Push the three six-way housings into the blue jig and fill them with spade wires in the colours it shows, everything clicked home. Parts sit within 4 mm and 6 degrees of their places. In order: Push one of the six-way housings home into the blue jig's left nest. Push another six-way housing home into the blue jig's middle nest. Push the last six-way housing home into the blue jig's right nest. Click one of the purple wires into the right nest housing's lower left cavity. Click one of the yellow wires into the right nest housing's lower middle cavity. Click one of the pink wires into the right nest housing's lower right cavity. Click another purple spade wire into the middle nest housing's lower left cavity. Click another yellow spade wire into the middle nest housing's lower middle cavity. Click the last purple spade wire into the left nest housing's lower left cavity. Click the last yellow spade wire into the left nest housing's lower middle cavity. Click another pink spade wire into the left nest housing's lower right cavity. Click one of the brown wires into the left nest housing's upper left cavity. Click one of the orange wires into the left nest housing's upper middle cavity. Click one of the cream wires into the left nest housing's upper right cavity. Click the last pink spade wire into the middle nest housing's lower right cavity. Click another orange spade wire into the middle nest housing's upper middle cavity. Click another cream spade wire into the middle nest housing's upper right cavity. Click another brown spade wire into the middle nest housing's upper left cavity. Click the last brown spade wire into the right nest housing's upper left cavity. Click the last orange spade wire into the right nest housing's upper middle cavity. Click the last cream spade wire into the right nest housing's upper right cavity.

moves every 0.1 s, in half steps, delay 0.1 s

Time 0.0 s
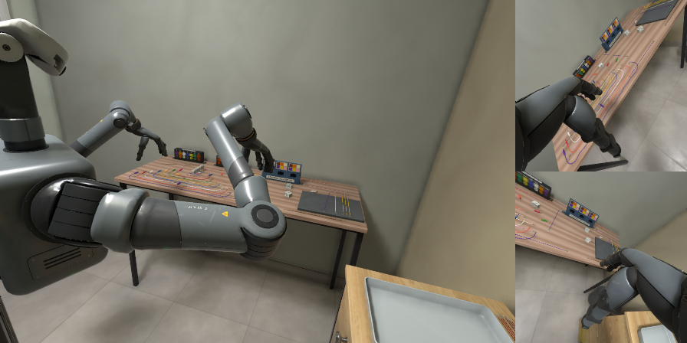C521 R498576448500600499565500576096t517487622i529606624m506607625r482607621e502569351 L386590511500600499435499424096t517513622i529394623m506393625r482393621e307597461

hold
R500496500 L500496500
R500484500e500484500 L500484500e500484500
R500468500e500468500 L500468500e499468498
R499454498e500456500 L499456498e500456500
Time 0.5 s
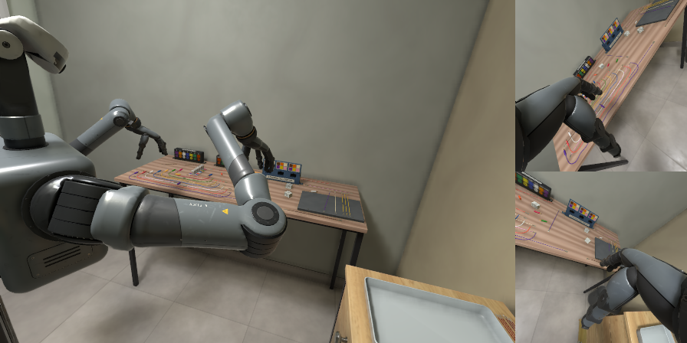C521 R498574449500600499565501576096t517487622i529606624m506607625r482607621e502568351 L386587511500600499435499424096t517513622i529394623m506393625r482393621e307596461

R499448498e501454502 L499448498e502454503
R500450500e499454503 L500448500e503454505
R500454500e501456502 L500454500e501456502
R500460500e500460500 L500460500e499460498
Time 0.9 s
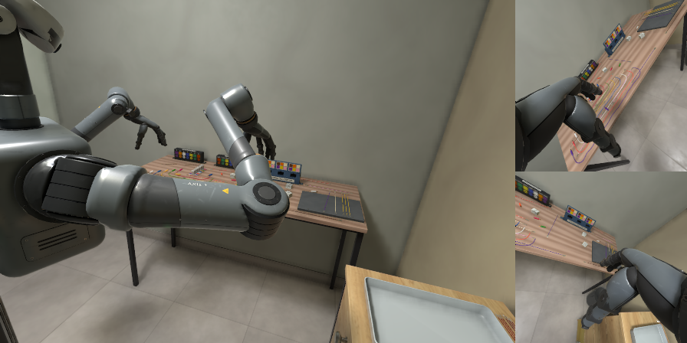C521 R498563448500600499565500576096t517487622i529606624m506607625r482607621e502558351 L386576511500600499435499424096t517513622i529394623m506393625r482393621e308585462

R500458500e500458500 L500458500e500458500
R500460500e500458500 L500460500e500458500
R500462500e500460500 L500462500e499460498
R500466500e501462497 L500466500e498462497
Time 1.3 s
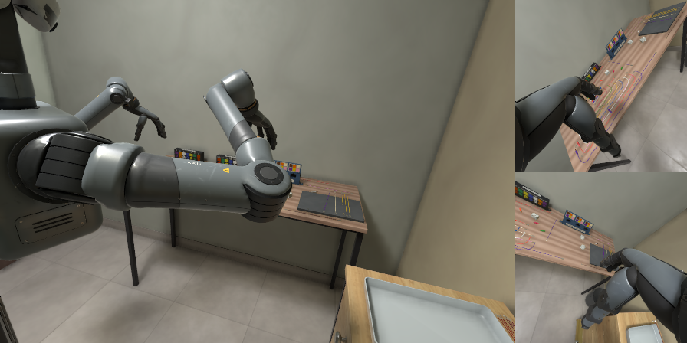C521 R498553448500600499565500576096t517487622i529606624m506607625r482607621e502548351 L386567511500600499435499424096t517513622i529394623m506393625r482393621e308576462

R500474500e500468496 L500474500e496468493
hold
R499498498
hold
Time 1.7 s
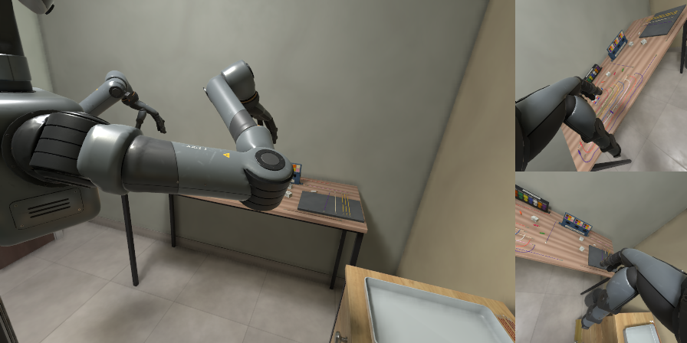C521 R498549448500600499565500576096t517487622i529606623m506607625r482607621e502542351 L386563510500600499435499424096t517513622i529394623m506393625r482393621e307570461

hold
hold
B500500501
L499498498 B500500511
B500500528
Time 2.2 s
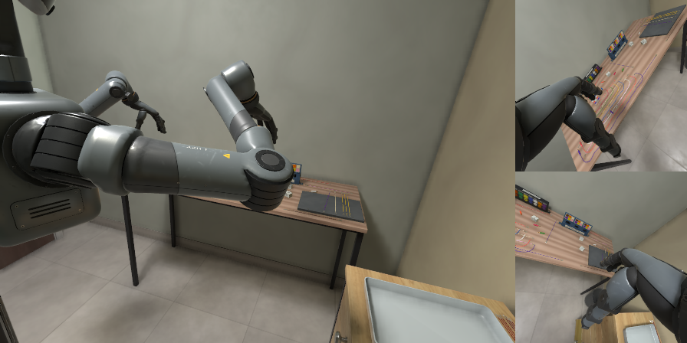C521 R498549448500600499565500576096t517487622i529606623m506607625r482607621e502542351 L386563511500600499435499424096t517513622i529394623m506393625r482393621e307570461

R498500504 B500500542
L495500503 B500500542
R495498503 B500500528
B502500509
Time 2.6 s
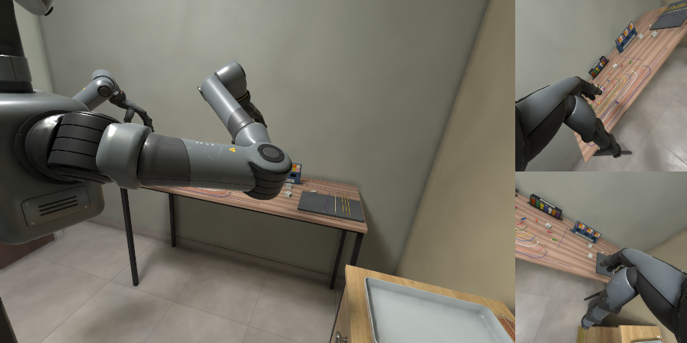C521 R488549461500600499557501582096t517487622i529606623m506607625r482607621e502542364 L370563511500600499443499418096t517513622i529394623m506393625r482393621e297570453

R508500493 L507498496 B507500497
B515500495
B524500497
B533500500
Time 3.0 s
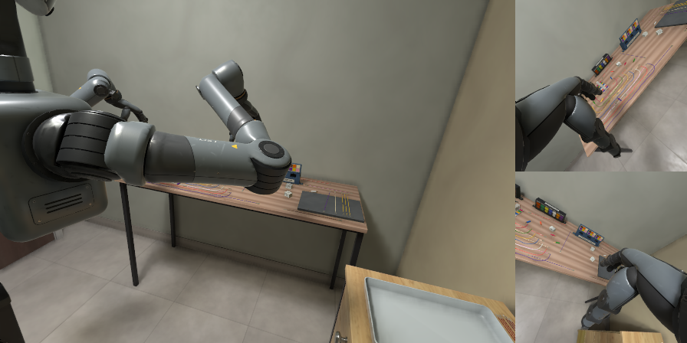C521 R488549464500600500556500583096t517487622i529606623m506607625r482607621e504542368 L370562512500600499444500417096t517513622i529394623m506393625r482393621e297570455

B541500500
B548500501
B553500500
B559500500
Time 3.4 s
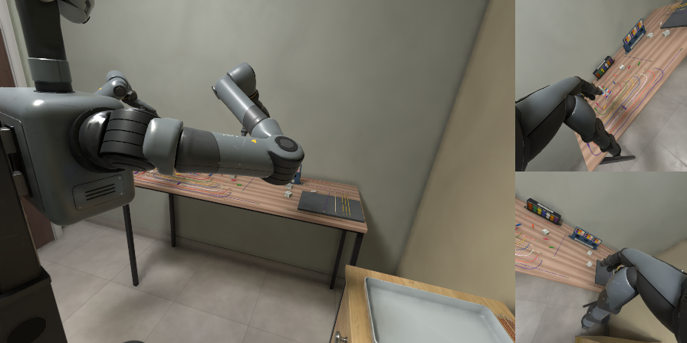C521 R498549479500600499556500583096t517487622i529606623m506607625r482607621e514542382 L379563528500600499444499417096t517513622i529394623m506393625r482393621e307570469

B562500500
B566500500
R499500503 B568500500
B570500500
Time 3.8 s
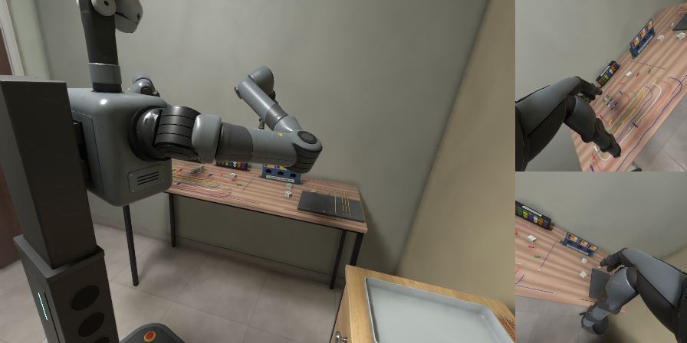C521 R513549501500600499556500583096t517487622i529606623m506607625r482607621e529542405 L395562550500600499444499417096t517513622i529394623m506393625r482393621e322570492

B570500500
B568500500
B565500500
B562500500
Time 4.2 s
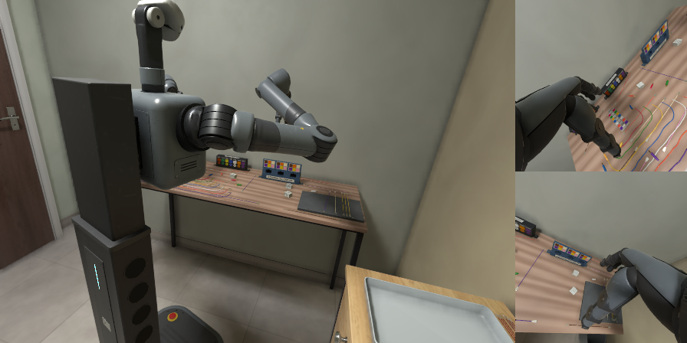C521 R531549527500600499556501583096t517487622i529606623m506607625r482607621e546542430 L412563576500600499444499417096t517513622i529394623m506393625r482393621e340570517

L498498497 B557500500
B552500500
B546500500
B539500500
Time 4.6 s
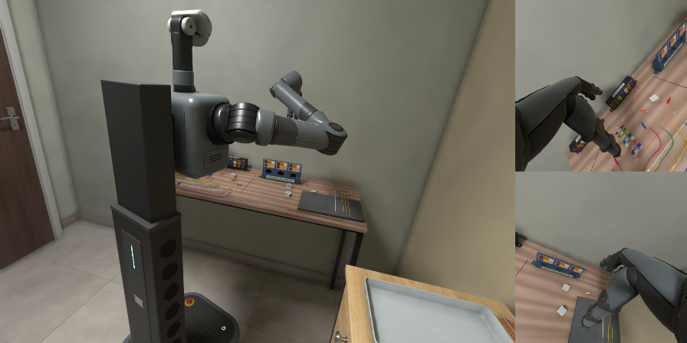C521 R545549548500600499556501583096t517487622i529606623m506607625r482607621e561542451 L427563597500600499444499417096t517513622i529394623m506393625r482393621e354570538

B531500500
B524500500
B515500500
B506500501
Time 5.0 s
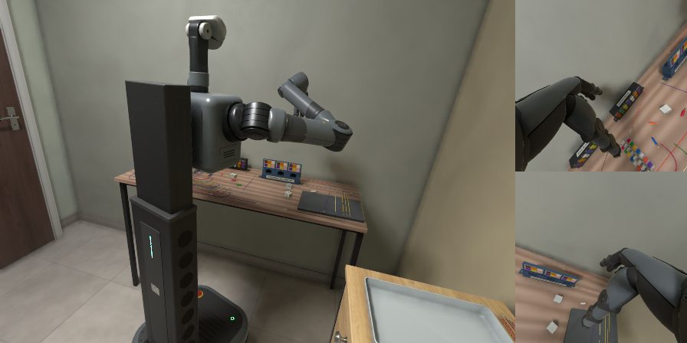C521 R553549560500600499556501583096t517487622i529606623m506607625r482607621e569542463 L435563609500600499444499417096t517513622i529394623m506393625r482393621e362570550

B501500508
B500500524
L496498498 B500500543
R496500505 L495502503 B500500557
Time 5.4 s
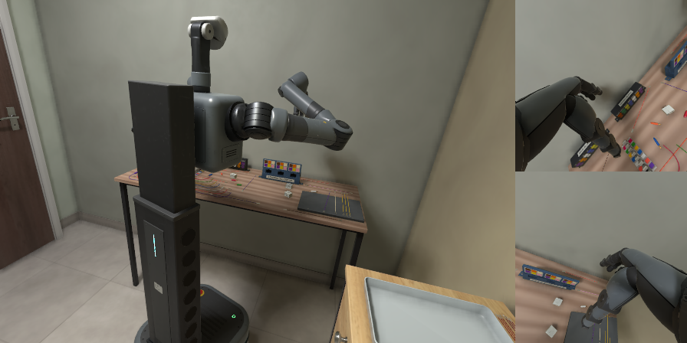C521 R551549564500600500554500584096t517487622i529606623m506607625r482607621e570542468 L432562609500600499446499416096t517513622i529394623m506393625r482393621e361570549

B500500564
R495500503 B500500565
B500500562
B500500552
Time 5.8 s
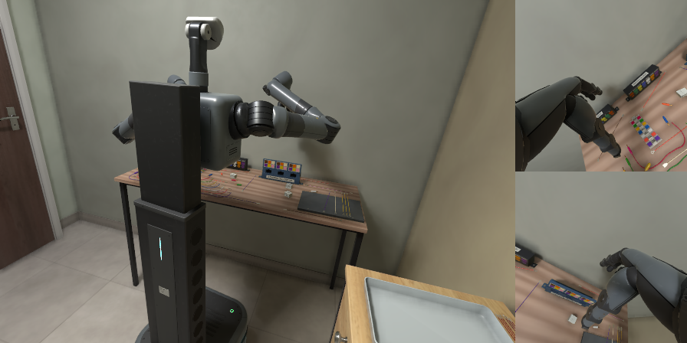C521 R530549583500600499537501593096t517487622i529606623m506607625r482607621e566542491 L404563605500600499462499407096t517513622i529394623m506393625r482393621e346570533

B500500537
R504500500 B500500520
R506500499
L507498501
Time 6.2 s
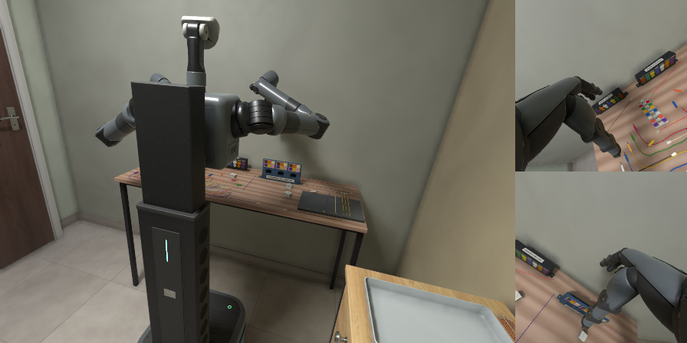C521 R514549592501600499526500597096t517487622i529606623m506607625r482607621e561542506 L386563599501600499474499403096t517513622i529394623m506393625r482393621e337570520

hold
L500500500
hold
hold
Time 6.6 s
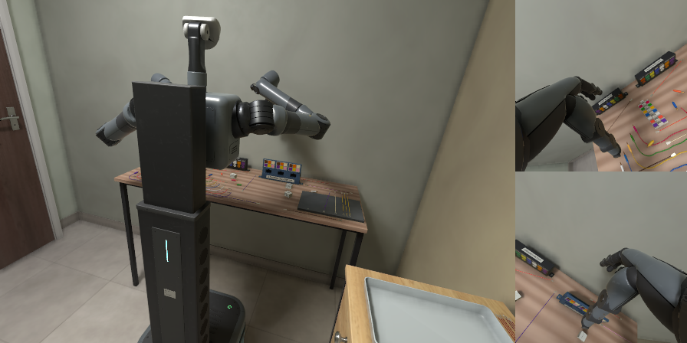C521 R515549592500600499526500597096t517487622i529606623m506607625r482607621e561542506 L387562600500600499474499404096t517513622i529394623m506393625r482393621e337570521

hold
R502500499
hold
hold
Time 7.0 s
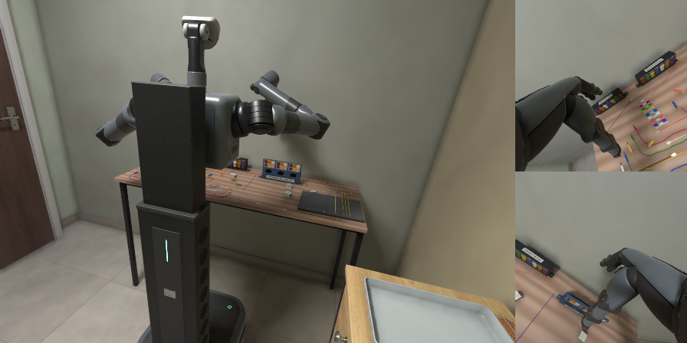C521 R515549592500600499526500597096t517487622i529606623m506607625r482607621e561542506 L387563600501600499474499404096t517513622i529394623m506393625r482393621e337570521

Rm500499500
Rm500485500r501492501
Rm500453486r503463497
Ri500499500m500445466r505438472
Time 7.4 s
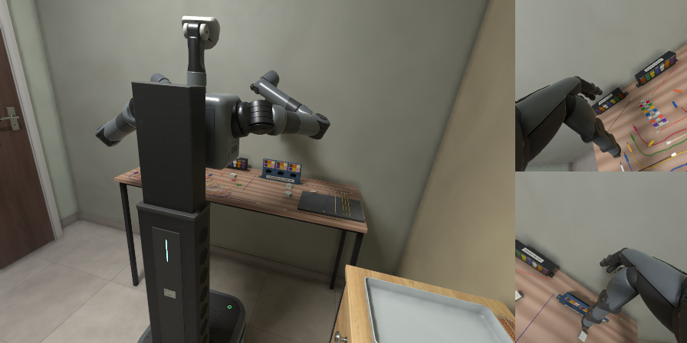C521 R515549592500600499526500597096t517487622i529606623m506598625r483602622e561542506 L387563600501600499474499404096t517513622i529394623m506393625r482393621e337570521

Rm500457454r504446451
Rm500481464r502472455
Rr500493475
hold
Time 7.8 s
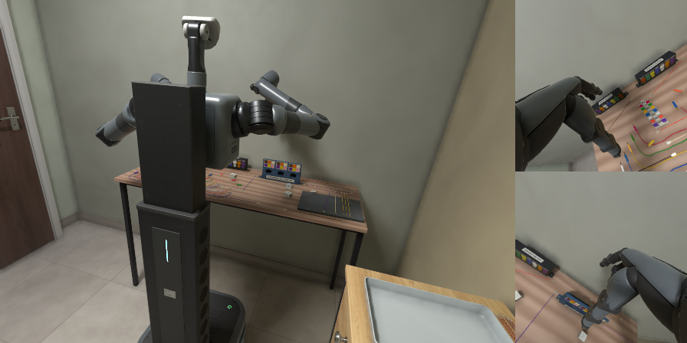C521 R515549592500600499526500597071t517487622i529605624m506544578r487540575e561542506 L387563600501600499474499404096t517513622i529394623m506393625r482393621e337570521

Rr500500494
hold
R498500505502498499500
R497500511506498499500
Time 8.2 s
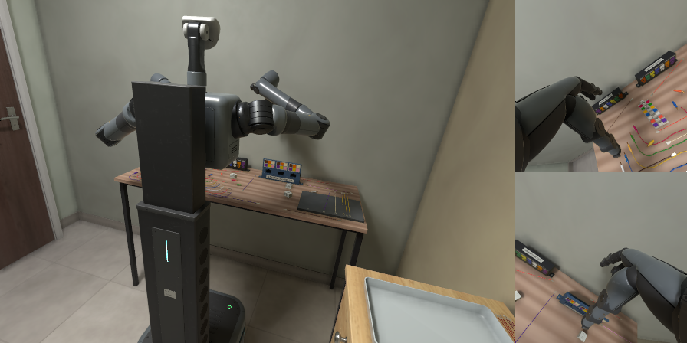C521 R515549592500600500526500597071t517487622i529605624m506544575r487540567e561542506 L387563600501600499474499404096t517513622i529394623m506393625r482393621e337570521

R495500519511496496500
R492500526515492494500e502496499
R488498532518490492500e503490498
R487496537525488491500e502492499
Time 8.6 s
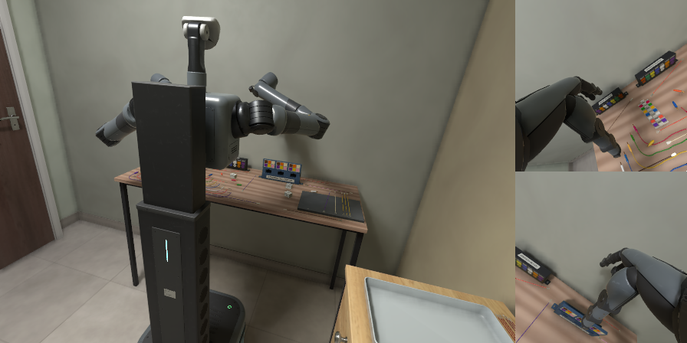C521 R513549597504600509521491597071t517487622i529605624m506544575r487540567e561542506 L387563600501600499474499404096t517513622i529394623m506393625r482393621e337570521

R483496542528484489500e500498500
R476494543531478485500e500498500
R470494545533474481500e502494499
R464492541536470478500e504494495
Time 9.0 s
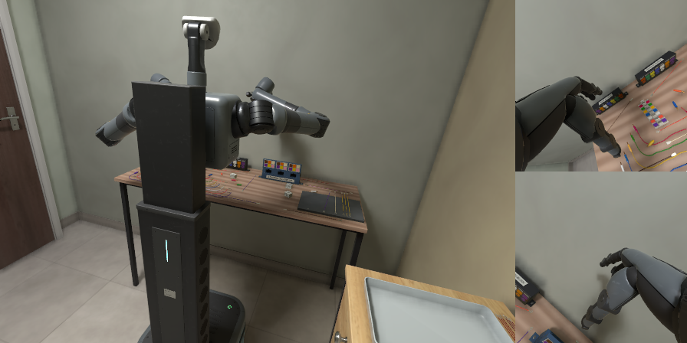C521 R509548607511595530505469595071t517487622i529605624m506544575r487540567e561541506 L387563600501600499474499404096t517513622i529394623m506393625r482393621e337570521

R456490536538464474500e502498496
R449488531539458471500e504492495
R442488524540454468500e504492495
R435486512540448461500e504490495
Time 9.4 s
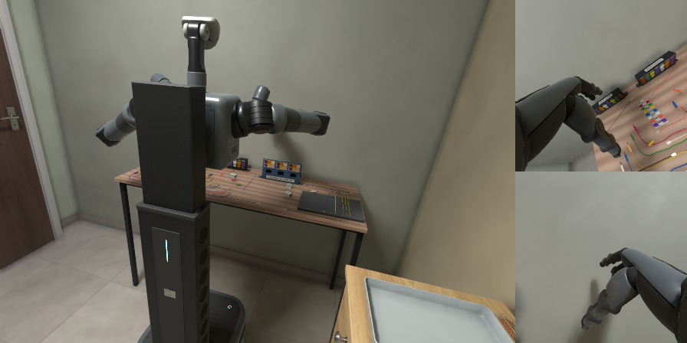C521 R499545616516579559471446579071t517487622i529605624m506544575r487540567e561539506 L387563600501600499474499404096t517513622i529394623m506393625r482393621e337570521

R428486499541444454500e504488495
R423488486542440448500e504486495
R425494474543436441500e507482492
R427502461542434432500e504480495
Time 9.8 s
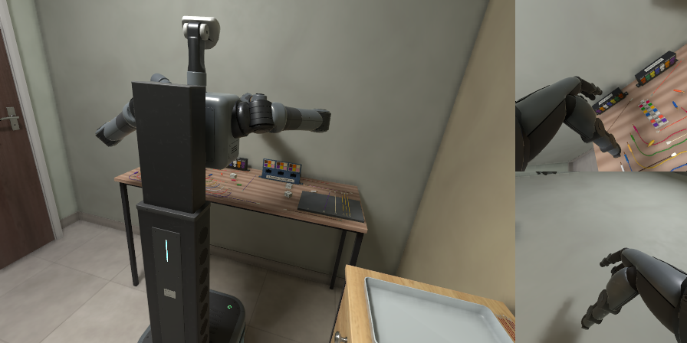C521 R483541616509551585425447539071t517487622i529605624m506544575r487540567e562536505 L387563600501600499474499404096t517513622i529394623m506393625r482393621e337570521

R433514451543434425500e504474495
R442530443541432419500
R457554437537432412500
R480572436535432409500
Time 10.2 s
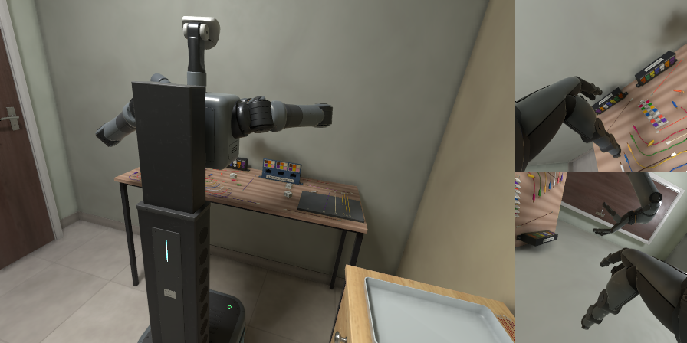C521 R468545605483524596401498483071t517487622i529605624m506544575r487540567e563531504 L387563600501600499474499404096t517513622i529394623m506393625r482393621e337570521

R505590435531432404500e504466491
R533604440525434403500e500470496
R559610446517438405500e500472496
R585608452510442405500e498470497
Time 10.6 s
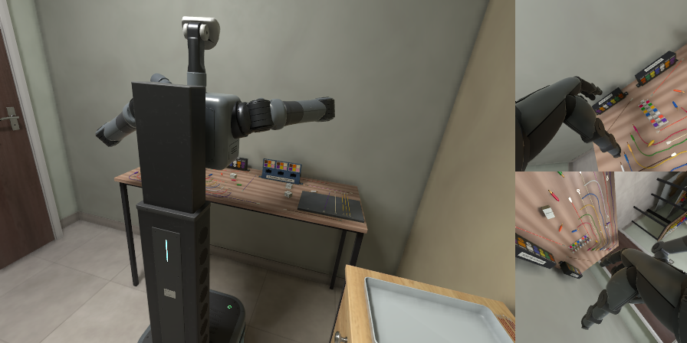C521 R470566591453526584444565449071t517487622i529605624m506544575r487540567e564525502 L387562600501600499474499404096t517513622i529394623m506393625r482393621e337570521

R606602456504446406500e496470498
R623586462497450410500e498474497
R635570467492456413500e498478497
R641552468488462417500
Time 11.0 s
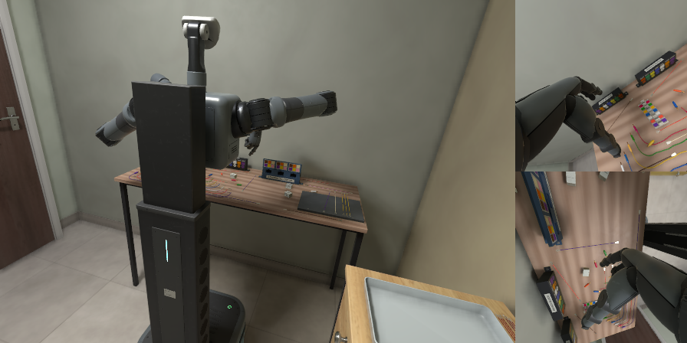C521 R494588581451558565519580443071t517487622i529605623m506544575r487540567e564519500 L387563600501600499474499404096t517513622i529394623m506393625r482393621e337570521

R640534471483468425500
R633516475482474432500
R622504476482480439500
R607494478481486446500e499492498
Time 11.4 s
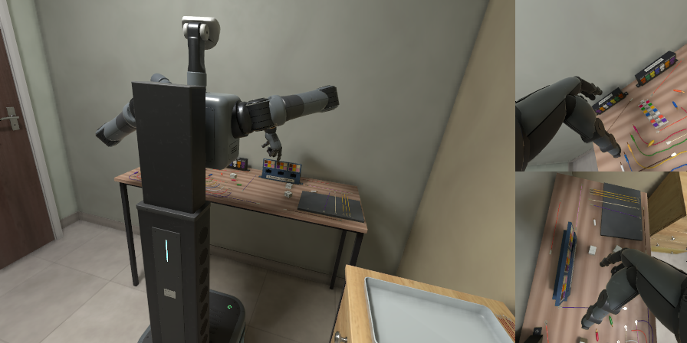C521 R525596574477585547569549446071t517487622i529605623m506544575r487540567e564514498 L387563600501600499474499404096t517513622i529394623m506393625r482393621e337570521

R593486482482490453500e498496501
R576482484484494461500
R559484487488496467500
R545486490491498475500
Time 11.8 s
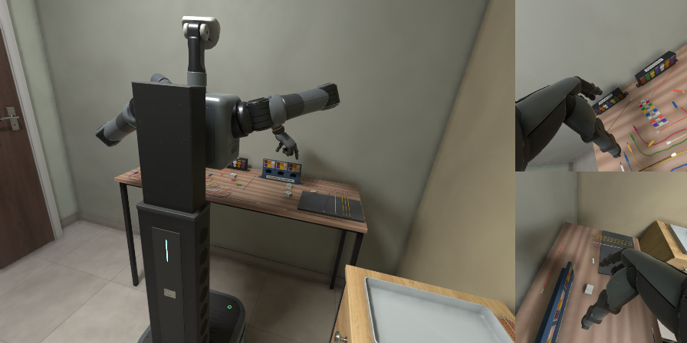C521 R545593569503593536583517447071t517487622i529605624m506544575r487540567e564512498 L387563600501600499474499404096t517513622i529394623m506393625r482393621e337570521

R528490493494498485500
R514494497498500492500
hold
hold
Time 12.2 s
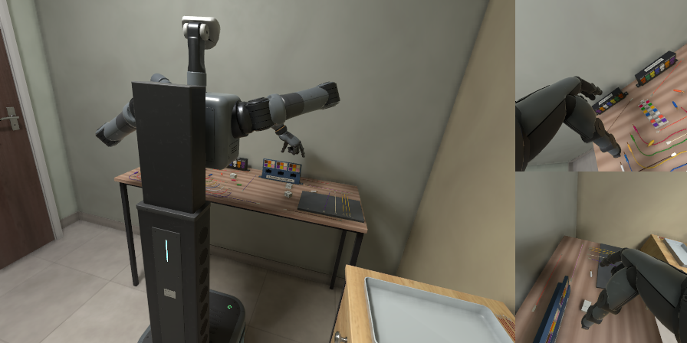C521 R551591568513594532585506448071t517487622i529605623m506544575r487540567e564511497 L387563600501600499474499404096t517513622i529394623m506393625r482393621e337570521

R498524501t500502500i499496501
R500550500t500507502i499488502
R500570500t500512502i498484501
R500578500t500514501i499487500
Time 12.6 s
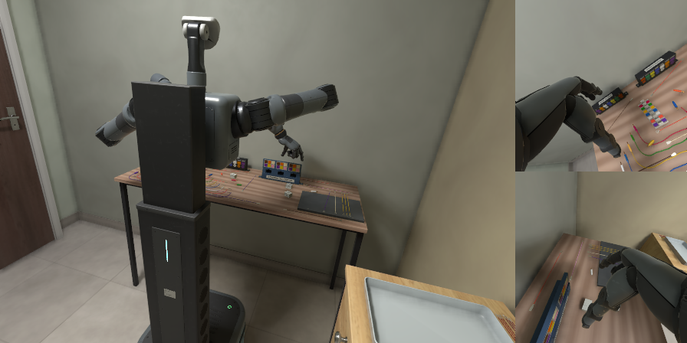C521 R551598568513594532585506448063t517491623i528597625m506544575r487540567e564513499 L387563599501600499474499404096t517513622i529394623m506393625r482393621e337570521

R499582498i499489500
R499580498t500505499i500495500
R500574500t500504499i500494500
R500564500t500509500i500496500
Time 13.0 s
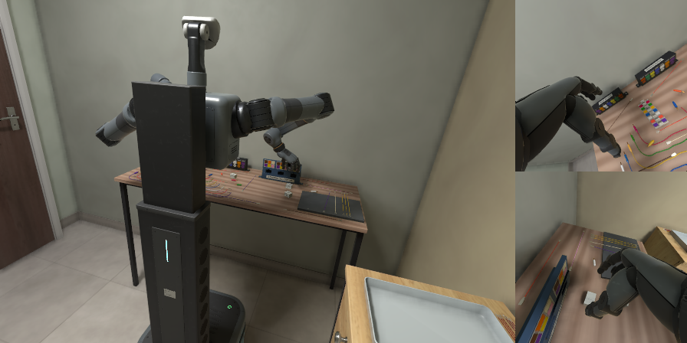C521 R551616568513594532585506448044t517503624i527584625m506544575r487540567e562522505 L387563600501600499474499404096t517513622i529394623m506393625r482393621e337570521

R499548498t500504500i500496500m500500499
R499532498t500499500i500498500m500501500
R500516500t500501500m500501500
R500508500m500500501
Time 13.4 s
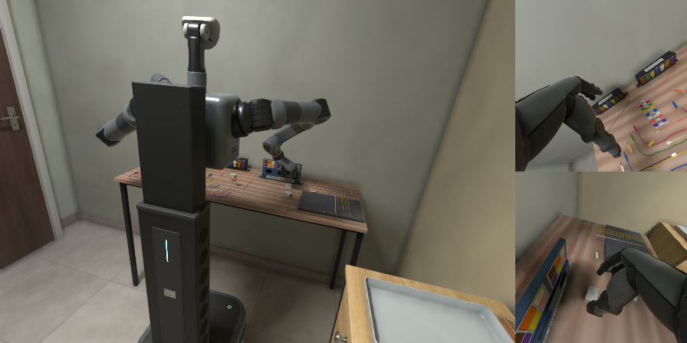C521 R551626568513594532585506448038t517507624i527580625m506544575r487540567e561528508 L387563600501600499474499404096t517513622i529394623m506393625r482393621e337570521

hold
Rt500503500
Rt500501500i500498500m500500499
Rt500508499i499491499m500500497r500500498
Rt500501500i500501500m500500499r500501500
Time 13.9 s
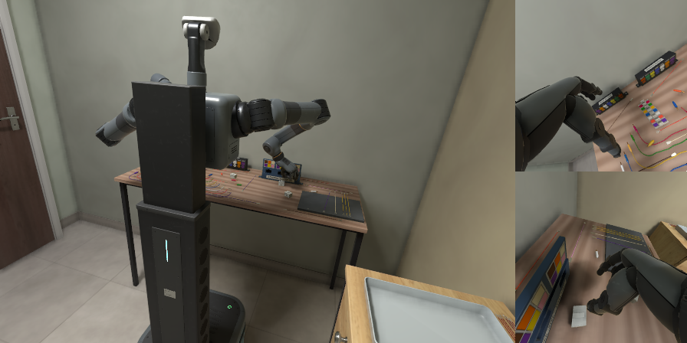C521 R551626568513594532585506448035t517511624i527580625m506544575r487540567e560528508 L387563600501600499474499404096t517513622i529394623m506393625r482393621e337570521

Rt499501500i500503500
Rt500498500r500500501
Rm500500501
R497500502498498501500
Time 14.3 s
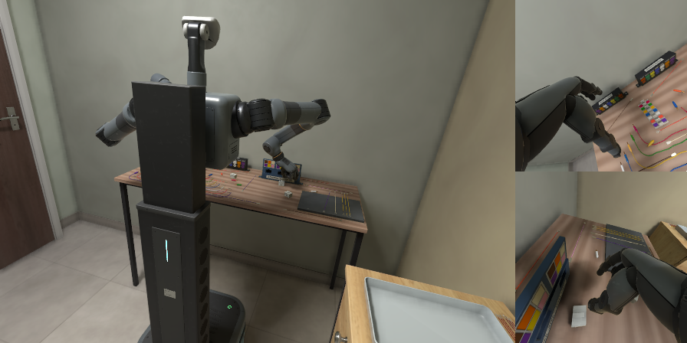C521 R551626568513594532585506448032t517513624i527580625m506544574r487541567e560528508 L387563600501600499474499404096t517513622i529394623m506393625r482393621e337570521

R482506513498486501500
R467512523500474500500
R462516526500470500500
R464516525500470500500
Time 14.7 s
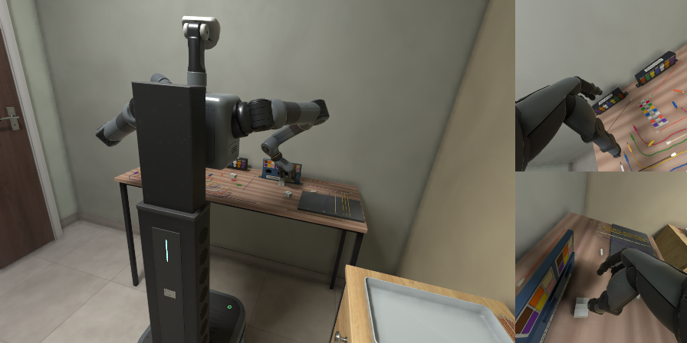C521 R547628570509594532590506457033t517512624i527580625m506544575r487540567e559529510 L387563600501600499474499404096t517513622i529394623m506393625r482393621e337570521

R475518517500480500500
R488522507501492502500
R498524501
R500524500
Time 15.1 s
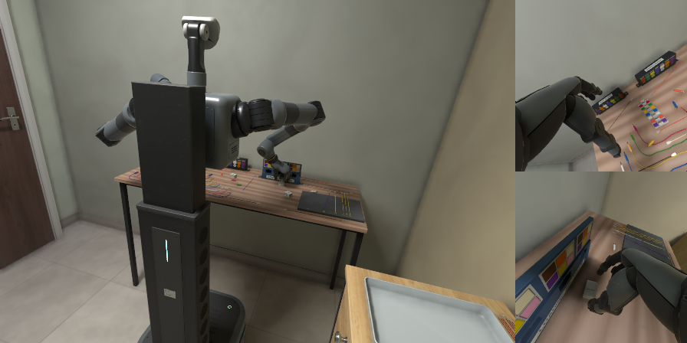C521 R541632574504594533595507471033t517512624i527580625m506544575r487540567e557531513 L387563600501600499474499404096t517513622i529394623m506393625r482393621e337570521

R500524500
R500522500
R500514500
hold
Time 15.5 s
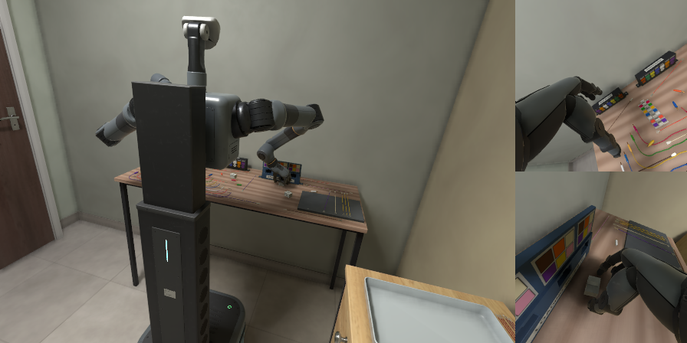C521 R541637574503594534595507470033t517512624i527580625m506544575r487540567e556534514 L387563600501600499474499404096t517513622i529394623m506393625r482393621e337570521

hold
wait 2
R503500501t500503500i500497500
Rt500505500i500495500
R503500501t500505500
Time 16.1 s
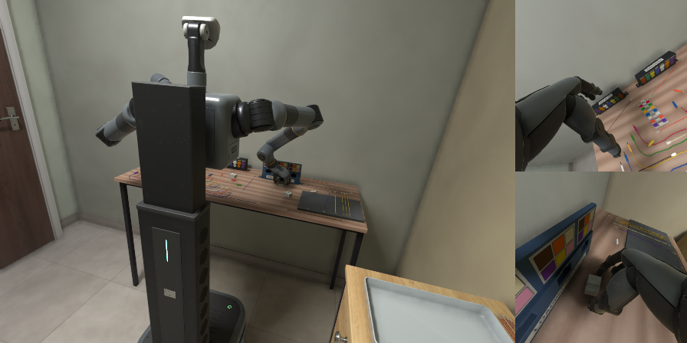C521 R541638574503594534595507470033t517513624i527580625m506544575r487540567e556535514 L387563600501600499474499404096t517513622i529394623m506393625r482393621e337570521

Rt500504500i500495500
Rt500504500i500495500
hold
Rt500504500i500496500
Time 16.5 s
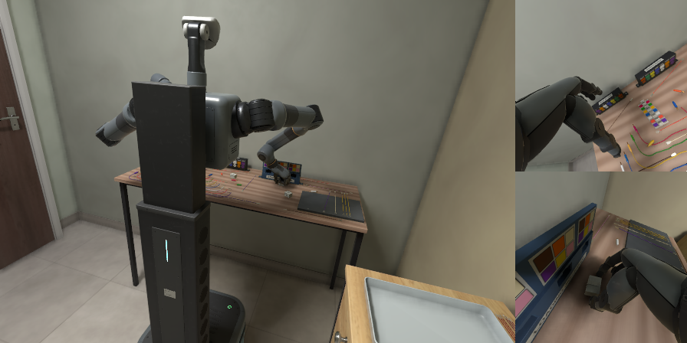C521 R541638575503594534595507470024t517518624i526573625m506544575r487540567e556535514 L387563600501600499474499404096t517513622i529394623m506393625r482393621e337570521

Rt500504500i500496500
Rt500504500i500496500
Rt500504500i500495500
R500498500t500506499i499494499m500500499
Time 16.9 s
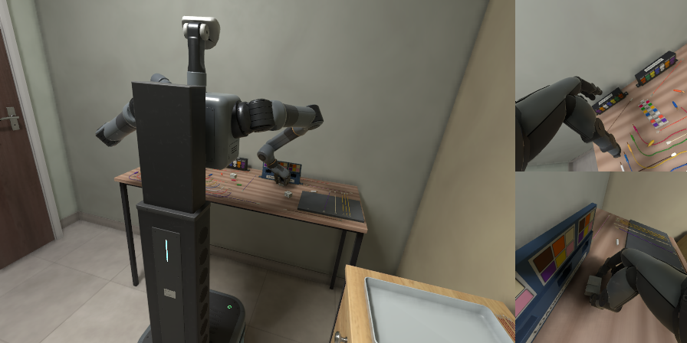C521 R541638575503594534595507470018t517522624i526569625m506544575r487540567e556535514 L387563600501600499474499404096t517513622i529394623m506393625r482393621e337570521

R500486500t501516496i499484495m500500497r500500497
R499468498t503527492i498475490
R499446498t504527491i498474489m500500497r500500497
R500434500t505529491i498473489m500500497r500500497
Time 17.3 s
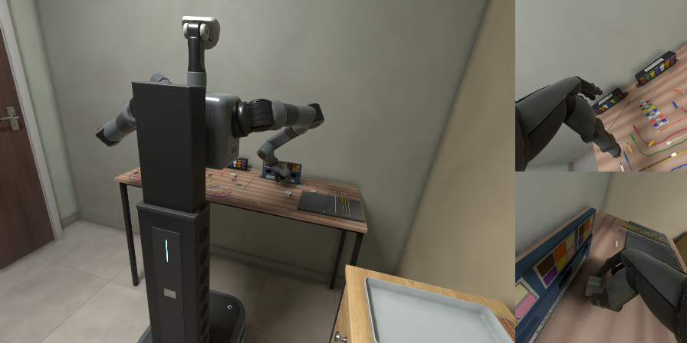C521 R541635575503594534595507471015t515524623i525567625m506544573r487540565e556533513 L387563600501600499474499404096t517513622i529394623m506393625r482393621e337570521

R500454500t506528491m500500497r500500497
R500484500m500500497r500500497
Rm500500497r500500497
hold
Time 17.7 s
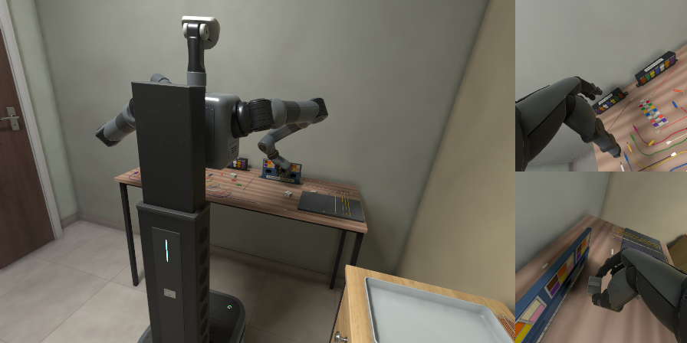C521 R541625574503594534595507470014t514525623i525567624m506544569r487540561e558527511 L387563599501600499474499404096t517513622i529394623m506393625r482393621e337570521

Rt507528491m500500497r500501497
hold
R501500497
Ri498473489m500501498r500501499
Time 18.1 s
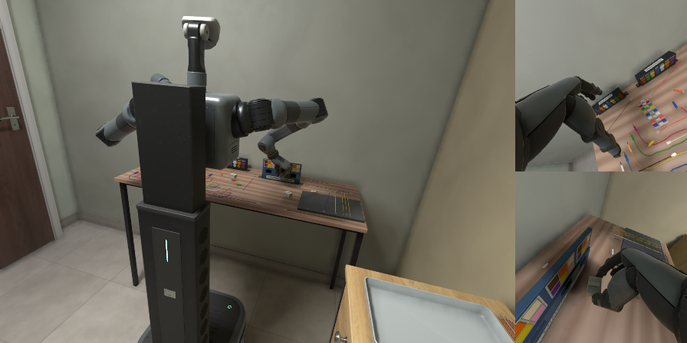C521 R541625575503594534595507470014t514525623i525567624m506544566r487541558e558527511 L387563600501600499474499404096t517513622i529394623m506393625r482393621e337570521

hold
hold
R479502503506502499500
R454504508511506499500
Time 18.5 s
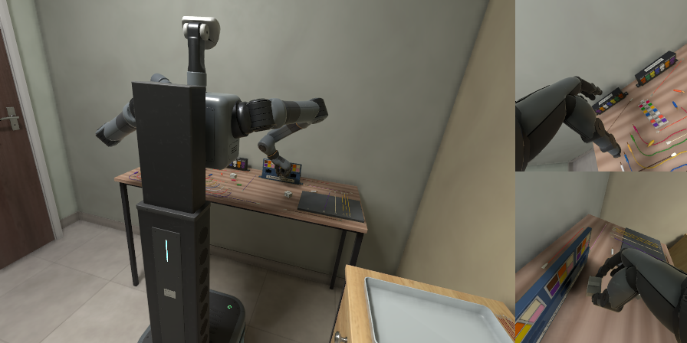C521 R541625574504594534595507470015t514525623i525567624m506545564r487542557e558527511 L387563600501600499474499404096t517513622i529394623m506393625r482393621e337570521

R438506512515510498500t508528491r500501500
R430508514517510497500
R432508513515510498500e461516541
R442506512513508499500
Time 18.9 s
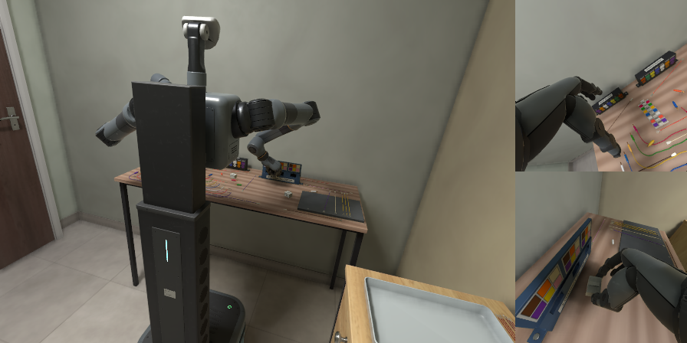C521 R527627577507589544593510465015t516524623i525567624m506545564r486543557e553531517 L387563600501600499474499404096t517513622i529394623m506393625r482393621e337570521

R457504509511506499500
R469504506508504498500
R483502503504504500500
hold
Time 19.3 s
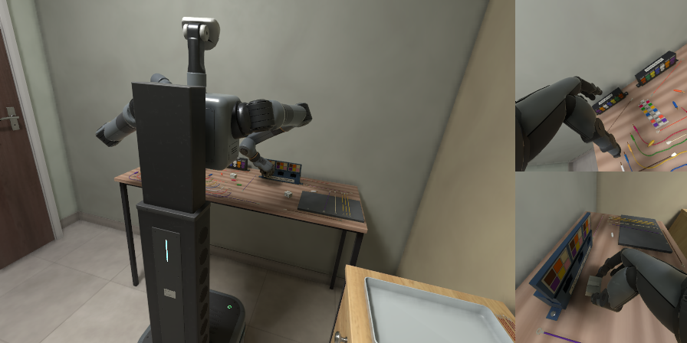C521 R519628579511586550592511462015t516524623i525567624m506545564r486543557e546534524 L387563600501600499474499404096t517513622i529394623m506393625r482393621e337570521

R497500499
hold
R500500500
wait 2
R503500510500498500500
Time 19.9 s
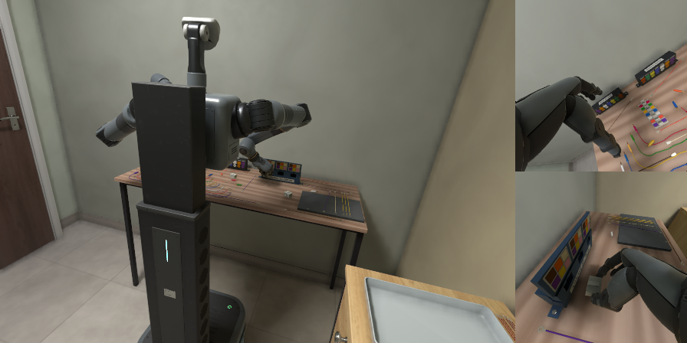C521 R518628580511586550591512461015t516524623i525567624m506545564r486543557e545535524 L387563600501600499474499404096t517513622i529394623m506393625r482393621e337570521

R507500521
R509502527499496503500
R508502526
R508500523
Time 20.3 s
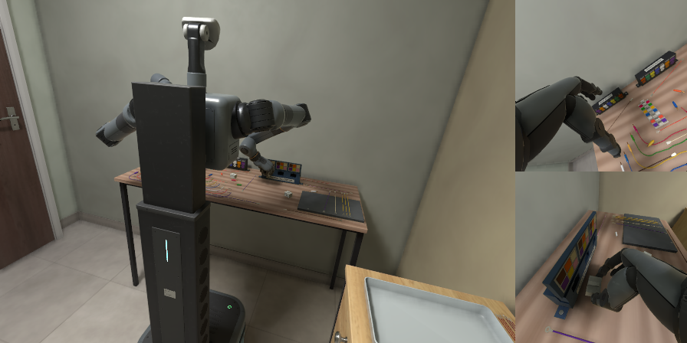C521 R520628584509586550592512463015t516524623i525567624m506545564r486543557e545535524 L387563600501600499474499404096t517513622i529394623m506393625r482393621e337570521

R507500521500498500500
R506500519t508529491
R503500514
R502500508
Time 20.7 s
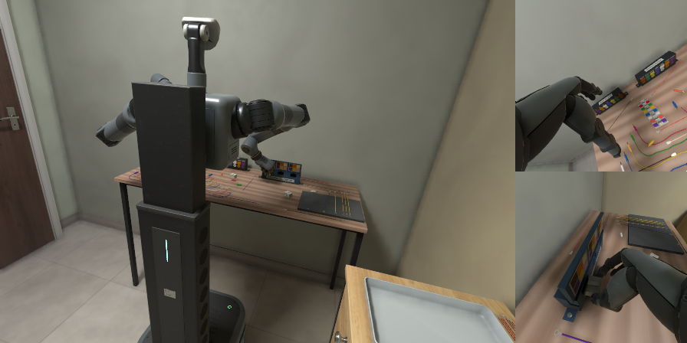C521 R521628589508586550592512463015t517524624i525567624m506545564r486543557e544536525 L387563600501600499474499404096t517513622i529394623m506393625r482393621e337570521

R503500505
R504502502
R504506500
R504506500497502502500
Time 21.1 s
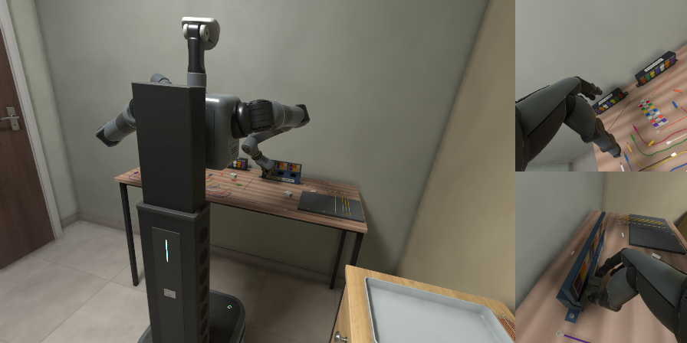C521 R521629589508586550592512464016t518524624i525567624m506545564r486543557e544536525 L387563599501600499474499404096t517513622i529394623m506393625r482393621e337570521

R504504502492506502500
R503500505489508504500
R503498505486510503500
R504496507484512504500t505529490 L503500501
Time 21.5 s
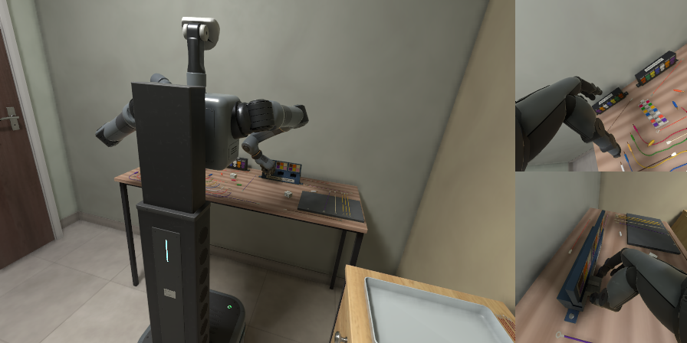C521 R521629590508589544590512459016t518523624i525566624m506545564r486543557e543537525 L387563599501600499474499404096t517513622i529394623m506393625r482393621e337570521

R504496507484512504500
R502498508486510503500
R502498508489508504500
R505498509497504502500
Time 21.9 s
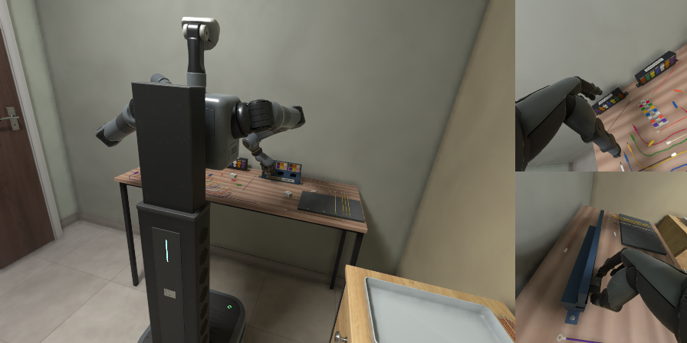C521 R521628591509594534587509451015t517524624i525566624m506545564r486543557e540538527 L387563600501600499474499404096t517513622i529394623m506393625r482393621e337570521

R505500509502500499500
R504500507
hold
L500500500
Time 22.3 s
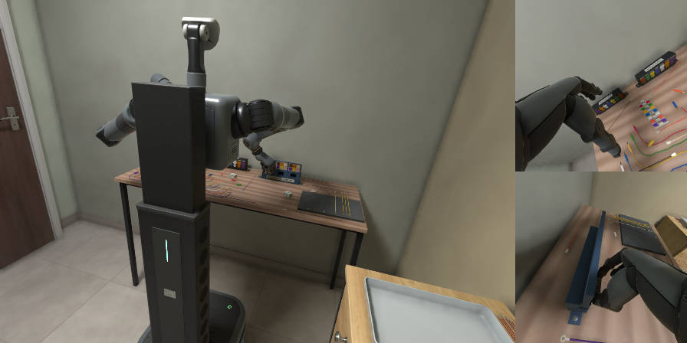C521 R522628592509594534586509451015t516524623i525566624m506545564r486543557e539539528 L387563600501600499474499404096t517513622i529394623m506393625r482393621e337570521

R501500502
Rt506522494i498479493
Rt502508498i499493498
Rt500499500i500501500
Rt500499500i500501500
Rt501498500i500501500
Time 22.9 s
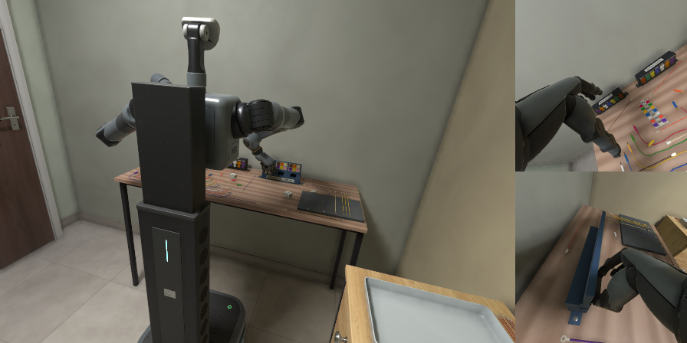C521 R522628593509594534586509451017t515523623i525568625m506545564r486543557e539539528 L387563600501600499474499404096t517513622i529394623m506393625r482393621e337570521

Rt501498500i500502500
Rt501494500i500505500m500500502r500499501
Rt502490500i501509500m500499505r500499505
Rt503490500i501507500m500498507r500497507
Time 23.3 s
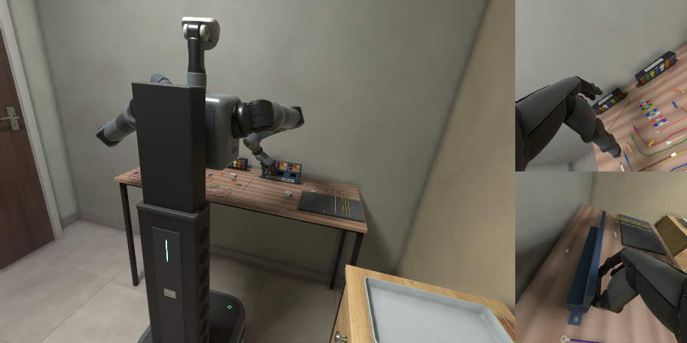C521 R522628593509594534586509450020t515521623i526571625m506545564r486543557e539539528 L387563600501600499474499404096t517513622i529394623m506393625r482393621e337570521

Rt504491500m500499507r500498507
Rm500500506r500499505
Rt504494501
Rt505494501
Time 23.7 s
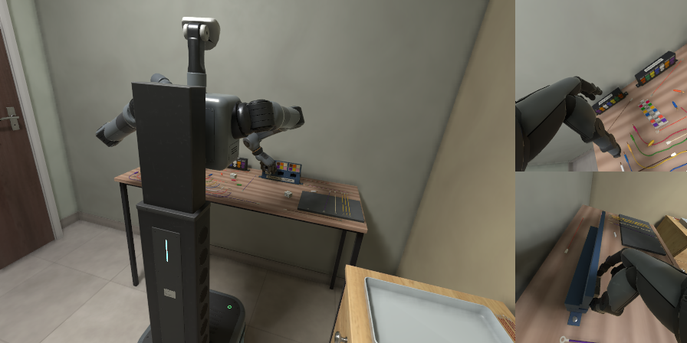C521 R522628592509594533586509451029t515515623i526578625m506543572r487540565e539539528 L387563599501600499474499404096t517513622i529394623m506393625r482393621e337570521

Rm500500501r500500501
R499500503t505495501
R496500493t505495501
R492500482502498499500t505495501
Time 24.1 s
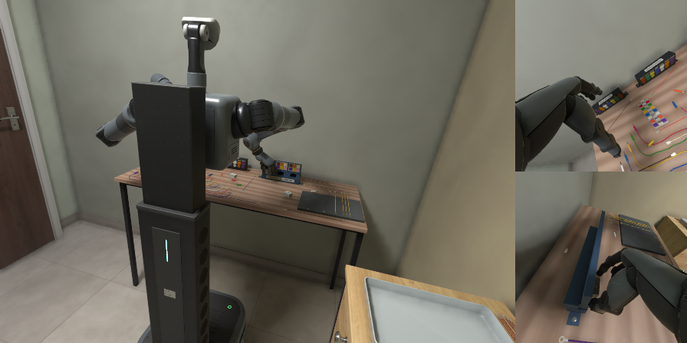C521 R522628592509594533587509451030t516514623i526578625m506544575r487540567e539538528 L387563599501600499474499404096t517513622i529394623m506393625r482393621e337570521

R487500477499494498500
R485502481498488497500t499502500
R481504488498480492500t497505499
R478508494496472489500
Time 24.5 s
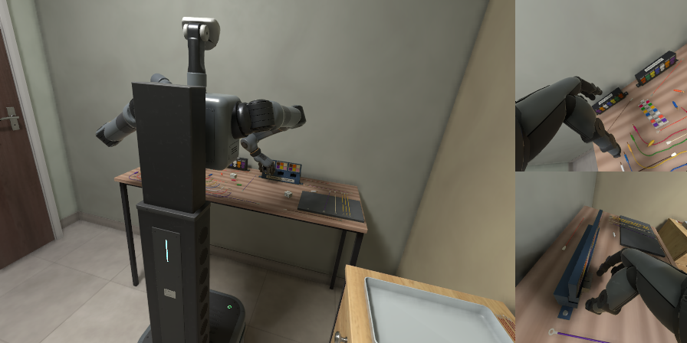C521 R519628588509594534590507457033t520511624i526578625m506544575r487540567e540537527 L387563600501600499474499404096t517513622i529394623m506393625r482393621e337570521

R476508498496468489500
R476508498494470490500t499501500 L501500502
R483504503495478491500
R492502507499486494500
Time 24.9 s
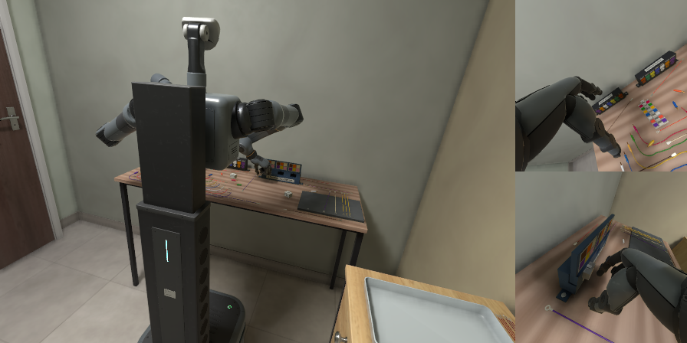C521 R514630587509594532598498478029t517515623i526578625m506544575r487540567e537536529 L387563600501600499474499404096t517513622i529394623m506393625r482393621e337570521

R500502512
R502500512500498500500
R502500512
R501500511 L499500498
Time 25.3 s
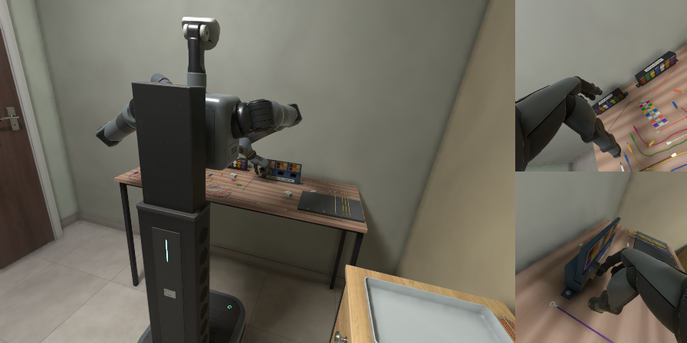C521 R514630589509594532598496482029t517515623i526577625m506544575r487540567e536536530 L387563600501600499474499404096t517513622i529394623m506393625r482393621e337570521

R503500514
R503500517
R505500520
R507500524
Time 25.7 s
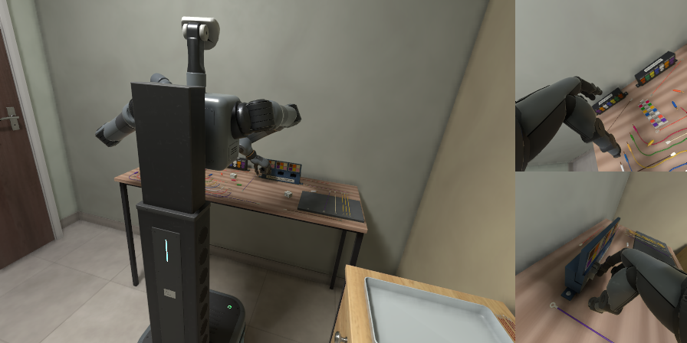C521 R514630590510594531598496481028t517515623i526576625m506544575r487540567e535537530 L387562599501600499474500404096t517513622i529394623m506393625r482393621e337570521

R506498527i500502501
R506498531i500503501
hold
Ri501504501
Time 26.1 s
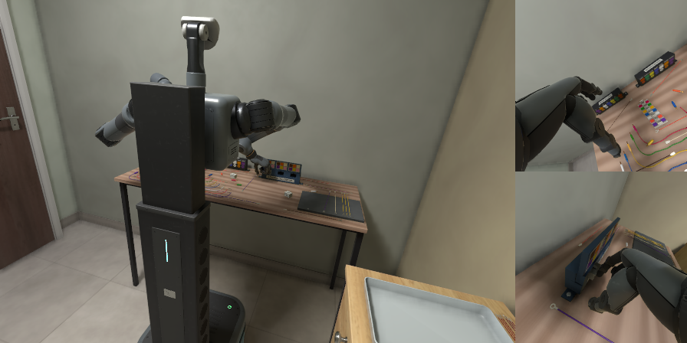C521 R514630590510595531598496480028t517515624i526575625m506544575r487540567e534538530 L387562598501600500474500404096t517513622i529394623m506393625r482393621e338570521

hold
Ri501505501
R507502528
R504502519i501505500
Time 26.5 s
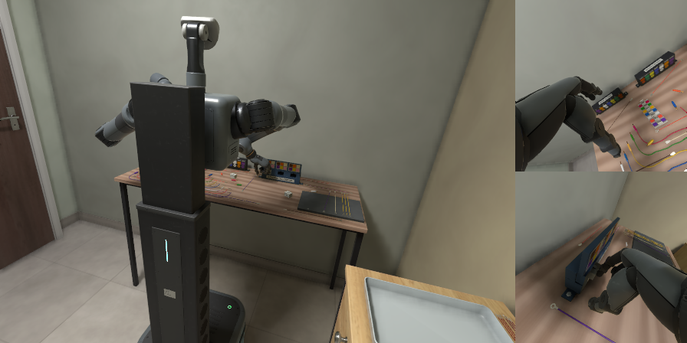C521 R514630590510595530598496479028t517515624i526576625m506544575r487540567e534538531 L387562598501600500474500404096t517513622i529394623m506393625r482393621e337570521

R502500508
R501500497
R498498488
R496494477i500503500
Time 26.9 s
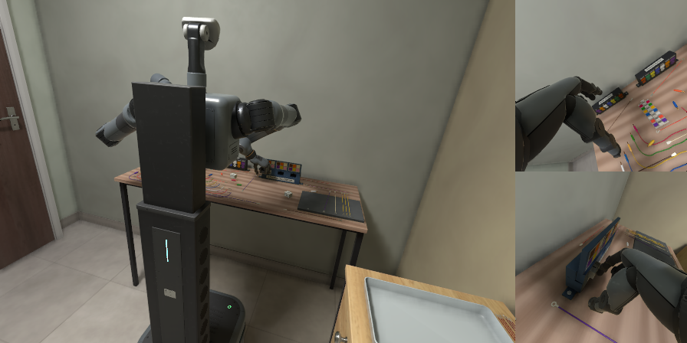C521 R513630590510594532598496481030t517515624i526579625m506544575r487540567e535537530 L387563600501600499474499403096t517513622i529394623m506393625r482393621e337570521

R495486471i500499500 L502498499
R496476472i500497500
R494472478
R495480487
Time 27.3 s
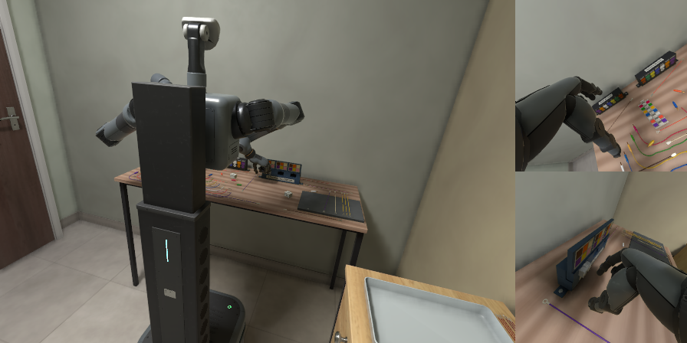C521 R512626584509594533598496482030t517515624i526579625m506544575r487540567e538534529 L387563600501600499474499403096t517513622i529394623m506393625r482393621e337570521

hold
hold
L499500498
R498500501
L499500498
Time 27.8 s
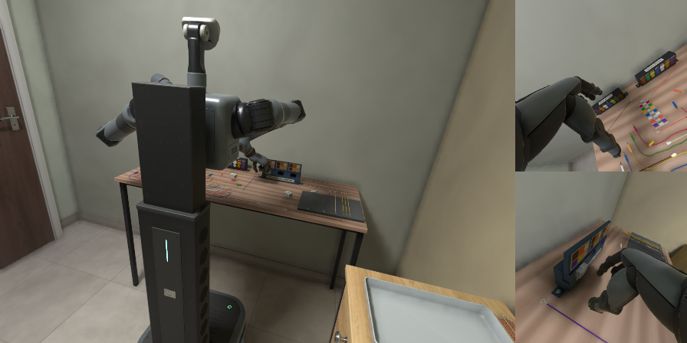C521 R512625583509594532598496482029t517515624i526578625m506544575r487540567e539532528 L387563600501600499474499404096t517513622i529394623m506393625r482393621e337570521

hold
hold
R514502480501510502500t500497500i500502500
R530504460499522503500
R546504447500530504500t500498500
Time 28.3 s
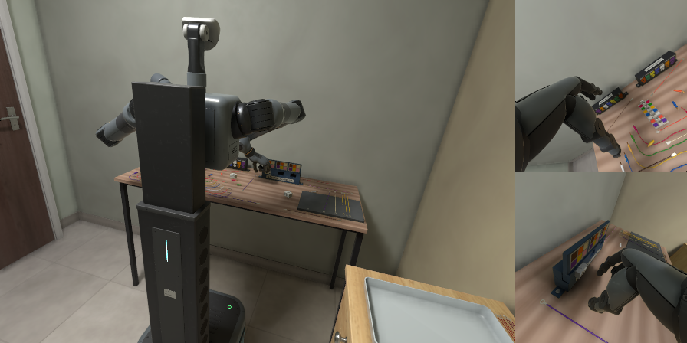C521 R513625581510594532598497479030t517515624i526578625m506544575r487540567e540532528 L387563600501600499474499404096t517513622i529394623m506393625r482393621e337570521

R550504439502534503500
R551506436502536503500
R550506435500538504500
R551504436502538503500
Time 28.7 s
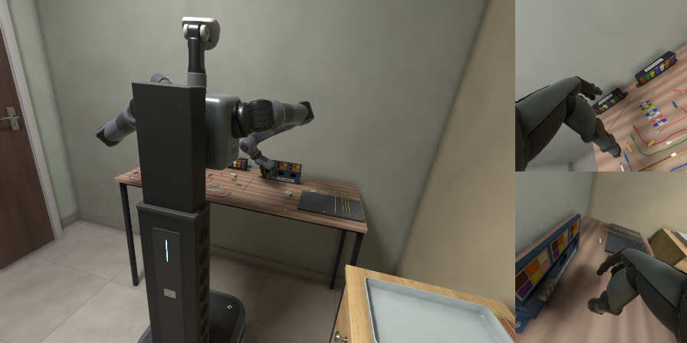C521 R523626568515594530590500456032t517513624i527580625m506544575r487540567e548533521 L387563600501600499474499404096t517513622i529394623m506393625r482393621e337570521

R551506436502536503500
R553506435502536503500
R551506436502536503500
R547504441502534503500
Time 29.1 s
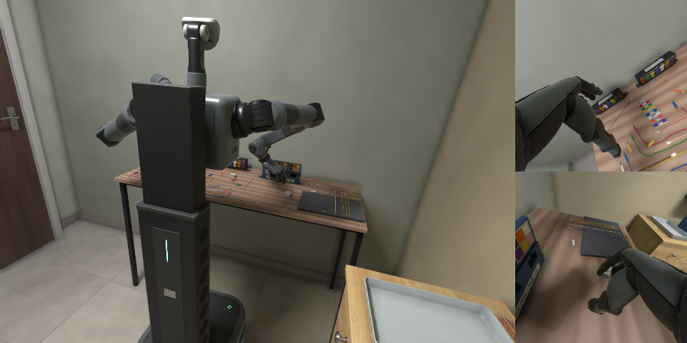C521 R535627554520594527574504433032t517513624i527580625m506544575r487540567e558532512 L387563600501600499474499404096t517513622i529394623m506393625r482393621e337570521

R540504449501530502500
R529502463501522502500
R520502475500514500500
R513502486500508500500
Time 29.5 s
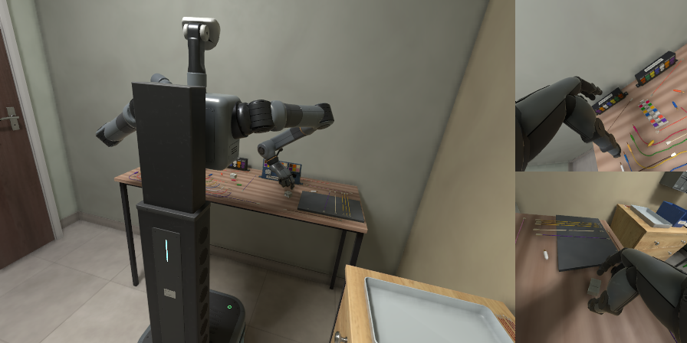C521 R544628543524594524557506418032t517513624i527580625m506544575r487540567e564532503 L387563600501600499474499404096t517513622i529394623m506393625r482393621e337570521

R506502494500504500500
R502500499
hold
hold
hold
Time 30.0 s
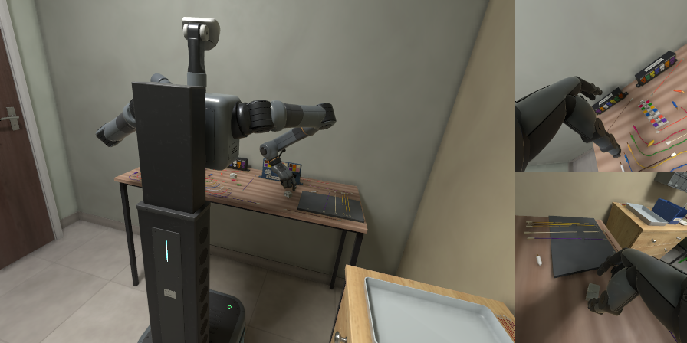C521 R546628541525594523554506416032t517513624i527580625m506544575r487540567e565531501 L387563600501600499474499404096t517513622i529394623m506393625r482393621e337570521

hold
R497518495500498500500
R493534492
R496534493502498499500
R499526498
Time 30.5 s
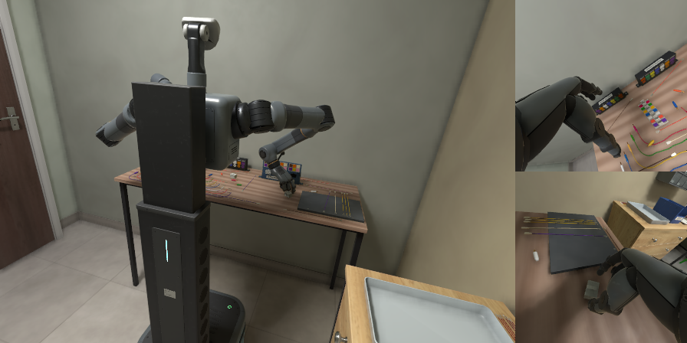C521 R545633540525594523555506416032t517513624i527580625m506544575r487540567e564534502 L387563600501600499474499404096t517513622i529394623m506393625r482393621e337570521

R500524500
R500522500
R500512500
hold
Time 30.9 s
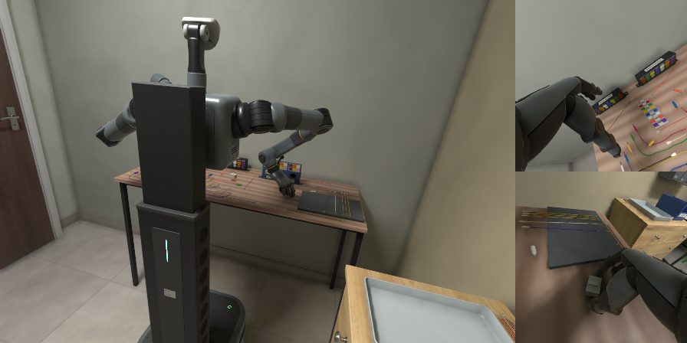C521 R545638540525594524555507417032t517513624i527580625m506544575r487540567e563537503 L387563600501600499474499404096t517513622i529394623m506393625r482393621e337570521

hold
Rt500503500i500497500
Rt500506500i500495500
hold
Rt500504500i500495500
Rt500504500i500495500
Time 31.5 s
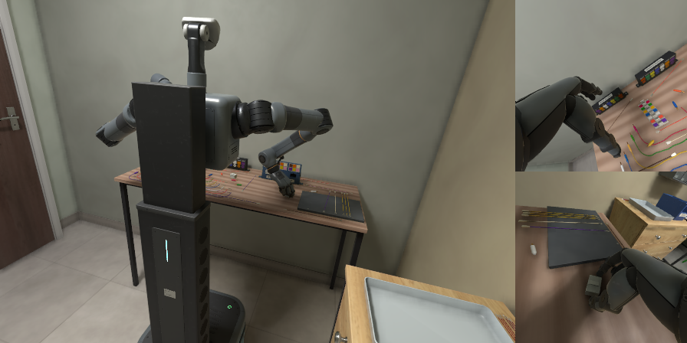C521 R545638540525594524555507417025t517518624i526575625m506544575r487540567e563537504 L387563600501600499474499404096t517513622i529394623m506393625r482393621e337570521

Ri500495500
Rt500504500i500495500
Rt500504500i500494500
Rt500504500i500494500
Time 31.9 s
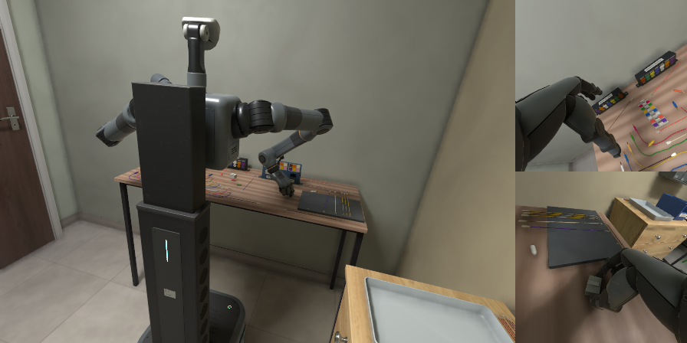C521 R545638540525594524555507417019t517521624i526569625m506544575r487540567e563537504 L387563600501600499474499404096t517513622i529394623m506393625r482393621e337570521

Rt500504499i499495498
Rt501515496i499485495m500500498r500500498
Rt502526492i498476490m500500497r500500497
Rt504528491i498474490
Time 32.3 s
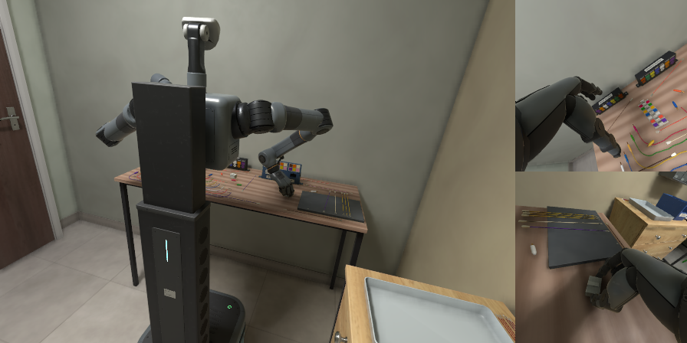C521 R545638540525594524555507417016t516523623i525567625m506544574r487540566e563537504 L387563600501600499474499404096t517513622i529394623m506393625r482393621e337570521

Rt505528491i498473489m500500497r500500497
R499500498t506527492m500500497r500500497
Rm500500497
Rt507527492m500500497r500500497
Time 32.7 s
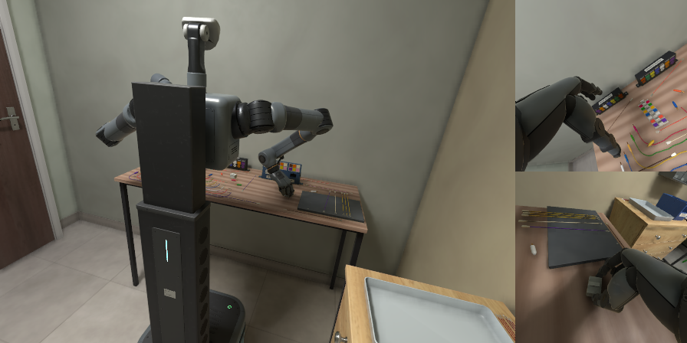C521 R545638540525594524555507417014t514524623i525566624m506544570r487540562e563537504 L387563600501600499474499404096t517513622i529394623m506393625r482393621e337570521

hold
Rm500500497r500501497
hold
Rm500500497r500501498
R500498500
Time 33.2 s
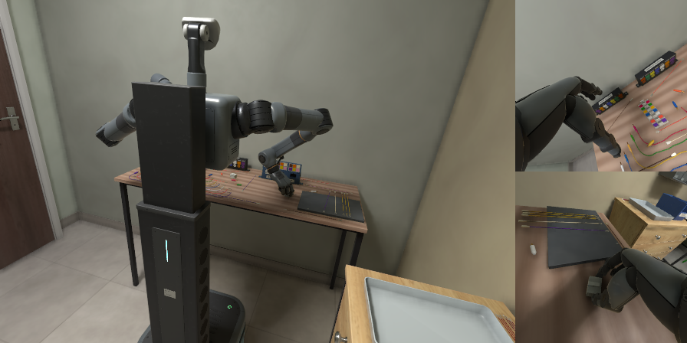C521 R545638540525594524555507417014t515524623i525566624m506544566r487541558e563537503 L387563600501600499474499404096t517513622i529394623m506393625r482393621e337570521

R500486500
R500470500t507527491m500501499r500501499
R500446500
R502434499
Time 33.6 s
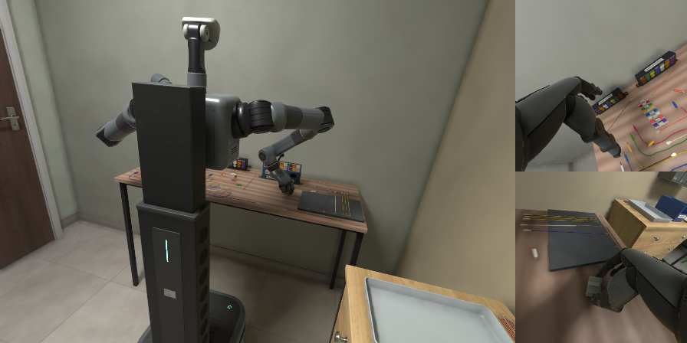C521 R545633540525594524555507417015t515524623i525566624m506544564r487542557e564535503 L387563600501600499474499404096t517513622i529394623m506393625r482393621e337570521

R500456500
R500484500
hold
hold
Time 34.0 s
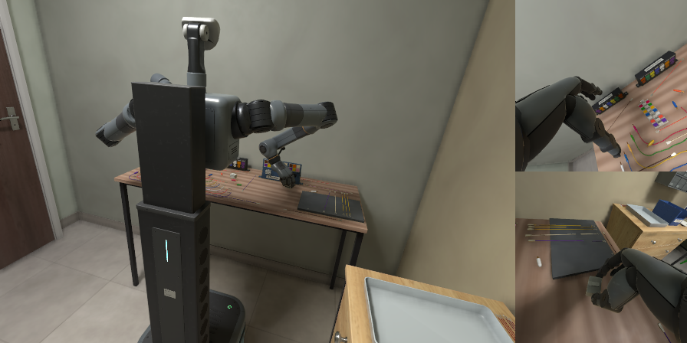C521 R545625540525594524555507417015t515524623i525566624m506545563r486542556e566530500 L387563599501600499474499404096t517513622i529394623m506393625r482393621e337570521

hold
hold
R497500523502490499500
R493498548504480495500
R488498564508472493500t508527491
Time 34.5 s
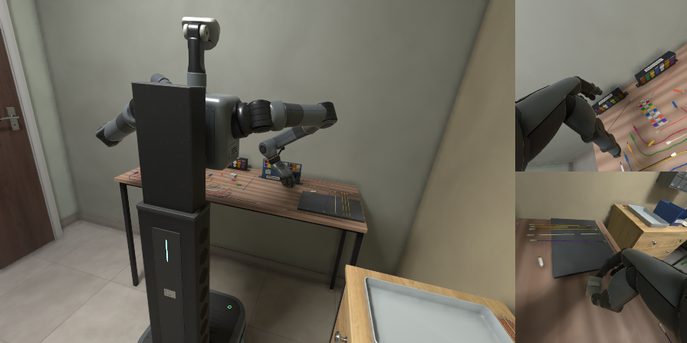C521 R545625542524594525558507418015t515524623i525567624m506545563r486542556e565530501 L387563599501600499474499404096t517513622i529394623m506393625r482393621e337570521

R486498572508468493500
R486496577509466495500e477494536
R488496576511466496500
R488498576511466496500
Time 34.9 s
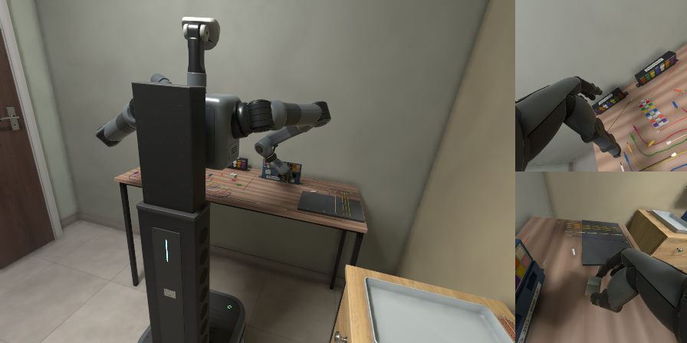C521 R542625558521591536575508434015t517524623i525567624m506545563r486542556e560530508 L387563600501600499474499404096t517513622i529394623m506393625r482393621e337570521

R489498573511466496500
R490500568510468497500
R492504555508474498500
R495514535506484499500
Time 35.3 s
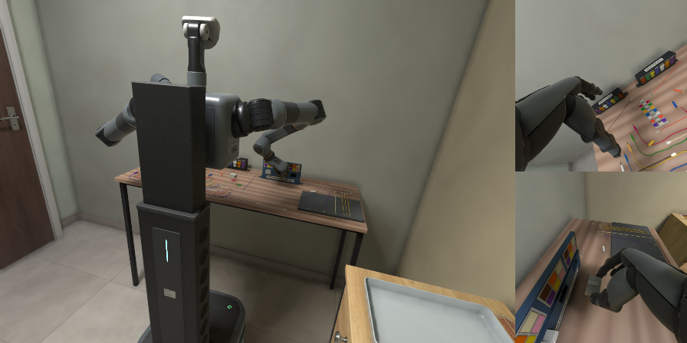C521 R539625574513587547589510456015t517524623i525567624m506545563r486542556e557530513 L387563600501600499474499404096t517513622i529394623m506393625r482393621e337570521

R495522516504492500500
R498520505
R500510500
R502504499
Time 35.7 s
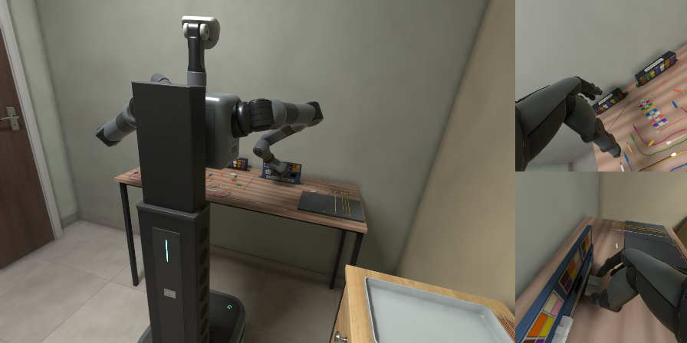C521 R538628579510586551592511463015t517524623i525567624m506545563r486542556e555532515 L387563600501600499474499404096t517513622i529394623m506393625r482393621e337570521

hold
hold
hold
hold
R501498511497494499500
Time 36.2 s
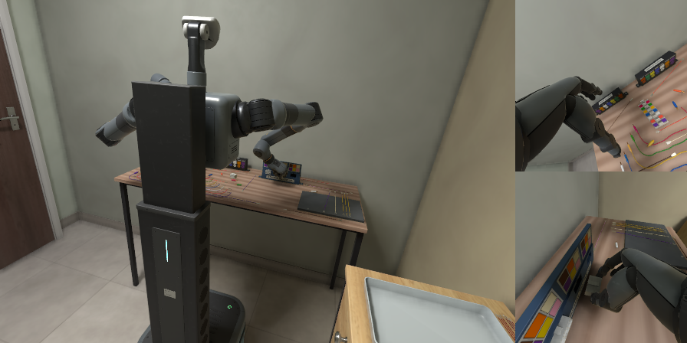C521 R538629579510586551592511463015t517524623i525567624m506545563r486542556e555532515 L387563600501600499474499404096t517513622i529394623m506393625r482393621e337570521

R505498520496490498500
R505500520
R503500514
R503500510t505528491
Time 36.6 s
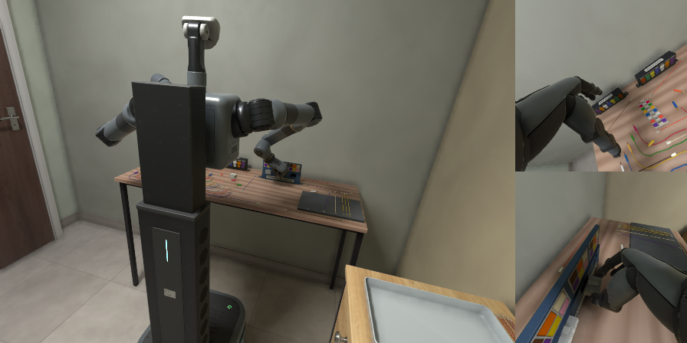C521 R539629583509586550594509467015t517524623i525567624m506545563r486542556e554532516 L387563600501600499474499404096t517513622i529394623m506393625r482393621e337570521

hold
R503504501
R504506500
R504506500496502500500
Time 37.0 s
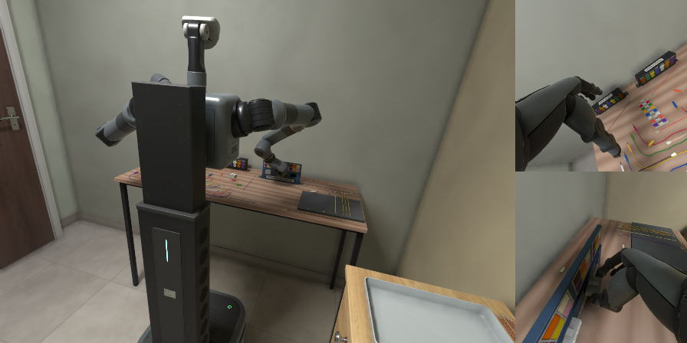C521 R540629584509586550594509467015t517524623i525567624m506545563r486542556e554533516 L387563600501600499474499404096t517513622i529394623m506393625r482393621e337570521

R504502502492504502500
R503500505489508504500
R501498506484512504500
R500498509484512504500
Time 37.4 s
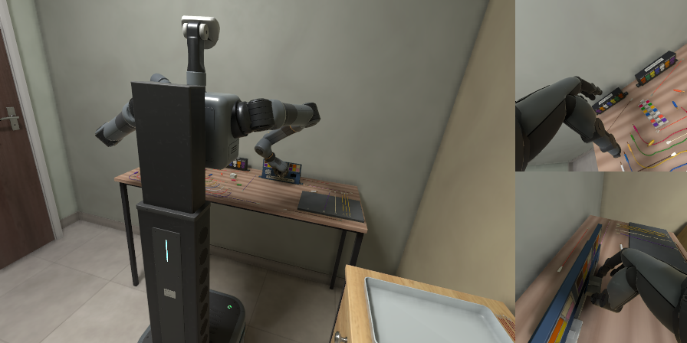C521 R540629584509590544592509463015t516524623i525566624m506545563r486542556e553533517 L387563599501600499474499404096t517513622i529394623m506393625r482393621e337570521

R500498509484512504500
R500498509486510503500
R501500511490508503500
R502502512
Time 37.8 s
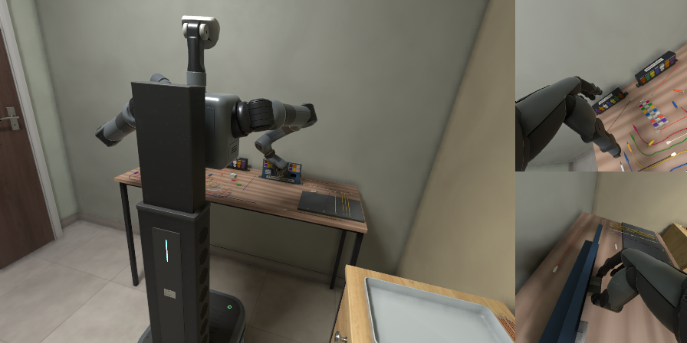C521 R539628585510594533589507455015t515524623i525567624m506545563r486542556e550534519 L387563599501600499474499404096t517513622i529394623m506393625r482393621e337570521

R504502511502498499500
R504502507
hold
hold
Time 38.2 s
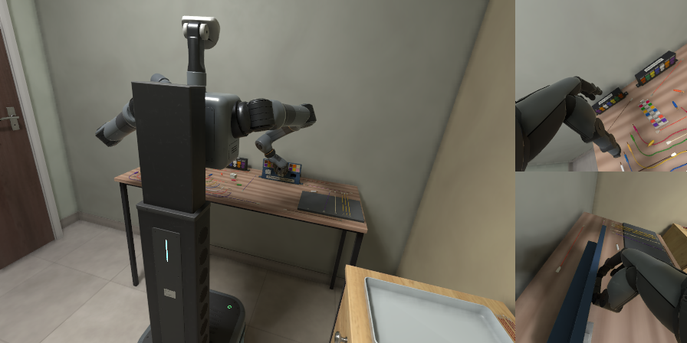C521 R540628587509594533589507455015t516524623i525566624m506545563r486542556e550535520 L387563599501600499474499404096t517513622i529394623m506393625r482393621e337570521

R500502500
Rt505521494i498479493
Rt501507499i499493498
Rt500499500i500501500
Rt500499500i500501500
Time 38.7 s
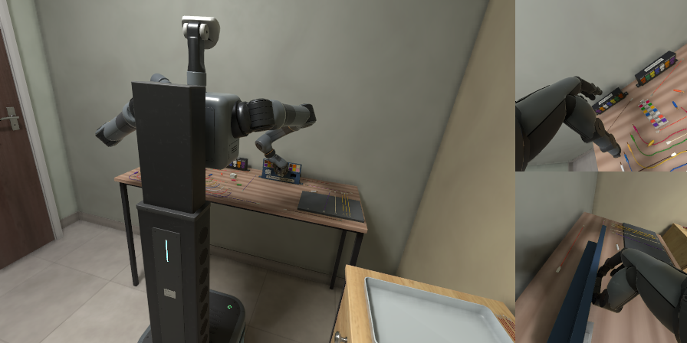C521 R540628587509594533589507455016t516523623i525567625m506545563r486542556e550535520 L387563599501600499474499404096t517513622i529394623m506393625r482393621e337570521

Rt500498500i500501500
Rt500498500i500502500
Rt501494500i501505500m500500502r500499502
Rt501491500i501509500m500499506r500499505
Rt501494500i501507500m500500506r500499505
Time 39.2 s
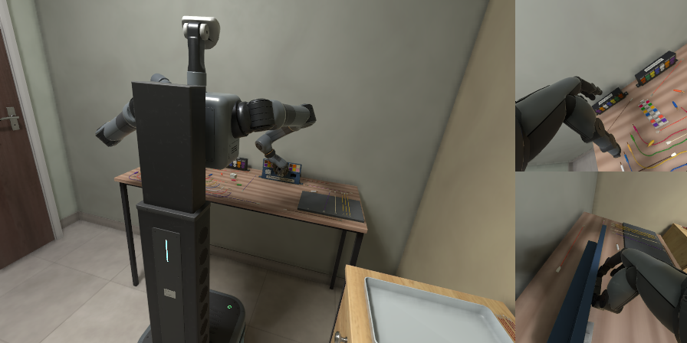C521 R540628587510594533589507455021t516520623i526571625m506545564r487542557e550535520 L387563600501600499474499404096t517513622i529394623m506393625r482393621e337570521

Rm500500506r500499506
Rm500500506r500499505
Rr500499504
R499500498t501498501
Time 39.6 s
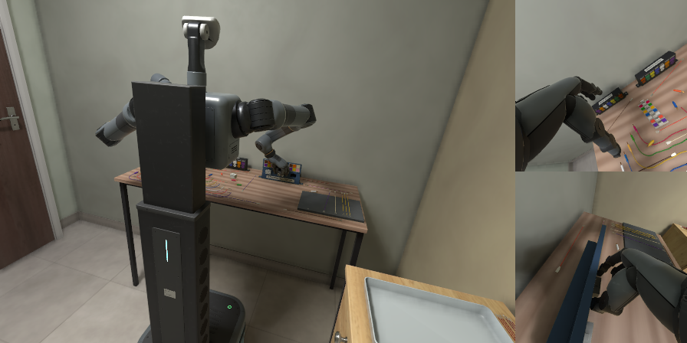C521 R540628587510594533589507455029t516515623i526578625m506544572r487540564e550535520 L387563600501600499474499404096t517513622i529394623m506393625r482393621e337570521

R498500488m500500501r500500501
R493500476t502499501r500500501
R486502476499494498500t500501500
R480504481497484495500
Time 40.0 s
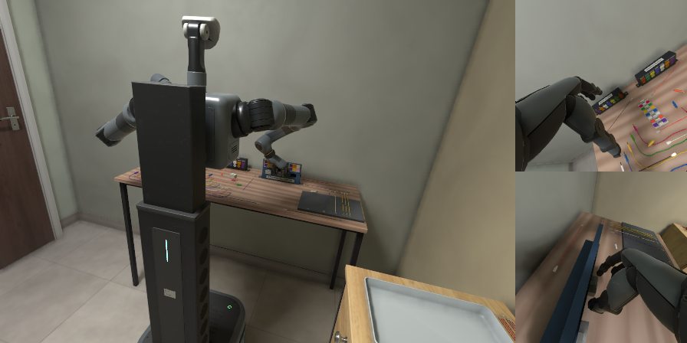C521 R539628585510594533589507455031t517513624i526578625m506544574r487540566e551534519 L387563600501600499474499404096t517513622i529394623m506393625r482393621e337570521

R475506489495476491500
R470508496496470489500t500501500
R473508501497472490500
R481504506498476492500
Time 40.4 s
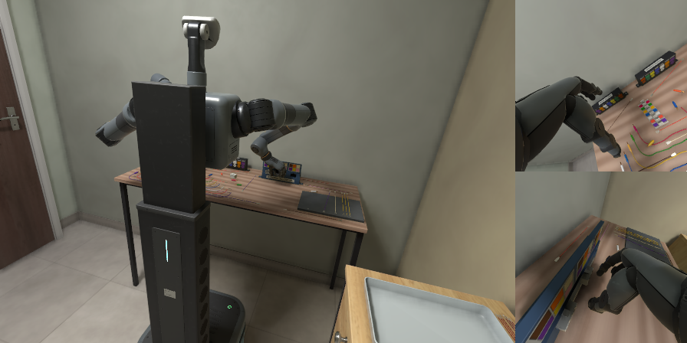C521 R534630582510594532596500471030t517514624i526578625m506544574r487540567e550533520 L387563600501600499474499404096t517513622i529394623m506393625r482393621e337570521

R492502509497486495500
R500502512
R503500514
R504500511
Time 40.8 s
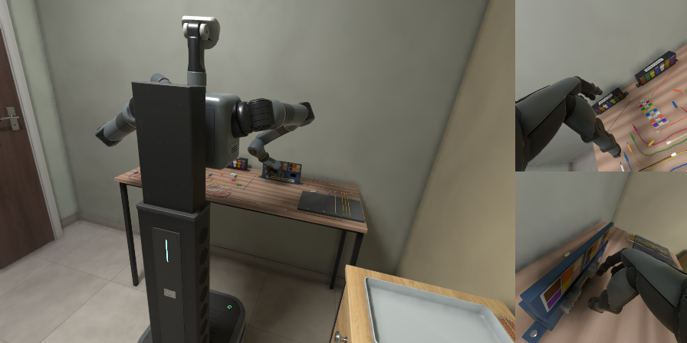C521 R532630584510594532598496482029t517515624i526578625m506544574r487540567e548533522 L387563600501600499474499404096t517513622i529394623m506393625r482393621e337570521

R504498511
R504500516
R505500520
R506498522
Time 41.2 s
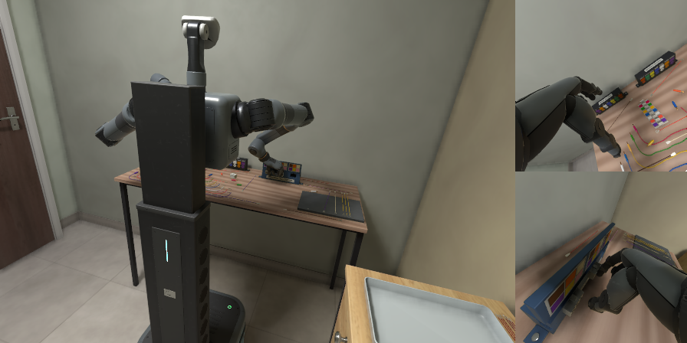C521 R532631585510595531598496481028t517515624i526576625m506544574r487540567e547534522 L387562599501600499474499404096t517513622i529394623m506393625r482393621e337570521

R506498527i500503501
R507498528
R507500528
R505500529i501505501 L499504507
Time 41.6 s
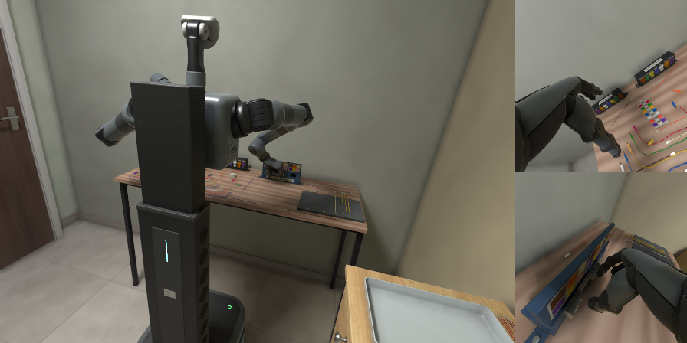C521 R533630585510595530598496479028t517515624i526575625m506544574r487540567e546534523 L387562599501600499474500404096t517513622i529394623m506393625r482393621e338570521

Ri501506501 L500504509
Ri501507501
hold
R504500519i501507500
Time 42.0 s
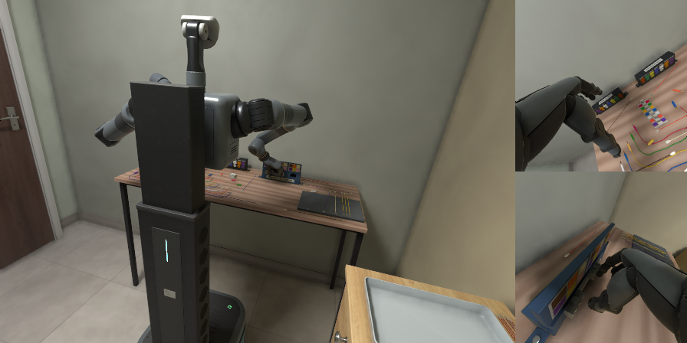C521 R532630585511595530598496479028t517515624i526575625m506544574r487540567e546535523 L387562598501600500474500404096t517513622i529394623m506393625r482393621e337570521

R502500508 L503504510
R501500497i501506500
R498498488
R496492477 L503500501
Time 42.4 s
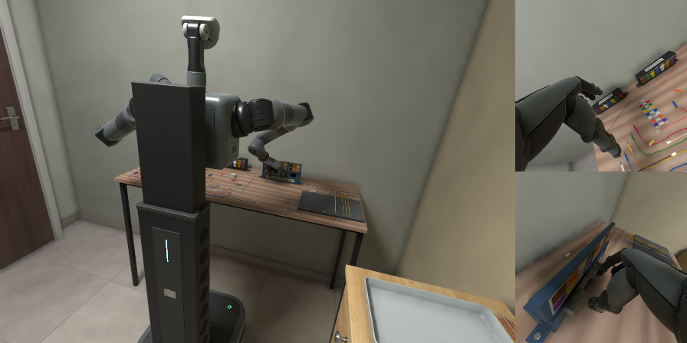C521 R531630585510595531598496480030t517515624i526578625m506544574r487540567e547534523 L387563600501600499474499403096t517513622i529394623m506393625r482393621e337570520

R495486471i500499500 L503498498
R495476471i500496500 L503498498
R495472475
R496480489i500497500
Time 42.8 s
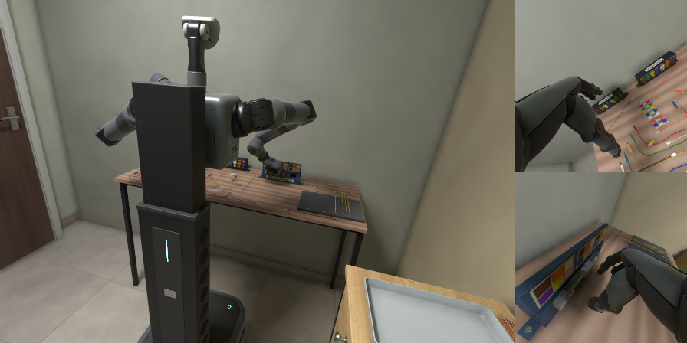C521 R530627579510594532598496482031t517515624i527581625m506544574r487540567e550531520 L387562600501600499474499403096t517513622i529394623m506393625r482393621e337570521

hold
L498500501
L497500499
hold
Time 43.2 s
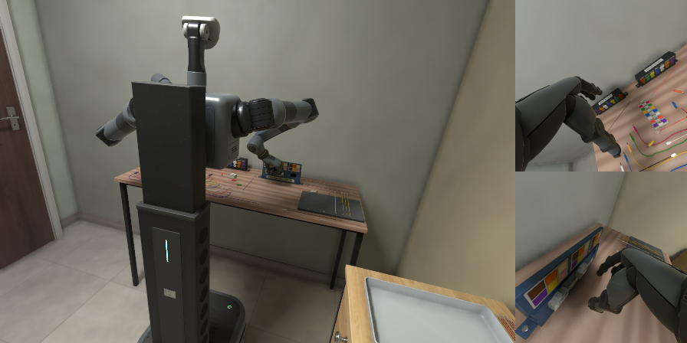C521 R530625578510594532598496482029t517515624i526578625m506544574r487540567e551529519 L387563600501600499474499404096t517513622i529394623m506393625r482393621e337570521

R497500499 L499500498
hold
hold
hold
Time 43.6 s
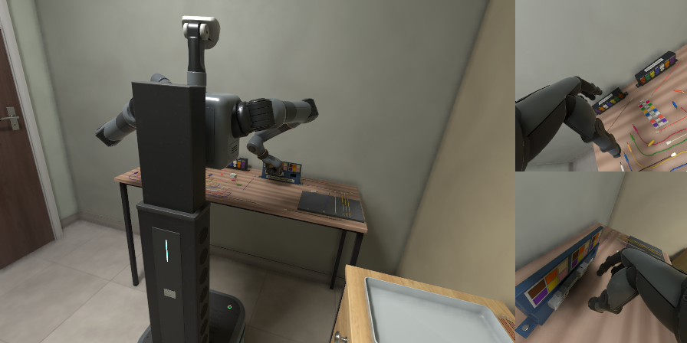C521 R530625578510594532598496482029t517515624i526578625m506544574r487540567e551529519 L387563600501600499474499404096t517513622i529394623m506393625r482393621e337570521

hold
R495500498500510500500t500497500i500502500
R486500496501524502500
R481502495501532502500
R479502496500536500500
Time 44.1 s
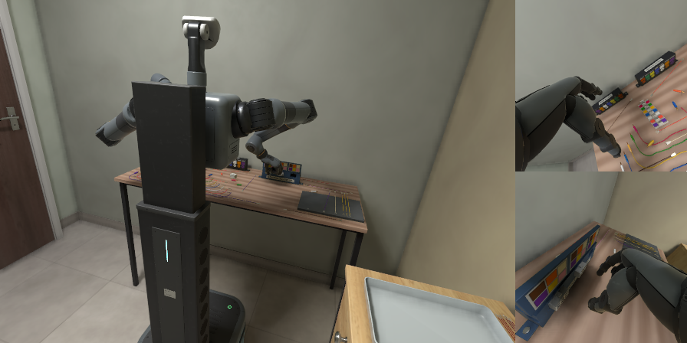C521 R529625577512594531596497473032t517513624i526579625m506544574r487540567e549531521 L387563599501600499474499404096t517513622i529394623m506393625r482393621e337570521

R479500496500536500500
R478502494501536502500
R478502494501538502500
R479500496501538502500
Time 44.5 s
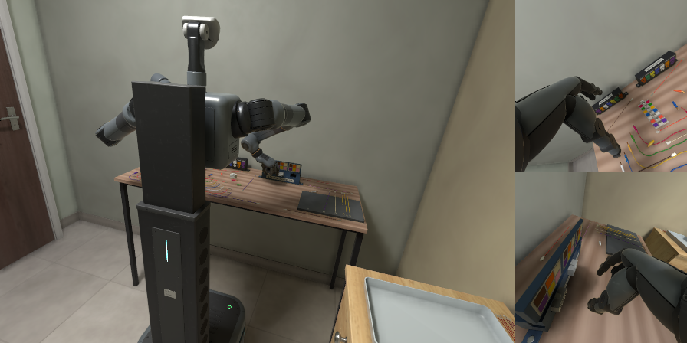C521 R524625576519594527585497448033t517512624i527580625m506544574r487540567e544535525 L387563600501600499474499404096t517513622i529394623m506393625r482393621e337570521

R479502496501538502500
R479502496501538502500
R479502496500536500500
R480502497500536500500
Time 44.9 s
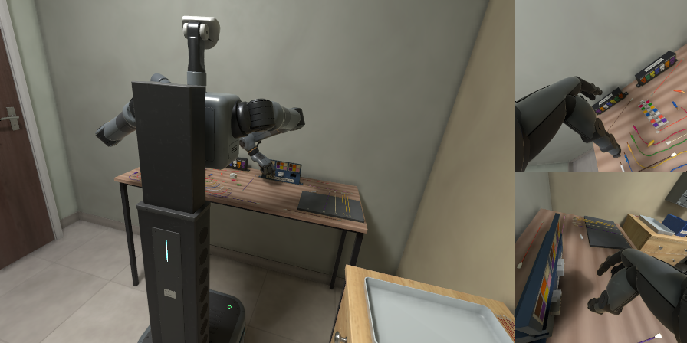C521 R520625575526594521566499425033t517512624i527580625m506544574r487540567e539540527 L387563600501600499474499404096t517513622i529394623m506393625r482393621e337570521

R480502497501538502500e474504515
R478500498501538502500e474498515
R479500500503536501500
R481502499500536500500
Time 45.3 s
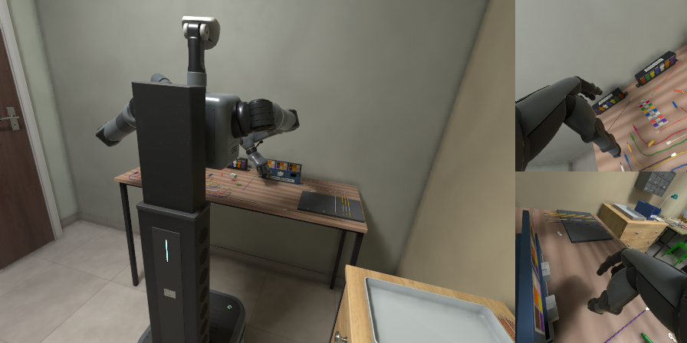C521 R515626574530594513542499409033t517512624i527580625m506544574r487540567e534543530 L387563600501600499474499404096t517513622i529394623m506393625r482393621e337570521

R481502499500538500500
R479500500503538501500
R479500500503538501500
R480502502501536502500
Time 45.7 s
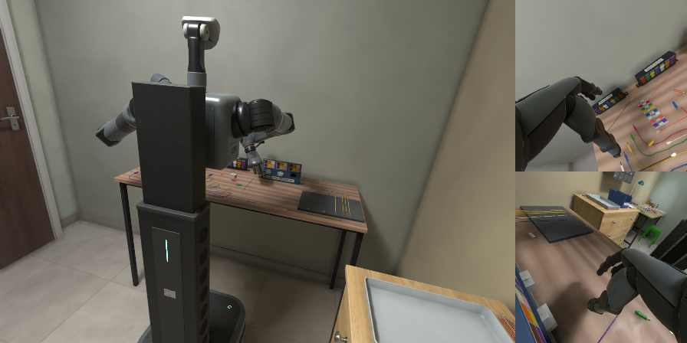C521 R511626574533594505515500401033t517512624i527580625m506544574r487540567e530547531 L387563600501600499474499404096t517513622i529394623m506393625r482393621e337570521

R481502504501536502500
R481502504500538500500
R480502505500538500500
R481500506502538499500
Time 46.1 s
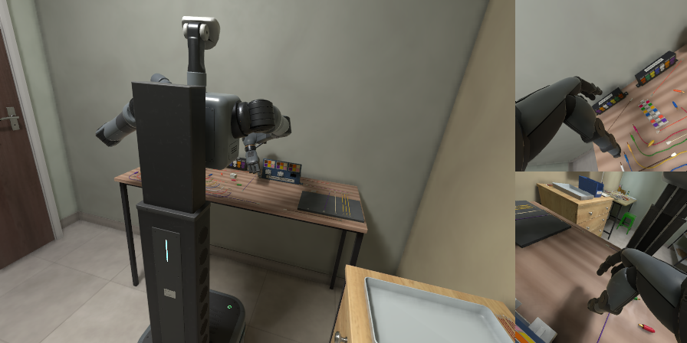C521 R506626574533594496486500401033t517512624i527580625m506544574r487540567e526550532 L387563600501600499474499404096t517513622i529394623m506393625r482393621e337570521

R481500506502536499500
R482502505502536499500
R481502506503538501500
R482500508501538502500
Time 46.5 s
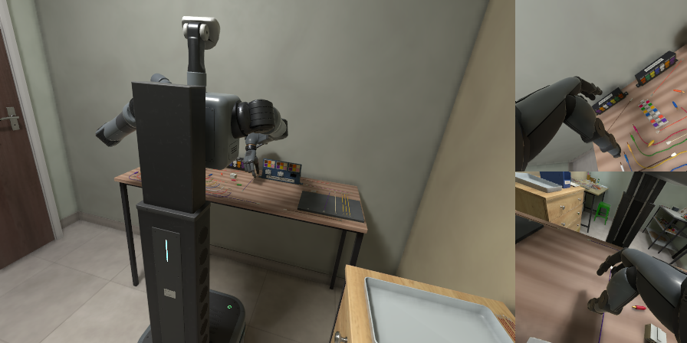C521 R502626575531594488459502409033t517512624i527580625m506544574r487540567e524553532 L387563600501600499474499404096t517513622i529394623m506393625r482393621e337570521

R483500510500538500500
R483502510502538499500
R481502511502536499500
R482502513500536500500
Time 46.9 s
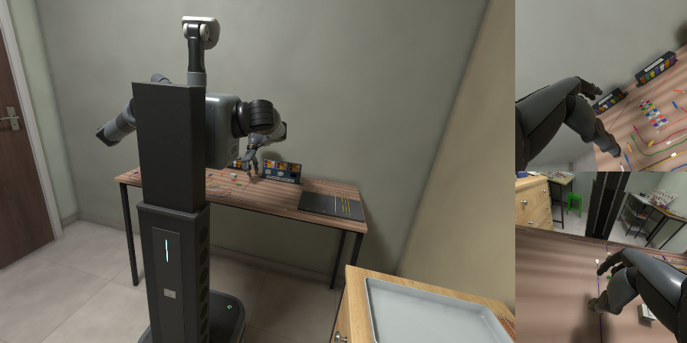C521 R498627577526594480434502425033t517512624i527580625m506544574r487540567e523556531 L387563600501600499474499404096t517513622i529394623m506393625r482393621e337570521

R482500513500538500500
R482502513502538499500
R483502514502538499500
R483500514503536501500
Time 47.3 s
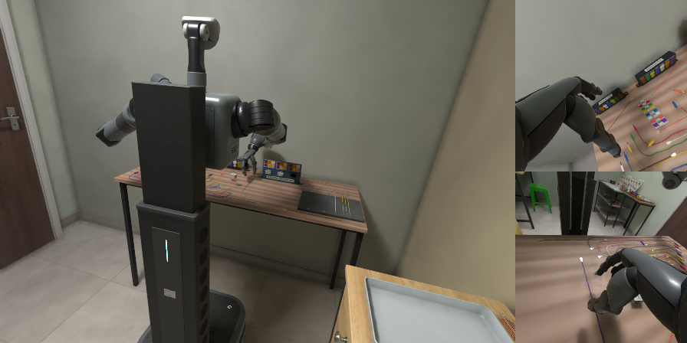C521 R493627580520594473416503446033t517512624i527580625m506544574r487540567e523557530 L387563600501600499474499404096t517513622i529394623m506393625r482393621e337570521

R483500514502536499500
R483502514500538500500
R481502515500538500500
R482500517500538500500
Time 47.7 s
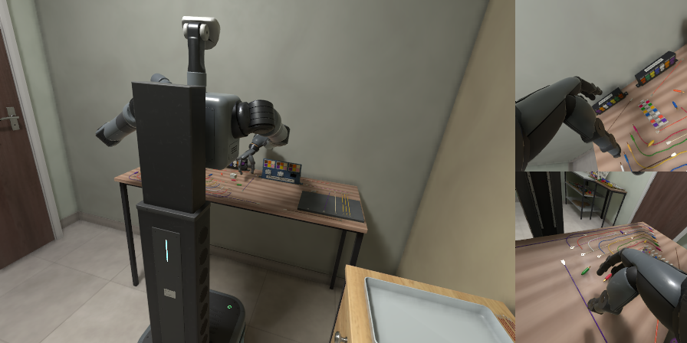C521 R489627583513594469404504472033t517512624i527580625m506544574r487540567e526559528 L387563600501600499474499404096t517513622i529394623m506393625r482393621e337570521

R482500517502538499500
R482502517502538499500
R484502516500538500500
R483500519500536500500
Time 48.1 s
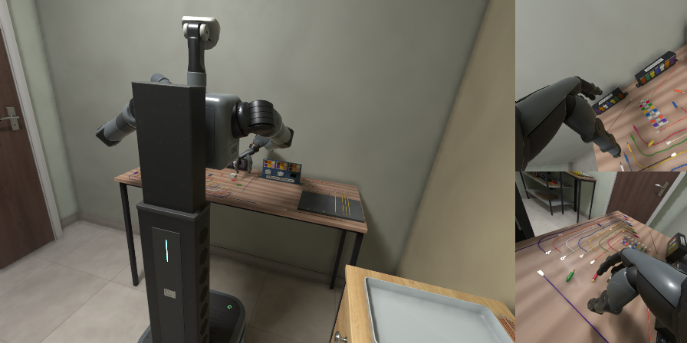C521 R485627586504594467400505501033t517512624i527580625m506544574r487540567e530561526 L387563600501600499474499404096t517513622i529394623m506393625r482393621e337570521

R483500519500536500500
R483502519502538499500
R482502517502538499500
R485500518500534500500
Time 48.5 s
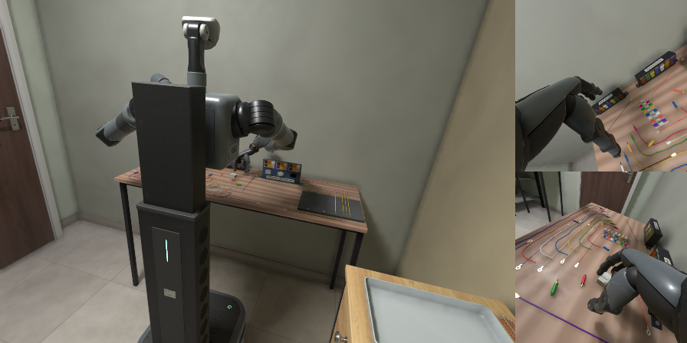C521 R480628591495594467405505530033t517512624i527580625m506544574r487540567e534562523 L387563600501600499474499404096t517513622i529394623m506393625r482393621e337570521

R490500510500522500500
hold
R500500500
hold
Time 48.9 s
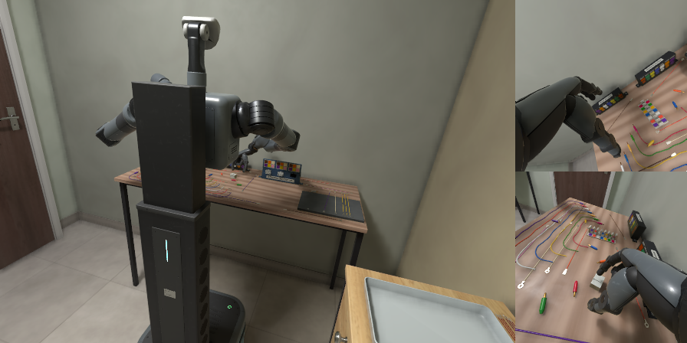C521 R478628593490594468411506545033t517512624i527580625m506544574r487540567e536563522 L387563600501600499474499404096t517513622i529394623m506393625r482393621e337570521

R498500501500502500500
R493500508500516500500
R486500515500530500500
R485500518500532500500
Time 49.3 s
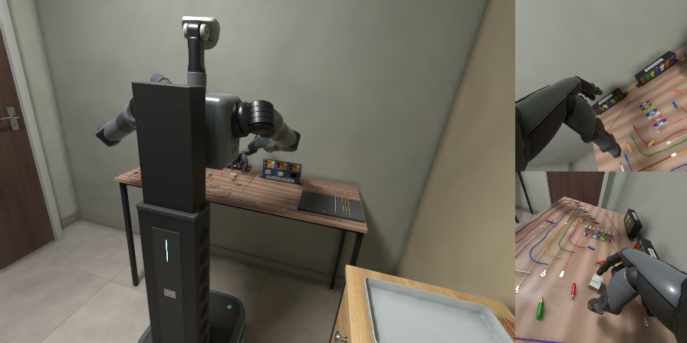C521 R477628594487594469415506553033t517512624i527580625m506544574r487540567e537563521 L387563600501600499474499404096t517513622i529394623m506393625r482393621e337570521

R486502515500530500500
R490502510500524500500
R493500508500516500500
R496498505500508500500
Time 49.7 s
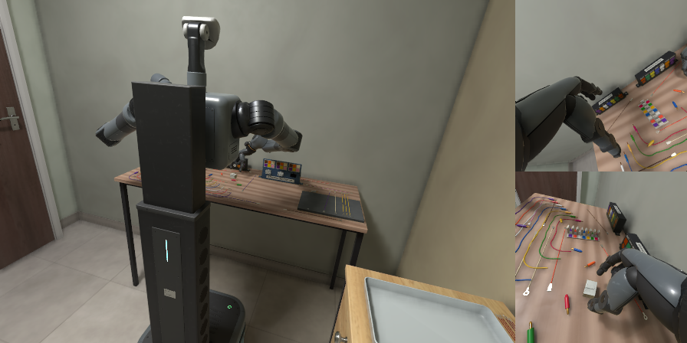C521 R474628597481594472427506569033t517512624i527580625m506544574r487540567e539563520 L387563600501600499474499404096t517513622i529394623m506393625r482393621e337570521

R498500501500504500500
R500500500
hold
hold
hold
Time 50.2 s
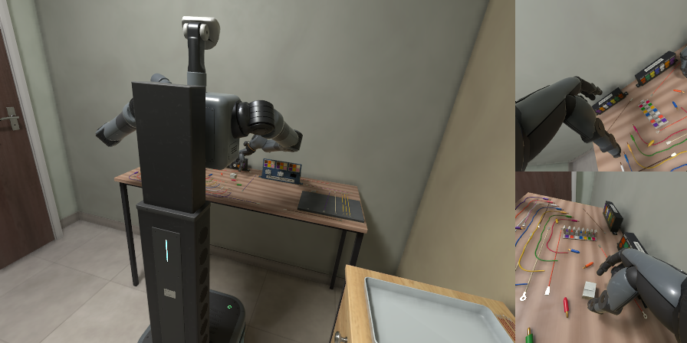C521 R473628598480594472430506571033t517512624i527580625m506544574r487540567e539562520 L387563600501600499474499404096t517513622i529394623m506393625r482393621e337570521

hold
R493518499500494500500
R488536500500488500500
R493538499
R497530499
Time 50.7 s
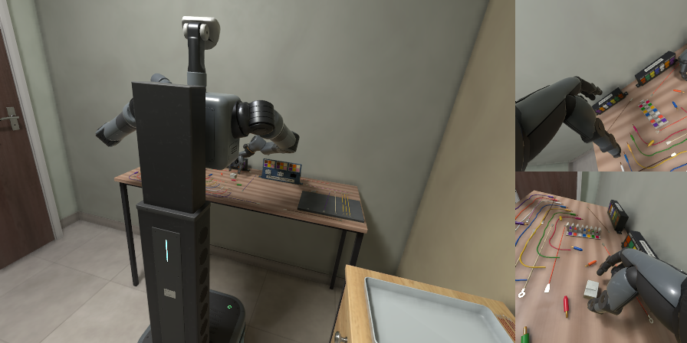C521 R472633598482594471426506567033t517512624i527580625m506544574r487540567e536564521 L387563600501600499474499404096t517513622i529394623m506393625r482393621e337570521

R500524500
R502520499
R500512500
hold
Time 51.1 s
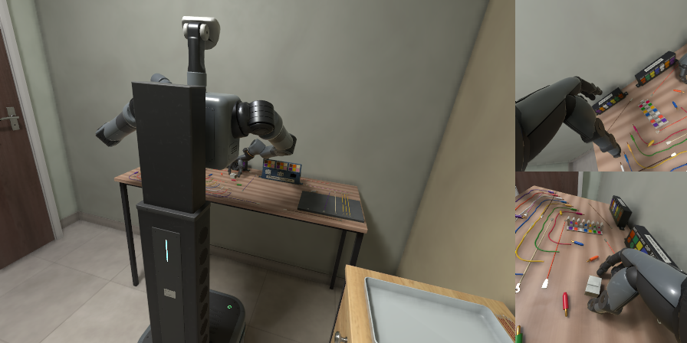C521 R472638598482594471426506567033t517512624i527580625m506544574r487540567e533567521 L387563600501600499474499404096t517513622i529394623m506393625r482393621e337570521

R500500500
hold
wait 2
Rt500503500i500497500
R502500499t500506500i500495500
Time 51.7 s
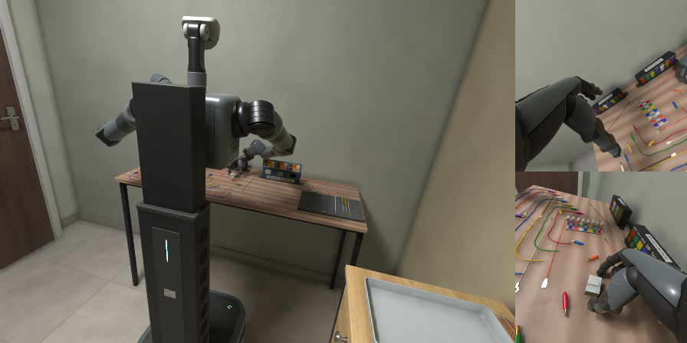C521 R472638598482594471426506567033t517512624i527580625m506544574r487540567e532567521 L387563600501600499474499404096t517513622i529394623m506393625r482393621e337570521

Ri500495500
Rt500504500i500495500
Rt500504500i500494500
Rt500504500i500494500
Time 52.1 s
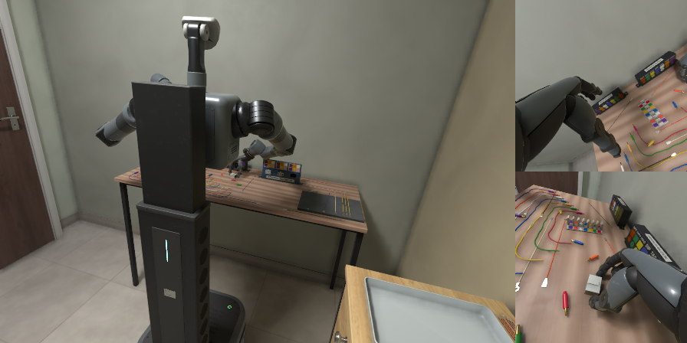C521 R472638598482594471426506567024t517518624i526573625m506544574r487540567e533567521 L387563600501600499474499404096t517513622i529394623m506393625r482393621e337570521

Rt500504500i500494500
Rt500505500i500494500
Rt500502500i500497500
Rt501511498i499490497m500500499r500500499
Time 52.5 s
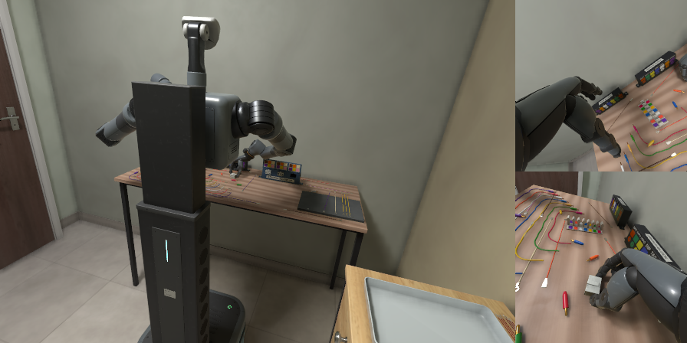C521 R472638598482594471426506567018t517521624i525568626m506544574r487540567e533567521 L387563600501600499474499404096t517513622i529394623m506393625r482393621e337570521

R500498500t502521494i499480492m500500497r500500497
R500486500t503530490i498473488
R500468500t504528491m500500497r500500497
R500446500t506529491i498473489m500500497r500500497
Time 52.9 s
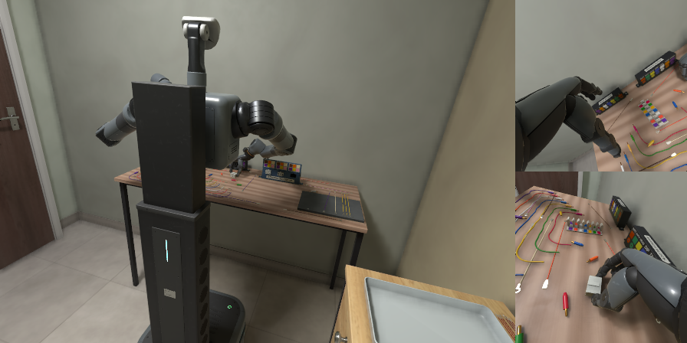C521 R472636598482594471426506567015t514524623i525566624m506544572r487540564e533567521 L387563600501600499474499404096t517513622i529394623m506393625r482393621e337570521

R500434500m500500497r500500497
R500454500m500500497r500500497
hold
Rm500500497r500501497
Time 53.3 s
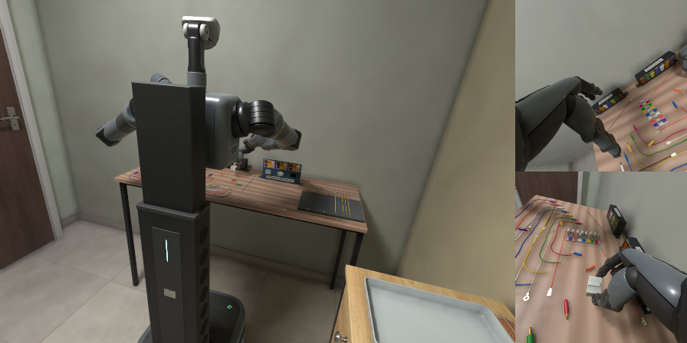C521 R472626598482594472426506567014t514524623i525566625m506544568r487540560e538561521 L387563599501600499474499404096t517513622i529394623m506393625r482393621e337570521

hold
hold
Rt508528491m500501498r500501499
R504498495500494500500
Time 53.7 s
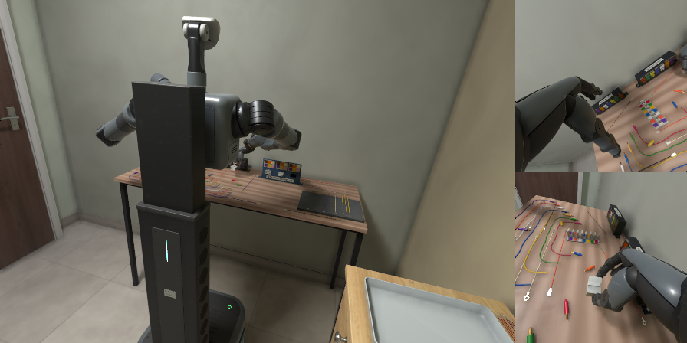C521 R472626598482594471426506567015t514524623i525566625m506544566r487541558e538561521 L387563600501600499474499404096t517513622i529394623m506393625r482393621e337570521

R513498490498484501500
R522500485497474499500m500500499r500501499
R525500479497466499500
R527498478498464501500
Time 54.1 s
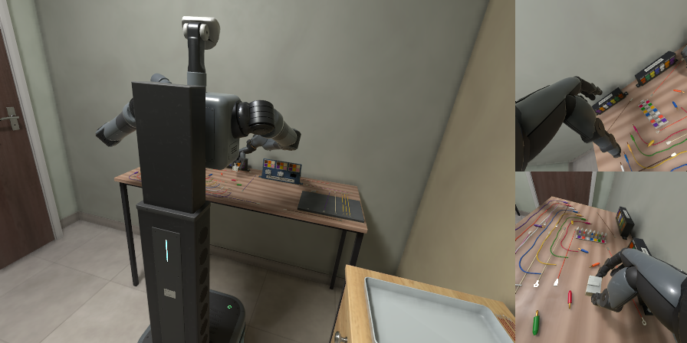C521 R476626595487594468417507555015t515524623i525566625m506545564r486542557e537561522 L387563600501600499474499404096t517513622i529394623m506393625r482393621e337570521

R527498478498464501500
R527498478497462499500
R528498480497462499500
R528498480497464499500
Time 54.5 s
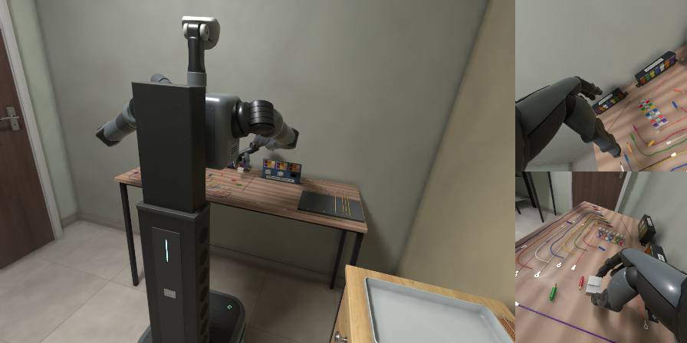C521 R482625590496593464405507530015t515524623i525566625m506545564r486543557e535561523 L387563600501600499474499404096t517513622i529394623m506393625r482393621e337570521

R528498480497464499500
R528498480497462499500
R528498480497462499500
R528498480497464499500t508529490i498472488
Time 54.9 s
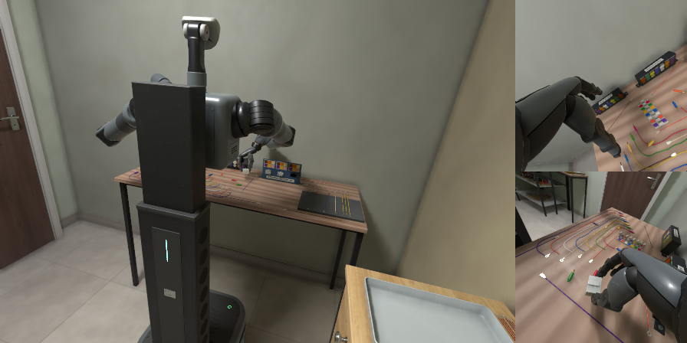C521 R488625586506593463400507502015t515524623i525566625m506545564r486543557e531559526 L387563600501600499474499404096t517513622i529394623m506393625r482393621e337570521

R528498480496464498500
R528500480496464498500
R529500481499464498500
R527498482499464498500
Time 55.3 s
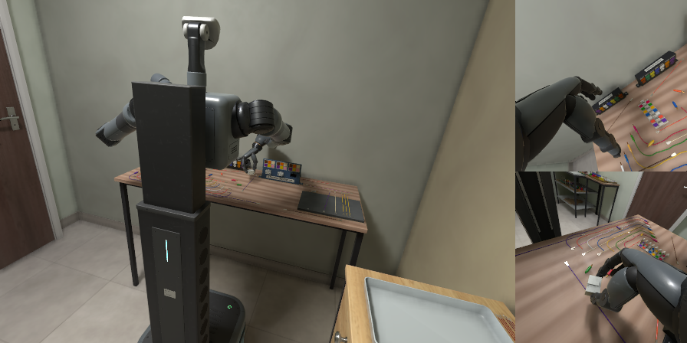C521 R495625582517592465404508474015t517524623i525566625m506545564r486543557e528557528 L387563600501600499474499404096t517513622i529394623m506393625r482393621e337570521

R529498481497462499500
R530498483497462499500
R528498484498464497500
R528498484498464497500
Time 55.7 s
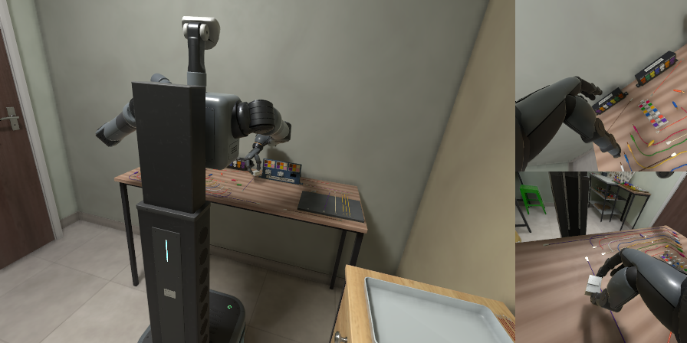C521 R502624578527592470415508448015t517524623i525566625m506545564r486543557e527555529 L387563600501600499474499404096t517513622i529394623m506393625r482393621e337570521

R529498486499464498500
R529498486499464498500
R529498486499462498500
R530498488499462498500
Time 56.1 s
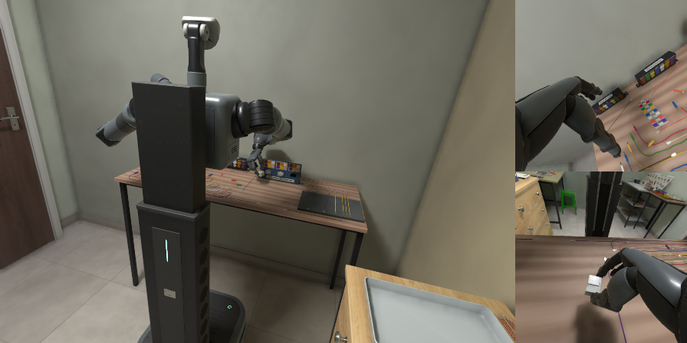C521 R508624575536591478433509427015t517524623i525566625m506545564r486543557e529553530 L387563600501600499474499404096t517513622i529394623m506393625r482393621e337570521

R531498489499464498500
R529498490498464497500
R529498490500464496500
R529498490501464497500
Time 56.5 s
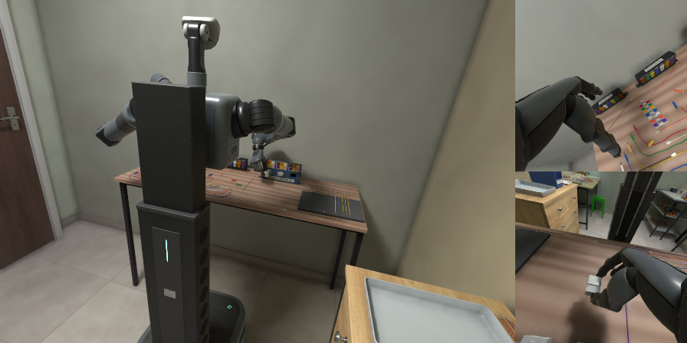C521 R515624573542590489456510411015t517524623i525566625m506545564r486543557e532550529 L387563600501600499474499404096t517513622i529394623m506393625r482393621e337570521

R530498492499464498500
R533498493499464498500
R531498494501464497500
R531498494501464497500
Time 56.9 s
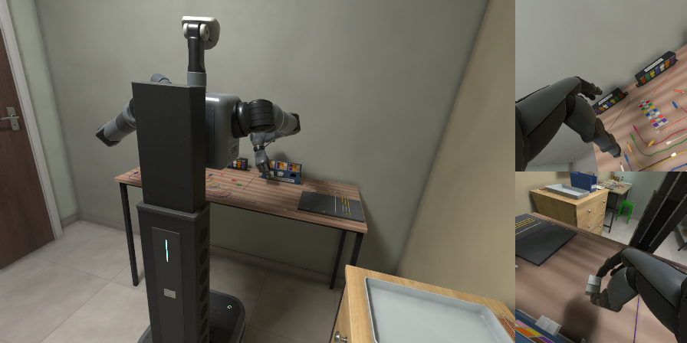C521 R522624572545589501483510402015t517524623i525566625m506545564r486543557e536546528 L387563600501600499474499404096t517513622i529394623m506393625r482393621e337570521

R532498496499464498500
R532498496499464498500
R532498496502464499500
R533498497502464499500
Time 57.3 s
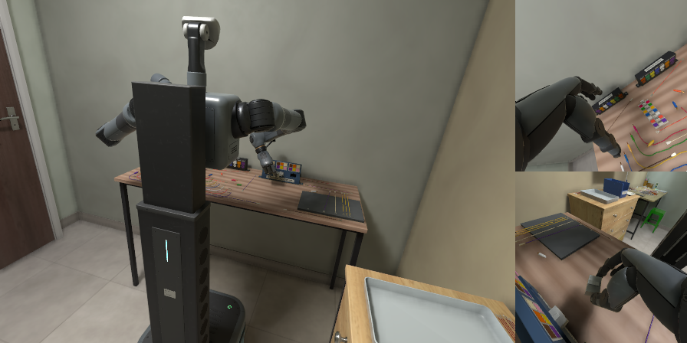C521 R529623572544589514511510401015t517524623i525566625m506545564r486543557e541541526 L387563600501600499474499404096t517513622i529394623m506393625r482393621e337570521

R534498499501464497500
R534498499501464497500
R532498500502464499500
R532498500502464499500
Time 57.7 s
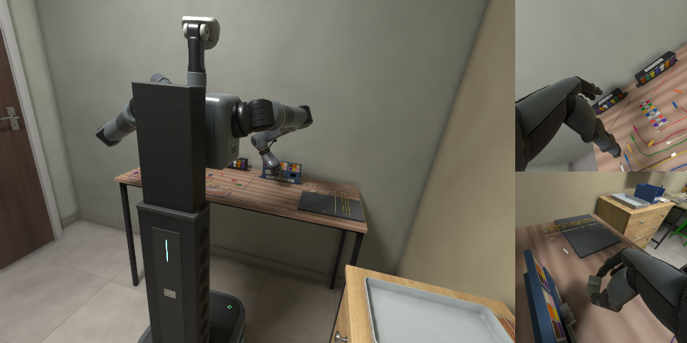C521 R537623572539588527538511408015t517524623i525566625m506545564r486543557e547537522 L387563600501600499474499404096t517513622i529394623m506393625r482393621e337570521

R535498501502464499500
R535498501502464499500
R534498504502462499500
R534498504502464499500
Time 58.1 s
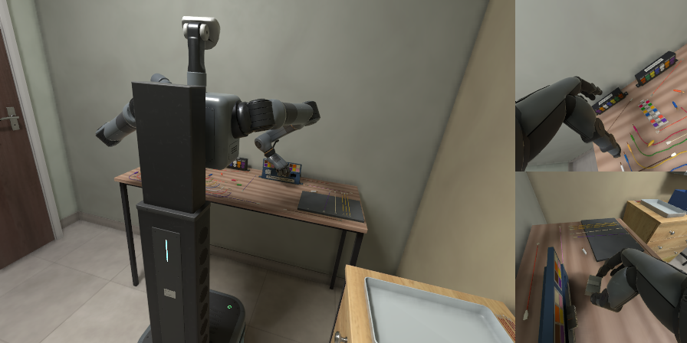C521 R544623573530588538562512422015t517524623i525566625m506545564r486543557e553531517 L387563600501600499474499404096t517513622i529394623m506393625r482393621e337570521

R534498504502464499500
R534500504502464499500
R536502503502464499500
R527500503502472499500
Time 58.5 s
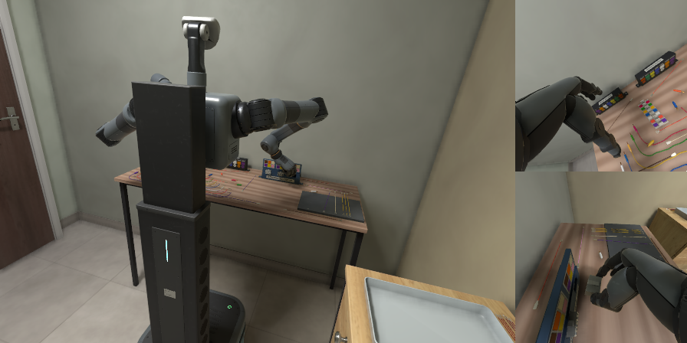C521 R551623574519587546581513443015t517524623i525566625m506545564r486543557e558527511 L387563600501600499474499404096t517513622i529394623m506393625r482393621e337570521

R512500500502486499500
hold
hold
hold
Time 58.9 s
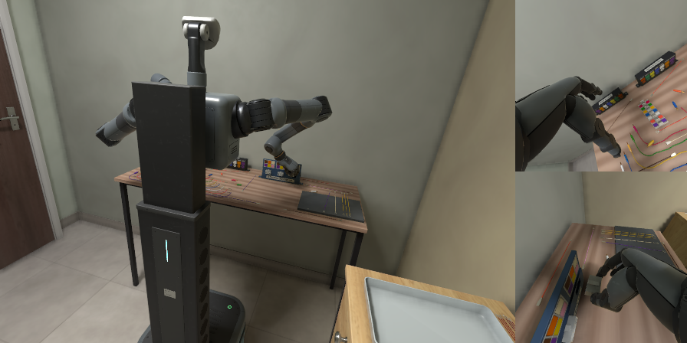C521 R553623574515586548586513451015t517524623i525566625m506545564r486543557e561525507 L387563600501600499474499404096t517513622i529394623m506393625r482393621e337570521

R512506500500488500500
R522512502500478500500
R519522501500484500500
R510528501
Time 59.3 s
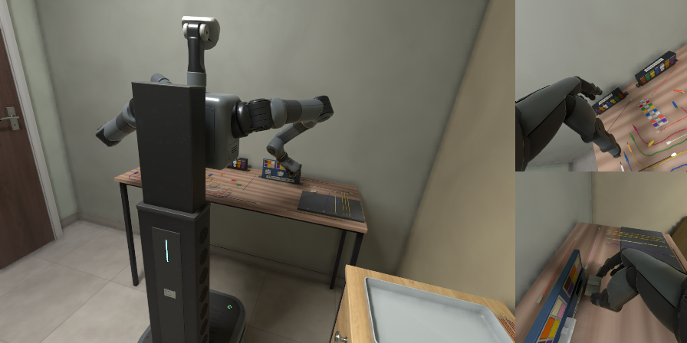C521 R556625574510586549591513460015t517524623i525566625m506545564r486543557e562525505 L387563600501600499474499404096t517513622i529394623m506393625r482393621e337570521

R501522502500498500500
R500512500
hold
hold
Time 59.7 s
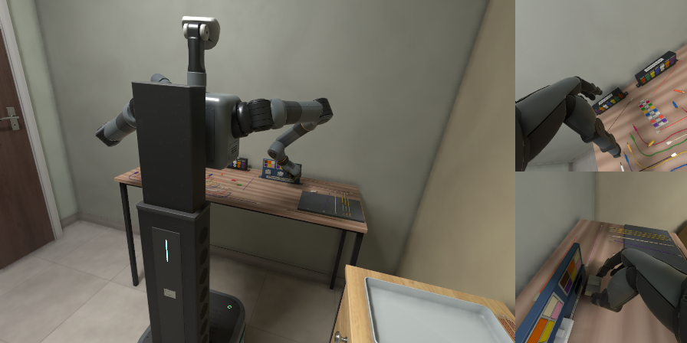C521 R557629575509587549591513461015t517524623i525566625m506545564r486543557e562527506 L387563600501600499474499404096t517513622i529394623m506393625r482393621e337570521

hold
hold
hold
hold
R500500512500494500500
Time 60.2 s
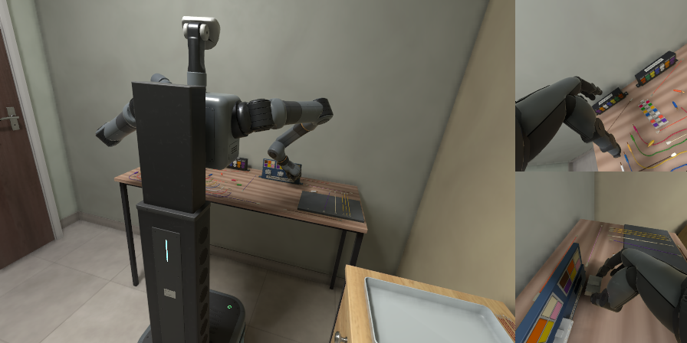C521 R557629574509586549591513461015t517524623i525566625m506545564r486543557e562527506 L387563600501600499474499404096t517513622i529394623m506393625r482393621e337570521

R500500521499490498500
R502500520
R502500515
R501500511
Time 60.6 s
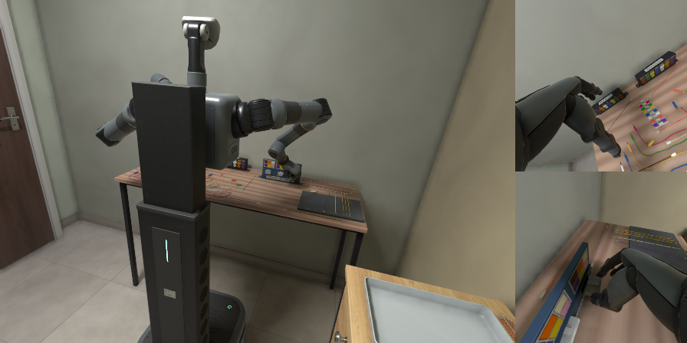C521 R557629578508587549593512465015t517524623i525566625m506545564r486543557e561527507 L387563600501600499474499404096t517513622i529394623m506393625r482393621e337570521

R503500505
R504504500
R507506501
R505506502496502500500
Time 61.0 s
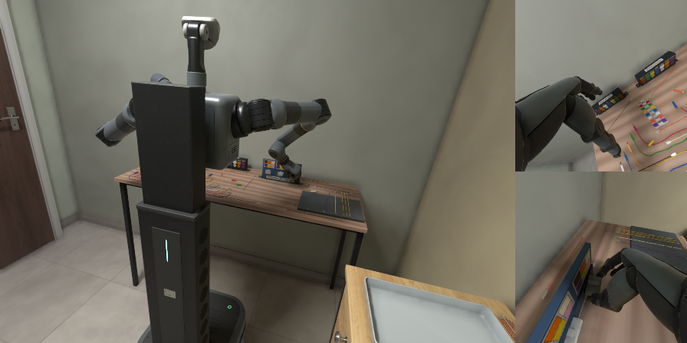C521 R557629579508587549593512465015t517524623i525566625m506545564r486543557e561528507 L387563599501600499474499404096t517513622i529394623m506393625r482393621e337570521

R501502502492504502500
R500500504489508504500
R499498507484512504500 L500500500
R499498507484512504500
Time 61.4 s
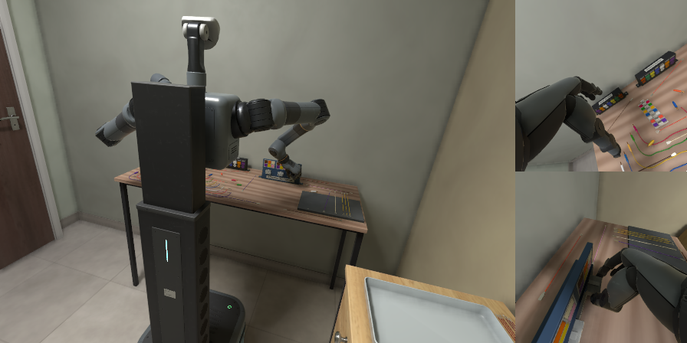C521 R558630579508590543591511460015t517524623i525566625m506545564r486543557e560529509 L387563599501600499474499404096t517513622i529394623m506393625r482393621e337570521

R499498507484510504500
R500498509487510505500
R500498509490508503500
R502500508497502502500
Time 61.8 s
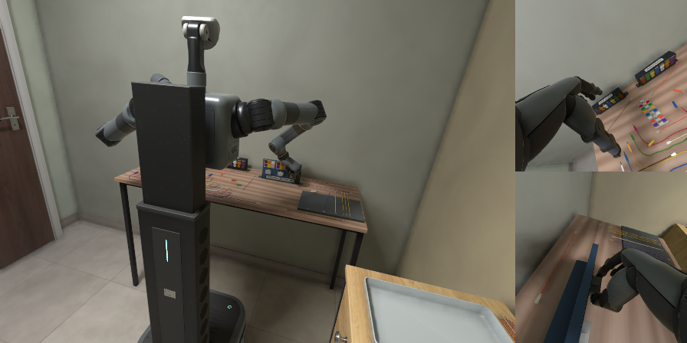C521 R557629581508594533587509452015t517524623i525566625m506545564r486543557e557530512 L387563599501600499474499404096t517513622i529394623m506393625r482393621e337570521

R503500510502498499500
hold
hold
hold
Rt504515497i499485496
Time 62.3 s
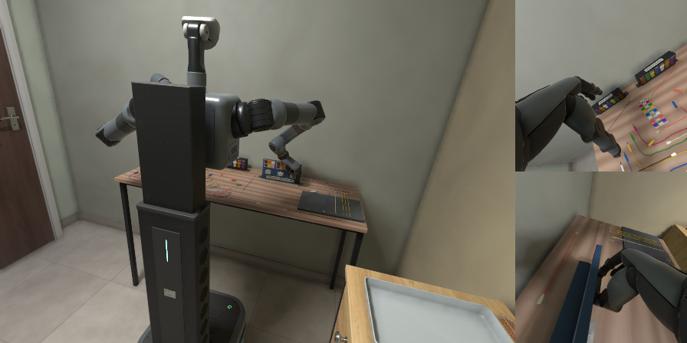C521 R558629582509594533588508452015t517524623i525566625m506545564r486543557e557530513 L387563599501600499474499404096t517513622i529394623m506393625r482393621e337570521

Rt500499500i500499500
Ri500501500
Rt500499500i500501500
Rt500499500i500502500
Rt501498500i500502500
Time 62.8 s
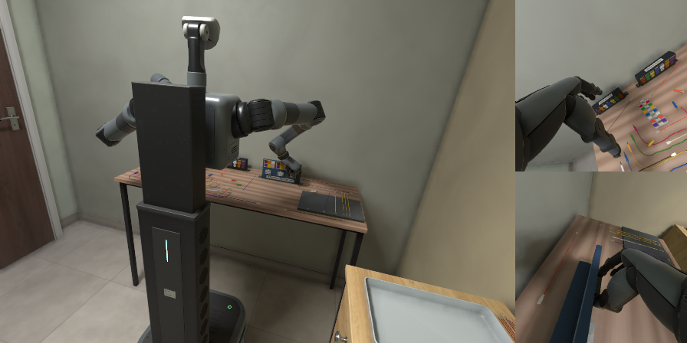C521 R558629582509594533588509452019t516521624i525568625m506545564r486543557e557530513 L387563600501600499474499404096t517513622i529394623m506393625r482393621e337570521

Rt501492500i501509500m500499504r500499504
Rt502490500i501509500m500500506r500498506
Ri501506500m500500506r500498507
Rt502493500m500500506r500499505
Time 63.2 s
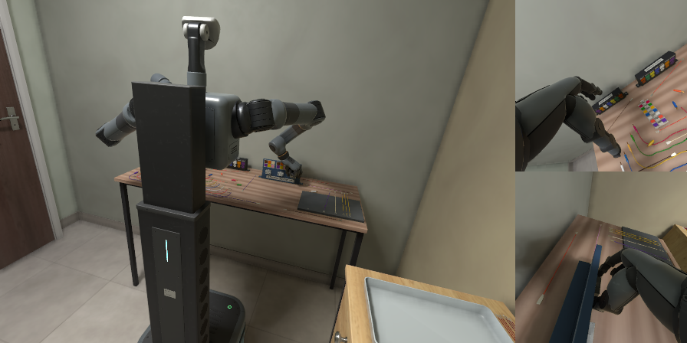C521 R558629582509594533588509453028t516516623i526577625m506544568r487541561e557530513 L387563599501600499474499404096t517513622i529394623m506393625r482393621e337570521

Rm500500505r500500504
Rm500500504r500500503
Rt503496500
hold
R497500495t503497501
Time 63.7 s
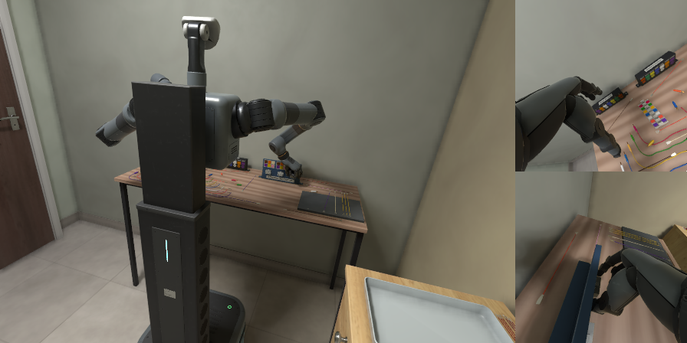C521 R558629582509594533588508453031t516514623i526578625m506544574r487540566e557530513 L387563599501600499474499404096t517513622i529394623m506393625r482393621e337570521

R493500483
R489500476500496500500t502499501
R485502478500488496500t500503500
R478504485498478492500t499504500
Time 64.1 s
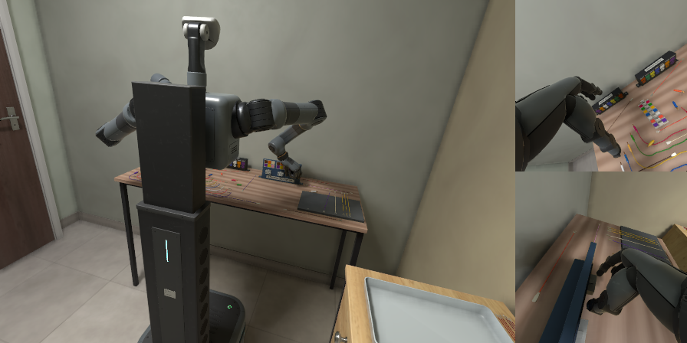C521 R556629579508594533588509454034t518511624i526578625m506544574r487540567e558530511 L387563600501600499474499404096t517513622i529394623m506393625r482393621e337570521

R474504492496472489500
R474504499495470487500t499502500 L501500502
R476506502496470489500
R483504507498478492500
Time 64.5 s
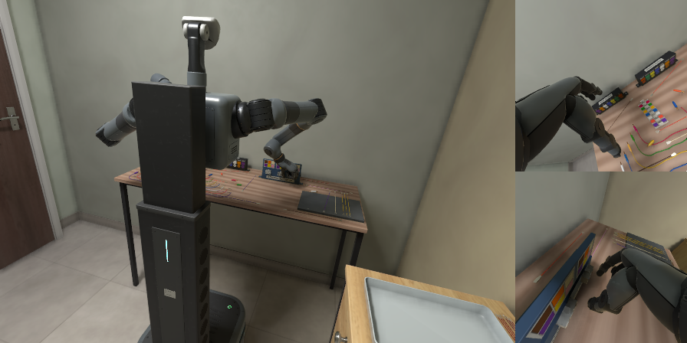C521 R551630577509594532596500472030t518514624i526578625m506544574r487540567e557528512 L387563600501600499474499404096t517513622i529394623m506393625r482393621e337570521

R495500512500490496500
R503500514
R502500512
R502500512
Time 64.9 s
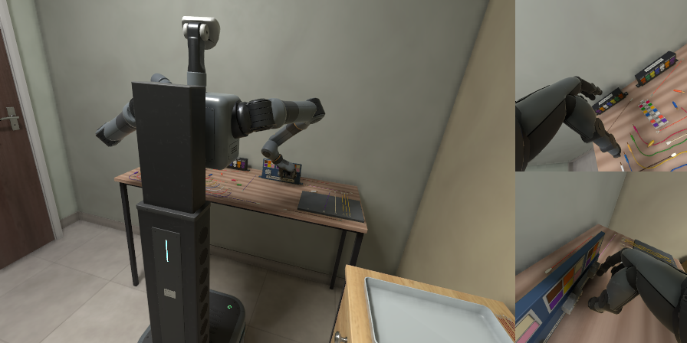C521 R550630579510594533598496482030t517515624i526577625m506544574r487540567e556528514 L387563600501600499474499404096t517513622i529394623m506393625r482393621e337570521

R503500517
R504500519 L498502501
R506500522 L499502503
R506500527i500503500
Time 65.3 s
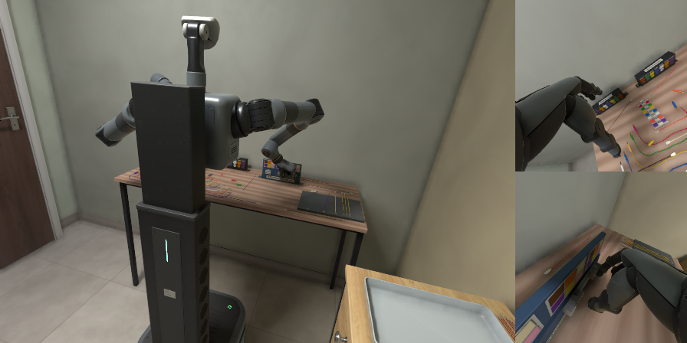C521 R550630579510594532598496480029t517515624i526576625m506544574r487540567e555529514 L387562599501600499474500404096t517513622i529394623m506393625r482393621e337570521

R505500529
R504500532
Ri500506501 L500504509
hold
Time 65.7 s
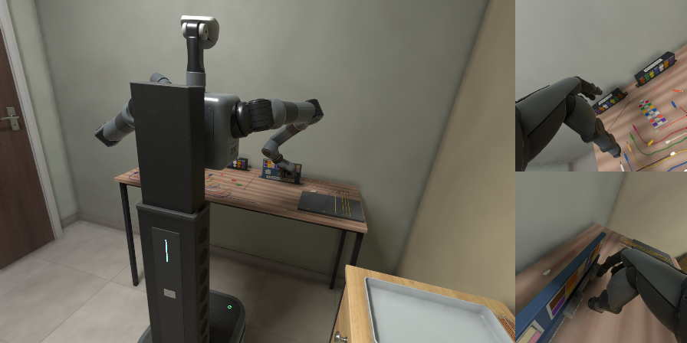C521 R550630580511595531598496479028t517515624i526574624m506544574r487540567e555530515 L387562598501600500473500404096t517513622i529394623m506393625r482393621e338570521

R503500530i501507501
hold
R503500526i501507501
R502500515
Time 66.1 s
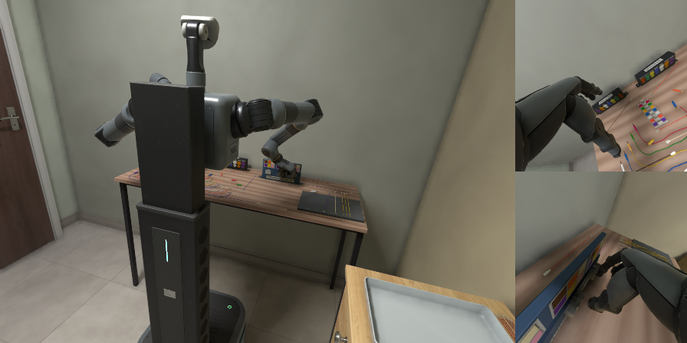C521 R550630580511595530598496479028t517515624i526576624m506544574r487540567e554530515 L387562598501600500474500404096t517513622i529394623m506393625r482393621e337570521

R499500503i501507501 L505504509
R497500495
R497496486
R498490476 L503500501
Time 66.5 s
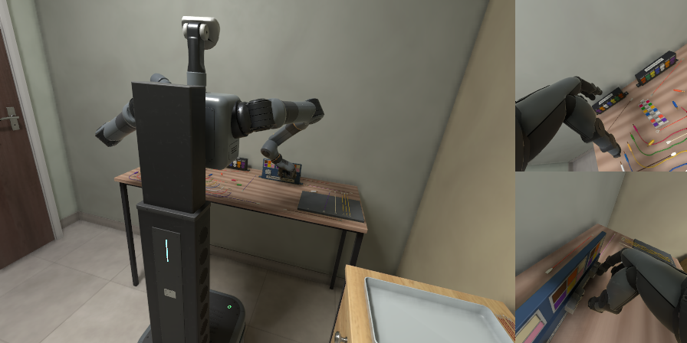C521 R549630579510594532598496481031t517515624i527580625m506544574r487540567e555529515 L387563599501600499474499403096t517513622i529394623m506393625r482393621e337570521

R497480470i500497500 L504498500
R496472468i500495500
R494476478
R496488493
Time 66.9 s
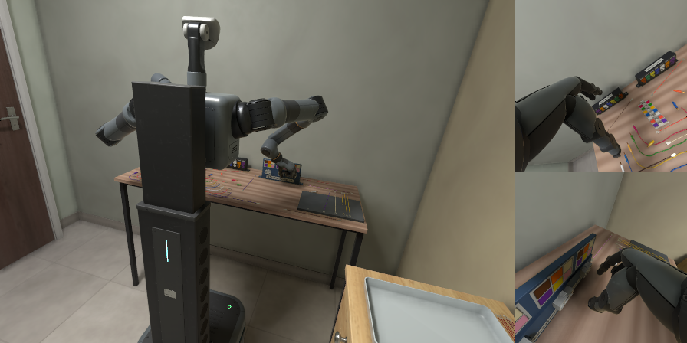C521 R548626573509594533598496482031t517515624i527580625m506544574r487540567e558525511 L387562600501600499474499403096t517513622i529394623m506393625r482393621e337570521

L498502501
hold
R498500501 L499500498
hold
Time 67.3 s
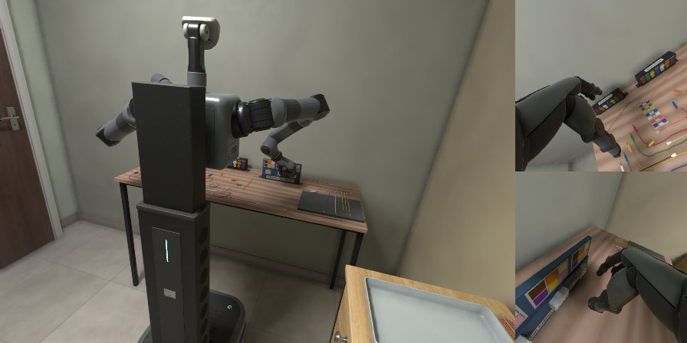C521 R548625572509594533598496482030t517515624i526578625m506544574r487540567e559524510 L387563600501600499474499404096t517513622i529394623m506393625r482393621e337570521

hold
R498500501 L497500499
hold
hold
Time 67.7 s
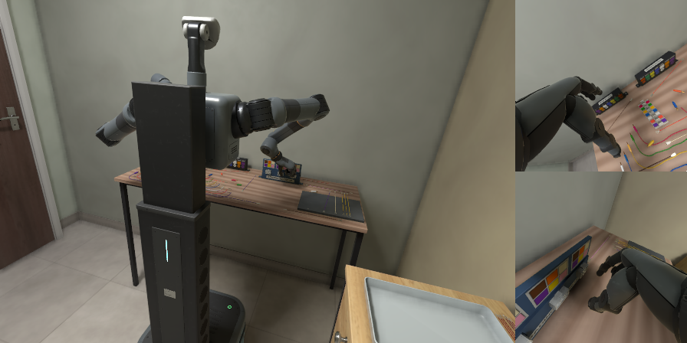C521 R548625573509594533598496482030t517515624i526578625m506544574r487540567e559524510 L387563600501600499474499404096t517513622i529394623m506393625r482393621e337570521

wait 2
Rt499497500i500504500
Rt499489501i501513501
Rt500479500i502521500
Rt500476498i502521498
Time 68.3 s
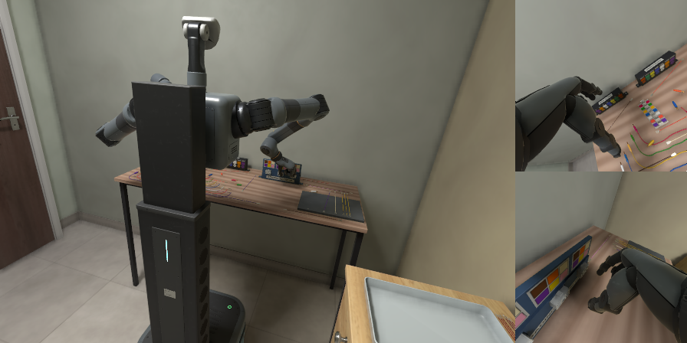C521 R547625573509594533598496482036t517511624i527583626m506544574r487540567e559524510 L387563600501600499474499404096t517513622i529394623m506393625r482393621e337570521

Ri501514497
Rt500491498
hold
hold
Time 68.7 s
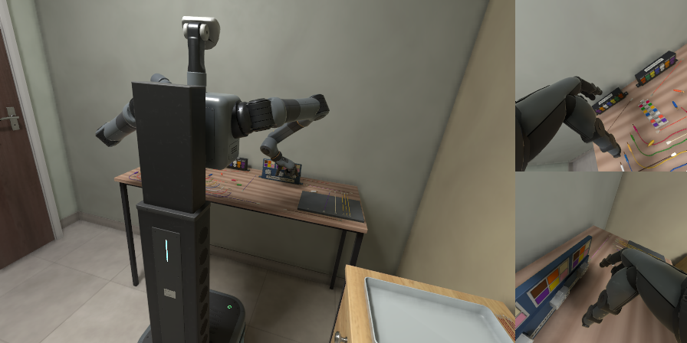C521 R547625573509594533598496482069t517488622i529604624m506544574r487540567e559524510 L387563600501600499474499404096t517513622i529394623m506393625r482393621e337570521

R512502493498504501500t500503501i499493501
R526504485497510502500t500508502i499487502
R535506480497514502500t500511501i498485498
R538506478494516501500t500511501i499488494
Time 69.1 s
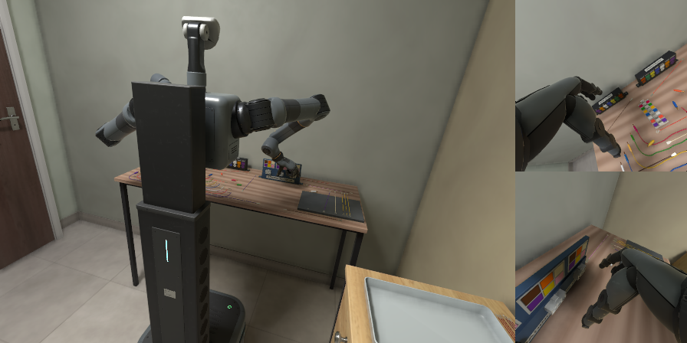C521 R550625571510595531598497478065t517490623i528598625m506544574r487540567e560524509 L387563600501600499474499404096t517513622i529394623m506393625r482393621e337570521

R540506477494516501500t500511497i499489488
R540506477495514503500t500511491i499489486
R539506476495516503500t500513485i499489490
R539506476495516503500t500511487i499489496
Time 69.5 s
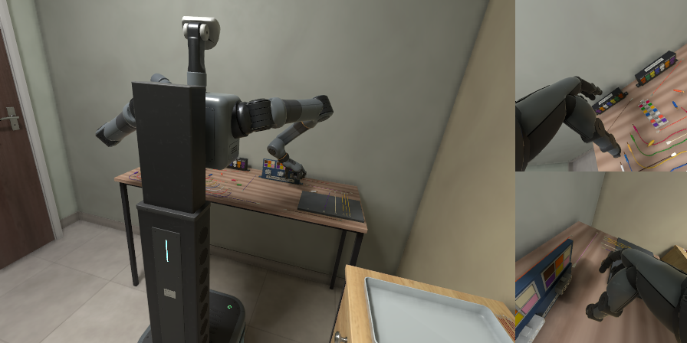C521 R559627566512596526594497467040t517506621i527580613m506544574r487540567e562525505 L387563600501600499474499404096t517513622i529394623m506393625r482393621e337570521

R540506477495516503500t500510492i499490499
R542504476495516503500t500510497i499488500
R540506477495516503500t500510499i499488500
R540506477495516503500t500510500i499495500e506500490
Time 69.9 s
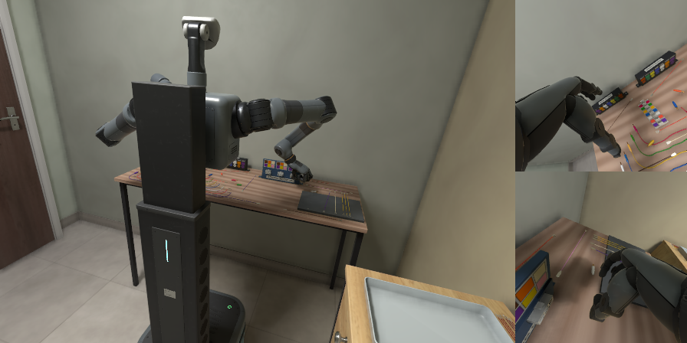C521 R568628561512597521590498456020t517519608i526567609m506544574r487540567e564525502 L387563600501600499474499404096t517513622i529394623m506393625r482393621e337570521

R540506477495514503500t500508500i499496500e506498487
R540506477496514505500t500507500e506500490
R541506475496516505500t500503500i500499500e506502490
R542504476496516505500t501497499i500496498r500500499e506502487
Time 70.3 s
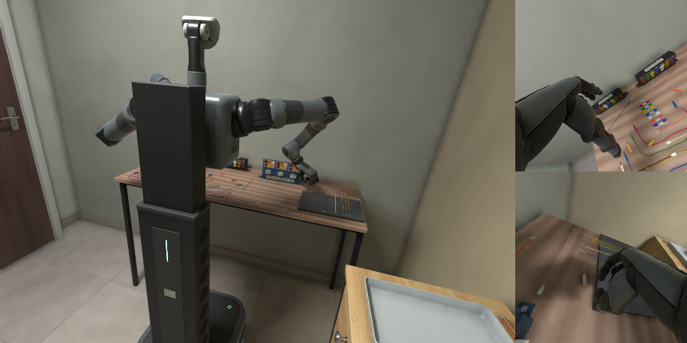C521 R576629555512598515584499446005t517530608i525559609m506544574r487540567e566525499 L387563600501600499474499404096t517513622i529394623m506393625r482393621e337570520

R540506477496516505500t500498500i500499500r500499500e506506487
R539506476496516505500t500503500r500500501e506506487
R541506475496516505500t500504500r500500501e506508487
R542506476496516505500t500501500
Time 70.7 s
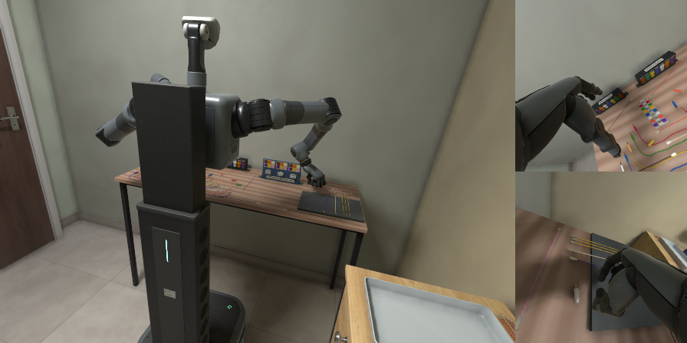C521 R585631550510599511577499436004t517530608i525557609m506544574r487540567e567526496 L387563600501600499474499404096t517513622i529394623m506393625r482393621e337570521

R542506476496516505500t500502500
R540504477496514505500t500502500
R536506478496514505500
R533506481498512504500
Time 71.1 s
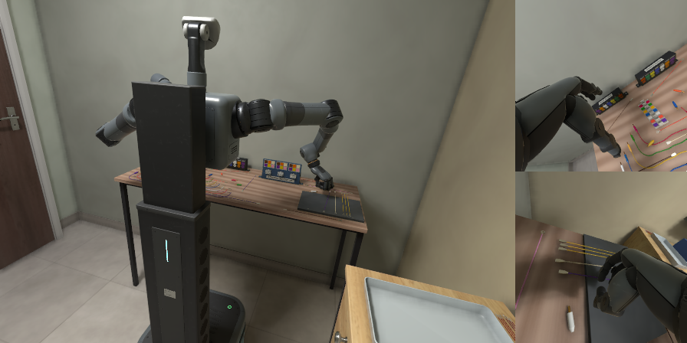C521 R594632545507600507569500427001t517533608i525558609m506544574r487540567e568528494 L387563600501600499474499404096t517513622i529394623m506393625r482393621e337570521

R524504486499510503500
R515502489498506501500
R509500495
R503500498500502500500
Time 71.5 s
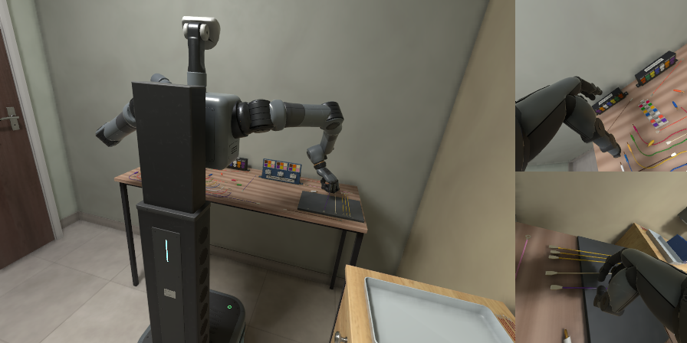C521 R600633541505600505563500422000t517534608i525558609m506544574r487540567e569529493 L387563600501600499474499404096t517513622i529394623m506393625r482393621e337570521

R502500499
hold
hold
hold
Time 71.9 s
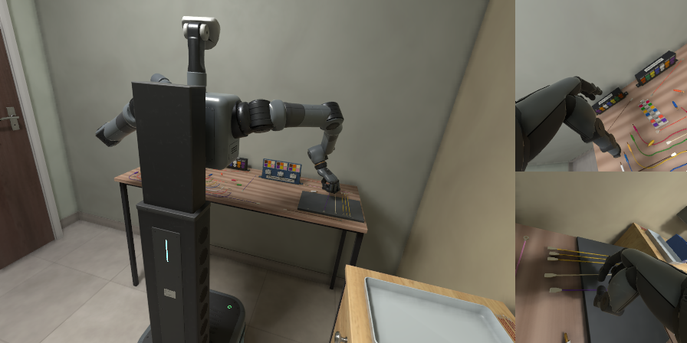C521 R600633541505600504562500422000t517534608i525558609m506544574r487540567e569530492 L387563600501600499474499404096t517513622i529394623m506393625r482393621e337570521

hold
R498512501
R498524501
R500526500
R500522500
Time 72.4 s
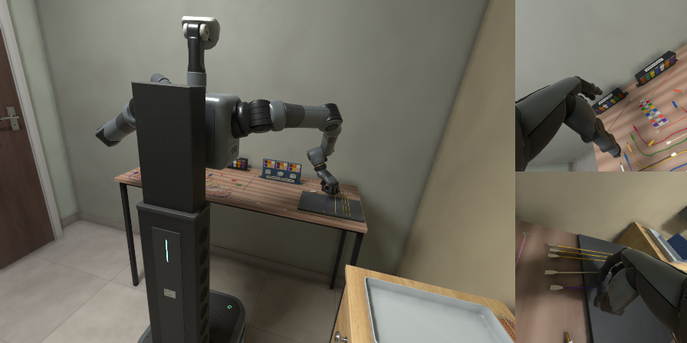C521 R600636541505600504562500422000t517534608i525558609m506544574r487540567e568531494 L387563600501600499474499404096t517513622i529394623m506393625r482393621e337570521

R498516501
R500512500
R500512500
R500510500
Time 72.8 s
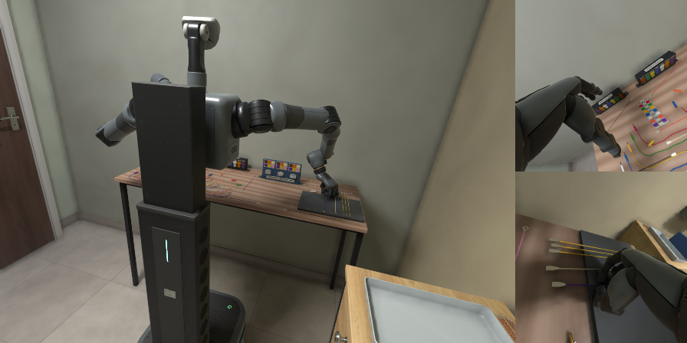C521 R600640541506600504562500422000t517534608i525558609m506544574r487540567e568534495 L387563600501600499474499404096t517513622i529394623m506393625r482393621e337570521

R500508500
Ri500501500
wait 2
R500504500t500504501i500496501
R500502500
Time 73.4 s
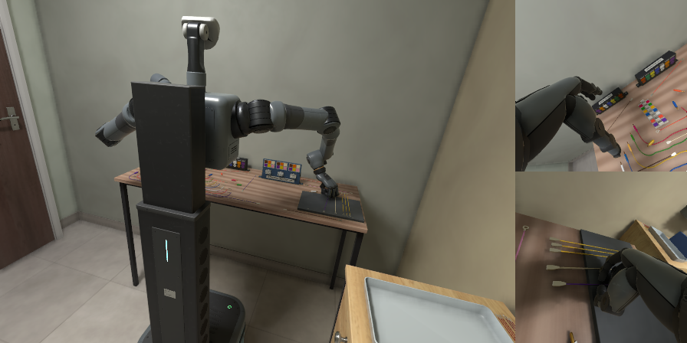C521 R600640541506600505562500422000t517535607i525558608m506544574r487540567e568534495 L387563599501600499474499404096t517513622i529394623m506393625r482393621e337570521

Ri500495500
Rt500503500i500495500
Rt500503500
R501502497t500503500i500497500
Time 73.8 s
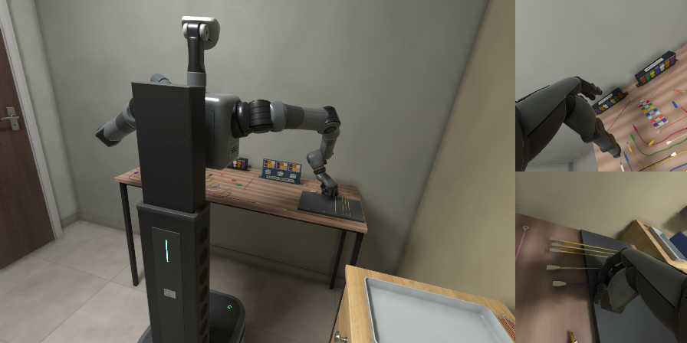C521 R600640542506600505562500422000t518539607i524553609m506544574r487540567e568534495 L387563599501600499474499404096t517513622i529394623m506393625r482393621e337570521

R501496497t500500499i500498499
R500486500t501502498i500496497m500499499r500500498
R500470500m500499497r500500497
R500454500t501504499i500496498
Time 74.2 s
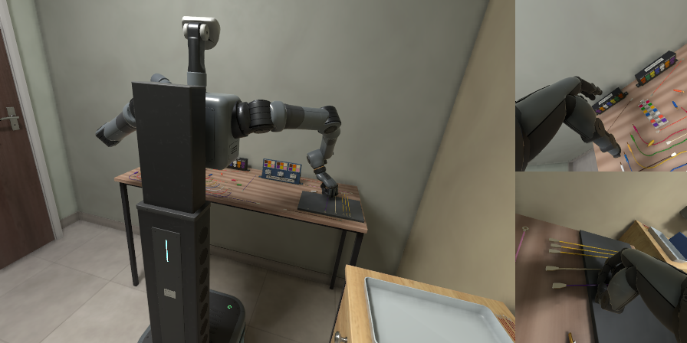C521 R600639541505600505562500422000t517539607i524551609m506544574r487540567e568533495 L387563600501600499474499404096t517513622i529394623m506393625r482393621e337570521

R500432500m500500497r500500497
R500420500m500500497
R499446498r500501498
R499482498
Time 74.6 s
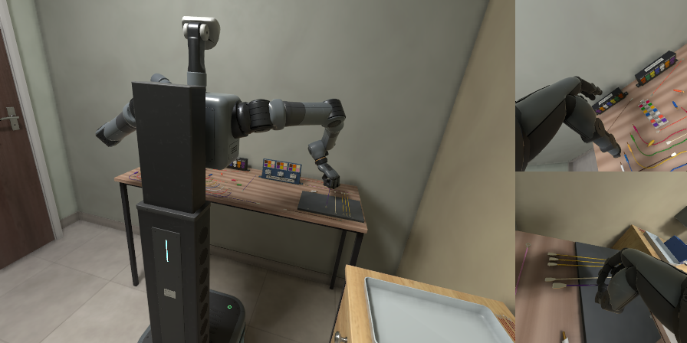C521 R600625541506600505562500422000t517540607i524551609m506544570r487540563e570525489 L387563600501600499474499404096t517513622i529394623m506393625r482393621e337570521

hold
hold
hold
R471504510499500498500
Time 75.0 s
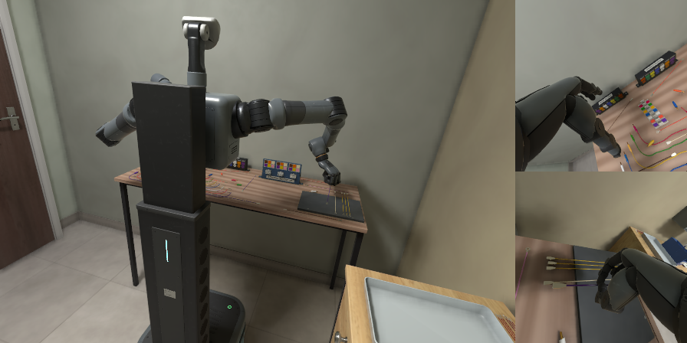C521 R600623541505600505562500422000t517540607i524551609m506543569r487541562e570524489 L387563600501600499474499404096t517513622i529394623m506393625r482393621e337570521

R439508518499498498500
R419512528498496497500
R408514529498496497500e484506541
R402514530498496497500e479506549
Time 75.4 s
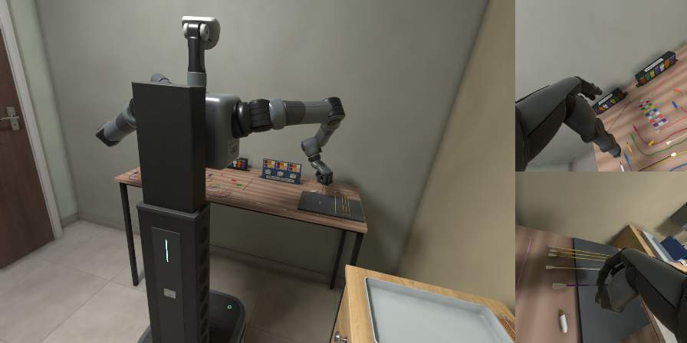C521 R589625545507600504563499422000t517540607i524551609m506543569r487541562e569525493 L387563599501600499474499404096t517513622i529394623m506393625r482393621e337570521

R402514530499496498500
R404514529499496498500
R404514529497496499500
R412514527496496498500
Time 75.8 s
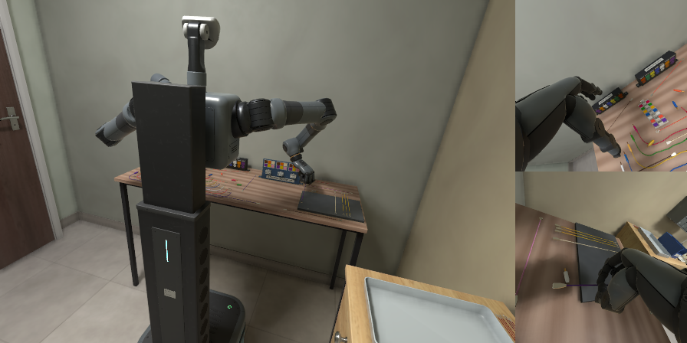C521 R568628551509600503566496425000t517540607i524551609m506543569r487541562e564528503 L387563599501600499474499404096t517513622i529394623m506393625r482393621e337570521

R424514525499496498500
R444512518
R462510510500498500500
R478506506
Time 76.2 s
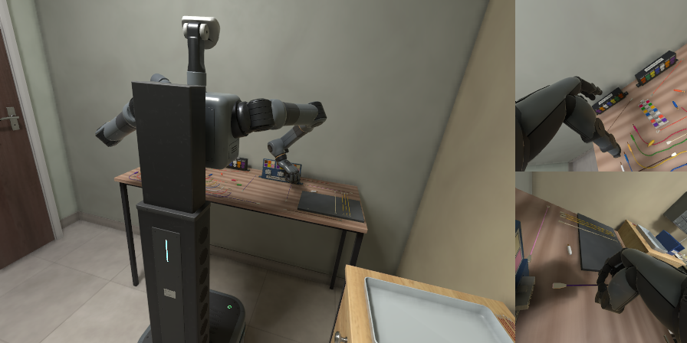C521 R551631557510599502567494426000t517540608i524551609m506543569r487541562e557532512 L387563600501600499474499404096t517513622i529394623m506393625r482393621e337570521

R490502503
hold
hold
R500500500
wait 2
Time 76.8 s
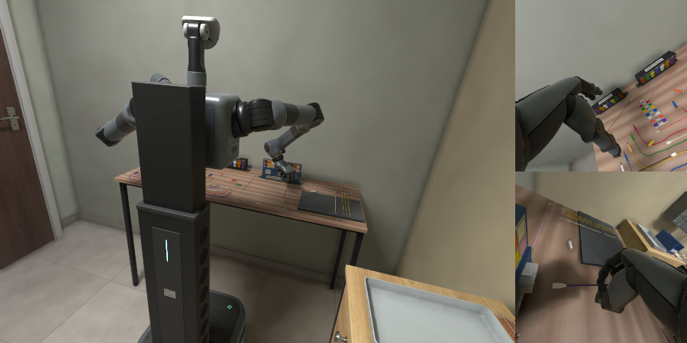C521 R548631557510599502568494427000t517540607i524551609m506543569r487541562e556533514 L387563600501600499474499404096t517513622i529394623m506393625r482393621e337570521

R501500511499502498500
R503502521
R504502523
R505502520
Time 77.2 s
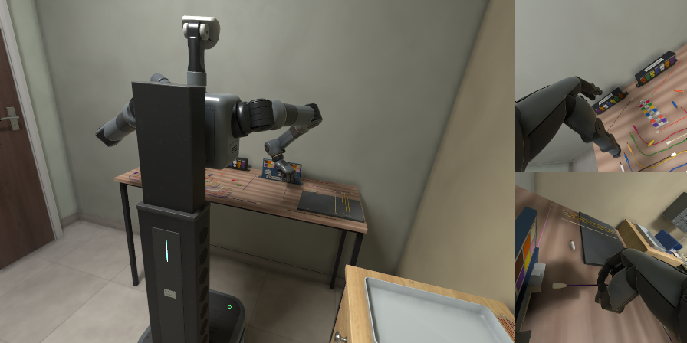C521 R549632560511599501567493426000t517540608i524551609m506543569r487541562e554534515 L387563600501600499474499404096t517513622i529394623m506393625r482393621e337570521

R504500516
R504500511
R504500511
R504500511502500499500
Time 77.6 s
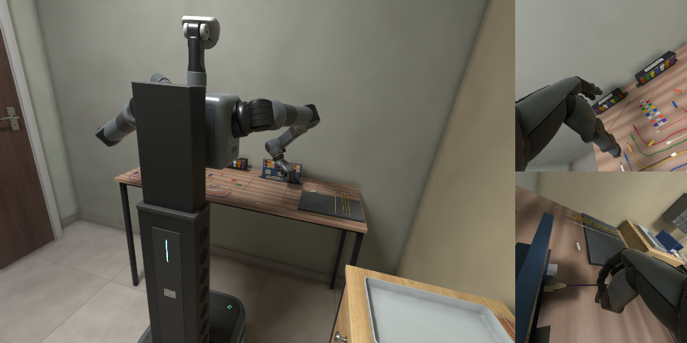C521 R550632564511599501567493426000t517540607i524551609m506543569r487541562e553535517 L387563599501600499474499404096t517513622i529394623m506393625r482393621e337570521

R502500512510500497500
R502500512516500496500
R504500511516500496500
R504500511516500496500
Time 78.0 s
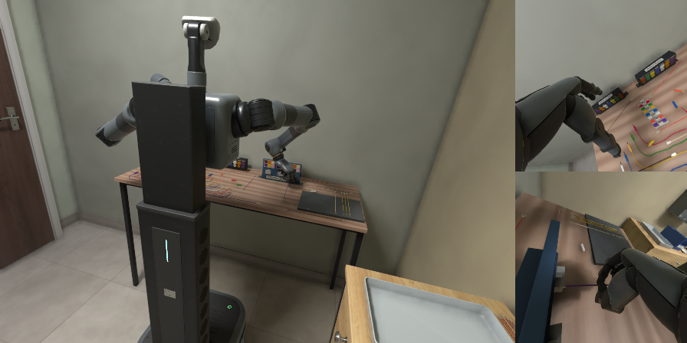C521 R551632567513599509567498426000t517540608i524551609m506543569r487541562e553535517 L387563600501600499474499404096t517513622i529394623m506393625r482393621e337570521

R502498508
R502498503504500500500
R501500502
hold
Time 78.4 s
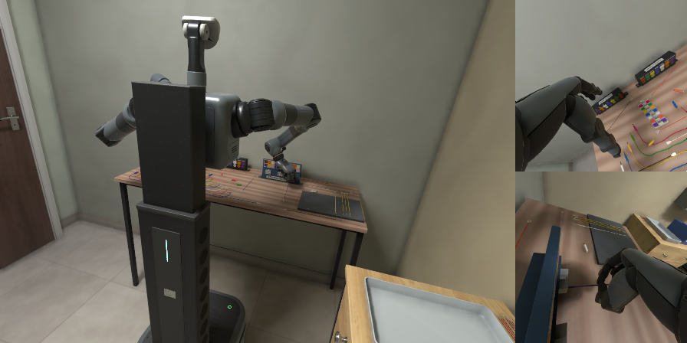C521 R551632568515598515567501426000t517540607i524551609m506543569r487541562e554534516 L387563599501600499474499404096t517513622i529394623m506393625r482393621e337570521

Rt501502499i500497498r500500499
Rt500501499i500499499r500500499
Rt500499500i500501500r500500501
Rt500498500i500502500r500500501
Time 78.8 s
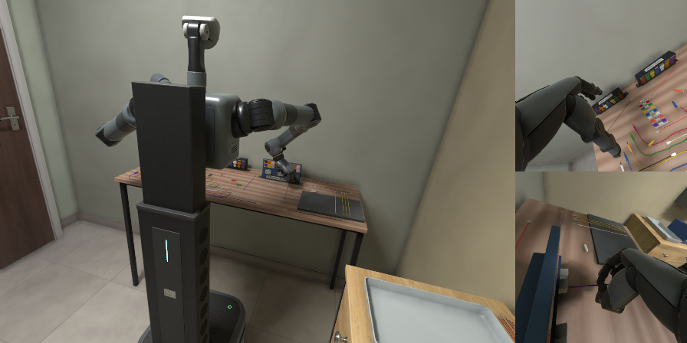C521 R551632568515598515567502426000t517540607i524551609m506543569r487541561e554534516 L387563599501600499474499404096t517513622i529394623m506393625r482393621e337570521

Rt500497500i500502500
Rt500497500i500503500
Rt500494500i500507500m500500501
Rm500500503r500499502
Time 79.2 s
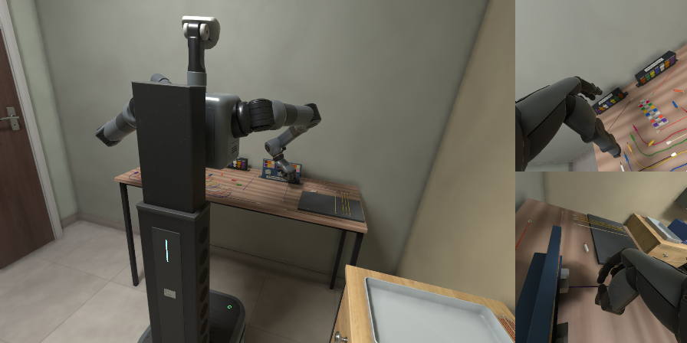C521 R551632569515598515567501426000t517537607i525554609m506543569r487541562e554534516 L387563600501600499474499404096t517513622i529394623m506393625r482393621e337570521

Rm500500504r500499503
Rm500500504r500499503
Rr500500502
Rr500500502
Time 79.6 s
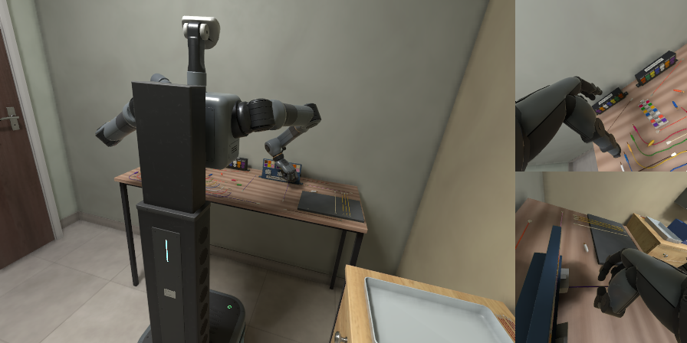C521 R551632569515598515567501426002t517533607i525560609m506543574r487540565e554534516 L387563600501600499474499404096t517513622i529394623m506393625r482393621e337570521

R500498500500498500500m500501501
R502490499500488500500
R502482499499476498500
R498488508500468500500
R494496522501464502500
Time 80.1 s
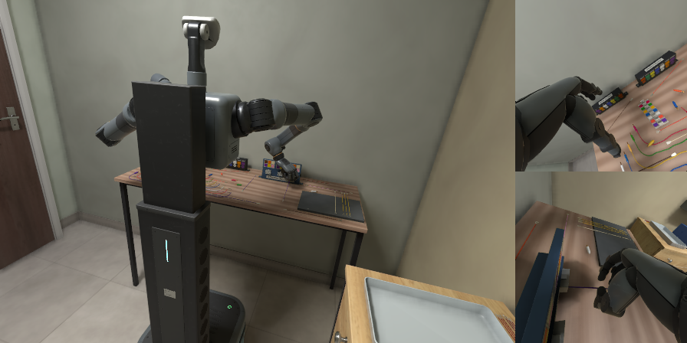C521 R551630568514598516574501432003t517533607i525560609m506544575r487540567e555531515 L387563600501600499474499404096t517513622i529394623m506393625r482393621e337570521

R492500527500464500500
R492504527502466499500
R494510522503472501500
R495514516501482502500
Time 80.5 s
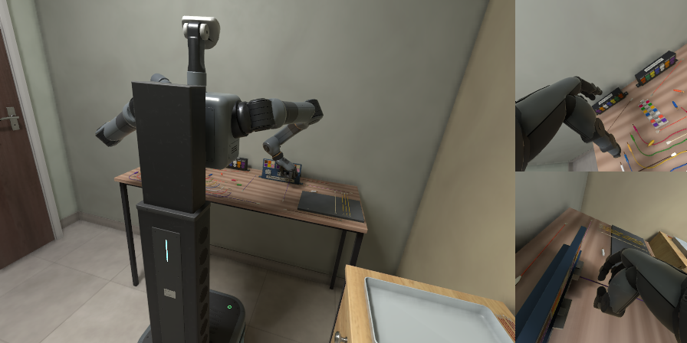C521 R550630574509598520589501454003t517533607i525560609m506544575r487540567e555529515 L387563600501600499474499404096t517513622i529394623m506393625r482393621e337570521

R499520510500490500500
R501522506
R503516510
R504508516
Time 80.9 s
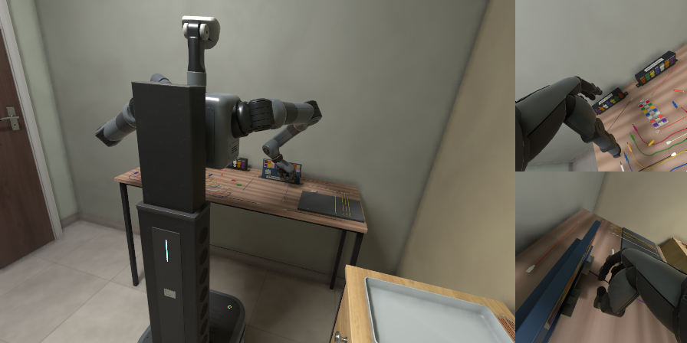C521 R549634576506598521593502463003t517533607i525559609m506544575r487540567e554531516 L387563599501600499474499404096t517513622i529394623m506393625r482393621e337570521

R505502518
R505500518i500501500
R505500518
R505500518i500502501
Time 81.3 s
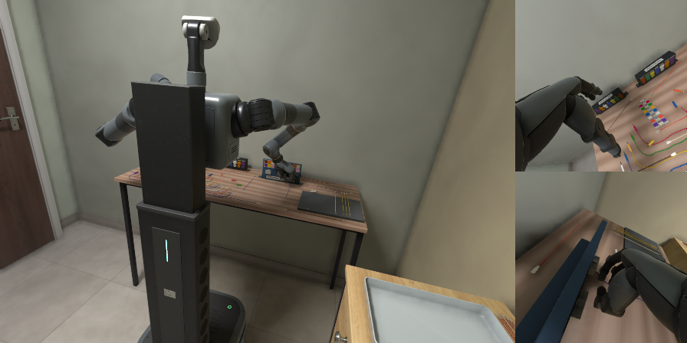C521 R550635579507598521593502462002t517533607i525559608m506544575r487540567e552533518 L387563599501600499474499404096t517513622i529394623m506393625r482393621e337570521

R507502521
R508504523i500503503
Ri500505504
hold
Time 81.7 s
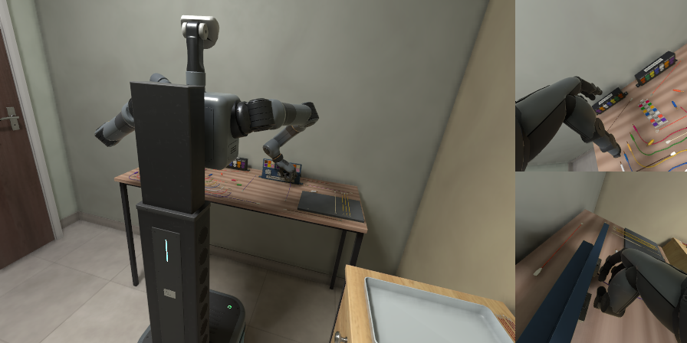C521 R550634580507598521592501462002t517533607i525557606m506544575r487540567e551533518 L387562599501600499474500404096t517513622i529394623m506393625r482393621e337570521

hold
R505506509t501501500i500503503
R502506499t501504499i500500501m500500499r500500499
R501504493t501507497i500497499m500500497r500500497
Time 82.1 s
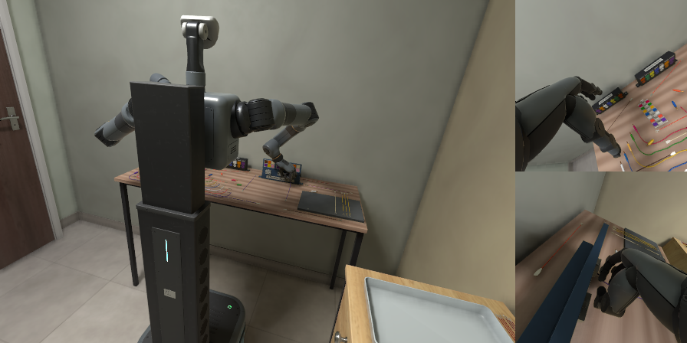C521 R550634580507597521592502462002t517533607i525558607m506544575r487540567e552533518 L387562599501600499474500404096t517513622i529394623m506393625r482393621e337570521

R498498488t501508497i500495499
R498488488t500498501i500502503m500500501r500500501
R503480489i500504504 L502498499
R515484489501504502500
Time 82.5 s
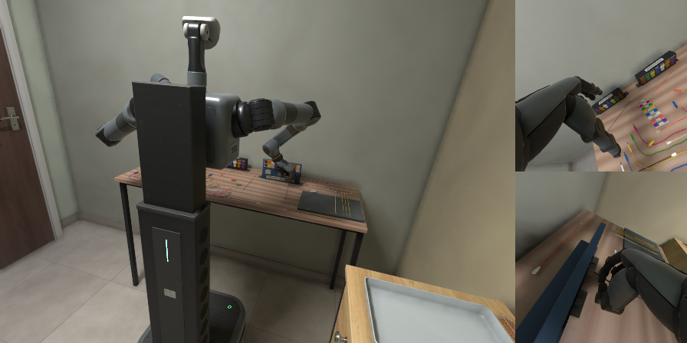C521 R550633579507598521593502463000t518539605i525554607m506544573r487540565e553531517 L387563600501600499474499403096t517513622i529394623m506393625r482393621e337570520

R525494491501508502500i500502500
R521504493i500500499
R510510497498502501500
R503512498
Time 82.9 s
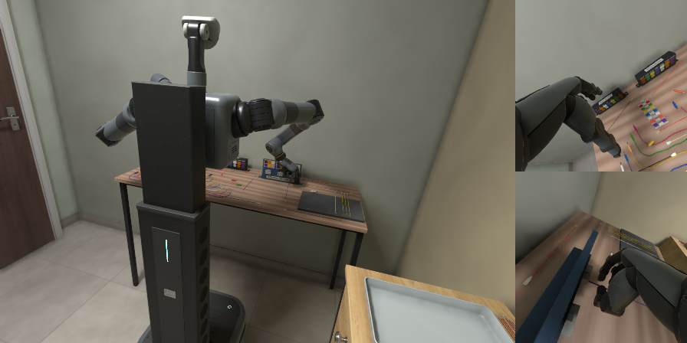C521 R553631577506597521591503460001t518534607i525559609m506544575r487540567e556530514 L387563600501600499474499404096t517513622i529394623m506393625r482393621e337570521

R498512501
R498508501
R498504501 L497500499
hold
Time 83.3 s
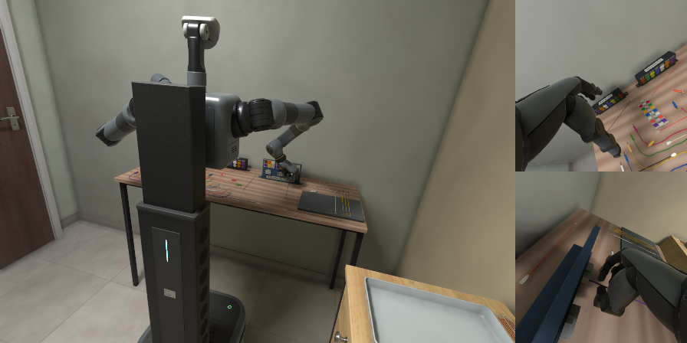C521 R554633576506598521591503459001t518534607i525558609m506544575r487540567e555531515 L387563600501600499474499404096t517513622i529394623m506393625r482393621e337570521

hold
R500498500t500503500i500497500
Rt500505500i500495500
hold
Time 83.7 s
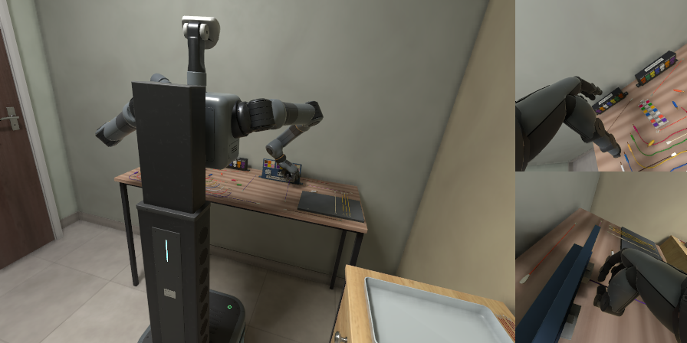C521 R554633577506598521591503459000t518535607i525557609m506544575r487540567e555532515 L387563600501600499474499404096t517513622i529394623m506393625r482393621e337570521

Rt500504500i500495500
Rt500503500i500496500
Rt500500499i500499499
Rt501502498i500498498m500500499r500500499
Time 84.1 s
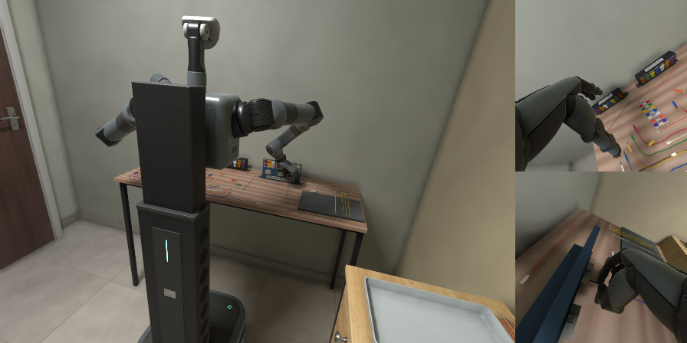C521 R554633577506598521591503459000t517539608i524552609m506544575r487540567e555531515 L387563600501600499474499404096t517513622i529394623m506393625r482393621e337570521

R498500497m500500497r500500497
R498500492
R497500490t500503499i500497499m500500497r500500497e502494499
R497500490m500500497r500500497e501492502
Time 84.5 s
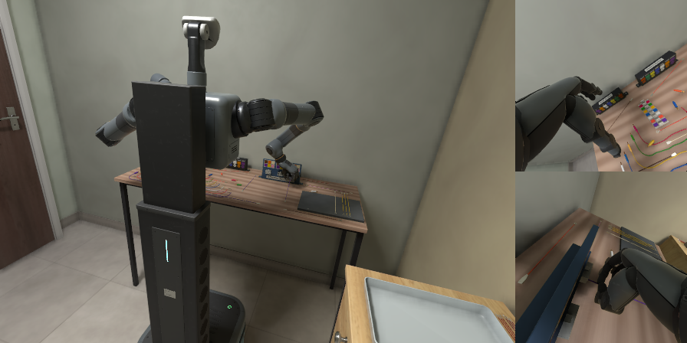C521 R553633576506598521591503459000t518539607i524552608m506544572r487540564e555531515 L387563600501600499474499404096t517513622i529394623m506393625r482393621e337570521

Rt500503499i500496498m500500497r500500497
Rt500505498i500495497m500500497r500500497
Rm500500497r500500497
Rm500500497
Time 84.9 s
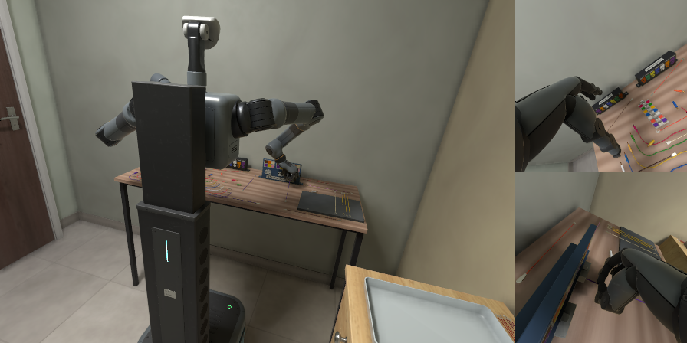C521 R553633575506598521591503459000t518540607i524552609m506544568r487540560e555530515 L387563600501600499474499404096t517513622i529394623m506393625r482393621e337570521

Rt500504499i500496498
Rt500501499i500499499m500500501r500500501
Rt500499500i500501500m500500502
Rt500498500
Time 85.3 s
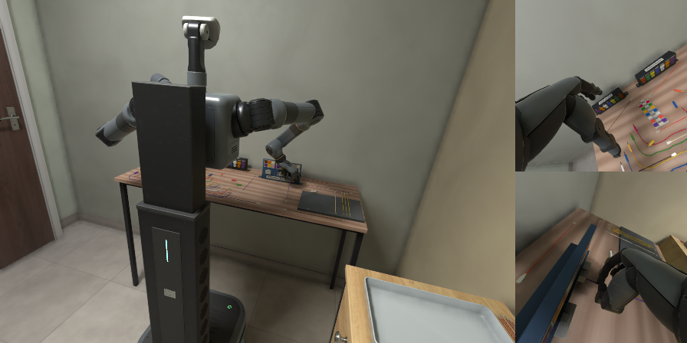C521 R553633575506598521591503459000t518540607i524552609m506544567r487540559e555530515 L387563600501600499474499404096t517513622i529394623m506393625r482393621e337570521

Rt500497500i500502500
Rt500496500i501505500m500500503r500500503
Rm500499504r500500504
Rm500500505r500500505
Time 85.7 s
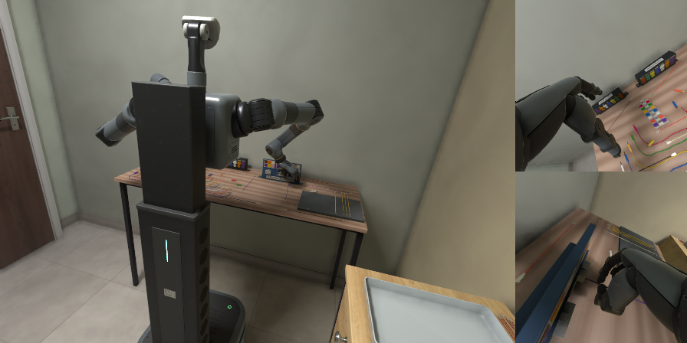C521 R553633575506598521591503459000t518536607i525556609m506544569r487540561e555530515 L387563600501600499474499404096t517513622i529394623m506393625r482393621e337570521

R500498500m500500504r500500504
R500488500i500501500
R499476498m500500502
R499468494r500500501
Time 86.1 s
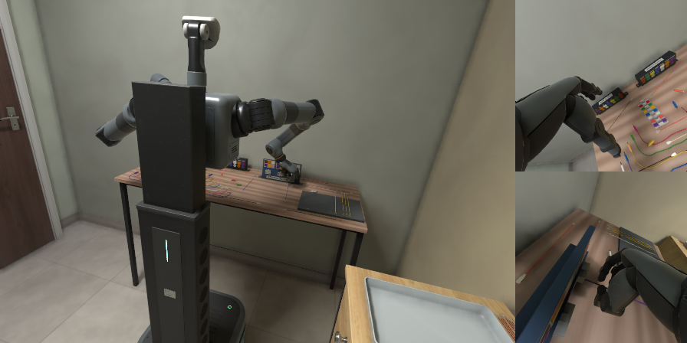C521 R553632575506598521591503459000t518535607i525558609m506544574r487540566e555530514 L387563600501600499474499404096t517513622i529394623m506393625r482393621e337570521

R504468491
R525480483498504501500
R552492475496508500500
R573502467496512500500
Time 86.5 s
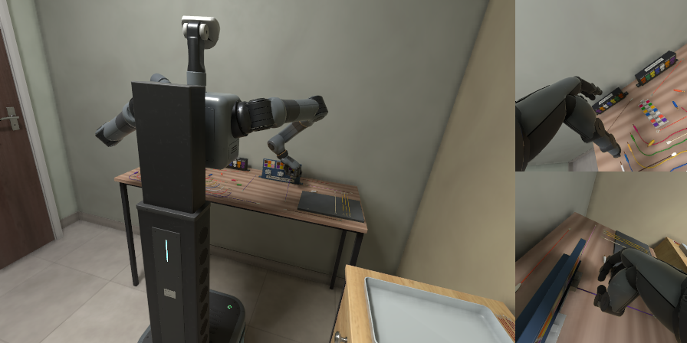C521 R557626572506598520590503457000t517535607i525558609m506544575r487540567e558526511 L387563600501600499474499404096t517513622i529394623m506393625r482393621e337570521

R585506463497514502500
R590508460495514503500
R590508460495514503500
R587508460494514501500 L500500500
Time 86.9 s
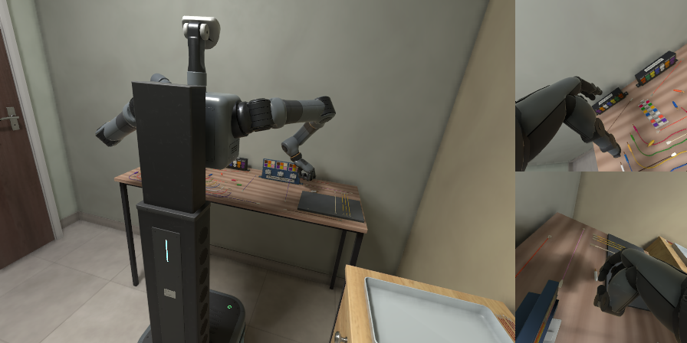C521 R575628564507599516585502448000t518535607i525558609m506544575r487540567e563525503 L387563600501600499474499404096t517513622i529394623m506393625r482393621e337570521

R587510462494514501500
R588510461495514503500
R588510461495514503500
R588510461497514502500
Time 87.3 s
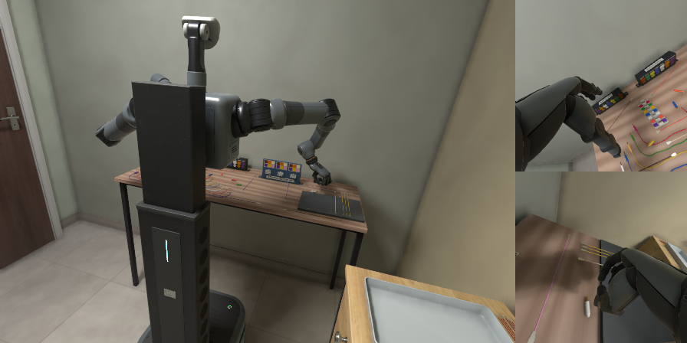C521 R595630555506599511579501439000t518535607i525558609m506544575r487540567e567527497 L387563600501600499474499404096t517513622i529394623m506393625r482393621e337570521

R587510462497514502500
R579508464497512502500
R569508468497512502500
R553506477497508502500
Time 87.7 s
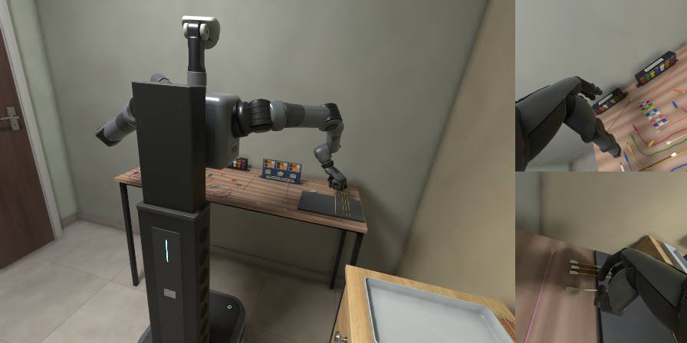C521 R613632547505600507573501431000t518535607i525558609m506544575r487540567e568531494 L387563600501600499474499404096t517513622i529394623m506393625r482393621e337570521

R537504484498506501500
R520502491
R507500496
R502500499499500498500
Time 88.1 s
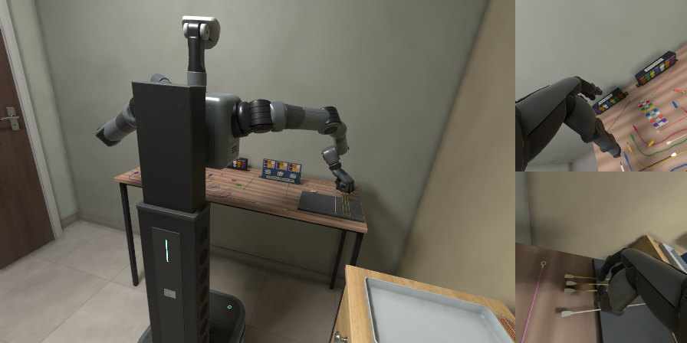C521 R620633544505600506570501428000t518535607i525558609m506544575r487540567e568534494 L387563600501600499474499404096t517513622i529394623m506393625r482393621e337570521

hold
hold
hold
hold
R497512502i500499500
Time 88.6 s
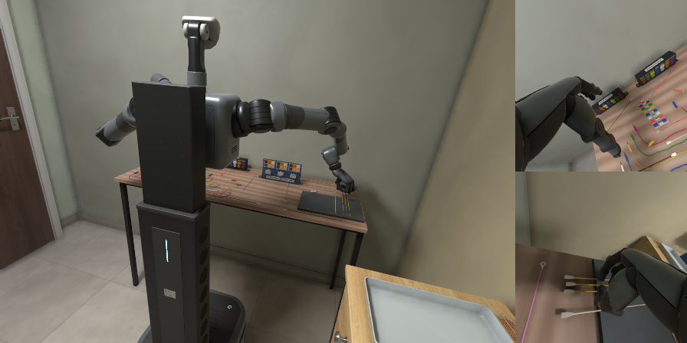C521 R620633543505600505570500428000t518535607i525558609m506544575r487540567e568534494 L387563600501600499474499404096t517513622i529394623m506393625r482393621e337570521

R496522505t500503499i500497499m500500499r500500499
R498524504t500501500i500499500m500499500r500501500
R499520503501502502500t500503499i500497499m500500499r500500499
R498518501t500500501i500499500m500500501r500500501
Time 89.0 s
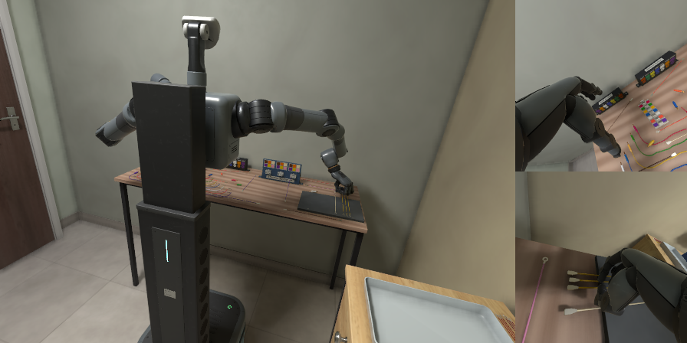C521 R620637544505600505570500428000t518536607i525557608m506543575r487541566e567537496 L387563600501600499474499404096t517513622i529394623m506393625r482393621e337570521

R499516498500500500500t500503499i500497499m500500498r500500499
R500512500t500499501i500501501m500500501r500500501
R500508500
Rm500500501
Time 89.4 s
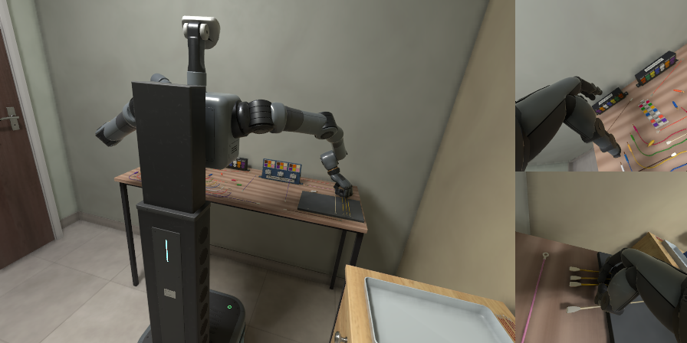C521 R620640544505600505570501428000t518538607i525555608m506544574r487540566e566540497 L387563600501600499474499404096t517513622i529394623m506393625r482393621e337570521

Ri500502501
hold
Ri500502501
hold
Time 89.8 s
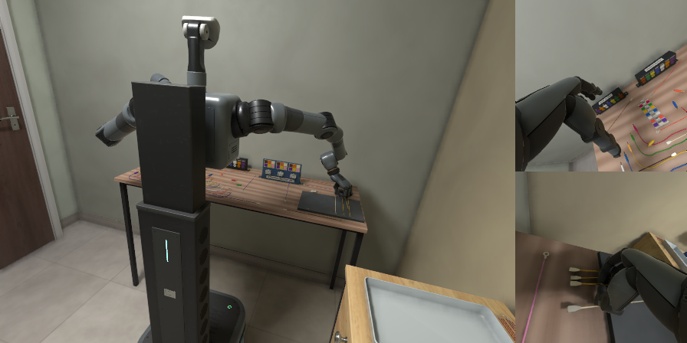C521 R619640544505600505570500428000t518536607i525556608m506544575r487540567e566540497 L387563600501600499474499404096t517513622i529394623m506393625r482393621e337570521

hold
Rt500503500i500499501
Rt500505500i500496501
R501502497 L502498499
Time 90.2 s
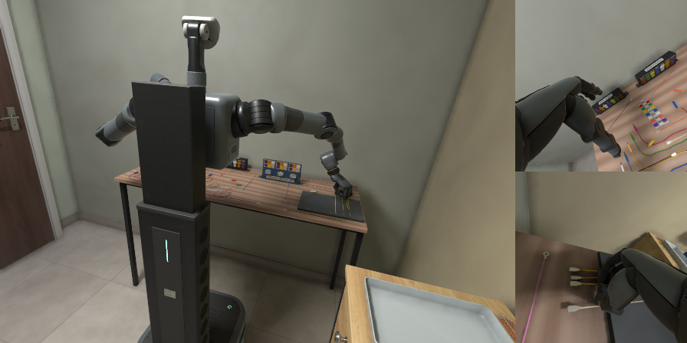C521 R619640544505600505570500428000t518538607i525555609m506544575r487540567e566540497 L387563600501600499474499404096t517513622i529394623m506393625r482393621e337570521

Rt500501500i500498500
R500502500t500502499i500498499m500500499r500500499 L500500500
Rt501503498i500497498m500500497r500500497
hold
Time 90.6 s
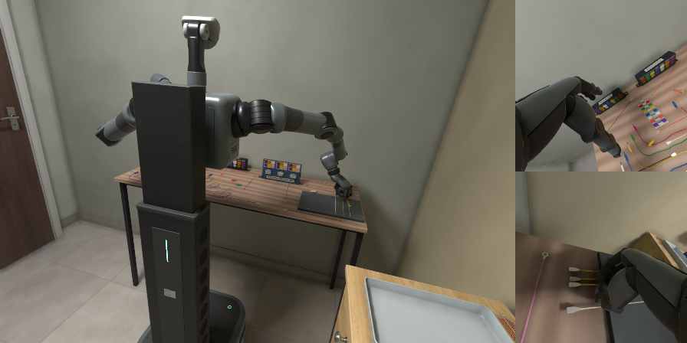C521 R620640544505600505570500428000t517540607i524552609m506544574r487540567e566540497 L387563600501600499474499404096t517513622i529394623m506393625r482393621e337570521

Rm500500497r500500497
Rm500500497r500500497
R500494500
R500484500m500500498r500501498
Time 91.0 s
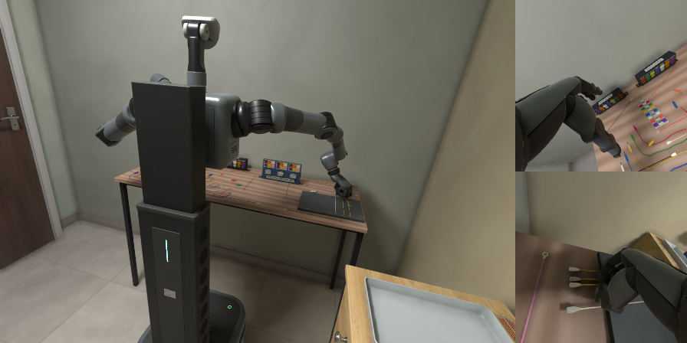C521 R620640544505600505570500428000t517541607i524552609m506544570r487540563e566540497 L387563600501600499474499404096t517513622i529394623m506393625r482393621e337570521

R500470500
R501456502m500500498r500501499e507466492
R501432502t500502499r500500498e510452485
R500418500m500500498r500500498e509444476
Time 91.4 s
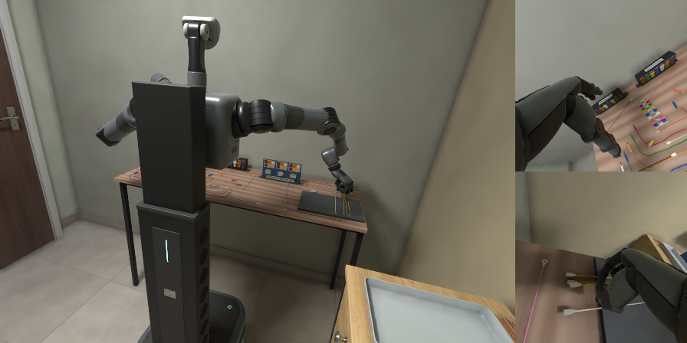C521 R620633544505600505570500428000t517541607i524552609m506544568r487542561e568535495 L387563600501600499474499404096t517513622i529394623m506393625r482393621e337570521

R500444500e506466483
R499482498m500501498
hold
hold
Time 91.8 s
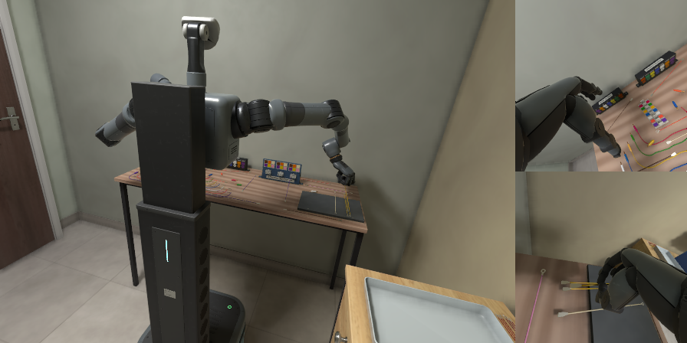C521 R619623544505600505570501428000t517541607i524552609m506544566r487541559e569528492 L387563599501600499474499404096t517513622i529394623m506393625r482393621e337570521

hold
hold
R472500507499500498500
R443500516
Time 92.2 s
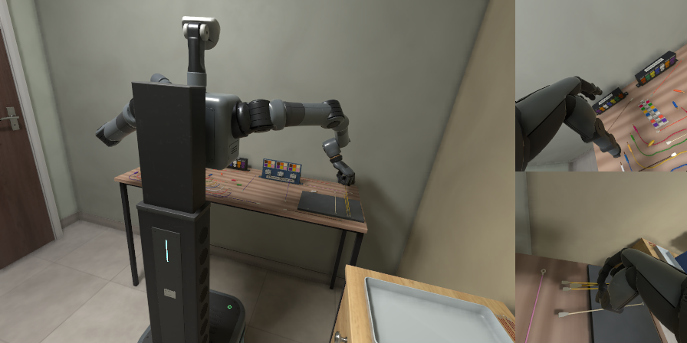C521 R619623544505600505569500428000t517541607i524552609m506545566r487541559e569528492 L387563600501600499474499404096t517513622i529394623m506393625r482393621e337570521

R423500523499502498500
R411500525499502498500
R407500527498500497500
R406500526i500497498r500501499
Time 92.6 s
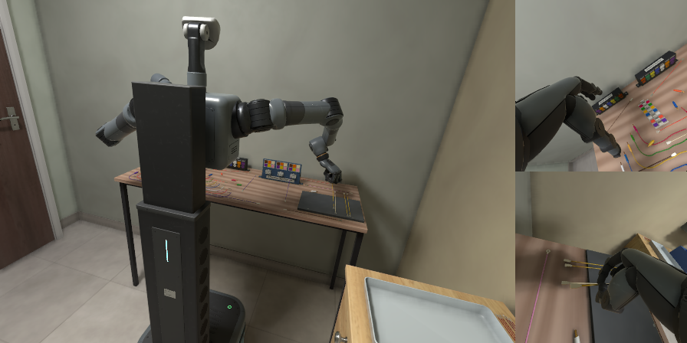C521 R601623549507600505569499428000t517541607i524552609m506545566r487541559e568526494 L387563600501600499474499404096t517513622i529394623m506393625r482393621e337570521

R406500526499502498500
R406500526499502498500
R408502525
R409502526499502498500e475500544
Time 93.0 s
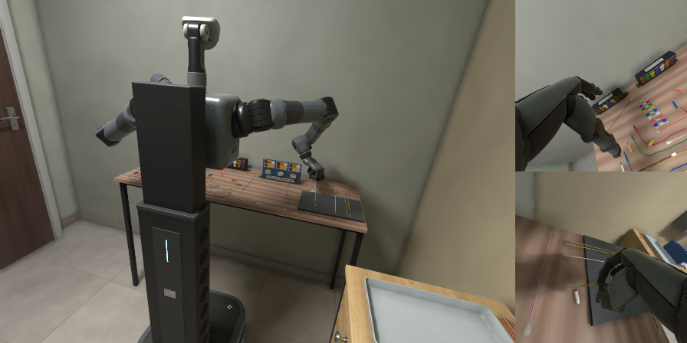C521 R581623555509600504568497427000t517541607i524552609m506545566r487542558e565526500 L387563600500600499474499404096t517513622i529394623m506393625r482393621e337570521

R407504527e470506552
R408508525497500499500e472516544
R418518521497500499500e469520543
R432524518499502498500e470524540
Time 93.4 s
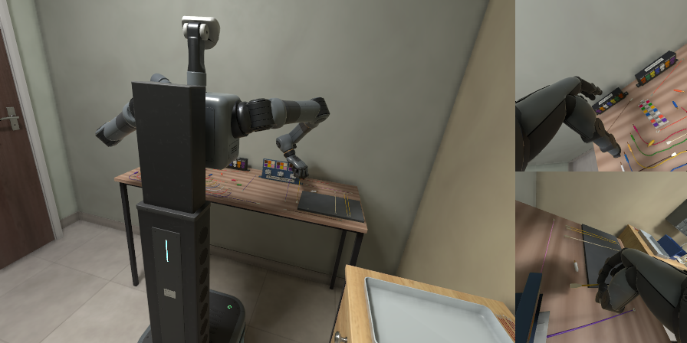C521 R561625560510599502568495427000t517541607i524552609m506545566r487542558e560527509 L387563600501600499474499404096t517513622i529394623m506393625r482393621e337570521

R456528511
R476528507500500500500
R490518503
R498508501
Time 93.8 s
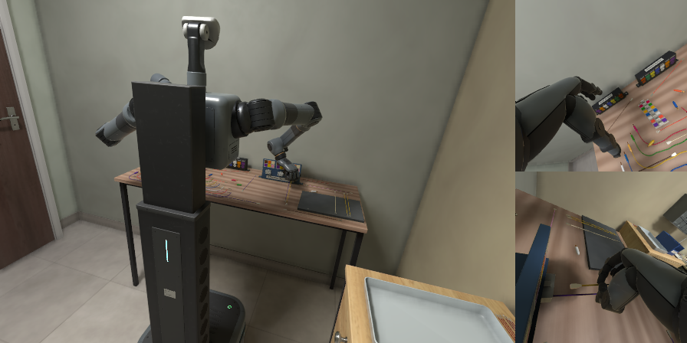C521 R552631563511599502567494426000t517541607i524552609m506545566r487542558e554532516 L387563600501600499474499404096t517513622i529394623m506393625r482393621e337570521

hold
hold
hold
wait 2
R501504511500502500500
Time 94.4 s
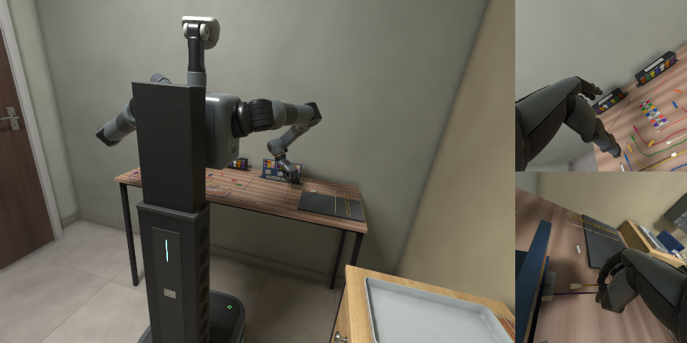C521 R552631563511599502567494426000t517541607i524552609m506545566r487542558e554533516 L387563600501600499474499404096t517513622i529394623m506393625r482393621e337570521

R505506520500506500500
R506504522
R505502520
R504500516
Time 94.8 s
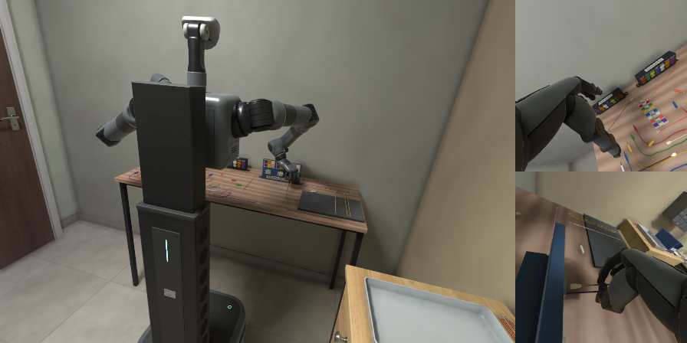C521 R553632567511599501565494425000t517541607i524552609m506545566r487542558e552535518 L387563600501600499474499404096t517513622i529394623m506393625r482393621e337570521

R504498511
R504498511
R505500513503500498500
R502500512510500497500
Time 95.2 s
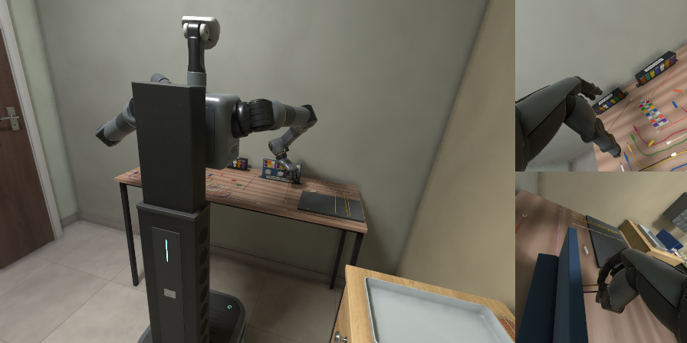C521 R554632570511599502565494425000t517541607i524552609m506545566r487542558e550536520 L387563600501600499474499404096t517513622i529394623m506393625r482393621e337570521

R502500512518500495500
R505500513521500493500
R504500511519500494500
R501500506512500498500
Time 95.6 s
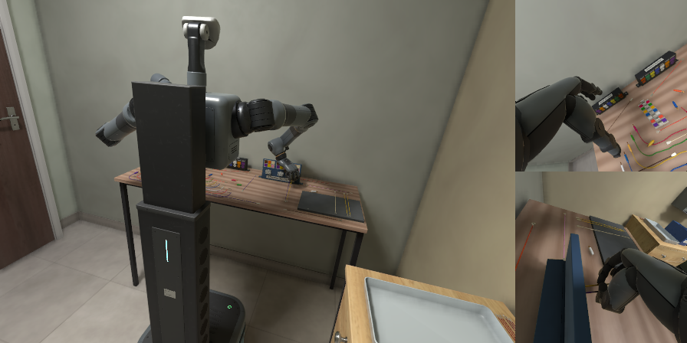C521 R555632573515598514565501424000t517541607i524552609m506545566r487542558e551535519 L387563600501600499474499404096t517513622i529394623m506393625r482393621e337570521

hold
Rt502502500
hold
hold
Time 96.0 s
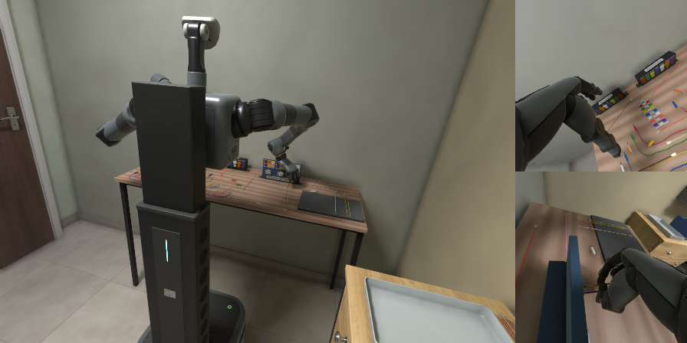C521 R555632573516597518565503424000t517541607i524552609m506545566r487542558e552534518 L387563600501600499474499404096t517513622i529394623m506393625r482393621e337570521

Rt500500499i500499499
R501500502t500499500i500501500
Rt500498500
Rt500497500i500502500
Rt500497500i500503500
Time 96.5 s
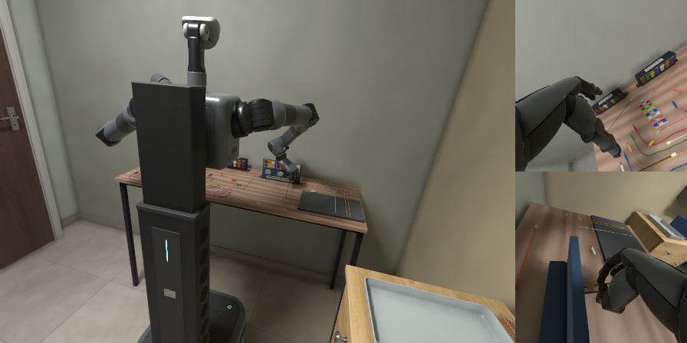C521 R555632574516597518565503424000t516540607i524553609m506545566r487542558e552534518 L387563600501600499474499404096t517513622i529394623m506393625r482393621e337570521

Rt500494500i501506500m500500501r500499501
Rm500499505r500499504
Rt500495500i500504500m500499507r500498506
Rm500499506r500499505
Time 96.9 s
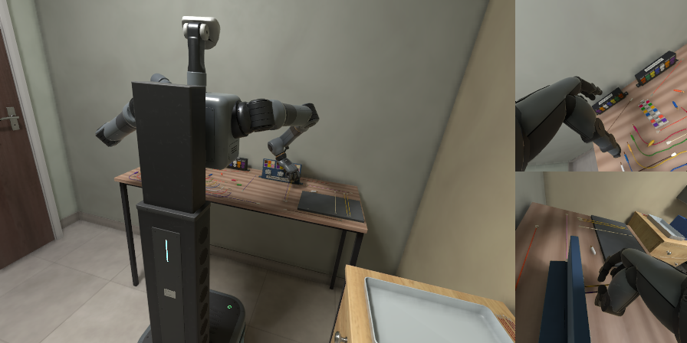C521 R555632574516597518565503424000t517535607i525558609m506544567r487541560e552534518 L387563600501600499474499404096t517513622i529394623m506393625r482393621e337570521

Rm500500504r500499504
Rt501499501r500500503
R500498500500498500500m500500502
R502490499500486500500
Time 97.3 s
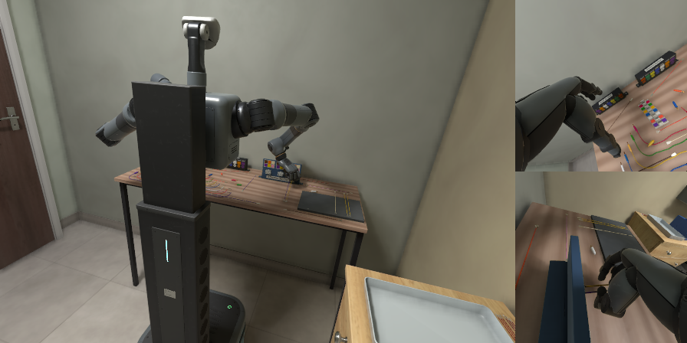C521 R555632574516597518565503424003t517532607i525560609m506544574r487540566e552534518 L387563600501600499474499404096t517513622i529394623m506393625r482393621e337570521

R502484499500476500500t500501500
R496486500500470500500
R490494503497466499500
R487502505497464499500
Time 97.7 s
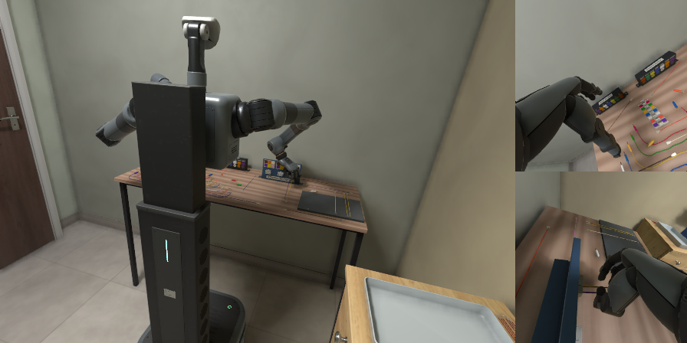C521 R555630574513597520576503435003t517533608i525560609m506543575r487540567e554530516 L387563600501600499474499404096t517513622i529394623m506393625r482393621e337570521

R487504505497464499500
R490506506498470501500
R491510505500476500500
R497518502
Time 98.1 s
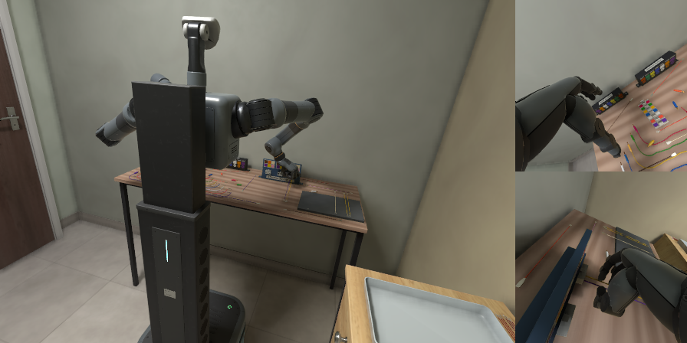C521 R552631575508598521590502457002t517533607i525560609m506543575r487540567e555528515 L387563600501600499474499404096t517513622i529394623m506393625r482393621e337570521

R499522503500496500500
R501518506
R502512512
R504504516
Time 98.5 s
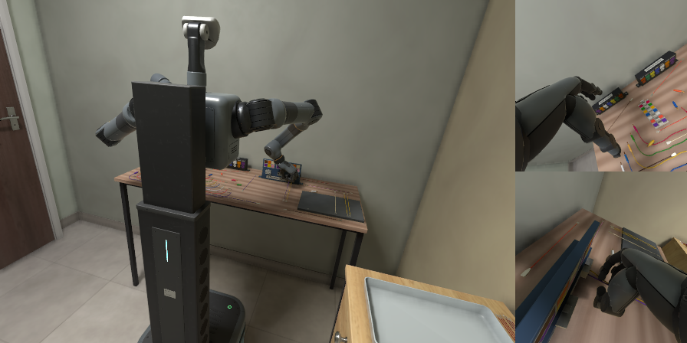C521 R552634576507598521593502463002t517533607i525560608m506543575r487540567e554530516 L387563600501600499474499404096t517513622i529394623m506393625r482393621e337570521

R505500518i500501501
R505500518
R505500518
R506500519
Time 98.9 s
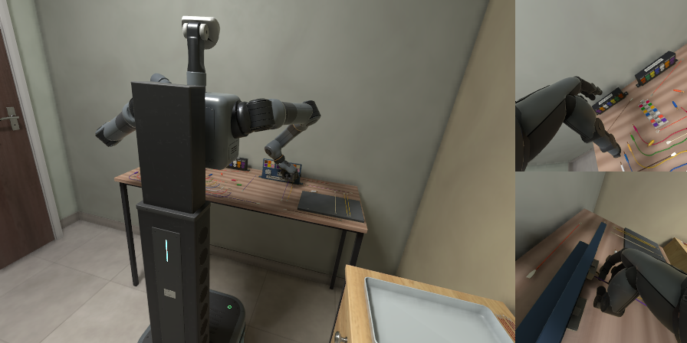C521 R552635578507598521593502462002t517533607i525559608m506543575r487540567e553532517 L387562599501600499474499404096t517513622i529394623m506393625r482393621e337570521

R507502521i500502502
R509502525
R509502527i500503503
R509500527
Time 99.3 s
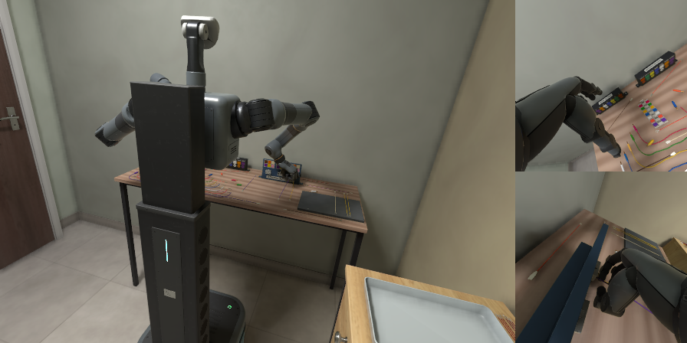C521 R553635579507598521592502461001t517533607i525558608m506543575r487540567e552532518 L387562599501600499474500404096t517513622i529394623m506393625r482393621e337570521

Ri500504503
L502504508
Ri500504503
R507500524i500502502
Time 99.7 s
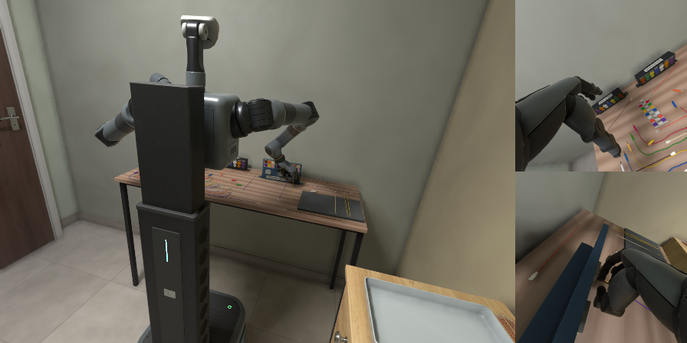C521 R553635580507598521592502461001t517533607i525559608m506543575r487540567e552533518 L387562599501600500474500404096t517513622i529394623m506393625r482393621e337570521

R505500513t500503499i500499500m500500499r500500499 L505504509
R504500502t501505498i500496498m500500497r500500497
R500500496t501508497i499493497
R496496489t500499501i500501502m500500501r500500501
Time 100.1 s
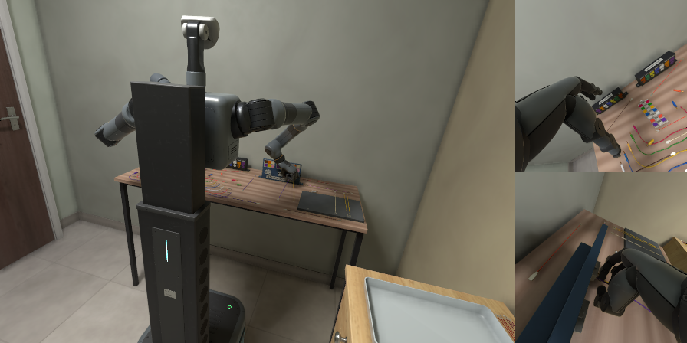C521 R553635579507597522592502461000t517535607i525558608m506543574r487540566e552532518 L387562599501600499474499404096t517513622i529394623m506393625r482393621e337570521

R496486489 L501500502
R496476489t499495502
R496470484i500502501 L502500499
R499470478t500499500 L503500501
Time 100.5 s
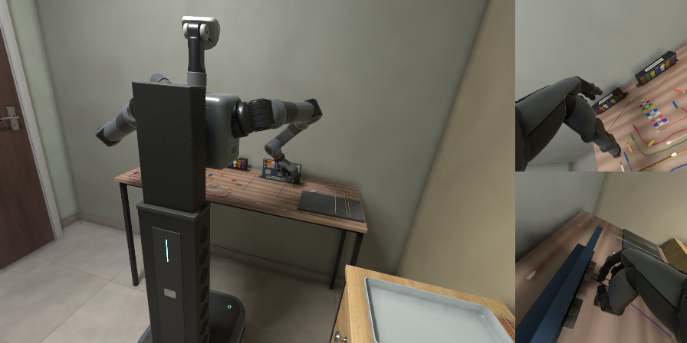C521 R552632577506597522593502463000t517535607i525558609m506543575r487540566e554529516 L387563600501600499474499403096t517513622i529394623m506393625r482393621e337570521

R512478484498490501500
R528486496497480499500i500499499
R538490502496472500500
R543490503496468500500 L499500498
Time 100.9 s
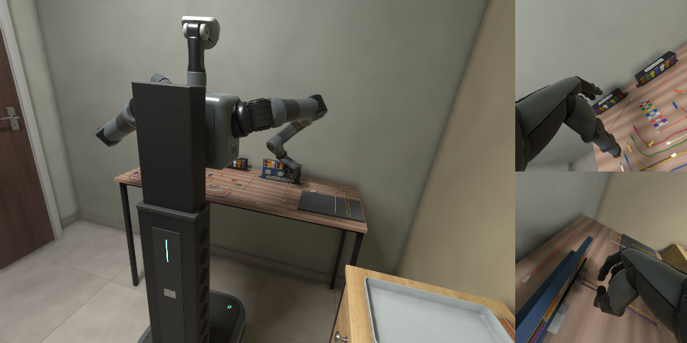C521 R555627574505598521595502470001t517534607i525559609m506543575r487540566e558524511 L387563600501600499474499404096t517513622i529394623m506393625r482393621e337570521

R546488504496466500500
R546490504496466500500
R546496504495466498500e513482474
R544504505495466498500 L497500499
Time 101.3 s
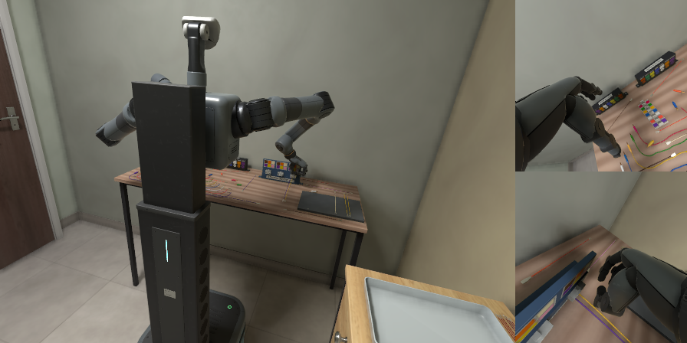C521 R564625575500598518600501494000t517534607i525558609m506543575r487540566e562521504 L387563600501600499474499404096t517513622i529394623m506393625r482393621e337570521

R545510507497466499500
R546514504497468499500
R547516501496468498500
R548518503496466498500
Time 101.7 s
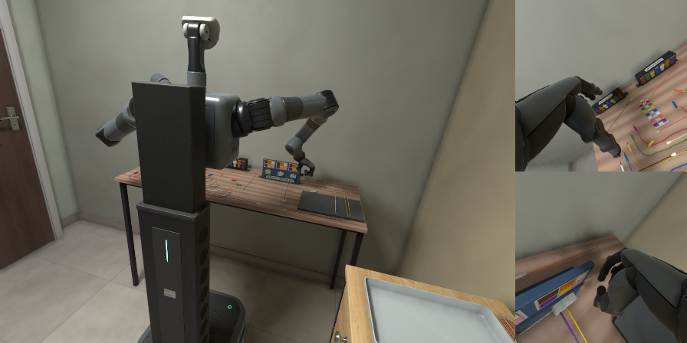C521 R574627576496599514598501520000t517534607i525558609m506543575r487540566e565520500 L387563600501600499474499404096t517513622i529394623m506393625r482393621e337570521

R546518504496466498500
R543518503496466498500
R543520503496466498500
R543518503496468498500
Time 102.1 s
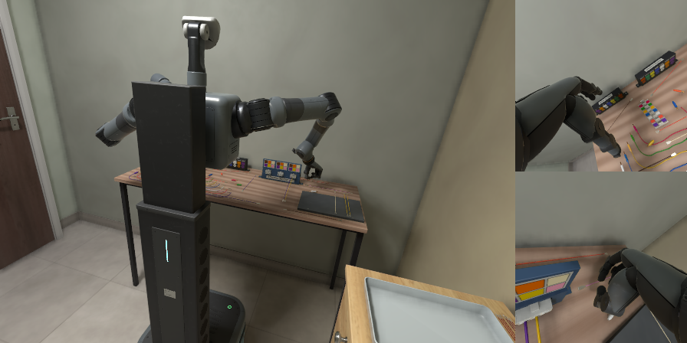C521 R584631576495599509589500545000t517534607i525558609m506543575r487540566e566522497 L387563600501600499474499404096t517513622i529394623m506393625r482393621e337570521

R540516502497470499500
R536514503499472498500
R528512500499480498500
R519508501499486498500
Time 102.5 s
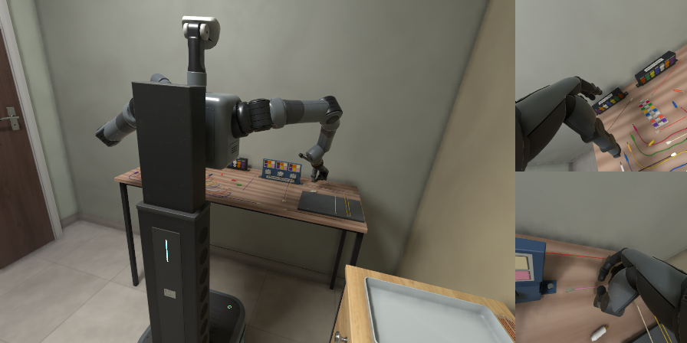C521 R593634577495600506577500564000t517534607i525558609m506543575r487540566e567525495 L387563600501600499474499404096t517513622i529394623m506393625r482393621e337570521

R510504501499492498500
hold
hold
R502500499
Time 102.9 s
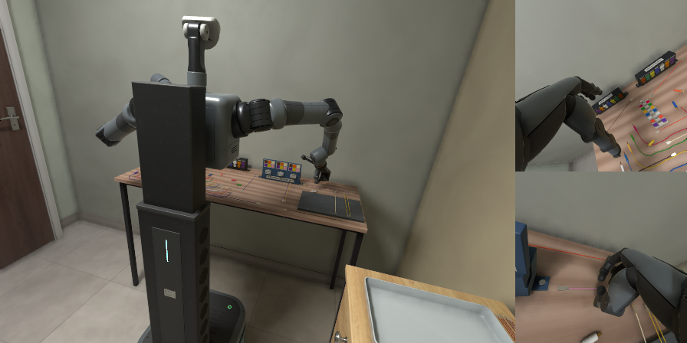C521 R595636577495600505572500569000t517534607i525558609m506543575r487540566e568527495 L387563600501600499474499404096t517513622i529394623m506393625r482393621e337570521

hold
hold
hold
R501512502500498500500
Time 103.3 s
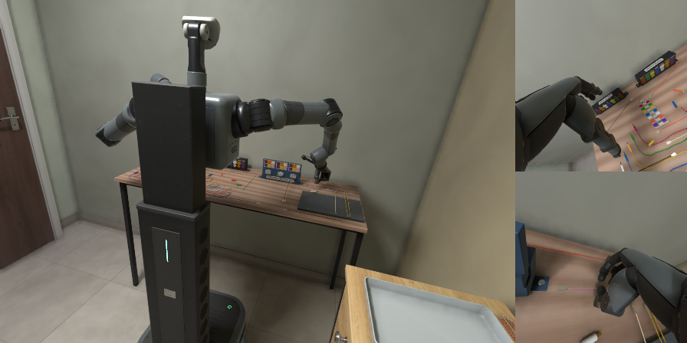C521 R596636577495600505572500569000t517534607i525558609m506543575r487540566e568527495 L387563599501600499474499404096t517513622i529394623m506393625r482393621e337570521

R502524503
R501526502
R501522502
R500518500
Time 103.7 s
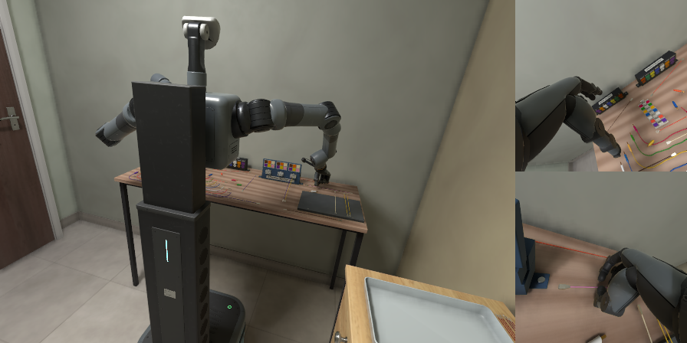C521 R596640578495600505572500570000t517534607i525558609m506543575r487540566e567530497 L387563600501600499474499404096t517513622i529394623m506393625r482393621e337570521

R500512500
R500512500
R500512500
hold
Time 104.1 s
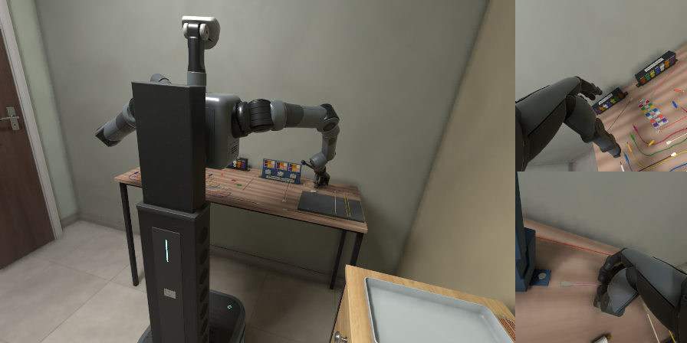C521 R596643578495600505572500570000t517534607i525558609m506543575r487540566e566532498 L387563599501600499474499404096t517513622i529394623m506393625r482393621e337570521

hold
Rt500500501
Ri500501501
Rt500502501i500498501
Rt500504500i500496500
Rt500504500i500495500
Rt500504500i500495500
Ri500496500
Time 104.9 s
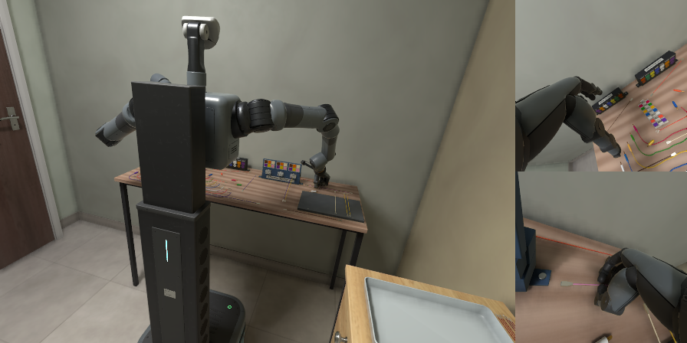C521 R596643578495600505572500570000t517537607i525555609m506543575r487540566e566533498 L387563599501600499474499404096t517513622i529394623m506393625r482393621e337570521

Rt500503500
Rt500503500
Rt500501500
Rt501501499i500497498m500500499
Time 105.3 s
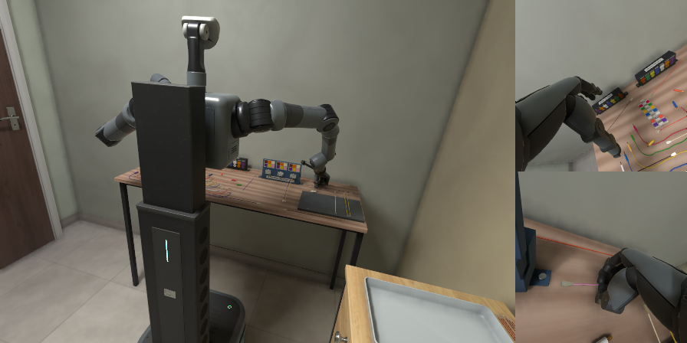C521 R596643578495600505572500570000t517540607i524552609m506543575r487540566e566533498 L387563599501600499474499404096t517513622i529394623m506393625r482393621e337570521

Ri500496498m500500497r500500498
Rt501502499r500500497
Rm500500497
Rm500500497r500500497
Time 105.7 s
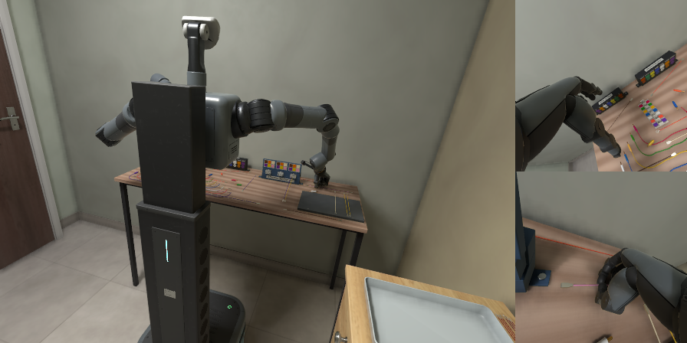C521 R596643578495600505572500570000t517539607i524551608m506544572r487540565e566533498 L387563599501600499474499404096t517513622i529394623m506393625r482393621e337570521

hold
R501502497
R501494497
R501486497
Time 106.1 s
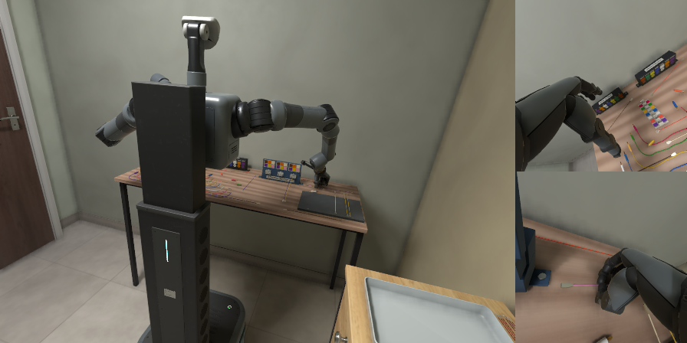C521 R596643578495600505572500570000t517539607i524551609m506544569r487540562e566533498 L387563599501600499474499404096t517513622i529394623m506393625r482393621e337570521

R500470500
R498454501
R500430500
R499420498e509450467
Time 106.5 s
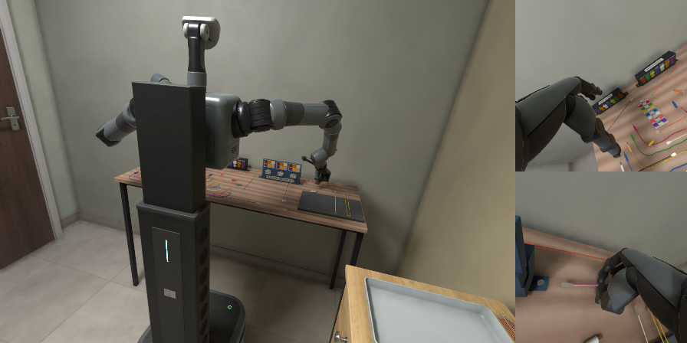C521 R596635578495600505572500570000t517539607i524551609m506544569r487540562e567528496 L387563600501600499474499404096t517513622i529394623m506393625r482393621e337570521

R500446500e504466482
R500482500
L501500502
hold
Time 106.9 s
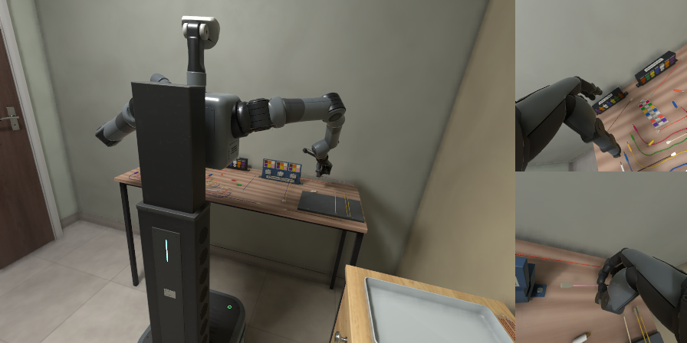C521 R596626578496600505572500570000t517539607i524551609m506544569r487540562e569521491 L387563599501600499474499404096t517513622i529394623m506393625r482393621e337570521

hold
hold
R488480495501510502500
R478458490503520501500
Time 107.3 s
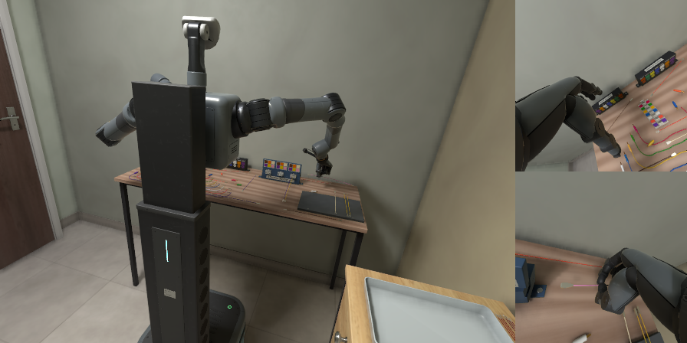C521 R596626577495600505572500569000t517539607i524551609m506544569r487540562e569522491 L387563600501600499474499404096t517513622i529394623m506393625r482393621e337570521

R473442485502528499500
R471436485501534497500
R466442485499536498500
R466456485500536500500
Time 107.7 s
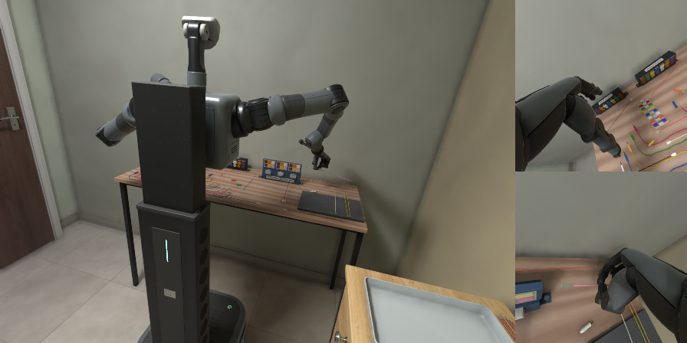C521 R590613575497600508586498551000t517539607i524551609m506544569r487540562e569514487 L387563599501600499474499404096t517513622i529394623m506393625r482393621e337570521

R466472485500536500500
R466484485500536500500
R466494485499534498500
R466500485499534498500
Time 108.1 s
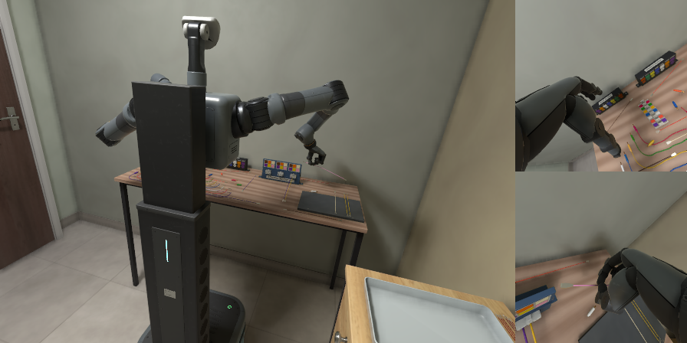C521 R583608571499600509597498526000t517539607i524551609m506544569r487540562e568510487 L387563600501600499474499404096t517513622i529394623m506393625r482393621e337570521

R466500485500536500500
R466500485500536500500
R466502485499534498500e487498533
R467504487499534498500e485498534
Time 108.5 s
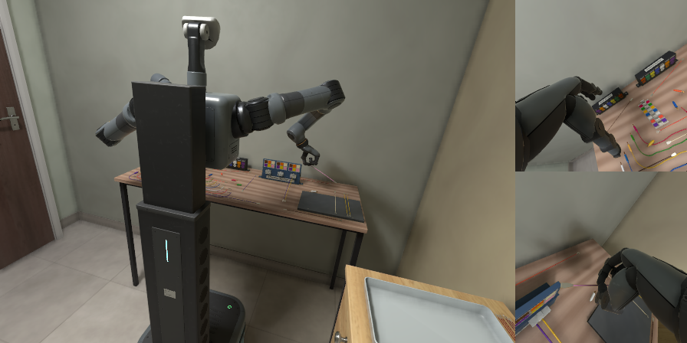C521 R575608568503600509600498500000t517539607i524551609m506544569r487540562e566510492 L387563600501600499474499404096t517513622i529394623m506393625r482393621e337570521

R467506487500534500500
R466510485500536500500
R466516485499536498500
R466524485499534498500
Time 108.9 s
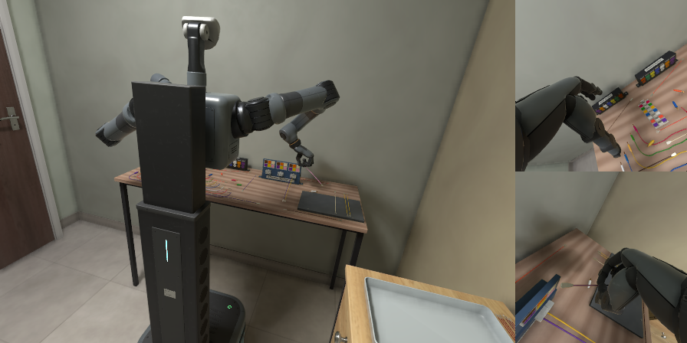C521 R568609565506600508596497473000t517539607i524551609m506544569r487540562e563511499 L387563600501600499474499404096t517513622i529394623m506393625r482393621e337570521

R467536487500534500500
R467544487500534500500
R469548486499534498500
R469550486499534498500
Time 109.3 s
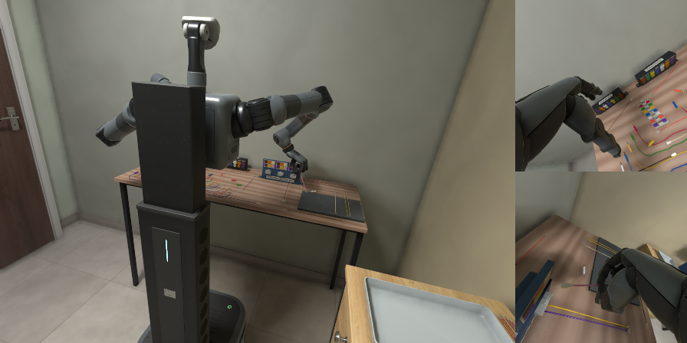C521 R561617561509599506586496449000t517539607i524551609m506544569r487540562e560516507 L387563600501600499474499404096t517513622i529394623m506393625r482393621e337570521

R470546487500532500500
R473540490500528500500
R482534492500520500500
R490528494500510500500
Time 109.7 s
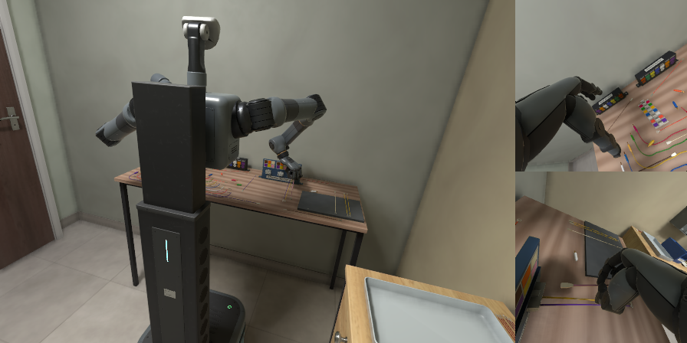C521 R555627559511599503572494431000t517539607i524551609m506544569r487540562e556525513 L387563600501600499474499404096t517513622i529394623m506393625r482393621e337570521

R496518498500504500500
R499510498
hold
hold
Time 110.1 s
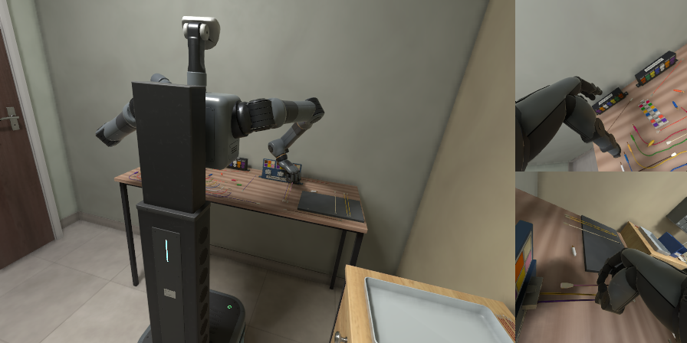C521 R554631558511599503569494428000t517539607i524551609m506544569r487540562e555528515 L387563600501600499474499404096t517513622i529394623m506393625r482393621e337570521

hold
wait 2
R502502512500502500500
R504506523499506498500
R502506524
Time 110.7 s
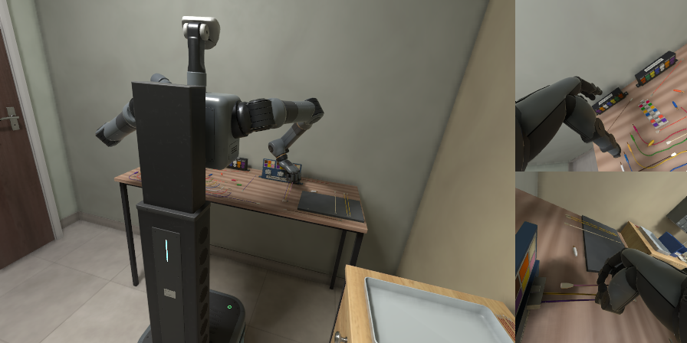C521 R554631560511599503569494427000t517539607i524551609m506544569r487540562e555529515 L387563599501600499474499404096t517513622i529394623m506393625r482393621e337570521

R505502520
R504500516
R505498513
R504498511
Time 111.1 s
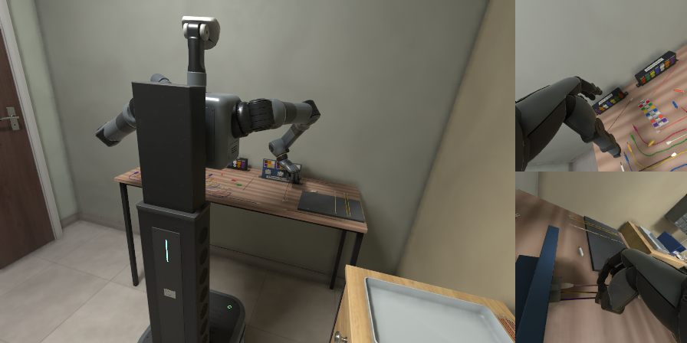C521 R555632564512599502568493427000t517539607i524551609m506544569r487540562e552531518 L387563600501600499474499404096t517513622i529394623m506393625r482393621e337570521

R502500512
R502502512508500498500
R503500514514500497500
R505498513518500495500
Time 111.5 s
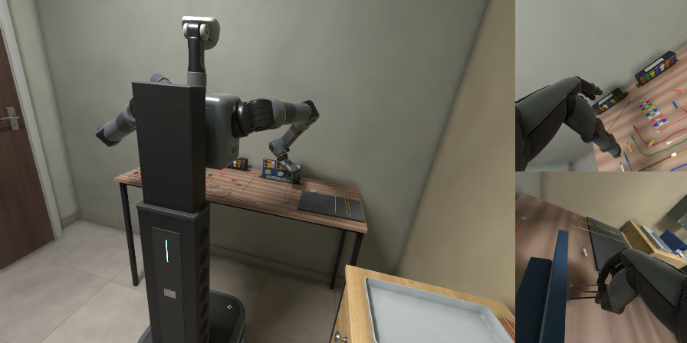C521 R556632567513599505567495426000t517539607i524551609m506544569r487540562e551532519 L387563600501600499474499404096t517513622i529394623m506393625r482393621e337570521

R504500511516500496500
R502500508511500499500
hold
hold
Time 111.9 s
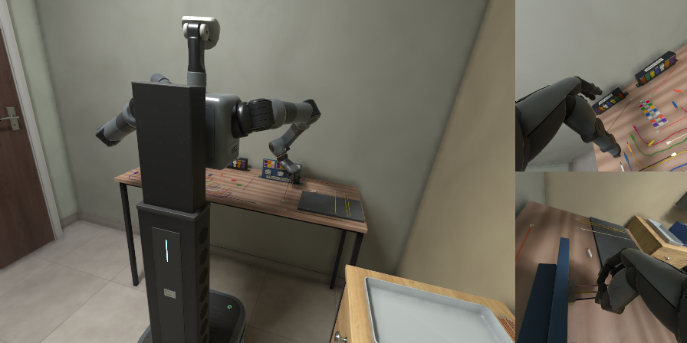C521 R557632569515598515567501426000t517539607i524551609m506544569r487540562e552530518 L387563600501600499474499404096t517513622i529394623m506393625r482393621e337570521

hold
Rt500501500i500498499
Rt500499500i500499500
Ri500501500
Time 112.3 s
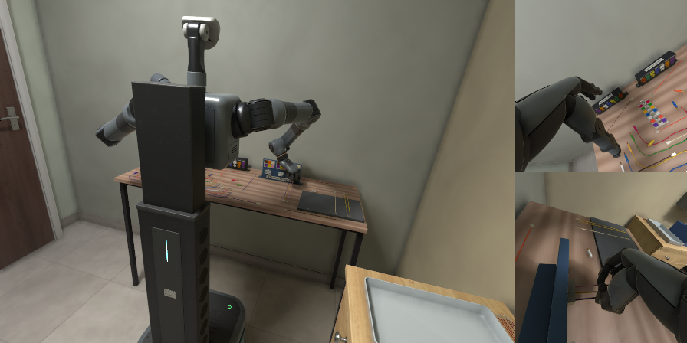C521 R557632569515598515567501426000t517539607i524551609m506544569r487540562e553530518 L387563600501600499474499404096t517513622i529394623m506393625r482393621e337570521

Rt500498500i500502500
Rt500497500i500503500
Rt500497500i500504500
Rt500492500i501510500m500500502r500500502
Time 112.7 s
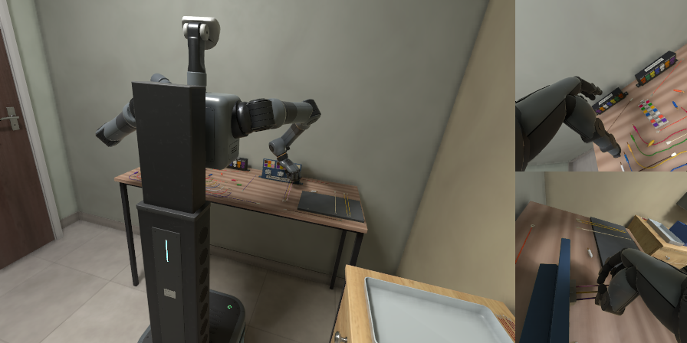C521 R557632570515598515567501426000t517537607i524553609m506544569r487540562e553530518 L387563600501600499474499404096t517513622i529394623m506393625r482393621e337570521

Rt501494500m500500504r500500503
Rm500500504r500500504
Rm500500503
hold
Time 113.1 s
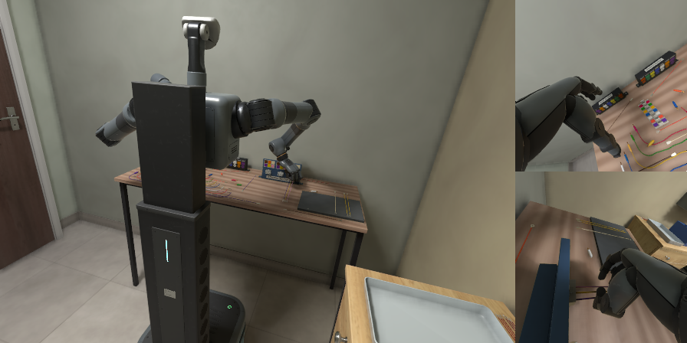C521 R557632570515598515567501426006t518531607i525562609m506543573r487540565e553530518 L387563600501600499474499404096t517513622i529394623m506393625r482393621e337570521

Rr500500501
R500496500500494500500
R502486499499482498500m500500501
R499484503500472500500
R493492508502468499500
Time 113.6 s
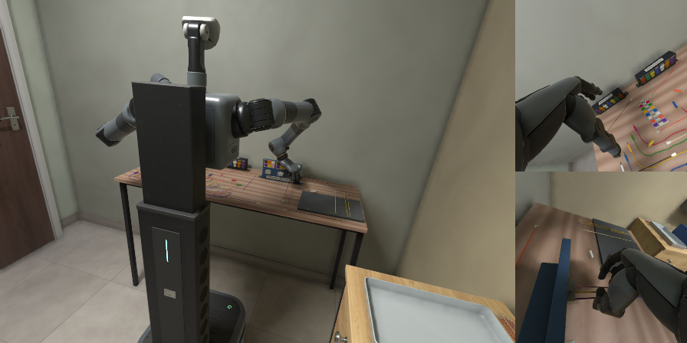C521 R557630570514598515572501430006t518530607i525562609m506543574r487540567e553529517 L387563600501600499474499404096t517513622i529394623m506393625r482393621e337570521

R490500515502466499500
R488502519500466500500e497486502
R489506518501470502500e494488506
R492510514501476502500e496496505
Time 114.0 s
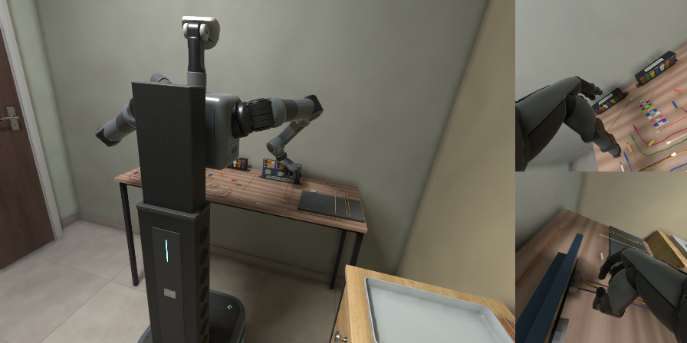C521 R555630573510598519587501451006t518530607i525562609m506543575r487540567e554525516 L387563600501600499474499404096t517513622i529394623m506393625r482393621e337570521

R494516510500484500500e498504501
R498520505500492500500
R500520504
R502514508
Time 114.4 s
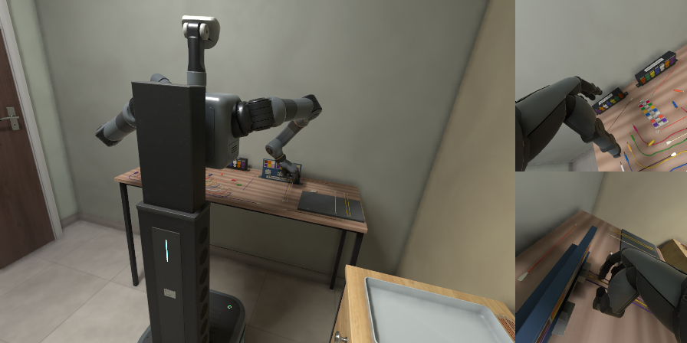C521 R553633575507598520593502463006t518530607i525562609m506543575r487540567e553526517 L387563599501600499474499404096t517513622i529394623m506393625r482393621e337570521

R503508514
R505502518
R505500518
R505500518i500501501
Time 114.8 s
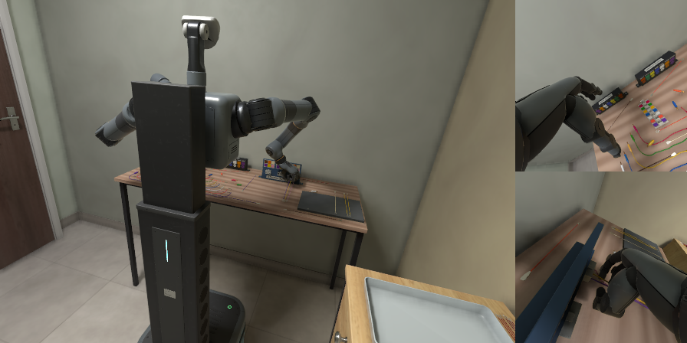C521 R554635577507598520593502462006t518530607i525562608m506543575r487540567e551528519 L387563599501600499474499404096t517513622i529394623m506393625r482393621e337570521

R505500518
R506500519
R506500522
R507500524
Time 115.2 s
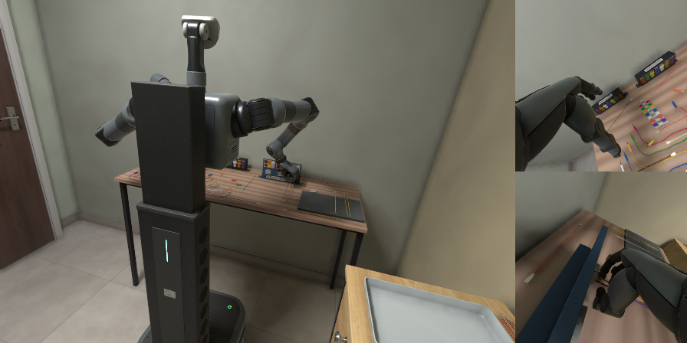C521 R555635579507598520592502462006t518530607i525562609m506543575r487540567e551529519 L387562599501600499474499404096t517513622i529394623m506393625r482393621e337570521

R507498524
hold
hold
R502498508t500502501i500498501
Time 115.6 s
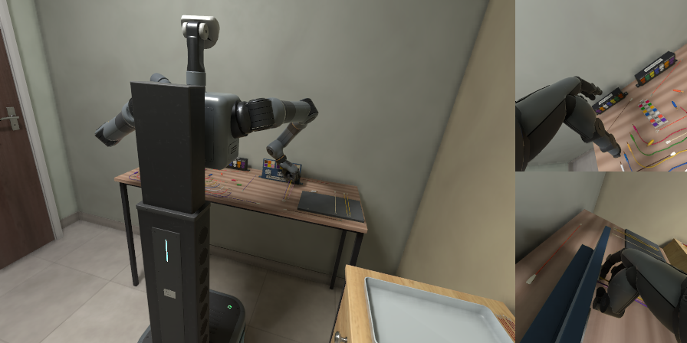C521 R555635580507598520592501461006t518530607i525562608m506543575r487540567e550530520 L387562599501600499474500404096t517513622i529394623m506393625r482393621e337570521

R499496498t500501500i500499500
R497496490t500504499i500497499m500500498r500500499
R496492489t500506498i499494497m500500497r500500497
R497484490t501507497i500493497m500500497
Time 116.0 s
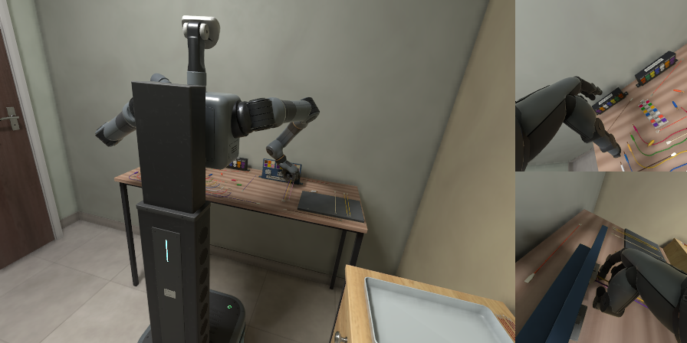C521 R554635578507598521593502462004t518532607i525561609m506543575r487540566e551528519 L387563599501600499474499404096t517513622i529394623m506393625r482393621e337570521

R500478491500500500500m500500497r500500497 L501500502
R515482489500504500500t500503499m500500497r500500497
R526488490501506502500i500496498m500500497r500500497 L502500499
R525500491t499496503i500503503m500500504r500500504
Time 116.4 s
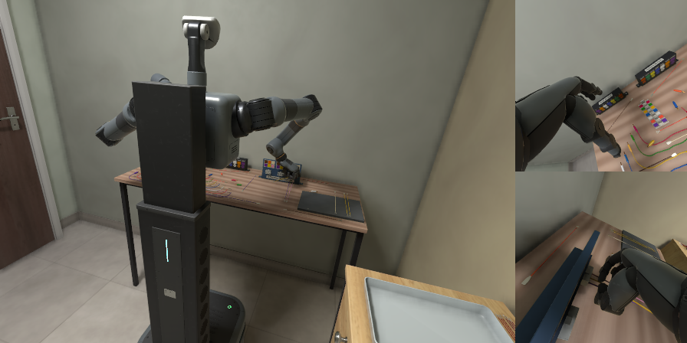C521 R555631576507598521592502461000t518538605i525556606m506543571r487540563e553525517 L387563600501600499474499403096t517513622i529394623m506393625r482393621e337570521

R515510494500502500500i500504503
R506514499
R501514502
R498508501 L498500501
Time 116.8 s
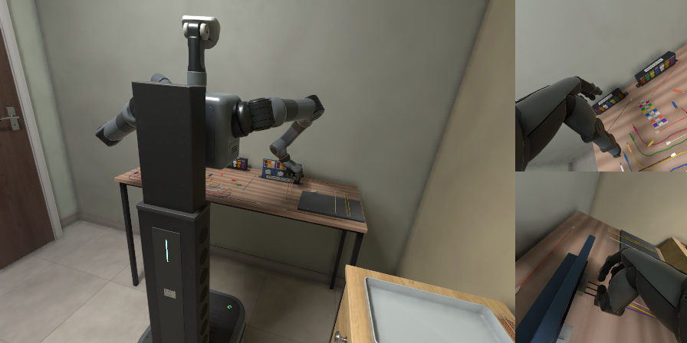C521 R559632575507598521591503459000t517535607i525558609m506543574r487540566e555526515 L387563600501600499474499404096t517513622i529394623m506393625r482393621e337570521

hold
hold
R498502501t500499500 L499498498
hold
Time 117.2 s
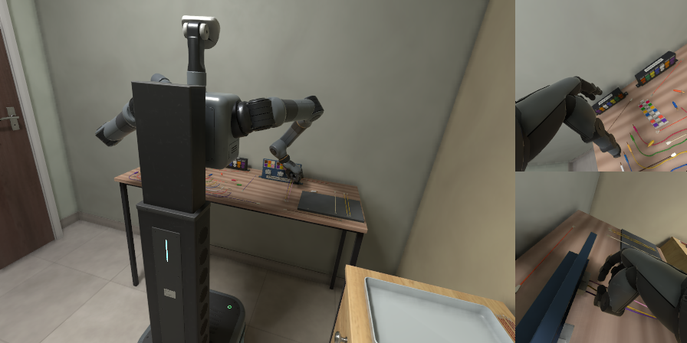C521 R559633575507597521591503459000t518535607i525558609m506543574r487540566e554527516 L387563600501600499474499404096t517513622i529394623m506393625r482393621e337570521

Rt500505500i500495500
R500500500t500504501
Ri500495500
Rt500503501i500495500
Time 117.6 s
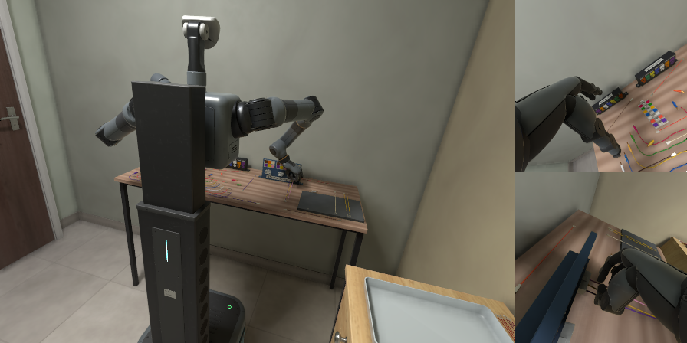C521 R558633575507598521591503459000t518538607i525555609m506543574r487540566e554527516 L387562599501600499474499404096t517513622i529394623m506393625r482393621e337570521

Rt500499500i500499500
Rt500501498i500498498
R499500498t500502497i500497497m500500498r500500498
R497500495t500503499m500500497r500500497
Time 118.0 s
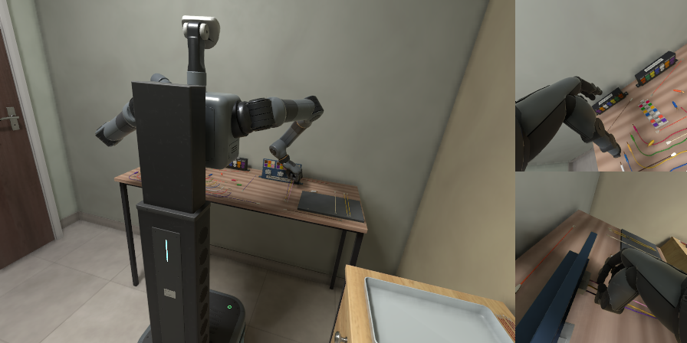C521 R559633575507598521591502459000t518539607i524553609m506543574r487540566e554527516 L387562599501600499474499404096t517513622i529394623m506393625r482393621e337570521

R498502492t500503499m500500497 L500500500
R497502490i500496498m500500497r500500497
R497500490t501504499m500500497r500500497
Rt501505498i500495497m500500497
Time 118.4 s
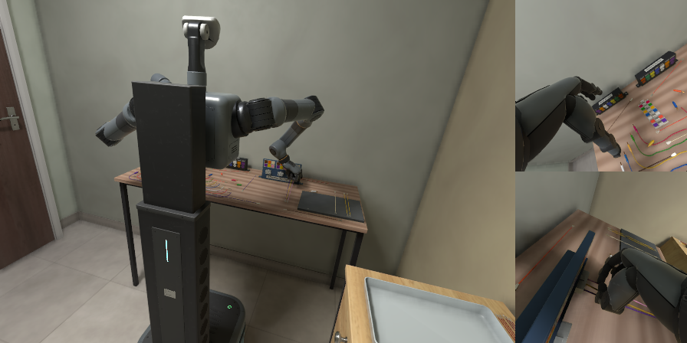C521 R558633574507597521591502459000t518539607i524552608m506544571r487541563e555526515 L387563600501600499474499404096t517513622i529394623m506393625r482393621e337570521

Rm500500497r500500497
hold
Rm500500497r500501497
Rt500502499i500497499m500500499r500500499
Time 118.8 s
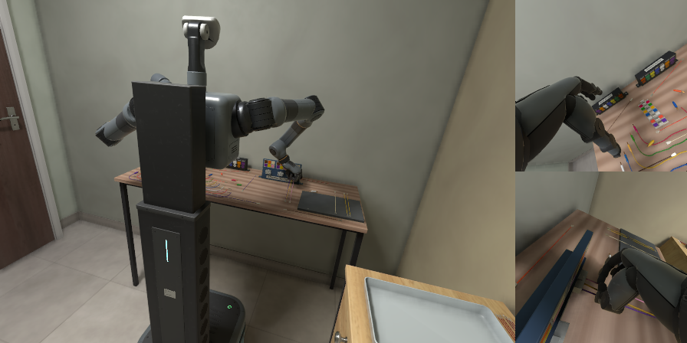C521 R558633573507598521591502459000t518540607i524552608m506544567r487541560e555526515 L387563600501600499474499404096t517513622i529394623m506393625r482393621e337570521

Rt500499500i500499500m500500501r500500502
Ri500501500m500500502
Rt500498500i500502500
Rt500497500i500503500
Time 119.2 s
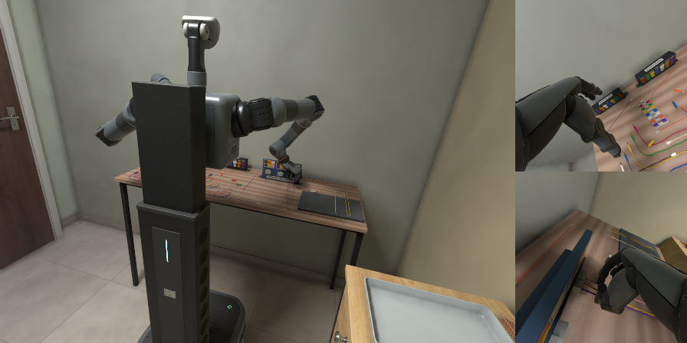C521 R558633573507598521591502459000t518539607i524553609m506544568r487541561e555526515 L387563600501600499474499404096t517513622i529394623m506393625r482393621e337570521

Rt500497500i500504500
Rt500496500
hold
hold
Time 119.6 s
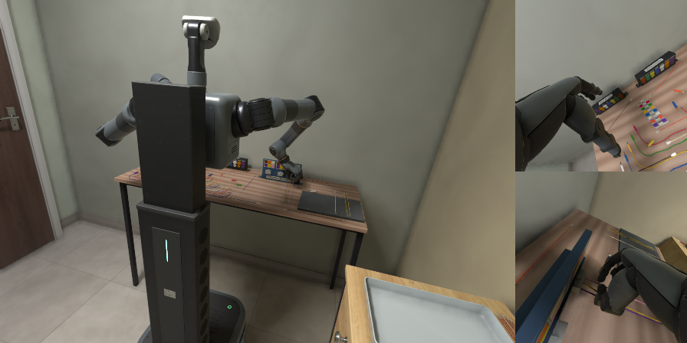C521 R558633573507598521591502459000t518536607i525557609m506544568r487541561e555526515 L387563600501600499474499404096t517513622i529394623m506393625r482393621e337570521

hold
R500494500
R500482500
R499472498
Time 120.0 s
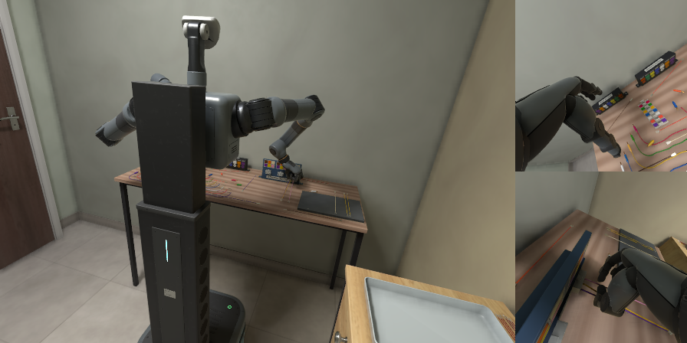C521 R558632573507598521591502459000t518534607i525557609m506544568r487541561e555526515 L387563600501600499474499404096t517513622i529394623m506393625r482393621e337570521

R499466494t500501501i500501500m500500503r500499502
R492474486498506501500m500500505r500499504
R480486481498516501500m500500505r500500504
R467496475498526501500t499500500i500501500m500500504r500500503
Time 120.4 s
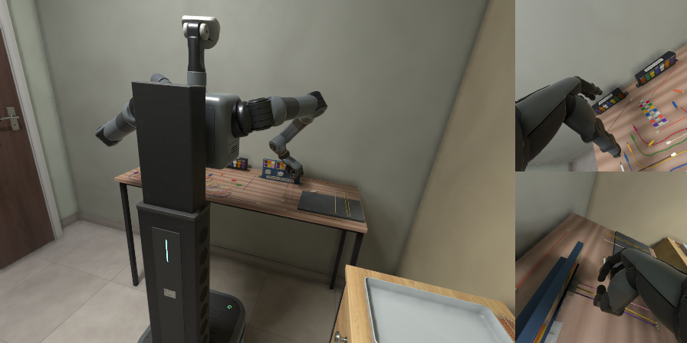C521 R557626571507598521590503456000t518535607i525558609m506543572r487540564e556522513 L387562599501600499474499404096t517513622i529394623m506393625r482393621e337570521

R460500470498532501500r500500502
R458500466497536502500
R456500467497538502500
R456502467497536502500
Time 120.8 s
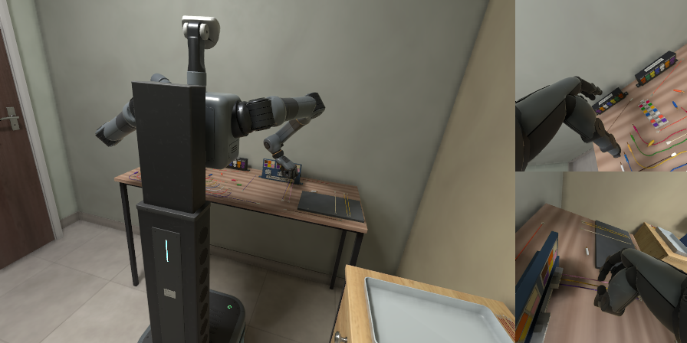C521 R548626564511598517576503435000t517535607i525558609m506543574r487540566e555523514 L387563600501600499474499404096t517513622i529394623m506393625r482393621e337570521

R458504466497536502500 L500500500
R458506466497538502500e492508509
R458508466497536502500e492510509
R458508466498536504500
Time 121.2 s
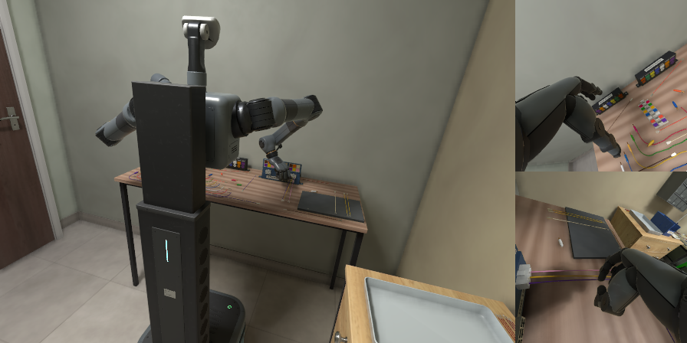C521 R539627557514598511555502417000t517535607i525558609m506543574r487540566e553526517 L387563600501600499474499404096t517513622i529394623m506393625r482393621e337570521

R458508466498538504500
R458508466498538504500
R459508468499536503500
R458508466499536503500
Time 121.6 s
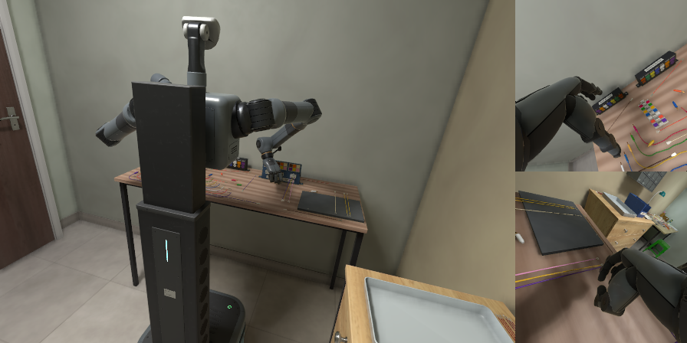C521 R529629549514599506529501404000t517535607i525558609m506543574r487540566e553529517 L387563600501600499474499404096t517513622i529394623m506393625r482393621e337570521

R458508466498536504500
R458508466498536504500
R458508466500536504500
R460508465500536504500
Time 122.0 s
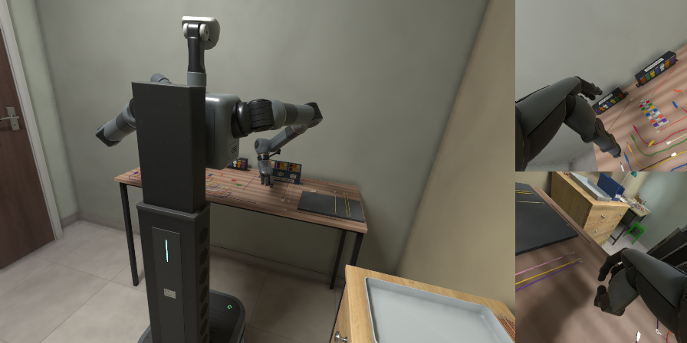C521 R520630542513599501502500400000t517535607i525558609m506543574r487540566e555533515 L387563600501600499474499404096t517513622i529394623m506393625r482393621e337570521

R461508467499536503500
R458508466499536503500
R458508466500536504500
R460508465500536504500
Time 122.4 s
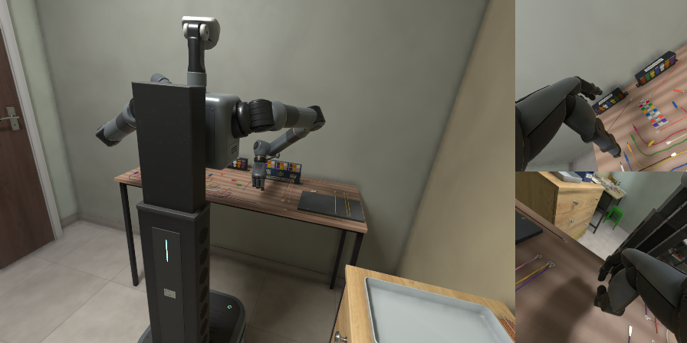C521 R511632534511599497475500403000t517535607i525558609m506543574r487540566e557536512 L387563600501600499474499404096t517513622i529394623m506393625r482393621e337570521

R460508465502538503500
R460508465502538503500
R458508466500536504500
R461506467500534504500
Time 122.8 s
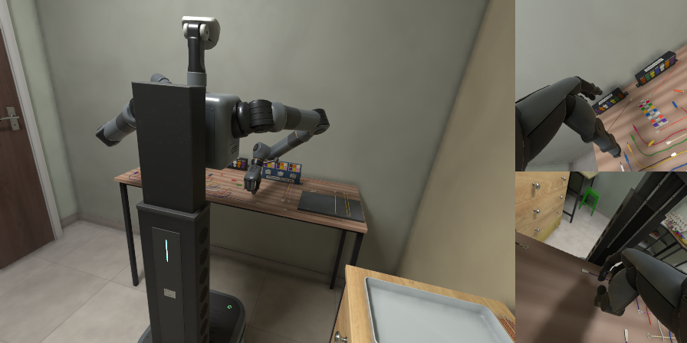C521 R501634526508600495448500414000t517535607i525558609m506543574r487540566e561538507 L387563600501600499474499404096t517513622i529394623m506393625r482393621e337570521

R464506470502532503500
R473506476501526502500
R478504482501518502500
R487502489501510502500
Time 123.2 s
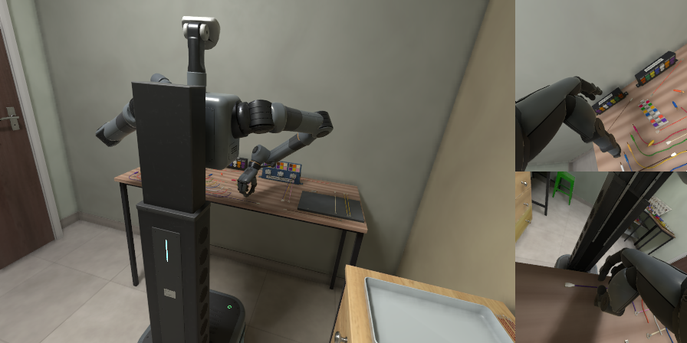C521 R494635521505600495431500428000t517535607i525558609m506543574r487540566e563540503 L387563600501600499474499404096t517513622i529394623m506393625r482393621e337570521

R494502494501506502500
hold
R499500498
hold
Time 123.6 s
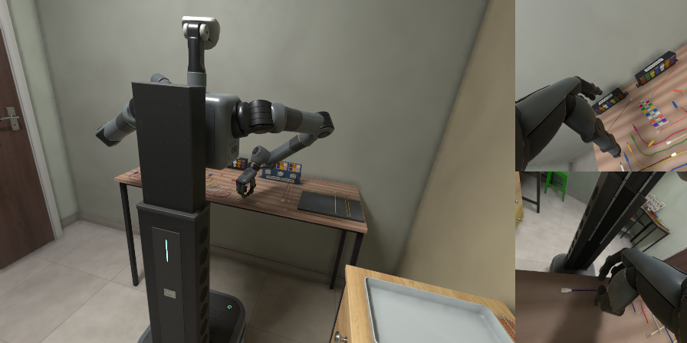C521 R493635519504600495428500431000t517535607i525558609m506543574r487540566e564540501 L387563600501600499474499404096t517513622i529394623m506393625r482393621e337570521

hold
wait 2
R497512502
R493524504499502498500e490510515
R494526506
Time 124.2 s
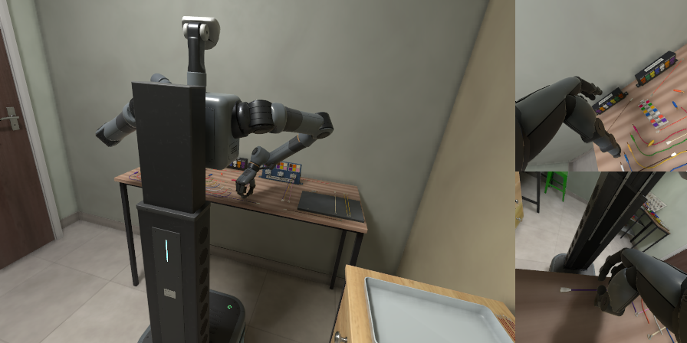C521 R492637520505600495428500431000t517535607i525558609m506543574r487540566e564541502 L387563599501600499474499404096t517513622i529394623m506393625r482393621e337570521

R496522505500502500500
R500518500
R499514498
R500512500
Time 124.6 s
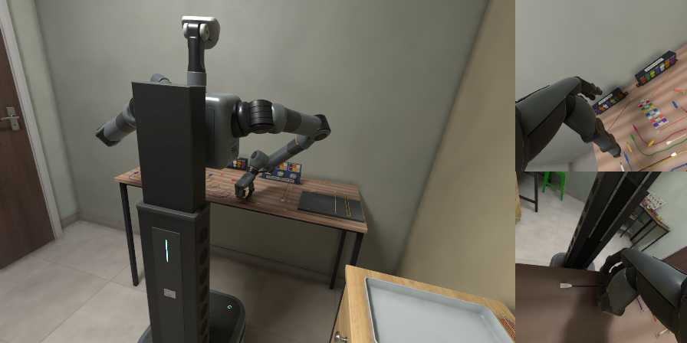C521 R492642520505600494427500432000t517535607i525558609m506543574r487540566e562543504 L387563600501600499474499404096t517513622i529394623m506393625r482393621e337570521

R500512500
Rt500499500
Rt500499501
Ri500500501
hold
Rt500501501i500498501
Rt500504501i500496501
R502504499
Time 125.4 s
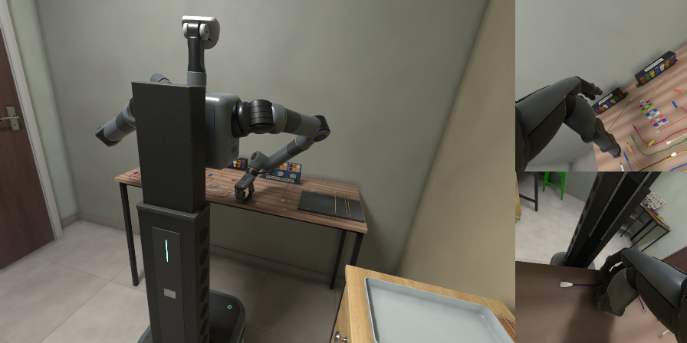C521 R491643520505600494427500432000t517535607i525558608m506543574r487540566e562544504 L387563599501600499474499404096t517513622i529394623m506393625r482393621e337570521

Ri500496501
R503504501t500503500i500496500
hold
Rt500503500
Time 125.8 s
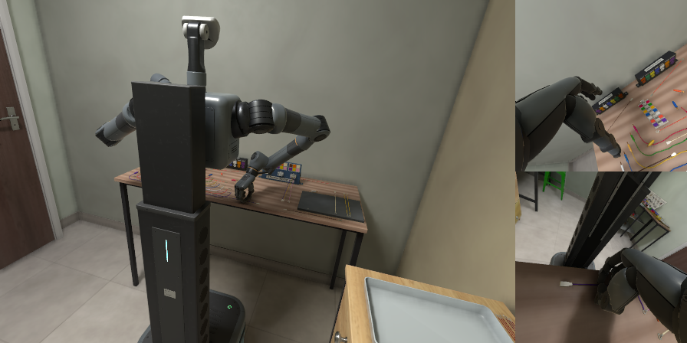C521 R491643520505600494427500432000t517539607i524553609m506543574r487540566e562544504 L387563599501600499474499404096t517513622i529394623m506393625r482393621e337570521

R502496499t500503500
R502486499t500500499i500498499
R500472500t501501498i500496497m500500498r500501498
R498456501m500500497r500500497
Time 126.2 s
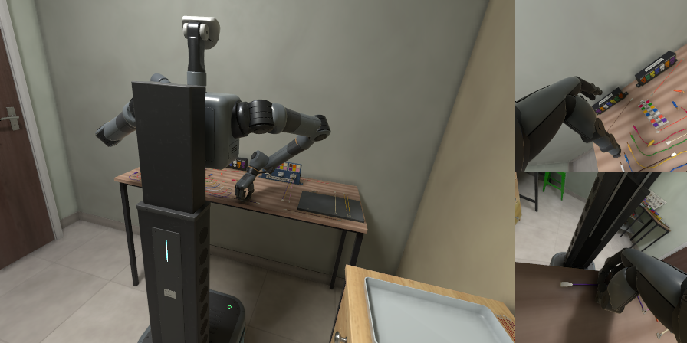C521 R492642520505600494427500432000t517540607i524552609m506543574r487540566e562544504 L387563600501600499474499404096t517513622i529394623m506393625r482393621e337570521

R500432500t501503499i500496498m500500497
R500420500m500500497r500500497
R500446500
Rm500500498
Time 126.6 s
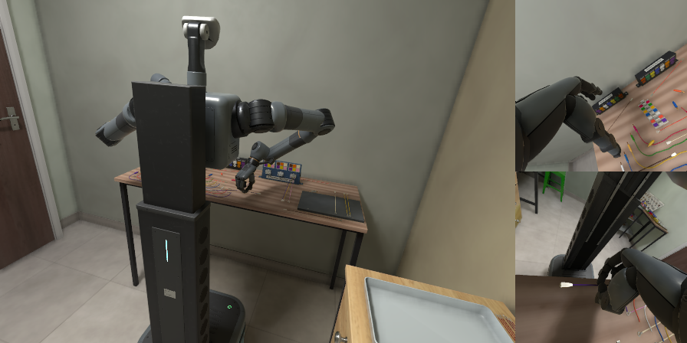C521 R492628520505600495427500432000t517539607i524551609m506544571r487540563e565536501 L387563600501600499474499404096t517513622i529394623m506393625r482393621e337570521

hold
hold
hold
R508500509500490500500
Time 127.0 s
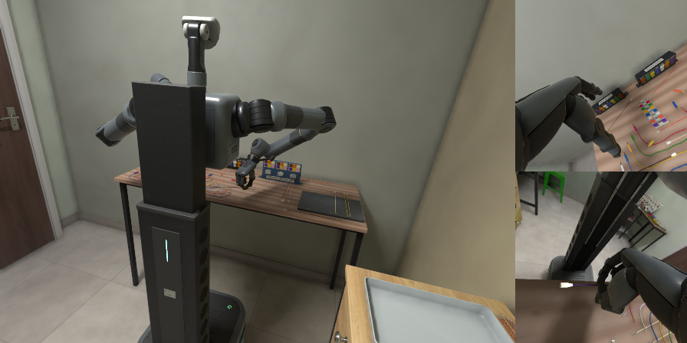C521 R492626520505600494427500432000t517539607i524551609m506544569r487541562e565535500 L387563600501600499474499404096t517513622i529394623m506393625r482393621e337570521

R518500520500478500500
R525500527498472501500
R528500533498468501500
R529500534499466498500
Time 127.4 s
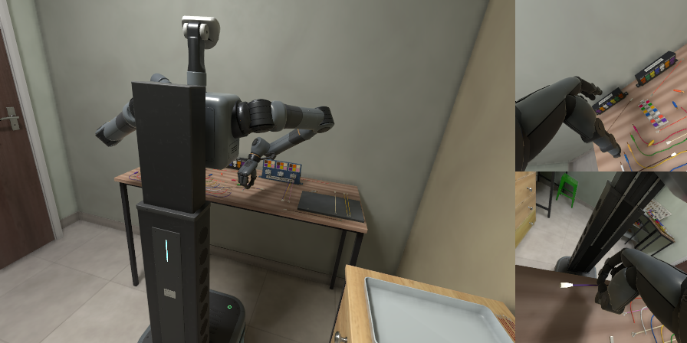C521 R495626524505600495437499422000t517539607i524551609m506544569r487541562e563535503 L387563600501600499474499404096t517513622i529394623m506393625r482393621e337570521

R530500533499464498500
R530500533497464499500
R529500534499466498500
R528500533499466498500
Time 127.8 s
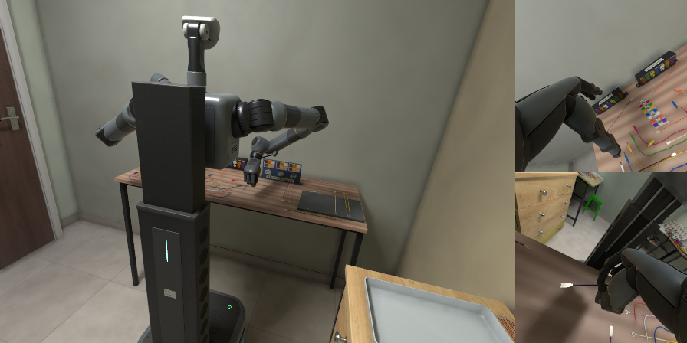C521 R502626532506600495460498408000t517539607i524551609m506544569r487541562e559535509 L387563600501600499474499404096t517513622i529394623m506393625r482393621e337570521

R529500532500464500500
R529500532500466500500e478494526
R530502533499466498500e476490527
R529500534499466498500e479494524
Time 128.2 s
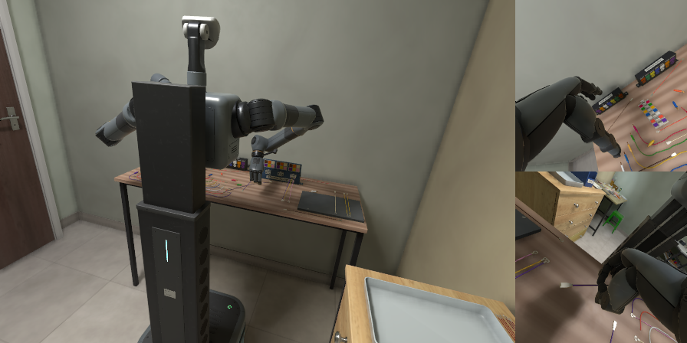C521 R508626539507600496485497401000t517539607i524551609m506544569r487541562e555535514 L387563600501600499474499404096t517513622i529394623m506393625r482393621e337570521

R528500533499466498500
R528500533499466498500
R529500532499464498500
R530500533499464498500
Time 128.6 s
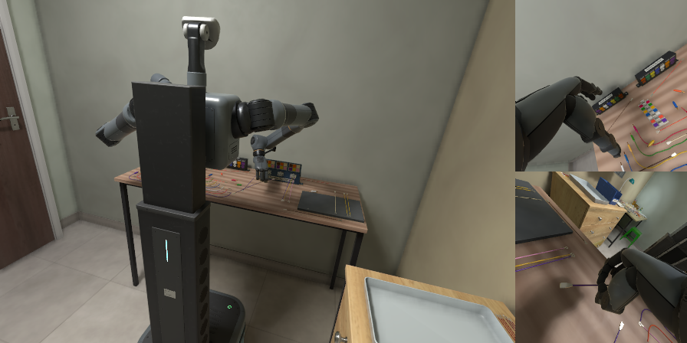C521 R515626546509600497511496401000t517539607i524551609m506544569r487541562e551534519 L387563600501600499474499404096t517513622i529394623m506393625r482393621e337570521

R530500533499466498500
R529500532499466498500
R530500533501466497500
R530502533501466497500
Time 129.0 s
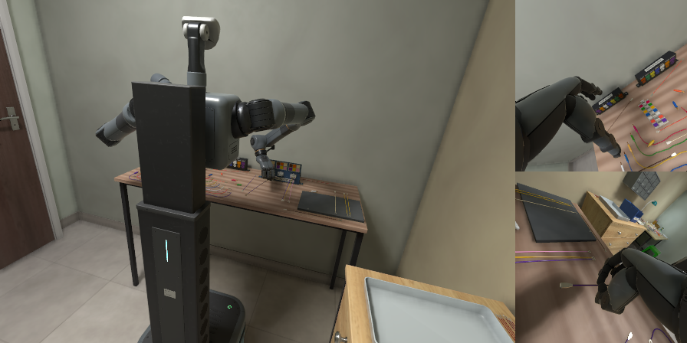C521 R521626554510599499537495407000t517539607i524551609m506544569r487541562e548532522 L387563600501600499474499404096t517513622i529394623m506393625r482393621e337570521

R529508532499466498500
R526514529500468500500
R522518527502472499500
R518516520502478499500
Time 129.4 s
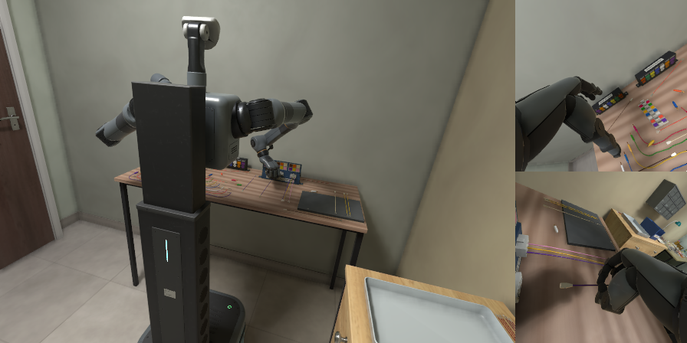C521 R528628561511599501560494420000t517539607i524551609m506544569r487541562e545531524 L387563600501600499474499404096t517513622i529394623m506393625r482393621e337570521

R511512512499486498500
R506506506500492500500
R504504502
hold
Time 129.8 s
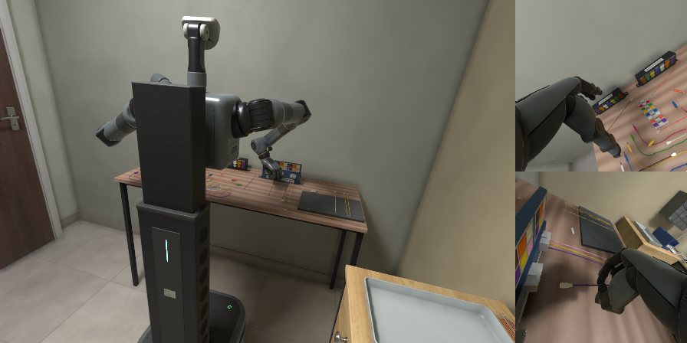C521 R531631564511599502569494428000t517539607i524551609m506544569r487541562e544532525 L387563600501600499474499404096t517513622i529394623m506393625r482393621e337570521

R500500500
hold
hold
hold
R502500512497502499500
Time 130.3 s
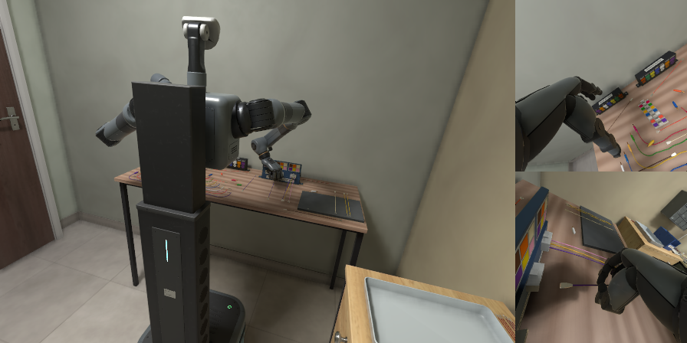C521 R531631564511599503569494428000t517539607i524551609m506544569r487541562e544532525 L387563600501600499474499404096t517513622i529394623m506393625r482393621e337570521

R504500523497504499500
R505502525
R505502520
R504500516
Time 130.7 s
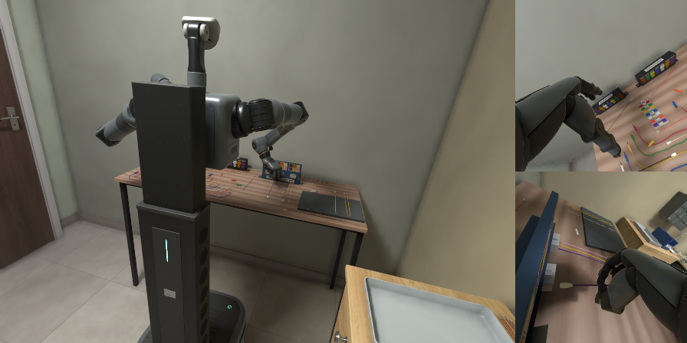C521 R532631569511599501568493427000t517539607i524551609m506544569r487541562e542534526 L387563600501600499474499404096t517513622i529394623m506393625r482393621e337570521

R505500513
R504500511
R504500511
R502500512508500498500
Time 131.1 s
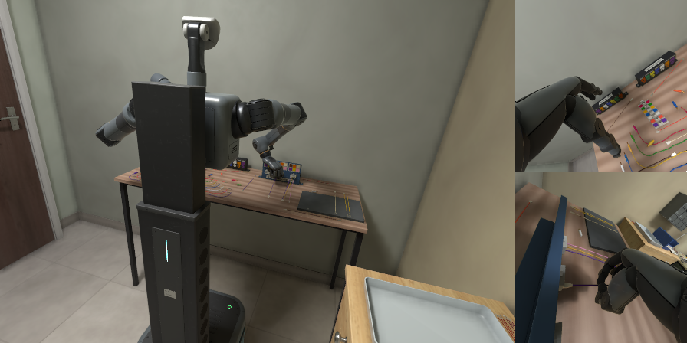C521 R532631572511599501568493427000t517539607i524551609m506544569r487541562e540535527 L387563600501600499474499404096t517513622i529394623m506393625r482393621e337570521

R502500512514500497500
R505500513518500495500
R505500513518500495500
hold
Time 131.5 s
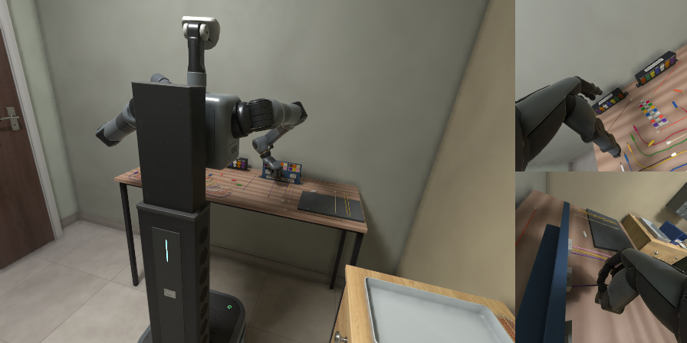C521 R533632575514598511568499426000t517539607i524551609m506544569r487541562e541534527 L387563600501600499474499404096t517513622i529394623m506393625r482393621e337570521

hold
hold
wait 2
R501500502
hold
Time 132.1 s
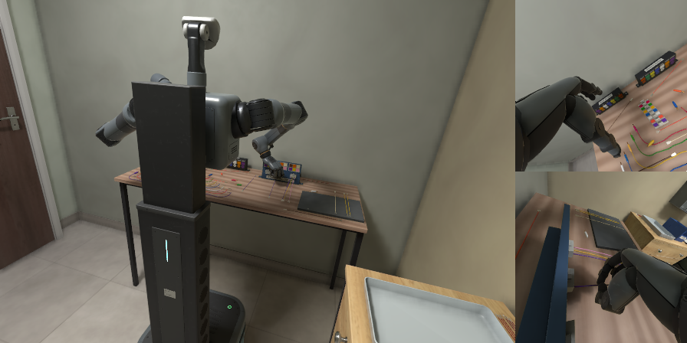C521 R534632576515598514568500426000t517540607i524551609m506544569r487541562e541533527 L387563600501600499474499404096t517513622i529394623m506393625r482393621e337570521

R501500502
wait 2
Rt501501500i500498499
Rt501500500i500499500
Rt500499500i500501500
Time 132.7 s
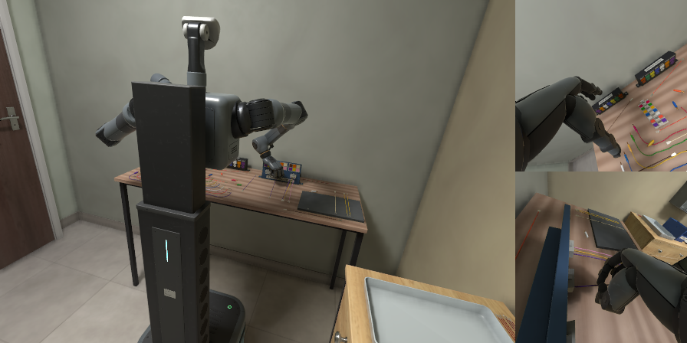C521 R534632576515598514568500426000t517540607i524551609m506544569r487541562e541534527 L387563599501600499474499404096t517513622i529394623m506393625r482393621e337570521

Rt500498500i500502500
Rt500497500i500503500
Rt500496500i500504500
Rt500494500i501507500m500500502r500500502
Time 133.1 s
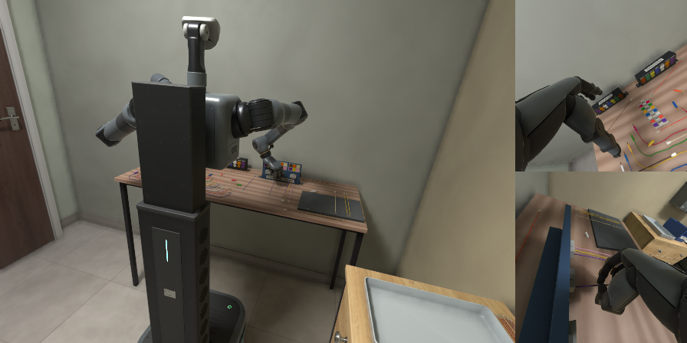C521 R534632576515598514568500426000t517538607i524553609m506544569r487541562e541534527 L387563600501600499474499404096t517513622i529394623m506393625r482393621e337570521

Rt500497500m500500504r500500503
Rt500498500m500500504r500500504
Rm500500503
Rm500500502r500500502
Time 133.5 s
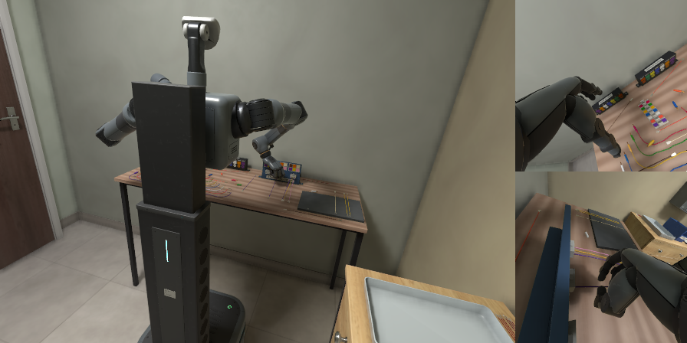C521 R534632576515598514568500426002t517533607i525559609m506543573r487540564e541534527 L387563600501600499474499404096t517513622i529394623m506393625r482393621e337570521

hold
R500494500500494500500
R500486500500482500500
R499484503502472499500
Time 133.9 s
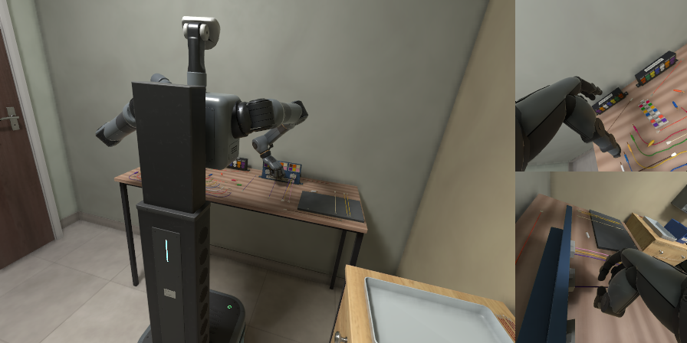C521 R534631576514598514570500429002t517533607i525560609m506543574r487540566e541533527 L387563600501600499474499404096t517513622i529394623m506393625r482393621e337570521

R495492507503468501500
R493500516501466502500
R490504519500466500500
R491506517500468500500
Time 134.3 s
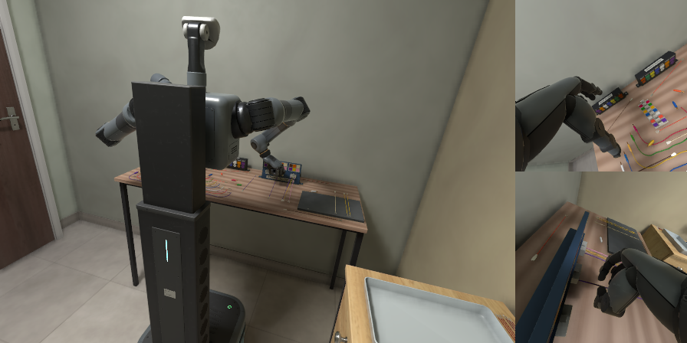C521 R533629579509598518586501449002t517533607i525560609m506543574r487540566e542529526 L387563599501600499474499404096t517513622i529394623m506393625r482393621e337570521

R494510513501476502500
R496516509503486501500
R498522505502494499500
R501520506500498500500
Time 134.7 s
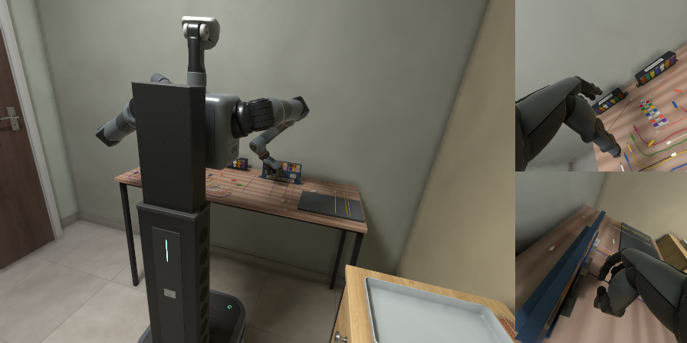C521 R531632581506598520593502462002t517533607i525560609m506543574r487540566e542529526 L387563600501600499474499404096t517513622i529394623m506393625r482393621e337570521

R503514510
R503506514
R504502516
R505500518i500501501
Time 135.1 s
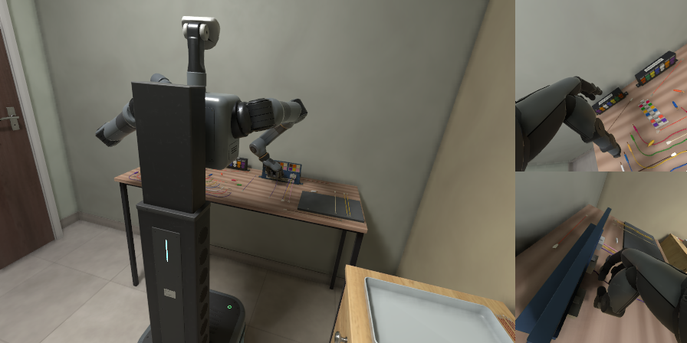C521 R532635584506598520593502463002t517533607i525559608m506543574r487540566e540531527 L387563599501600499474499404096t517513622i529394623m506393625r482393621e337570521

R507500517
R508500518i500502501
R507502521
R508502523i500503502
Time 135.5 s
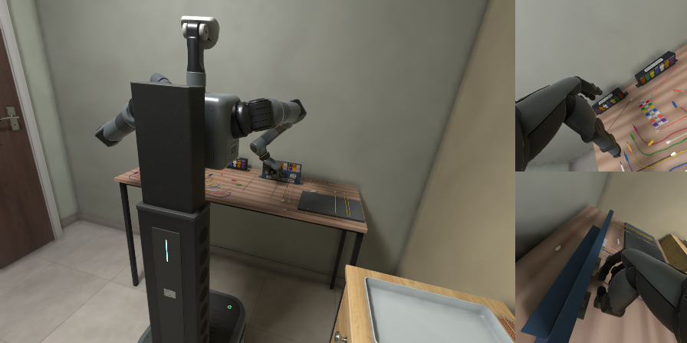C521 R532634585506598520593502462001t517533607i525558608m506543574r487540566e539532528 L387562599501600499474500404096t517513622i529394623m506393625r482393621e337570521

R510502526
R511502528i500504503
R511502528
hold
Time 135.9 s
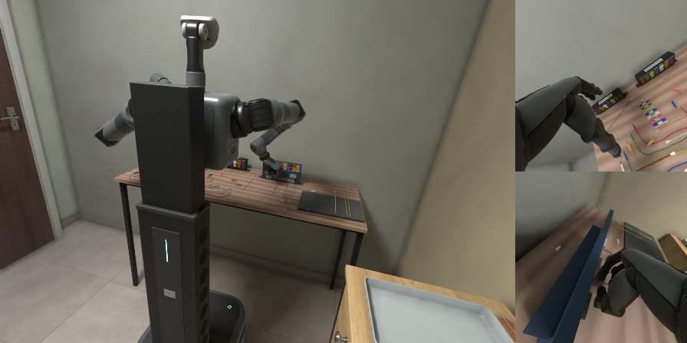C521 R532634585507598520592502461002t517533607i525558607m506543574r487540566e539533528 L387562598501600500474500404096t517513622i529394623m506393625r482393621e337570521

Ri500505504
hold
R510502522i500502501
R508502509t501503500i500499500
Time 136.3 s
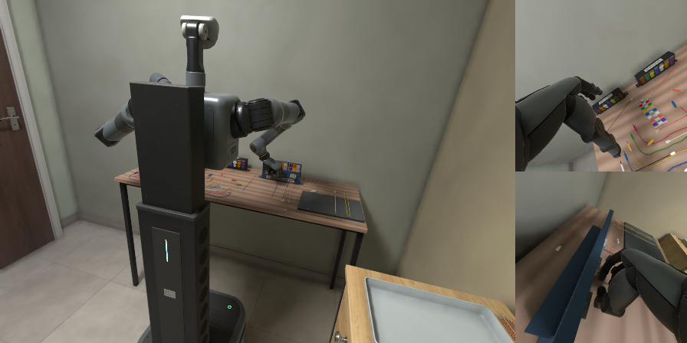C521 R532634586507598520592502461002t517533607i525559608m506543574r487540566e539533528 L387562598501600500474500404096t517513622i529394623m506393625r482393621e337570521

R504500500t501506498i500496498m500500497r500500497
R501498493t501508497i499494498
R499492489m500500497r500500497
R498482488i500496499m500500497r500500497 L503500501
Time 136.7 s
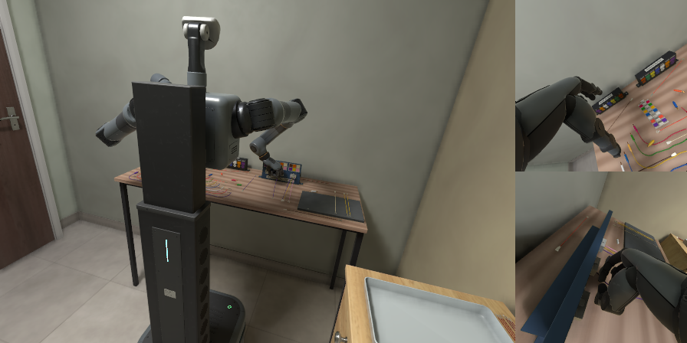C521 R532634585506598521593502462000t518539605i525555606m506543572r487540564e540531528 L387563600501600499474499403096t517513622i529394623m506393625r482393621e337570521

R498474485t501503500i500497500m500500497r500500497e508470493
R497468479t499496503i500503503m500500504r500500504e509466492
R511472475500502500500e521474484
R541484472498506501500e532484475
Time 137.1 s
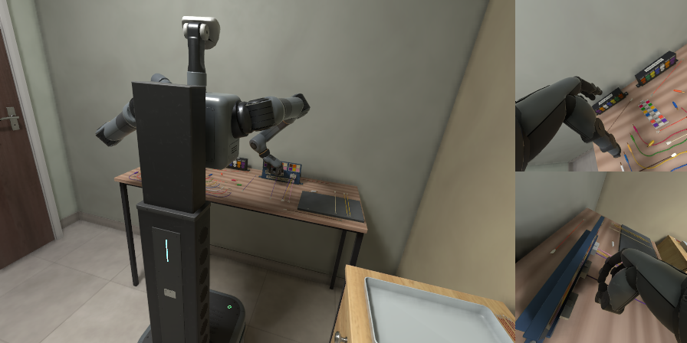C521 R531628581506598520593502463000t518539606i525554608m506543572r487540564e542526526 L387563600501600499474499403096t517513622i529394623m506393625r482393621e337570521

R571490471497510502500t500498501
R590492467496510500500
R597496463496510500500
R597498461494512501500 L499500498
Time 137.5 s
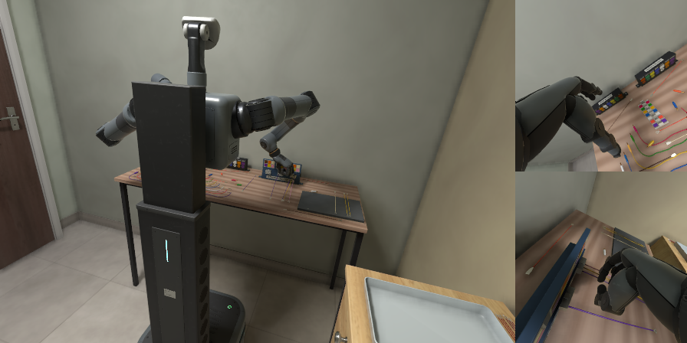C521 R548626574507598518590502456000t517536608i525556609m506543575r487540567e550522519 L387563600501600499474499404096t517513622i529394623m506393625r482393621e337570521

R596500462497512502500 L497500499
R597504463497512502500 L497500499
R598506463496512500500
R598508463496512500500
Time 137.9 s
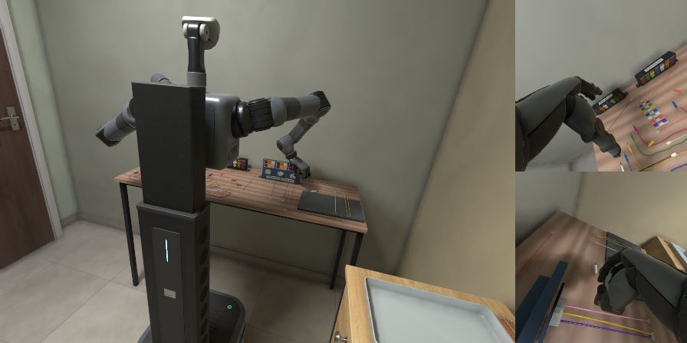C521 R569626565507599514586501448000t517536608i525556609m506543575r487540567e559521509 L387563600501600499474499404096t517513622i529394623m506393625r482393621e337570521

R598510463497512502500
R600510462497512502500
R598508463497512502500e513508479
R598510463497512502500
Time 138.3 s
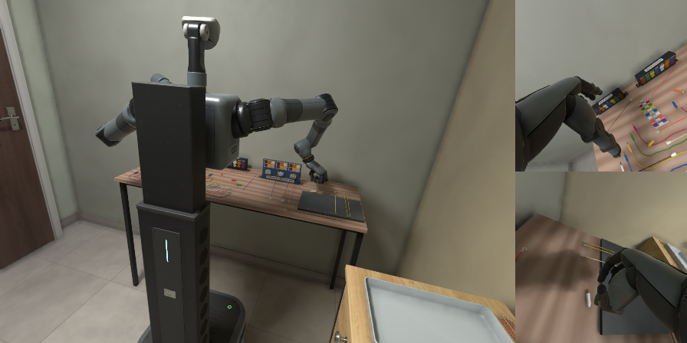C521 R591628557506599510580501441000t517536608i525556609m506543575r487540567e564523501 L387563600501600499474499404096t517513622i529394623m506393625r482393621e337570521

R597510463496512500500
R597510461496512500500
R592508464498512501500
R584508466498510501500
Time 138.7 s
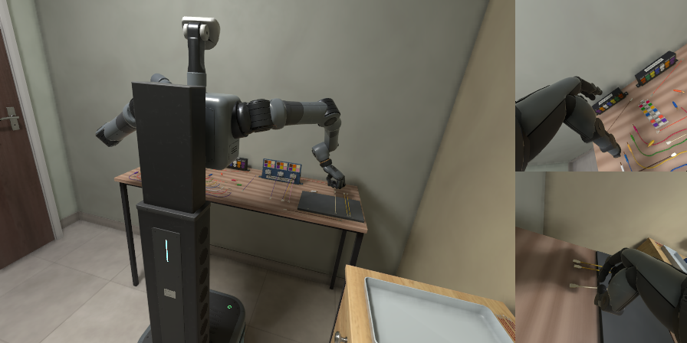C521 R612631549506600507575500433000t517536608i525556609m506543575r487540567e566527498 L387563600501600499474499404096t517513622i529394623m506393625r482393621e337570521

R569508472498508501500
R547504482498506501500
R529502490
R515502494
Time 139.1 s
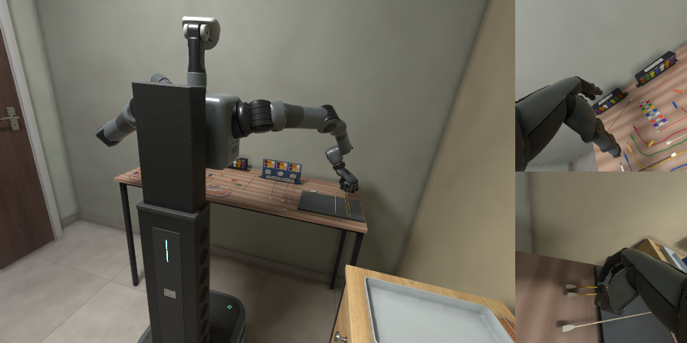C521 R626632543505600505571500429000t517536608i525556609m506543575r487541567e567533497 L387563600501600499474499404096t517513622i529394623m506393625r482393621e337570521

R505500497
hold
hold
hold
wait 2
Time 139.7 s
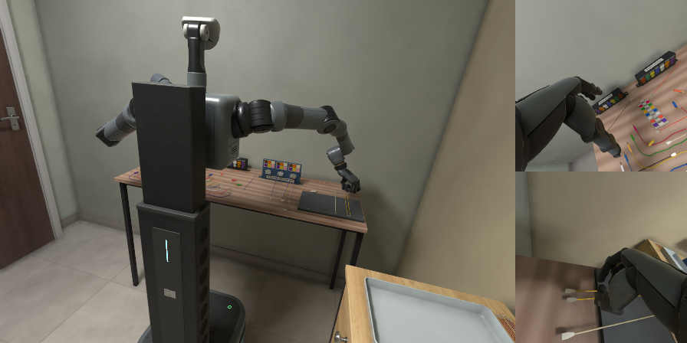C521 R627632543505600505571500429000t517536608i525556609m506543575r487541567e567534497 L387563600501600499474499404096t517513622i529394623m506393625r482393621e337570521

hold
hold
R499500498
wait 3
R497514499500502500500
R497526499501504502500
R498528501501504502500
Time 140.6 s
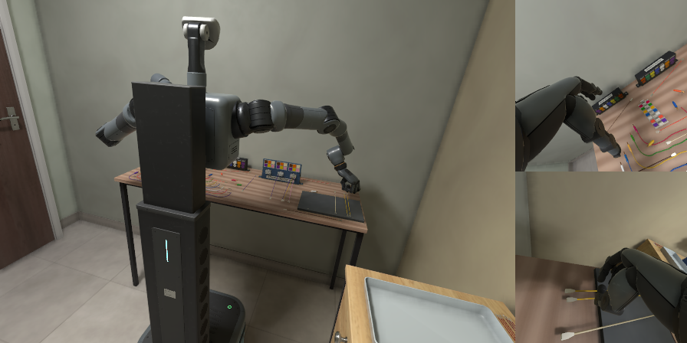C521 R627633542505600505570500429000t517536608i525556609m506543575r487541567e567535497 L387563600501600499474499404096t517513622i529394623m506393625r482393621e337570521

R498524501
R498520501500502500500
R499516498
R498514501
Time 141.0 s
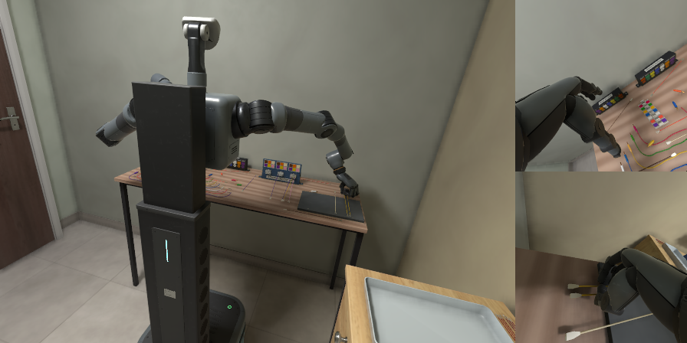C521 R627639543505600505569500427000t517536608i525556609m506543575r487540567e565540499 L387563600501600499474499404096t517513622i529394623m506393625r482393621e337570521

R500510500
hold
hold
hold
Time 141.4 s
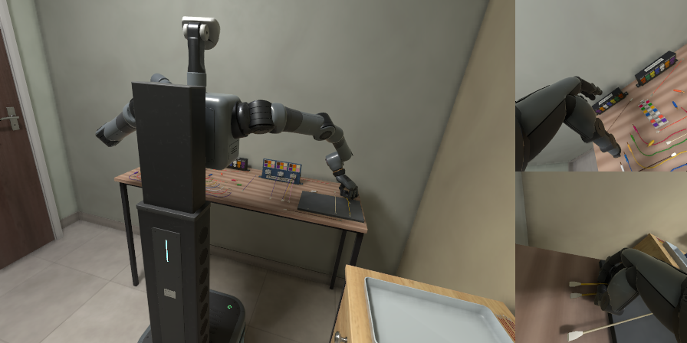C521 R626641543505600505568500427000t517537608i525556609m506543575r487541567e565541500 L387563600501600499474499404096t517513622i529394623m506393625r482393621e337570521

Rt500505500i500495500
hold
Ri500495500
Rt500500499i500499499
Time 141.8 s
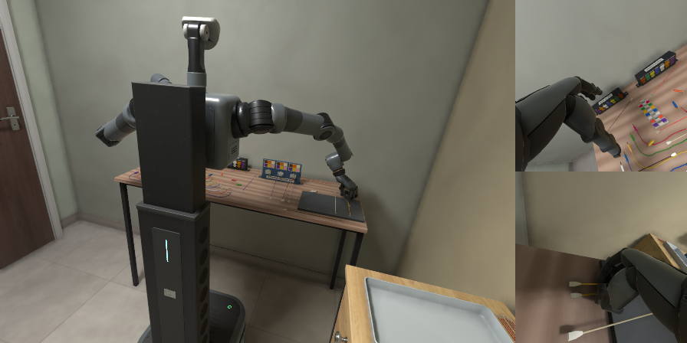C521 R626641543505600505568500427000t517540608i524553609m506543575r487540567e565541500 L387563600501600499474499404096t517513622i529394623m506393625r482393621e337570521

Rt501502498i500498498m500500498r500500498
Rm500500497r500500497
Rt501503499i500497499
Rt500503499m500500497r500500497
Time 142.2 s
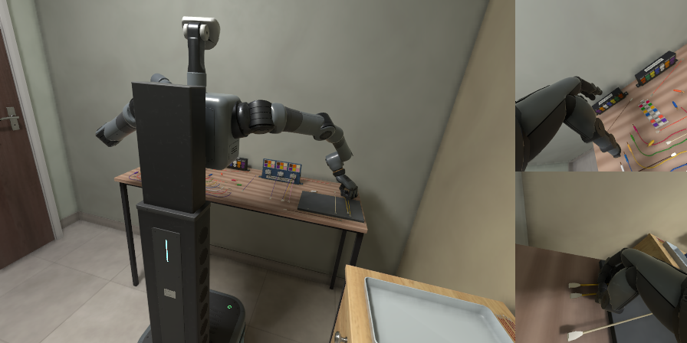C521 R626641543505600505568500427000t518540607i524552608m506544573r487541565e565541500 L387563600501600499474499404096t517513622i529394623m506393625r482393621e337570521

Rm500500497r500500497
Rm500500497
R500498500m500500497r500500497
R500490500m500500497r500501498
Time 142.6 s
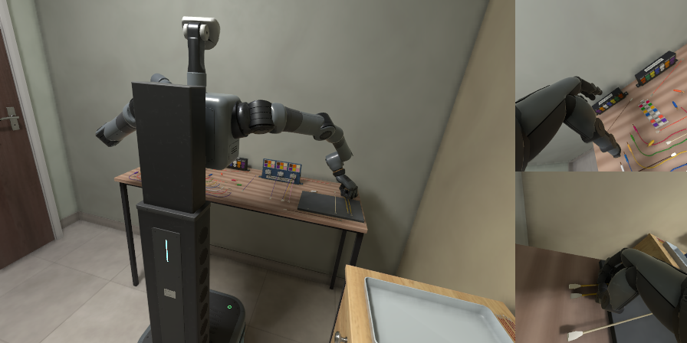C521 R626641543505600505568500427000t517540607i524552609m506544569r487541561e565541500 L387563600501600499474499404096t517513622i529394623m506393625r482393621e337570521

R502476499
R502464499
R500444500
R500420500
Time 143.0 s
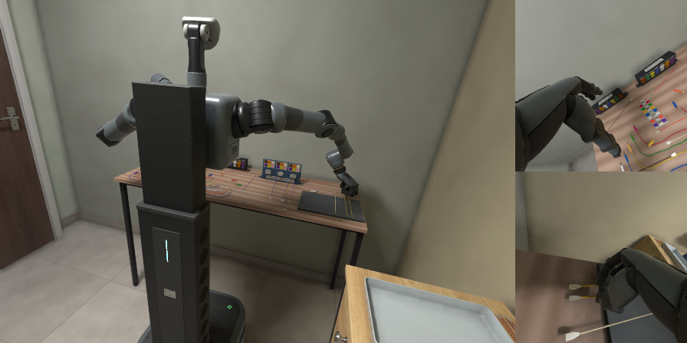C521 R626636543505600505568500427000t517541607i524552609m506544567r487541559e566538498 L387563600501600499474499404096t517513622i529394623m506393625r482393621e337570521

R500428500t501503499i500497498m500501499r500501499
R499466498
R500494500
R501502502
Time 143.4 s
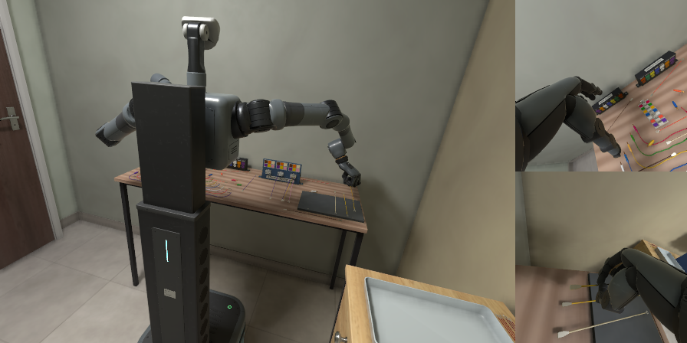C521 R626623542505600505568500427000t517541607i524552609m506544566r487542559e568528494 L387563599501600499474499404096t517513622i529394623m506393625r482393621e337570521

hold
hold
R470498508
R440500516499500498500
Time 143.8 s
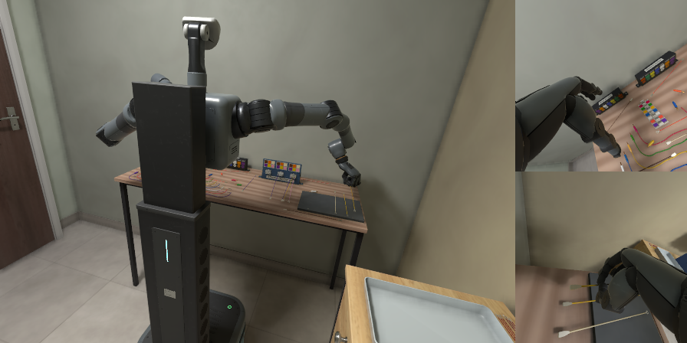C521 R626623543505600505568500427000t517541607i524552609m506545566r487542559e568528494 L387563600501600499474499404096t517513622i529394623m506393625r482393621e337570521

R421500522e494476513
R406500526499502498500
R402498526499502498500
R402500526499502498500
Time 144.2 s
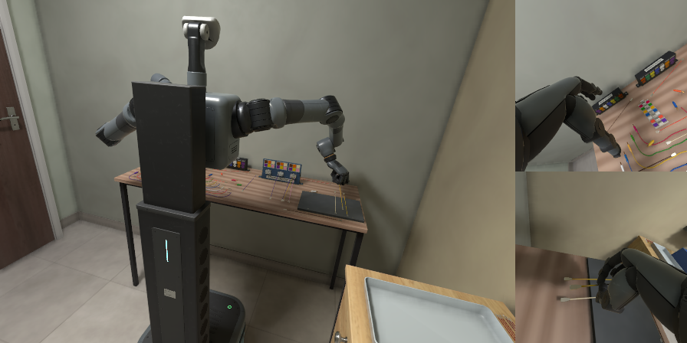C521 R610623547506600505568499427000t517541607i524552609m506545566r487542559e567524496 L387563600501600499474499404096t517513622i529394623m506393625r482393621e337570521

R404500525499502498500
R404502525
R403500528497502499500
R400500527
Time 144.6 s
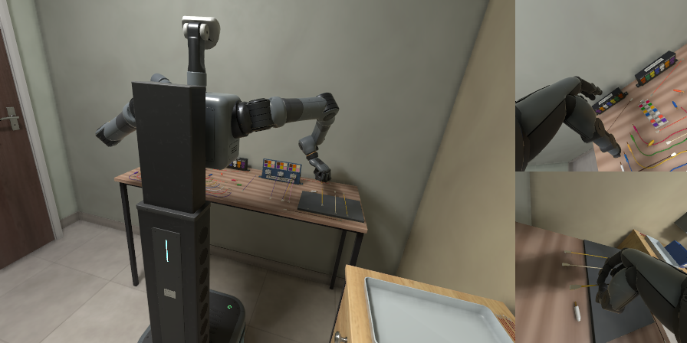C521 R589623553508600504567498426000t517541607i524552609m506545566r487542559e564522501 L387563600501600499474499404096t517513622i529394623m506393625r482393621e337570521

R400500527499502498500
R405500527t502502499e471500542
R403500528500502500500
R404502525499502498500
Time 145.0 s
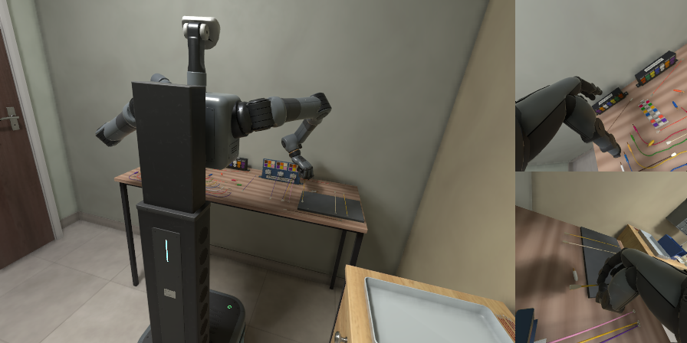C521 R567623558509600503566496425000t517541607i524552609m506545566r487542559e559523510 L387563600500600499474499404096t517513622i529394623m506393625r482393621e337570521

R402504526
R404508525
R413516522499502498500
R428524518
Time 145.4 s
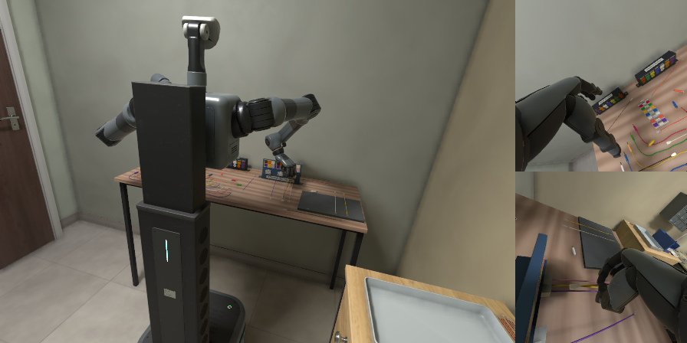C521 R546624564511599503566495425000t517541607i524552609m506545566r487542559e551526519 L387563600500600499474499404096t517513622i529394623m506393625r482393621e337570521

R451528512
R474528508
R490518503
R497510499
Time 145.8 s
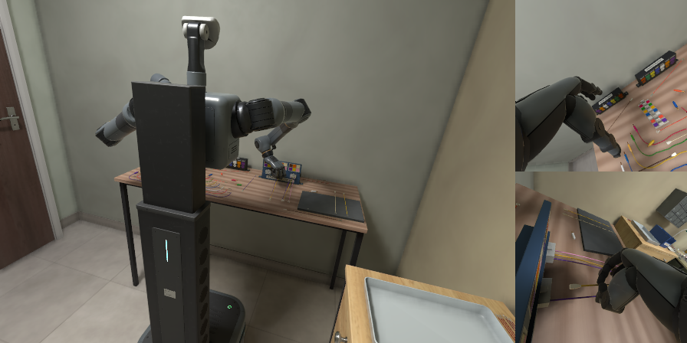C521 R534630567512599502565494424000t517541607i524552609m506545566r487542559e543531525 L387563600501600499474499404096t517513622i529394623m506393625r482393621e337570521

hold
hold
hold
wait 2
R505502513498500501500
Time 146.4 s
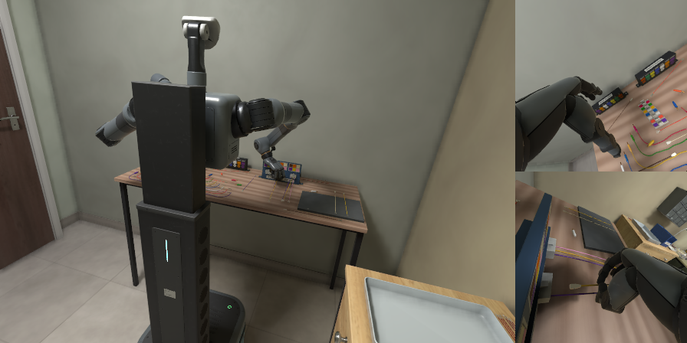C521 R534631567511599502565494424000t517541607i524552609m506545566r487542559e543532526 L387563600501600499474499404096t517513622i529394623m506393625r482393621e337570521

R507504524
R505504525498500501500
R506500522
R505500518
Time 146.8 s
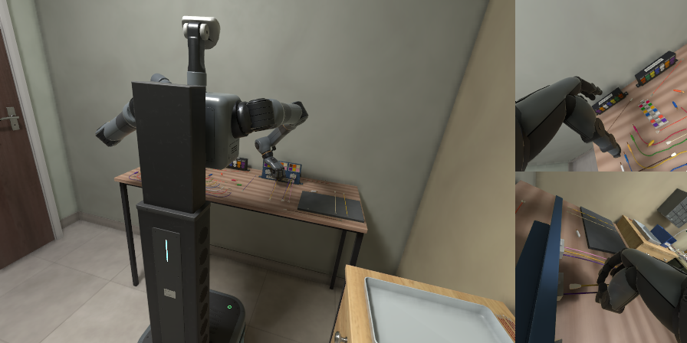C521 R535632571511599501565494424000t517541607i524552609m506545566r487542559e541534527 L387563600501600499474499404096t517513622i529394623m506393625r482393621e337570521

R505500513
R504500511
R504500511502500499500
R502502512510500497500
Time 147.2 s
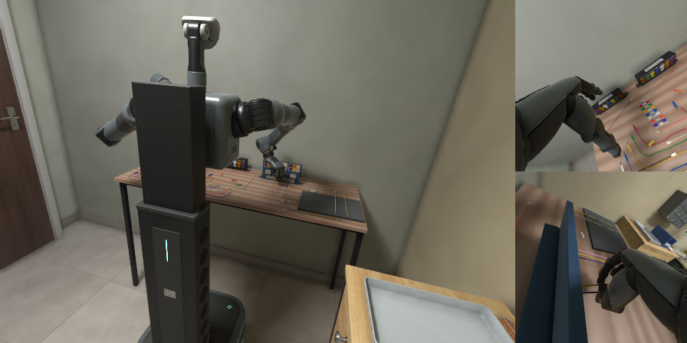C521 R536632574511599501565494424000t517541607i524552609m506545566r487542559e539535528 L387563600501600499474499404096t517513622i529394623m506393625r482393621e337570521

R502500512516500496500
R505500513519500494500
R504500511519500494500
R502500508512500498500
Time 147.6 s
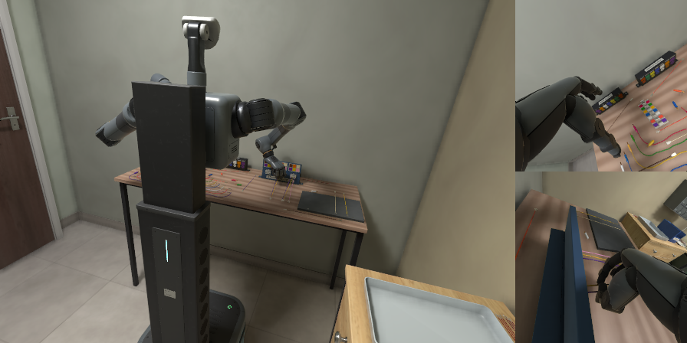C521 R537632578514598511565499424000t517541607i524552609m506545566r487542559e540534528 L387563600501600499474499404096t517513622i529394623m506393625r482393621e337570521

R502498503504500500500
Ri500496497
hold
Ri500497498
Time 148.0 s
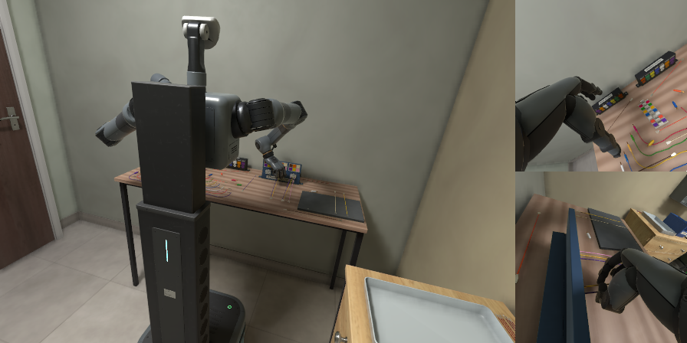C521 R537632578515598516565503424000t517541607i524552609m506545566r487542559e540533527 L387563599501600499474499404096t517513622i529394623m506393625r482393621e337570521

Rt501501500i500499500
Rt500499500i500501500
Rt500498500
Rt500497500i500502500
Rt500497500i500503500
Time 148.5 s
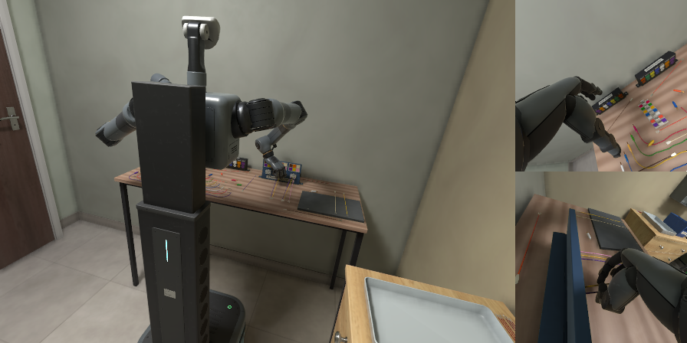C521 R538632579515597516565503424000t517540607i524552609m506545566r487542559e540533527 L387563600501600499474499404096t517513622i529394623m506393625r482393621e337570521

R499500498t500494500i501507500m500500501r500499501
Rt500494500m500499505r500499504
Rm500500506r500498506
Rm500500506r500499505
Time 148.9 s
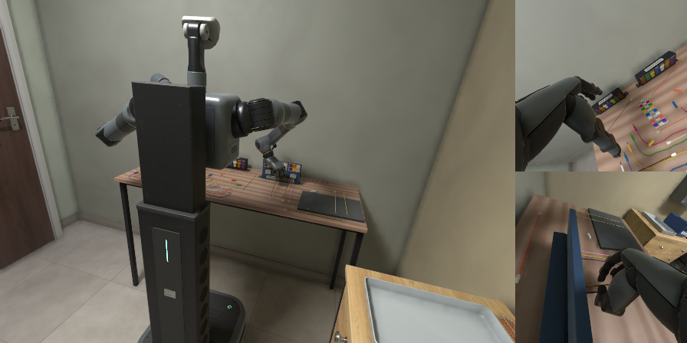C521 R537632579515597516565503424000t517534607i525558609m506544567r487542560e540533527 L387563600501600499474499404096t517513622i529394623m506393625r482393621e337570521

Rt501500500m500500505r500499504
R500500500
R500498500500498500500r500500502
R500490500500488500500
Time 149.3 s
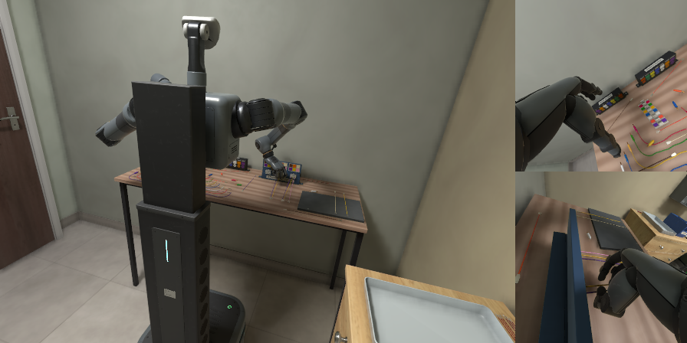C521 R537632579515598516565503424003t517533607i525560609m506544574r487540566e540533527 L387563600501600499474499404096t517513622i529394623m506393625r482393621e337570521

R500484500500476500500
R496488500500468500500
R492496502500466500500
R490500506500464500500
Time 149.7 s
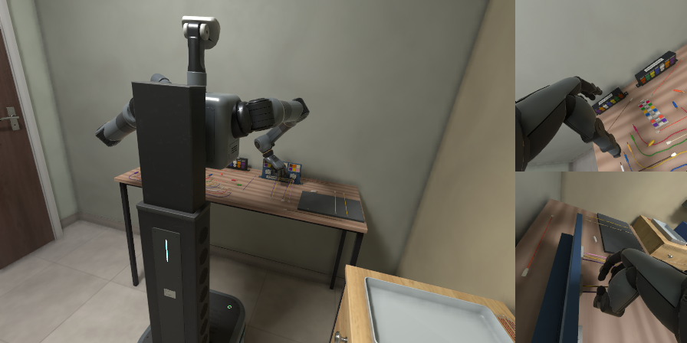C521 R537630579512598518576503435002t518533607i525560609m506544575r487540567e542530526 L387563600501600499474499404096t517513622i529394623m506393625r482393621e337570521

R488504507497464499500
R490506506497470499500
R490510503500476500500
R495516503501486502500
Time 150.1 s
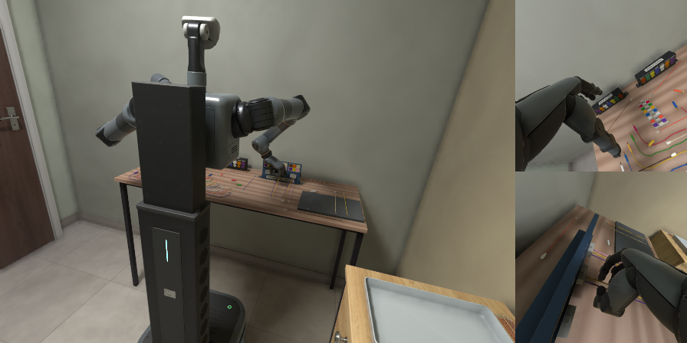C521 R534631580508598520590502456002t518533607i525560609m506544575r487540567e542527526 L387563600501600499474499404096t517513622i529394623m506393625r482393621e337570521

R499522503e489508509
R503520505500500500500e489510509
R502512512
R504506516
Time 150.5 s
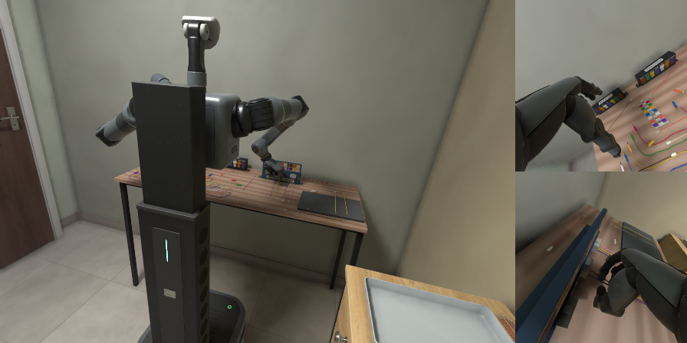C521 R534634581506598520592502462002t518533607i525559609m506544575r487540567e541528527 L387563600501600499474499404096t517513622i529394623m506393625r482393621e337570521

R505502518
R505500518i500501501
R505498518
R506500519
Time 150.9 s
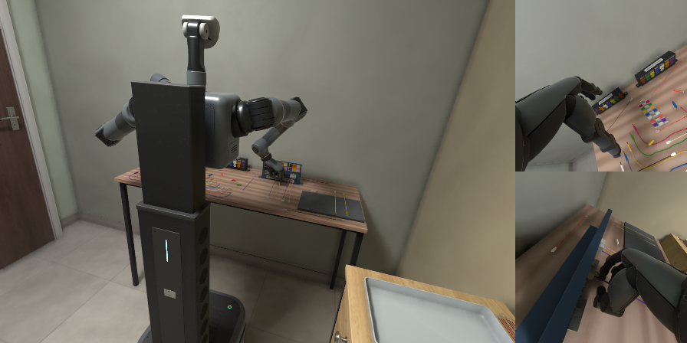C521 R535635584506598520592502462002t518533607i525559608m506544575r487540567e540530528 L387563599501600499474499404096t517513622i529394623m506393625r482393621e337570520

R507502521
R509500525i500502502
R510500526
R510500526i500503502
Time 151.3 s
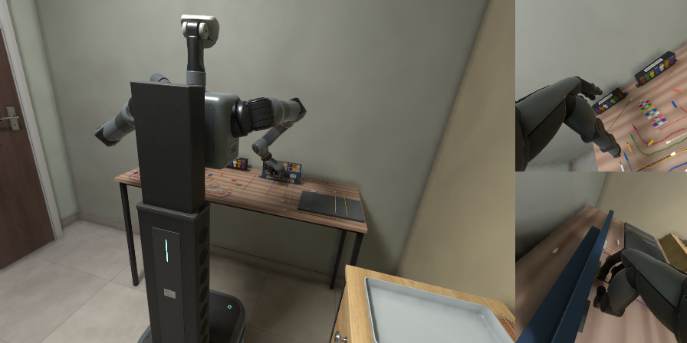C521 R535635585506598520592502461002t518533607i525559608m506544575r487540567e539531528 L387562599501600499474500404096t517513622i529394623m506393625r482393621e337570520

hold
hold
hold
R506498510t500501500i500499500
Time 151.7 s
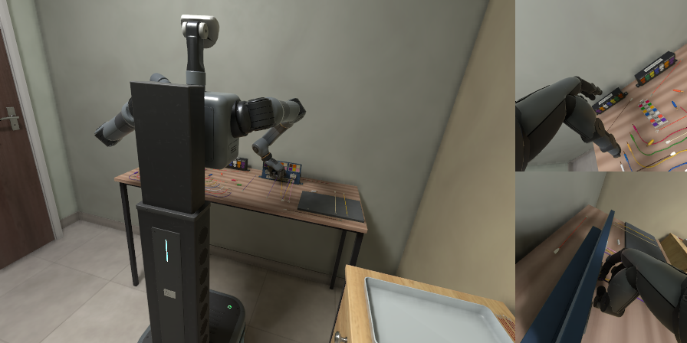C521 R535635585506598520592502461002t518533607i525559609m506544575r487540567e539531528 L387562599501600499474500404096t517513622i529394623m506393625r482393621e337570520

R502498499t500504499i500497499m500500499r500500498
R500496491t501506498i500494498m500500497r500500497
R498494488t501507497i500494497r500500497
R497486490t499498501i500501501m500500501r500500502
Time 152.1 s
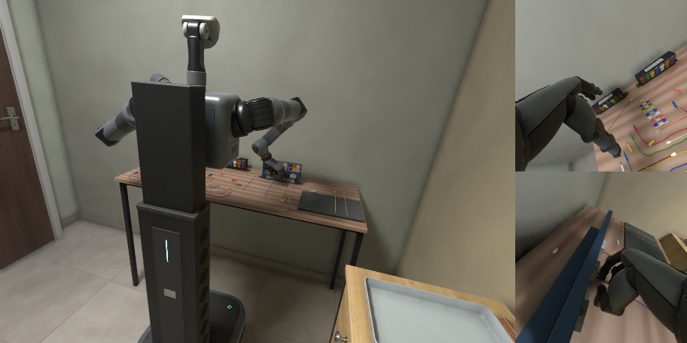C521 R535635584506598521592502461000t518536606i525557608m506544574r487540565e540530528 L387563599501600499474499404096t517513622i529394623m506393625r482393621e337570520

R497476490t499496502i500503502m500500503 L500500500
R495468482t499495503i500504503
R494468478500502500500t500498501i500501501 L502498499
R493480483500510500500 L502498499
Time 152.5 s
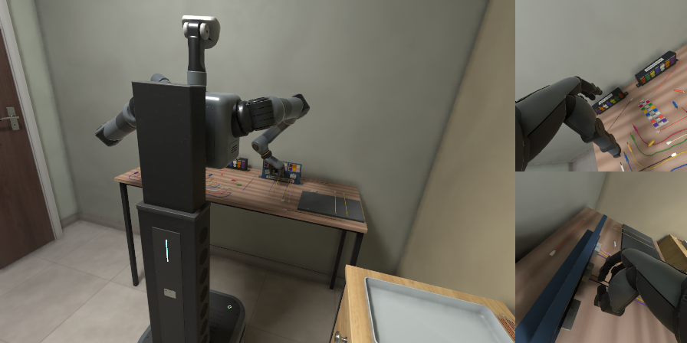C521 R534630582506598521592502462000t517535607i525558609m506544575r487540567e542525526 L387563600501600499474499403096t517513622i529394623m506393625r482393621e337570520

R491492492498522501500i500499499
R486498496496530500500
R483498498497536499500
R482496496498538501500
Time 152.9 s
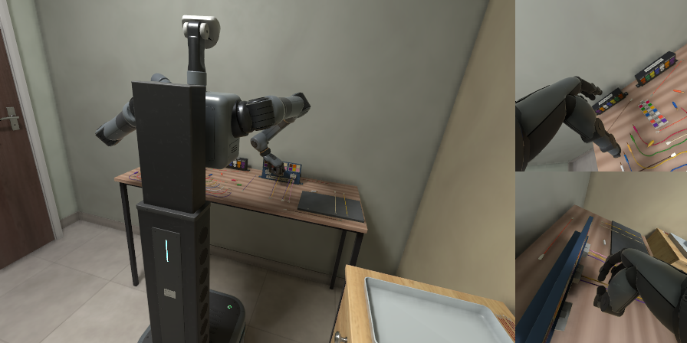C521 R532627579509598519586502449001t517534608i525558609m506544575r487540567e542525526 L387562600501600499474499404096t517513622i529394623m506393625r482393621e337570521

R484496495498538501500 L499500498
R484496495498536501500 L499500498
R484498495498536501500
R485500497500538500500
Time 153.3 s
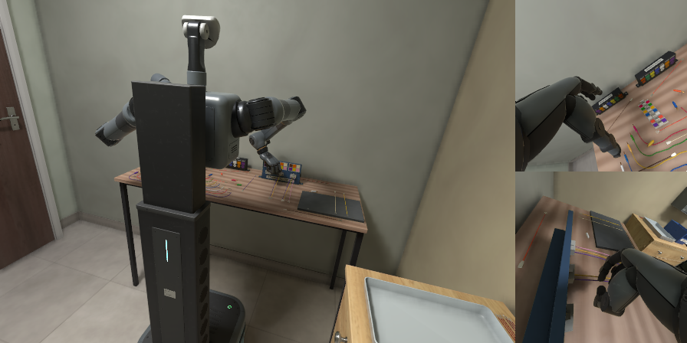C521 R528626578513598514568501427001t517534608i525558609m506544575r487540567e538529529 L387563600501600499474499404096t517513622i529394623m506393625r482393621e337570520

R485502497501538502500
R486504496499536503500
R485504495498536501500
R485504495498538501500
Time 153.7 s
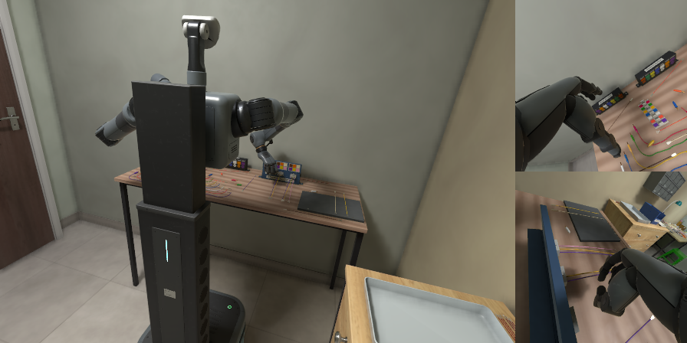C521 R525627577516598509544502410001t517534608i525558609m506544575r487540567e536534530 L387563600501600499474499404096t517513622i529394623m506393625r482393621e337570520

R485504497499538503500
R485504497501536502500
R486504496500536500500
R485504495499538503500
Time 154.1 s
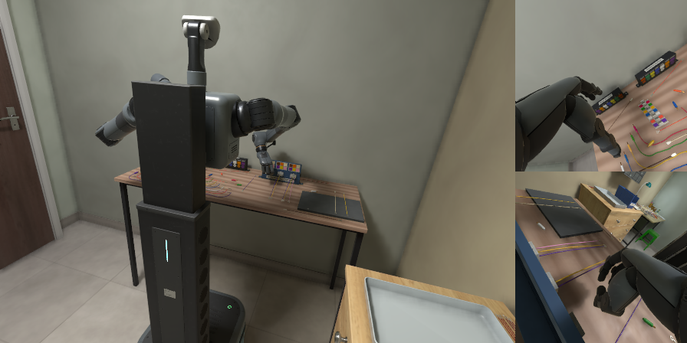C521 R522627576517598504517501401001t517534608i525558609m506544575r487540567e535539530 L387563600501600499474499404096t517513622i529394623m506393625r482393621e337570520

R485504495499538503500
R486506496501536502500
R486504496501536502500
R485504495499538503500
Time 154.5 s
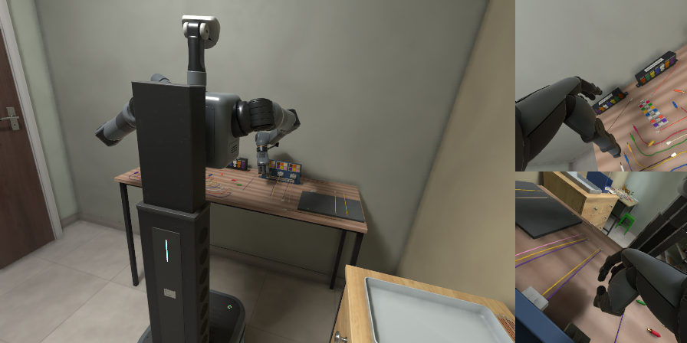C521 R518628575516599499489501401001t517534608i525558609m506544575r487540567e535543529 L387563600501600499474499404096t517513622i529394623m506393625r482393621e337570520

R486504496501538502500
R486504496501536502500
R485504495501536502500
R486504496501538502500
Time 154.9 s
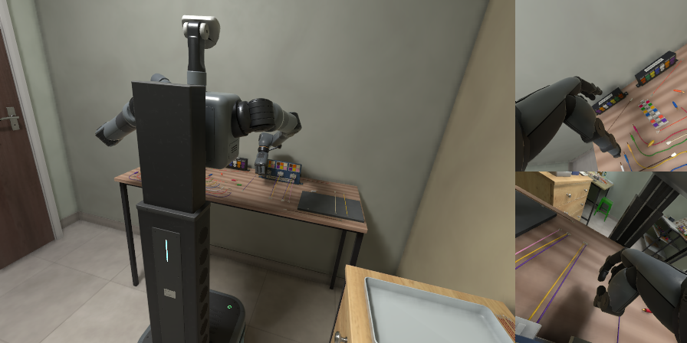C521 R515629574514599495461501408001t517534608i525558609m506544575r487540567e537546528 L387563600501600499474499404096t517513622i529394623m506393625r482393621e337570520

R486504496501538502500
R486504496501536502500
R487504494501536502500
R485504495501538502500
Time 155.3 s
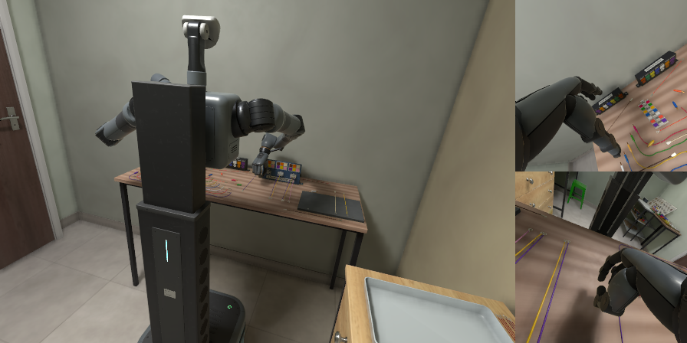C521 R512630573512599492437501423001t517534608i525558609m506544575r487540567e541548524 L387563600501600499474499404096t517513622i529394623m506393625r482393621e337570520

R485504495501538502500e528498480
R486504496501536502500
R486502496501536502500
R487504494501538502500
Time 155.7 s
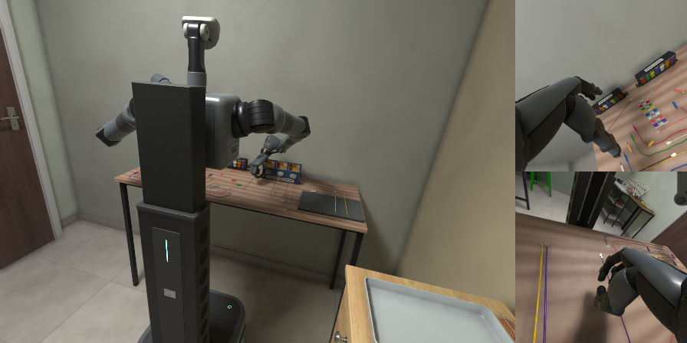C521 R509631572508599490417501444001t517534608i525558609m506544575r487540567e547548520 L387563600501600499474499404096t517513622i529394623m506393625r482393621e337570521

R487504494501538502500 L499500498
R487504494503536501500
R486504496503536501500
R486504496501538502500
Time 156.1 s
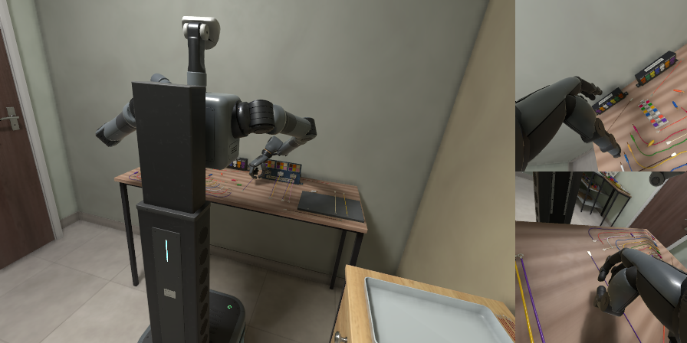C521 R505632571505599489405501470001t517534608i525558609m506544575r487540567e553548515 L387563600501600499474499404096t517513622i529394623m506393625r482393621e337570521

R485504495501538502500
R485504495503536501500
R486504496503534501500
R491502496503522501500
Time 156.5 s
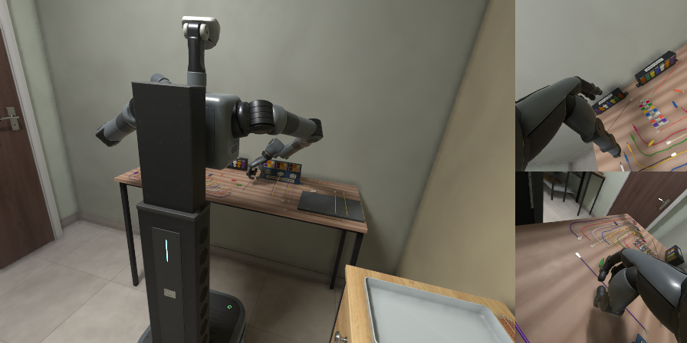C521 R502633570501599489400501498001t517534608i525558609m506544575r487540567e558548509 L387563600501600499474499404096t517513622i529394623m506393625r482393621e337570521

hold
hold
hold
hold
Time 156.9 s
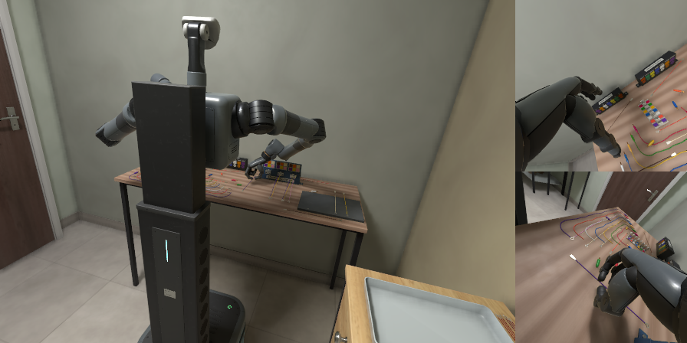C521 R501633569500599490400501508001t517534608i525558609m506544575r487540567e559548506 L387563600501600499474499404096t517513622i529394623m506393625r482393621e337570521

R495502498500516500500
R488504495500532500500
R486504492503536501500
R487502494503536501500
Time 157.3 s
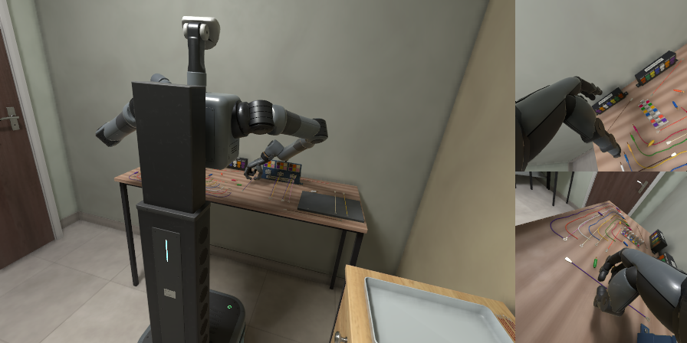C521 R499634569498600490403501523001t517534608i525558609m506544575r487540567e561547504 L387563600501600499474499404096t517513622i529394623m506393625r482393621e337570521

R485504495502538499500
R485504495502538499500
R485504495503538501500
R485504495503536501500
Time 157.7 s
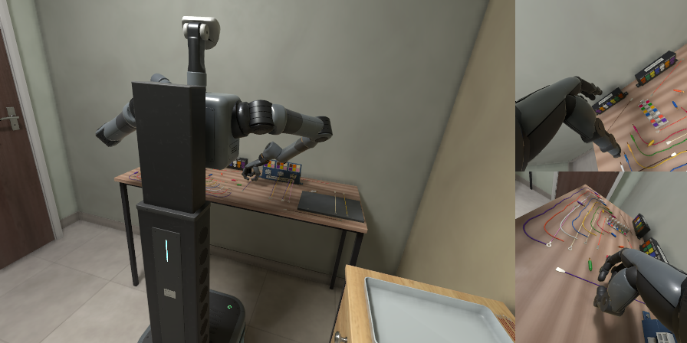C521 R496635568496600493413500549001t517534608i525558609m506544575r487540567e564544501 L387563600501600499474499404096t517513622i529394623m506393625r482393621e337570521

R486504496502532499500
R488502495500528500500
R489502497500522500500
R494502497500516500500
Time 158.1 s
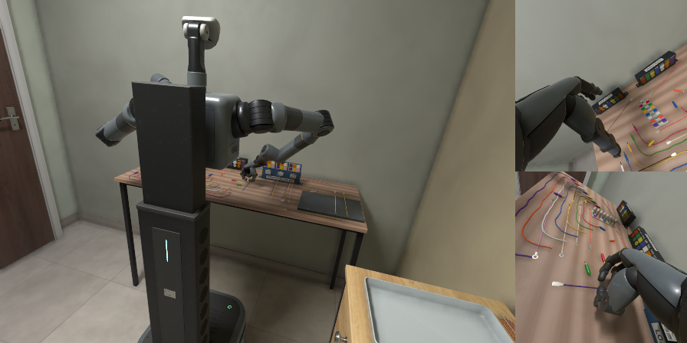C521 R493635567495600495427500569001t517534608i525558609m506544575r487540567e564538502 L387563600501600499474499404096t517513622i529394623m506393625r482393621e337570521

R496500498500510500500
hold
hold
hold
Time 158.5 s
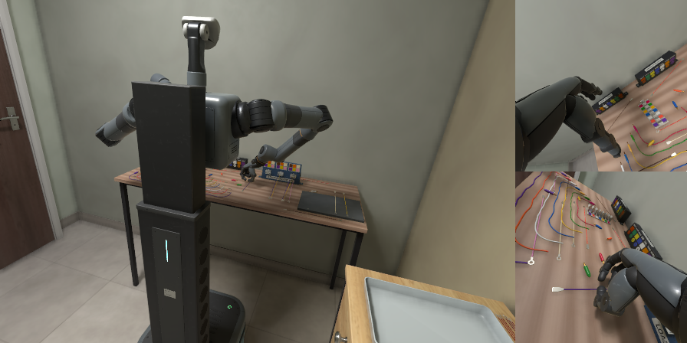C521 R492636566494600495431500573001t517534608i525558609m506544575r487540567e563534505 L387563600501600499474499404096t517513622i529394623m506393625r482393621e337570521

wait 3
R499512503500502500500
R500526504
R499528503501502497500
R499522503
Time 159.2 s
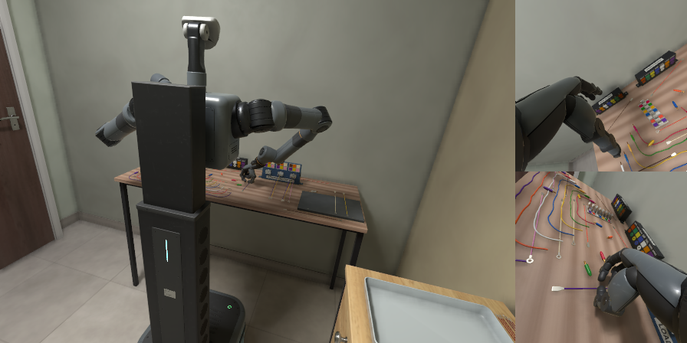C521 R492638567494600495432500573001t517534608i525558609m506544575r487540567e562536505 L387563599501600499474499404096t517513622i529394623m506393625r482393621e337570521

R501516502
R502514499
R500512500
R500512500
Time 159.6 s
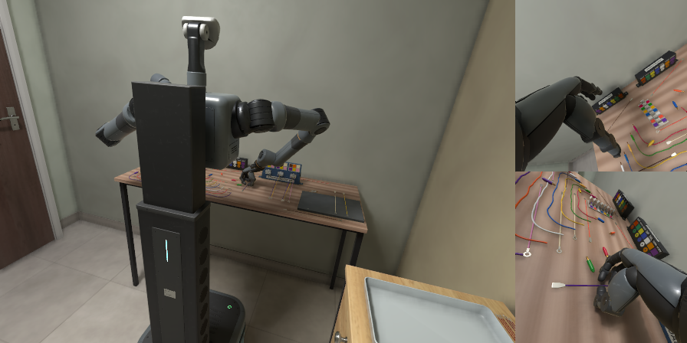C521 R493642567496600495433500574001t517534608i525558609m506544575r487540567e561538507 L387563600501600499474499404096t517513622i529394623m506393625r482393621e337570521

hold
hold
Ri500501501
L501500502
Rt500502501i500498501
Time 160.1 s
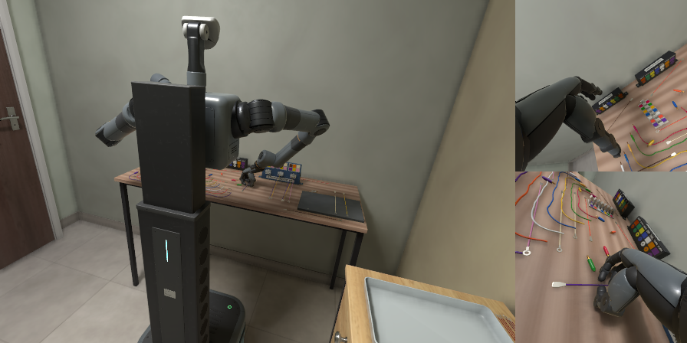C521 R492643567495600495433500574000t518534607i525558608m506544575r487540567e561539507 L387563599501600499474499404096t517513622i529394623m506393625r482393621e337570521

Rt500504501i500496501
R502504499
Rt500504500i500495500
Rt500503500i500496500
Rt500503500
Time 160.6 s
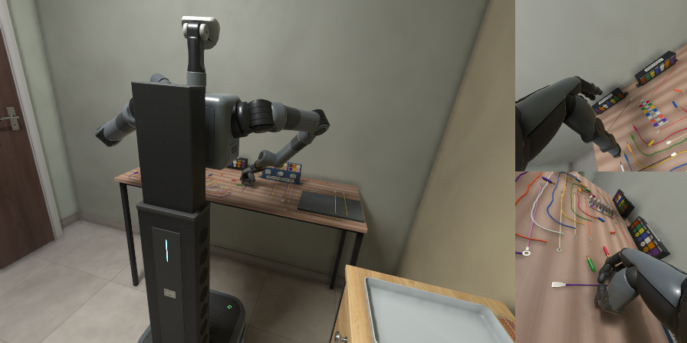C521 R492643567495600496433500574000t518538607i525554609m506544575r487540567e561539507 L387563599501600499474499404096t517513622i529394623m506393625r482393621e337570521

Rt500503500i500498500
R502496499t500501500
R502488499t500501499i500497498m500500499r500500499
R500472500t501502498i500496497m500500497r500500497
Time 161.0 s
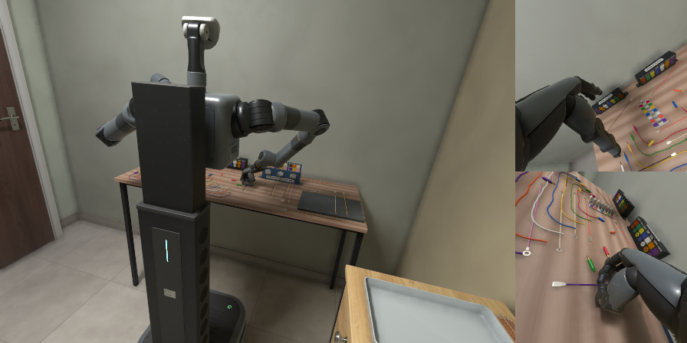C521 R492643567496600495433500574000t518540607i524552609m506544575r487540567e561539507 L387563599501600499474499404096t517513622i529394623m506393625r482393621e337570521

R499456498t501503498
R498432501m500500497r500500497
R498420501i500496498m500500497r500500497
R499444498m500500497
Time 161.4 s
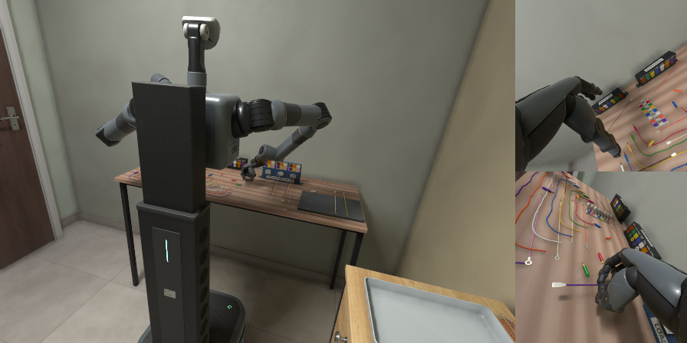C521 R493633567496600496433500574000t517540607i524551609m506544572r487540564e562530506 L387563600501600499474499404096t517513622i529394623m506393625r482393621e337570521

R499482498498500501500r500501498
R500500500
hold
hold
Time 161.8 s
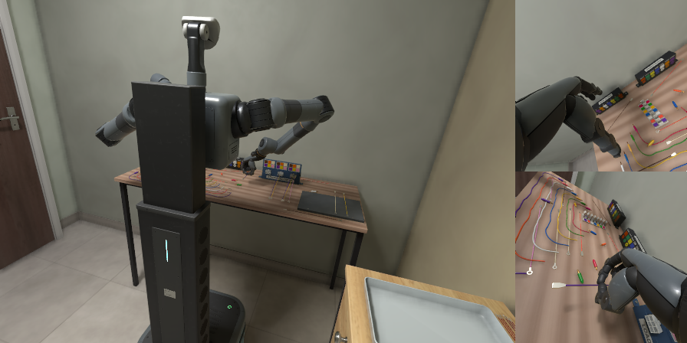C521 R492626567495600495433500574000t517539607i524551609m506544569r487541561e562525505 L387563600501600499474499404096t517513622i529394623m506393625r482393621e337570521

hold
R502500499500488500500
R506500499500476500500
R509500500501470502500
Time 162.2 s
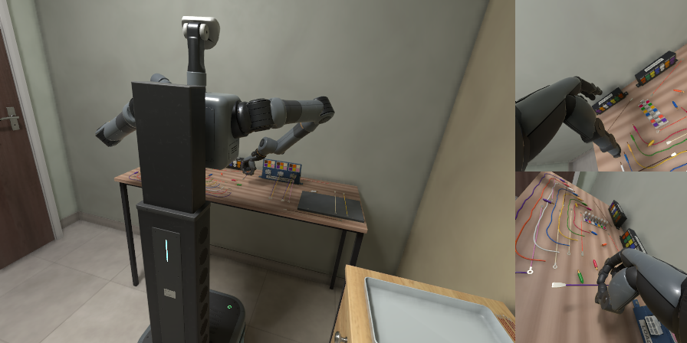C521 R492626567496600495430501571000t517539607i524551609m506544569r487541561e563527504 L387563600501600499474499404096t517513622i529394623m506393625r482393621e337570521

R510500501501466502500
R509502500500462500500
R507502501500462500500
R507502501501462502500
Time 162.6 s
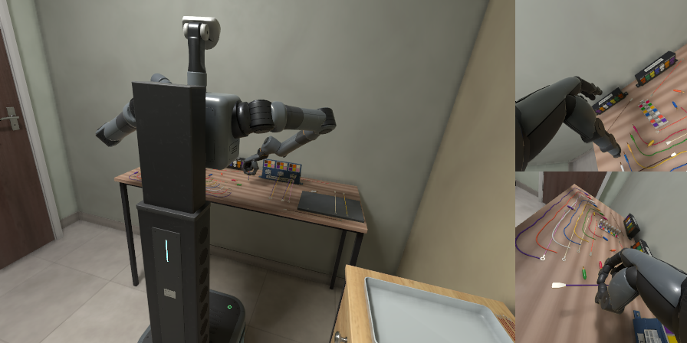C521 R494626567496600494414500551000t517539607i524551609m506544569r487541561e565536500 L387563599501600499474499404096t517513622i529394623m506393625r482393621e337570521

R507500501501462502500
R509502500500462500500
R507502501500464500500
R507502501500464500500
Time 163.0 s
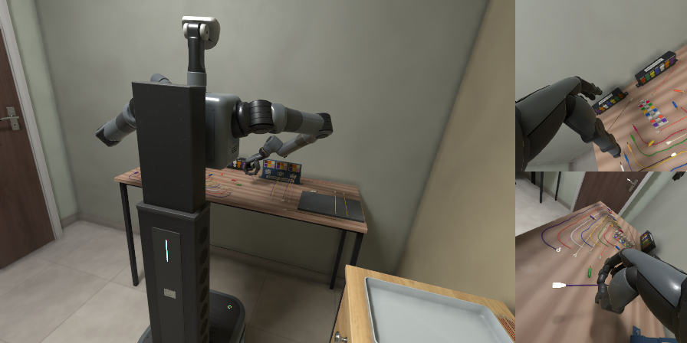C521 R496626567497600493403499524000t517539607i524551609m506544569r487541561e564541502 L387563600501600499474499404096t517513622i529394623m506393625r482393621e337570521

R507500501498462501500
R509500500498462501500
R509500500499462498500
R507500501499462498500
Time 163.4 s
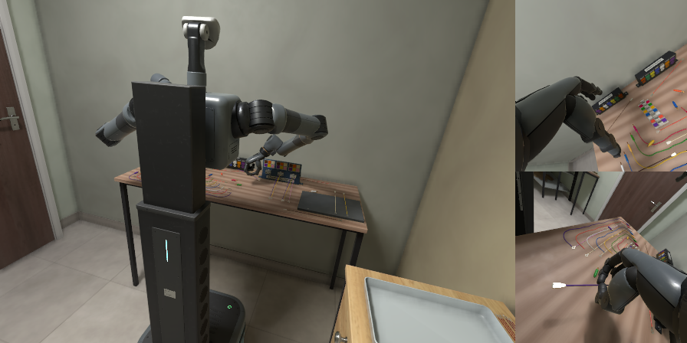C521 R498627567498600492400498496000t517539607i524551609m506544569r487541561e560544506 L387563600501600499474499404096t517513622i529394623m506393625r482393621e337570521

R507502501500462500500
R506502499500464500500
R508502498500464500500
R509500500498462501500
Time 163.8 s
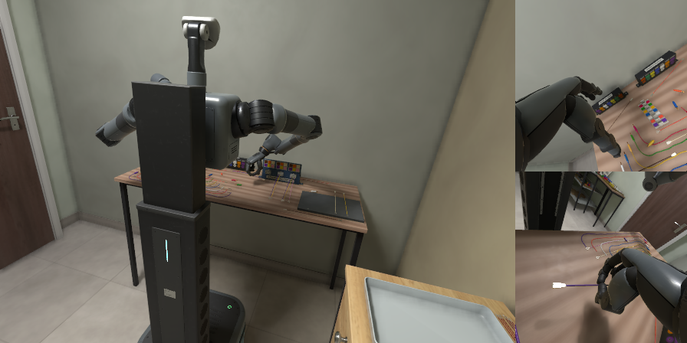C521 R500627567501600492405498468000t517539607i524551609m506544569r487541561e556545512 L387563600501600499474499404096t517513622i529394623m506393625r482393621e337570521

R507500501497462499500
R507500501499462498500
R507502501500462500500
R507500501500464500500
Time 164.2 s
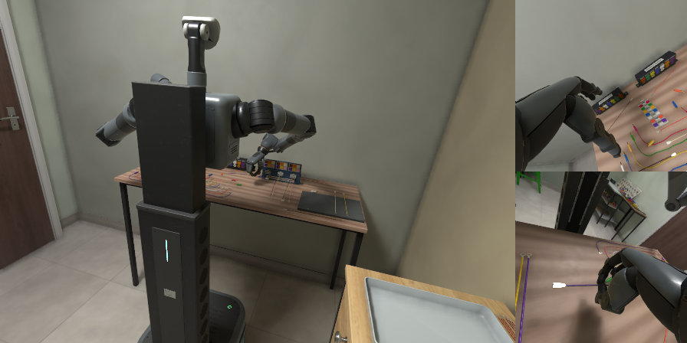C521 R501627567503600492419498442000t517539607i524551609m506544569r487541561e550546517 L387563600501600499474499404096t517513622i529394623m506393625r482393621e337570521

R508500498499462498500
R508500498499462498500
R507502501500462500500
R507502501498464501500
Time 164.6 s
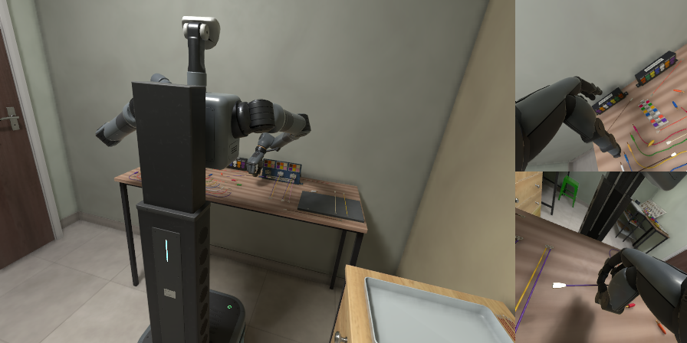C521 R503627567505600493439497421000t517539607i524551609m506544569r487541561e545545522 L387563600501600499474499404096t517513622i529394623m506393625r482393621e337570521

R506500499497464499500
R506500499499462498500
R508502498500462500500
R509502500500462500500
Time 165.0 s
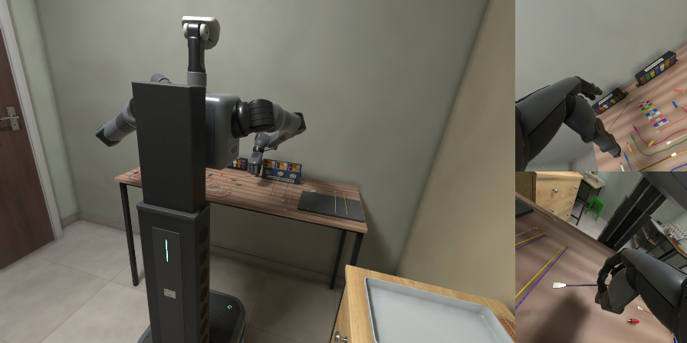C521 R505628567507600494463496407000t517539607i524551609m506544569r487541561e541545526 L387563600501600499474499404096t517513622i529394623m506393625r482393621e337570521

R507500501499462498500
R507500501499462498500
R509500500499464498500
R506500499499464498500
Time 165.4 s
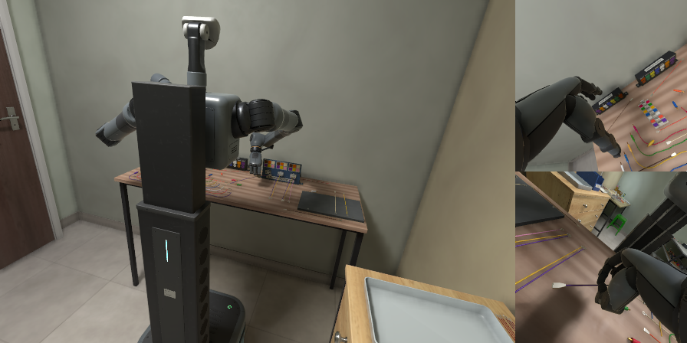C521 R507628567508600495492496400000t517539607i524551609m506544569r487541561e537543528 L387563600501600499474499404096t517513622i529394623m506393625r482393621e337570521

R508502498500462500500
R508500498500462500500
R509500500499462498500
R506500499499462498500
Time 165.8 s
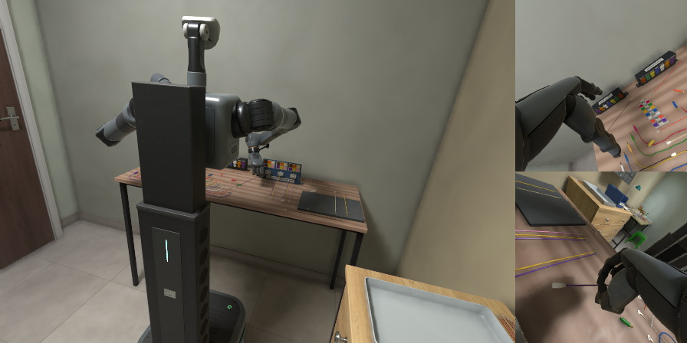C521 R509628567510600498520496402000t517539607i524551609m506544569r487541561e535540530 L387563600501600499474499404096t517513622i529394623m506393625r482393621e337570521

R507500501499464498500
R509504500499464498500
R508508498500462500500
R506508499500466500500e494486506
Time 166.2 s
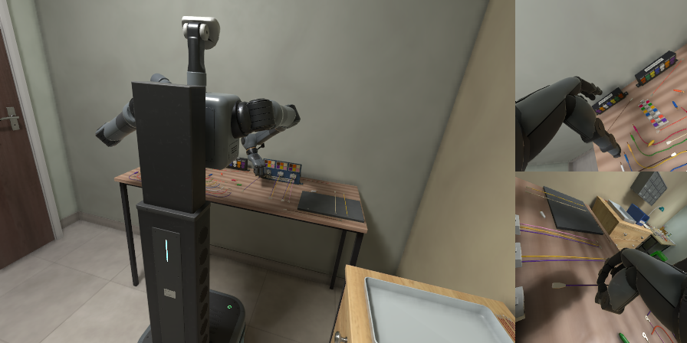C521 R511629567511599500547494412000t517539607i524551609m506544569r487541561e534537531 L387563600501600499474499404096t517513622i529394623m506393625r482393621e337570521

R506508499499472498500e495486503
R504506500500478500500
R502506499500484500500
R502504499500492500500
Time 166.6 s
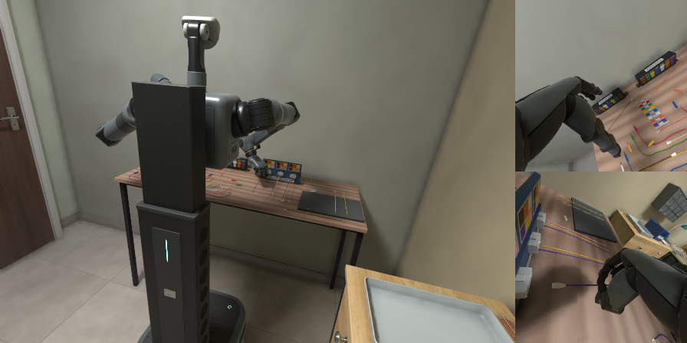C521 R512630567511599502566494425000t517539607i524551609m506544569r487541561e533535531 L387563600501600499474499404096t517513622i529394623m506393625r482393621e337570521

R500500500500496500500
R500500500
R500500500
hold
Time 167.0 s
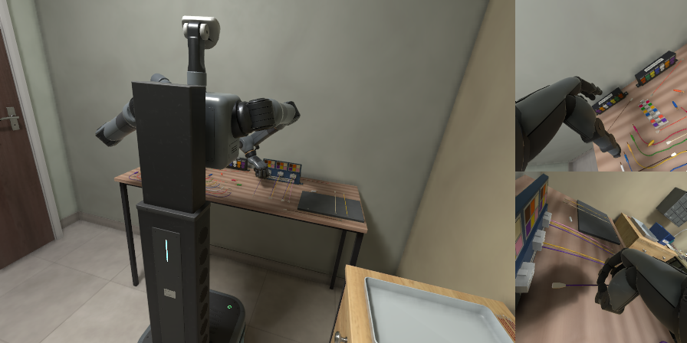C521 R512631567511599503569494428000t517539607i524551609m506544569r487541561e533535531 L387563600501600499474499404096t517513622i529394623m506393625r482393621e337570521

hold
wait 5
R502502512500502500500
R505504525
R505504525498502501500
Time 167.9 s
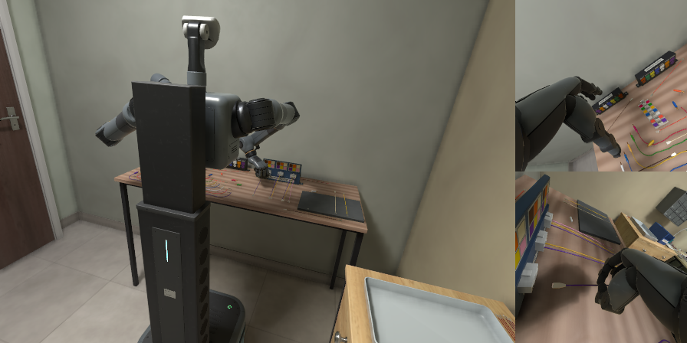C521 R512631569511599502568494427000t517539607i524551609m506544569r487541561e533535532 L387563599501600499474499404096t517513622i529394623m506393625r482393621e337570521

R506502519
R504500516
R503498514502500499500
R505500513
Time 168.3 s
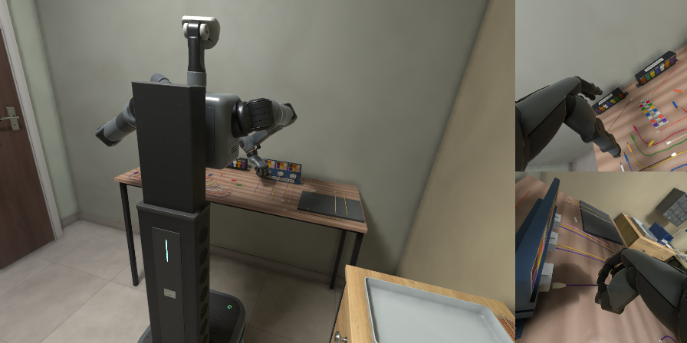C521 R513632573511599502568494427000t517539607i524551609m506544569r487541561e530537532 L387563600501600499474499404096t517513622i529394623m506393625r482393621e337570521

R505500513502500499500
R503500514508500498500
R503500514514500497500
R504500511518500495500
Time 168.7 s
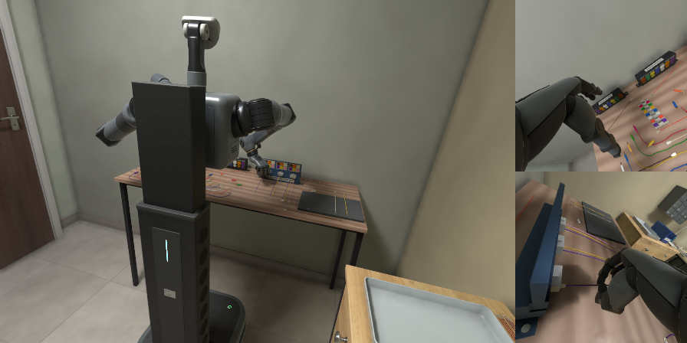C521 R514632576512599506567496426000t517539607i524551609m506544569r487541561e529537533 L387563600501600499474499404096t517513622i529394623m506393625r482393621e337570521

R504500511518500495500
R502500508
hold
hold
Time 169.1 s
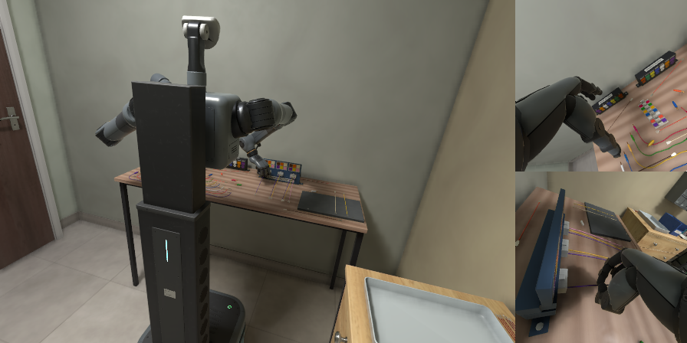C521 R515632578515598515567501426000t517539607i524551609m506544569r487541561e530536533 L387563599501600499474499404096t517513622i529394623m506393625r482393621e337570521

Rt501502499i500497498
Rt500501500i500499500
Rt500499500i500501500
Rt500498500i500502500
Rt500497500i500503500
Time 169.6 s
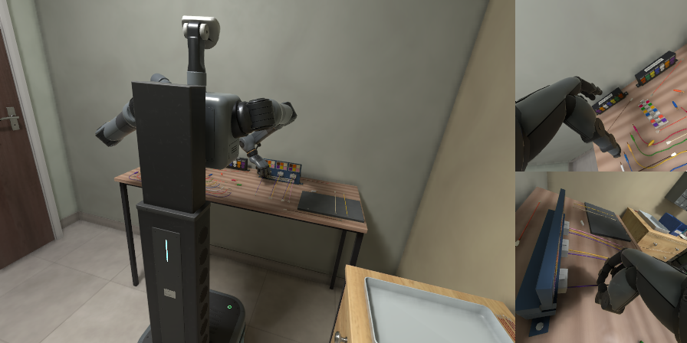C521 R515632578515598515567501426000t517539607i524551609m506544569r487541561e530536533 L387563600501600499474499404096t517513622i529394623m506393625r482393621e337570521

Rt500497500i500503500
Rt500494500i501507500m500500501r500500501
Rt500496500m500500503r500499503
Rm500500504r500499504
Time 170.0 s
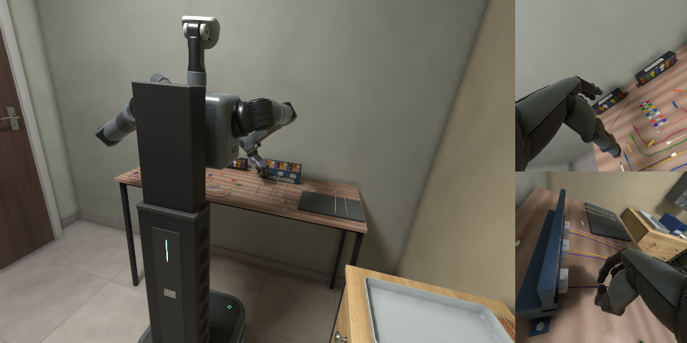C521 R515632579515598515567501426000t517535607i525555609m506544569r487541561e530536533 L387563600501600499474499404096t517513622i529394623m506393625r482393621e337570521

Ri500502500m500500504r500499504
hold
hold
R500498500502498499500m500500501r500500501
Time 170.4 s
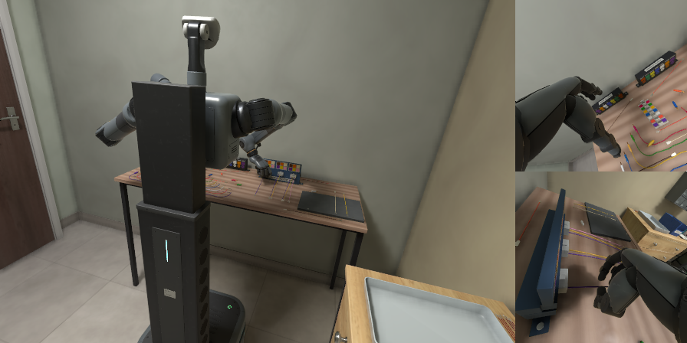C521 R515632579515598515567501426003t517533607i525560609m506544574r487540566e530536533 L387563600501600499474499404096t517513622i529394623m506393625r482393621e337570521

R500490500502488499500
R500484500500476500500
R498488508500470500500
R496496518500466500500
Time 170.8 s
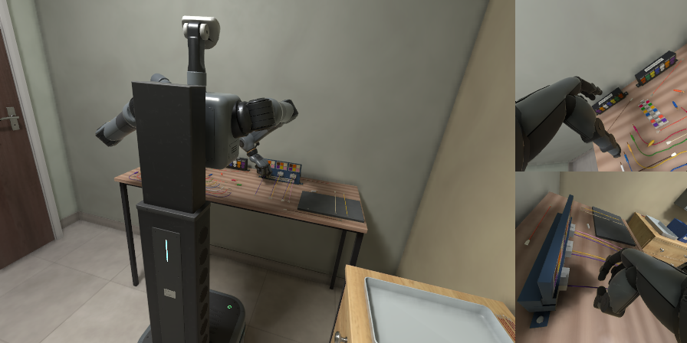C521 R515630579513598517576501435003t517533607i525560609m506544575r487540567e531533532 L387563600501600499474499404096t517513622i529394623m506393625r482393621e337570521

R494502526501466502500
R492504527503466501500
R495508524502472499500
R496512518500480500500
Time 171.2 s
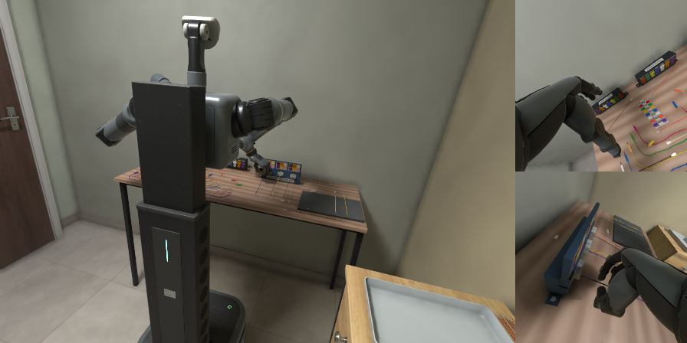C521 R514630585508598521590502456003t517533607i525560609m506544575r487540567e530531533 L387563600501600499474499404096t517513622i529394623m506393625r482393621e337570521

R499518510500488500500
R500522504
R502518508
R502510512
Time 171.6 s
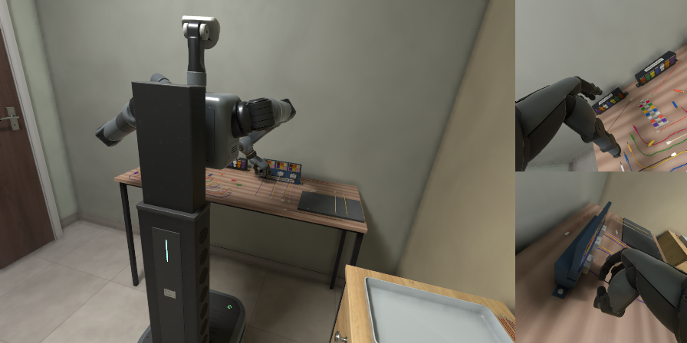C521 R513634587506598521593502463002t517533607i525560609m506544575r487540567e529532534 L387563600501600499474499404096t517513622i529394623m506393625r482393621e337570521

R504504516
R505500518
R505500518
R507500517i500501501
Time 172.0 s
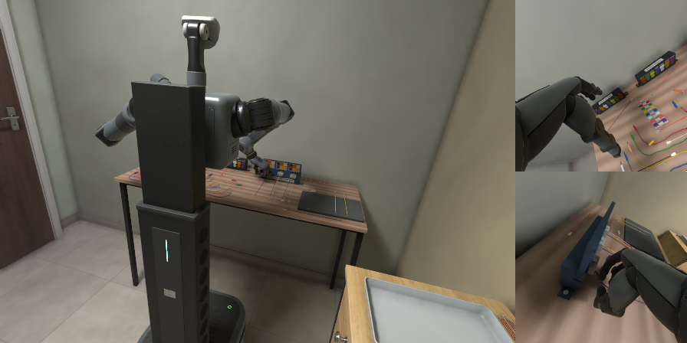C521 R514635590506598521593502463002t517533607i525559608m506544575r487540567e527534534 L387562599501600499474499404096t517513622i529394623m506393625r482393621e337570521

R507502517
R507502521i500502502
R508504523i500503503
R510504526
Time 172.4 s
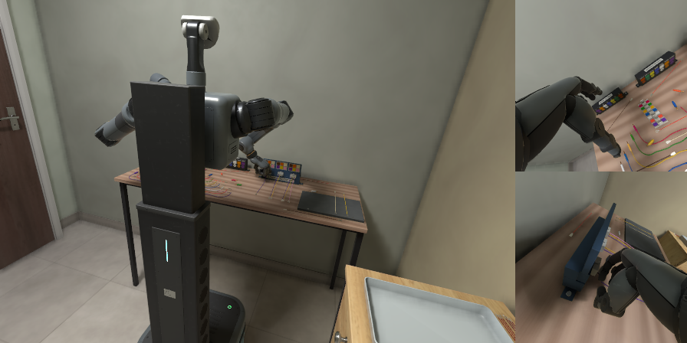C521 R514634590507598521593502462002t517533607i525558607m506544575r487540567e526535534 L387562599501600499474500404096t517513622i529394623m506393625r482393621e337570521

hold
R512502525501498502500i500503503
Ri500504503
Ri500504504
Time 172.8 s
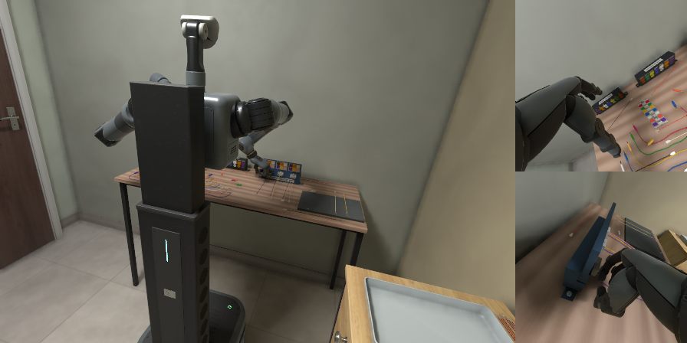C521 R514634591506598521592502462002t517533607i525559608m506544575r487540567e526536534 L387562598501600500474500404096t517513622i529394623m506393625r482393621e337570521

R511504524i500503502
R508504514t501502499i500499500m500500499r500500499
R505504502t501505498i500496498m500500497r500500497
R502500495t501508497i499494497
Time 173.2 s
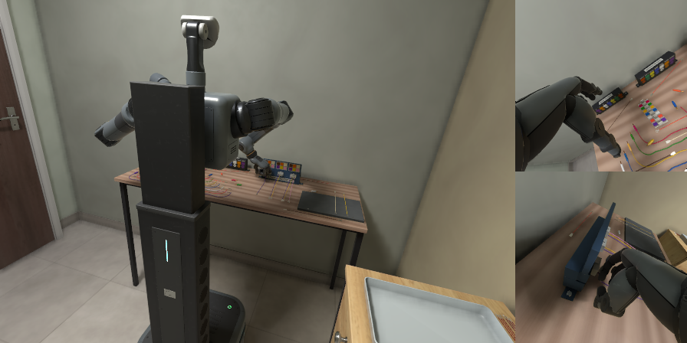C521 R514634591507597522592502462001t517534607i525558608m506544574r487540566e526535534 L387562599501600499474500404096t517513622i529394623m506393625r482393621e337570521

R499496489m500500497r500500497
R498488488i500497500m500500497r500500497 L501500502
R498478488t499495503i500505504m500500503r500500503
R496470484
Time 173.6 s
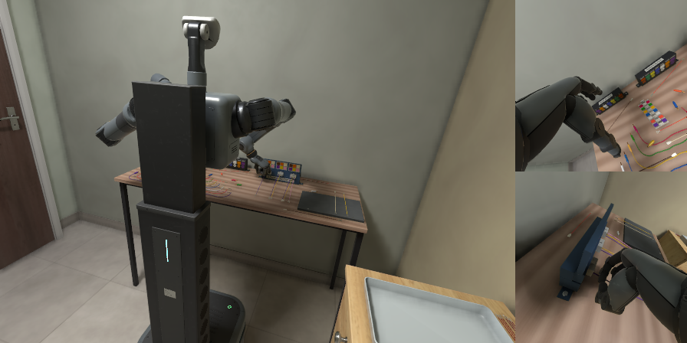C521 R514633589506597521593502463000t518540604i525553606m506544570r487540562e529533534 L387563600501600499474499403096t517513622i529394623m506393625r482393621e337570521

R501470477 L502500499
R527478471498504501500
R557486467497508499500
R582492462496510500500
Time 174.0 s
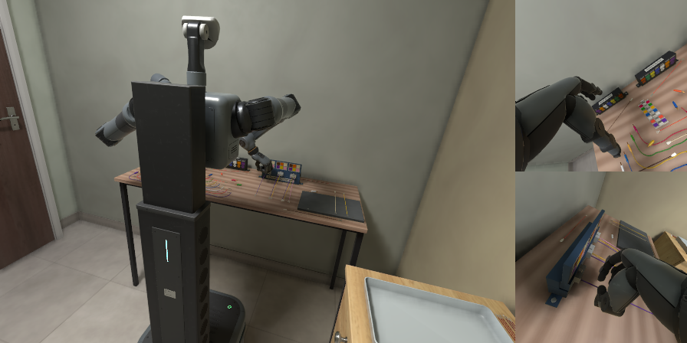C521 R517627583506598521592502461000t517535607i525558609m506544575r487540566e533527532 L387563600501600499474499404096t517513622i529394623m506393625r482393621e337570521

R595494457497510502500
R601496454497510502500
R601498454496510500500e554480453 L499498498
R599500455496510500500e546482455
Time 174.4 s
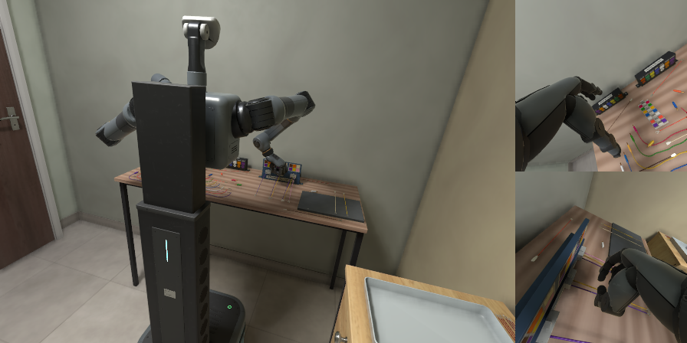C521 R538626574507598518589502454000t517535607i525559609m506544575r487540566e546523523 L387563600501600499474499404096t517513622i529394623m506393625r482393621e337570521

R597500456496510500500 L497500499
R601500454496512500500
R600502453497512502500
R600506453497512502500
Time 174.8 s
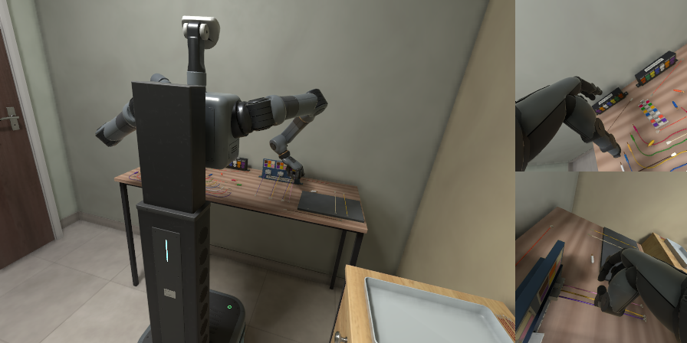C521 R560626564507599514585501447000t517535607i525559609m506544575r487540566e556520512 L387563600501600499474499404096t517513622i529394623m506393625r482393621e337570521

R599510455497510502500
R601510454496510500500
R600510453496510500500
R599510455497512502500
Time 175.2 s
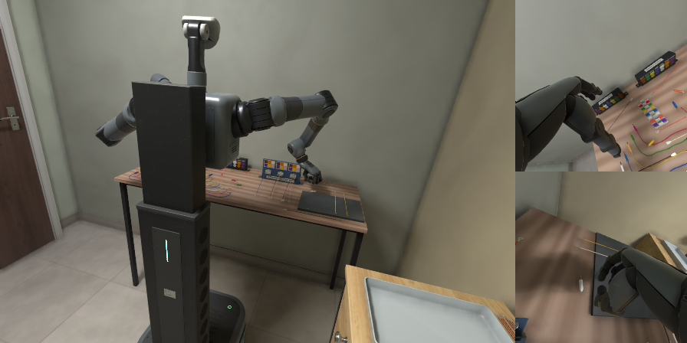C521 R582628553507599511580501440000t517535607i525559609m506544575r487540566e564520502 L387563600501600499474499404096t517513622i529394623m506393625r482393621e337570521

R599512455497512502500
R599510455497510502500e512512477
R596510455497510502500e510512481
R589510459497510502500
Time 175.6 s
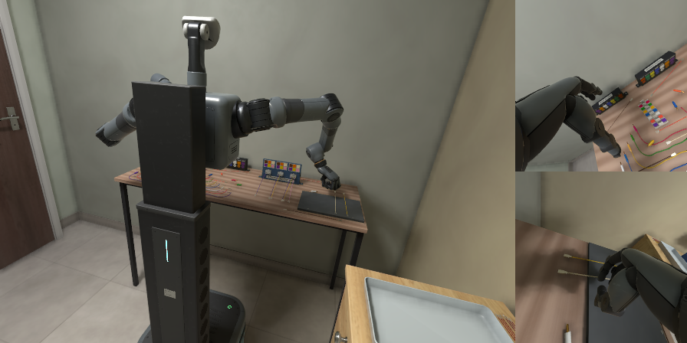C521 R604631544506600507575501434000t517535607i525559609m506544575r487540567e567522495 L387563599501600499474499404096t517513622i529394623m506393625r482393621e337570521

R579508464498508501500
R560506473498506501500
R542504481
R522502490500502500500
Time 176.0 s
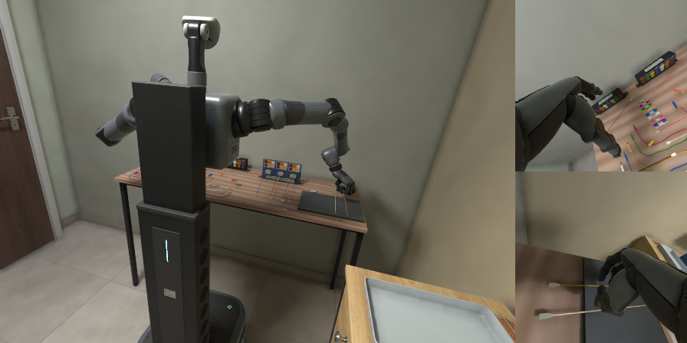C521 R619632536505600505571500429000t517535607i525559609m506544575r487540567e569526492 L387563599501600499474499404096t517513622i529394623m506393625r482393621e337570521

R509500495
hold
hold
R500500500
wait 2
R496512500499500498500
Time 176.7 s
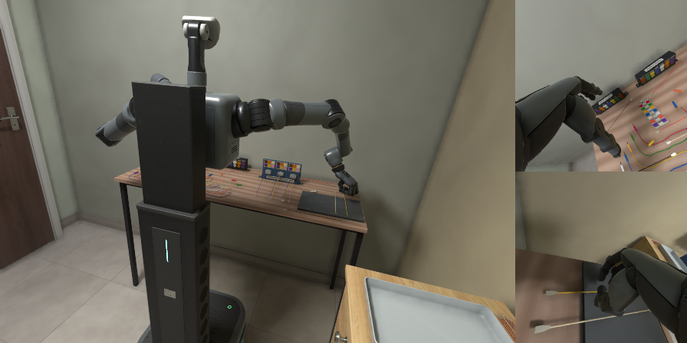C521 R621633535505600505570500429000t517535607i525559609m506544575r487540567e569527491 L387563599501600499474499404096t517513622i529394623m506393625r482393621e337570521

R494524501
R496528500
R498522501
R498518501500498500500
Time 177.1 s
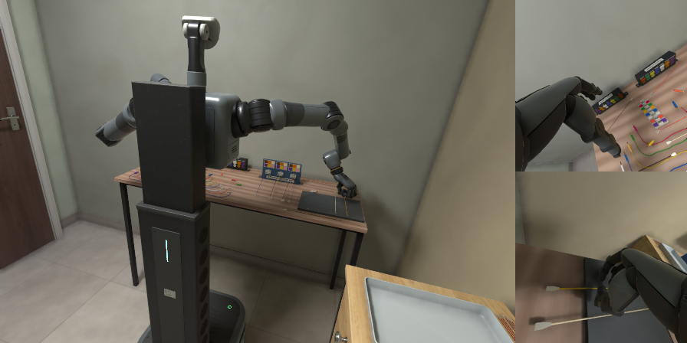C521 R621637535505600505570499429000t517535607i525559609m506544575r487540567e569530493 L387563600501600499474499404096t517513622i529394623m506393625r482393621e337570521

R500514500
R500512500
R500510500
R500506500
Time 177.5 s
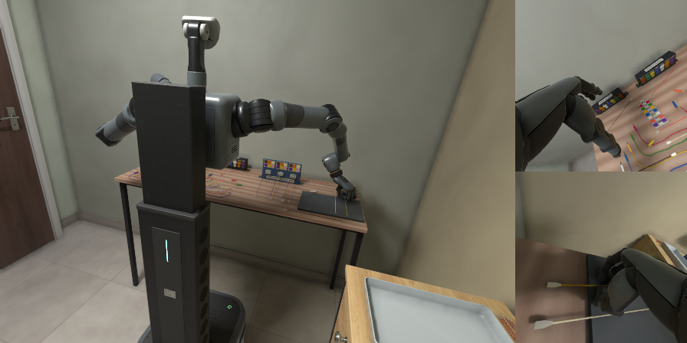C521 R620640535505600505571499430000t517535607i525559609m506544575r487540567e568533494 L387563599501600499474499404096t517513622i529394623m506393625r482393621e337570521

hold
hold
Rt501503501i500497500
R500504500t500505501i499495500
hold
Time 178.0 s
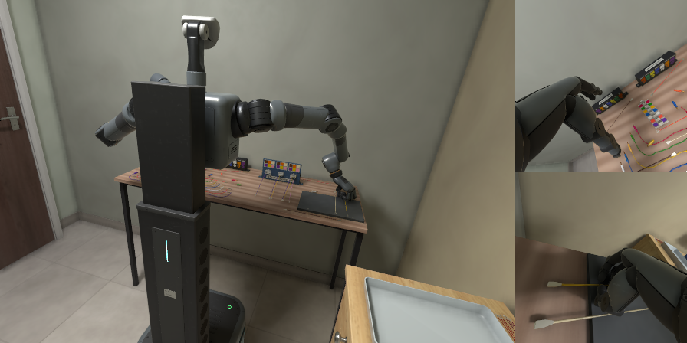C521 R620640536506600505571500430000t517536607i525557609m506544575r487540567e568533494 L387563599501600499474499404096t517513622i529394623m506393625r482393621e337570521

Rt500504500i500495500
Rt500503500i500496500
R501502497t500500501i500499500
R501496497t501501499i500498498
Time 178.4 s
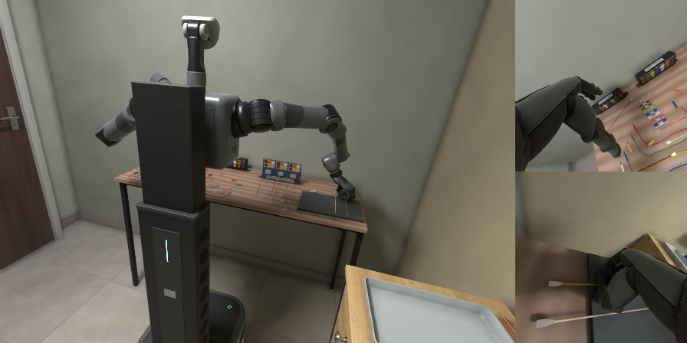C521 R620640536506600505571500430000t517540607i524552609m506544575r487540567e568533495 L387563599501600499474499404096t517513622i529394623m506393625r482393621e337570521

R499486498t501502499i500497498m500500497r500500498
R500470500t501503498i500496498r500500497
R500454500m500500497
R498432501m500500497r500500497
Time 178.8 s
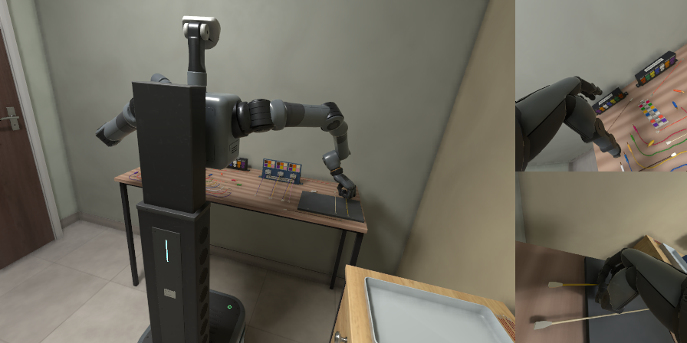C521 R621636535505600505571499430000t517540607i524552609m506544572r487540564e569530493 L387563600501600499474499404096t517513622i529394623m506393625r482393621e337570521

R495418498
R470434496498490501500r500501498
R440458492497480502500
R419466491497472502500
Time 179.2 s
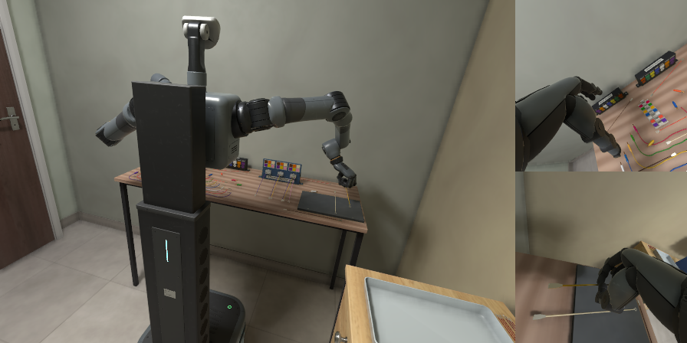C521 R616621535505600504575499433000t517540607i524552609m506544570r487541562e570520486 L387563599501600499474499404096t517513622i529394623m506393625r482393621e337570521

R406462489497466502500
R400458490495464503500
R402460489495466503500
R409464490495470503500
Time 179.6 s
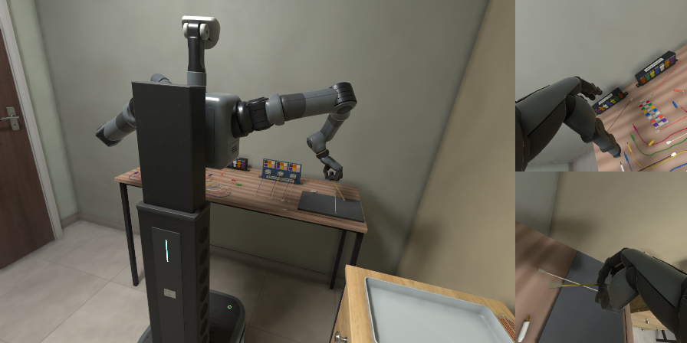C521 R595613533503600503589499454000t517540607i524552609m506544570r487541561e571512474 L387563599501600499474499404096t517513622i529394623m506393625r482393621e337570521

R419468491495472503500
R439478493497478502500
R459484496497486502500
R478492498
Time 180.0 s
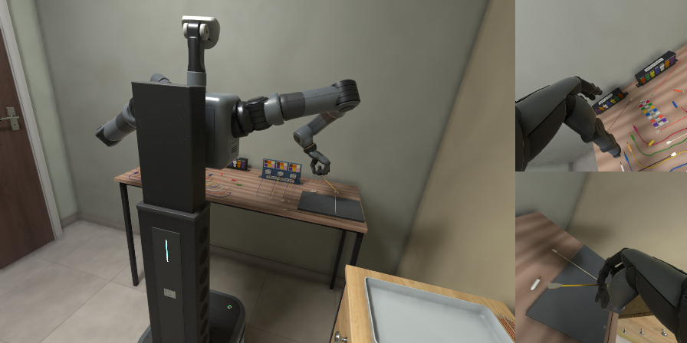C521 R579606531501600501596499472000t517540607i524552609m506544570r487541561e570509466 L387563599501600499474499404096t517513622i529394623m506393625r482393621e337570521

R490496499498498501500
hold
hold
hold
hold
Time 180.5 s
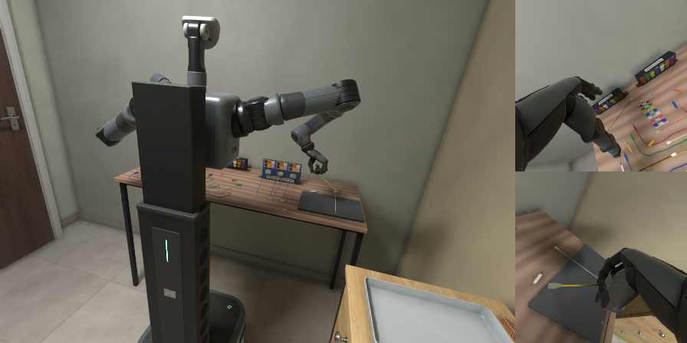C521 R577605530501600499597499474000t517540607i524552609m506544570r487541561e570509466 L387563599501600499474499404096t517513622i529394623m506393625r482393621e337570521

hold
B500500502
B500500510
B500500522
R498500501500498500500 B500500535
L496500500 B500500546
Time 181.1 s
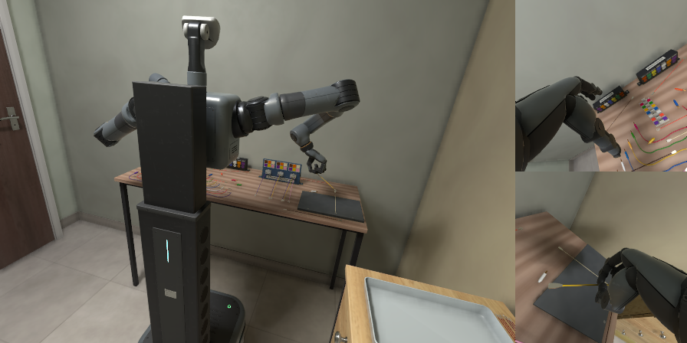C521 R575606534500600500597499476000t517540607i524552609m506544570r487541561e570509469 L384562598500600499476499403096t517513622i529394623m506393625r482393621e336570518

R497498502 B500500555
R497498502 B500500561
L499500498 B500500567
L499500498 B500500572
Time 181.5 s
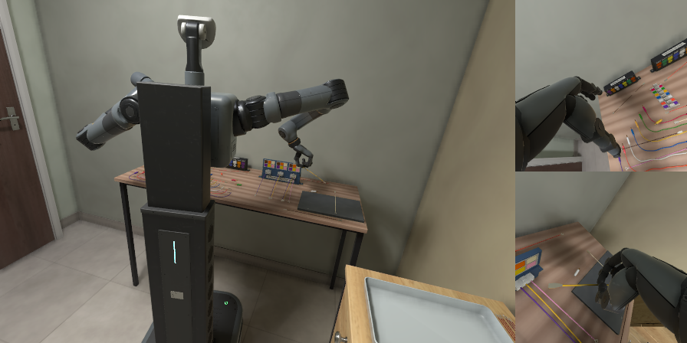C521 R561605554501600500600499493000t517540607i524552609m506544570r487541561e567509489 L362563587501600499492499400096t517513622i529394623m506393625r482393621e328570500

R500500500 B500500577
R498500501 B500500579
B500500579
L499500498 B500500576
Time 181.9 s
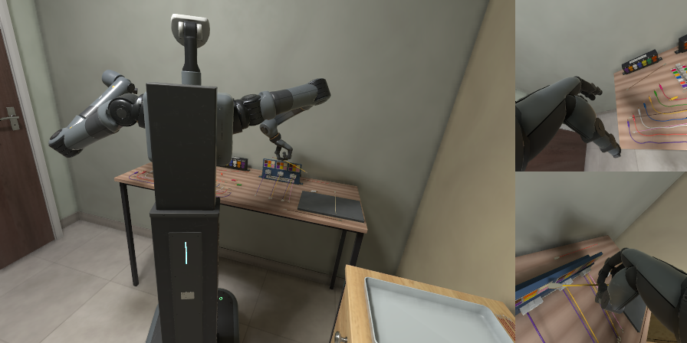C521 R536606579501600500599499516000t517540607i524552609m506544570r487541561e557509517 L335563565501600499515499401096t517513622i529394623m506393625r482393621e322570473

B500500572
B500500567
R502500499 B500500560
B500500551
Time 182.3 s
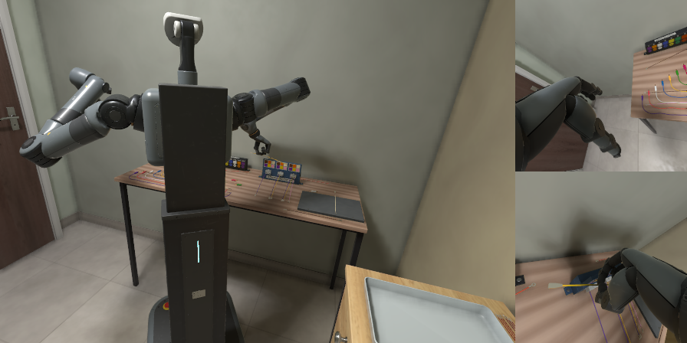C521 R507606597501600500593499537000t517540607i524552609m506544570r487541561e541509541 L314563538501600500536499407096t517513622i529394623m506393625r482393621e322570446

R502500499 L501500502 B500500542
B500500531
R504500500 B500500520
L504498502 B500500509
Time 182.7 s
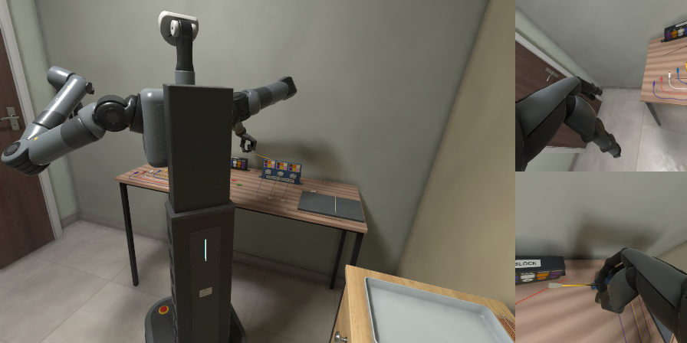C521 R488605604501600500587499549000t517540607i524552609m506544570r487541561e529509553 L304563521501600500548499413096t517513622i529394623m506393625r482393621e324570430

hold
R502500499
hold
hold
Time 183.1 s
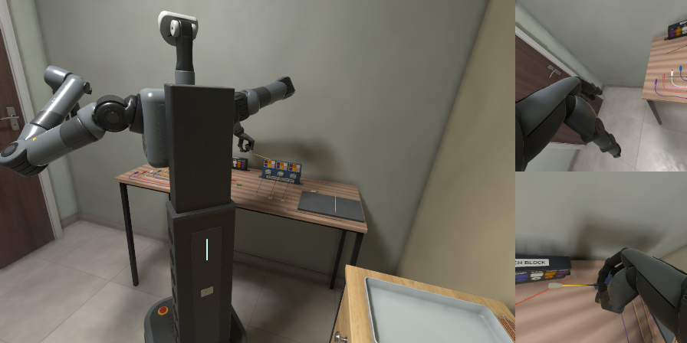C521 R487606605501600500586499551000t517540607i524552609m506544570r487541561e528509554 L304563519501600500550499413096t517513622i529394623m506393625r482393621e325570428

hold
R507506489500510500500
R517512477502522499500
R523516468503530501500
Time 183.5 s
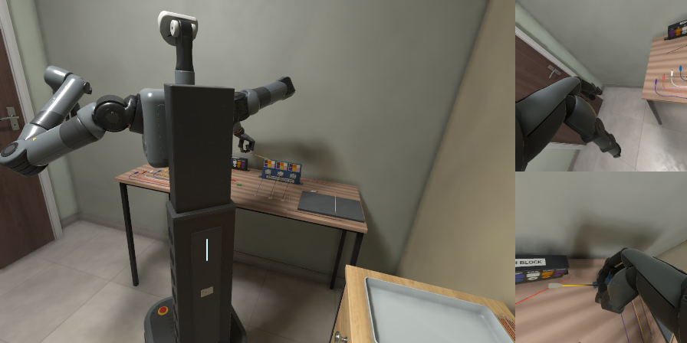C521 R488606603501600500589499546000t517540607i524552609m506544570r487541561e528509554 L304563519501600500550499413096t517513622i529394623m506393625r482393621e325570428

R525518463503534501500
R524520461503536498500
R524520461503536498500
R525520463502536499500
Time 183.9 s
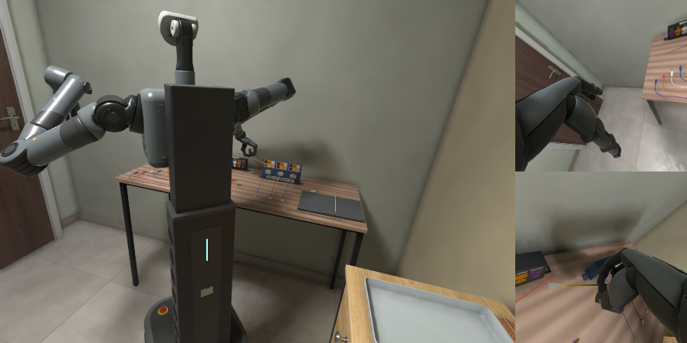C521 R493610595502600503598498522000t517540607i524552609m506544570r487541561e529510554 L304562519501600500550499413096t517513622i529394623m506393625r482393621e325570428

R527518462502536499500
R527518462502536499500
R525518463502536499500
R525520463502536499500
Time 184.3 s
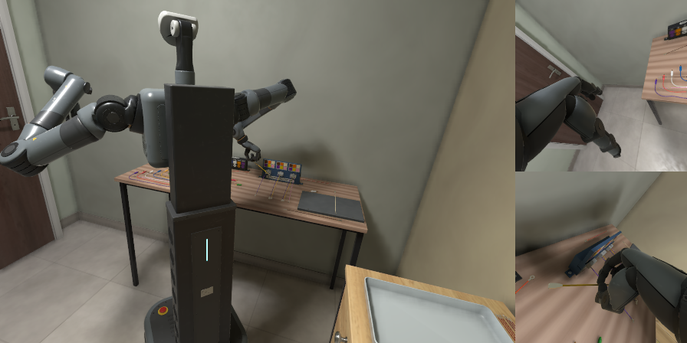C521 R499615587503600504600497494000t517540607i524552609m506544570r487541561e530512554 L304562519501600500550499413096t517513622i529394623m506393625r482393621e325570428

R525520463502536499500
R526518465503536498500
R526518465501536497500
R525520463501536497500
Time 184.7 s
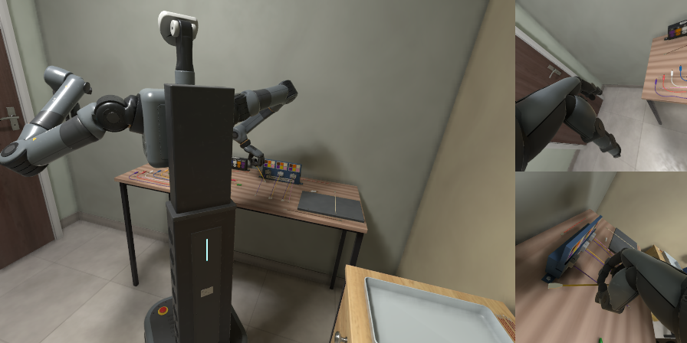C521 R505619579506600505594496467000t517540607i524552609m506544570r487541561e531513553 L304563519501600500550499413096t517513622i529394623m506393625r482393621e325570428

R525520463501536497500
R525522463501536497500
R525524463502534499500
R522524467502532499500
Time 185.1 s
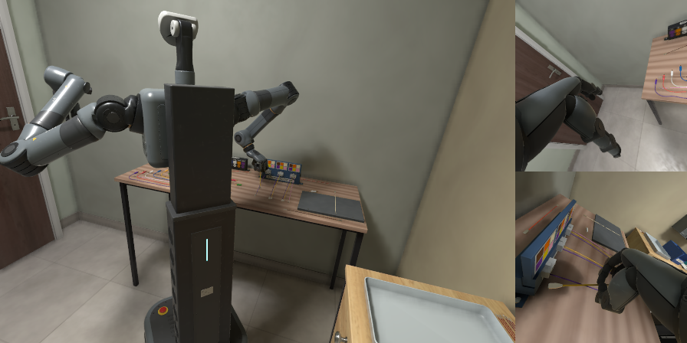C521 R510624571509600504581495442000t517540607i524552609m506544570r487541561e532514552 L304563519501600500550499413096t517513622i529394623m506393625r482393621e325570428

R519526473501528497500
R514526480501520497500
R509524488500512500500
R503516494
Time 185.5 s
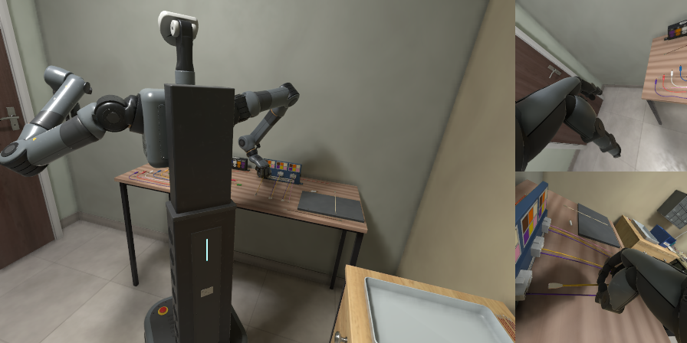C521 R514629565511599503569494428000t517540607i524552609m506544570r487541561e533516552 L304562519501600500550499413096t517513622i529394623m506393625r482393621e325570428

R501508497
hold
hold
R500500500
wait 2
R501502513500502500500
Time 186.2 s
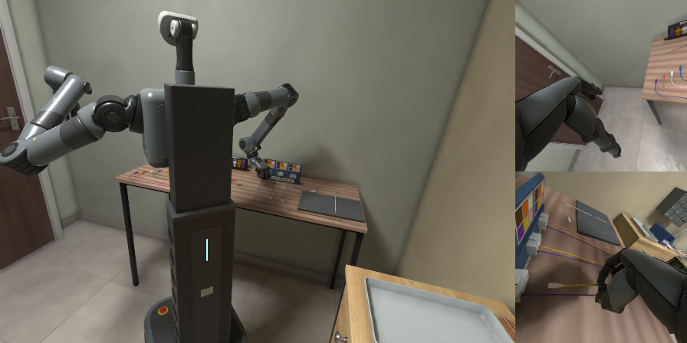C521 R514631565511599502568494427000t517540607i524552609m506544570r487541561e532517553 L304563519501600500550499413096t517513622i529394623m506393625r482393621e325570428

R503506526498504501500
R504504528
R506502522
R504500516
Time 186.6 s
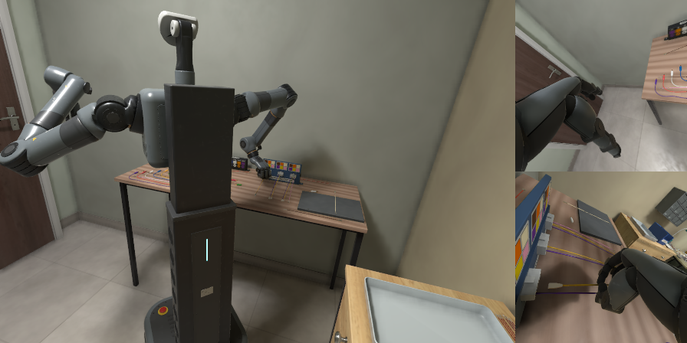C521 R515632569511599501567494426000t517540607i524552609m506544570r487541561e531518554 L304563519501600500550499413096t517513622i529394623m506393625r482393621e325570428

R504500511
R504500511
R505500513502500499500
R503500514508500498500
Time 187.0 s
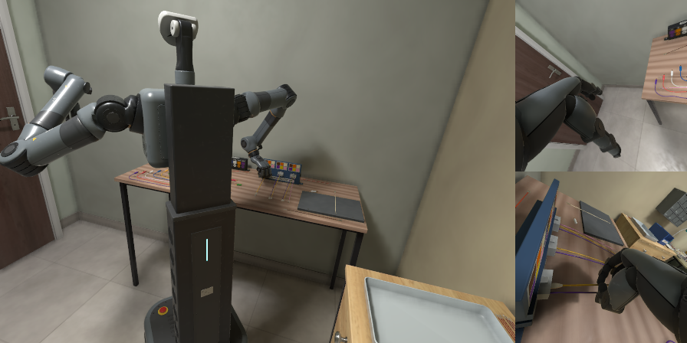C521 R516632572511599501567494426000t517540607i524552609m506544570r487541561e530518555 L304562519501600500550499413096t517513622i529394623m506393625r482393621e325570428

R503500514514500497500
R502500512518500495500
R504500511518500495500
R502500508
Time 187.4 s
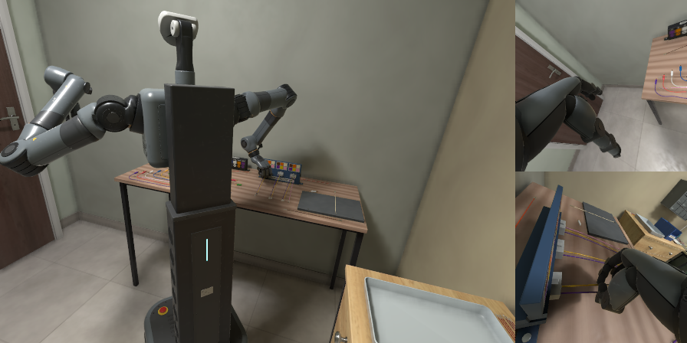C521 R517632575513599510567499426000t517540607i524552609m506544570r487541561e531518555 L304563519501600500550499413096t517513622i529394623m506393625r482393621e325570428

R500500504504500500500
hold
R501500502
Rt500502499i500497498
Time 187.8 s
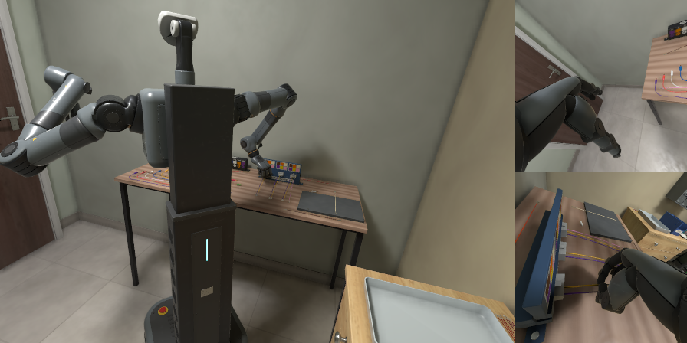C521 R517632577514598515567502426000t517541607i524551609m506544570r487541561e531517554 L304563519501600500550499413096t517513622i529394623m506393625r482393621e325570428

Rt500501500i500499500
Rt500499500i500501500
Rt500498500i500502500
Rt500497500i500503500
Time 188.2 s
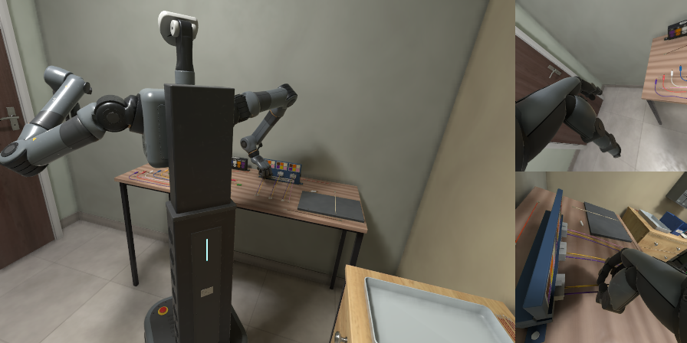C521 R517632577514598515567502426000t516541607i524552609m506544570r487541561e531517554 L304563519501600500550499413096t517513622i529394623m506393625r482393621e325570428

Rt500497500i500503500
Rt501494500i501507500m500500501r500500501
Rm500500503r500499503
Rm500500504r500499504
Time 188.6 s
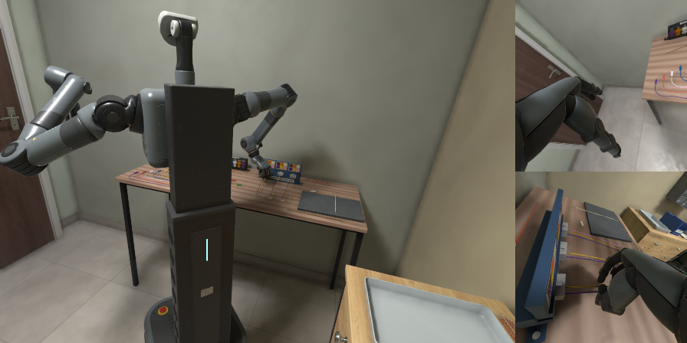C521 R517632577514598515567502426000t516537607i525556609m506544570r487541562e531517554 L304563519501600500550499413096t517513622i529394623m506393625r482393621e325570428

Rm500500504
Rt500499501r500500502
hold
R500498500500498500500r500500501
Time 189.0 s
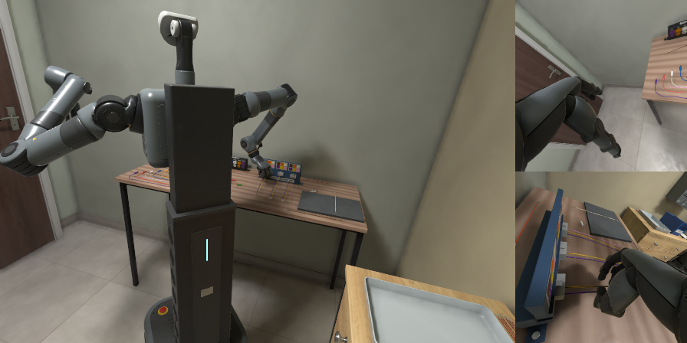C521 R517632577514598515567502426003t517533607i525560609m506544574r487540566e531517554 L304563519501600500550499413096t517513622i529394623m506393625r482393621e325570428

R502490499500488500500
R501484502500476500500
R499488510500470500500
R496496521502468499500
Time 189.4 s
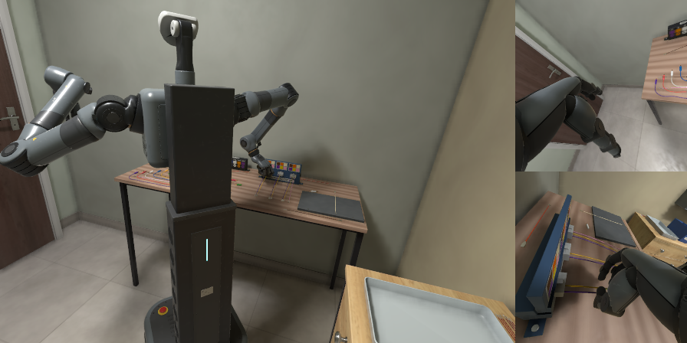C521 R517630577512598517576502435003t517532608i525560609m506544574r487540566e532516553 L304563519501600500550499413096t517513622i529394623m506393625r482393621e325570428

R493502529502466499500
R494506533500466500500
R495510528500472500500
R497512520503480501500
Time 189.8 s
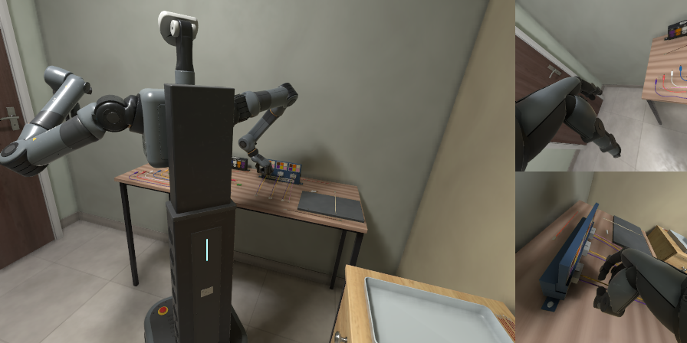C521 R516630584507598520589502455003t517532608i525560609m506544574r487540566e532516553 L304563519501600500550499413096t517513622i529394623m506393625r482393621e325570428

R500518512503488501500
R501522506
R502518508
R502510512
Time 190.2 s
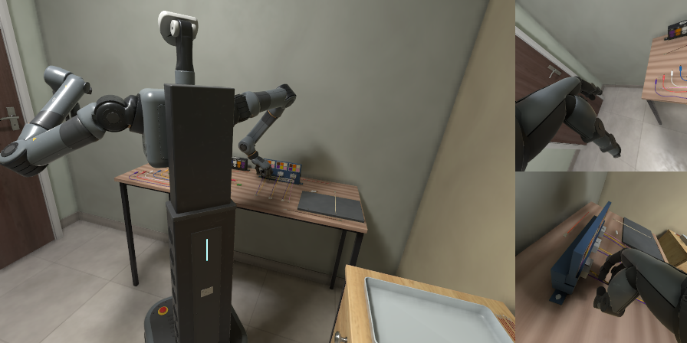C521 R516634586506598521593503462003t517532608i525560608m506544574r487540566e530518556 L304562519501600500550499413096t517513622i529394623m506393625r482393621e325570428

R504504516500500500500
R505500518i500500501
R505500518
R505500518
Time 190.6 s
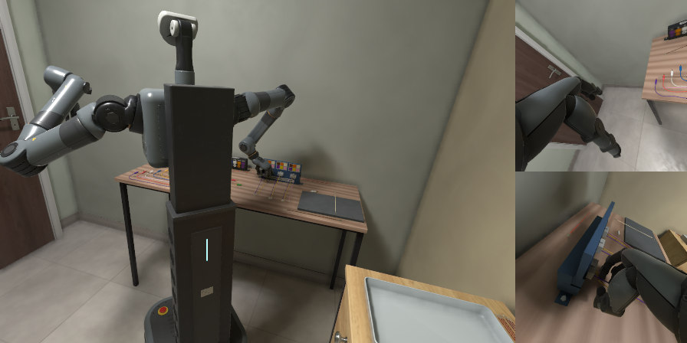C521 R516635589506598521592503462003t517532608i525560608m506544574r487540566e529519557 L304563518501600500550499413096t517513622i529394623m506393625r482393621e325570428

R506500519
R506500522
R505500525
R505500525i500501501
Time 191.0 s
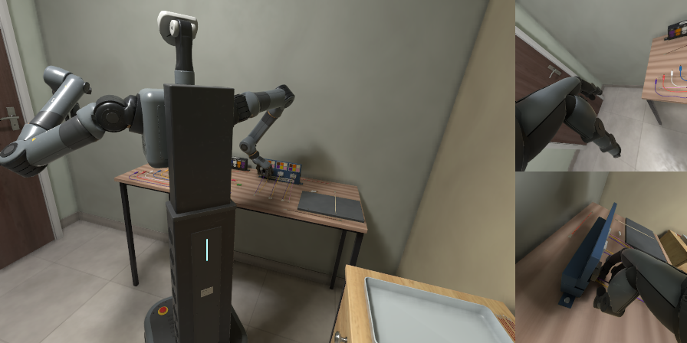C521 R517635590506598521592502461003t517532608i525559609m506544574r487540566e529519557 L304562518501600500550499413096t517513622i529394623m506393625r482393621e325570428

R506500522
R506500522
hold
Ri500502501
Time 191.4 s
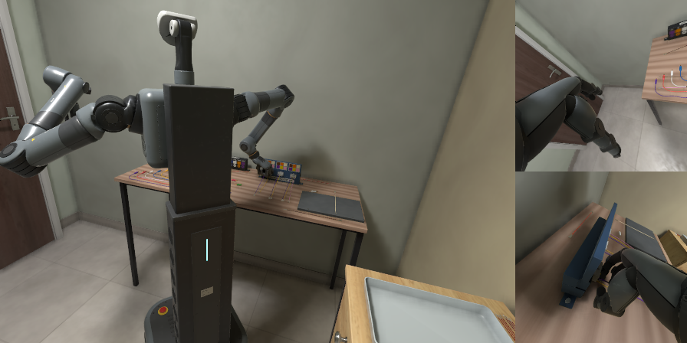C521 R517635590506598521592502461003t517532608i525559609m506544574r487540566e528519557 L304562518501600500550499413096t517513622i529394623m506393625r482393621e325570428

R505500520i500501500
R501500511t501503499i500498499
R499498498t501506498i500495498m500500497r500500498
R498496492t501508496i499492496r500500497
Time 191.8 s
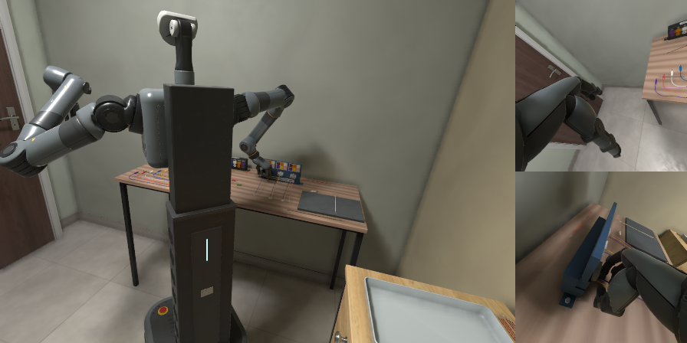C521 R517635590506598521592503461001t517534607i525559609m506544574r487540566e528519557 L304562518501600500550499413096t517513622i529394623m506393625r482393621e325570428

R494492490m500500497r500500497
R492484491t499497501i500503502m500500503r500500502
R498478492t499495503i500505503m500500503
R511480491500502500500t499494503i500505503m500500503
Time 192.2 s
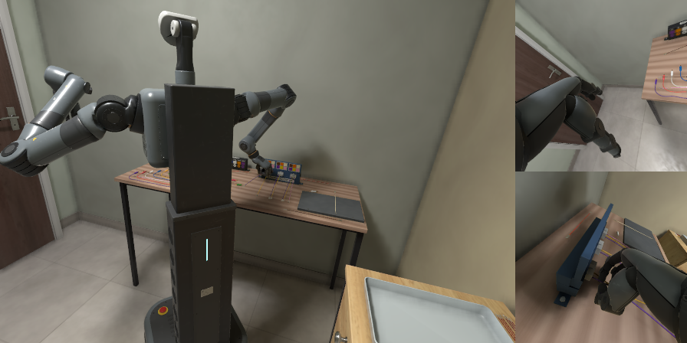C521 R516633588506598521592503462000t518537606i525557608m506544573r487540565e530518555 L304562519501600500550499413096t517513622i529394623m506393625r482393621e325570428

R525490491500506500500t500498501i500502501
R519502494i500499500
R510508497498502501500
R503512498
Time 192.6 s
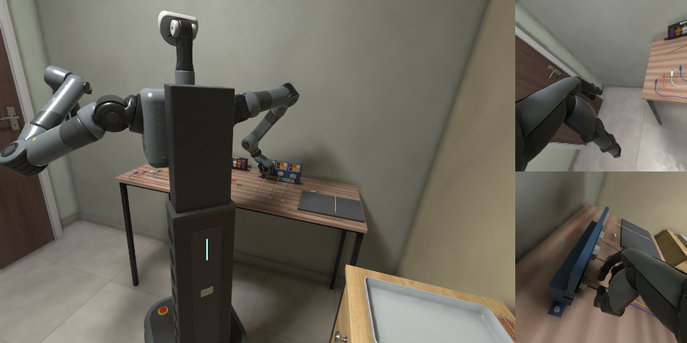C521 R520631586506598521591503460001t517534608i525559609m506544575r487540567e533516552 L304562519501600500550499413096t517513622i529394623m506393625r482393621e325570428

R500514500
R500508500
hold
hold
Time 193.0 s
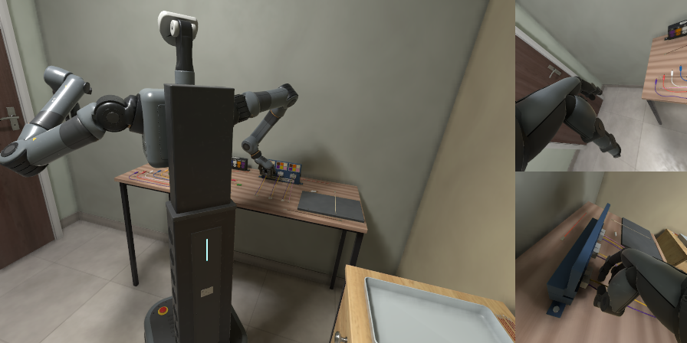C521 R520633586506598521591503459000t517534607i525558609m506544575r487540567e532517553 L304563519501600500550499413096t517513622i529394623m506393625r482393621e325570428

hold
hold
hold
R499502503
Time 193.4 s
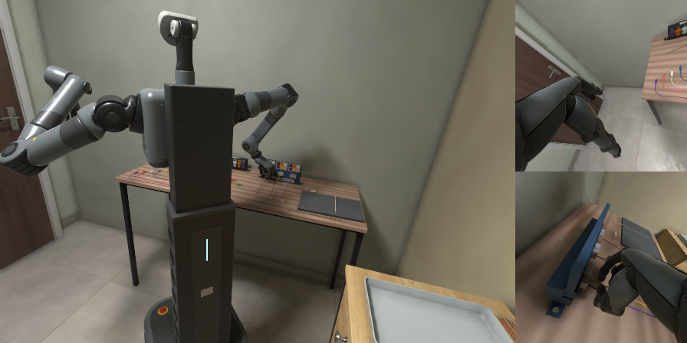C521 R520633586506598521591503459000t517534607i525558609m506544575r487540567e532517553 L304563519501600500550499413096t517513622i529394623m506393625r482393621e325570428

hold
Rt500500501
hold
hold
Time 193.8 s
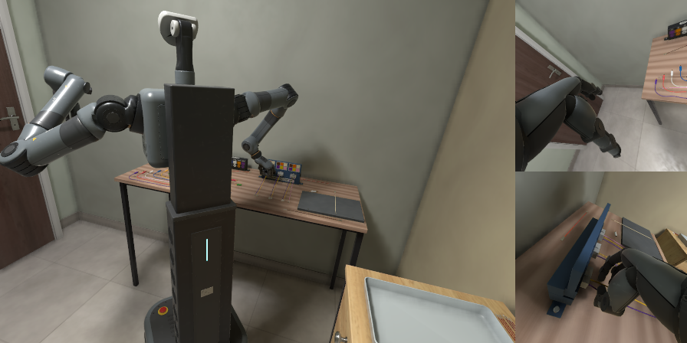C521 R520634586506598521591503459000t517535607i525558609m506544575r487540567e532517553 L304563519501600500550499413096t517513622i529394623m506393625r482393621e325570428

Rt500505500i500495500
hold
Ri499494500
Rt500503500i499495499
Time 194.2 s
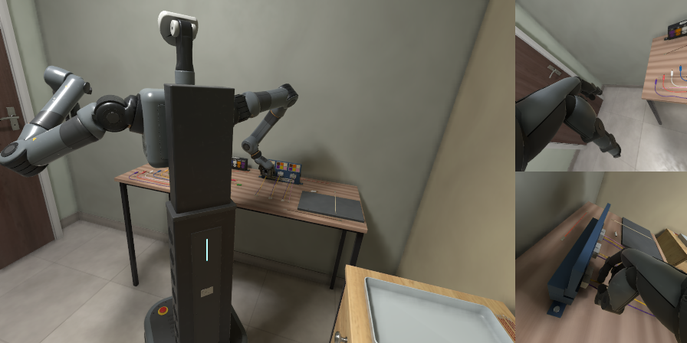C521 R520634586506598521591503459000t517538608i525554609m506544575r487540567e532517553 L304563519501600500550499413096t517513622i529394623m506393625r482393621e325570428

Rt501500499i500498498
Rt501503498i500497497m500500498r500500498
R499500498t501505497i499495496m500500497r500500497
R497500495
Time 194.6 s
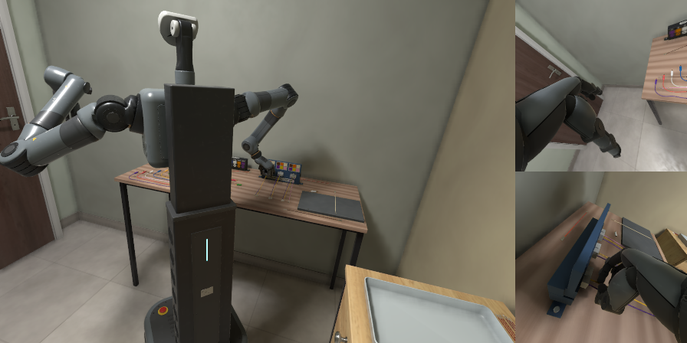C521 R520634586506598521591503459000t517539607i524553609m506544574r487540566e532517553 L304563519501600500550499413096t517513622i529394623m506393625r482393621e325570428

R496500493m500500497r500500497
R497502490t500502499i500498499m500500497r500500497
R496502489m500500497
Rm500500497r500501498
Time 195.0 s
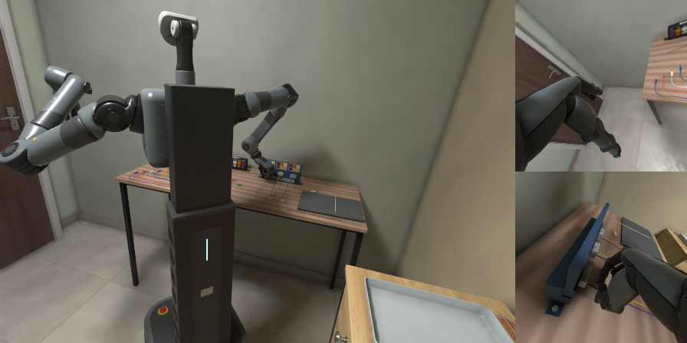C521 R520634585506598521591503459000t518539607i524552608m506544570r487540562e532517553 L304562519501600500550499413096t517513622i529394623m506393625r482393621e325570428

hold
hold
Rt500504498i500496498m500501498r500501498
Rt500502499i500498499m500500499r500500499
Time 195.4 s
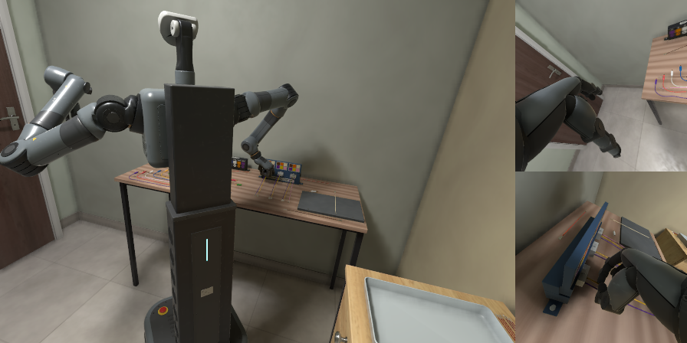C521 R519634585506598521591503459000t518539607i524552608m506544568r487541560e532517553 L304563519501600500550499413096t517513622i529394623m506393625r482393621e325570428

Rt501500500i500500501m500500501r500500501
Rt500499500i500501500
Rt500498500i500502500m500500501r500500501
Rt499497500i500503500
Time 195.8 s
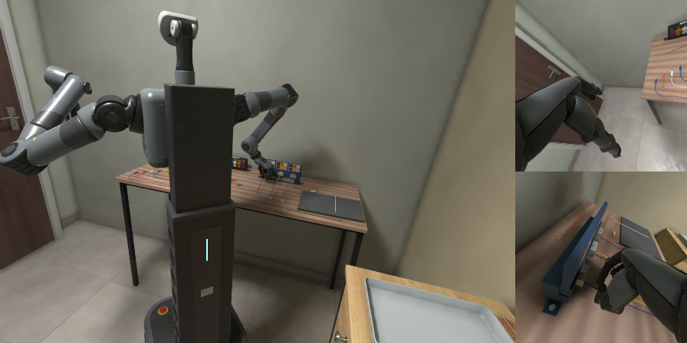C521 R519634584506598521591503459000t518539607i524553609m506544568r487542561e532517553 L304563519501600500550499413096t517513622i529394623m506393625r482393621e325570428

Rt500496500i501503500
hold
Rt500497500
R500492500
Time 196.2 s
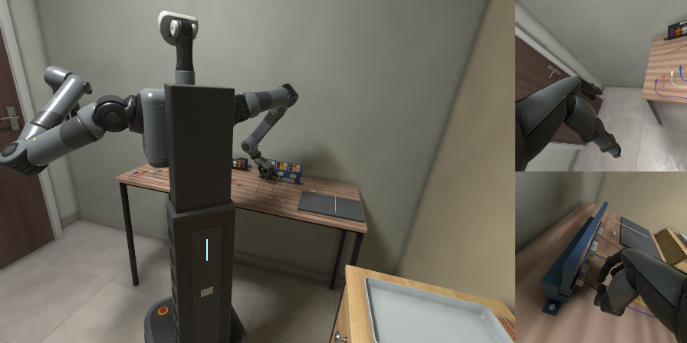C521 R519634584506598521591503459000t518535607i525556608m506544568r487542561e532517553 L304562519501600500550499413096t517513622i529394623m506393625r482393621e325570428

R500480500
R501472497
R501468493t500501500i500501500m500500503r500499502
R486474487500496500500t500501501i500502501m500500505r500499504
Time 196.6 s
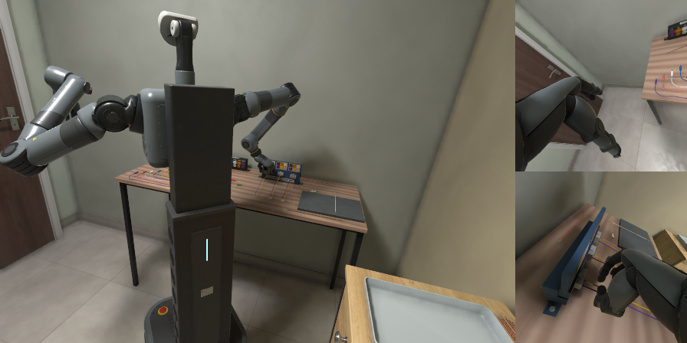C521 R519629584506598521591503459000t518534607i525556608m506544568r487541561e534516550 L304563519501600500550499413096t517513622i529394623m506393625r482393621e325570428

R461486483500486500500m500500505r500499505
R437498478498476501500t500500501m500500504
R422504473496470500500r500500502
R416508470496466500500r500500501
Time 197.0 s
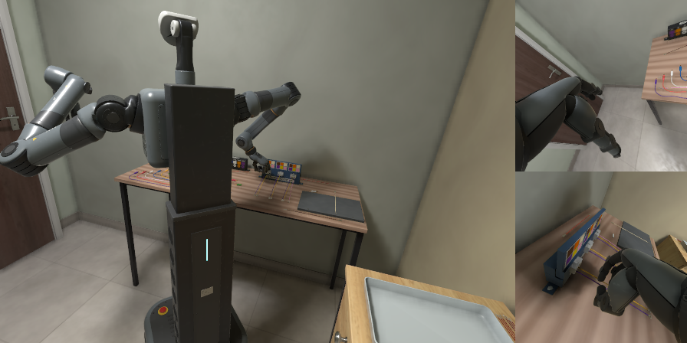C521 R509627580503598520596503472000t518535608i525558609m506544574r487540566e534515550 L304562519501600500550499413096t517513622i529394623m506393625r482393621e325570428

R415508468497466499500
R415508468497466499500e446514554
R413510469496466500500
R413510469496466500500
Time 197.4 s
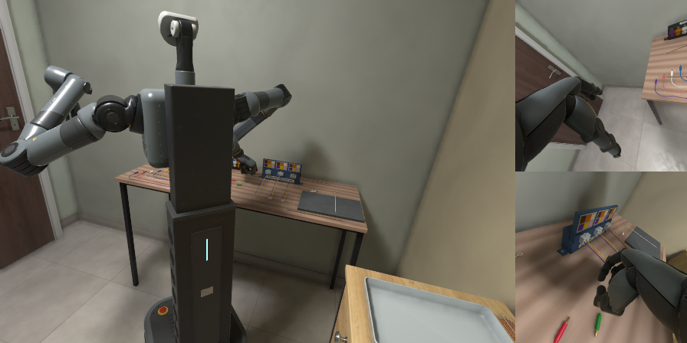C521 R490628573498598518600502498000t518535608i525558609m506544574r487540566e525518560 L304562519501600500550499413096t517513622i529394623m506393625r482393621e325570428

R415510468495466498500
R413510469496466498500
R413510469497466499500
R413510469497466499500
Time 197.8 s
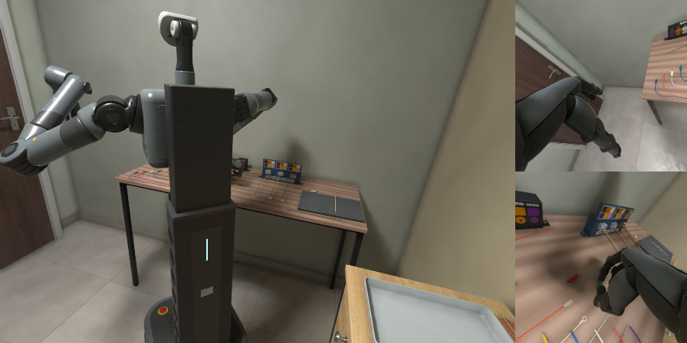C521 R471631566495599514597501524000t518535608i525558609m506544574r487540566e509524571 L304562519501600500550499413096t517513622i529394623m506393625r482393621e325570428

R416508470496466498500
R413508469496466498500
R413510469496466498500
R413510469497466499500
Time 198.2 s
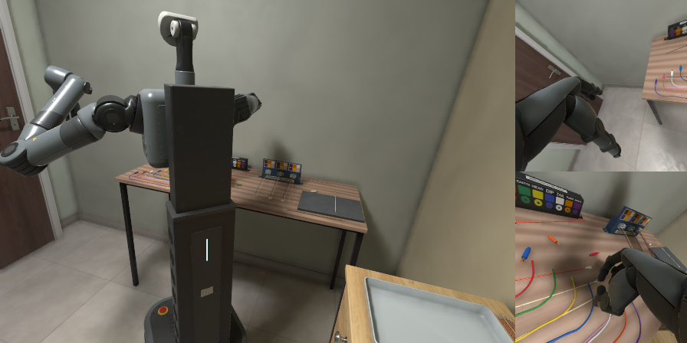C521 R452633559494599510588500548000t518535608i525558609m506544574r487540566e490531577 L304562519501600500550499413096t517513622i529394623m506393625r482393621e325570428

R413508469497466499500
R419508470496468498500
R427508473496470498500
R440506479499476498500
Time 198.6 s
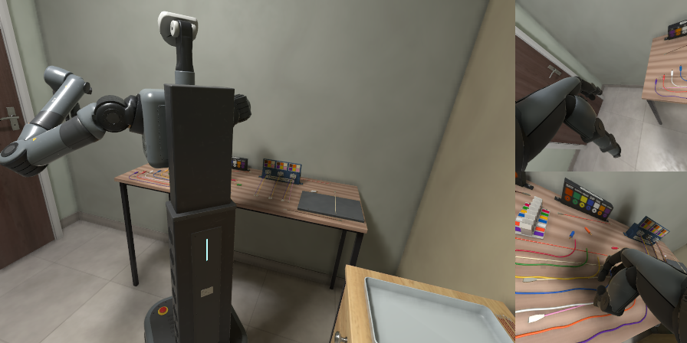C521 R434635552495600506573500568000t518535608i525558609m506544574r487540566e472537578 L304563519501600500550499413096t517513622i529394623m506393625r482393621e325570428

R457504485500482500500
R473502490500488500500
R488502495
R496500498
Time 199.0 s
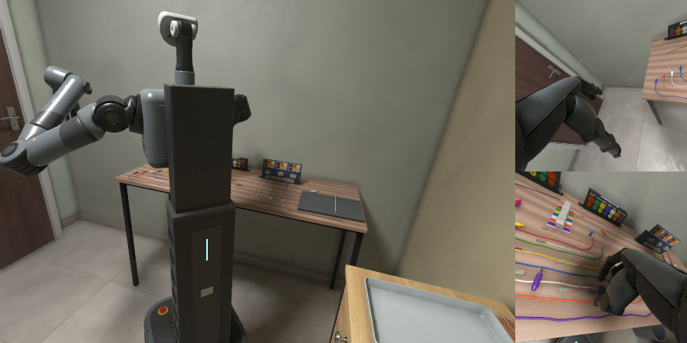C521 R425636549495600505564499577000t518535608i525558609m506544574r487540566e462539576 L304563519501600500550499413096t517513622i529394623m506393625r482393621e325570428

hold
R500500500
hold
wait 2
R504512502498496501500
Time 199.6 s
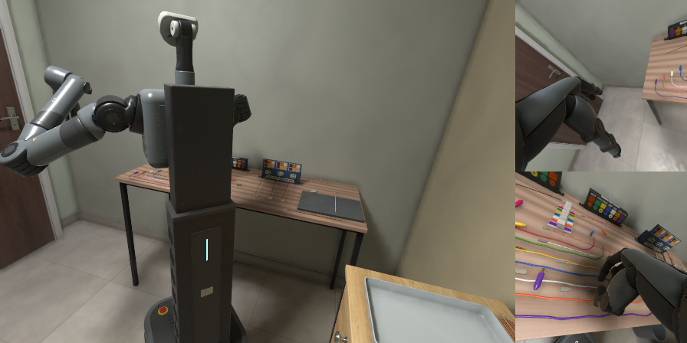C521 R425636549495600505564500577000t518535608i525558609m506544574r487540566e462539576 L304563519501600500550499413096t517513622i529394623m506393625r482393621e325570428

R507524505498494501500
R507526505500496500500
R504522502500496500500
R502516499
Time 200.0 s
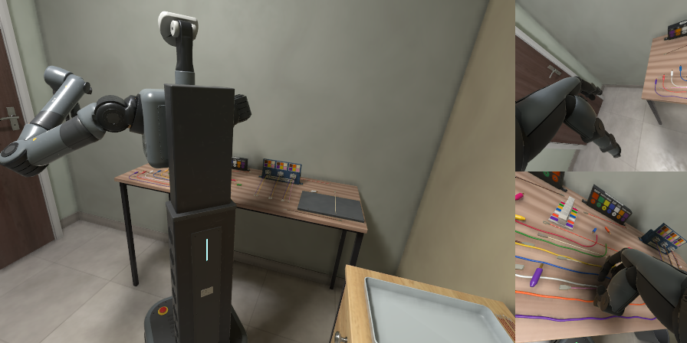C521 R426640550494600504562500579000t518535608i525558609m506544574r487540566e462541576 L304563519501600500550499413096t517513622i529394623m506393625r482393621e325570428

R500512500
R500512500
R500512500
hold
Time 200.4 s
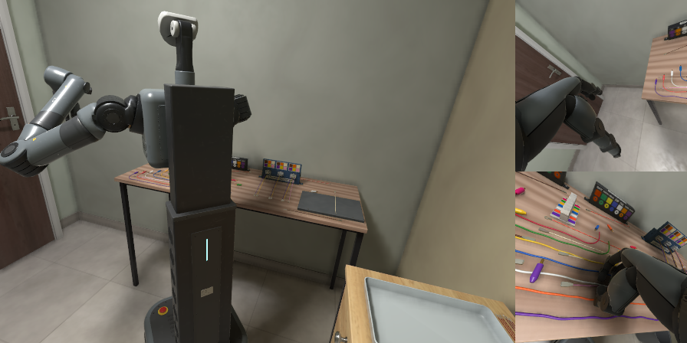C521 R426643549494600504561500579000t518535607i525558609m506544574r487540566e462543575 L304563519501600500550499413096t517513622i529394623m506393625r482393621e325570428

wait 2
Rt500502500i500497500
R502504499t500504500i500495500
hold
Ri500495500
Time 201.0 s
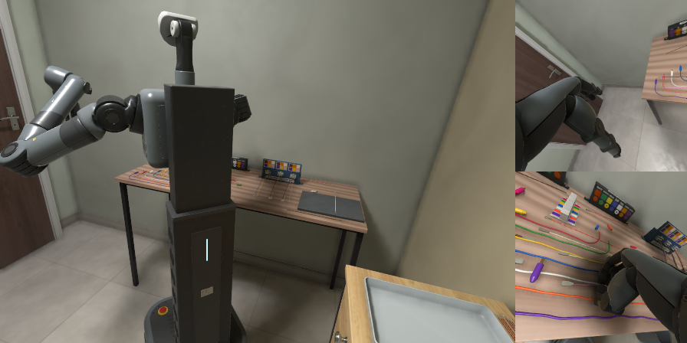C521 R426643549494600504561500579000t518537607i525555609m506544574r487540566e461543575 L304563519501600500550499413096t517513622i529394623m506393625r482393621e325570428

R501502502t500503501
hold
R500496500t500503500
R502486499t500501499i500498499
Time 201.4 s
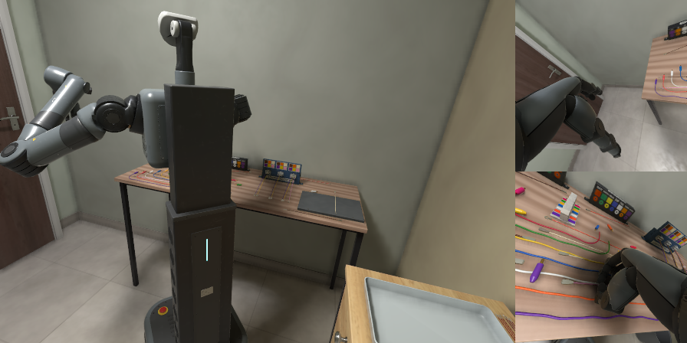C521 R426643549494600504561500579000t518539608i524552609m506544574r487540566e461543575 L304563519501600500550499413096t517513622i529394623m506393625r482393621e325570428

R501470502t500502498i500496497m500500498r500500498
R501456502m500500497r500500497
R500432500t501503499i500496498
R500420500m500500497r500500497
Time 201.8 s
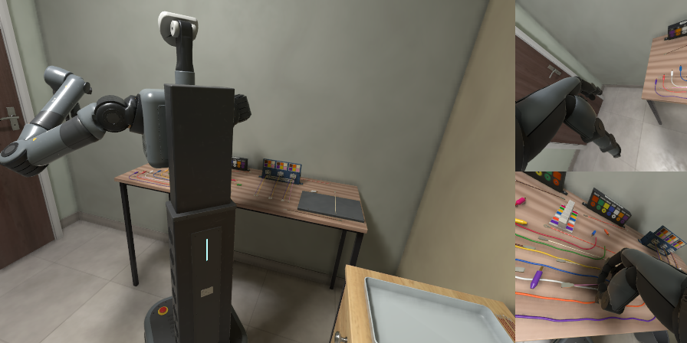C521 R426635550494600504561501579000t517540607i524551608m506544572r487540564e463539576 L304563519501600500550499413096t517513622i529394623m506393625r482393621e325570428

R500446500r500501498
Rm500500498
hold
hold
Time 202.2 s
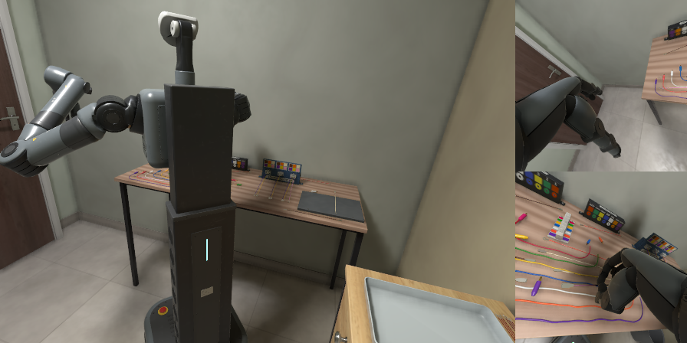C521 R426626550494600504561500579000t517540607i524551609m506544570r487541562e465531577 L304562519501600500550499413096t517513622i529394623m506393625r482393621e325570428

hold
hold
R501500497
hold
hold
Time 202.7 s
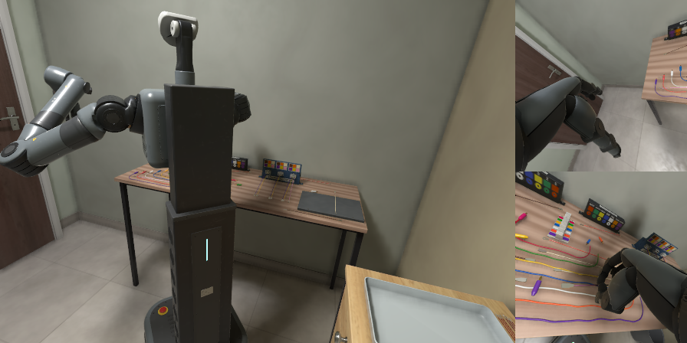C521 R426626549494600504561500579000t517540607i524551609m506544569r487541562e465531577 L304562519501600500550499413096t517513622i529394623m506393625r482393621e325570428

hold
R520500503500512500500
R541500507500522500500
R555500512502530499500
R563500515502534499500
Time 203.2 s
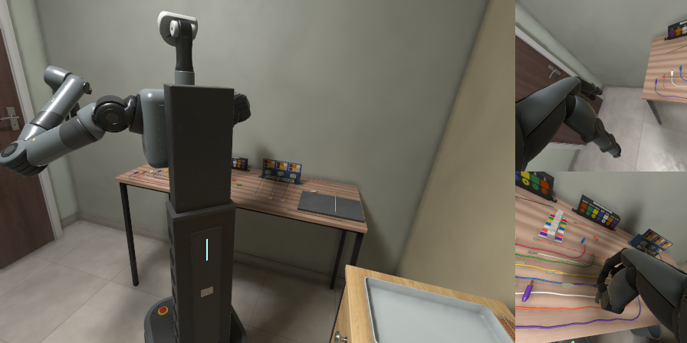C521 R430626550494600505567500574000t517540607i524551609m506544569r487541562e469532578 L304563519501600500550499413096t517513622i529394623m506393625r482393621e325570428

R567500513502536499500
R567500513501536497500
R565500514501536497500
R564500512500534500500
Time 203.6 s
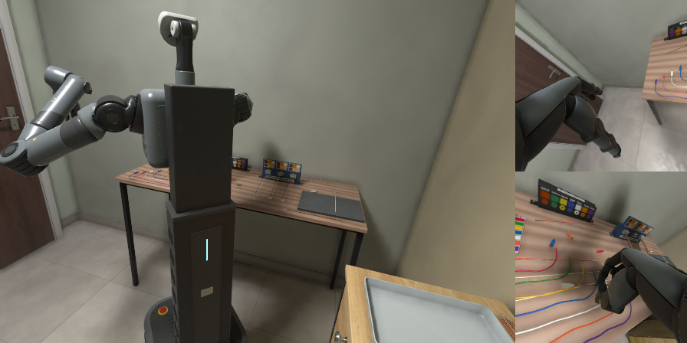C521 R445626553497600507585499553000t517540607i524551609m506544569r487541562e481531578 L304563519501600500550499413096t517513622i529394623m506393625r482393621e325570428

R565500514500534500500
R565500514501536497500e556484489
R565500514501536497500
R565500514502536499500
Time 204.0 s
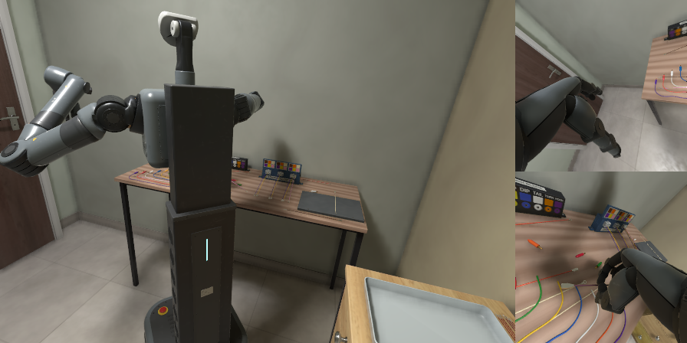C521 R459626556500600508596498529000t517540607i524551609m506544569r487541562e495528576 L304562519501600500550499413096t517513622i529394623m506393625r482393621e325570428

R567500513501536497500
R564500512501536497500
R565500514501534497500
R565500514501534497500
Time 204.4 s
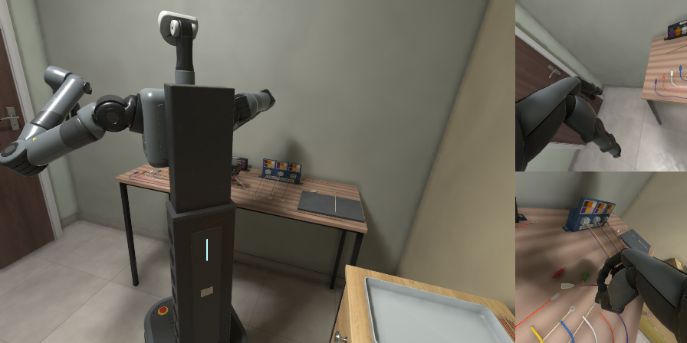C521 R473626559503600508600497501000t517540607i524551609m506544569r487541562e509525572 L304563519501600500550499413096t517513622i529394623m506393625r482393621e325570428

R565500514500536500500
R565500514500536500500
R565500514501534497500
R565498514501534497500
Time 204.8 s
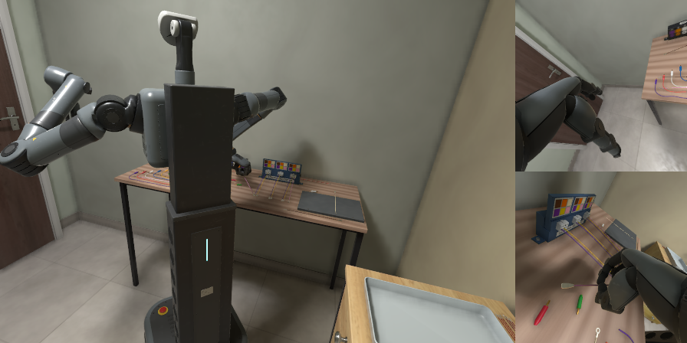C521 R488626562506600507597496475000t517540607i524551609m506544569r487541562e522521563 L304563519501600500550499413096t517513622i529394623m506393625r482393621e325570428

R565498514499536498500
R565500514499536498500
R565502514501536497500
R564502512501534497500
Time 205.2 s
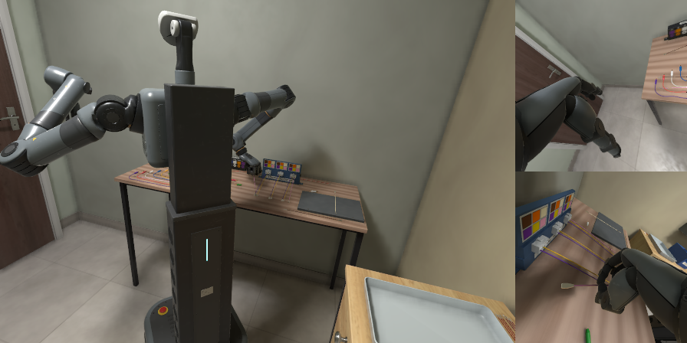C521 R502626565509599505586495450000t517540607i524551609m506544569r487541562e530518555 L304563519501600500550499413096t517513622i529394623m506393625r482393621e325570428

R557506511500530500500
R550514511500528500500
R534518508500520500500
R519520505500512500500
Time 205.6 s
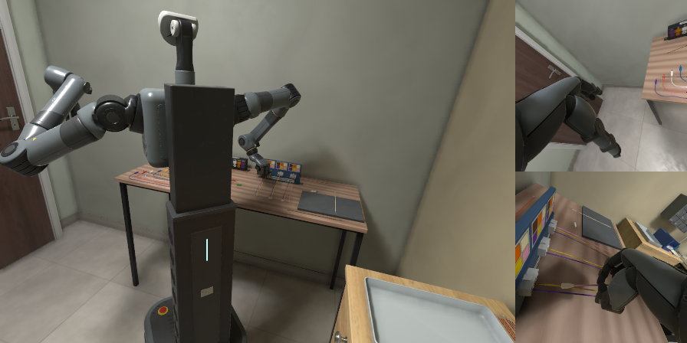C521 R515628567511599503571494430000t517540607i524551609m506544569r487541562e535517550 L304562519501600500550499413096t517513622i529394623m506393625r482393621e325570428

R508514502
R503508501
hold
hold
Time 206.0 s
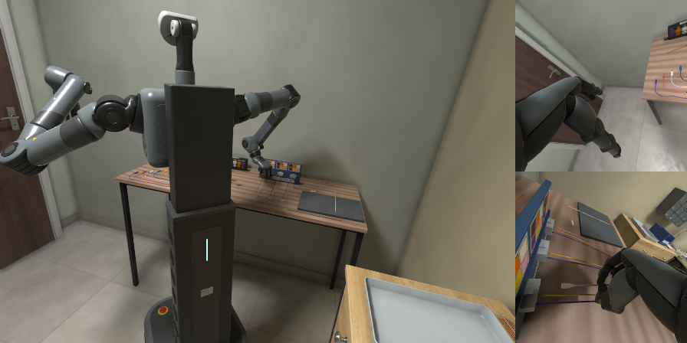C521 R518631568511599502567494426000t517540607i524551609m506544569r487541562e534518551 L304563519501600500550499413096t517513622i529394623m506393625r482393621e325570428

R502500499
hold
R500500500
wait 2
R501502513497502499500
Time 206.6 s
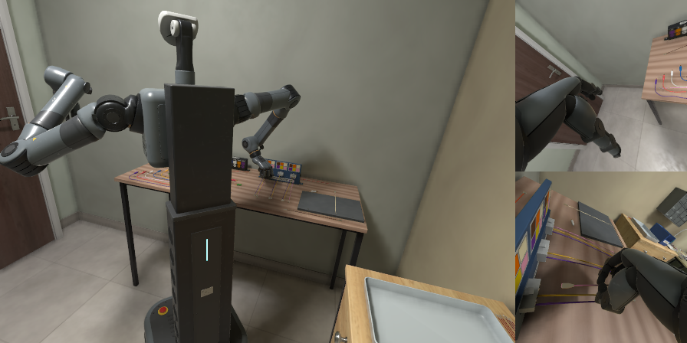C521 R518631568511599502568494427000t517540607i524551609m506544569r487541562e534518551 L304563519501600500550499413096t517513622i529394623m506393625r482393621e325570428

R503502526496502500500
R504502528
R506502522
R504500516
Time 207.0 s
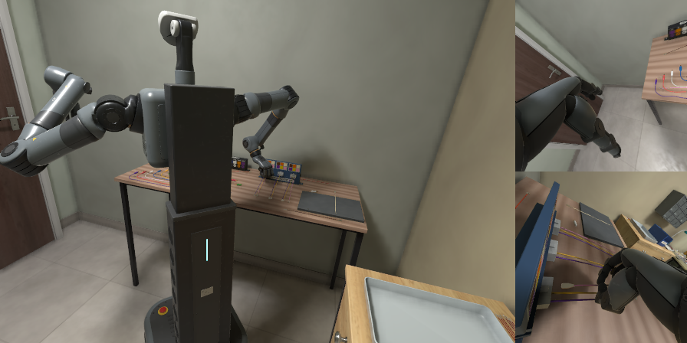C521 R519631572511599500567493426000t517540607i524551609m506544569r487541562e533519553 L304563519501600500550499413096t517513622i529394623m506393625r482393621e325570428

R504500511
R504500511
R503500514
R503500514508500498500
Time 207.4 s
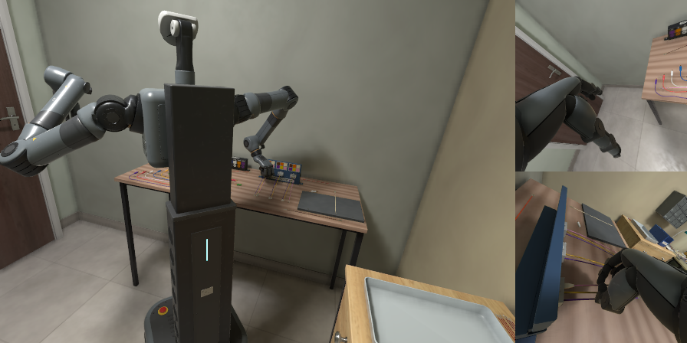C521 R520632575511599500567493426000t517540607i524551609m506544569r487541562e532520554 L304562519501600500550499413096t517513622i529394623m506393625r482393621e325570428

R503500514514500497500
R505500513518500495500
R504500511518500495500
R502500508
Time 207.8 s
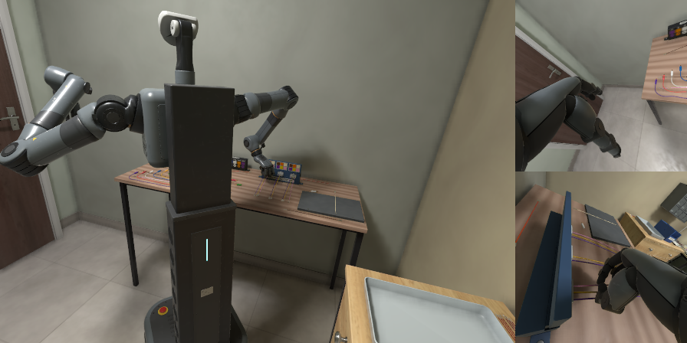C521 R520632579513599509567498426000t517540607i524551609m506544569r487541562e533519553 L304563519501600500550499413096t517513622i529394623m506393625r482393621e325570428

R499500503504500500500
hold
R501500502
hold
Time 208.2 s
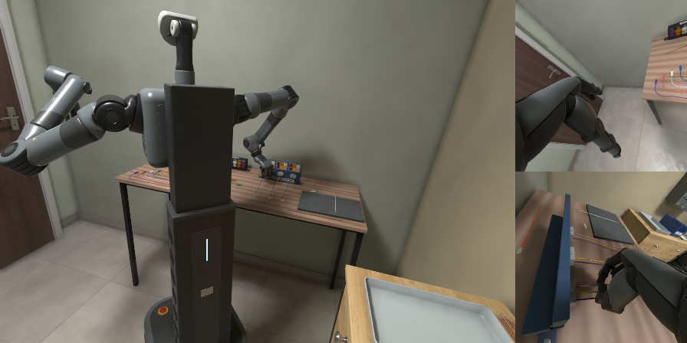C521 R521632580515598514567501425000t517540607i524551609m506544569r487541562e533519553 L304563519501600500550499413096t517513622i529394623m506393625r482393621e325570428

hold
Rt501501500i500498499
Rt501500500i500499500
Rt500499500i500501500
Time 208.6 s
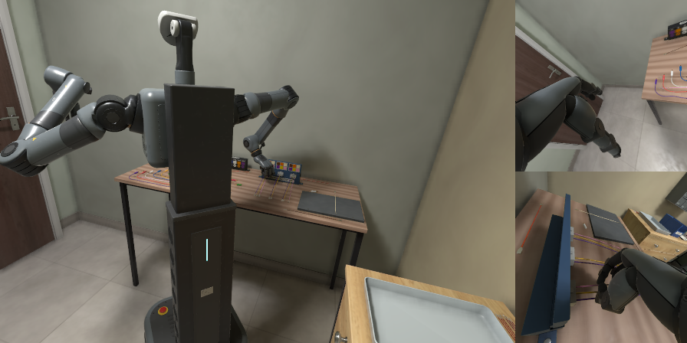C521 R521632580515598514567501425000t517540607i524551609m506544569r487541562e533519553 L304563519501600500550499413096t517513622i529394623m506393625r482393621e325570428

Rt500498500i500502500
Rt500497500i500503500
Rt500496500i500504500
Rt500491500i501510500m500500502r500500502
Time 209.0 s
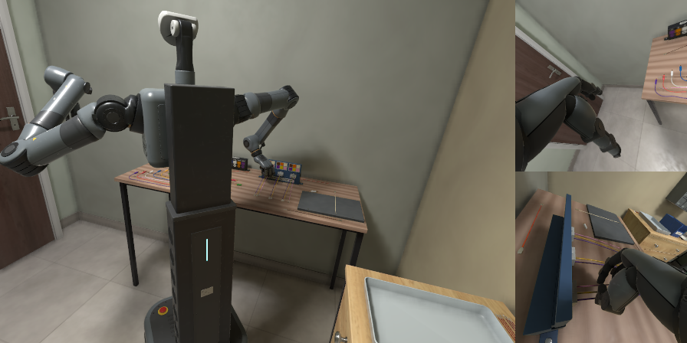C521 R521632580514598514567501425000t517537607i524553609m506544569r487541562e533519553 L304563519501600500550499413096t517513622i529394623m506393625r482393621e325570428

Rt500493500m500500504r500499503
Rm500500504r500499504
Rm500500503
Rm500500502r500500502
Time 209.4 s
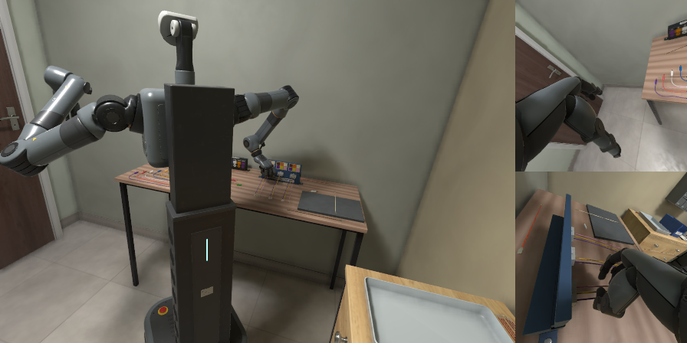C521 R521632580515598514567501425006t517530607i525562609m506544573r487540565e533519553 L304563519501600500550499413096t517513622i529394623m506393625r482393621e325570428

hold
R500496500500494500500
R502486499500482500500
R499484503500472500500
R493492508500466500500
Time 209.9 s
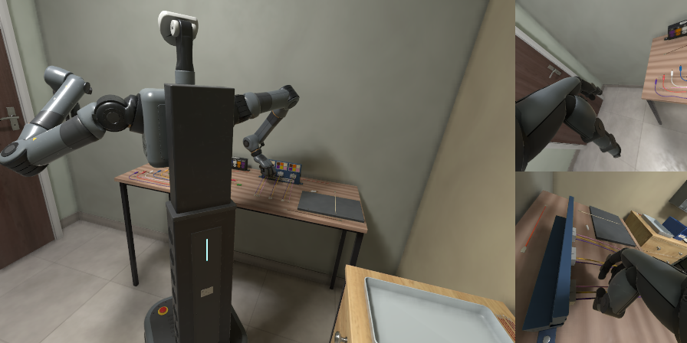C521 R521630580514598515571501430007t517530607i525563609m506544575r487540567e534518552 L304563519501600500550499413096t517513622i529394623m506393625r482393621e325570428

R488500516500464500500
R488504519501464502500
R488508516503468501500e492496507
R491512512502476499500
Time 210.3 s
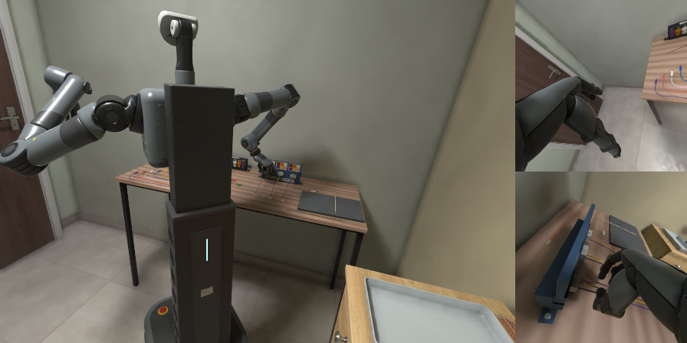C521 R519630583508598518587501451007t517530607i525563609m506544575r487540567e534517551 L304563519501600500550499413096t517513622i529394623m506393625r482393621e325570428

R493516508500486500500
R500522504500494500500
R502520508
R504514511
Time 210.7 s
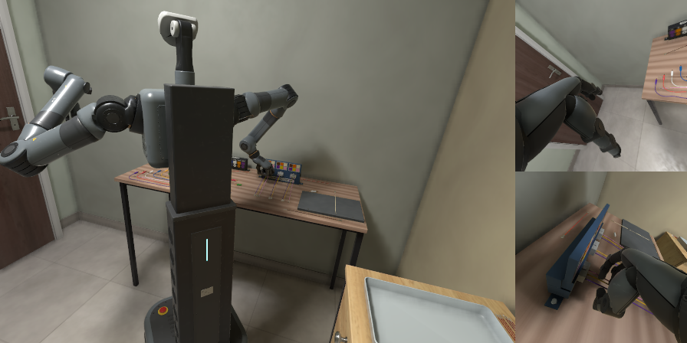C521 R517633585506598519593502462007t517530607i525563609m506544575r487540567e532518554 L304562519501600500550499413096t517513622i529394623m506393625r482393621e325570428

R506506515
R504500516
R504500519
R505500520
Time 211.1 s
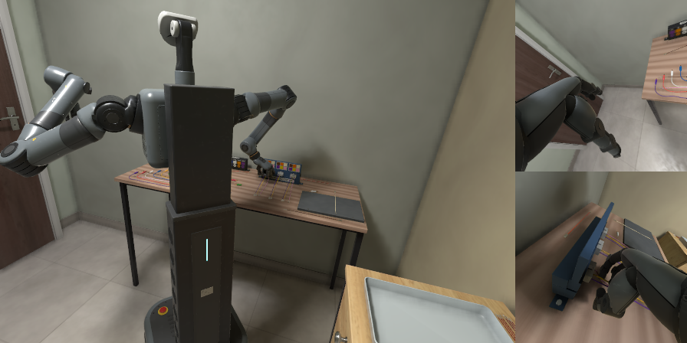C521 R518635587506598519593502462007t517530607i525562609m506544575r487540567e531519555 L304563519501600500550499413096t517513622i529394623m506393625r482393621e325570428

R505500520
R506500522
R506502522
R507502524
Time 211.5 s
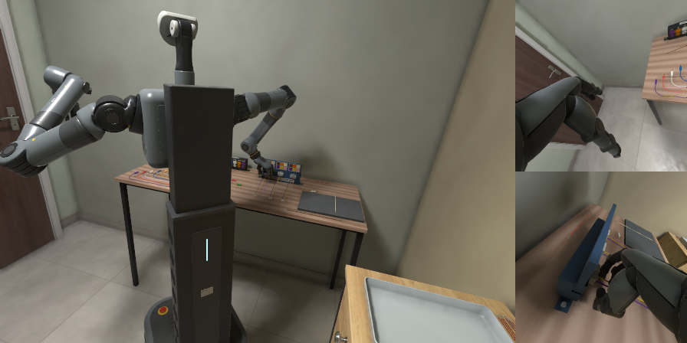C521 R519635589506598519592501462007t517530607i525562609m506544575r487540567e530519555 L304563518501600500550499413096t517513622i529394623m506393625r482393621e325570428

R505500525
hold
Ri500501501
hold
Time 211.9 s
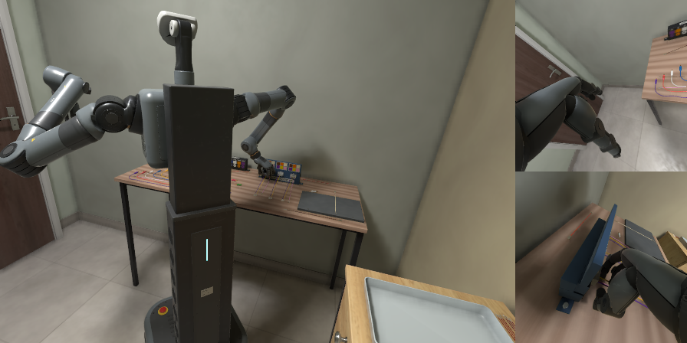C521 R519635590507598519592501461007t517530607i525562609m506544575r487540567e530520556 L304562518501600500550499413096t517513622i529394623m506393625r482393621e325570428

hold
R502500512t500502500i500498500
R498500501t501503499i500498499
R497498490t501505498i500495498m500500497r500500497
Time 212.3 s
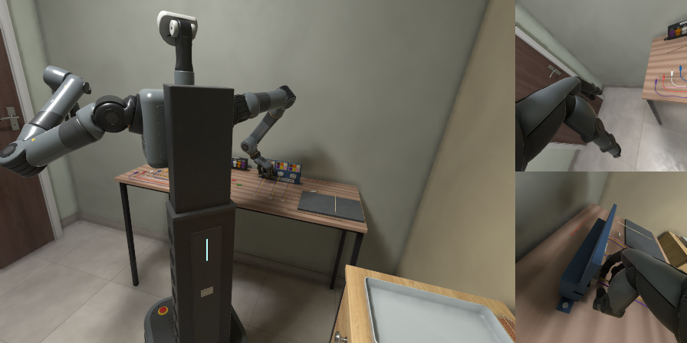C521 R519635589507598520592502461006t517531607i525562609m506544575r487540567e530520556 L304562518501600500550499413096t517513622i529394623m506393625r482393621e325570428

R495494487t501507497i499493497
R494484490m500500497r500500497
R495476491t500504499m500500497r500500497
R496470484t500503500i500497499m500500497r500500497
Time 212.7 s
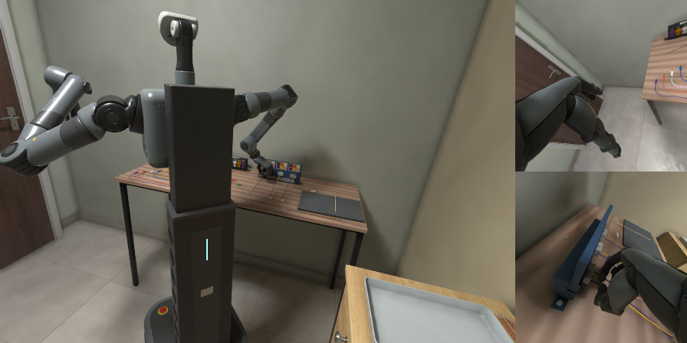C521 R518633587506598520593502462000t518537605i525557607m506544571r487540563e532518554 L304563519501600500550499413096t517513622i529394623m506393625r482393621e325570428

R490468478500502500500m500500497r500500497
R468476484500512500500t500500501i500498500m500500497r500500497
R445488492498522501500t499495503i500504503m500500506r500500506
R426498499498530501500m500500506r500500506
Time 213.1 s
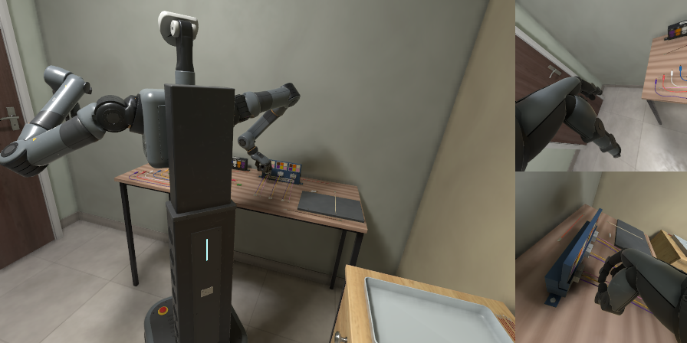C521 R513627583507598519590502457000t518539605i525554606m506544568r487540560e534516551 L304562518501600500550499413096t517513622i529394623m506393625r482393621e325570428

R415504500497534502500m500500506r500500506
R408506497497536502500
R407504495497538502500
R410504496498538501500e442520544
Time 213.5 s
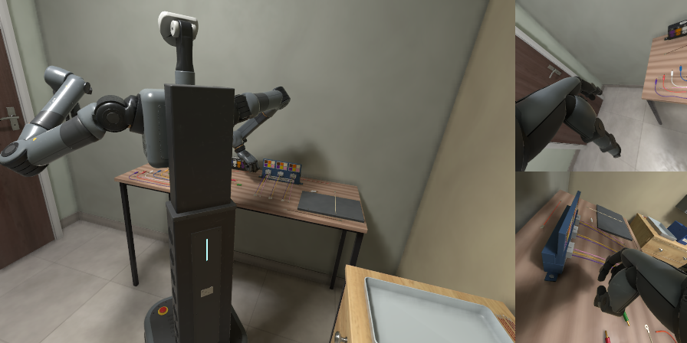C521 R494628583511598515576502435000t517534608i525558609m506544575r487540567e524521561 L304563519501600500550499413096t517513622i529394623m506393625r482393621e325570428

R411506498498538501500e444520539
R411506498498536504500
R412506495498536504500
R410506496499536503500
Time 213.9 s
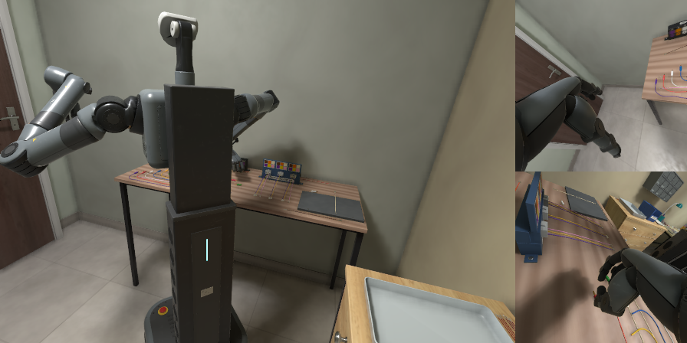C521 R475629582514599510554501416000t517534608i525558609m506544575r487540567e512526570 L304563519501600500550499413096t517513622i529394623m506393625r482393621e324570428

R411506498499536503500
R413506497498538505500
R411506498498538505500
R413504497499536503500
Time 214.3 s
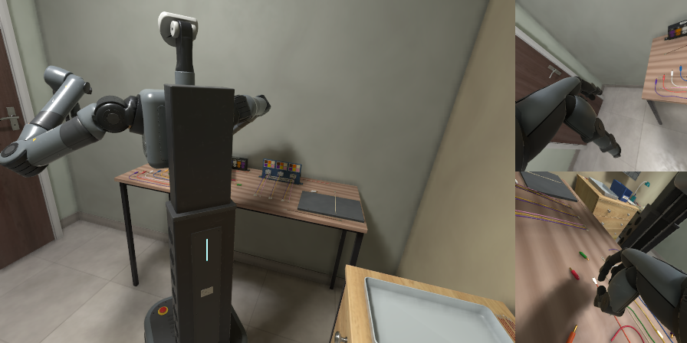C521 R455630581514599505528501404000t517534608i525558609m506544575r487540567e502533574 L304563519501600500550499413096t517513622i529394623m506393625r482393621e324570428

R413504497499536503500
R410506496500538504500
R412506495500538504500
R413506497502536503500
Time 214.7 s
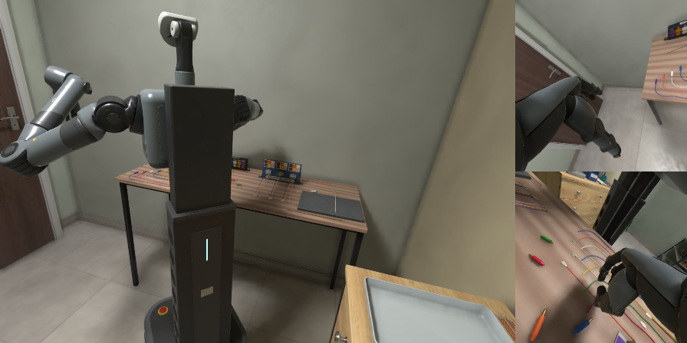C521 R435631580513599500500500400000t517534608i525558609m506544575r487540567e493539577 L304563519501600500550499413096t517513622i529394623m506393625r482393621e324570428

R414506498502536503500
R413506497500536504500
R413506497500536504500
R413506497502538503500
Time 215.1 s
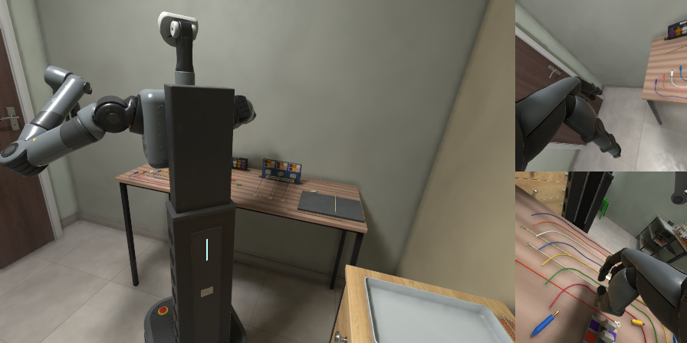C521 R416632579511599497473500404000t517534608i525558609m506544575r487540567e484544577 L304563519501600500550499413096t517513622i529394623m506393625r482393621e324570428

R412508495502538503500
R412510495503536505500
R416510497503536505500e462512494
R423508498502534503500
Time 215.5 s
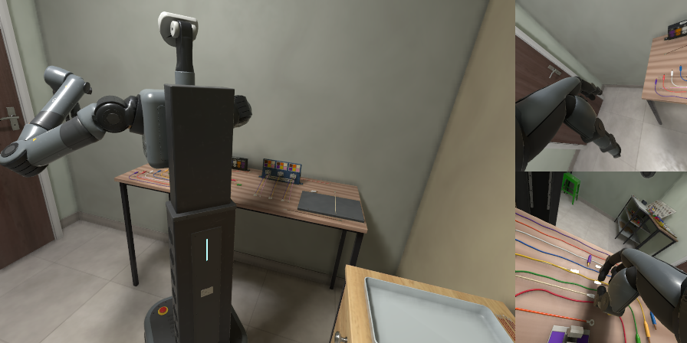C521 R396634578508600495447500415000t517534608i525558609m506544575r487540567e476549576 L304563519501600500550499413096t517513622i529394623m506393625r482393621e324570428

R432508497504530502500
R448508497504522502500
R465504499502514503500
R481502499501508502500
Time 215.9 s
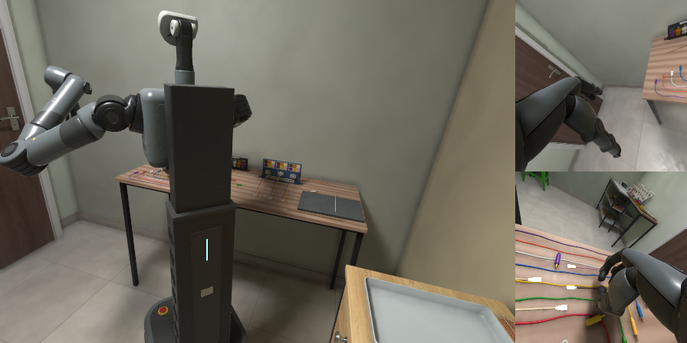C521 R382636577506600494431500428000t517534608i525558609m506544575r487540567e468551575 L304563519501600500550499413096t517513622i529394623m506393625r482393621e325570428

R493502499
R498500501
hold
R500500500500502500500
hold
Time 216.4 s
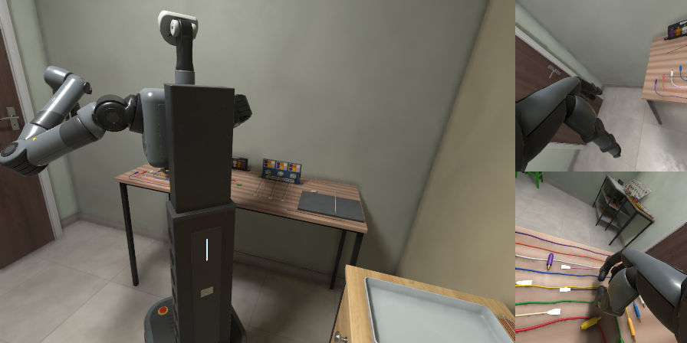C521 R381636577505600495429500430000t517534608i525558609m506544575r487540567e467552574 L304563519501600500550499413096t517513622i529394623m506393625r482393621e325570428

hold
R502512499
R502524499503500501500
R502526499
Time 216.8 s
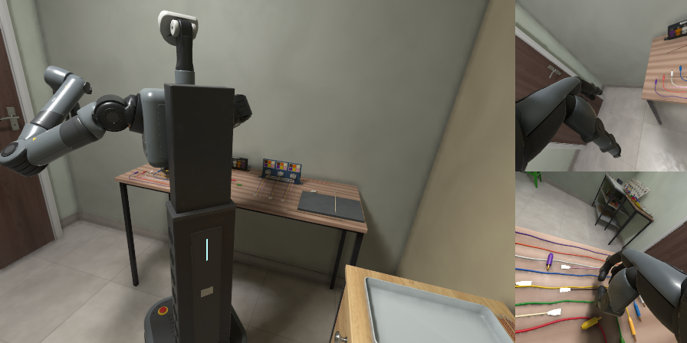C521 R381637577505600494428500430000t517534608i525558609m506544575r487540567e467552574 L304562519501600500550499413096t517513622i529394623m506393625r482393621e325570428

R501520502
R500516500
R500514500
R500510500
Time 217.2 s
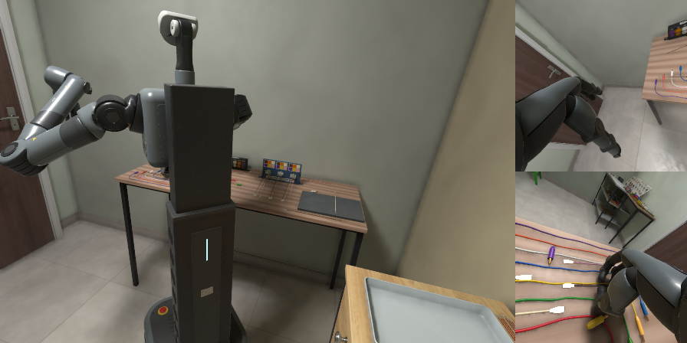C521 R381642577505600496428500430000t517534608i525558609m506544575r487540567e466555573 L304563519501600500550499413096t517513622i529394623m506393625r482393621e325570428

R502508499
R502506499
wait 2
Rt500505500i499495500
R500502500
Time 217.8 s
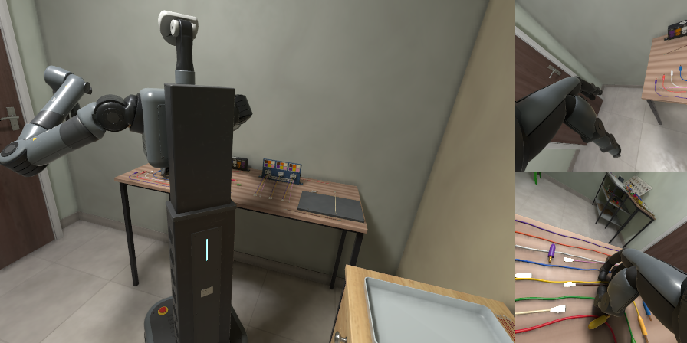C521 R381643577505600496428500430000t517534607i525558609m506544575r487540567e465556572 L304562519501600500550499413096t517513622i529394623m506393625r482393621e325570428

hold
Rt500503500i499495500
Rt500503500
hold
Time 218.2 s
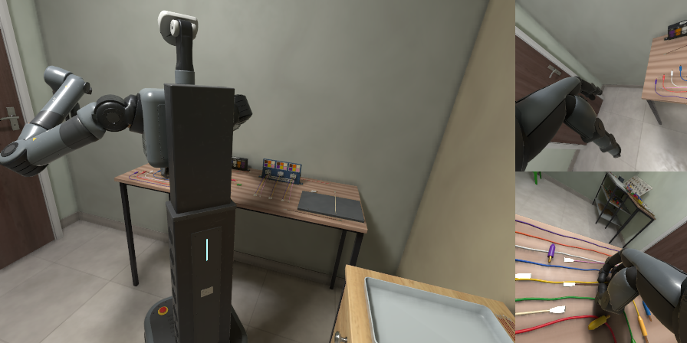C521 R381643577505600496428500430000t517539607i524553609m506544575r487540567e465556572 L304563519501600500550499413096t517513622i529394623m506393625r482393621e325570428

R503494501t500499500i500499499
R503486501t501502498i500497497m500500498r500500498
R500470500m500500497r500500497
R499454498t501503499i500496498
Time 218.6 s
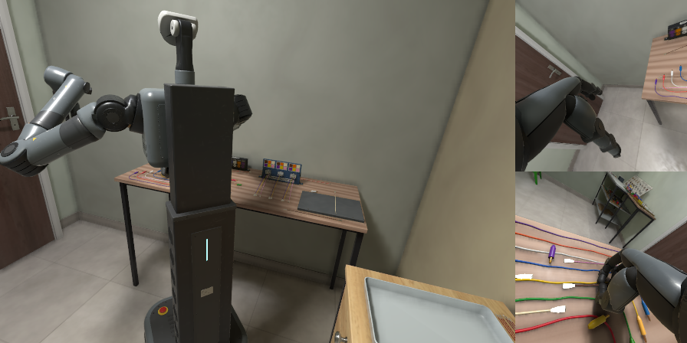C521 R381642577505600496428501430000t517540607i524551609m506544574r487540566e466555573 L304563519501600500550499413096t517513622i529394623m506393625r482393621e325570428

R500432500m500500497r500500497
R500420500m500500497
R500446500r500501498
R500482500
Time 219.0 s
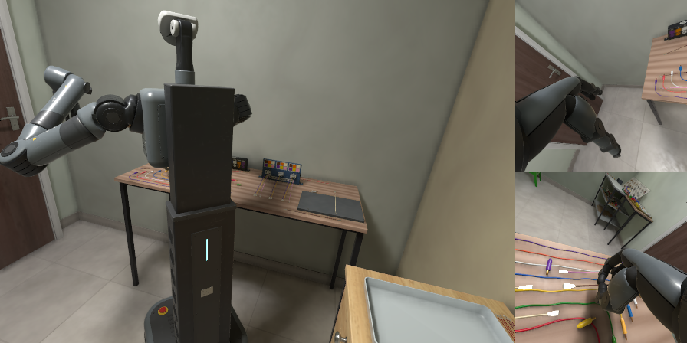C521 R381628577505600496428501430000t517540607i524551609m506544570r487540562e470547576 L304563519501600500550499413096t517513622i529394623m506393625r482393621e325570428

hold
hold
R530500497498490501500
R564500496498480501500
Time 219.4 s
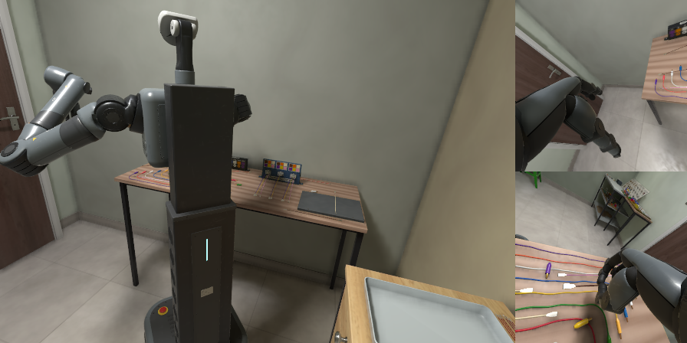C521 R381626577505600496428501430000t517540607i524551609m506544569r487541561e470545576 L304563519501600500550499413096t517513622i529394623m506393625r482393621e325570428

R587500494498472501500
R598500495498468501500
R600500494497466499500
R600500494499466498500
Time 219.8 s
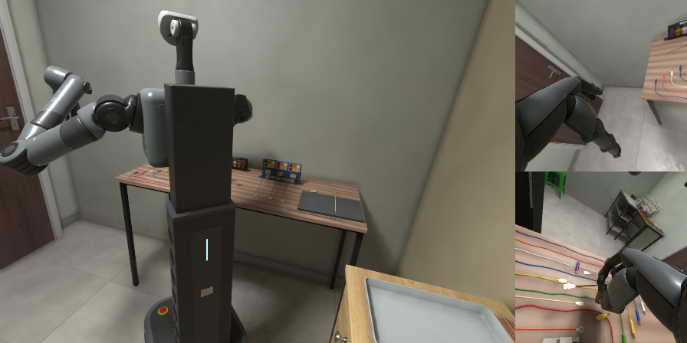C521 R398626576505600496443499418000t517540607i524551609m506544569r487541561e482543577 L304562519501600500550499413096t517513622i529394623m506393625r482393621e325570428

R602502493499466498500
R602500493497466499500
R603500495496464498500
R603500495498464497500
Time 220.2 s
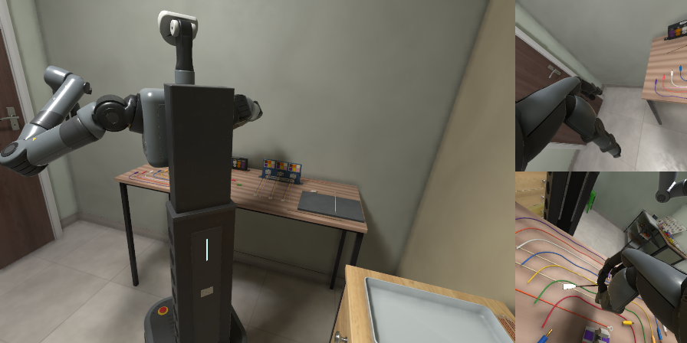C521 R420626575505600496466498406000t517540607i524551609m506544569r487541561e494540576 L304563519501600500550499413096t517513622i529394623m506393625r482393621e325570428

R603502495499466498500
R602502493497466499500
R602502493496466498500e540476486
R604500494498466497500e541472483
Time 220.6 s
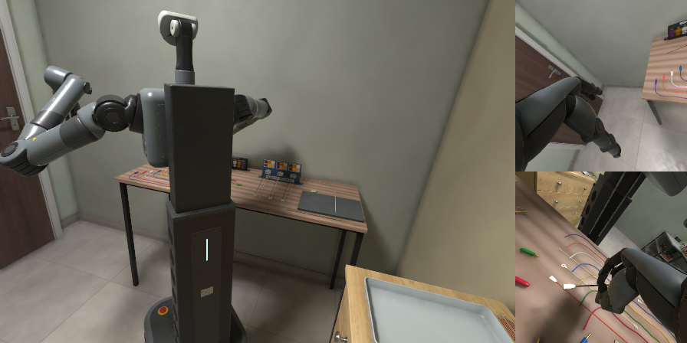C521 R442626574507600497491497400000t517540607i524551609m506544569r487541561e506536573 L304563519501600500550499413096t517513622i529394623m506393625r482393621e325570428

R603500495499466498500
R602500493499466498500
R602500493498466497500
R603500495498464497500
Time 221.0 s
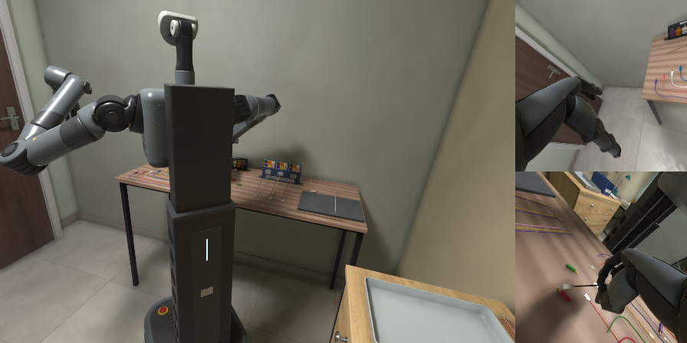C521 R465626572508600498517497401000t517540607i524551609m506544569r487541561e516530568 L304563519501600500550499413096t517513622i529394623m506393625r482393621e325570428

R603502495498464497500
R601500496499466498500
R602500493499466498500
R602502493498466497500
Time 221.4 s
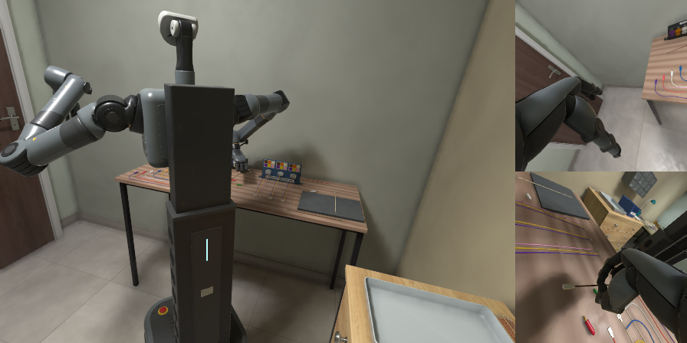C521 R487626571509600499542496409000t517540607i524551609m506544569r487541561e525525561 L304563519501600500550499413096t517513622i529394623m506393625r482393621e325570428

R591506494500470496500
R578510495501474497500
R558512497499480498500
R540510498499486498500
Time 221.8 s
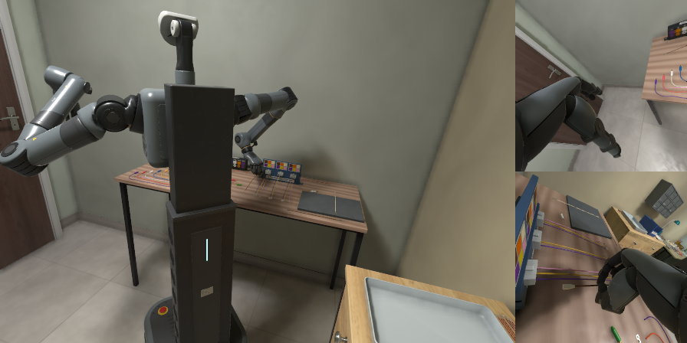C521 R507627570510599501562495421000t517540607i524551609m506544569r487541561e532520554 L304562519501600500550499413096t517513622i529394623m506393625r482393621e325570428

R521508500
R509504500502498499500
hold
R500500500500500500500
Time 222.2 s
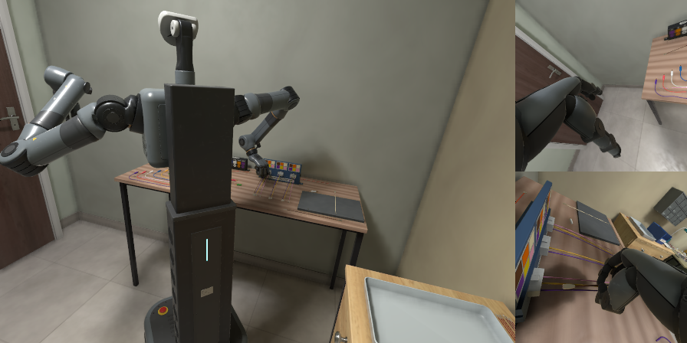C521 R513629570511599502567494426000t517540607i524551609m506544569r487541561e534520552 L304563519501600500550499413096t517513622i529394623m506393625r482393621e325570428

R500500500
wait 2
R501500513498502501500
R502500524498504501500
R503500526498504501500
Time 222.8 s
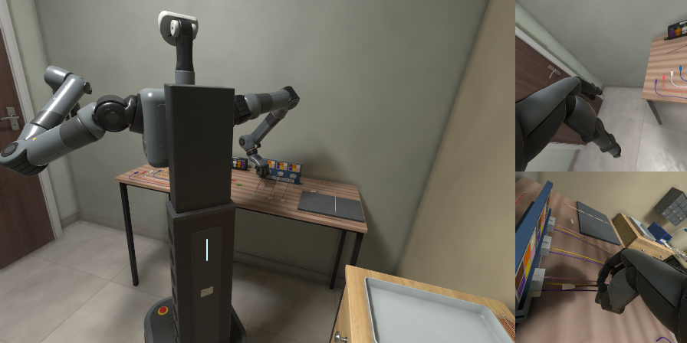C521 R513629571511599501566494425000t517540607i524551609m506544569r487541561e534520552 L304562519501600500550499413096t517513622i529394623m506393625r482393621e325570428

R506500522
R505500518
R505500513
R504500511
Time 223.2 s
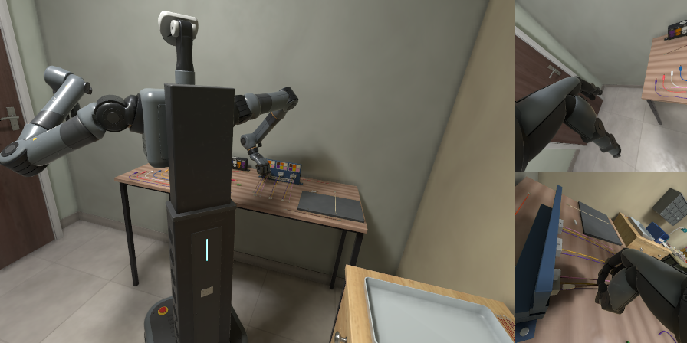C521 R514629576510599500565494424000t517540607i524551609m506544569r487541561e533521553 L304563519501600500550499413096t517513622i529394623m506393625r482393621e325570428

R503500514502500499500
R503500514507500496500
R503500514513500495500
R505500513518500495500
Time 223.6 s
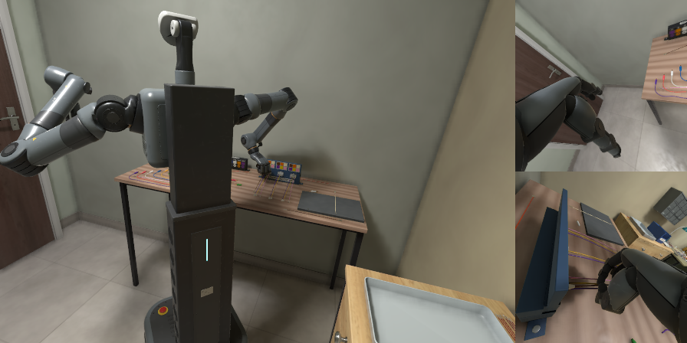C521 R515629579511599503565494424000t517540607i524551609m506544569r487541561e532521554 L304563519501600500550499413096t517513622i529394623m506393625r482393621e325570428

R504500511519500496500
R502500508
hold
hold
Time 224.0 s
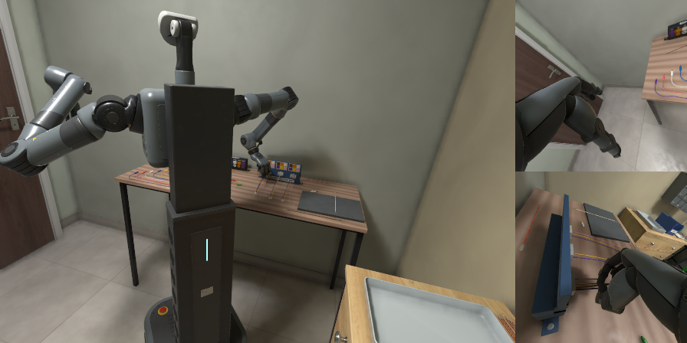C521 R516629582514598513565501424000t517540607i524551609m506544569r487541561e533520553 L304562519501600500550499413096t517513622i529394623m506393625r482393621e325570428

Rt501502499i500497498
Rt500501500i500499500
Rt500499500i500501500
Rt500498500i500502500
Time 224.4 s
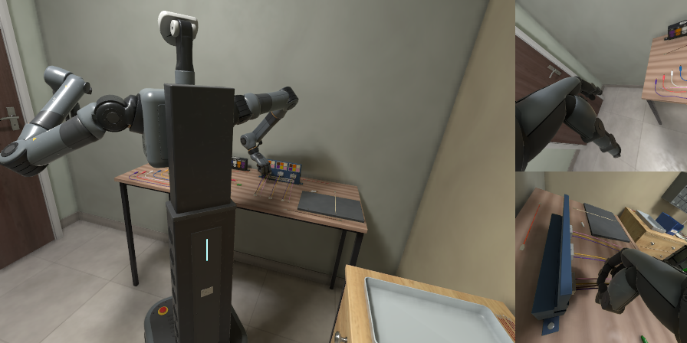C521 R516629582514598513565501424000t517540607i524551609m506544569r487541561e533520553 L304563519501600500550499413096t517513622i529394623m506393625r482393621e325570428

Rt500497500i500503500
Rt500497500i500503500
Rt500494500i500507500m500500501r500500501
Rm500500503r500499503
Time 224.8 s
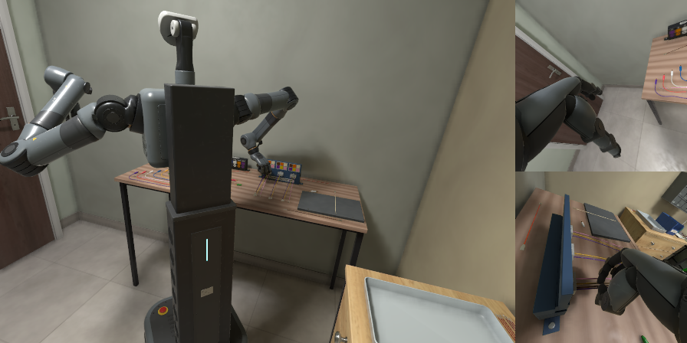C521 R516629582514598513565501424000t516537607i525553609m506544569r487541561e533520553 L304563519501600500550499413096t517513622i529394623m506393625r482393621e325570428

Rt501497500m500500504r500499504
Ri500502500m500500504
Rr500500502
hold
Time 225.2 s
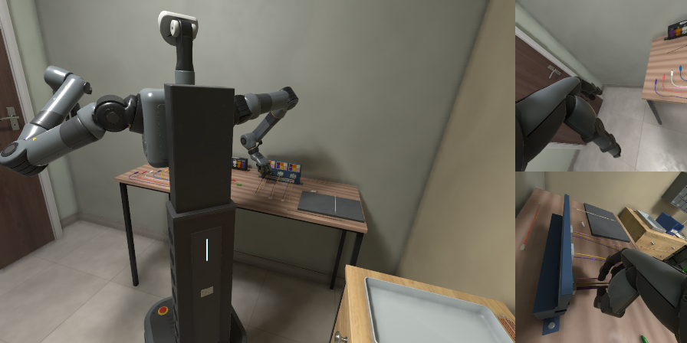C521 R516629582514598513565501424002t517533607i525559609m506544573r487540565e533520553 L304563519501600500550499413096t517513622i529394623m506393625r482393621e325570428

R500498500500498500500m500500501r500500501
R502490499500488500500
R500484500502476499500
R496488505502468499500
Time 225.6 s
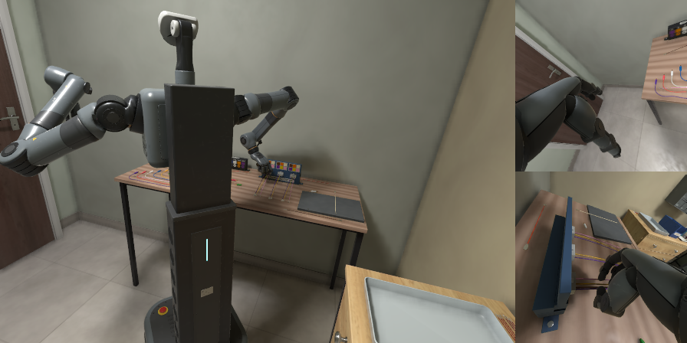C521 R516628582513598514570501428002t517533607i525560609m506544575r487540566e533520553 L304563519501600500550499413096t517513622i529394623m506393625r482393621e325570428

R493496508500466500500
R492502514500464500500
R490506515503464501500
R491510512503470501500
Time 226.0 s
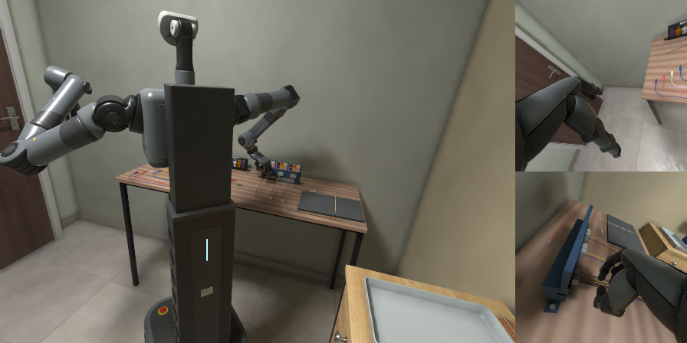C521 R514627584509598518586502449002t517533607i525560609m506544575r487540566e534518551 L304563519501600500550499413096t517513622i529394623m506393625r482393621e325570428

R494512510502476499500e492498509
R497516506500486500500
R498520505
R503520505
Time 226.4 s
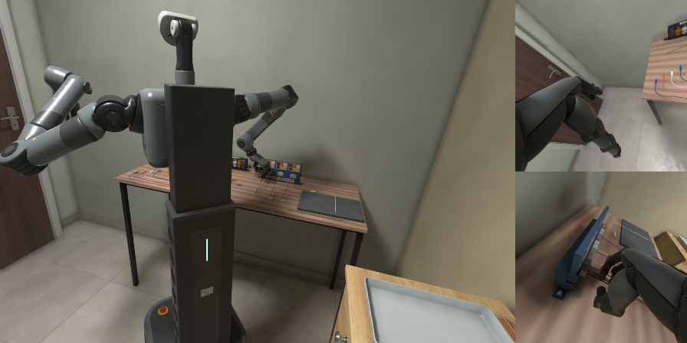C521 R513631586506598520593502463002t517533607i525560609m506544575r487540566e532519553 L304563519501600500550499413096t517513622i529394623m506393625r482393621e325570428

R504514511
R504506516
R505500518
R505500518i500501501
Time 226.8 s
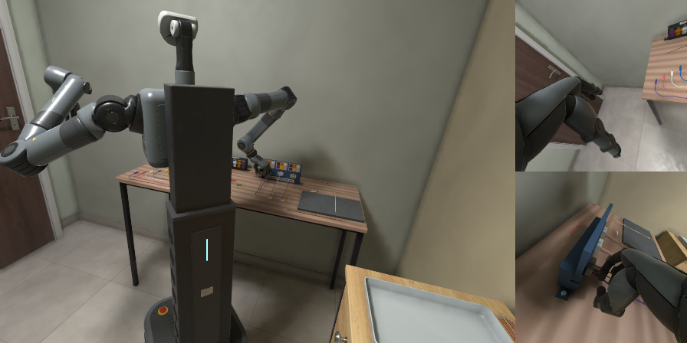C521 R514633588506598520592502462002t517533607i525559608m506544575r487540566e531520555 L304562519501600500550499413096t517513622i529394623m506393625r482393621e325570428

R505500518
R506502519
R507504521i500502502
R507504524i500503502
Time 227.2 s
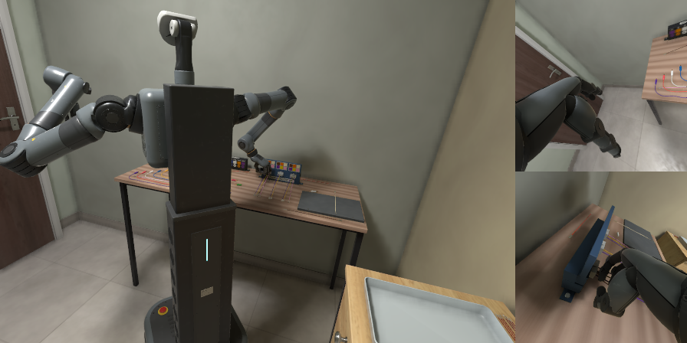C521 R514632590506598519592502462001t517533607i525558607m506544575r487540566e531520555 L304563518501600500550499413096t517513622i529394623m506393625r482393621e325570428

R509504527i500504503
R509504527i500504503
Ri500505503
hold
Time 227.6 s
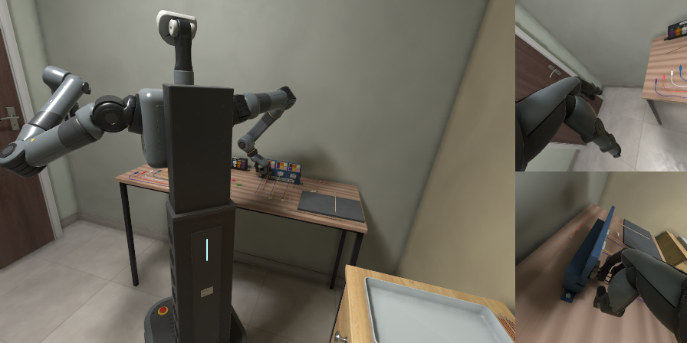C521 R514632590506598519592502461001t517533607i525558608m506544575r487540566e531521556 L303563518501600500550500413096t517513622i529394623m506393625r482393621e325570428

hold
R505504513t500501500i500501501
R504504502t500504499i500498500m500500498r500500499
R502502495t501507498i500495498m500500497r500500497
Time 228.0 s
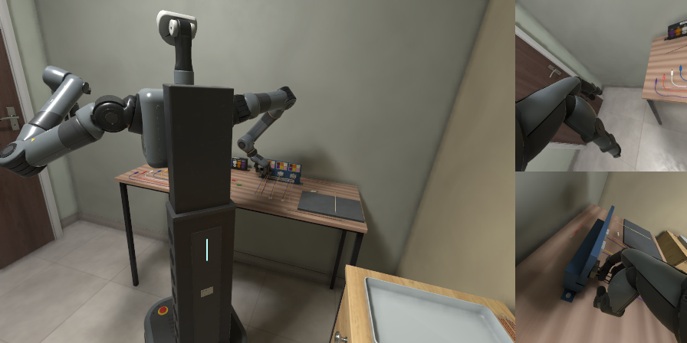C521 R514632590506598520592502461001t517533607i525559608m506544575r487540566e531521555 L303563518501600500550499413096t517513622i529394623m506393625r482393621e325570428

R496496489t501507497i500494498m500500497
R496486489t500498501i500502502m500500502r500500501
R500478491i500505503
R511482491500502500500i500506503
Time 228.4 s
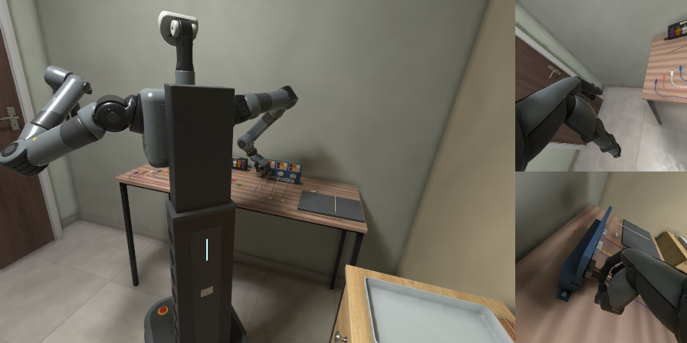C521 R514630588506598520593502462000t518538606i525555607m506543573r487540565e532519554 L304563519501600500550499413096t517513622i529394623m506393625r482393621e325570428

R523492492501506502500i500502501r500500501
R522502494
R512508498500502500500
R503512498
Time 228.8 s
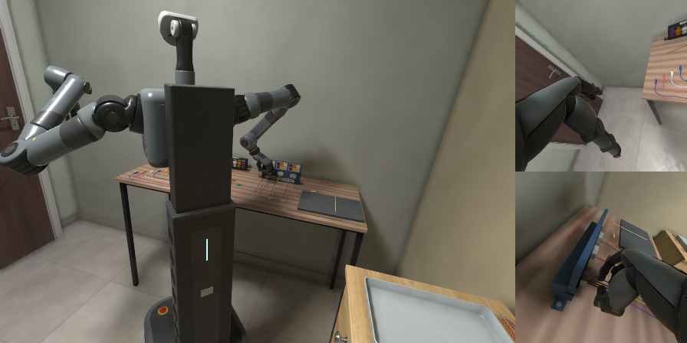C521 R517629587506598520591503460000t518534607i525559609m506544575r487540566e534517550 L304562519501600500550499413096t517513622i529394623m506393625r482393621e325570428

R499514498
hold
hold
R500500500
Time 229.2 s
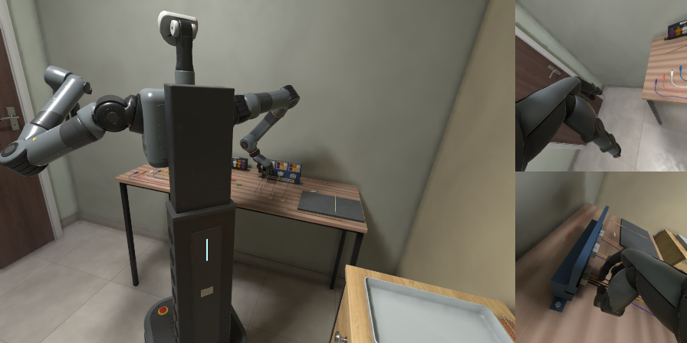C521 R518631587506598520591503459000t518534607i525559609m506544575r487540566e534518551 L304563519501600500550499413096t517513622i529394623m506393625r482393621e325570428

hold
Rt500503500i500497500
Rt500505500i500495500
Ri500495500
Rt500504500i500495500
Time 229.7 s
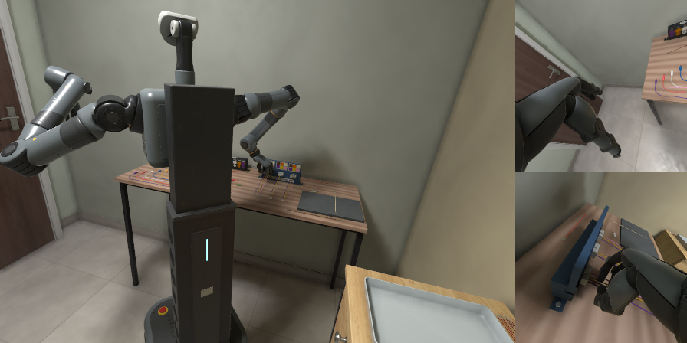C521 R518631587506598520591503459000t518537607i525556609m506544575r487540566e534518552 L304563519501600500550499413096t517513622i529394623m506393625r482393621e325570428

Rt500503500i500496500
Rt500499500i500499499
Rt500501498i500497497m500500498r500500499
R498500497t501502498m500500497r500500497
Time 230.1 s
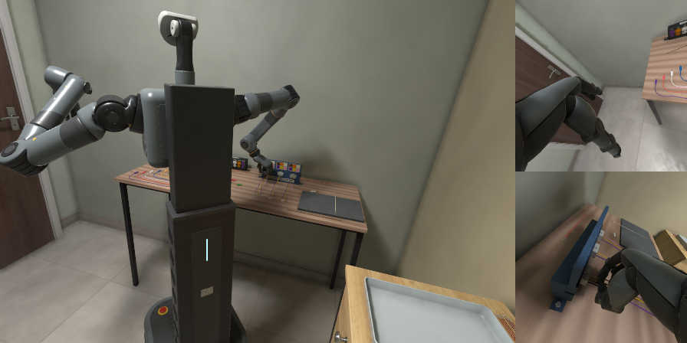C521 R518631586506598520591503459000t517539608i524553610m506544575r487540566e534518552 L304562519501600500550499413096t517513622i529394623m506393625r482393621e325570428

R498500492t501504498i500497498
R497500490m500500497r500500497
R497500490t500503499m500500497r500500497
R498500492t500504499i500496499m500500497
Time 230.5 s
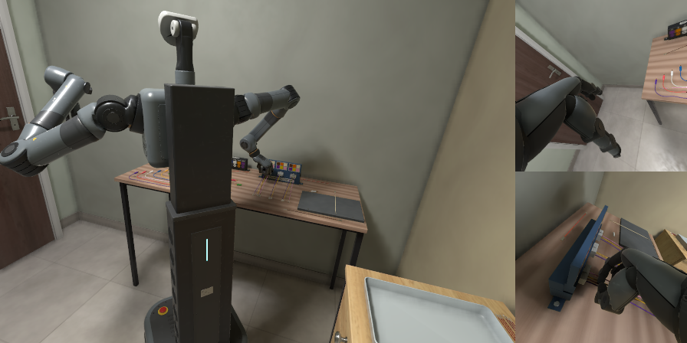C521 R517631586506598520591503459000t518539607i524552608m506544572r487540563e534518551 L304563519501600500550499413096t517513622i529394623m506393625r482393621e325570428

Rt500504498i500496498m500500497r500500497
hold
Rt500505497i500495497m500500497r500501497
Rt500504498i500496498r500501499
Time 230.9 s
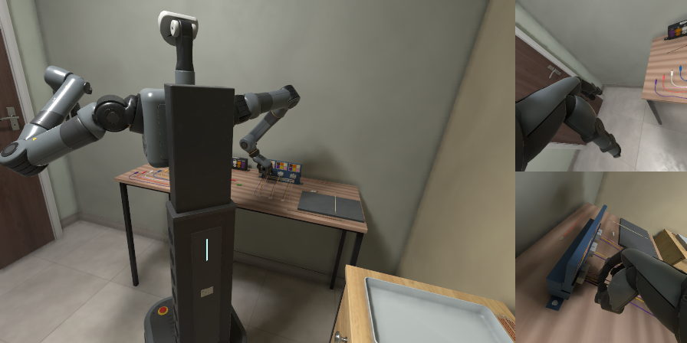C521 R517631585506598520591503460000t518539607i524552609m506544568r487540560e534518551 L304563519501600500550499413096t517513622i529394623m506393625r482393621e325570428

Rt500501499i500499499m500500501r500500501
Rt500499500i500501500
Rt500498500i500502500
Rt500497500i500502500
Rt500496500i501505500m500500503r500500503
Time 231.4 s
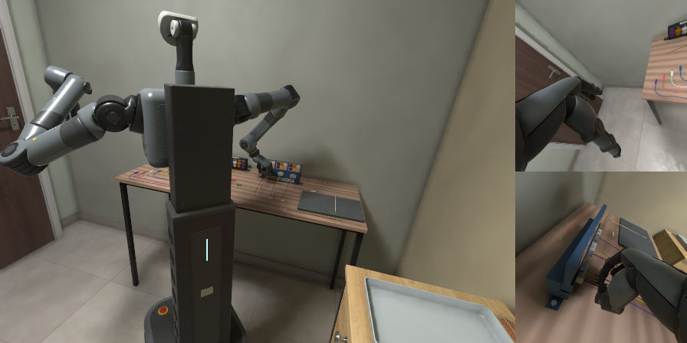C521 R517631585506598520591503459000t518539607i524553609m506544568r487540560e534518551 L304563519501600500550499413096t517513622i529394623m506393625r482393621e325570428

Rm500500504r500500504
Rm500500505r500500505
R500498500
R500488500m500500502r500500502
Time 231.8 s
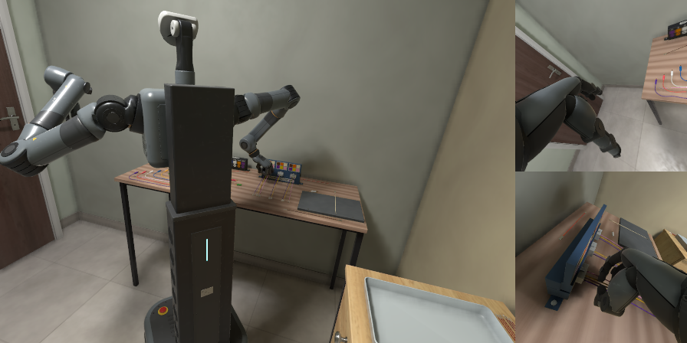C521 R517631585506598520591503459000t518535607i525558609m506544572r487540564e534518551 L304563519501600500550499413096t517513622i529394623m506393625r482393621e325570428

R500476500m500500501r500500501
R500468496m500500501r500500501
R496468493
R480482502498490501500
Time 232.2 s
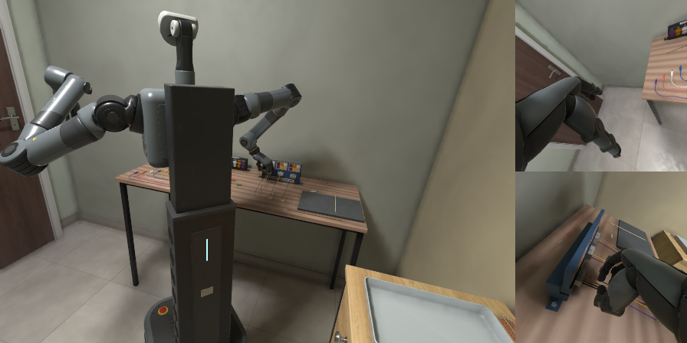C521 R517627584506598520591503459000t518535607i525558609m506544574r487540566e536516548 L304563519501600500550499413096t517513622i529394623m506393625r482393621e325570428

R463498516498480501500
R449508527497472499500
R443510533497466499500
R440510532496464500500
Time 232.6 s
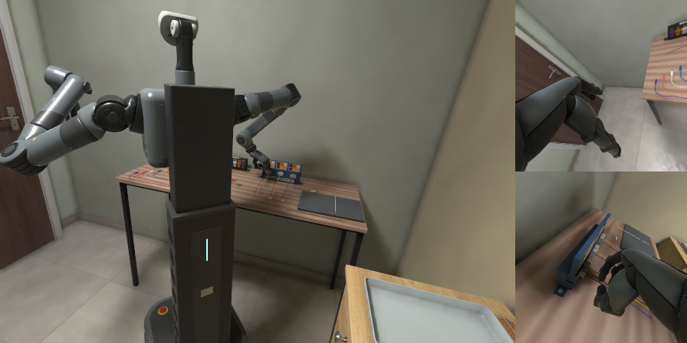C521 R510625587503598519596503472000t518535607i525558609m506544575r487540567e534517551 L304562519501600500550499413096t517513622i529394623m506393625r482393621e325570428

R440510532496464500500
R440510532497464499500
R440510532497464499500e468510532
R440508532498466501500e467506530
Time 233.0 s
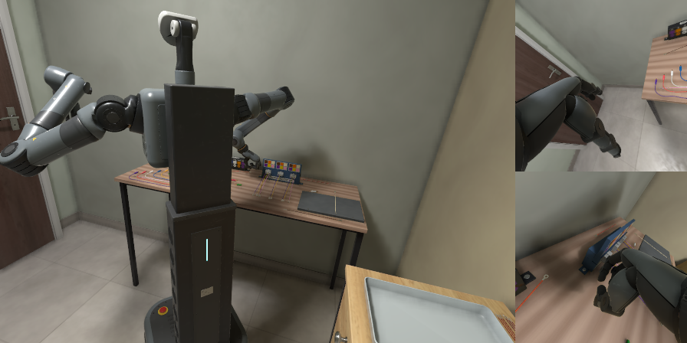C521 R496627594498599516600502499000t518535607i525558609m506544575r487540567e528521558 L304562519501600500550499413096t517513622i529394623m506393625r482393621e325570428

R440508532497466499500
R440510532497464499500
R438510533497464499500
R440508532497466499500
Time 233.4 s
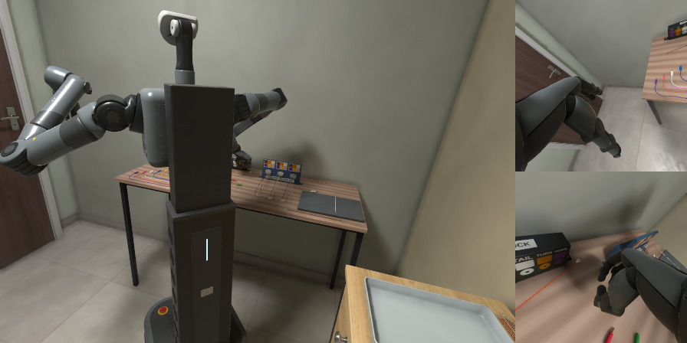C521 R483630601495599513597502526000t518535607i525558609m506544575r487540567e520523565 L304563519501600500550499413096t517513622i529394623m506393625r482393621e325570428

R440508532499466498500
R437508531499464498500
R440508532497464499500
R440510532497464499500
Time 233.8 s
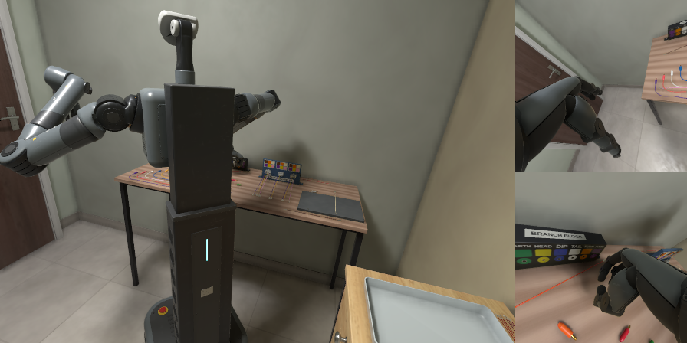C521 R469632608493599510586501550000t518535607i525558609m506544575r487540567e513526570 L304563519501600500550499413096t517513622i529394623m506393625r482393621e325570428

R440510532499464498500
R440508532499466498500
R440508532499466498500
R445506529501468497500
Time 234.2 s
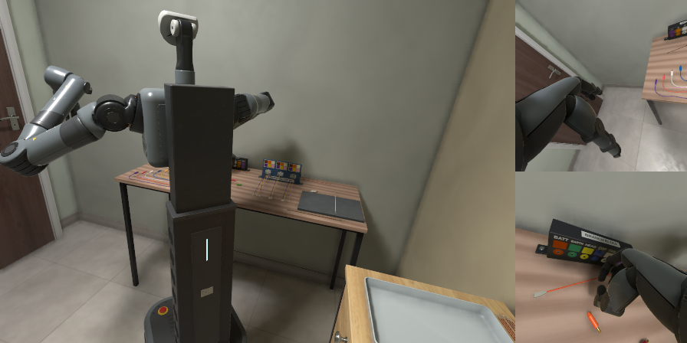C521 R456634615493600505570501572000t518535607i525558609m506544575r487540567e506528573 L304562519501600500550499413096t517513622i529394623m506393625r482393621e325570428

R452506525501472497500
R464506518499478498500e474502508
R475504512500486500500
R486500508500492500500
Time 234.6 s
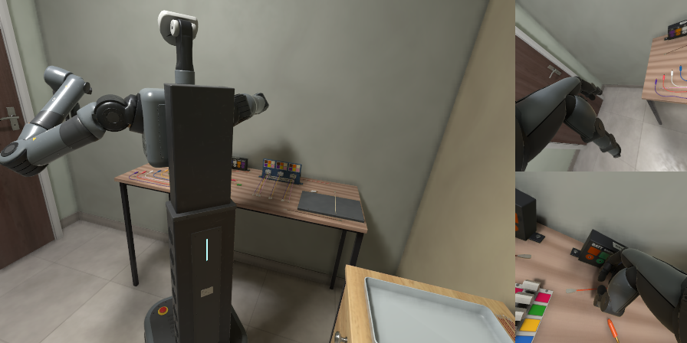C521 R445635620494600503553500585000t518535607i525558609m506544575r487540567e499530575 L304563519501600500550499413096t517513622i529394623m506393625r482393621e325570428

R495500503
hold
hold
hold
hold
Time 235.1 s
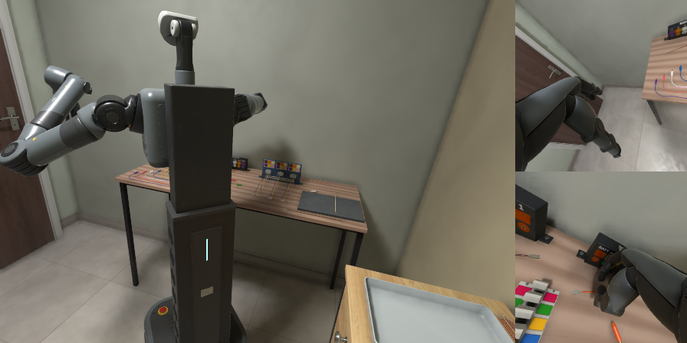C521 R443636621494600503550500587000t518535607i525558609m506544575r487540567e498530576 L304563519501600500550499413096t517513622i529394623m506393625r482393621e325570428

hold
R508510498
R515522494
R515526494
R510522497
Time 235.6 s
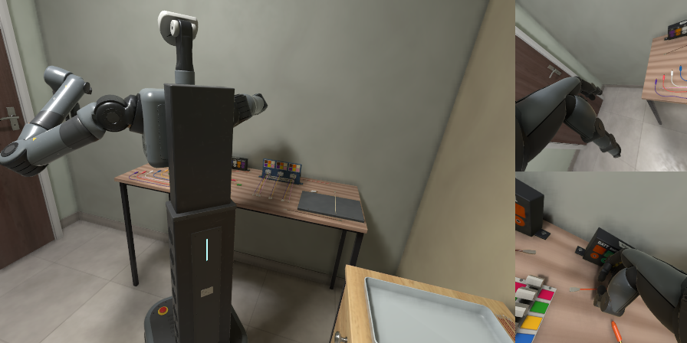C521 R445639621494600503550500587000t518535607i525558609m506544575r487540567e498531576 L304563519501600500550499413096t517513622i529394623m506393625r482393621e325570428

R506518499
R502516499
R499514498
R499510498
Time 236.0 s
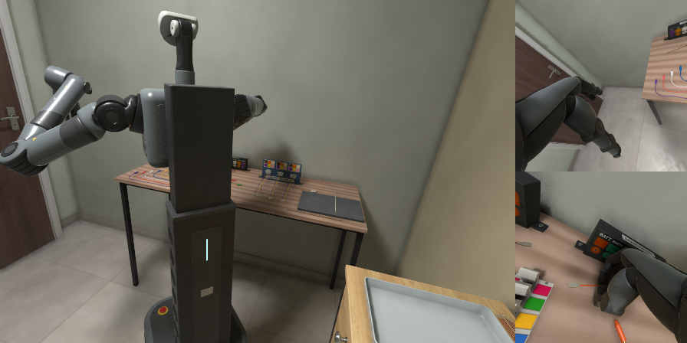C521 R446643620494600503550500587000t518535607i525558609m506544575r487540567e498533576 L304563519501600500550499413096t517513622i529394623m506393625r482393621e325570428

R500506500
Rt500500501
Ri500501501
hold
Rt500502501i500498501
Rt500504501i500496501
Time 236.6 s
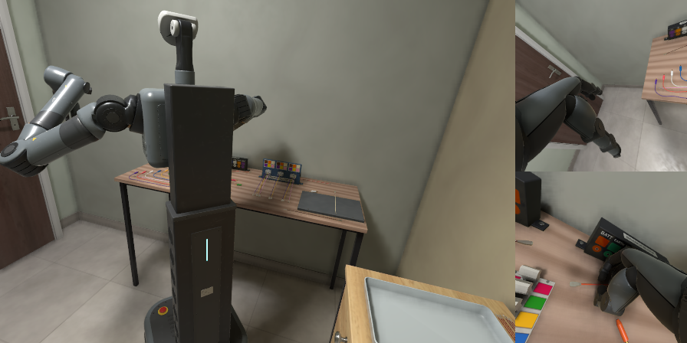C521 R446643620494600503550500587000t518535607i525558609m506544575r487540567e497534576 L304562519501600500550499413096t517513622i529394623m506393625r482393621e325570428

Ri500495500
Rt500504500i500495500
Rt500503500i500496500
Rt500503500
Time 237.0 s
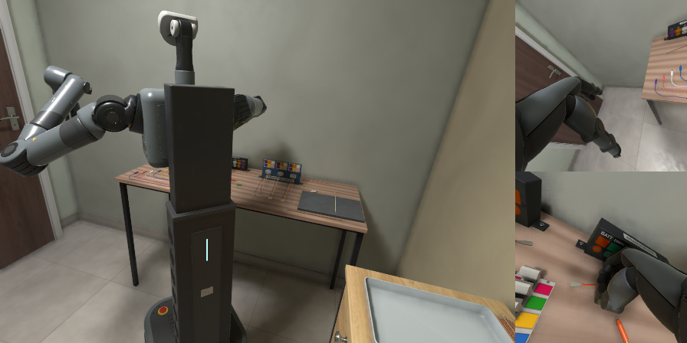C521 R446643620494600503550500587000t518539607i524553609m506544575r487540567e497534576 L304563519501600500550499413096t517513622i529394623m506393625r482393621e325570428

Rt500501500i500499500
Rt500501499i500498498m500500499r500500499
Rt500502499i500497498m500500497r500500498
R502504499i499496498r500500497
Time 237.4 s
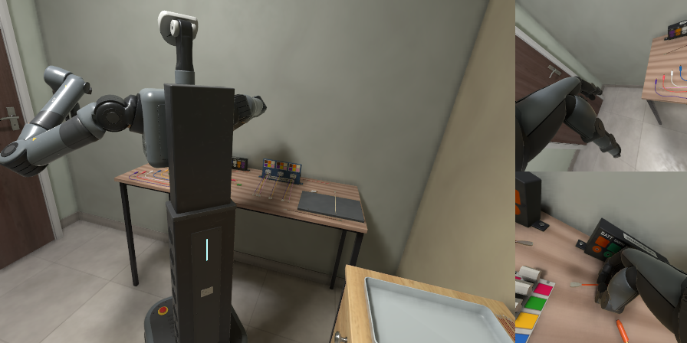C521 R446643620494600503550500587000t518540607i524552609m506544574r487540566e497534576 L304563519501600500550499413096t517513622i529394623m506393625r482393621e325570428

Rm500500497r500500497
Rm500500497r500500497
hold
R502496499
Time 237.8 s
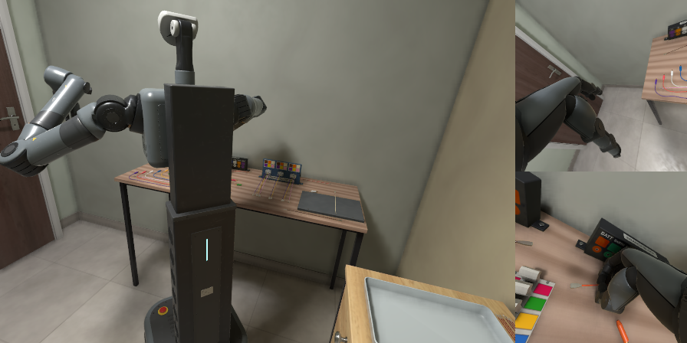C521 R446643621494600503550500587000t517540607i524551609m506544570r487540562e497534576 L304563519501600500550499413096t517513622i529394623m506393625r482393621e325570428

R501486497
R500470500
R500454500t501503499r500501499
R500432500
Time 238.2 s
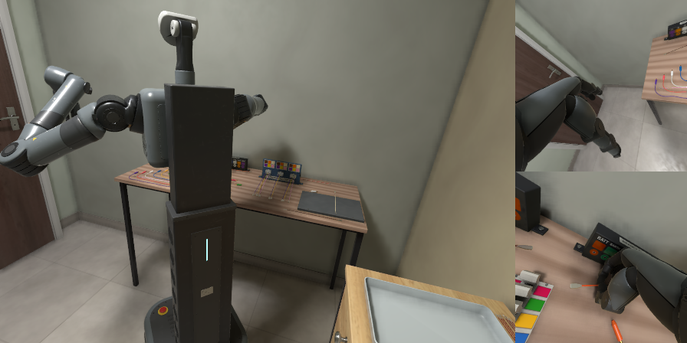C521 R446639620494600503550500587000t517540607i524551609m506544569r487540562e499532576 L304563519501600500550499413096t517513622i529394623m506393625r482393621e325570428

R499422498
R500446500
hold
R500500500
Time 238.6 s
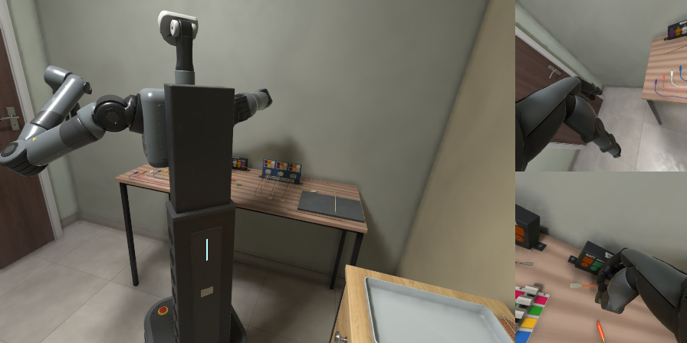C521 R447626620494600503550500587000t517540607i524551609m506544569r487541561e504525574 L304562519501600500550499413096t517513622i529394623m506393625r482393621e325570428

hold
R502498499
R515482489502510499500
R528466480502522499500
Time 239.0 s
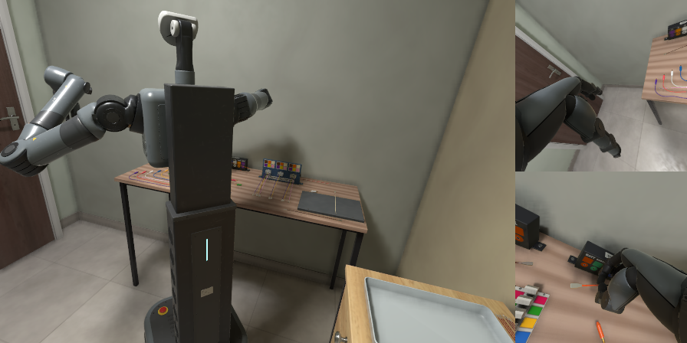C521 R447626620494600503551500586000t517540607i524551609m506544569r487541561e504524574 L304563519501600500550499413096t517513622i529394623m506393625r482393621e325570428

R538454474501530502500
R543450471500534500500
R547452469502534499500
R546458467502534499500
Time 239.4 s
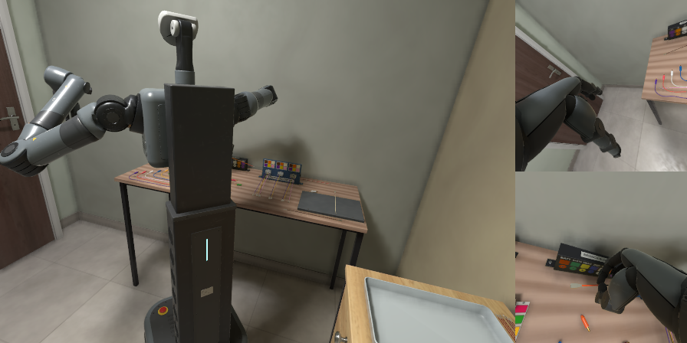C521 R455616614495600506569499573000t517540607i524551609m506544569r487541561e510520570 L304562519501600500550499413096t517513622i529394623m506393625r482393621e325570428

R546476467499536498500
R546494467499536498500
R547504469502536499500
R547508469502536499500
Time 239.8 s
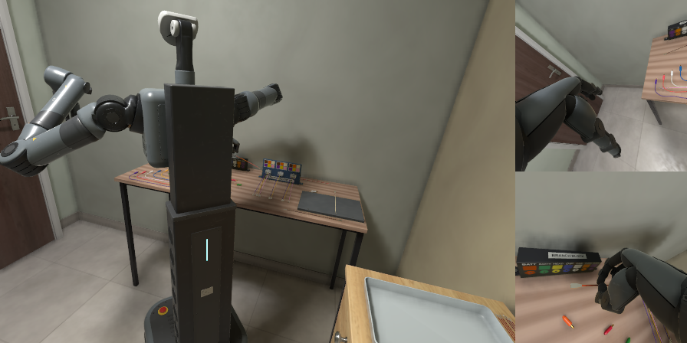C521 R466611607497600508586499552000t517540607i524551609m506544569r487541561e516517567 L304563519501600500550499413096t517513622i529394623m506393625r482393621e325570428

R544510468499536498500e512498493
R544510468499534498500e508494493
R545510470499534498500e511500491
R545510470500536500500
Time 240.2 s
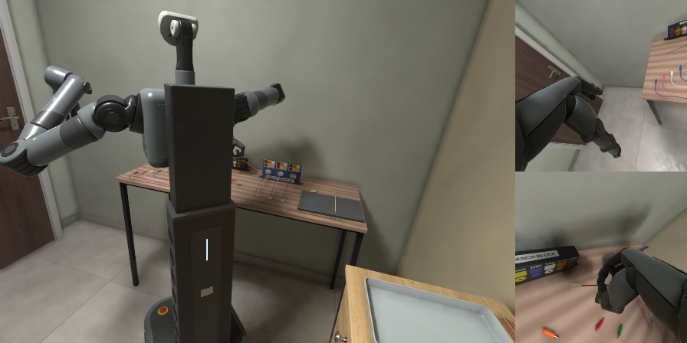C521 R476613600500600509596498527000t517540607i524551609m506544569r487541561e518517565 L304563519501600500550499413096t517513622i529394623m506393625r482393621e325570428

R547512469502536499500
R546514467499534498500
R546514467499534498500
R545514470499536498500
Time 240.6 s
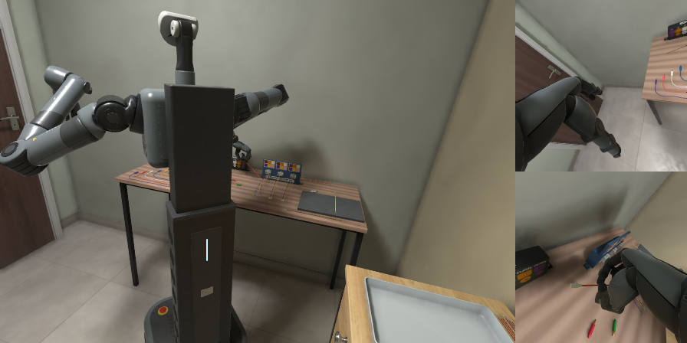C521 R486616593503600509600497500000t517540607i524551609m506544569r487541561e522518562 L304562519501600500550499413096t517513622i529394623m506393625r482393621e325570428

R545512470499536498500
R545512470502534499500
R547514469502534499500
R546514467499534498500
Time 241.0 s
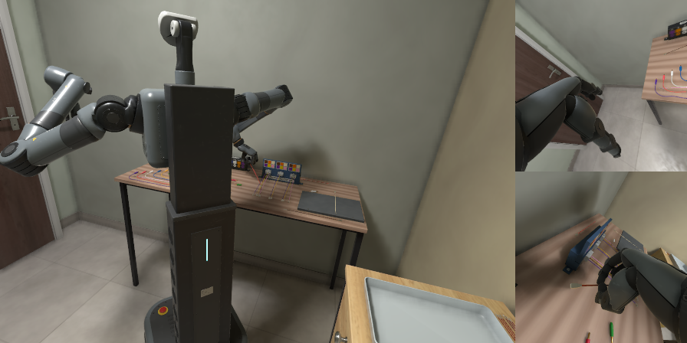C521 R496619586506599508596496473000t517540607i524551609m506544569r487541561e527518559 L304563519501600500550499413096t517513622i529394623m506393625r482393621e325570428

R545512470499536498500
R545514470499536498500
R547516469499534498500
R545520470500534500500
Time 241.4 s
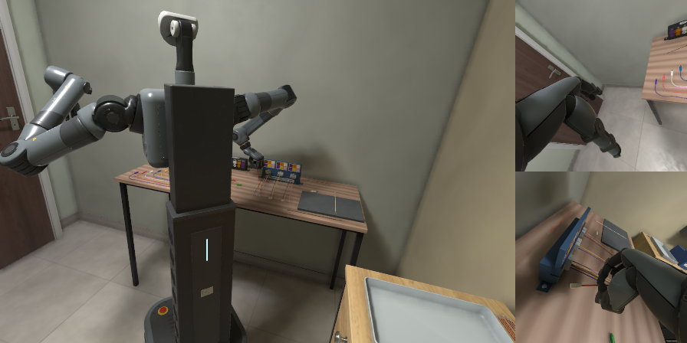C521 R506622579510599506586495448000t517540607i524551609m506544569r487541561e531518555 L304563519501600500550499413096t517513622i529394623m506393625r482393621e325570428

R541522472500532500500
R535522476500528500500
R525520483500520500500
R517516490500514500500
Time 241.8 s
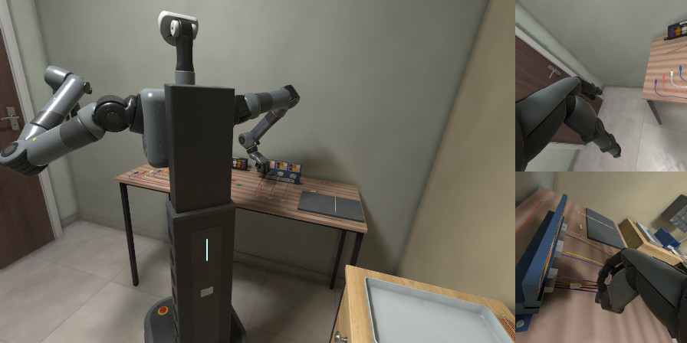C521 R514627574511599504572495430000t517540607i524551609m506544569r487541561e534518551 L304562519501600500550499413096t517513622i529394623m506393625r482393621e325570428

R508510493
R504506495
hold
hold
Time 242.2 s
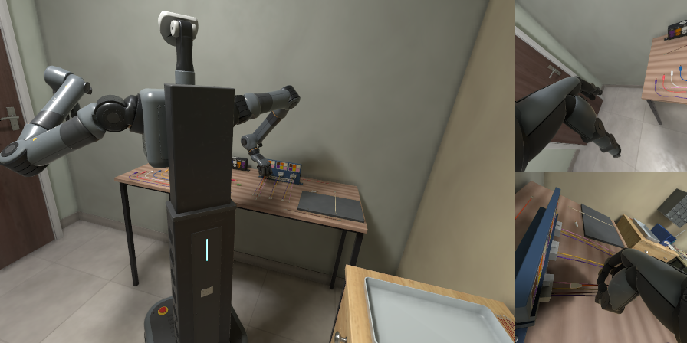C521 R516629572511599503568495427000t517540607i524551609m506544569r487541561e534519551 L304563519501600500550499413096t517513622i529394623m506393625r482393621e325570428

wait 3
R501502513497504499500
R503502526496506500500
R506502527
R506500522
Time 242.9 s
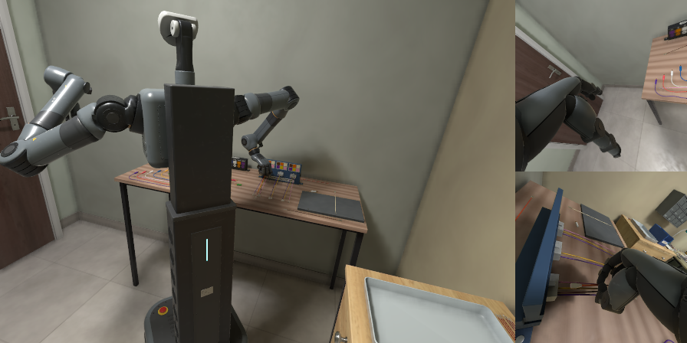C521 R517629575511599501567493426000t517540607i524551609m506544569r487541561e533520553 L304562519501600500550499413096t517513622i529394623m506393625r482393621e325570428

R504500516
R503500514
R502500512
R504500511502500499500
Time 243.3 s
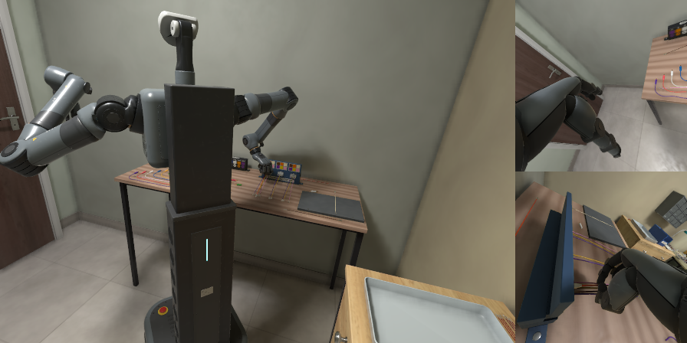C521 R518629579511599501567493426000t517540607i524551609m506544569r487541561e532521554 L304562519501600500550499413096t517513622i529394623m506393625r482393621e325570428

R505500513510500497500
R503500514518500495500
R502500512521500493500
R504500511519500494500
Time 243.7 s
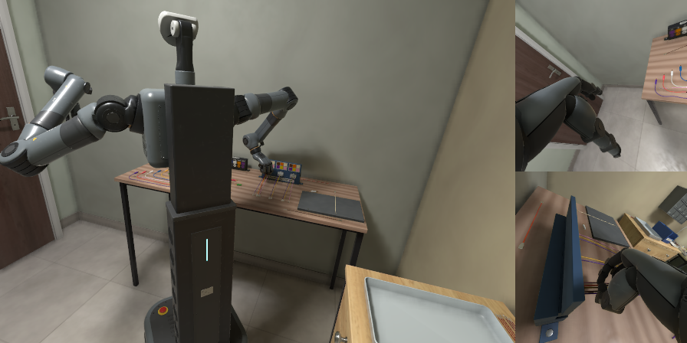C521 R519630582513599508567497425000t517540607i524551609m506544569r487541561e532520554 L304563519501600500550499413096t517513622i529394623m506393625r482393621e325570428

R502500508512500498500
hold
hold
hold
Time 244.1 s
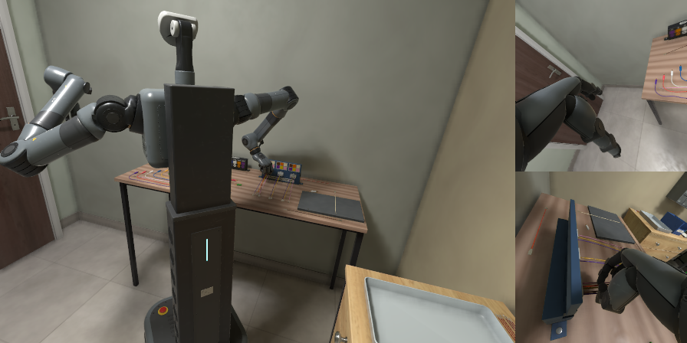C521 R519630584516597517566502425000t517540607i524551609m506544569r487541561e533520553 L304562519501600500550499413096t517513622i529394623m506393625r482393621e325570428

Rt501501500i500499500
R501500502t500499500i500501500
Rt500498500i500502500
Rt500497500i500502500
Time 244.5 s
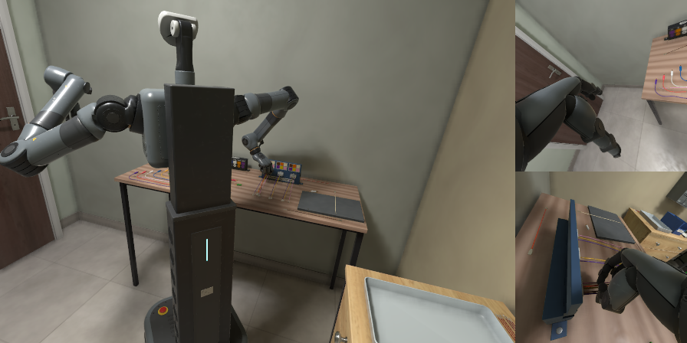C521 R519630584516597517566502425000t516540607i524551609m506544569r487541561e533520553 L304562519501600500550499413096t517513622i529394623m506393625r482393621e325570428

Rt500497500i500503500
Rt500494500i500507500m500500501r500500501
Rm500500503r500499503
Rt501497500m500500504r500499504
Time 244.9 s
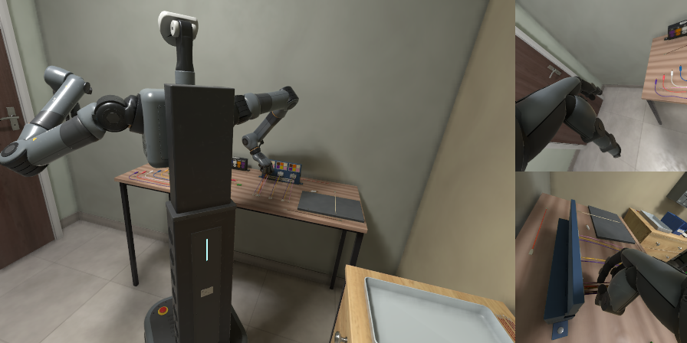C521 R519630584516597517566502425000t516536607i525555609m506544569r487541561e533520553 L304563519501600500550499413096t517513622i529394623m506393625r482393621e325570428

Rt501499500m500500504r500499504
hold
Rr500500502
R500498500500498500500m500500501
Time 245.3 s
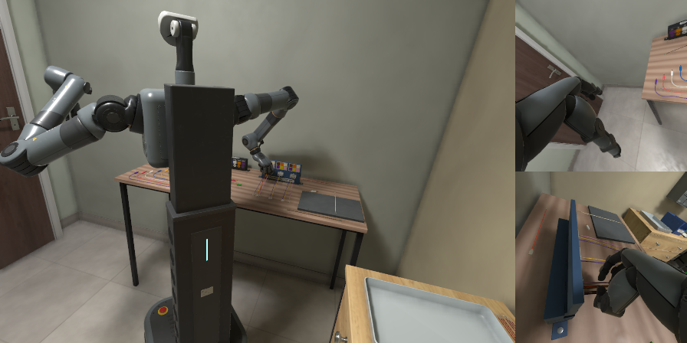C521 R519630584516597517567502425002t517533607i525560609m506544574r487540566e533520553 L304563519501600500550499413096t517513622i529394623m506393625r482393621e325570428

R500490500500488500500
R500484500500476500500
R496488500500470500500
R490496503500468500500
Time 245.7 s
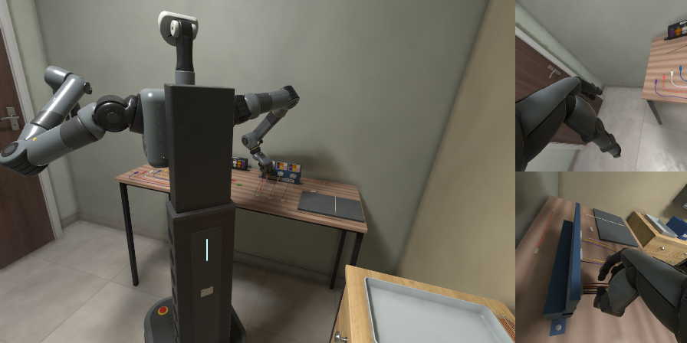C521 R519628584514597518573502432002t517533607i525560609m506544575r487540567e534518551 L304563519501600500550499413096t517513622i529394623m506393625r482393621e325570428

R489502504498466501500
R487506505497466499500
R489510504497470499500
R490512503498478501500e493498508
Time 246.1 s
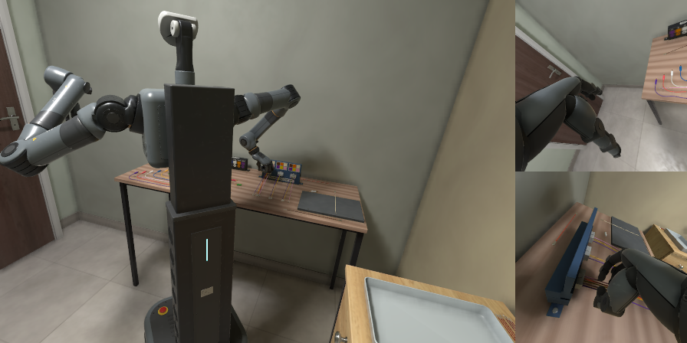C521 R517628585509598520588502452002t517533607i525560609m506544575r487540567e534518551 L304563519501600500550499413096t517513622i529394623m506393625r482393621e325570428

R497518502500488500500
R499522503
R502518508
R503512514
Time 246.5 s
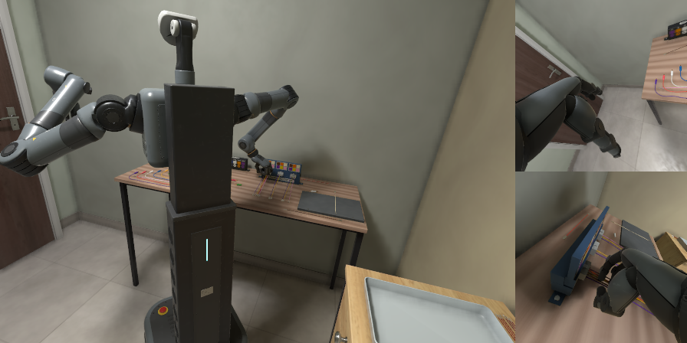C521 R516632586507598520593501462002t517533607i525559609m506544575r487540567e533519553 L304563519501600500550499413096t517513622i529394623m506393625r482393621e325570428

R504506516i500501500
R505500518
R506500519
R506502519
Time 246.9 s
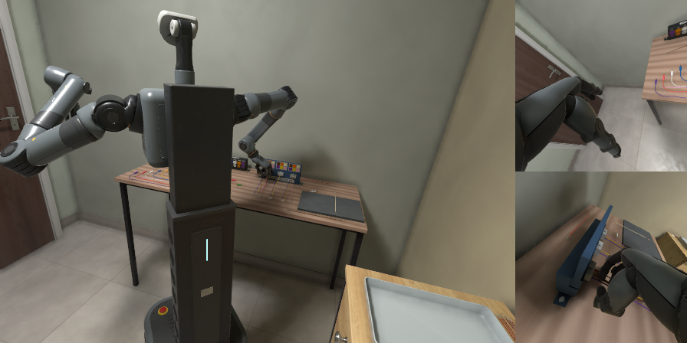C521 R516633588507598520593501462002t517533607i525559608m506544575r487540567e532520554 L304563518501600500550499413096t517513622i529394623m506393625r482393621e325570428

R507502521i500502502
R507502524
R508502526i500503502
R508504530501498502500i500503503
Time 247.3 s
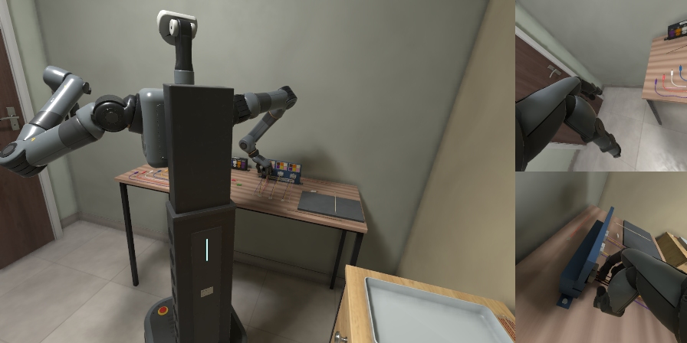C521 R517633589507598520592501461001t517533607i525558608m506544575r487540567e531520555 L304563518501600500550499413096t517513622i529394623m506393625r482393621e325570428

R510504529i500504503
hold
R507504528
Ri500505503
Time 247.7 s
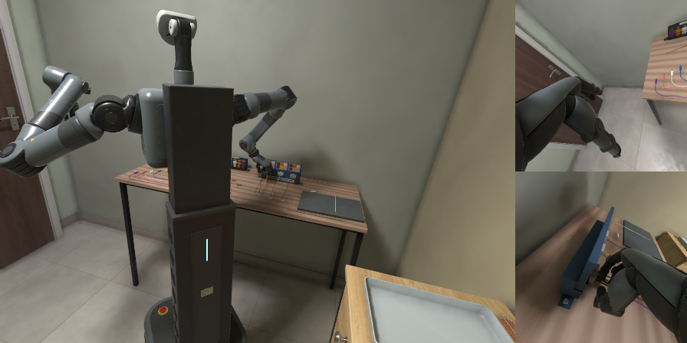C521 R517632590507598520592501461001t517533607i525558608m506544575r487540567e531520555 L303563518501600500550500413096t517513622i529394623m506393625r482393621e325570428

R508504526i500503502
R504504516t500503499i500499500m500500499r500500499
R503502505t501505498i500496499m500500497r500500497
R500500496t501508497i500494497
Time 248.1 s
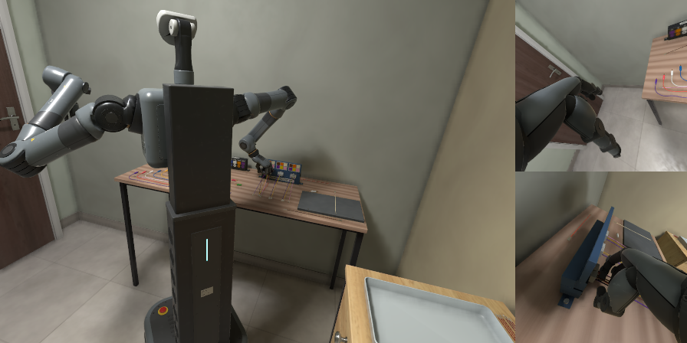C521 R517632590507598520592501461001t517533607i525559608m506544575r487540567e531520555 L303562518501600500550500413096t517513622i529394623m506393625r482393621e325570428

R497496490m500500497r500500497
R494486490t499497502i500502502m500500502r500500502
R497478490t499494503m500500503r500500503
R511482491500504500500t499494503i500503503
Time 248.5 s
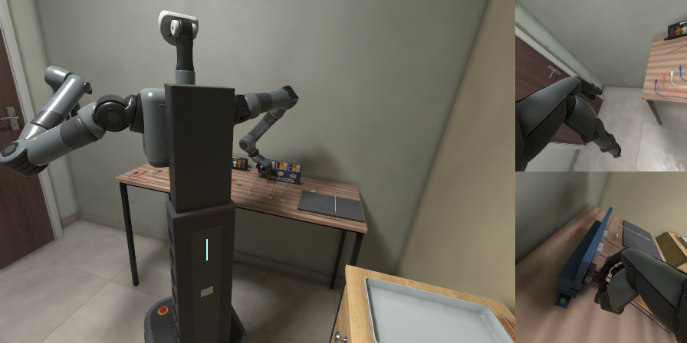C521 R516631588506598520593502462000t518539606i525556607m506544572r487540564e533519553 L304562519501600500550499413096t517513622i529394623m506393625r482393621e325570428

R525490491500506500500t500497501
R521500493499504503500t500499500i500500501
R511508496t500501499i500499499
R504514500500502500500
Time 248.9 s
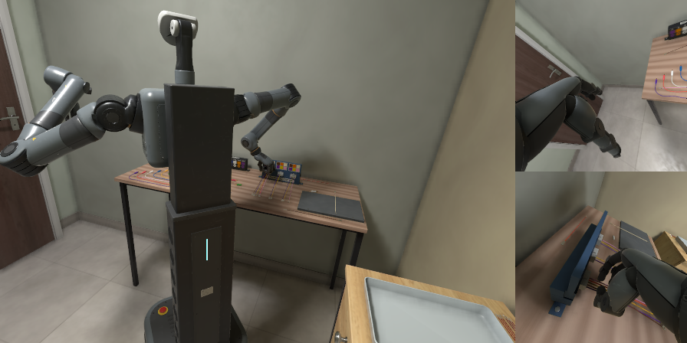C521 R519629586506598520591503460001t517534608i525559610m506544575r487540567e535517550 L304562519501600500550499413096t517513622i529394623m506393625r482393621e325570428

R500514500
hold
Rt500500501
hold
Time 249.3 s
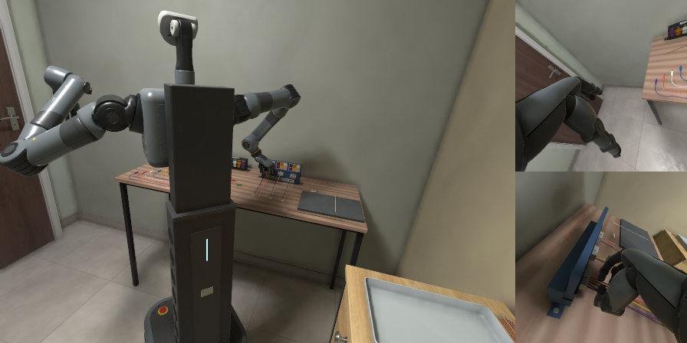C521 R520631586506598520591503459000t517535607i525558609m506544575r487540567e534518551 L304563519501600500550499413096t517513622i529394623m506393625r482393621e325570428

Rt500499501
R500502500t500502500i500498500
Rt500504500i500495500
hold
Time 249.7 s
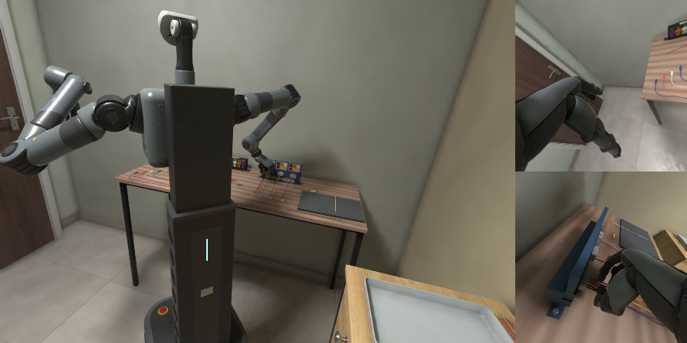C521 R520631586506598520591503459000t517535607i525558609m506544575r487540567e534518551 L304563519501600500550499413096t517513622i529394623m506393625r482393621e325570428

Rt500504500i500495500
Ri500496500
Rt500499500i500499499
Rt501501499i500498498m500500498r500500499
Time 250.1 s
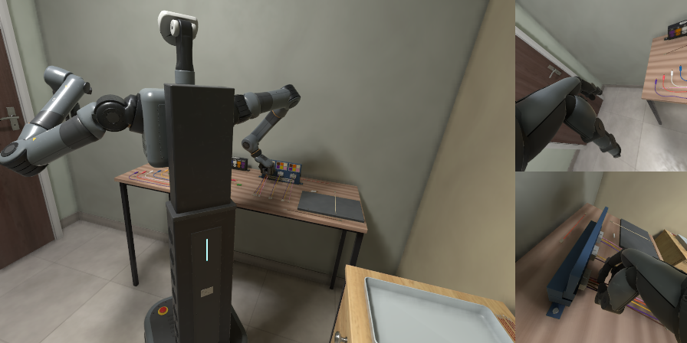C521 R520631586506598520591503459000t517539607i524553609m506544575r487540567e534518551 L304563519501600500550499413096t517513622i529394623m506393625r482393621e325570428

R499500498t501502498i500498497m500500497r500500497
R499500494t501503498i500497498
R498500492t500503499i500497499m500500497r500500497
R497502490m500500497r500500497
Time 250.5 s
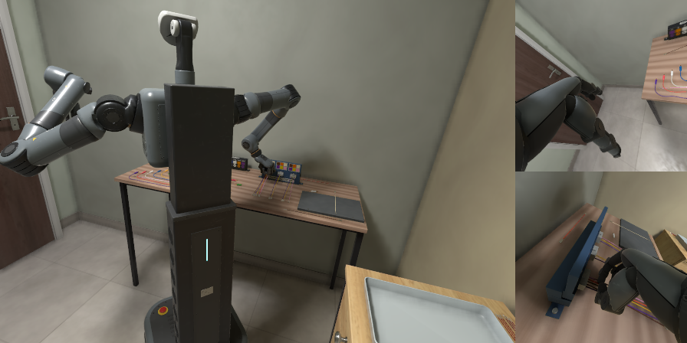C521 R520631586506598520591503459000t518539606i524552608m506544572r487540564e535518550 L304563519501600500550499413096t517513622i529394623m506393625r482393621e325570428

Rm500500497
Rm500500497r500501498
R498500497t500504498i500496498r500501498
Rm500500497r500501498
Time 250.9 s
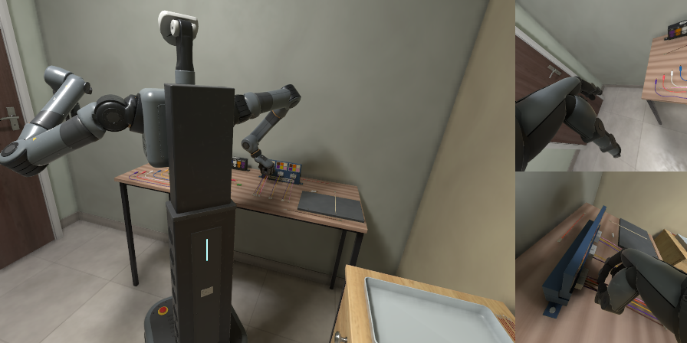C521 R520631585506598520591503459000t518539607i524552608m506544569r487541561e535518550 L304563519501600500550499413096t517513622i529394623m506393625r482393621e325570428

Rm500500498
Rt500501499i500499499m500500501r500500501
Rt500499500i500501500
Rt500498500i500502500
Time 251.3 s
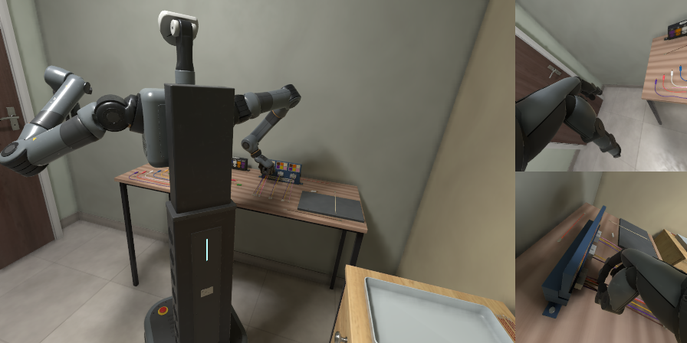C521 R520631584506598520591503459000t518539607i524552608m506544566r487542560e535518550 L304562519501600500550499413096t517513622i529394623m506393625r482393621e325570428

Rt500497500i500503500
Rt500497500i500503500
Rt500496500i500503500
hold
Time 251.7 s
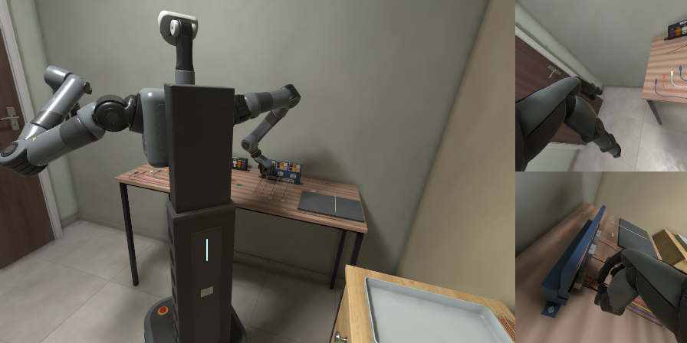C521 R519631584506598520591503459000t517537606i525555608m506544568r487541561e535518550 L304563519501600500550499413096t517513622i529394623m506393625r482393621e325570428

R500498500
R500488500t500498501
R500476500
R500468496t500500501i500501500m500500501r500499501
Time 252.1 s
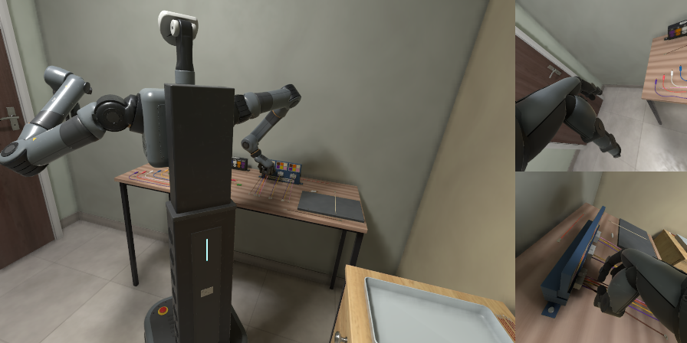C521 R520630584506598520591503459000t517534607i525557608m506544568r487541561e535517549 L304563519501600500550499413096t517513622i529394623m506393625r482393621e325570428

R492468491500498500500t500501500m500500504r500499503
R470484487500488500500i500501500m500500505r500499504
R444502486497478499500t500501500m500500505r500500504
R421510483496470500500r500500503
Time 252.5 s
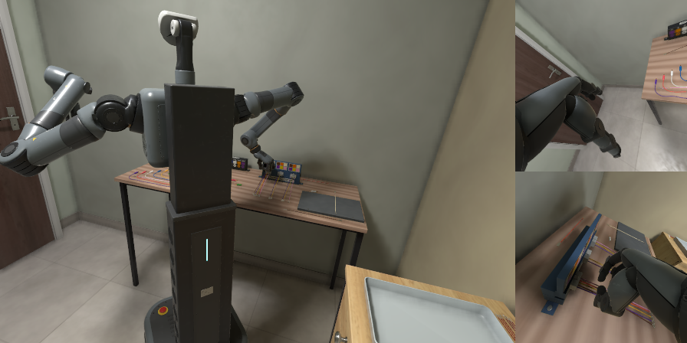C521 R517625582505598520593503462000t517534607i525557608m506544571r487540563e537515546 L304562519501600500550499413096t517513622i529394623m506393625r482393621e325570428

R407512482496466500500
R403512479496464500500m500500501e456524552
R403512479496464500500e451520555
R403510479496464500500e446524554
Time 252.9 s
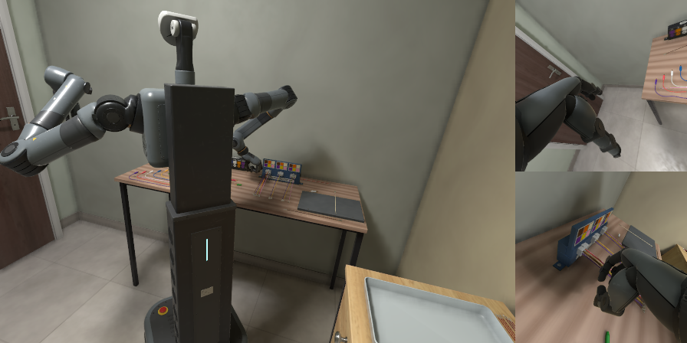C521 R497627578501598518599502486000t518535607i525558608m506544574r487540566e530519556 L304563519501600500550499413096t517513622i529394623m506393625r482393621e325570428

R405512478496464500500
R403512479497464499500
R403512479497464499500
R403512479495464498500
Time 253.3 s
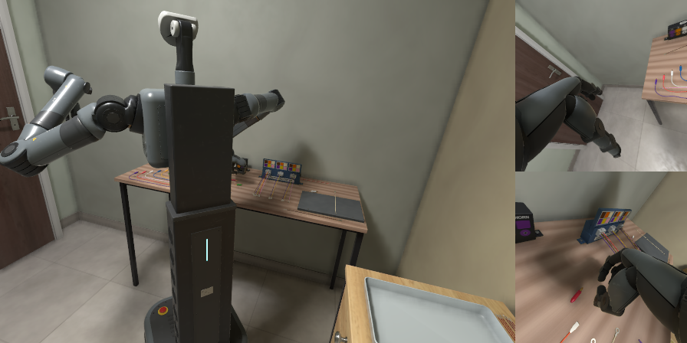C521 R476629573497599514599501514000t518535607i525558608m506544575r487540566e516526568 L304562519501600500550499413096t517513622i529394623m506393625r482393621e325570428

R403510479495464498500
R403510479496462498500
R405512478497462499500e412526523
R402512477497464499500
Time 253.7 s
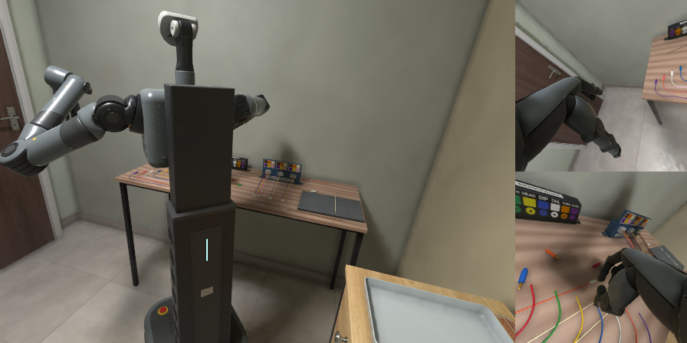C521 R455632569495599510591500541000t518535607i525558608m506544575r487540566e499533576 L304563519501600500550499413096t517513622i529394623m506393625r482393621e325570428

R403512479496464498500
R413510480496468498500
R424508483497472499500
R443506489500478500500
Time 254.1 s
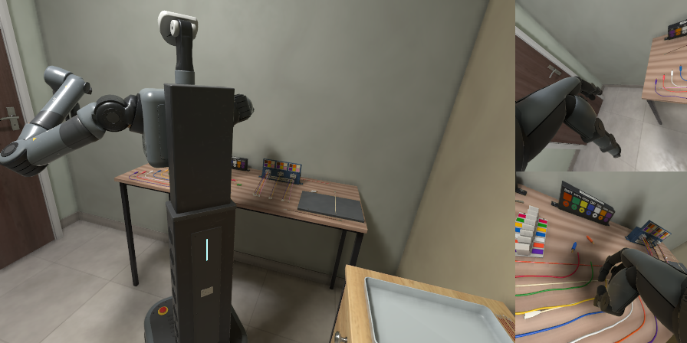C521 R434635564495600506577500564000t518535607i525558608m506544575r487540566e480538578 L304563519501600500550499413096t517513622i529394623m506393625r482393621e325570428

R463504491500484500500
R480502493
R490502499500496500500
hold
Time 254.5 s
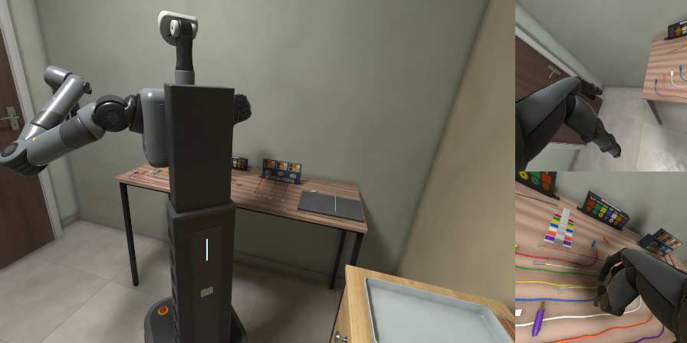C521 R425636562495600505569500573000t518535607i525558608m506544575r487540566e471540577 L304563519501600500550499413096t517513622i529394623m506393625r482393621e325570428

R500500500
hold
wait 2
R504512502
R506522506498500501500
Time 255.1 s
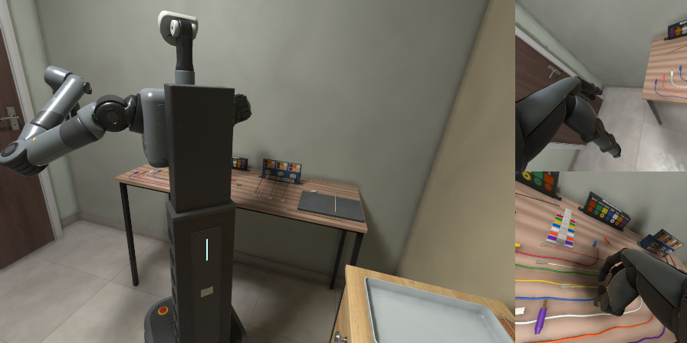C521 R424636562495600505568500573000t518535607i525558608m506544575r487540566e471540577 L304563519501600500550499413096t517513622i529394623m506393625r482393621e325570428

R506524506
R505522504
R503518501
R500514500
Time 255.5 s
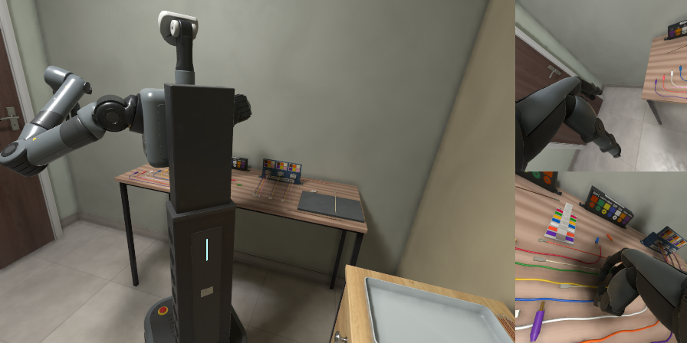C521 R425641563495600504568501573000t518535607i525558608m506544575r487540566e471543577 L304563519501600500550499413096t517513622i529394623m506393625r482393621e325570428

R500512500
R500510500
hold
R500504500t500499501i500501501
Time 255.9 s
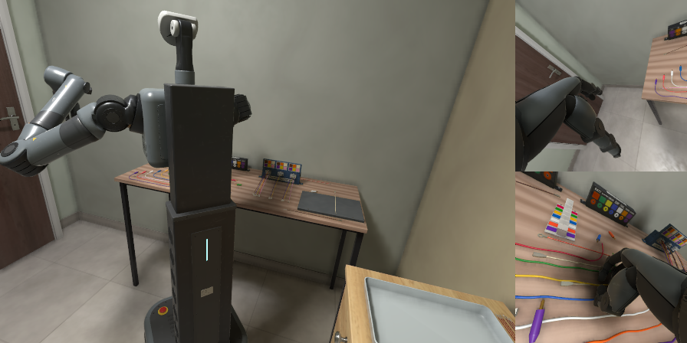C521 R425643563495600504568501573000t517535607i525558608m506544575r487540566e471544577 L304562519501600500550499413096t517513622i529394623m506393625r482393621e325570428

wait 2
Rt500504501i500496501
hold
Ri500496501
R500504500t500503500i500495500
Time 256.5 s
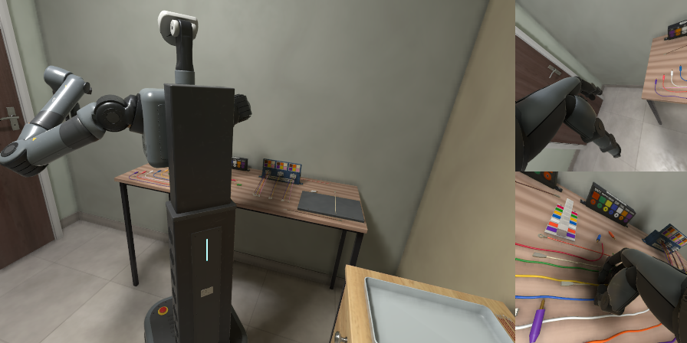C521 R425643563495600504568501573000t518537607i525555609m506544575r487540566e471544577 L304563519501600500550499413096t517513622i529394623m506393625r482393621e325570428

Rt500503500
hold
Rt500499500i500499500
Rt500501499i500497498m500500499r500500499
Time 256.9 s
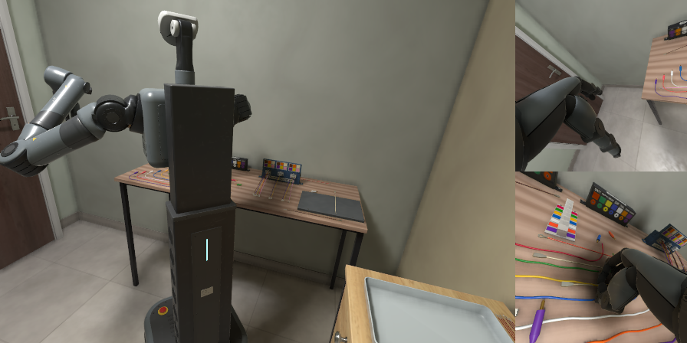C521 R425643563495600504568500573000t517540607i524551609m506544575r487540566e471544577 L304563519501600500550499413096t517513622i529394623m506393625r482393621e325570428

Rm500500497r500500498
Rt501503499i500497498r500500497
Rm500500497r500500497
Rm500500497
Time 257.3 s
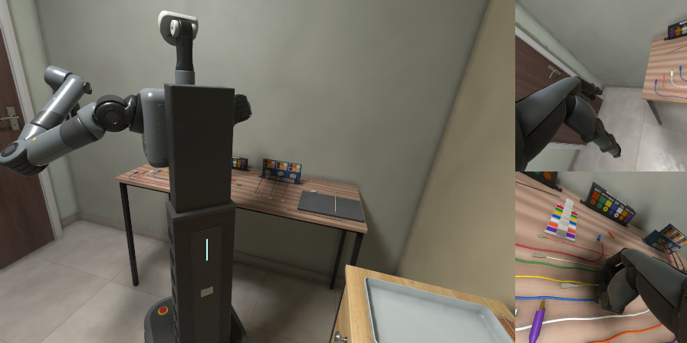C521 R425643563495600504568500573000t517539607i524551608m506544572r487540564e471544577 L304563519501600500550499413096t517513622i529394623m506393625r482393621e325570428

R500498500
R500492500m500500498r500501499
R500478500
R500464500
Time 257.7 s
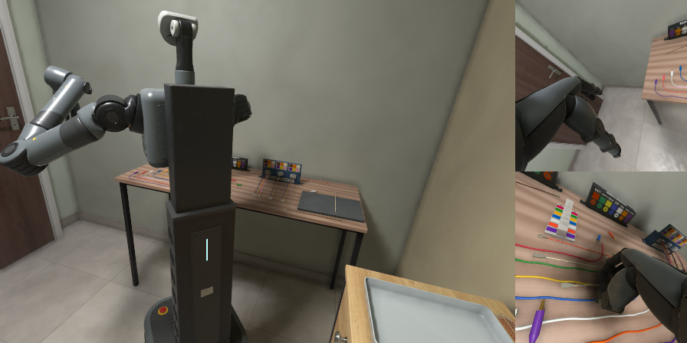C521 R425643563495600504568501573000t517540607i524551608m506544569r487541562e471544577 L304563519501600500550499413096t517513622i529394623m506393625r482393621e325570428

R500444500
R502422499
R502430499
R500464500
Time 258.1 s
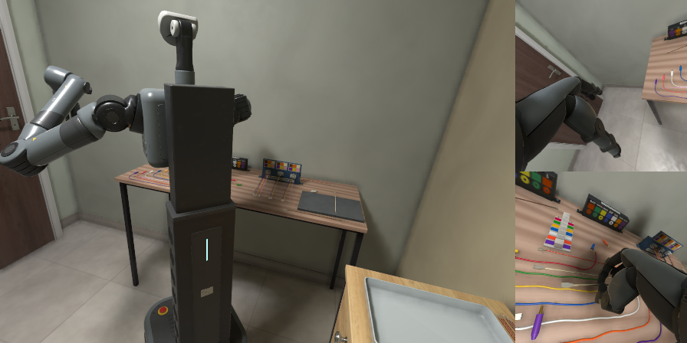C521 R425630563494600504568501573000t517540607i524551608m506544569r487541562e474536578 L304563519501600500550499413096t517513622i529394623m506393625r482393621e325570428

hold
hold
hold
R522502502502512499500
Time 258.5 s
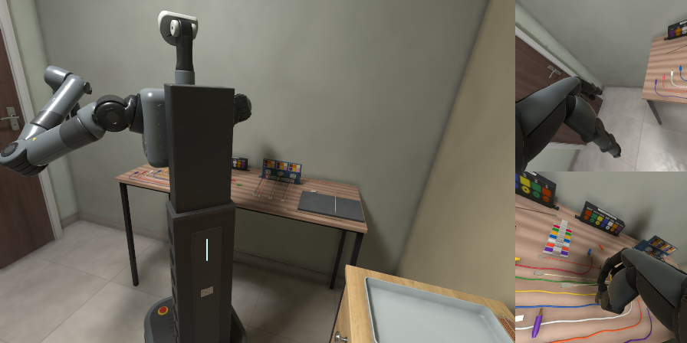C521 R425626563495600504568501573000t517540607i524551608m506544569r487541562e475533578 L304563519501600500550499413096t517513622i529394623m506393625r482393621e325570428

R545500502502524499500
R561500502500530500500
R568500503500534500500
R571502503502536499500
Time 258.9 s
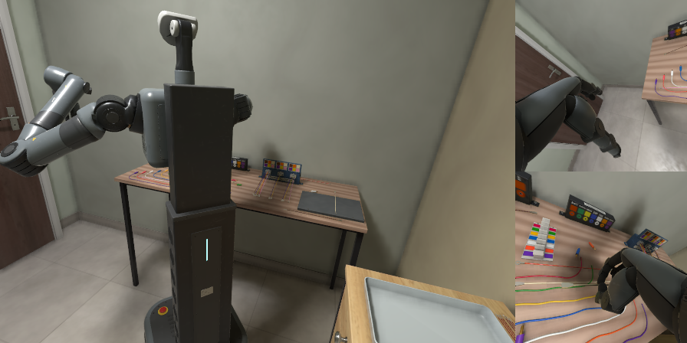C521 R433626563496600505578500563000t517540607i524551608m506544569r487541562e481534578 L304563519501600500550499413096t517513622i529394623m506393625r482393621e325570428

R571502503502536499500
R568500503502536499500
R570500502501536497500
R571500503501536497500
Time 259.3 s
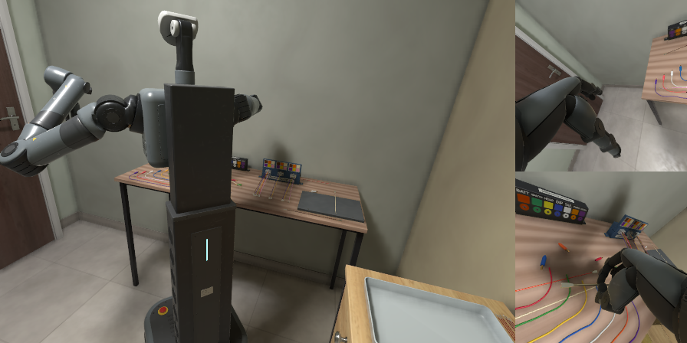C521 R449626564498600508592499539000t517540607i524551608m506544569r487541562e493533577 L304563519501600500550499413096t517513622i529394623m506393625r482393621e325570428

R571500503502536499500
R570500506502536499500
R571502503501536497500
R571500503499534498500
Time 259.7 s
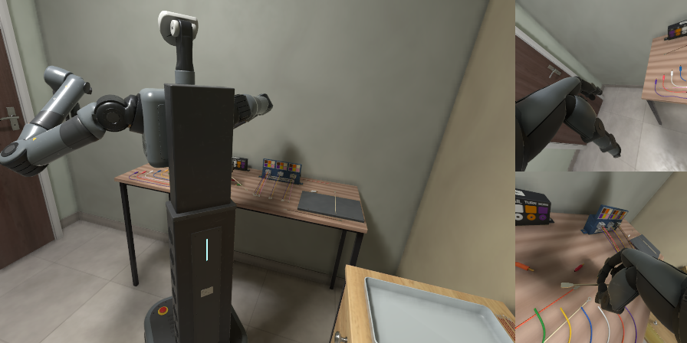C521 R465626565501600509599498512000t517540607i524551608m506544569r487541562e507530573 L304563519501600500550499413096t517513622i529394623m506393625r482393621e325570428

R569500504499534498500
R569500504501536497500
R571500503501536497500
R571500503501536497500
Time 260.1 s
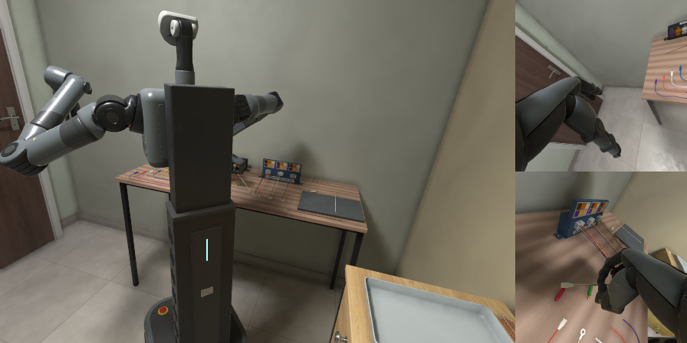C521 R480626566505600508599497485000t517540607i524551608m506544569r487541562e519527566 L304563519501600500550499413096t517513622i529394623m506393625r482393621e325570428

R571500503499536498500
R569500504500536500500
R569500504501536497500
R569500504499534498500
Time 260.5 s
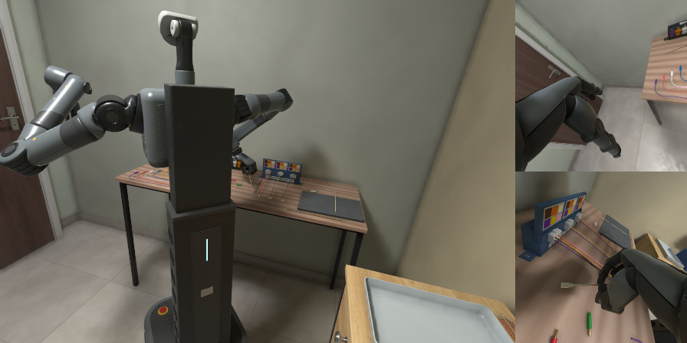C521 R496626567508599507591496458000t517540607i524551608m506544569r487541562e529522558 L304563519501600500550499413096t517513622i529394623m506393625r482393621e325570428

R569500504499534498500
R564504503499532498500
R557508502500528500500
R542510501500522500500
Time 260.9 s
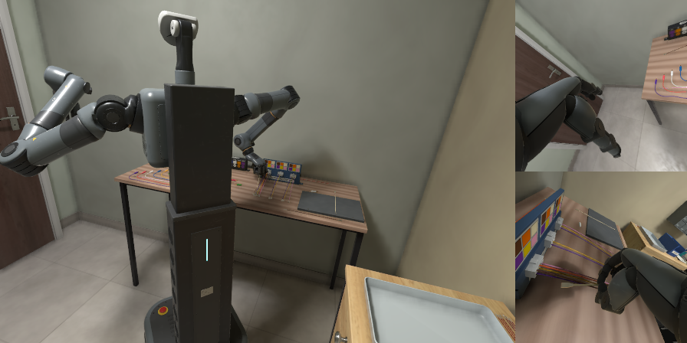C521 R511627567510599504577494436000t517540607i524551608m506544569r487541562e535519551 L304562519501600500550499413096t517513622i529394623m506393625r482393621e325570428

R529510502502514499500
R515508503502508499500
R507504501500504500500
hold
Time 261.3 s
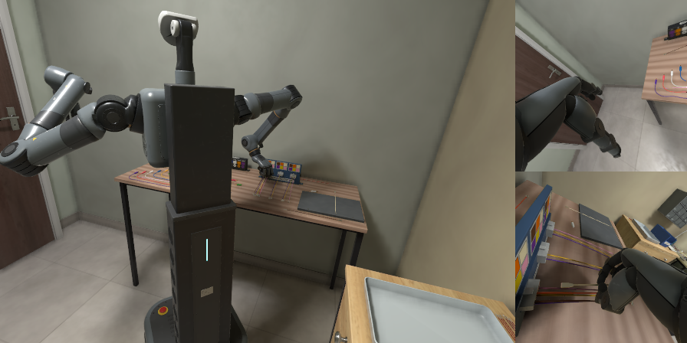C521 R518629568511599503569495427000t517540607i524551608m506544569r487541562e536518549 L304562519501600500550499413096t517513622i529394623m506393625r482393621e325570428

hold
hold
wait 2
R501500513497500499500
R503500526496502500500
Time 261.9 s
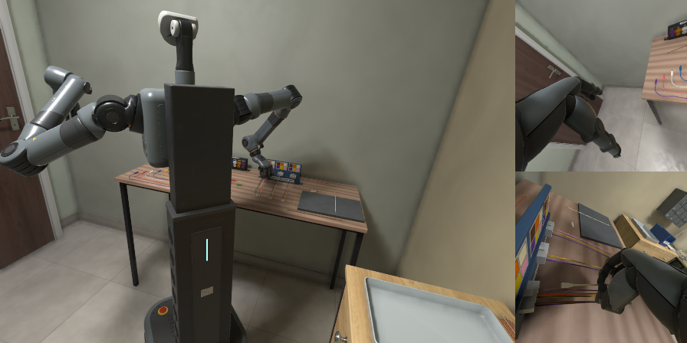C521 R518629568511599503568495427000t517540607i524551608m506544569r487541562e536518549 L304563519501600500550499413096t517513622i529394623m506393625r482393621e325570428

R504502528
R506502522
R505500518
R503498514
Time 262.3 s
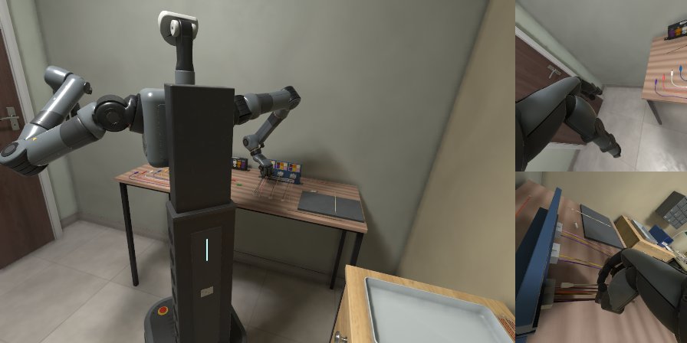C521 R519629573511599501568493427000t517540607i524551608m506544569r487541562e535519551 L304563519501600500550499413096t517513622i529394623m506393625r482393621e325570428

R502500512
R504500511
R505500513508500498500
R503500514514500497500
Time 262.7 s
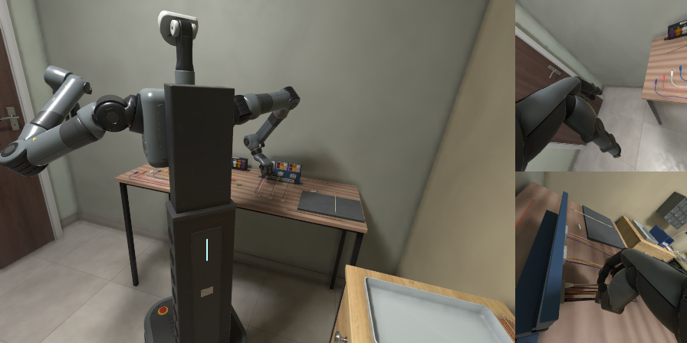C521 R520629576511599501568493427000t517540607i524551608m506544569r487541562e534520551 L304563519501600500550499413096t517513622i529394623m506393625r482393621e325570428

R503500514518500495500
R504500511518500495500
R502500508
hold
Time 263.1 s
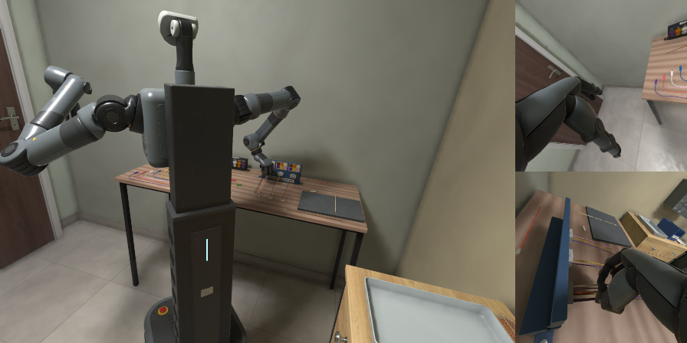C521 R521629579514598513567500426000t517540607i524551608m506544569r487541562e535519551 L304563519501600500550499413096t517513622i529394623m506393625r482393621e325570428

hold
Rt501501500
Rt500501500i500499500
Rt500499500i500501500
Rt500498500i500502500
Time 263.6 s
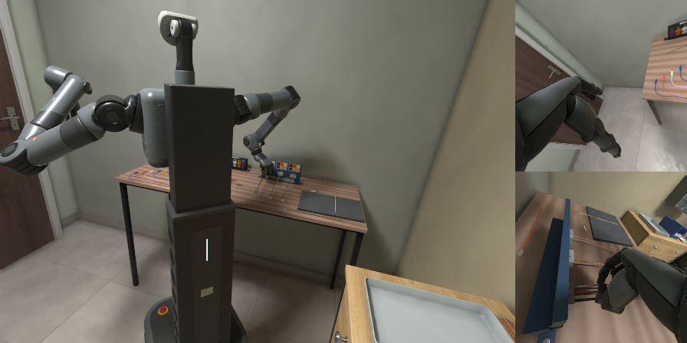C521 R521629580514598513567500426000t517540607i524551609m506544569r487541562e535519551 L304562519501600500550499413096t517513622i529394623m506393625r482393621e325570428

Rt500497500i500503500
Rt500497500i500503500
Rt500494500i501507500m500500501r500500501
Rt500493500i501508500m500500503r500499503
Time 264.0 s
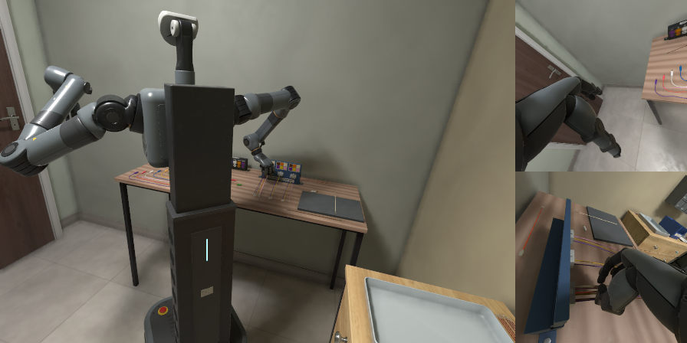C521 R521629580514598513567500426000t517537607i525554609m506544569r487541562e535519551 L304563519501600500550499413096t517513622i529394623m506393625r482393621e325570428

Rm500500504r500499504
Rm500500504
Rm500500503r500500502
hold
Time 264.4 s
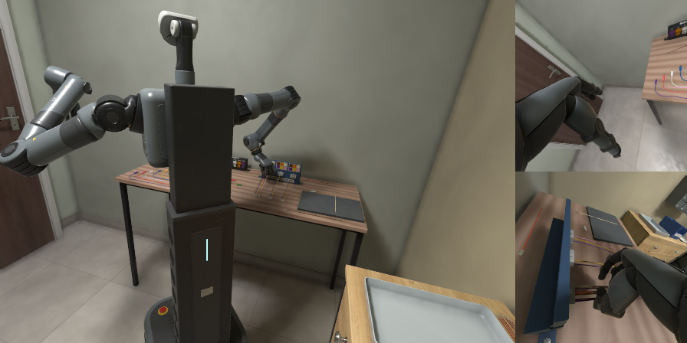C521 R521629580514598513567500426005t517531607i525562609m506544573r487540565e535519551 L304563519501600500550499413096t517513622i529394623m506393625r482393621e325570428

R500500500502498499500t500500501
R502492499502488499500
R500484500500476500500
R497488506500470500500
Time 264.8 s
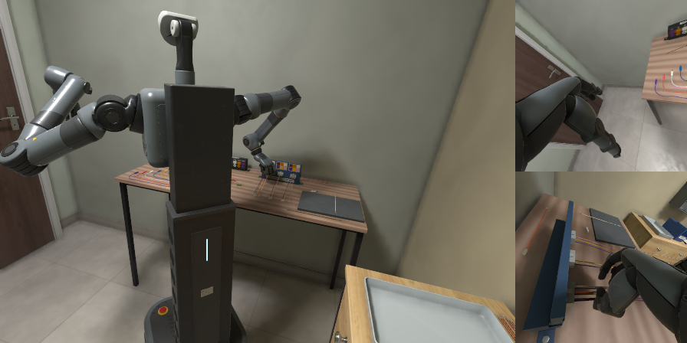C521 R521628580514598515572500430006t517530608i525562609m506544574r487540566e535519550 L304563519501600500550499413096t517513622i529394623m506393625r482393621e325570428

R491496512500466500500
R489502518501466502500
R488506519503466501500
R490510515503472501500
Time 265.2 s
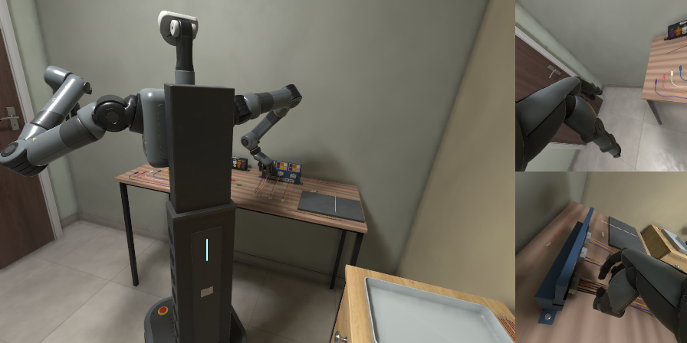C521 R519628583509598518587501451006t517531608i525562609m506544574r487540566e536517549 L304563519501600500550499413096t517513622i529394623m506393625r482393621e325570428

R493514511500480500500
R497518506500490500500
R500522504e488506516
R502518508
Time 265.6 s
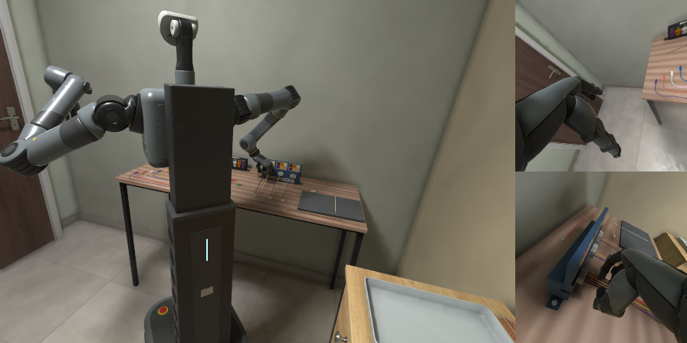C521 R517631585506598520593502462006t517531608i525562609m506544574r487540566e535519550 L304562519501600500550499413096t517513622i529394623m506393625r482393621e325570428

R503510514
R506504515i500501501
R505500518
R505500518
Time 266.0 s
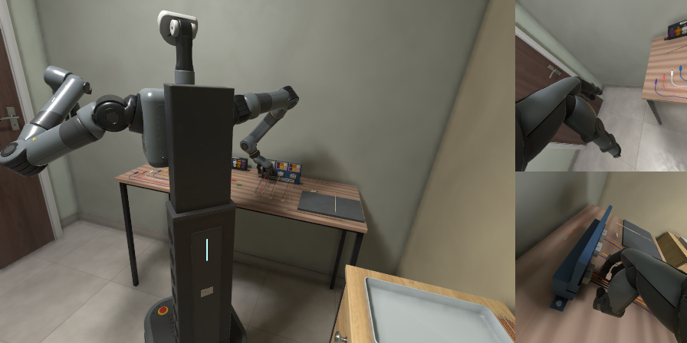C521 R518633587506598520592502462006t517531608i525561608m506544574r487540566e533520553 L304563519501600500550499413096t517513622i529394623m506393625r482393621e325570428

R505500518
R506502519
R506504522i500503502
R508504526
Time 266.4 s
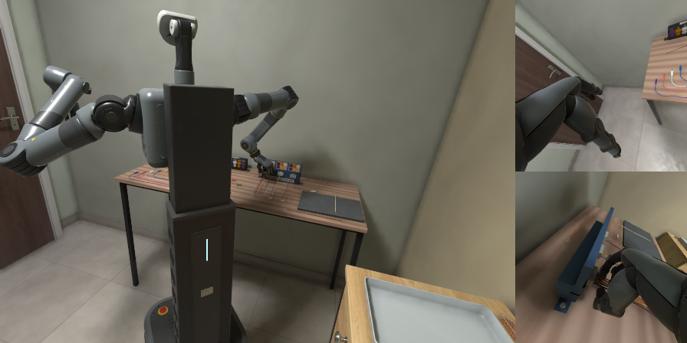C521 R519632589507598520592501461005t517531608i525561608m506544574r487540566e533520553 L304563518501600500550499413096t517513622i529394623m506393625r482393621e325570428

R509504527
R509504527
Ri500504503
hold
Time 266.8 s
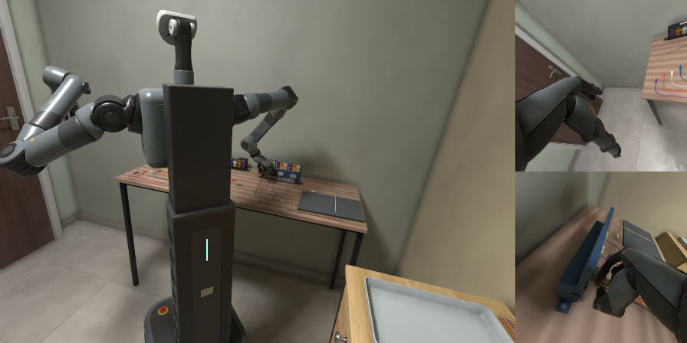C521 R519632589507598519592501461005t517531608i525561608m506544574r487540566e533520553 L303563518501600500550500413096t517513622i529394623m506393625r482393621e325570428

Ri500505503
Rt500503500i500503502
R506504515t500502499i500500501
R502502503t501504498i500497499m500500499r500500499
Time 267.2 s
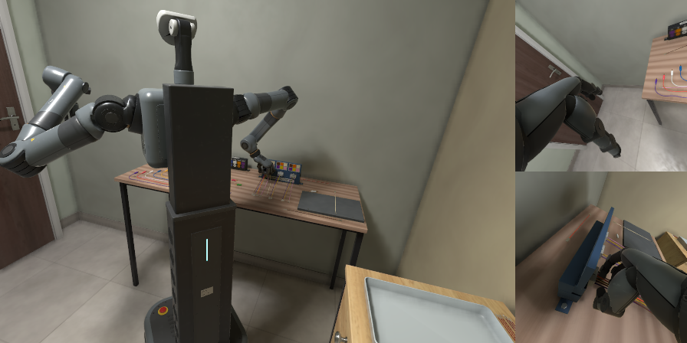C521 R519632589507598520592501461004t517532608i525561608m506544574r487540566e533520553 L303563518501600500550500413096t517513622i529394623m506393625r482393621e325570428

R500500496t501506497i500495498m500500497r500500497
R496496489i500494498
R494486490t501505498m500500497r500500497
R498478492t500504499i499496499m500500497r500500497
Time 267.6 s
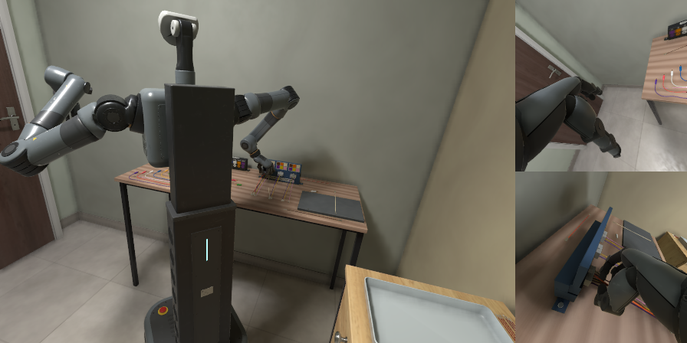C521 R518632587506598520592502462000t518537605i525557607m506544572r487540564e533519552 L304562519501600500550499413096t517513622i529394623m506393625r482393621e325570428

R511482491500502500500m500500497
R524490489500504500500t500501501i500497499m500500497r500500497
R523498492499504503500t500499501i500499500m500500497
R515506494t499495503i500504503m500500506r500500506
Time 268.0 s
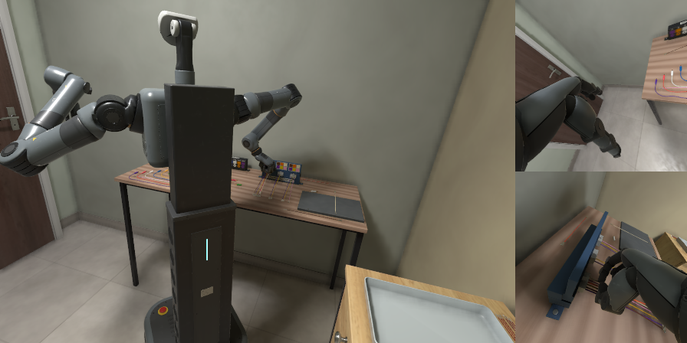C521 R521629586506598520592502460000t518540605i525554606m506544568r487541560e536517549 L304562519501600500550499413096t517513622i529394623m506393625r482393621e325570428

R506512499500502500500t499495502m500500506r500500506
R502514499m500501506r500500506
R500510500
Rt500498501m500500502
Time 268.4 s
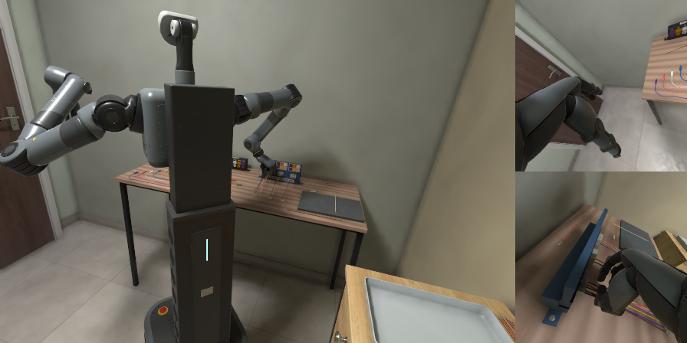C521 R523631585506598520591503459000t517536607i525558609m506544574r487540566e536517549 L304563519501600500550499413096t517513622i529394623m506393625r482393621e325570428

hold
Rt500498501
Rt500502501i500497500
Rt500504501i500495500
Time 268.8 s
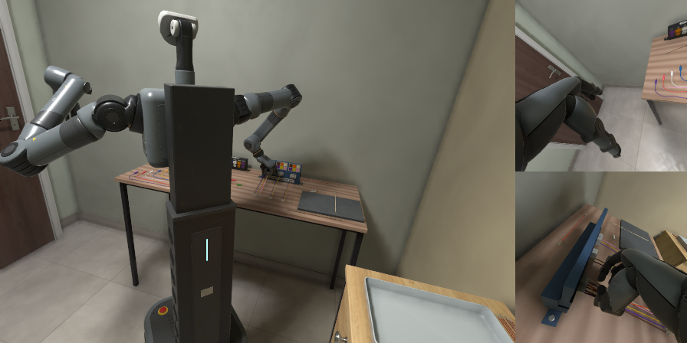C521 R523631585506598520591503459000t517535607i525558609m506544575r487540567e536517549 L304562519501600500550499413096t517513622i529394623m506393625r482393621e325570428

Ri500495500
Rt500504500i500495500
Rt500504500
Rt500500499i500499499
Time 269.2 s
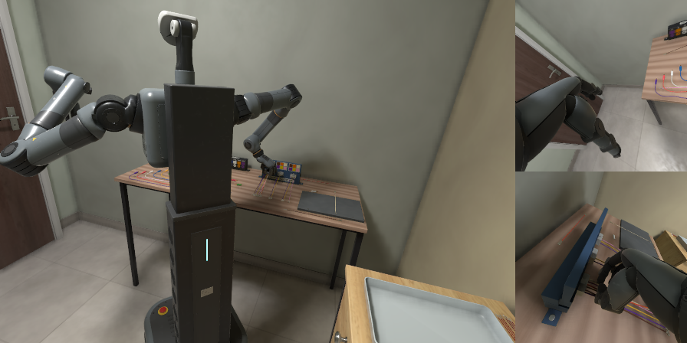C521 R523631585506598520591503459000t517539608i524553610m506544575r487540567e536517549 L304563519501600500550499413096t517513622i529394623m506393625r482393621e325570428

R500502500t501501498i500497497m500500498r500500499
R498502497t501502498m500500497r500500497
R498500492i500496498
R497500490t500503499m500500497r500500497
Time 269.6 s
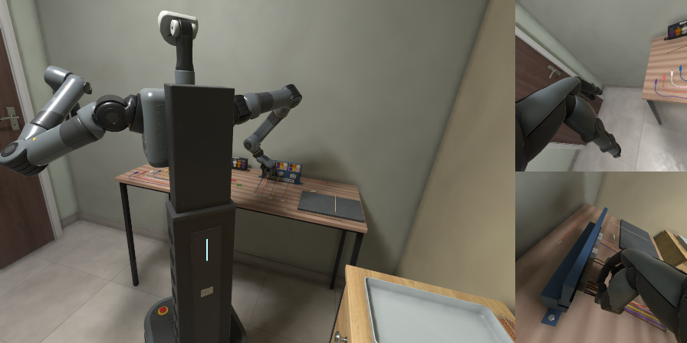C521 R522631585506598520591503459000t518539607i524552608m506544573r487540565e536517549 L304563519501600500550499413096t517513622i529394623m506393625r482393621e325570428

R497502490m500500497r500500497
Rm500500497r500500497
hold
Rt500505498i500496498m500500497r500501497
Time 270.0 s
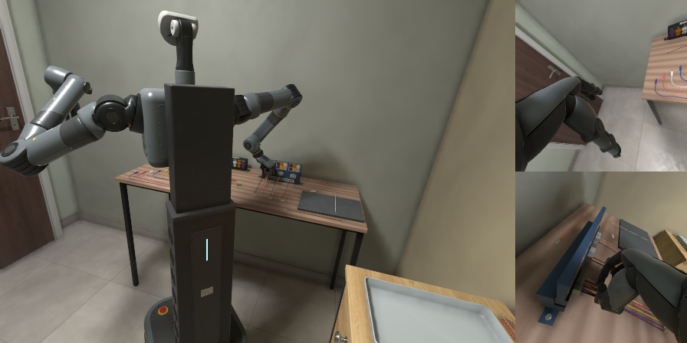C521 R522631584506598520591503459000t518539607i524552609m506544570r487540561e536517548 L304563519501600500550499413096t517513622i529394623m506393625r482393621e325570428

Ri500495497m500500497
Rt500504498i500496498m500500498
Rt500501499i500499499m500500501r500499501
Rt500499500i500501500m500500502r500499502
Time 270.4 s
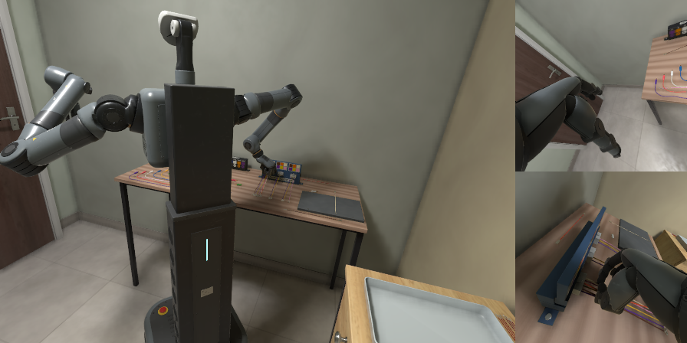C521 R522631584506598520591503459000t518539607i524552609m506544567r487541559e536517548 L304563519501600500550499413096t517513622i529394623m506393625r482393621e325570428

Rt500498500m500500502
R499500498t500497500i500502500
Rt500496500i500503500
Rt500496500i500504500
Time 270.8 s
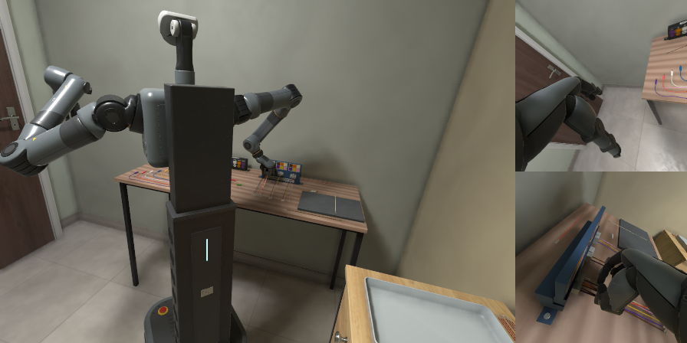C521 R522631583506598520591503459000t518537607i525553609m506544569r487540561e536517548 L304563519501600500550499413096t517513622i529394623m506393625r482393621e325570428

Rt500496500
Rt500497501
hold
R500498500t500498501
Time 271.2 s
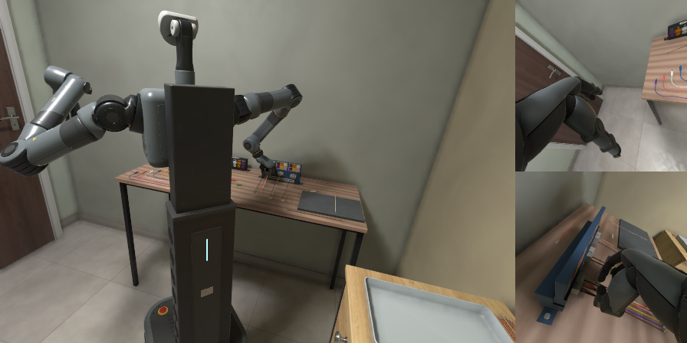C521 R522631583506598520591503459000t518534607i525557609m506544569r487540561e536517548 L304562519501600500550499413096t517513622i529394623m506393625r482393621e325570428

R500488500
R500476500
R500470496t500501500i500501500m500500501r500500501
R494470490500502500500t500502500m500500503r500500503
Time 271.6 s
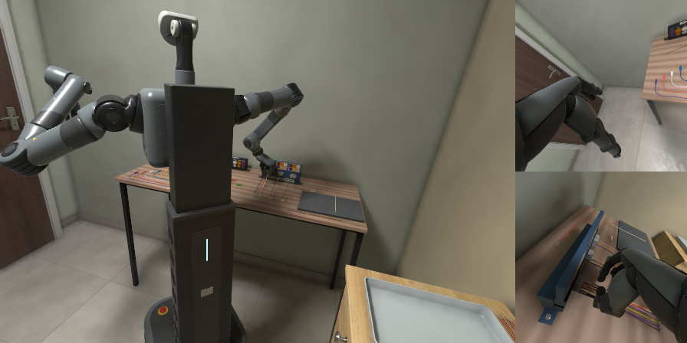C521 R522628583506598520591503459002t518532607i525557609m506544569r487540561e537516547 L304563519501600500550499413096t517513622i529394623m506393625r482393621e325570428

R468482488500512500500i500501500m500500504r500500504
R438498492498522501500m500500504r500500504
R414508494496530500500m500500503r500500503
R403510491496536500500t499500500
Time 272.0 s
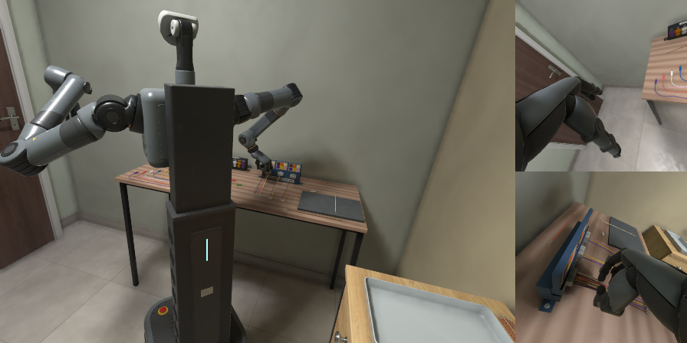C521 R513625581508598518586503449000t518534607i525558609m506544573r487540565e536516548 L304562519501600500550499413096t517513622i529394623m506393625r482393621e325570428

R396508488498538501500e450534558
R398508487498538501500e447532556
R399506488498536504500e449528548
R398510487498538504500
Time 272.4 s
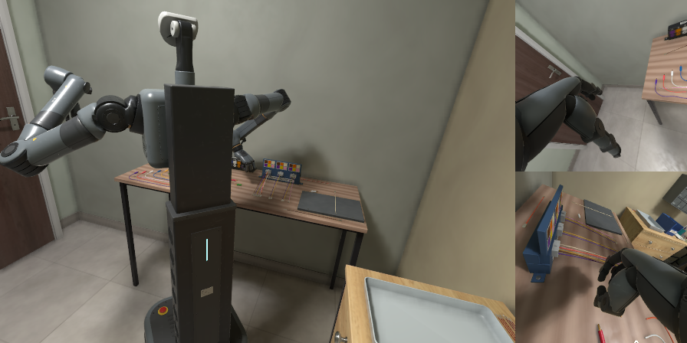C521 R490626578512598514568502427000t517534607i525558609m506544575r487540566e525524561 L304562519501600500550499413096t517513622i529394623m506393625r482393621e325570428

R399510488498538504500
R399508488498538504500
R399508488499536503500
R399508488499536503500
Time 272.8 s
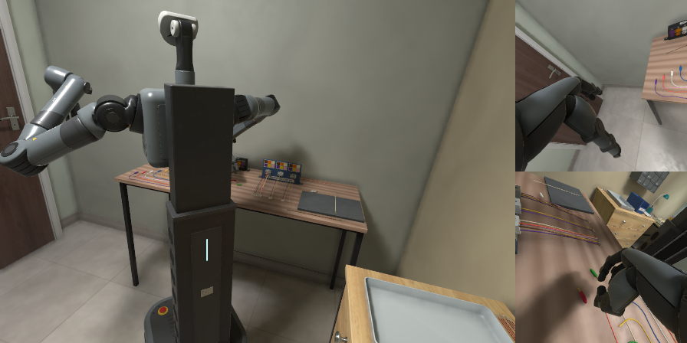C521 R468628575514599508544501410000t517534607i525558609m506544575r487540566e514531569 L304563519501600500550499413096t517513622i529394623m506393625r482393621e325570428

R399508488498538505500
R401508487498538505500
R401510487500538504500
R399508488500538504500
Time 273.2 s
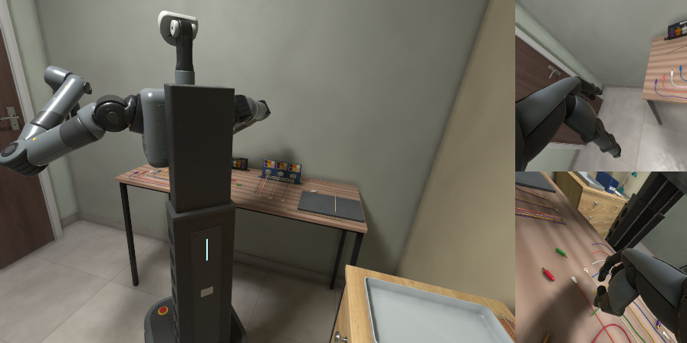C521 R446630572514599503517501401000t517534607i525558609m506544575r487540566e503539574 L304562519501600500550499413096t517513622i529394623m506393625r482393621e325570428

R400508490500536504500e452522509
R400508490500536504500
R400508490500538504500
R402510489501538506500
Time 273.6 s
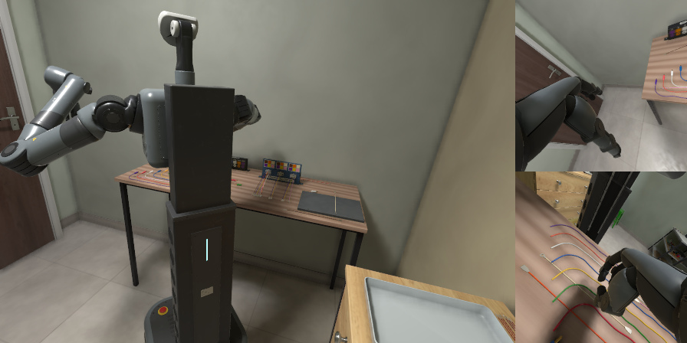C521 R423632570513599499488500401000t517534607i525558609m506544575r487540566e491545576 L304563519501600500550499413096t517513622i529394623m506393625r482393621e325570428

R402510489503538505500
R401508487502538503500
R399508488502538503500
R402508489503536505500
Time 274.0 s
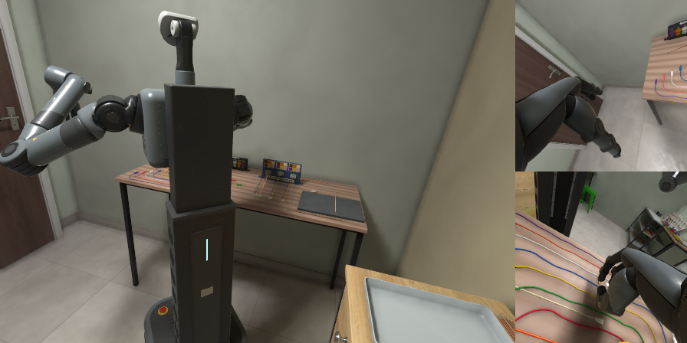C521 R401634567510599496460500408000t517534607i525558609m506544575r487540566e480551576 L304562519501600500550499413096t517513622i529394623m506393625r482393621e325570428

R410508491503534505500
R423506493503530505500
R441504494502522503500
R459504496502516503500
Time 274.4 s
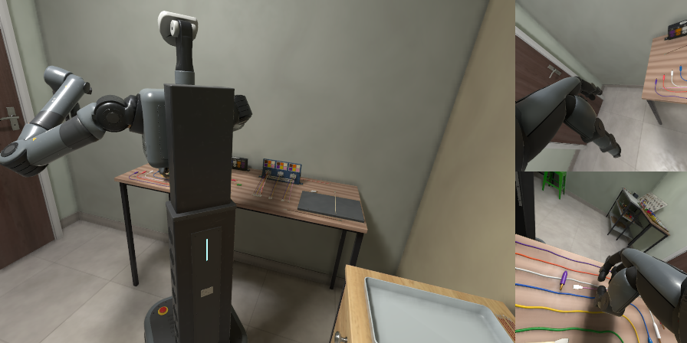C521 R382635564507600495440500420000t517534607i525558609m506544575r487540566e470555574 L304563519501600500550499413096t517513622i529394623m506393625r482393621e325570428

R477504499504510502500
R491502500
hold
hold
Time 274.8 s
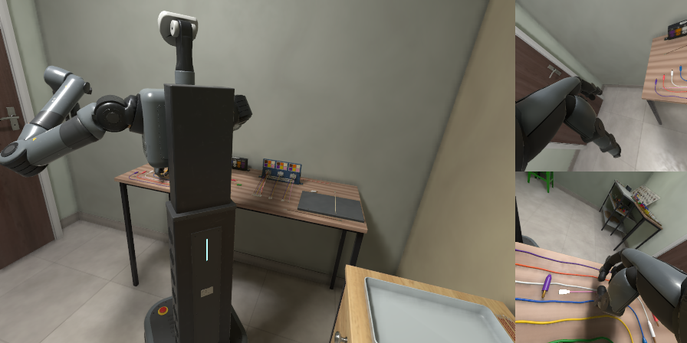C521 R378636564506600496435500424000t517534607i525558609m506544575r487540566e467555573 L304563519501600500550499413096t517513622i529394623m506393625r482393621e325570428

hold
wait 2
R500512504500502500500
R499524507
R498526505498502501500
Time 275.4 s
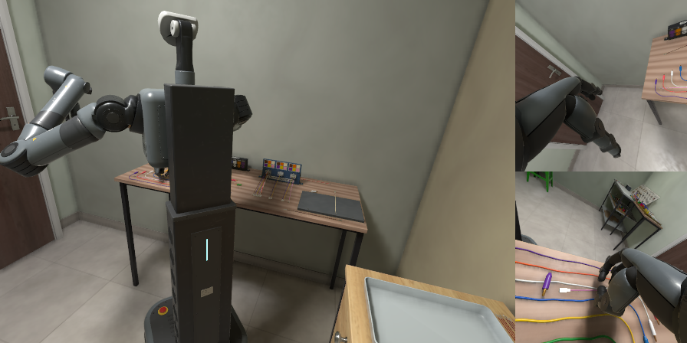C521 R378638565506600496434500425000t517534607i525558609m506544575r487540566e467556573 L304563519501600500550499413096t517513622i529394623m506393625r482393621e325570428

R498522504
R499516503
R502514499
R502512499
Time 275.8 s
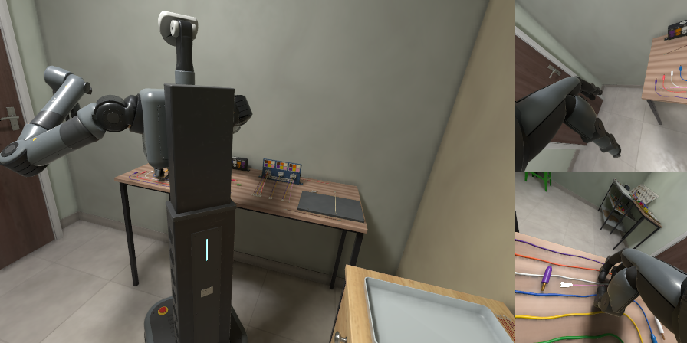C521 R377642565505600495434499425000t517534607i525558609m506544575r487540566e465559571 L304563519501600500550499413096t517513622i529394623m506393625r482393621e325570428

R500510500
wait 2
Rt500500501i500501501
R500504500
Rt500502501i500498501
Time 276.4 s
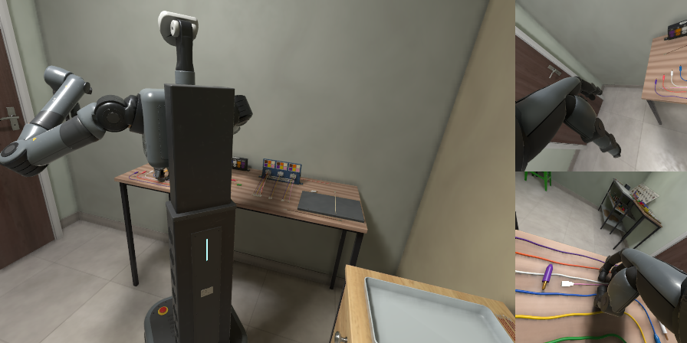C521 R377643565505600495434499425000t517534607i525558609m506544575r487540566e465560571 L304562519501600500550499413096t517513622i529394623m506393625r482393621e325570428

Rt500504501i500495501
Ri500495500
Rt500504500i500495500
Rt500503500i500496500
hold
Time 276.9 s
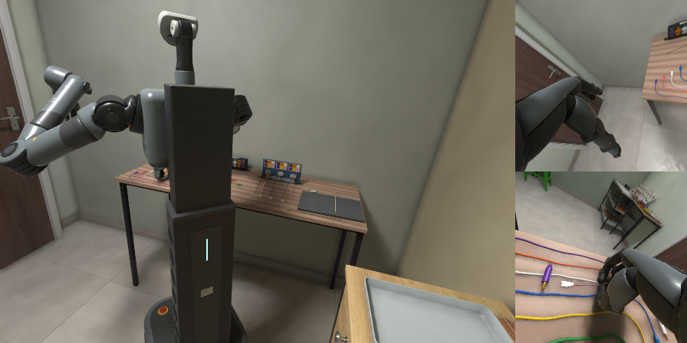C521 R377643565505600495434499425000t518538607i524553609m506544575r487540566e465560571 L304563519501600500550499413096t517513622i529394623m506393625r482393621e325570428

Rt500503500
Rt500500499i500498499
Rt501502498i500497497m500500498r500500498
Rm500500497r500500497
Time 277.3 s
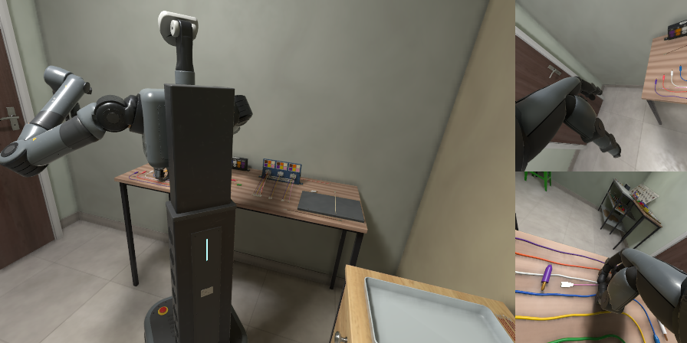C521 R377643565505600495434499425000t518539607i524551609m506544575r487540566e465560571 L304562519501600500550499413096t517513622i529394623m506393625r482393621e325570428

Rt501503499i500496498
Rm500500497r500500497
R501502502
R501496502
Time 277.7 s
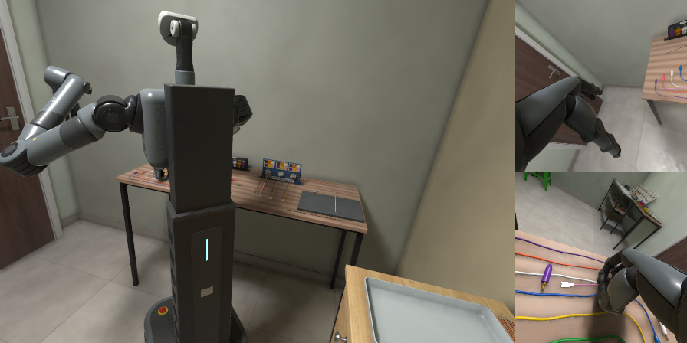C521 R377643565505600495434499425000t518539607i524551608m506544571r487540563e465560571 L304562519501600500550499413096t517513622i529394623m506393625r482393621e325570428

R501486502
R500470500
R500454500
R502432499
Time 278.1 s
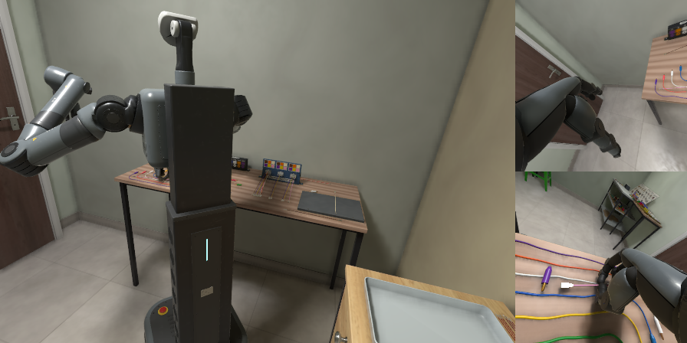C521 R377640565505600495434499425000t517539607i524550609m506544570r487540562e466558572 L304563519501600500550499413096t517513622i529394623m506393625r482393621e325570428

R500420500
R500446500
R500482500
hold
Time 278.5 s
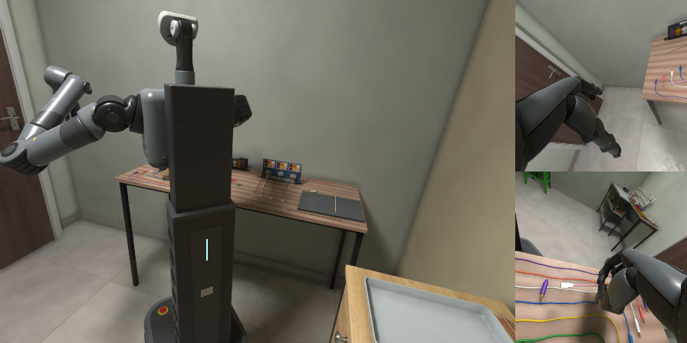C521 R377626565505600495434500425000t517539607i524550609m506544570r487540562e469551575 L304562519501600500550499413096t517513622i529394623m506393625r482393621e325570428

hold
hold
R531500498500492500500
R566498499500484500500
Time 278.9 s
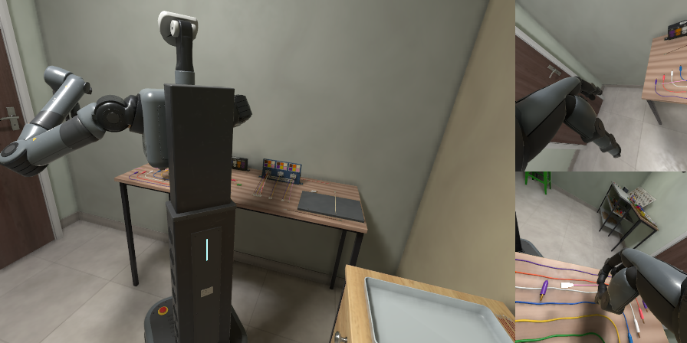C521 R377626565505600495434499425000t517539607i524550609m506544570r487540562e469551575 L304563519501600500550499413096t517513622i529394623m506393625r482393621e325570428

R590498500500476500500
R600500498497472499500
R606500497497472499500
R606498497499472498500
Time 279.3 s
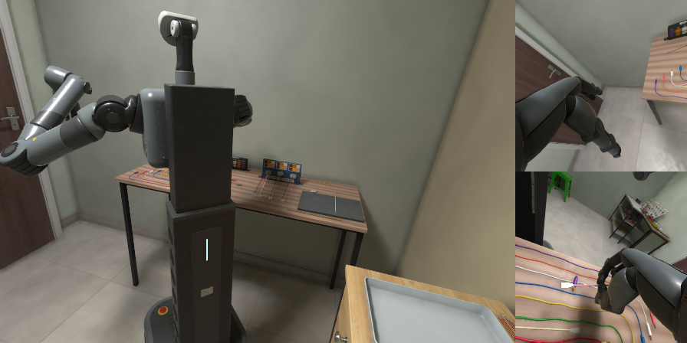C521 R395626565506600496447499415000t517539607i524550609m506544570r487540562e481548576 L304562519501600500550499413096t517513622i529394623m506393625r482393621e325570428

R606498497499470498500
R605500498497470499500
R606500497496470498500
R606500497498472497500
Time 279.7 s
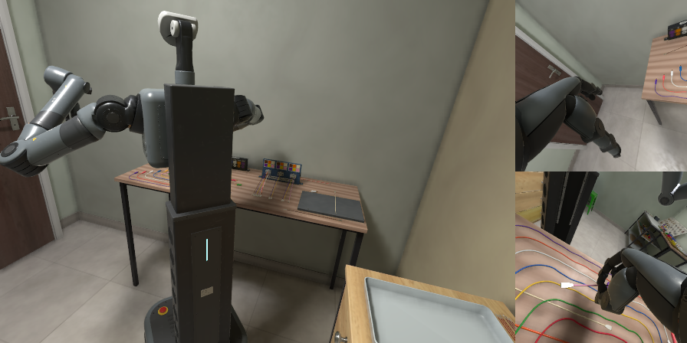C521 R418625565506600496466498406000t517539607i524550609m506544570r487540562e497544575 L304563519501600500550499413096t517513622i529394623m506393625r482393621e325570428

R606500497499472498500e556466484
R607500499499470498500e552470482
R605498498499470498500e550474479
R605500498496472498500
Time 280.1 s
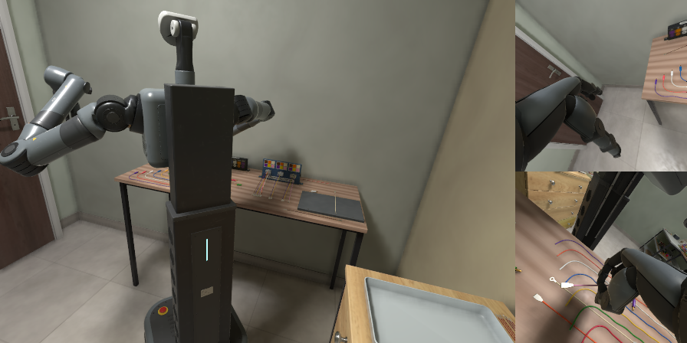C521 R441625564507600497488498401000t517539607i524550609m506544570r487540562e510538571 L304562519501600500550499413096t517513622i529394623m506393625r482393621e325570428

R605500498498472497500
R606500497499472498500
R606498497499470498500
R605498498498470497500
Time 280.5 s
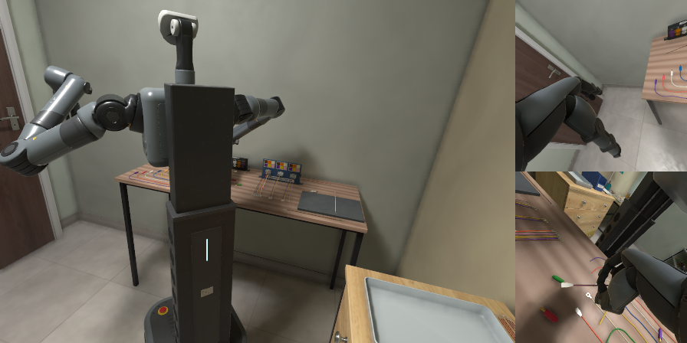C521 R464625564508600498509497400000t517539607i524550609m506544570r487540562e521532565 L304563519501600500550499413096t517513622i529394623m506393625r482393621e325570428

R605498498498472497500
R605500498499472498500
R605498498499472498500
R605498498499472498500
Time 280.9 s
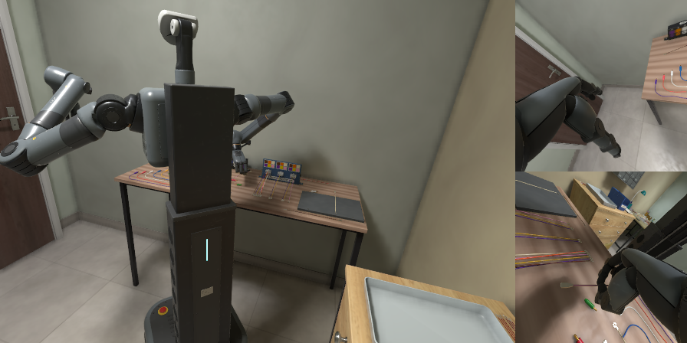C521 R488625563509600499531496405000t517539607i524550609m506544570r487540562e531525557 L304563519501600500550499413096t517513622i529394623m506393625r482393621e325570428

R605500498499472498500
R605500498501472497500
R605502498501472497500
R602504497498472497500
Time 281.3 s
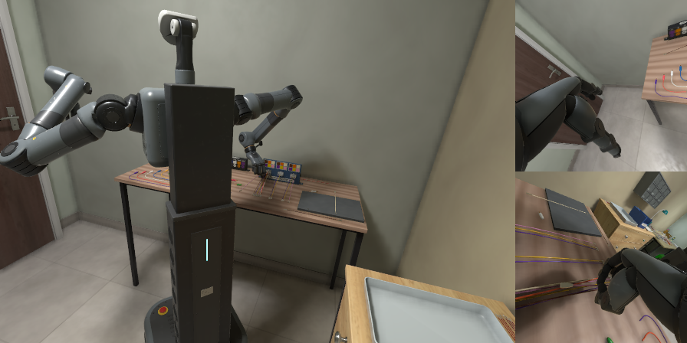C521 R511625563510599501550496414000t517539607i524550609m506544570r487540562e537517547 L304563519501600500550499413096t517513622i529394623m506393625r482393621e325570428

R593510498498474497500
R581516497499478498500
R557522500502484499500
R532522500502490499500
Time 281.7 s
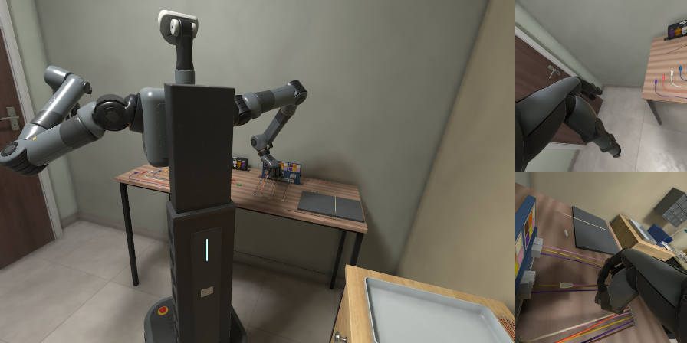C521 R531627562511599502566494425000t517539607i524550609m506544570r487540562e540512540 L304562519501600500550499413096t517513622i529394623m506393625r482393621e325570428

R513516499
R504508500
R500504500
hold
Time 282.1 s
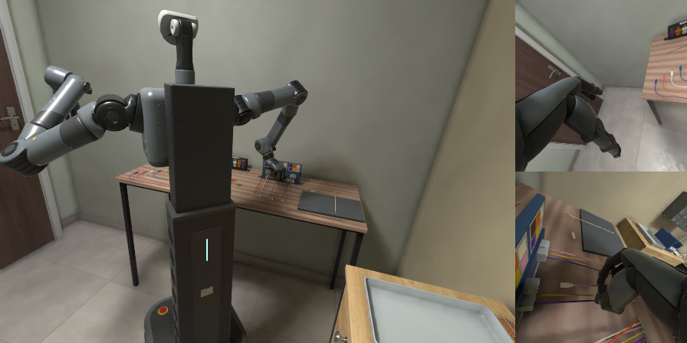C521 R536631562511599503569494428000t517539607i524550609m506544570r487540562e540513541 L304563519501600500550499413096t517513622i529394623m506393625r482393621e325570428

hold
hold
hold
R502502512498502501500
R503506526
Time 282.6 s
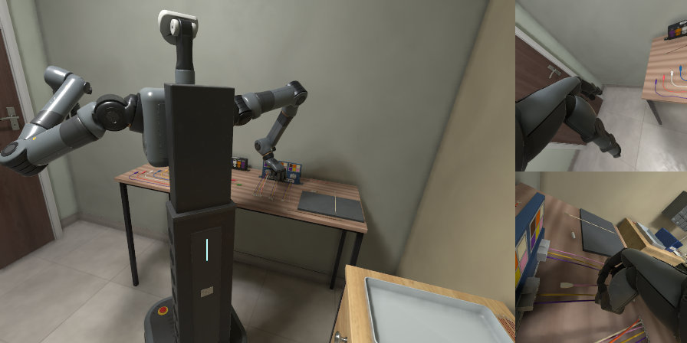C521 R536631563511599503569494428000t517539607i524550609m506544570r487540562e540513541 L304563519501600500550499413096t517513622i529394623m506393625r482393621e325570428

R504506528498502501500
R504502523
R505500518
R503500514
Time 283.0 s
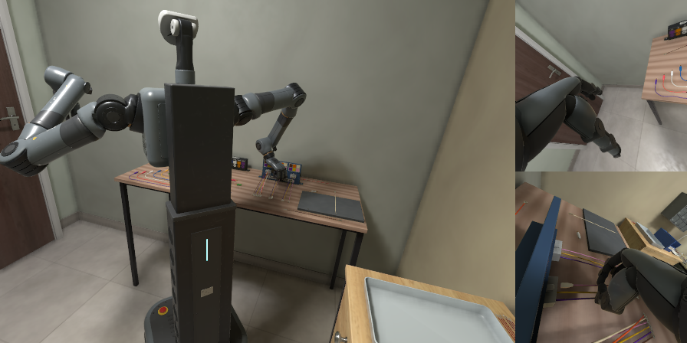C521 R537632568511599501568494427000t517539607i524550609m506544570r487540562e539516543 L304563519501600500550499413096t517513622i529394623m506393625r482393621e325570428

R503500514
R503500514
R503500514508500498500
R503500514514500497500
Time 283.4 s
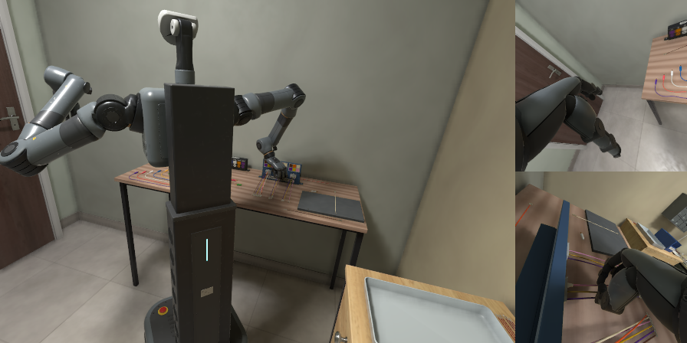C521 R538632571511599502568494427000t517539607i524550609m506544570r487540562e539516544 L304563519501600500550499413096t517513622i529394623m506393625r482393621e325570428

R505500513518500495500
R504500511518500495500
R501500506510500497500
hold
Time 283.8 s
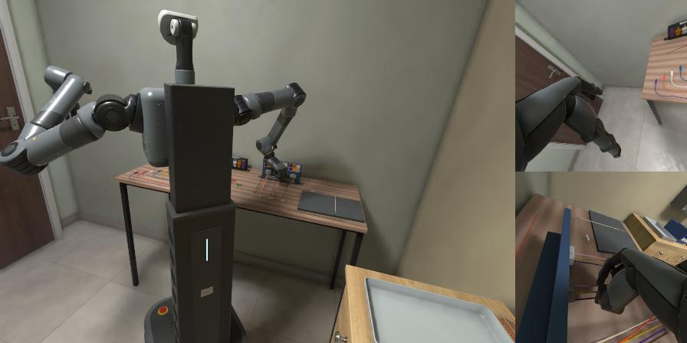C521 R539632574514598514568501427000t517539607i524550609m506544570r487540562e539516543 L304563519501600500550499413096t517513622i529394623m506393625r482393621e325570428

R501500502
hold
Rt501502499i500497498m500500499
Rt500501500i500499500
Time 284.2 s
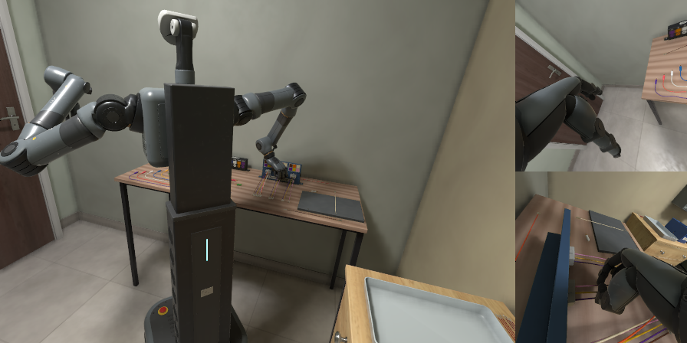C521 R539632574514598514568501427000t517539607i524550609m506544570r487540562e539515543 L304562519501600500550499413096t517513622i529394623m506393625r482393621e325570428

Rt500499500i500501500m500500501
Rt500498500i500502500m500500501
Rt500497500i500503500
Rt500497500i500503500
Rt500494500i500507500r500500501
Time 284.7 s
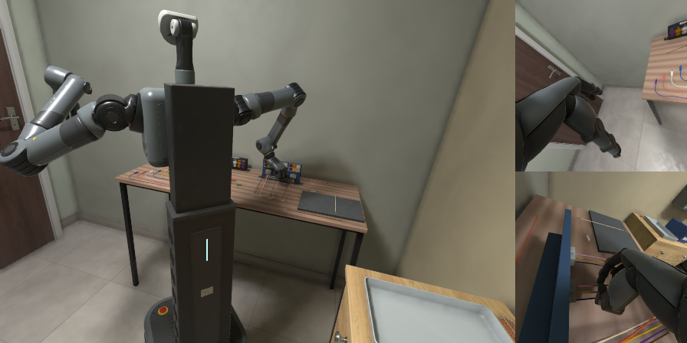C521 R539632575514598514568501427000t517537607i524552609m506544570r487540562e539515543 L304563519501600500550499413096t517513622i529394623m506393625r482393621e325570428

Rt500493500i501509500m500500502r500500503
Rt500495500m500500504r500500504
hold
Rr500500502
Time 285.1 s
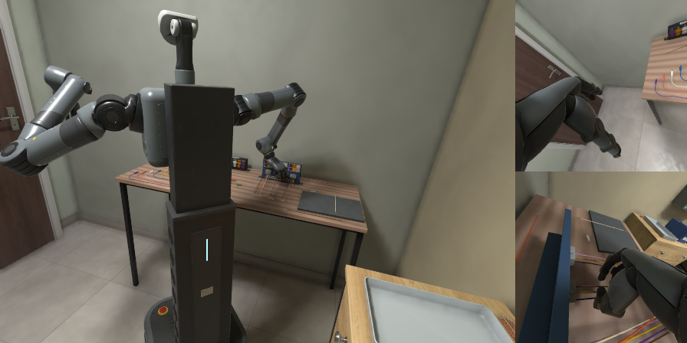C521 R539632575514598514568501427005t517531607i525561609m506544572r487540564e539515543 L304563519501600500550499413096t517513622i529394623m506393625r482393621e325570428

Rm500500501
R500498500500498500500
R500490500500488500500
R500484500500476500500
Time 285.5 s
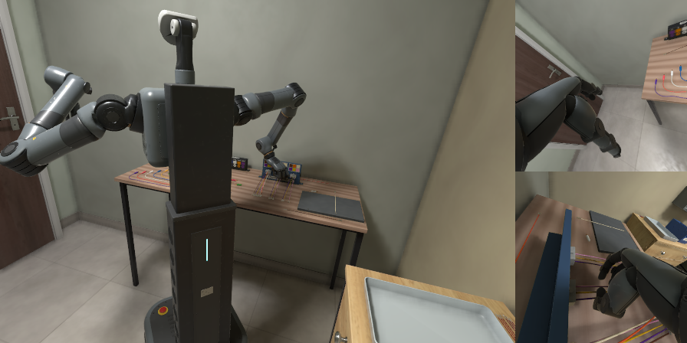C521 R539632575514598514569501428006t517530607i525562609m506544574r487540566e539515543 L304563519501600500550499413096t517513622i529394623m506393625r482393621e325570428

R497488506502468499500
R491496512503466501500
R489502518501466502500
R489506520501466502500
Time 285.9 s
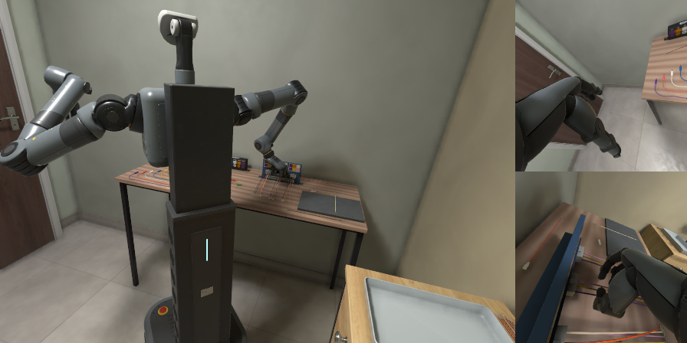C521 R538630576510598518584502446006t517530607i525562609m506544574r487540566e540513541 L304563519501600500550499413096t517513622i529394623m506393625r482393621e325570428

R488510516502472499500
R493516511502482499500
R497520506500492500500
R502522503
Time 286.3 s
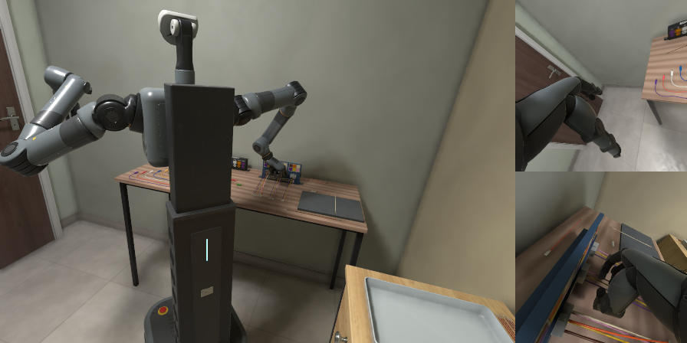C521 R535632580506598521593502462006t517530607i525562609m506544574r487540566e540514542 L304563519501600500550499413096t517513622i529394623m506393625r482393621e325570428

R504516507
R503508514
R504504519
R506500519i500501501
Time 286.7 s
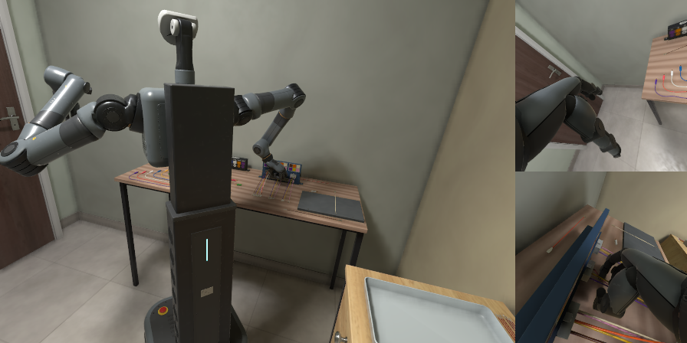C521 R536635582506598520593502462006t517530607i525562608m506544574r487540566e539516544 L304562519501600500550499413096t517513622i529394623m506393625r482393621e325570428

R505498518
R506500519
R506502522i500502501
R507502524
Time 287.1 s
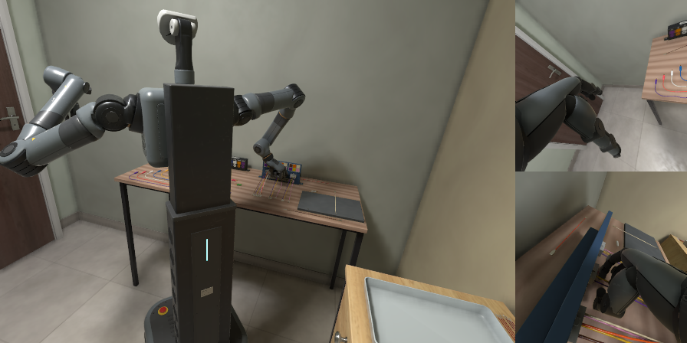C521 R537635583507598520592502462006t517530607i525561608m506544574r487540566e539517545 L304563518501600500550499413096t517513622i529394623m506393625r482393621e325570428

R509502527
R508502530i500503502
R507500528 L503500505
R507500528i500504502
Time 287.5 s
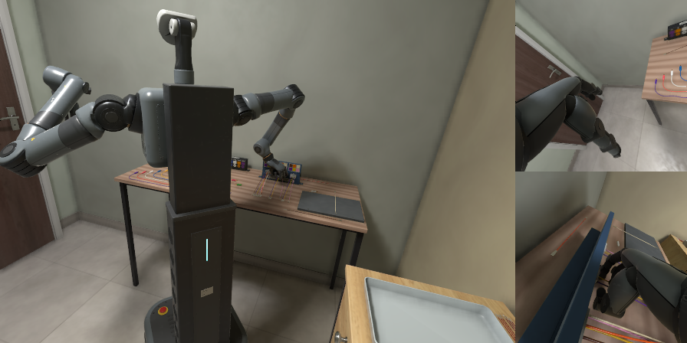C521 R537635584507598520592501461006t517530607i525561608m506544574r487540566e539518545 L304563518501600500550500413096t517513622i529394623m506393625r482393621e325570428

hold
hold
R503500514t500503500i500499501
R501500502t501501500i500499500
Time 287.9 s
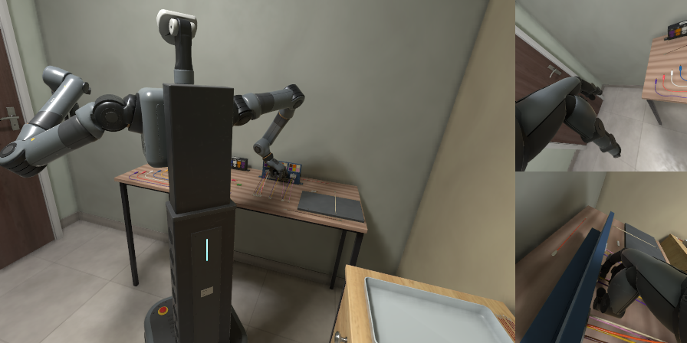C521 R537635585507598520592502461006t517530607i525563609m506544574r487540566e539518545 L303563518501600500550500413096t517513622i529394623m506393625r482393621e325570428

R499498494t501503499i500497499m500500499r500500499
R496496489t501506498i500495498m500500497r500500497
R496486489t501507498i500494498
R496476489m500500497r500500497
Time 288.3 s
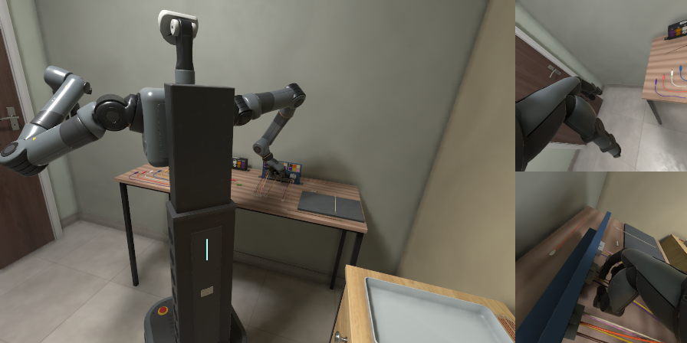C521 R536634582506598521593502462000t518535606i525559607m506544573r487540564e539516544 L304563519501600500550499413096t517513622i529394623m506393625r482393621e325570428

R496470484t500503499i500496499m500500497r500500497
R493468479500502500500t500500501i500498500m500500497r500500497 L501498502
R479476484500510500500t499496503i500502502m500500505r500500504
R465488495498522501500
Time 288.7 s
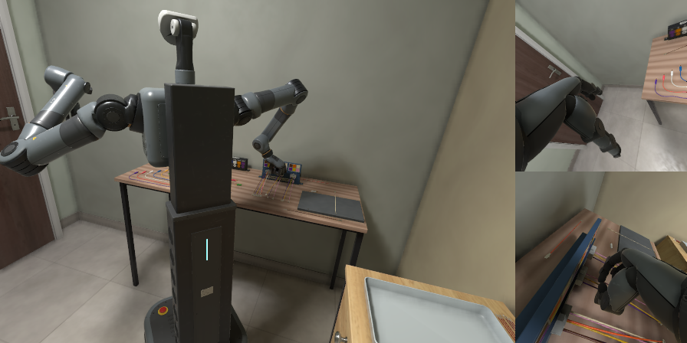C521 R535628579506598521592502461000t518538605i525555607m506544569r487540561e540511540 L304562519501600500550499413096t517513622i529394623m506393625r482393621e325569428

R451494503497530502500m500500505r500500505 L498502501
R442496503497536502500
R439496502498538501500
R441496501498538501500
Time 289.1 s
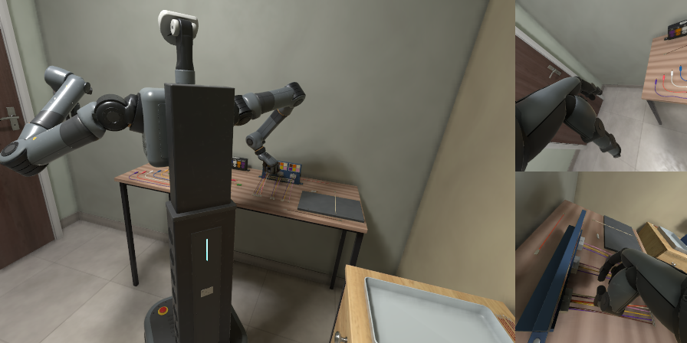C521 R524626579510598517580502440000t517535608i525558609m506544575r487540567e539515544 L304563519501600500550499413096t517513622i529394623m506393625r482393621e325570428

R443498500497536502500
R441500501497536502500
R441502501499538503500
R442506503499538503500
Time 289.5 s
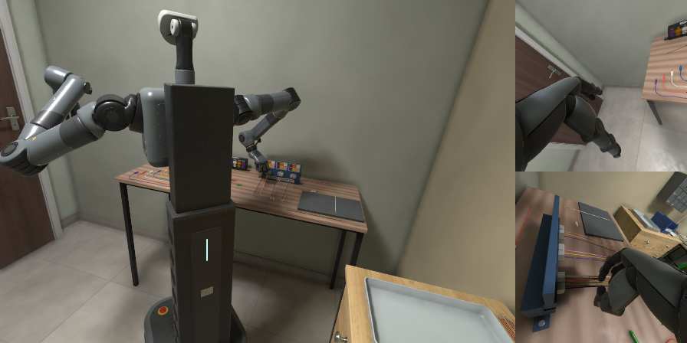C521 R511626579513598512560501420000t517535608i525558609m506544575r487540567e535521551 L304563519501600500550499413096t517513622i529394623m506393625r482393621e325570428

R442506503498536504500
R443508500498536504500
R443510500499538503500
R443510500499538503500
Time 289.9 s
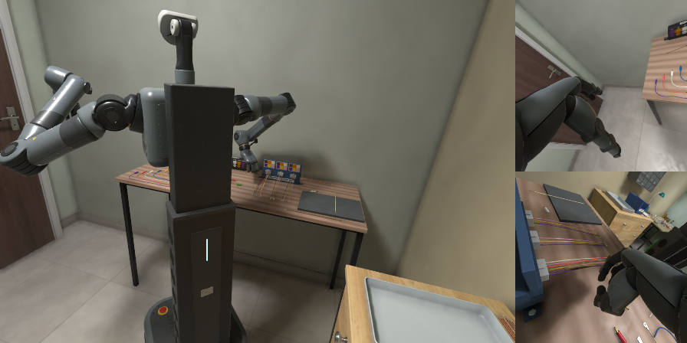C521 R498627579514599506535501406000t517535608i525558609m506544575r487540567e531527556 L304563519501600500550499413096t517513622i529394623m506393625r482393621e325570428

R443510500499536503500e482516517
R443510500499536503500
R442508503500538504500
R444508502500538504500
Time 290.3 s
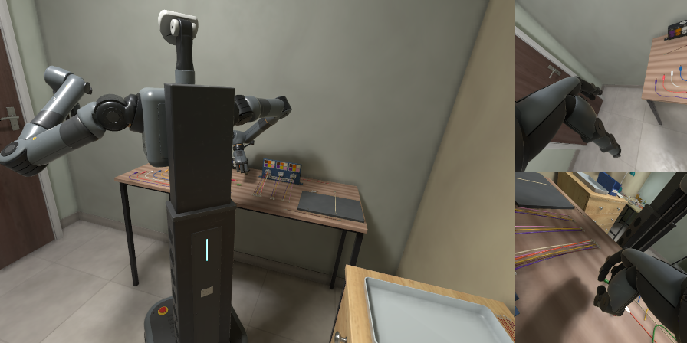C521 R485630579514599502507501400000t517535608i525558609m506544575r487540567e527532560 L304563519501600500550499413096t517513622i529394623m506393625r482393621e325570428

R444508499500536504500
R443510500500536504500
R441510501500538504500
R443508500500538504500
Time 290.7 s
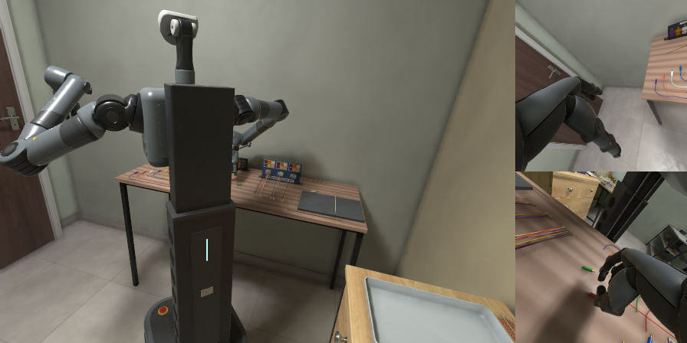C521 R472632579511599498479501402000t517535608i525558609m506544575r487540567e525536562 L304563519501600500550499413096t517513622i529394623m506393625r482393621e325570428

R443508500502538503500
R444510502502538503500
R443508500500536504500
R444508499502536503500
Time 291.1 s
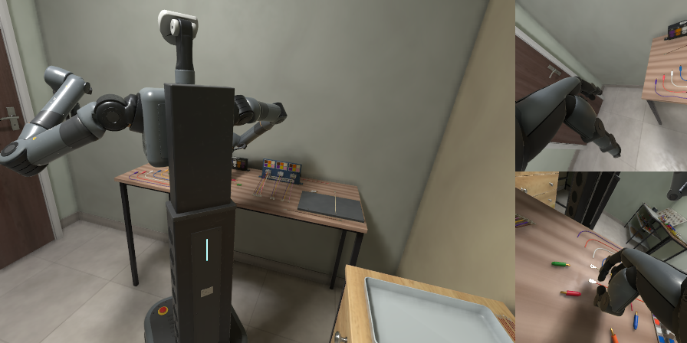C521 R460634579508600496451500413000t517535608i525558609m506544575r487540567e523539563 L304563519501600500550499413096t517513622i529394623m506393625r482393621e325570428

R449508499502534503500
R456508500502530503500
R466504501501522502500
R477502499501514502500
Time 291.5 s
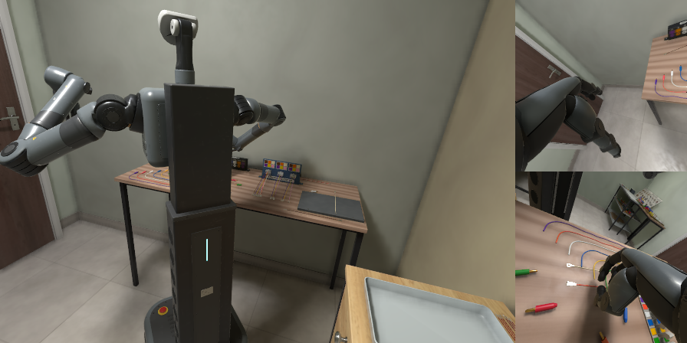C521 R449635579506600495432500427000t517535608i525558609m506544575r487540567e522542563 L304563519501600500550499413096t517513622i529394623m506393625r482393621e325570428

R487502501501508502500
R493502499501504502500
hold
hold
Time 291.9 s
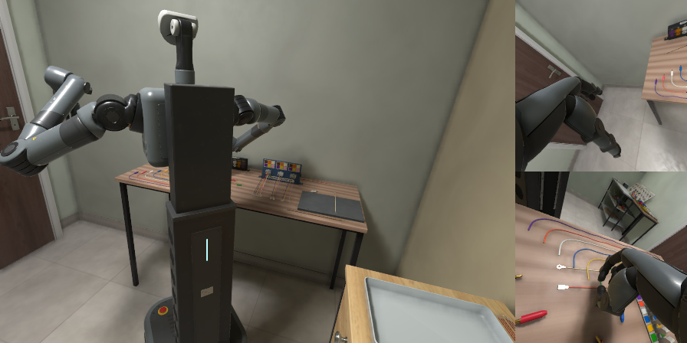C521 R446636579505600495428500431000t517535608i525558609m506544575r487540567e521543564 L304563519501600500550499413096t517513622i529394623m506393625r482393621e325570428

hold
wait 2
R501512497500502500500
R502524495499504498500
R500526496
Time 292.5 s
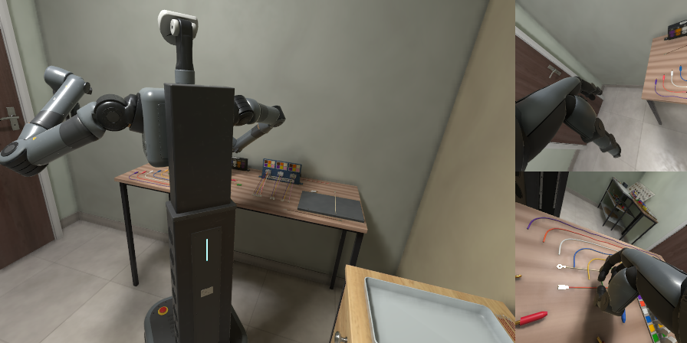C521 R446637579505600495427500432000t517535608i525558609m506544575r487540567e521543563 L304563519501600500550499413096t517513622i529394623m506393625r482393621e325570428

R500522500500502500500
R500518500
R501514497
R502512499
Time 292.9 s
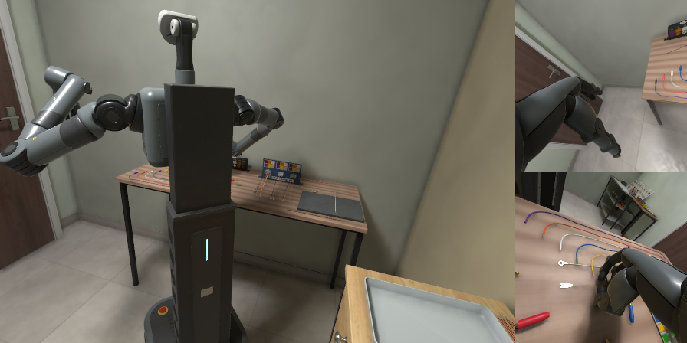C521 R446642579505600494426500433000t517535608i525558609m506544575r487540567e520546564 L304563519501600500550499413096t517513622i529394623m506393625r482393621e325570428

R501510502
R500508500
L500500500
hold
Rt499499501
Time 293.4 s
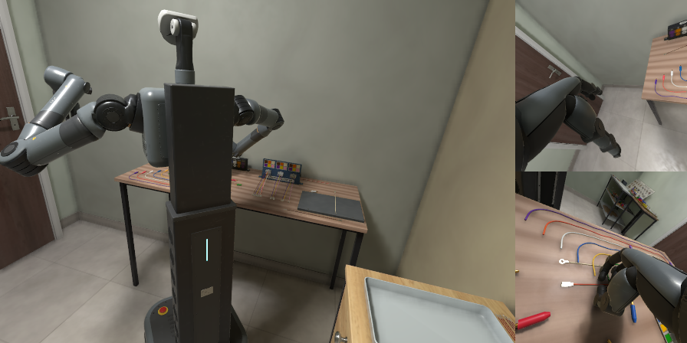C521 R446643579505600494426500433000t518535607i525558609m506544575r487540567e520547564 L304563519501600500550499413096t517513622i529394623m506393625r482393621e325570428

Rt499502501i500498501
R500504500t499504501i499496501
Ri499495500
Rt500504500i500495500
R502504499t500503500i500496500
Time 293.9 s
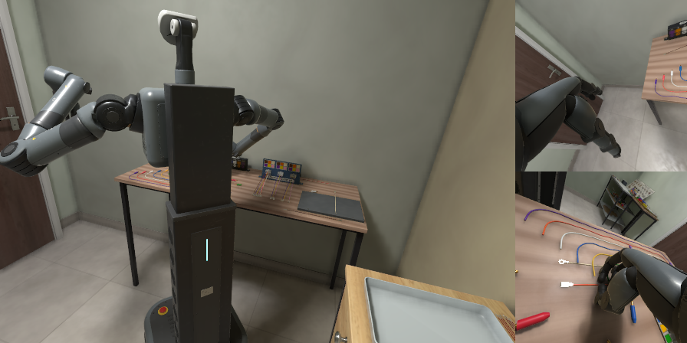C521 R446643579505600494426500433000t517538607i525554609m506544575r487540567e520547564 L304563519501600500550499413096t517513622i529394623m506393625r482393621e325570428

hold
R502502499t500503500
R502496499t500501499i500498498m500500499r500500499
R502488499t501502498i500497497m500500497r500500498
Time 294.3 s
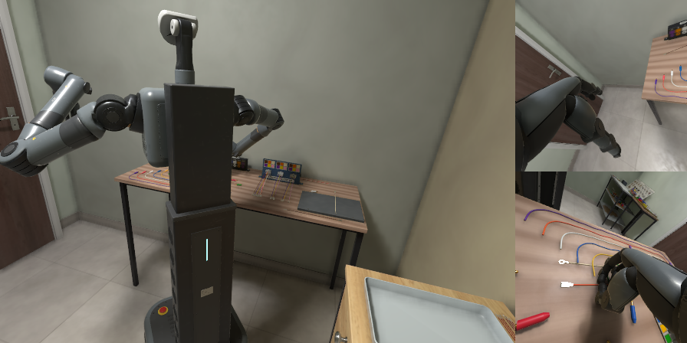C521 R446643579505600494426500433000t517540608i524552609m506544575r487540567e520547564 L304563519501600500550499413096t517513622i529394623m506393625r482393621e325570428

R501472502t501503498i500495497r500500497
R500454500m500500497r500500497
R500432500m500500497r500500497
R500420500r500501498
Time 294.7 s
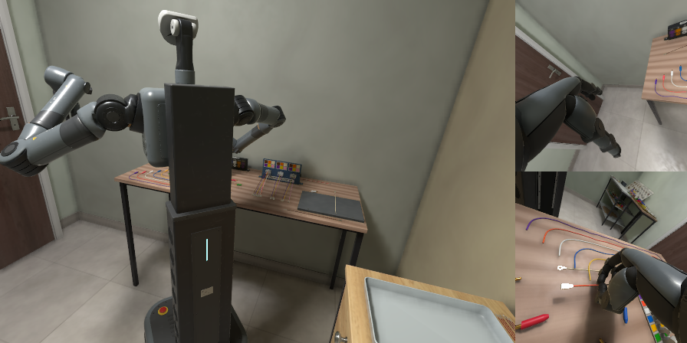C521 R446635578505600494426500433000t517540607i524551609m506544572r487540563e522543563 L304563519501600500550499413096t517513622i529394623m506393625r482393621e325570428

R500446500
R498480501500500500500
hold
R500502500
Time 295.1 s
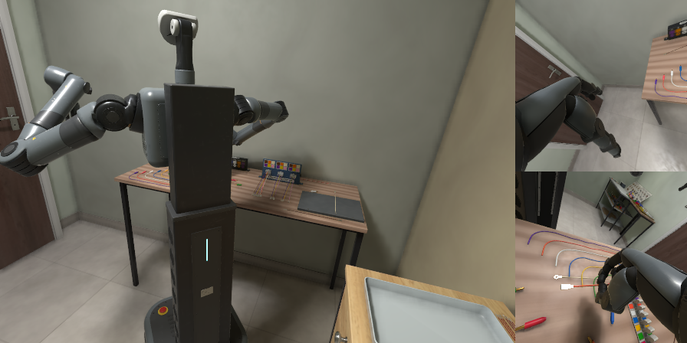C521 R446626579505600495426500433000t517540607i524551609m506544570r487541562e525537562 L304563519501600500550499413096t517513622i529394623m506393625r482393621e325570428

R503502498500498500500
R522500494500488500500
R543498491498478501500
R561498490498470501500
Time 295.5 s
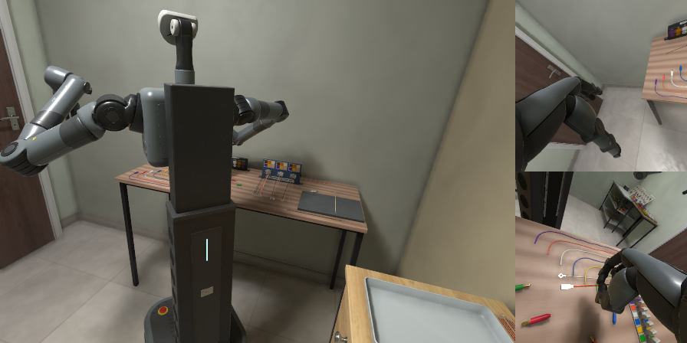C521 R449626578505600495430500428000t517540607i524551609m506544570r487541562e525537562 L304563519501600500550499413096t517513622i529394623m506393625r482393621e325570428

R570500490497466499500
R571500487497462499500
R573500486499462498500
R571498487499462498500
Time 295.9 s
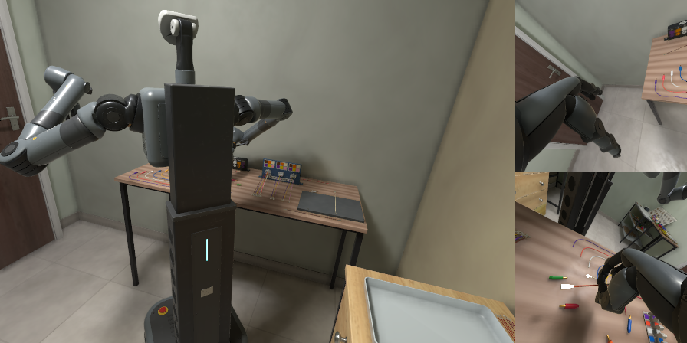C521 R464626575506600495452498412000t517540607i524551609m506544570r487541562e528534559 L304563519501600500550499413096t517513622i529394623m506393625r482393621e325570428

R572498489497462499500
R574498488497464499500
R573500486497464499500
R571500487499462498500
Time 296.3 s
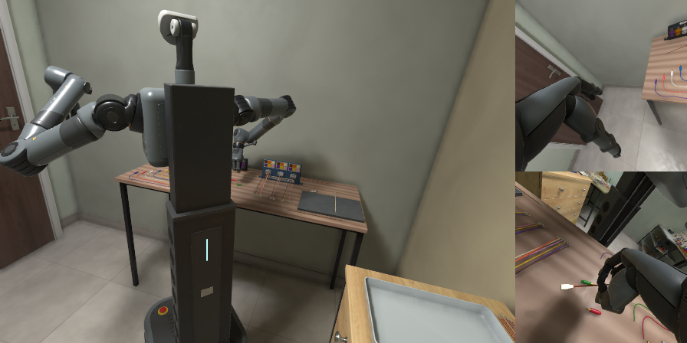C521 R481625573507600496478498402000t517540607i524551609m506544570r487541562e532530556 L304563519501600500550499413096t517513622i529394623m506393625r482393621e325570428

R571498487499462498500
R571498487499462498500
R571498487497464499500
R573500486496464498500
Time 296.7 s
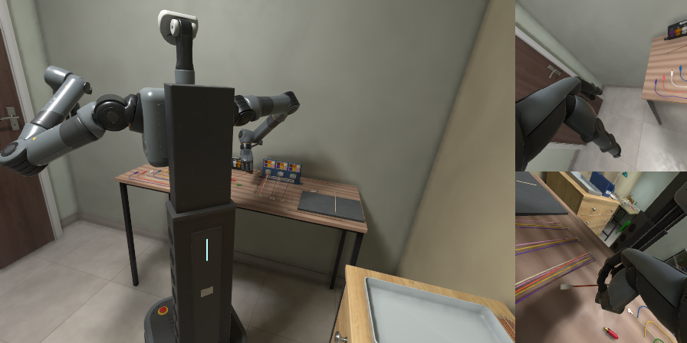C521 R496625570508600498507497400000t517540607i524551609m506544570r487541562e535525552 L304563519501600500550499413096t517513622i529394623m506393625r482393621e325570428

R574500488498462497500
R572500489499462498500
R571500487499464498500
R572502485499462498500
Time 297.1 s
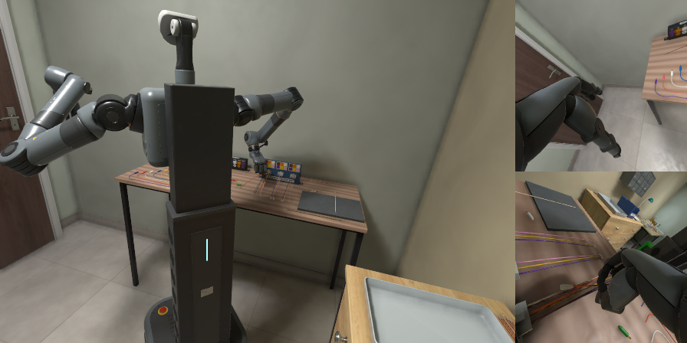C521 R513625568510600499535495406000t517540607i524551609m506544570r487541562e538520547 L304563519501600500550499413096t517513622i529394623m506393625r482393621e325570428

R571504487499462498500
R565508488499466498500
R557510491501472497500
R542512492501478497500
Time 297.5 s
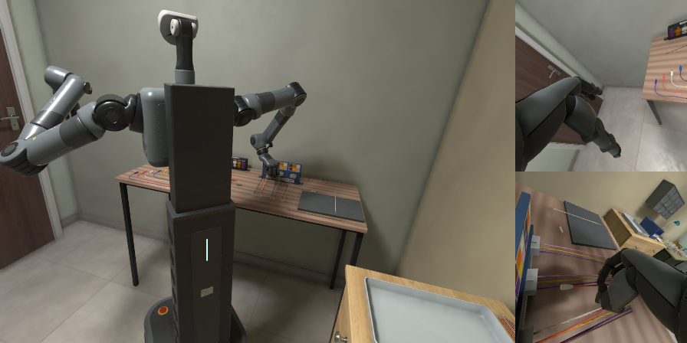C521 R528627565510599501559495419000t517540607i524551609m506544570r487541562e540515543 L304563519501600500550499413096t517513622i529394623m506393625r482393621e325570428

R529512495499484498500
R517508497500492500500
R509504500
R503502498500500500500
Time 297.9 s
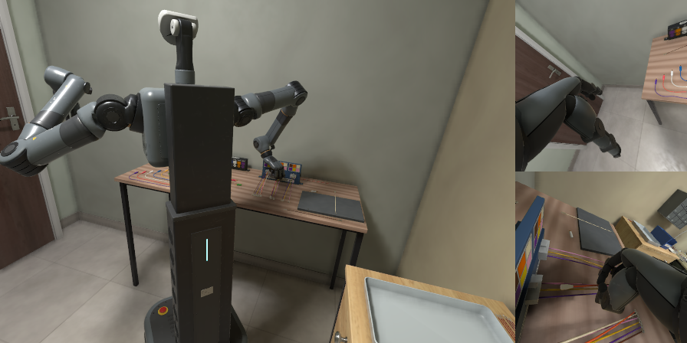C521 R533629564511599502566494425000t517540607i524551609m506544570r487541562e540513541 L304563519501600500550499413096t517513622i529394623m506393625r482393621e325570428

hold
hold
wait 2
R501502513500502500500
R502502524498504501500
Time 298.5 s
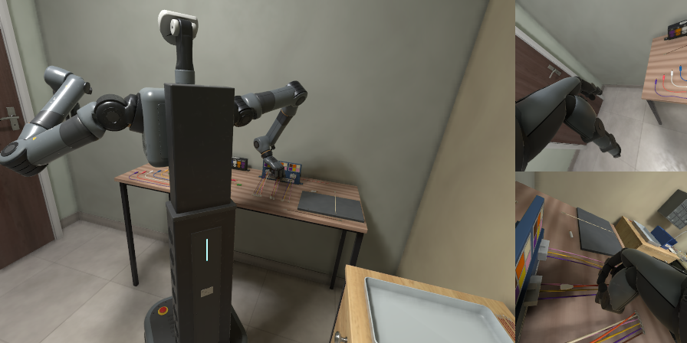C521 R534629564511599502566494425000t517540607i524551609m506544570r487541562e540513541 L304563519501600500550499413096t517513622i529394623m506393625r482393621e325570428

R503502526498504501500
R505500520
R504500516
R502500512
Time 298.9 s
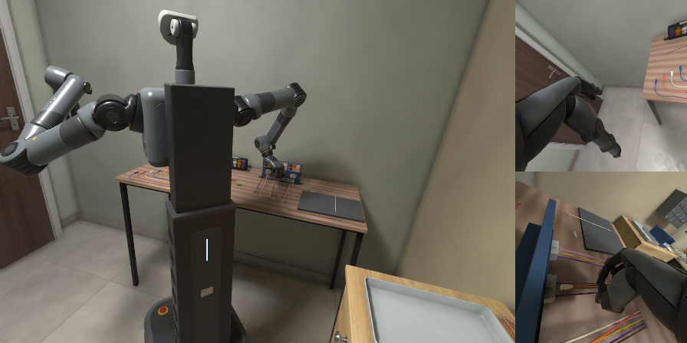C521 R534629569510599501565494424000t517540607i524551609m506544570r487541562e540516543 L304563519501600500550499413096t517513622i529394623m506393625r482393621e325570428

R504500511
R504500511502500499500
R503500514508500498500
R503500514514500497500
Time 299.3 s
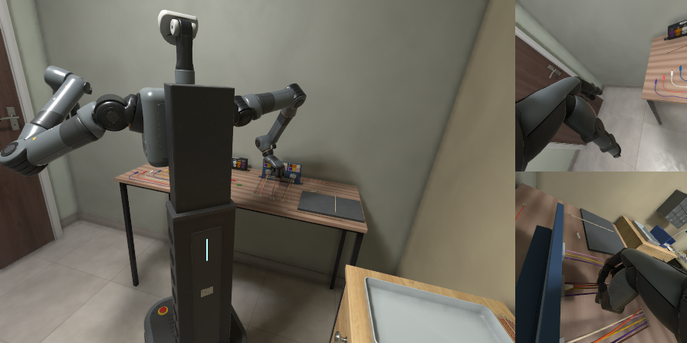C521 R535629571511599501565494424000t517540607i524551609m506544570r487541562e539516543 L304563519501600500550499413096t517513622i529394623m506393625r482393621e325570428

R503500514518500495500
R504500511516500496500
R502500508510500497500
hold
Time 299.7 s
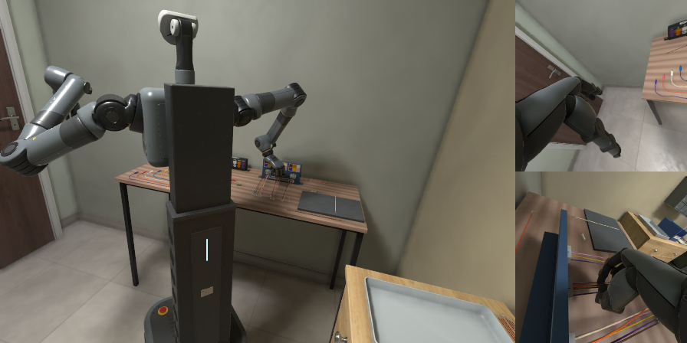C521 R536629575514598512564501424000t517540607i524551609m506544570r487541562e540515543 L304563519501600500550499413096t517513622i529394623m506393625r482393621e325570428

hold
hold
Rt501501500i500498499
Rt501500500i500499500
Rt500499500i500501500
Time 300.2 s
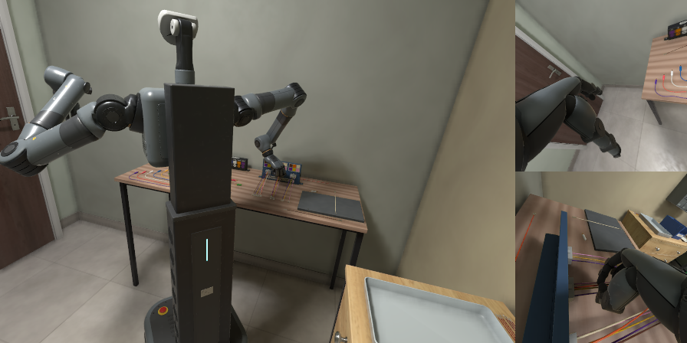C521 R536629575514598514564501424000t517540607i524551609m506544570r487541562e540515543 L304563519501600500550499413096t517513622i529394623m506393625r482393621e325570428

Rt500498500i500502500
Rt500497500i500503500
Rt500496500i500504500
R499500498t500494500i500507500m500500502r500500502
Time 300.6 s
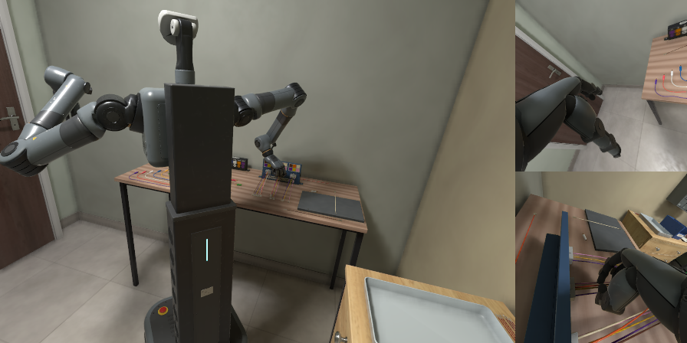C521 R536629575514598514564501424000t517538607i524553609m506544570r487541562e540515543 L304563519501600500550499413096t517513622i529394623m506393625r482393621e325570428

Rt500496500m500500503r500499503
Rm500500504r500499504
hold
Rm500500502
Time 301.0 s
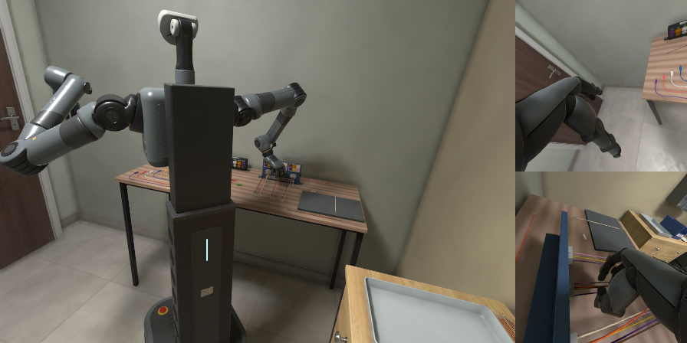C521 R536629575514598514564501424002t517533607i525559609m506543573r487540565e540515543 L304563519501600500550499413096t517513622i529394623m506393625r482393621e325570428

Rr500500501
R502494499500494500500
R502486499500482500500
R499486503500470500500
R495492507500466500500
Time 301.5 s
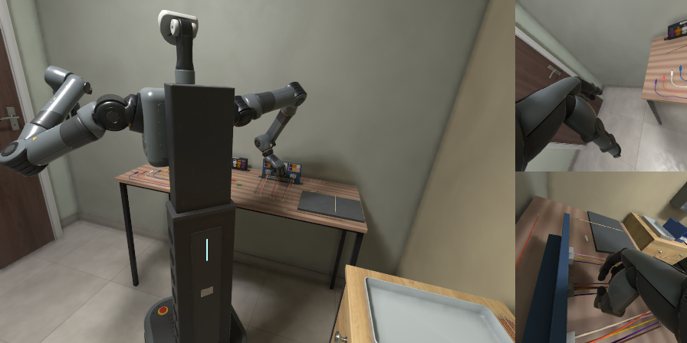C521 R536628575514598515569501428002t517533607i525560609m506543574r487540567e540514542 L304563519501600500550499413096t517513622i529394623m506393625r482393621e325570428

R494500513502466499500
R491504517502464499500
R491508517501466502500
R493510516503470501500
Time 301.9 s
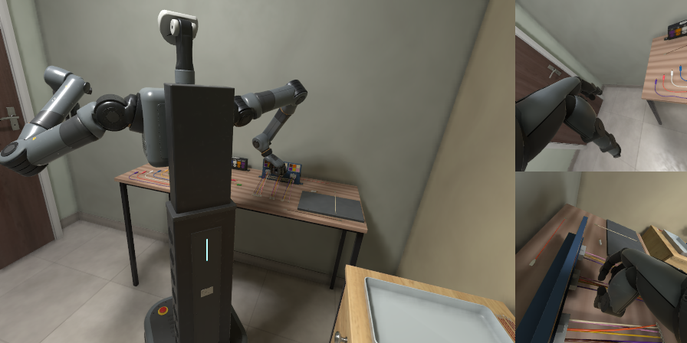C521 R535628578509598518586501449002t517533607i525560609m506543574r487540567e540512541 L304563519501600500550499413096t517513622i529394623m506393625r482393621e325570428

R494514510502480499500
R496520505
R501520506500498500500
R503516510
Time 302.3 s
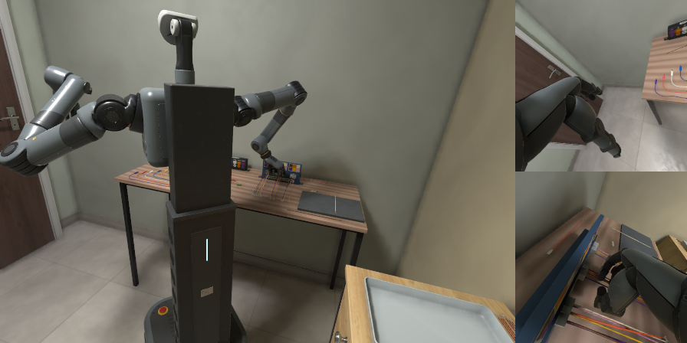C521 R533631580506598520593502462002t517533607i525560609m506543574r487540567e540514542 L304563519501600500550499413096t517513622i529394623m506393625r482393621e325570428

R505510513
R507504517
R505500518i500502501
R505500520
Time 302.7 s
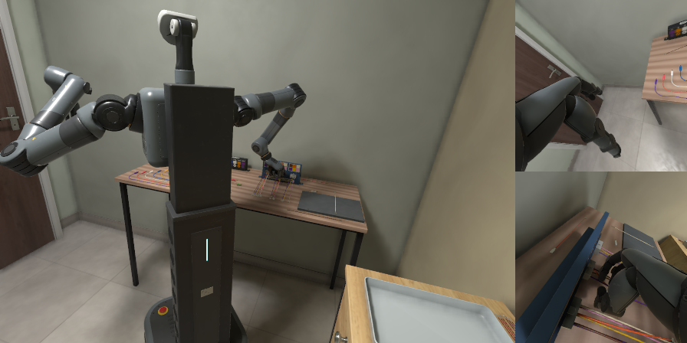C521 R534633582506598520593502463001t517533607i525558608m506543574r487540567e539516543 L304563519501600500550499413096t517513622i529394623m506393625r482393621e325570428

R506500522
R508500523i500503502
R509502525
R510502529i500504502
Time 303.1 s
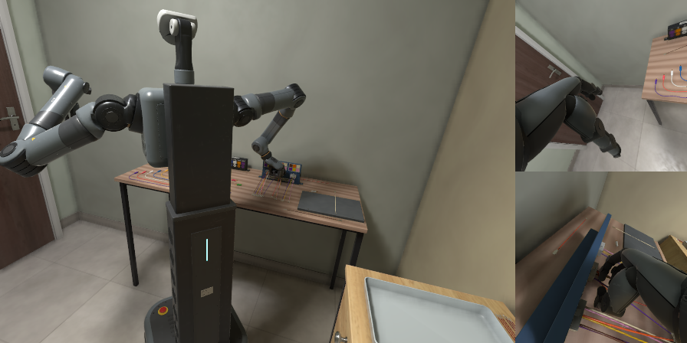C521 R534633584506598520593502462001t517533607i525558608m506543574r487540567e539517544 L304563518501600500550499413096t517513622i529394623m506393625r482393621e325570428

R509502532i500504503 L503500505
Ri501505503
hold
hold
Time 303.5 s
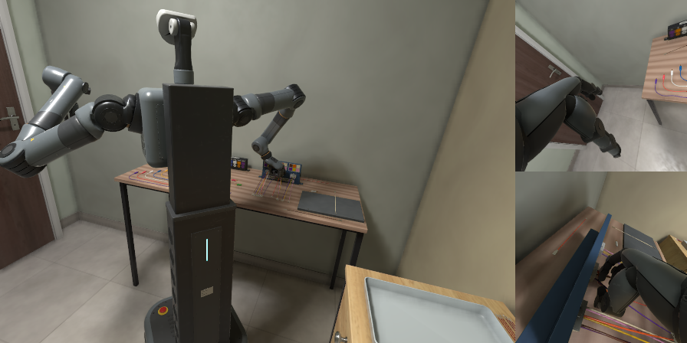C521 R534633584506598520592502461001t517533607i525558608m506543574r487540567e539517544 L303563518501600500550500413096t517513622i529394623m506393625r482393621e325570428

R506502519t501501500i500501501
R504502507t501504499i500498500m500500499r500500499
R502500499t501507498i499495498m500500497r500500497
R499494489t501507497i499494497
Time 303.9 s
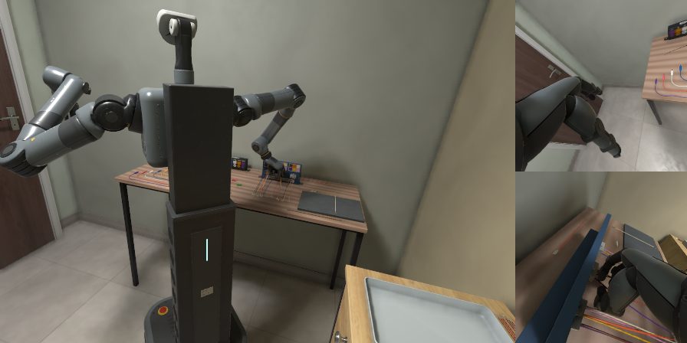C521 R534633584507598521592502462000t517534607i525558608m506543574r487540566e539517544 L304563518501600500550499413096t517513622i529394623m506393625r482393621e325570428

R496486489t500498501i500501501m500500502r500500501 L499500503
R500478491i500504503
R514482492500504500500i500506504
R523492492499506503500i500502501 L502498499
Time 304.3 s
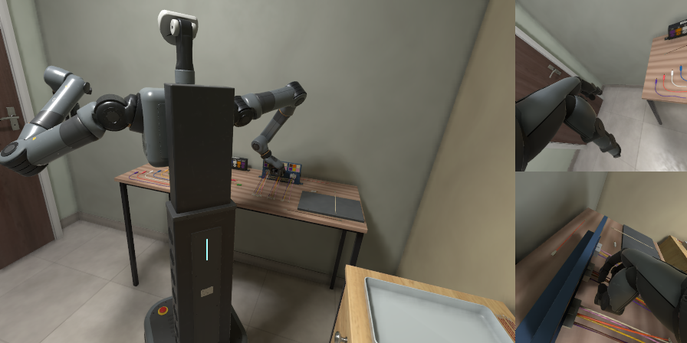C521 R534630582506598521593502463000t518536607i525557608m506543574r487540566e540513542 L304563519501600500550499413096t517513622i529394623m506393625r482393621e325570428

R523502492499506503500 L503498501
R513508495
R503512498i500499500
R498512501
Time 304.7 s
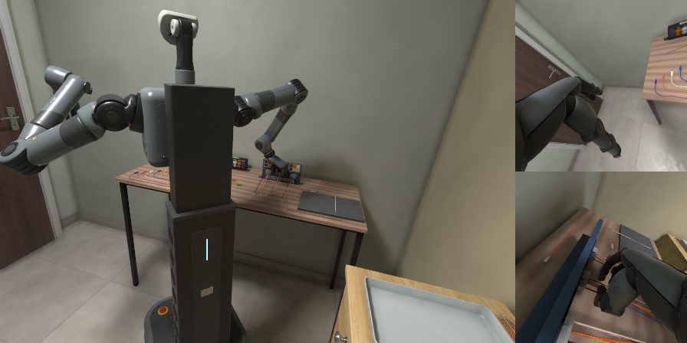C521 R538629581506598520591503459000t517534607i525559609m506543575r487540566e540512540 L304562519501600500550499413096t517513622i529394623m506393625r482393621e325569428

R498508501
hold
hold
hold
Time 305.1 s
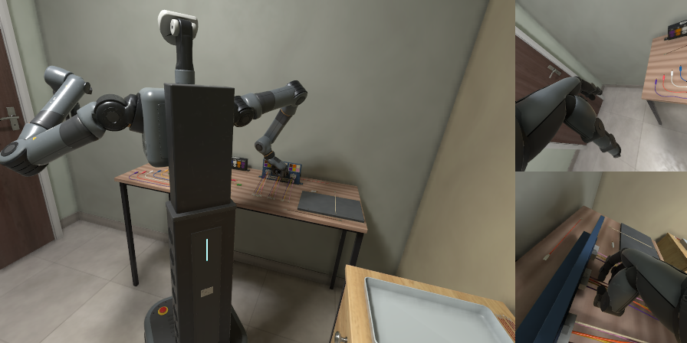C521 R538631581506598520591503459000t517534607i525558609m506543575r487540566e540513541 L304562519501600500550499413096t517513622i529394623m506393625r482393621e325569428

L499500498
hold
hold
R499498503
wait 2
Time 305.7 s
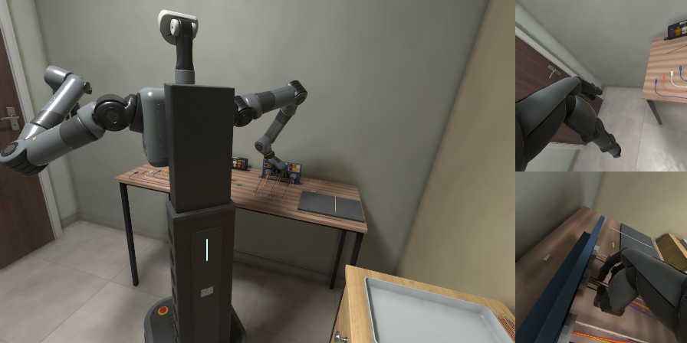C521 R538631581506598520591503459000t517534607i525558609m506543575r487540566e540513541 L304562519501600500550499413096t517513622i529394623m506393625r482393621e325570428

hold
Rt500505500i500495500
hold
Ri500495500
Rt500503500i500496500
Rt500499500i500499499
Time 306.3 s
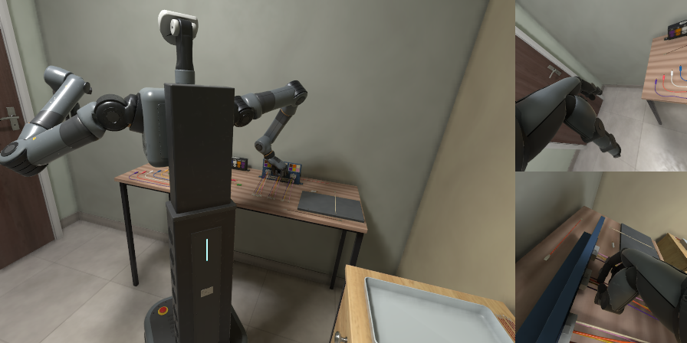C521 R538631581506598520591503459000t517538608i525554609m506543575r487540566e540513541 L304562519501600500550499413096t517513622i529394623m506393625r482393621e325570428

Rt501502499i500497498m500500498r500500499
R499500498t501504497i500496496m500500497r500500497
R499500494t501505497i500495497
R497500490t500503499i500497499m500500497r500500497
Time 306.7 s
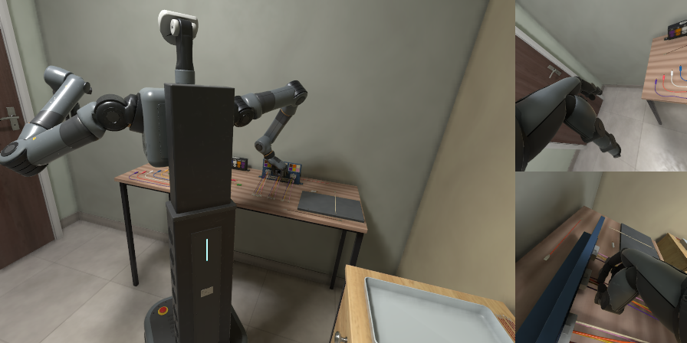C521 R538631581506598520591503459000t518539607i524552608m506544574r487540565e540513541 L304562519501600500550499413096t517513622i529394623m506393625r482393621e325570428

R496502489m500500497r500500497 L500500500
R497502490t500503499m500500497
R499500494t500504498i500496498m500500497r500500497
Rt500505497i500495497m500500497r500501498
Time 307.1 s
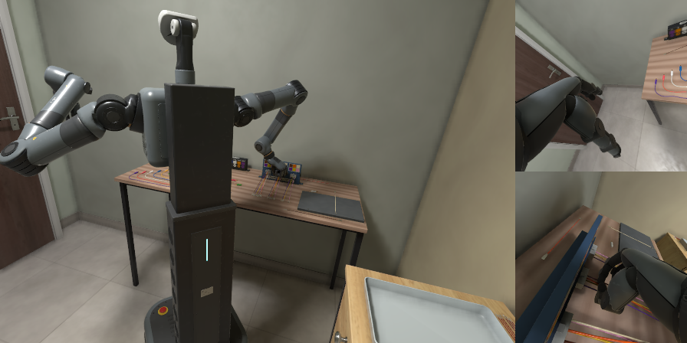C521 R537631580506598520591503459000t518539607i524552609m506544570r487540561e540513541 L304563519501600500550499413096t517513622i529394623m506393625r482393621e325570428

hold
Rt500506497m500500497r500501498
Rt500503499i500497499m500500499r500500499
Rt501500500i500500501m500500501r500499501
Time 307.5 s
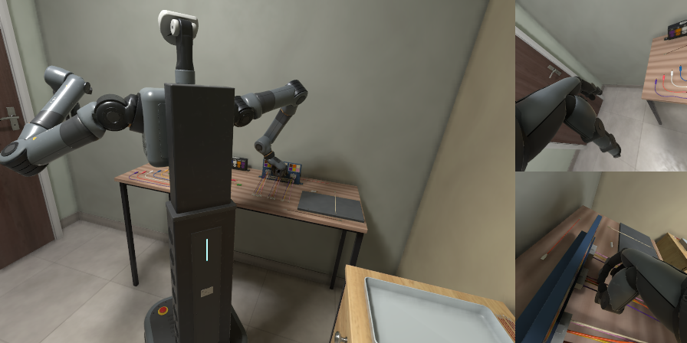C521 R538631579506598520591503459000t518539607i524552609m506544567r487541559e540512541 L304562519501600500550499413096t517513622i529394623m506393625r482393621e325570428

Rt500499500i500501500
Rt500498500i500502500
Rt500497500i501504500m500500501
Rt500496500i501505500m500500504r500500503
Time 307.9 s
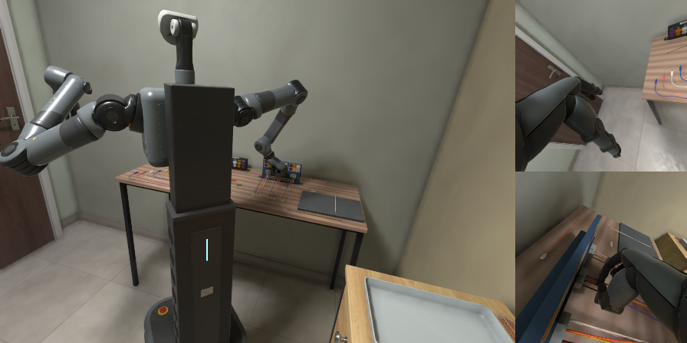C521 R537631579506598520591503459000t518538607i524553609m506544568r487540560e540512541 L304563519501600500550499413096t517513622i529394623m506393625r482393621e325570428

Rm500500505r500500505
Rm500500505r500500505
Ri500501500m500500503
Rm500500502r500500502
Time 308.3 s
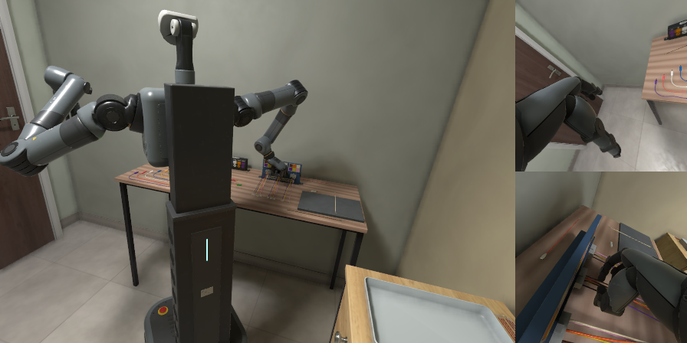C521 R537631579506598520591503459000t518535607i525558609m506543572r487540564e540512541 L304562519501600500550499413096t517513622i529394623m506393625r482393621e325570428

R500494500
R500482500
R499470498m500500501
R498466492
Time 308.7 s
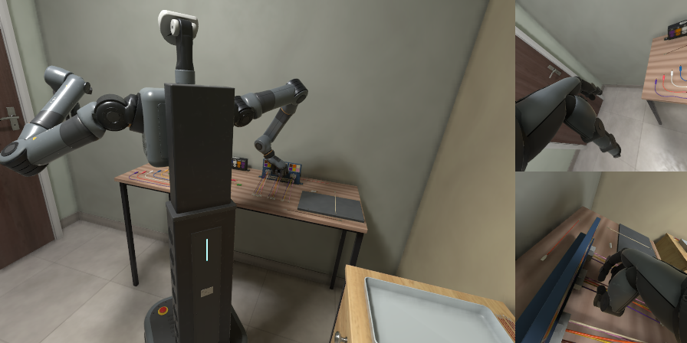C521 R537629579506598520591503459000t518534607i525558609m506543574r487540566e540511540 L304563519501600500550499413096t517513622i529394623m506393625r482393621e325570428

R481474490500494500500
R453490494498486501500
R428504499497480499500
R410510500497476499500
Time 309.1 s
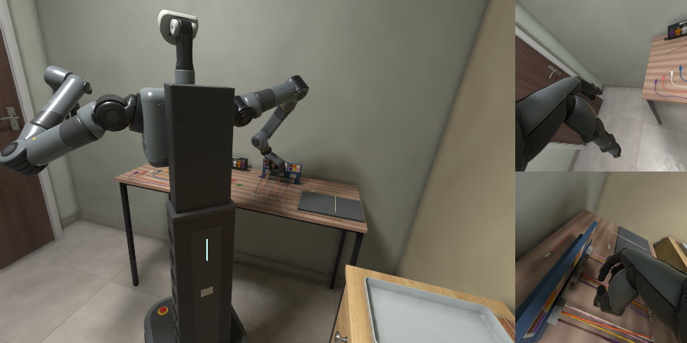C521 R530624578504598520594503466000t518534607i525558609m506543575r487540566e540508538 L304562519501600500550499413096t517513622i529394623m506393625r482393621e325570428

R401508499496472500500
R398508498496472500500
R400510497497472499500
R400510497497472499500
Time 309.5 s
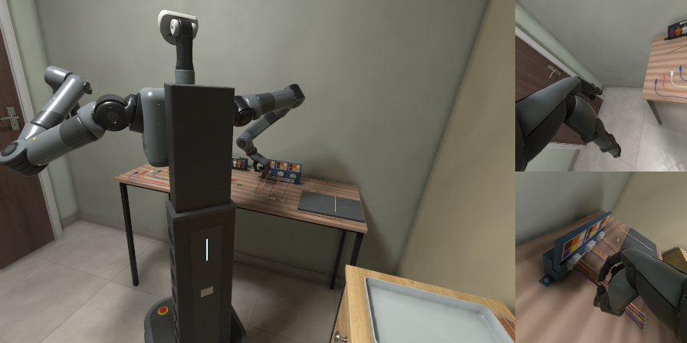C521 R509626577500598518599502486000t518534607i525558609m506543575r487540566e539517545 L304563519501600500550499413096t517513622i529394623m506393625r482393621e325570428

R398510498497472499500
R400510497497472499500
R398512498496470500500e456558548
R398512498496470500500
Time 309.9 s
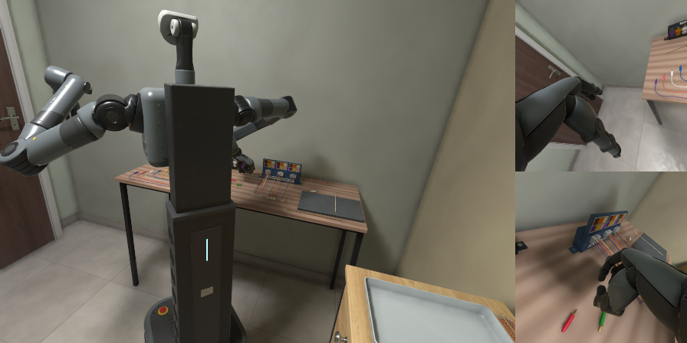C521 R486629577498599515600501508000t518534607i525558609m506543575r487540566e533530555 L304562519501600500550499413096t517513622i529394623m506393625r482393621e325570428

R400510497497472499500
R400510497497472499500
R400510497497472499500
R400510497497472499500
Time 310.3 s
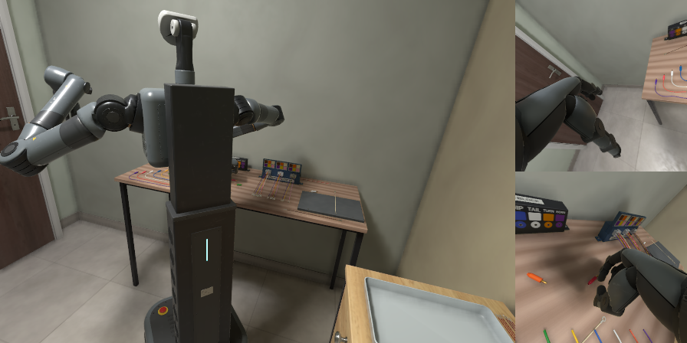C521 R464631576495599511596501529000t518534607i525558609m506543575r487540566e521543564 L304562519501600500550499413096t517513622i529394623m506393625r482393621e325570428

R398510498497472499500
R398510498499472498500
R400510497499472498500e407514527
R400510497497470499500e405502524
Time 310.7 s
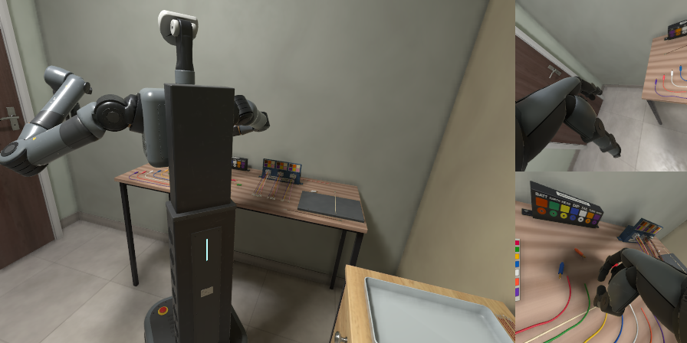C521 R442633575495600508587500549000t518534607i525558609m506543575r487540566e504552571 L304562519501600500550499413096t517513622i529394623m506393625r482393621e325570428

R404510497497472499500e410494519
R414510498499476498500e419498511
R430506498499480498500
R451504498497486499500
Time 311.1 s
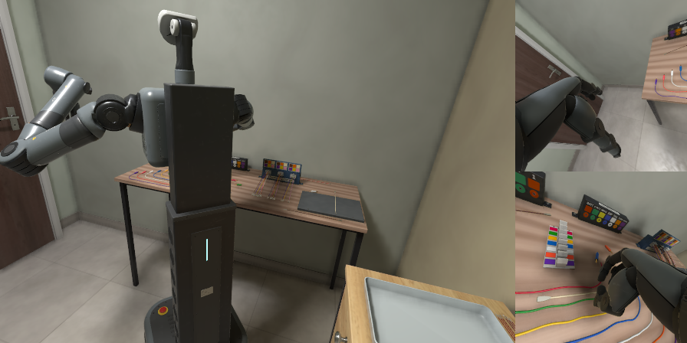C521 R421635575496600506576499565000t518534607i525558609m506543575r487540566e483552575 L304563519501600500550499413096t517513622i529394623m506393625r482393621e325570428

R469502499498490501500
R484500500
hold
hold
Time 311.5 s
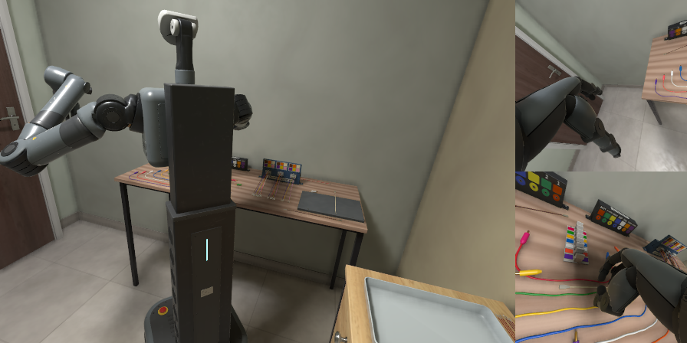C521 R415636575495600505572500570000t518534607i525558609m506543575r487540566e477553575 L304562519501600500550499413096t517513622i529394623m506393625r482393621e325570428

R500500500
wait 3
R504512502500498500500
R506524506
R506524506
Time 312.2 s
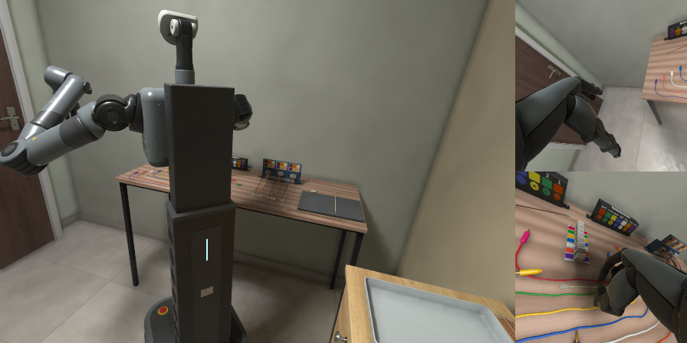C521 R416638575495600505571500570000t518534607i525558609m506543575r487540566e477553575 L304563519501600500550499413096t517513622i529394623m506393625r482393621e325570428

R505520504
R503518501
R502514499
R500512500
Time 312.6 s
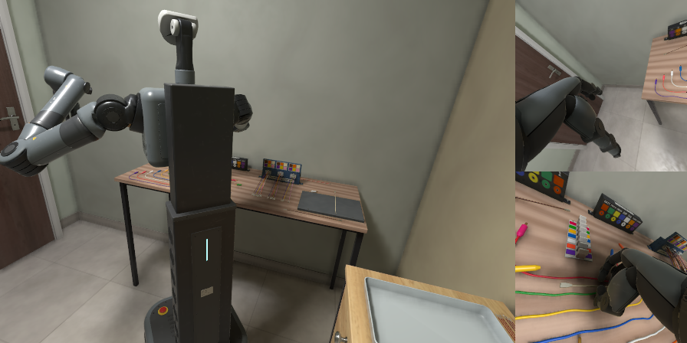C521 R416642576495600505571500570000t518534607i525558609m506543575r487540566e477555574 L304563519501600500550499413096t517513622i529394623m506393625r482393621e325570428

R500510500
R500506500
hold
Rt499500501
hold
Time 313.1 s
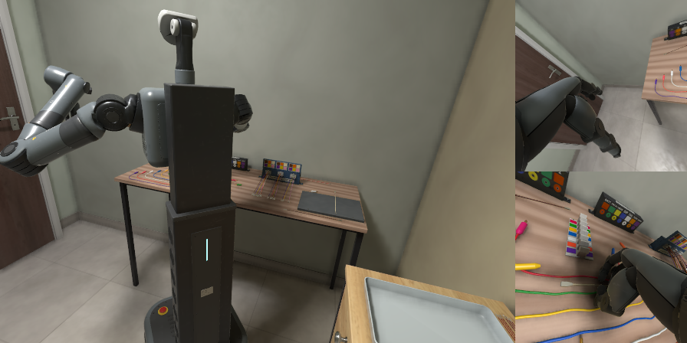C521 R416643576495600505571500570000t518535607i525558608m506543575r487540566e477556574 L304562519501600500550499413096t517513622i529394623m506393625r482393621e325569428

Rt500502501i500498501
Rt500504501i500496501
hold
R500504500t500503500i500495500
Rt500503500i500495500
hold
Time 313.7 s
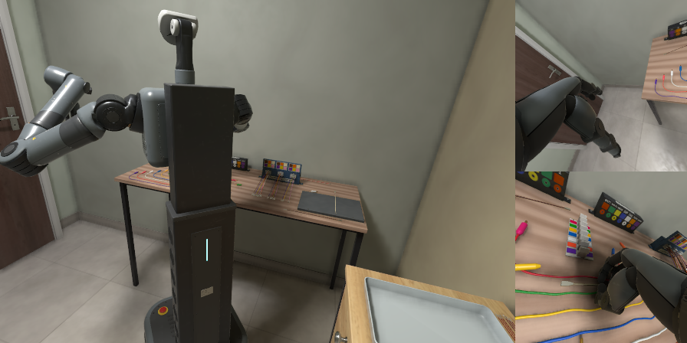C521 R416643576495600505571500570000t518538607i525554609m506543575r487540566e477556574 L304562519501600500550499413096t517513622i529394623m506393625r482393621e325570428

Rt500503500
Rt500499500i500499499
Rt501502499i500497498m500500498r500500499
Rm500500497r500500497
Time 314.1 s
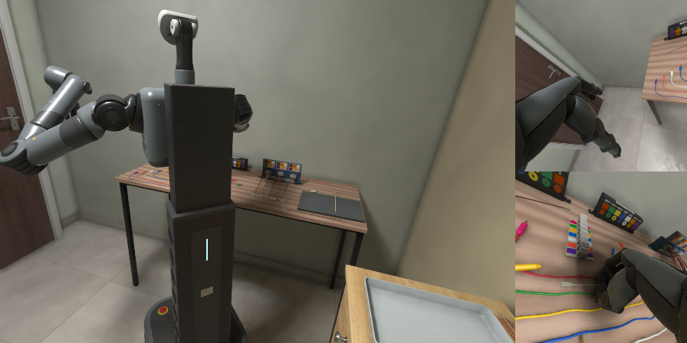C521 R416643576495600505571500570000t517540607i524551609m506543575r487540566e476556574 L304562519501600500550499413096t517513622i529394623m506393625r482393621e325570428

hold
Rm500500497r500500497
hold
hold
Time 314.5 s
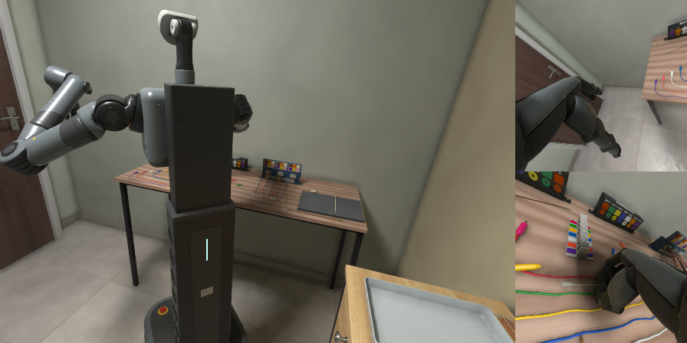C521 R416643576495600505571500570000t517539607i524551608m506544571r487540563e476556574 L304562519501600500550499413096t517513622i529394623m506393625r482393621e325570428

Rm500500498r500501499
R501496497
R501486497
R500470500
R500456500
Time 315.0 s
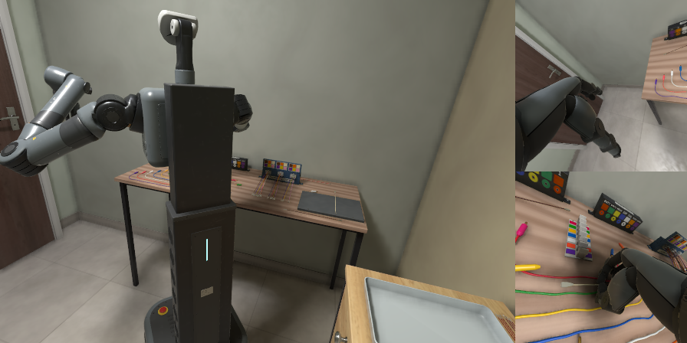C521 R416641576495600505571500570000t517539607i524551609m506544569r487541562e477555574 L304563519501600500550499413096t517513622i529394623m506393625r482393621e325570428

R500434500
R500420500
R500444500e503462510
Re498484504
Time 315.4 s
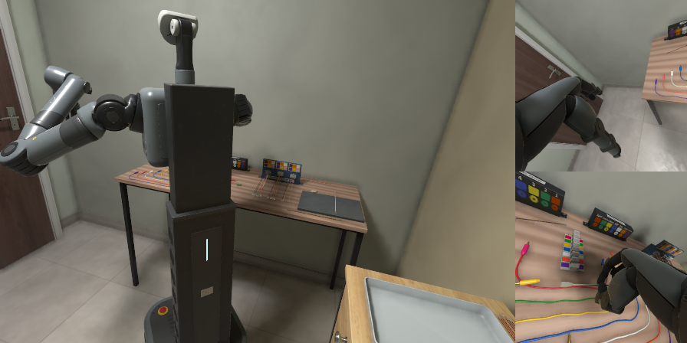C521 R416627576495600505571500570000t517539607i524551609m506544569r487541562e479548576 L304562519501600500550499413096t517513622i529394623m506393625r482393621e325569428

hold
R500502500
hold
hold
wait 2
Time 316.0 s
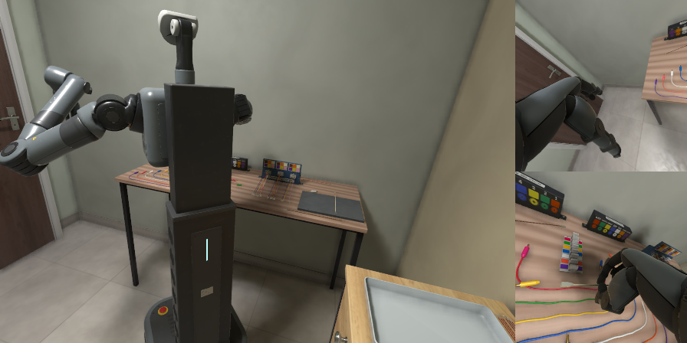C521 R416626576495600505571500570000t517539607i524551609m506544569r487541562e479546577 L304562519501600500550499413096t517513622i529394623m506393625r482393621e325569428

R502502499
hold
hold
hold
R529498498502510499500e514494501
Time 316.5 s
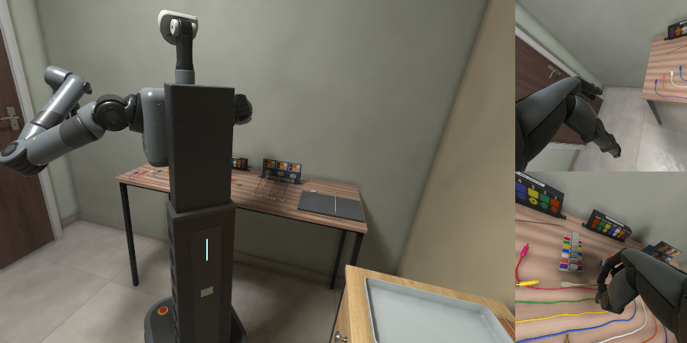C521 R417626576495600505571500570000t517539607i524551609m506544569r487541562e479546577 L304563519501600500550499413096t517513622i529394623m506393625r482393621e325570428

R561498493502522499500e530478504
R585496491502532499500e549476502
R595496490502536499500
R601498488500538500500
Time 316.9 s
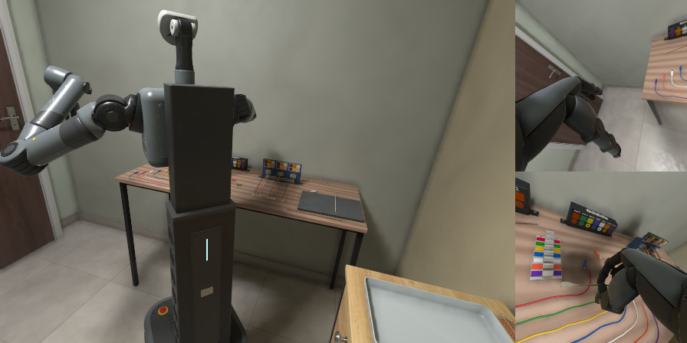C521 R430626574497600507583499556000t517539607i524551609m506544569r487541562e485543577 L304562519501600500550499413096t517513622i529394623m506393625r482393621e325570428

R600498489500538500500
R600498489501538497500
R598498490501538497500
R598498490501538497500
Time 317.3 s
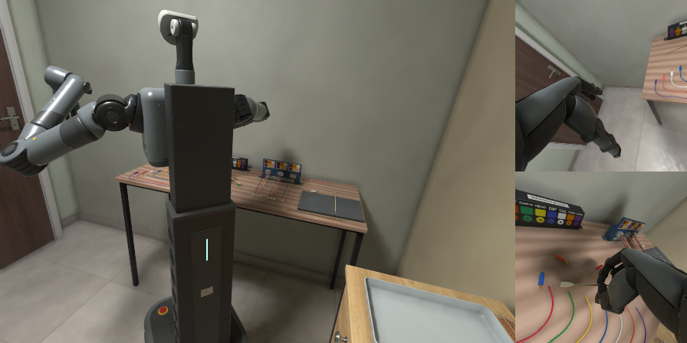C521 R453625572499600508595498531000t517539607i524551609m506544569r487541562e502540574 L304563519501600500550499413096t517513622i529394623m506393625r482393621e325570428

R600498489501538497500
R600498489501538497500
R598498490501538497500
R597498489499536498500
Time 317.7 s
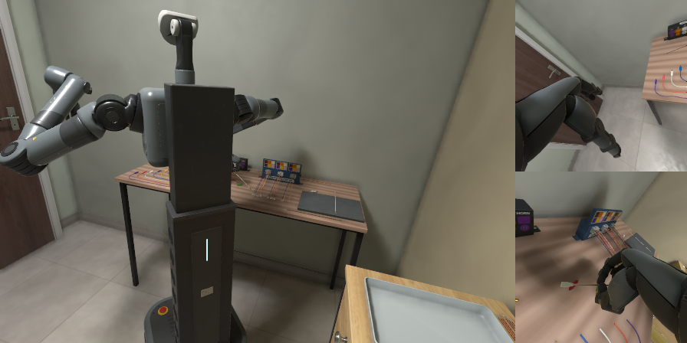C521 R475625570503600509600497502000t517539607i524551609m506544569r487541562e518534567 L304563519501600500550499413096t517513622i529394623m506393625r482393621e325570428

R600500489500536500500
R600500489500538500500
R600500489501538497500
R600500489501538497500
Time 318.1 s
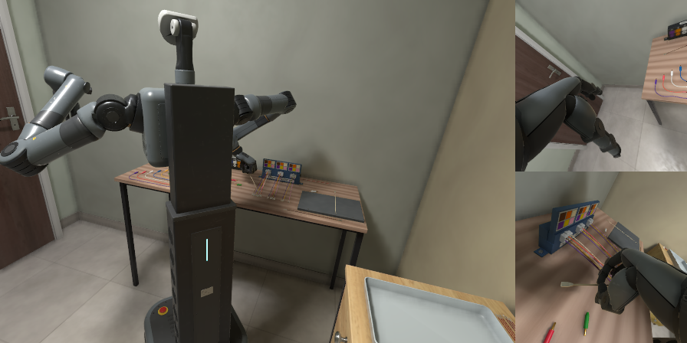C521 R496625567505600508596497473000t517539607i524551609m506544569r487541562e531525556 L304562519501600500550499413096t517513622i529394623m506393625r482393621e325570428

R598498490499538498500
R598500490499538498500
R598504490499536498500
R590508493499532498500
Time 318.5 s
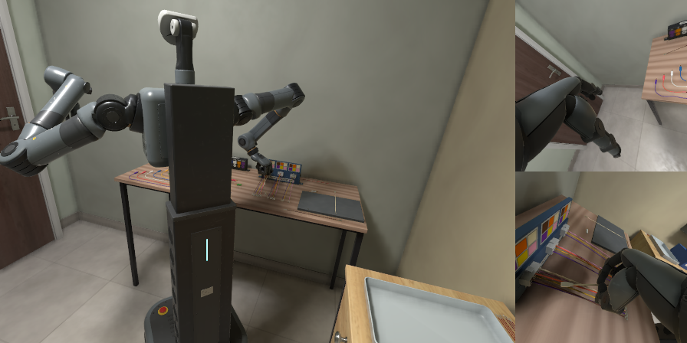C521 R518625565509599506585495447000t517539607i524551609m506544569r487541562e538516545 L304563519501600500550499413096t517513622i529394623m506393625r482393621e325570428

R578512492499530498500
R559514494499522498500
R539512496500514500500
R521508497500508500500
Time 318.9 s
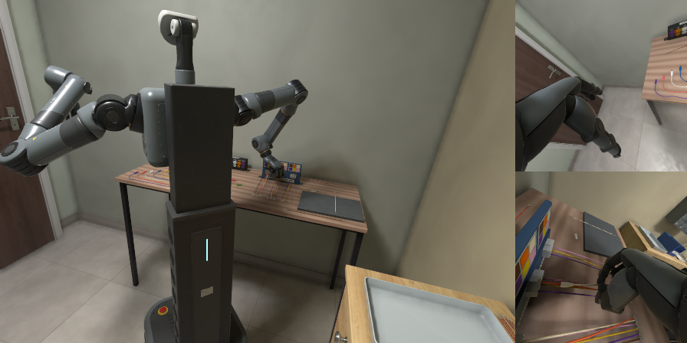C521 R534628563511599503572494431000t517539607i524551609m506544569r487541562e540512540 L304562519501600500550499413096t517513622i529394623m506393625r482393621e325570428

R509504500
hold
R500500500
hold
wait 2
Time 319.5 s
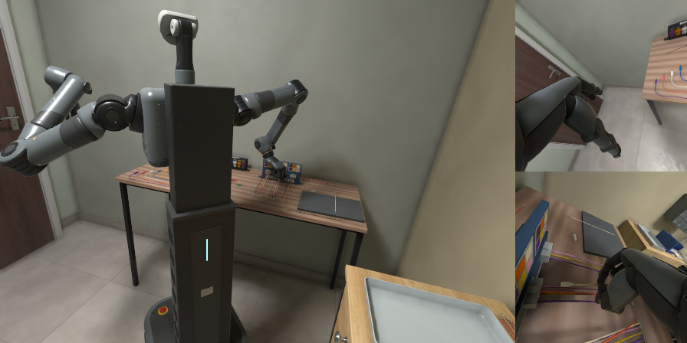C521 R536629563511599503571494430000t517539607i524551609m506544569r487541562e540512540 L304563519501600500550499413096t517513622i529394623m506393625r482393621e325570428

R502502512497504499500
R506504522496506500500
R505502525
R505500520
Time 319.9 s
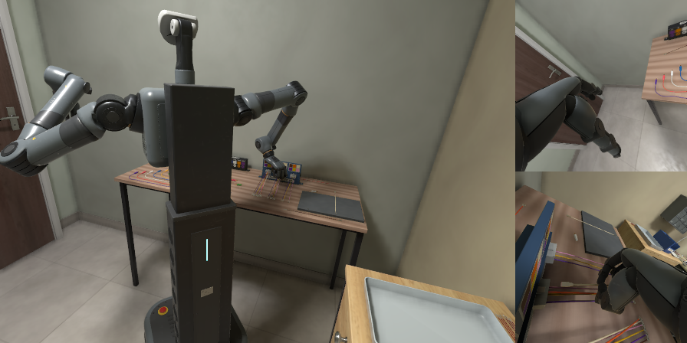C521 R536629566511599501569493428000t517539607i524551609m506544569r487541562e540514541 L304562519501600500550499413096t517513622i529394623m506393625r482393621e325570428

R503500514
R504500511
R504500511
R504500511502500499500
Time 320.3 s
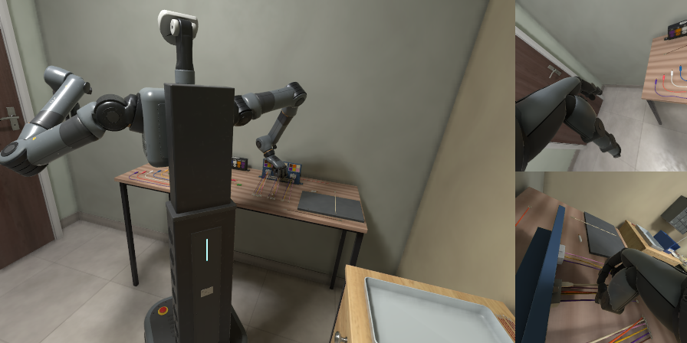C521 R537629570511599501569493428000t517539607i524551609m506544569r487541562e540515542 L304562519501600500550499413096t517513622i529394623m506393625r482393621e325570428

R504500511508500498500
R502500512514500497500
R505500513518500495500
R504500511518500495500
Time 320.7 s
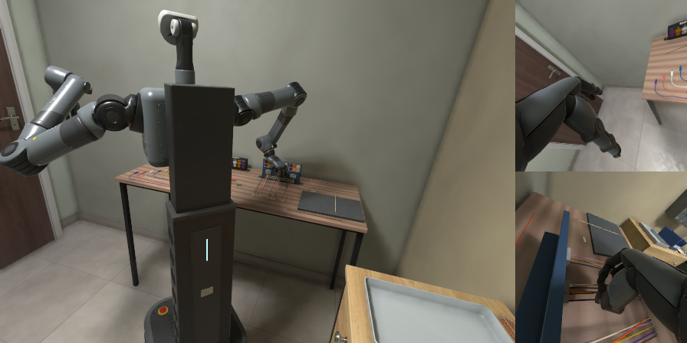C521 R538629573513599508569497427000t517539607i524551609m506544569r487541562e540515542 L304563519501600500550499413096t517513622i529394623m506393625r482393621e325570428

R502500508
hold
hold
hold
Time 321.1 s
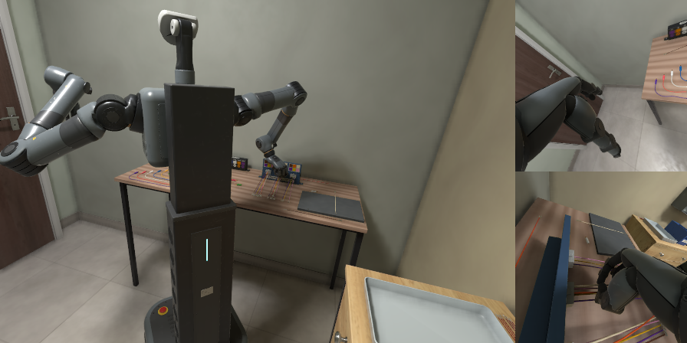C521 R539629574515598514569500427000t517539607i524551609m506544569r487541562e540514542 L304563519501600500550499413096t517513622i529394623m506393625r482393621e325570428

Rt500501500i500498499
Rt499500500i500499500
Rt500499500i500501500
Rt500498500i500502500
Rt500497500i500503500
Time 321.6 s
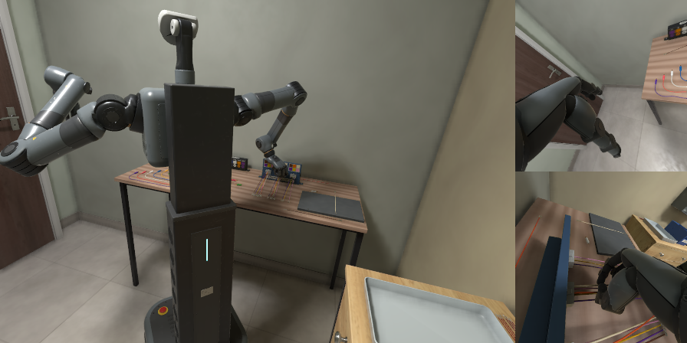C521 R539629574515598514569500427000t517539607i524551609m506544569r487541562e540514542 L304562519501600500550499413096t517513622i529394623m506393625r482393621e325570428

Rt500496500i500504500
Rt500492500i501510500m500500502r500500502
Rt500494500m500500504r500499503
Rm500500505r500499504
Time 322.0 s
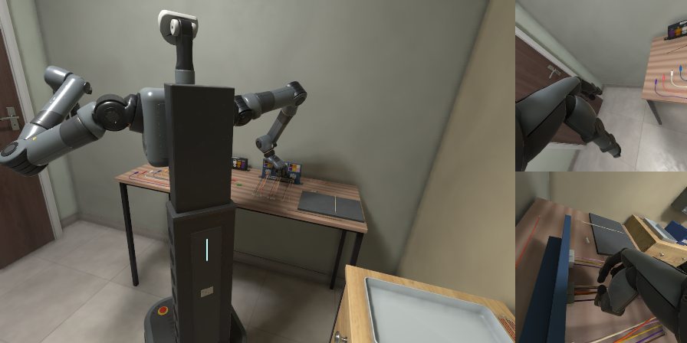C521 R539629574515598514569500427000t517535607i525556609m506544569r487541562e540514542 L304563519501600500550499413096t517513622i529394623m506393625r482393621e325570428

hold
Rr500500502
hold
R500496500500494500500m500500501
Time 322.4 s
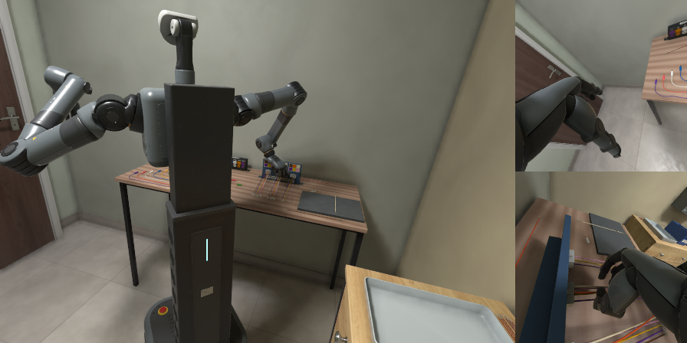C521 R539629574515598514569500427006t517530607i525563609m506543574r487540566e540514542 L304563519501600500550499413096t517513622i529394623m506393625r482393621e325570428

R502488499500482500500
R499486503502472499500
R493492508502468499500
R488498516501468502500
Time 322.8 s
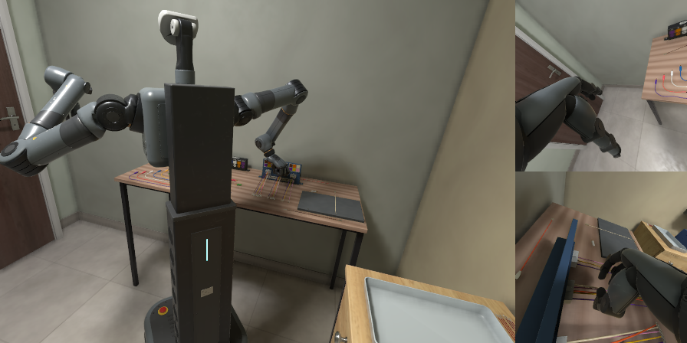C521 R539627575513598517579500439006t517530607i525563609m506543575r487540566e540512540 L304562519501600500550499413096t517513622i529394623m506393625r482393621e325570428

R487504521501466502500
R490508519503470501500
R492514514501480502500
R495518507500488500500
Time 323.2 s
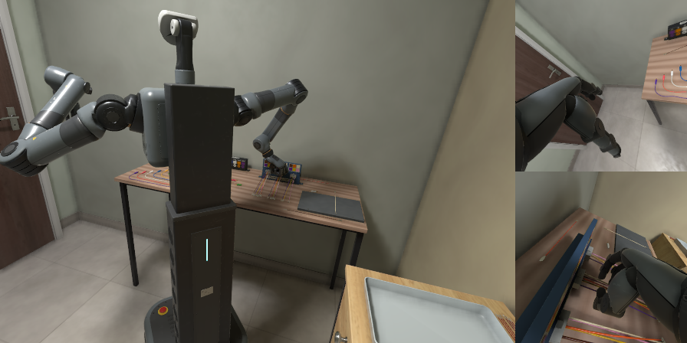C521 R536628579507598520591502459006t517530607i525563609m506543575r487540566e540511540 L304563519501600500550499413096t517513622i529394623m506393625r482393621e325570428

R498522505
R501520506
R504512511
R504506516
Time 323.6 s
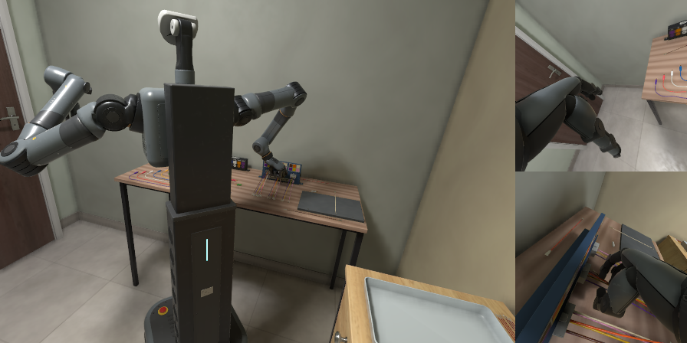C521 R536632580507598520592501462006t517530607i525562608m506543575r487540566e540514542 L304562519501600500550499413096t517513622i529394623m506393625r482393621e325570428

R506502519
R505500518
R505500518i500501501
R506500519i500501502
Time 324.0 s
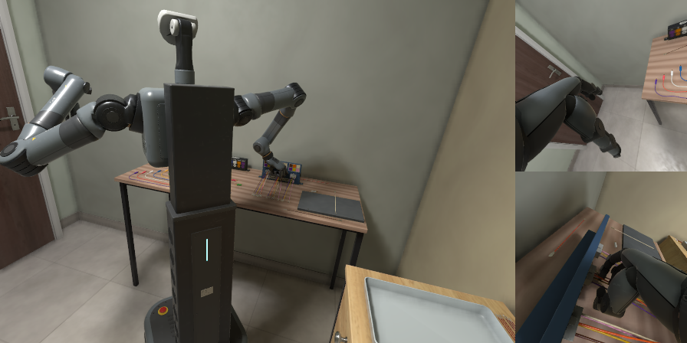C521 R536633583507598520592501461006t517530607i525562608m506543575r487540566e539515543 L304563519501600500550499413096t517513622i529394623m506393625r482393621e325570428

R507500521i500502502
R507502524
R508502526
R508502526i500504502
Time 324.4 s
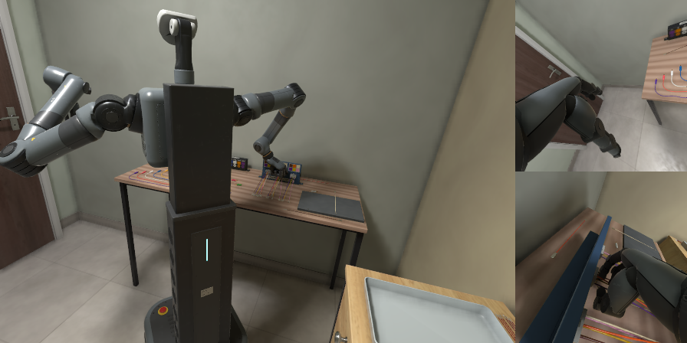C521 R537633584507598519592501461005t517531607i525560608m506543575r487540566e539516544 L304563518501600500550499413096t517513622i529394623m506393625r482393621e325570428

Ri500504503
Ri500505503 L503500505
hold
Ri500505503
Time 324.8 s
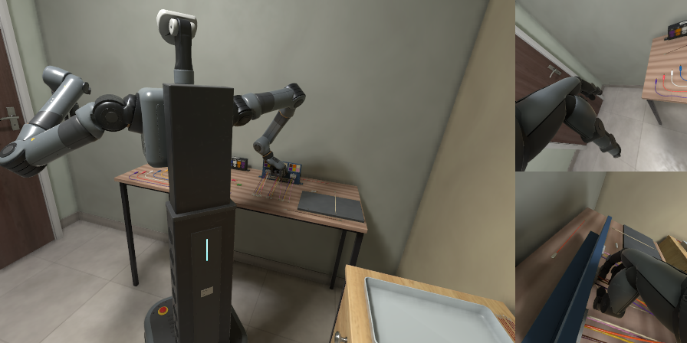C521 R537633584507598519592501461005t517531607i525561608m506543575r487540566e539516544 L303563518501600500550500413096t517513622i529394623m506393625r482393621e325570428

R505502518i500502501
R504500507t501503500i500499500m500500499
R502500496t501506498i500495498m500500497r500500497 L503500510
R498498488t501508497i499493497
R495490487m500500497r500500497
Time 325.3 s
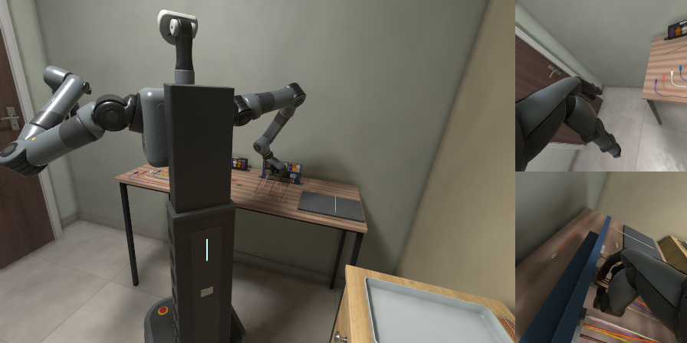C521 R537632584507598520592501461002t518533607i525560608m506544574r487540566e539516543 L304563519501600500550499413096t517513622i529394623m506393625r482393621e325570428

R495480491m500500497r500500497 L499500498
R505478493t500503500i500497500m500500497r500500497
R520484491501504502500t500500501m500500497r500500497
R525494491501506502500t500500501m500500497r500500497
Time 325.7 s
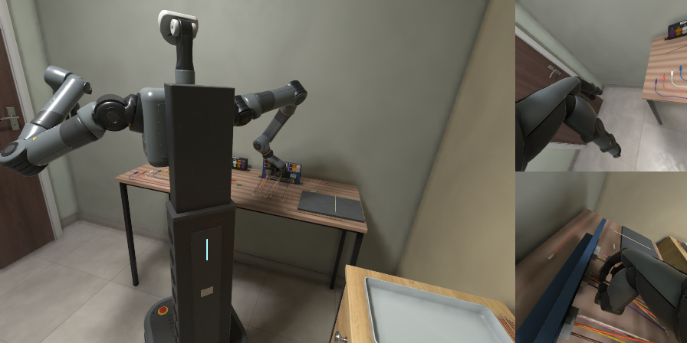C521 R537629582507598520592502462000t518539604i525557607m506544570r487540562e540512541 L304563519501600500550499413096t517513622i529394623m506393625r482393621e325570428

R518504492t499495503i500504503m500500506r500500506
R510510497500502500500r500500506
R503514501i500504502r500500506
R500512500
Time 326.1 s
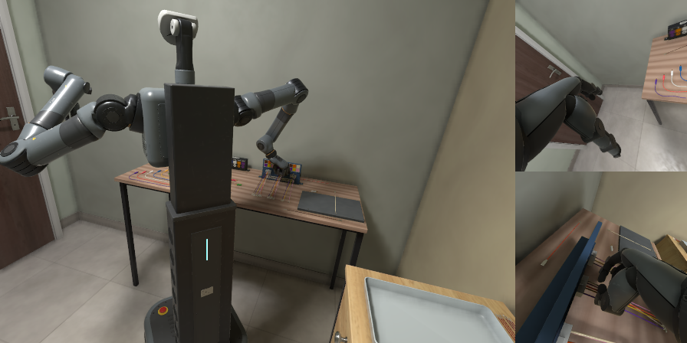C521 R541629580506598520591503459000t517536607i525557609m506543573r487540565e540511539 L304562519501600500550499413096t517513622i529394623m506393625r482393621e325570428

hold
hold
R500500500t500502500i500498500
Rt500505500i500495500
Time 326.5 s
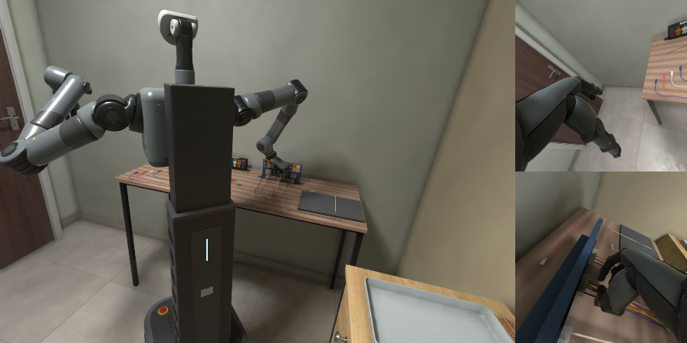C521 R541631580507598521591503459000t517535607i525558609m506544575r487540566e540512540 L304563519501600500550499413096t517513622i529394623m506393625r482393621e325570428

hold
Rt500504500i499495500
Rt500503500i500496500
Rt500499500i500499499
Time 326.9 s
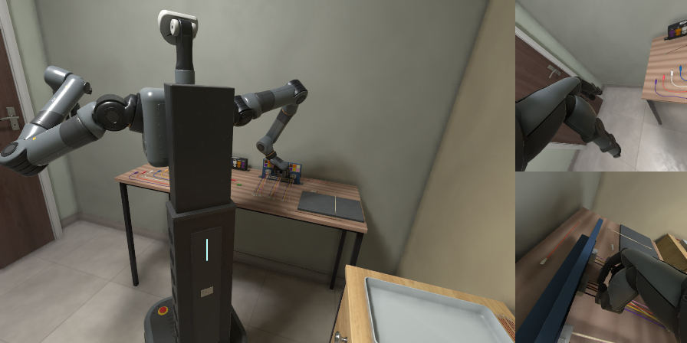C521 R541631580507598520591503459000t517540607i525553609m506544575r487540566e540512540 L304563519501600500550499413096t517513622i529394623m506393625r482393621e325570428

Rt501501499i500498498m500500499r500500499
R499502498t501502498m500500497r500500497
R499502494t501504498i500496498
R498502492m500500497r500500497
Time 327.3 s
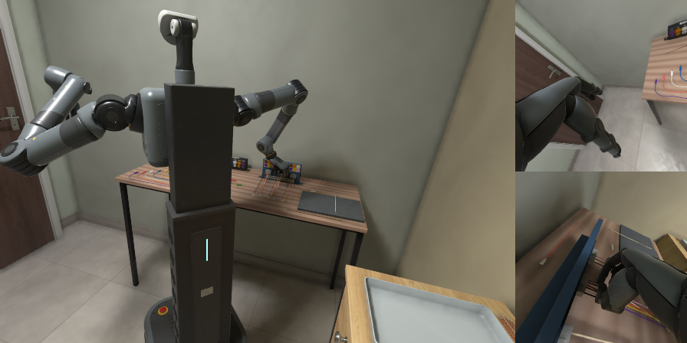C521 R541631580507598521591503459000t517540607i524552609m506544574r487540565e540512540 L304563519501600500550499413096t517513622i529394623m506393625r482393621e325570428

R498502492t500503499i500497498m500500497r500500497
R497502490m500500497
R497502490498498501500m500500497r500501498
hold
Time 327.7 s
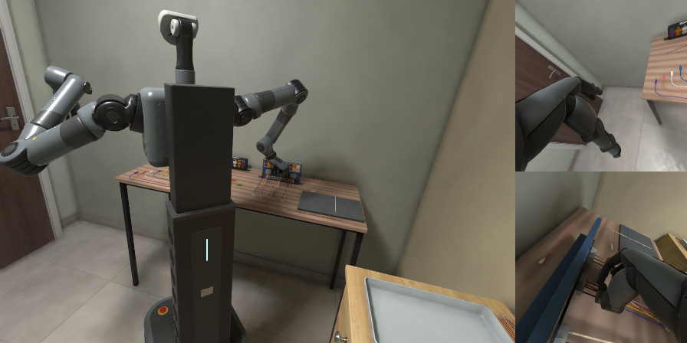C521 R540631579507598521591503459000t518540607i524552608m506544570r487540562e540512540 L304563519501600500550499413096t517513622i529394623m506393625r482393621e325570428

hold
hold
Rt500502499i500498499
Rt500501500i500499500
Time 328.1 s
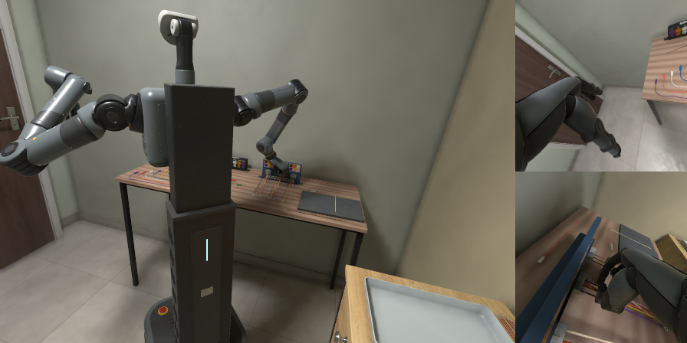C521 R540631579506598520591503460000t518540607i524552608m506544568r487541561e540512540 L304563519501600500550499413096t517513622i529394623m506393625r482393621e325570428

Rt500499500i500501500
Rt500498500i500502500
R499500498t500497500i500503500
Rt500496500i500503500
Rt500496500i500503500
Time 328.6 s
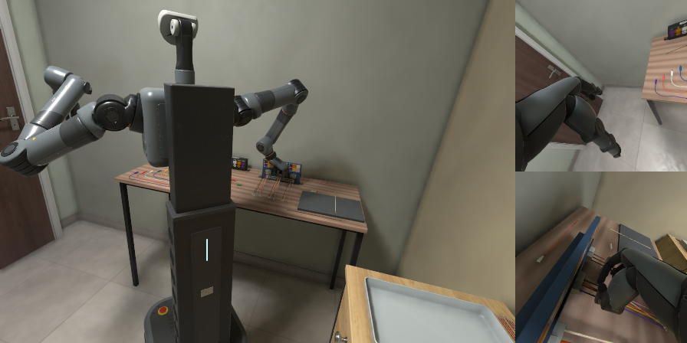C521 R540631578506598520591503460000t518538607i525554609m506544568r487541561e540512540 L304563519501600500550499413096t517513622i529394623m506393625r482393621e325570428

Rt500496500
hold
hold
R500494500
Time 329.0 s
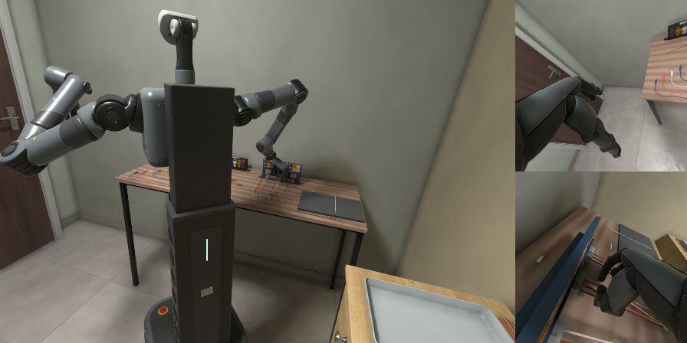C521 R540631578506598520591503460000t518534607i525557609m506544568r487541561e540512540 L304563519501600500550499413096t517513622i529394623m506393625r482393621e325570428

R500482500t500499501
R499472498
R499468494t500501500i500501500m500500503r500499502
R498466492t500501500m500500505r500499504
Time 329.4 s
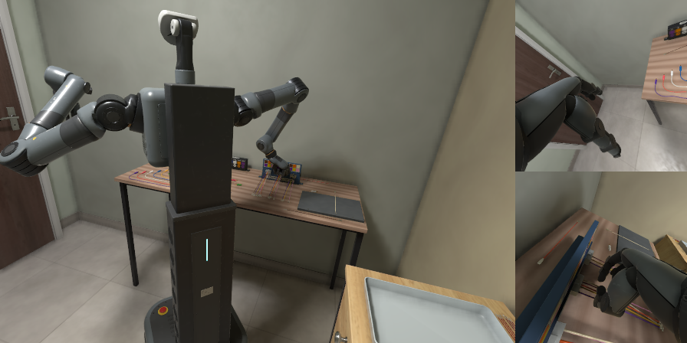C521 R540628578506598520591503460001t518533607i525557609m506544568r487541561e540509538 L304563519501600500550499413096t517513622i529394623m506393625r482393621e325570428

R500466496m500500505r500499505
R499474498m500500504
R500488500r500500502
hold
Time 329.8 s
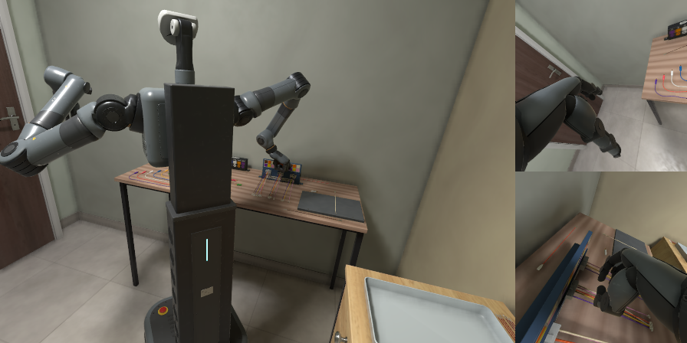C521 R540621577506598520591503460000t518534607i525558609m506543573r487540565e541504534 L304563519501600500550499413096t517513622i529394623m506393625r482393621e325570428

hold
Rr500500501 B500500499
B500500494
B500500486
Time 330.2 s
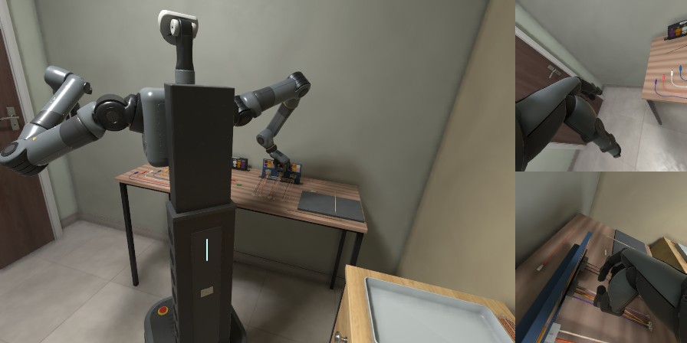C521 R540621577506598520591503459000t518534607i525558609m506543574r487540566e541504533 L304563519501600500550499413096t517513622i529394623m506393625r482393621e325570428

B500500476
B500500468
R502500499 L504500502 B500500462
R502500499 B500500456
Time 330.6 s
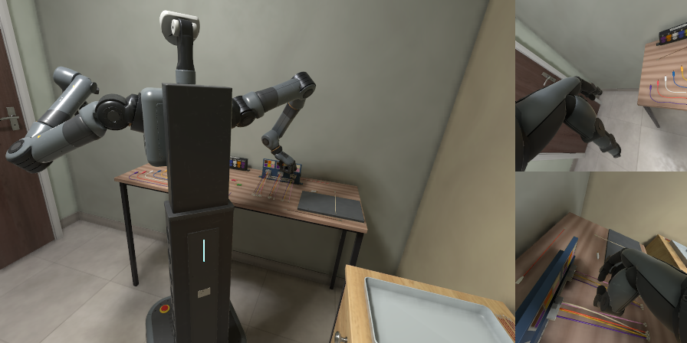C521 R548621569508598519588503453000t518534607i525558609m506543574r487540567e545504527 L309563529501600500543499410096t517513622i529394623m506393625r482393621e323570435

R502500499 B500500449
R502500499500502500500 L500498500 B500500443
B500500438
B500500433
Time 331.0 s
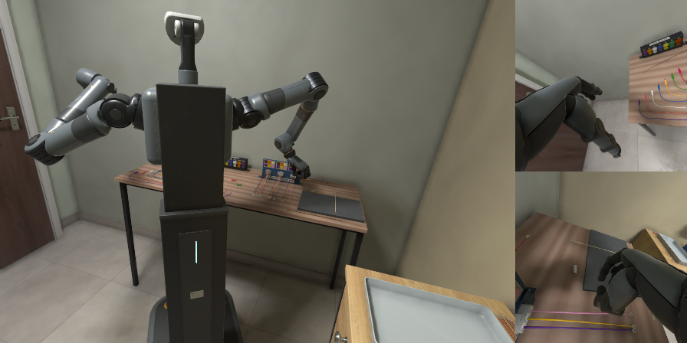C521 R565621550511598518579503439000t518534607i525558609m506543574r487540567e554504511 L322563550501600500528499404096t517513622i529394623m506393625r482393621e321570453

L501500502 B500500429
B500500425
R501500497 B500500421
B500500419
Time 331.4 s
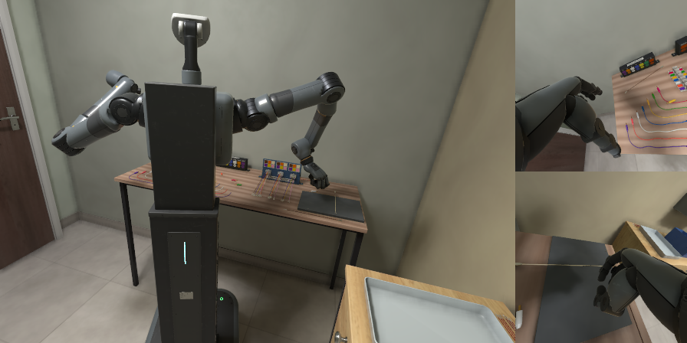C521 R582621521514598515563503423000t518534607i525558609m506543574r487540567e563504486 L345563574501600499506499400096t517513622i529394623m506393625r482393621e323569480

B500500417
B500500416
B500500416
B500500417
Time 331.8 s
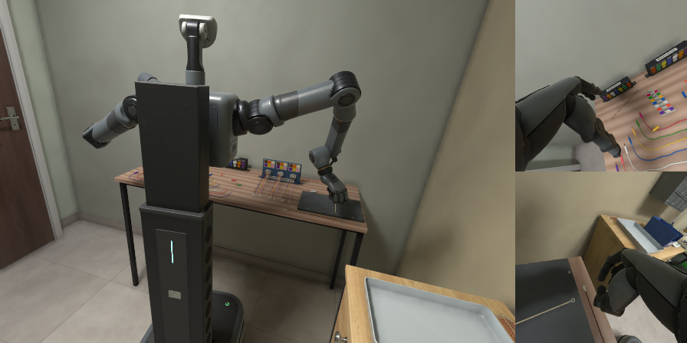C521 R593621485518598511542503409000t518534607i525558609m506543574r487540567e565504455 L377563595501600499481499402096t517513622i529394623m506393625r482393621e331569509

B500500418
B500500420
B500500424
B500500428
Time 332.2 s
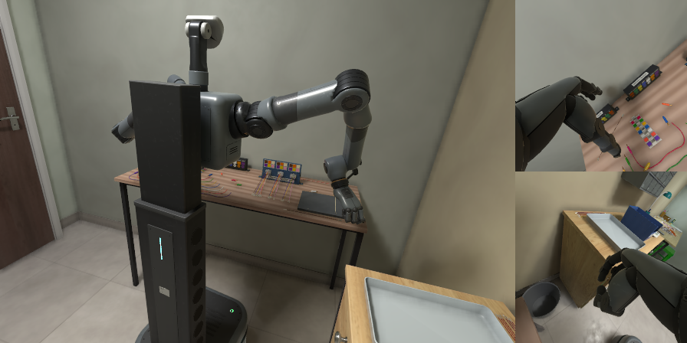C521 R595621447520598506519503402000t518534607i525558609m506543574r487540567e561504425 L412563607500600499458499409096t517513622i529394623m506393625r482393621e347569535

B500500432
B500500436
R499498503 B500500442
B500500449
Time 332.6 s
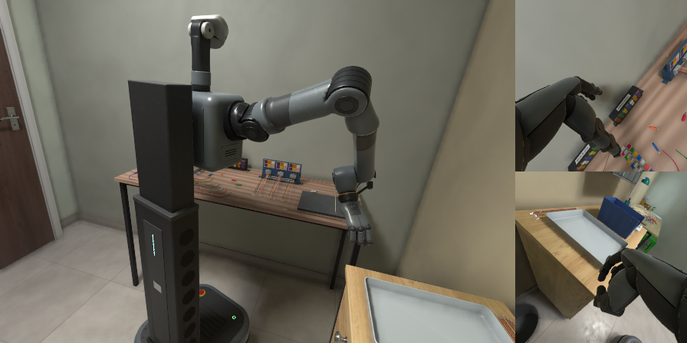C521 R589621416521598502499503400000t518534607i525558609m506543574r487540567e551504401 L443563610500600499440499420096t517513622i529394623m506393625r482393621e365569553

L497500499 B500500456
B500500463
B500500470
R501500502 L498500501 B500500477
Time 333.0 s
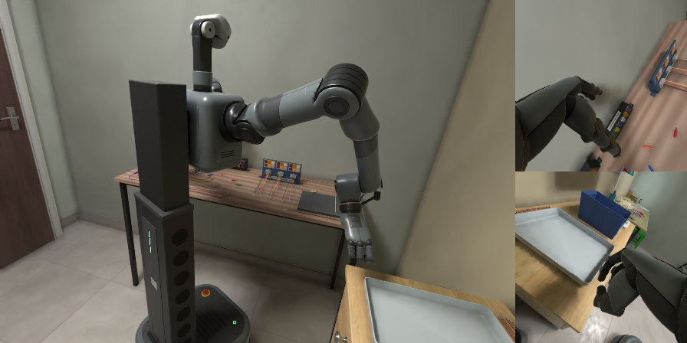C521 R582621398521598500486503401000t518534607i525558609m506543574r487540567e542504387 L462563609500600499431499428096t517513622i529394623m506393625r482393621e379569563

B500500484
R501500502 L498500501 B500500492
hold
L498500501
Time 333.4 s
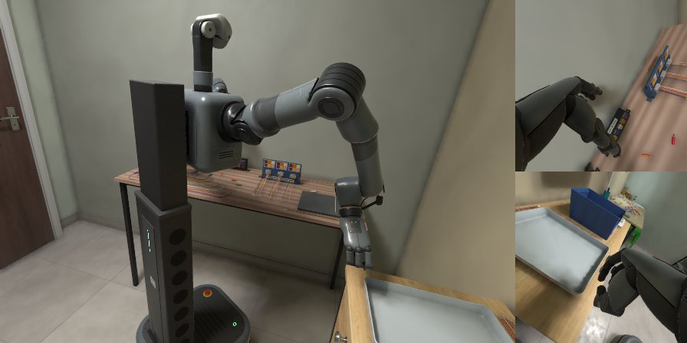C521 R580621392521598499482503402000t518534607i525558609m506543574r487540567e538504381 L468563608500600499428499431096t517513622i529394623m506393625r482393621e384570566

hold
hold
R500500500500498500500
hold
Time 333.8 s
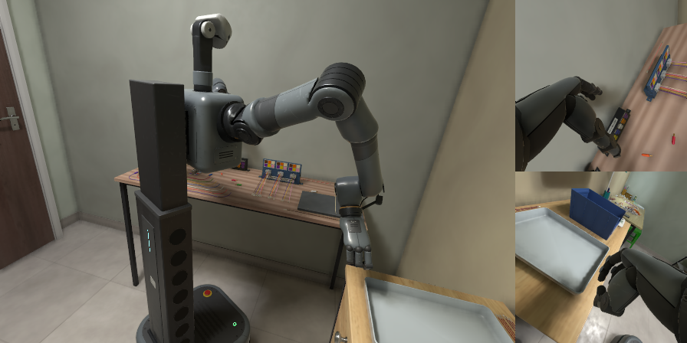C521 R580621393521598499482503402000t518534607i525558609m506543574r487540567e538504382 L467563608500600499428499431096t517513622i529394623m506393625r482393621e384570566

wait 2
Lm500508500r500502501
Lm500530495r502525501
Li500501500m500553475r505554485
Lm500552455r505559459
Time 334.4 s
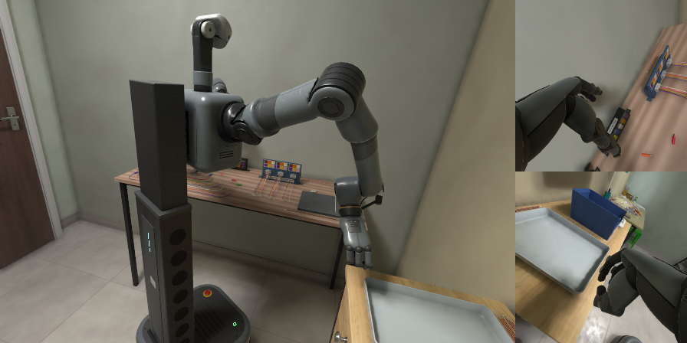C521 R580621393521598499483503402000t518534607i525558609m506543574r487540567e538504382 L467563608500600499428499431096t517513622i529394623m506404624r483400622e384570566

Lm500531457r502539447
hold
hold
Lr500500495
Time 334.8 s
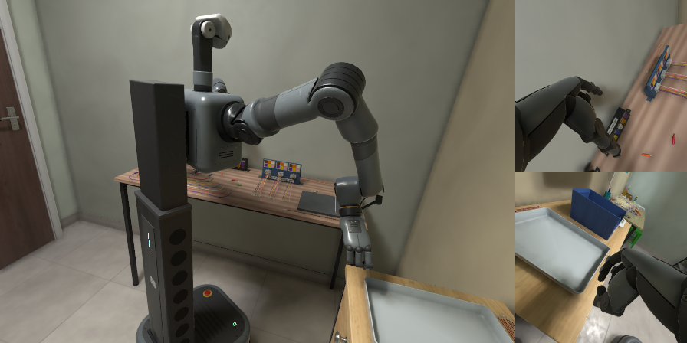C521 R580621393521598499483503402000t518534607i525558609m506543574r487540567e538504382 L467563608500600499428499431071t517513622i529395624m506456577r487459572e384570566

hold
L503498501
L508496502504504500500
L518492504512508500500
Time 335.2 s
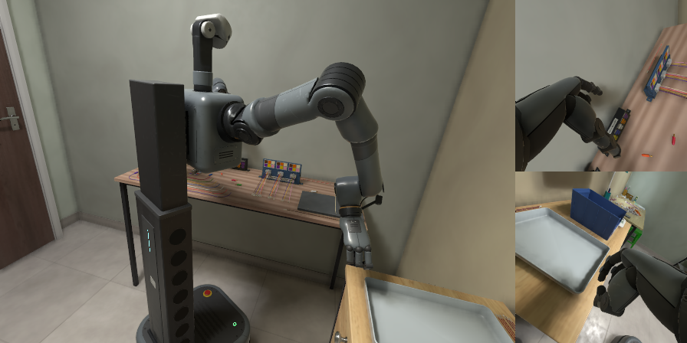C521 R580621393521598499483503402000t518534607i525558609m506543574r487540567e538504382 L468562608500600499427500431071t517513622i529395624m506456575r487459567e384569566

L528486505516510500500e500482512
L535482505519512501500e500474516
L542480506523516501500e501470518
L550476506528520500500e502466520
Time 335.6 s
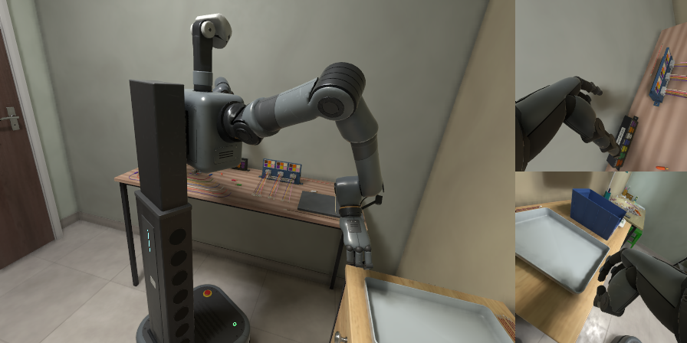C521 R580621393521598499483503402000t518534607i525558609m506543574r487540567e538504382 L475559610500599512422508438071t517513622i529395623m506456575r487459567e385566569

L556474505532524500500e502464520
L559472503538528502500e505458520
L563470501541530504500e500448521
L564468498546534504500e499440519
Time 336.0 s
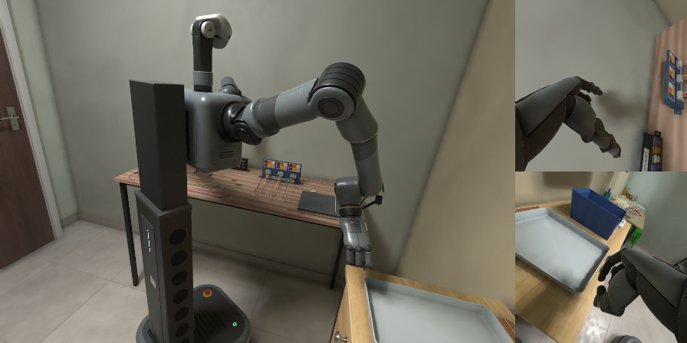C521 R580621393521598499483503402000t518534607i525558609m506543574r487540567e538504382 L487553612503593537411520458071t517513622i529395623m506456575r487459567e386557573

L561470498550536506500e497438515
L557474495551538508500e497436511
L553476493552540510500e492428507
L546480492555544515500e489424501
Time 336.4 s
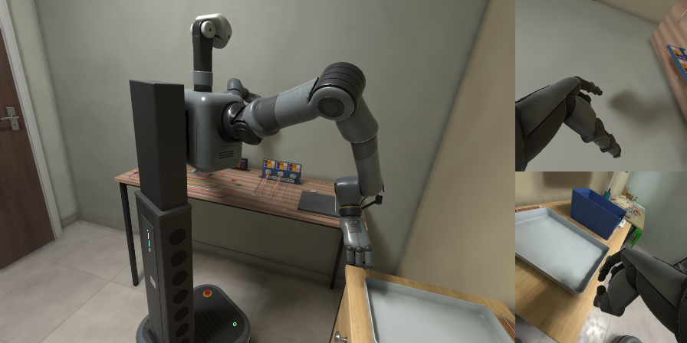C521 R580620393521598499483503402000t518534607i525558609m506543574r487540567e538504382 L501546612512574567403523492071t517513622i529395623m506456575r487459567e386543577

L536486495556546517500e484420493
L524488498558546517500e479418484
L512488500560546517500e473424476
L503484501559548515500e473436472
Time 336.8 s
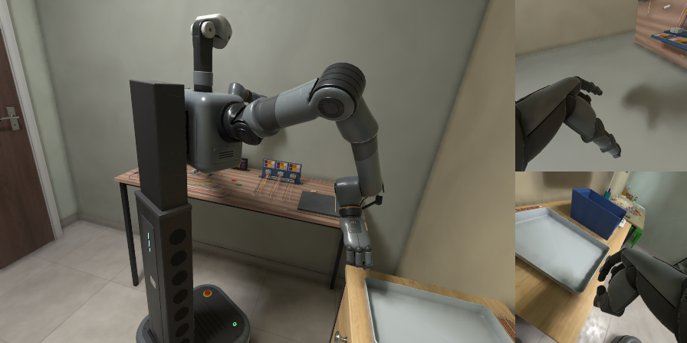C521 R580621393521598499483503402000t518534607i525558609m506543574r487540567e538504382 L508542612531543585405505532071t517513622i529395623m506456575r487459567e383526576

L498490497557550516500e474446471
L491508489554550522500e480454472
L482532480550552531500
L473552472549556541500
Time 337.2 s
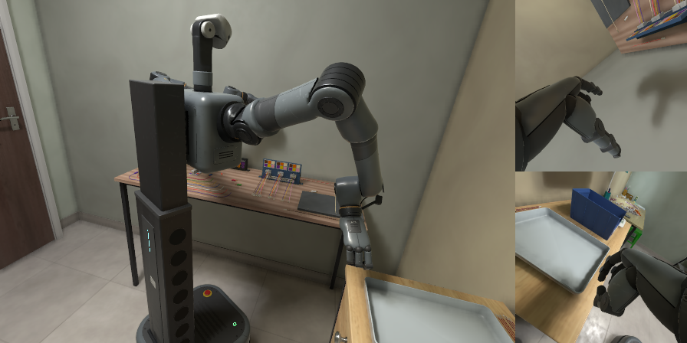C521 R580621393521598499483503402000t518534607i525558609m506543574r487540567e538504382 L508541610559514580425472560071t517513622i529395623m506456575r487459567e377514570

L465566462551560549500
L470564451556568551500
L483552441560574544500
L496536436558576538500e510508510
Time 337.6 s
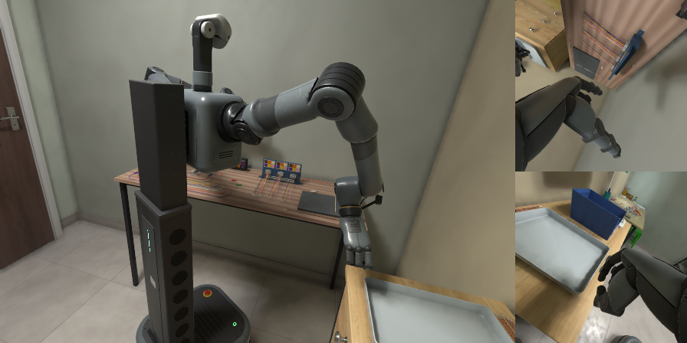C521 R580621393521598499483503402000t518534607i525558609m506543574r487540567e538504382 L503554599587512549474428564071t517513622i529395623m506456575r487459567e375509566

L499532441556574535500e517510518
L492536445558578538500e521506520
L482540460555572540500e523502519
L474540478552566539500e524500518
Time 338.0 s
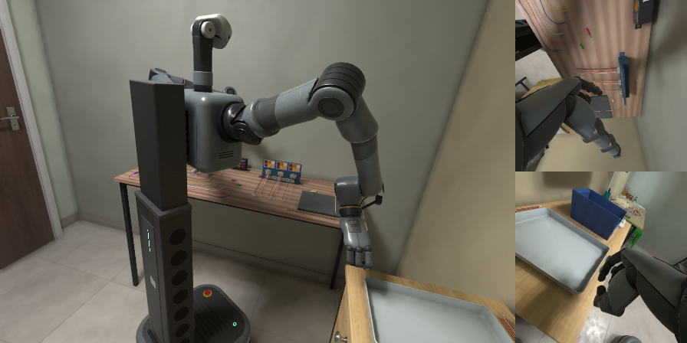C521 R580621393521598499483503402000t518534607i525558609m506543574r487540567e538504382 L501562586597525503524407528071t517513622i529395623m506456575r487459567e377510569

L468536493551560540500e523498517
L464530505547556542500e525494516
L461524516545552543500e526490513
L459518525543546543500e525486511
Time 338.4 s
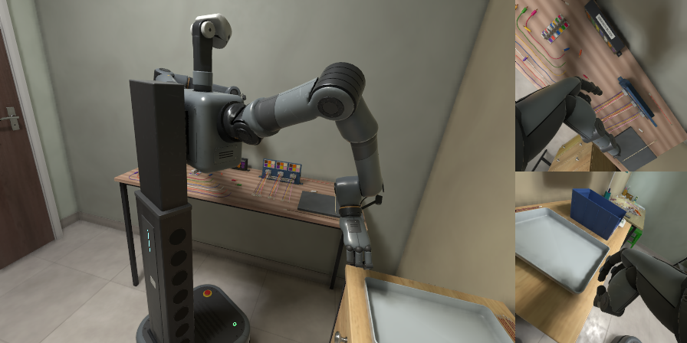C521 R580621393521598499483503402000t518534607i525558609m506543574r487540567e538504382 L493570584579557477552418476071t517513622i529395623m506456575r487459567e382509572

L459508533540540542500e524484509
L457500538537534541500e522484506
L459492542534528540500e521482504
L464484541532524540500e519482505
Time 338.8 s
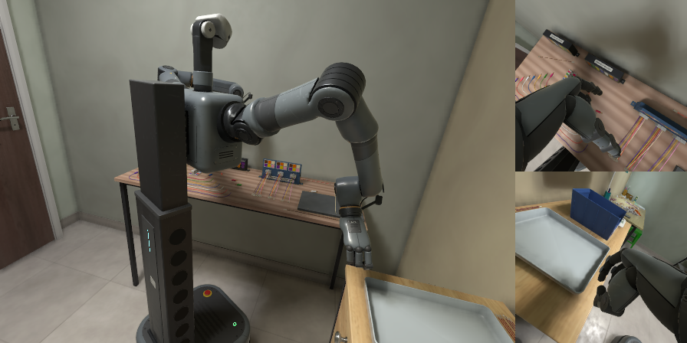C521 R580621393521598499483503402000t518534607i525558609m506543574r487540567e538504382 L482573592550584478560449439071t517513622i529395623m506456575r487459567e386506574

L465480540530520536500e518484504
L468478537525514532500e514484501
L470476533521512529500e512484500
L475476528519510526500e512486500
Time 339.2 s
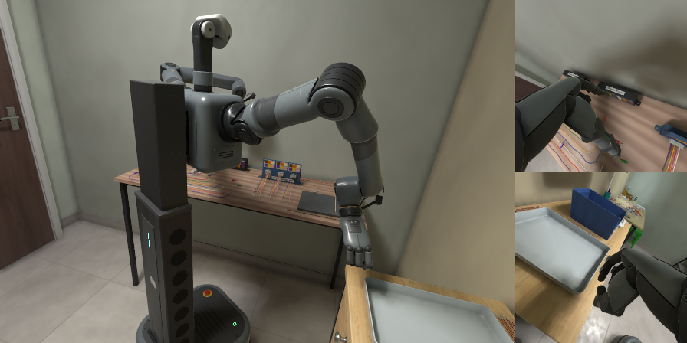C521 R580621393521598499483503402000t518534607i525558609m506543574r487540567e538504382 L473568601524597492560479423071t517513622i529395623m506456575r487459567e390503574

L477478525516506521500e509490500
L481480520512504516500e506490499
L487484514510502513500
L492488509508502509500
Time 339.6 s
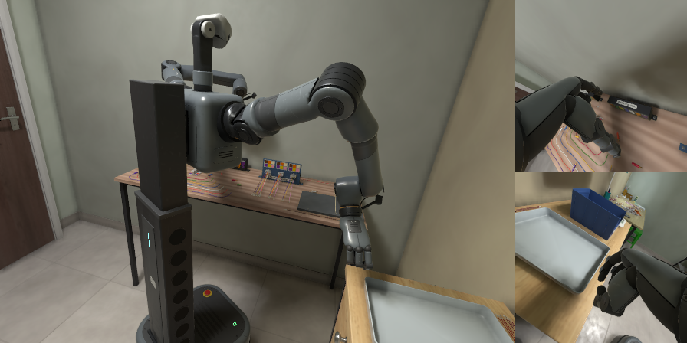C521 R580621393521598499483503402000t518534607i525558609m506543574r487540567e538504382 L468564607509600502558496418071t517513622i529395623m506456575r487459567e391500574

L496494505
hold
hold
L483516507t500498500i500505501
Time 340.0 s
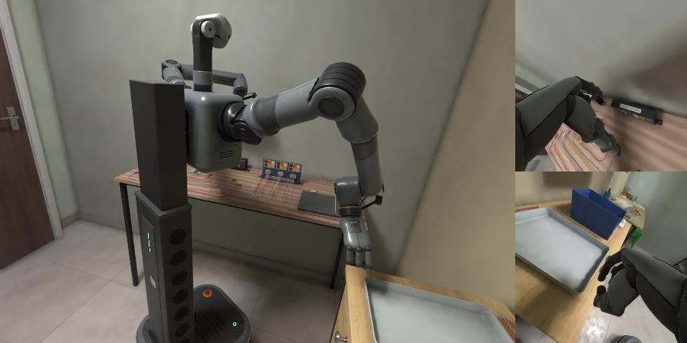C521 R580621393521598499483503402000t518534607i525558609m506543574r487540567e538504382 L467562608506600504557500418071t517513622i529395623m506456575r487459567e392499574

L464534514t500493502i499512502
L451546519t500488502i499516499
L445550520t500486501i499514495
L441554522i499511489
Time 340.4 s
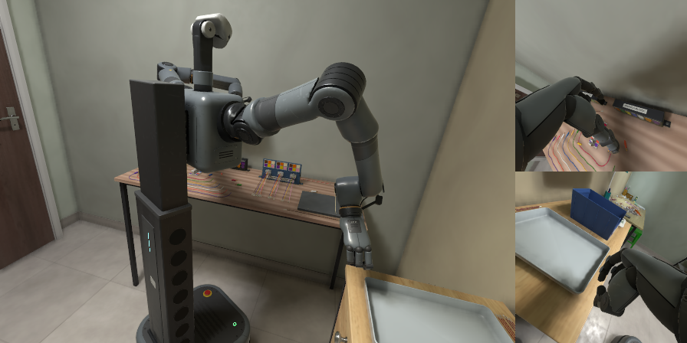C521 R580621393521598499483503402000t518534607i525558609m506543574r487540567e538504382 L459570611506600504557500418056t517505624i528410624m506456575r487459567e386502572

L441554522t500495499i499511486
L444554523t500497496i499511490
L443554521t500493491i499511495
L441552522t500489485i499510499
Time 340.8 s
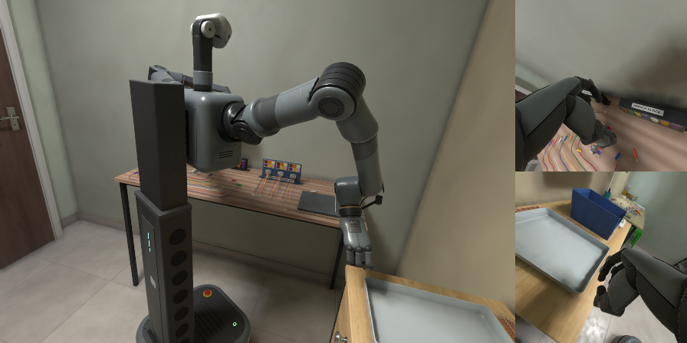C521 R580621393521598499483503402000t518534607i525558609m506543574r487540567e538504382 L447582616506600504557499418038t517495623i527425610m506456575r487459567e378507568

L441552522t500490486i499511499
L444552523t500491492i499512500
L444554523501498502500t500490497i500505500
L443554521t500488500i500505500
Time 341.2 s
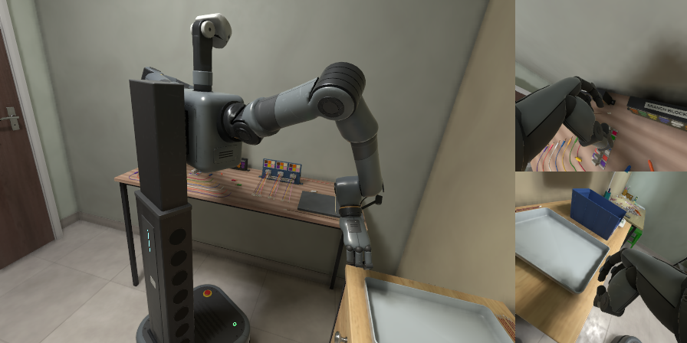C521 R580621393521598499483503402000t518534607i525558609m506543574r487540567e538504382 L434594621506600503557499418018t517482608i525438609m506456575r487459567e372509564

L444552523t500490500
L443552521t500491500e488510491
L441552522t500496500
L442552524t500502499i500503499m500500499r500500499
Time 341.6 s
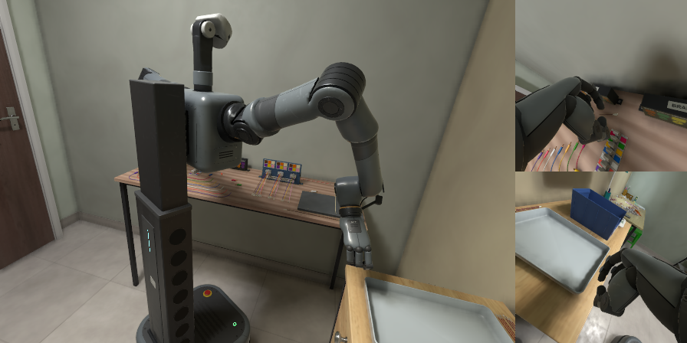C521 R580621393521598499483503402000t518534607i525558609m506543574r487540567e538504382 L421606625505600504558500418005t517470608i525441609m506456575r487459567e369511562

L441554522t500502500i500501500m500500499r500501500
L444552523t500497500i500499500m500501500
L444552523t500496500i500499500m500500501
L445554520t500499500
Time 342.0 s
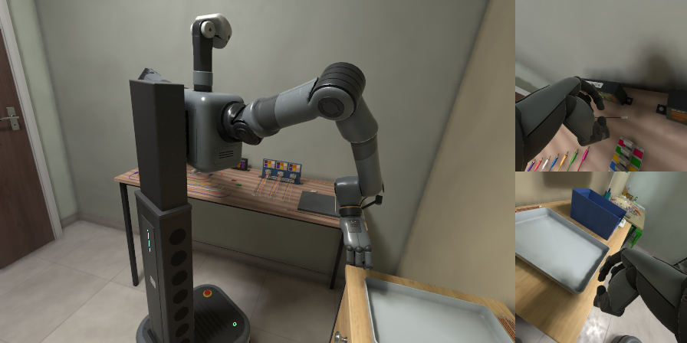C521 R580621393521598499483503402000t518534607i525558609m506543574r487540567e538504382 L409617630505600503558500418004t517469608i525442609m506457575r487460567e370511562

L446554519t500498498i500503498m500500499r500499499
L461556516t500498500i500499500m500500499r500499500
L476556511t500497499i500502499r500500499e529514532
L488544507t501495499i500503499m500500497r500500498e523516524
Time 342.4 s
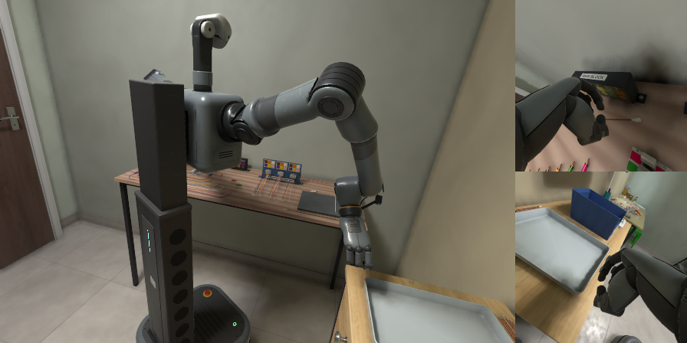C521 R580621393521598499483503402000t518534607i525558609m506543574r487540567e538504382 L398630634506600503558500418001t517467607i525443608m506456574r487459566e375512567

L494532501t500499500i500499501m500500501r500500501
L498516501502500499500r500500501
L497508499m500500502
hold
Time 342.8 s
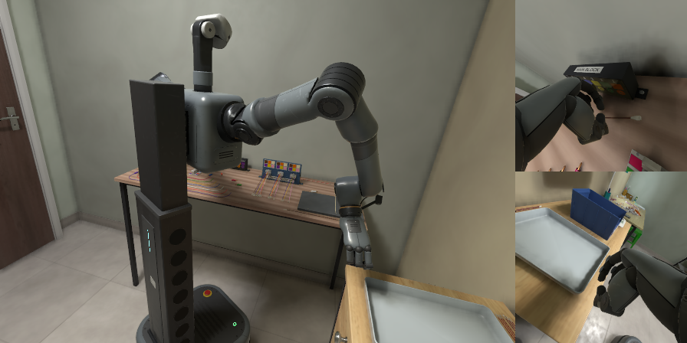C521 R580621393521598499483503402000t518534607i525558609m506543574r487540567e538504382 L397636635506600504558500418000t518465607i525442609m506456575r487460567e379515571

hold
hold
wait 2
L497512499
L494524501
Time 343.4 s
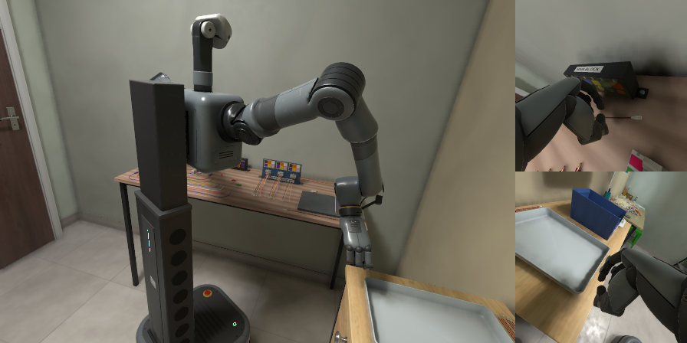C521 R580621393521598499483503402000t518534607i525558609m506543574r487540567e538504382 L397637635506600504558500418000t518465607i525442609m506456575r487460567e379515572

L496526500
L498520501
L500516500
L500512500
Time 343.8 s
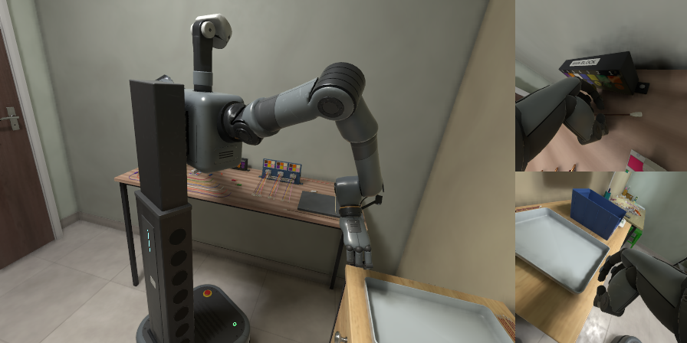C521 R580621393521598499483503402000t518534607i525558609m506543574r487540567e538504382 L396642635506600504558500418000t518465607i525442609m506456575r487460567e382518574

L500512500
L498510501e498510501
L498506501
hold
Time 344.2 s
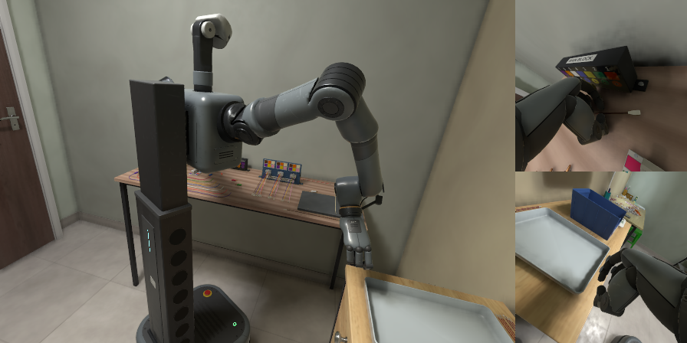C521 R580621393521598499483503402000t518534607i525558609m506543574r487540567e538504382 L396644635506600504558500418000t518465607i525442609m506456575r487460567e383520575

Lt500501501
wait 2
L500504500t499501501
L500506500
hold
L500508500
hold
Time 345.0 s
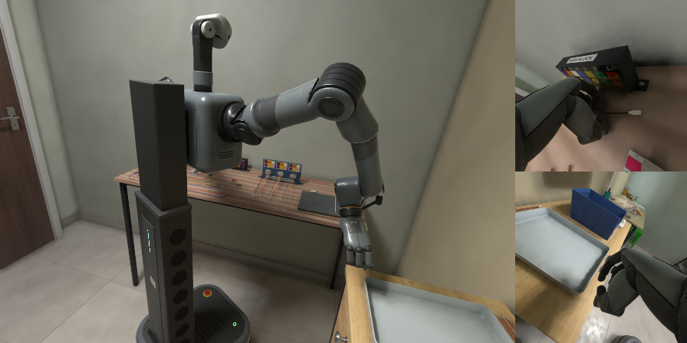C521 R580621393521598499483503402000t518534607i525558609m506543574r487540567e538504382 L396644635506600504558500418000t517465607i525442609m506456575r487460567e383520575

hold
R499466503 L500504500t500496501i500505500
R499434503
R498422501
R498424501 L497504499t500497500i500504500
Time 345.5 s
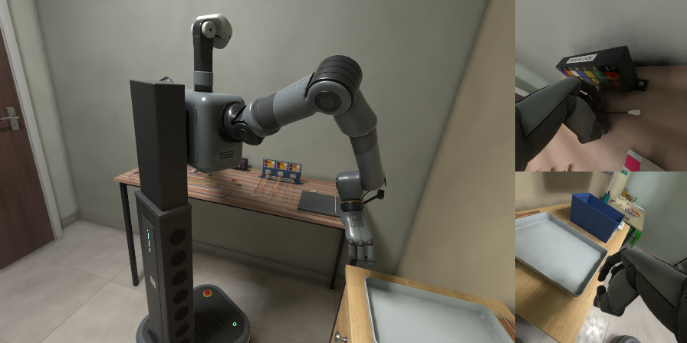C521 R580614393521598499483503402000t518534607i525558609m506543574r487540567e534500381 L396644635506600504558500418000t517463607i525445609m506456575r487460567e383520575

R498424501
R501430502 L498502501t500497500i500503500
R500458500 L500496500t500501500i500501499
R500486500 L500486500t501498499i500503498m500500498r500500499
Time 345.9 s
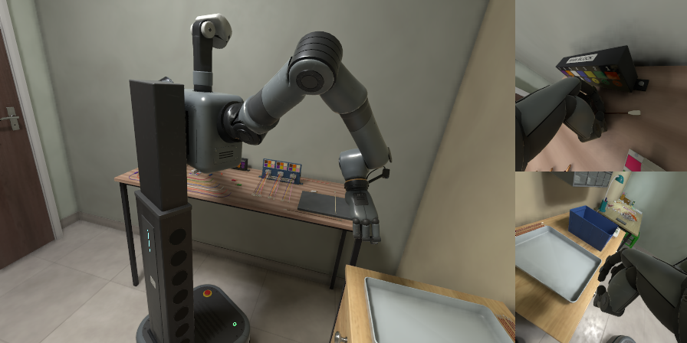C521 R580597393521598499483503402000t518534607i525558609m506543574r487540567e523491380 L396644635506600504558500418000t517460607i524448609m506456575r487460567e383520575

L500470500m500500497r500500497
L502454499i500504498m500500497
L501432497m500500497r500500497
L502420496m500500497r500500498
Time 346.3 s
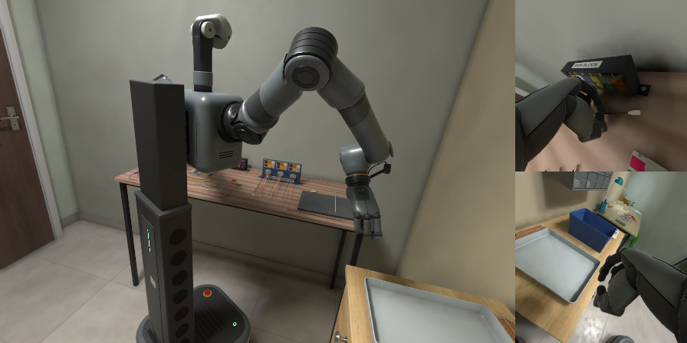C521 R580596393521598499483503402000t518534607i525558609m506543574r487540567e522490380 L396638635506600504558500418000t517460607i524449609m506456572r487460564e379517572

L513444479499492503500t501497499r500499498
L531480457499484503500
L548496443497478502500
L555498432497472502500
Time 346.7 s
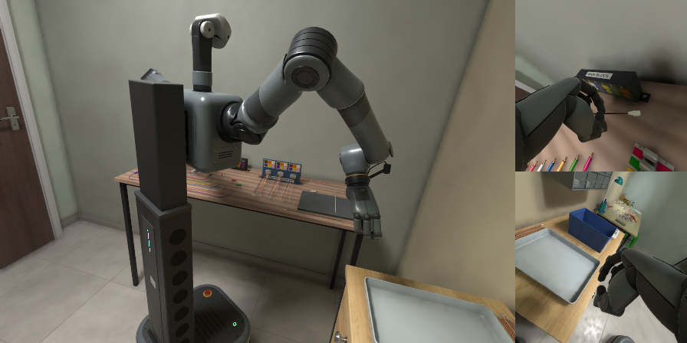C521 R580596393521598499483503402000t518534607i525558609m506543574r487540567e522490380 L399626630504600505562501422000t517460607i524449609m506456569r487459562e372512565

R500500500 L557496426497470502500
L557496426497472502500
L557498426497472502500
L555498427495472503500
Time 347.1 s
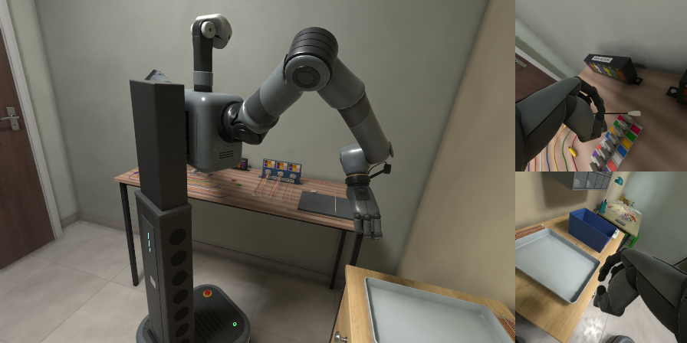C521 R580596393521598499483503402000t518534607i525558609m506543574r487540567e522490380 L411625614502600503577500437000t517460607i524449609m506456569r487459562e376513569

L551498436495476503500e540506530
L545498445497478502500
L534496458497484499500
L523498468497488499500
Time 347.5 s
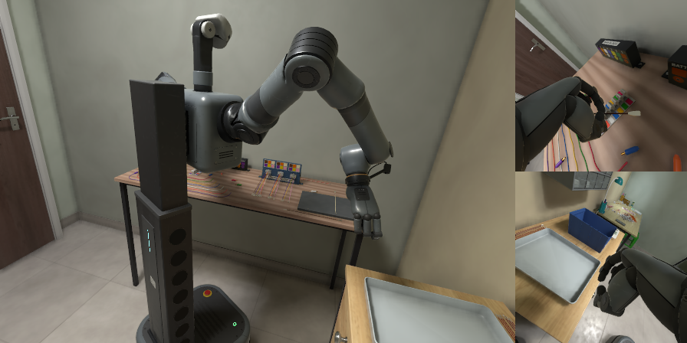C521 R580596393521598499483503402000t518534607i525558609m506543574r487540567e522490380 L422624600500600501588501453000t517460607i524449609m506456569r487459562e384515575

L512500481
L505502493498496501500
hold
hold
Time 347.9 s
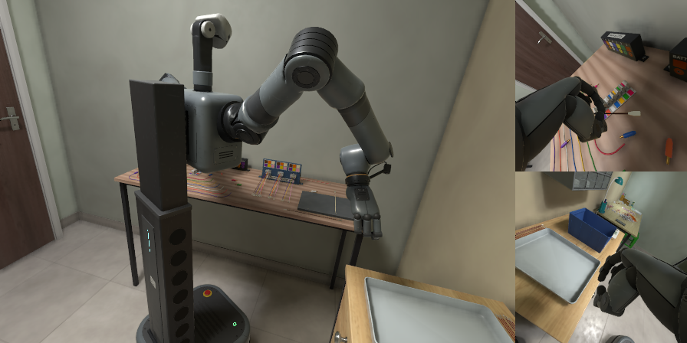C521 R580596393521598499483503402000t518534607i525558609m506543574r487540567e522490380 L426624595500600500591500458000t517460607i524449609m506456569r487459562e387516577

hold
hold
hold
B500500496
B500500486
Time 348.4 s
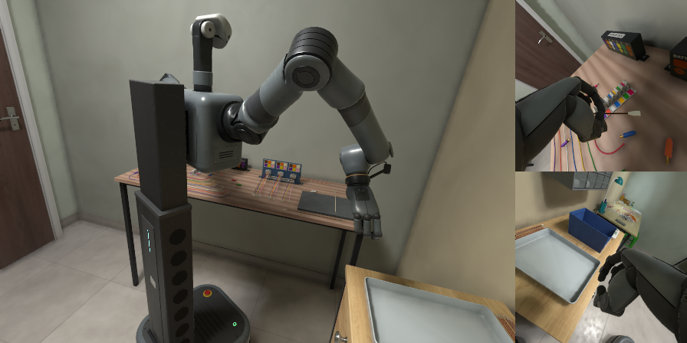C521 R580596393521598499483503402000t518534607i525558609m506543574r487540567e522490380 L426624595500600500591500458000t517460607i524449609m506456569r487459562e387516577

B500500470
L502498499 B500500455
R500502496 L503498498500502500500 B500500443
L503498498 B500500435
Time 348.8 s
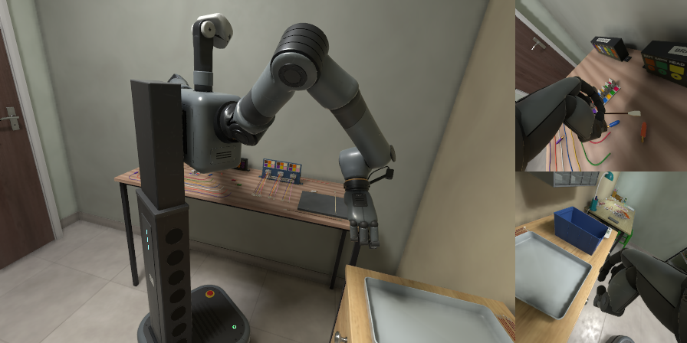C521 R573596380521598497473503404000t518534607i525558609m506543574r487540567e516490374 L439624597500600500586500449000t517460607i524449609m506456569r487459562e396516581

R498500497 B500500430
B500500428
L500500500 B500500429
B500500435
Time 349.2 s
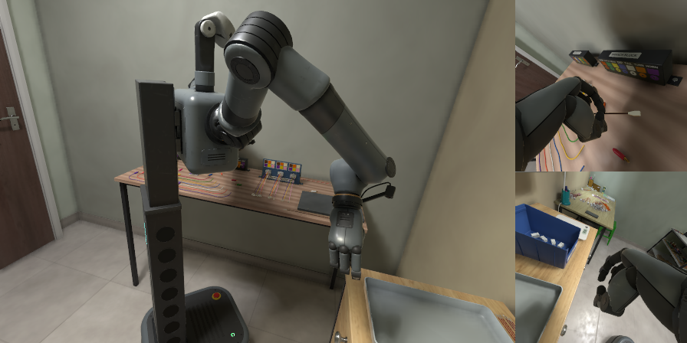C521 R553596353519598493453503412000t518534607i525558609m506543574r487540567e496490361 L469624594500600500573500432000t517460607i524449609m506456569r487459562e422516588

B500500444
B500500455
B500500468
R502498503 L497500502 B500500483
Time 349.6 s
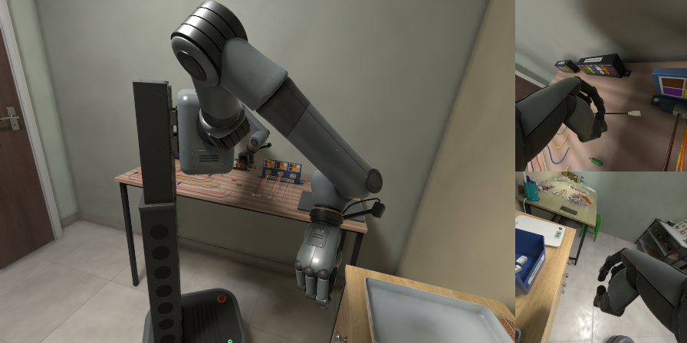C521 R534596337518598490440503420000t518534607i525558609m506543574r487540567e478490353 L490624588500600500561500421000t517460607i524449609m506456569r487459562e445516589

hold
R502500503 L497502502
R501500502
L500500500
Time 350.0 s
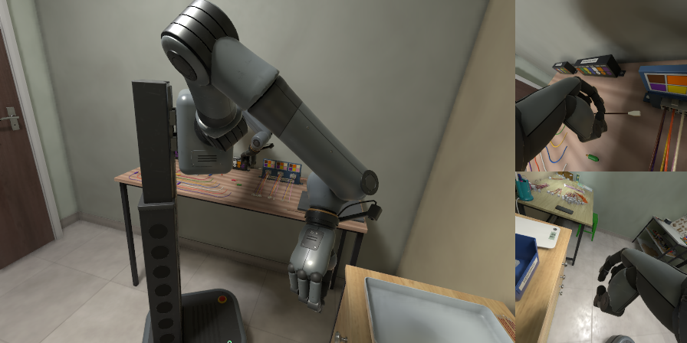C521 R532596336518598489438503421000t518534607i525558609m506543574r487540567e475490352 L492624587500600500560500420000t517460607i524449609m506456569r487459562e449516589

hold
hold
L512500493500490500500
L524500486502478499500
L533500481502470499500
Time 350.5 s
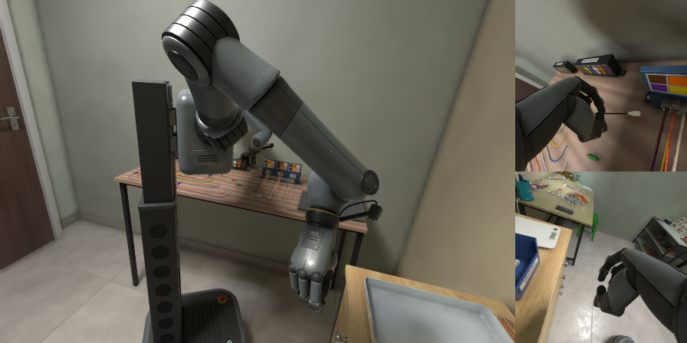C521 R532596336518598489438503421000t518534607i525558609m506543574r487540567e475490352 L493624587500600500562500422000t517460607i524449609m506456569r487459562e450516589

L538500478502466499500
L542500476503466498500
L540500477503466501500
L540500477503466501500
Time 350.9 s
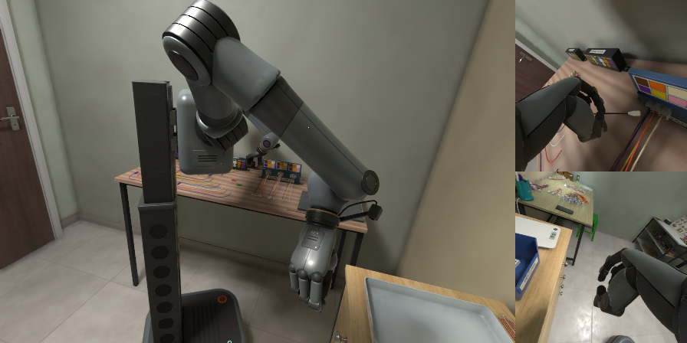C521 R533596336518598489438503421000t518534607i525558609m506543574r487540567e475490352 L501624582500600503579501439000t517460607i524449609m506456569r487459562e460519589

L540500477502466499500
L540500477502466499500
L540500477503464501500
L540500477503464501500
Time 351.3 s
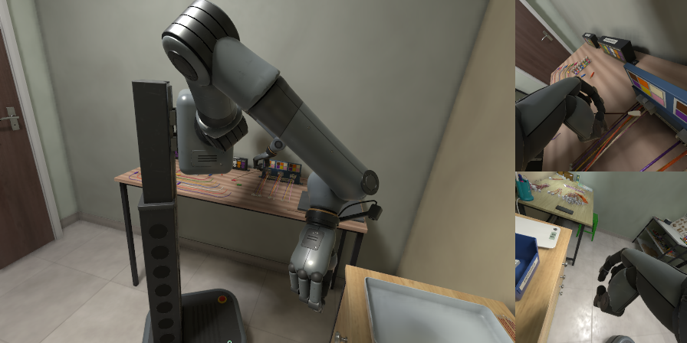C521 R532596336518598489438503421000t518534607i525558609m506543574r487540567e475490352 L510624577499600505592503462000t517460607i524449609m506456569r487459562e471524587

L540500477503466501500
L541500479503466501500
L541502479502466499500
L538504478503466501500
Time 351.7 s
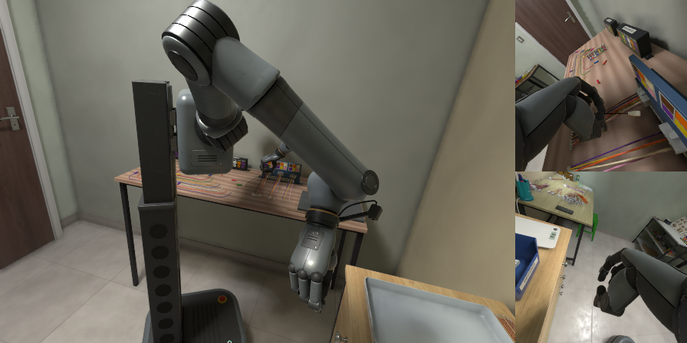C521 R532596336518598489438503421000t518534607i525558609m506543574r487540567e475490352 L519624572496600507599505488000t517460607i524449609m506456569r487459562e479528584

L538506478503466501500
L537512481503470501500
L532516484501472502500
L523514487500478500500
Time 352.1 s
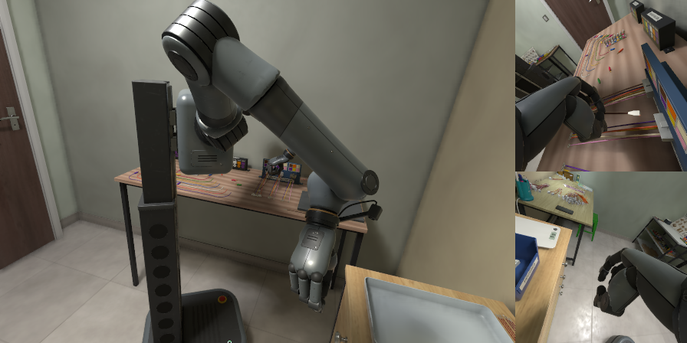C521 R532596336518598489438503421000t518534607i525558609m506543574r487540567e475490352 L527626568493599508599506514000t517460607i524449609m506456569r487459562e486534580

L516512491502486499500
L509510495
L503506498499498498500
hold
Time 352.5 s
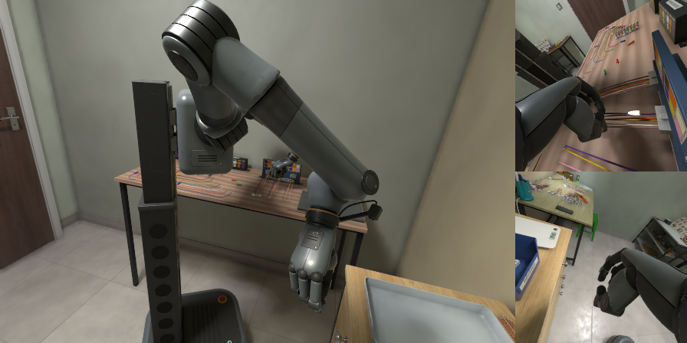C521 R532596336518598489438503421000t518534607i525558609m506543574r487540567e475490352 L531629565492599508597506525000t517460607i524449609m506456569r487459562e490537578

hold
hold
hold
hold
L497504511499502503500
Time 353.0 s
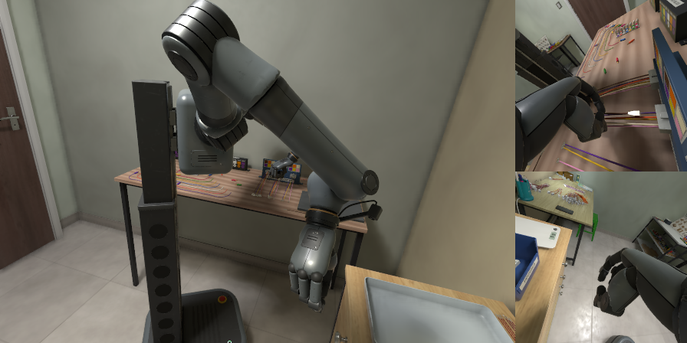C521 R532596336518598489438503421000t518534607i525558609m506543574r487540567e475490352 L531629565492599508597505526000t517460607i524449609m506456569r487459562e489538578

L494506522500504504500e505498497
L497506523499504503500
L502502520
L503500517
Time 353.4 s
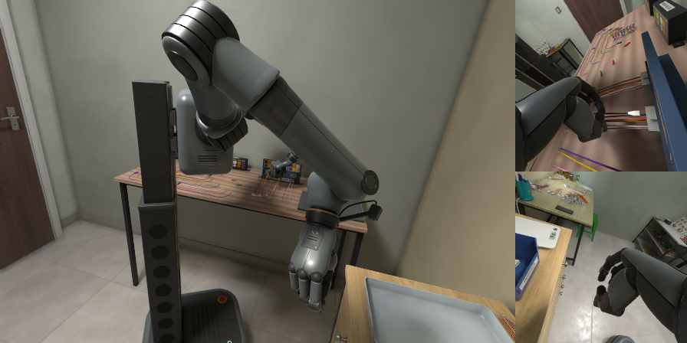C521 R532596336518598489438503421000t518534607i525558609m506543574r487540567e475490352 L531630569491599507597507523000t517460607i524449609m506456569r487459562e490537578

L503500514
L504500511
L504500511503500501500
L503500514508500498500
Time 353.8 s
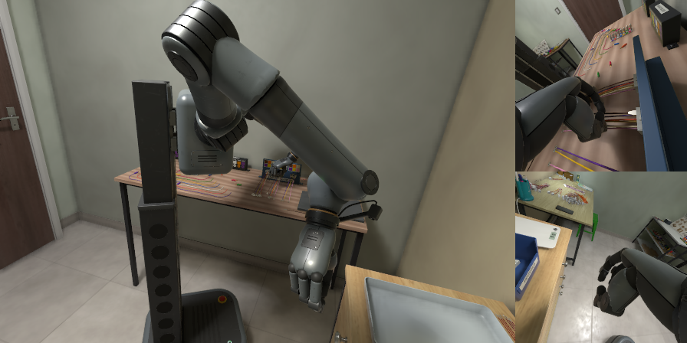C521 R532596336518598489438503421000t518534607i525558609m506543574r487540567e475490352 L531630572491599507597508523000t517460607i524449609m506456569r487459562e490538577

L503500514515500494500
L505500513518500495500
L504500511516500496500
L502500508510500497500
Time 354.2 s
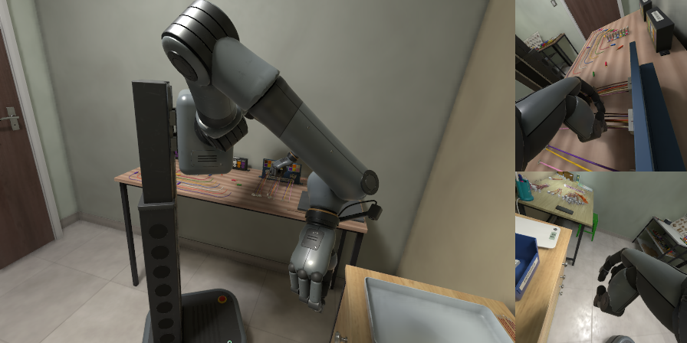C521 R532596336518598489438503421000t518534607i525558609m506543574r487540567e475490352 L533630576494598518597502524000t517460607i524449609m506456569r487459562e491537577

hold
hold
hold
Lt500499500i500502499
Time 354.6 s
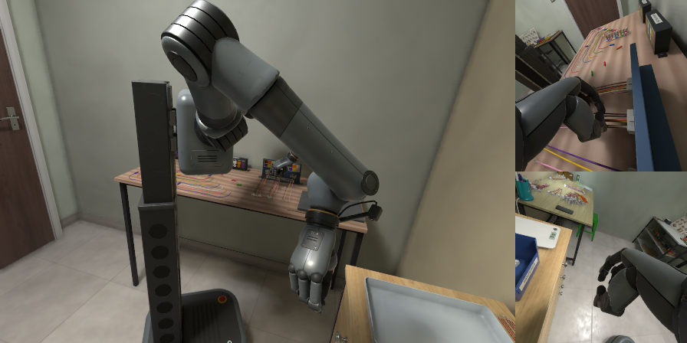C521 R532596336518598489438503421000t518534607i525558609m506543574r487540567e475490352 L533630576495598521597500524000t517460607i524449609m506456569r487459562e491536577

Lt501500500i500501500
Lt500501500i500499500
Lt500502500i500498500
Lt500503500i500497500
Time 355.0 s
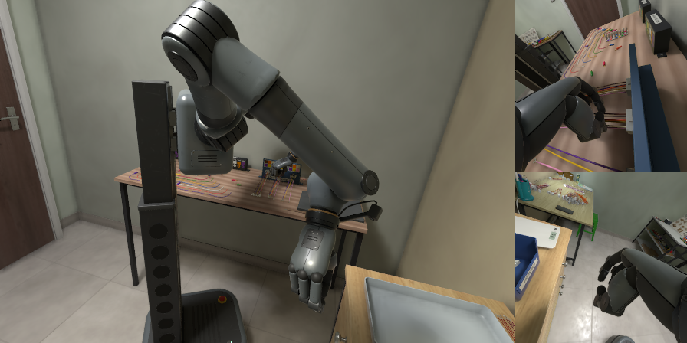C521 R532596336518598489438503421000t518534607i525558609m506543574r487540567e475490352 L533630576495598521597500524000t517461607i524449609m506456569r487459562e491536577

Lt500504500i500496500
Lt500509500i501490500m500500502r500501502
Lt501507500m500500504r500501503
Lm500500504r500501504
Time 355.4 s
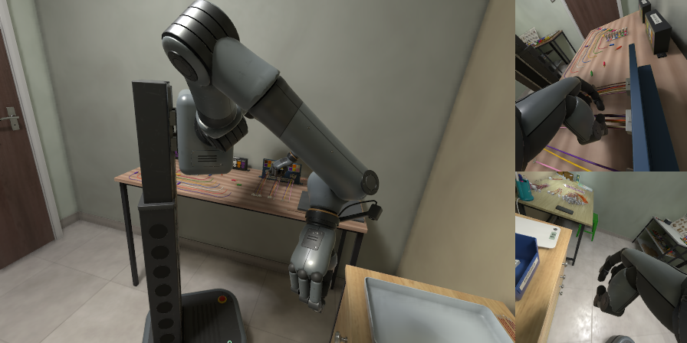C521 R532596336518598489438503421000t518534607i525558609m506543574r487540567e475490352 L533630577495598521597500524002t517467607i525441609m506456570r487459563e491536577

Li500498500m500500503
Lm500500502r500500502
hold
L499494498500506500500
L499486498501518502500
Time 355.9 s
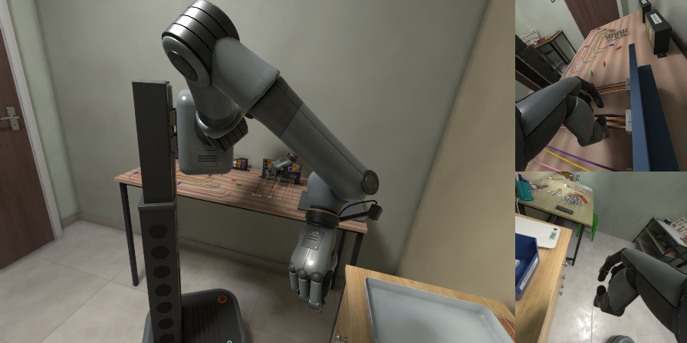C521 R532596336518598489438503421000t518534607i525558609m506543574r487540567e475490352 L533630577495598521597500524007t518470607i525437609m506456575r487460566e491536577

L503486501501528502500
L511492503500532500500
L517498506501534497500
L520504507501534497500
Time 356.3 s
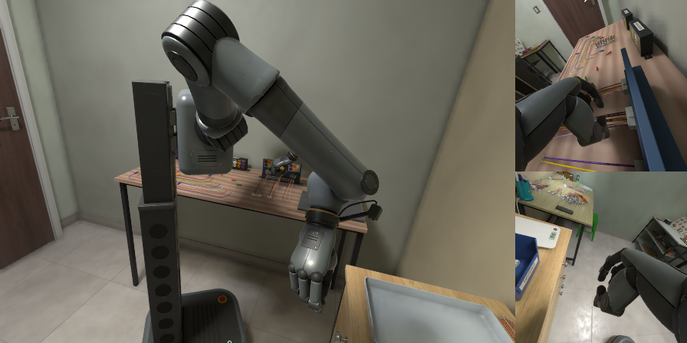C521 R532596336518598489438503421000t518534607i525558609m506543574r487540567e475490352 L534628577498598521600501506007t518470607i525437609m506456575r487460567e491534577

L517508506502528499500
L515512505500520500500
L509516504500512500500
L502522503
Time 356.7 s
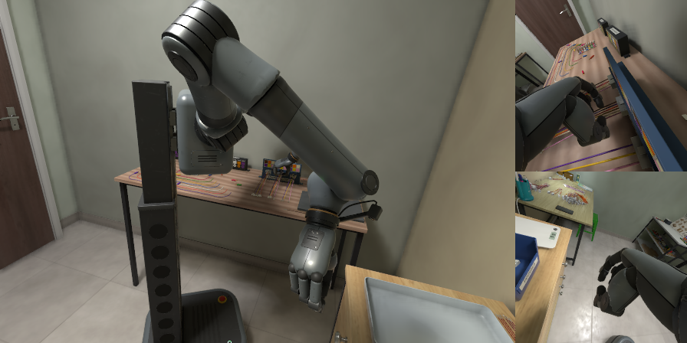C521 R532596336518598489438503421000t518534607i525558609m506543574r487540567e475490352 L538630578504598521599500484007t518470607i525437609m506456575r487460567e493533576

L501520506
L502512512
L504506516
L505502518
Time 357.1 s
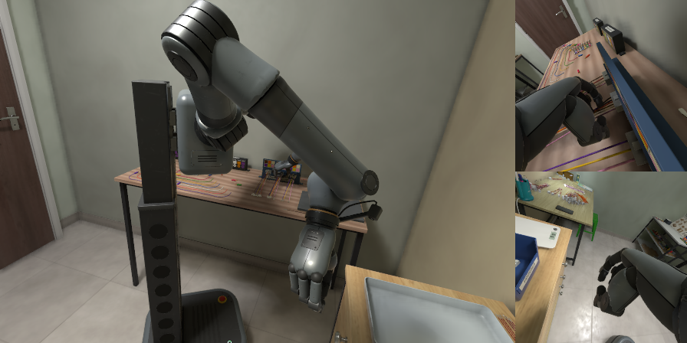C521 R532596336518598489438503421000t518534607i525558609m506543574r487540567e475490352 L539633580504598521598500482006t518470607i525438609m506456575r487460567e494535575

L505500518
L504500516
L504502519
L506502522i500499501
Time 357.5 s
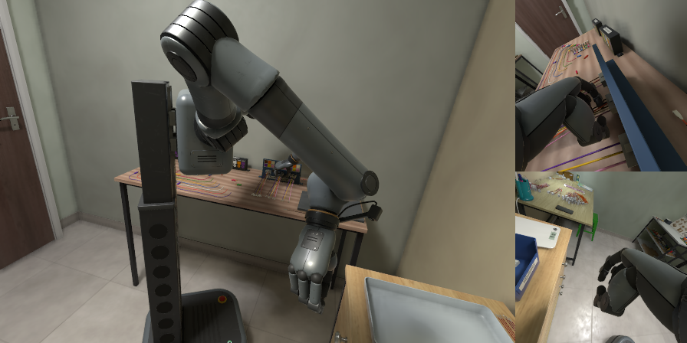C521 R532596335518598489438503421000t518534607i525558609m506543574r487540567e475490352 L539633582504598521598500483006t518470607i525438608m506456575r487460567e494536575

L505504525
L505506529499502498500
L504506532i500499502
R503496510 Li500499502
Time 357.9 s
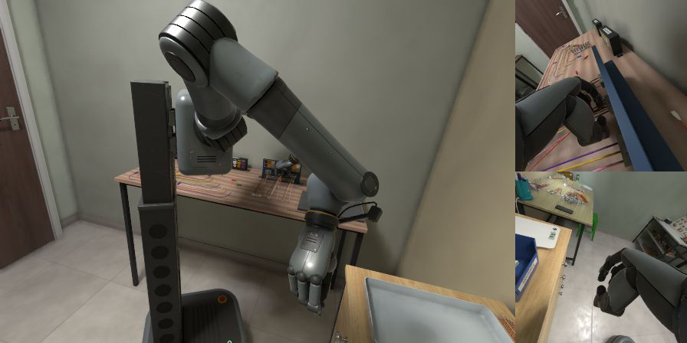C521 R532596335518598490438503422000t518534607i525558609m506543574r487540567e475490352 L540633582504598521598500483006t518470607i525438608m506456575r487460567e494536575

hold
hold
hold
L502506520t500498500i500499501
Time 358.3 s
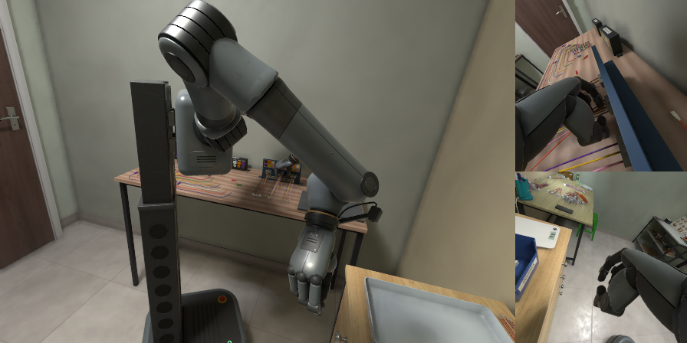C521 R532596335518598490438503422000t518534607i525558609m506543574r487540567e475490352 L540632582504598521599499483006t518470607i525438608m506456575r487460567e494536575

L498506508i500501500
L495504498t500495499i500503499m500500497r500500497
L495500491t501493497i500505498
R499500498 L498490488m500500497r500500497
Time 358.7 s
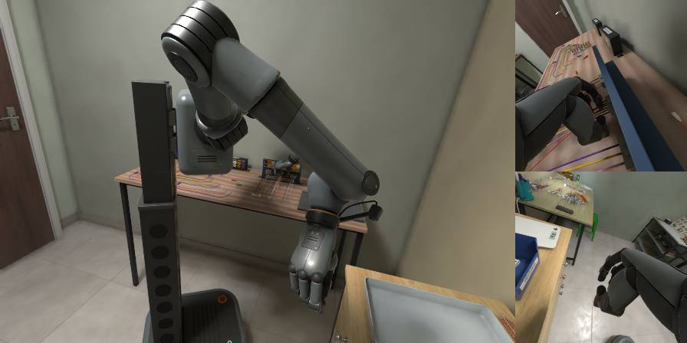C521 R533596336518598489438503421000t518534607i525558609m506543574r487540567e475490352 L539632582505598522599499483003t518468607i525441607m506456574r487460566e494535575

L497480490t501495498i500504499m500500497r500500497
R498500497 L486480496500498500500t500498500i500502500m500500497r500500497
L476488502499496498500t500498500i500502500m500500497r500500497
L478502506499496498500t498504503i500497503m500500505r500500505
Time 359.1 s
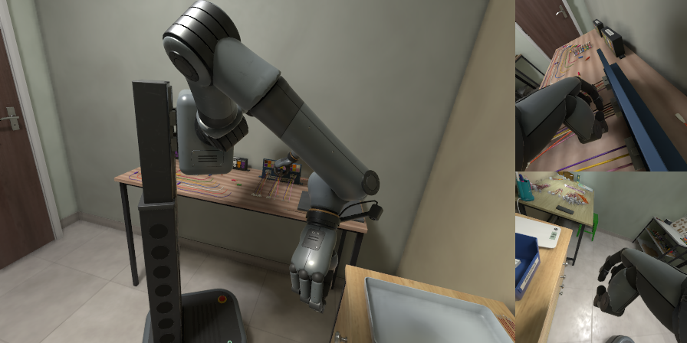C521 R533596336518598489438503421000t518534607i525558609m506543574r487540567e475490352 L538629581505598521599499483000t519462605i525445606m506456570r487460562e492533577

L485510506500496500500
L492514502t499504502i500497502
R503500501 L498512501
L500508500
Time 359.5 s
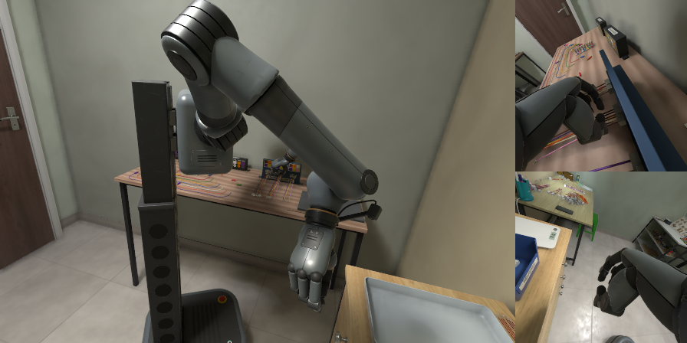C521 R532596336518598489438503421000t518534607i525558609m506543574r487540567e475490352 L534631582505598521599498485000t517465607i525442608m506456574r487460566e490533578

hold
hold
Lt500501501
Lt500497501i500502501
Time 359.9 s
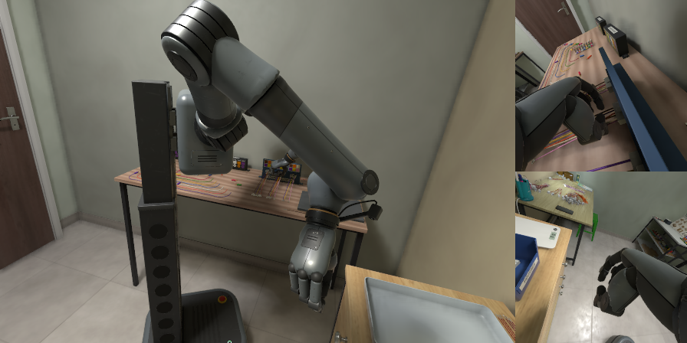C521 R532596336518598489438503421000t518534607i525558609m506543574r487540567e475490352 L534632582505598521599498485000t517465607i525442609m506456575r487460567e490533578

Lt500495500i500504500
Lt500495500i500505500
Lt500496500i500505500
Lt500497500i500504500
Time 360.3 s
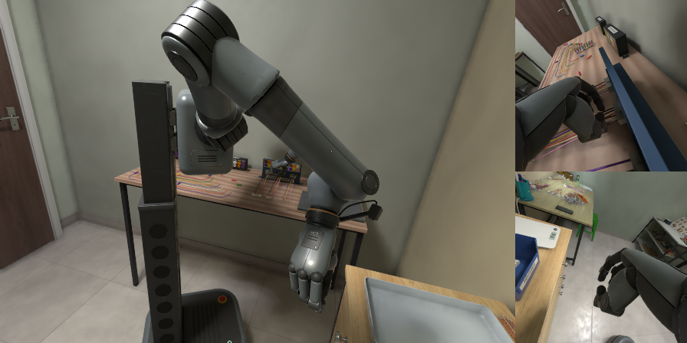C521 R532596336518598489438503421000t518534607i525558609m506543574r487540567e475490352 L534632581505598521599498485000t517461607i525445609m506456575r487460567e490533578

Lt500501500i500501499
Lt501499498i500502497m500500499r500500499
L500500496t501498498i500503497m500500497r500500497
L498500492t501497498
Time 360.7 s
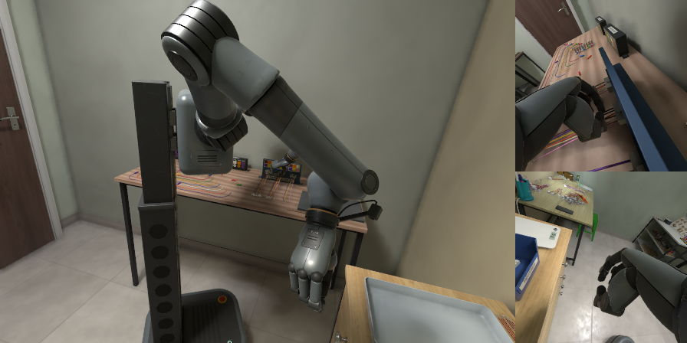C521 R532596336518598489438503421000t518534607i525558609m506543574r487540567e475490352 L534632582505598521599498485000t517460607i524447609m506456575r487460566e490533578

L497500490t500496499i500504499m500500497r500500497
L497500490i500505498m500500497r500500497
Lt500495498m500500497r500500497
Li500505497m500500497r500500497
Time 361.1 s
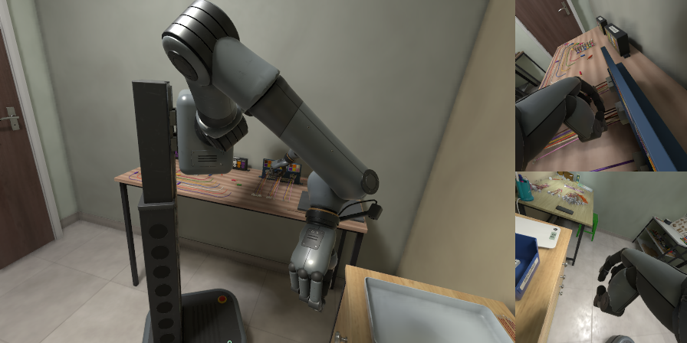C521 R532596336518598489438503421000t518534607i525558609m506543574r487540567e475490352 L533632580505598522599498486000t518460607i524448609m506456571r487460563e490533578

hold
Lm500500497r500499497
Lt500496498i500504497m500500498r500500498
Lt500499499i500501499m500500501r500500501
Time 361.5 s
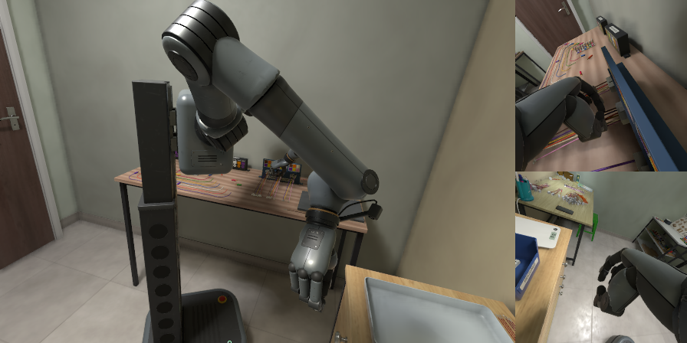C521 R532596336518598489438503421000t518534607i525558609m506543574r487540567e475490352 L533632580505598522599498486000t518460607i524448609m506456567r487459559e490533578

Lt500501500i500499500
Lt500502500
L500500496t500503500i500498500
Lt500503500i500497500
Lt500504500i500496500
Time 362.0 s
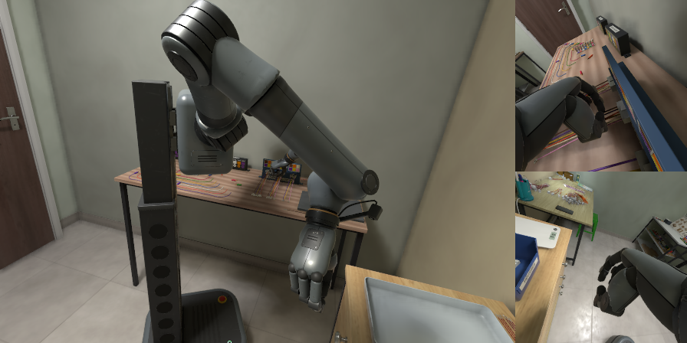C521 R532596336518598489438503421000t518534607i525558609m506543574r487540567e475490352 L533632580505598521599498485000t518461607i525447609m506456568r487459560e490533578

Lt500504500
hold
Lt500503501
L501498502
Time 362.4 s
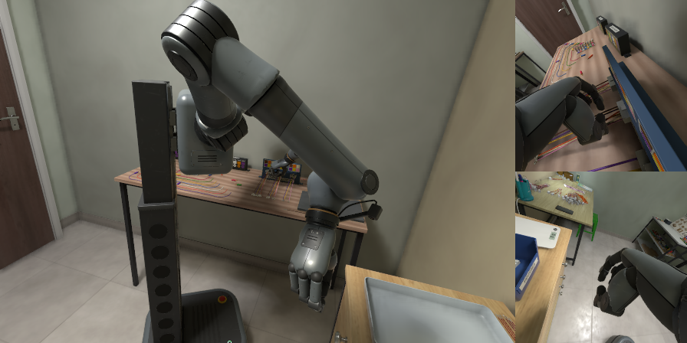C521 R532596336518598489438503421000t518534607i525558609m506543574r487540567e475490352 L533632579505598521599498485000t518465607i525443609m506456568r487459560e490533578

L501488502
L500476500
L499468494t500499500i500499500m500500501r500500501
L497470486500502500500t500498500m500500504r500501504
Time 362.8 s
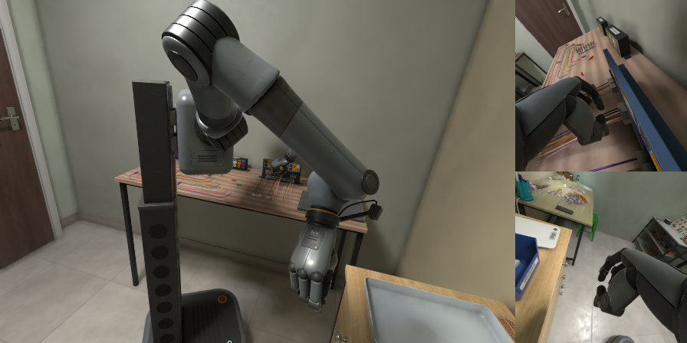C521 R532596336518598489438503421000t518534607i525558609m506543574r487540567e475490352 L534629580505598521599498485001t518467607i525443609m506456568r487459560e489531579

L499482470498510501500m500500505r500500505
L505496451497520502500e516488488
L509506435497528502500t499500500m500500503r500500503e525496483
L510506425497532502500e528498480
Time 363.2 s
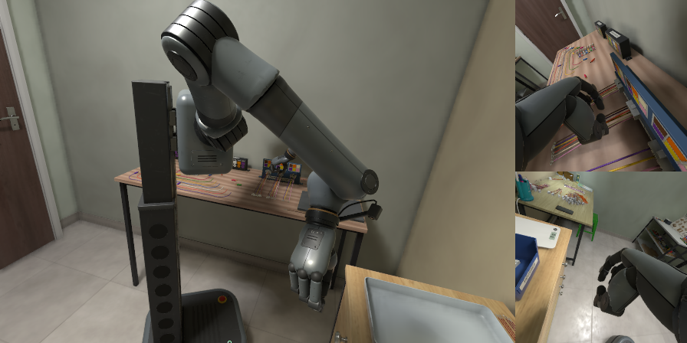C521 R532596336518598489438503421000t518534607i525558609m506543574r487540567e475490352 L534625573506598520597499478000t518465607i525442609m506456573r487460565e490528578

L510508421497534502500e529502479
L510508421497536502500
L510510421497536502500
L509514423497534502500
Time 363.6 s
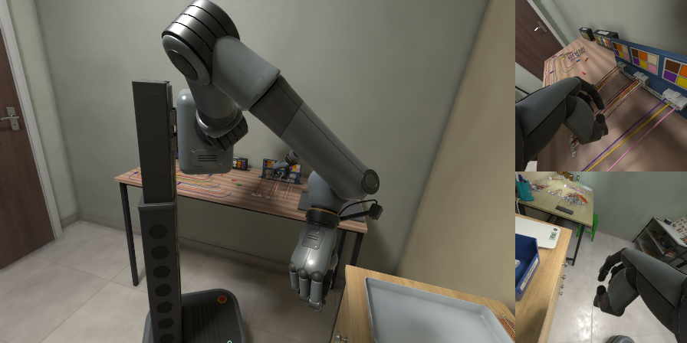C521 R532595336518598489438503421000t518534607i525558609m506543574r487540567e475490352 L536627556509598515588499453000t517465607i525442609m506456575r487460566e496529573

L511514422497534502500
R500500500 L511514422498534504500
L510512421498534504500
L510512421498534504500
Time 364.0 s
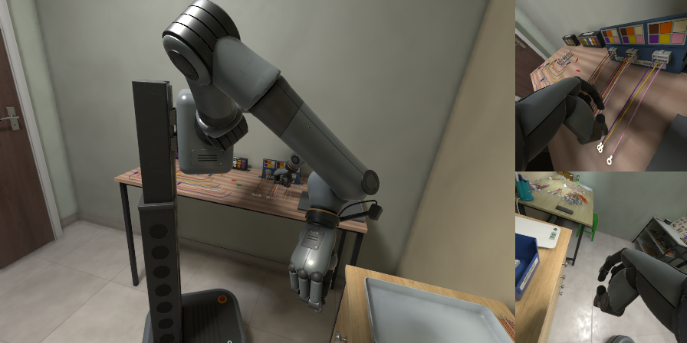C521 R532596336518598489438503421000t518534607i525558609m506543574r487540567e475490352 L538630539510599510573499432000t517465607i525442609m506456575r487460567e504531566

L510514421498534504500
L511514422498534504500
L513514421498536504500
L511514422498534504500
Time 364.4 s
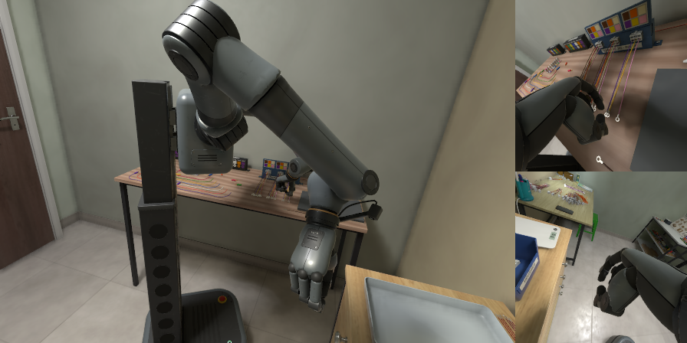C521 R532596336518598489438503421000t518534607i525558609m506543574r487540567e475490352 L541633521509599506553500415000t517465607i525442609m506456575r487460567e512535555

L510512428498532504500
L508512438499528503500
L507510455498520501500
L503506469498514501500
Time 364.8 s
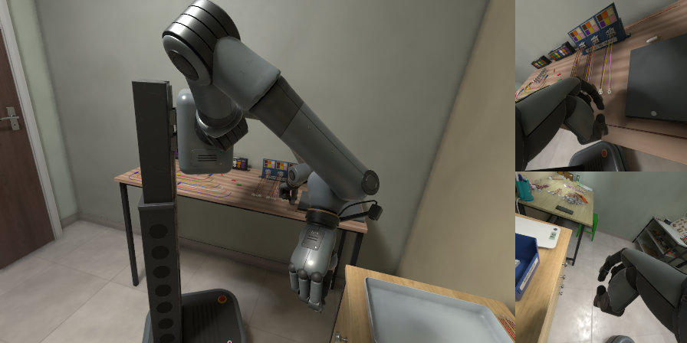C521 R532596336518598489438503421000t518534607i525558609m506543574r487540567e475490352 L543636506507600502531500405000t517465607i525442609m506456575r487460567e517537543

L502502483500508500500
L501502493500504500500
hold
L500500500
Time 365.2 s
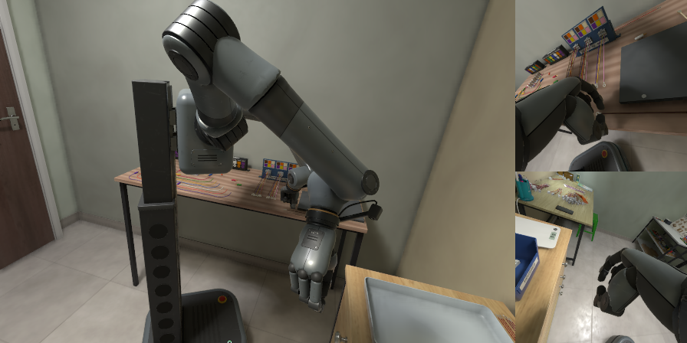C521 R532596336518598489438503421000t518534607i525558609m506543574r487540567e475490352 L544637501507600502524500403000t517465607i525442609m506456575r487460567e518538539

hold
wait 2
L498510508
L497522515500502500500
L497526515
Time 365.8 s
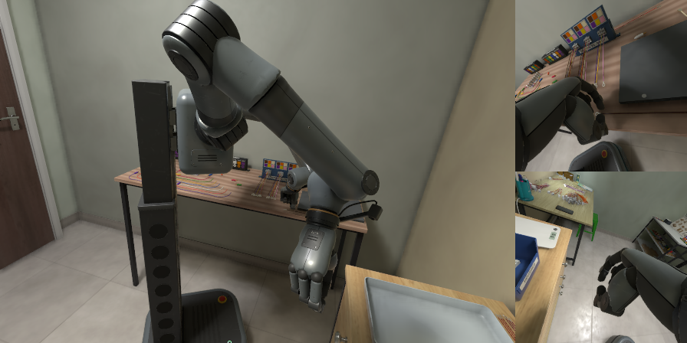C521 R532596336518598489438503421000t518534607i525558609m506543574r487540567e475490352 L543638502507600501524500403000t517465607i525442609m506456575r487460567e518539540

L499522510
L498518505
L499516503
L500514500
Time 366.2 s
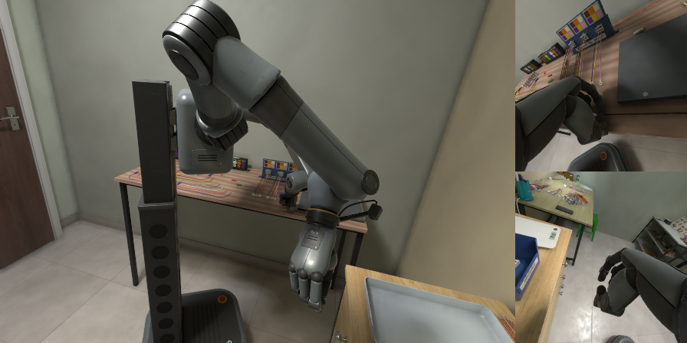C521 R532596336518598489438503421000t518534607i525558609m506543574r487540567e475490352 L543643504507600501523500403000t517465607i525442609m506456575r487460567e518541540

L500510500
L500506500
L500506500
hold
Lt500501501
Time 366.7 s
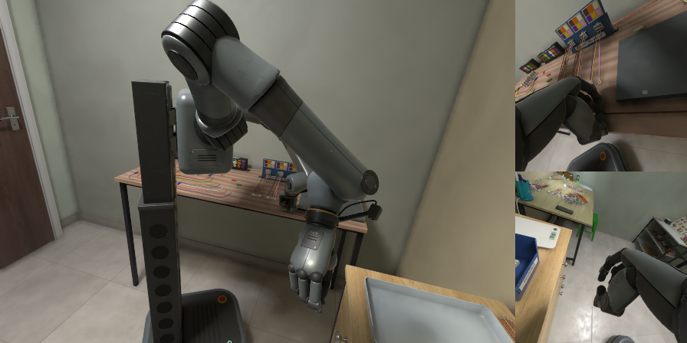C521 R532596336518598489438503421000t518534607i525558609m506543574r487540567e475490352 L543644504507600501523500403000t517465607i525442608m506456575r487460567e518542540

Lt501499501i500502501
Lt500496501i499504501
hold
Li500505500
Lt500497500i500505500
hold
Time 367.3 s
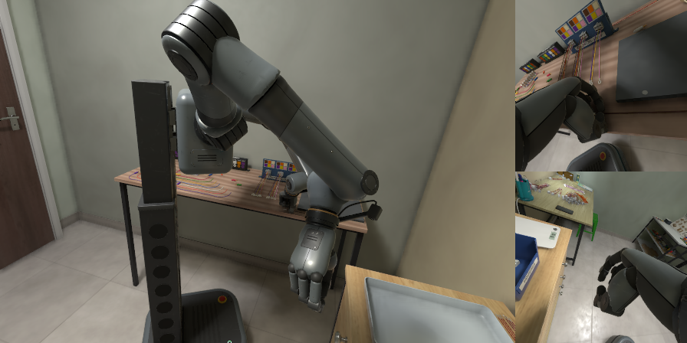C521 R532596336518598489438503421000t518534607i525558609m506543574r487540567e475490352 L543644504507600501523500403000t517462607i525446609m506456575r487460567e518542540

Lt500497501
Lt500501500i500501499
Lt501499499i500503498m500500498r500500498
Lm500500497r500500497
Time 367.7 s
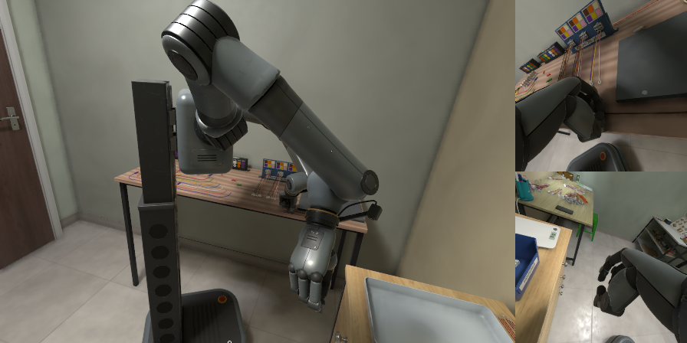C521 R532596336518598489438503421000t518534607i525558609m506543574r487540567e475490352 L543644504507600501523500403000t517460607i524449609m506456575r487460567e518542540

Lt501498500
Lm500500497r500500497
hold
hold
hold
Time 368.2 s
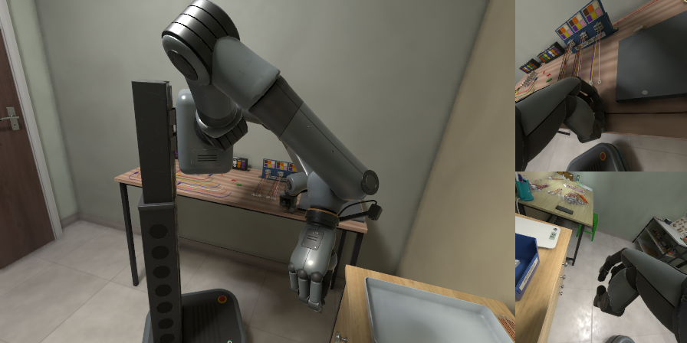C521 R532596336518598489438503421000t518534607i525558609m506543574r487540567e475490352 L543644504507600501523500403000t517461606i524449608m506456570r487460562e518542540

L497498499m500500499r500499499
L492490502
L473488509
L450492517
L432498522
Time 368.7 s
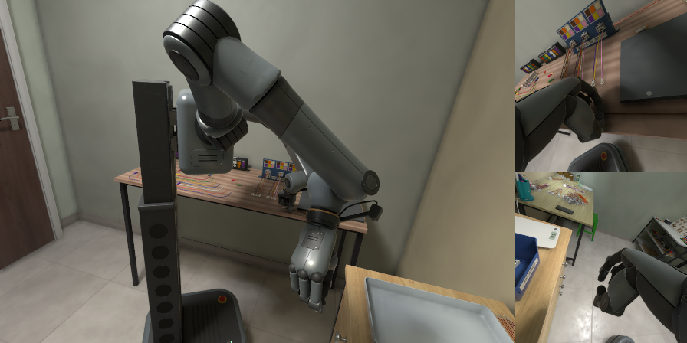C521 R533596336518598489438503421000t518534607i525558609m506543574r487540567e475490352 L540643505507600501523500403000t517461607i524449609m506456569r487459561e517541542

L424500525
L420500525
L420502525
L420502525
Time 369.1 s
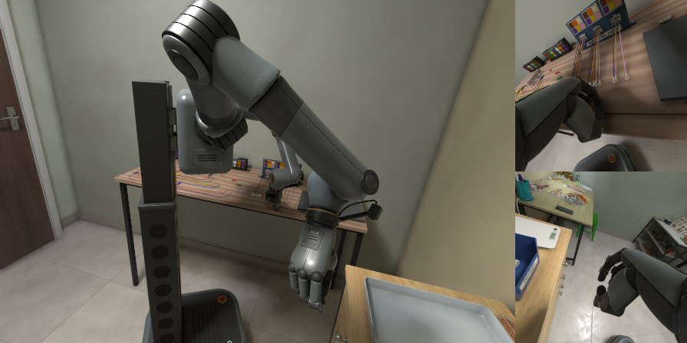C521 R532596336518598489438503421000t518534607i525558609m506543574r487540567e475490352 L524642510507600501523499403000t517461607i524449609m506456569r487459561e515539549

L422502524
L430502523
L440504520
L461508513
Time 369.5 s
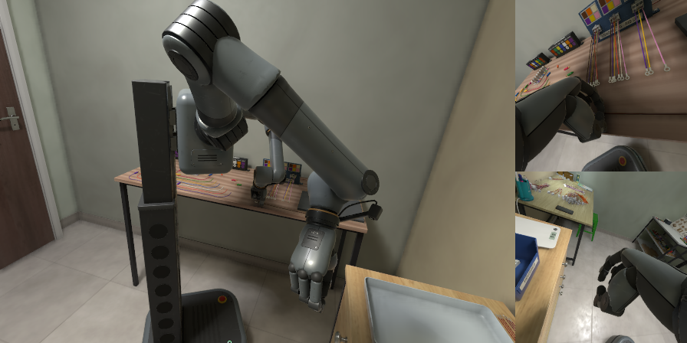C521 R532596336518598489438503421000t518534607i525558609m506543574r487540567e475490352 L508642515507600501523499403000t517461607i524449609m506456569r487459561e512539554

L481510506
L494506501
L497502499501500502500
hold
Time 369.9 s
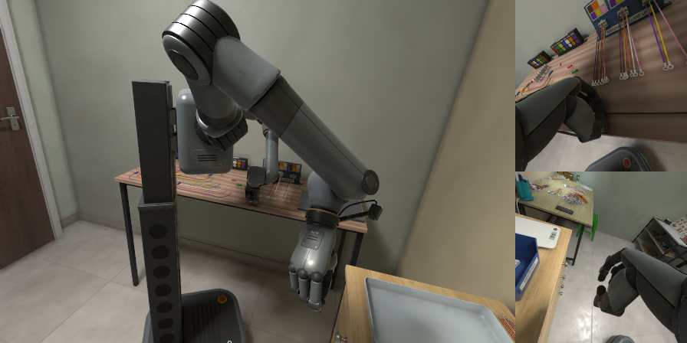C521 R532596336518598489438503421000t518534607i525558609m506543574r487540567e475490352 L502643517507600501523499403000t517461607i524449608m506456569r487459561e511540555

L500502500
L500502500500500500500t500498499i500503499
Lt500499500i500501500
Lt500501500i500499500
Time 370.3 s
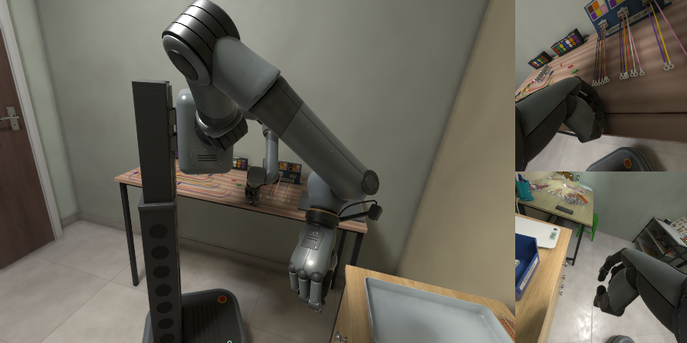C521 R532596336518598489438503421000t518534607i525558609m506543574r487540567e475490352 L502643517507600502523500403000t517461607i524449609m506456569r487459561e511540555

Lt500502500i500498500
Lt500503500i500497500
Lt500503500i500496500
Lt500505501i500495501
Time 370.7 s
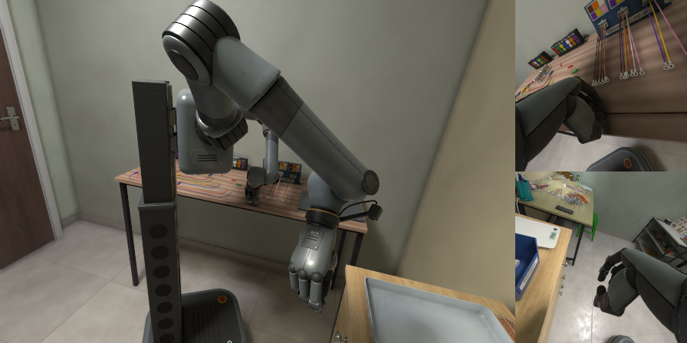C521 R532596336518598489438503421000t518534607i525558609m506543574r487540567e475490352 L502644517507600502523500403000t517462606i524448608m506456569r487459561e511540555

hold
Lt500504501i500496501
Lt500503501
hold
Lt500502501
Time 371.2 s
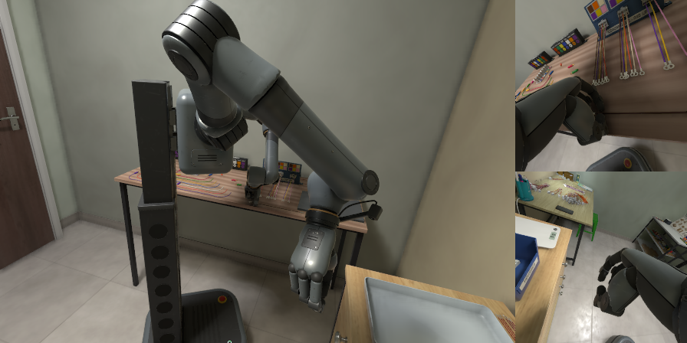C521 R532596336518598489438503421000t518534607i525558609m506543574r487540567e475490352 L502644517507600502523500403000t517466607i525443608m506456569r487459561e511540555

hold
L502492499
L506482499i500500501
L532480491t500499500i500499500m500500502r500500502
L559484483t500498500m500500504r500501503
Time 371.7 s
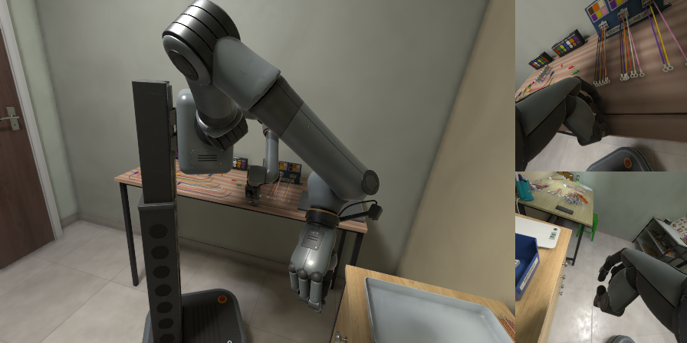C521 R532596336518598489438503421000t518534607i525558609m506543574r487540567e475490352 L502642517507600501523500403002t517467607i525442609m506456569r487459561e511539555

L577486477m500500504r500501504
L585488475m500500503r500500503
L588490473m500500502r500500502
L586488474
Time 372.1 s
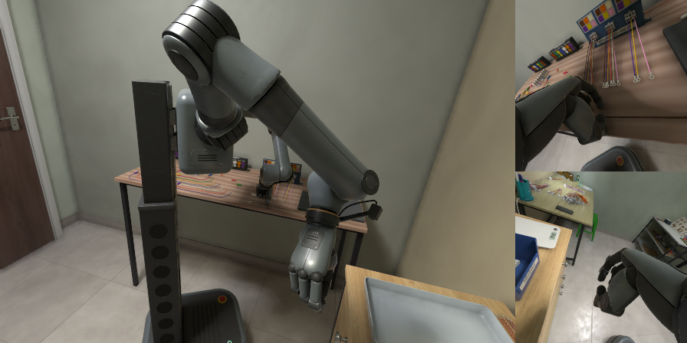C521 R532596336518598489438503421000t518534607i525558609m506543574r487540567e475490352 L518639512506600502523500403000t518466607i525441609m506456573r487460565e513536552

L585488475r500500501
L579490478
L559494483
L534498490
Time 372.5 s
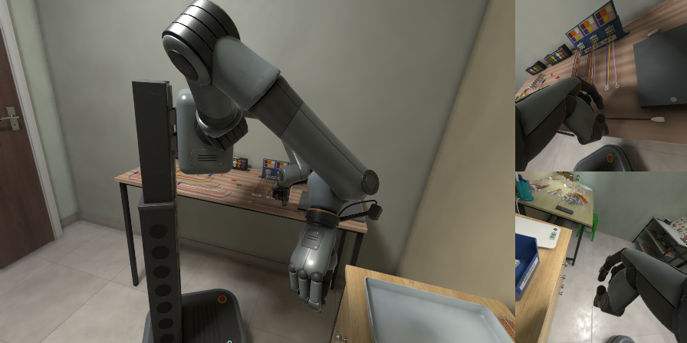C521 R532596336518598489438503421000t518534607i525558609m506543574r487540567e475490352 L536637506506600502523500403000t517465607i525441609m506456575r487460566e517536545

L514500497
hold
hold
hold
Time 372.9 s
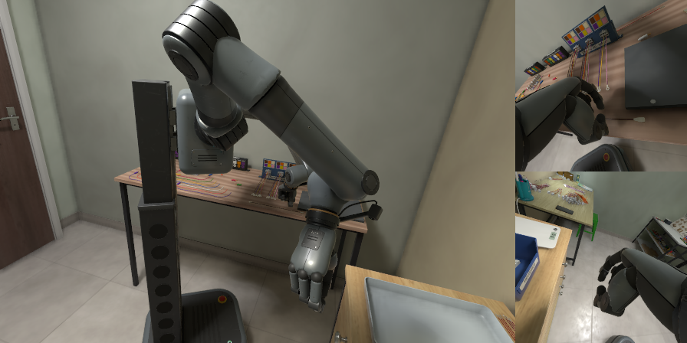C521 R532596336518598489438503421000t518534607i525558609m506543574r487540567e475490352 L541636505506600502523500403000t517465607i525441609m506456575r487460566e517537543

hold
L499512498
L501524497
L501528497
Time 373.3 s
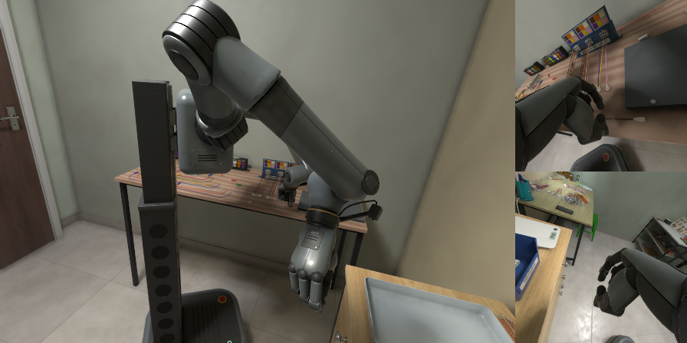C521 R532596336518598489438503421000t518534607i525558609m506543574r487540567e475490352 L541637505507600502523500403000t517465607i525441609m506456575r487460566e517537543

L499524498
L498518501
L500514500
L500512500
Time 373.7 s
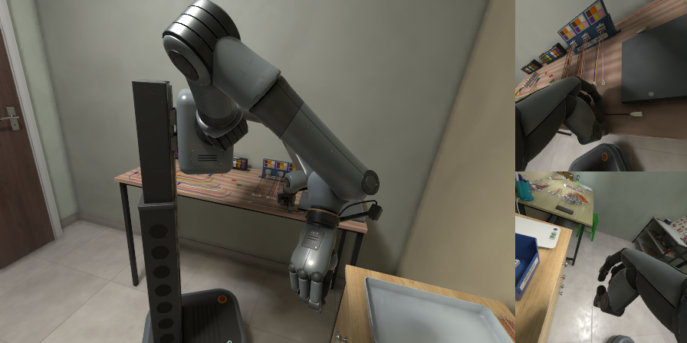C521 R532596336518598489438503421000t518534607i525558609m506543574r487540567e475490352 L541643505507600502523500403000t517465607i525441609m506456575r487460566e517541541

L500510500
hold
hold
hold
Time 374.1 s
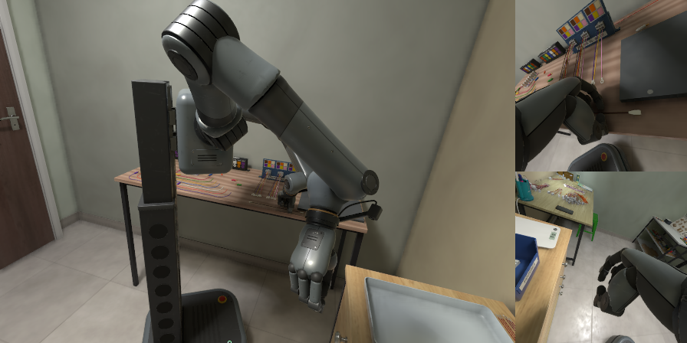C521 R532596336518598489438503421000t518534607i525558609m506543574r487540567e475490352 L541644504507600502523500403000t517465607i525441608m506456575r487460566e517542540

Lt500498499i500503499m500500499r500500499
Lt501495498i500505498m500500497r500500497
L499502503t501493498i500506497
Li500505498m500500497r500500497
L500500500t500496499m500500497r500500497
Lt500497499i500504499m500500497
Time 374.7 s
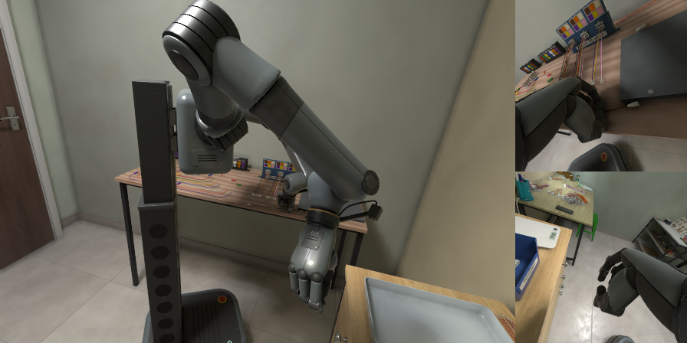C521 R532596336518598489438503421000t518534607i525558609m506543574r487540567e475490352 L541644505507600502523500403000t518460605i525446606m506456572r487460563e517542541

L500492500m500500497r500500497
L500482500t500500501i500501500m500500497r500500497
L500470500r500499498
L497456499t500499501i500501500r500499500
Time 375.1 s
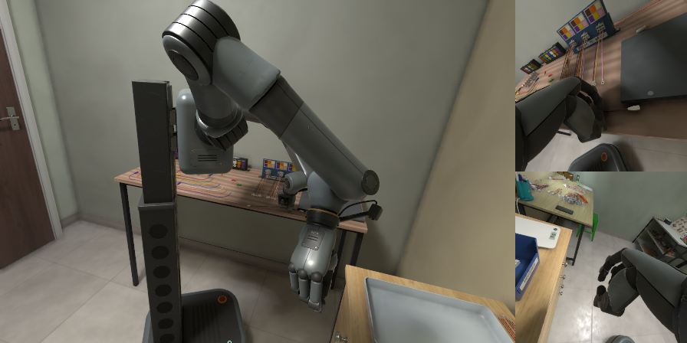C521 R532596336518598489438503421000t518534607i525558609m506543574r487540567e475490352 L541642505507600502523500403000t518459605i525447607m506456568r487460560e517541541

L497432499t500499500m500500501r500499501
L500418500i500502499r500500502
L500424500t500499500
L498442501500500500500m500500501
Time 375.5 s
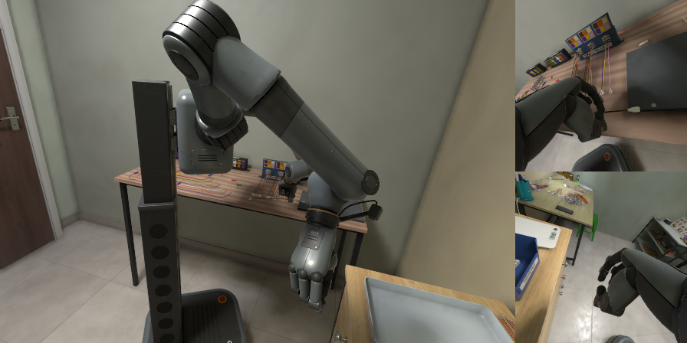C521 R532596336518598489438503421000t518534607i525558609m506543574r487540567e475490352 L541629505507600502523500403000t518459606i525447608m506456567r487459560e517532545

L498468501
L500490500
hold
Li500502499m500500499r500500499
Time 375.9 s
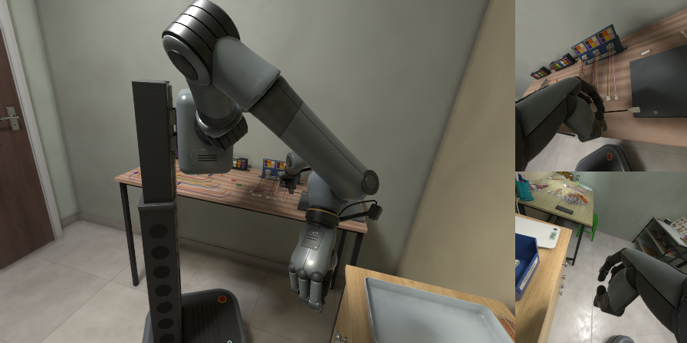C521 R532596336518598489438503421000t518534607i525558609m506543574r487540567e475490352 L541621505507600501523500403000t518459606i525447608m506456568r487459561e516527547

B500500499
Lm500499498r500499498 B500500489
B500500472
R498500497 L501500497 B500500453
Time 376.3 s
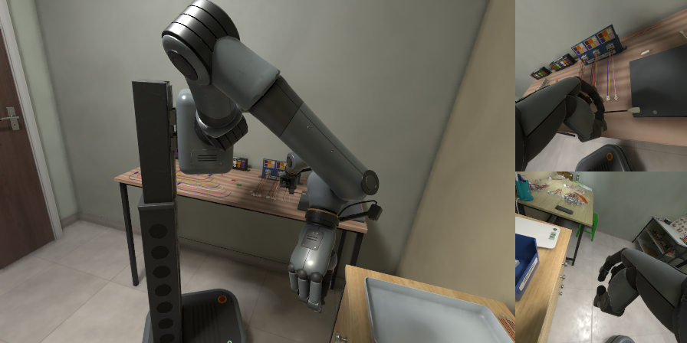C521 R531596335518598489438503422000t518534607i525558609m506543574r487540567e475490352 L541621504507600501522500403000t518459606i525447608m506456567r487459560e517527546

R497502495 B500500445
B500500448
B500500461
B500500480
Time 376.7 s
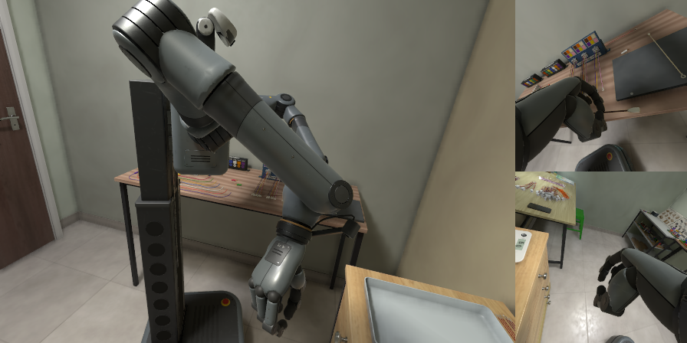C521 R512596323516598487427503432000t518534607i525558609m506543574r487540567e458490348 L547621488507600501508500400000t518459606i525447608m506455566r487458559e529527534

B506500497
R503498505 L500502504 B519500504
B534500502
B546500500
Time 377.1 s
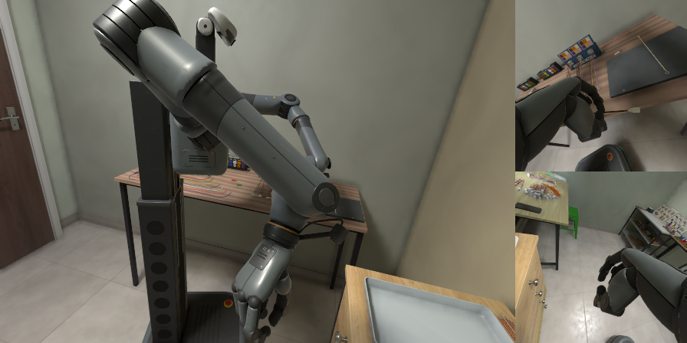C521 R509595321516598486424503435000t518534607i525558609m506543574r487540567e458490348 L550620485508600500504500400000t518459606i525447608m506455566r487458559e535527531

B552500499
L505502502 B550500499
R498498501 B542500498
B529500498
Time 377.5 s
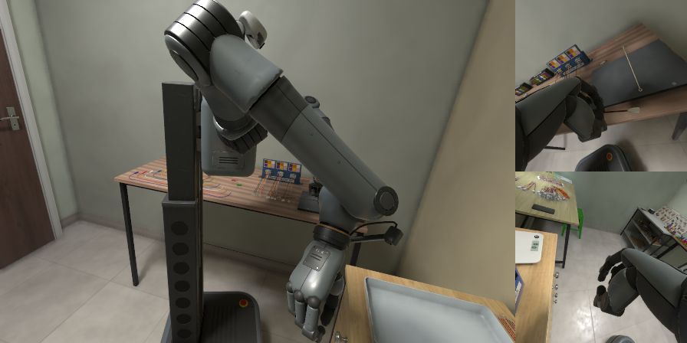C521 R533596323515598486424502435000t518534607i525558609m506543574r487540567e479490350 L573621487507600500504500400000t518459606i525447608m506455566r487458559e556527533

B513500499
B502500507
Lt501499500 B499500521
R497498502 B499500539
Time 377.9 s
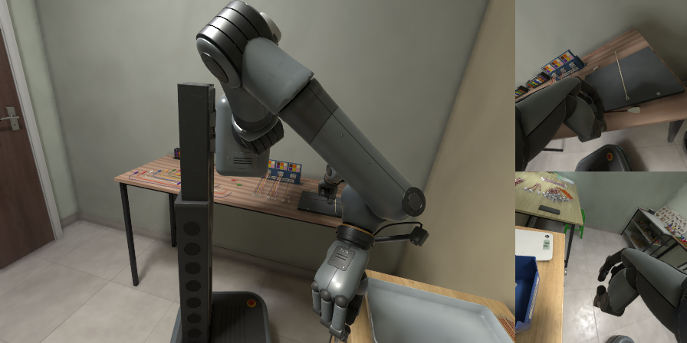C521 R540596323515598486424502435000t518534607i525558609m506543574r487540567e487490350 L581621488507600500504500400000t518459606i525447608m506455566r487458559e564527533

R507500505 B500500553
L506504506 B500500564
Li500503499 B500500569
R498498501 L497498502 B500500570
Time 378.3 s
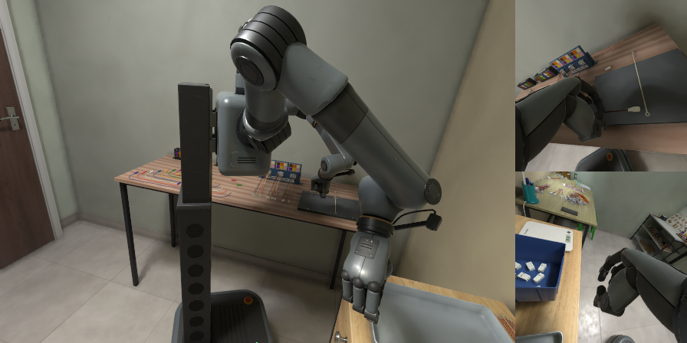C521 R559596334517598489435503424000t518534607i525558609m506543574r487540567e503490353 L575621503507600501519500402000t518459606i525447608m506455566r487458559e552527546

B500500568
B500500561
L502500499t501497499 B500500551
R499500498 B500500538
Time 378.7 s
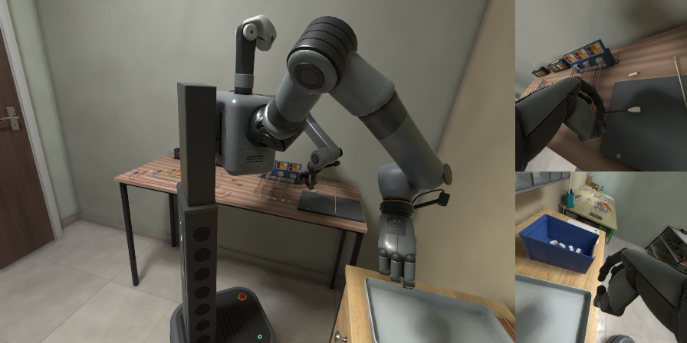C521 R583596355519598492451503413000t518534607i525558609m506543574r487540567e525490361 L564621523507600503538500408000t518459607i524447608m506455566r487458559e533527560

B500500523
hold
R497500495 L500498496
hold
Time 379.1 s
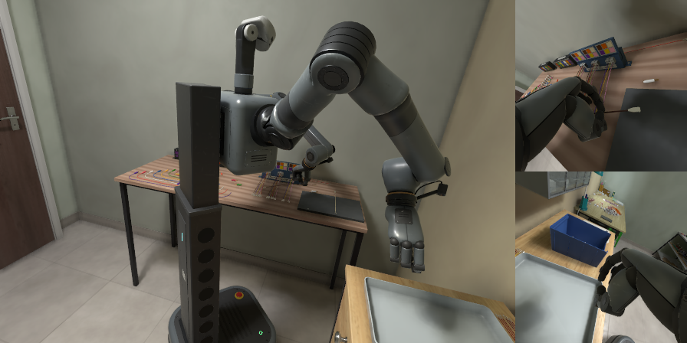C521 R591596364520598494459502409000t518534607i525558609m506543574r487540567e532490365 L559621530506600503546500411000t518459607i524447609m506455566r487458559e525527564

hold
hold
R499500503
hold
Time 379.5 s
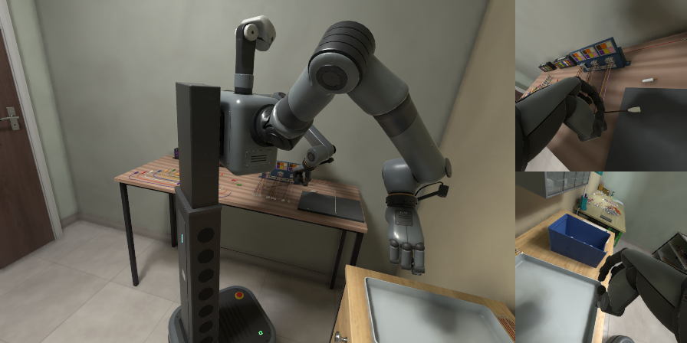C521 R591596363520598494458503409000t518534607i525558609m506543574r487540567e532490365 L560621529506600503545500411000t518459607i524447609m506455566r487458559e526527564

hold
L498502508500490500500
L494502517501478502500
L491504524501472502500
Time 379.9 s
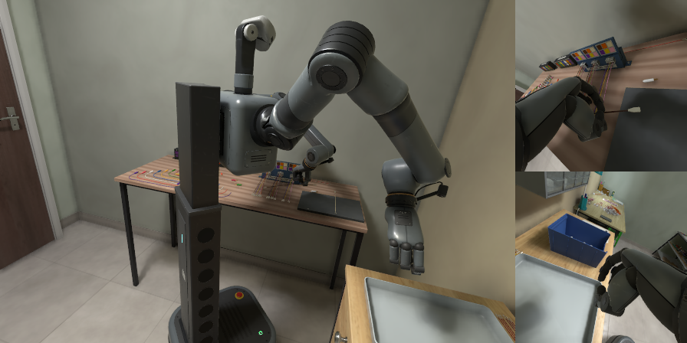C521 R591596363520598494458503409000t518534607i525558609m506543574r487540567e532490365 L560621529506600503548500412000t518459607i524447609m506455566r487458559e526527564

L488506528501468502500
L489506529501466502500
L489504529501466502500
L489504529501464502500
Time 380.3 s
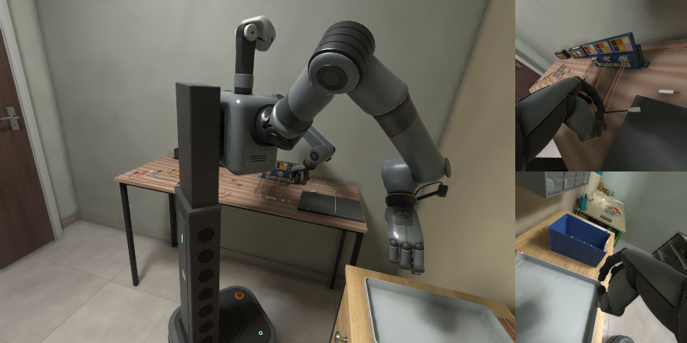C521 R591596363520598494458503409000t518534607i525558609m506543574r487540567e532490365 L557622535504600506567502426000t518459607i524447609m506455566r487458559e523530567

L488504528501466502500
L488504528499466503500
L489504529499466503500
L491504528501466502500
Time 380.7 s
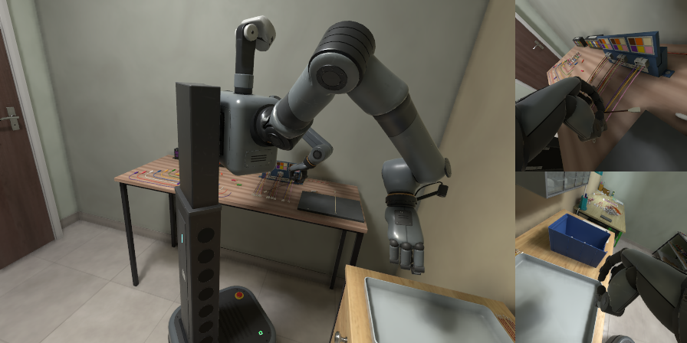C521 R591596363520598494458503409000t518534607i525558609m506543574r487540567e532490365 L555623541500600507584503446000t518459607i524447609m506455566r487458559e520532571

L489506529501466502500
L489506529499466503500
L489504529499466503500
L489504529499466503500
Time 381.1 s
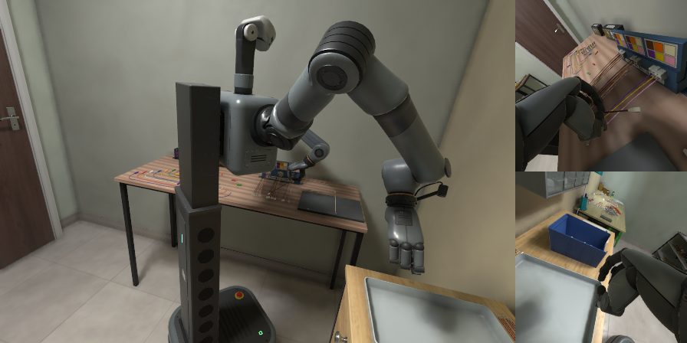C521 R591596363520598494458503409000t518534607i525558609m506543574r487540567e532490365 L552624548497600507595505470000t518459607i524447609m506455566r487458559e516535575

L489506529499466503500
L488508528499466503500
L491510528498466501500
L492512526498468501500
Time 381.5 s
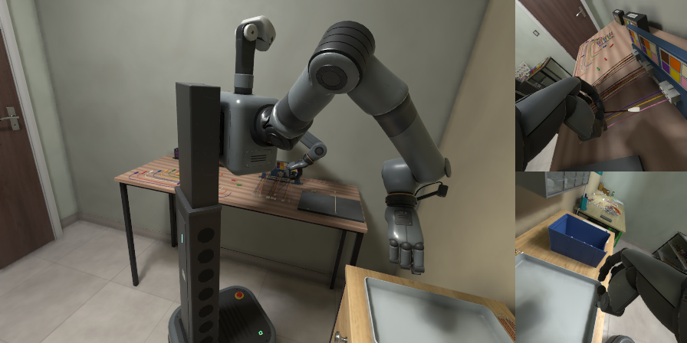C521 R591596363520598494458503409000t518534607i525558609m506543574r487540567e532490365 L550625554493600505600507496000t518459607i524447609m506455566r487458559e511537578

L491514524498474501500
L494514517500480500500
L497512511500486500500
L498508505
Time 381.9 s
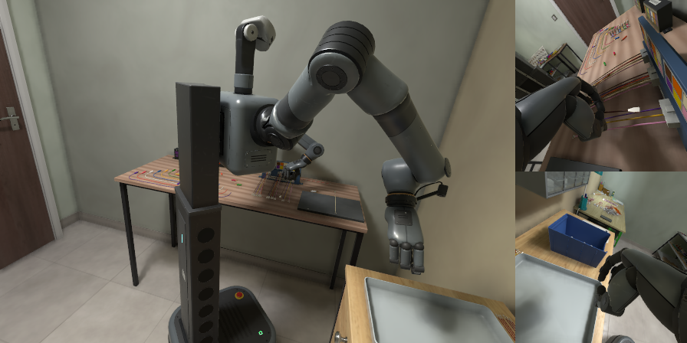C521 R591596363520598494458503409000t518534607i525558609m506543574r487540567e532490365 L548628559491600503598508516000t518459607i524447609m506455566r487458559e507540580

L499506503500498500500
hold
hold
hold
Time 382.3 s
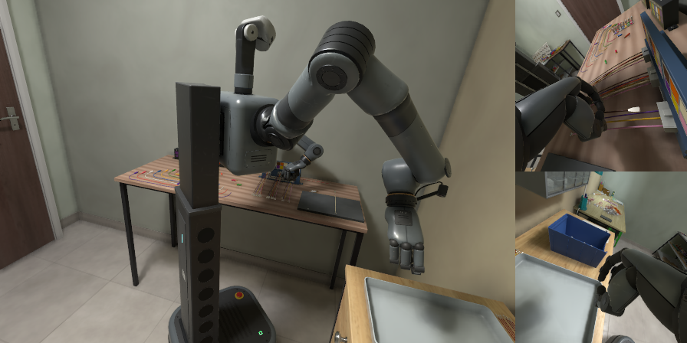C521 R591596363520598494458503409000t518534607i525558609m506543574r487540567e532490365 L548630559491600503598508520000t518459607i524447609m506455566r487458559e507541580

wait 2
L501500511501504502500
L504502523502508503500
L505502525
L505500520
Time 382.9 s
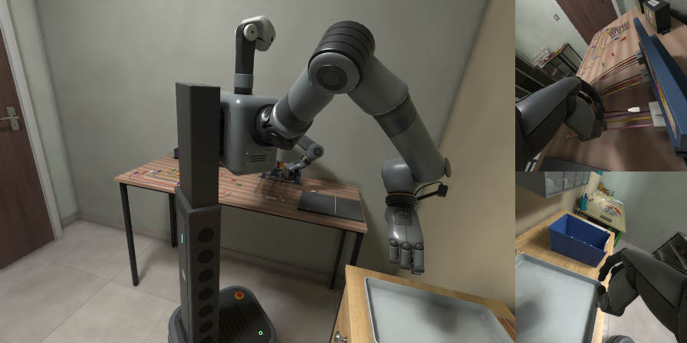C521 R591596363520598494458503409000t518534607i525558609m506543574r487540567e532490365 L548630563490599504598510516000t518459607i524447609m506455566r487458559e508541580

L504500516
L502500512
L502500512
L504500511502500499500
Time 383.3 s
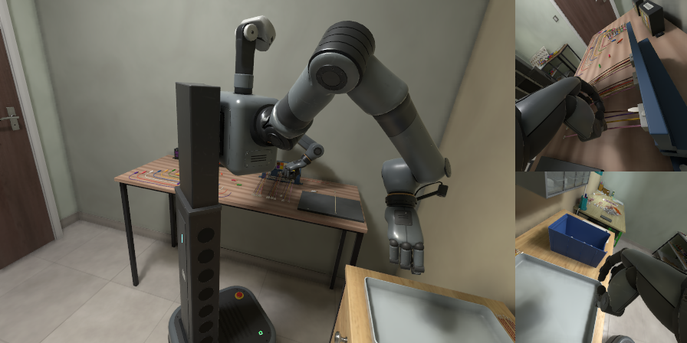C521 R591596363520598494458503409000t518534607i525558609m506543574r487540567e532490365 L549630566490599504598510516000t518459607i524447609m506455566r487458559e508541580

L504500511508500498500
L505500513514500497500
L503500514518500495500
L502500512518500495500
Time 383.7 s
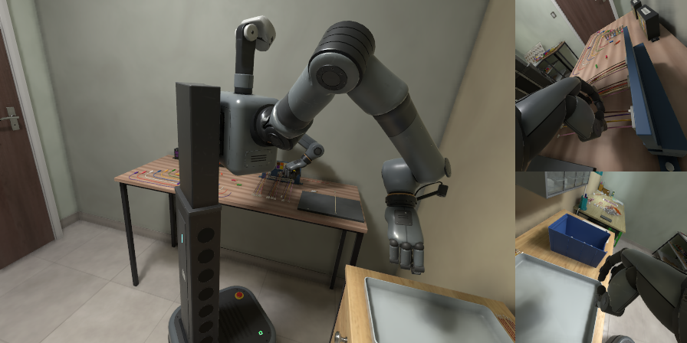C521 R591596363520598494458503409000t518534607i525558609m506543574r487540567e532490365 L550630569492599511598507517000t518459607i524447609m506455566r487458559e508540579

L502500508
Li500504497
hold
hold
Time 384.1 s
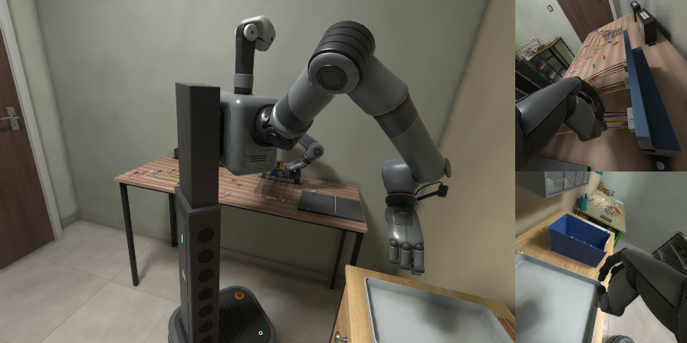C521 R591596363520598494458503409000t518534607i525558609m506543574r487540567e532490365 L551630571493598517598504517000t518459607i524447608m506455566r487458559e509539579

Lt501499500i500502499
Lt500500501i500500501
Lt500501500i500499500
Lt500502500i500498500
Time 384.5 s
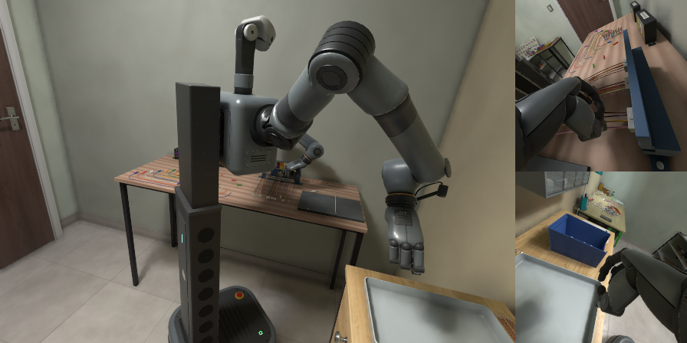C521 R591596363520598494458503409000t518534607i525558609m506543574r487540567e532490365 L551630571494598517598504517000t517459607i524447609m506455566r487458559e509539579

Lt500503499i500497499
Lt500504500i500497500
Lt500508500i501493500m500501503r500501503
Lt500508501m500501505r500501505
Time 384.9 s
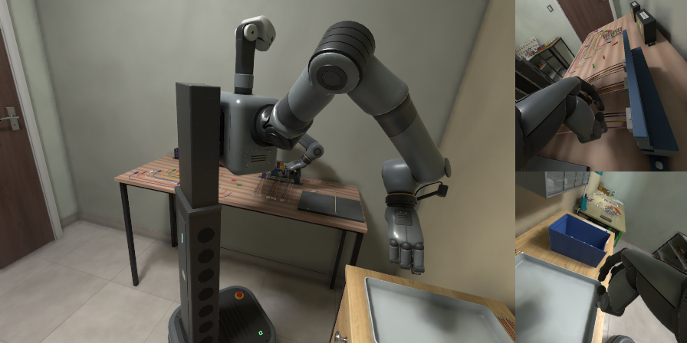C521 R591596363520598494458503409000t518534607i525558609m506543574r487540567e532490365 L551630571493598517598504517000t517462607i525444608m506455566r487458559e509539579

Li501495500m500500506r500501505
Lm500500505r500501504
Lr500501503
Lm500500502
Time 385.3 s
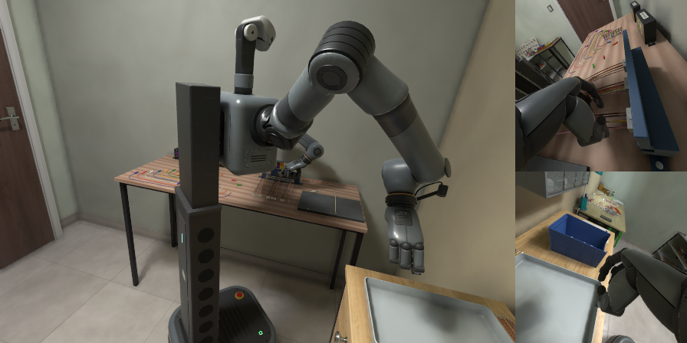C521 R591596363520598494458503409000t518534607i525558609m506543574r487540567e532490365 L551630571493598517598504517006t517469608i525438609m506456573r487460565e509539579

hold
Lm500500501
L500496500500508500500
L499486498500520500500
L504484502502528499500
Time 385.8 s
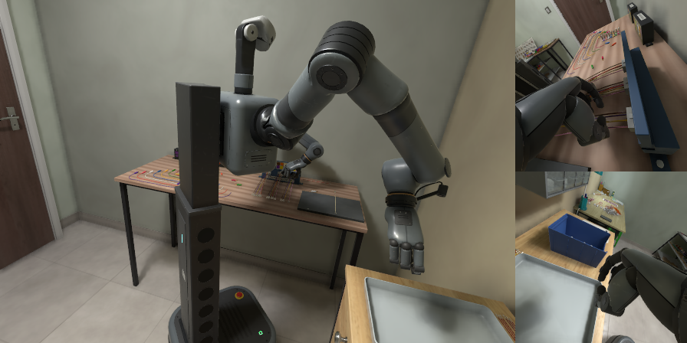C521 R591596363520598494458503409000t518534607i525558609m506543574r487540567e532490365 L551629571494598517599504513006t517470608i525438609m506456575r487460566e509539579

L515494505504532495500
L523502508506532494500
L524508509506530494500
L518514508502522496500
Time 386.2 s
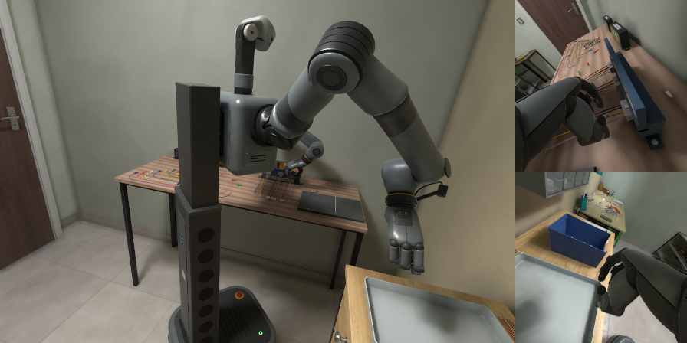C521 R591596363520598494458503409000t518534607i525558609m506543574r487540567e532490365 L554629572502598520599501489006t517470608i525438609m506456575r487460566e510535579

L510520506
L503522505502502499500
L502518508
L502510512
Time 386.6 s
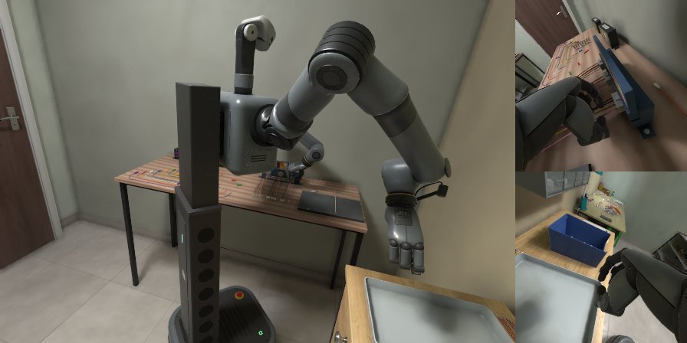C521 R591596363520598494458503409000t518534607i525558609m506543574r487540567e532490365 L556633574504598521598499482006t517470608i525438608m506456575r487460566e512537577

L504504519
L504500519i500499501
L504500519
L504500519
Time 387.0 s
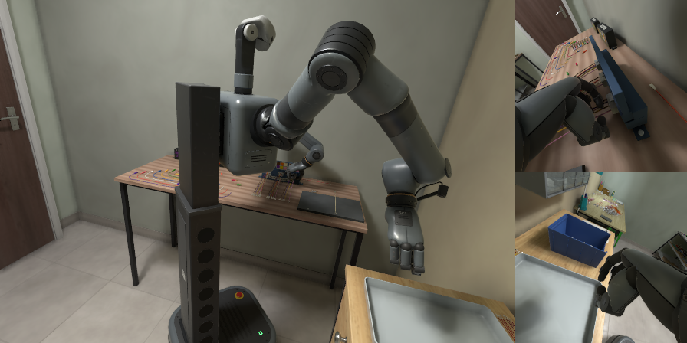C521 R591596363520598494458503409000t518534607i525558609m506543574r487540567e532490365 L557633576504598521598500482006t517470608i525438608m506456575r487460566e512538577

L505502520
L505504525i500498502
L507506528
L505508529i500497503
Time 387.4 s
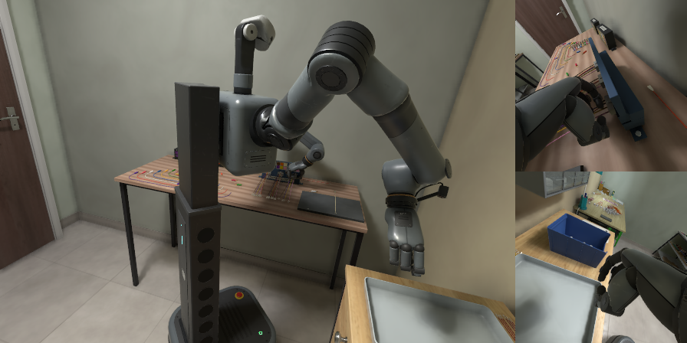C521 R590596362520598494458503409000t518534607i525558609m506543574r487540567e532490365 L558632577504598521598500482005t517470608i525439607m506456575r487460566e512537577

hold
Li500496504
hold
Li500495505
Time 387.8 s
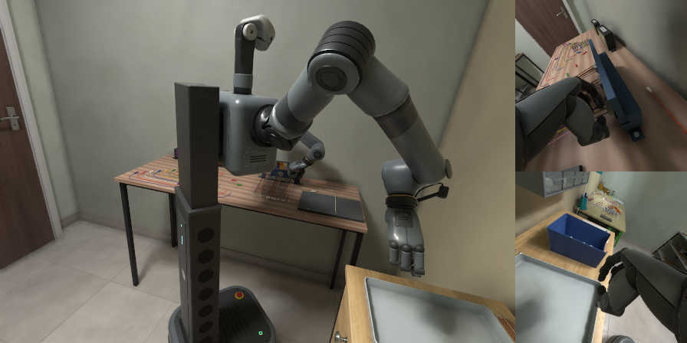C521 R590596362520598494458503409000t518534607i525558609m506543574r487540567e532490365 L558631578504597522599500483005t517470608i525440607m506456575r487460566e513537577

L499516514i500497503
L496516500t500497499i500500501m500500499
L492514491t501494498i500502500m500500497r500500498
L492512482t501491497i500504499r500500497
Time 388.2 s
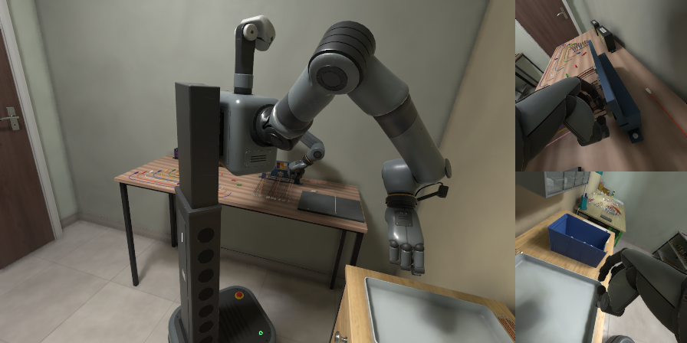C521 R591596363520598494458503409000t518534607i525558609m506543574r487540567e532490365 L558632578504597523598500482002t517468607i525443606m506456574r487460566e512537577

R500498500 L494500481m500500497r500500497
L498484485t500495498i500503500m500500497r500500497
R499500498 L492478493t499504502i500496503m500500503r500500503
R497500499 L479486503499496498500t499505503
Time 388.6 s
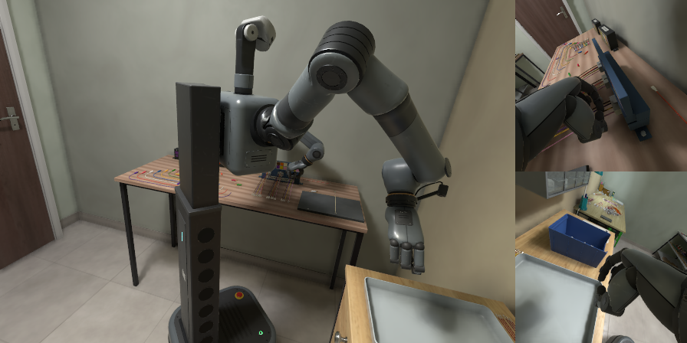C521 R591596363520598494458503409000t518534607i525558609m506543574r487540567e532490365 L557630575504598522598499482000t518460605i525446606m506456570r487460562e512536578

L474498508499494498500i500496503
L481506506
R501500502 L490512503
L498514501
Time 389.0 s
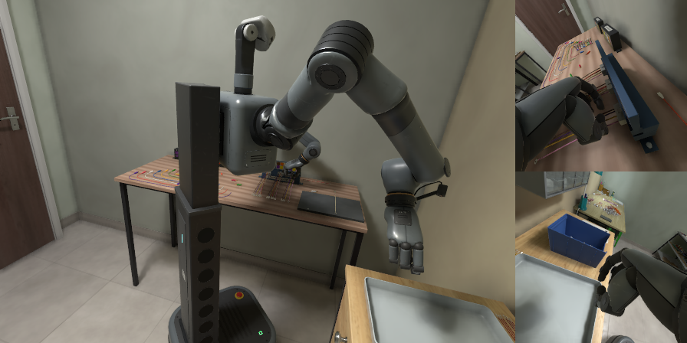C521 R590596363520598494458503409000t518534607i525558609m506543574r487540567e532490365 L552630576505598521599498485000t517465607i525442609m506456575r487460566e508534580

L500512500
hold
hold
R501500502 L498500501499498498500
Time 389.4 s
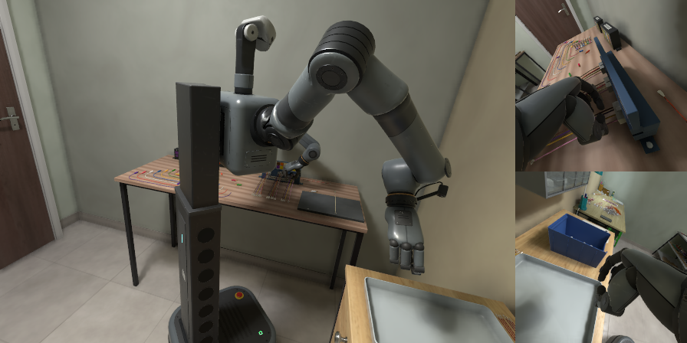C521 R591596363520598494458503409000t518534607i525558609m506543574r487540567e532490365 L552632576505598521599499485000t517465608i525442609m506456575r487460566e508536580

hold
R500500500
Lt500494500i500505500
hold
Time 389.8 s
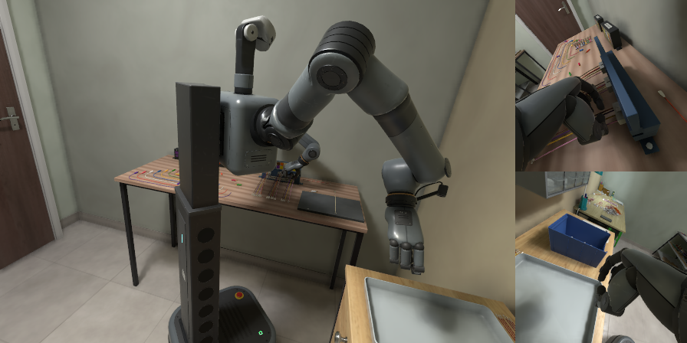C521 R591596363520598494458503409000t518534607i525558609m506543574r487540567e532490365 L552632576505598521599498485000t517465608i525442609m506456575r487460566e508536580

Li500505500
Lt500496500i500504500
Lt500500499i500502498
Lt501498498i500504497m500500498r500500498
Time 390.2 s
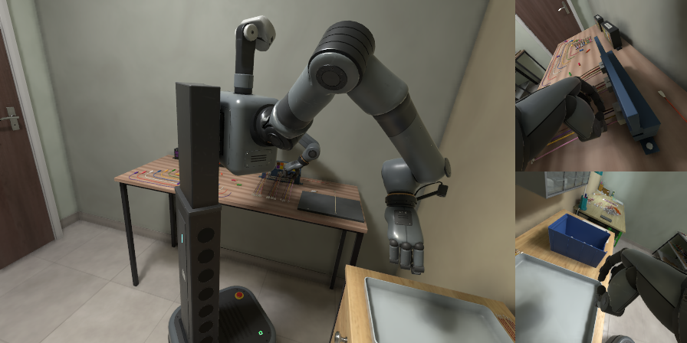C521 R591596363520598494458503409000t518534607i525558609m506543574r487540567e532490365 L552632576505598521599498485000t517460608i524447610m506456575r487460566e508536580

L499500498i500503497m500500497r500500497
L499500494t501497498
L497500490m500500497r500500497
L496500489m500500497
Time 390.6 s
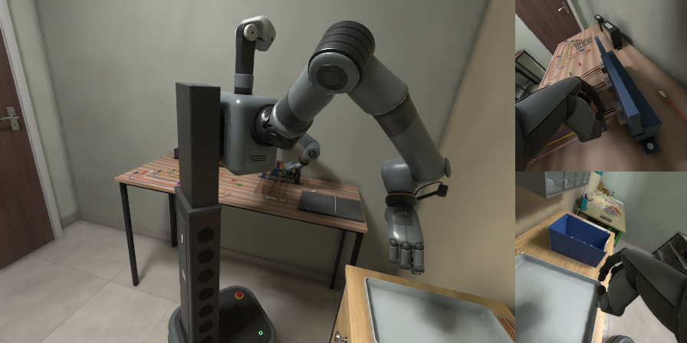C521 R591596363520598494458503409000t518534607i525558609m506543574r487540567e532490365 L552632576505598521599498485000t518460607i524448608m506456572r487460564e508536580

L497500490i500503499m500500497r500499498
Lr500499498
R499500498
L501500497
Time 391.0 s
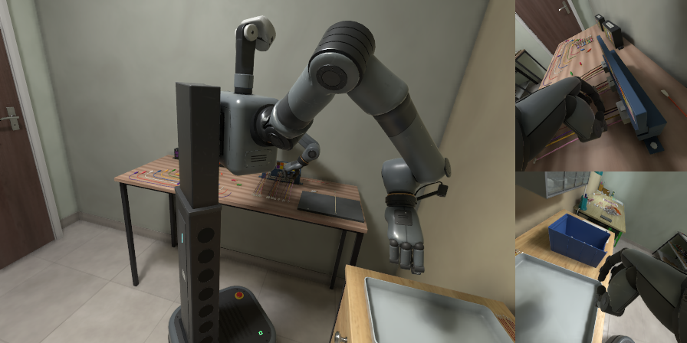C521 R591596363520598494458503409000t518534607i525558609m506543574r487540567e532490365 L551632575505598521599498486000t518460607i524448609m506456569r487459561e508535580

Lt500496499i500504498m500500498r500499498
Lt500498499i500502499m500500499r500500499
Lt500500499i500500499m500500501r500500501
Lt500501500i500499500m500500501
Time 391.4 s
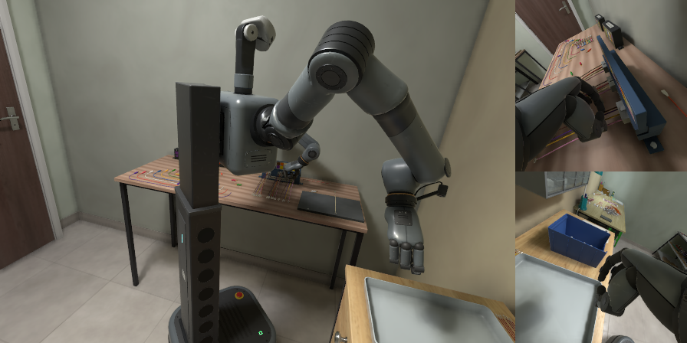C521 R591596363520598494458503409000t518534607i525558609m506543574r487540567e532490365 L551632574505598521599498486000t518460607i524448609m506456567r487459559e508535580

R500500500 Lt500502500i500498500r500500501
Lt500503500i500497500
Lt500504500i501495500m500500503r500501503
Lm500500505r500501504
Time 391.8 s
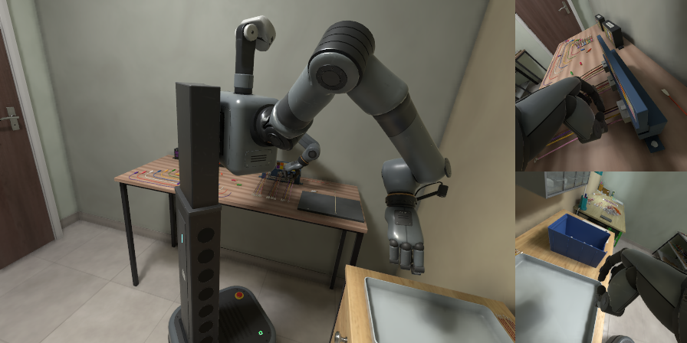C521 R591596363520598494458503409000t518534607i525558609m506543574r487540567e532490365 L552632574505598521599498485000t518462607i525445608m506456569r487459561e508536580

Lm500500505r500501504
L498494501t500501501r500500503
L500482500m500500502
L501470497
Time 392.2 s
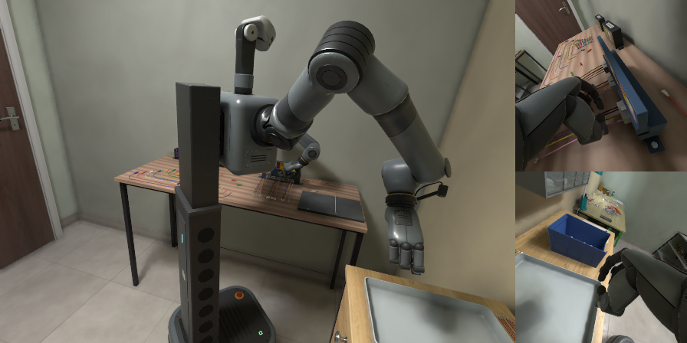C521 R591596363520598494458503409000t518534607i525558609m506543574r487540567e532490365 L551631574505598521599498485000t518465607i525442609m506456574r487460566e508535580

L498466492r500500501
L496456493
Re500500500 L498442497e491462505
L500430500
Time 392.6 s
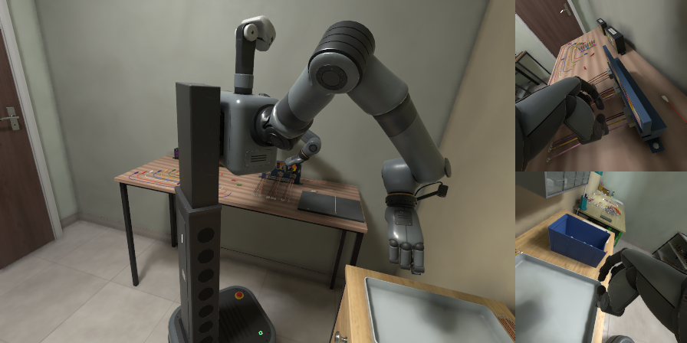C521 R591596363520598494458503409000t518534607i525558609m506543574r487540567e532490365 L551622573505598521599498485000t518465608i525442609m506456575r487460567e506531582

L500426500
L499444498
L498474501
hold
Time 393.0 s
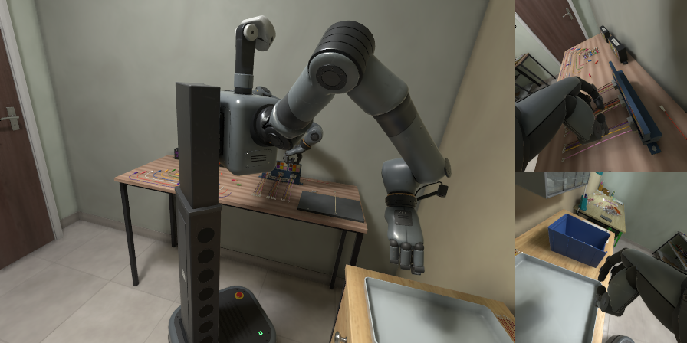C521 R591596363520598494458503409000t518534607i525558609m506543574r487540567e532490365 L551609573505598521599498485000t518465608i525442609m506456575r487460567e503522583

hold
hold
hold
R500500500
B500500504
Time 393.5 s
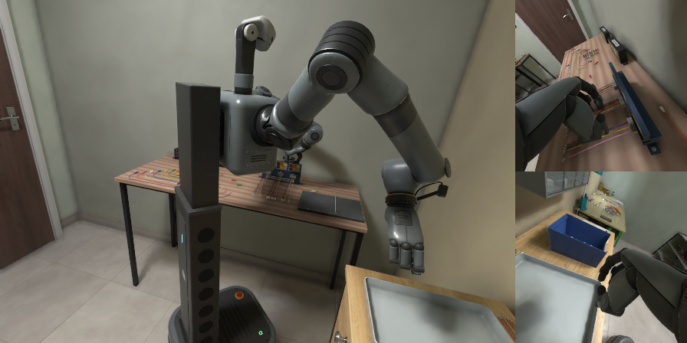C521 R591596363520598494458503409000t518534607i525558609m506543574r487540567e532490365 L551609573505598521599498485000t518465608i525442609m506456575r487460567e503522583

B500500513
L500500500 B500500524
R499498503 B500500534
R500498504 B500500542
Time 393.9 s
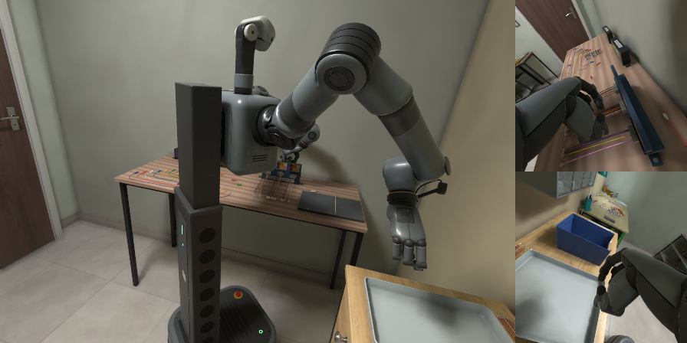C521 R595596368520598495463503407000t518534607i525558609m506543574r487540567e535490367 L546609576504598522599498490000t518465608i525442609m506456575r487460567e499522584

L497500502 B500500549
B500500556
L498500501 B500500563
B500500568
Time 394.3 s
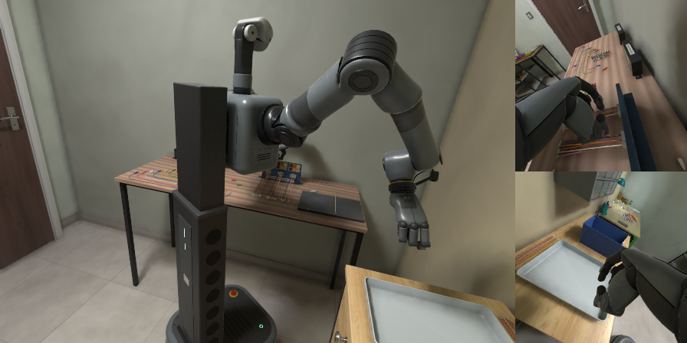C521 R609596388521598498477503403000t518534607i525558609m506543574r487540567e548490377 L527609586501598522600498506000t518465608i525442609m506456575r487460567e481522587

R499498503 B500500573
B500500577
L498500501 B500500580
R500500500 B500500581
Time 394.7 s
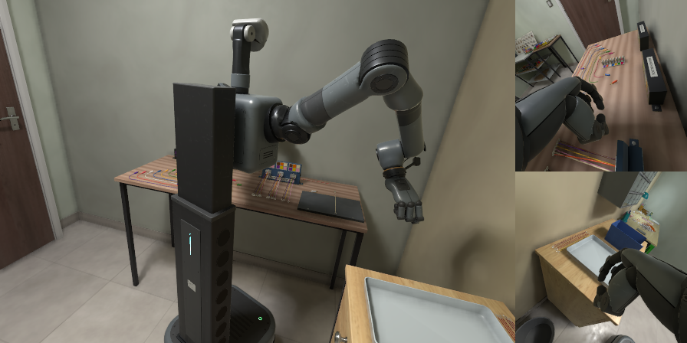C521 R622596421521598503500503400000t518534607i525558609m506543574r487540567e565490395 L498609595496598521596498528000t518465608i525442609m506456575r487460567e453522585

B500500582
B500500581
B500500578
B500500576
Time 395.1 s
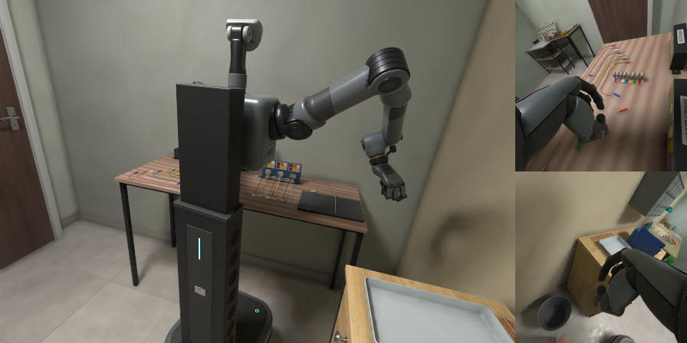C521 R627596458519598508524503403000t518534607i525558609m506543574r487540567e579490419 L464609597491598520586498550000t518465608i525442609m506456575r487460567e424522576

B500500572
B500500566
B500500560
R501500497 B500500553
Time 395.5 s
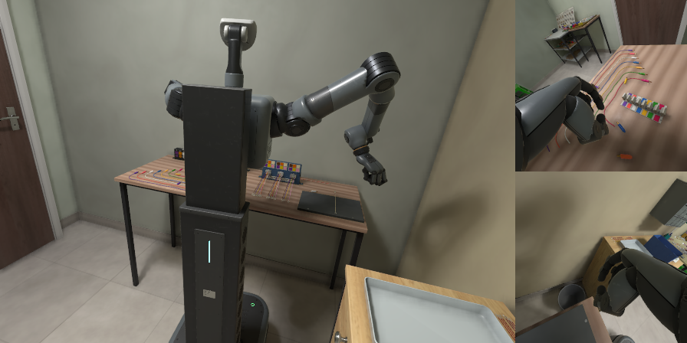C521 R624596490517598511544503410000t518534607i525558609m506543574r487540567e585490443 L436609591487598517574498568000t518465608i525442609m506456575r487460567e400522562

L502500499 B500500546
B500500537
B500500528
R501500497 L503498501 B500500519
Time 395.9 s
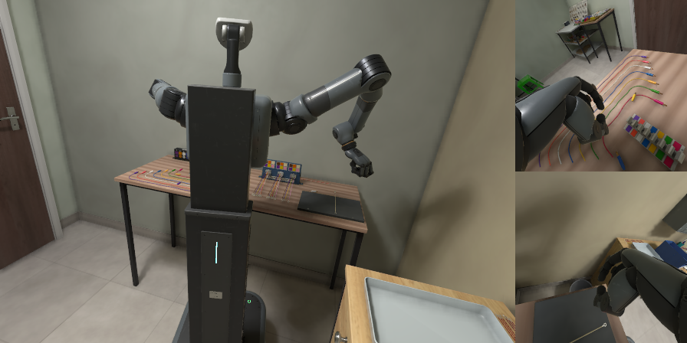C521 R619596510516598514556503417000t518534607i525558609m506543574r487540567e587490459 L419609585485598515564498577000t518465608i525442609m506456575r487460567e386522550

B500500510
hold
L502500499
hold
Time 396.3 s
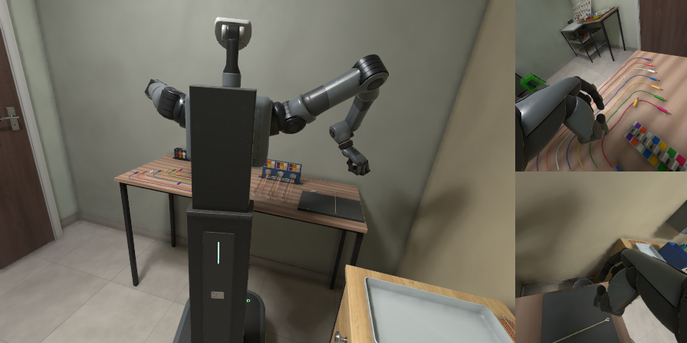C521 R618596513515598514558503419000t518534607i525558609m506543574r487540567e587490463 L416609584484598515562498578000t518465608i525442609m506456575r487460567e383522547

hold
R499500498
hold
hold
hold
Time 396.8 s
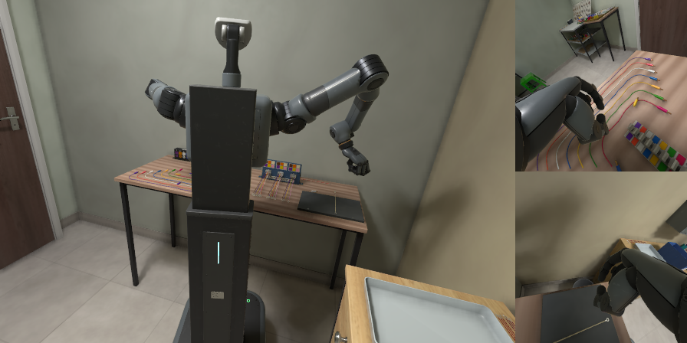C521 R618596513515598514558503418000t518534607i525558609m506543574r487540567e587490463 L416609584484598515562498578000t518465608i525442609m506456575r487460567e383522547

R499506514501490502500t500494500i501506500
R498514529499478503500t499489501i501512500
R498518538499470503500t500486499i501516500
R499520542498466505500t500484504i502517504
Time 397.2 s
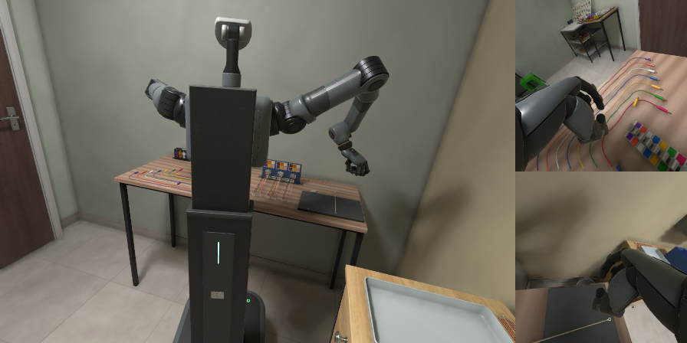C521 R618598517512598515566503425011t517527608i526566609m506543574r487540567e588491464 L416609584484598515562498578000t518465608i525442609m506456575r487460567e383522547

R498522545498464505500t500482511i501517512
R498522545499466503500t500482515i501515515
R498522545499466503500t500482512i501516511
R498522545498464505500t500483505i501516504
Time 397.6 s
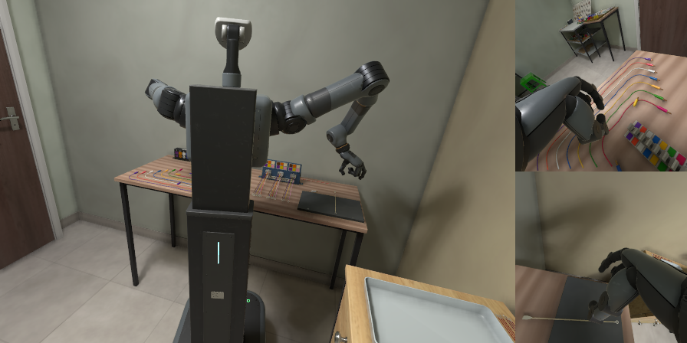C521 R617603527505599516583505445044t517505621i527589623m506543574r487540567e591494468 L416609584484598515562498578000t518465608i525442609m506456575r487460567e383522547

R498522545498464505500t500486500i501514500
R498522545498464504500t500490498
R498522545497464502500
R496522546498466504500
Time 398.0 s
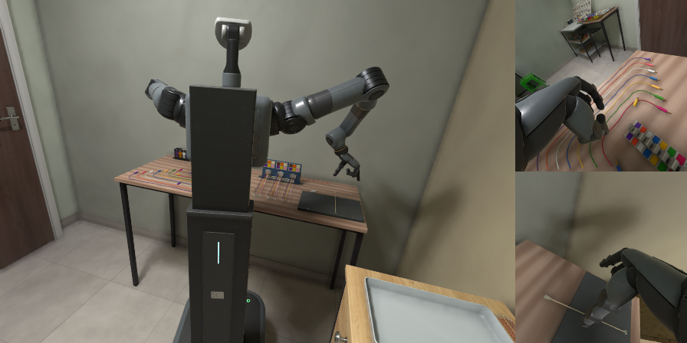C521 R616608537497599514595507470069t517488622i529604624m506543574r487540567e594498472 L416609584484598515562498578000t518465608i525442609m506456575r487460567e383522547

R498520545498466504500
R498520545497464502500
R496522546497464502500
R496522546497466502500
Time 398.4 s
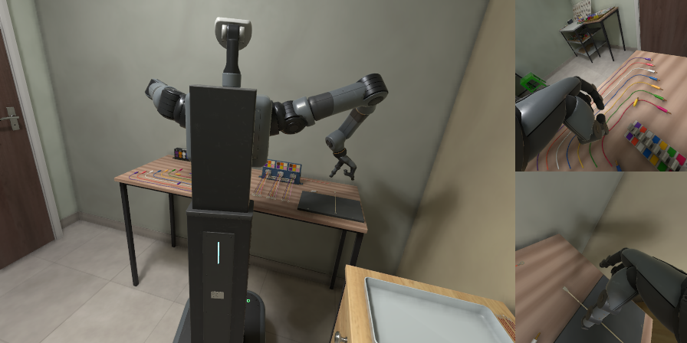C521 R616613547491599510600509497070t517487622i529603624m506543574r487540567e597503477 L416609584484598515562498578000t518465608i525442609m506456575r487460567e383522547

R496522546497466502500
R496522546497466502500
R497522548497464502500
R498520545497464502500
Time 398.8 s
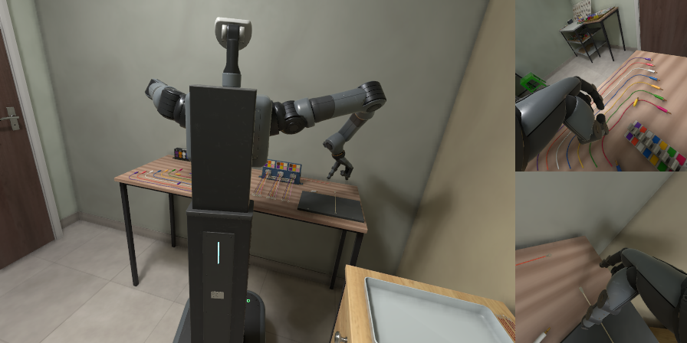C521 R615618557488599503597511523070t517487622i529603624m506543574r487540567e599509481 L416609584484598515562498578000t518465608i525442609m506456575r487460567e383522547

R498522545497466502500
R496522546496466500500
R494522547496464500500
R496520546496466500500
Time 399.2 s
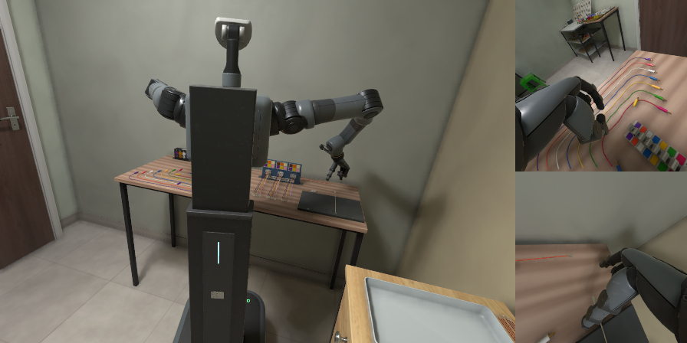C521 R614623567486599496587514547070t517487622i529603624m506543574r487540567e601515487 L416609584484598515562498578000t518465608i525442609m506456575r487460567e383522547

R496518541497468499500
R497516536497472499500
R497514527497478499500
R498510517499486498500
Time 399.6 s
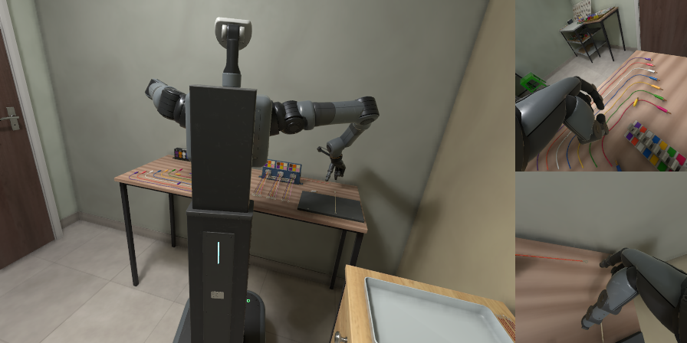C521 R613627576488599490574516565070t517487622i529603624m506543574r487540567e601522492 L416609584484598515562498578000t518465608i525442609m506456575r487460567e383522547

R499504510500492500500
R498500505
hold
hold
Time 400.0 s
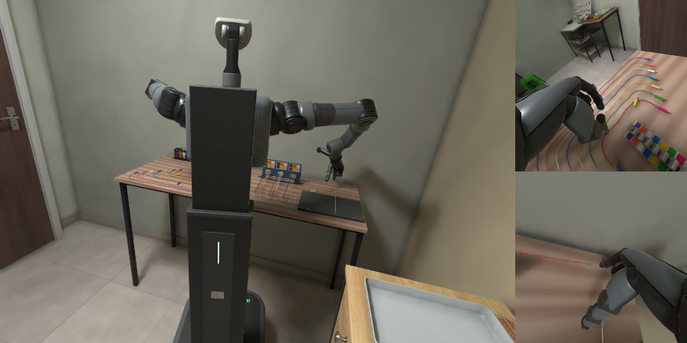C521 R613628578489599489570516569070t517487622i529603624m506543574r487540567e601524494 L416609584484598515562498578000t518465608i525442609m506456575r487460567e383522547

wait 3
R496512509498500501500
R492524518497500502500e497522527
R491530521498502504500e495522532
R492528518e497522523
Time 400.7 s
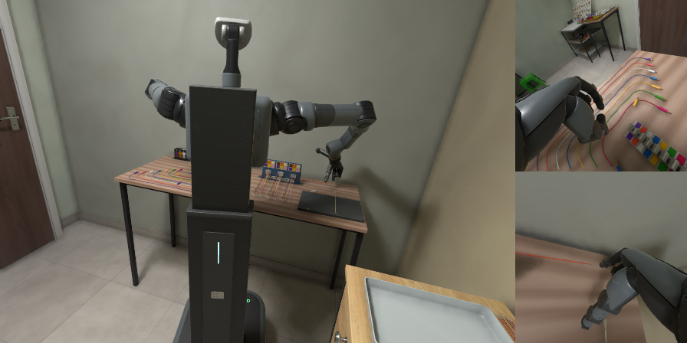C521 R612630579488598488570517569070t517487622i529603624m506543574r487540567e601527496 L416609584484598515562498578000t518465608i525442609m506456575r487460567e383522547

R496524509498500501500
R500518500
R500514500
R500512500
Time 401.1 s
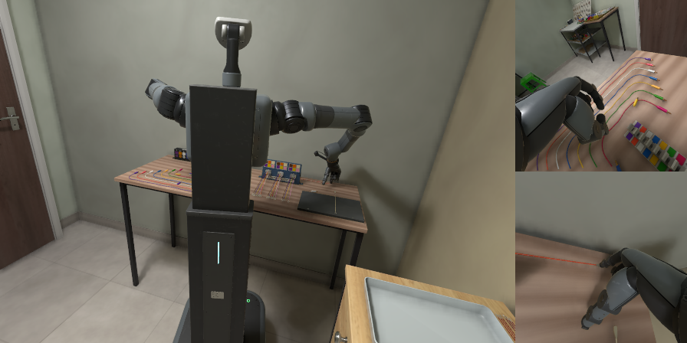C521 R611636582486598486570519568070t517487622i529603624m506543574r487540567e600531500 L416609584484598515562498578000t518465608i525442609m506456575r487460567e383522547

R500508500i500502499
R499506498i500503499
hold
Ri500504498
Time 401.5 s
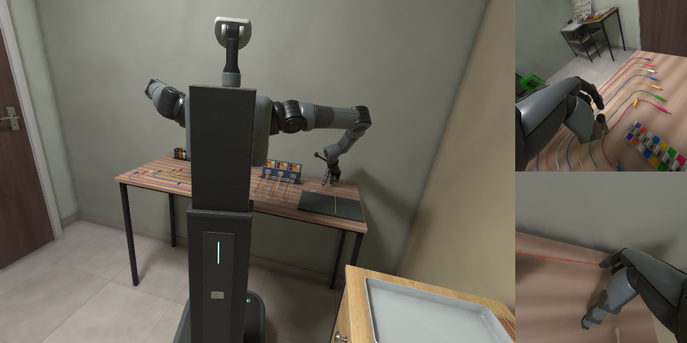C521 R611637582487598487571518568070t517487622i529603625m506543574r487540567e600531500 L416609584484598515562498578000t518465608i525442609m506456575r487460567e383522547

R501506497498502501500i500503499
R500504488498508501500
R502504476498514501500i500503499
R509504458498522501500
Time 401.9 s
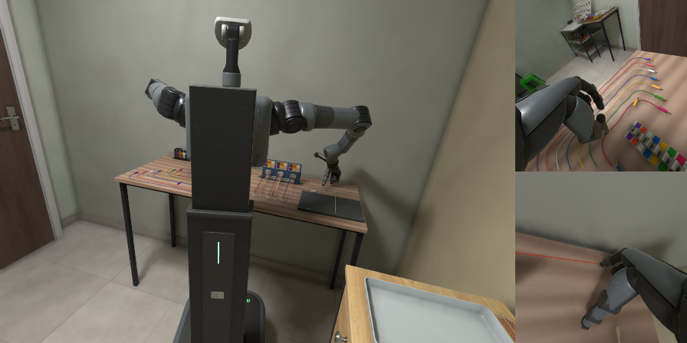C521 R611637581487598488572518567072t517487622i529606623m506543574r487540567e600531500 L416609584484598515562498578000t518465608i525442609m506456575r487460567e383522547

R515504445498528501500i500499500
R520504442498528501500i500498501
R527502446498524501500i500497501
R535502452498516501500
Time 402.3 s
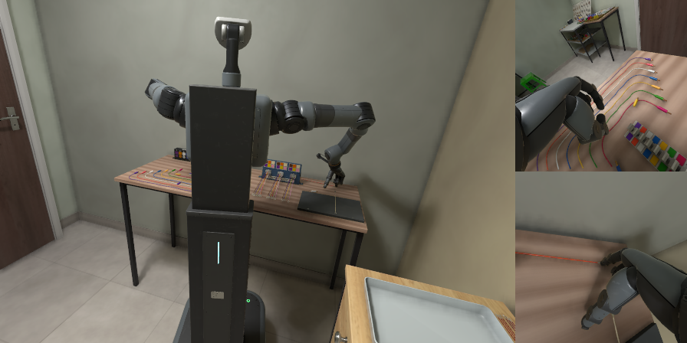C521 R614637572485598491583518553072t517487622i529608623m506543574r487540567e601527496 L416609584484598515562498578000t518465608i525442609m506456575r487460567e383522547

R540504457498510501500i500497501
R543504459498506501500
R543504459497506502500
R538504465
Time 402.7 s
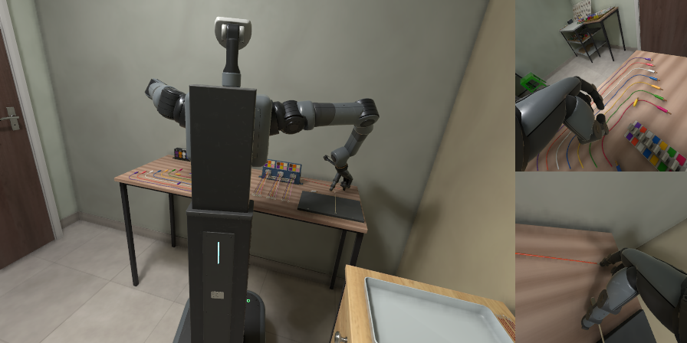C521 R622637563484598492587518546071t517487622i529606624m506543574r487540567e602524491 L416609584484598515562498578000t518465608i525442609m506456575r487460567e383522547

R531502473498502501500
R521494481
R512484489
R504470495
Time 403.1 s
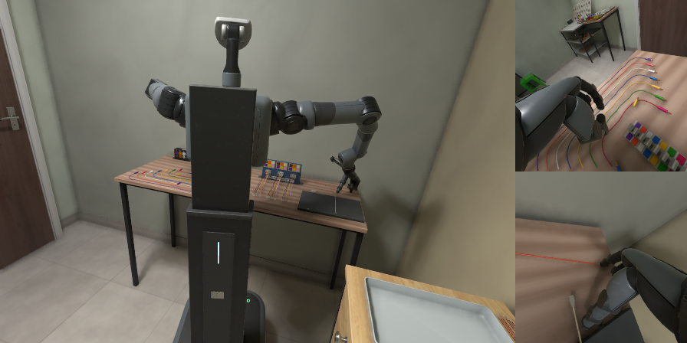C521 R629636557483598492588518544071t517487622i529605624m506543574r487540567e602522489 L416609584484598515562498578000t518465608i525442609m506456575r487460567e383522547

R500464500
R500476500i500501500
hold
R500500500
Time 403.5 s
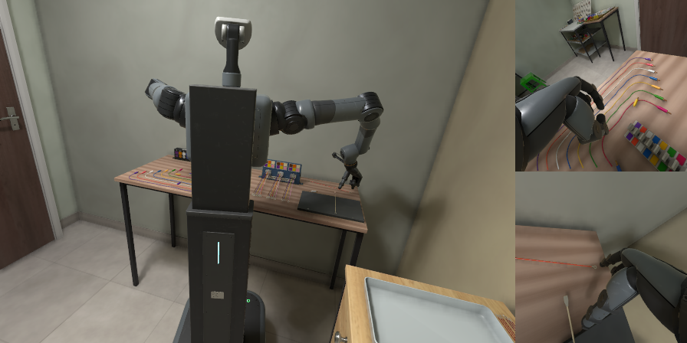C521 R629630557483598492588519544071t517487622i529605624m506543574r487540567e601518487 L416609584484598515562498578000t518465608i525442609m506456575r487460567e383522547

hold
R498498501t500503501i500497501
R492498507t500508502i499492502
R487500514501500497500t500512501i499489501
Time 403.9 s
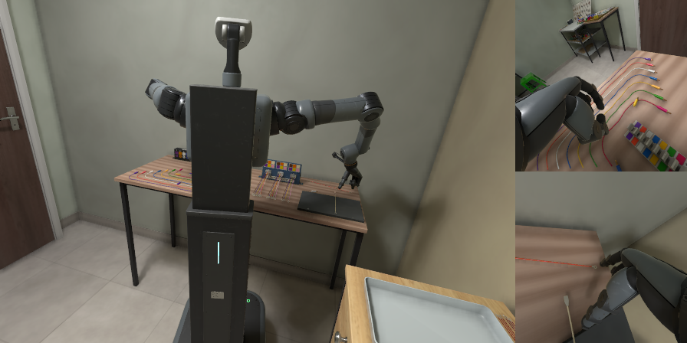C521 R629630557483598492588519543071t517487622i529605624m506543574r487540567e601518487 L416609584484598515562498578000t518465608i525442609m506456575r487460567e383522547

R484502521502500496500t500510501i499488500
R480502525503500498500t500510498i499490496
R477500525503500498500t500511493i499489490
R479500524502500496500t500513486i499487485
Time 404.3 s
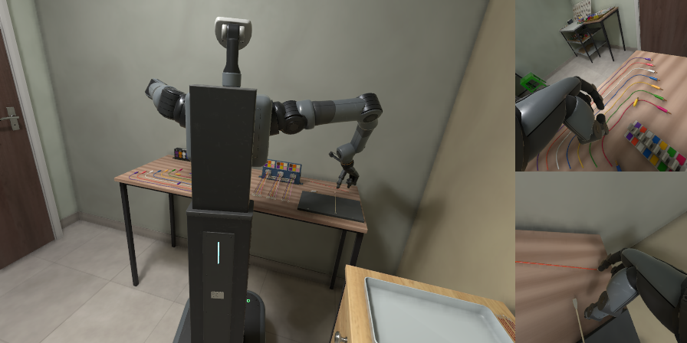C521 R626631561485599493588517544050t517500623i528590624m506543574r487540567e602519488 L416609584484598515562498578000t518465608i525442609m506456575r487460567e383522547

R479500524502500496500t500511486i499489488
R477500525503500498500t500510490i499490493
R480500525503500498500t500510496i499490498
R480502525502500496500t500510499i499489500
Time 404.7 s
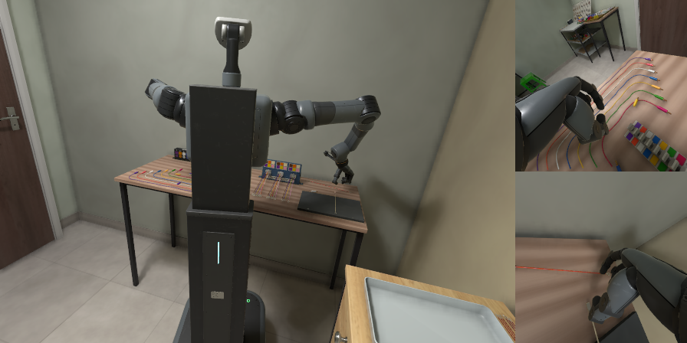C521 R621631566487599495589514544027t517516609i527575609m506543574r487540567e602521490 L416609584484598515562498578000t518465608i525442609m506456575r487460567e383522547

R477502525502500496500t500510500i499488500
R477502525503500498500t500507500i500495500
R479502524503500498500t500506500i499494500
R481502523504500495500t500505500
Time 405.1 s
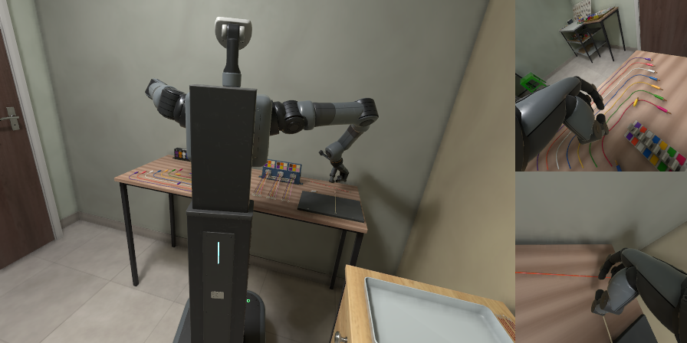C521 R617631572489599498589511544009t517527608i525562609m506543574r487540567e602524493 L416609584484598515562498578000t518465608i525442609m506456575r487460567e383522547

R477502525t500499500i500498500
R477502525502500496500t500499499i499496498m500500499r500500499
R480502525502500496500t500501500i500499500m500500501r500501500
R480502525503498498500t500504500
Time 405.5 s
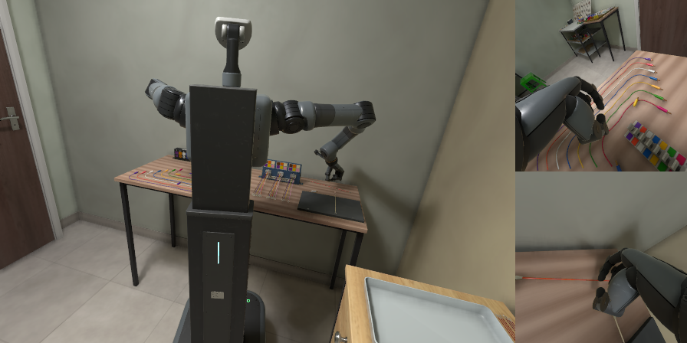C521 R612632577491600500589508545005t517530608i525558609m506543574r487540567e601527496 L416609584484598515562498578000t518465608i525442609m506456575r487460567e383522547

R479504524503500498500t500501500i500501500m500500501
R479506524502500496500t501504498i500497498m500500498r500500498
R479508524502500496500t500502500i500501500m500501500r500499500
R481508523503500498500
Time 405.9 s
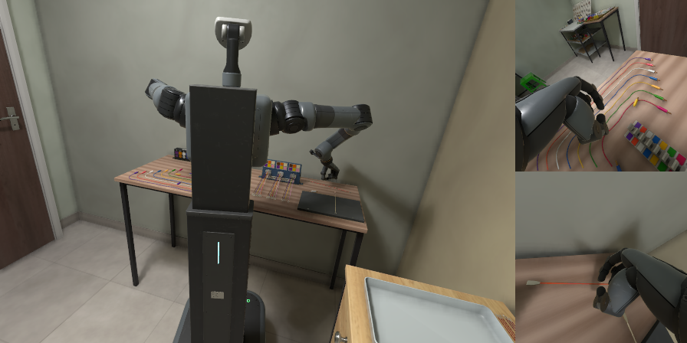C521 R608633583493600502589505545001t517533607i525557608m506543575r487541566e600530500 L416609584484598515562498578000t518465608i525442609m506456575r487460567e383522547

R479508524503500498500i500502501m500500501r500500501
R479506524502500496500e494510522
R481506523502500496500
R485506518503500498500
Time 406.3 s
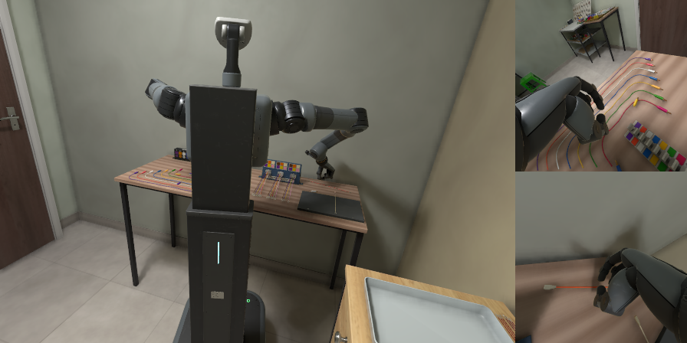C521 R603634588495600504589502545000t517534608i525558609m506544575r487540567e599533504 L416609584484598515562498578000t518465608i525442609m506456575r487460567e383522547

R489506513
R492502509502500499500
R494502506
hold
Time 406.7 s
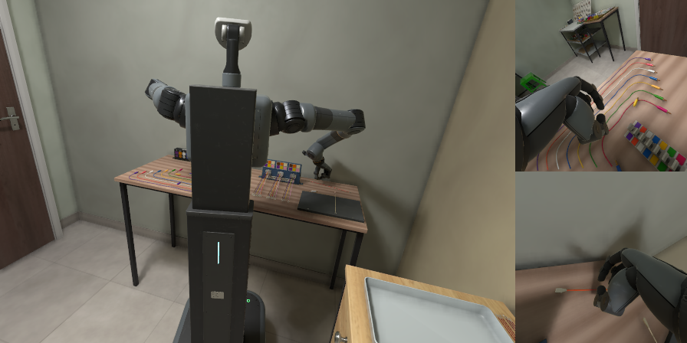C521 R601636591497600506589500545000t517534608i525558609m506544575r487540567e598535507 L416609584484598515562498578000t518465608i525442609m506456575r487460567e383522547

hold
hold
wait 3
R499512498
R499524498
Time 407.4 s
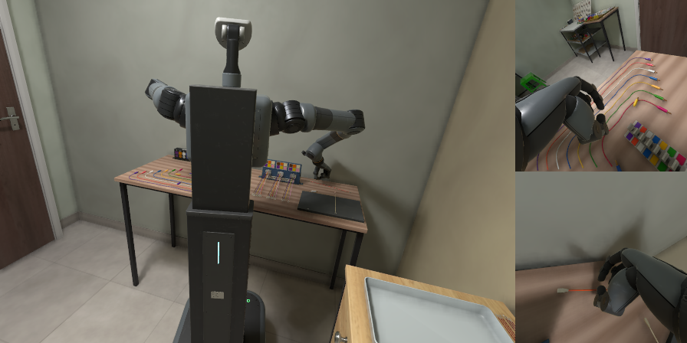C521 R600636592497600506589500545000t517534608i525558609m506544575r487540567e598536507 L416609584484598515562498578000t518465608i525442609m506456575r487460567e383522547

R499526498
R500522500
R500518500
R499514498
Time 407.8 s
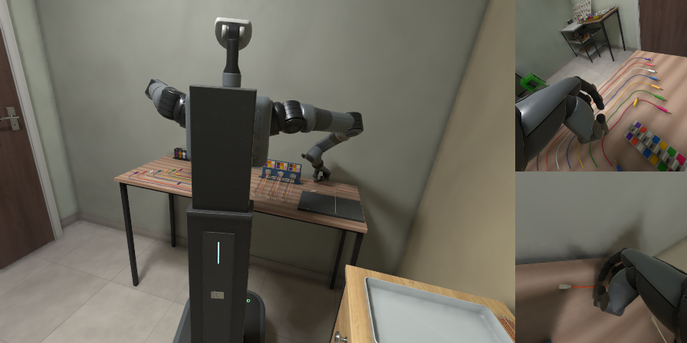C521 R600641592497600506589500545000t517534608i525558609m506544575r487540567e597539509 L416609584484598515562498578000t518465608i525442609m506456575r487460567e383522547

R499512498
R500510500
hold
hold
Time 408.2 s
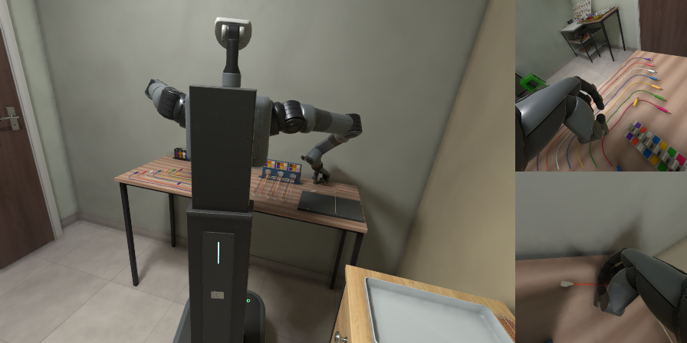C521 R600643591497600506589500545000t517535607i525558609m506544575r487540567e597540509 L416609584484598515562498578000t518465608i525442609m506456575r487460567e383522547

hold
Rt500504500i500495500
R500502500
hold
Rt500503500i500496500
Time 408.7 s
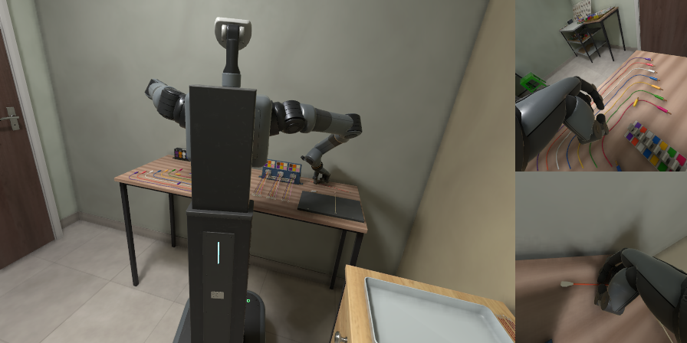C521 R600643591497600506589500545000t517538607i525554609m506544575r487540567e597540509 L416609584484598515562498578000t518465608i525442609m506456575r487460567e383522547

R500502500t500503501
hold
R500496500500498500500t500500501
R500486500t500501499i500497498m500500499r500500499
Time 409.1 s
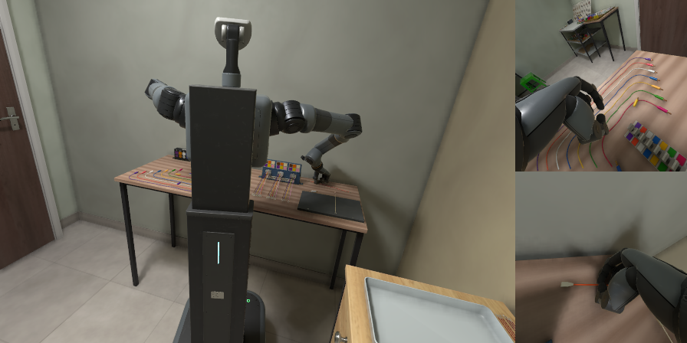C521 R600643591497600506589500545000t517540608i524552609m506544575r487540567e597540509 L416609584484598515562498578000t518465608i525442609m506456575r487460567e383522547

R500470500t501502498i500496497m500500497r500500497
R500454500t501503498i500495497
R499432498i500496498m500500497r500500497
R499420498m500500497r500500497
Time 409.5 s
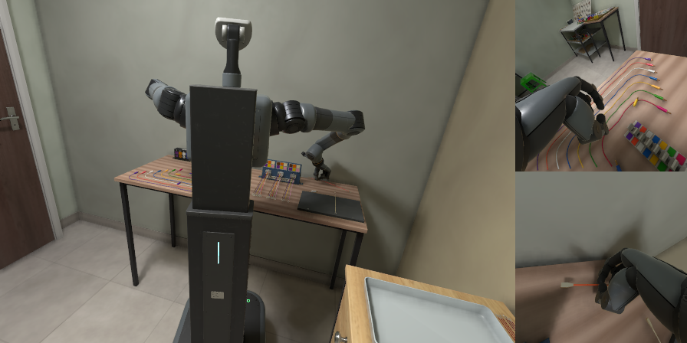C521 R600635591497600506589500546000t517540607i524551609m506544572r487540564e598536507 L416609584484598515562498578000t518465608i525442609m506456575r487460567e383522547

R498444501m500500497
R500480500r500501499
hold
R501502502
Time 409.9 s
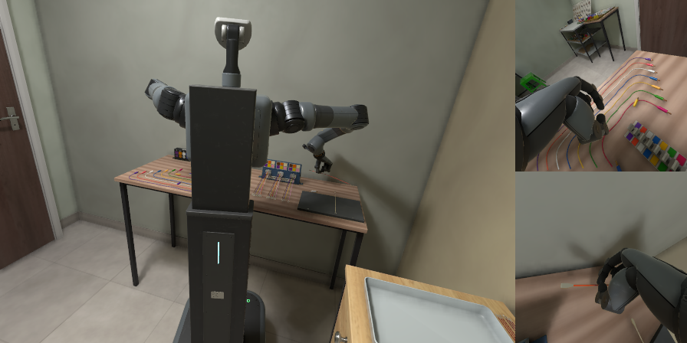C521 R600626591497600506589500546000t517540607i524551609m506544569r487541562e599530504 L416609584484598515562498578000t518465608i525442609m506456575r487460567e383522547

hold
hold
R485488490502512499500
R470478480502522499500
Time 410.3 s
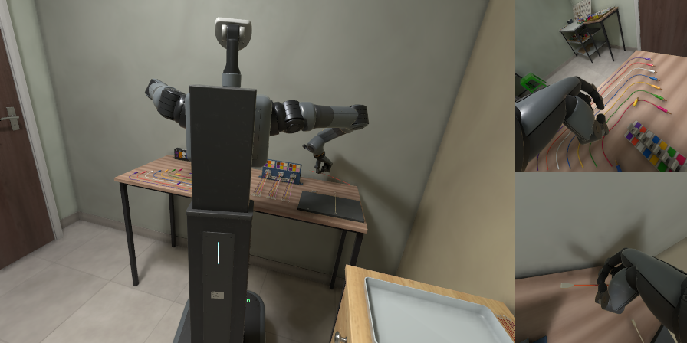C521 R600626591497600506589500545000t517540607i524551609m506544569r487541562e599530504 L416609584484598515562498578000t518465608i525442609m506456575r487460567e383522547

R460472474501528497500
R456468472501532497500
R453466469502536499500
R453466469500536500500
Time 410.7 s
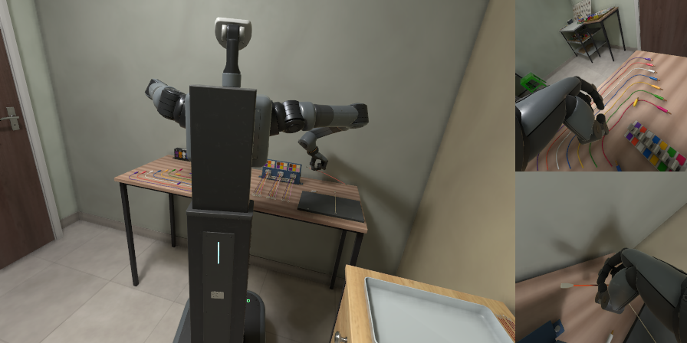C521 R591619585500600508597498524000t517540607i524551609m506544569r487541562e599529504 L416609584484598515562498578000t518465608i525442609m506456575r487460567e383522547

R453466469500534500500
R453468469499534498500
R450468469499536498500
R451470470499536498500
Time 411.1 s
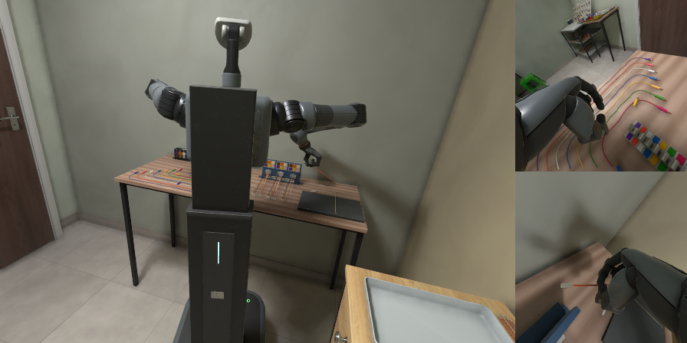C521 R581612579503600509600497498000t517540607i524551609m506544569r487541562e598529507 L416609584484598515562498578000t518465608i525442609m506456575r487460567e383522547

R453480469499536498500
R453488469499536498500
R453496469500534500500
R454500471500534500500e485518529
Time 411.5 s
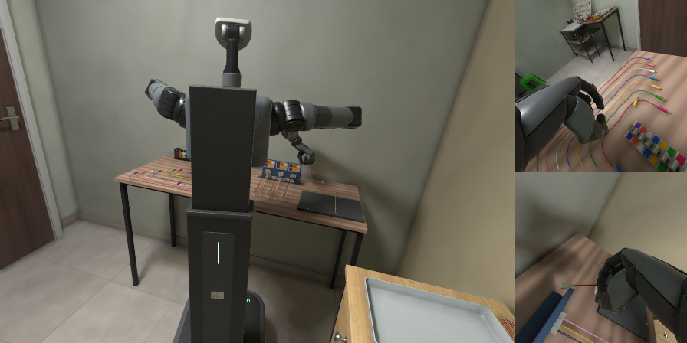C521 R571608572507599508596496471000t517540607i524551609m506544569r487541562e596532512 L416609584484598515562498578000t518465608i525442609m506456575r487460567e383522547

R453506469499536498500e484516532
R454514471499534498500e482512533
R454538471499534498500e478514538
R456562472499534498500e472516544
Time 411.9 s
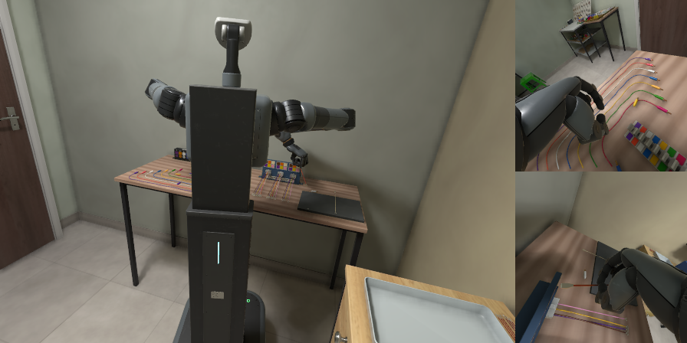C521 R561610565509599506585495447000t517540607i524551609m506544569r487541562e593535518 L416609584484598515562498578000t518465608i525442609m506456575r487460567e383522547

R461572476500530500500e469516543
R469566481500524500500e476522530
R477552483500518500500
R486538487500512500500
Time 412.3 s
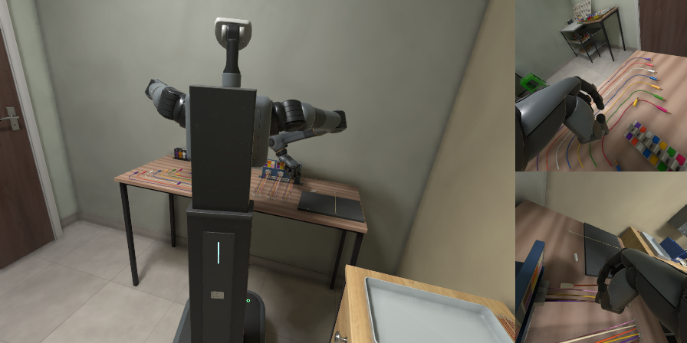C521 R553625560512599503572494430000t517540607i524551609m506544569r487541562e587539527 L416609584484598515562498578000t518465608i525442609m506456575r487460567e383522547

R492522493
R496508498
hold
hold
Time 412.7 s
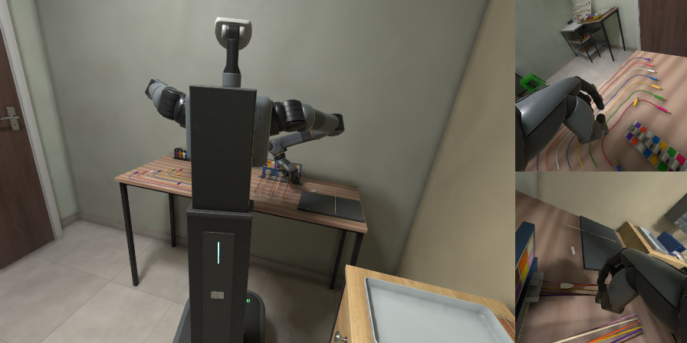C521 R551629559512599503569494428000t517540607i524551609m506544569r487541562e585543528 L416609584484598515562498578000t518465608i525442609m506456575r487460567e383522547

R500500500
R500500500500502500500
hold
hold
R502502512498502501500
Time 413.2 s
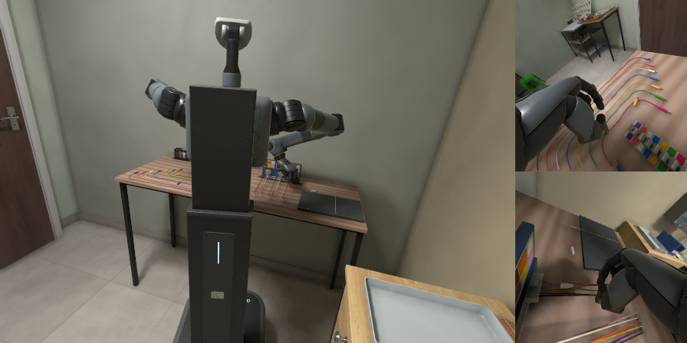C521 R551629559512599503568494427000t517540607i524551609m506544569r487541562e585543528 L416609584484598515562498578000t518465608i525442609m506456575r487460567e383522547

R506502522497504502500
R507500524
R507500521
R504500516
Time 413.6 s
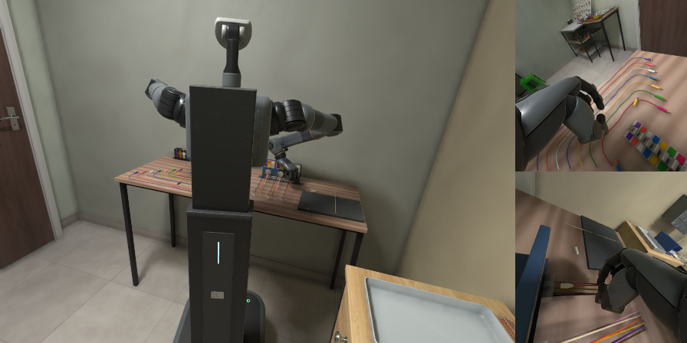C521 R552629563511599501567493426000t517540607i524551609m506544569r487541562e584544529 L416609584484598515562498578000t518465608i525442609m506456575r487460567e383522547

R503500514
R502500512
R502500512
R505500513508502498500
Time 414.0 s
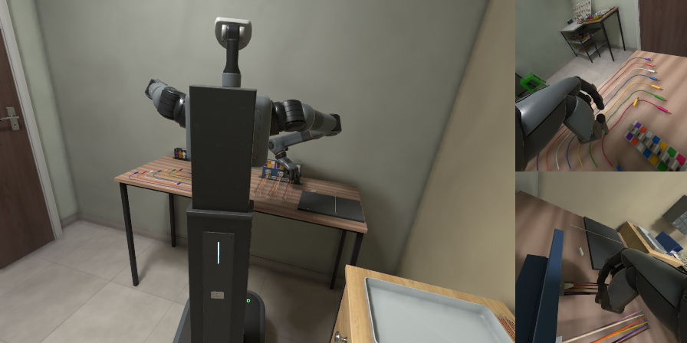C521 R553630566511599501567493426000t517540607i524551609m506544569r487541562e583544530 L416609584484598515562498578000t518465608i525442609m506456575r487460567e383522547

R505500513516500496500
R504500511518500495500
R502500512516500496500
R502500508510500497500
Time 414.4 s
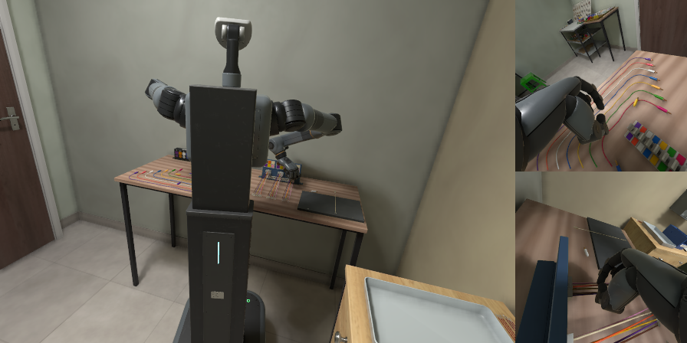C521 R554630569514598511566499425000t517540607i524551609m506544569r487541562e583543530 L416609584484598515562498578000t518465608i525442609m506456575r487460567e383522547

hold
hold
Rt501502499i500497498
Rt500501500i500499500
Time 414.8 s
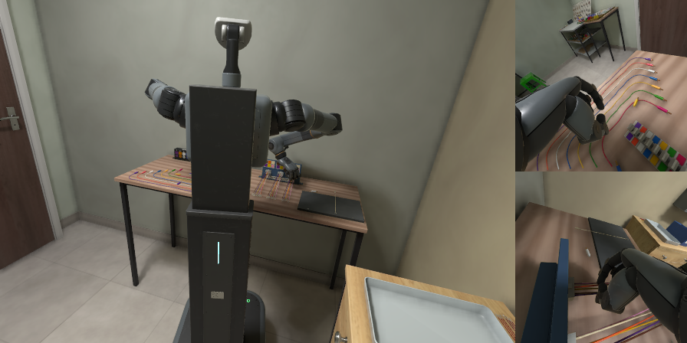C521 R554630570515598514567501425000t517540607i524551609m506544569r487541562e583543530 L416609584484598515562498578000t518465608i525442609m506456575r487460567e383522547

Rt500499500i500501500
Rt500498500i500502500
Rt500497500i500503500
Rt500497500i500503500
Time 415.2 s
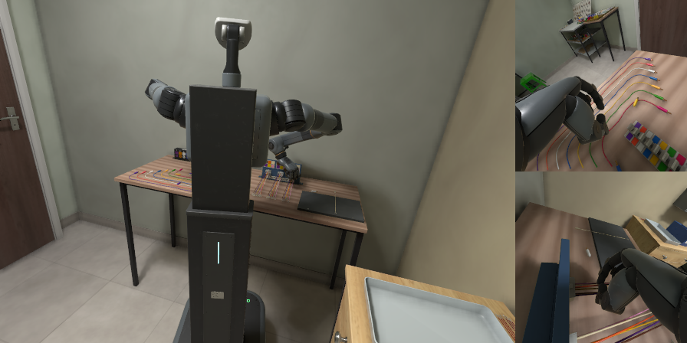C521 R554630570515598514567501425000t517539607i524552609m506544569r487541562e583543530 L416609584484598515562498578000t518465608i525442609m506456575r487460567e383522547

Rt500494500i500507500m500500501r500500501
Rm500500503r500499503
Rt501497500m500500504r500499504
Rm500500504
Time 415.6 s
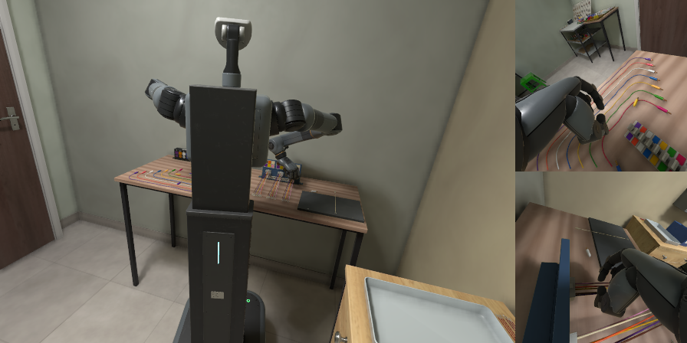C521 R554630570515598514567501425002t517533607i525559609m506544571r487541564e583543530 L416609584484598515562498578000t518465608i525442609m506456575r487460567e383522547

Rr500500502
Rm500500502
R500498500500498500500
R500490500500488500500
R500484500500476500500
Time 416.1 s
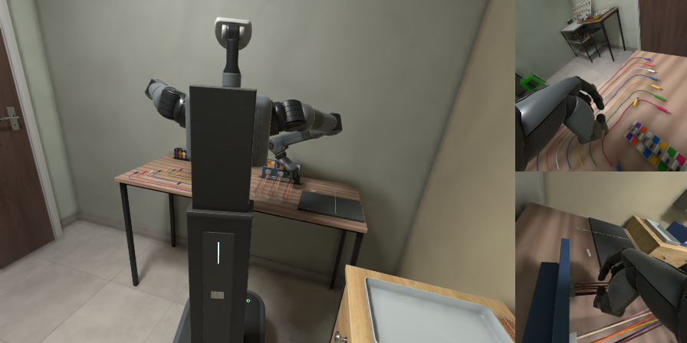C521 R554630570515598514567501426002t517533607i525560609m506544575r487541566e583543530 L416609584484598515562498578000t518465608i525442609m506456575r487460567e383522547

R498488504500470500500
R494496510500466500500
R491502517503464501500
R489506518503466501500
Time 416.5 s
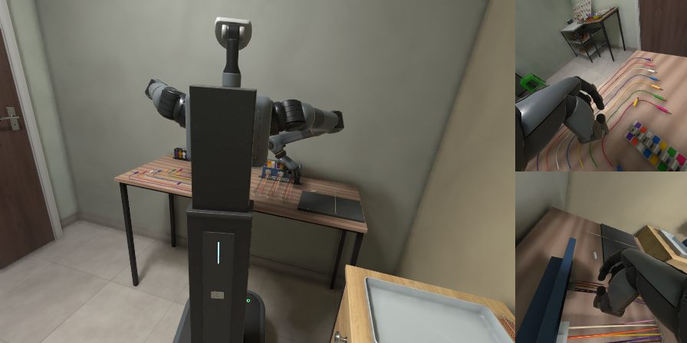C521 R554627571511598517581501442002t517533607i525560609m506544575r487541566e585540530 L416609584484598515562498578000t518465608i525442609m506456575r487460567e383522547

R491508517501472502500
R495512512500480500500
R497518506500488500500
R499522503
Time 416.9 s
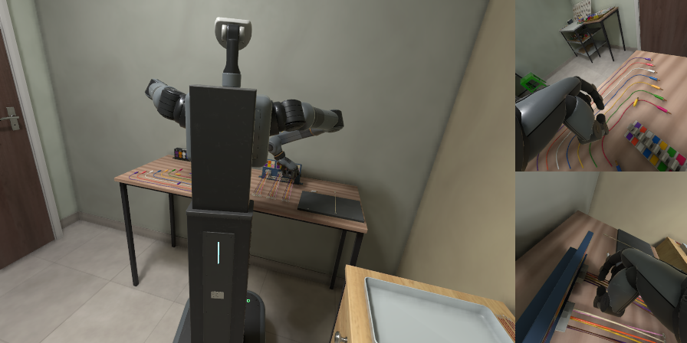C521 R552629575507598520592502460002t517533607i525560609m506544575r487541566e584539530 L416609584484598515562498578000t518465608i525442609m506456575r487460567e383522547

R502518508
R505510513
R506504515i500501500
R504502516
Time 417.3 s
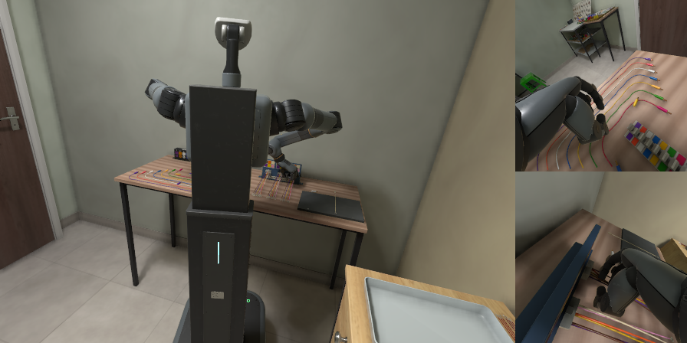C521 R552633577506598520593502462002t517533607i525559608m506544575r487541566e583541531 L416609584484598515562498578000t518465608i525442609m506456575r487460567e383522547

R505500518i500502501
R506500519
R506502519i500502502
R506502522
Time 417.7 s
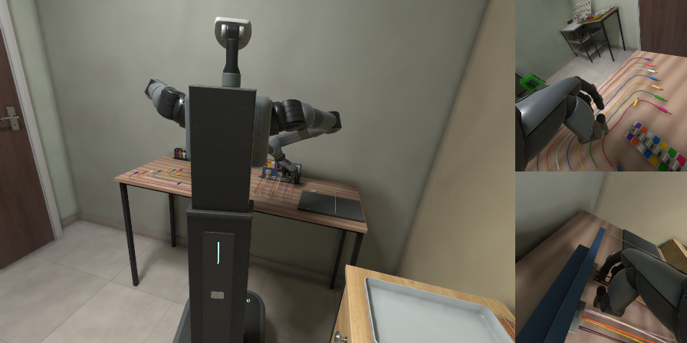C521 R553633579506598520592502462002t517533607i525559607m506544575r487541566e582541532 L416609583484598515562498578000t518465608i525442609m506456575r487460567e383522547

R508504526i500503503
R510504529
Ri500503504
R509504527i500504504
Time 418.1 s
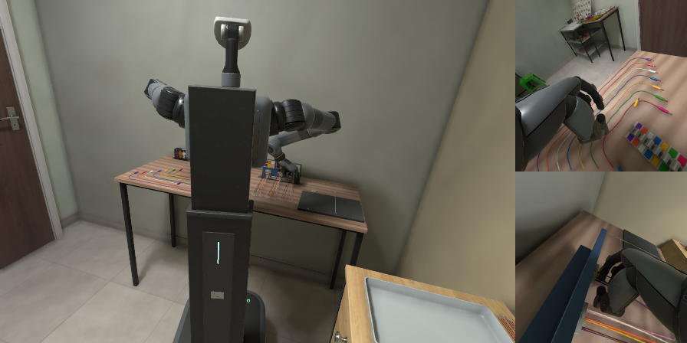C521 R553632579507598519592501461002t517533607i525558607m506544575r487541566e582542532 L416608583484598515562498578000t518465608i525442609m506456575r487460567e383522547

L502504508
hold
R508504526i500503502
R504504516t500502499i500499500m500500499
R503504505t501505498i500496499m500500497r500500498
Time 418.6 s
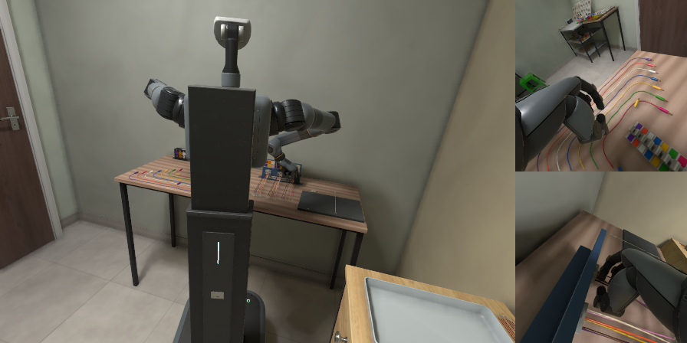C521 R553632579507598520592501461002t517533607i525559608m506544575r487541566e582542532 L416608583484598515562498578000t518465608i525442609m506456575r487460567e383522547

R500502496t501508497i500494497r500500497 L504502507
R496496489m500500497
R494486490t500504499i500496499m500500497r500500497
R497478490t498495503i500503503m500500503r500500503
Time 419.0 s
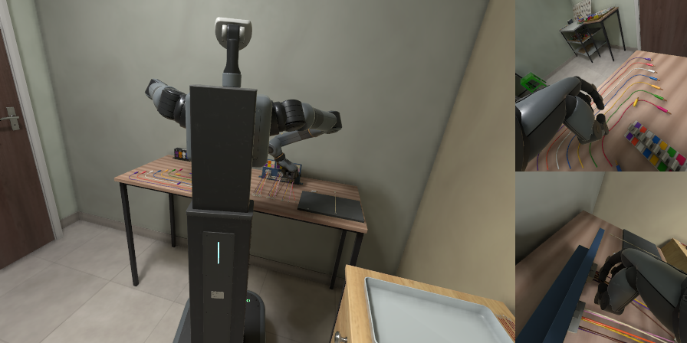C521 R553632578506598520592502462000t518539605i525555606m506544572r487541564e583541531 L416609584484598515562498578000t518465608i525442609m506456575r487460567e383522547

R510480490500504500500t498493504i500504504
R522490490501506502500
R521502493501504502500t500498501i500501501
R512510498500502500500i500500499
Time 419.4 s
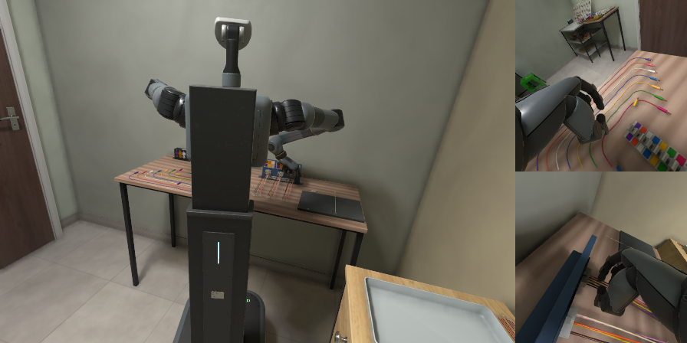C521 R554629576506598520592503460001t517534608i525559610m506544574r487541566e585538529 L416609584484598515562498578000t518465608i525442609m506456575r487460567e383522547

R506512499t501501499i500499499
R500512500
R498508501
hold
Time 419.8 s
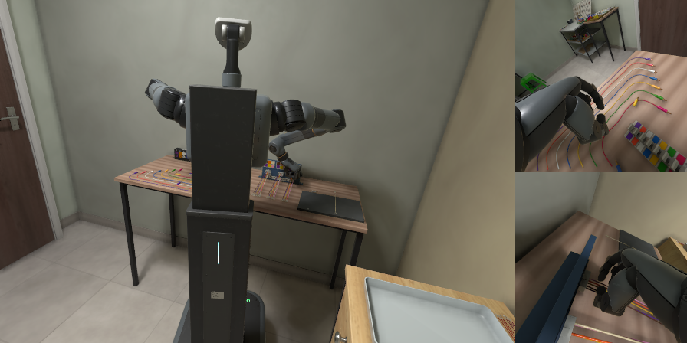C521 R556631576506598520591503459000t517534608i525558609m506544575r487541567e586539528 L416609584484598515562498578000t518465608i525442609m506456575r487460567e383522547

hold
R500502500t500504500i500495500
hold
Ri500495500
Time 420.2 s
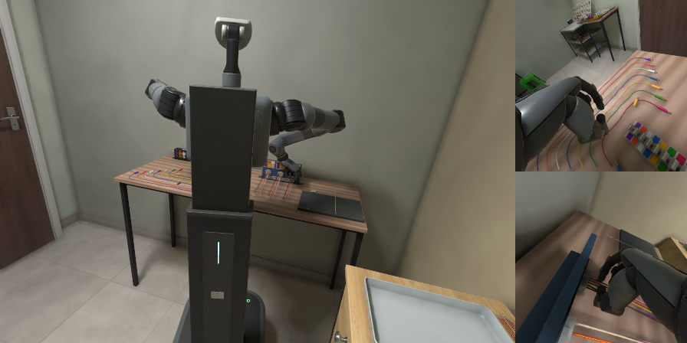C521 R556631576506598520591503459000t518535607i525557609m506544575r487541567e586539529 L416609584484598515562498578000t518465608i525442609m506456575r487460567e383522547

Rt500503500i500495499
L500500500
Rt500500499i500499499
R499502498t501502498i500497498m500500498r500500498
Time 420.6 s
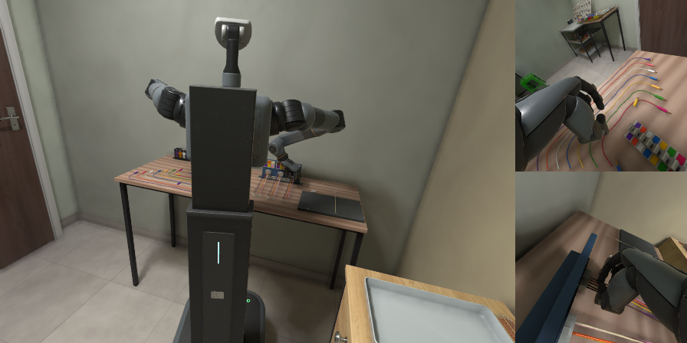C521 R556631576506598520591503459000t517538608i524552609m506544575r487541567e586539529 L416609584484598515562498578000t518465608i525442609m506456575r487460567e383522547

R499502494m500500497r500500497
R498500492
R497500490t500503499m500500497r500500497
R498500492i500497498m500500497r500500497
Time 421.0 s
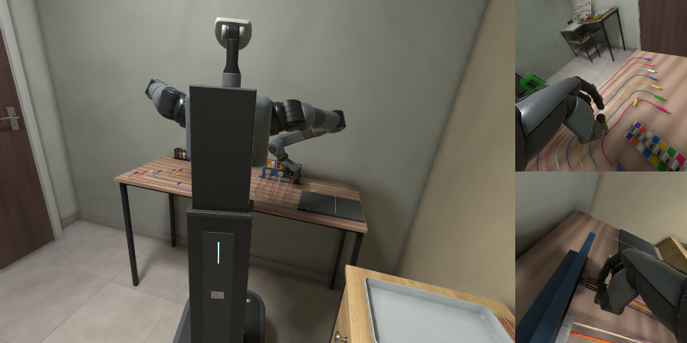C521 R556631575506598520591503459000t518538606i524551608m506544572r487541564e586539528 L416609584484598515562498578000t518465608i525442609m506456575r487460567e383522547

Rt500504498i500496498m500500497
Rt500505498m500500497r500500497
hold
Ri500495498m500500497r500501497
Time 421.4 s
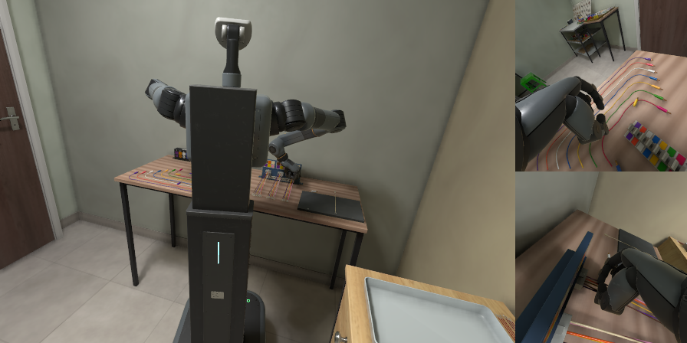C521 R556631574506598520591503459000t518539607i524551608m506544569r487541561e586539528 L416609584484598515562498578000t518465608i525442609m506456575r487460567e383522547

Rt500502499i500498499m500500499r500500499
Rt500499500i500500499m500500501r500500502
Ri500501500m500500502
Rt500498500i500502500
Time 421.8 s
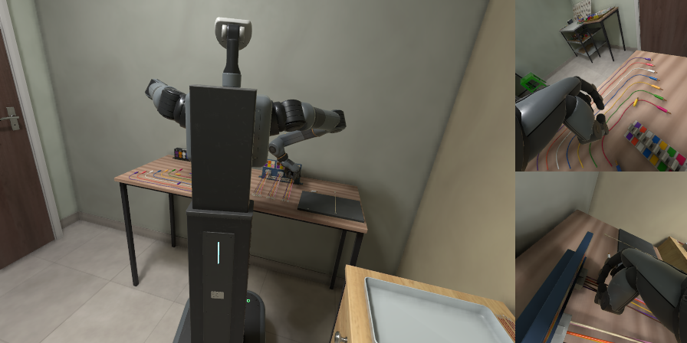C521 R556631574506598520591503459000t518538607i524551608m506544567r487541559e586539528 L416609584484598515562498578000t518465608i525442609m506456575r487460567e383522547

R499500498t500497500i500503500
Rt500496500i500503500
Rt500496500
hold
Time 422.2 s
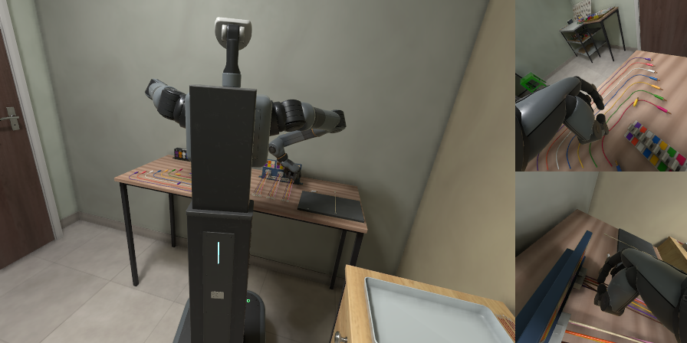C521 R556631574506598520591503459000t518536607i525554608m506544568r487541561e586539528 L416609584484598515562498578000t518465608i525442609m506456575r487460567e383522547

Rt500498500i500501500
hold
R500494500
R500482500
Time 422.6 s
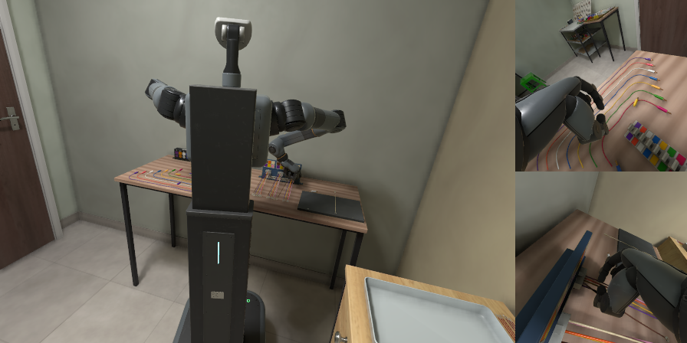C521 R556631574506598520591503459000t518534606i525556608m506544568r487541561e586539528 L416609584484598515562498578000t518465608i525442609m506456575r487460567e383522547

R499470498
R499466494t500501501i500502500m500500503r500499502
R510476485498502501500m500500504r500499504
R535494473497508502500m500500505r500500504
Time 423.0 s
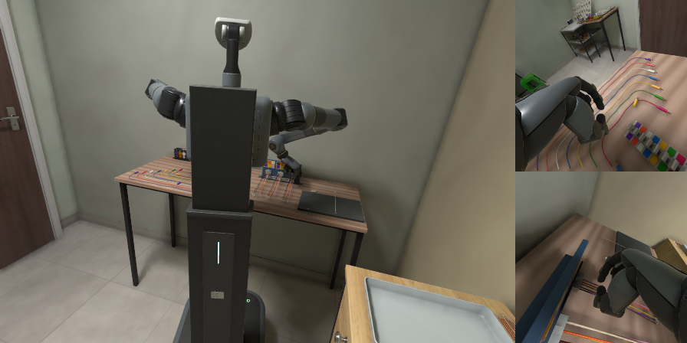C521 R555626573506598520591503459000t518533607i525556608m506544569r487541561e587536527 L416609584484598515562498578000t518465608i525442609m506456575r487460567e383522547

R559508462496512500500r500500503
R576512455496514500500m500500502r500500502
R583514448495516503500m500500501
R582512446493516504500m500500501
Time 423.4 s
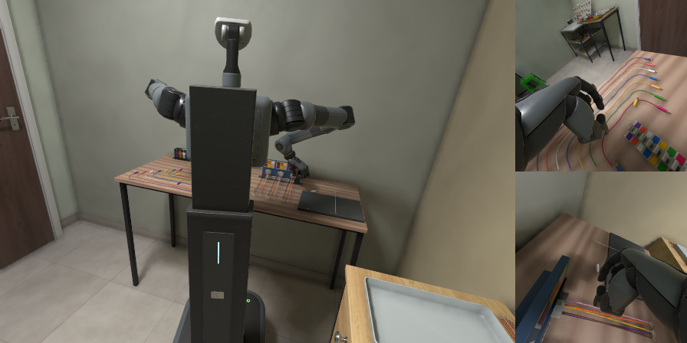C521 R567626565507598517588502452000t518534607i525558608m506544574r487540566e593533519 L416609584484598515562498578000t518465608i525442609m506456575r487460567e383522547

R580512447492516502500t499500500
R581512449494518501500
R583512448495518503500
R583512448495516503500
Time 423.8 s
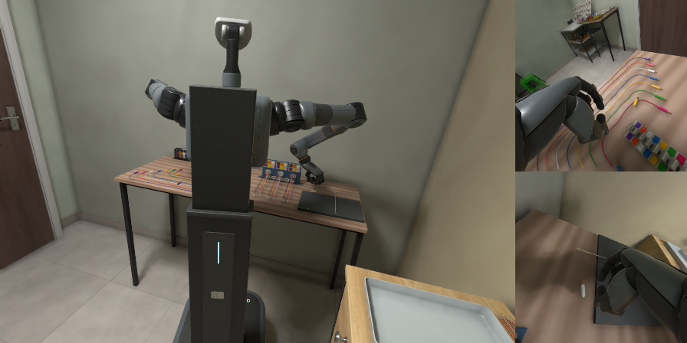C521 R585629554507599511581501441000t517534607i525558608m506544575r487540566e598528507 L416609584484598515562498578000t518465608i525442609m506456575r487460567e383522547

R578512451495514503500
R571512455495514503500
R557508463495512503500
R541506475497508502500
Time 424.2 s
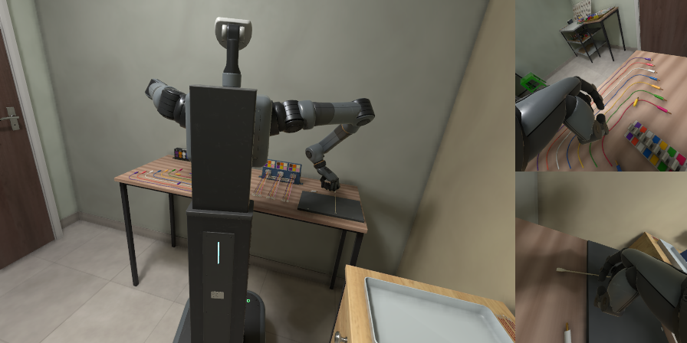C521 R602632543505600507573501432000t517534607i525558608m506544575r487540566e601524498 L416609584484598515562498578000t518465608i525442609m506456575r487460567e383522547

R526504485
R513502490499502498500
hold
hold
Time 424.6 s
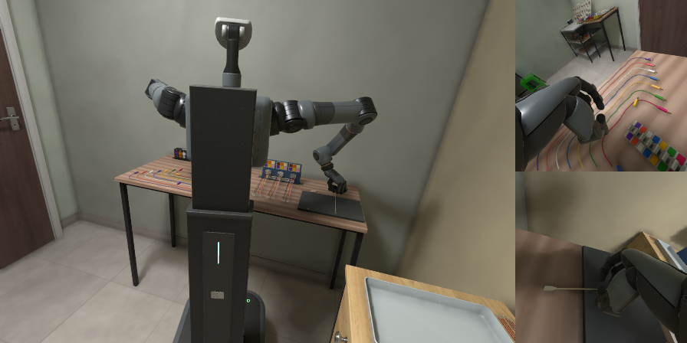C521 R609633539505600505570500429000t517534607i525558608m506544575r487540566e601523495 L416609584484598515562498578000t518465608i525442609m506456575r487460567e383522547

R500500500
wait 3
R498512501501502502500
R499524503501504502500
R499526503
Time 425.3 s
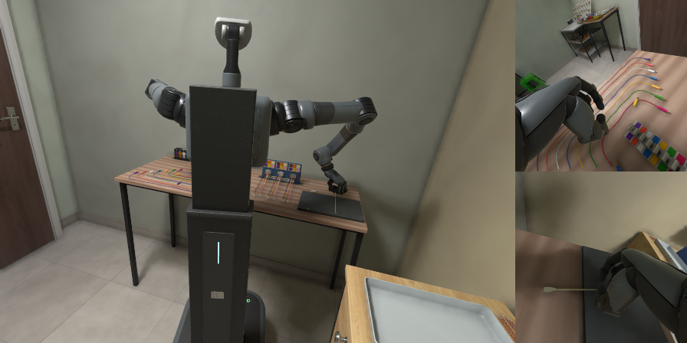C521 R609634539505600505570500428000t517534607i525558608m506544575r487540566e601523496 L416609584484598515562498578000t518465608i525442609m506456575r487460567e383522547

R500520500
R499516498
R499512498
R500510500
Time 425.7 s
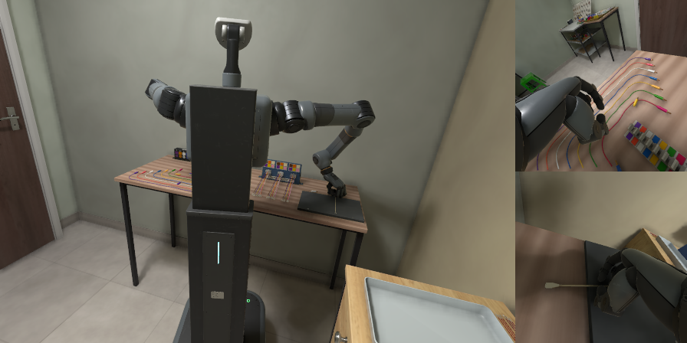C521 R608639539505600505569501428000t517534607i525558608m506544575r487540566e601527498 L416609584484598515562498578000t518465608i525442609m506456575r487460567e383522547

R500510500e497500511
Re497498511
R500504500i500501501
Rt500500501
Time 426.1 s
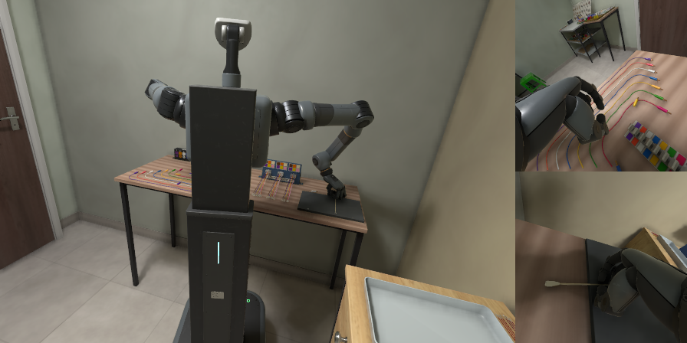C521 R608640539505600505569501428000t517535607i525558608m506544575r487540566e600527499 L416609584484598515562498578000t518465608i525442609m506456575r487460567e383522547

hold
Rt501502501i500498501
Rt500504501i499496501
R500502500498500501500
Rt500504500i500495500
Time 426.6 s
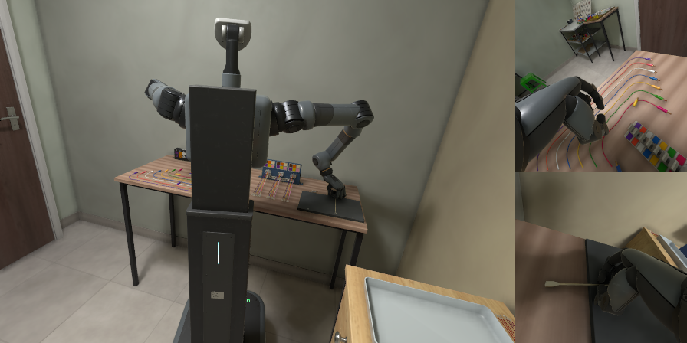C521 R608640539505600505569501428000t517537607i525555609m506544575r487540566e600527499 L416609584484598515562498578000t518465608i525442609m506456575r487460567e383522547

Rt500503500i500496500
Rt500503500
Rt500499500i500499500
Rt501501499i500497498m500500499
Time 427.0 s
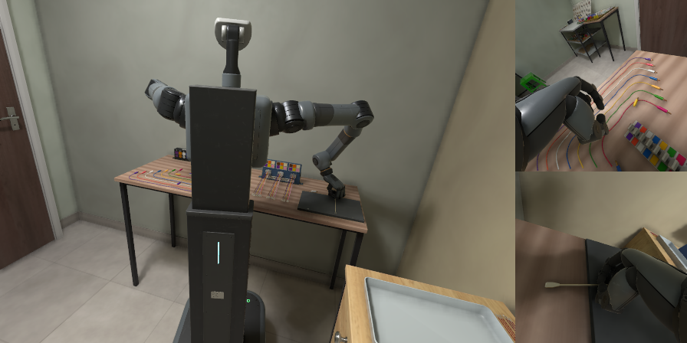C521 R608640539505600505569500427000t517540607i524552609m506544575r487540566e600527500 L416609584484598515562498578000t518465608i525442609m506456575r487460567e383522547

Rt501502499m500500497r500500498
Rt501503499i500497498r500500497
Rm500500497
Rm500500497r500500497
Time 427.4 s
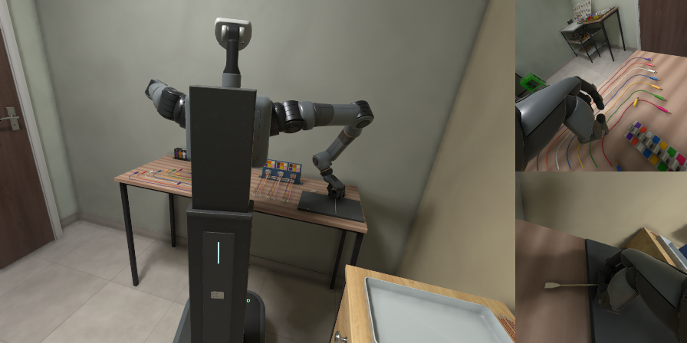C521 R609640539505600505569500427000t517540607i524551609m506544572r487540564e600527500 L416609584484598515562498578000t518465608i525442609m506456575r487460567e383522547

Rr500501498
R500496500
R500486500
R500470500
R500454500
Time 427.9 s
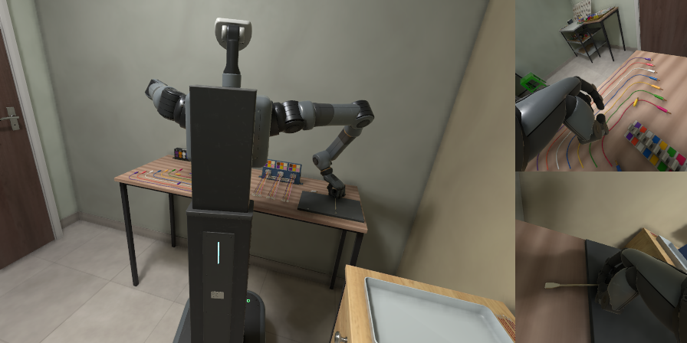C521 R609639539504600505569500428000t517540607i524551609m506544569r487541562e601526499 L416609584484598515562498578000t518465608i525442609m506456575r487460567e383522547

R500432500
R500420500
R499446498
R500482500
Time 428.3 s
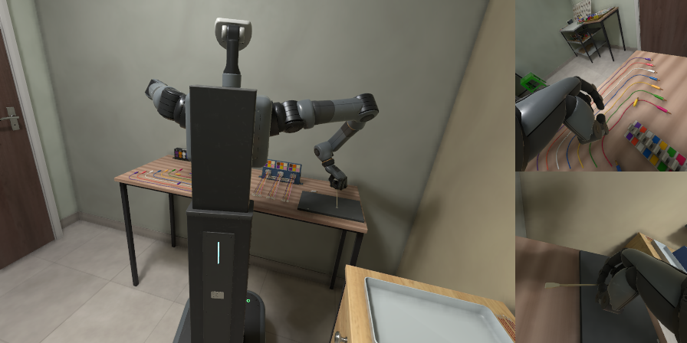C521 R609625539504600505569500428000t517540607i524551609m506544569r487541562e601518492 L416609584484598515562498578000t518465608i525442609m506456575r487460567e383522547

hold
hold
hold
hold
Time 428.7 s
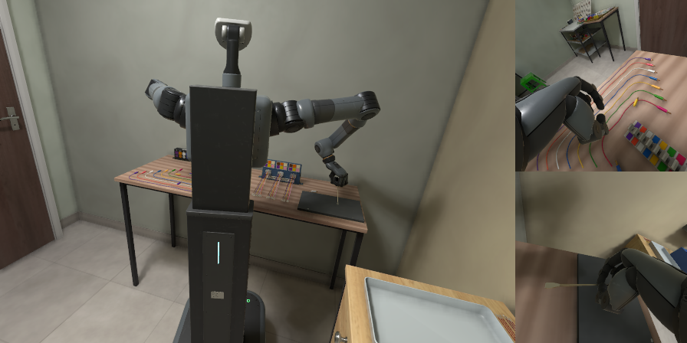C521 R609623539504600505569500428000t517540607i524551609m506544569r487541562e601517491 L416609584484598515562498578000t518465608i525442609m506456575r487460567e383522547

R469502506499500498500
R435506516
R413508524500500496500
R400510527
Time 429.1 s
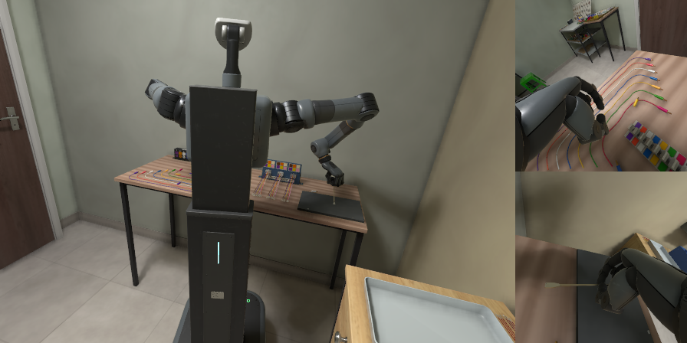C521 R602624540505600504569500428000t517540607i524551609m506544569r487541562e601519494 L416609584484598515562498578000t518465608i525442609m506456575r487460567e383522547

R394510528498500497500
R396508527498502497500
R396510527
R397510526498500497500
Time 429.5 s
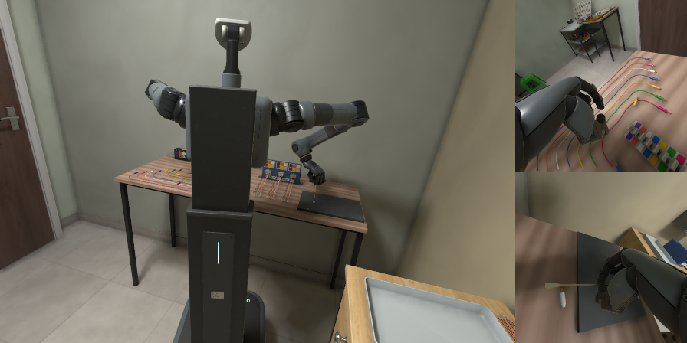C521 R580625547508600504569497427000t517540607i524551609m506544569r487541562e598528507 L416609584484598515562498578000t518465608i525442609m506456575r487460567e383522547

R405508524
R418508521501500497500e463530560
R437510515e468524546
R459508509
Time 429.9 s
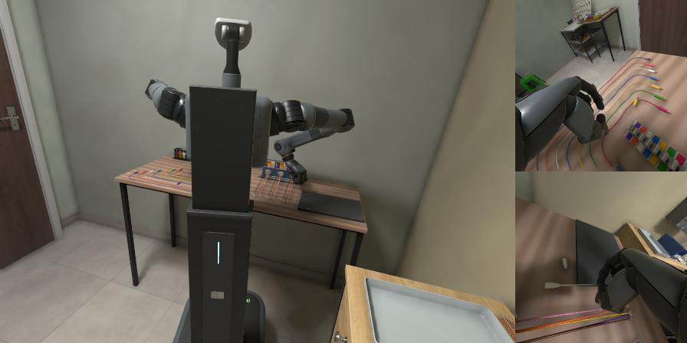C521 R559628552511599503568495427000t517540607i524551609m506544569r487541562e591537522 L416609584484598515562498578000t518465608i525442609m506456575r487460567e383522547

R477506504
R490504503500500500500
hold
hold
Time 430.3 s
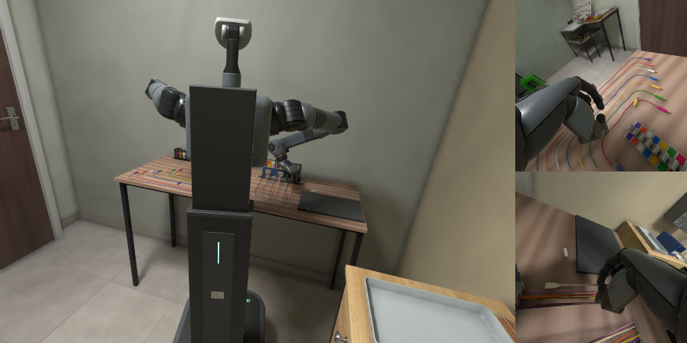C521 R553629553511599503568494427000t517540607i524551609m506544569r487541562e587540526 L416609584484598515562498578000t518465608i525442609m506456575r487460567e383522547

hold
R499500498
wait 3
R501500513498502501500
R500500525497502502500
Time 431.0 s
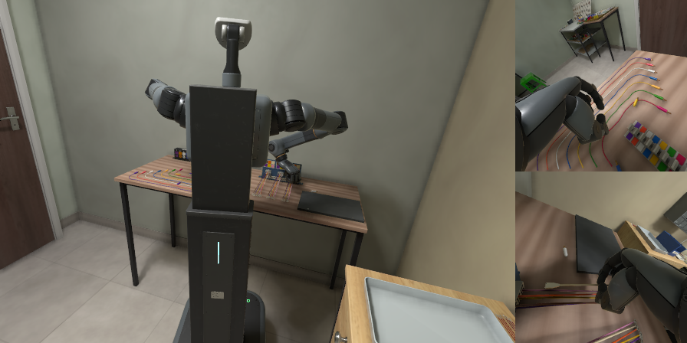C521 R553629553511599503568494427000t517540607i524551609m506544569r487541562e587540526 L416609584484598515562498578000t518465608i525442609m506456575r487460567e383522547

R502500524
R504500519
R504500516
R505500513
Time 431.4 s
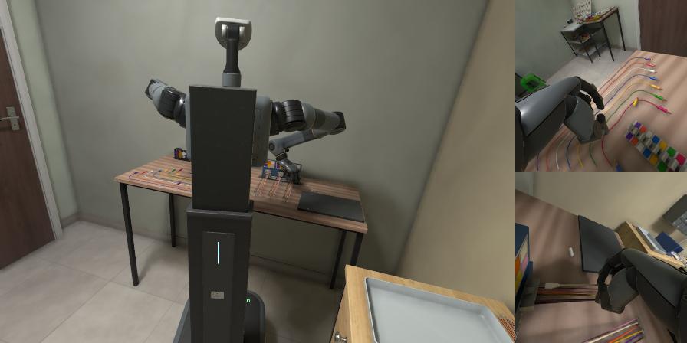C521 R553629558511599501568494427000t517540607i524551609m506544569r487541562e586541528 L416609584484598515562498578000t518465608i525442609m506456575r487460567e383522547

R504500511
R504500511502500499500
R502500512508500498500
R502500512514500497500
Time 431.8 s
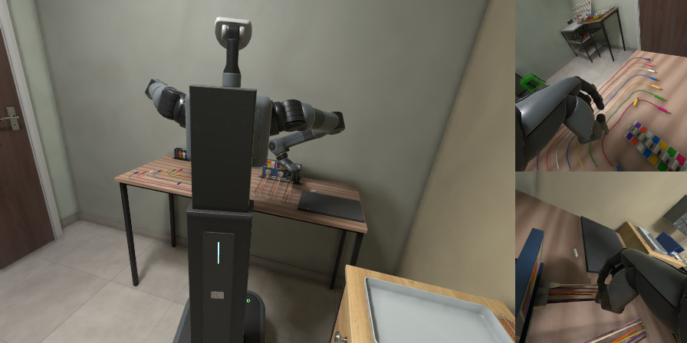C521 R554629561511599501568494427000t517540607i524551609m506544569r487541562e585541529 L416609584484598515562498578000t518465608i525442609m506456575r487460567e383522547

R505500513518500495500
R504500511518500495500
R502500508
hold
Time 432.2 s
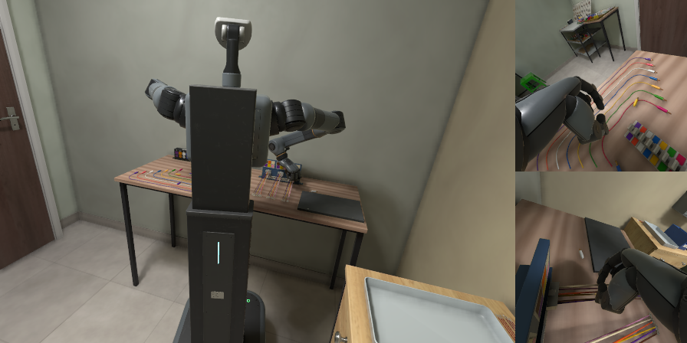C521 R555629564514598513568500426000t517540607i524551609m506544569r487541562e586540528 L416609584484598515562498578000t518465608i525442609m506456575r487460567e383522547

hold
hold
Rt500501500i500498499
Rt500501500i500499500
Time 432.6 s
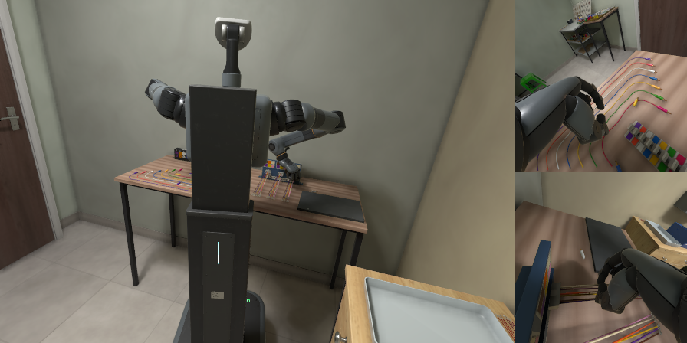C521 R555629564514598514568501426000t517540607i524551609m506544569r487541562e586540528 L416609584484598515562498578000t518465608i525442609m506456575r487460567e383522547

Rt500499500i500501500
Rt500498500i500502500
Rt500497500i500503500
Rt500496500i500504500
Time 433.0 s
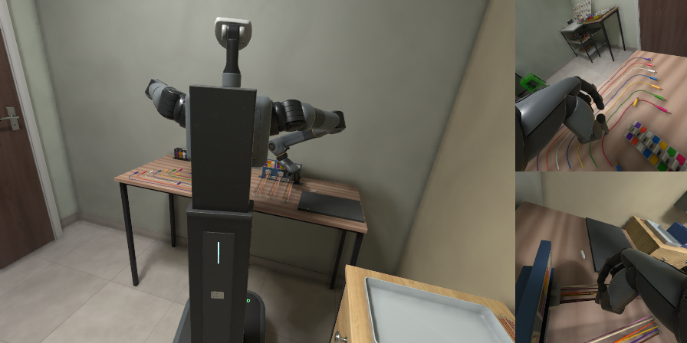C521 R555629565514598514568501426000t517539607i524553609m506544569r487541562e586540528 L416609584484598515562498578000t518465608i525442609m506456575r487460567e383522547

Rt500491500i501509500m500500502r500500502
Rt501493500m500500504r500499503
Rt500495500m500500504r500499504
Rm500500503
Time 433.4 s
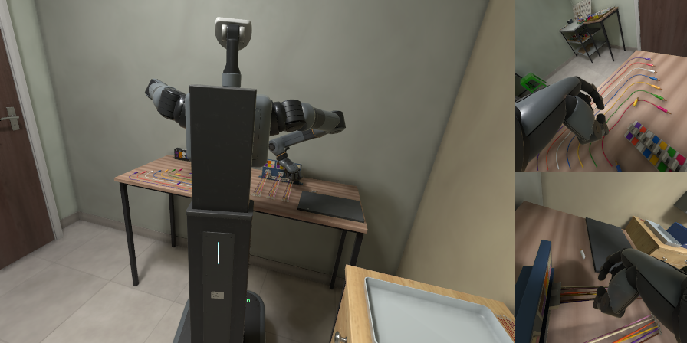C521 R555629565514598514568501426005t517531607i525561609m506544572r487540564e586540528 L416609584484598515562498578000t518465608i525442609m506456575r487460567e383522547

Rm500500502r500500502
hold
R500494500502494499500
R502486499502482499500
R500486504500472500500
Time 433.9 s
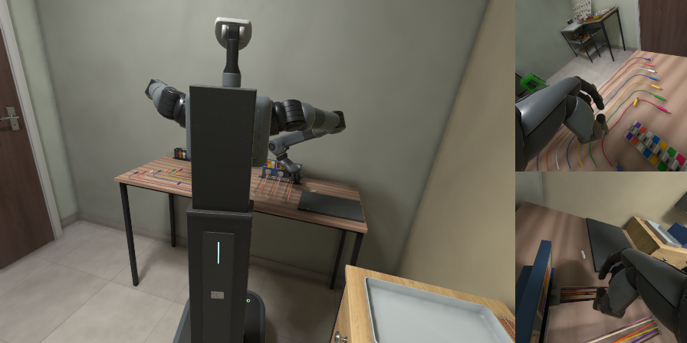C521 R555629565514598515569501428006t517530607i525562609m506544575r487540566e586540528 L416609584484598515562498578000t518465608i525442609m506456575r487460567e383522547

R496492518500468500500
R494500531500466500500
R493504536501466502500
R494508533503470501500
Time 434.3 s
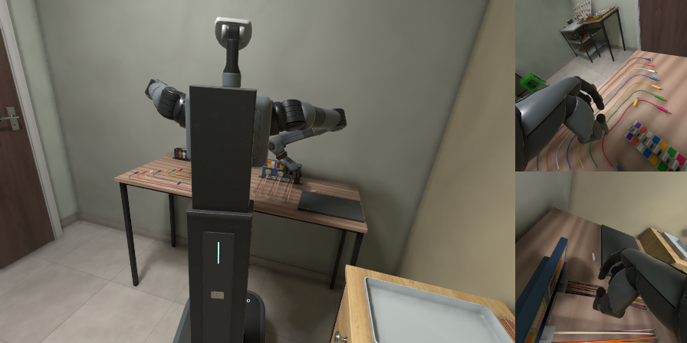C521 R555627568510598518584501446006t517530607i525562609m506544575r487540567e586537528 L416609584484598515562498578000t518465608i525442609m506456575r487460567e383522547

R494512526502476499500
R496516518500484500500
R500520509
R503520505
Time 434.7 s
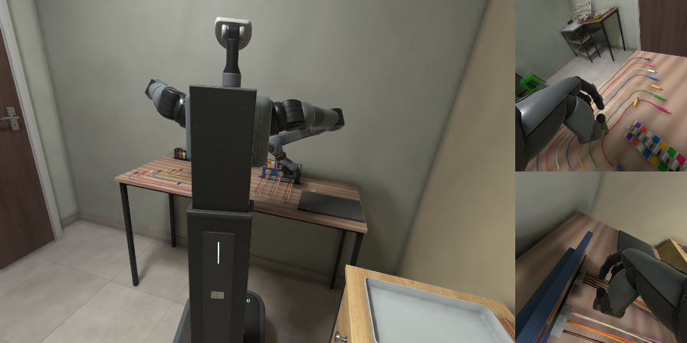C521 R553630575506598520593502462006t517530607i525562609m506544575r487540567e584538530 L416609584484598515562498578000t518465608i525442609m506456575r487460567e383522547

R503514510
R503508514
R504502516
R505500518i500501501
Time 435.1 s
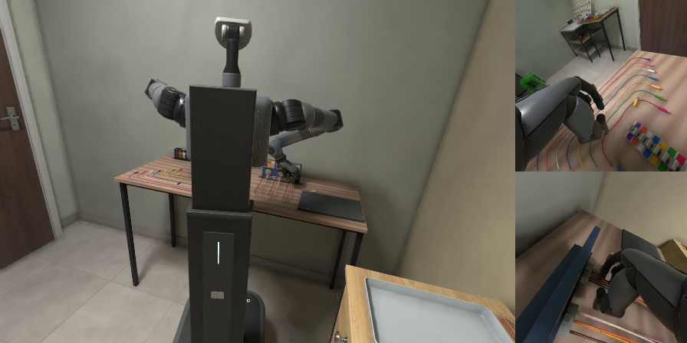C521 R554633576506598520593502462006t517530607i525562608m506544575r487540567e583539531 L416609584484598515562498578000t518465608i525442609m506456575r487460567e383522547

R505500518
R506500519i500502501
R507502521
R508502523i500502502
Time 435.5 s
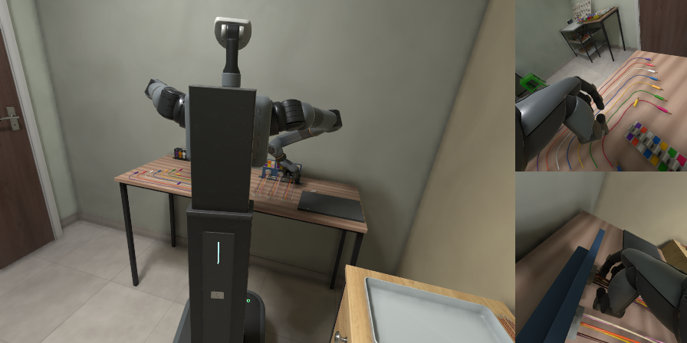C521 R554633578506598520592502462006t517530607i525561608m506544575r487540567e583540532 L416608583484598515562498578000t518465608i525442609m506456575r487460567e383522547

R509502525i500503502
R509502527
Ri500504503
hold
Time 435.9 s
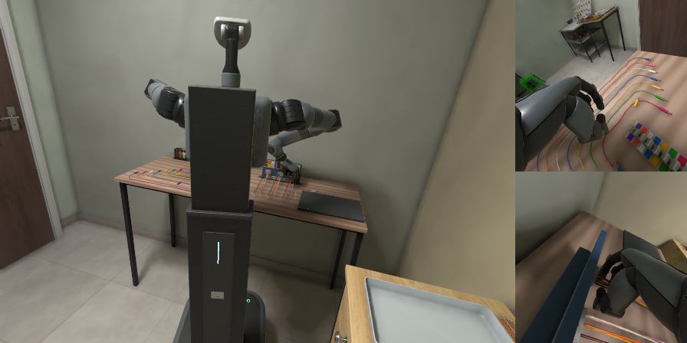C521 R555633579507598519592501461006t517530607i525561608m506544575r487540567e582540532 L416608583484598515562498578000t518465608i525442609m506456575r487460567e383522547

hold
R505502513t500502500i500502501
R504502502i500499500
R501500493t501505498i500496498m500500497r500500497
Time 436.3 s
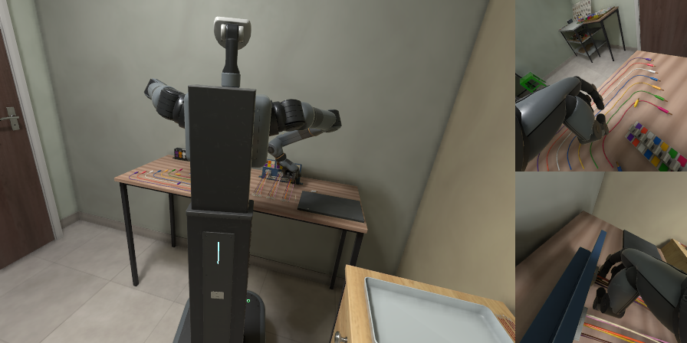C521 R554632579507598520592502461006t517530607i525562609m506544575r487540567e582540532 L416608583484598515562498578000t518465608i525442609m506456575r487460567e383522547

R498496488t501507497i499493497
R498486488t501506498m500500497r500500497
R500478491m500500497r500500497
R511480491501502502500t500503500i500497500m500500497r500500497
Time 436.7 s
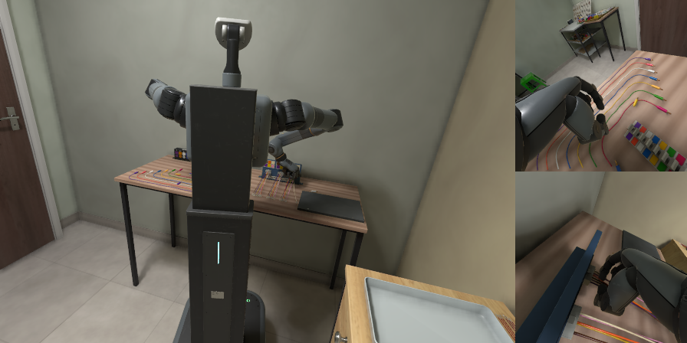C521 R554631577506598520593502462000t518537605i525557606m506544572r487540564e584538531 L416609584484598515562498578000t518465608i525442609m506456575r487460567e383522547

R525488491501504502500t500503500i500496499m500500497r500500497
R523500492500504500500m500500497r500500497
R515508494500504500500t499495503i500504503m500500506r500500506
R506512499r500500506
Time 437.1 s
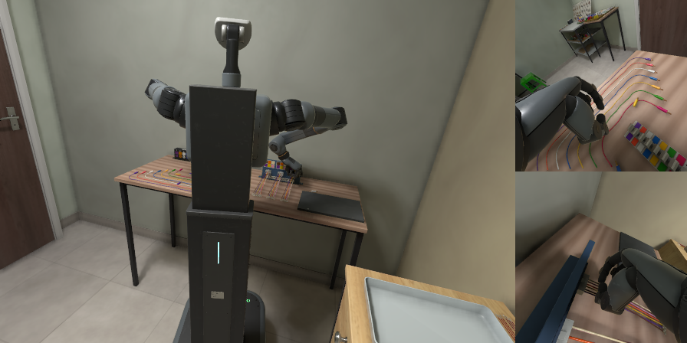C521 R558629575506598521592503460000t518540605i525554606m506544568r487540560e587536528 L416609584484598515562498578000t518465608i525442609m506456575r487460567e383522547

R500512500
R497508499r500500502
Rr500500501
hold
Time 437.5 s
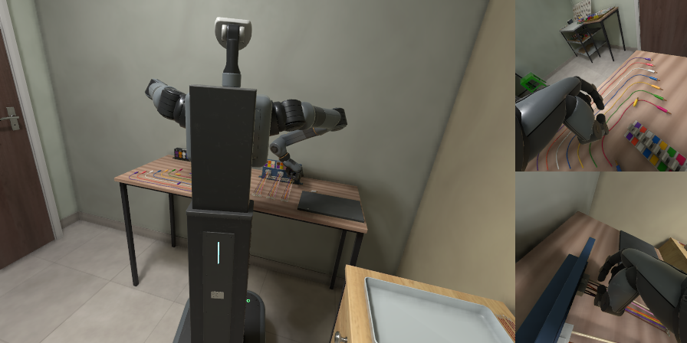C521 R558631575506598521591503459000t517535607i525558609m506544575r487540566e586537528 L416609584484598515562498578000t518465608i525442609m506456575r487460567e383522547

Rt500498500
R500502500t500502500i500497500
Rt500504500i500495500
hold
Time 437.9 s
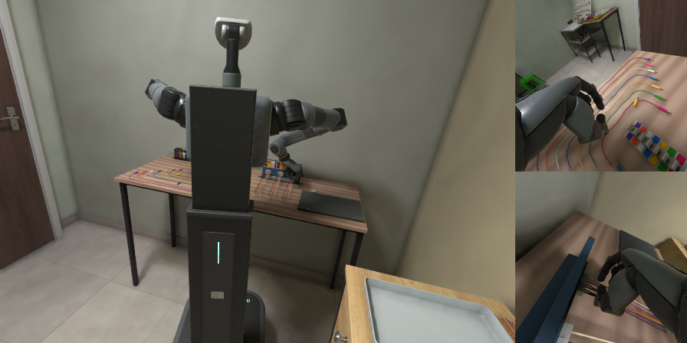C521 R558631575506598521591503459000t517536607i525557609m506544575r487540567e586537528 L416609584484598515562498578000t518465608i525442609m506456575r487460567e383522547

Rt500504501i500495500
Ri500496500
Rt500499500i500499499
Rt500501498i500498497m500500499r500500499
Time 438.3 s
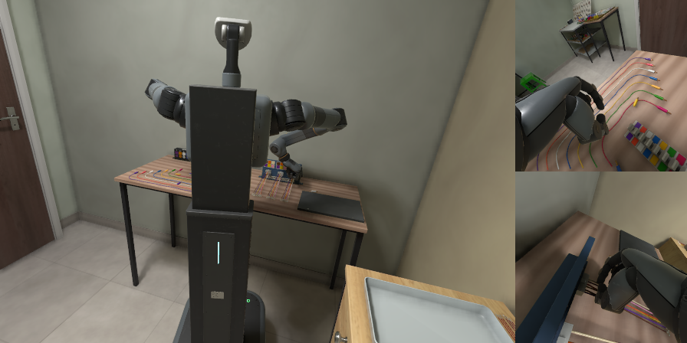C521 R558631575506598521591503459000t517539608i524552610m506544575r487540567e586537528 L416609584484598515562498578000t518465608i525442609m506456575r487460567e383522547

R501502497t501502497i500497497m500500497r500500497
R499500494t501503499
R497500490i500496499m500500497r500500497
R497500490t500503499m500500497r500500497
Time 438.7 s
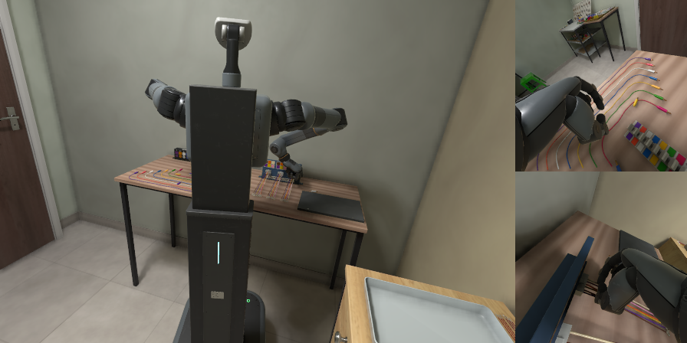C521 R558631574506598521591503459000t518539607i524552608m506544572r487540564e587537528 L416609584484598515562498578000t518465608i525442609m506456575r487460567e383522547

R498502492t500504498i500495497m500500497r500500497
Rt500505498i500494497m500500497r500500497
hold
Rm500500497r500501497
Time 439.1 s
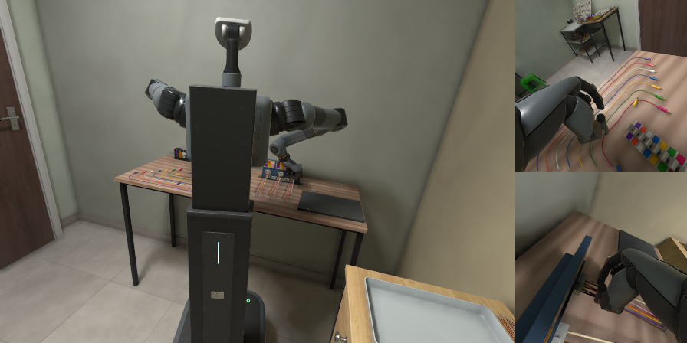C521 R558631574506598521591503459000t518539607i524551609m506544568r487540560e587537527 L416609584484598515562498578000t518465608i525442609m506456575r487460567e383522547

R497500495t500504498i500496497m500500498r500500498
Rt500501499i500499499m500500501r500500501
Rt500499500i500501500
Rt500498500i500502500
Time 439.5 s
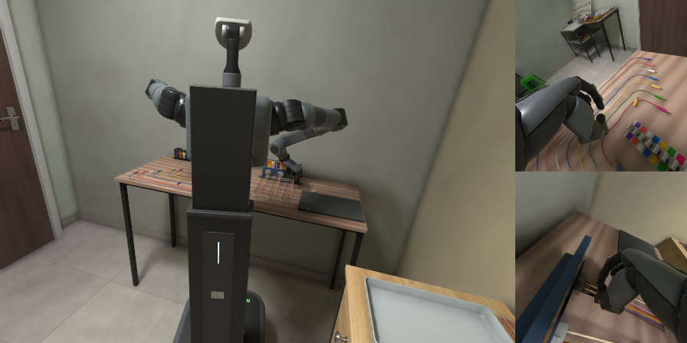C521 R558631573506598521591503459000t518539607i524552609m506544567r487540559e587537527 L416609584484598515562498578000t518465608i525442609m506456575r487460567e383522547

Rt500498500i500502500
Rt500497500i500503500
Rt500493501i501507500m500500501r500500501
Rt499486500i501512500m500500504r500500504
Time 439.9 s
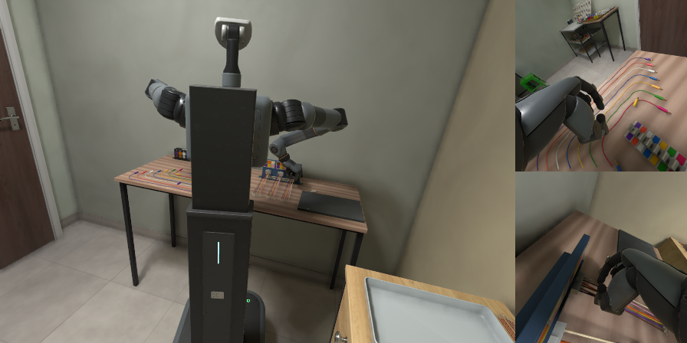C521 R558631573506598520591503459000t518537607i525554609m506544568r487540560e587537527 L416609584484598515562498578000t518465608i525442609m506456575r487460567e383522547

Rt499480501i501516501m500500505r500500505
Rt500477499i502515501
Rt500480499i501510500m500500503r500500503
Rt500487498
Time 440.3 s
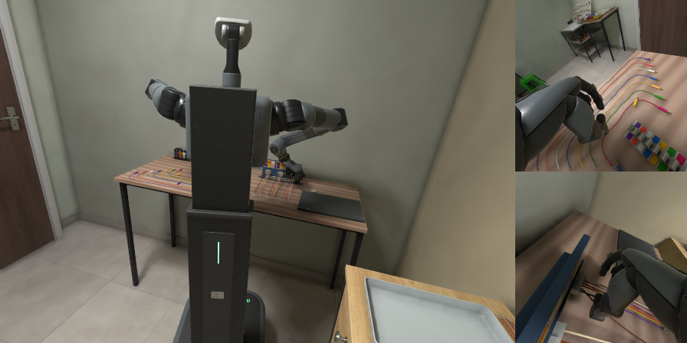C521 R558631573506598521591503459026t518515608i526572610m506544573r487540565e587537527 L416609584484598515562498578000t518465608i525442609m506456575r487460567e383522547

R500498500t500495498
R500488500t500505498
R500476500t500508498
R500468496
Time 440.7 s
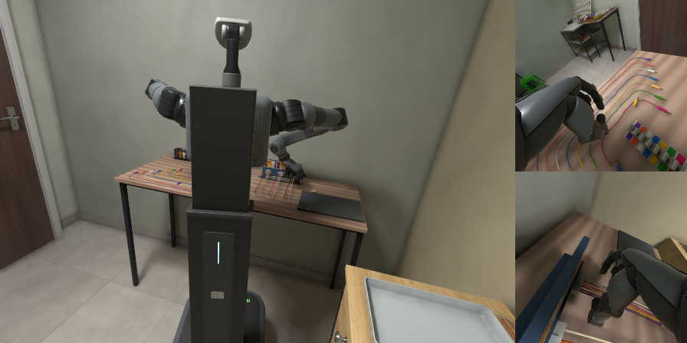C521 R558629573506598521591503459030t518513608i527575609m506544575r487540566e587536527 L416609584484598515562498578000t518465608i525442609m506456575r487460567e383522547

R498464488
R491456473
R488450459
R487448452
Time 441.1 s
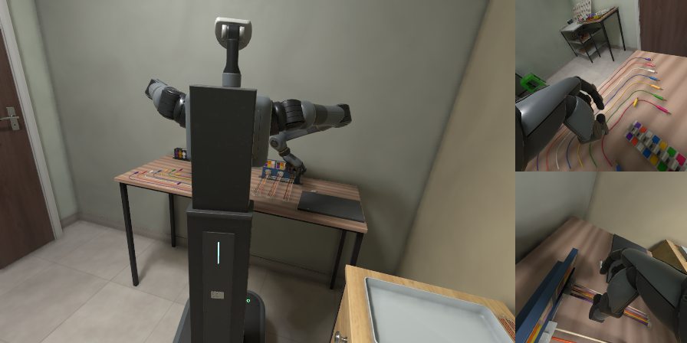C521 R557620569506598521591503459026t518517607i527575609m506544575r487540566e589532524 L416609584484598515562498578000t518465608i525442609m506456575r487460567e383522547

R487446450
R487446450
R487446452
R487446452
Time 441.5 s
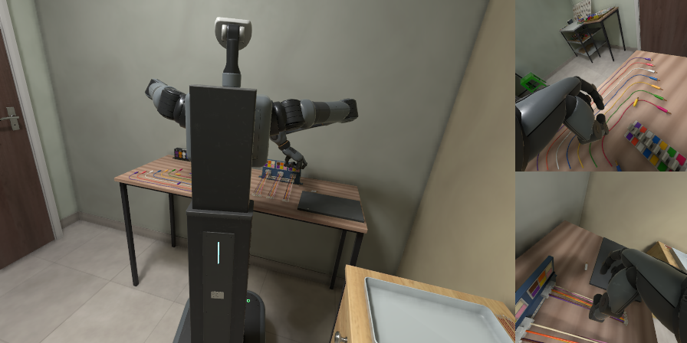C521 R554609558506598521591503459026t518517607i527575609m506544575r487540566e593526518 L416609584484598515562498578000t518465608i525442609m506456575r487460567e383522547

R488450454
R493470472
R497492490
hold
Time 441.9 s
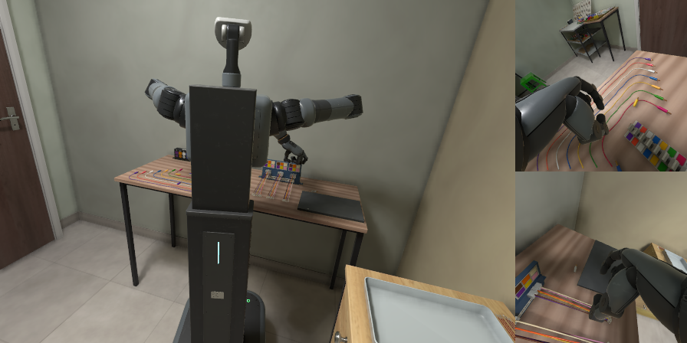C521 R552600550506598521591503459026t518517607i527575609m506544575r487540566e595521513 L416609584484598515562498578000t518465608i525442609m506456575r487460567e383522547

hold
R501500502
hold
hold
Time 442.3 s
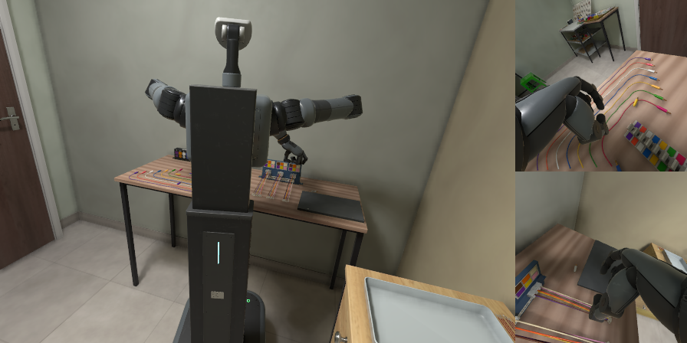C521 R552600550506598520591503459026t518517607i527575609m506544575r487540566e595521514 L416609584484598515562498578000t518465608i525442609m506456575r487460567e383522547

hold
hold
hold
hold
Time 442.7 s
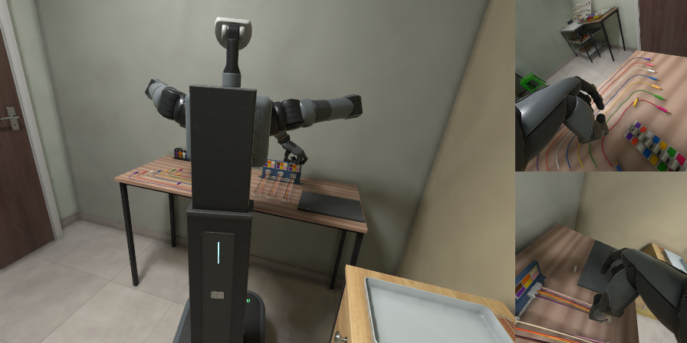C521 R552600550506598520591503459026t518517607i527575609m506544575r487540566e595521513 L416609584484598515562498578000t518465608i525442609m506456575r487460567e383522547

hold
hold
hold
hold
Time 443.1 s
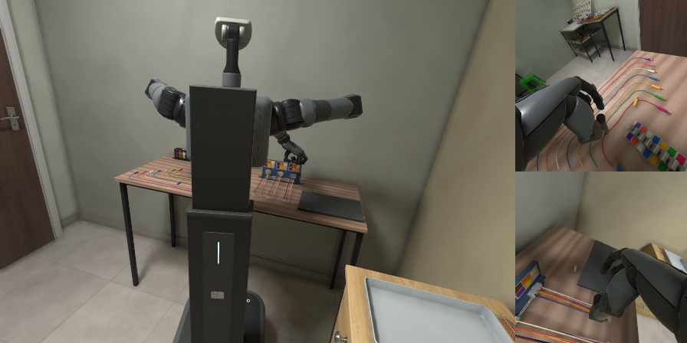C521 R552600550506598520591503459026t518517607i527575609m506544575r487540566e595521513 L416609584484598515562498578000t518465608i525442609m506456575r487460567e383522547

done
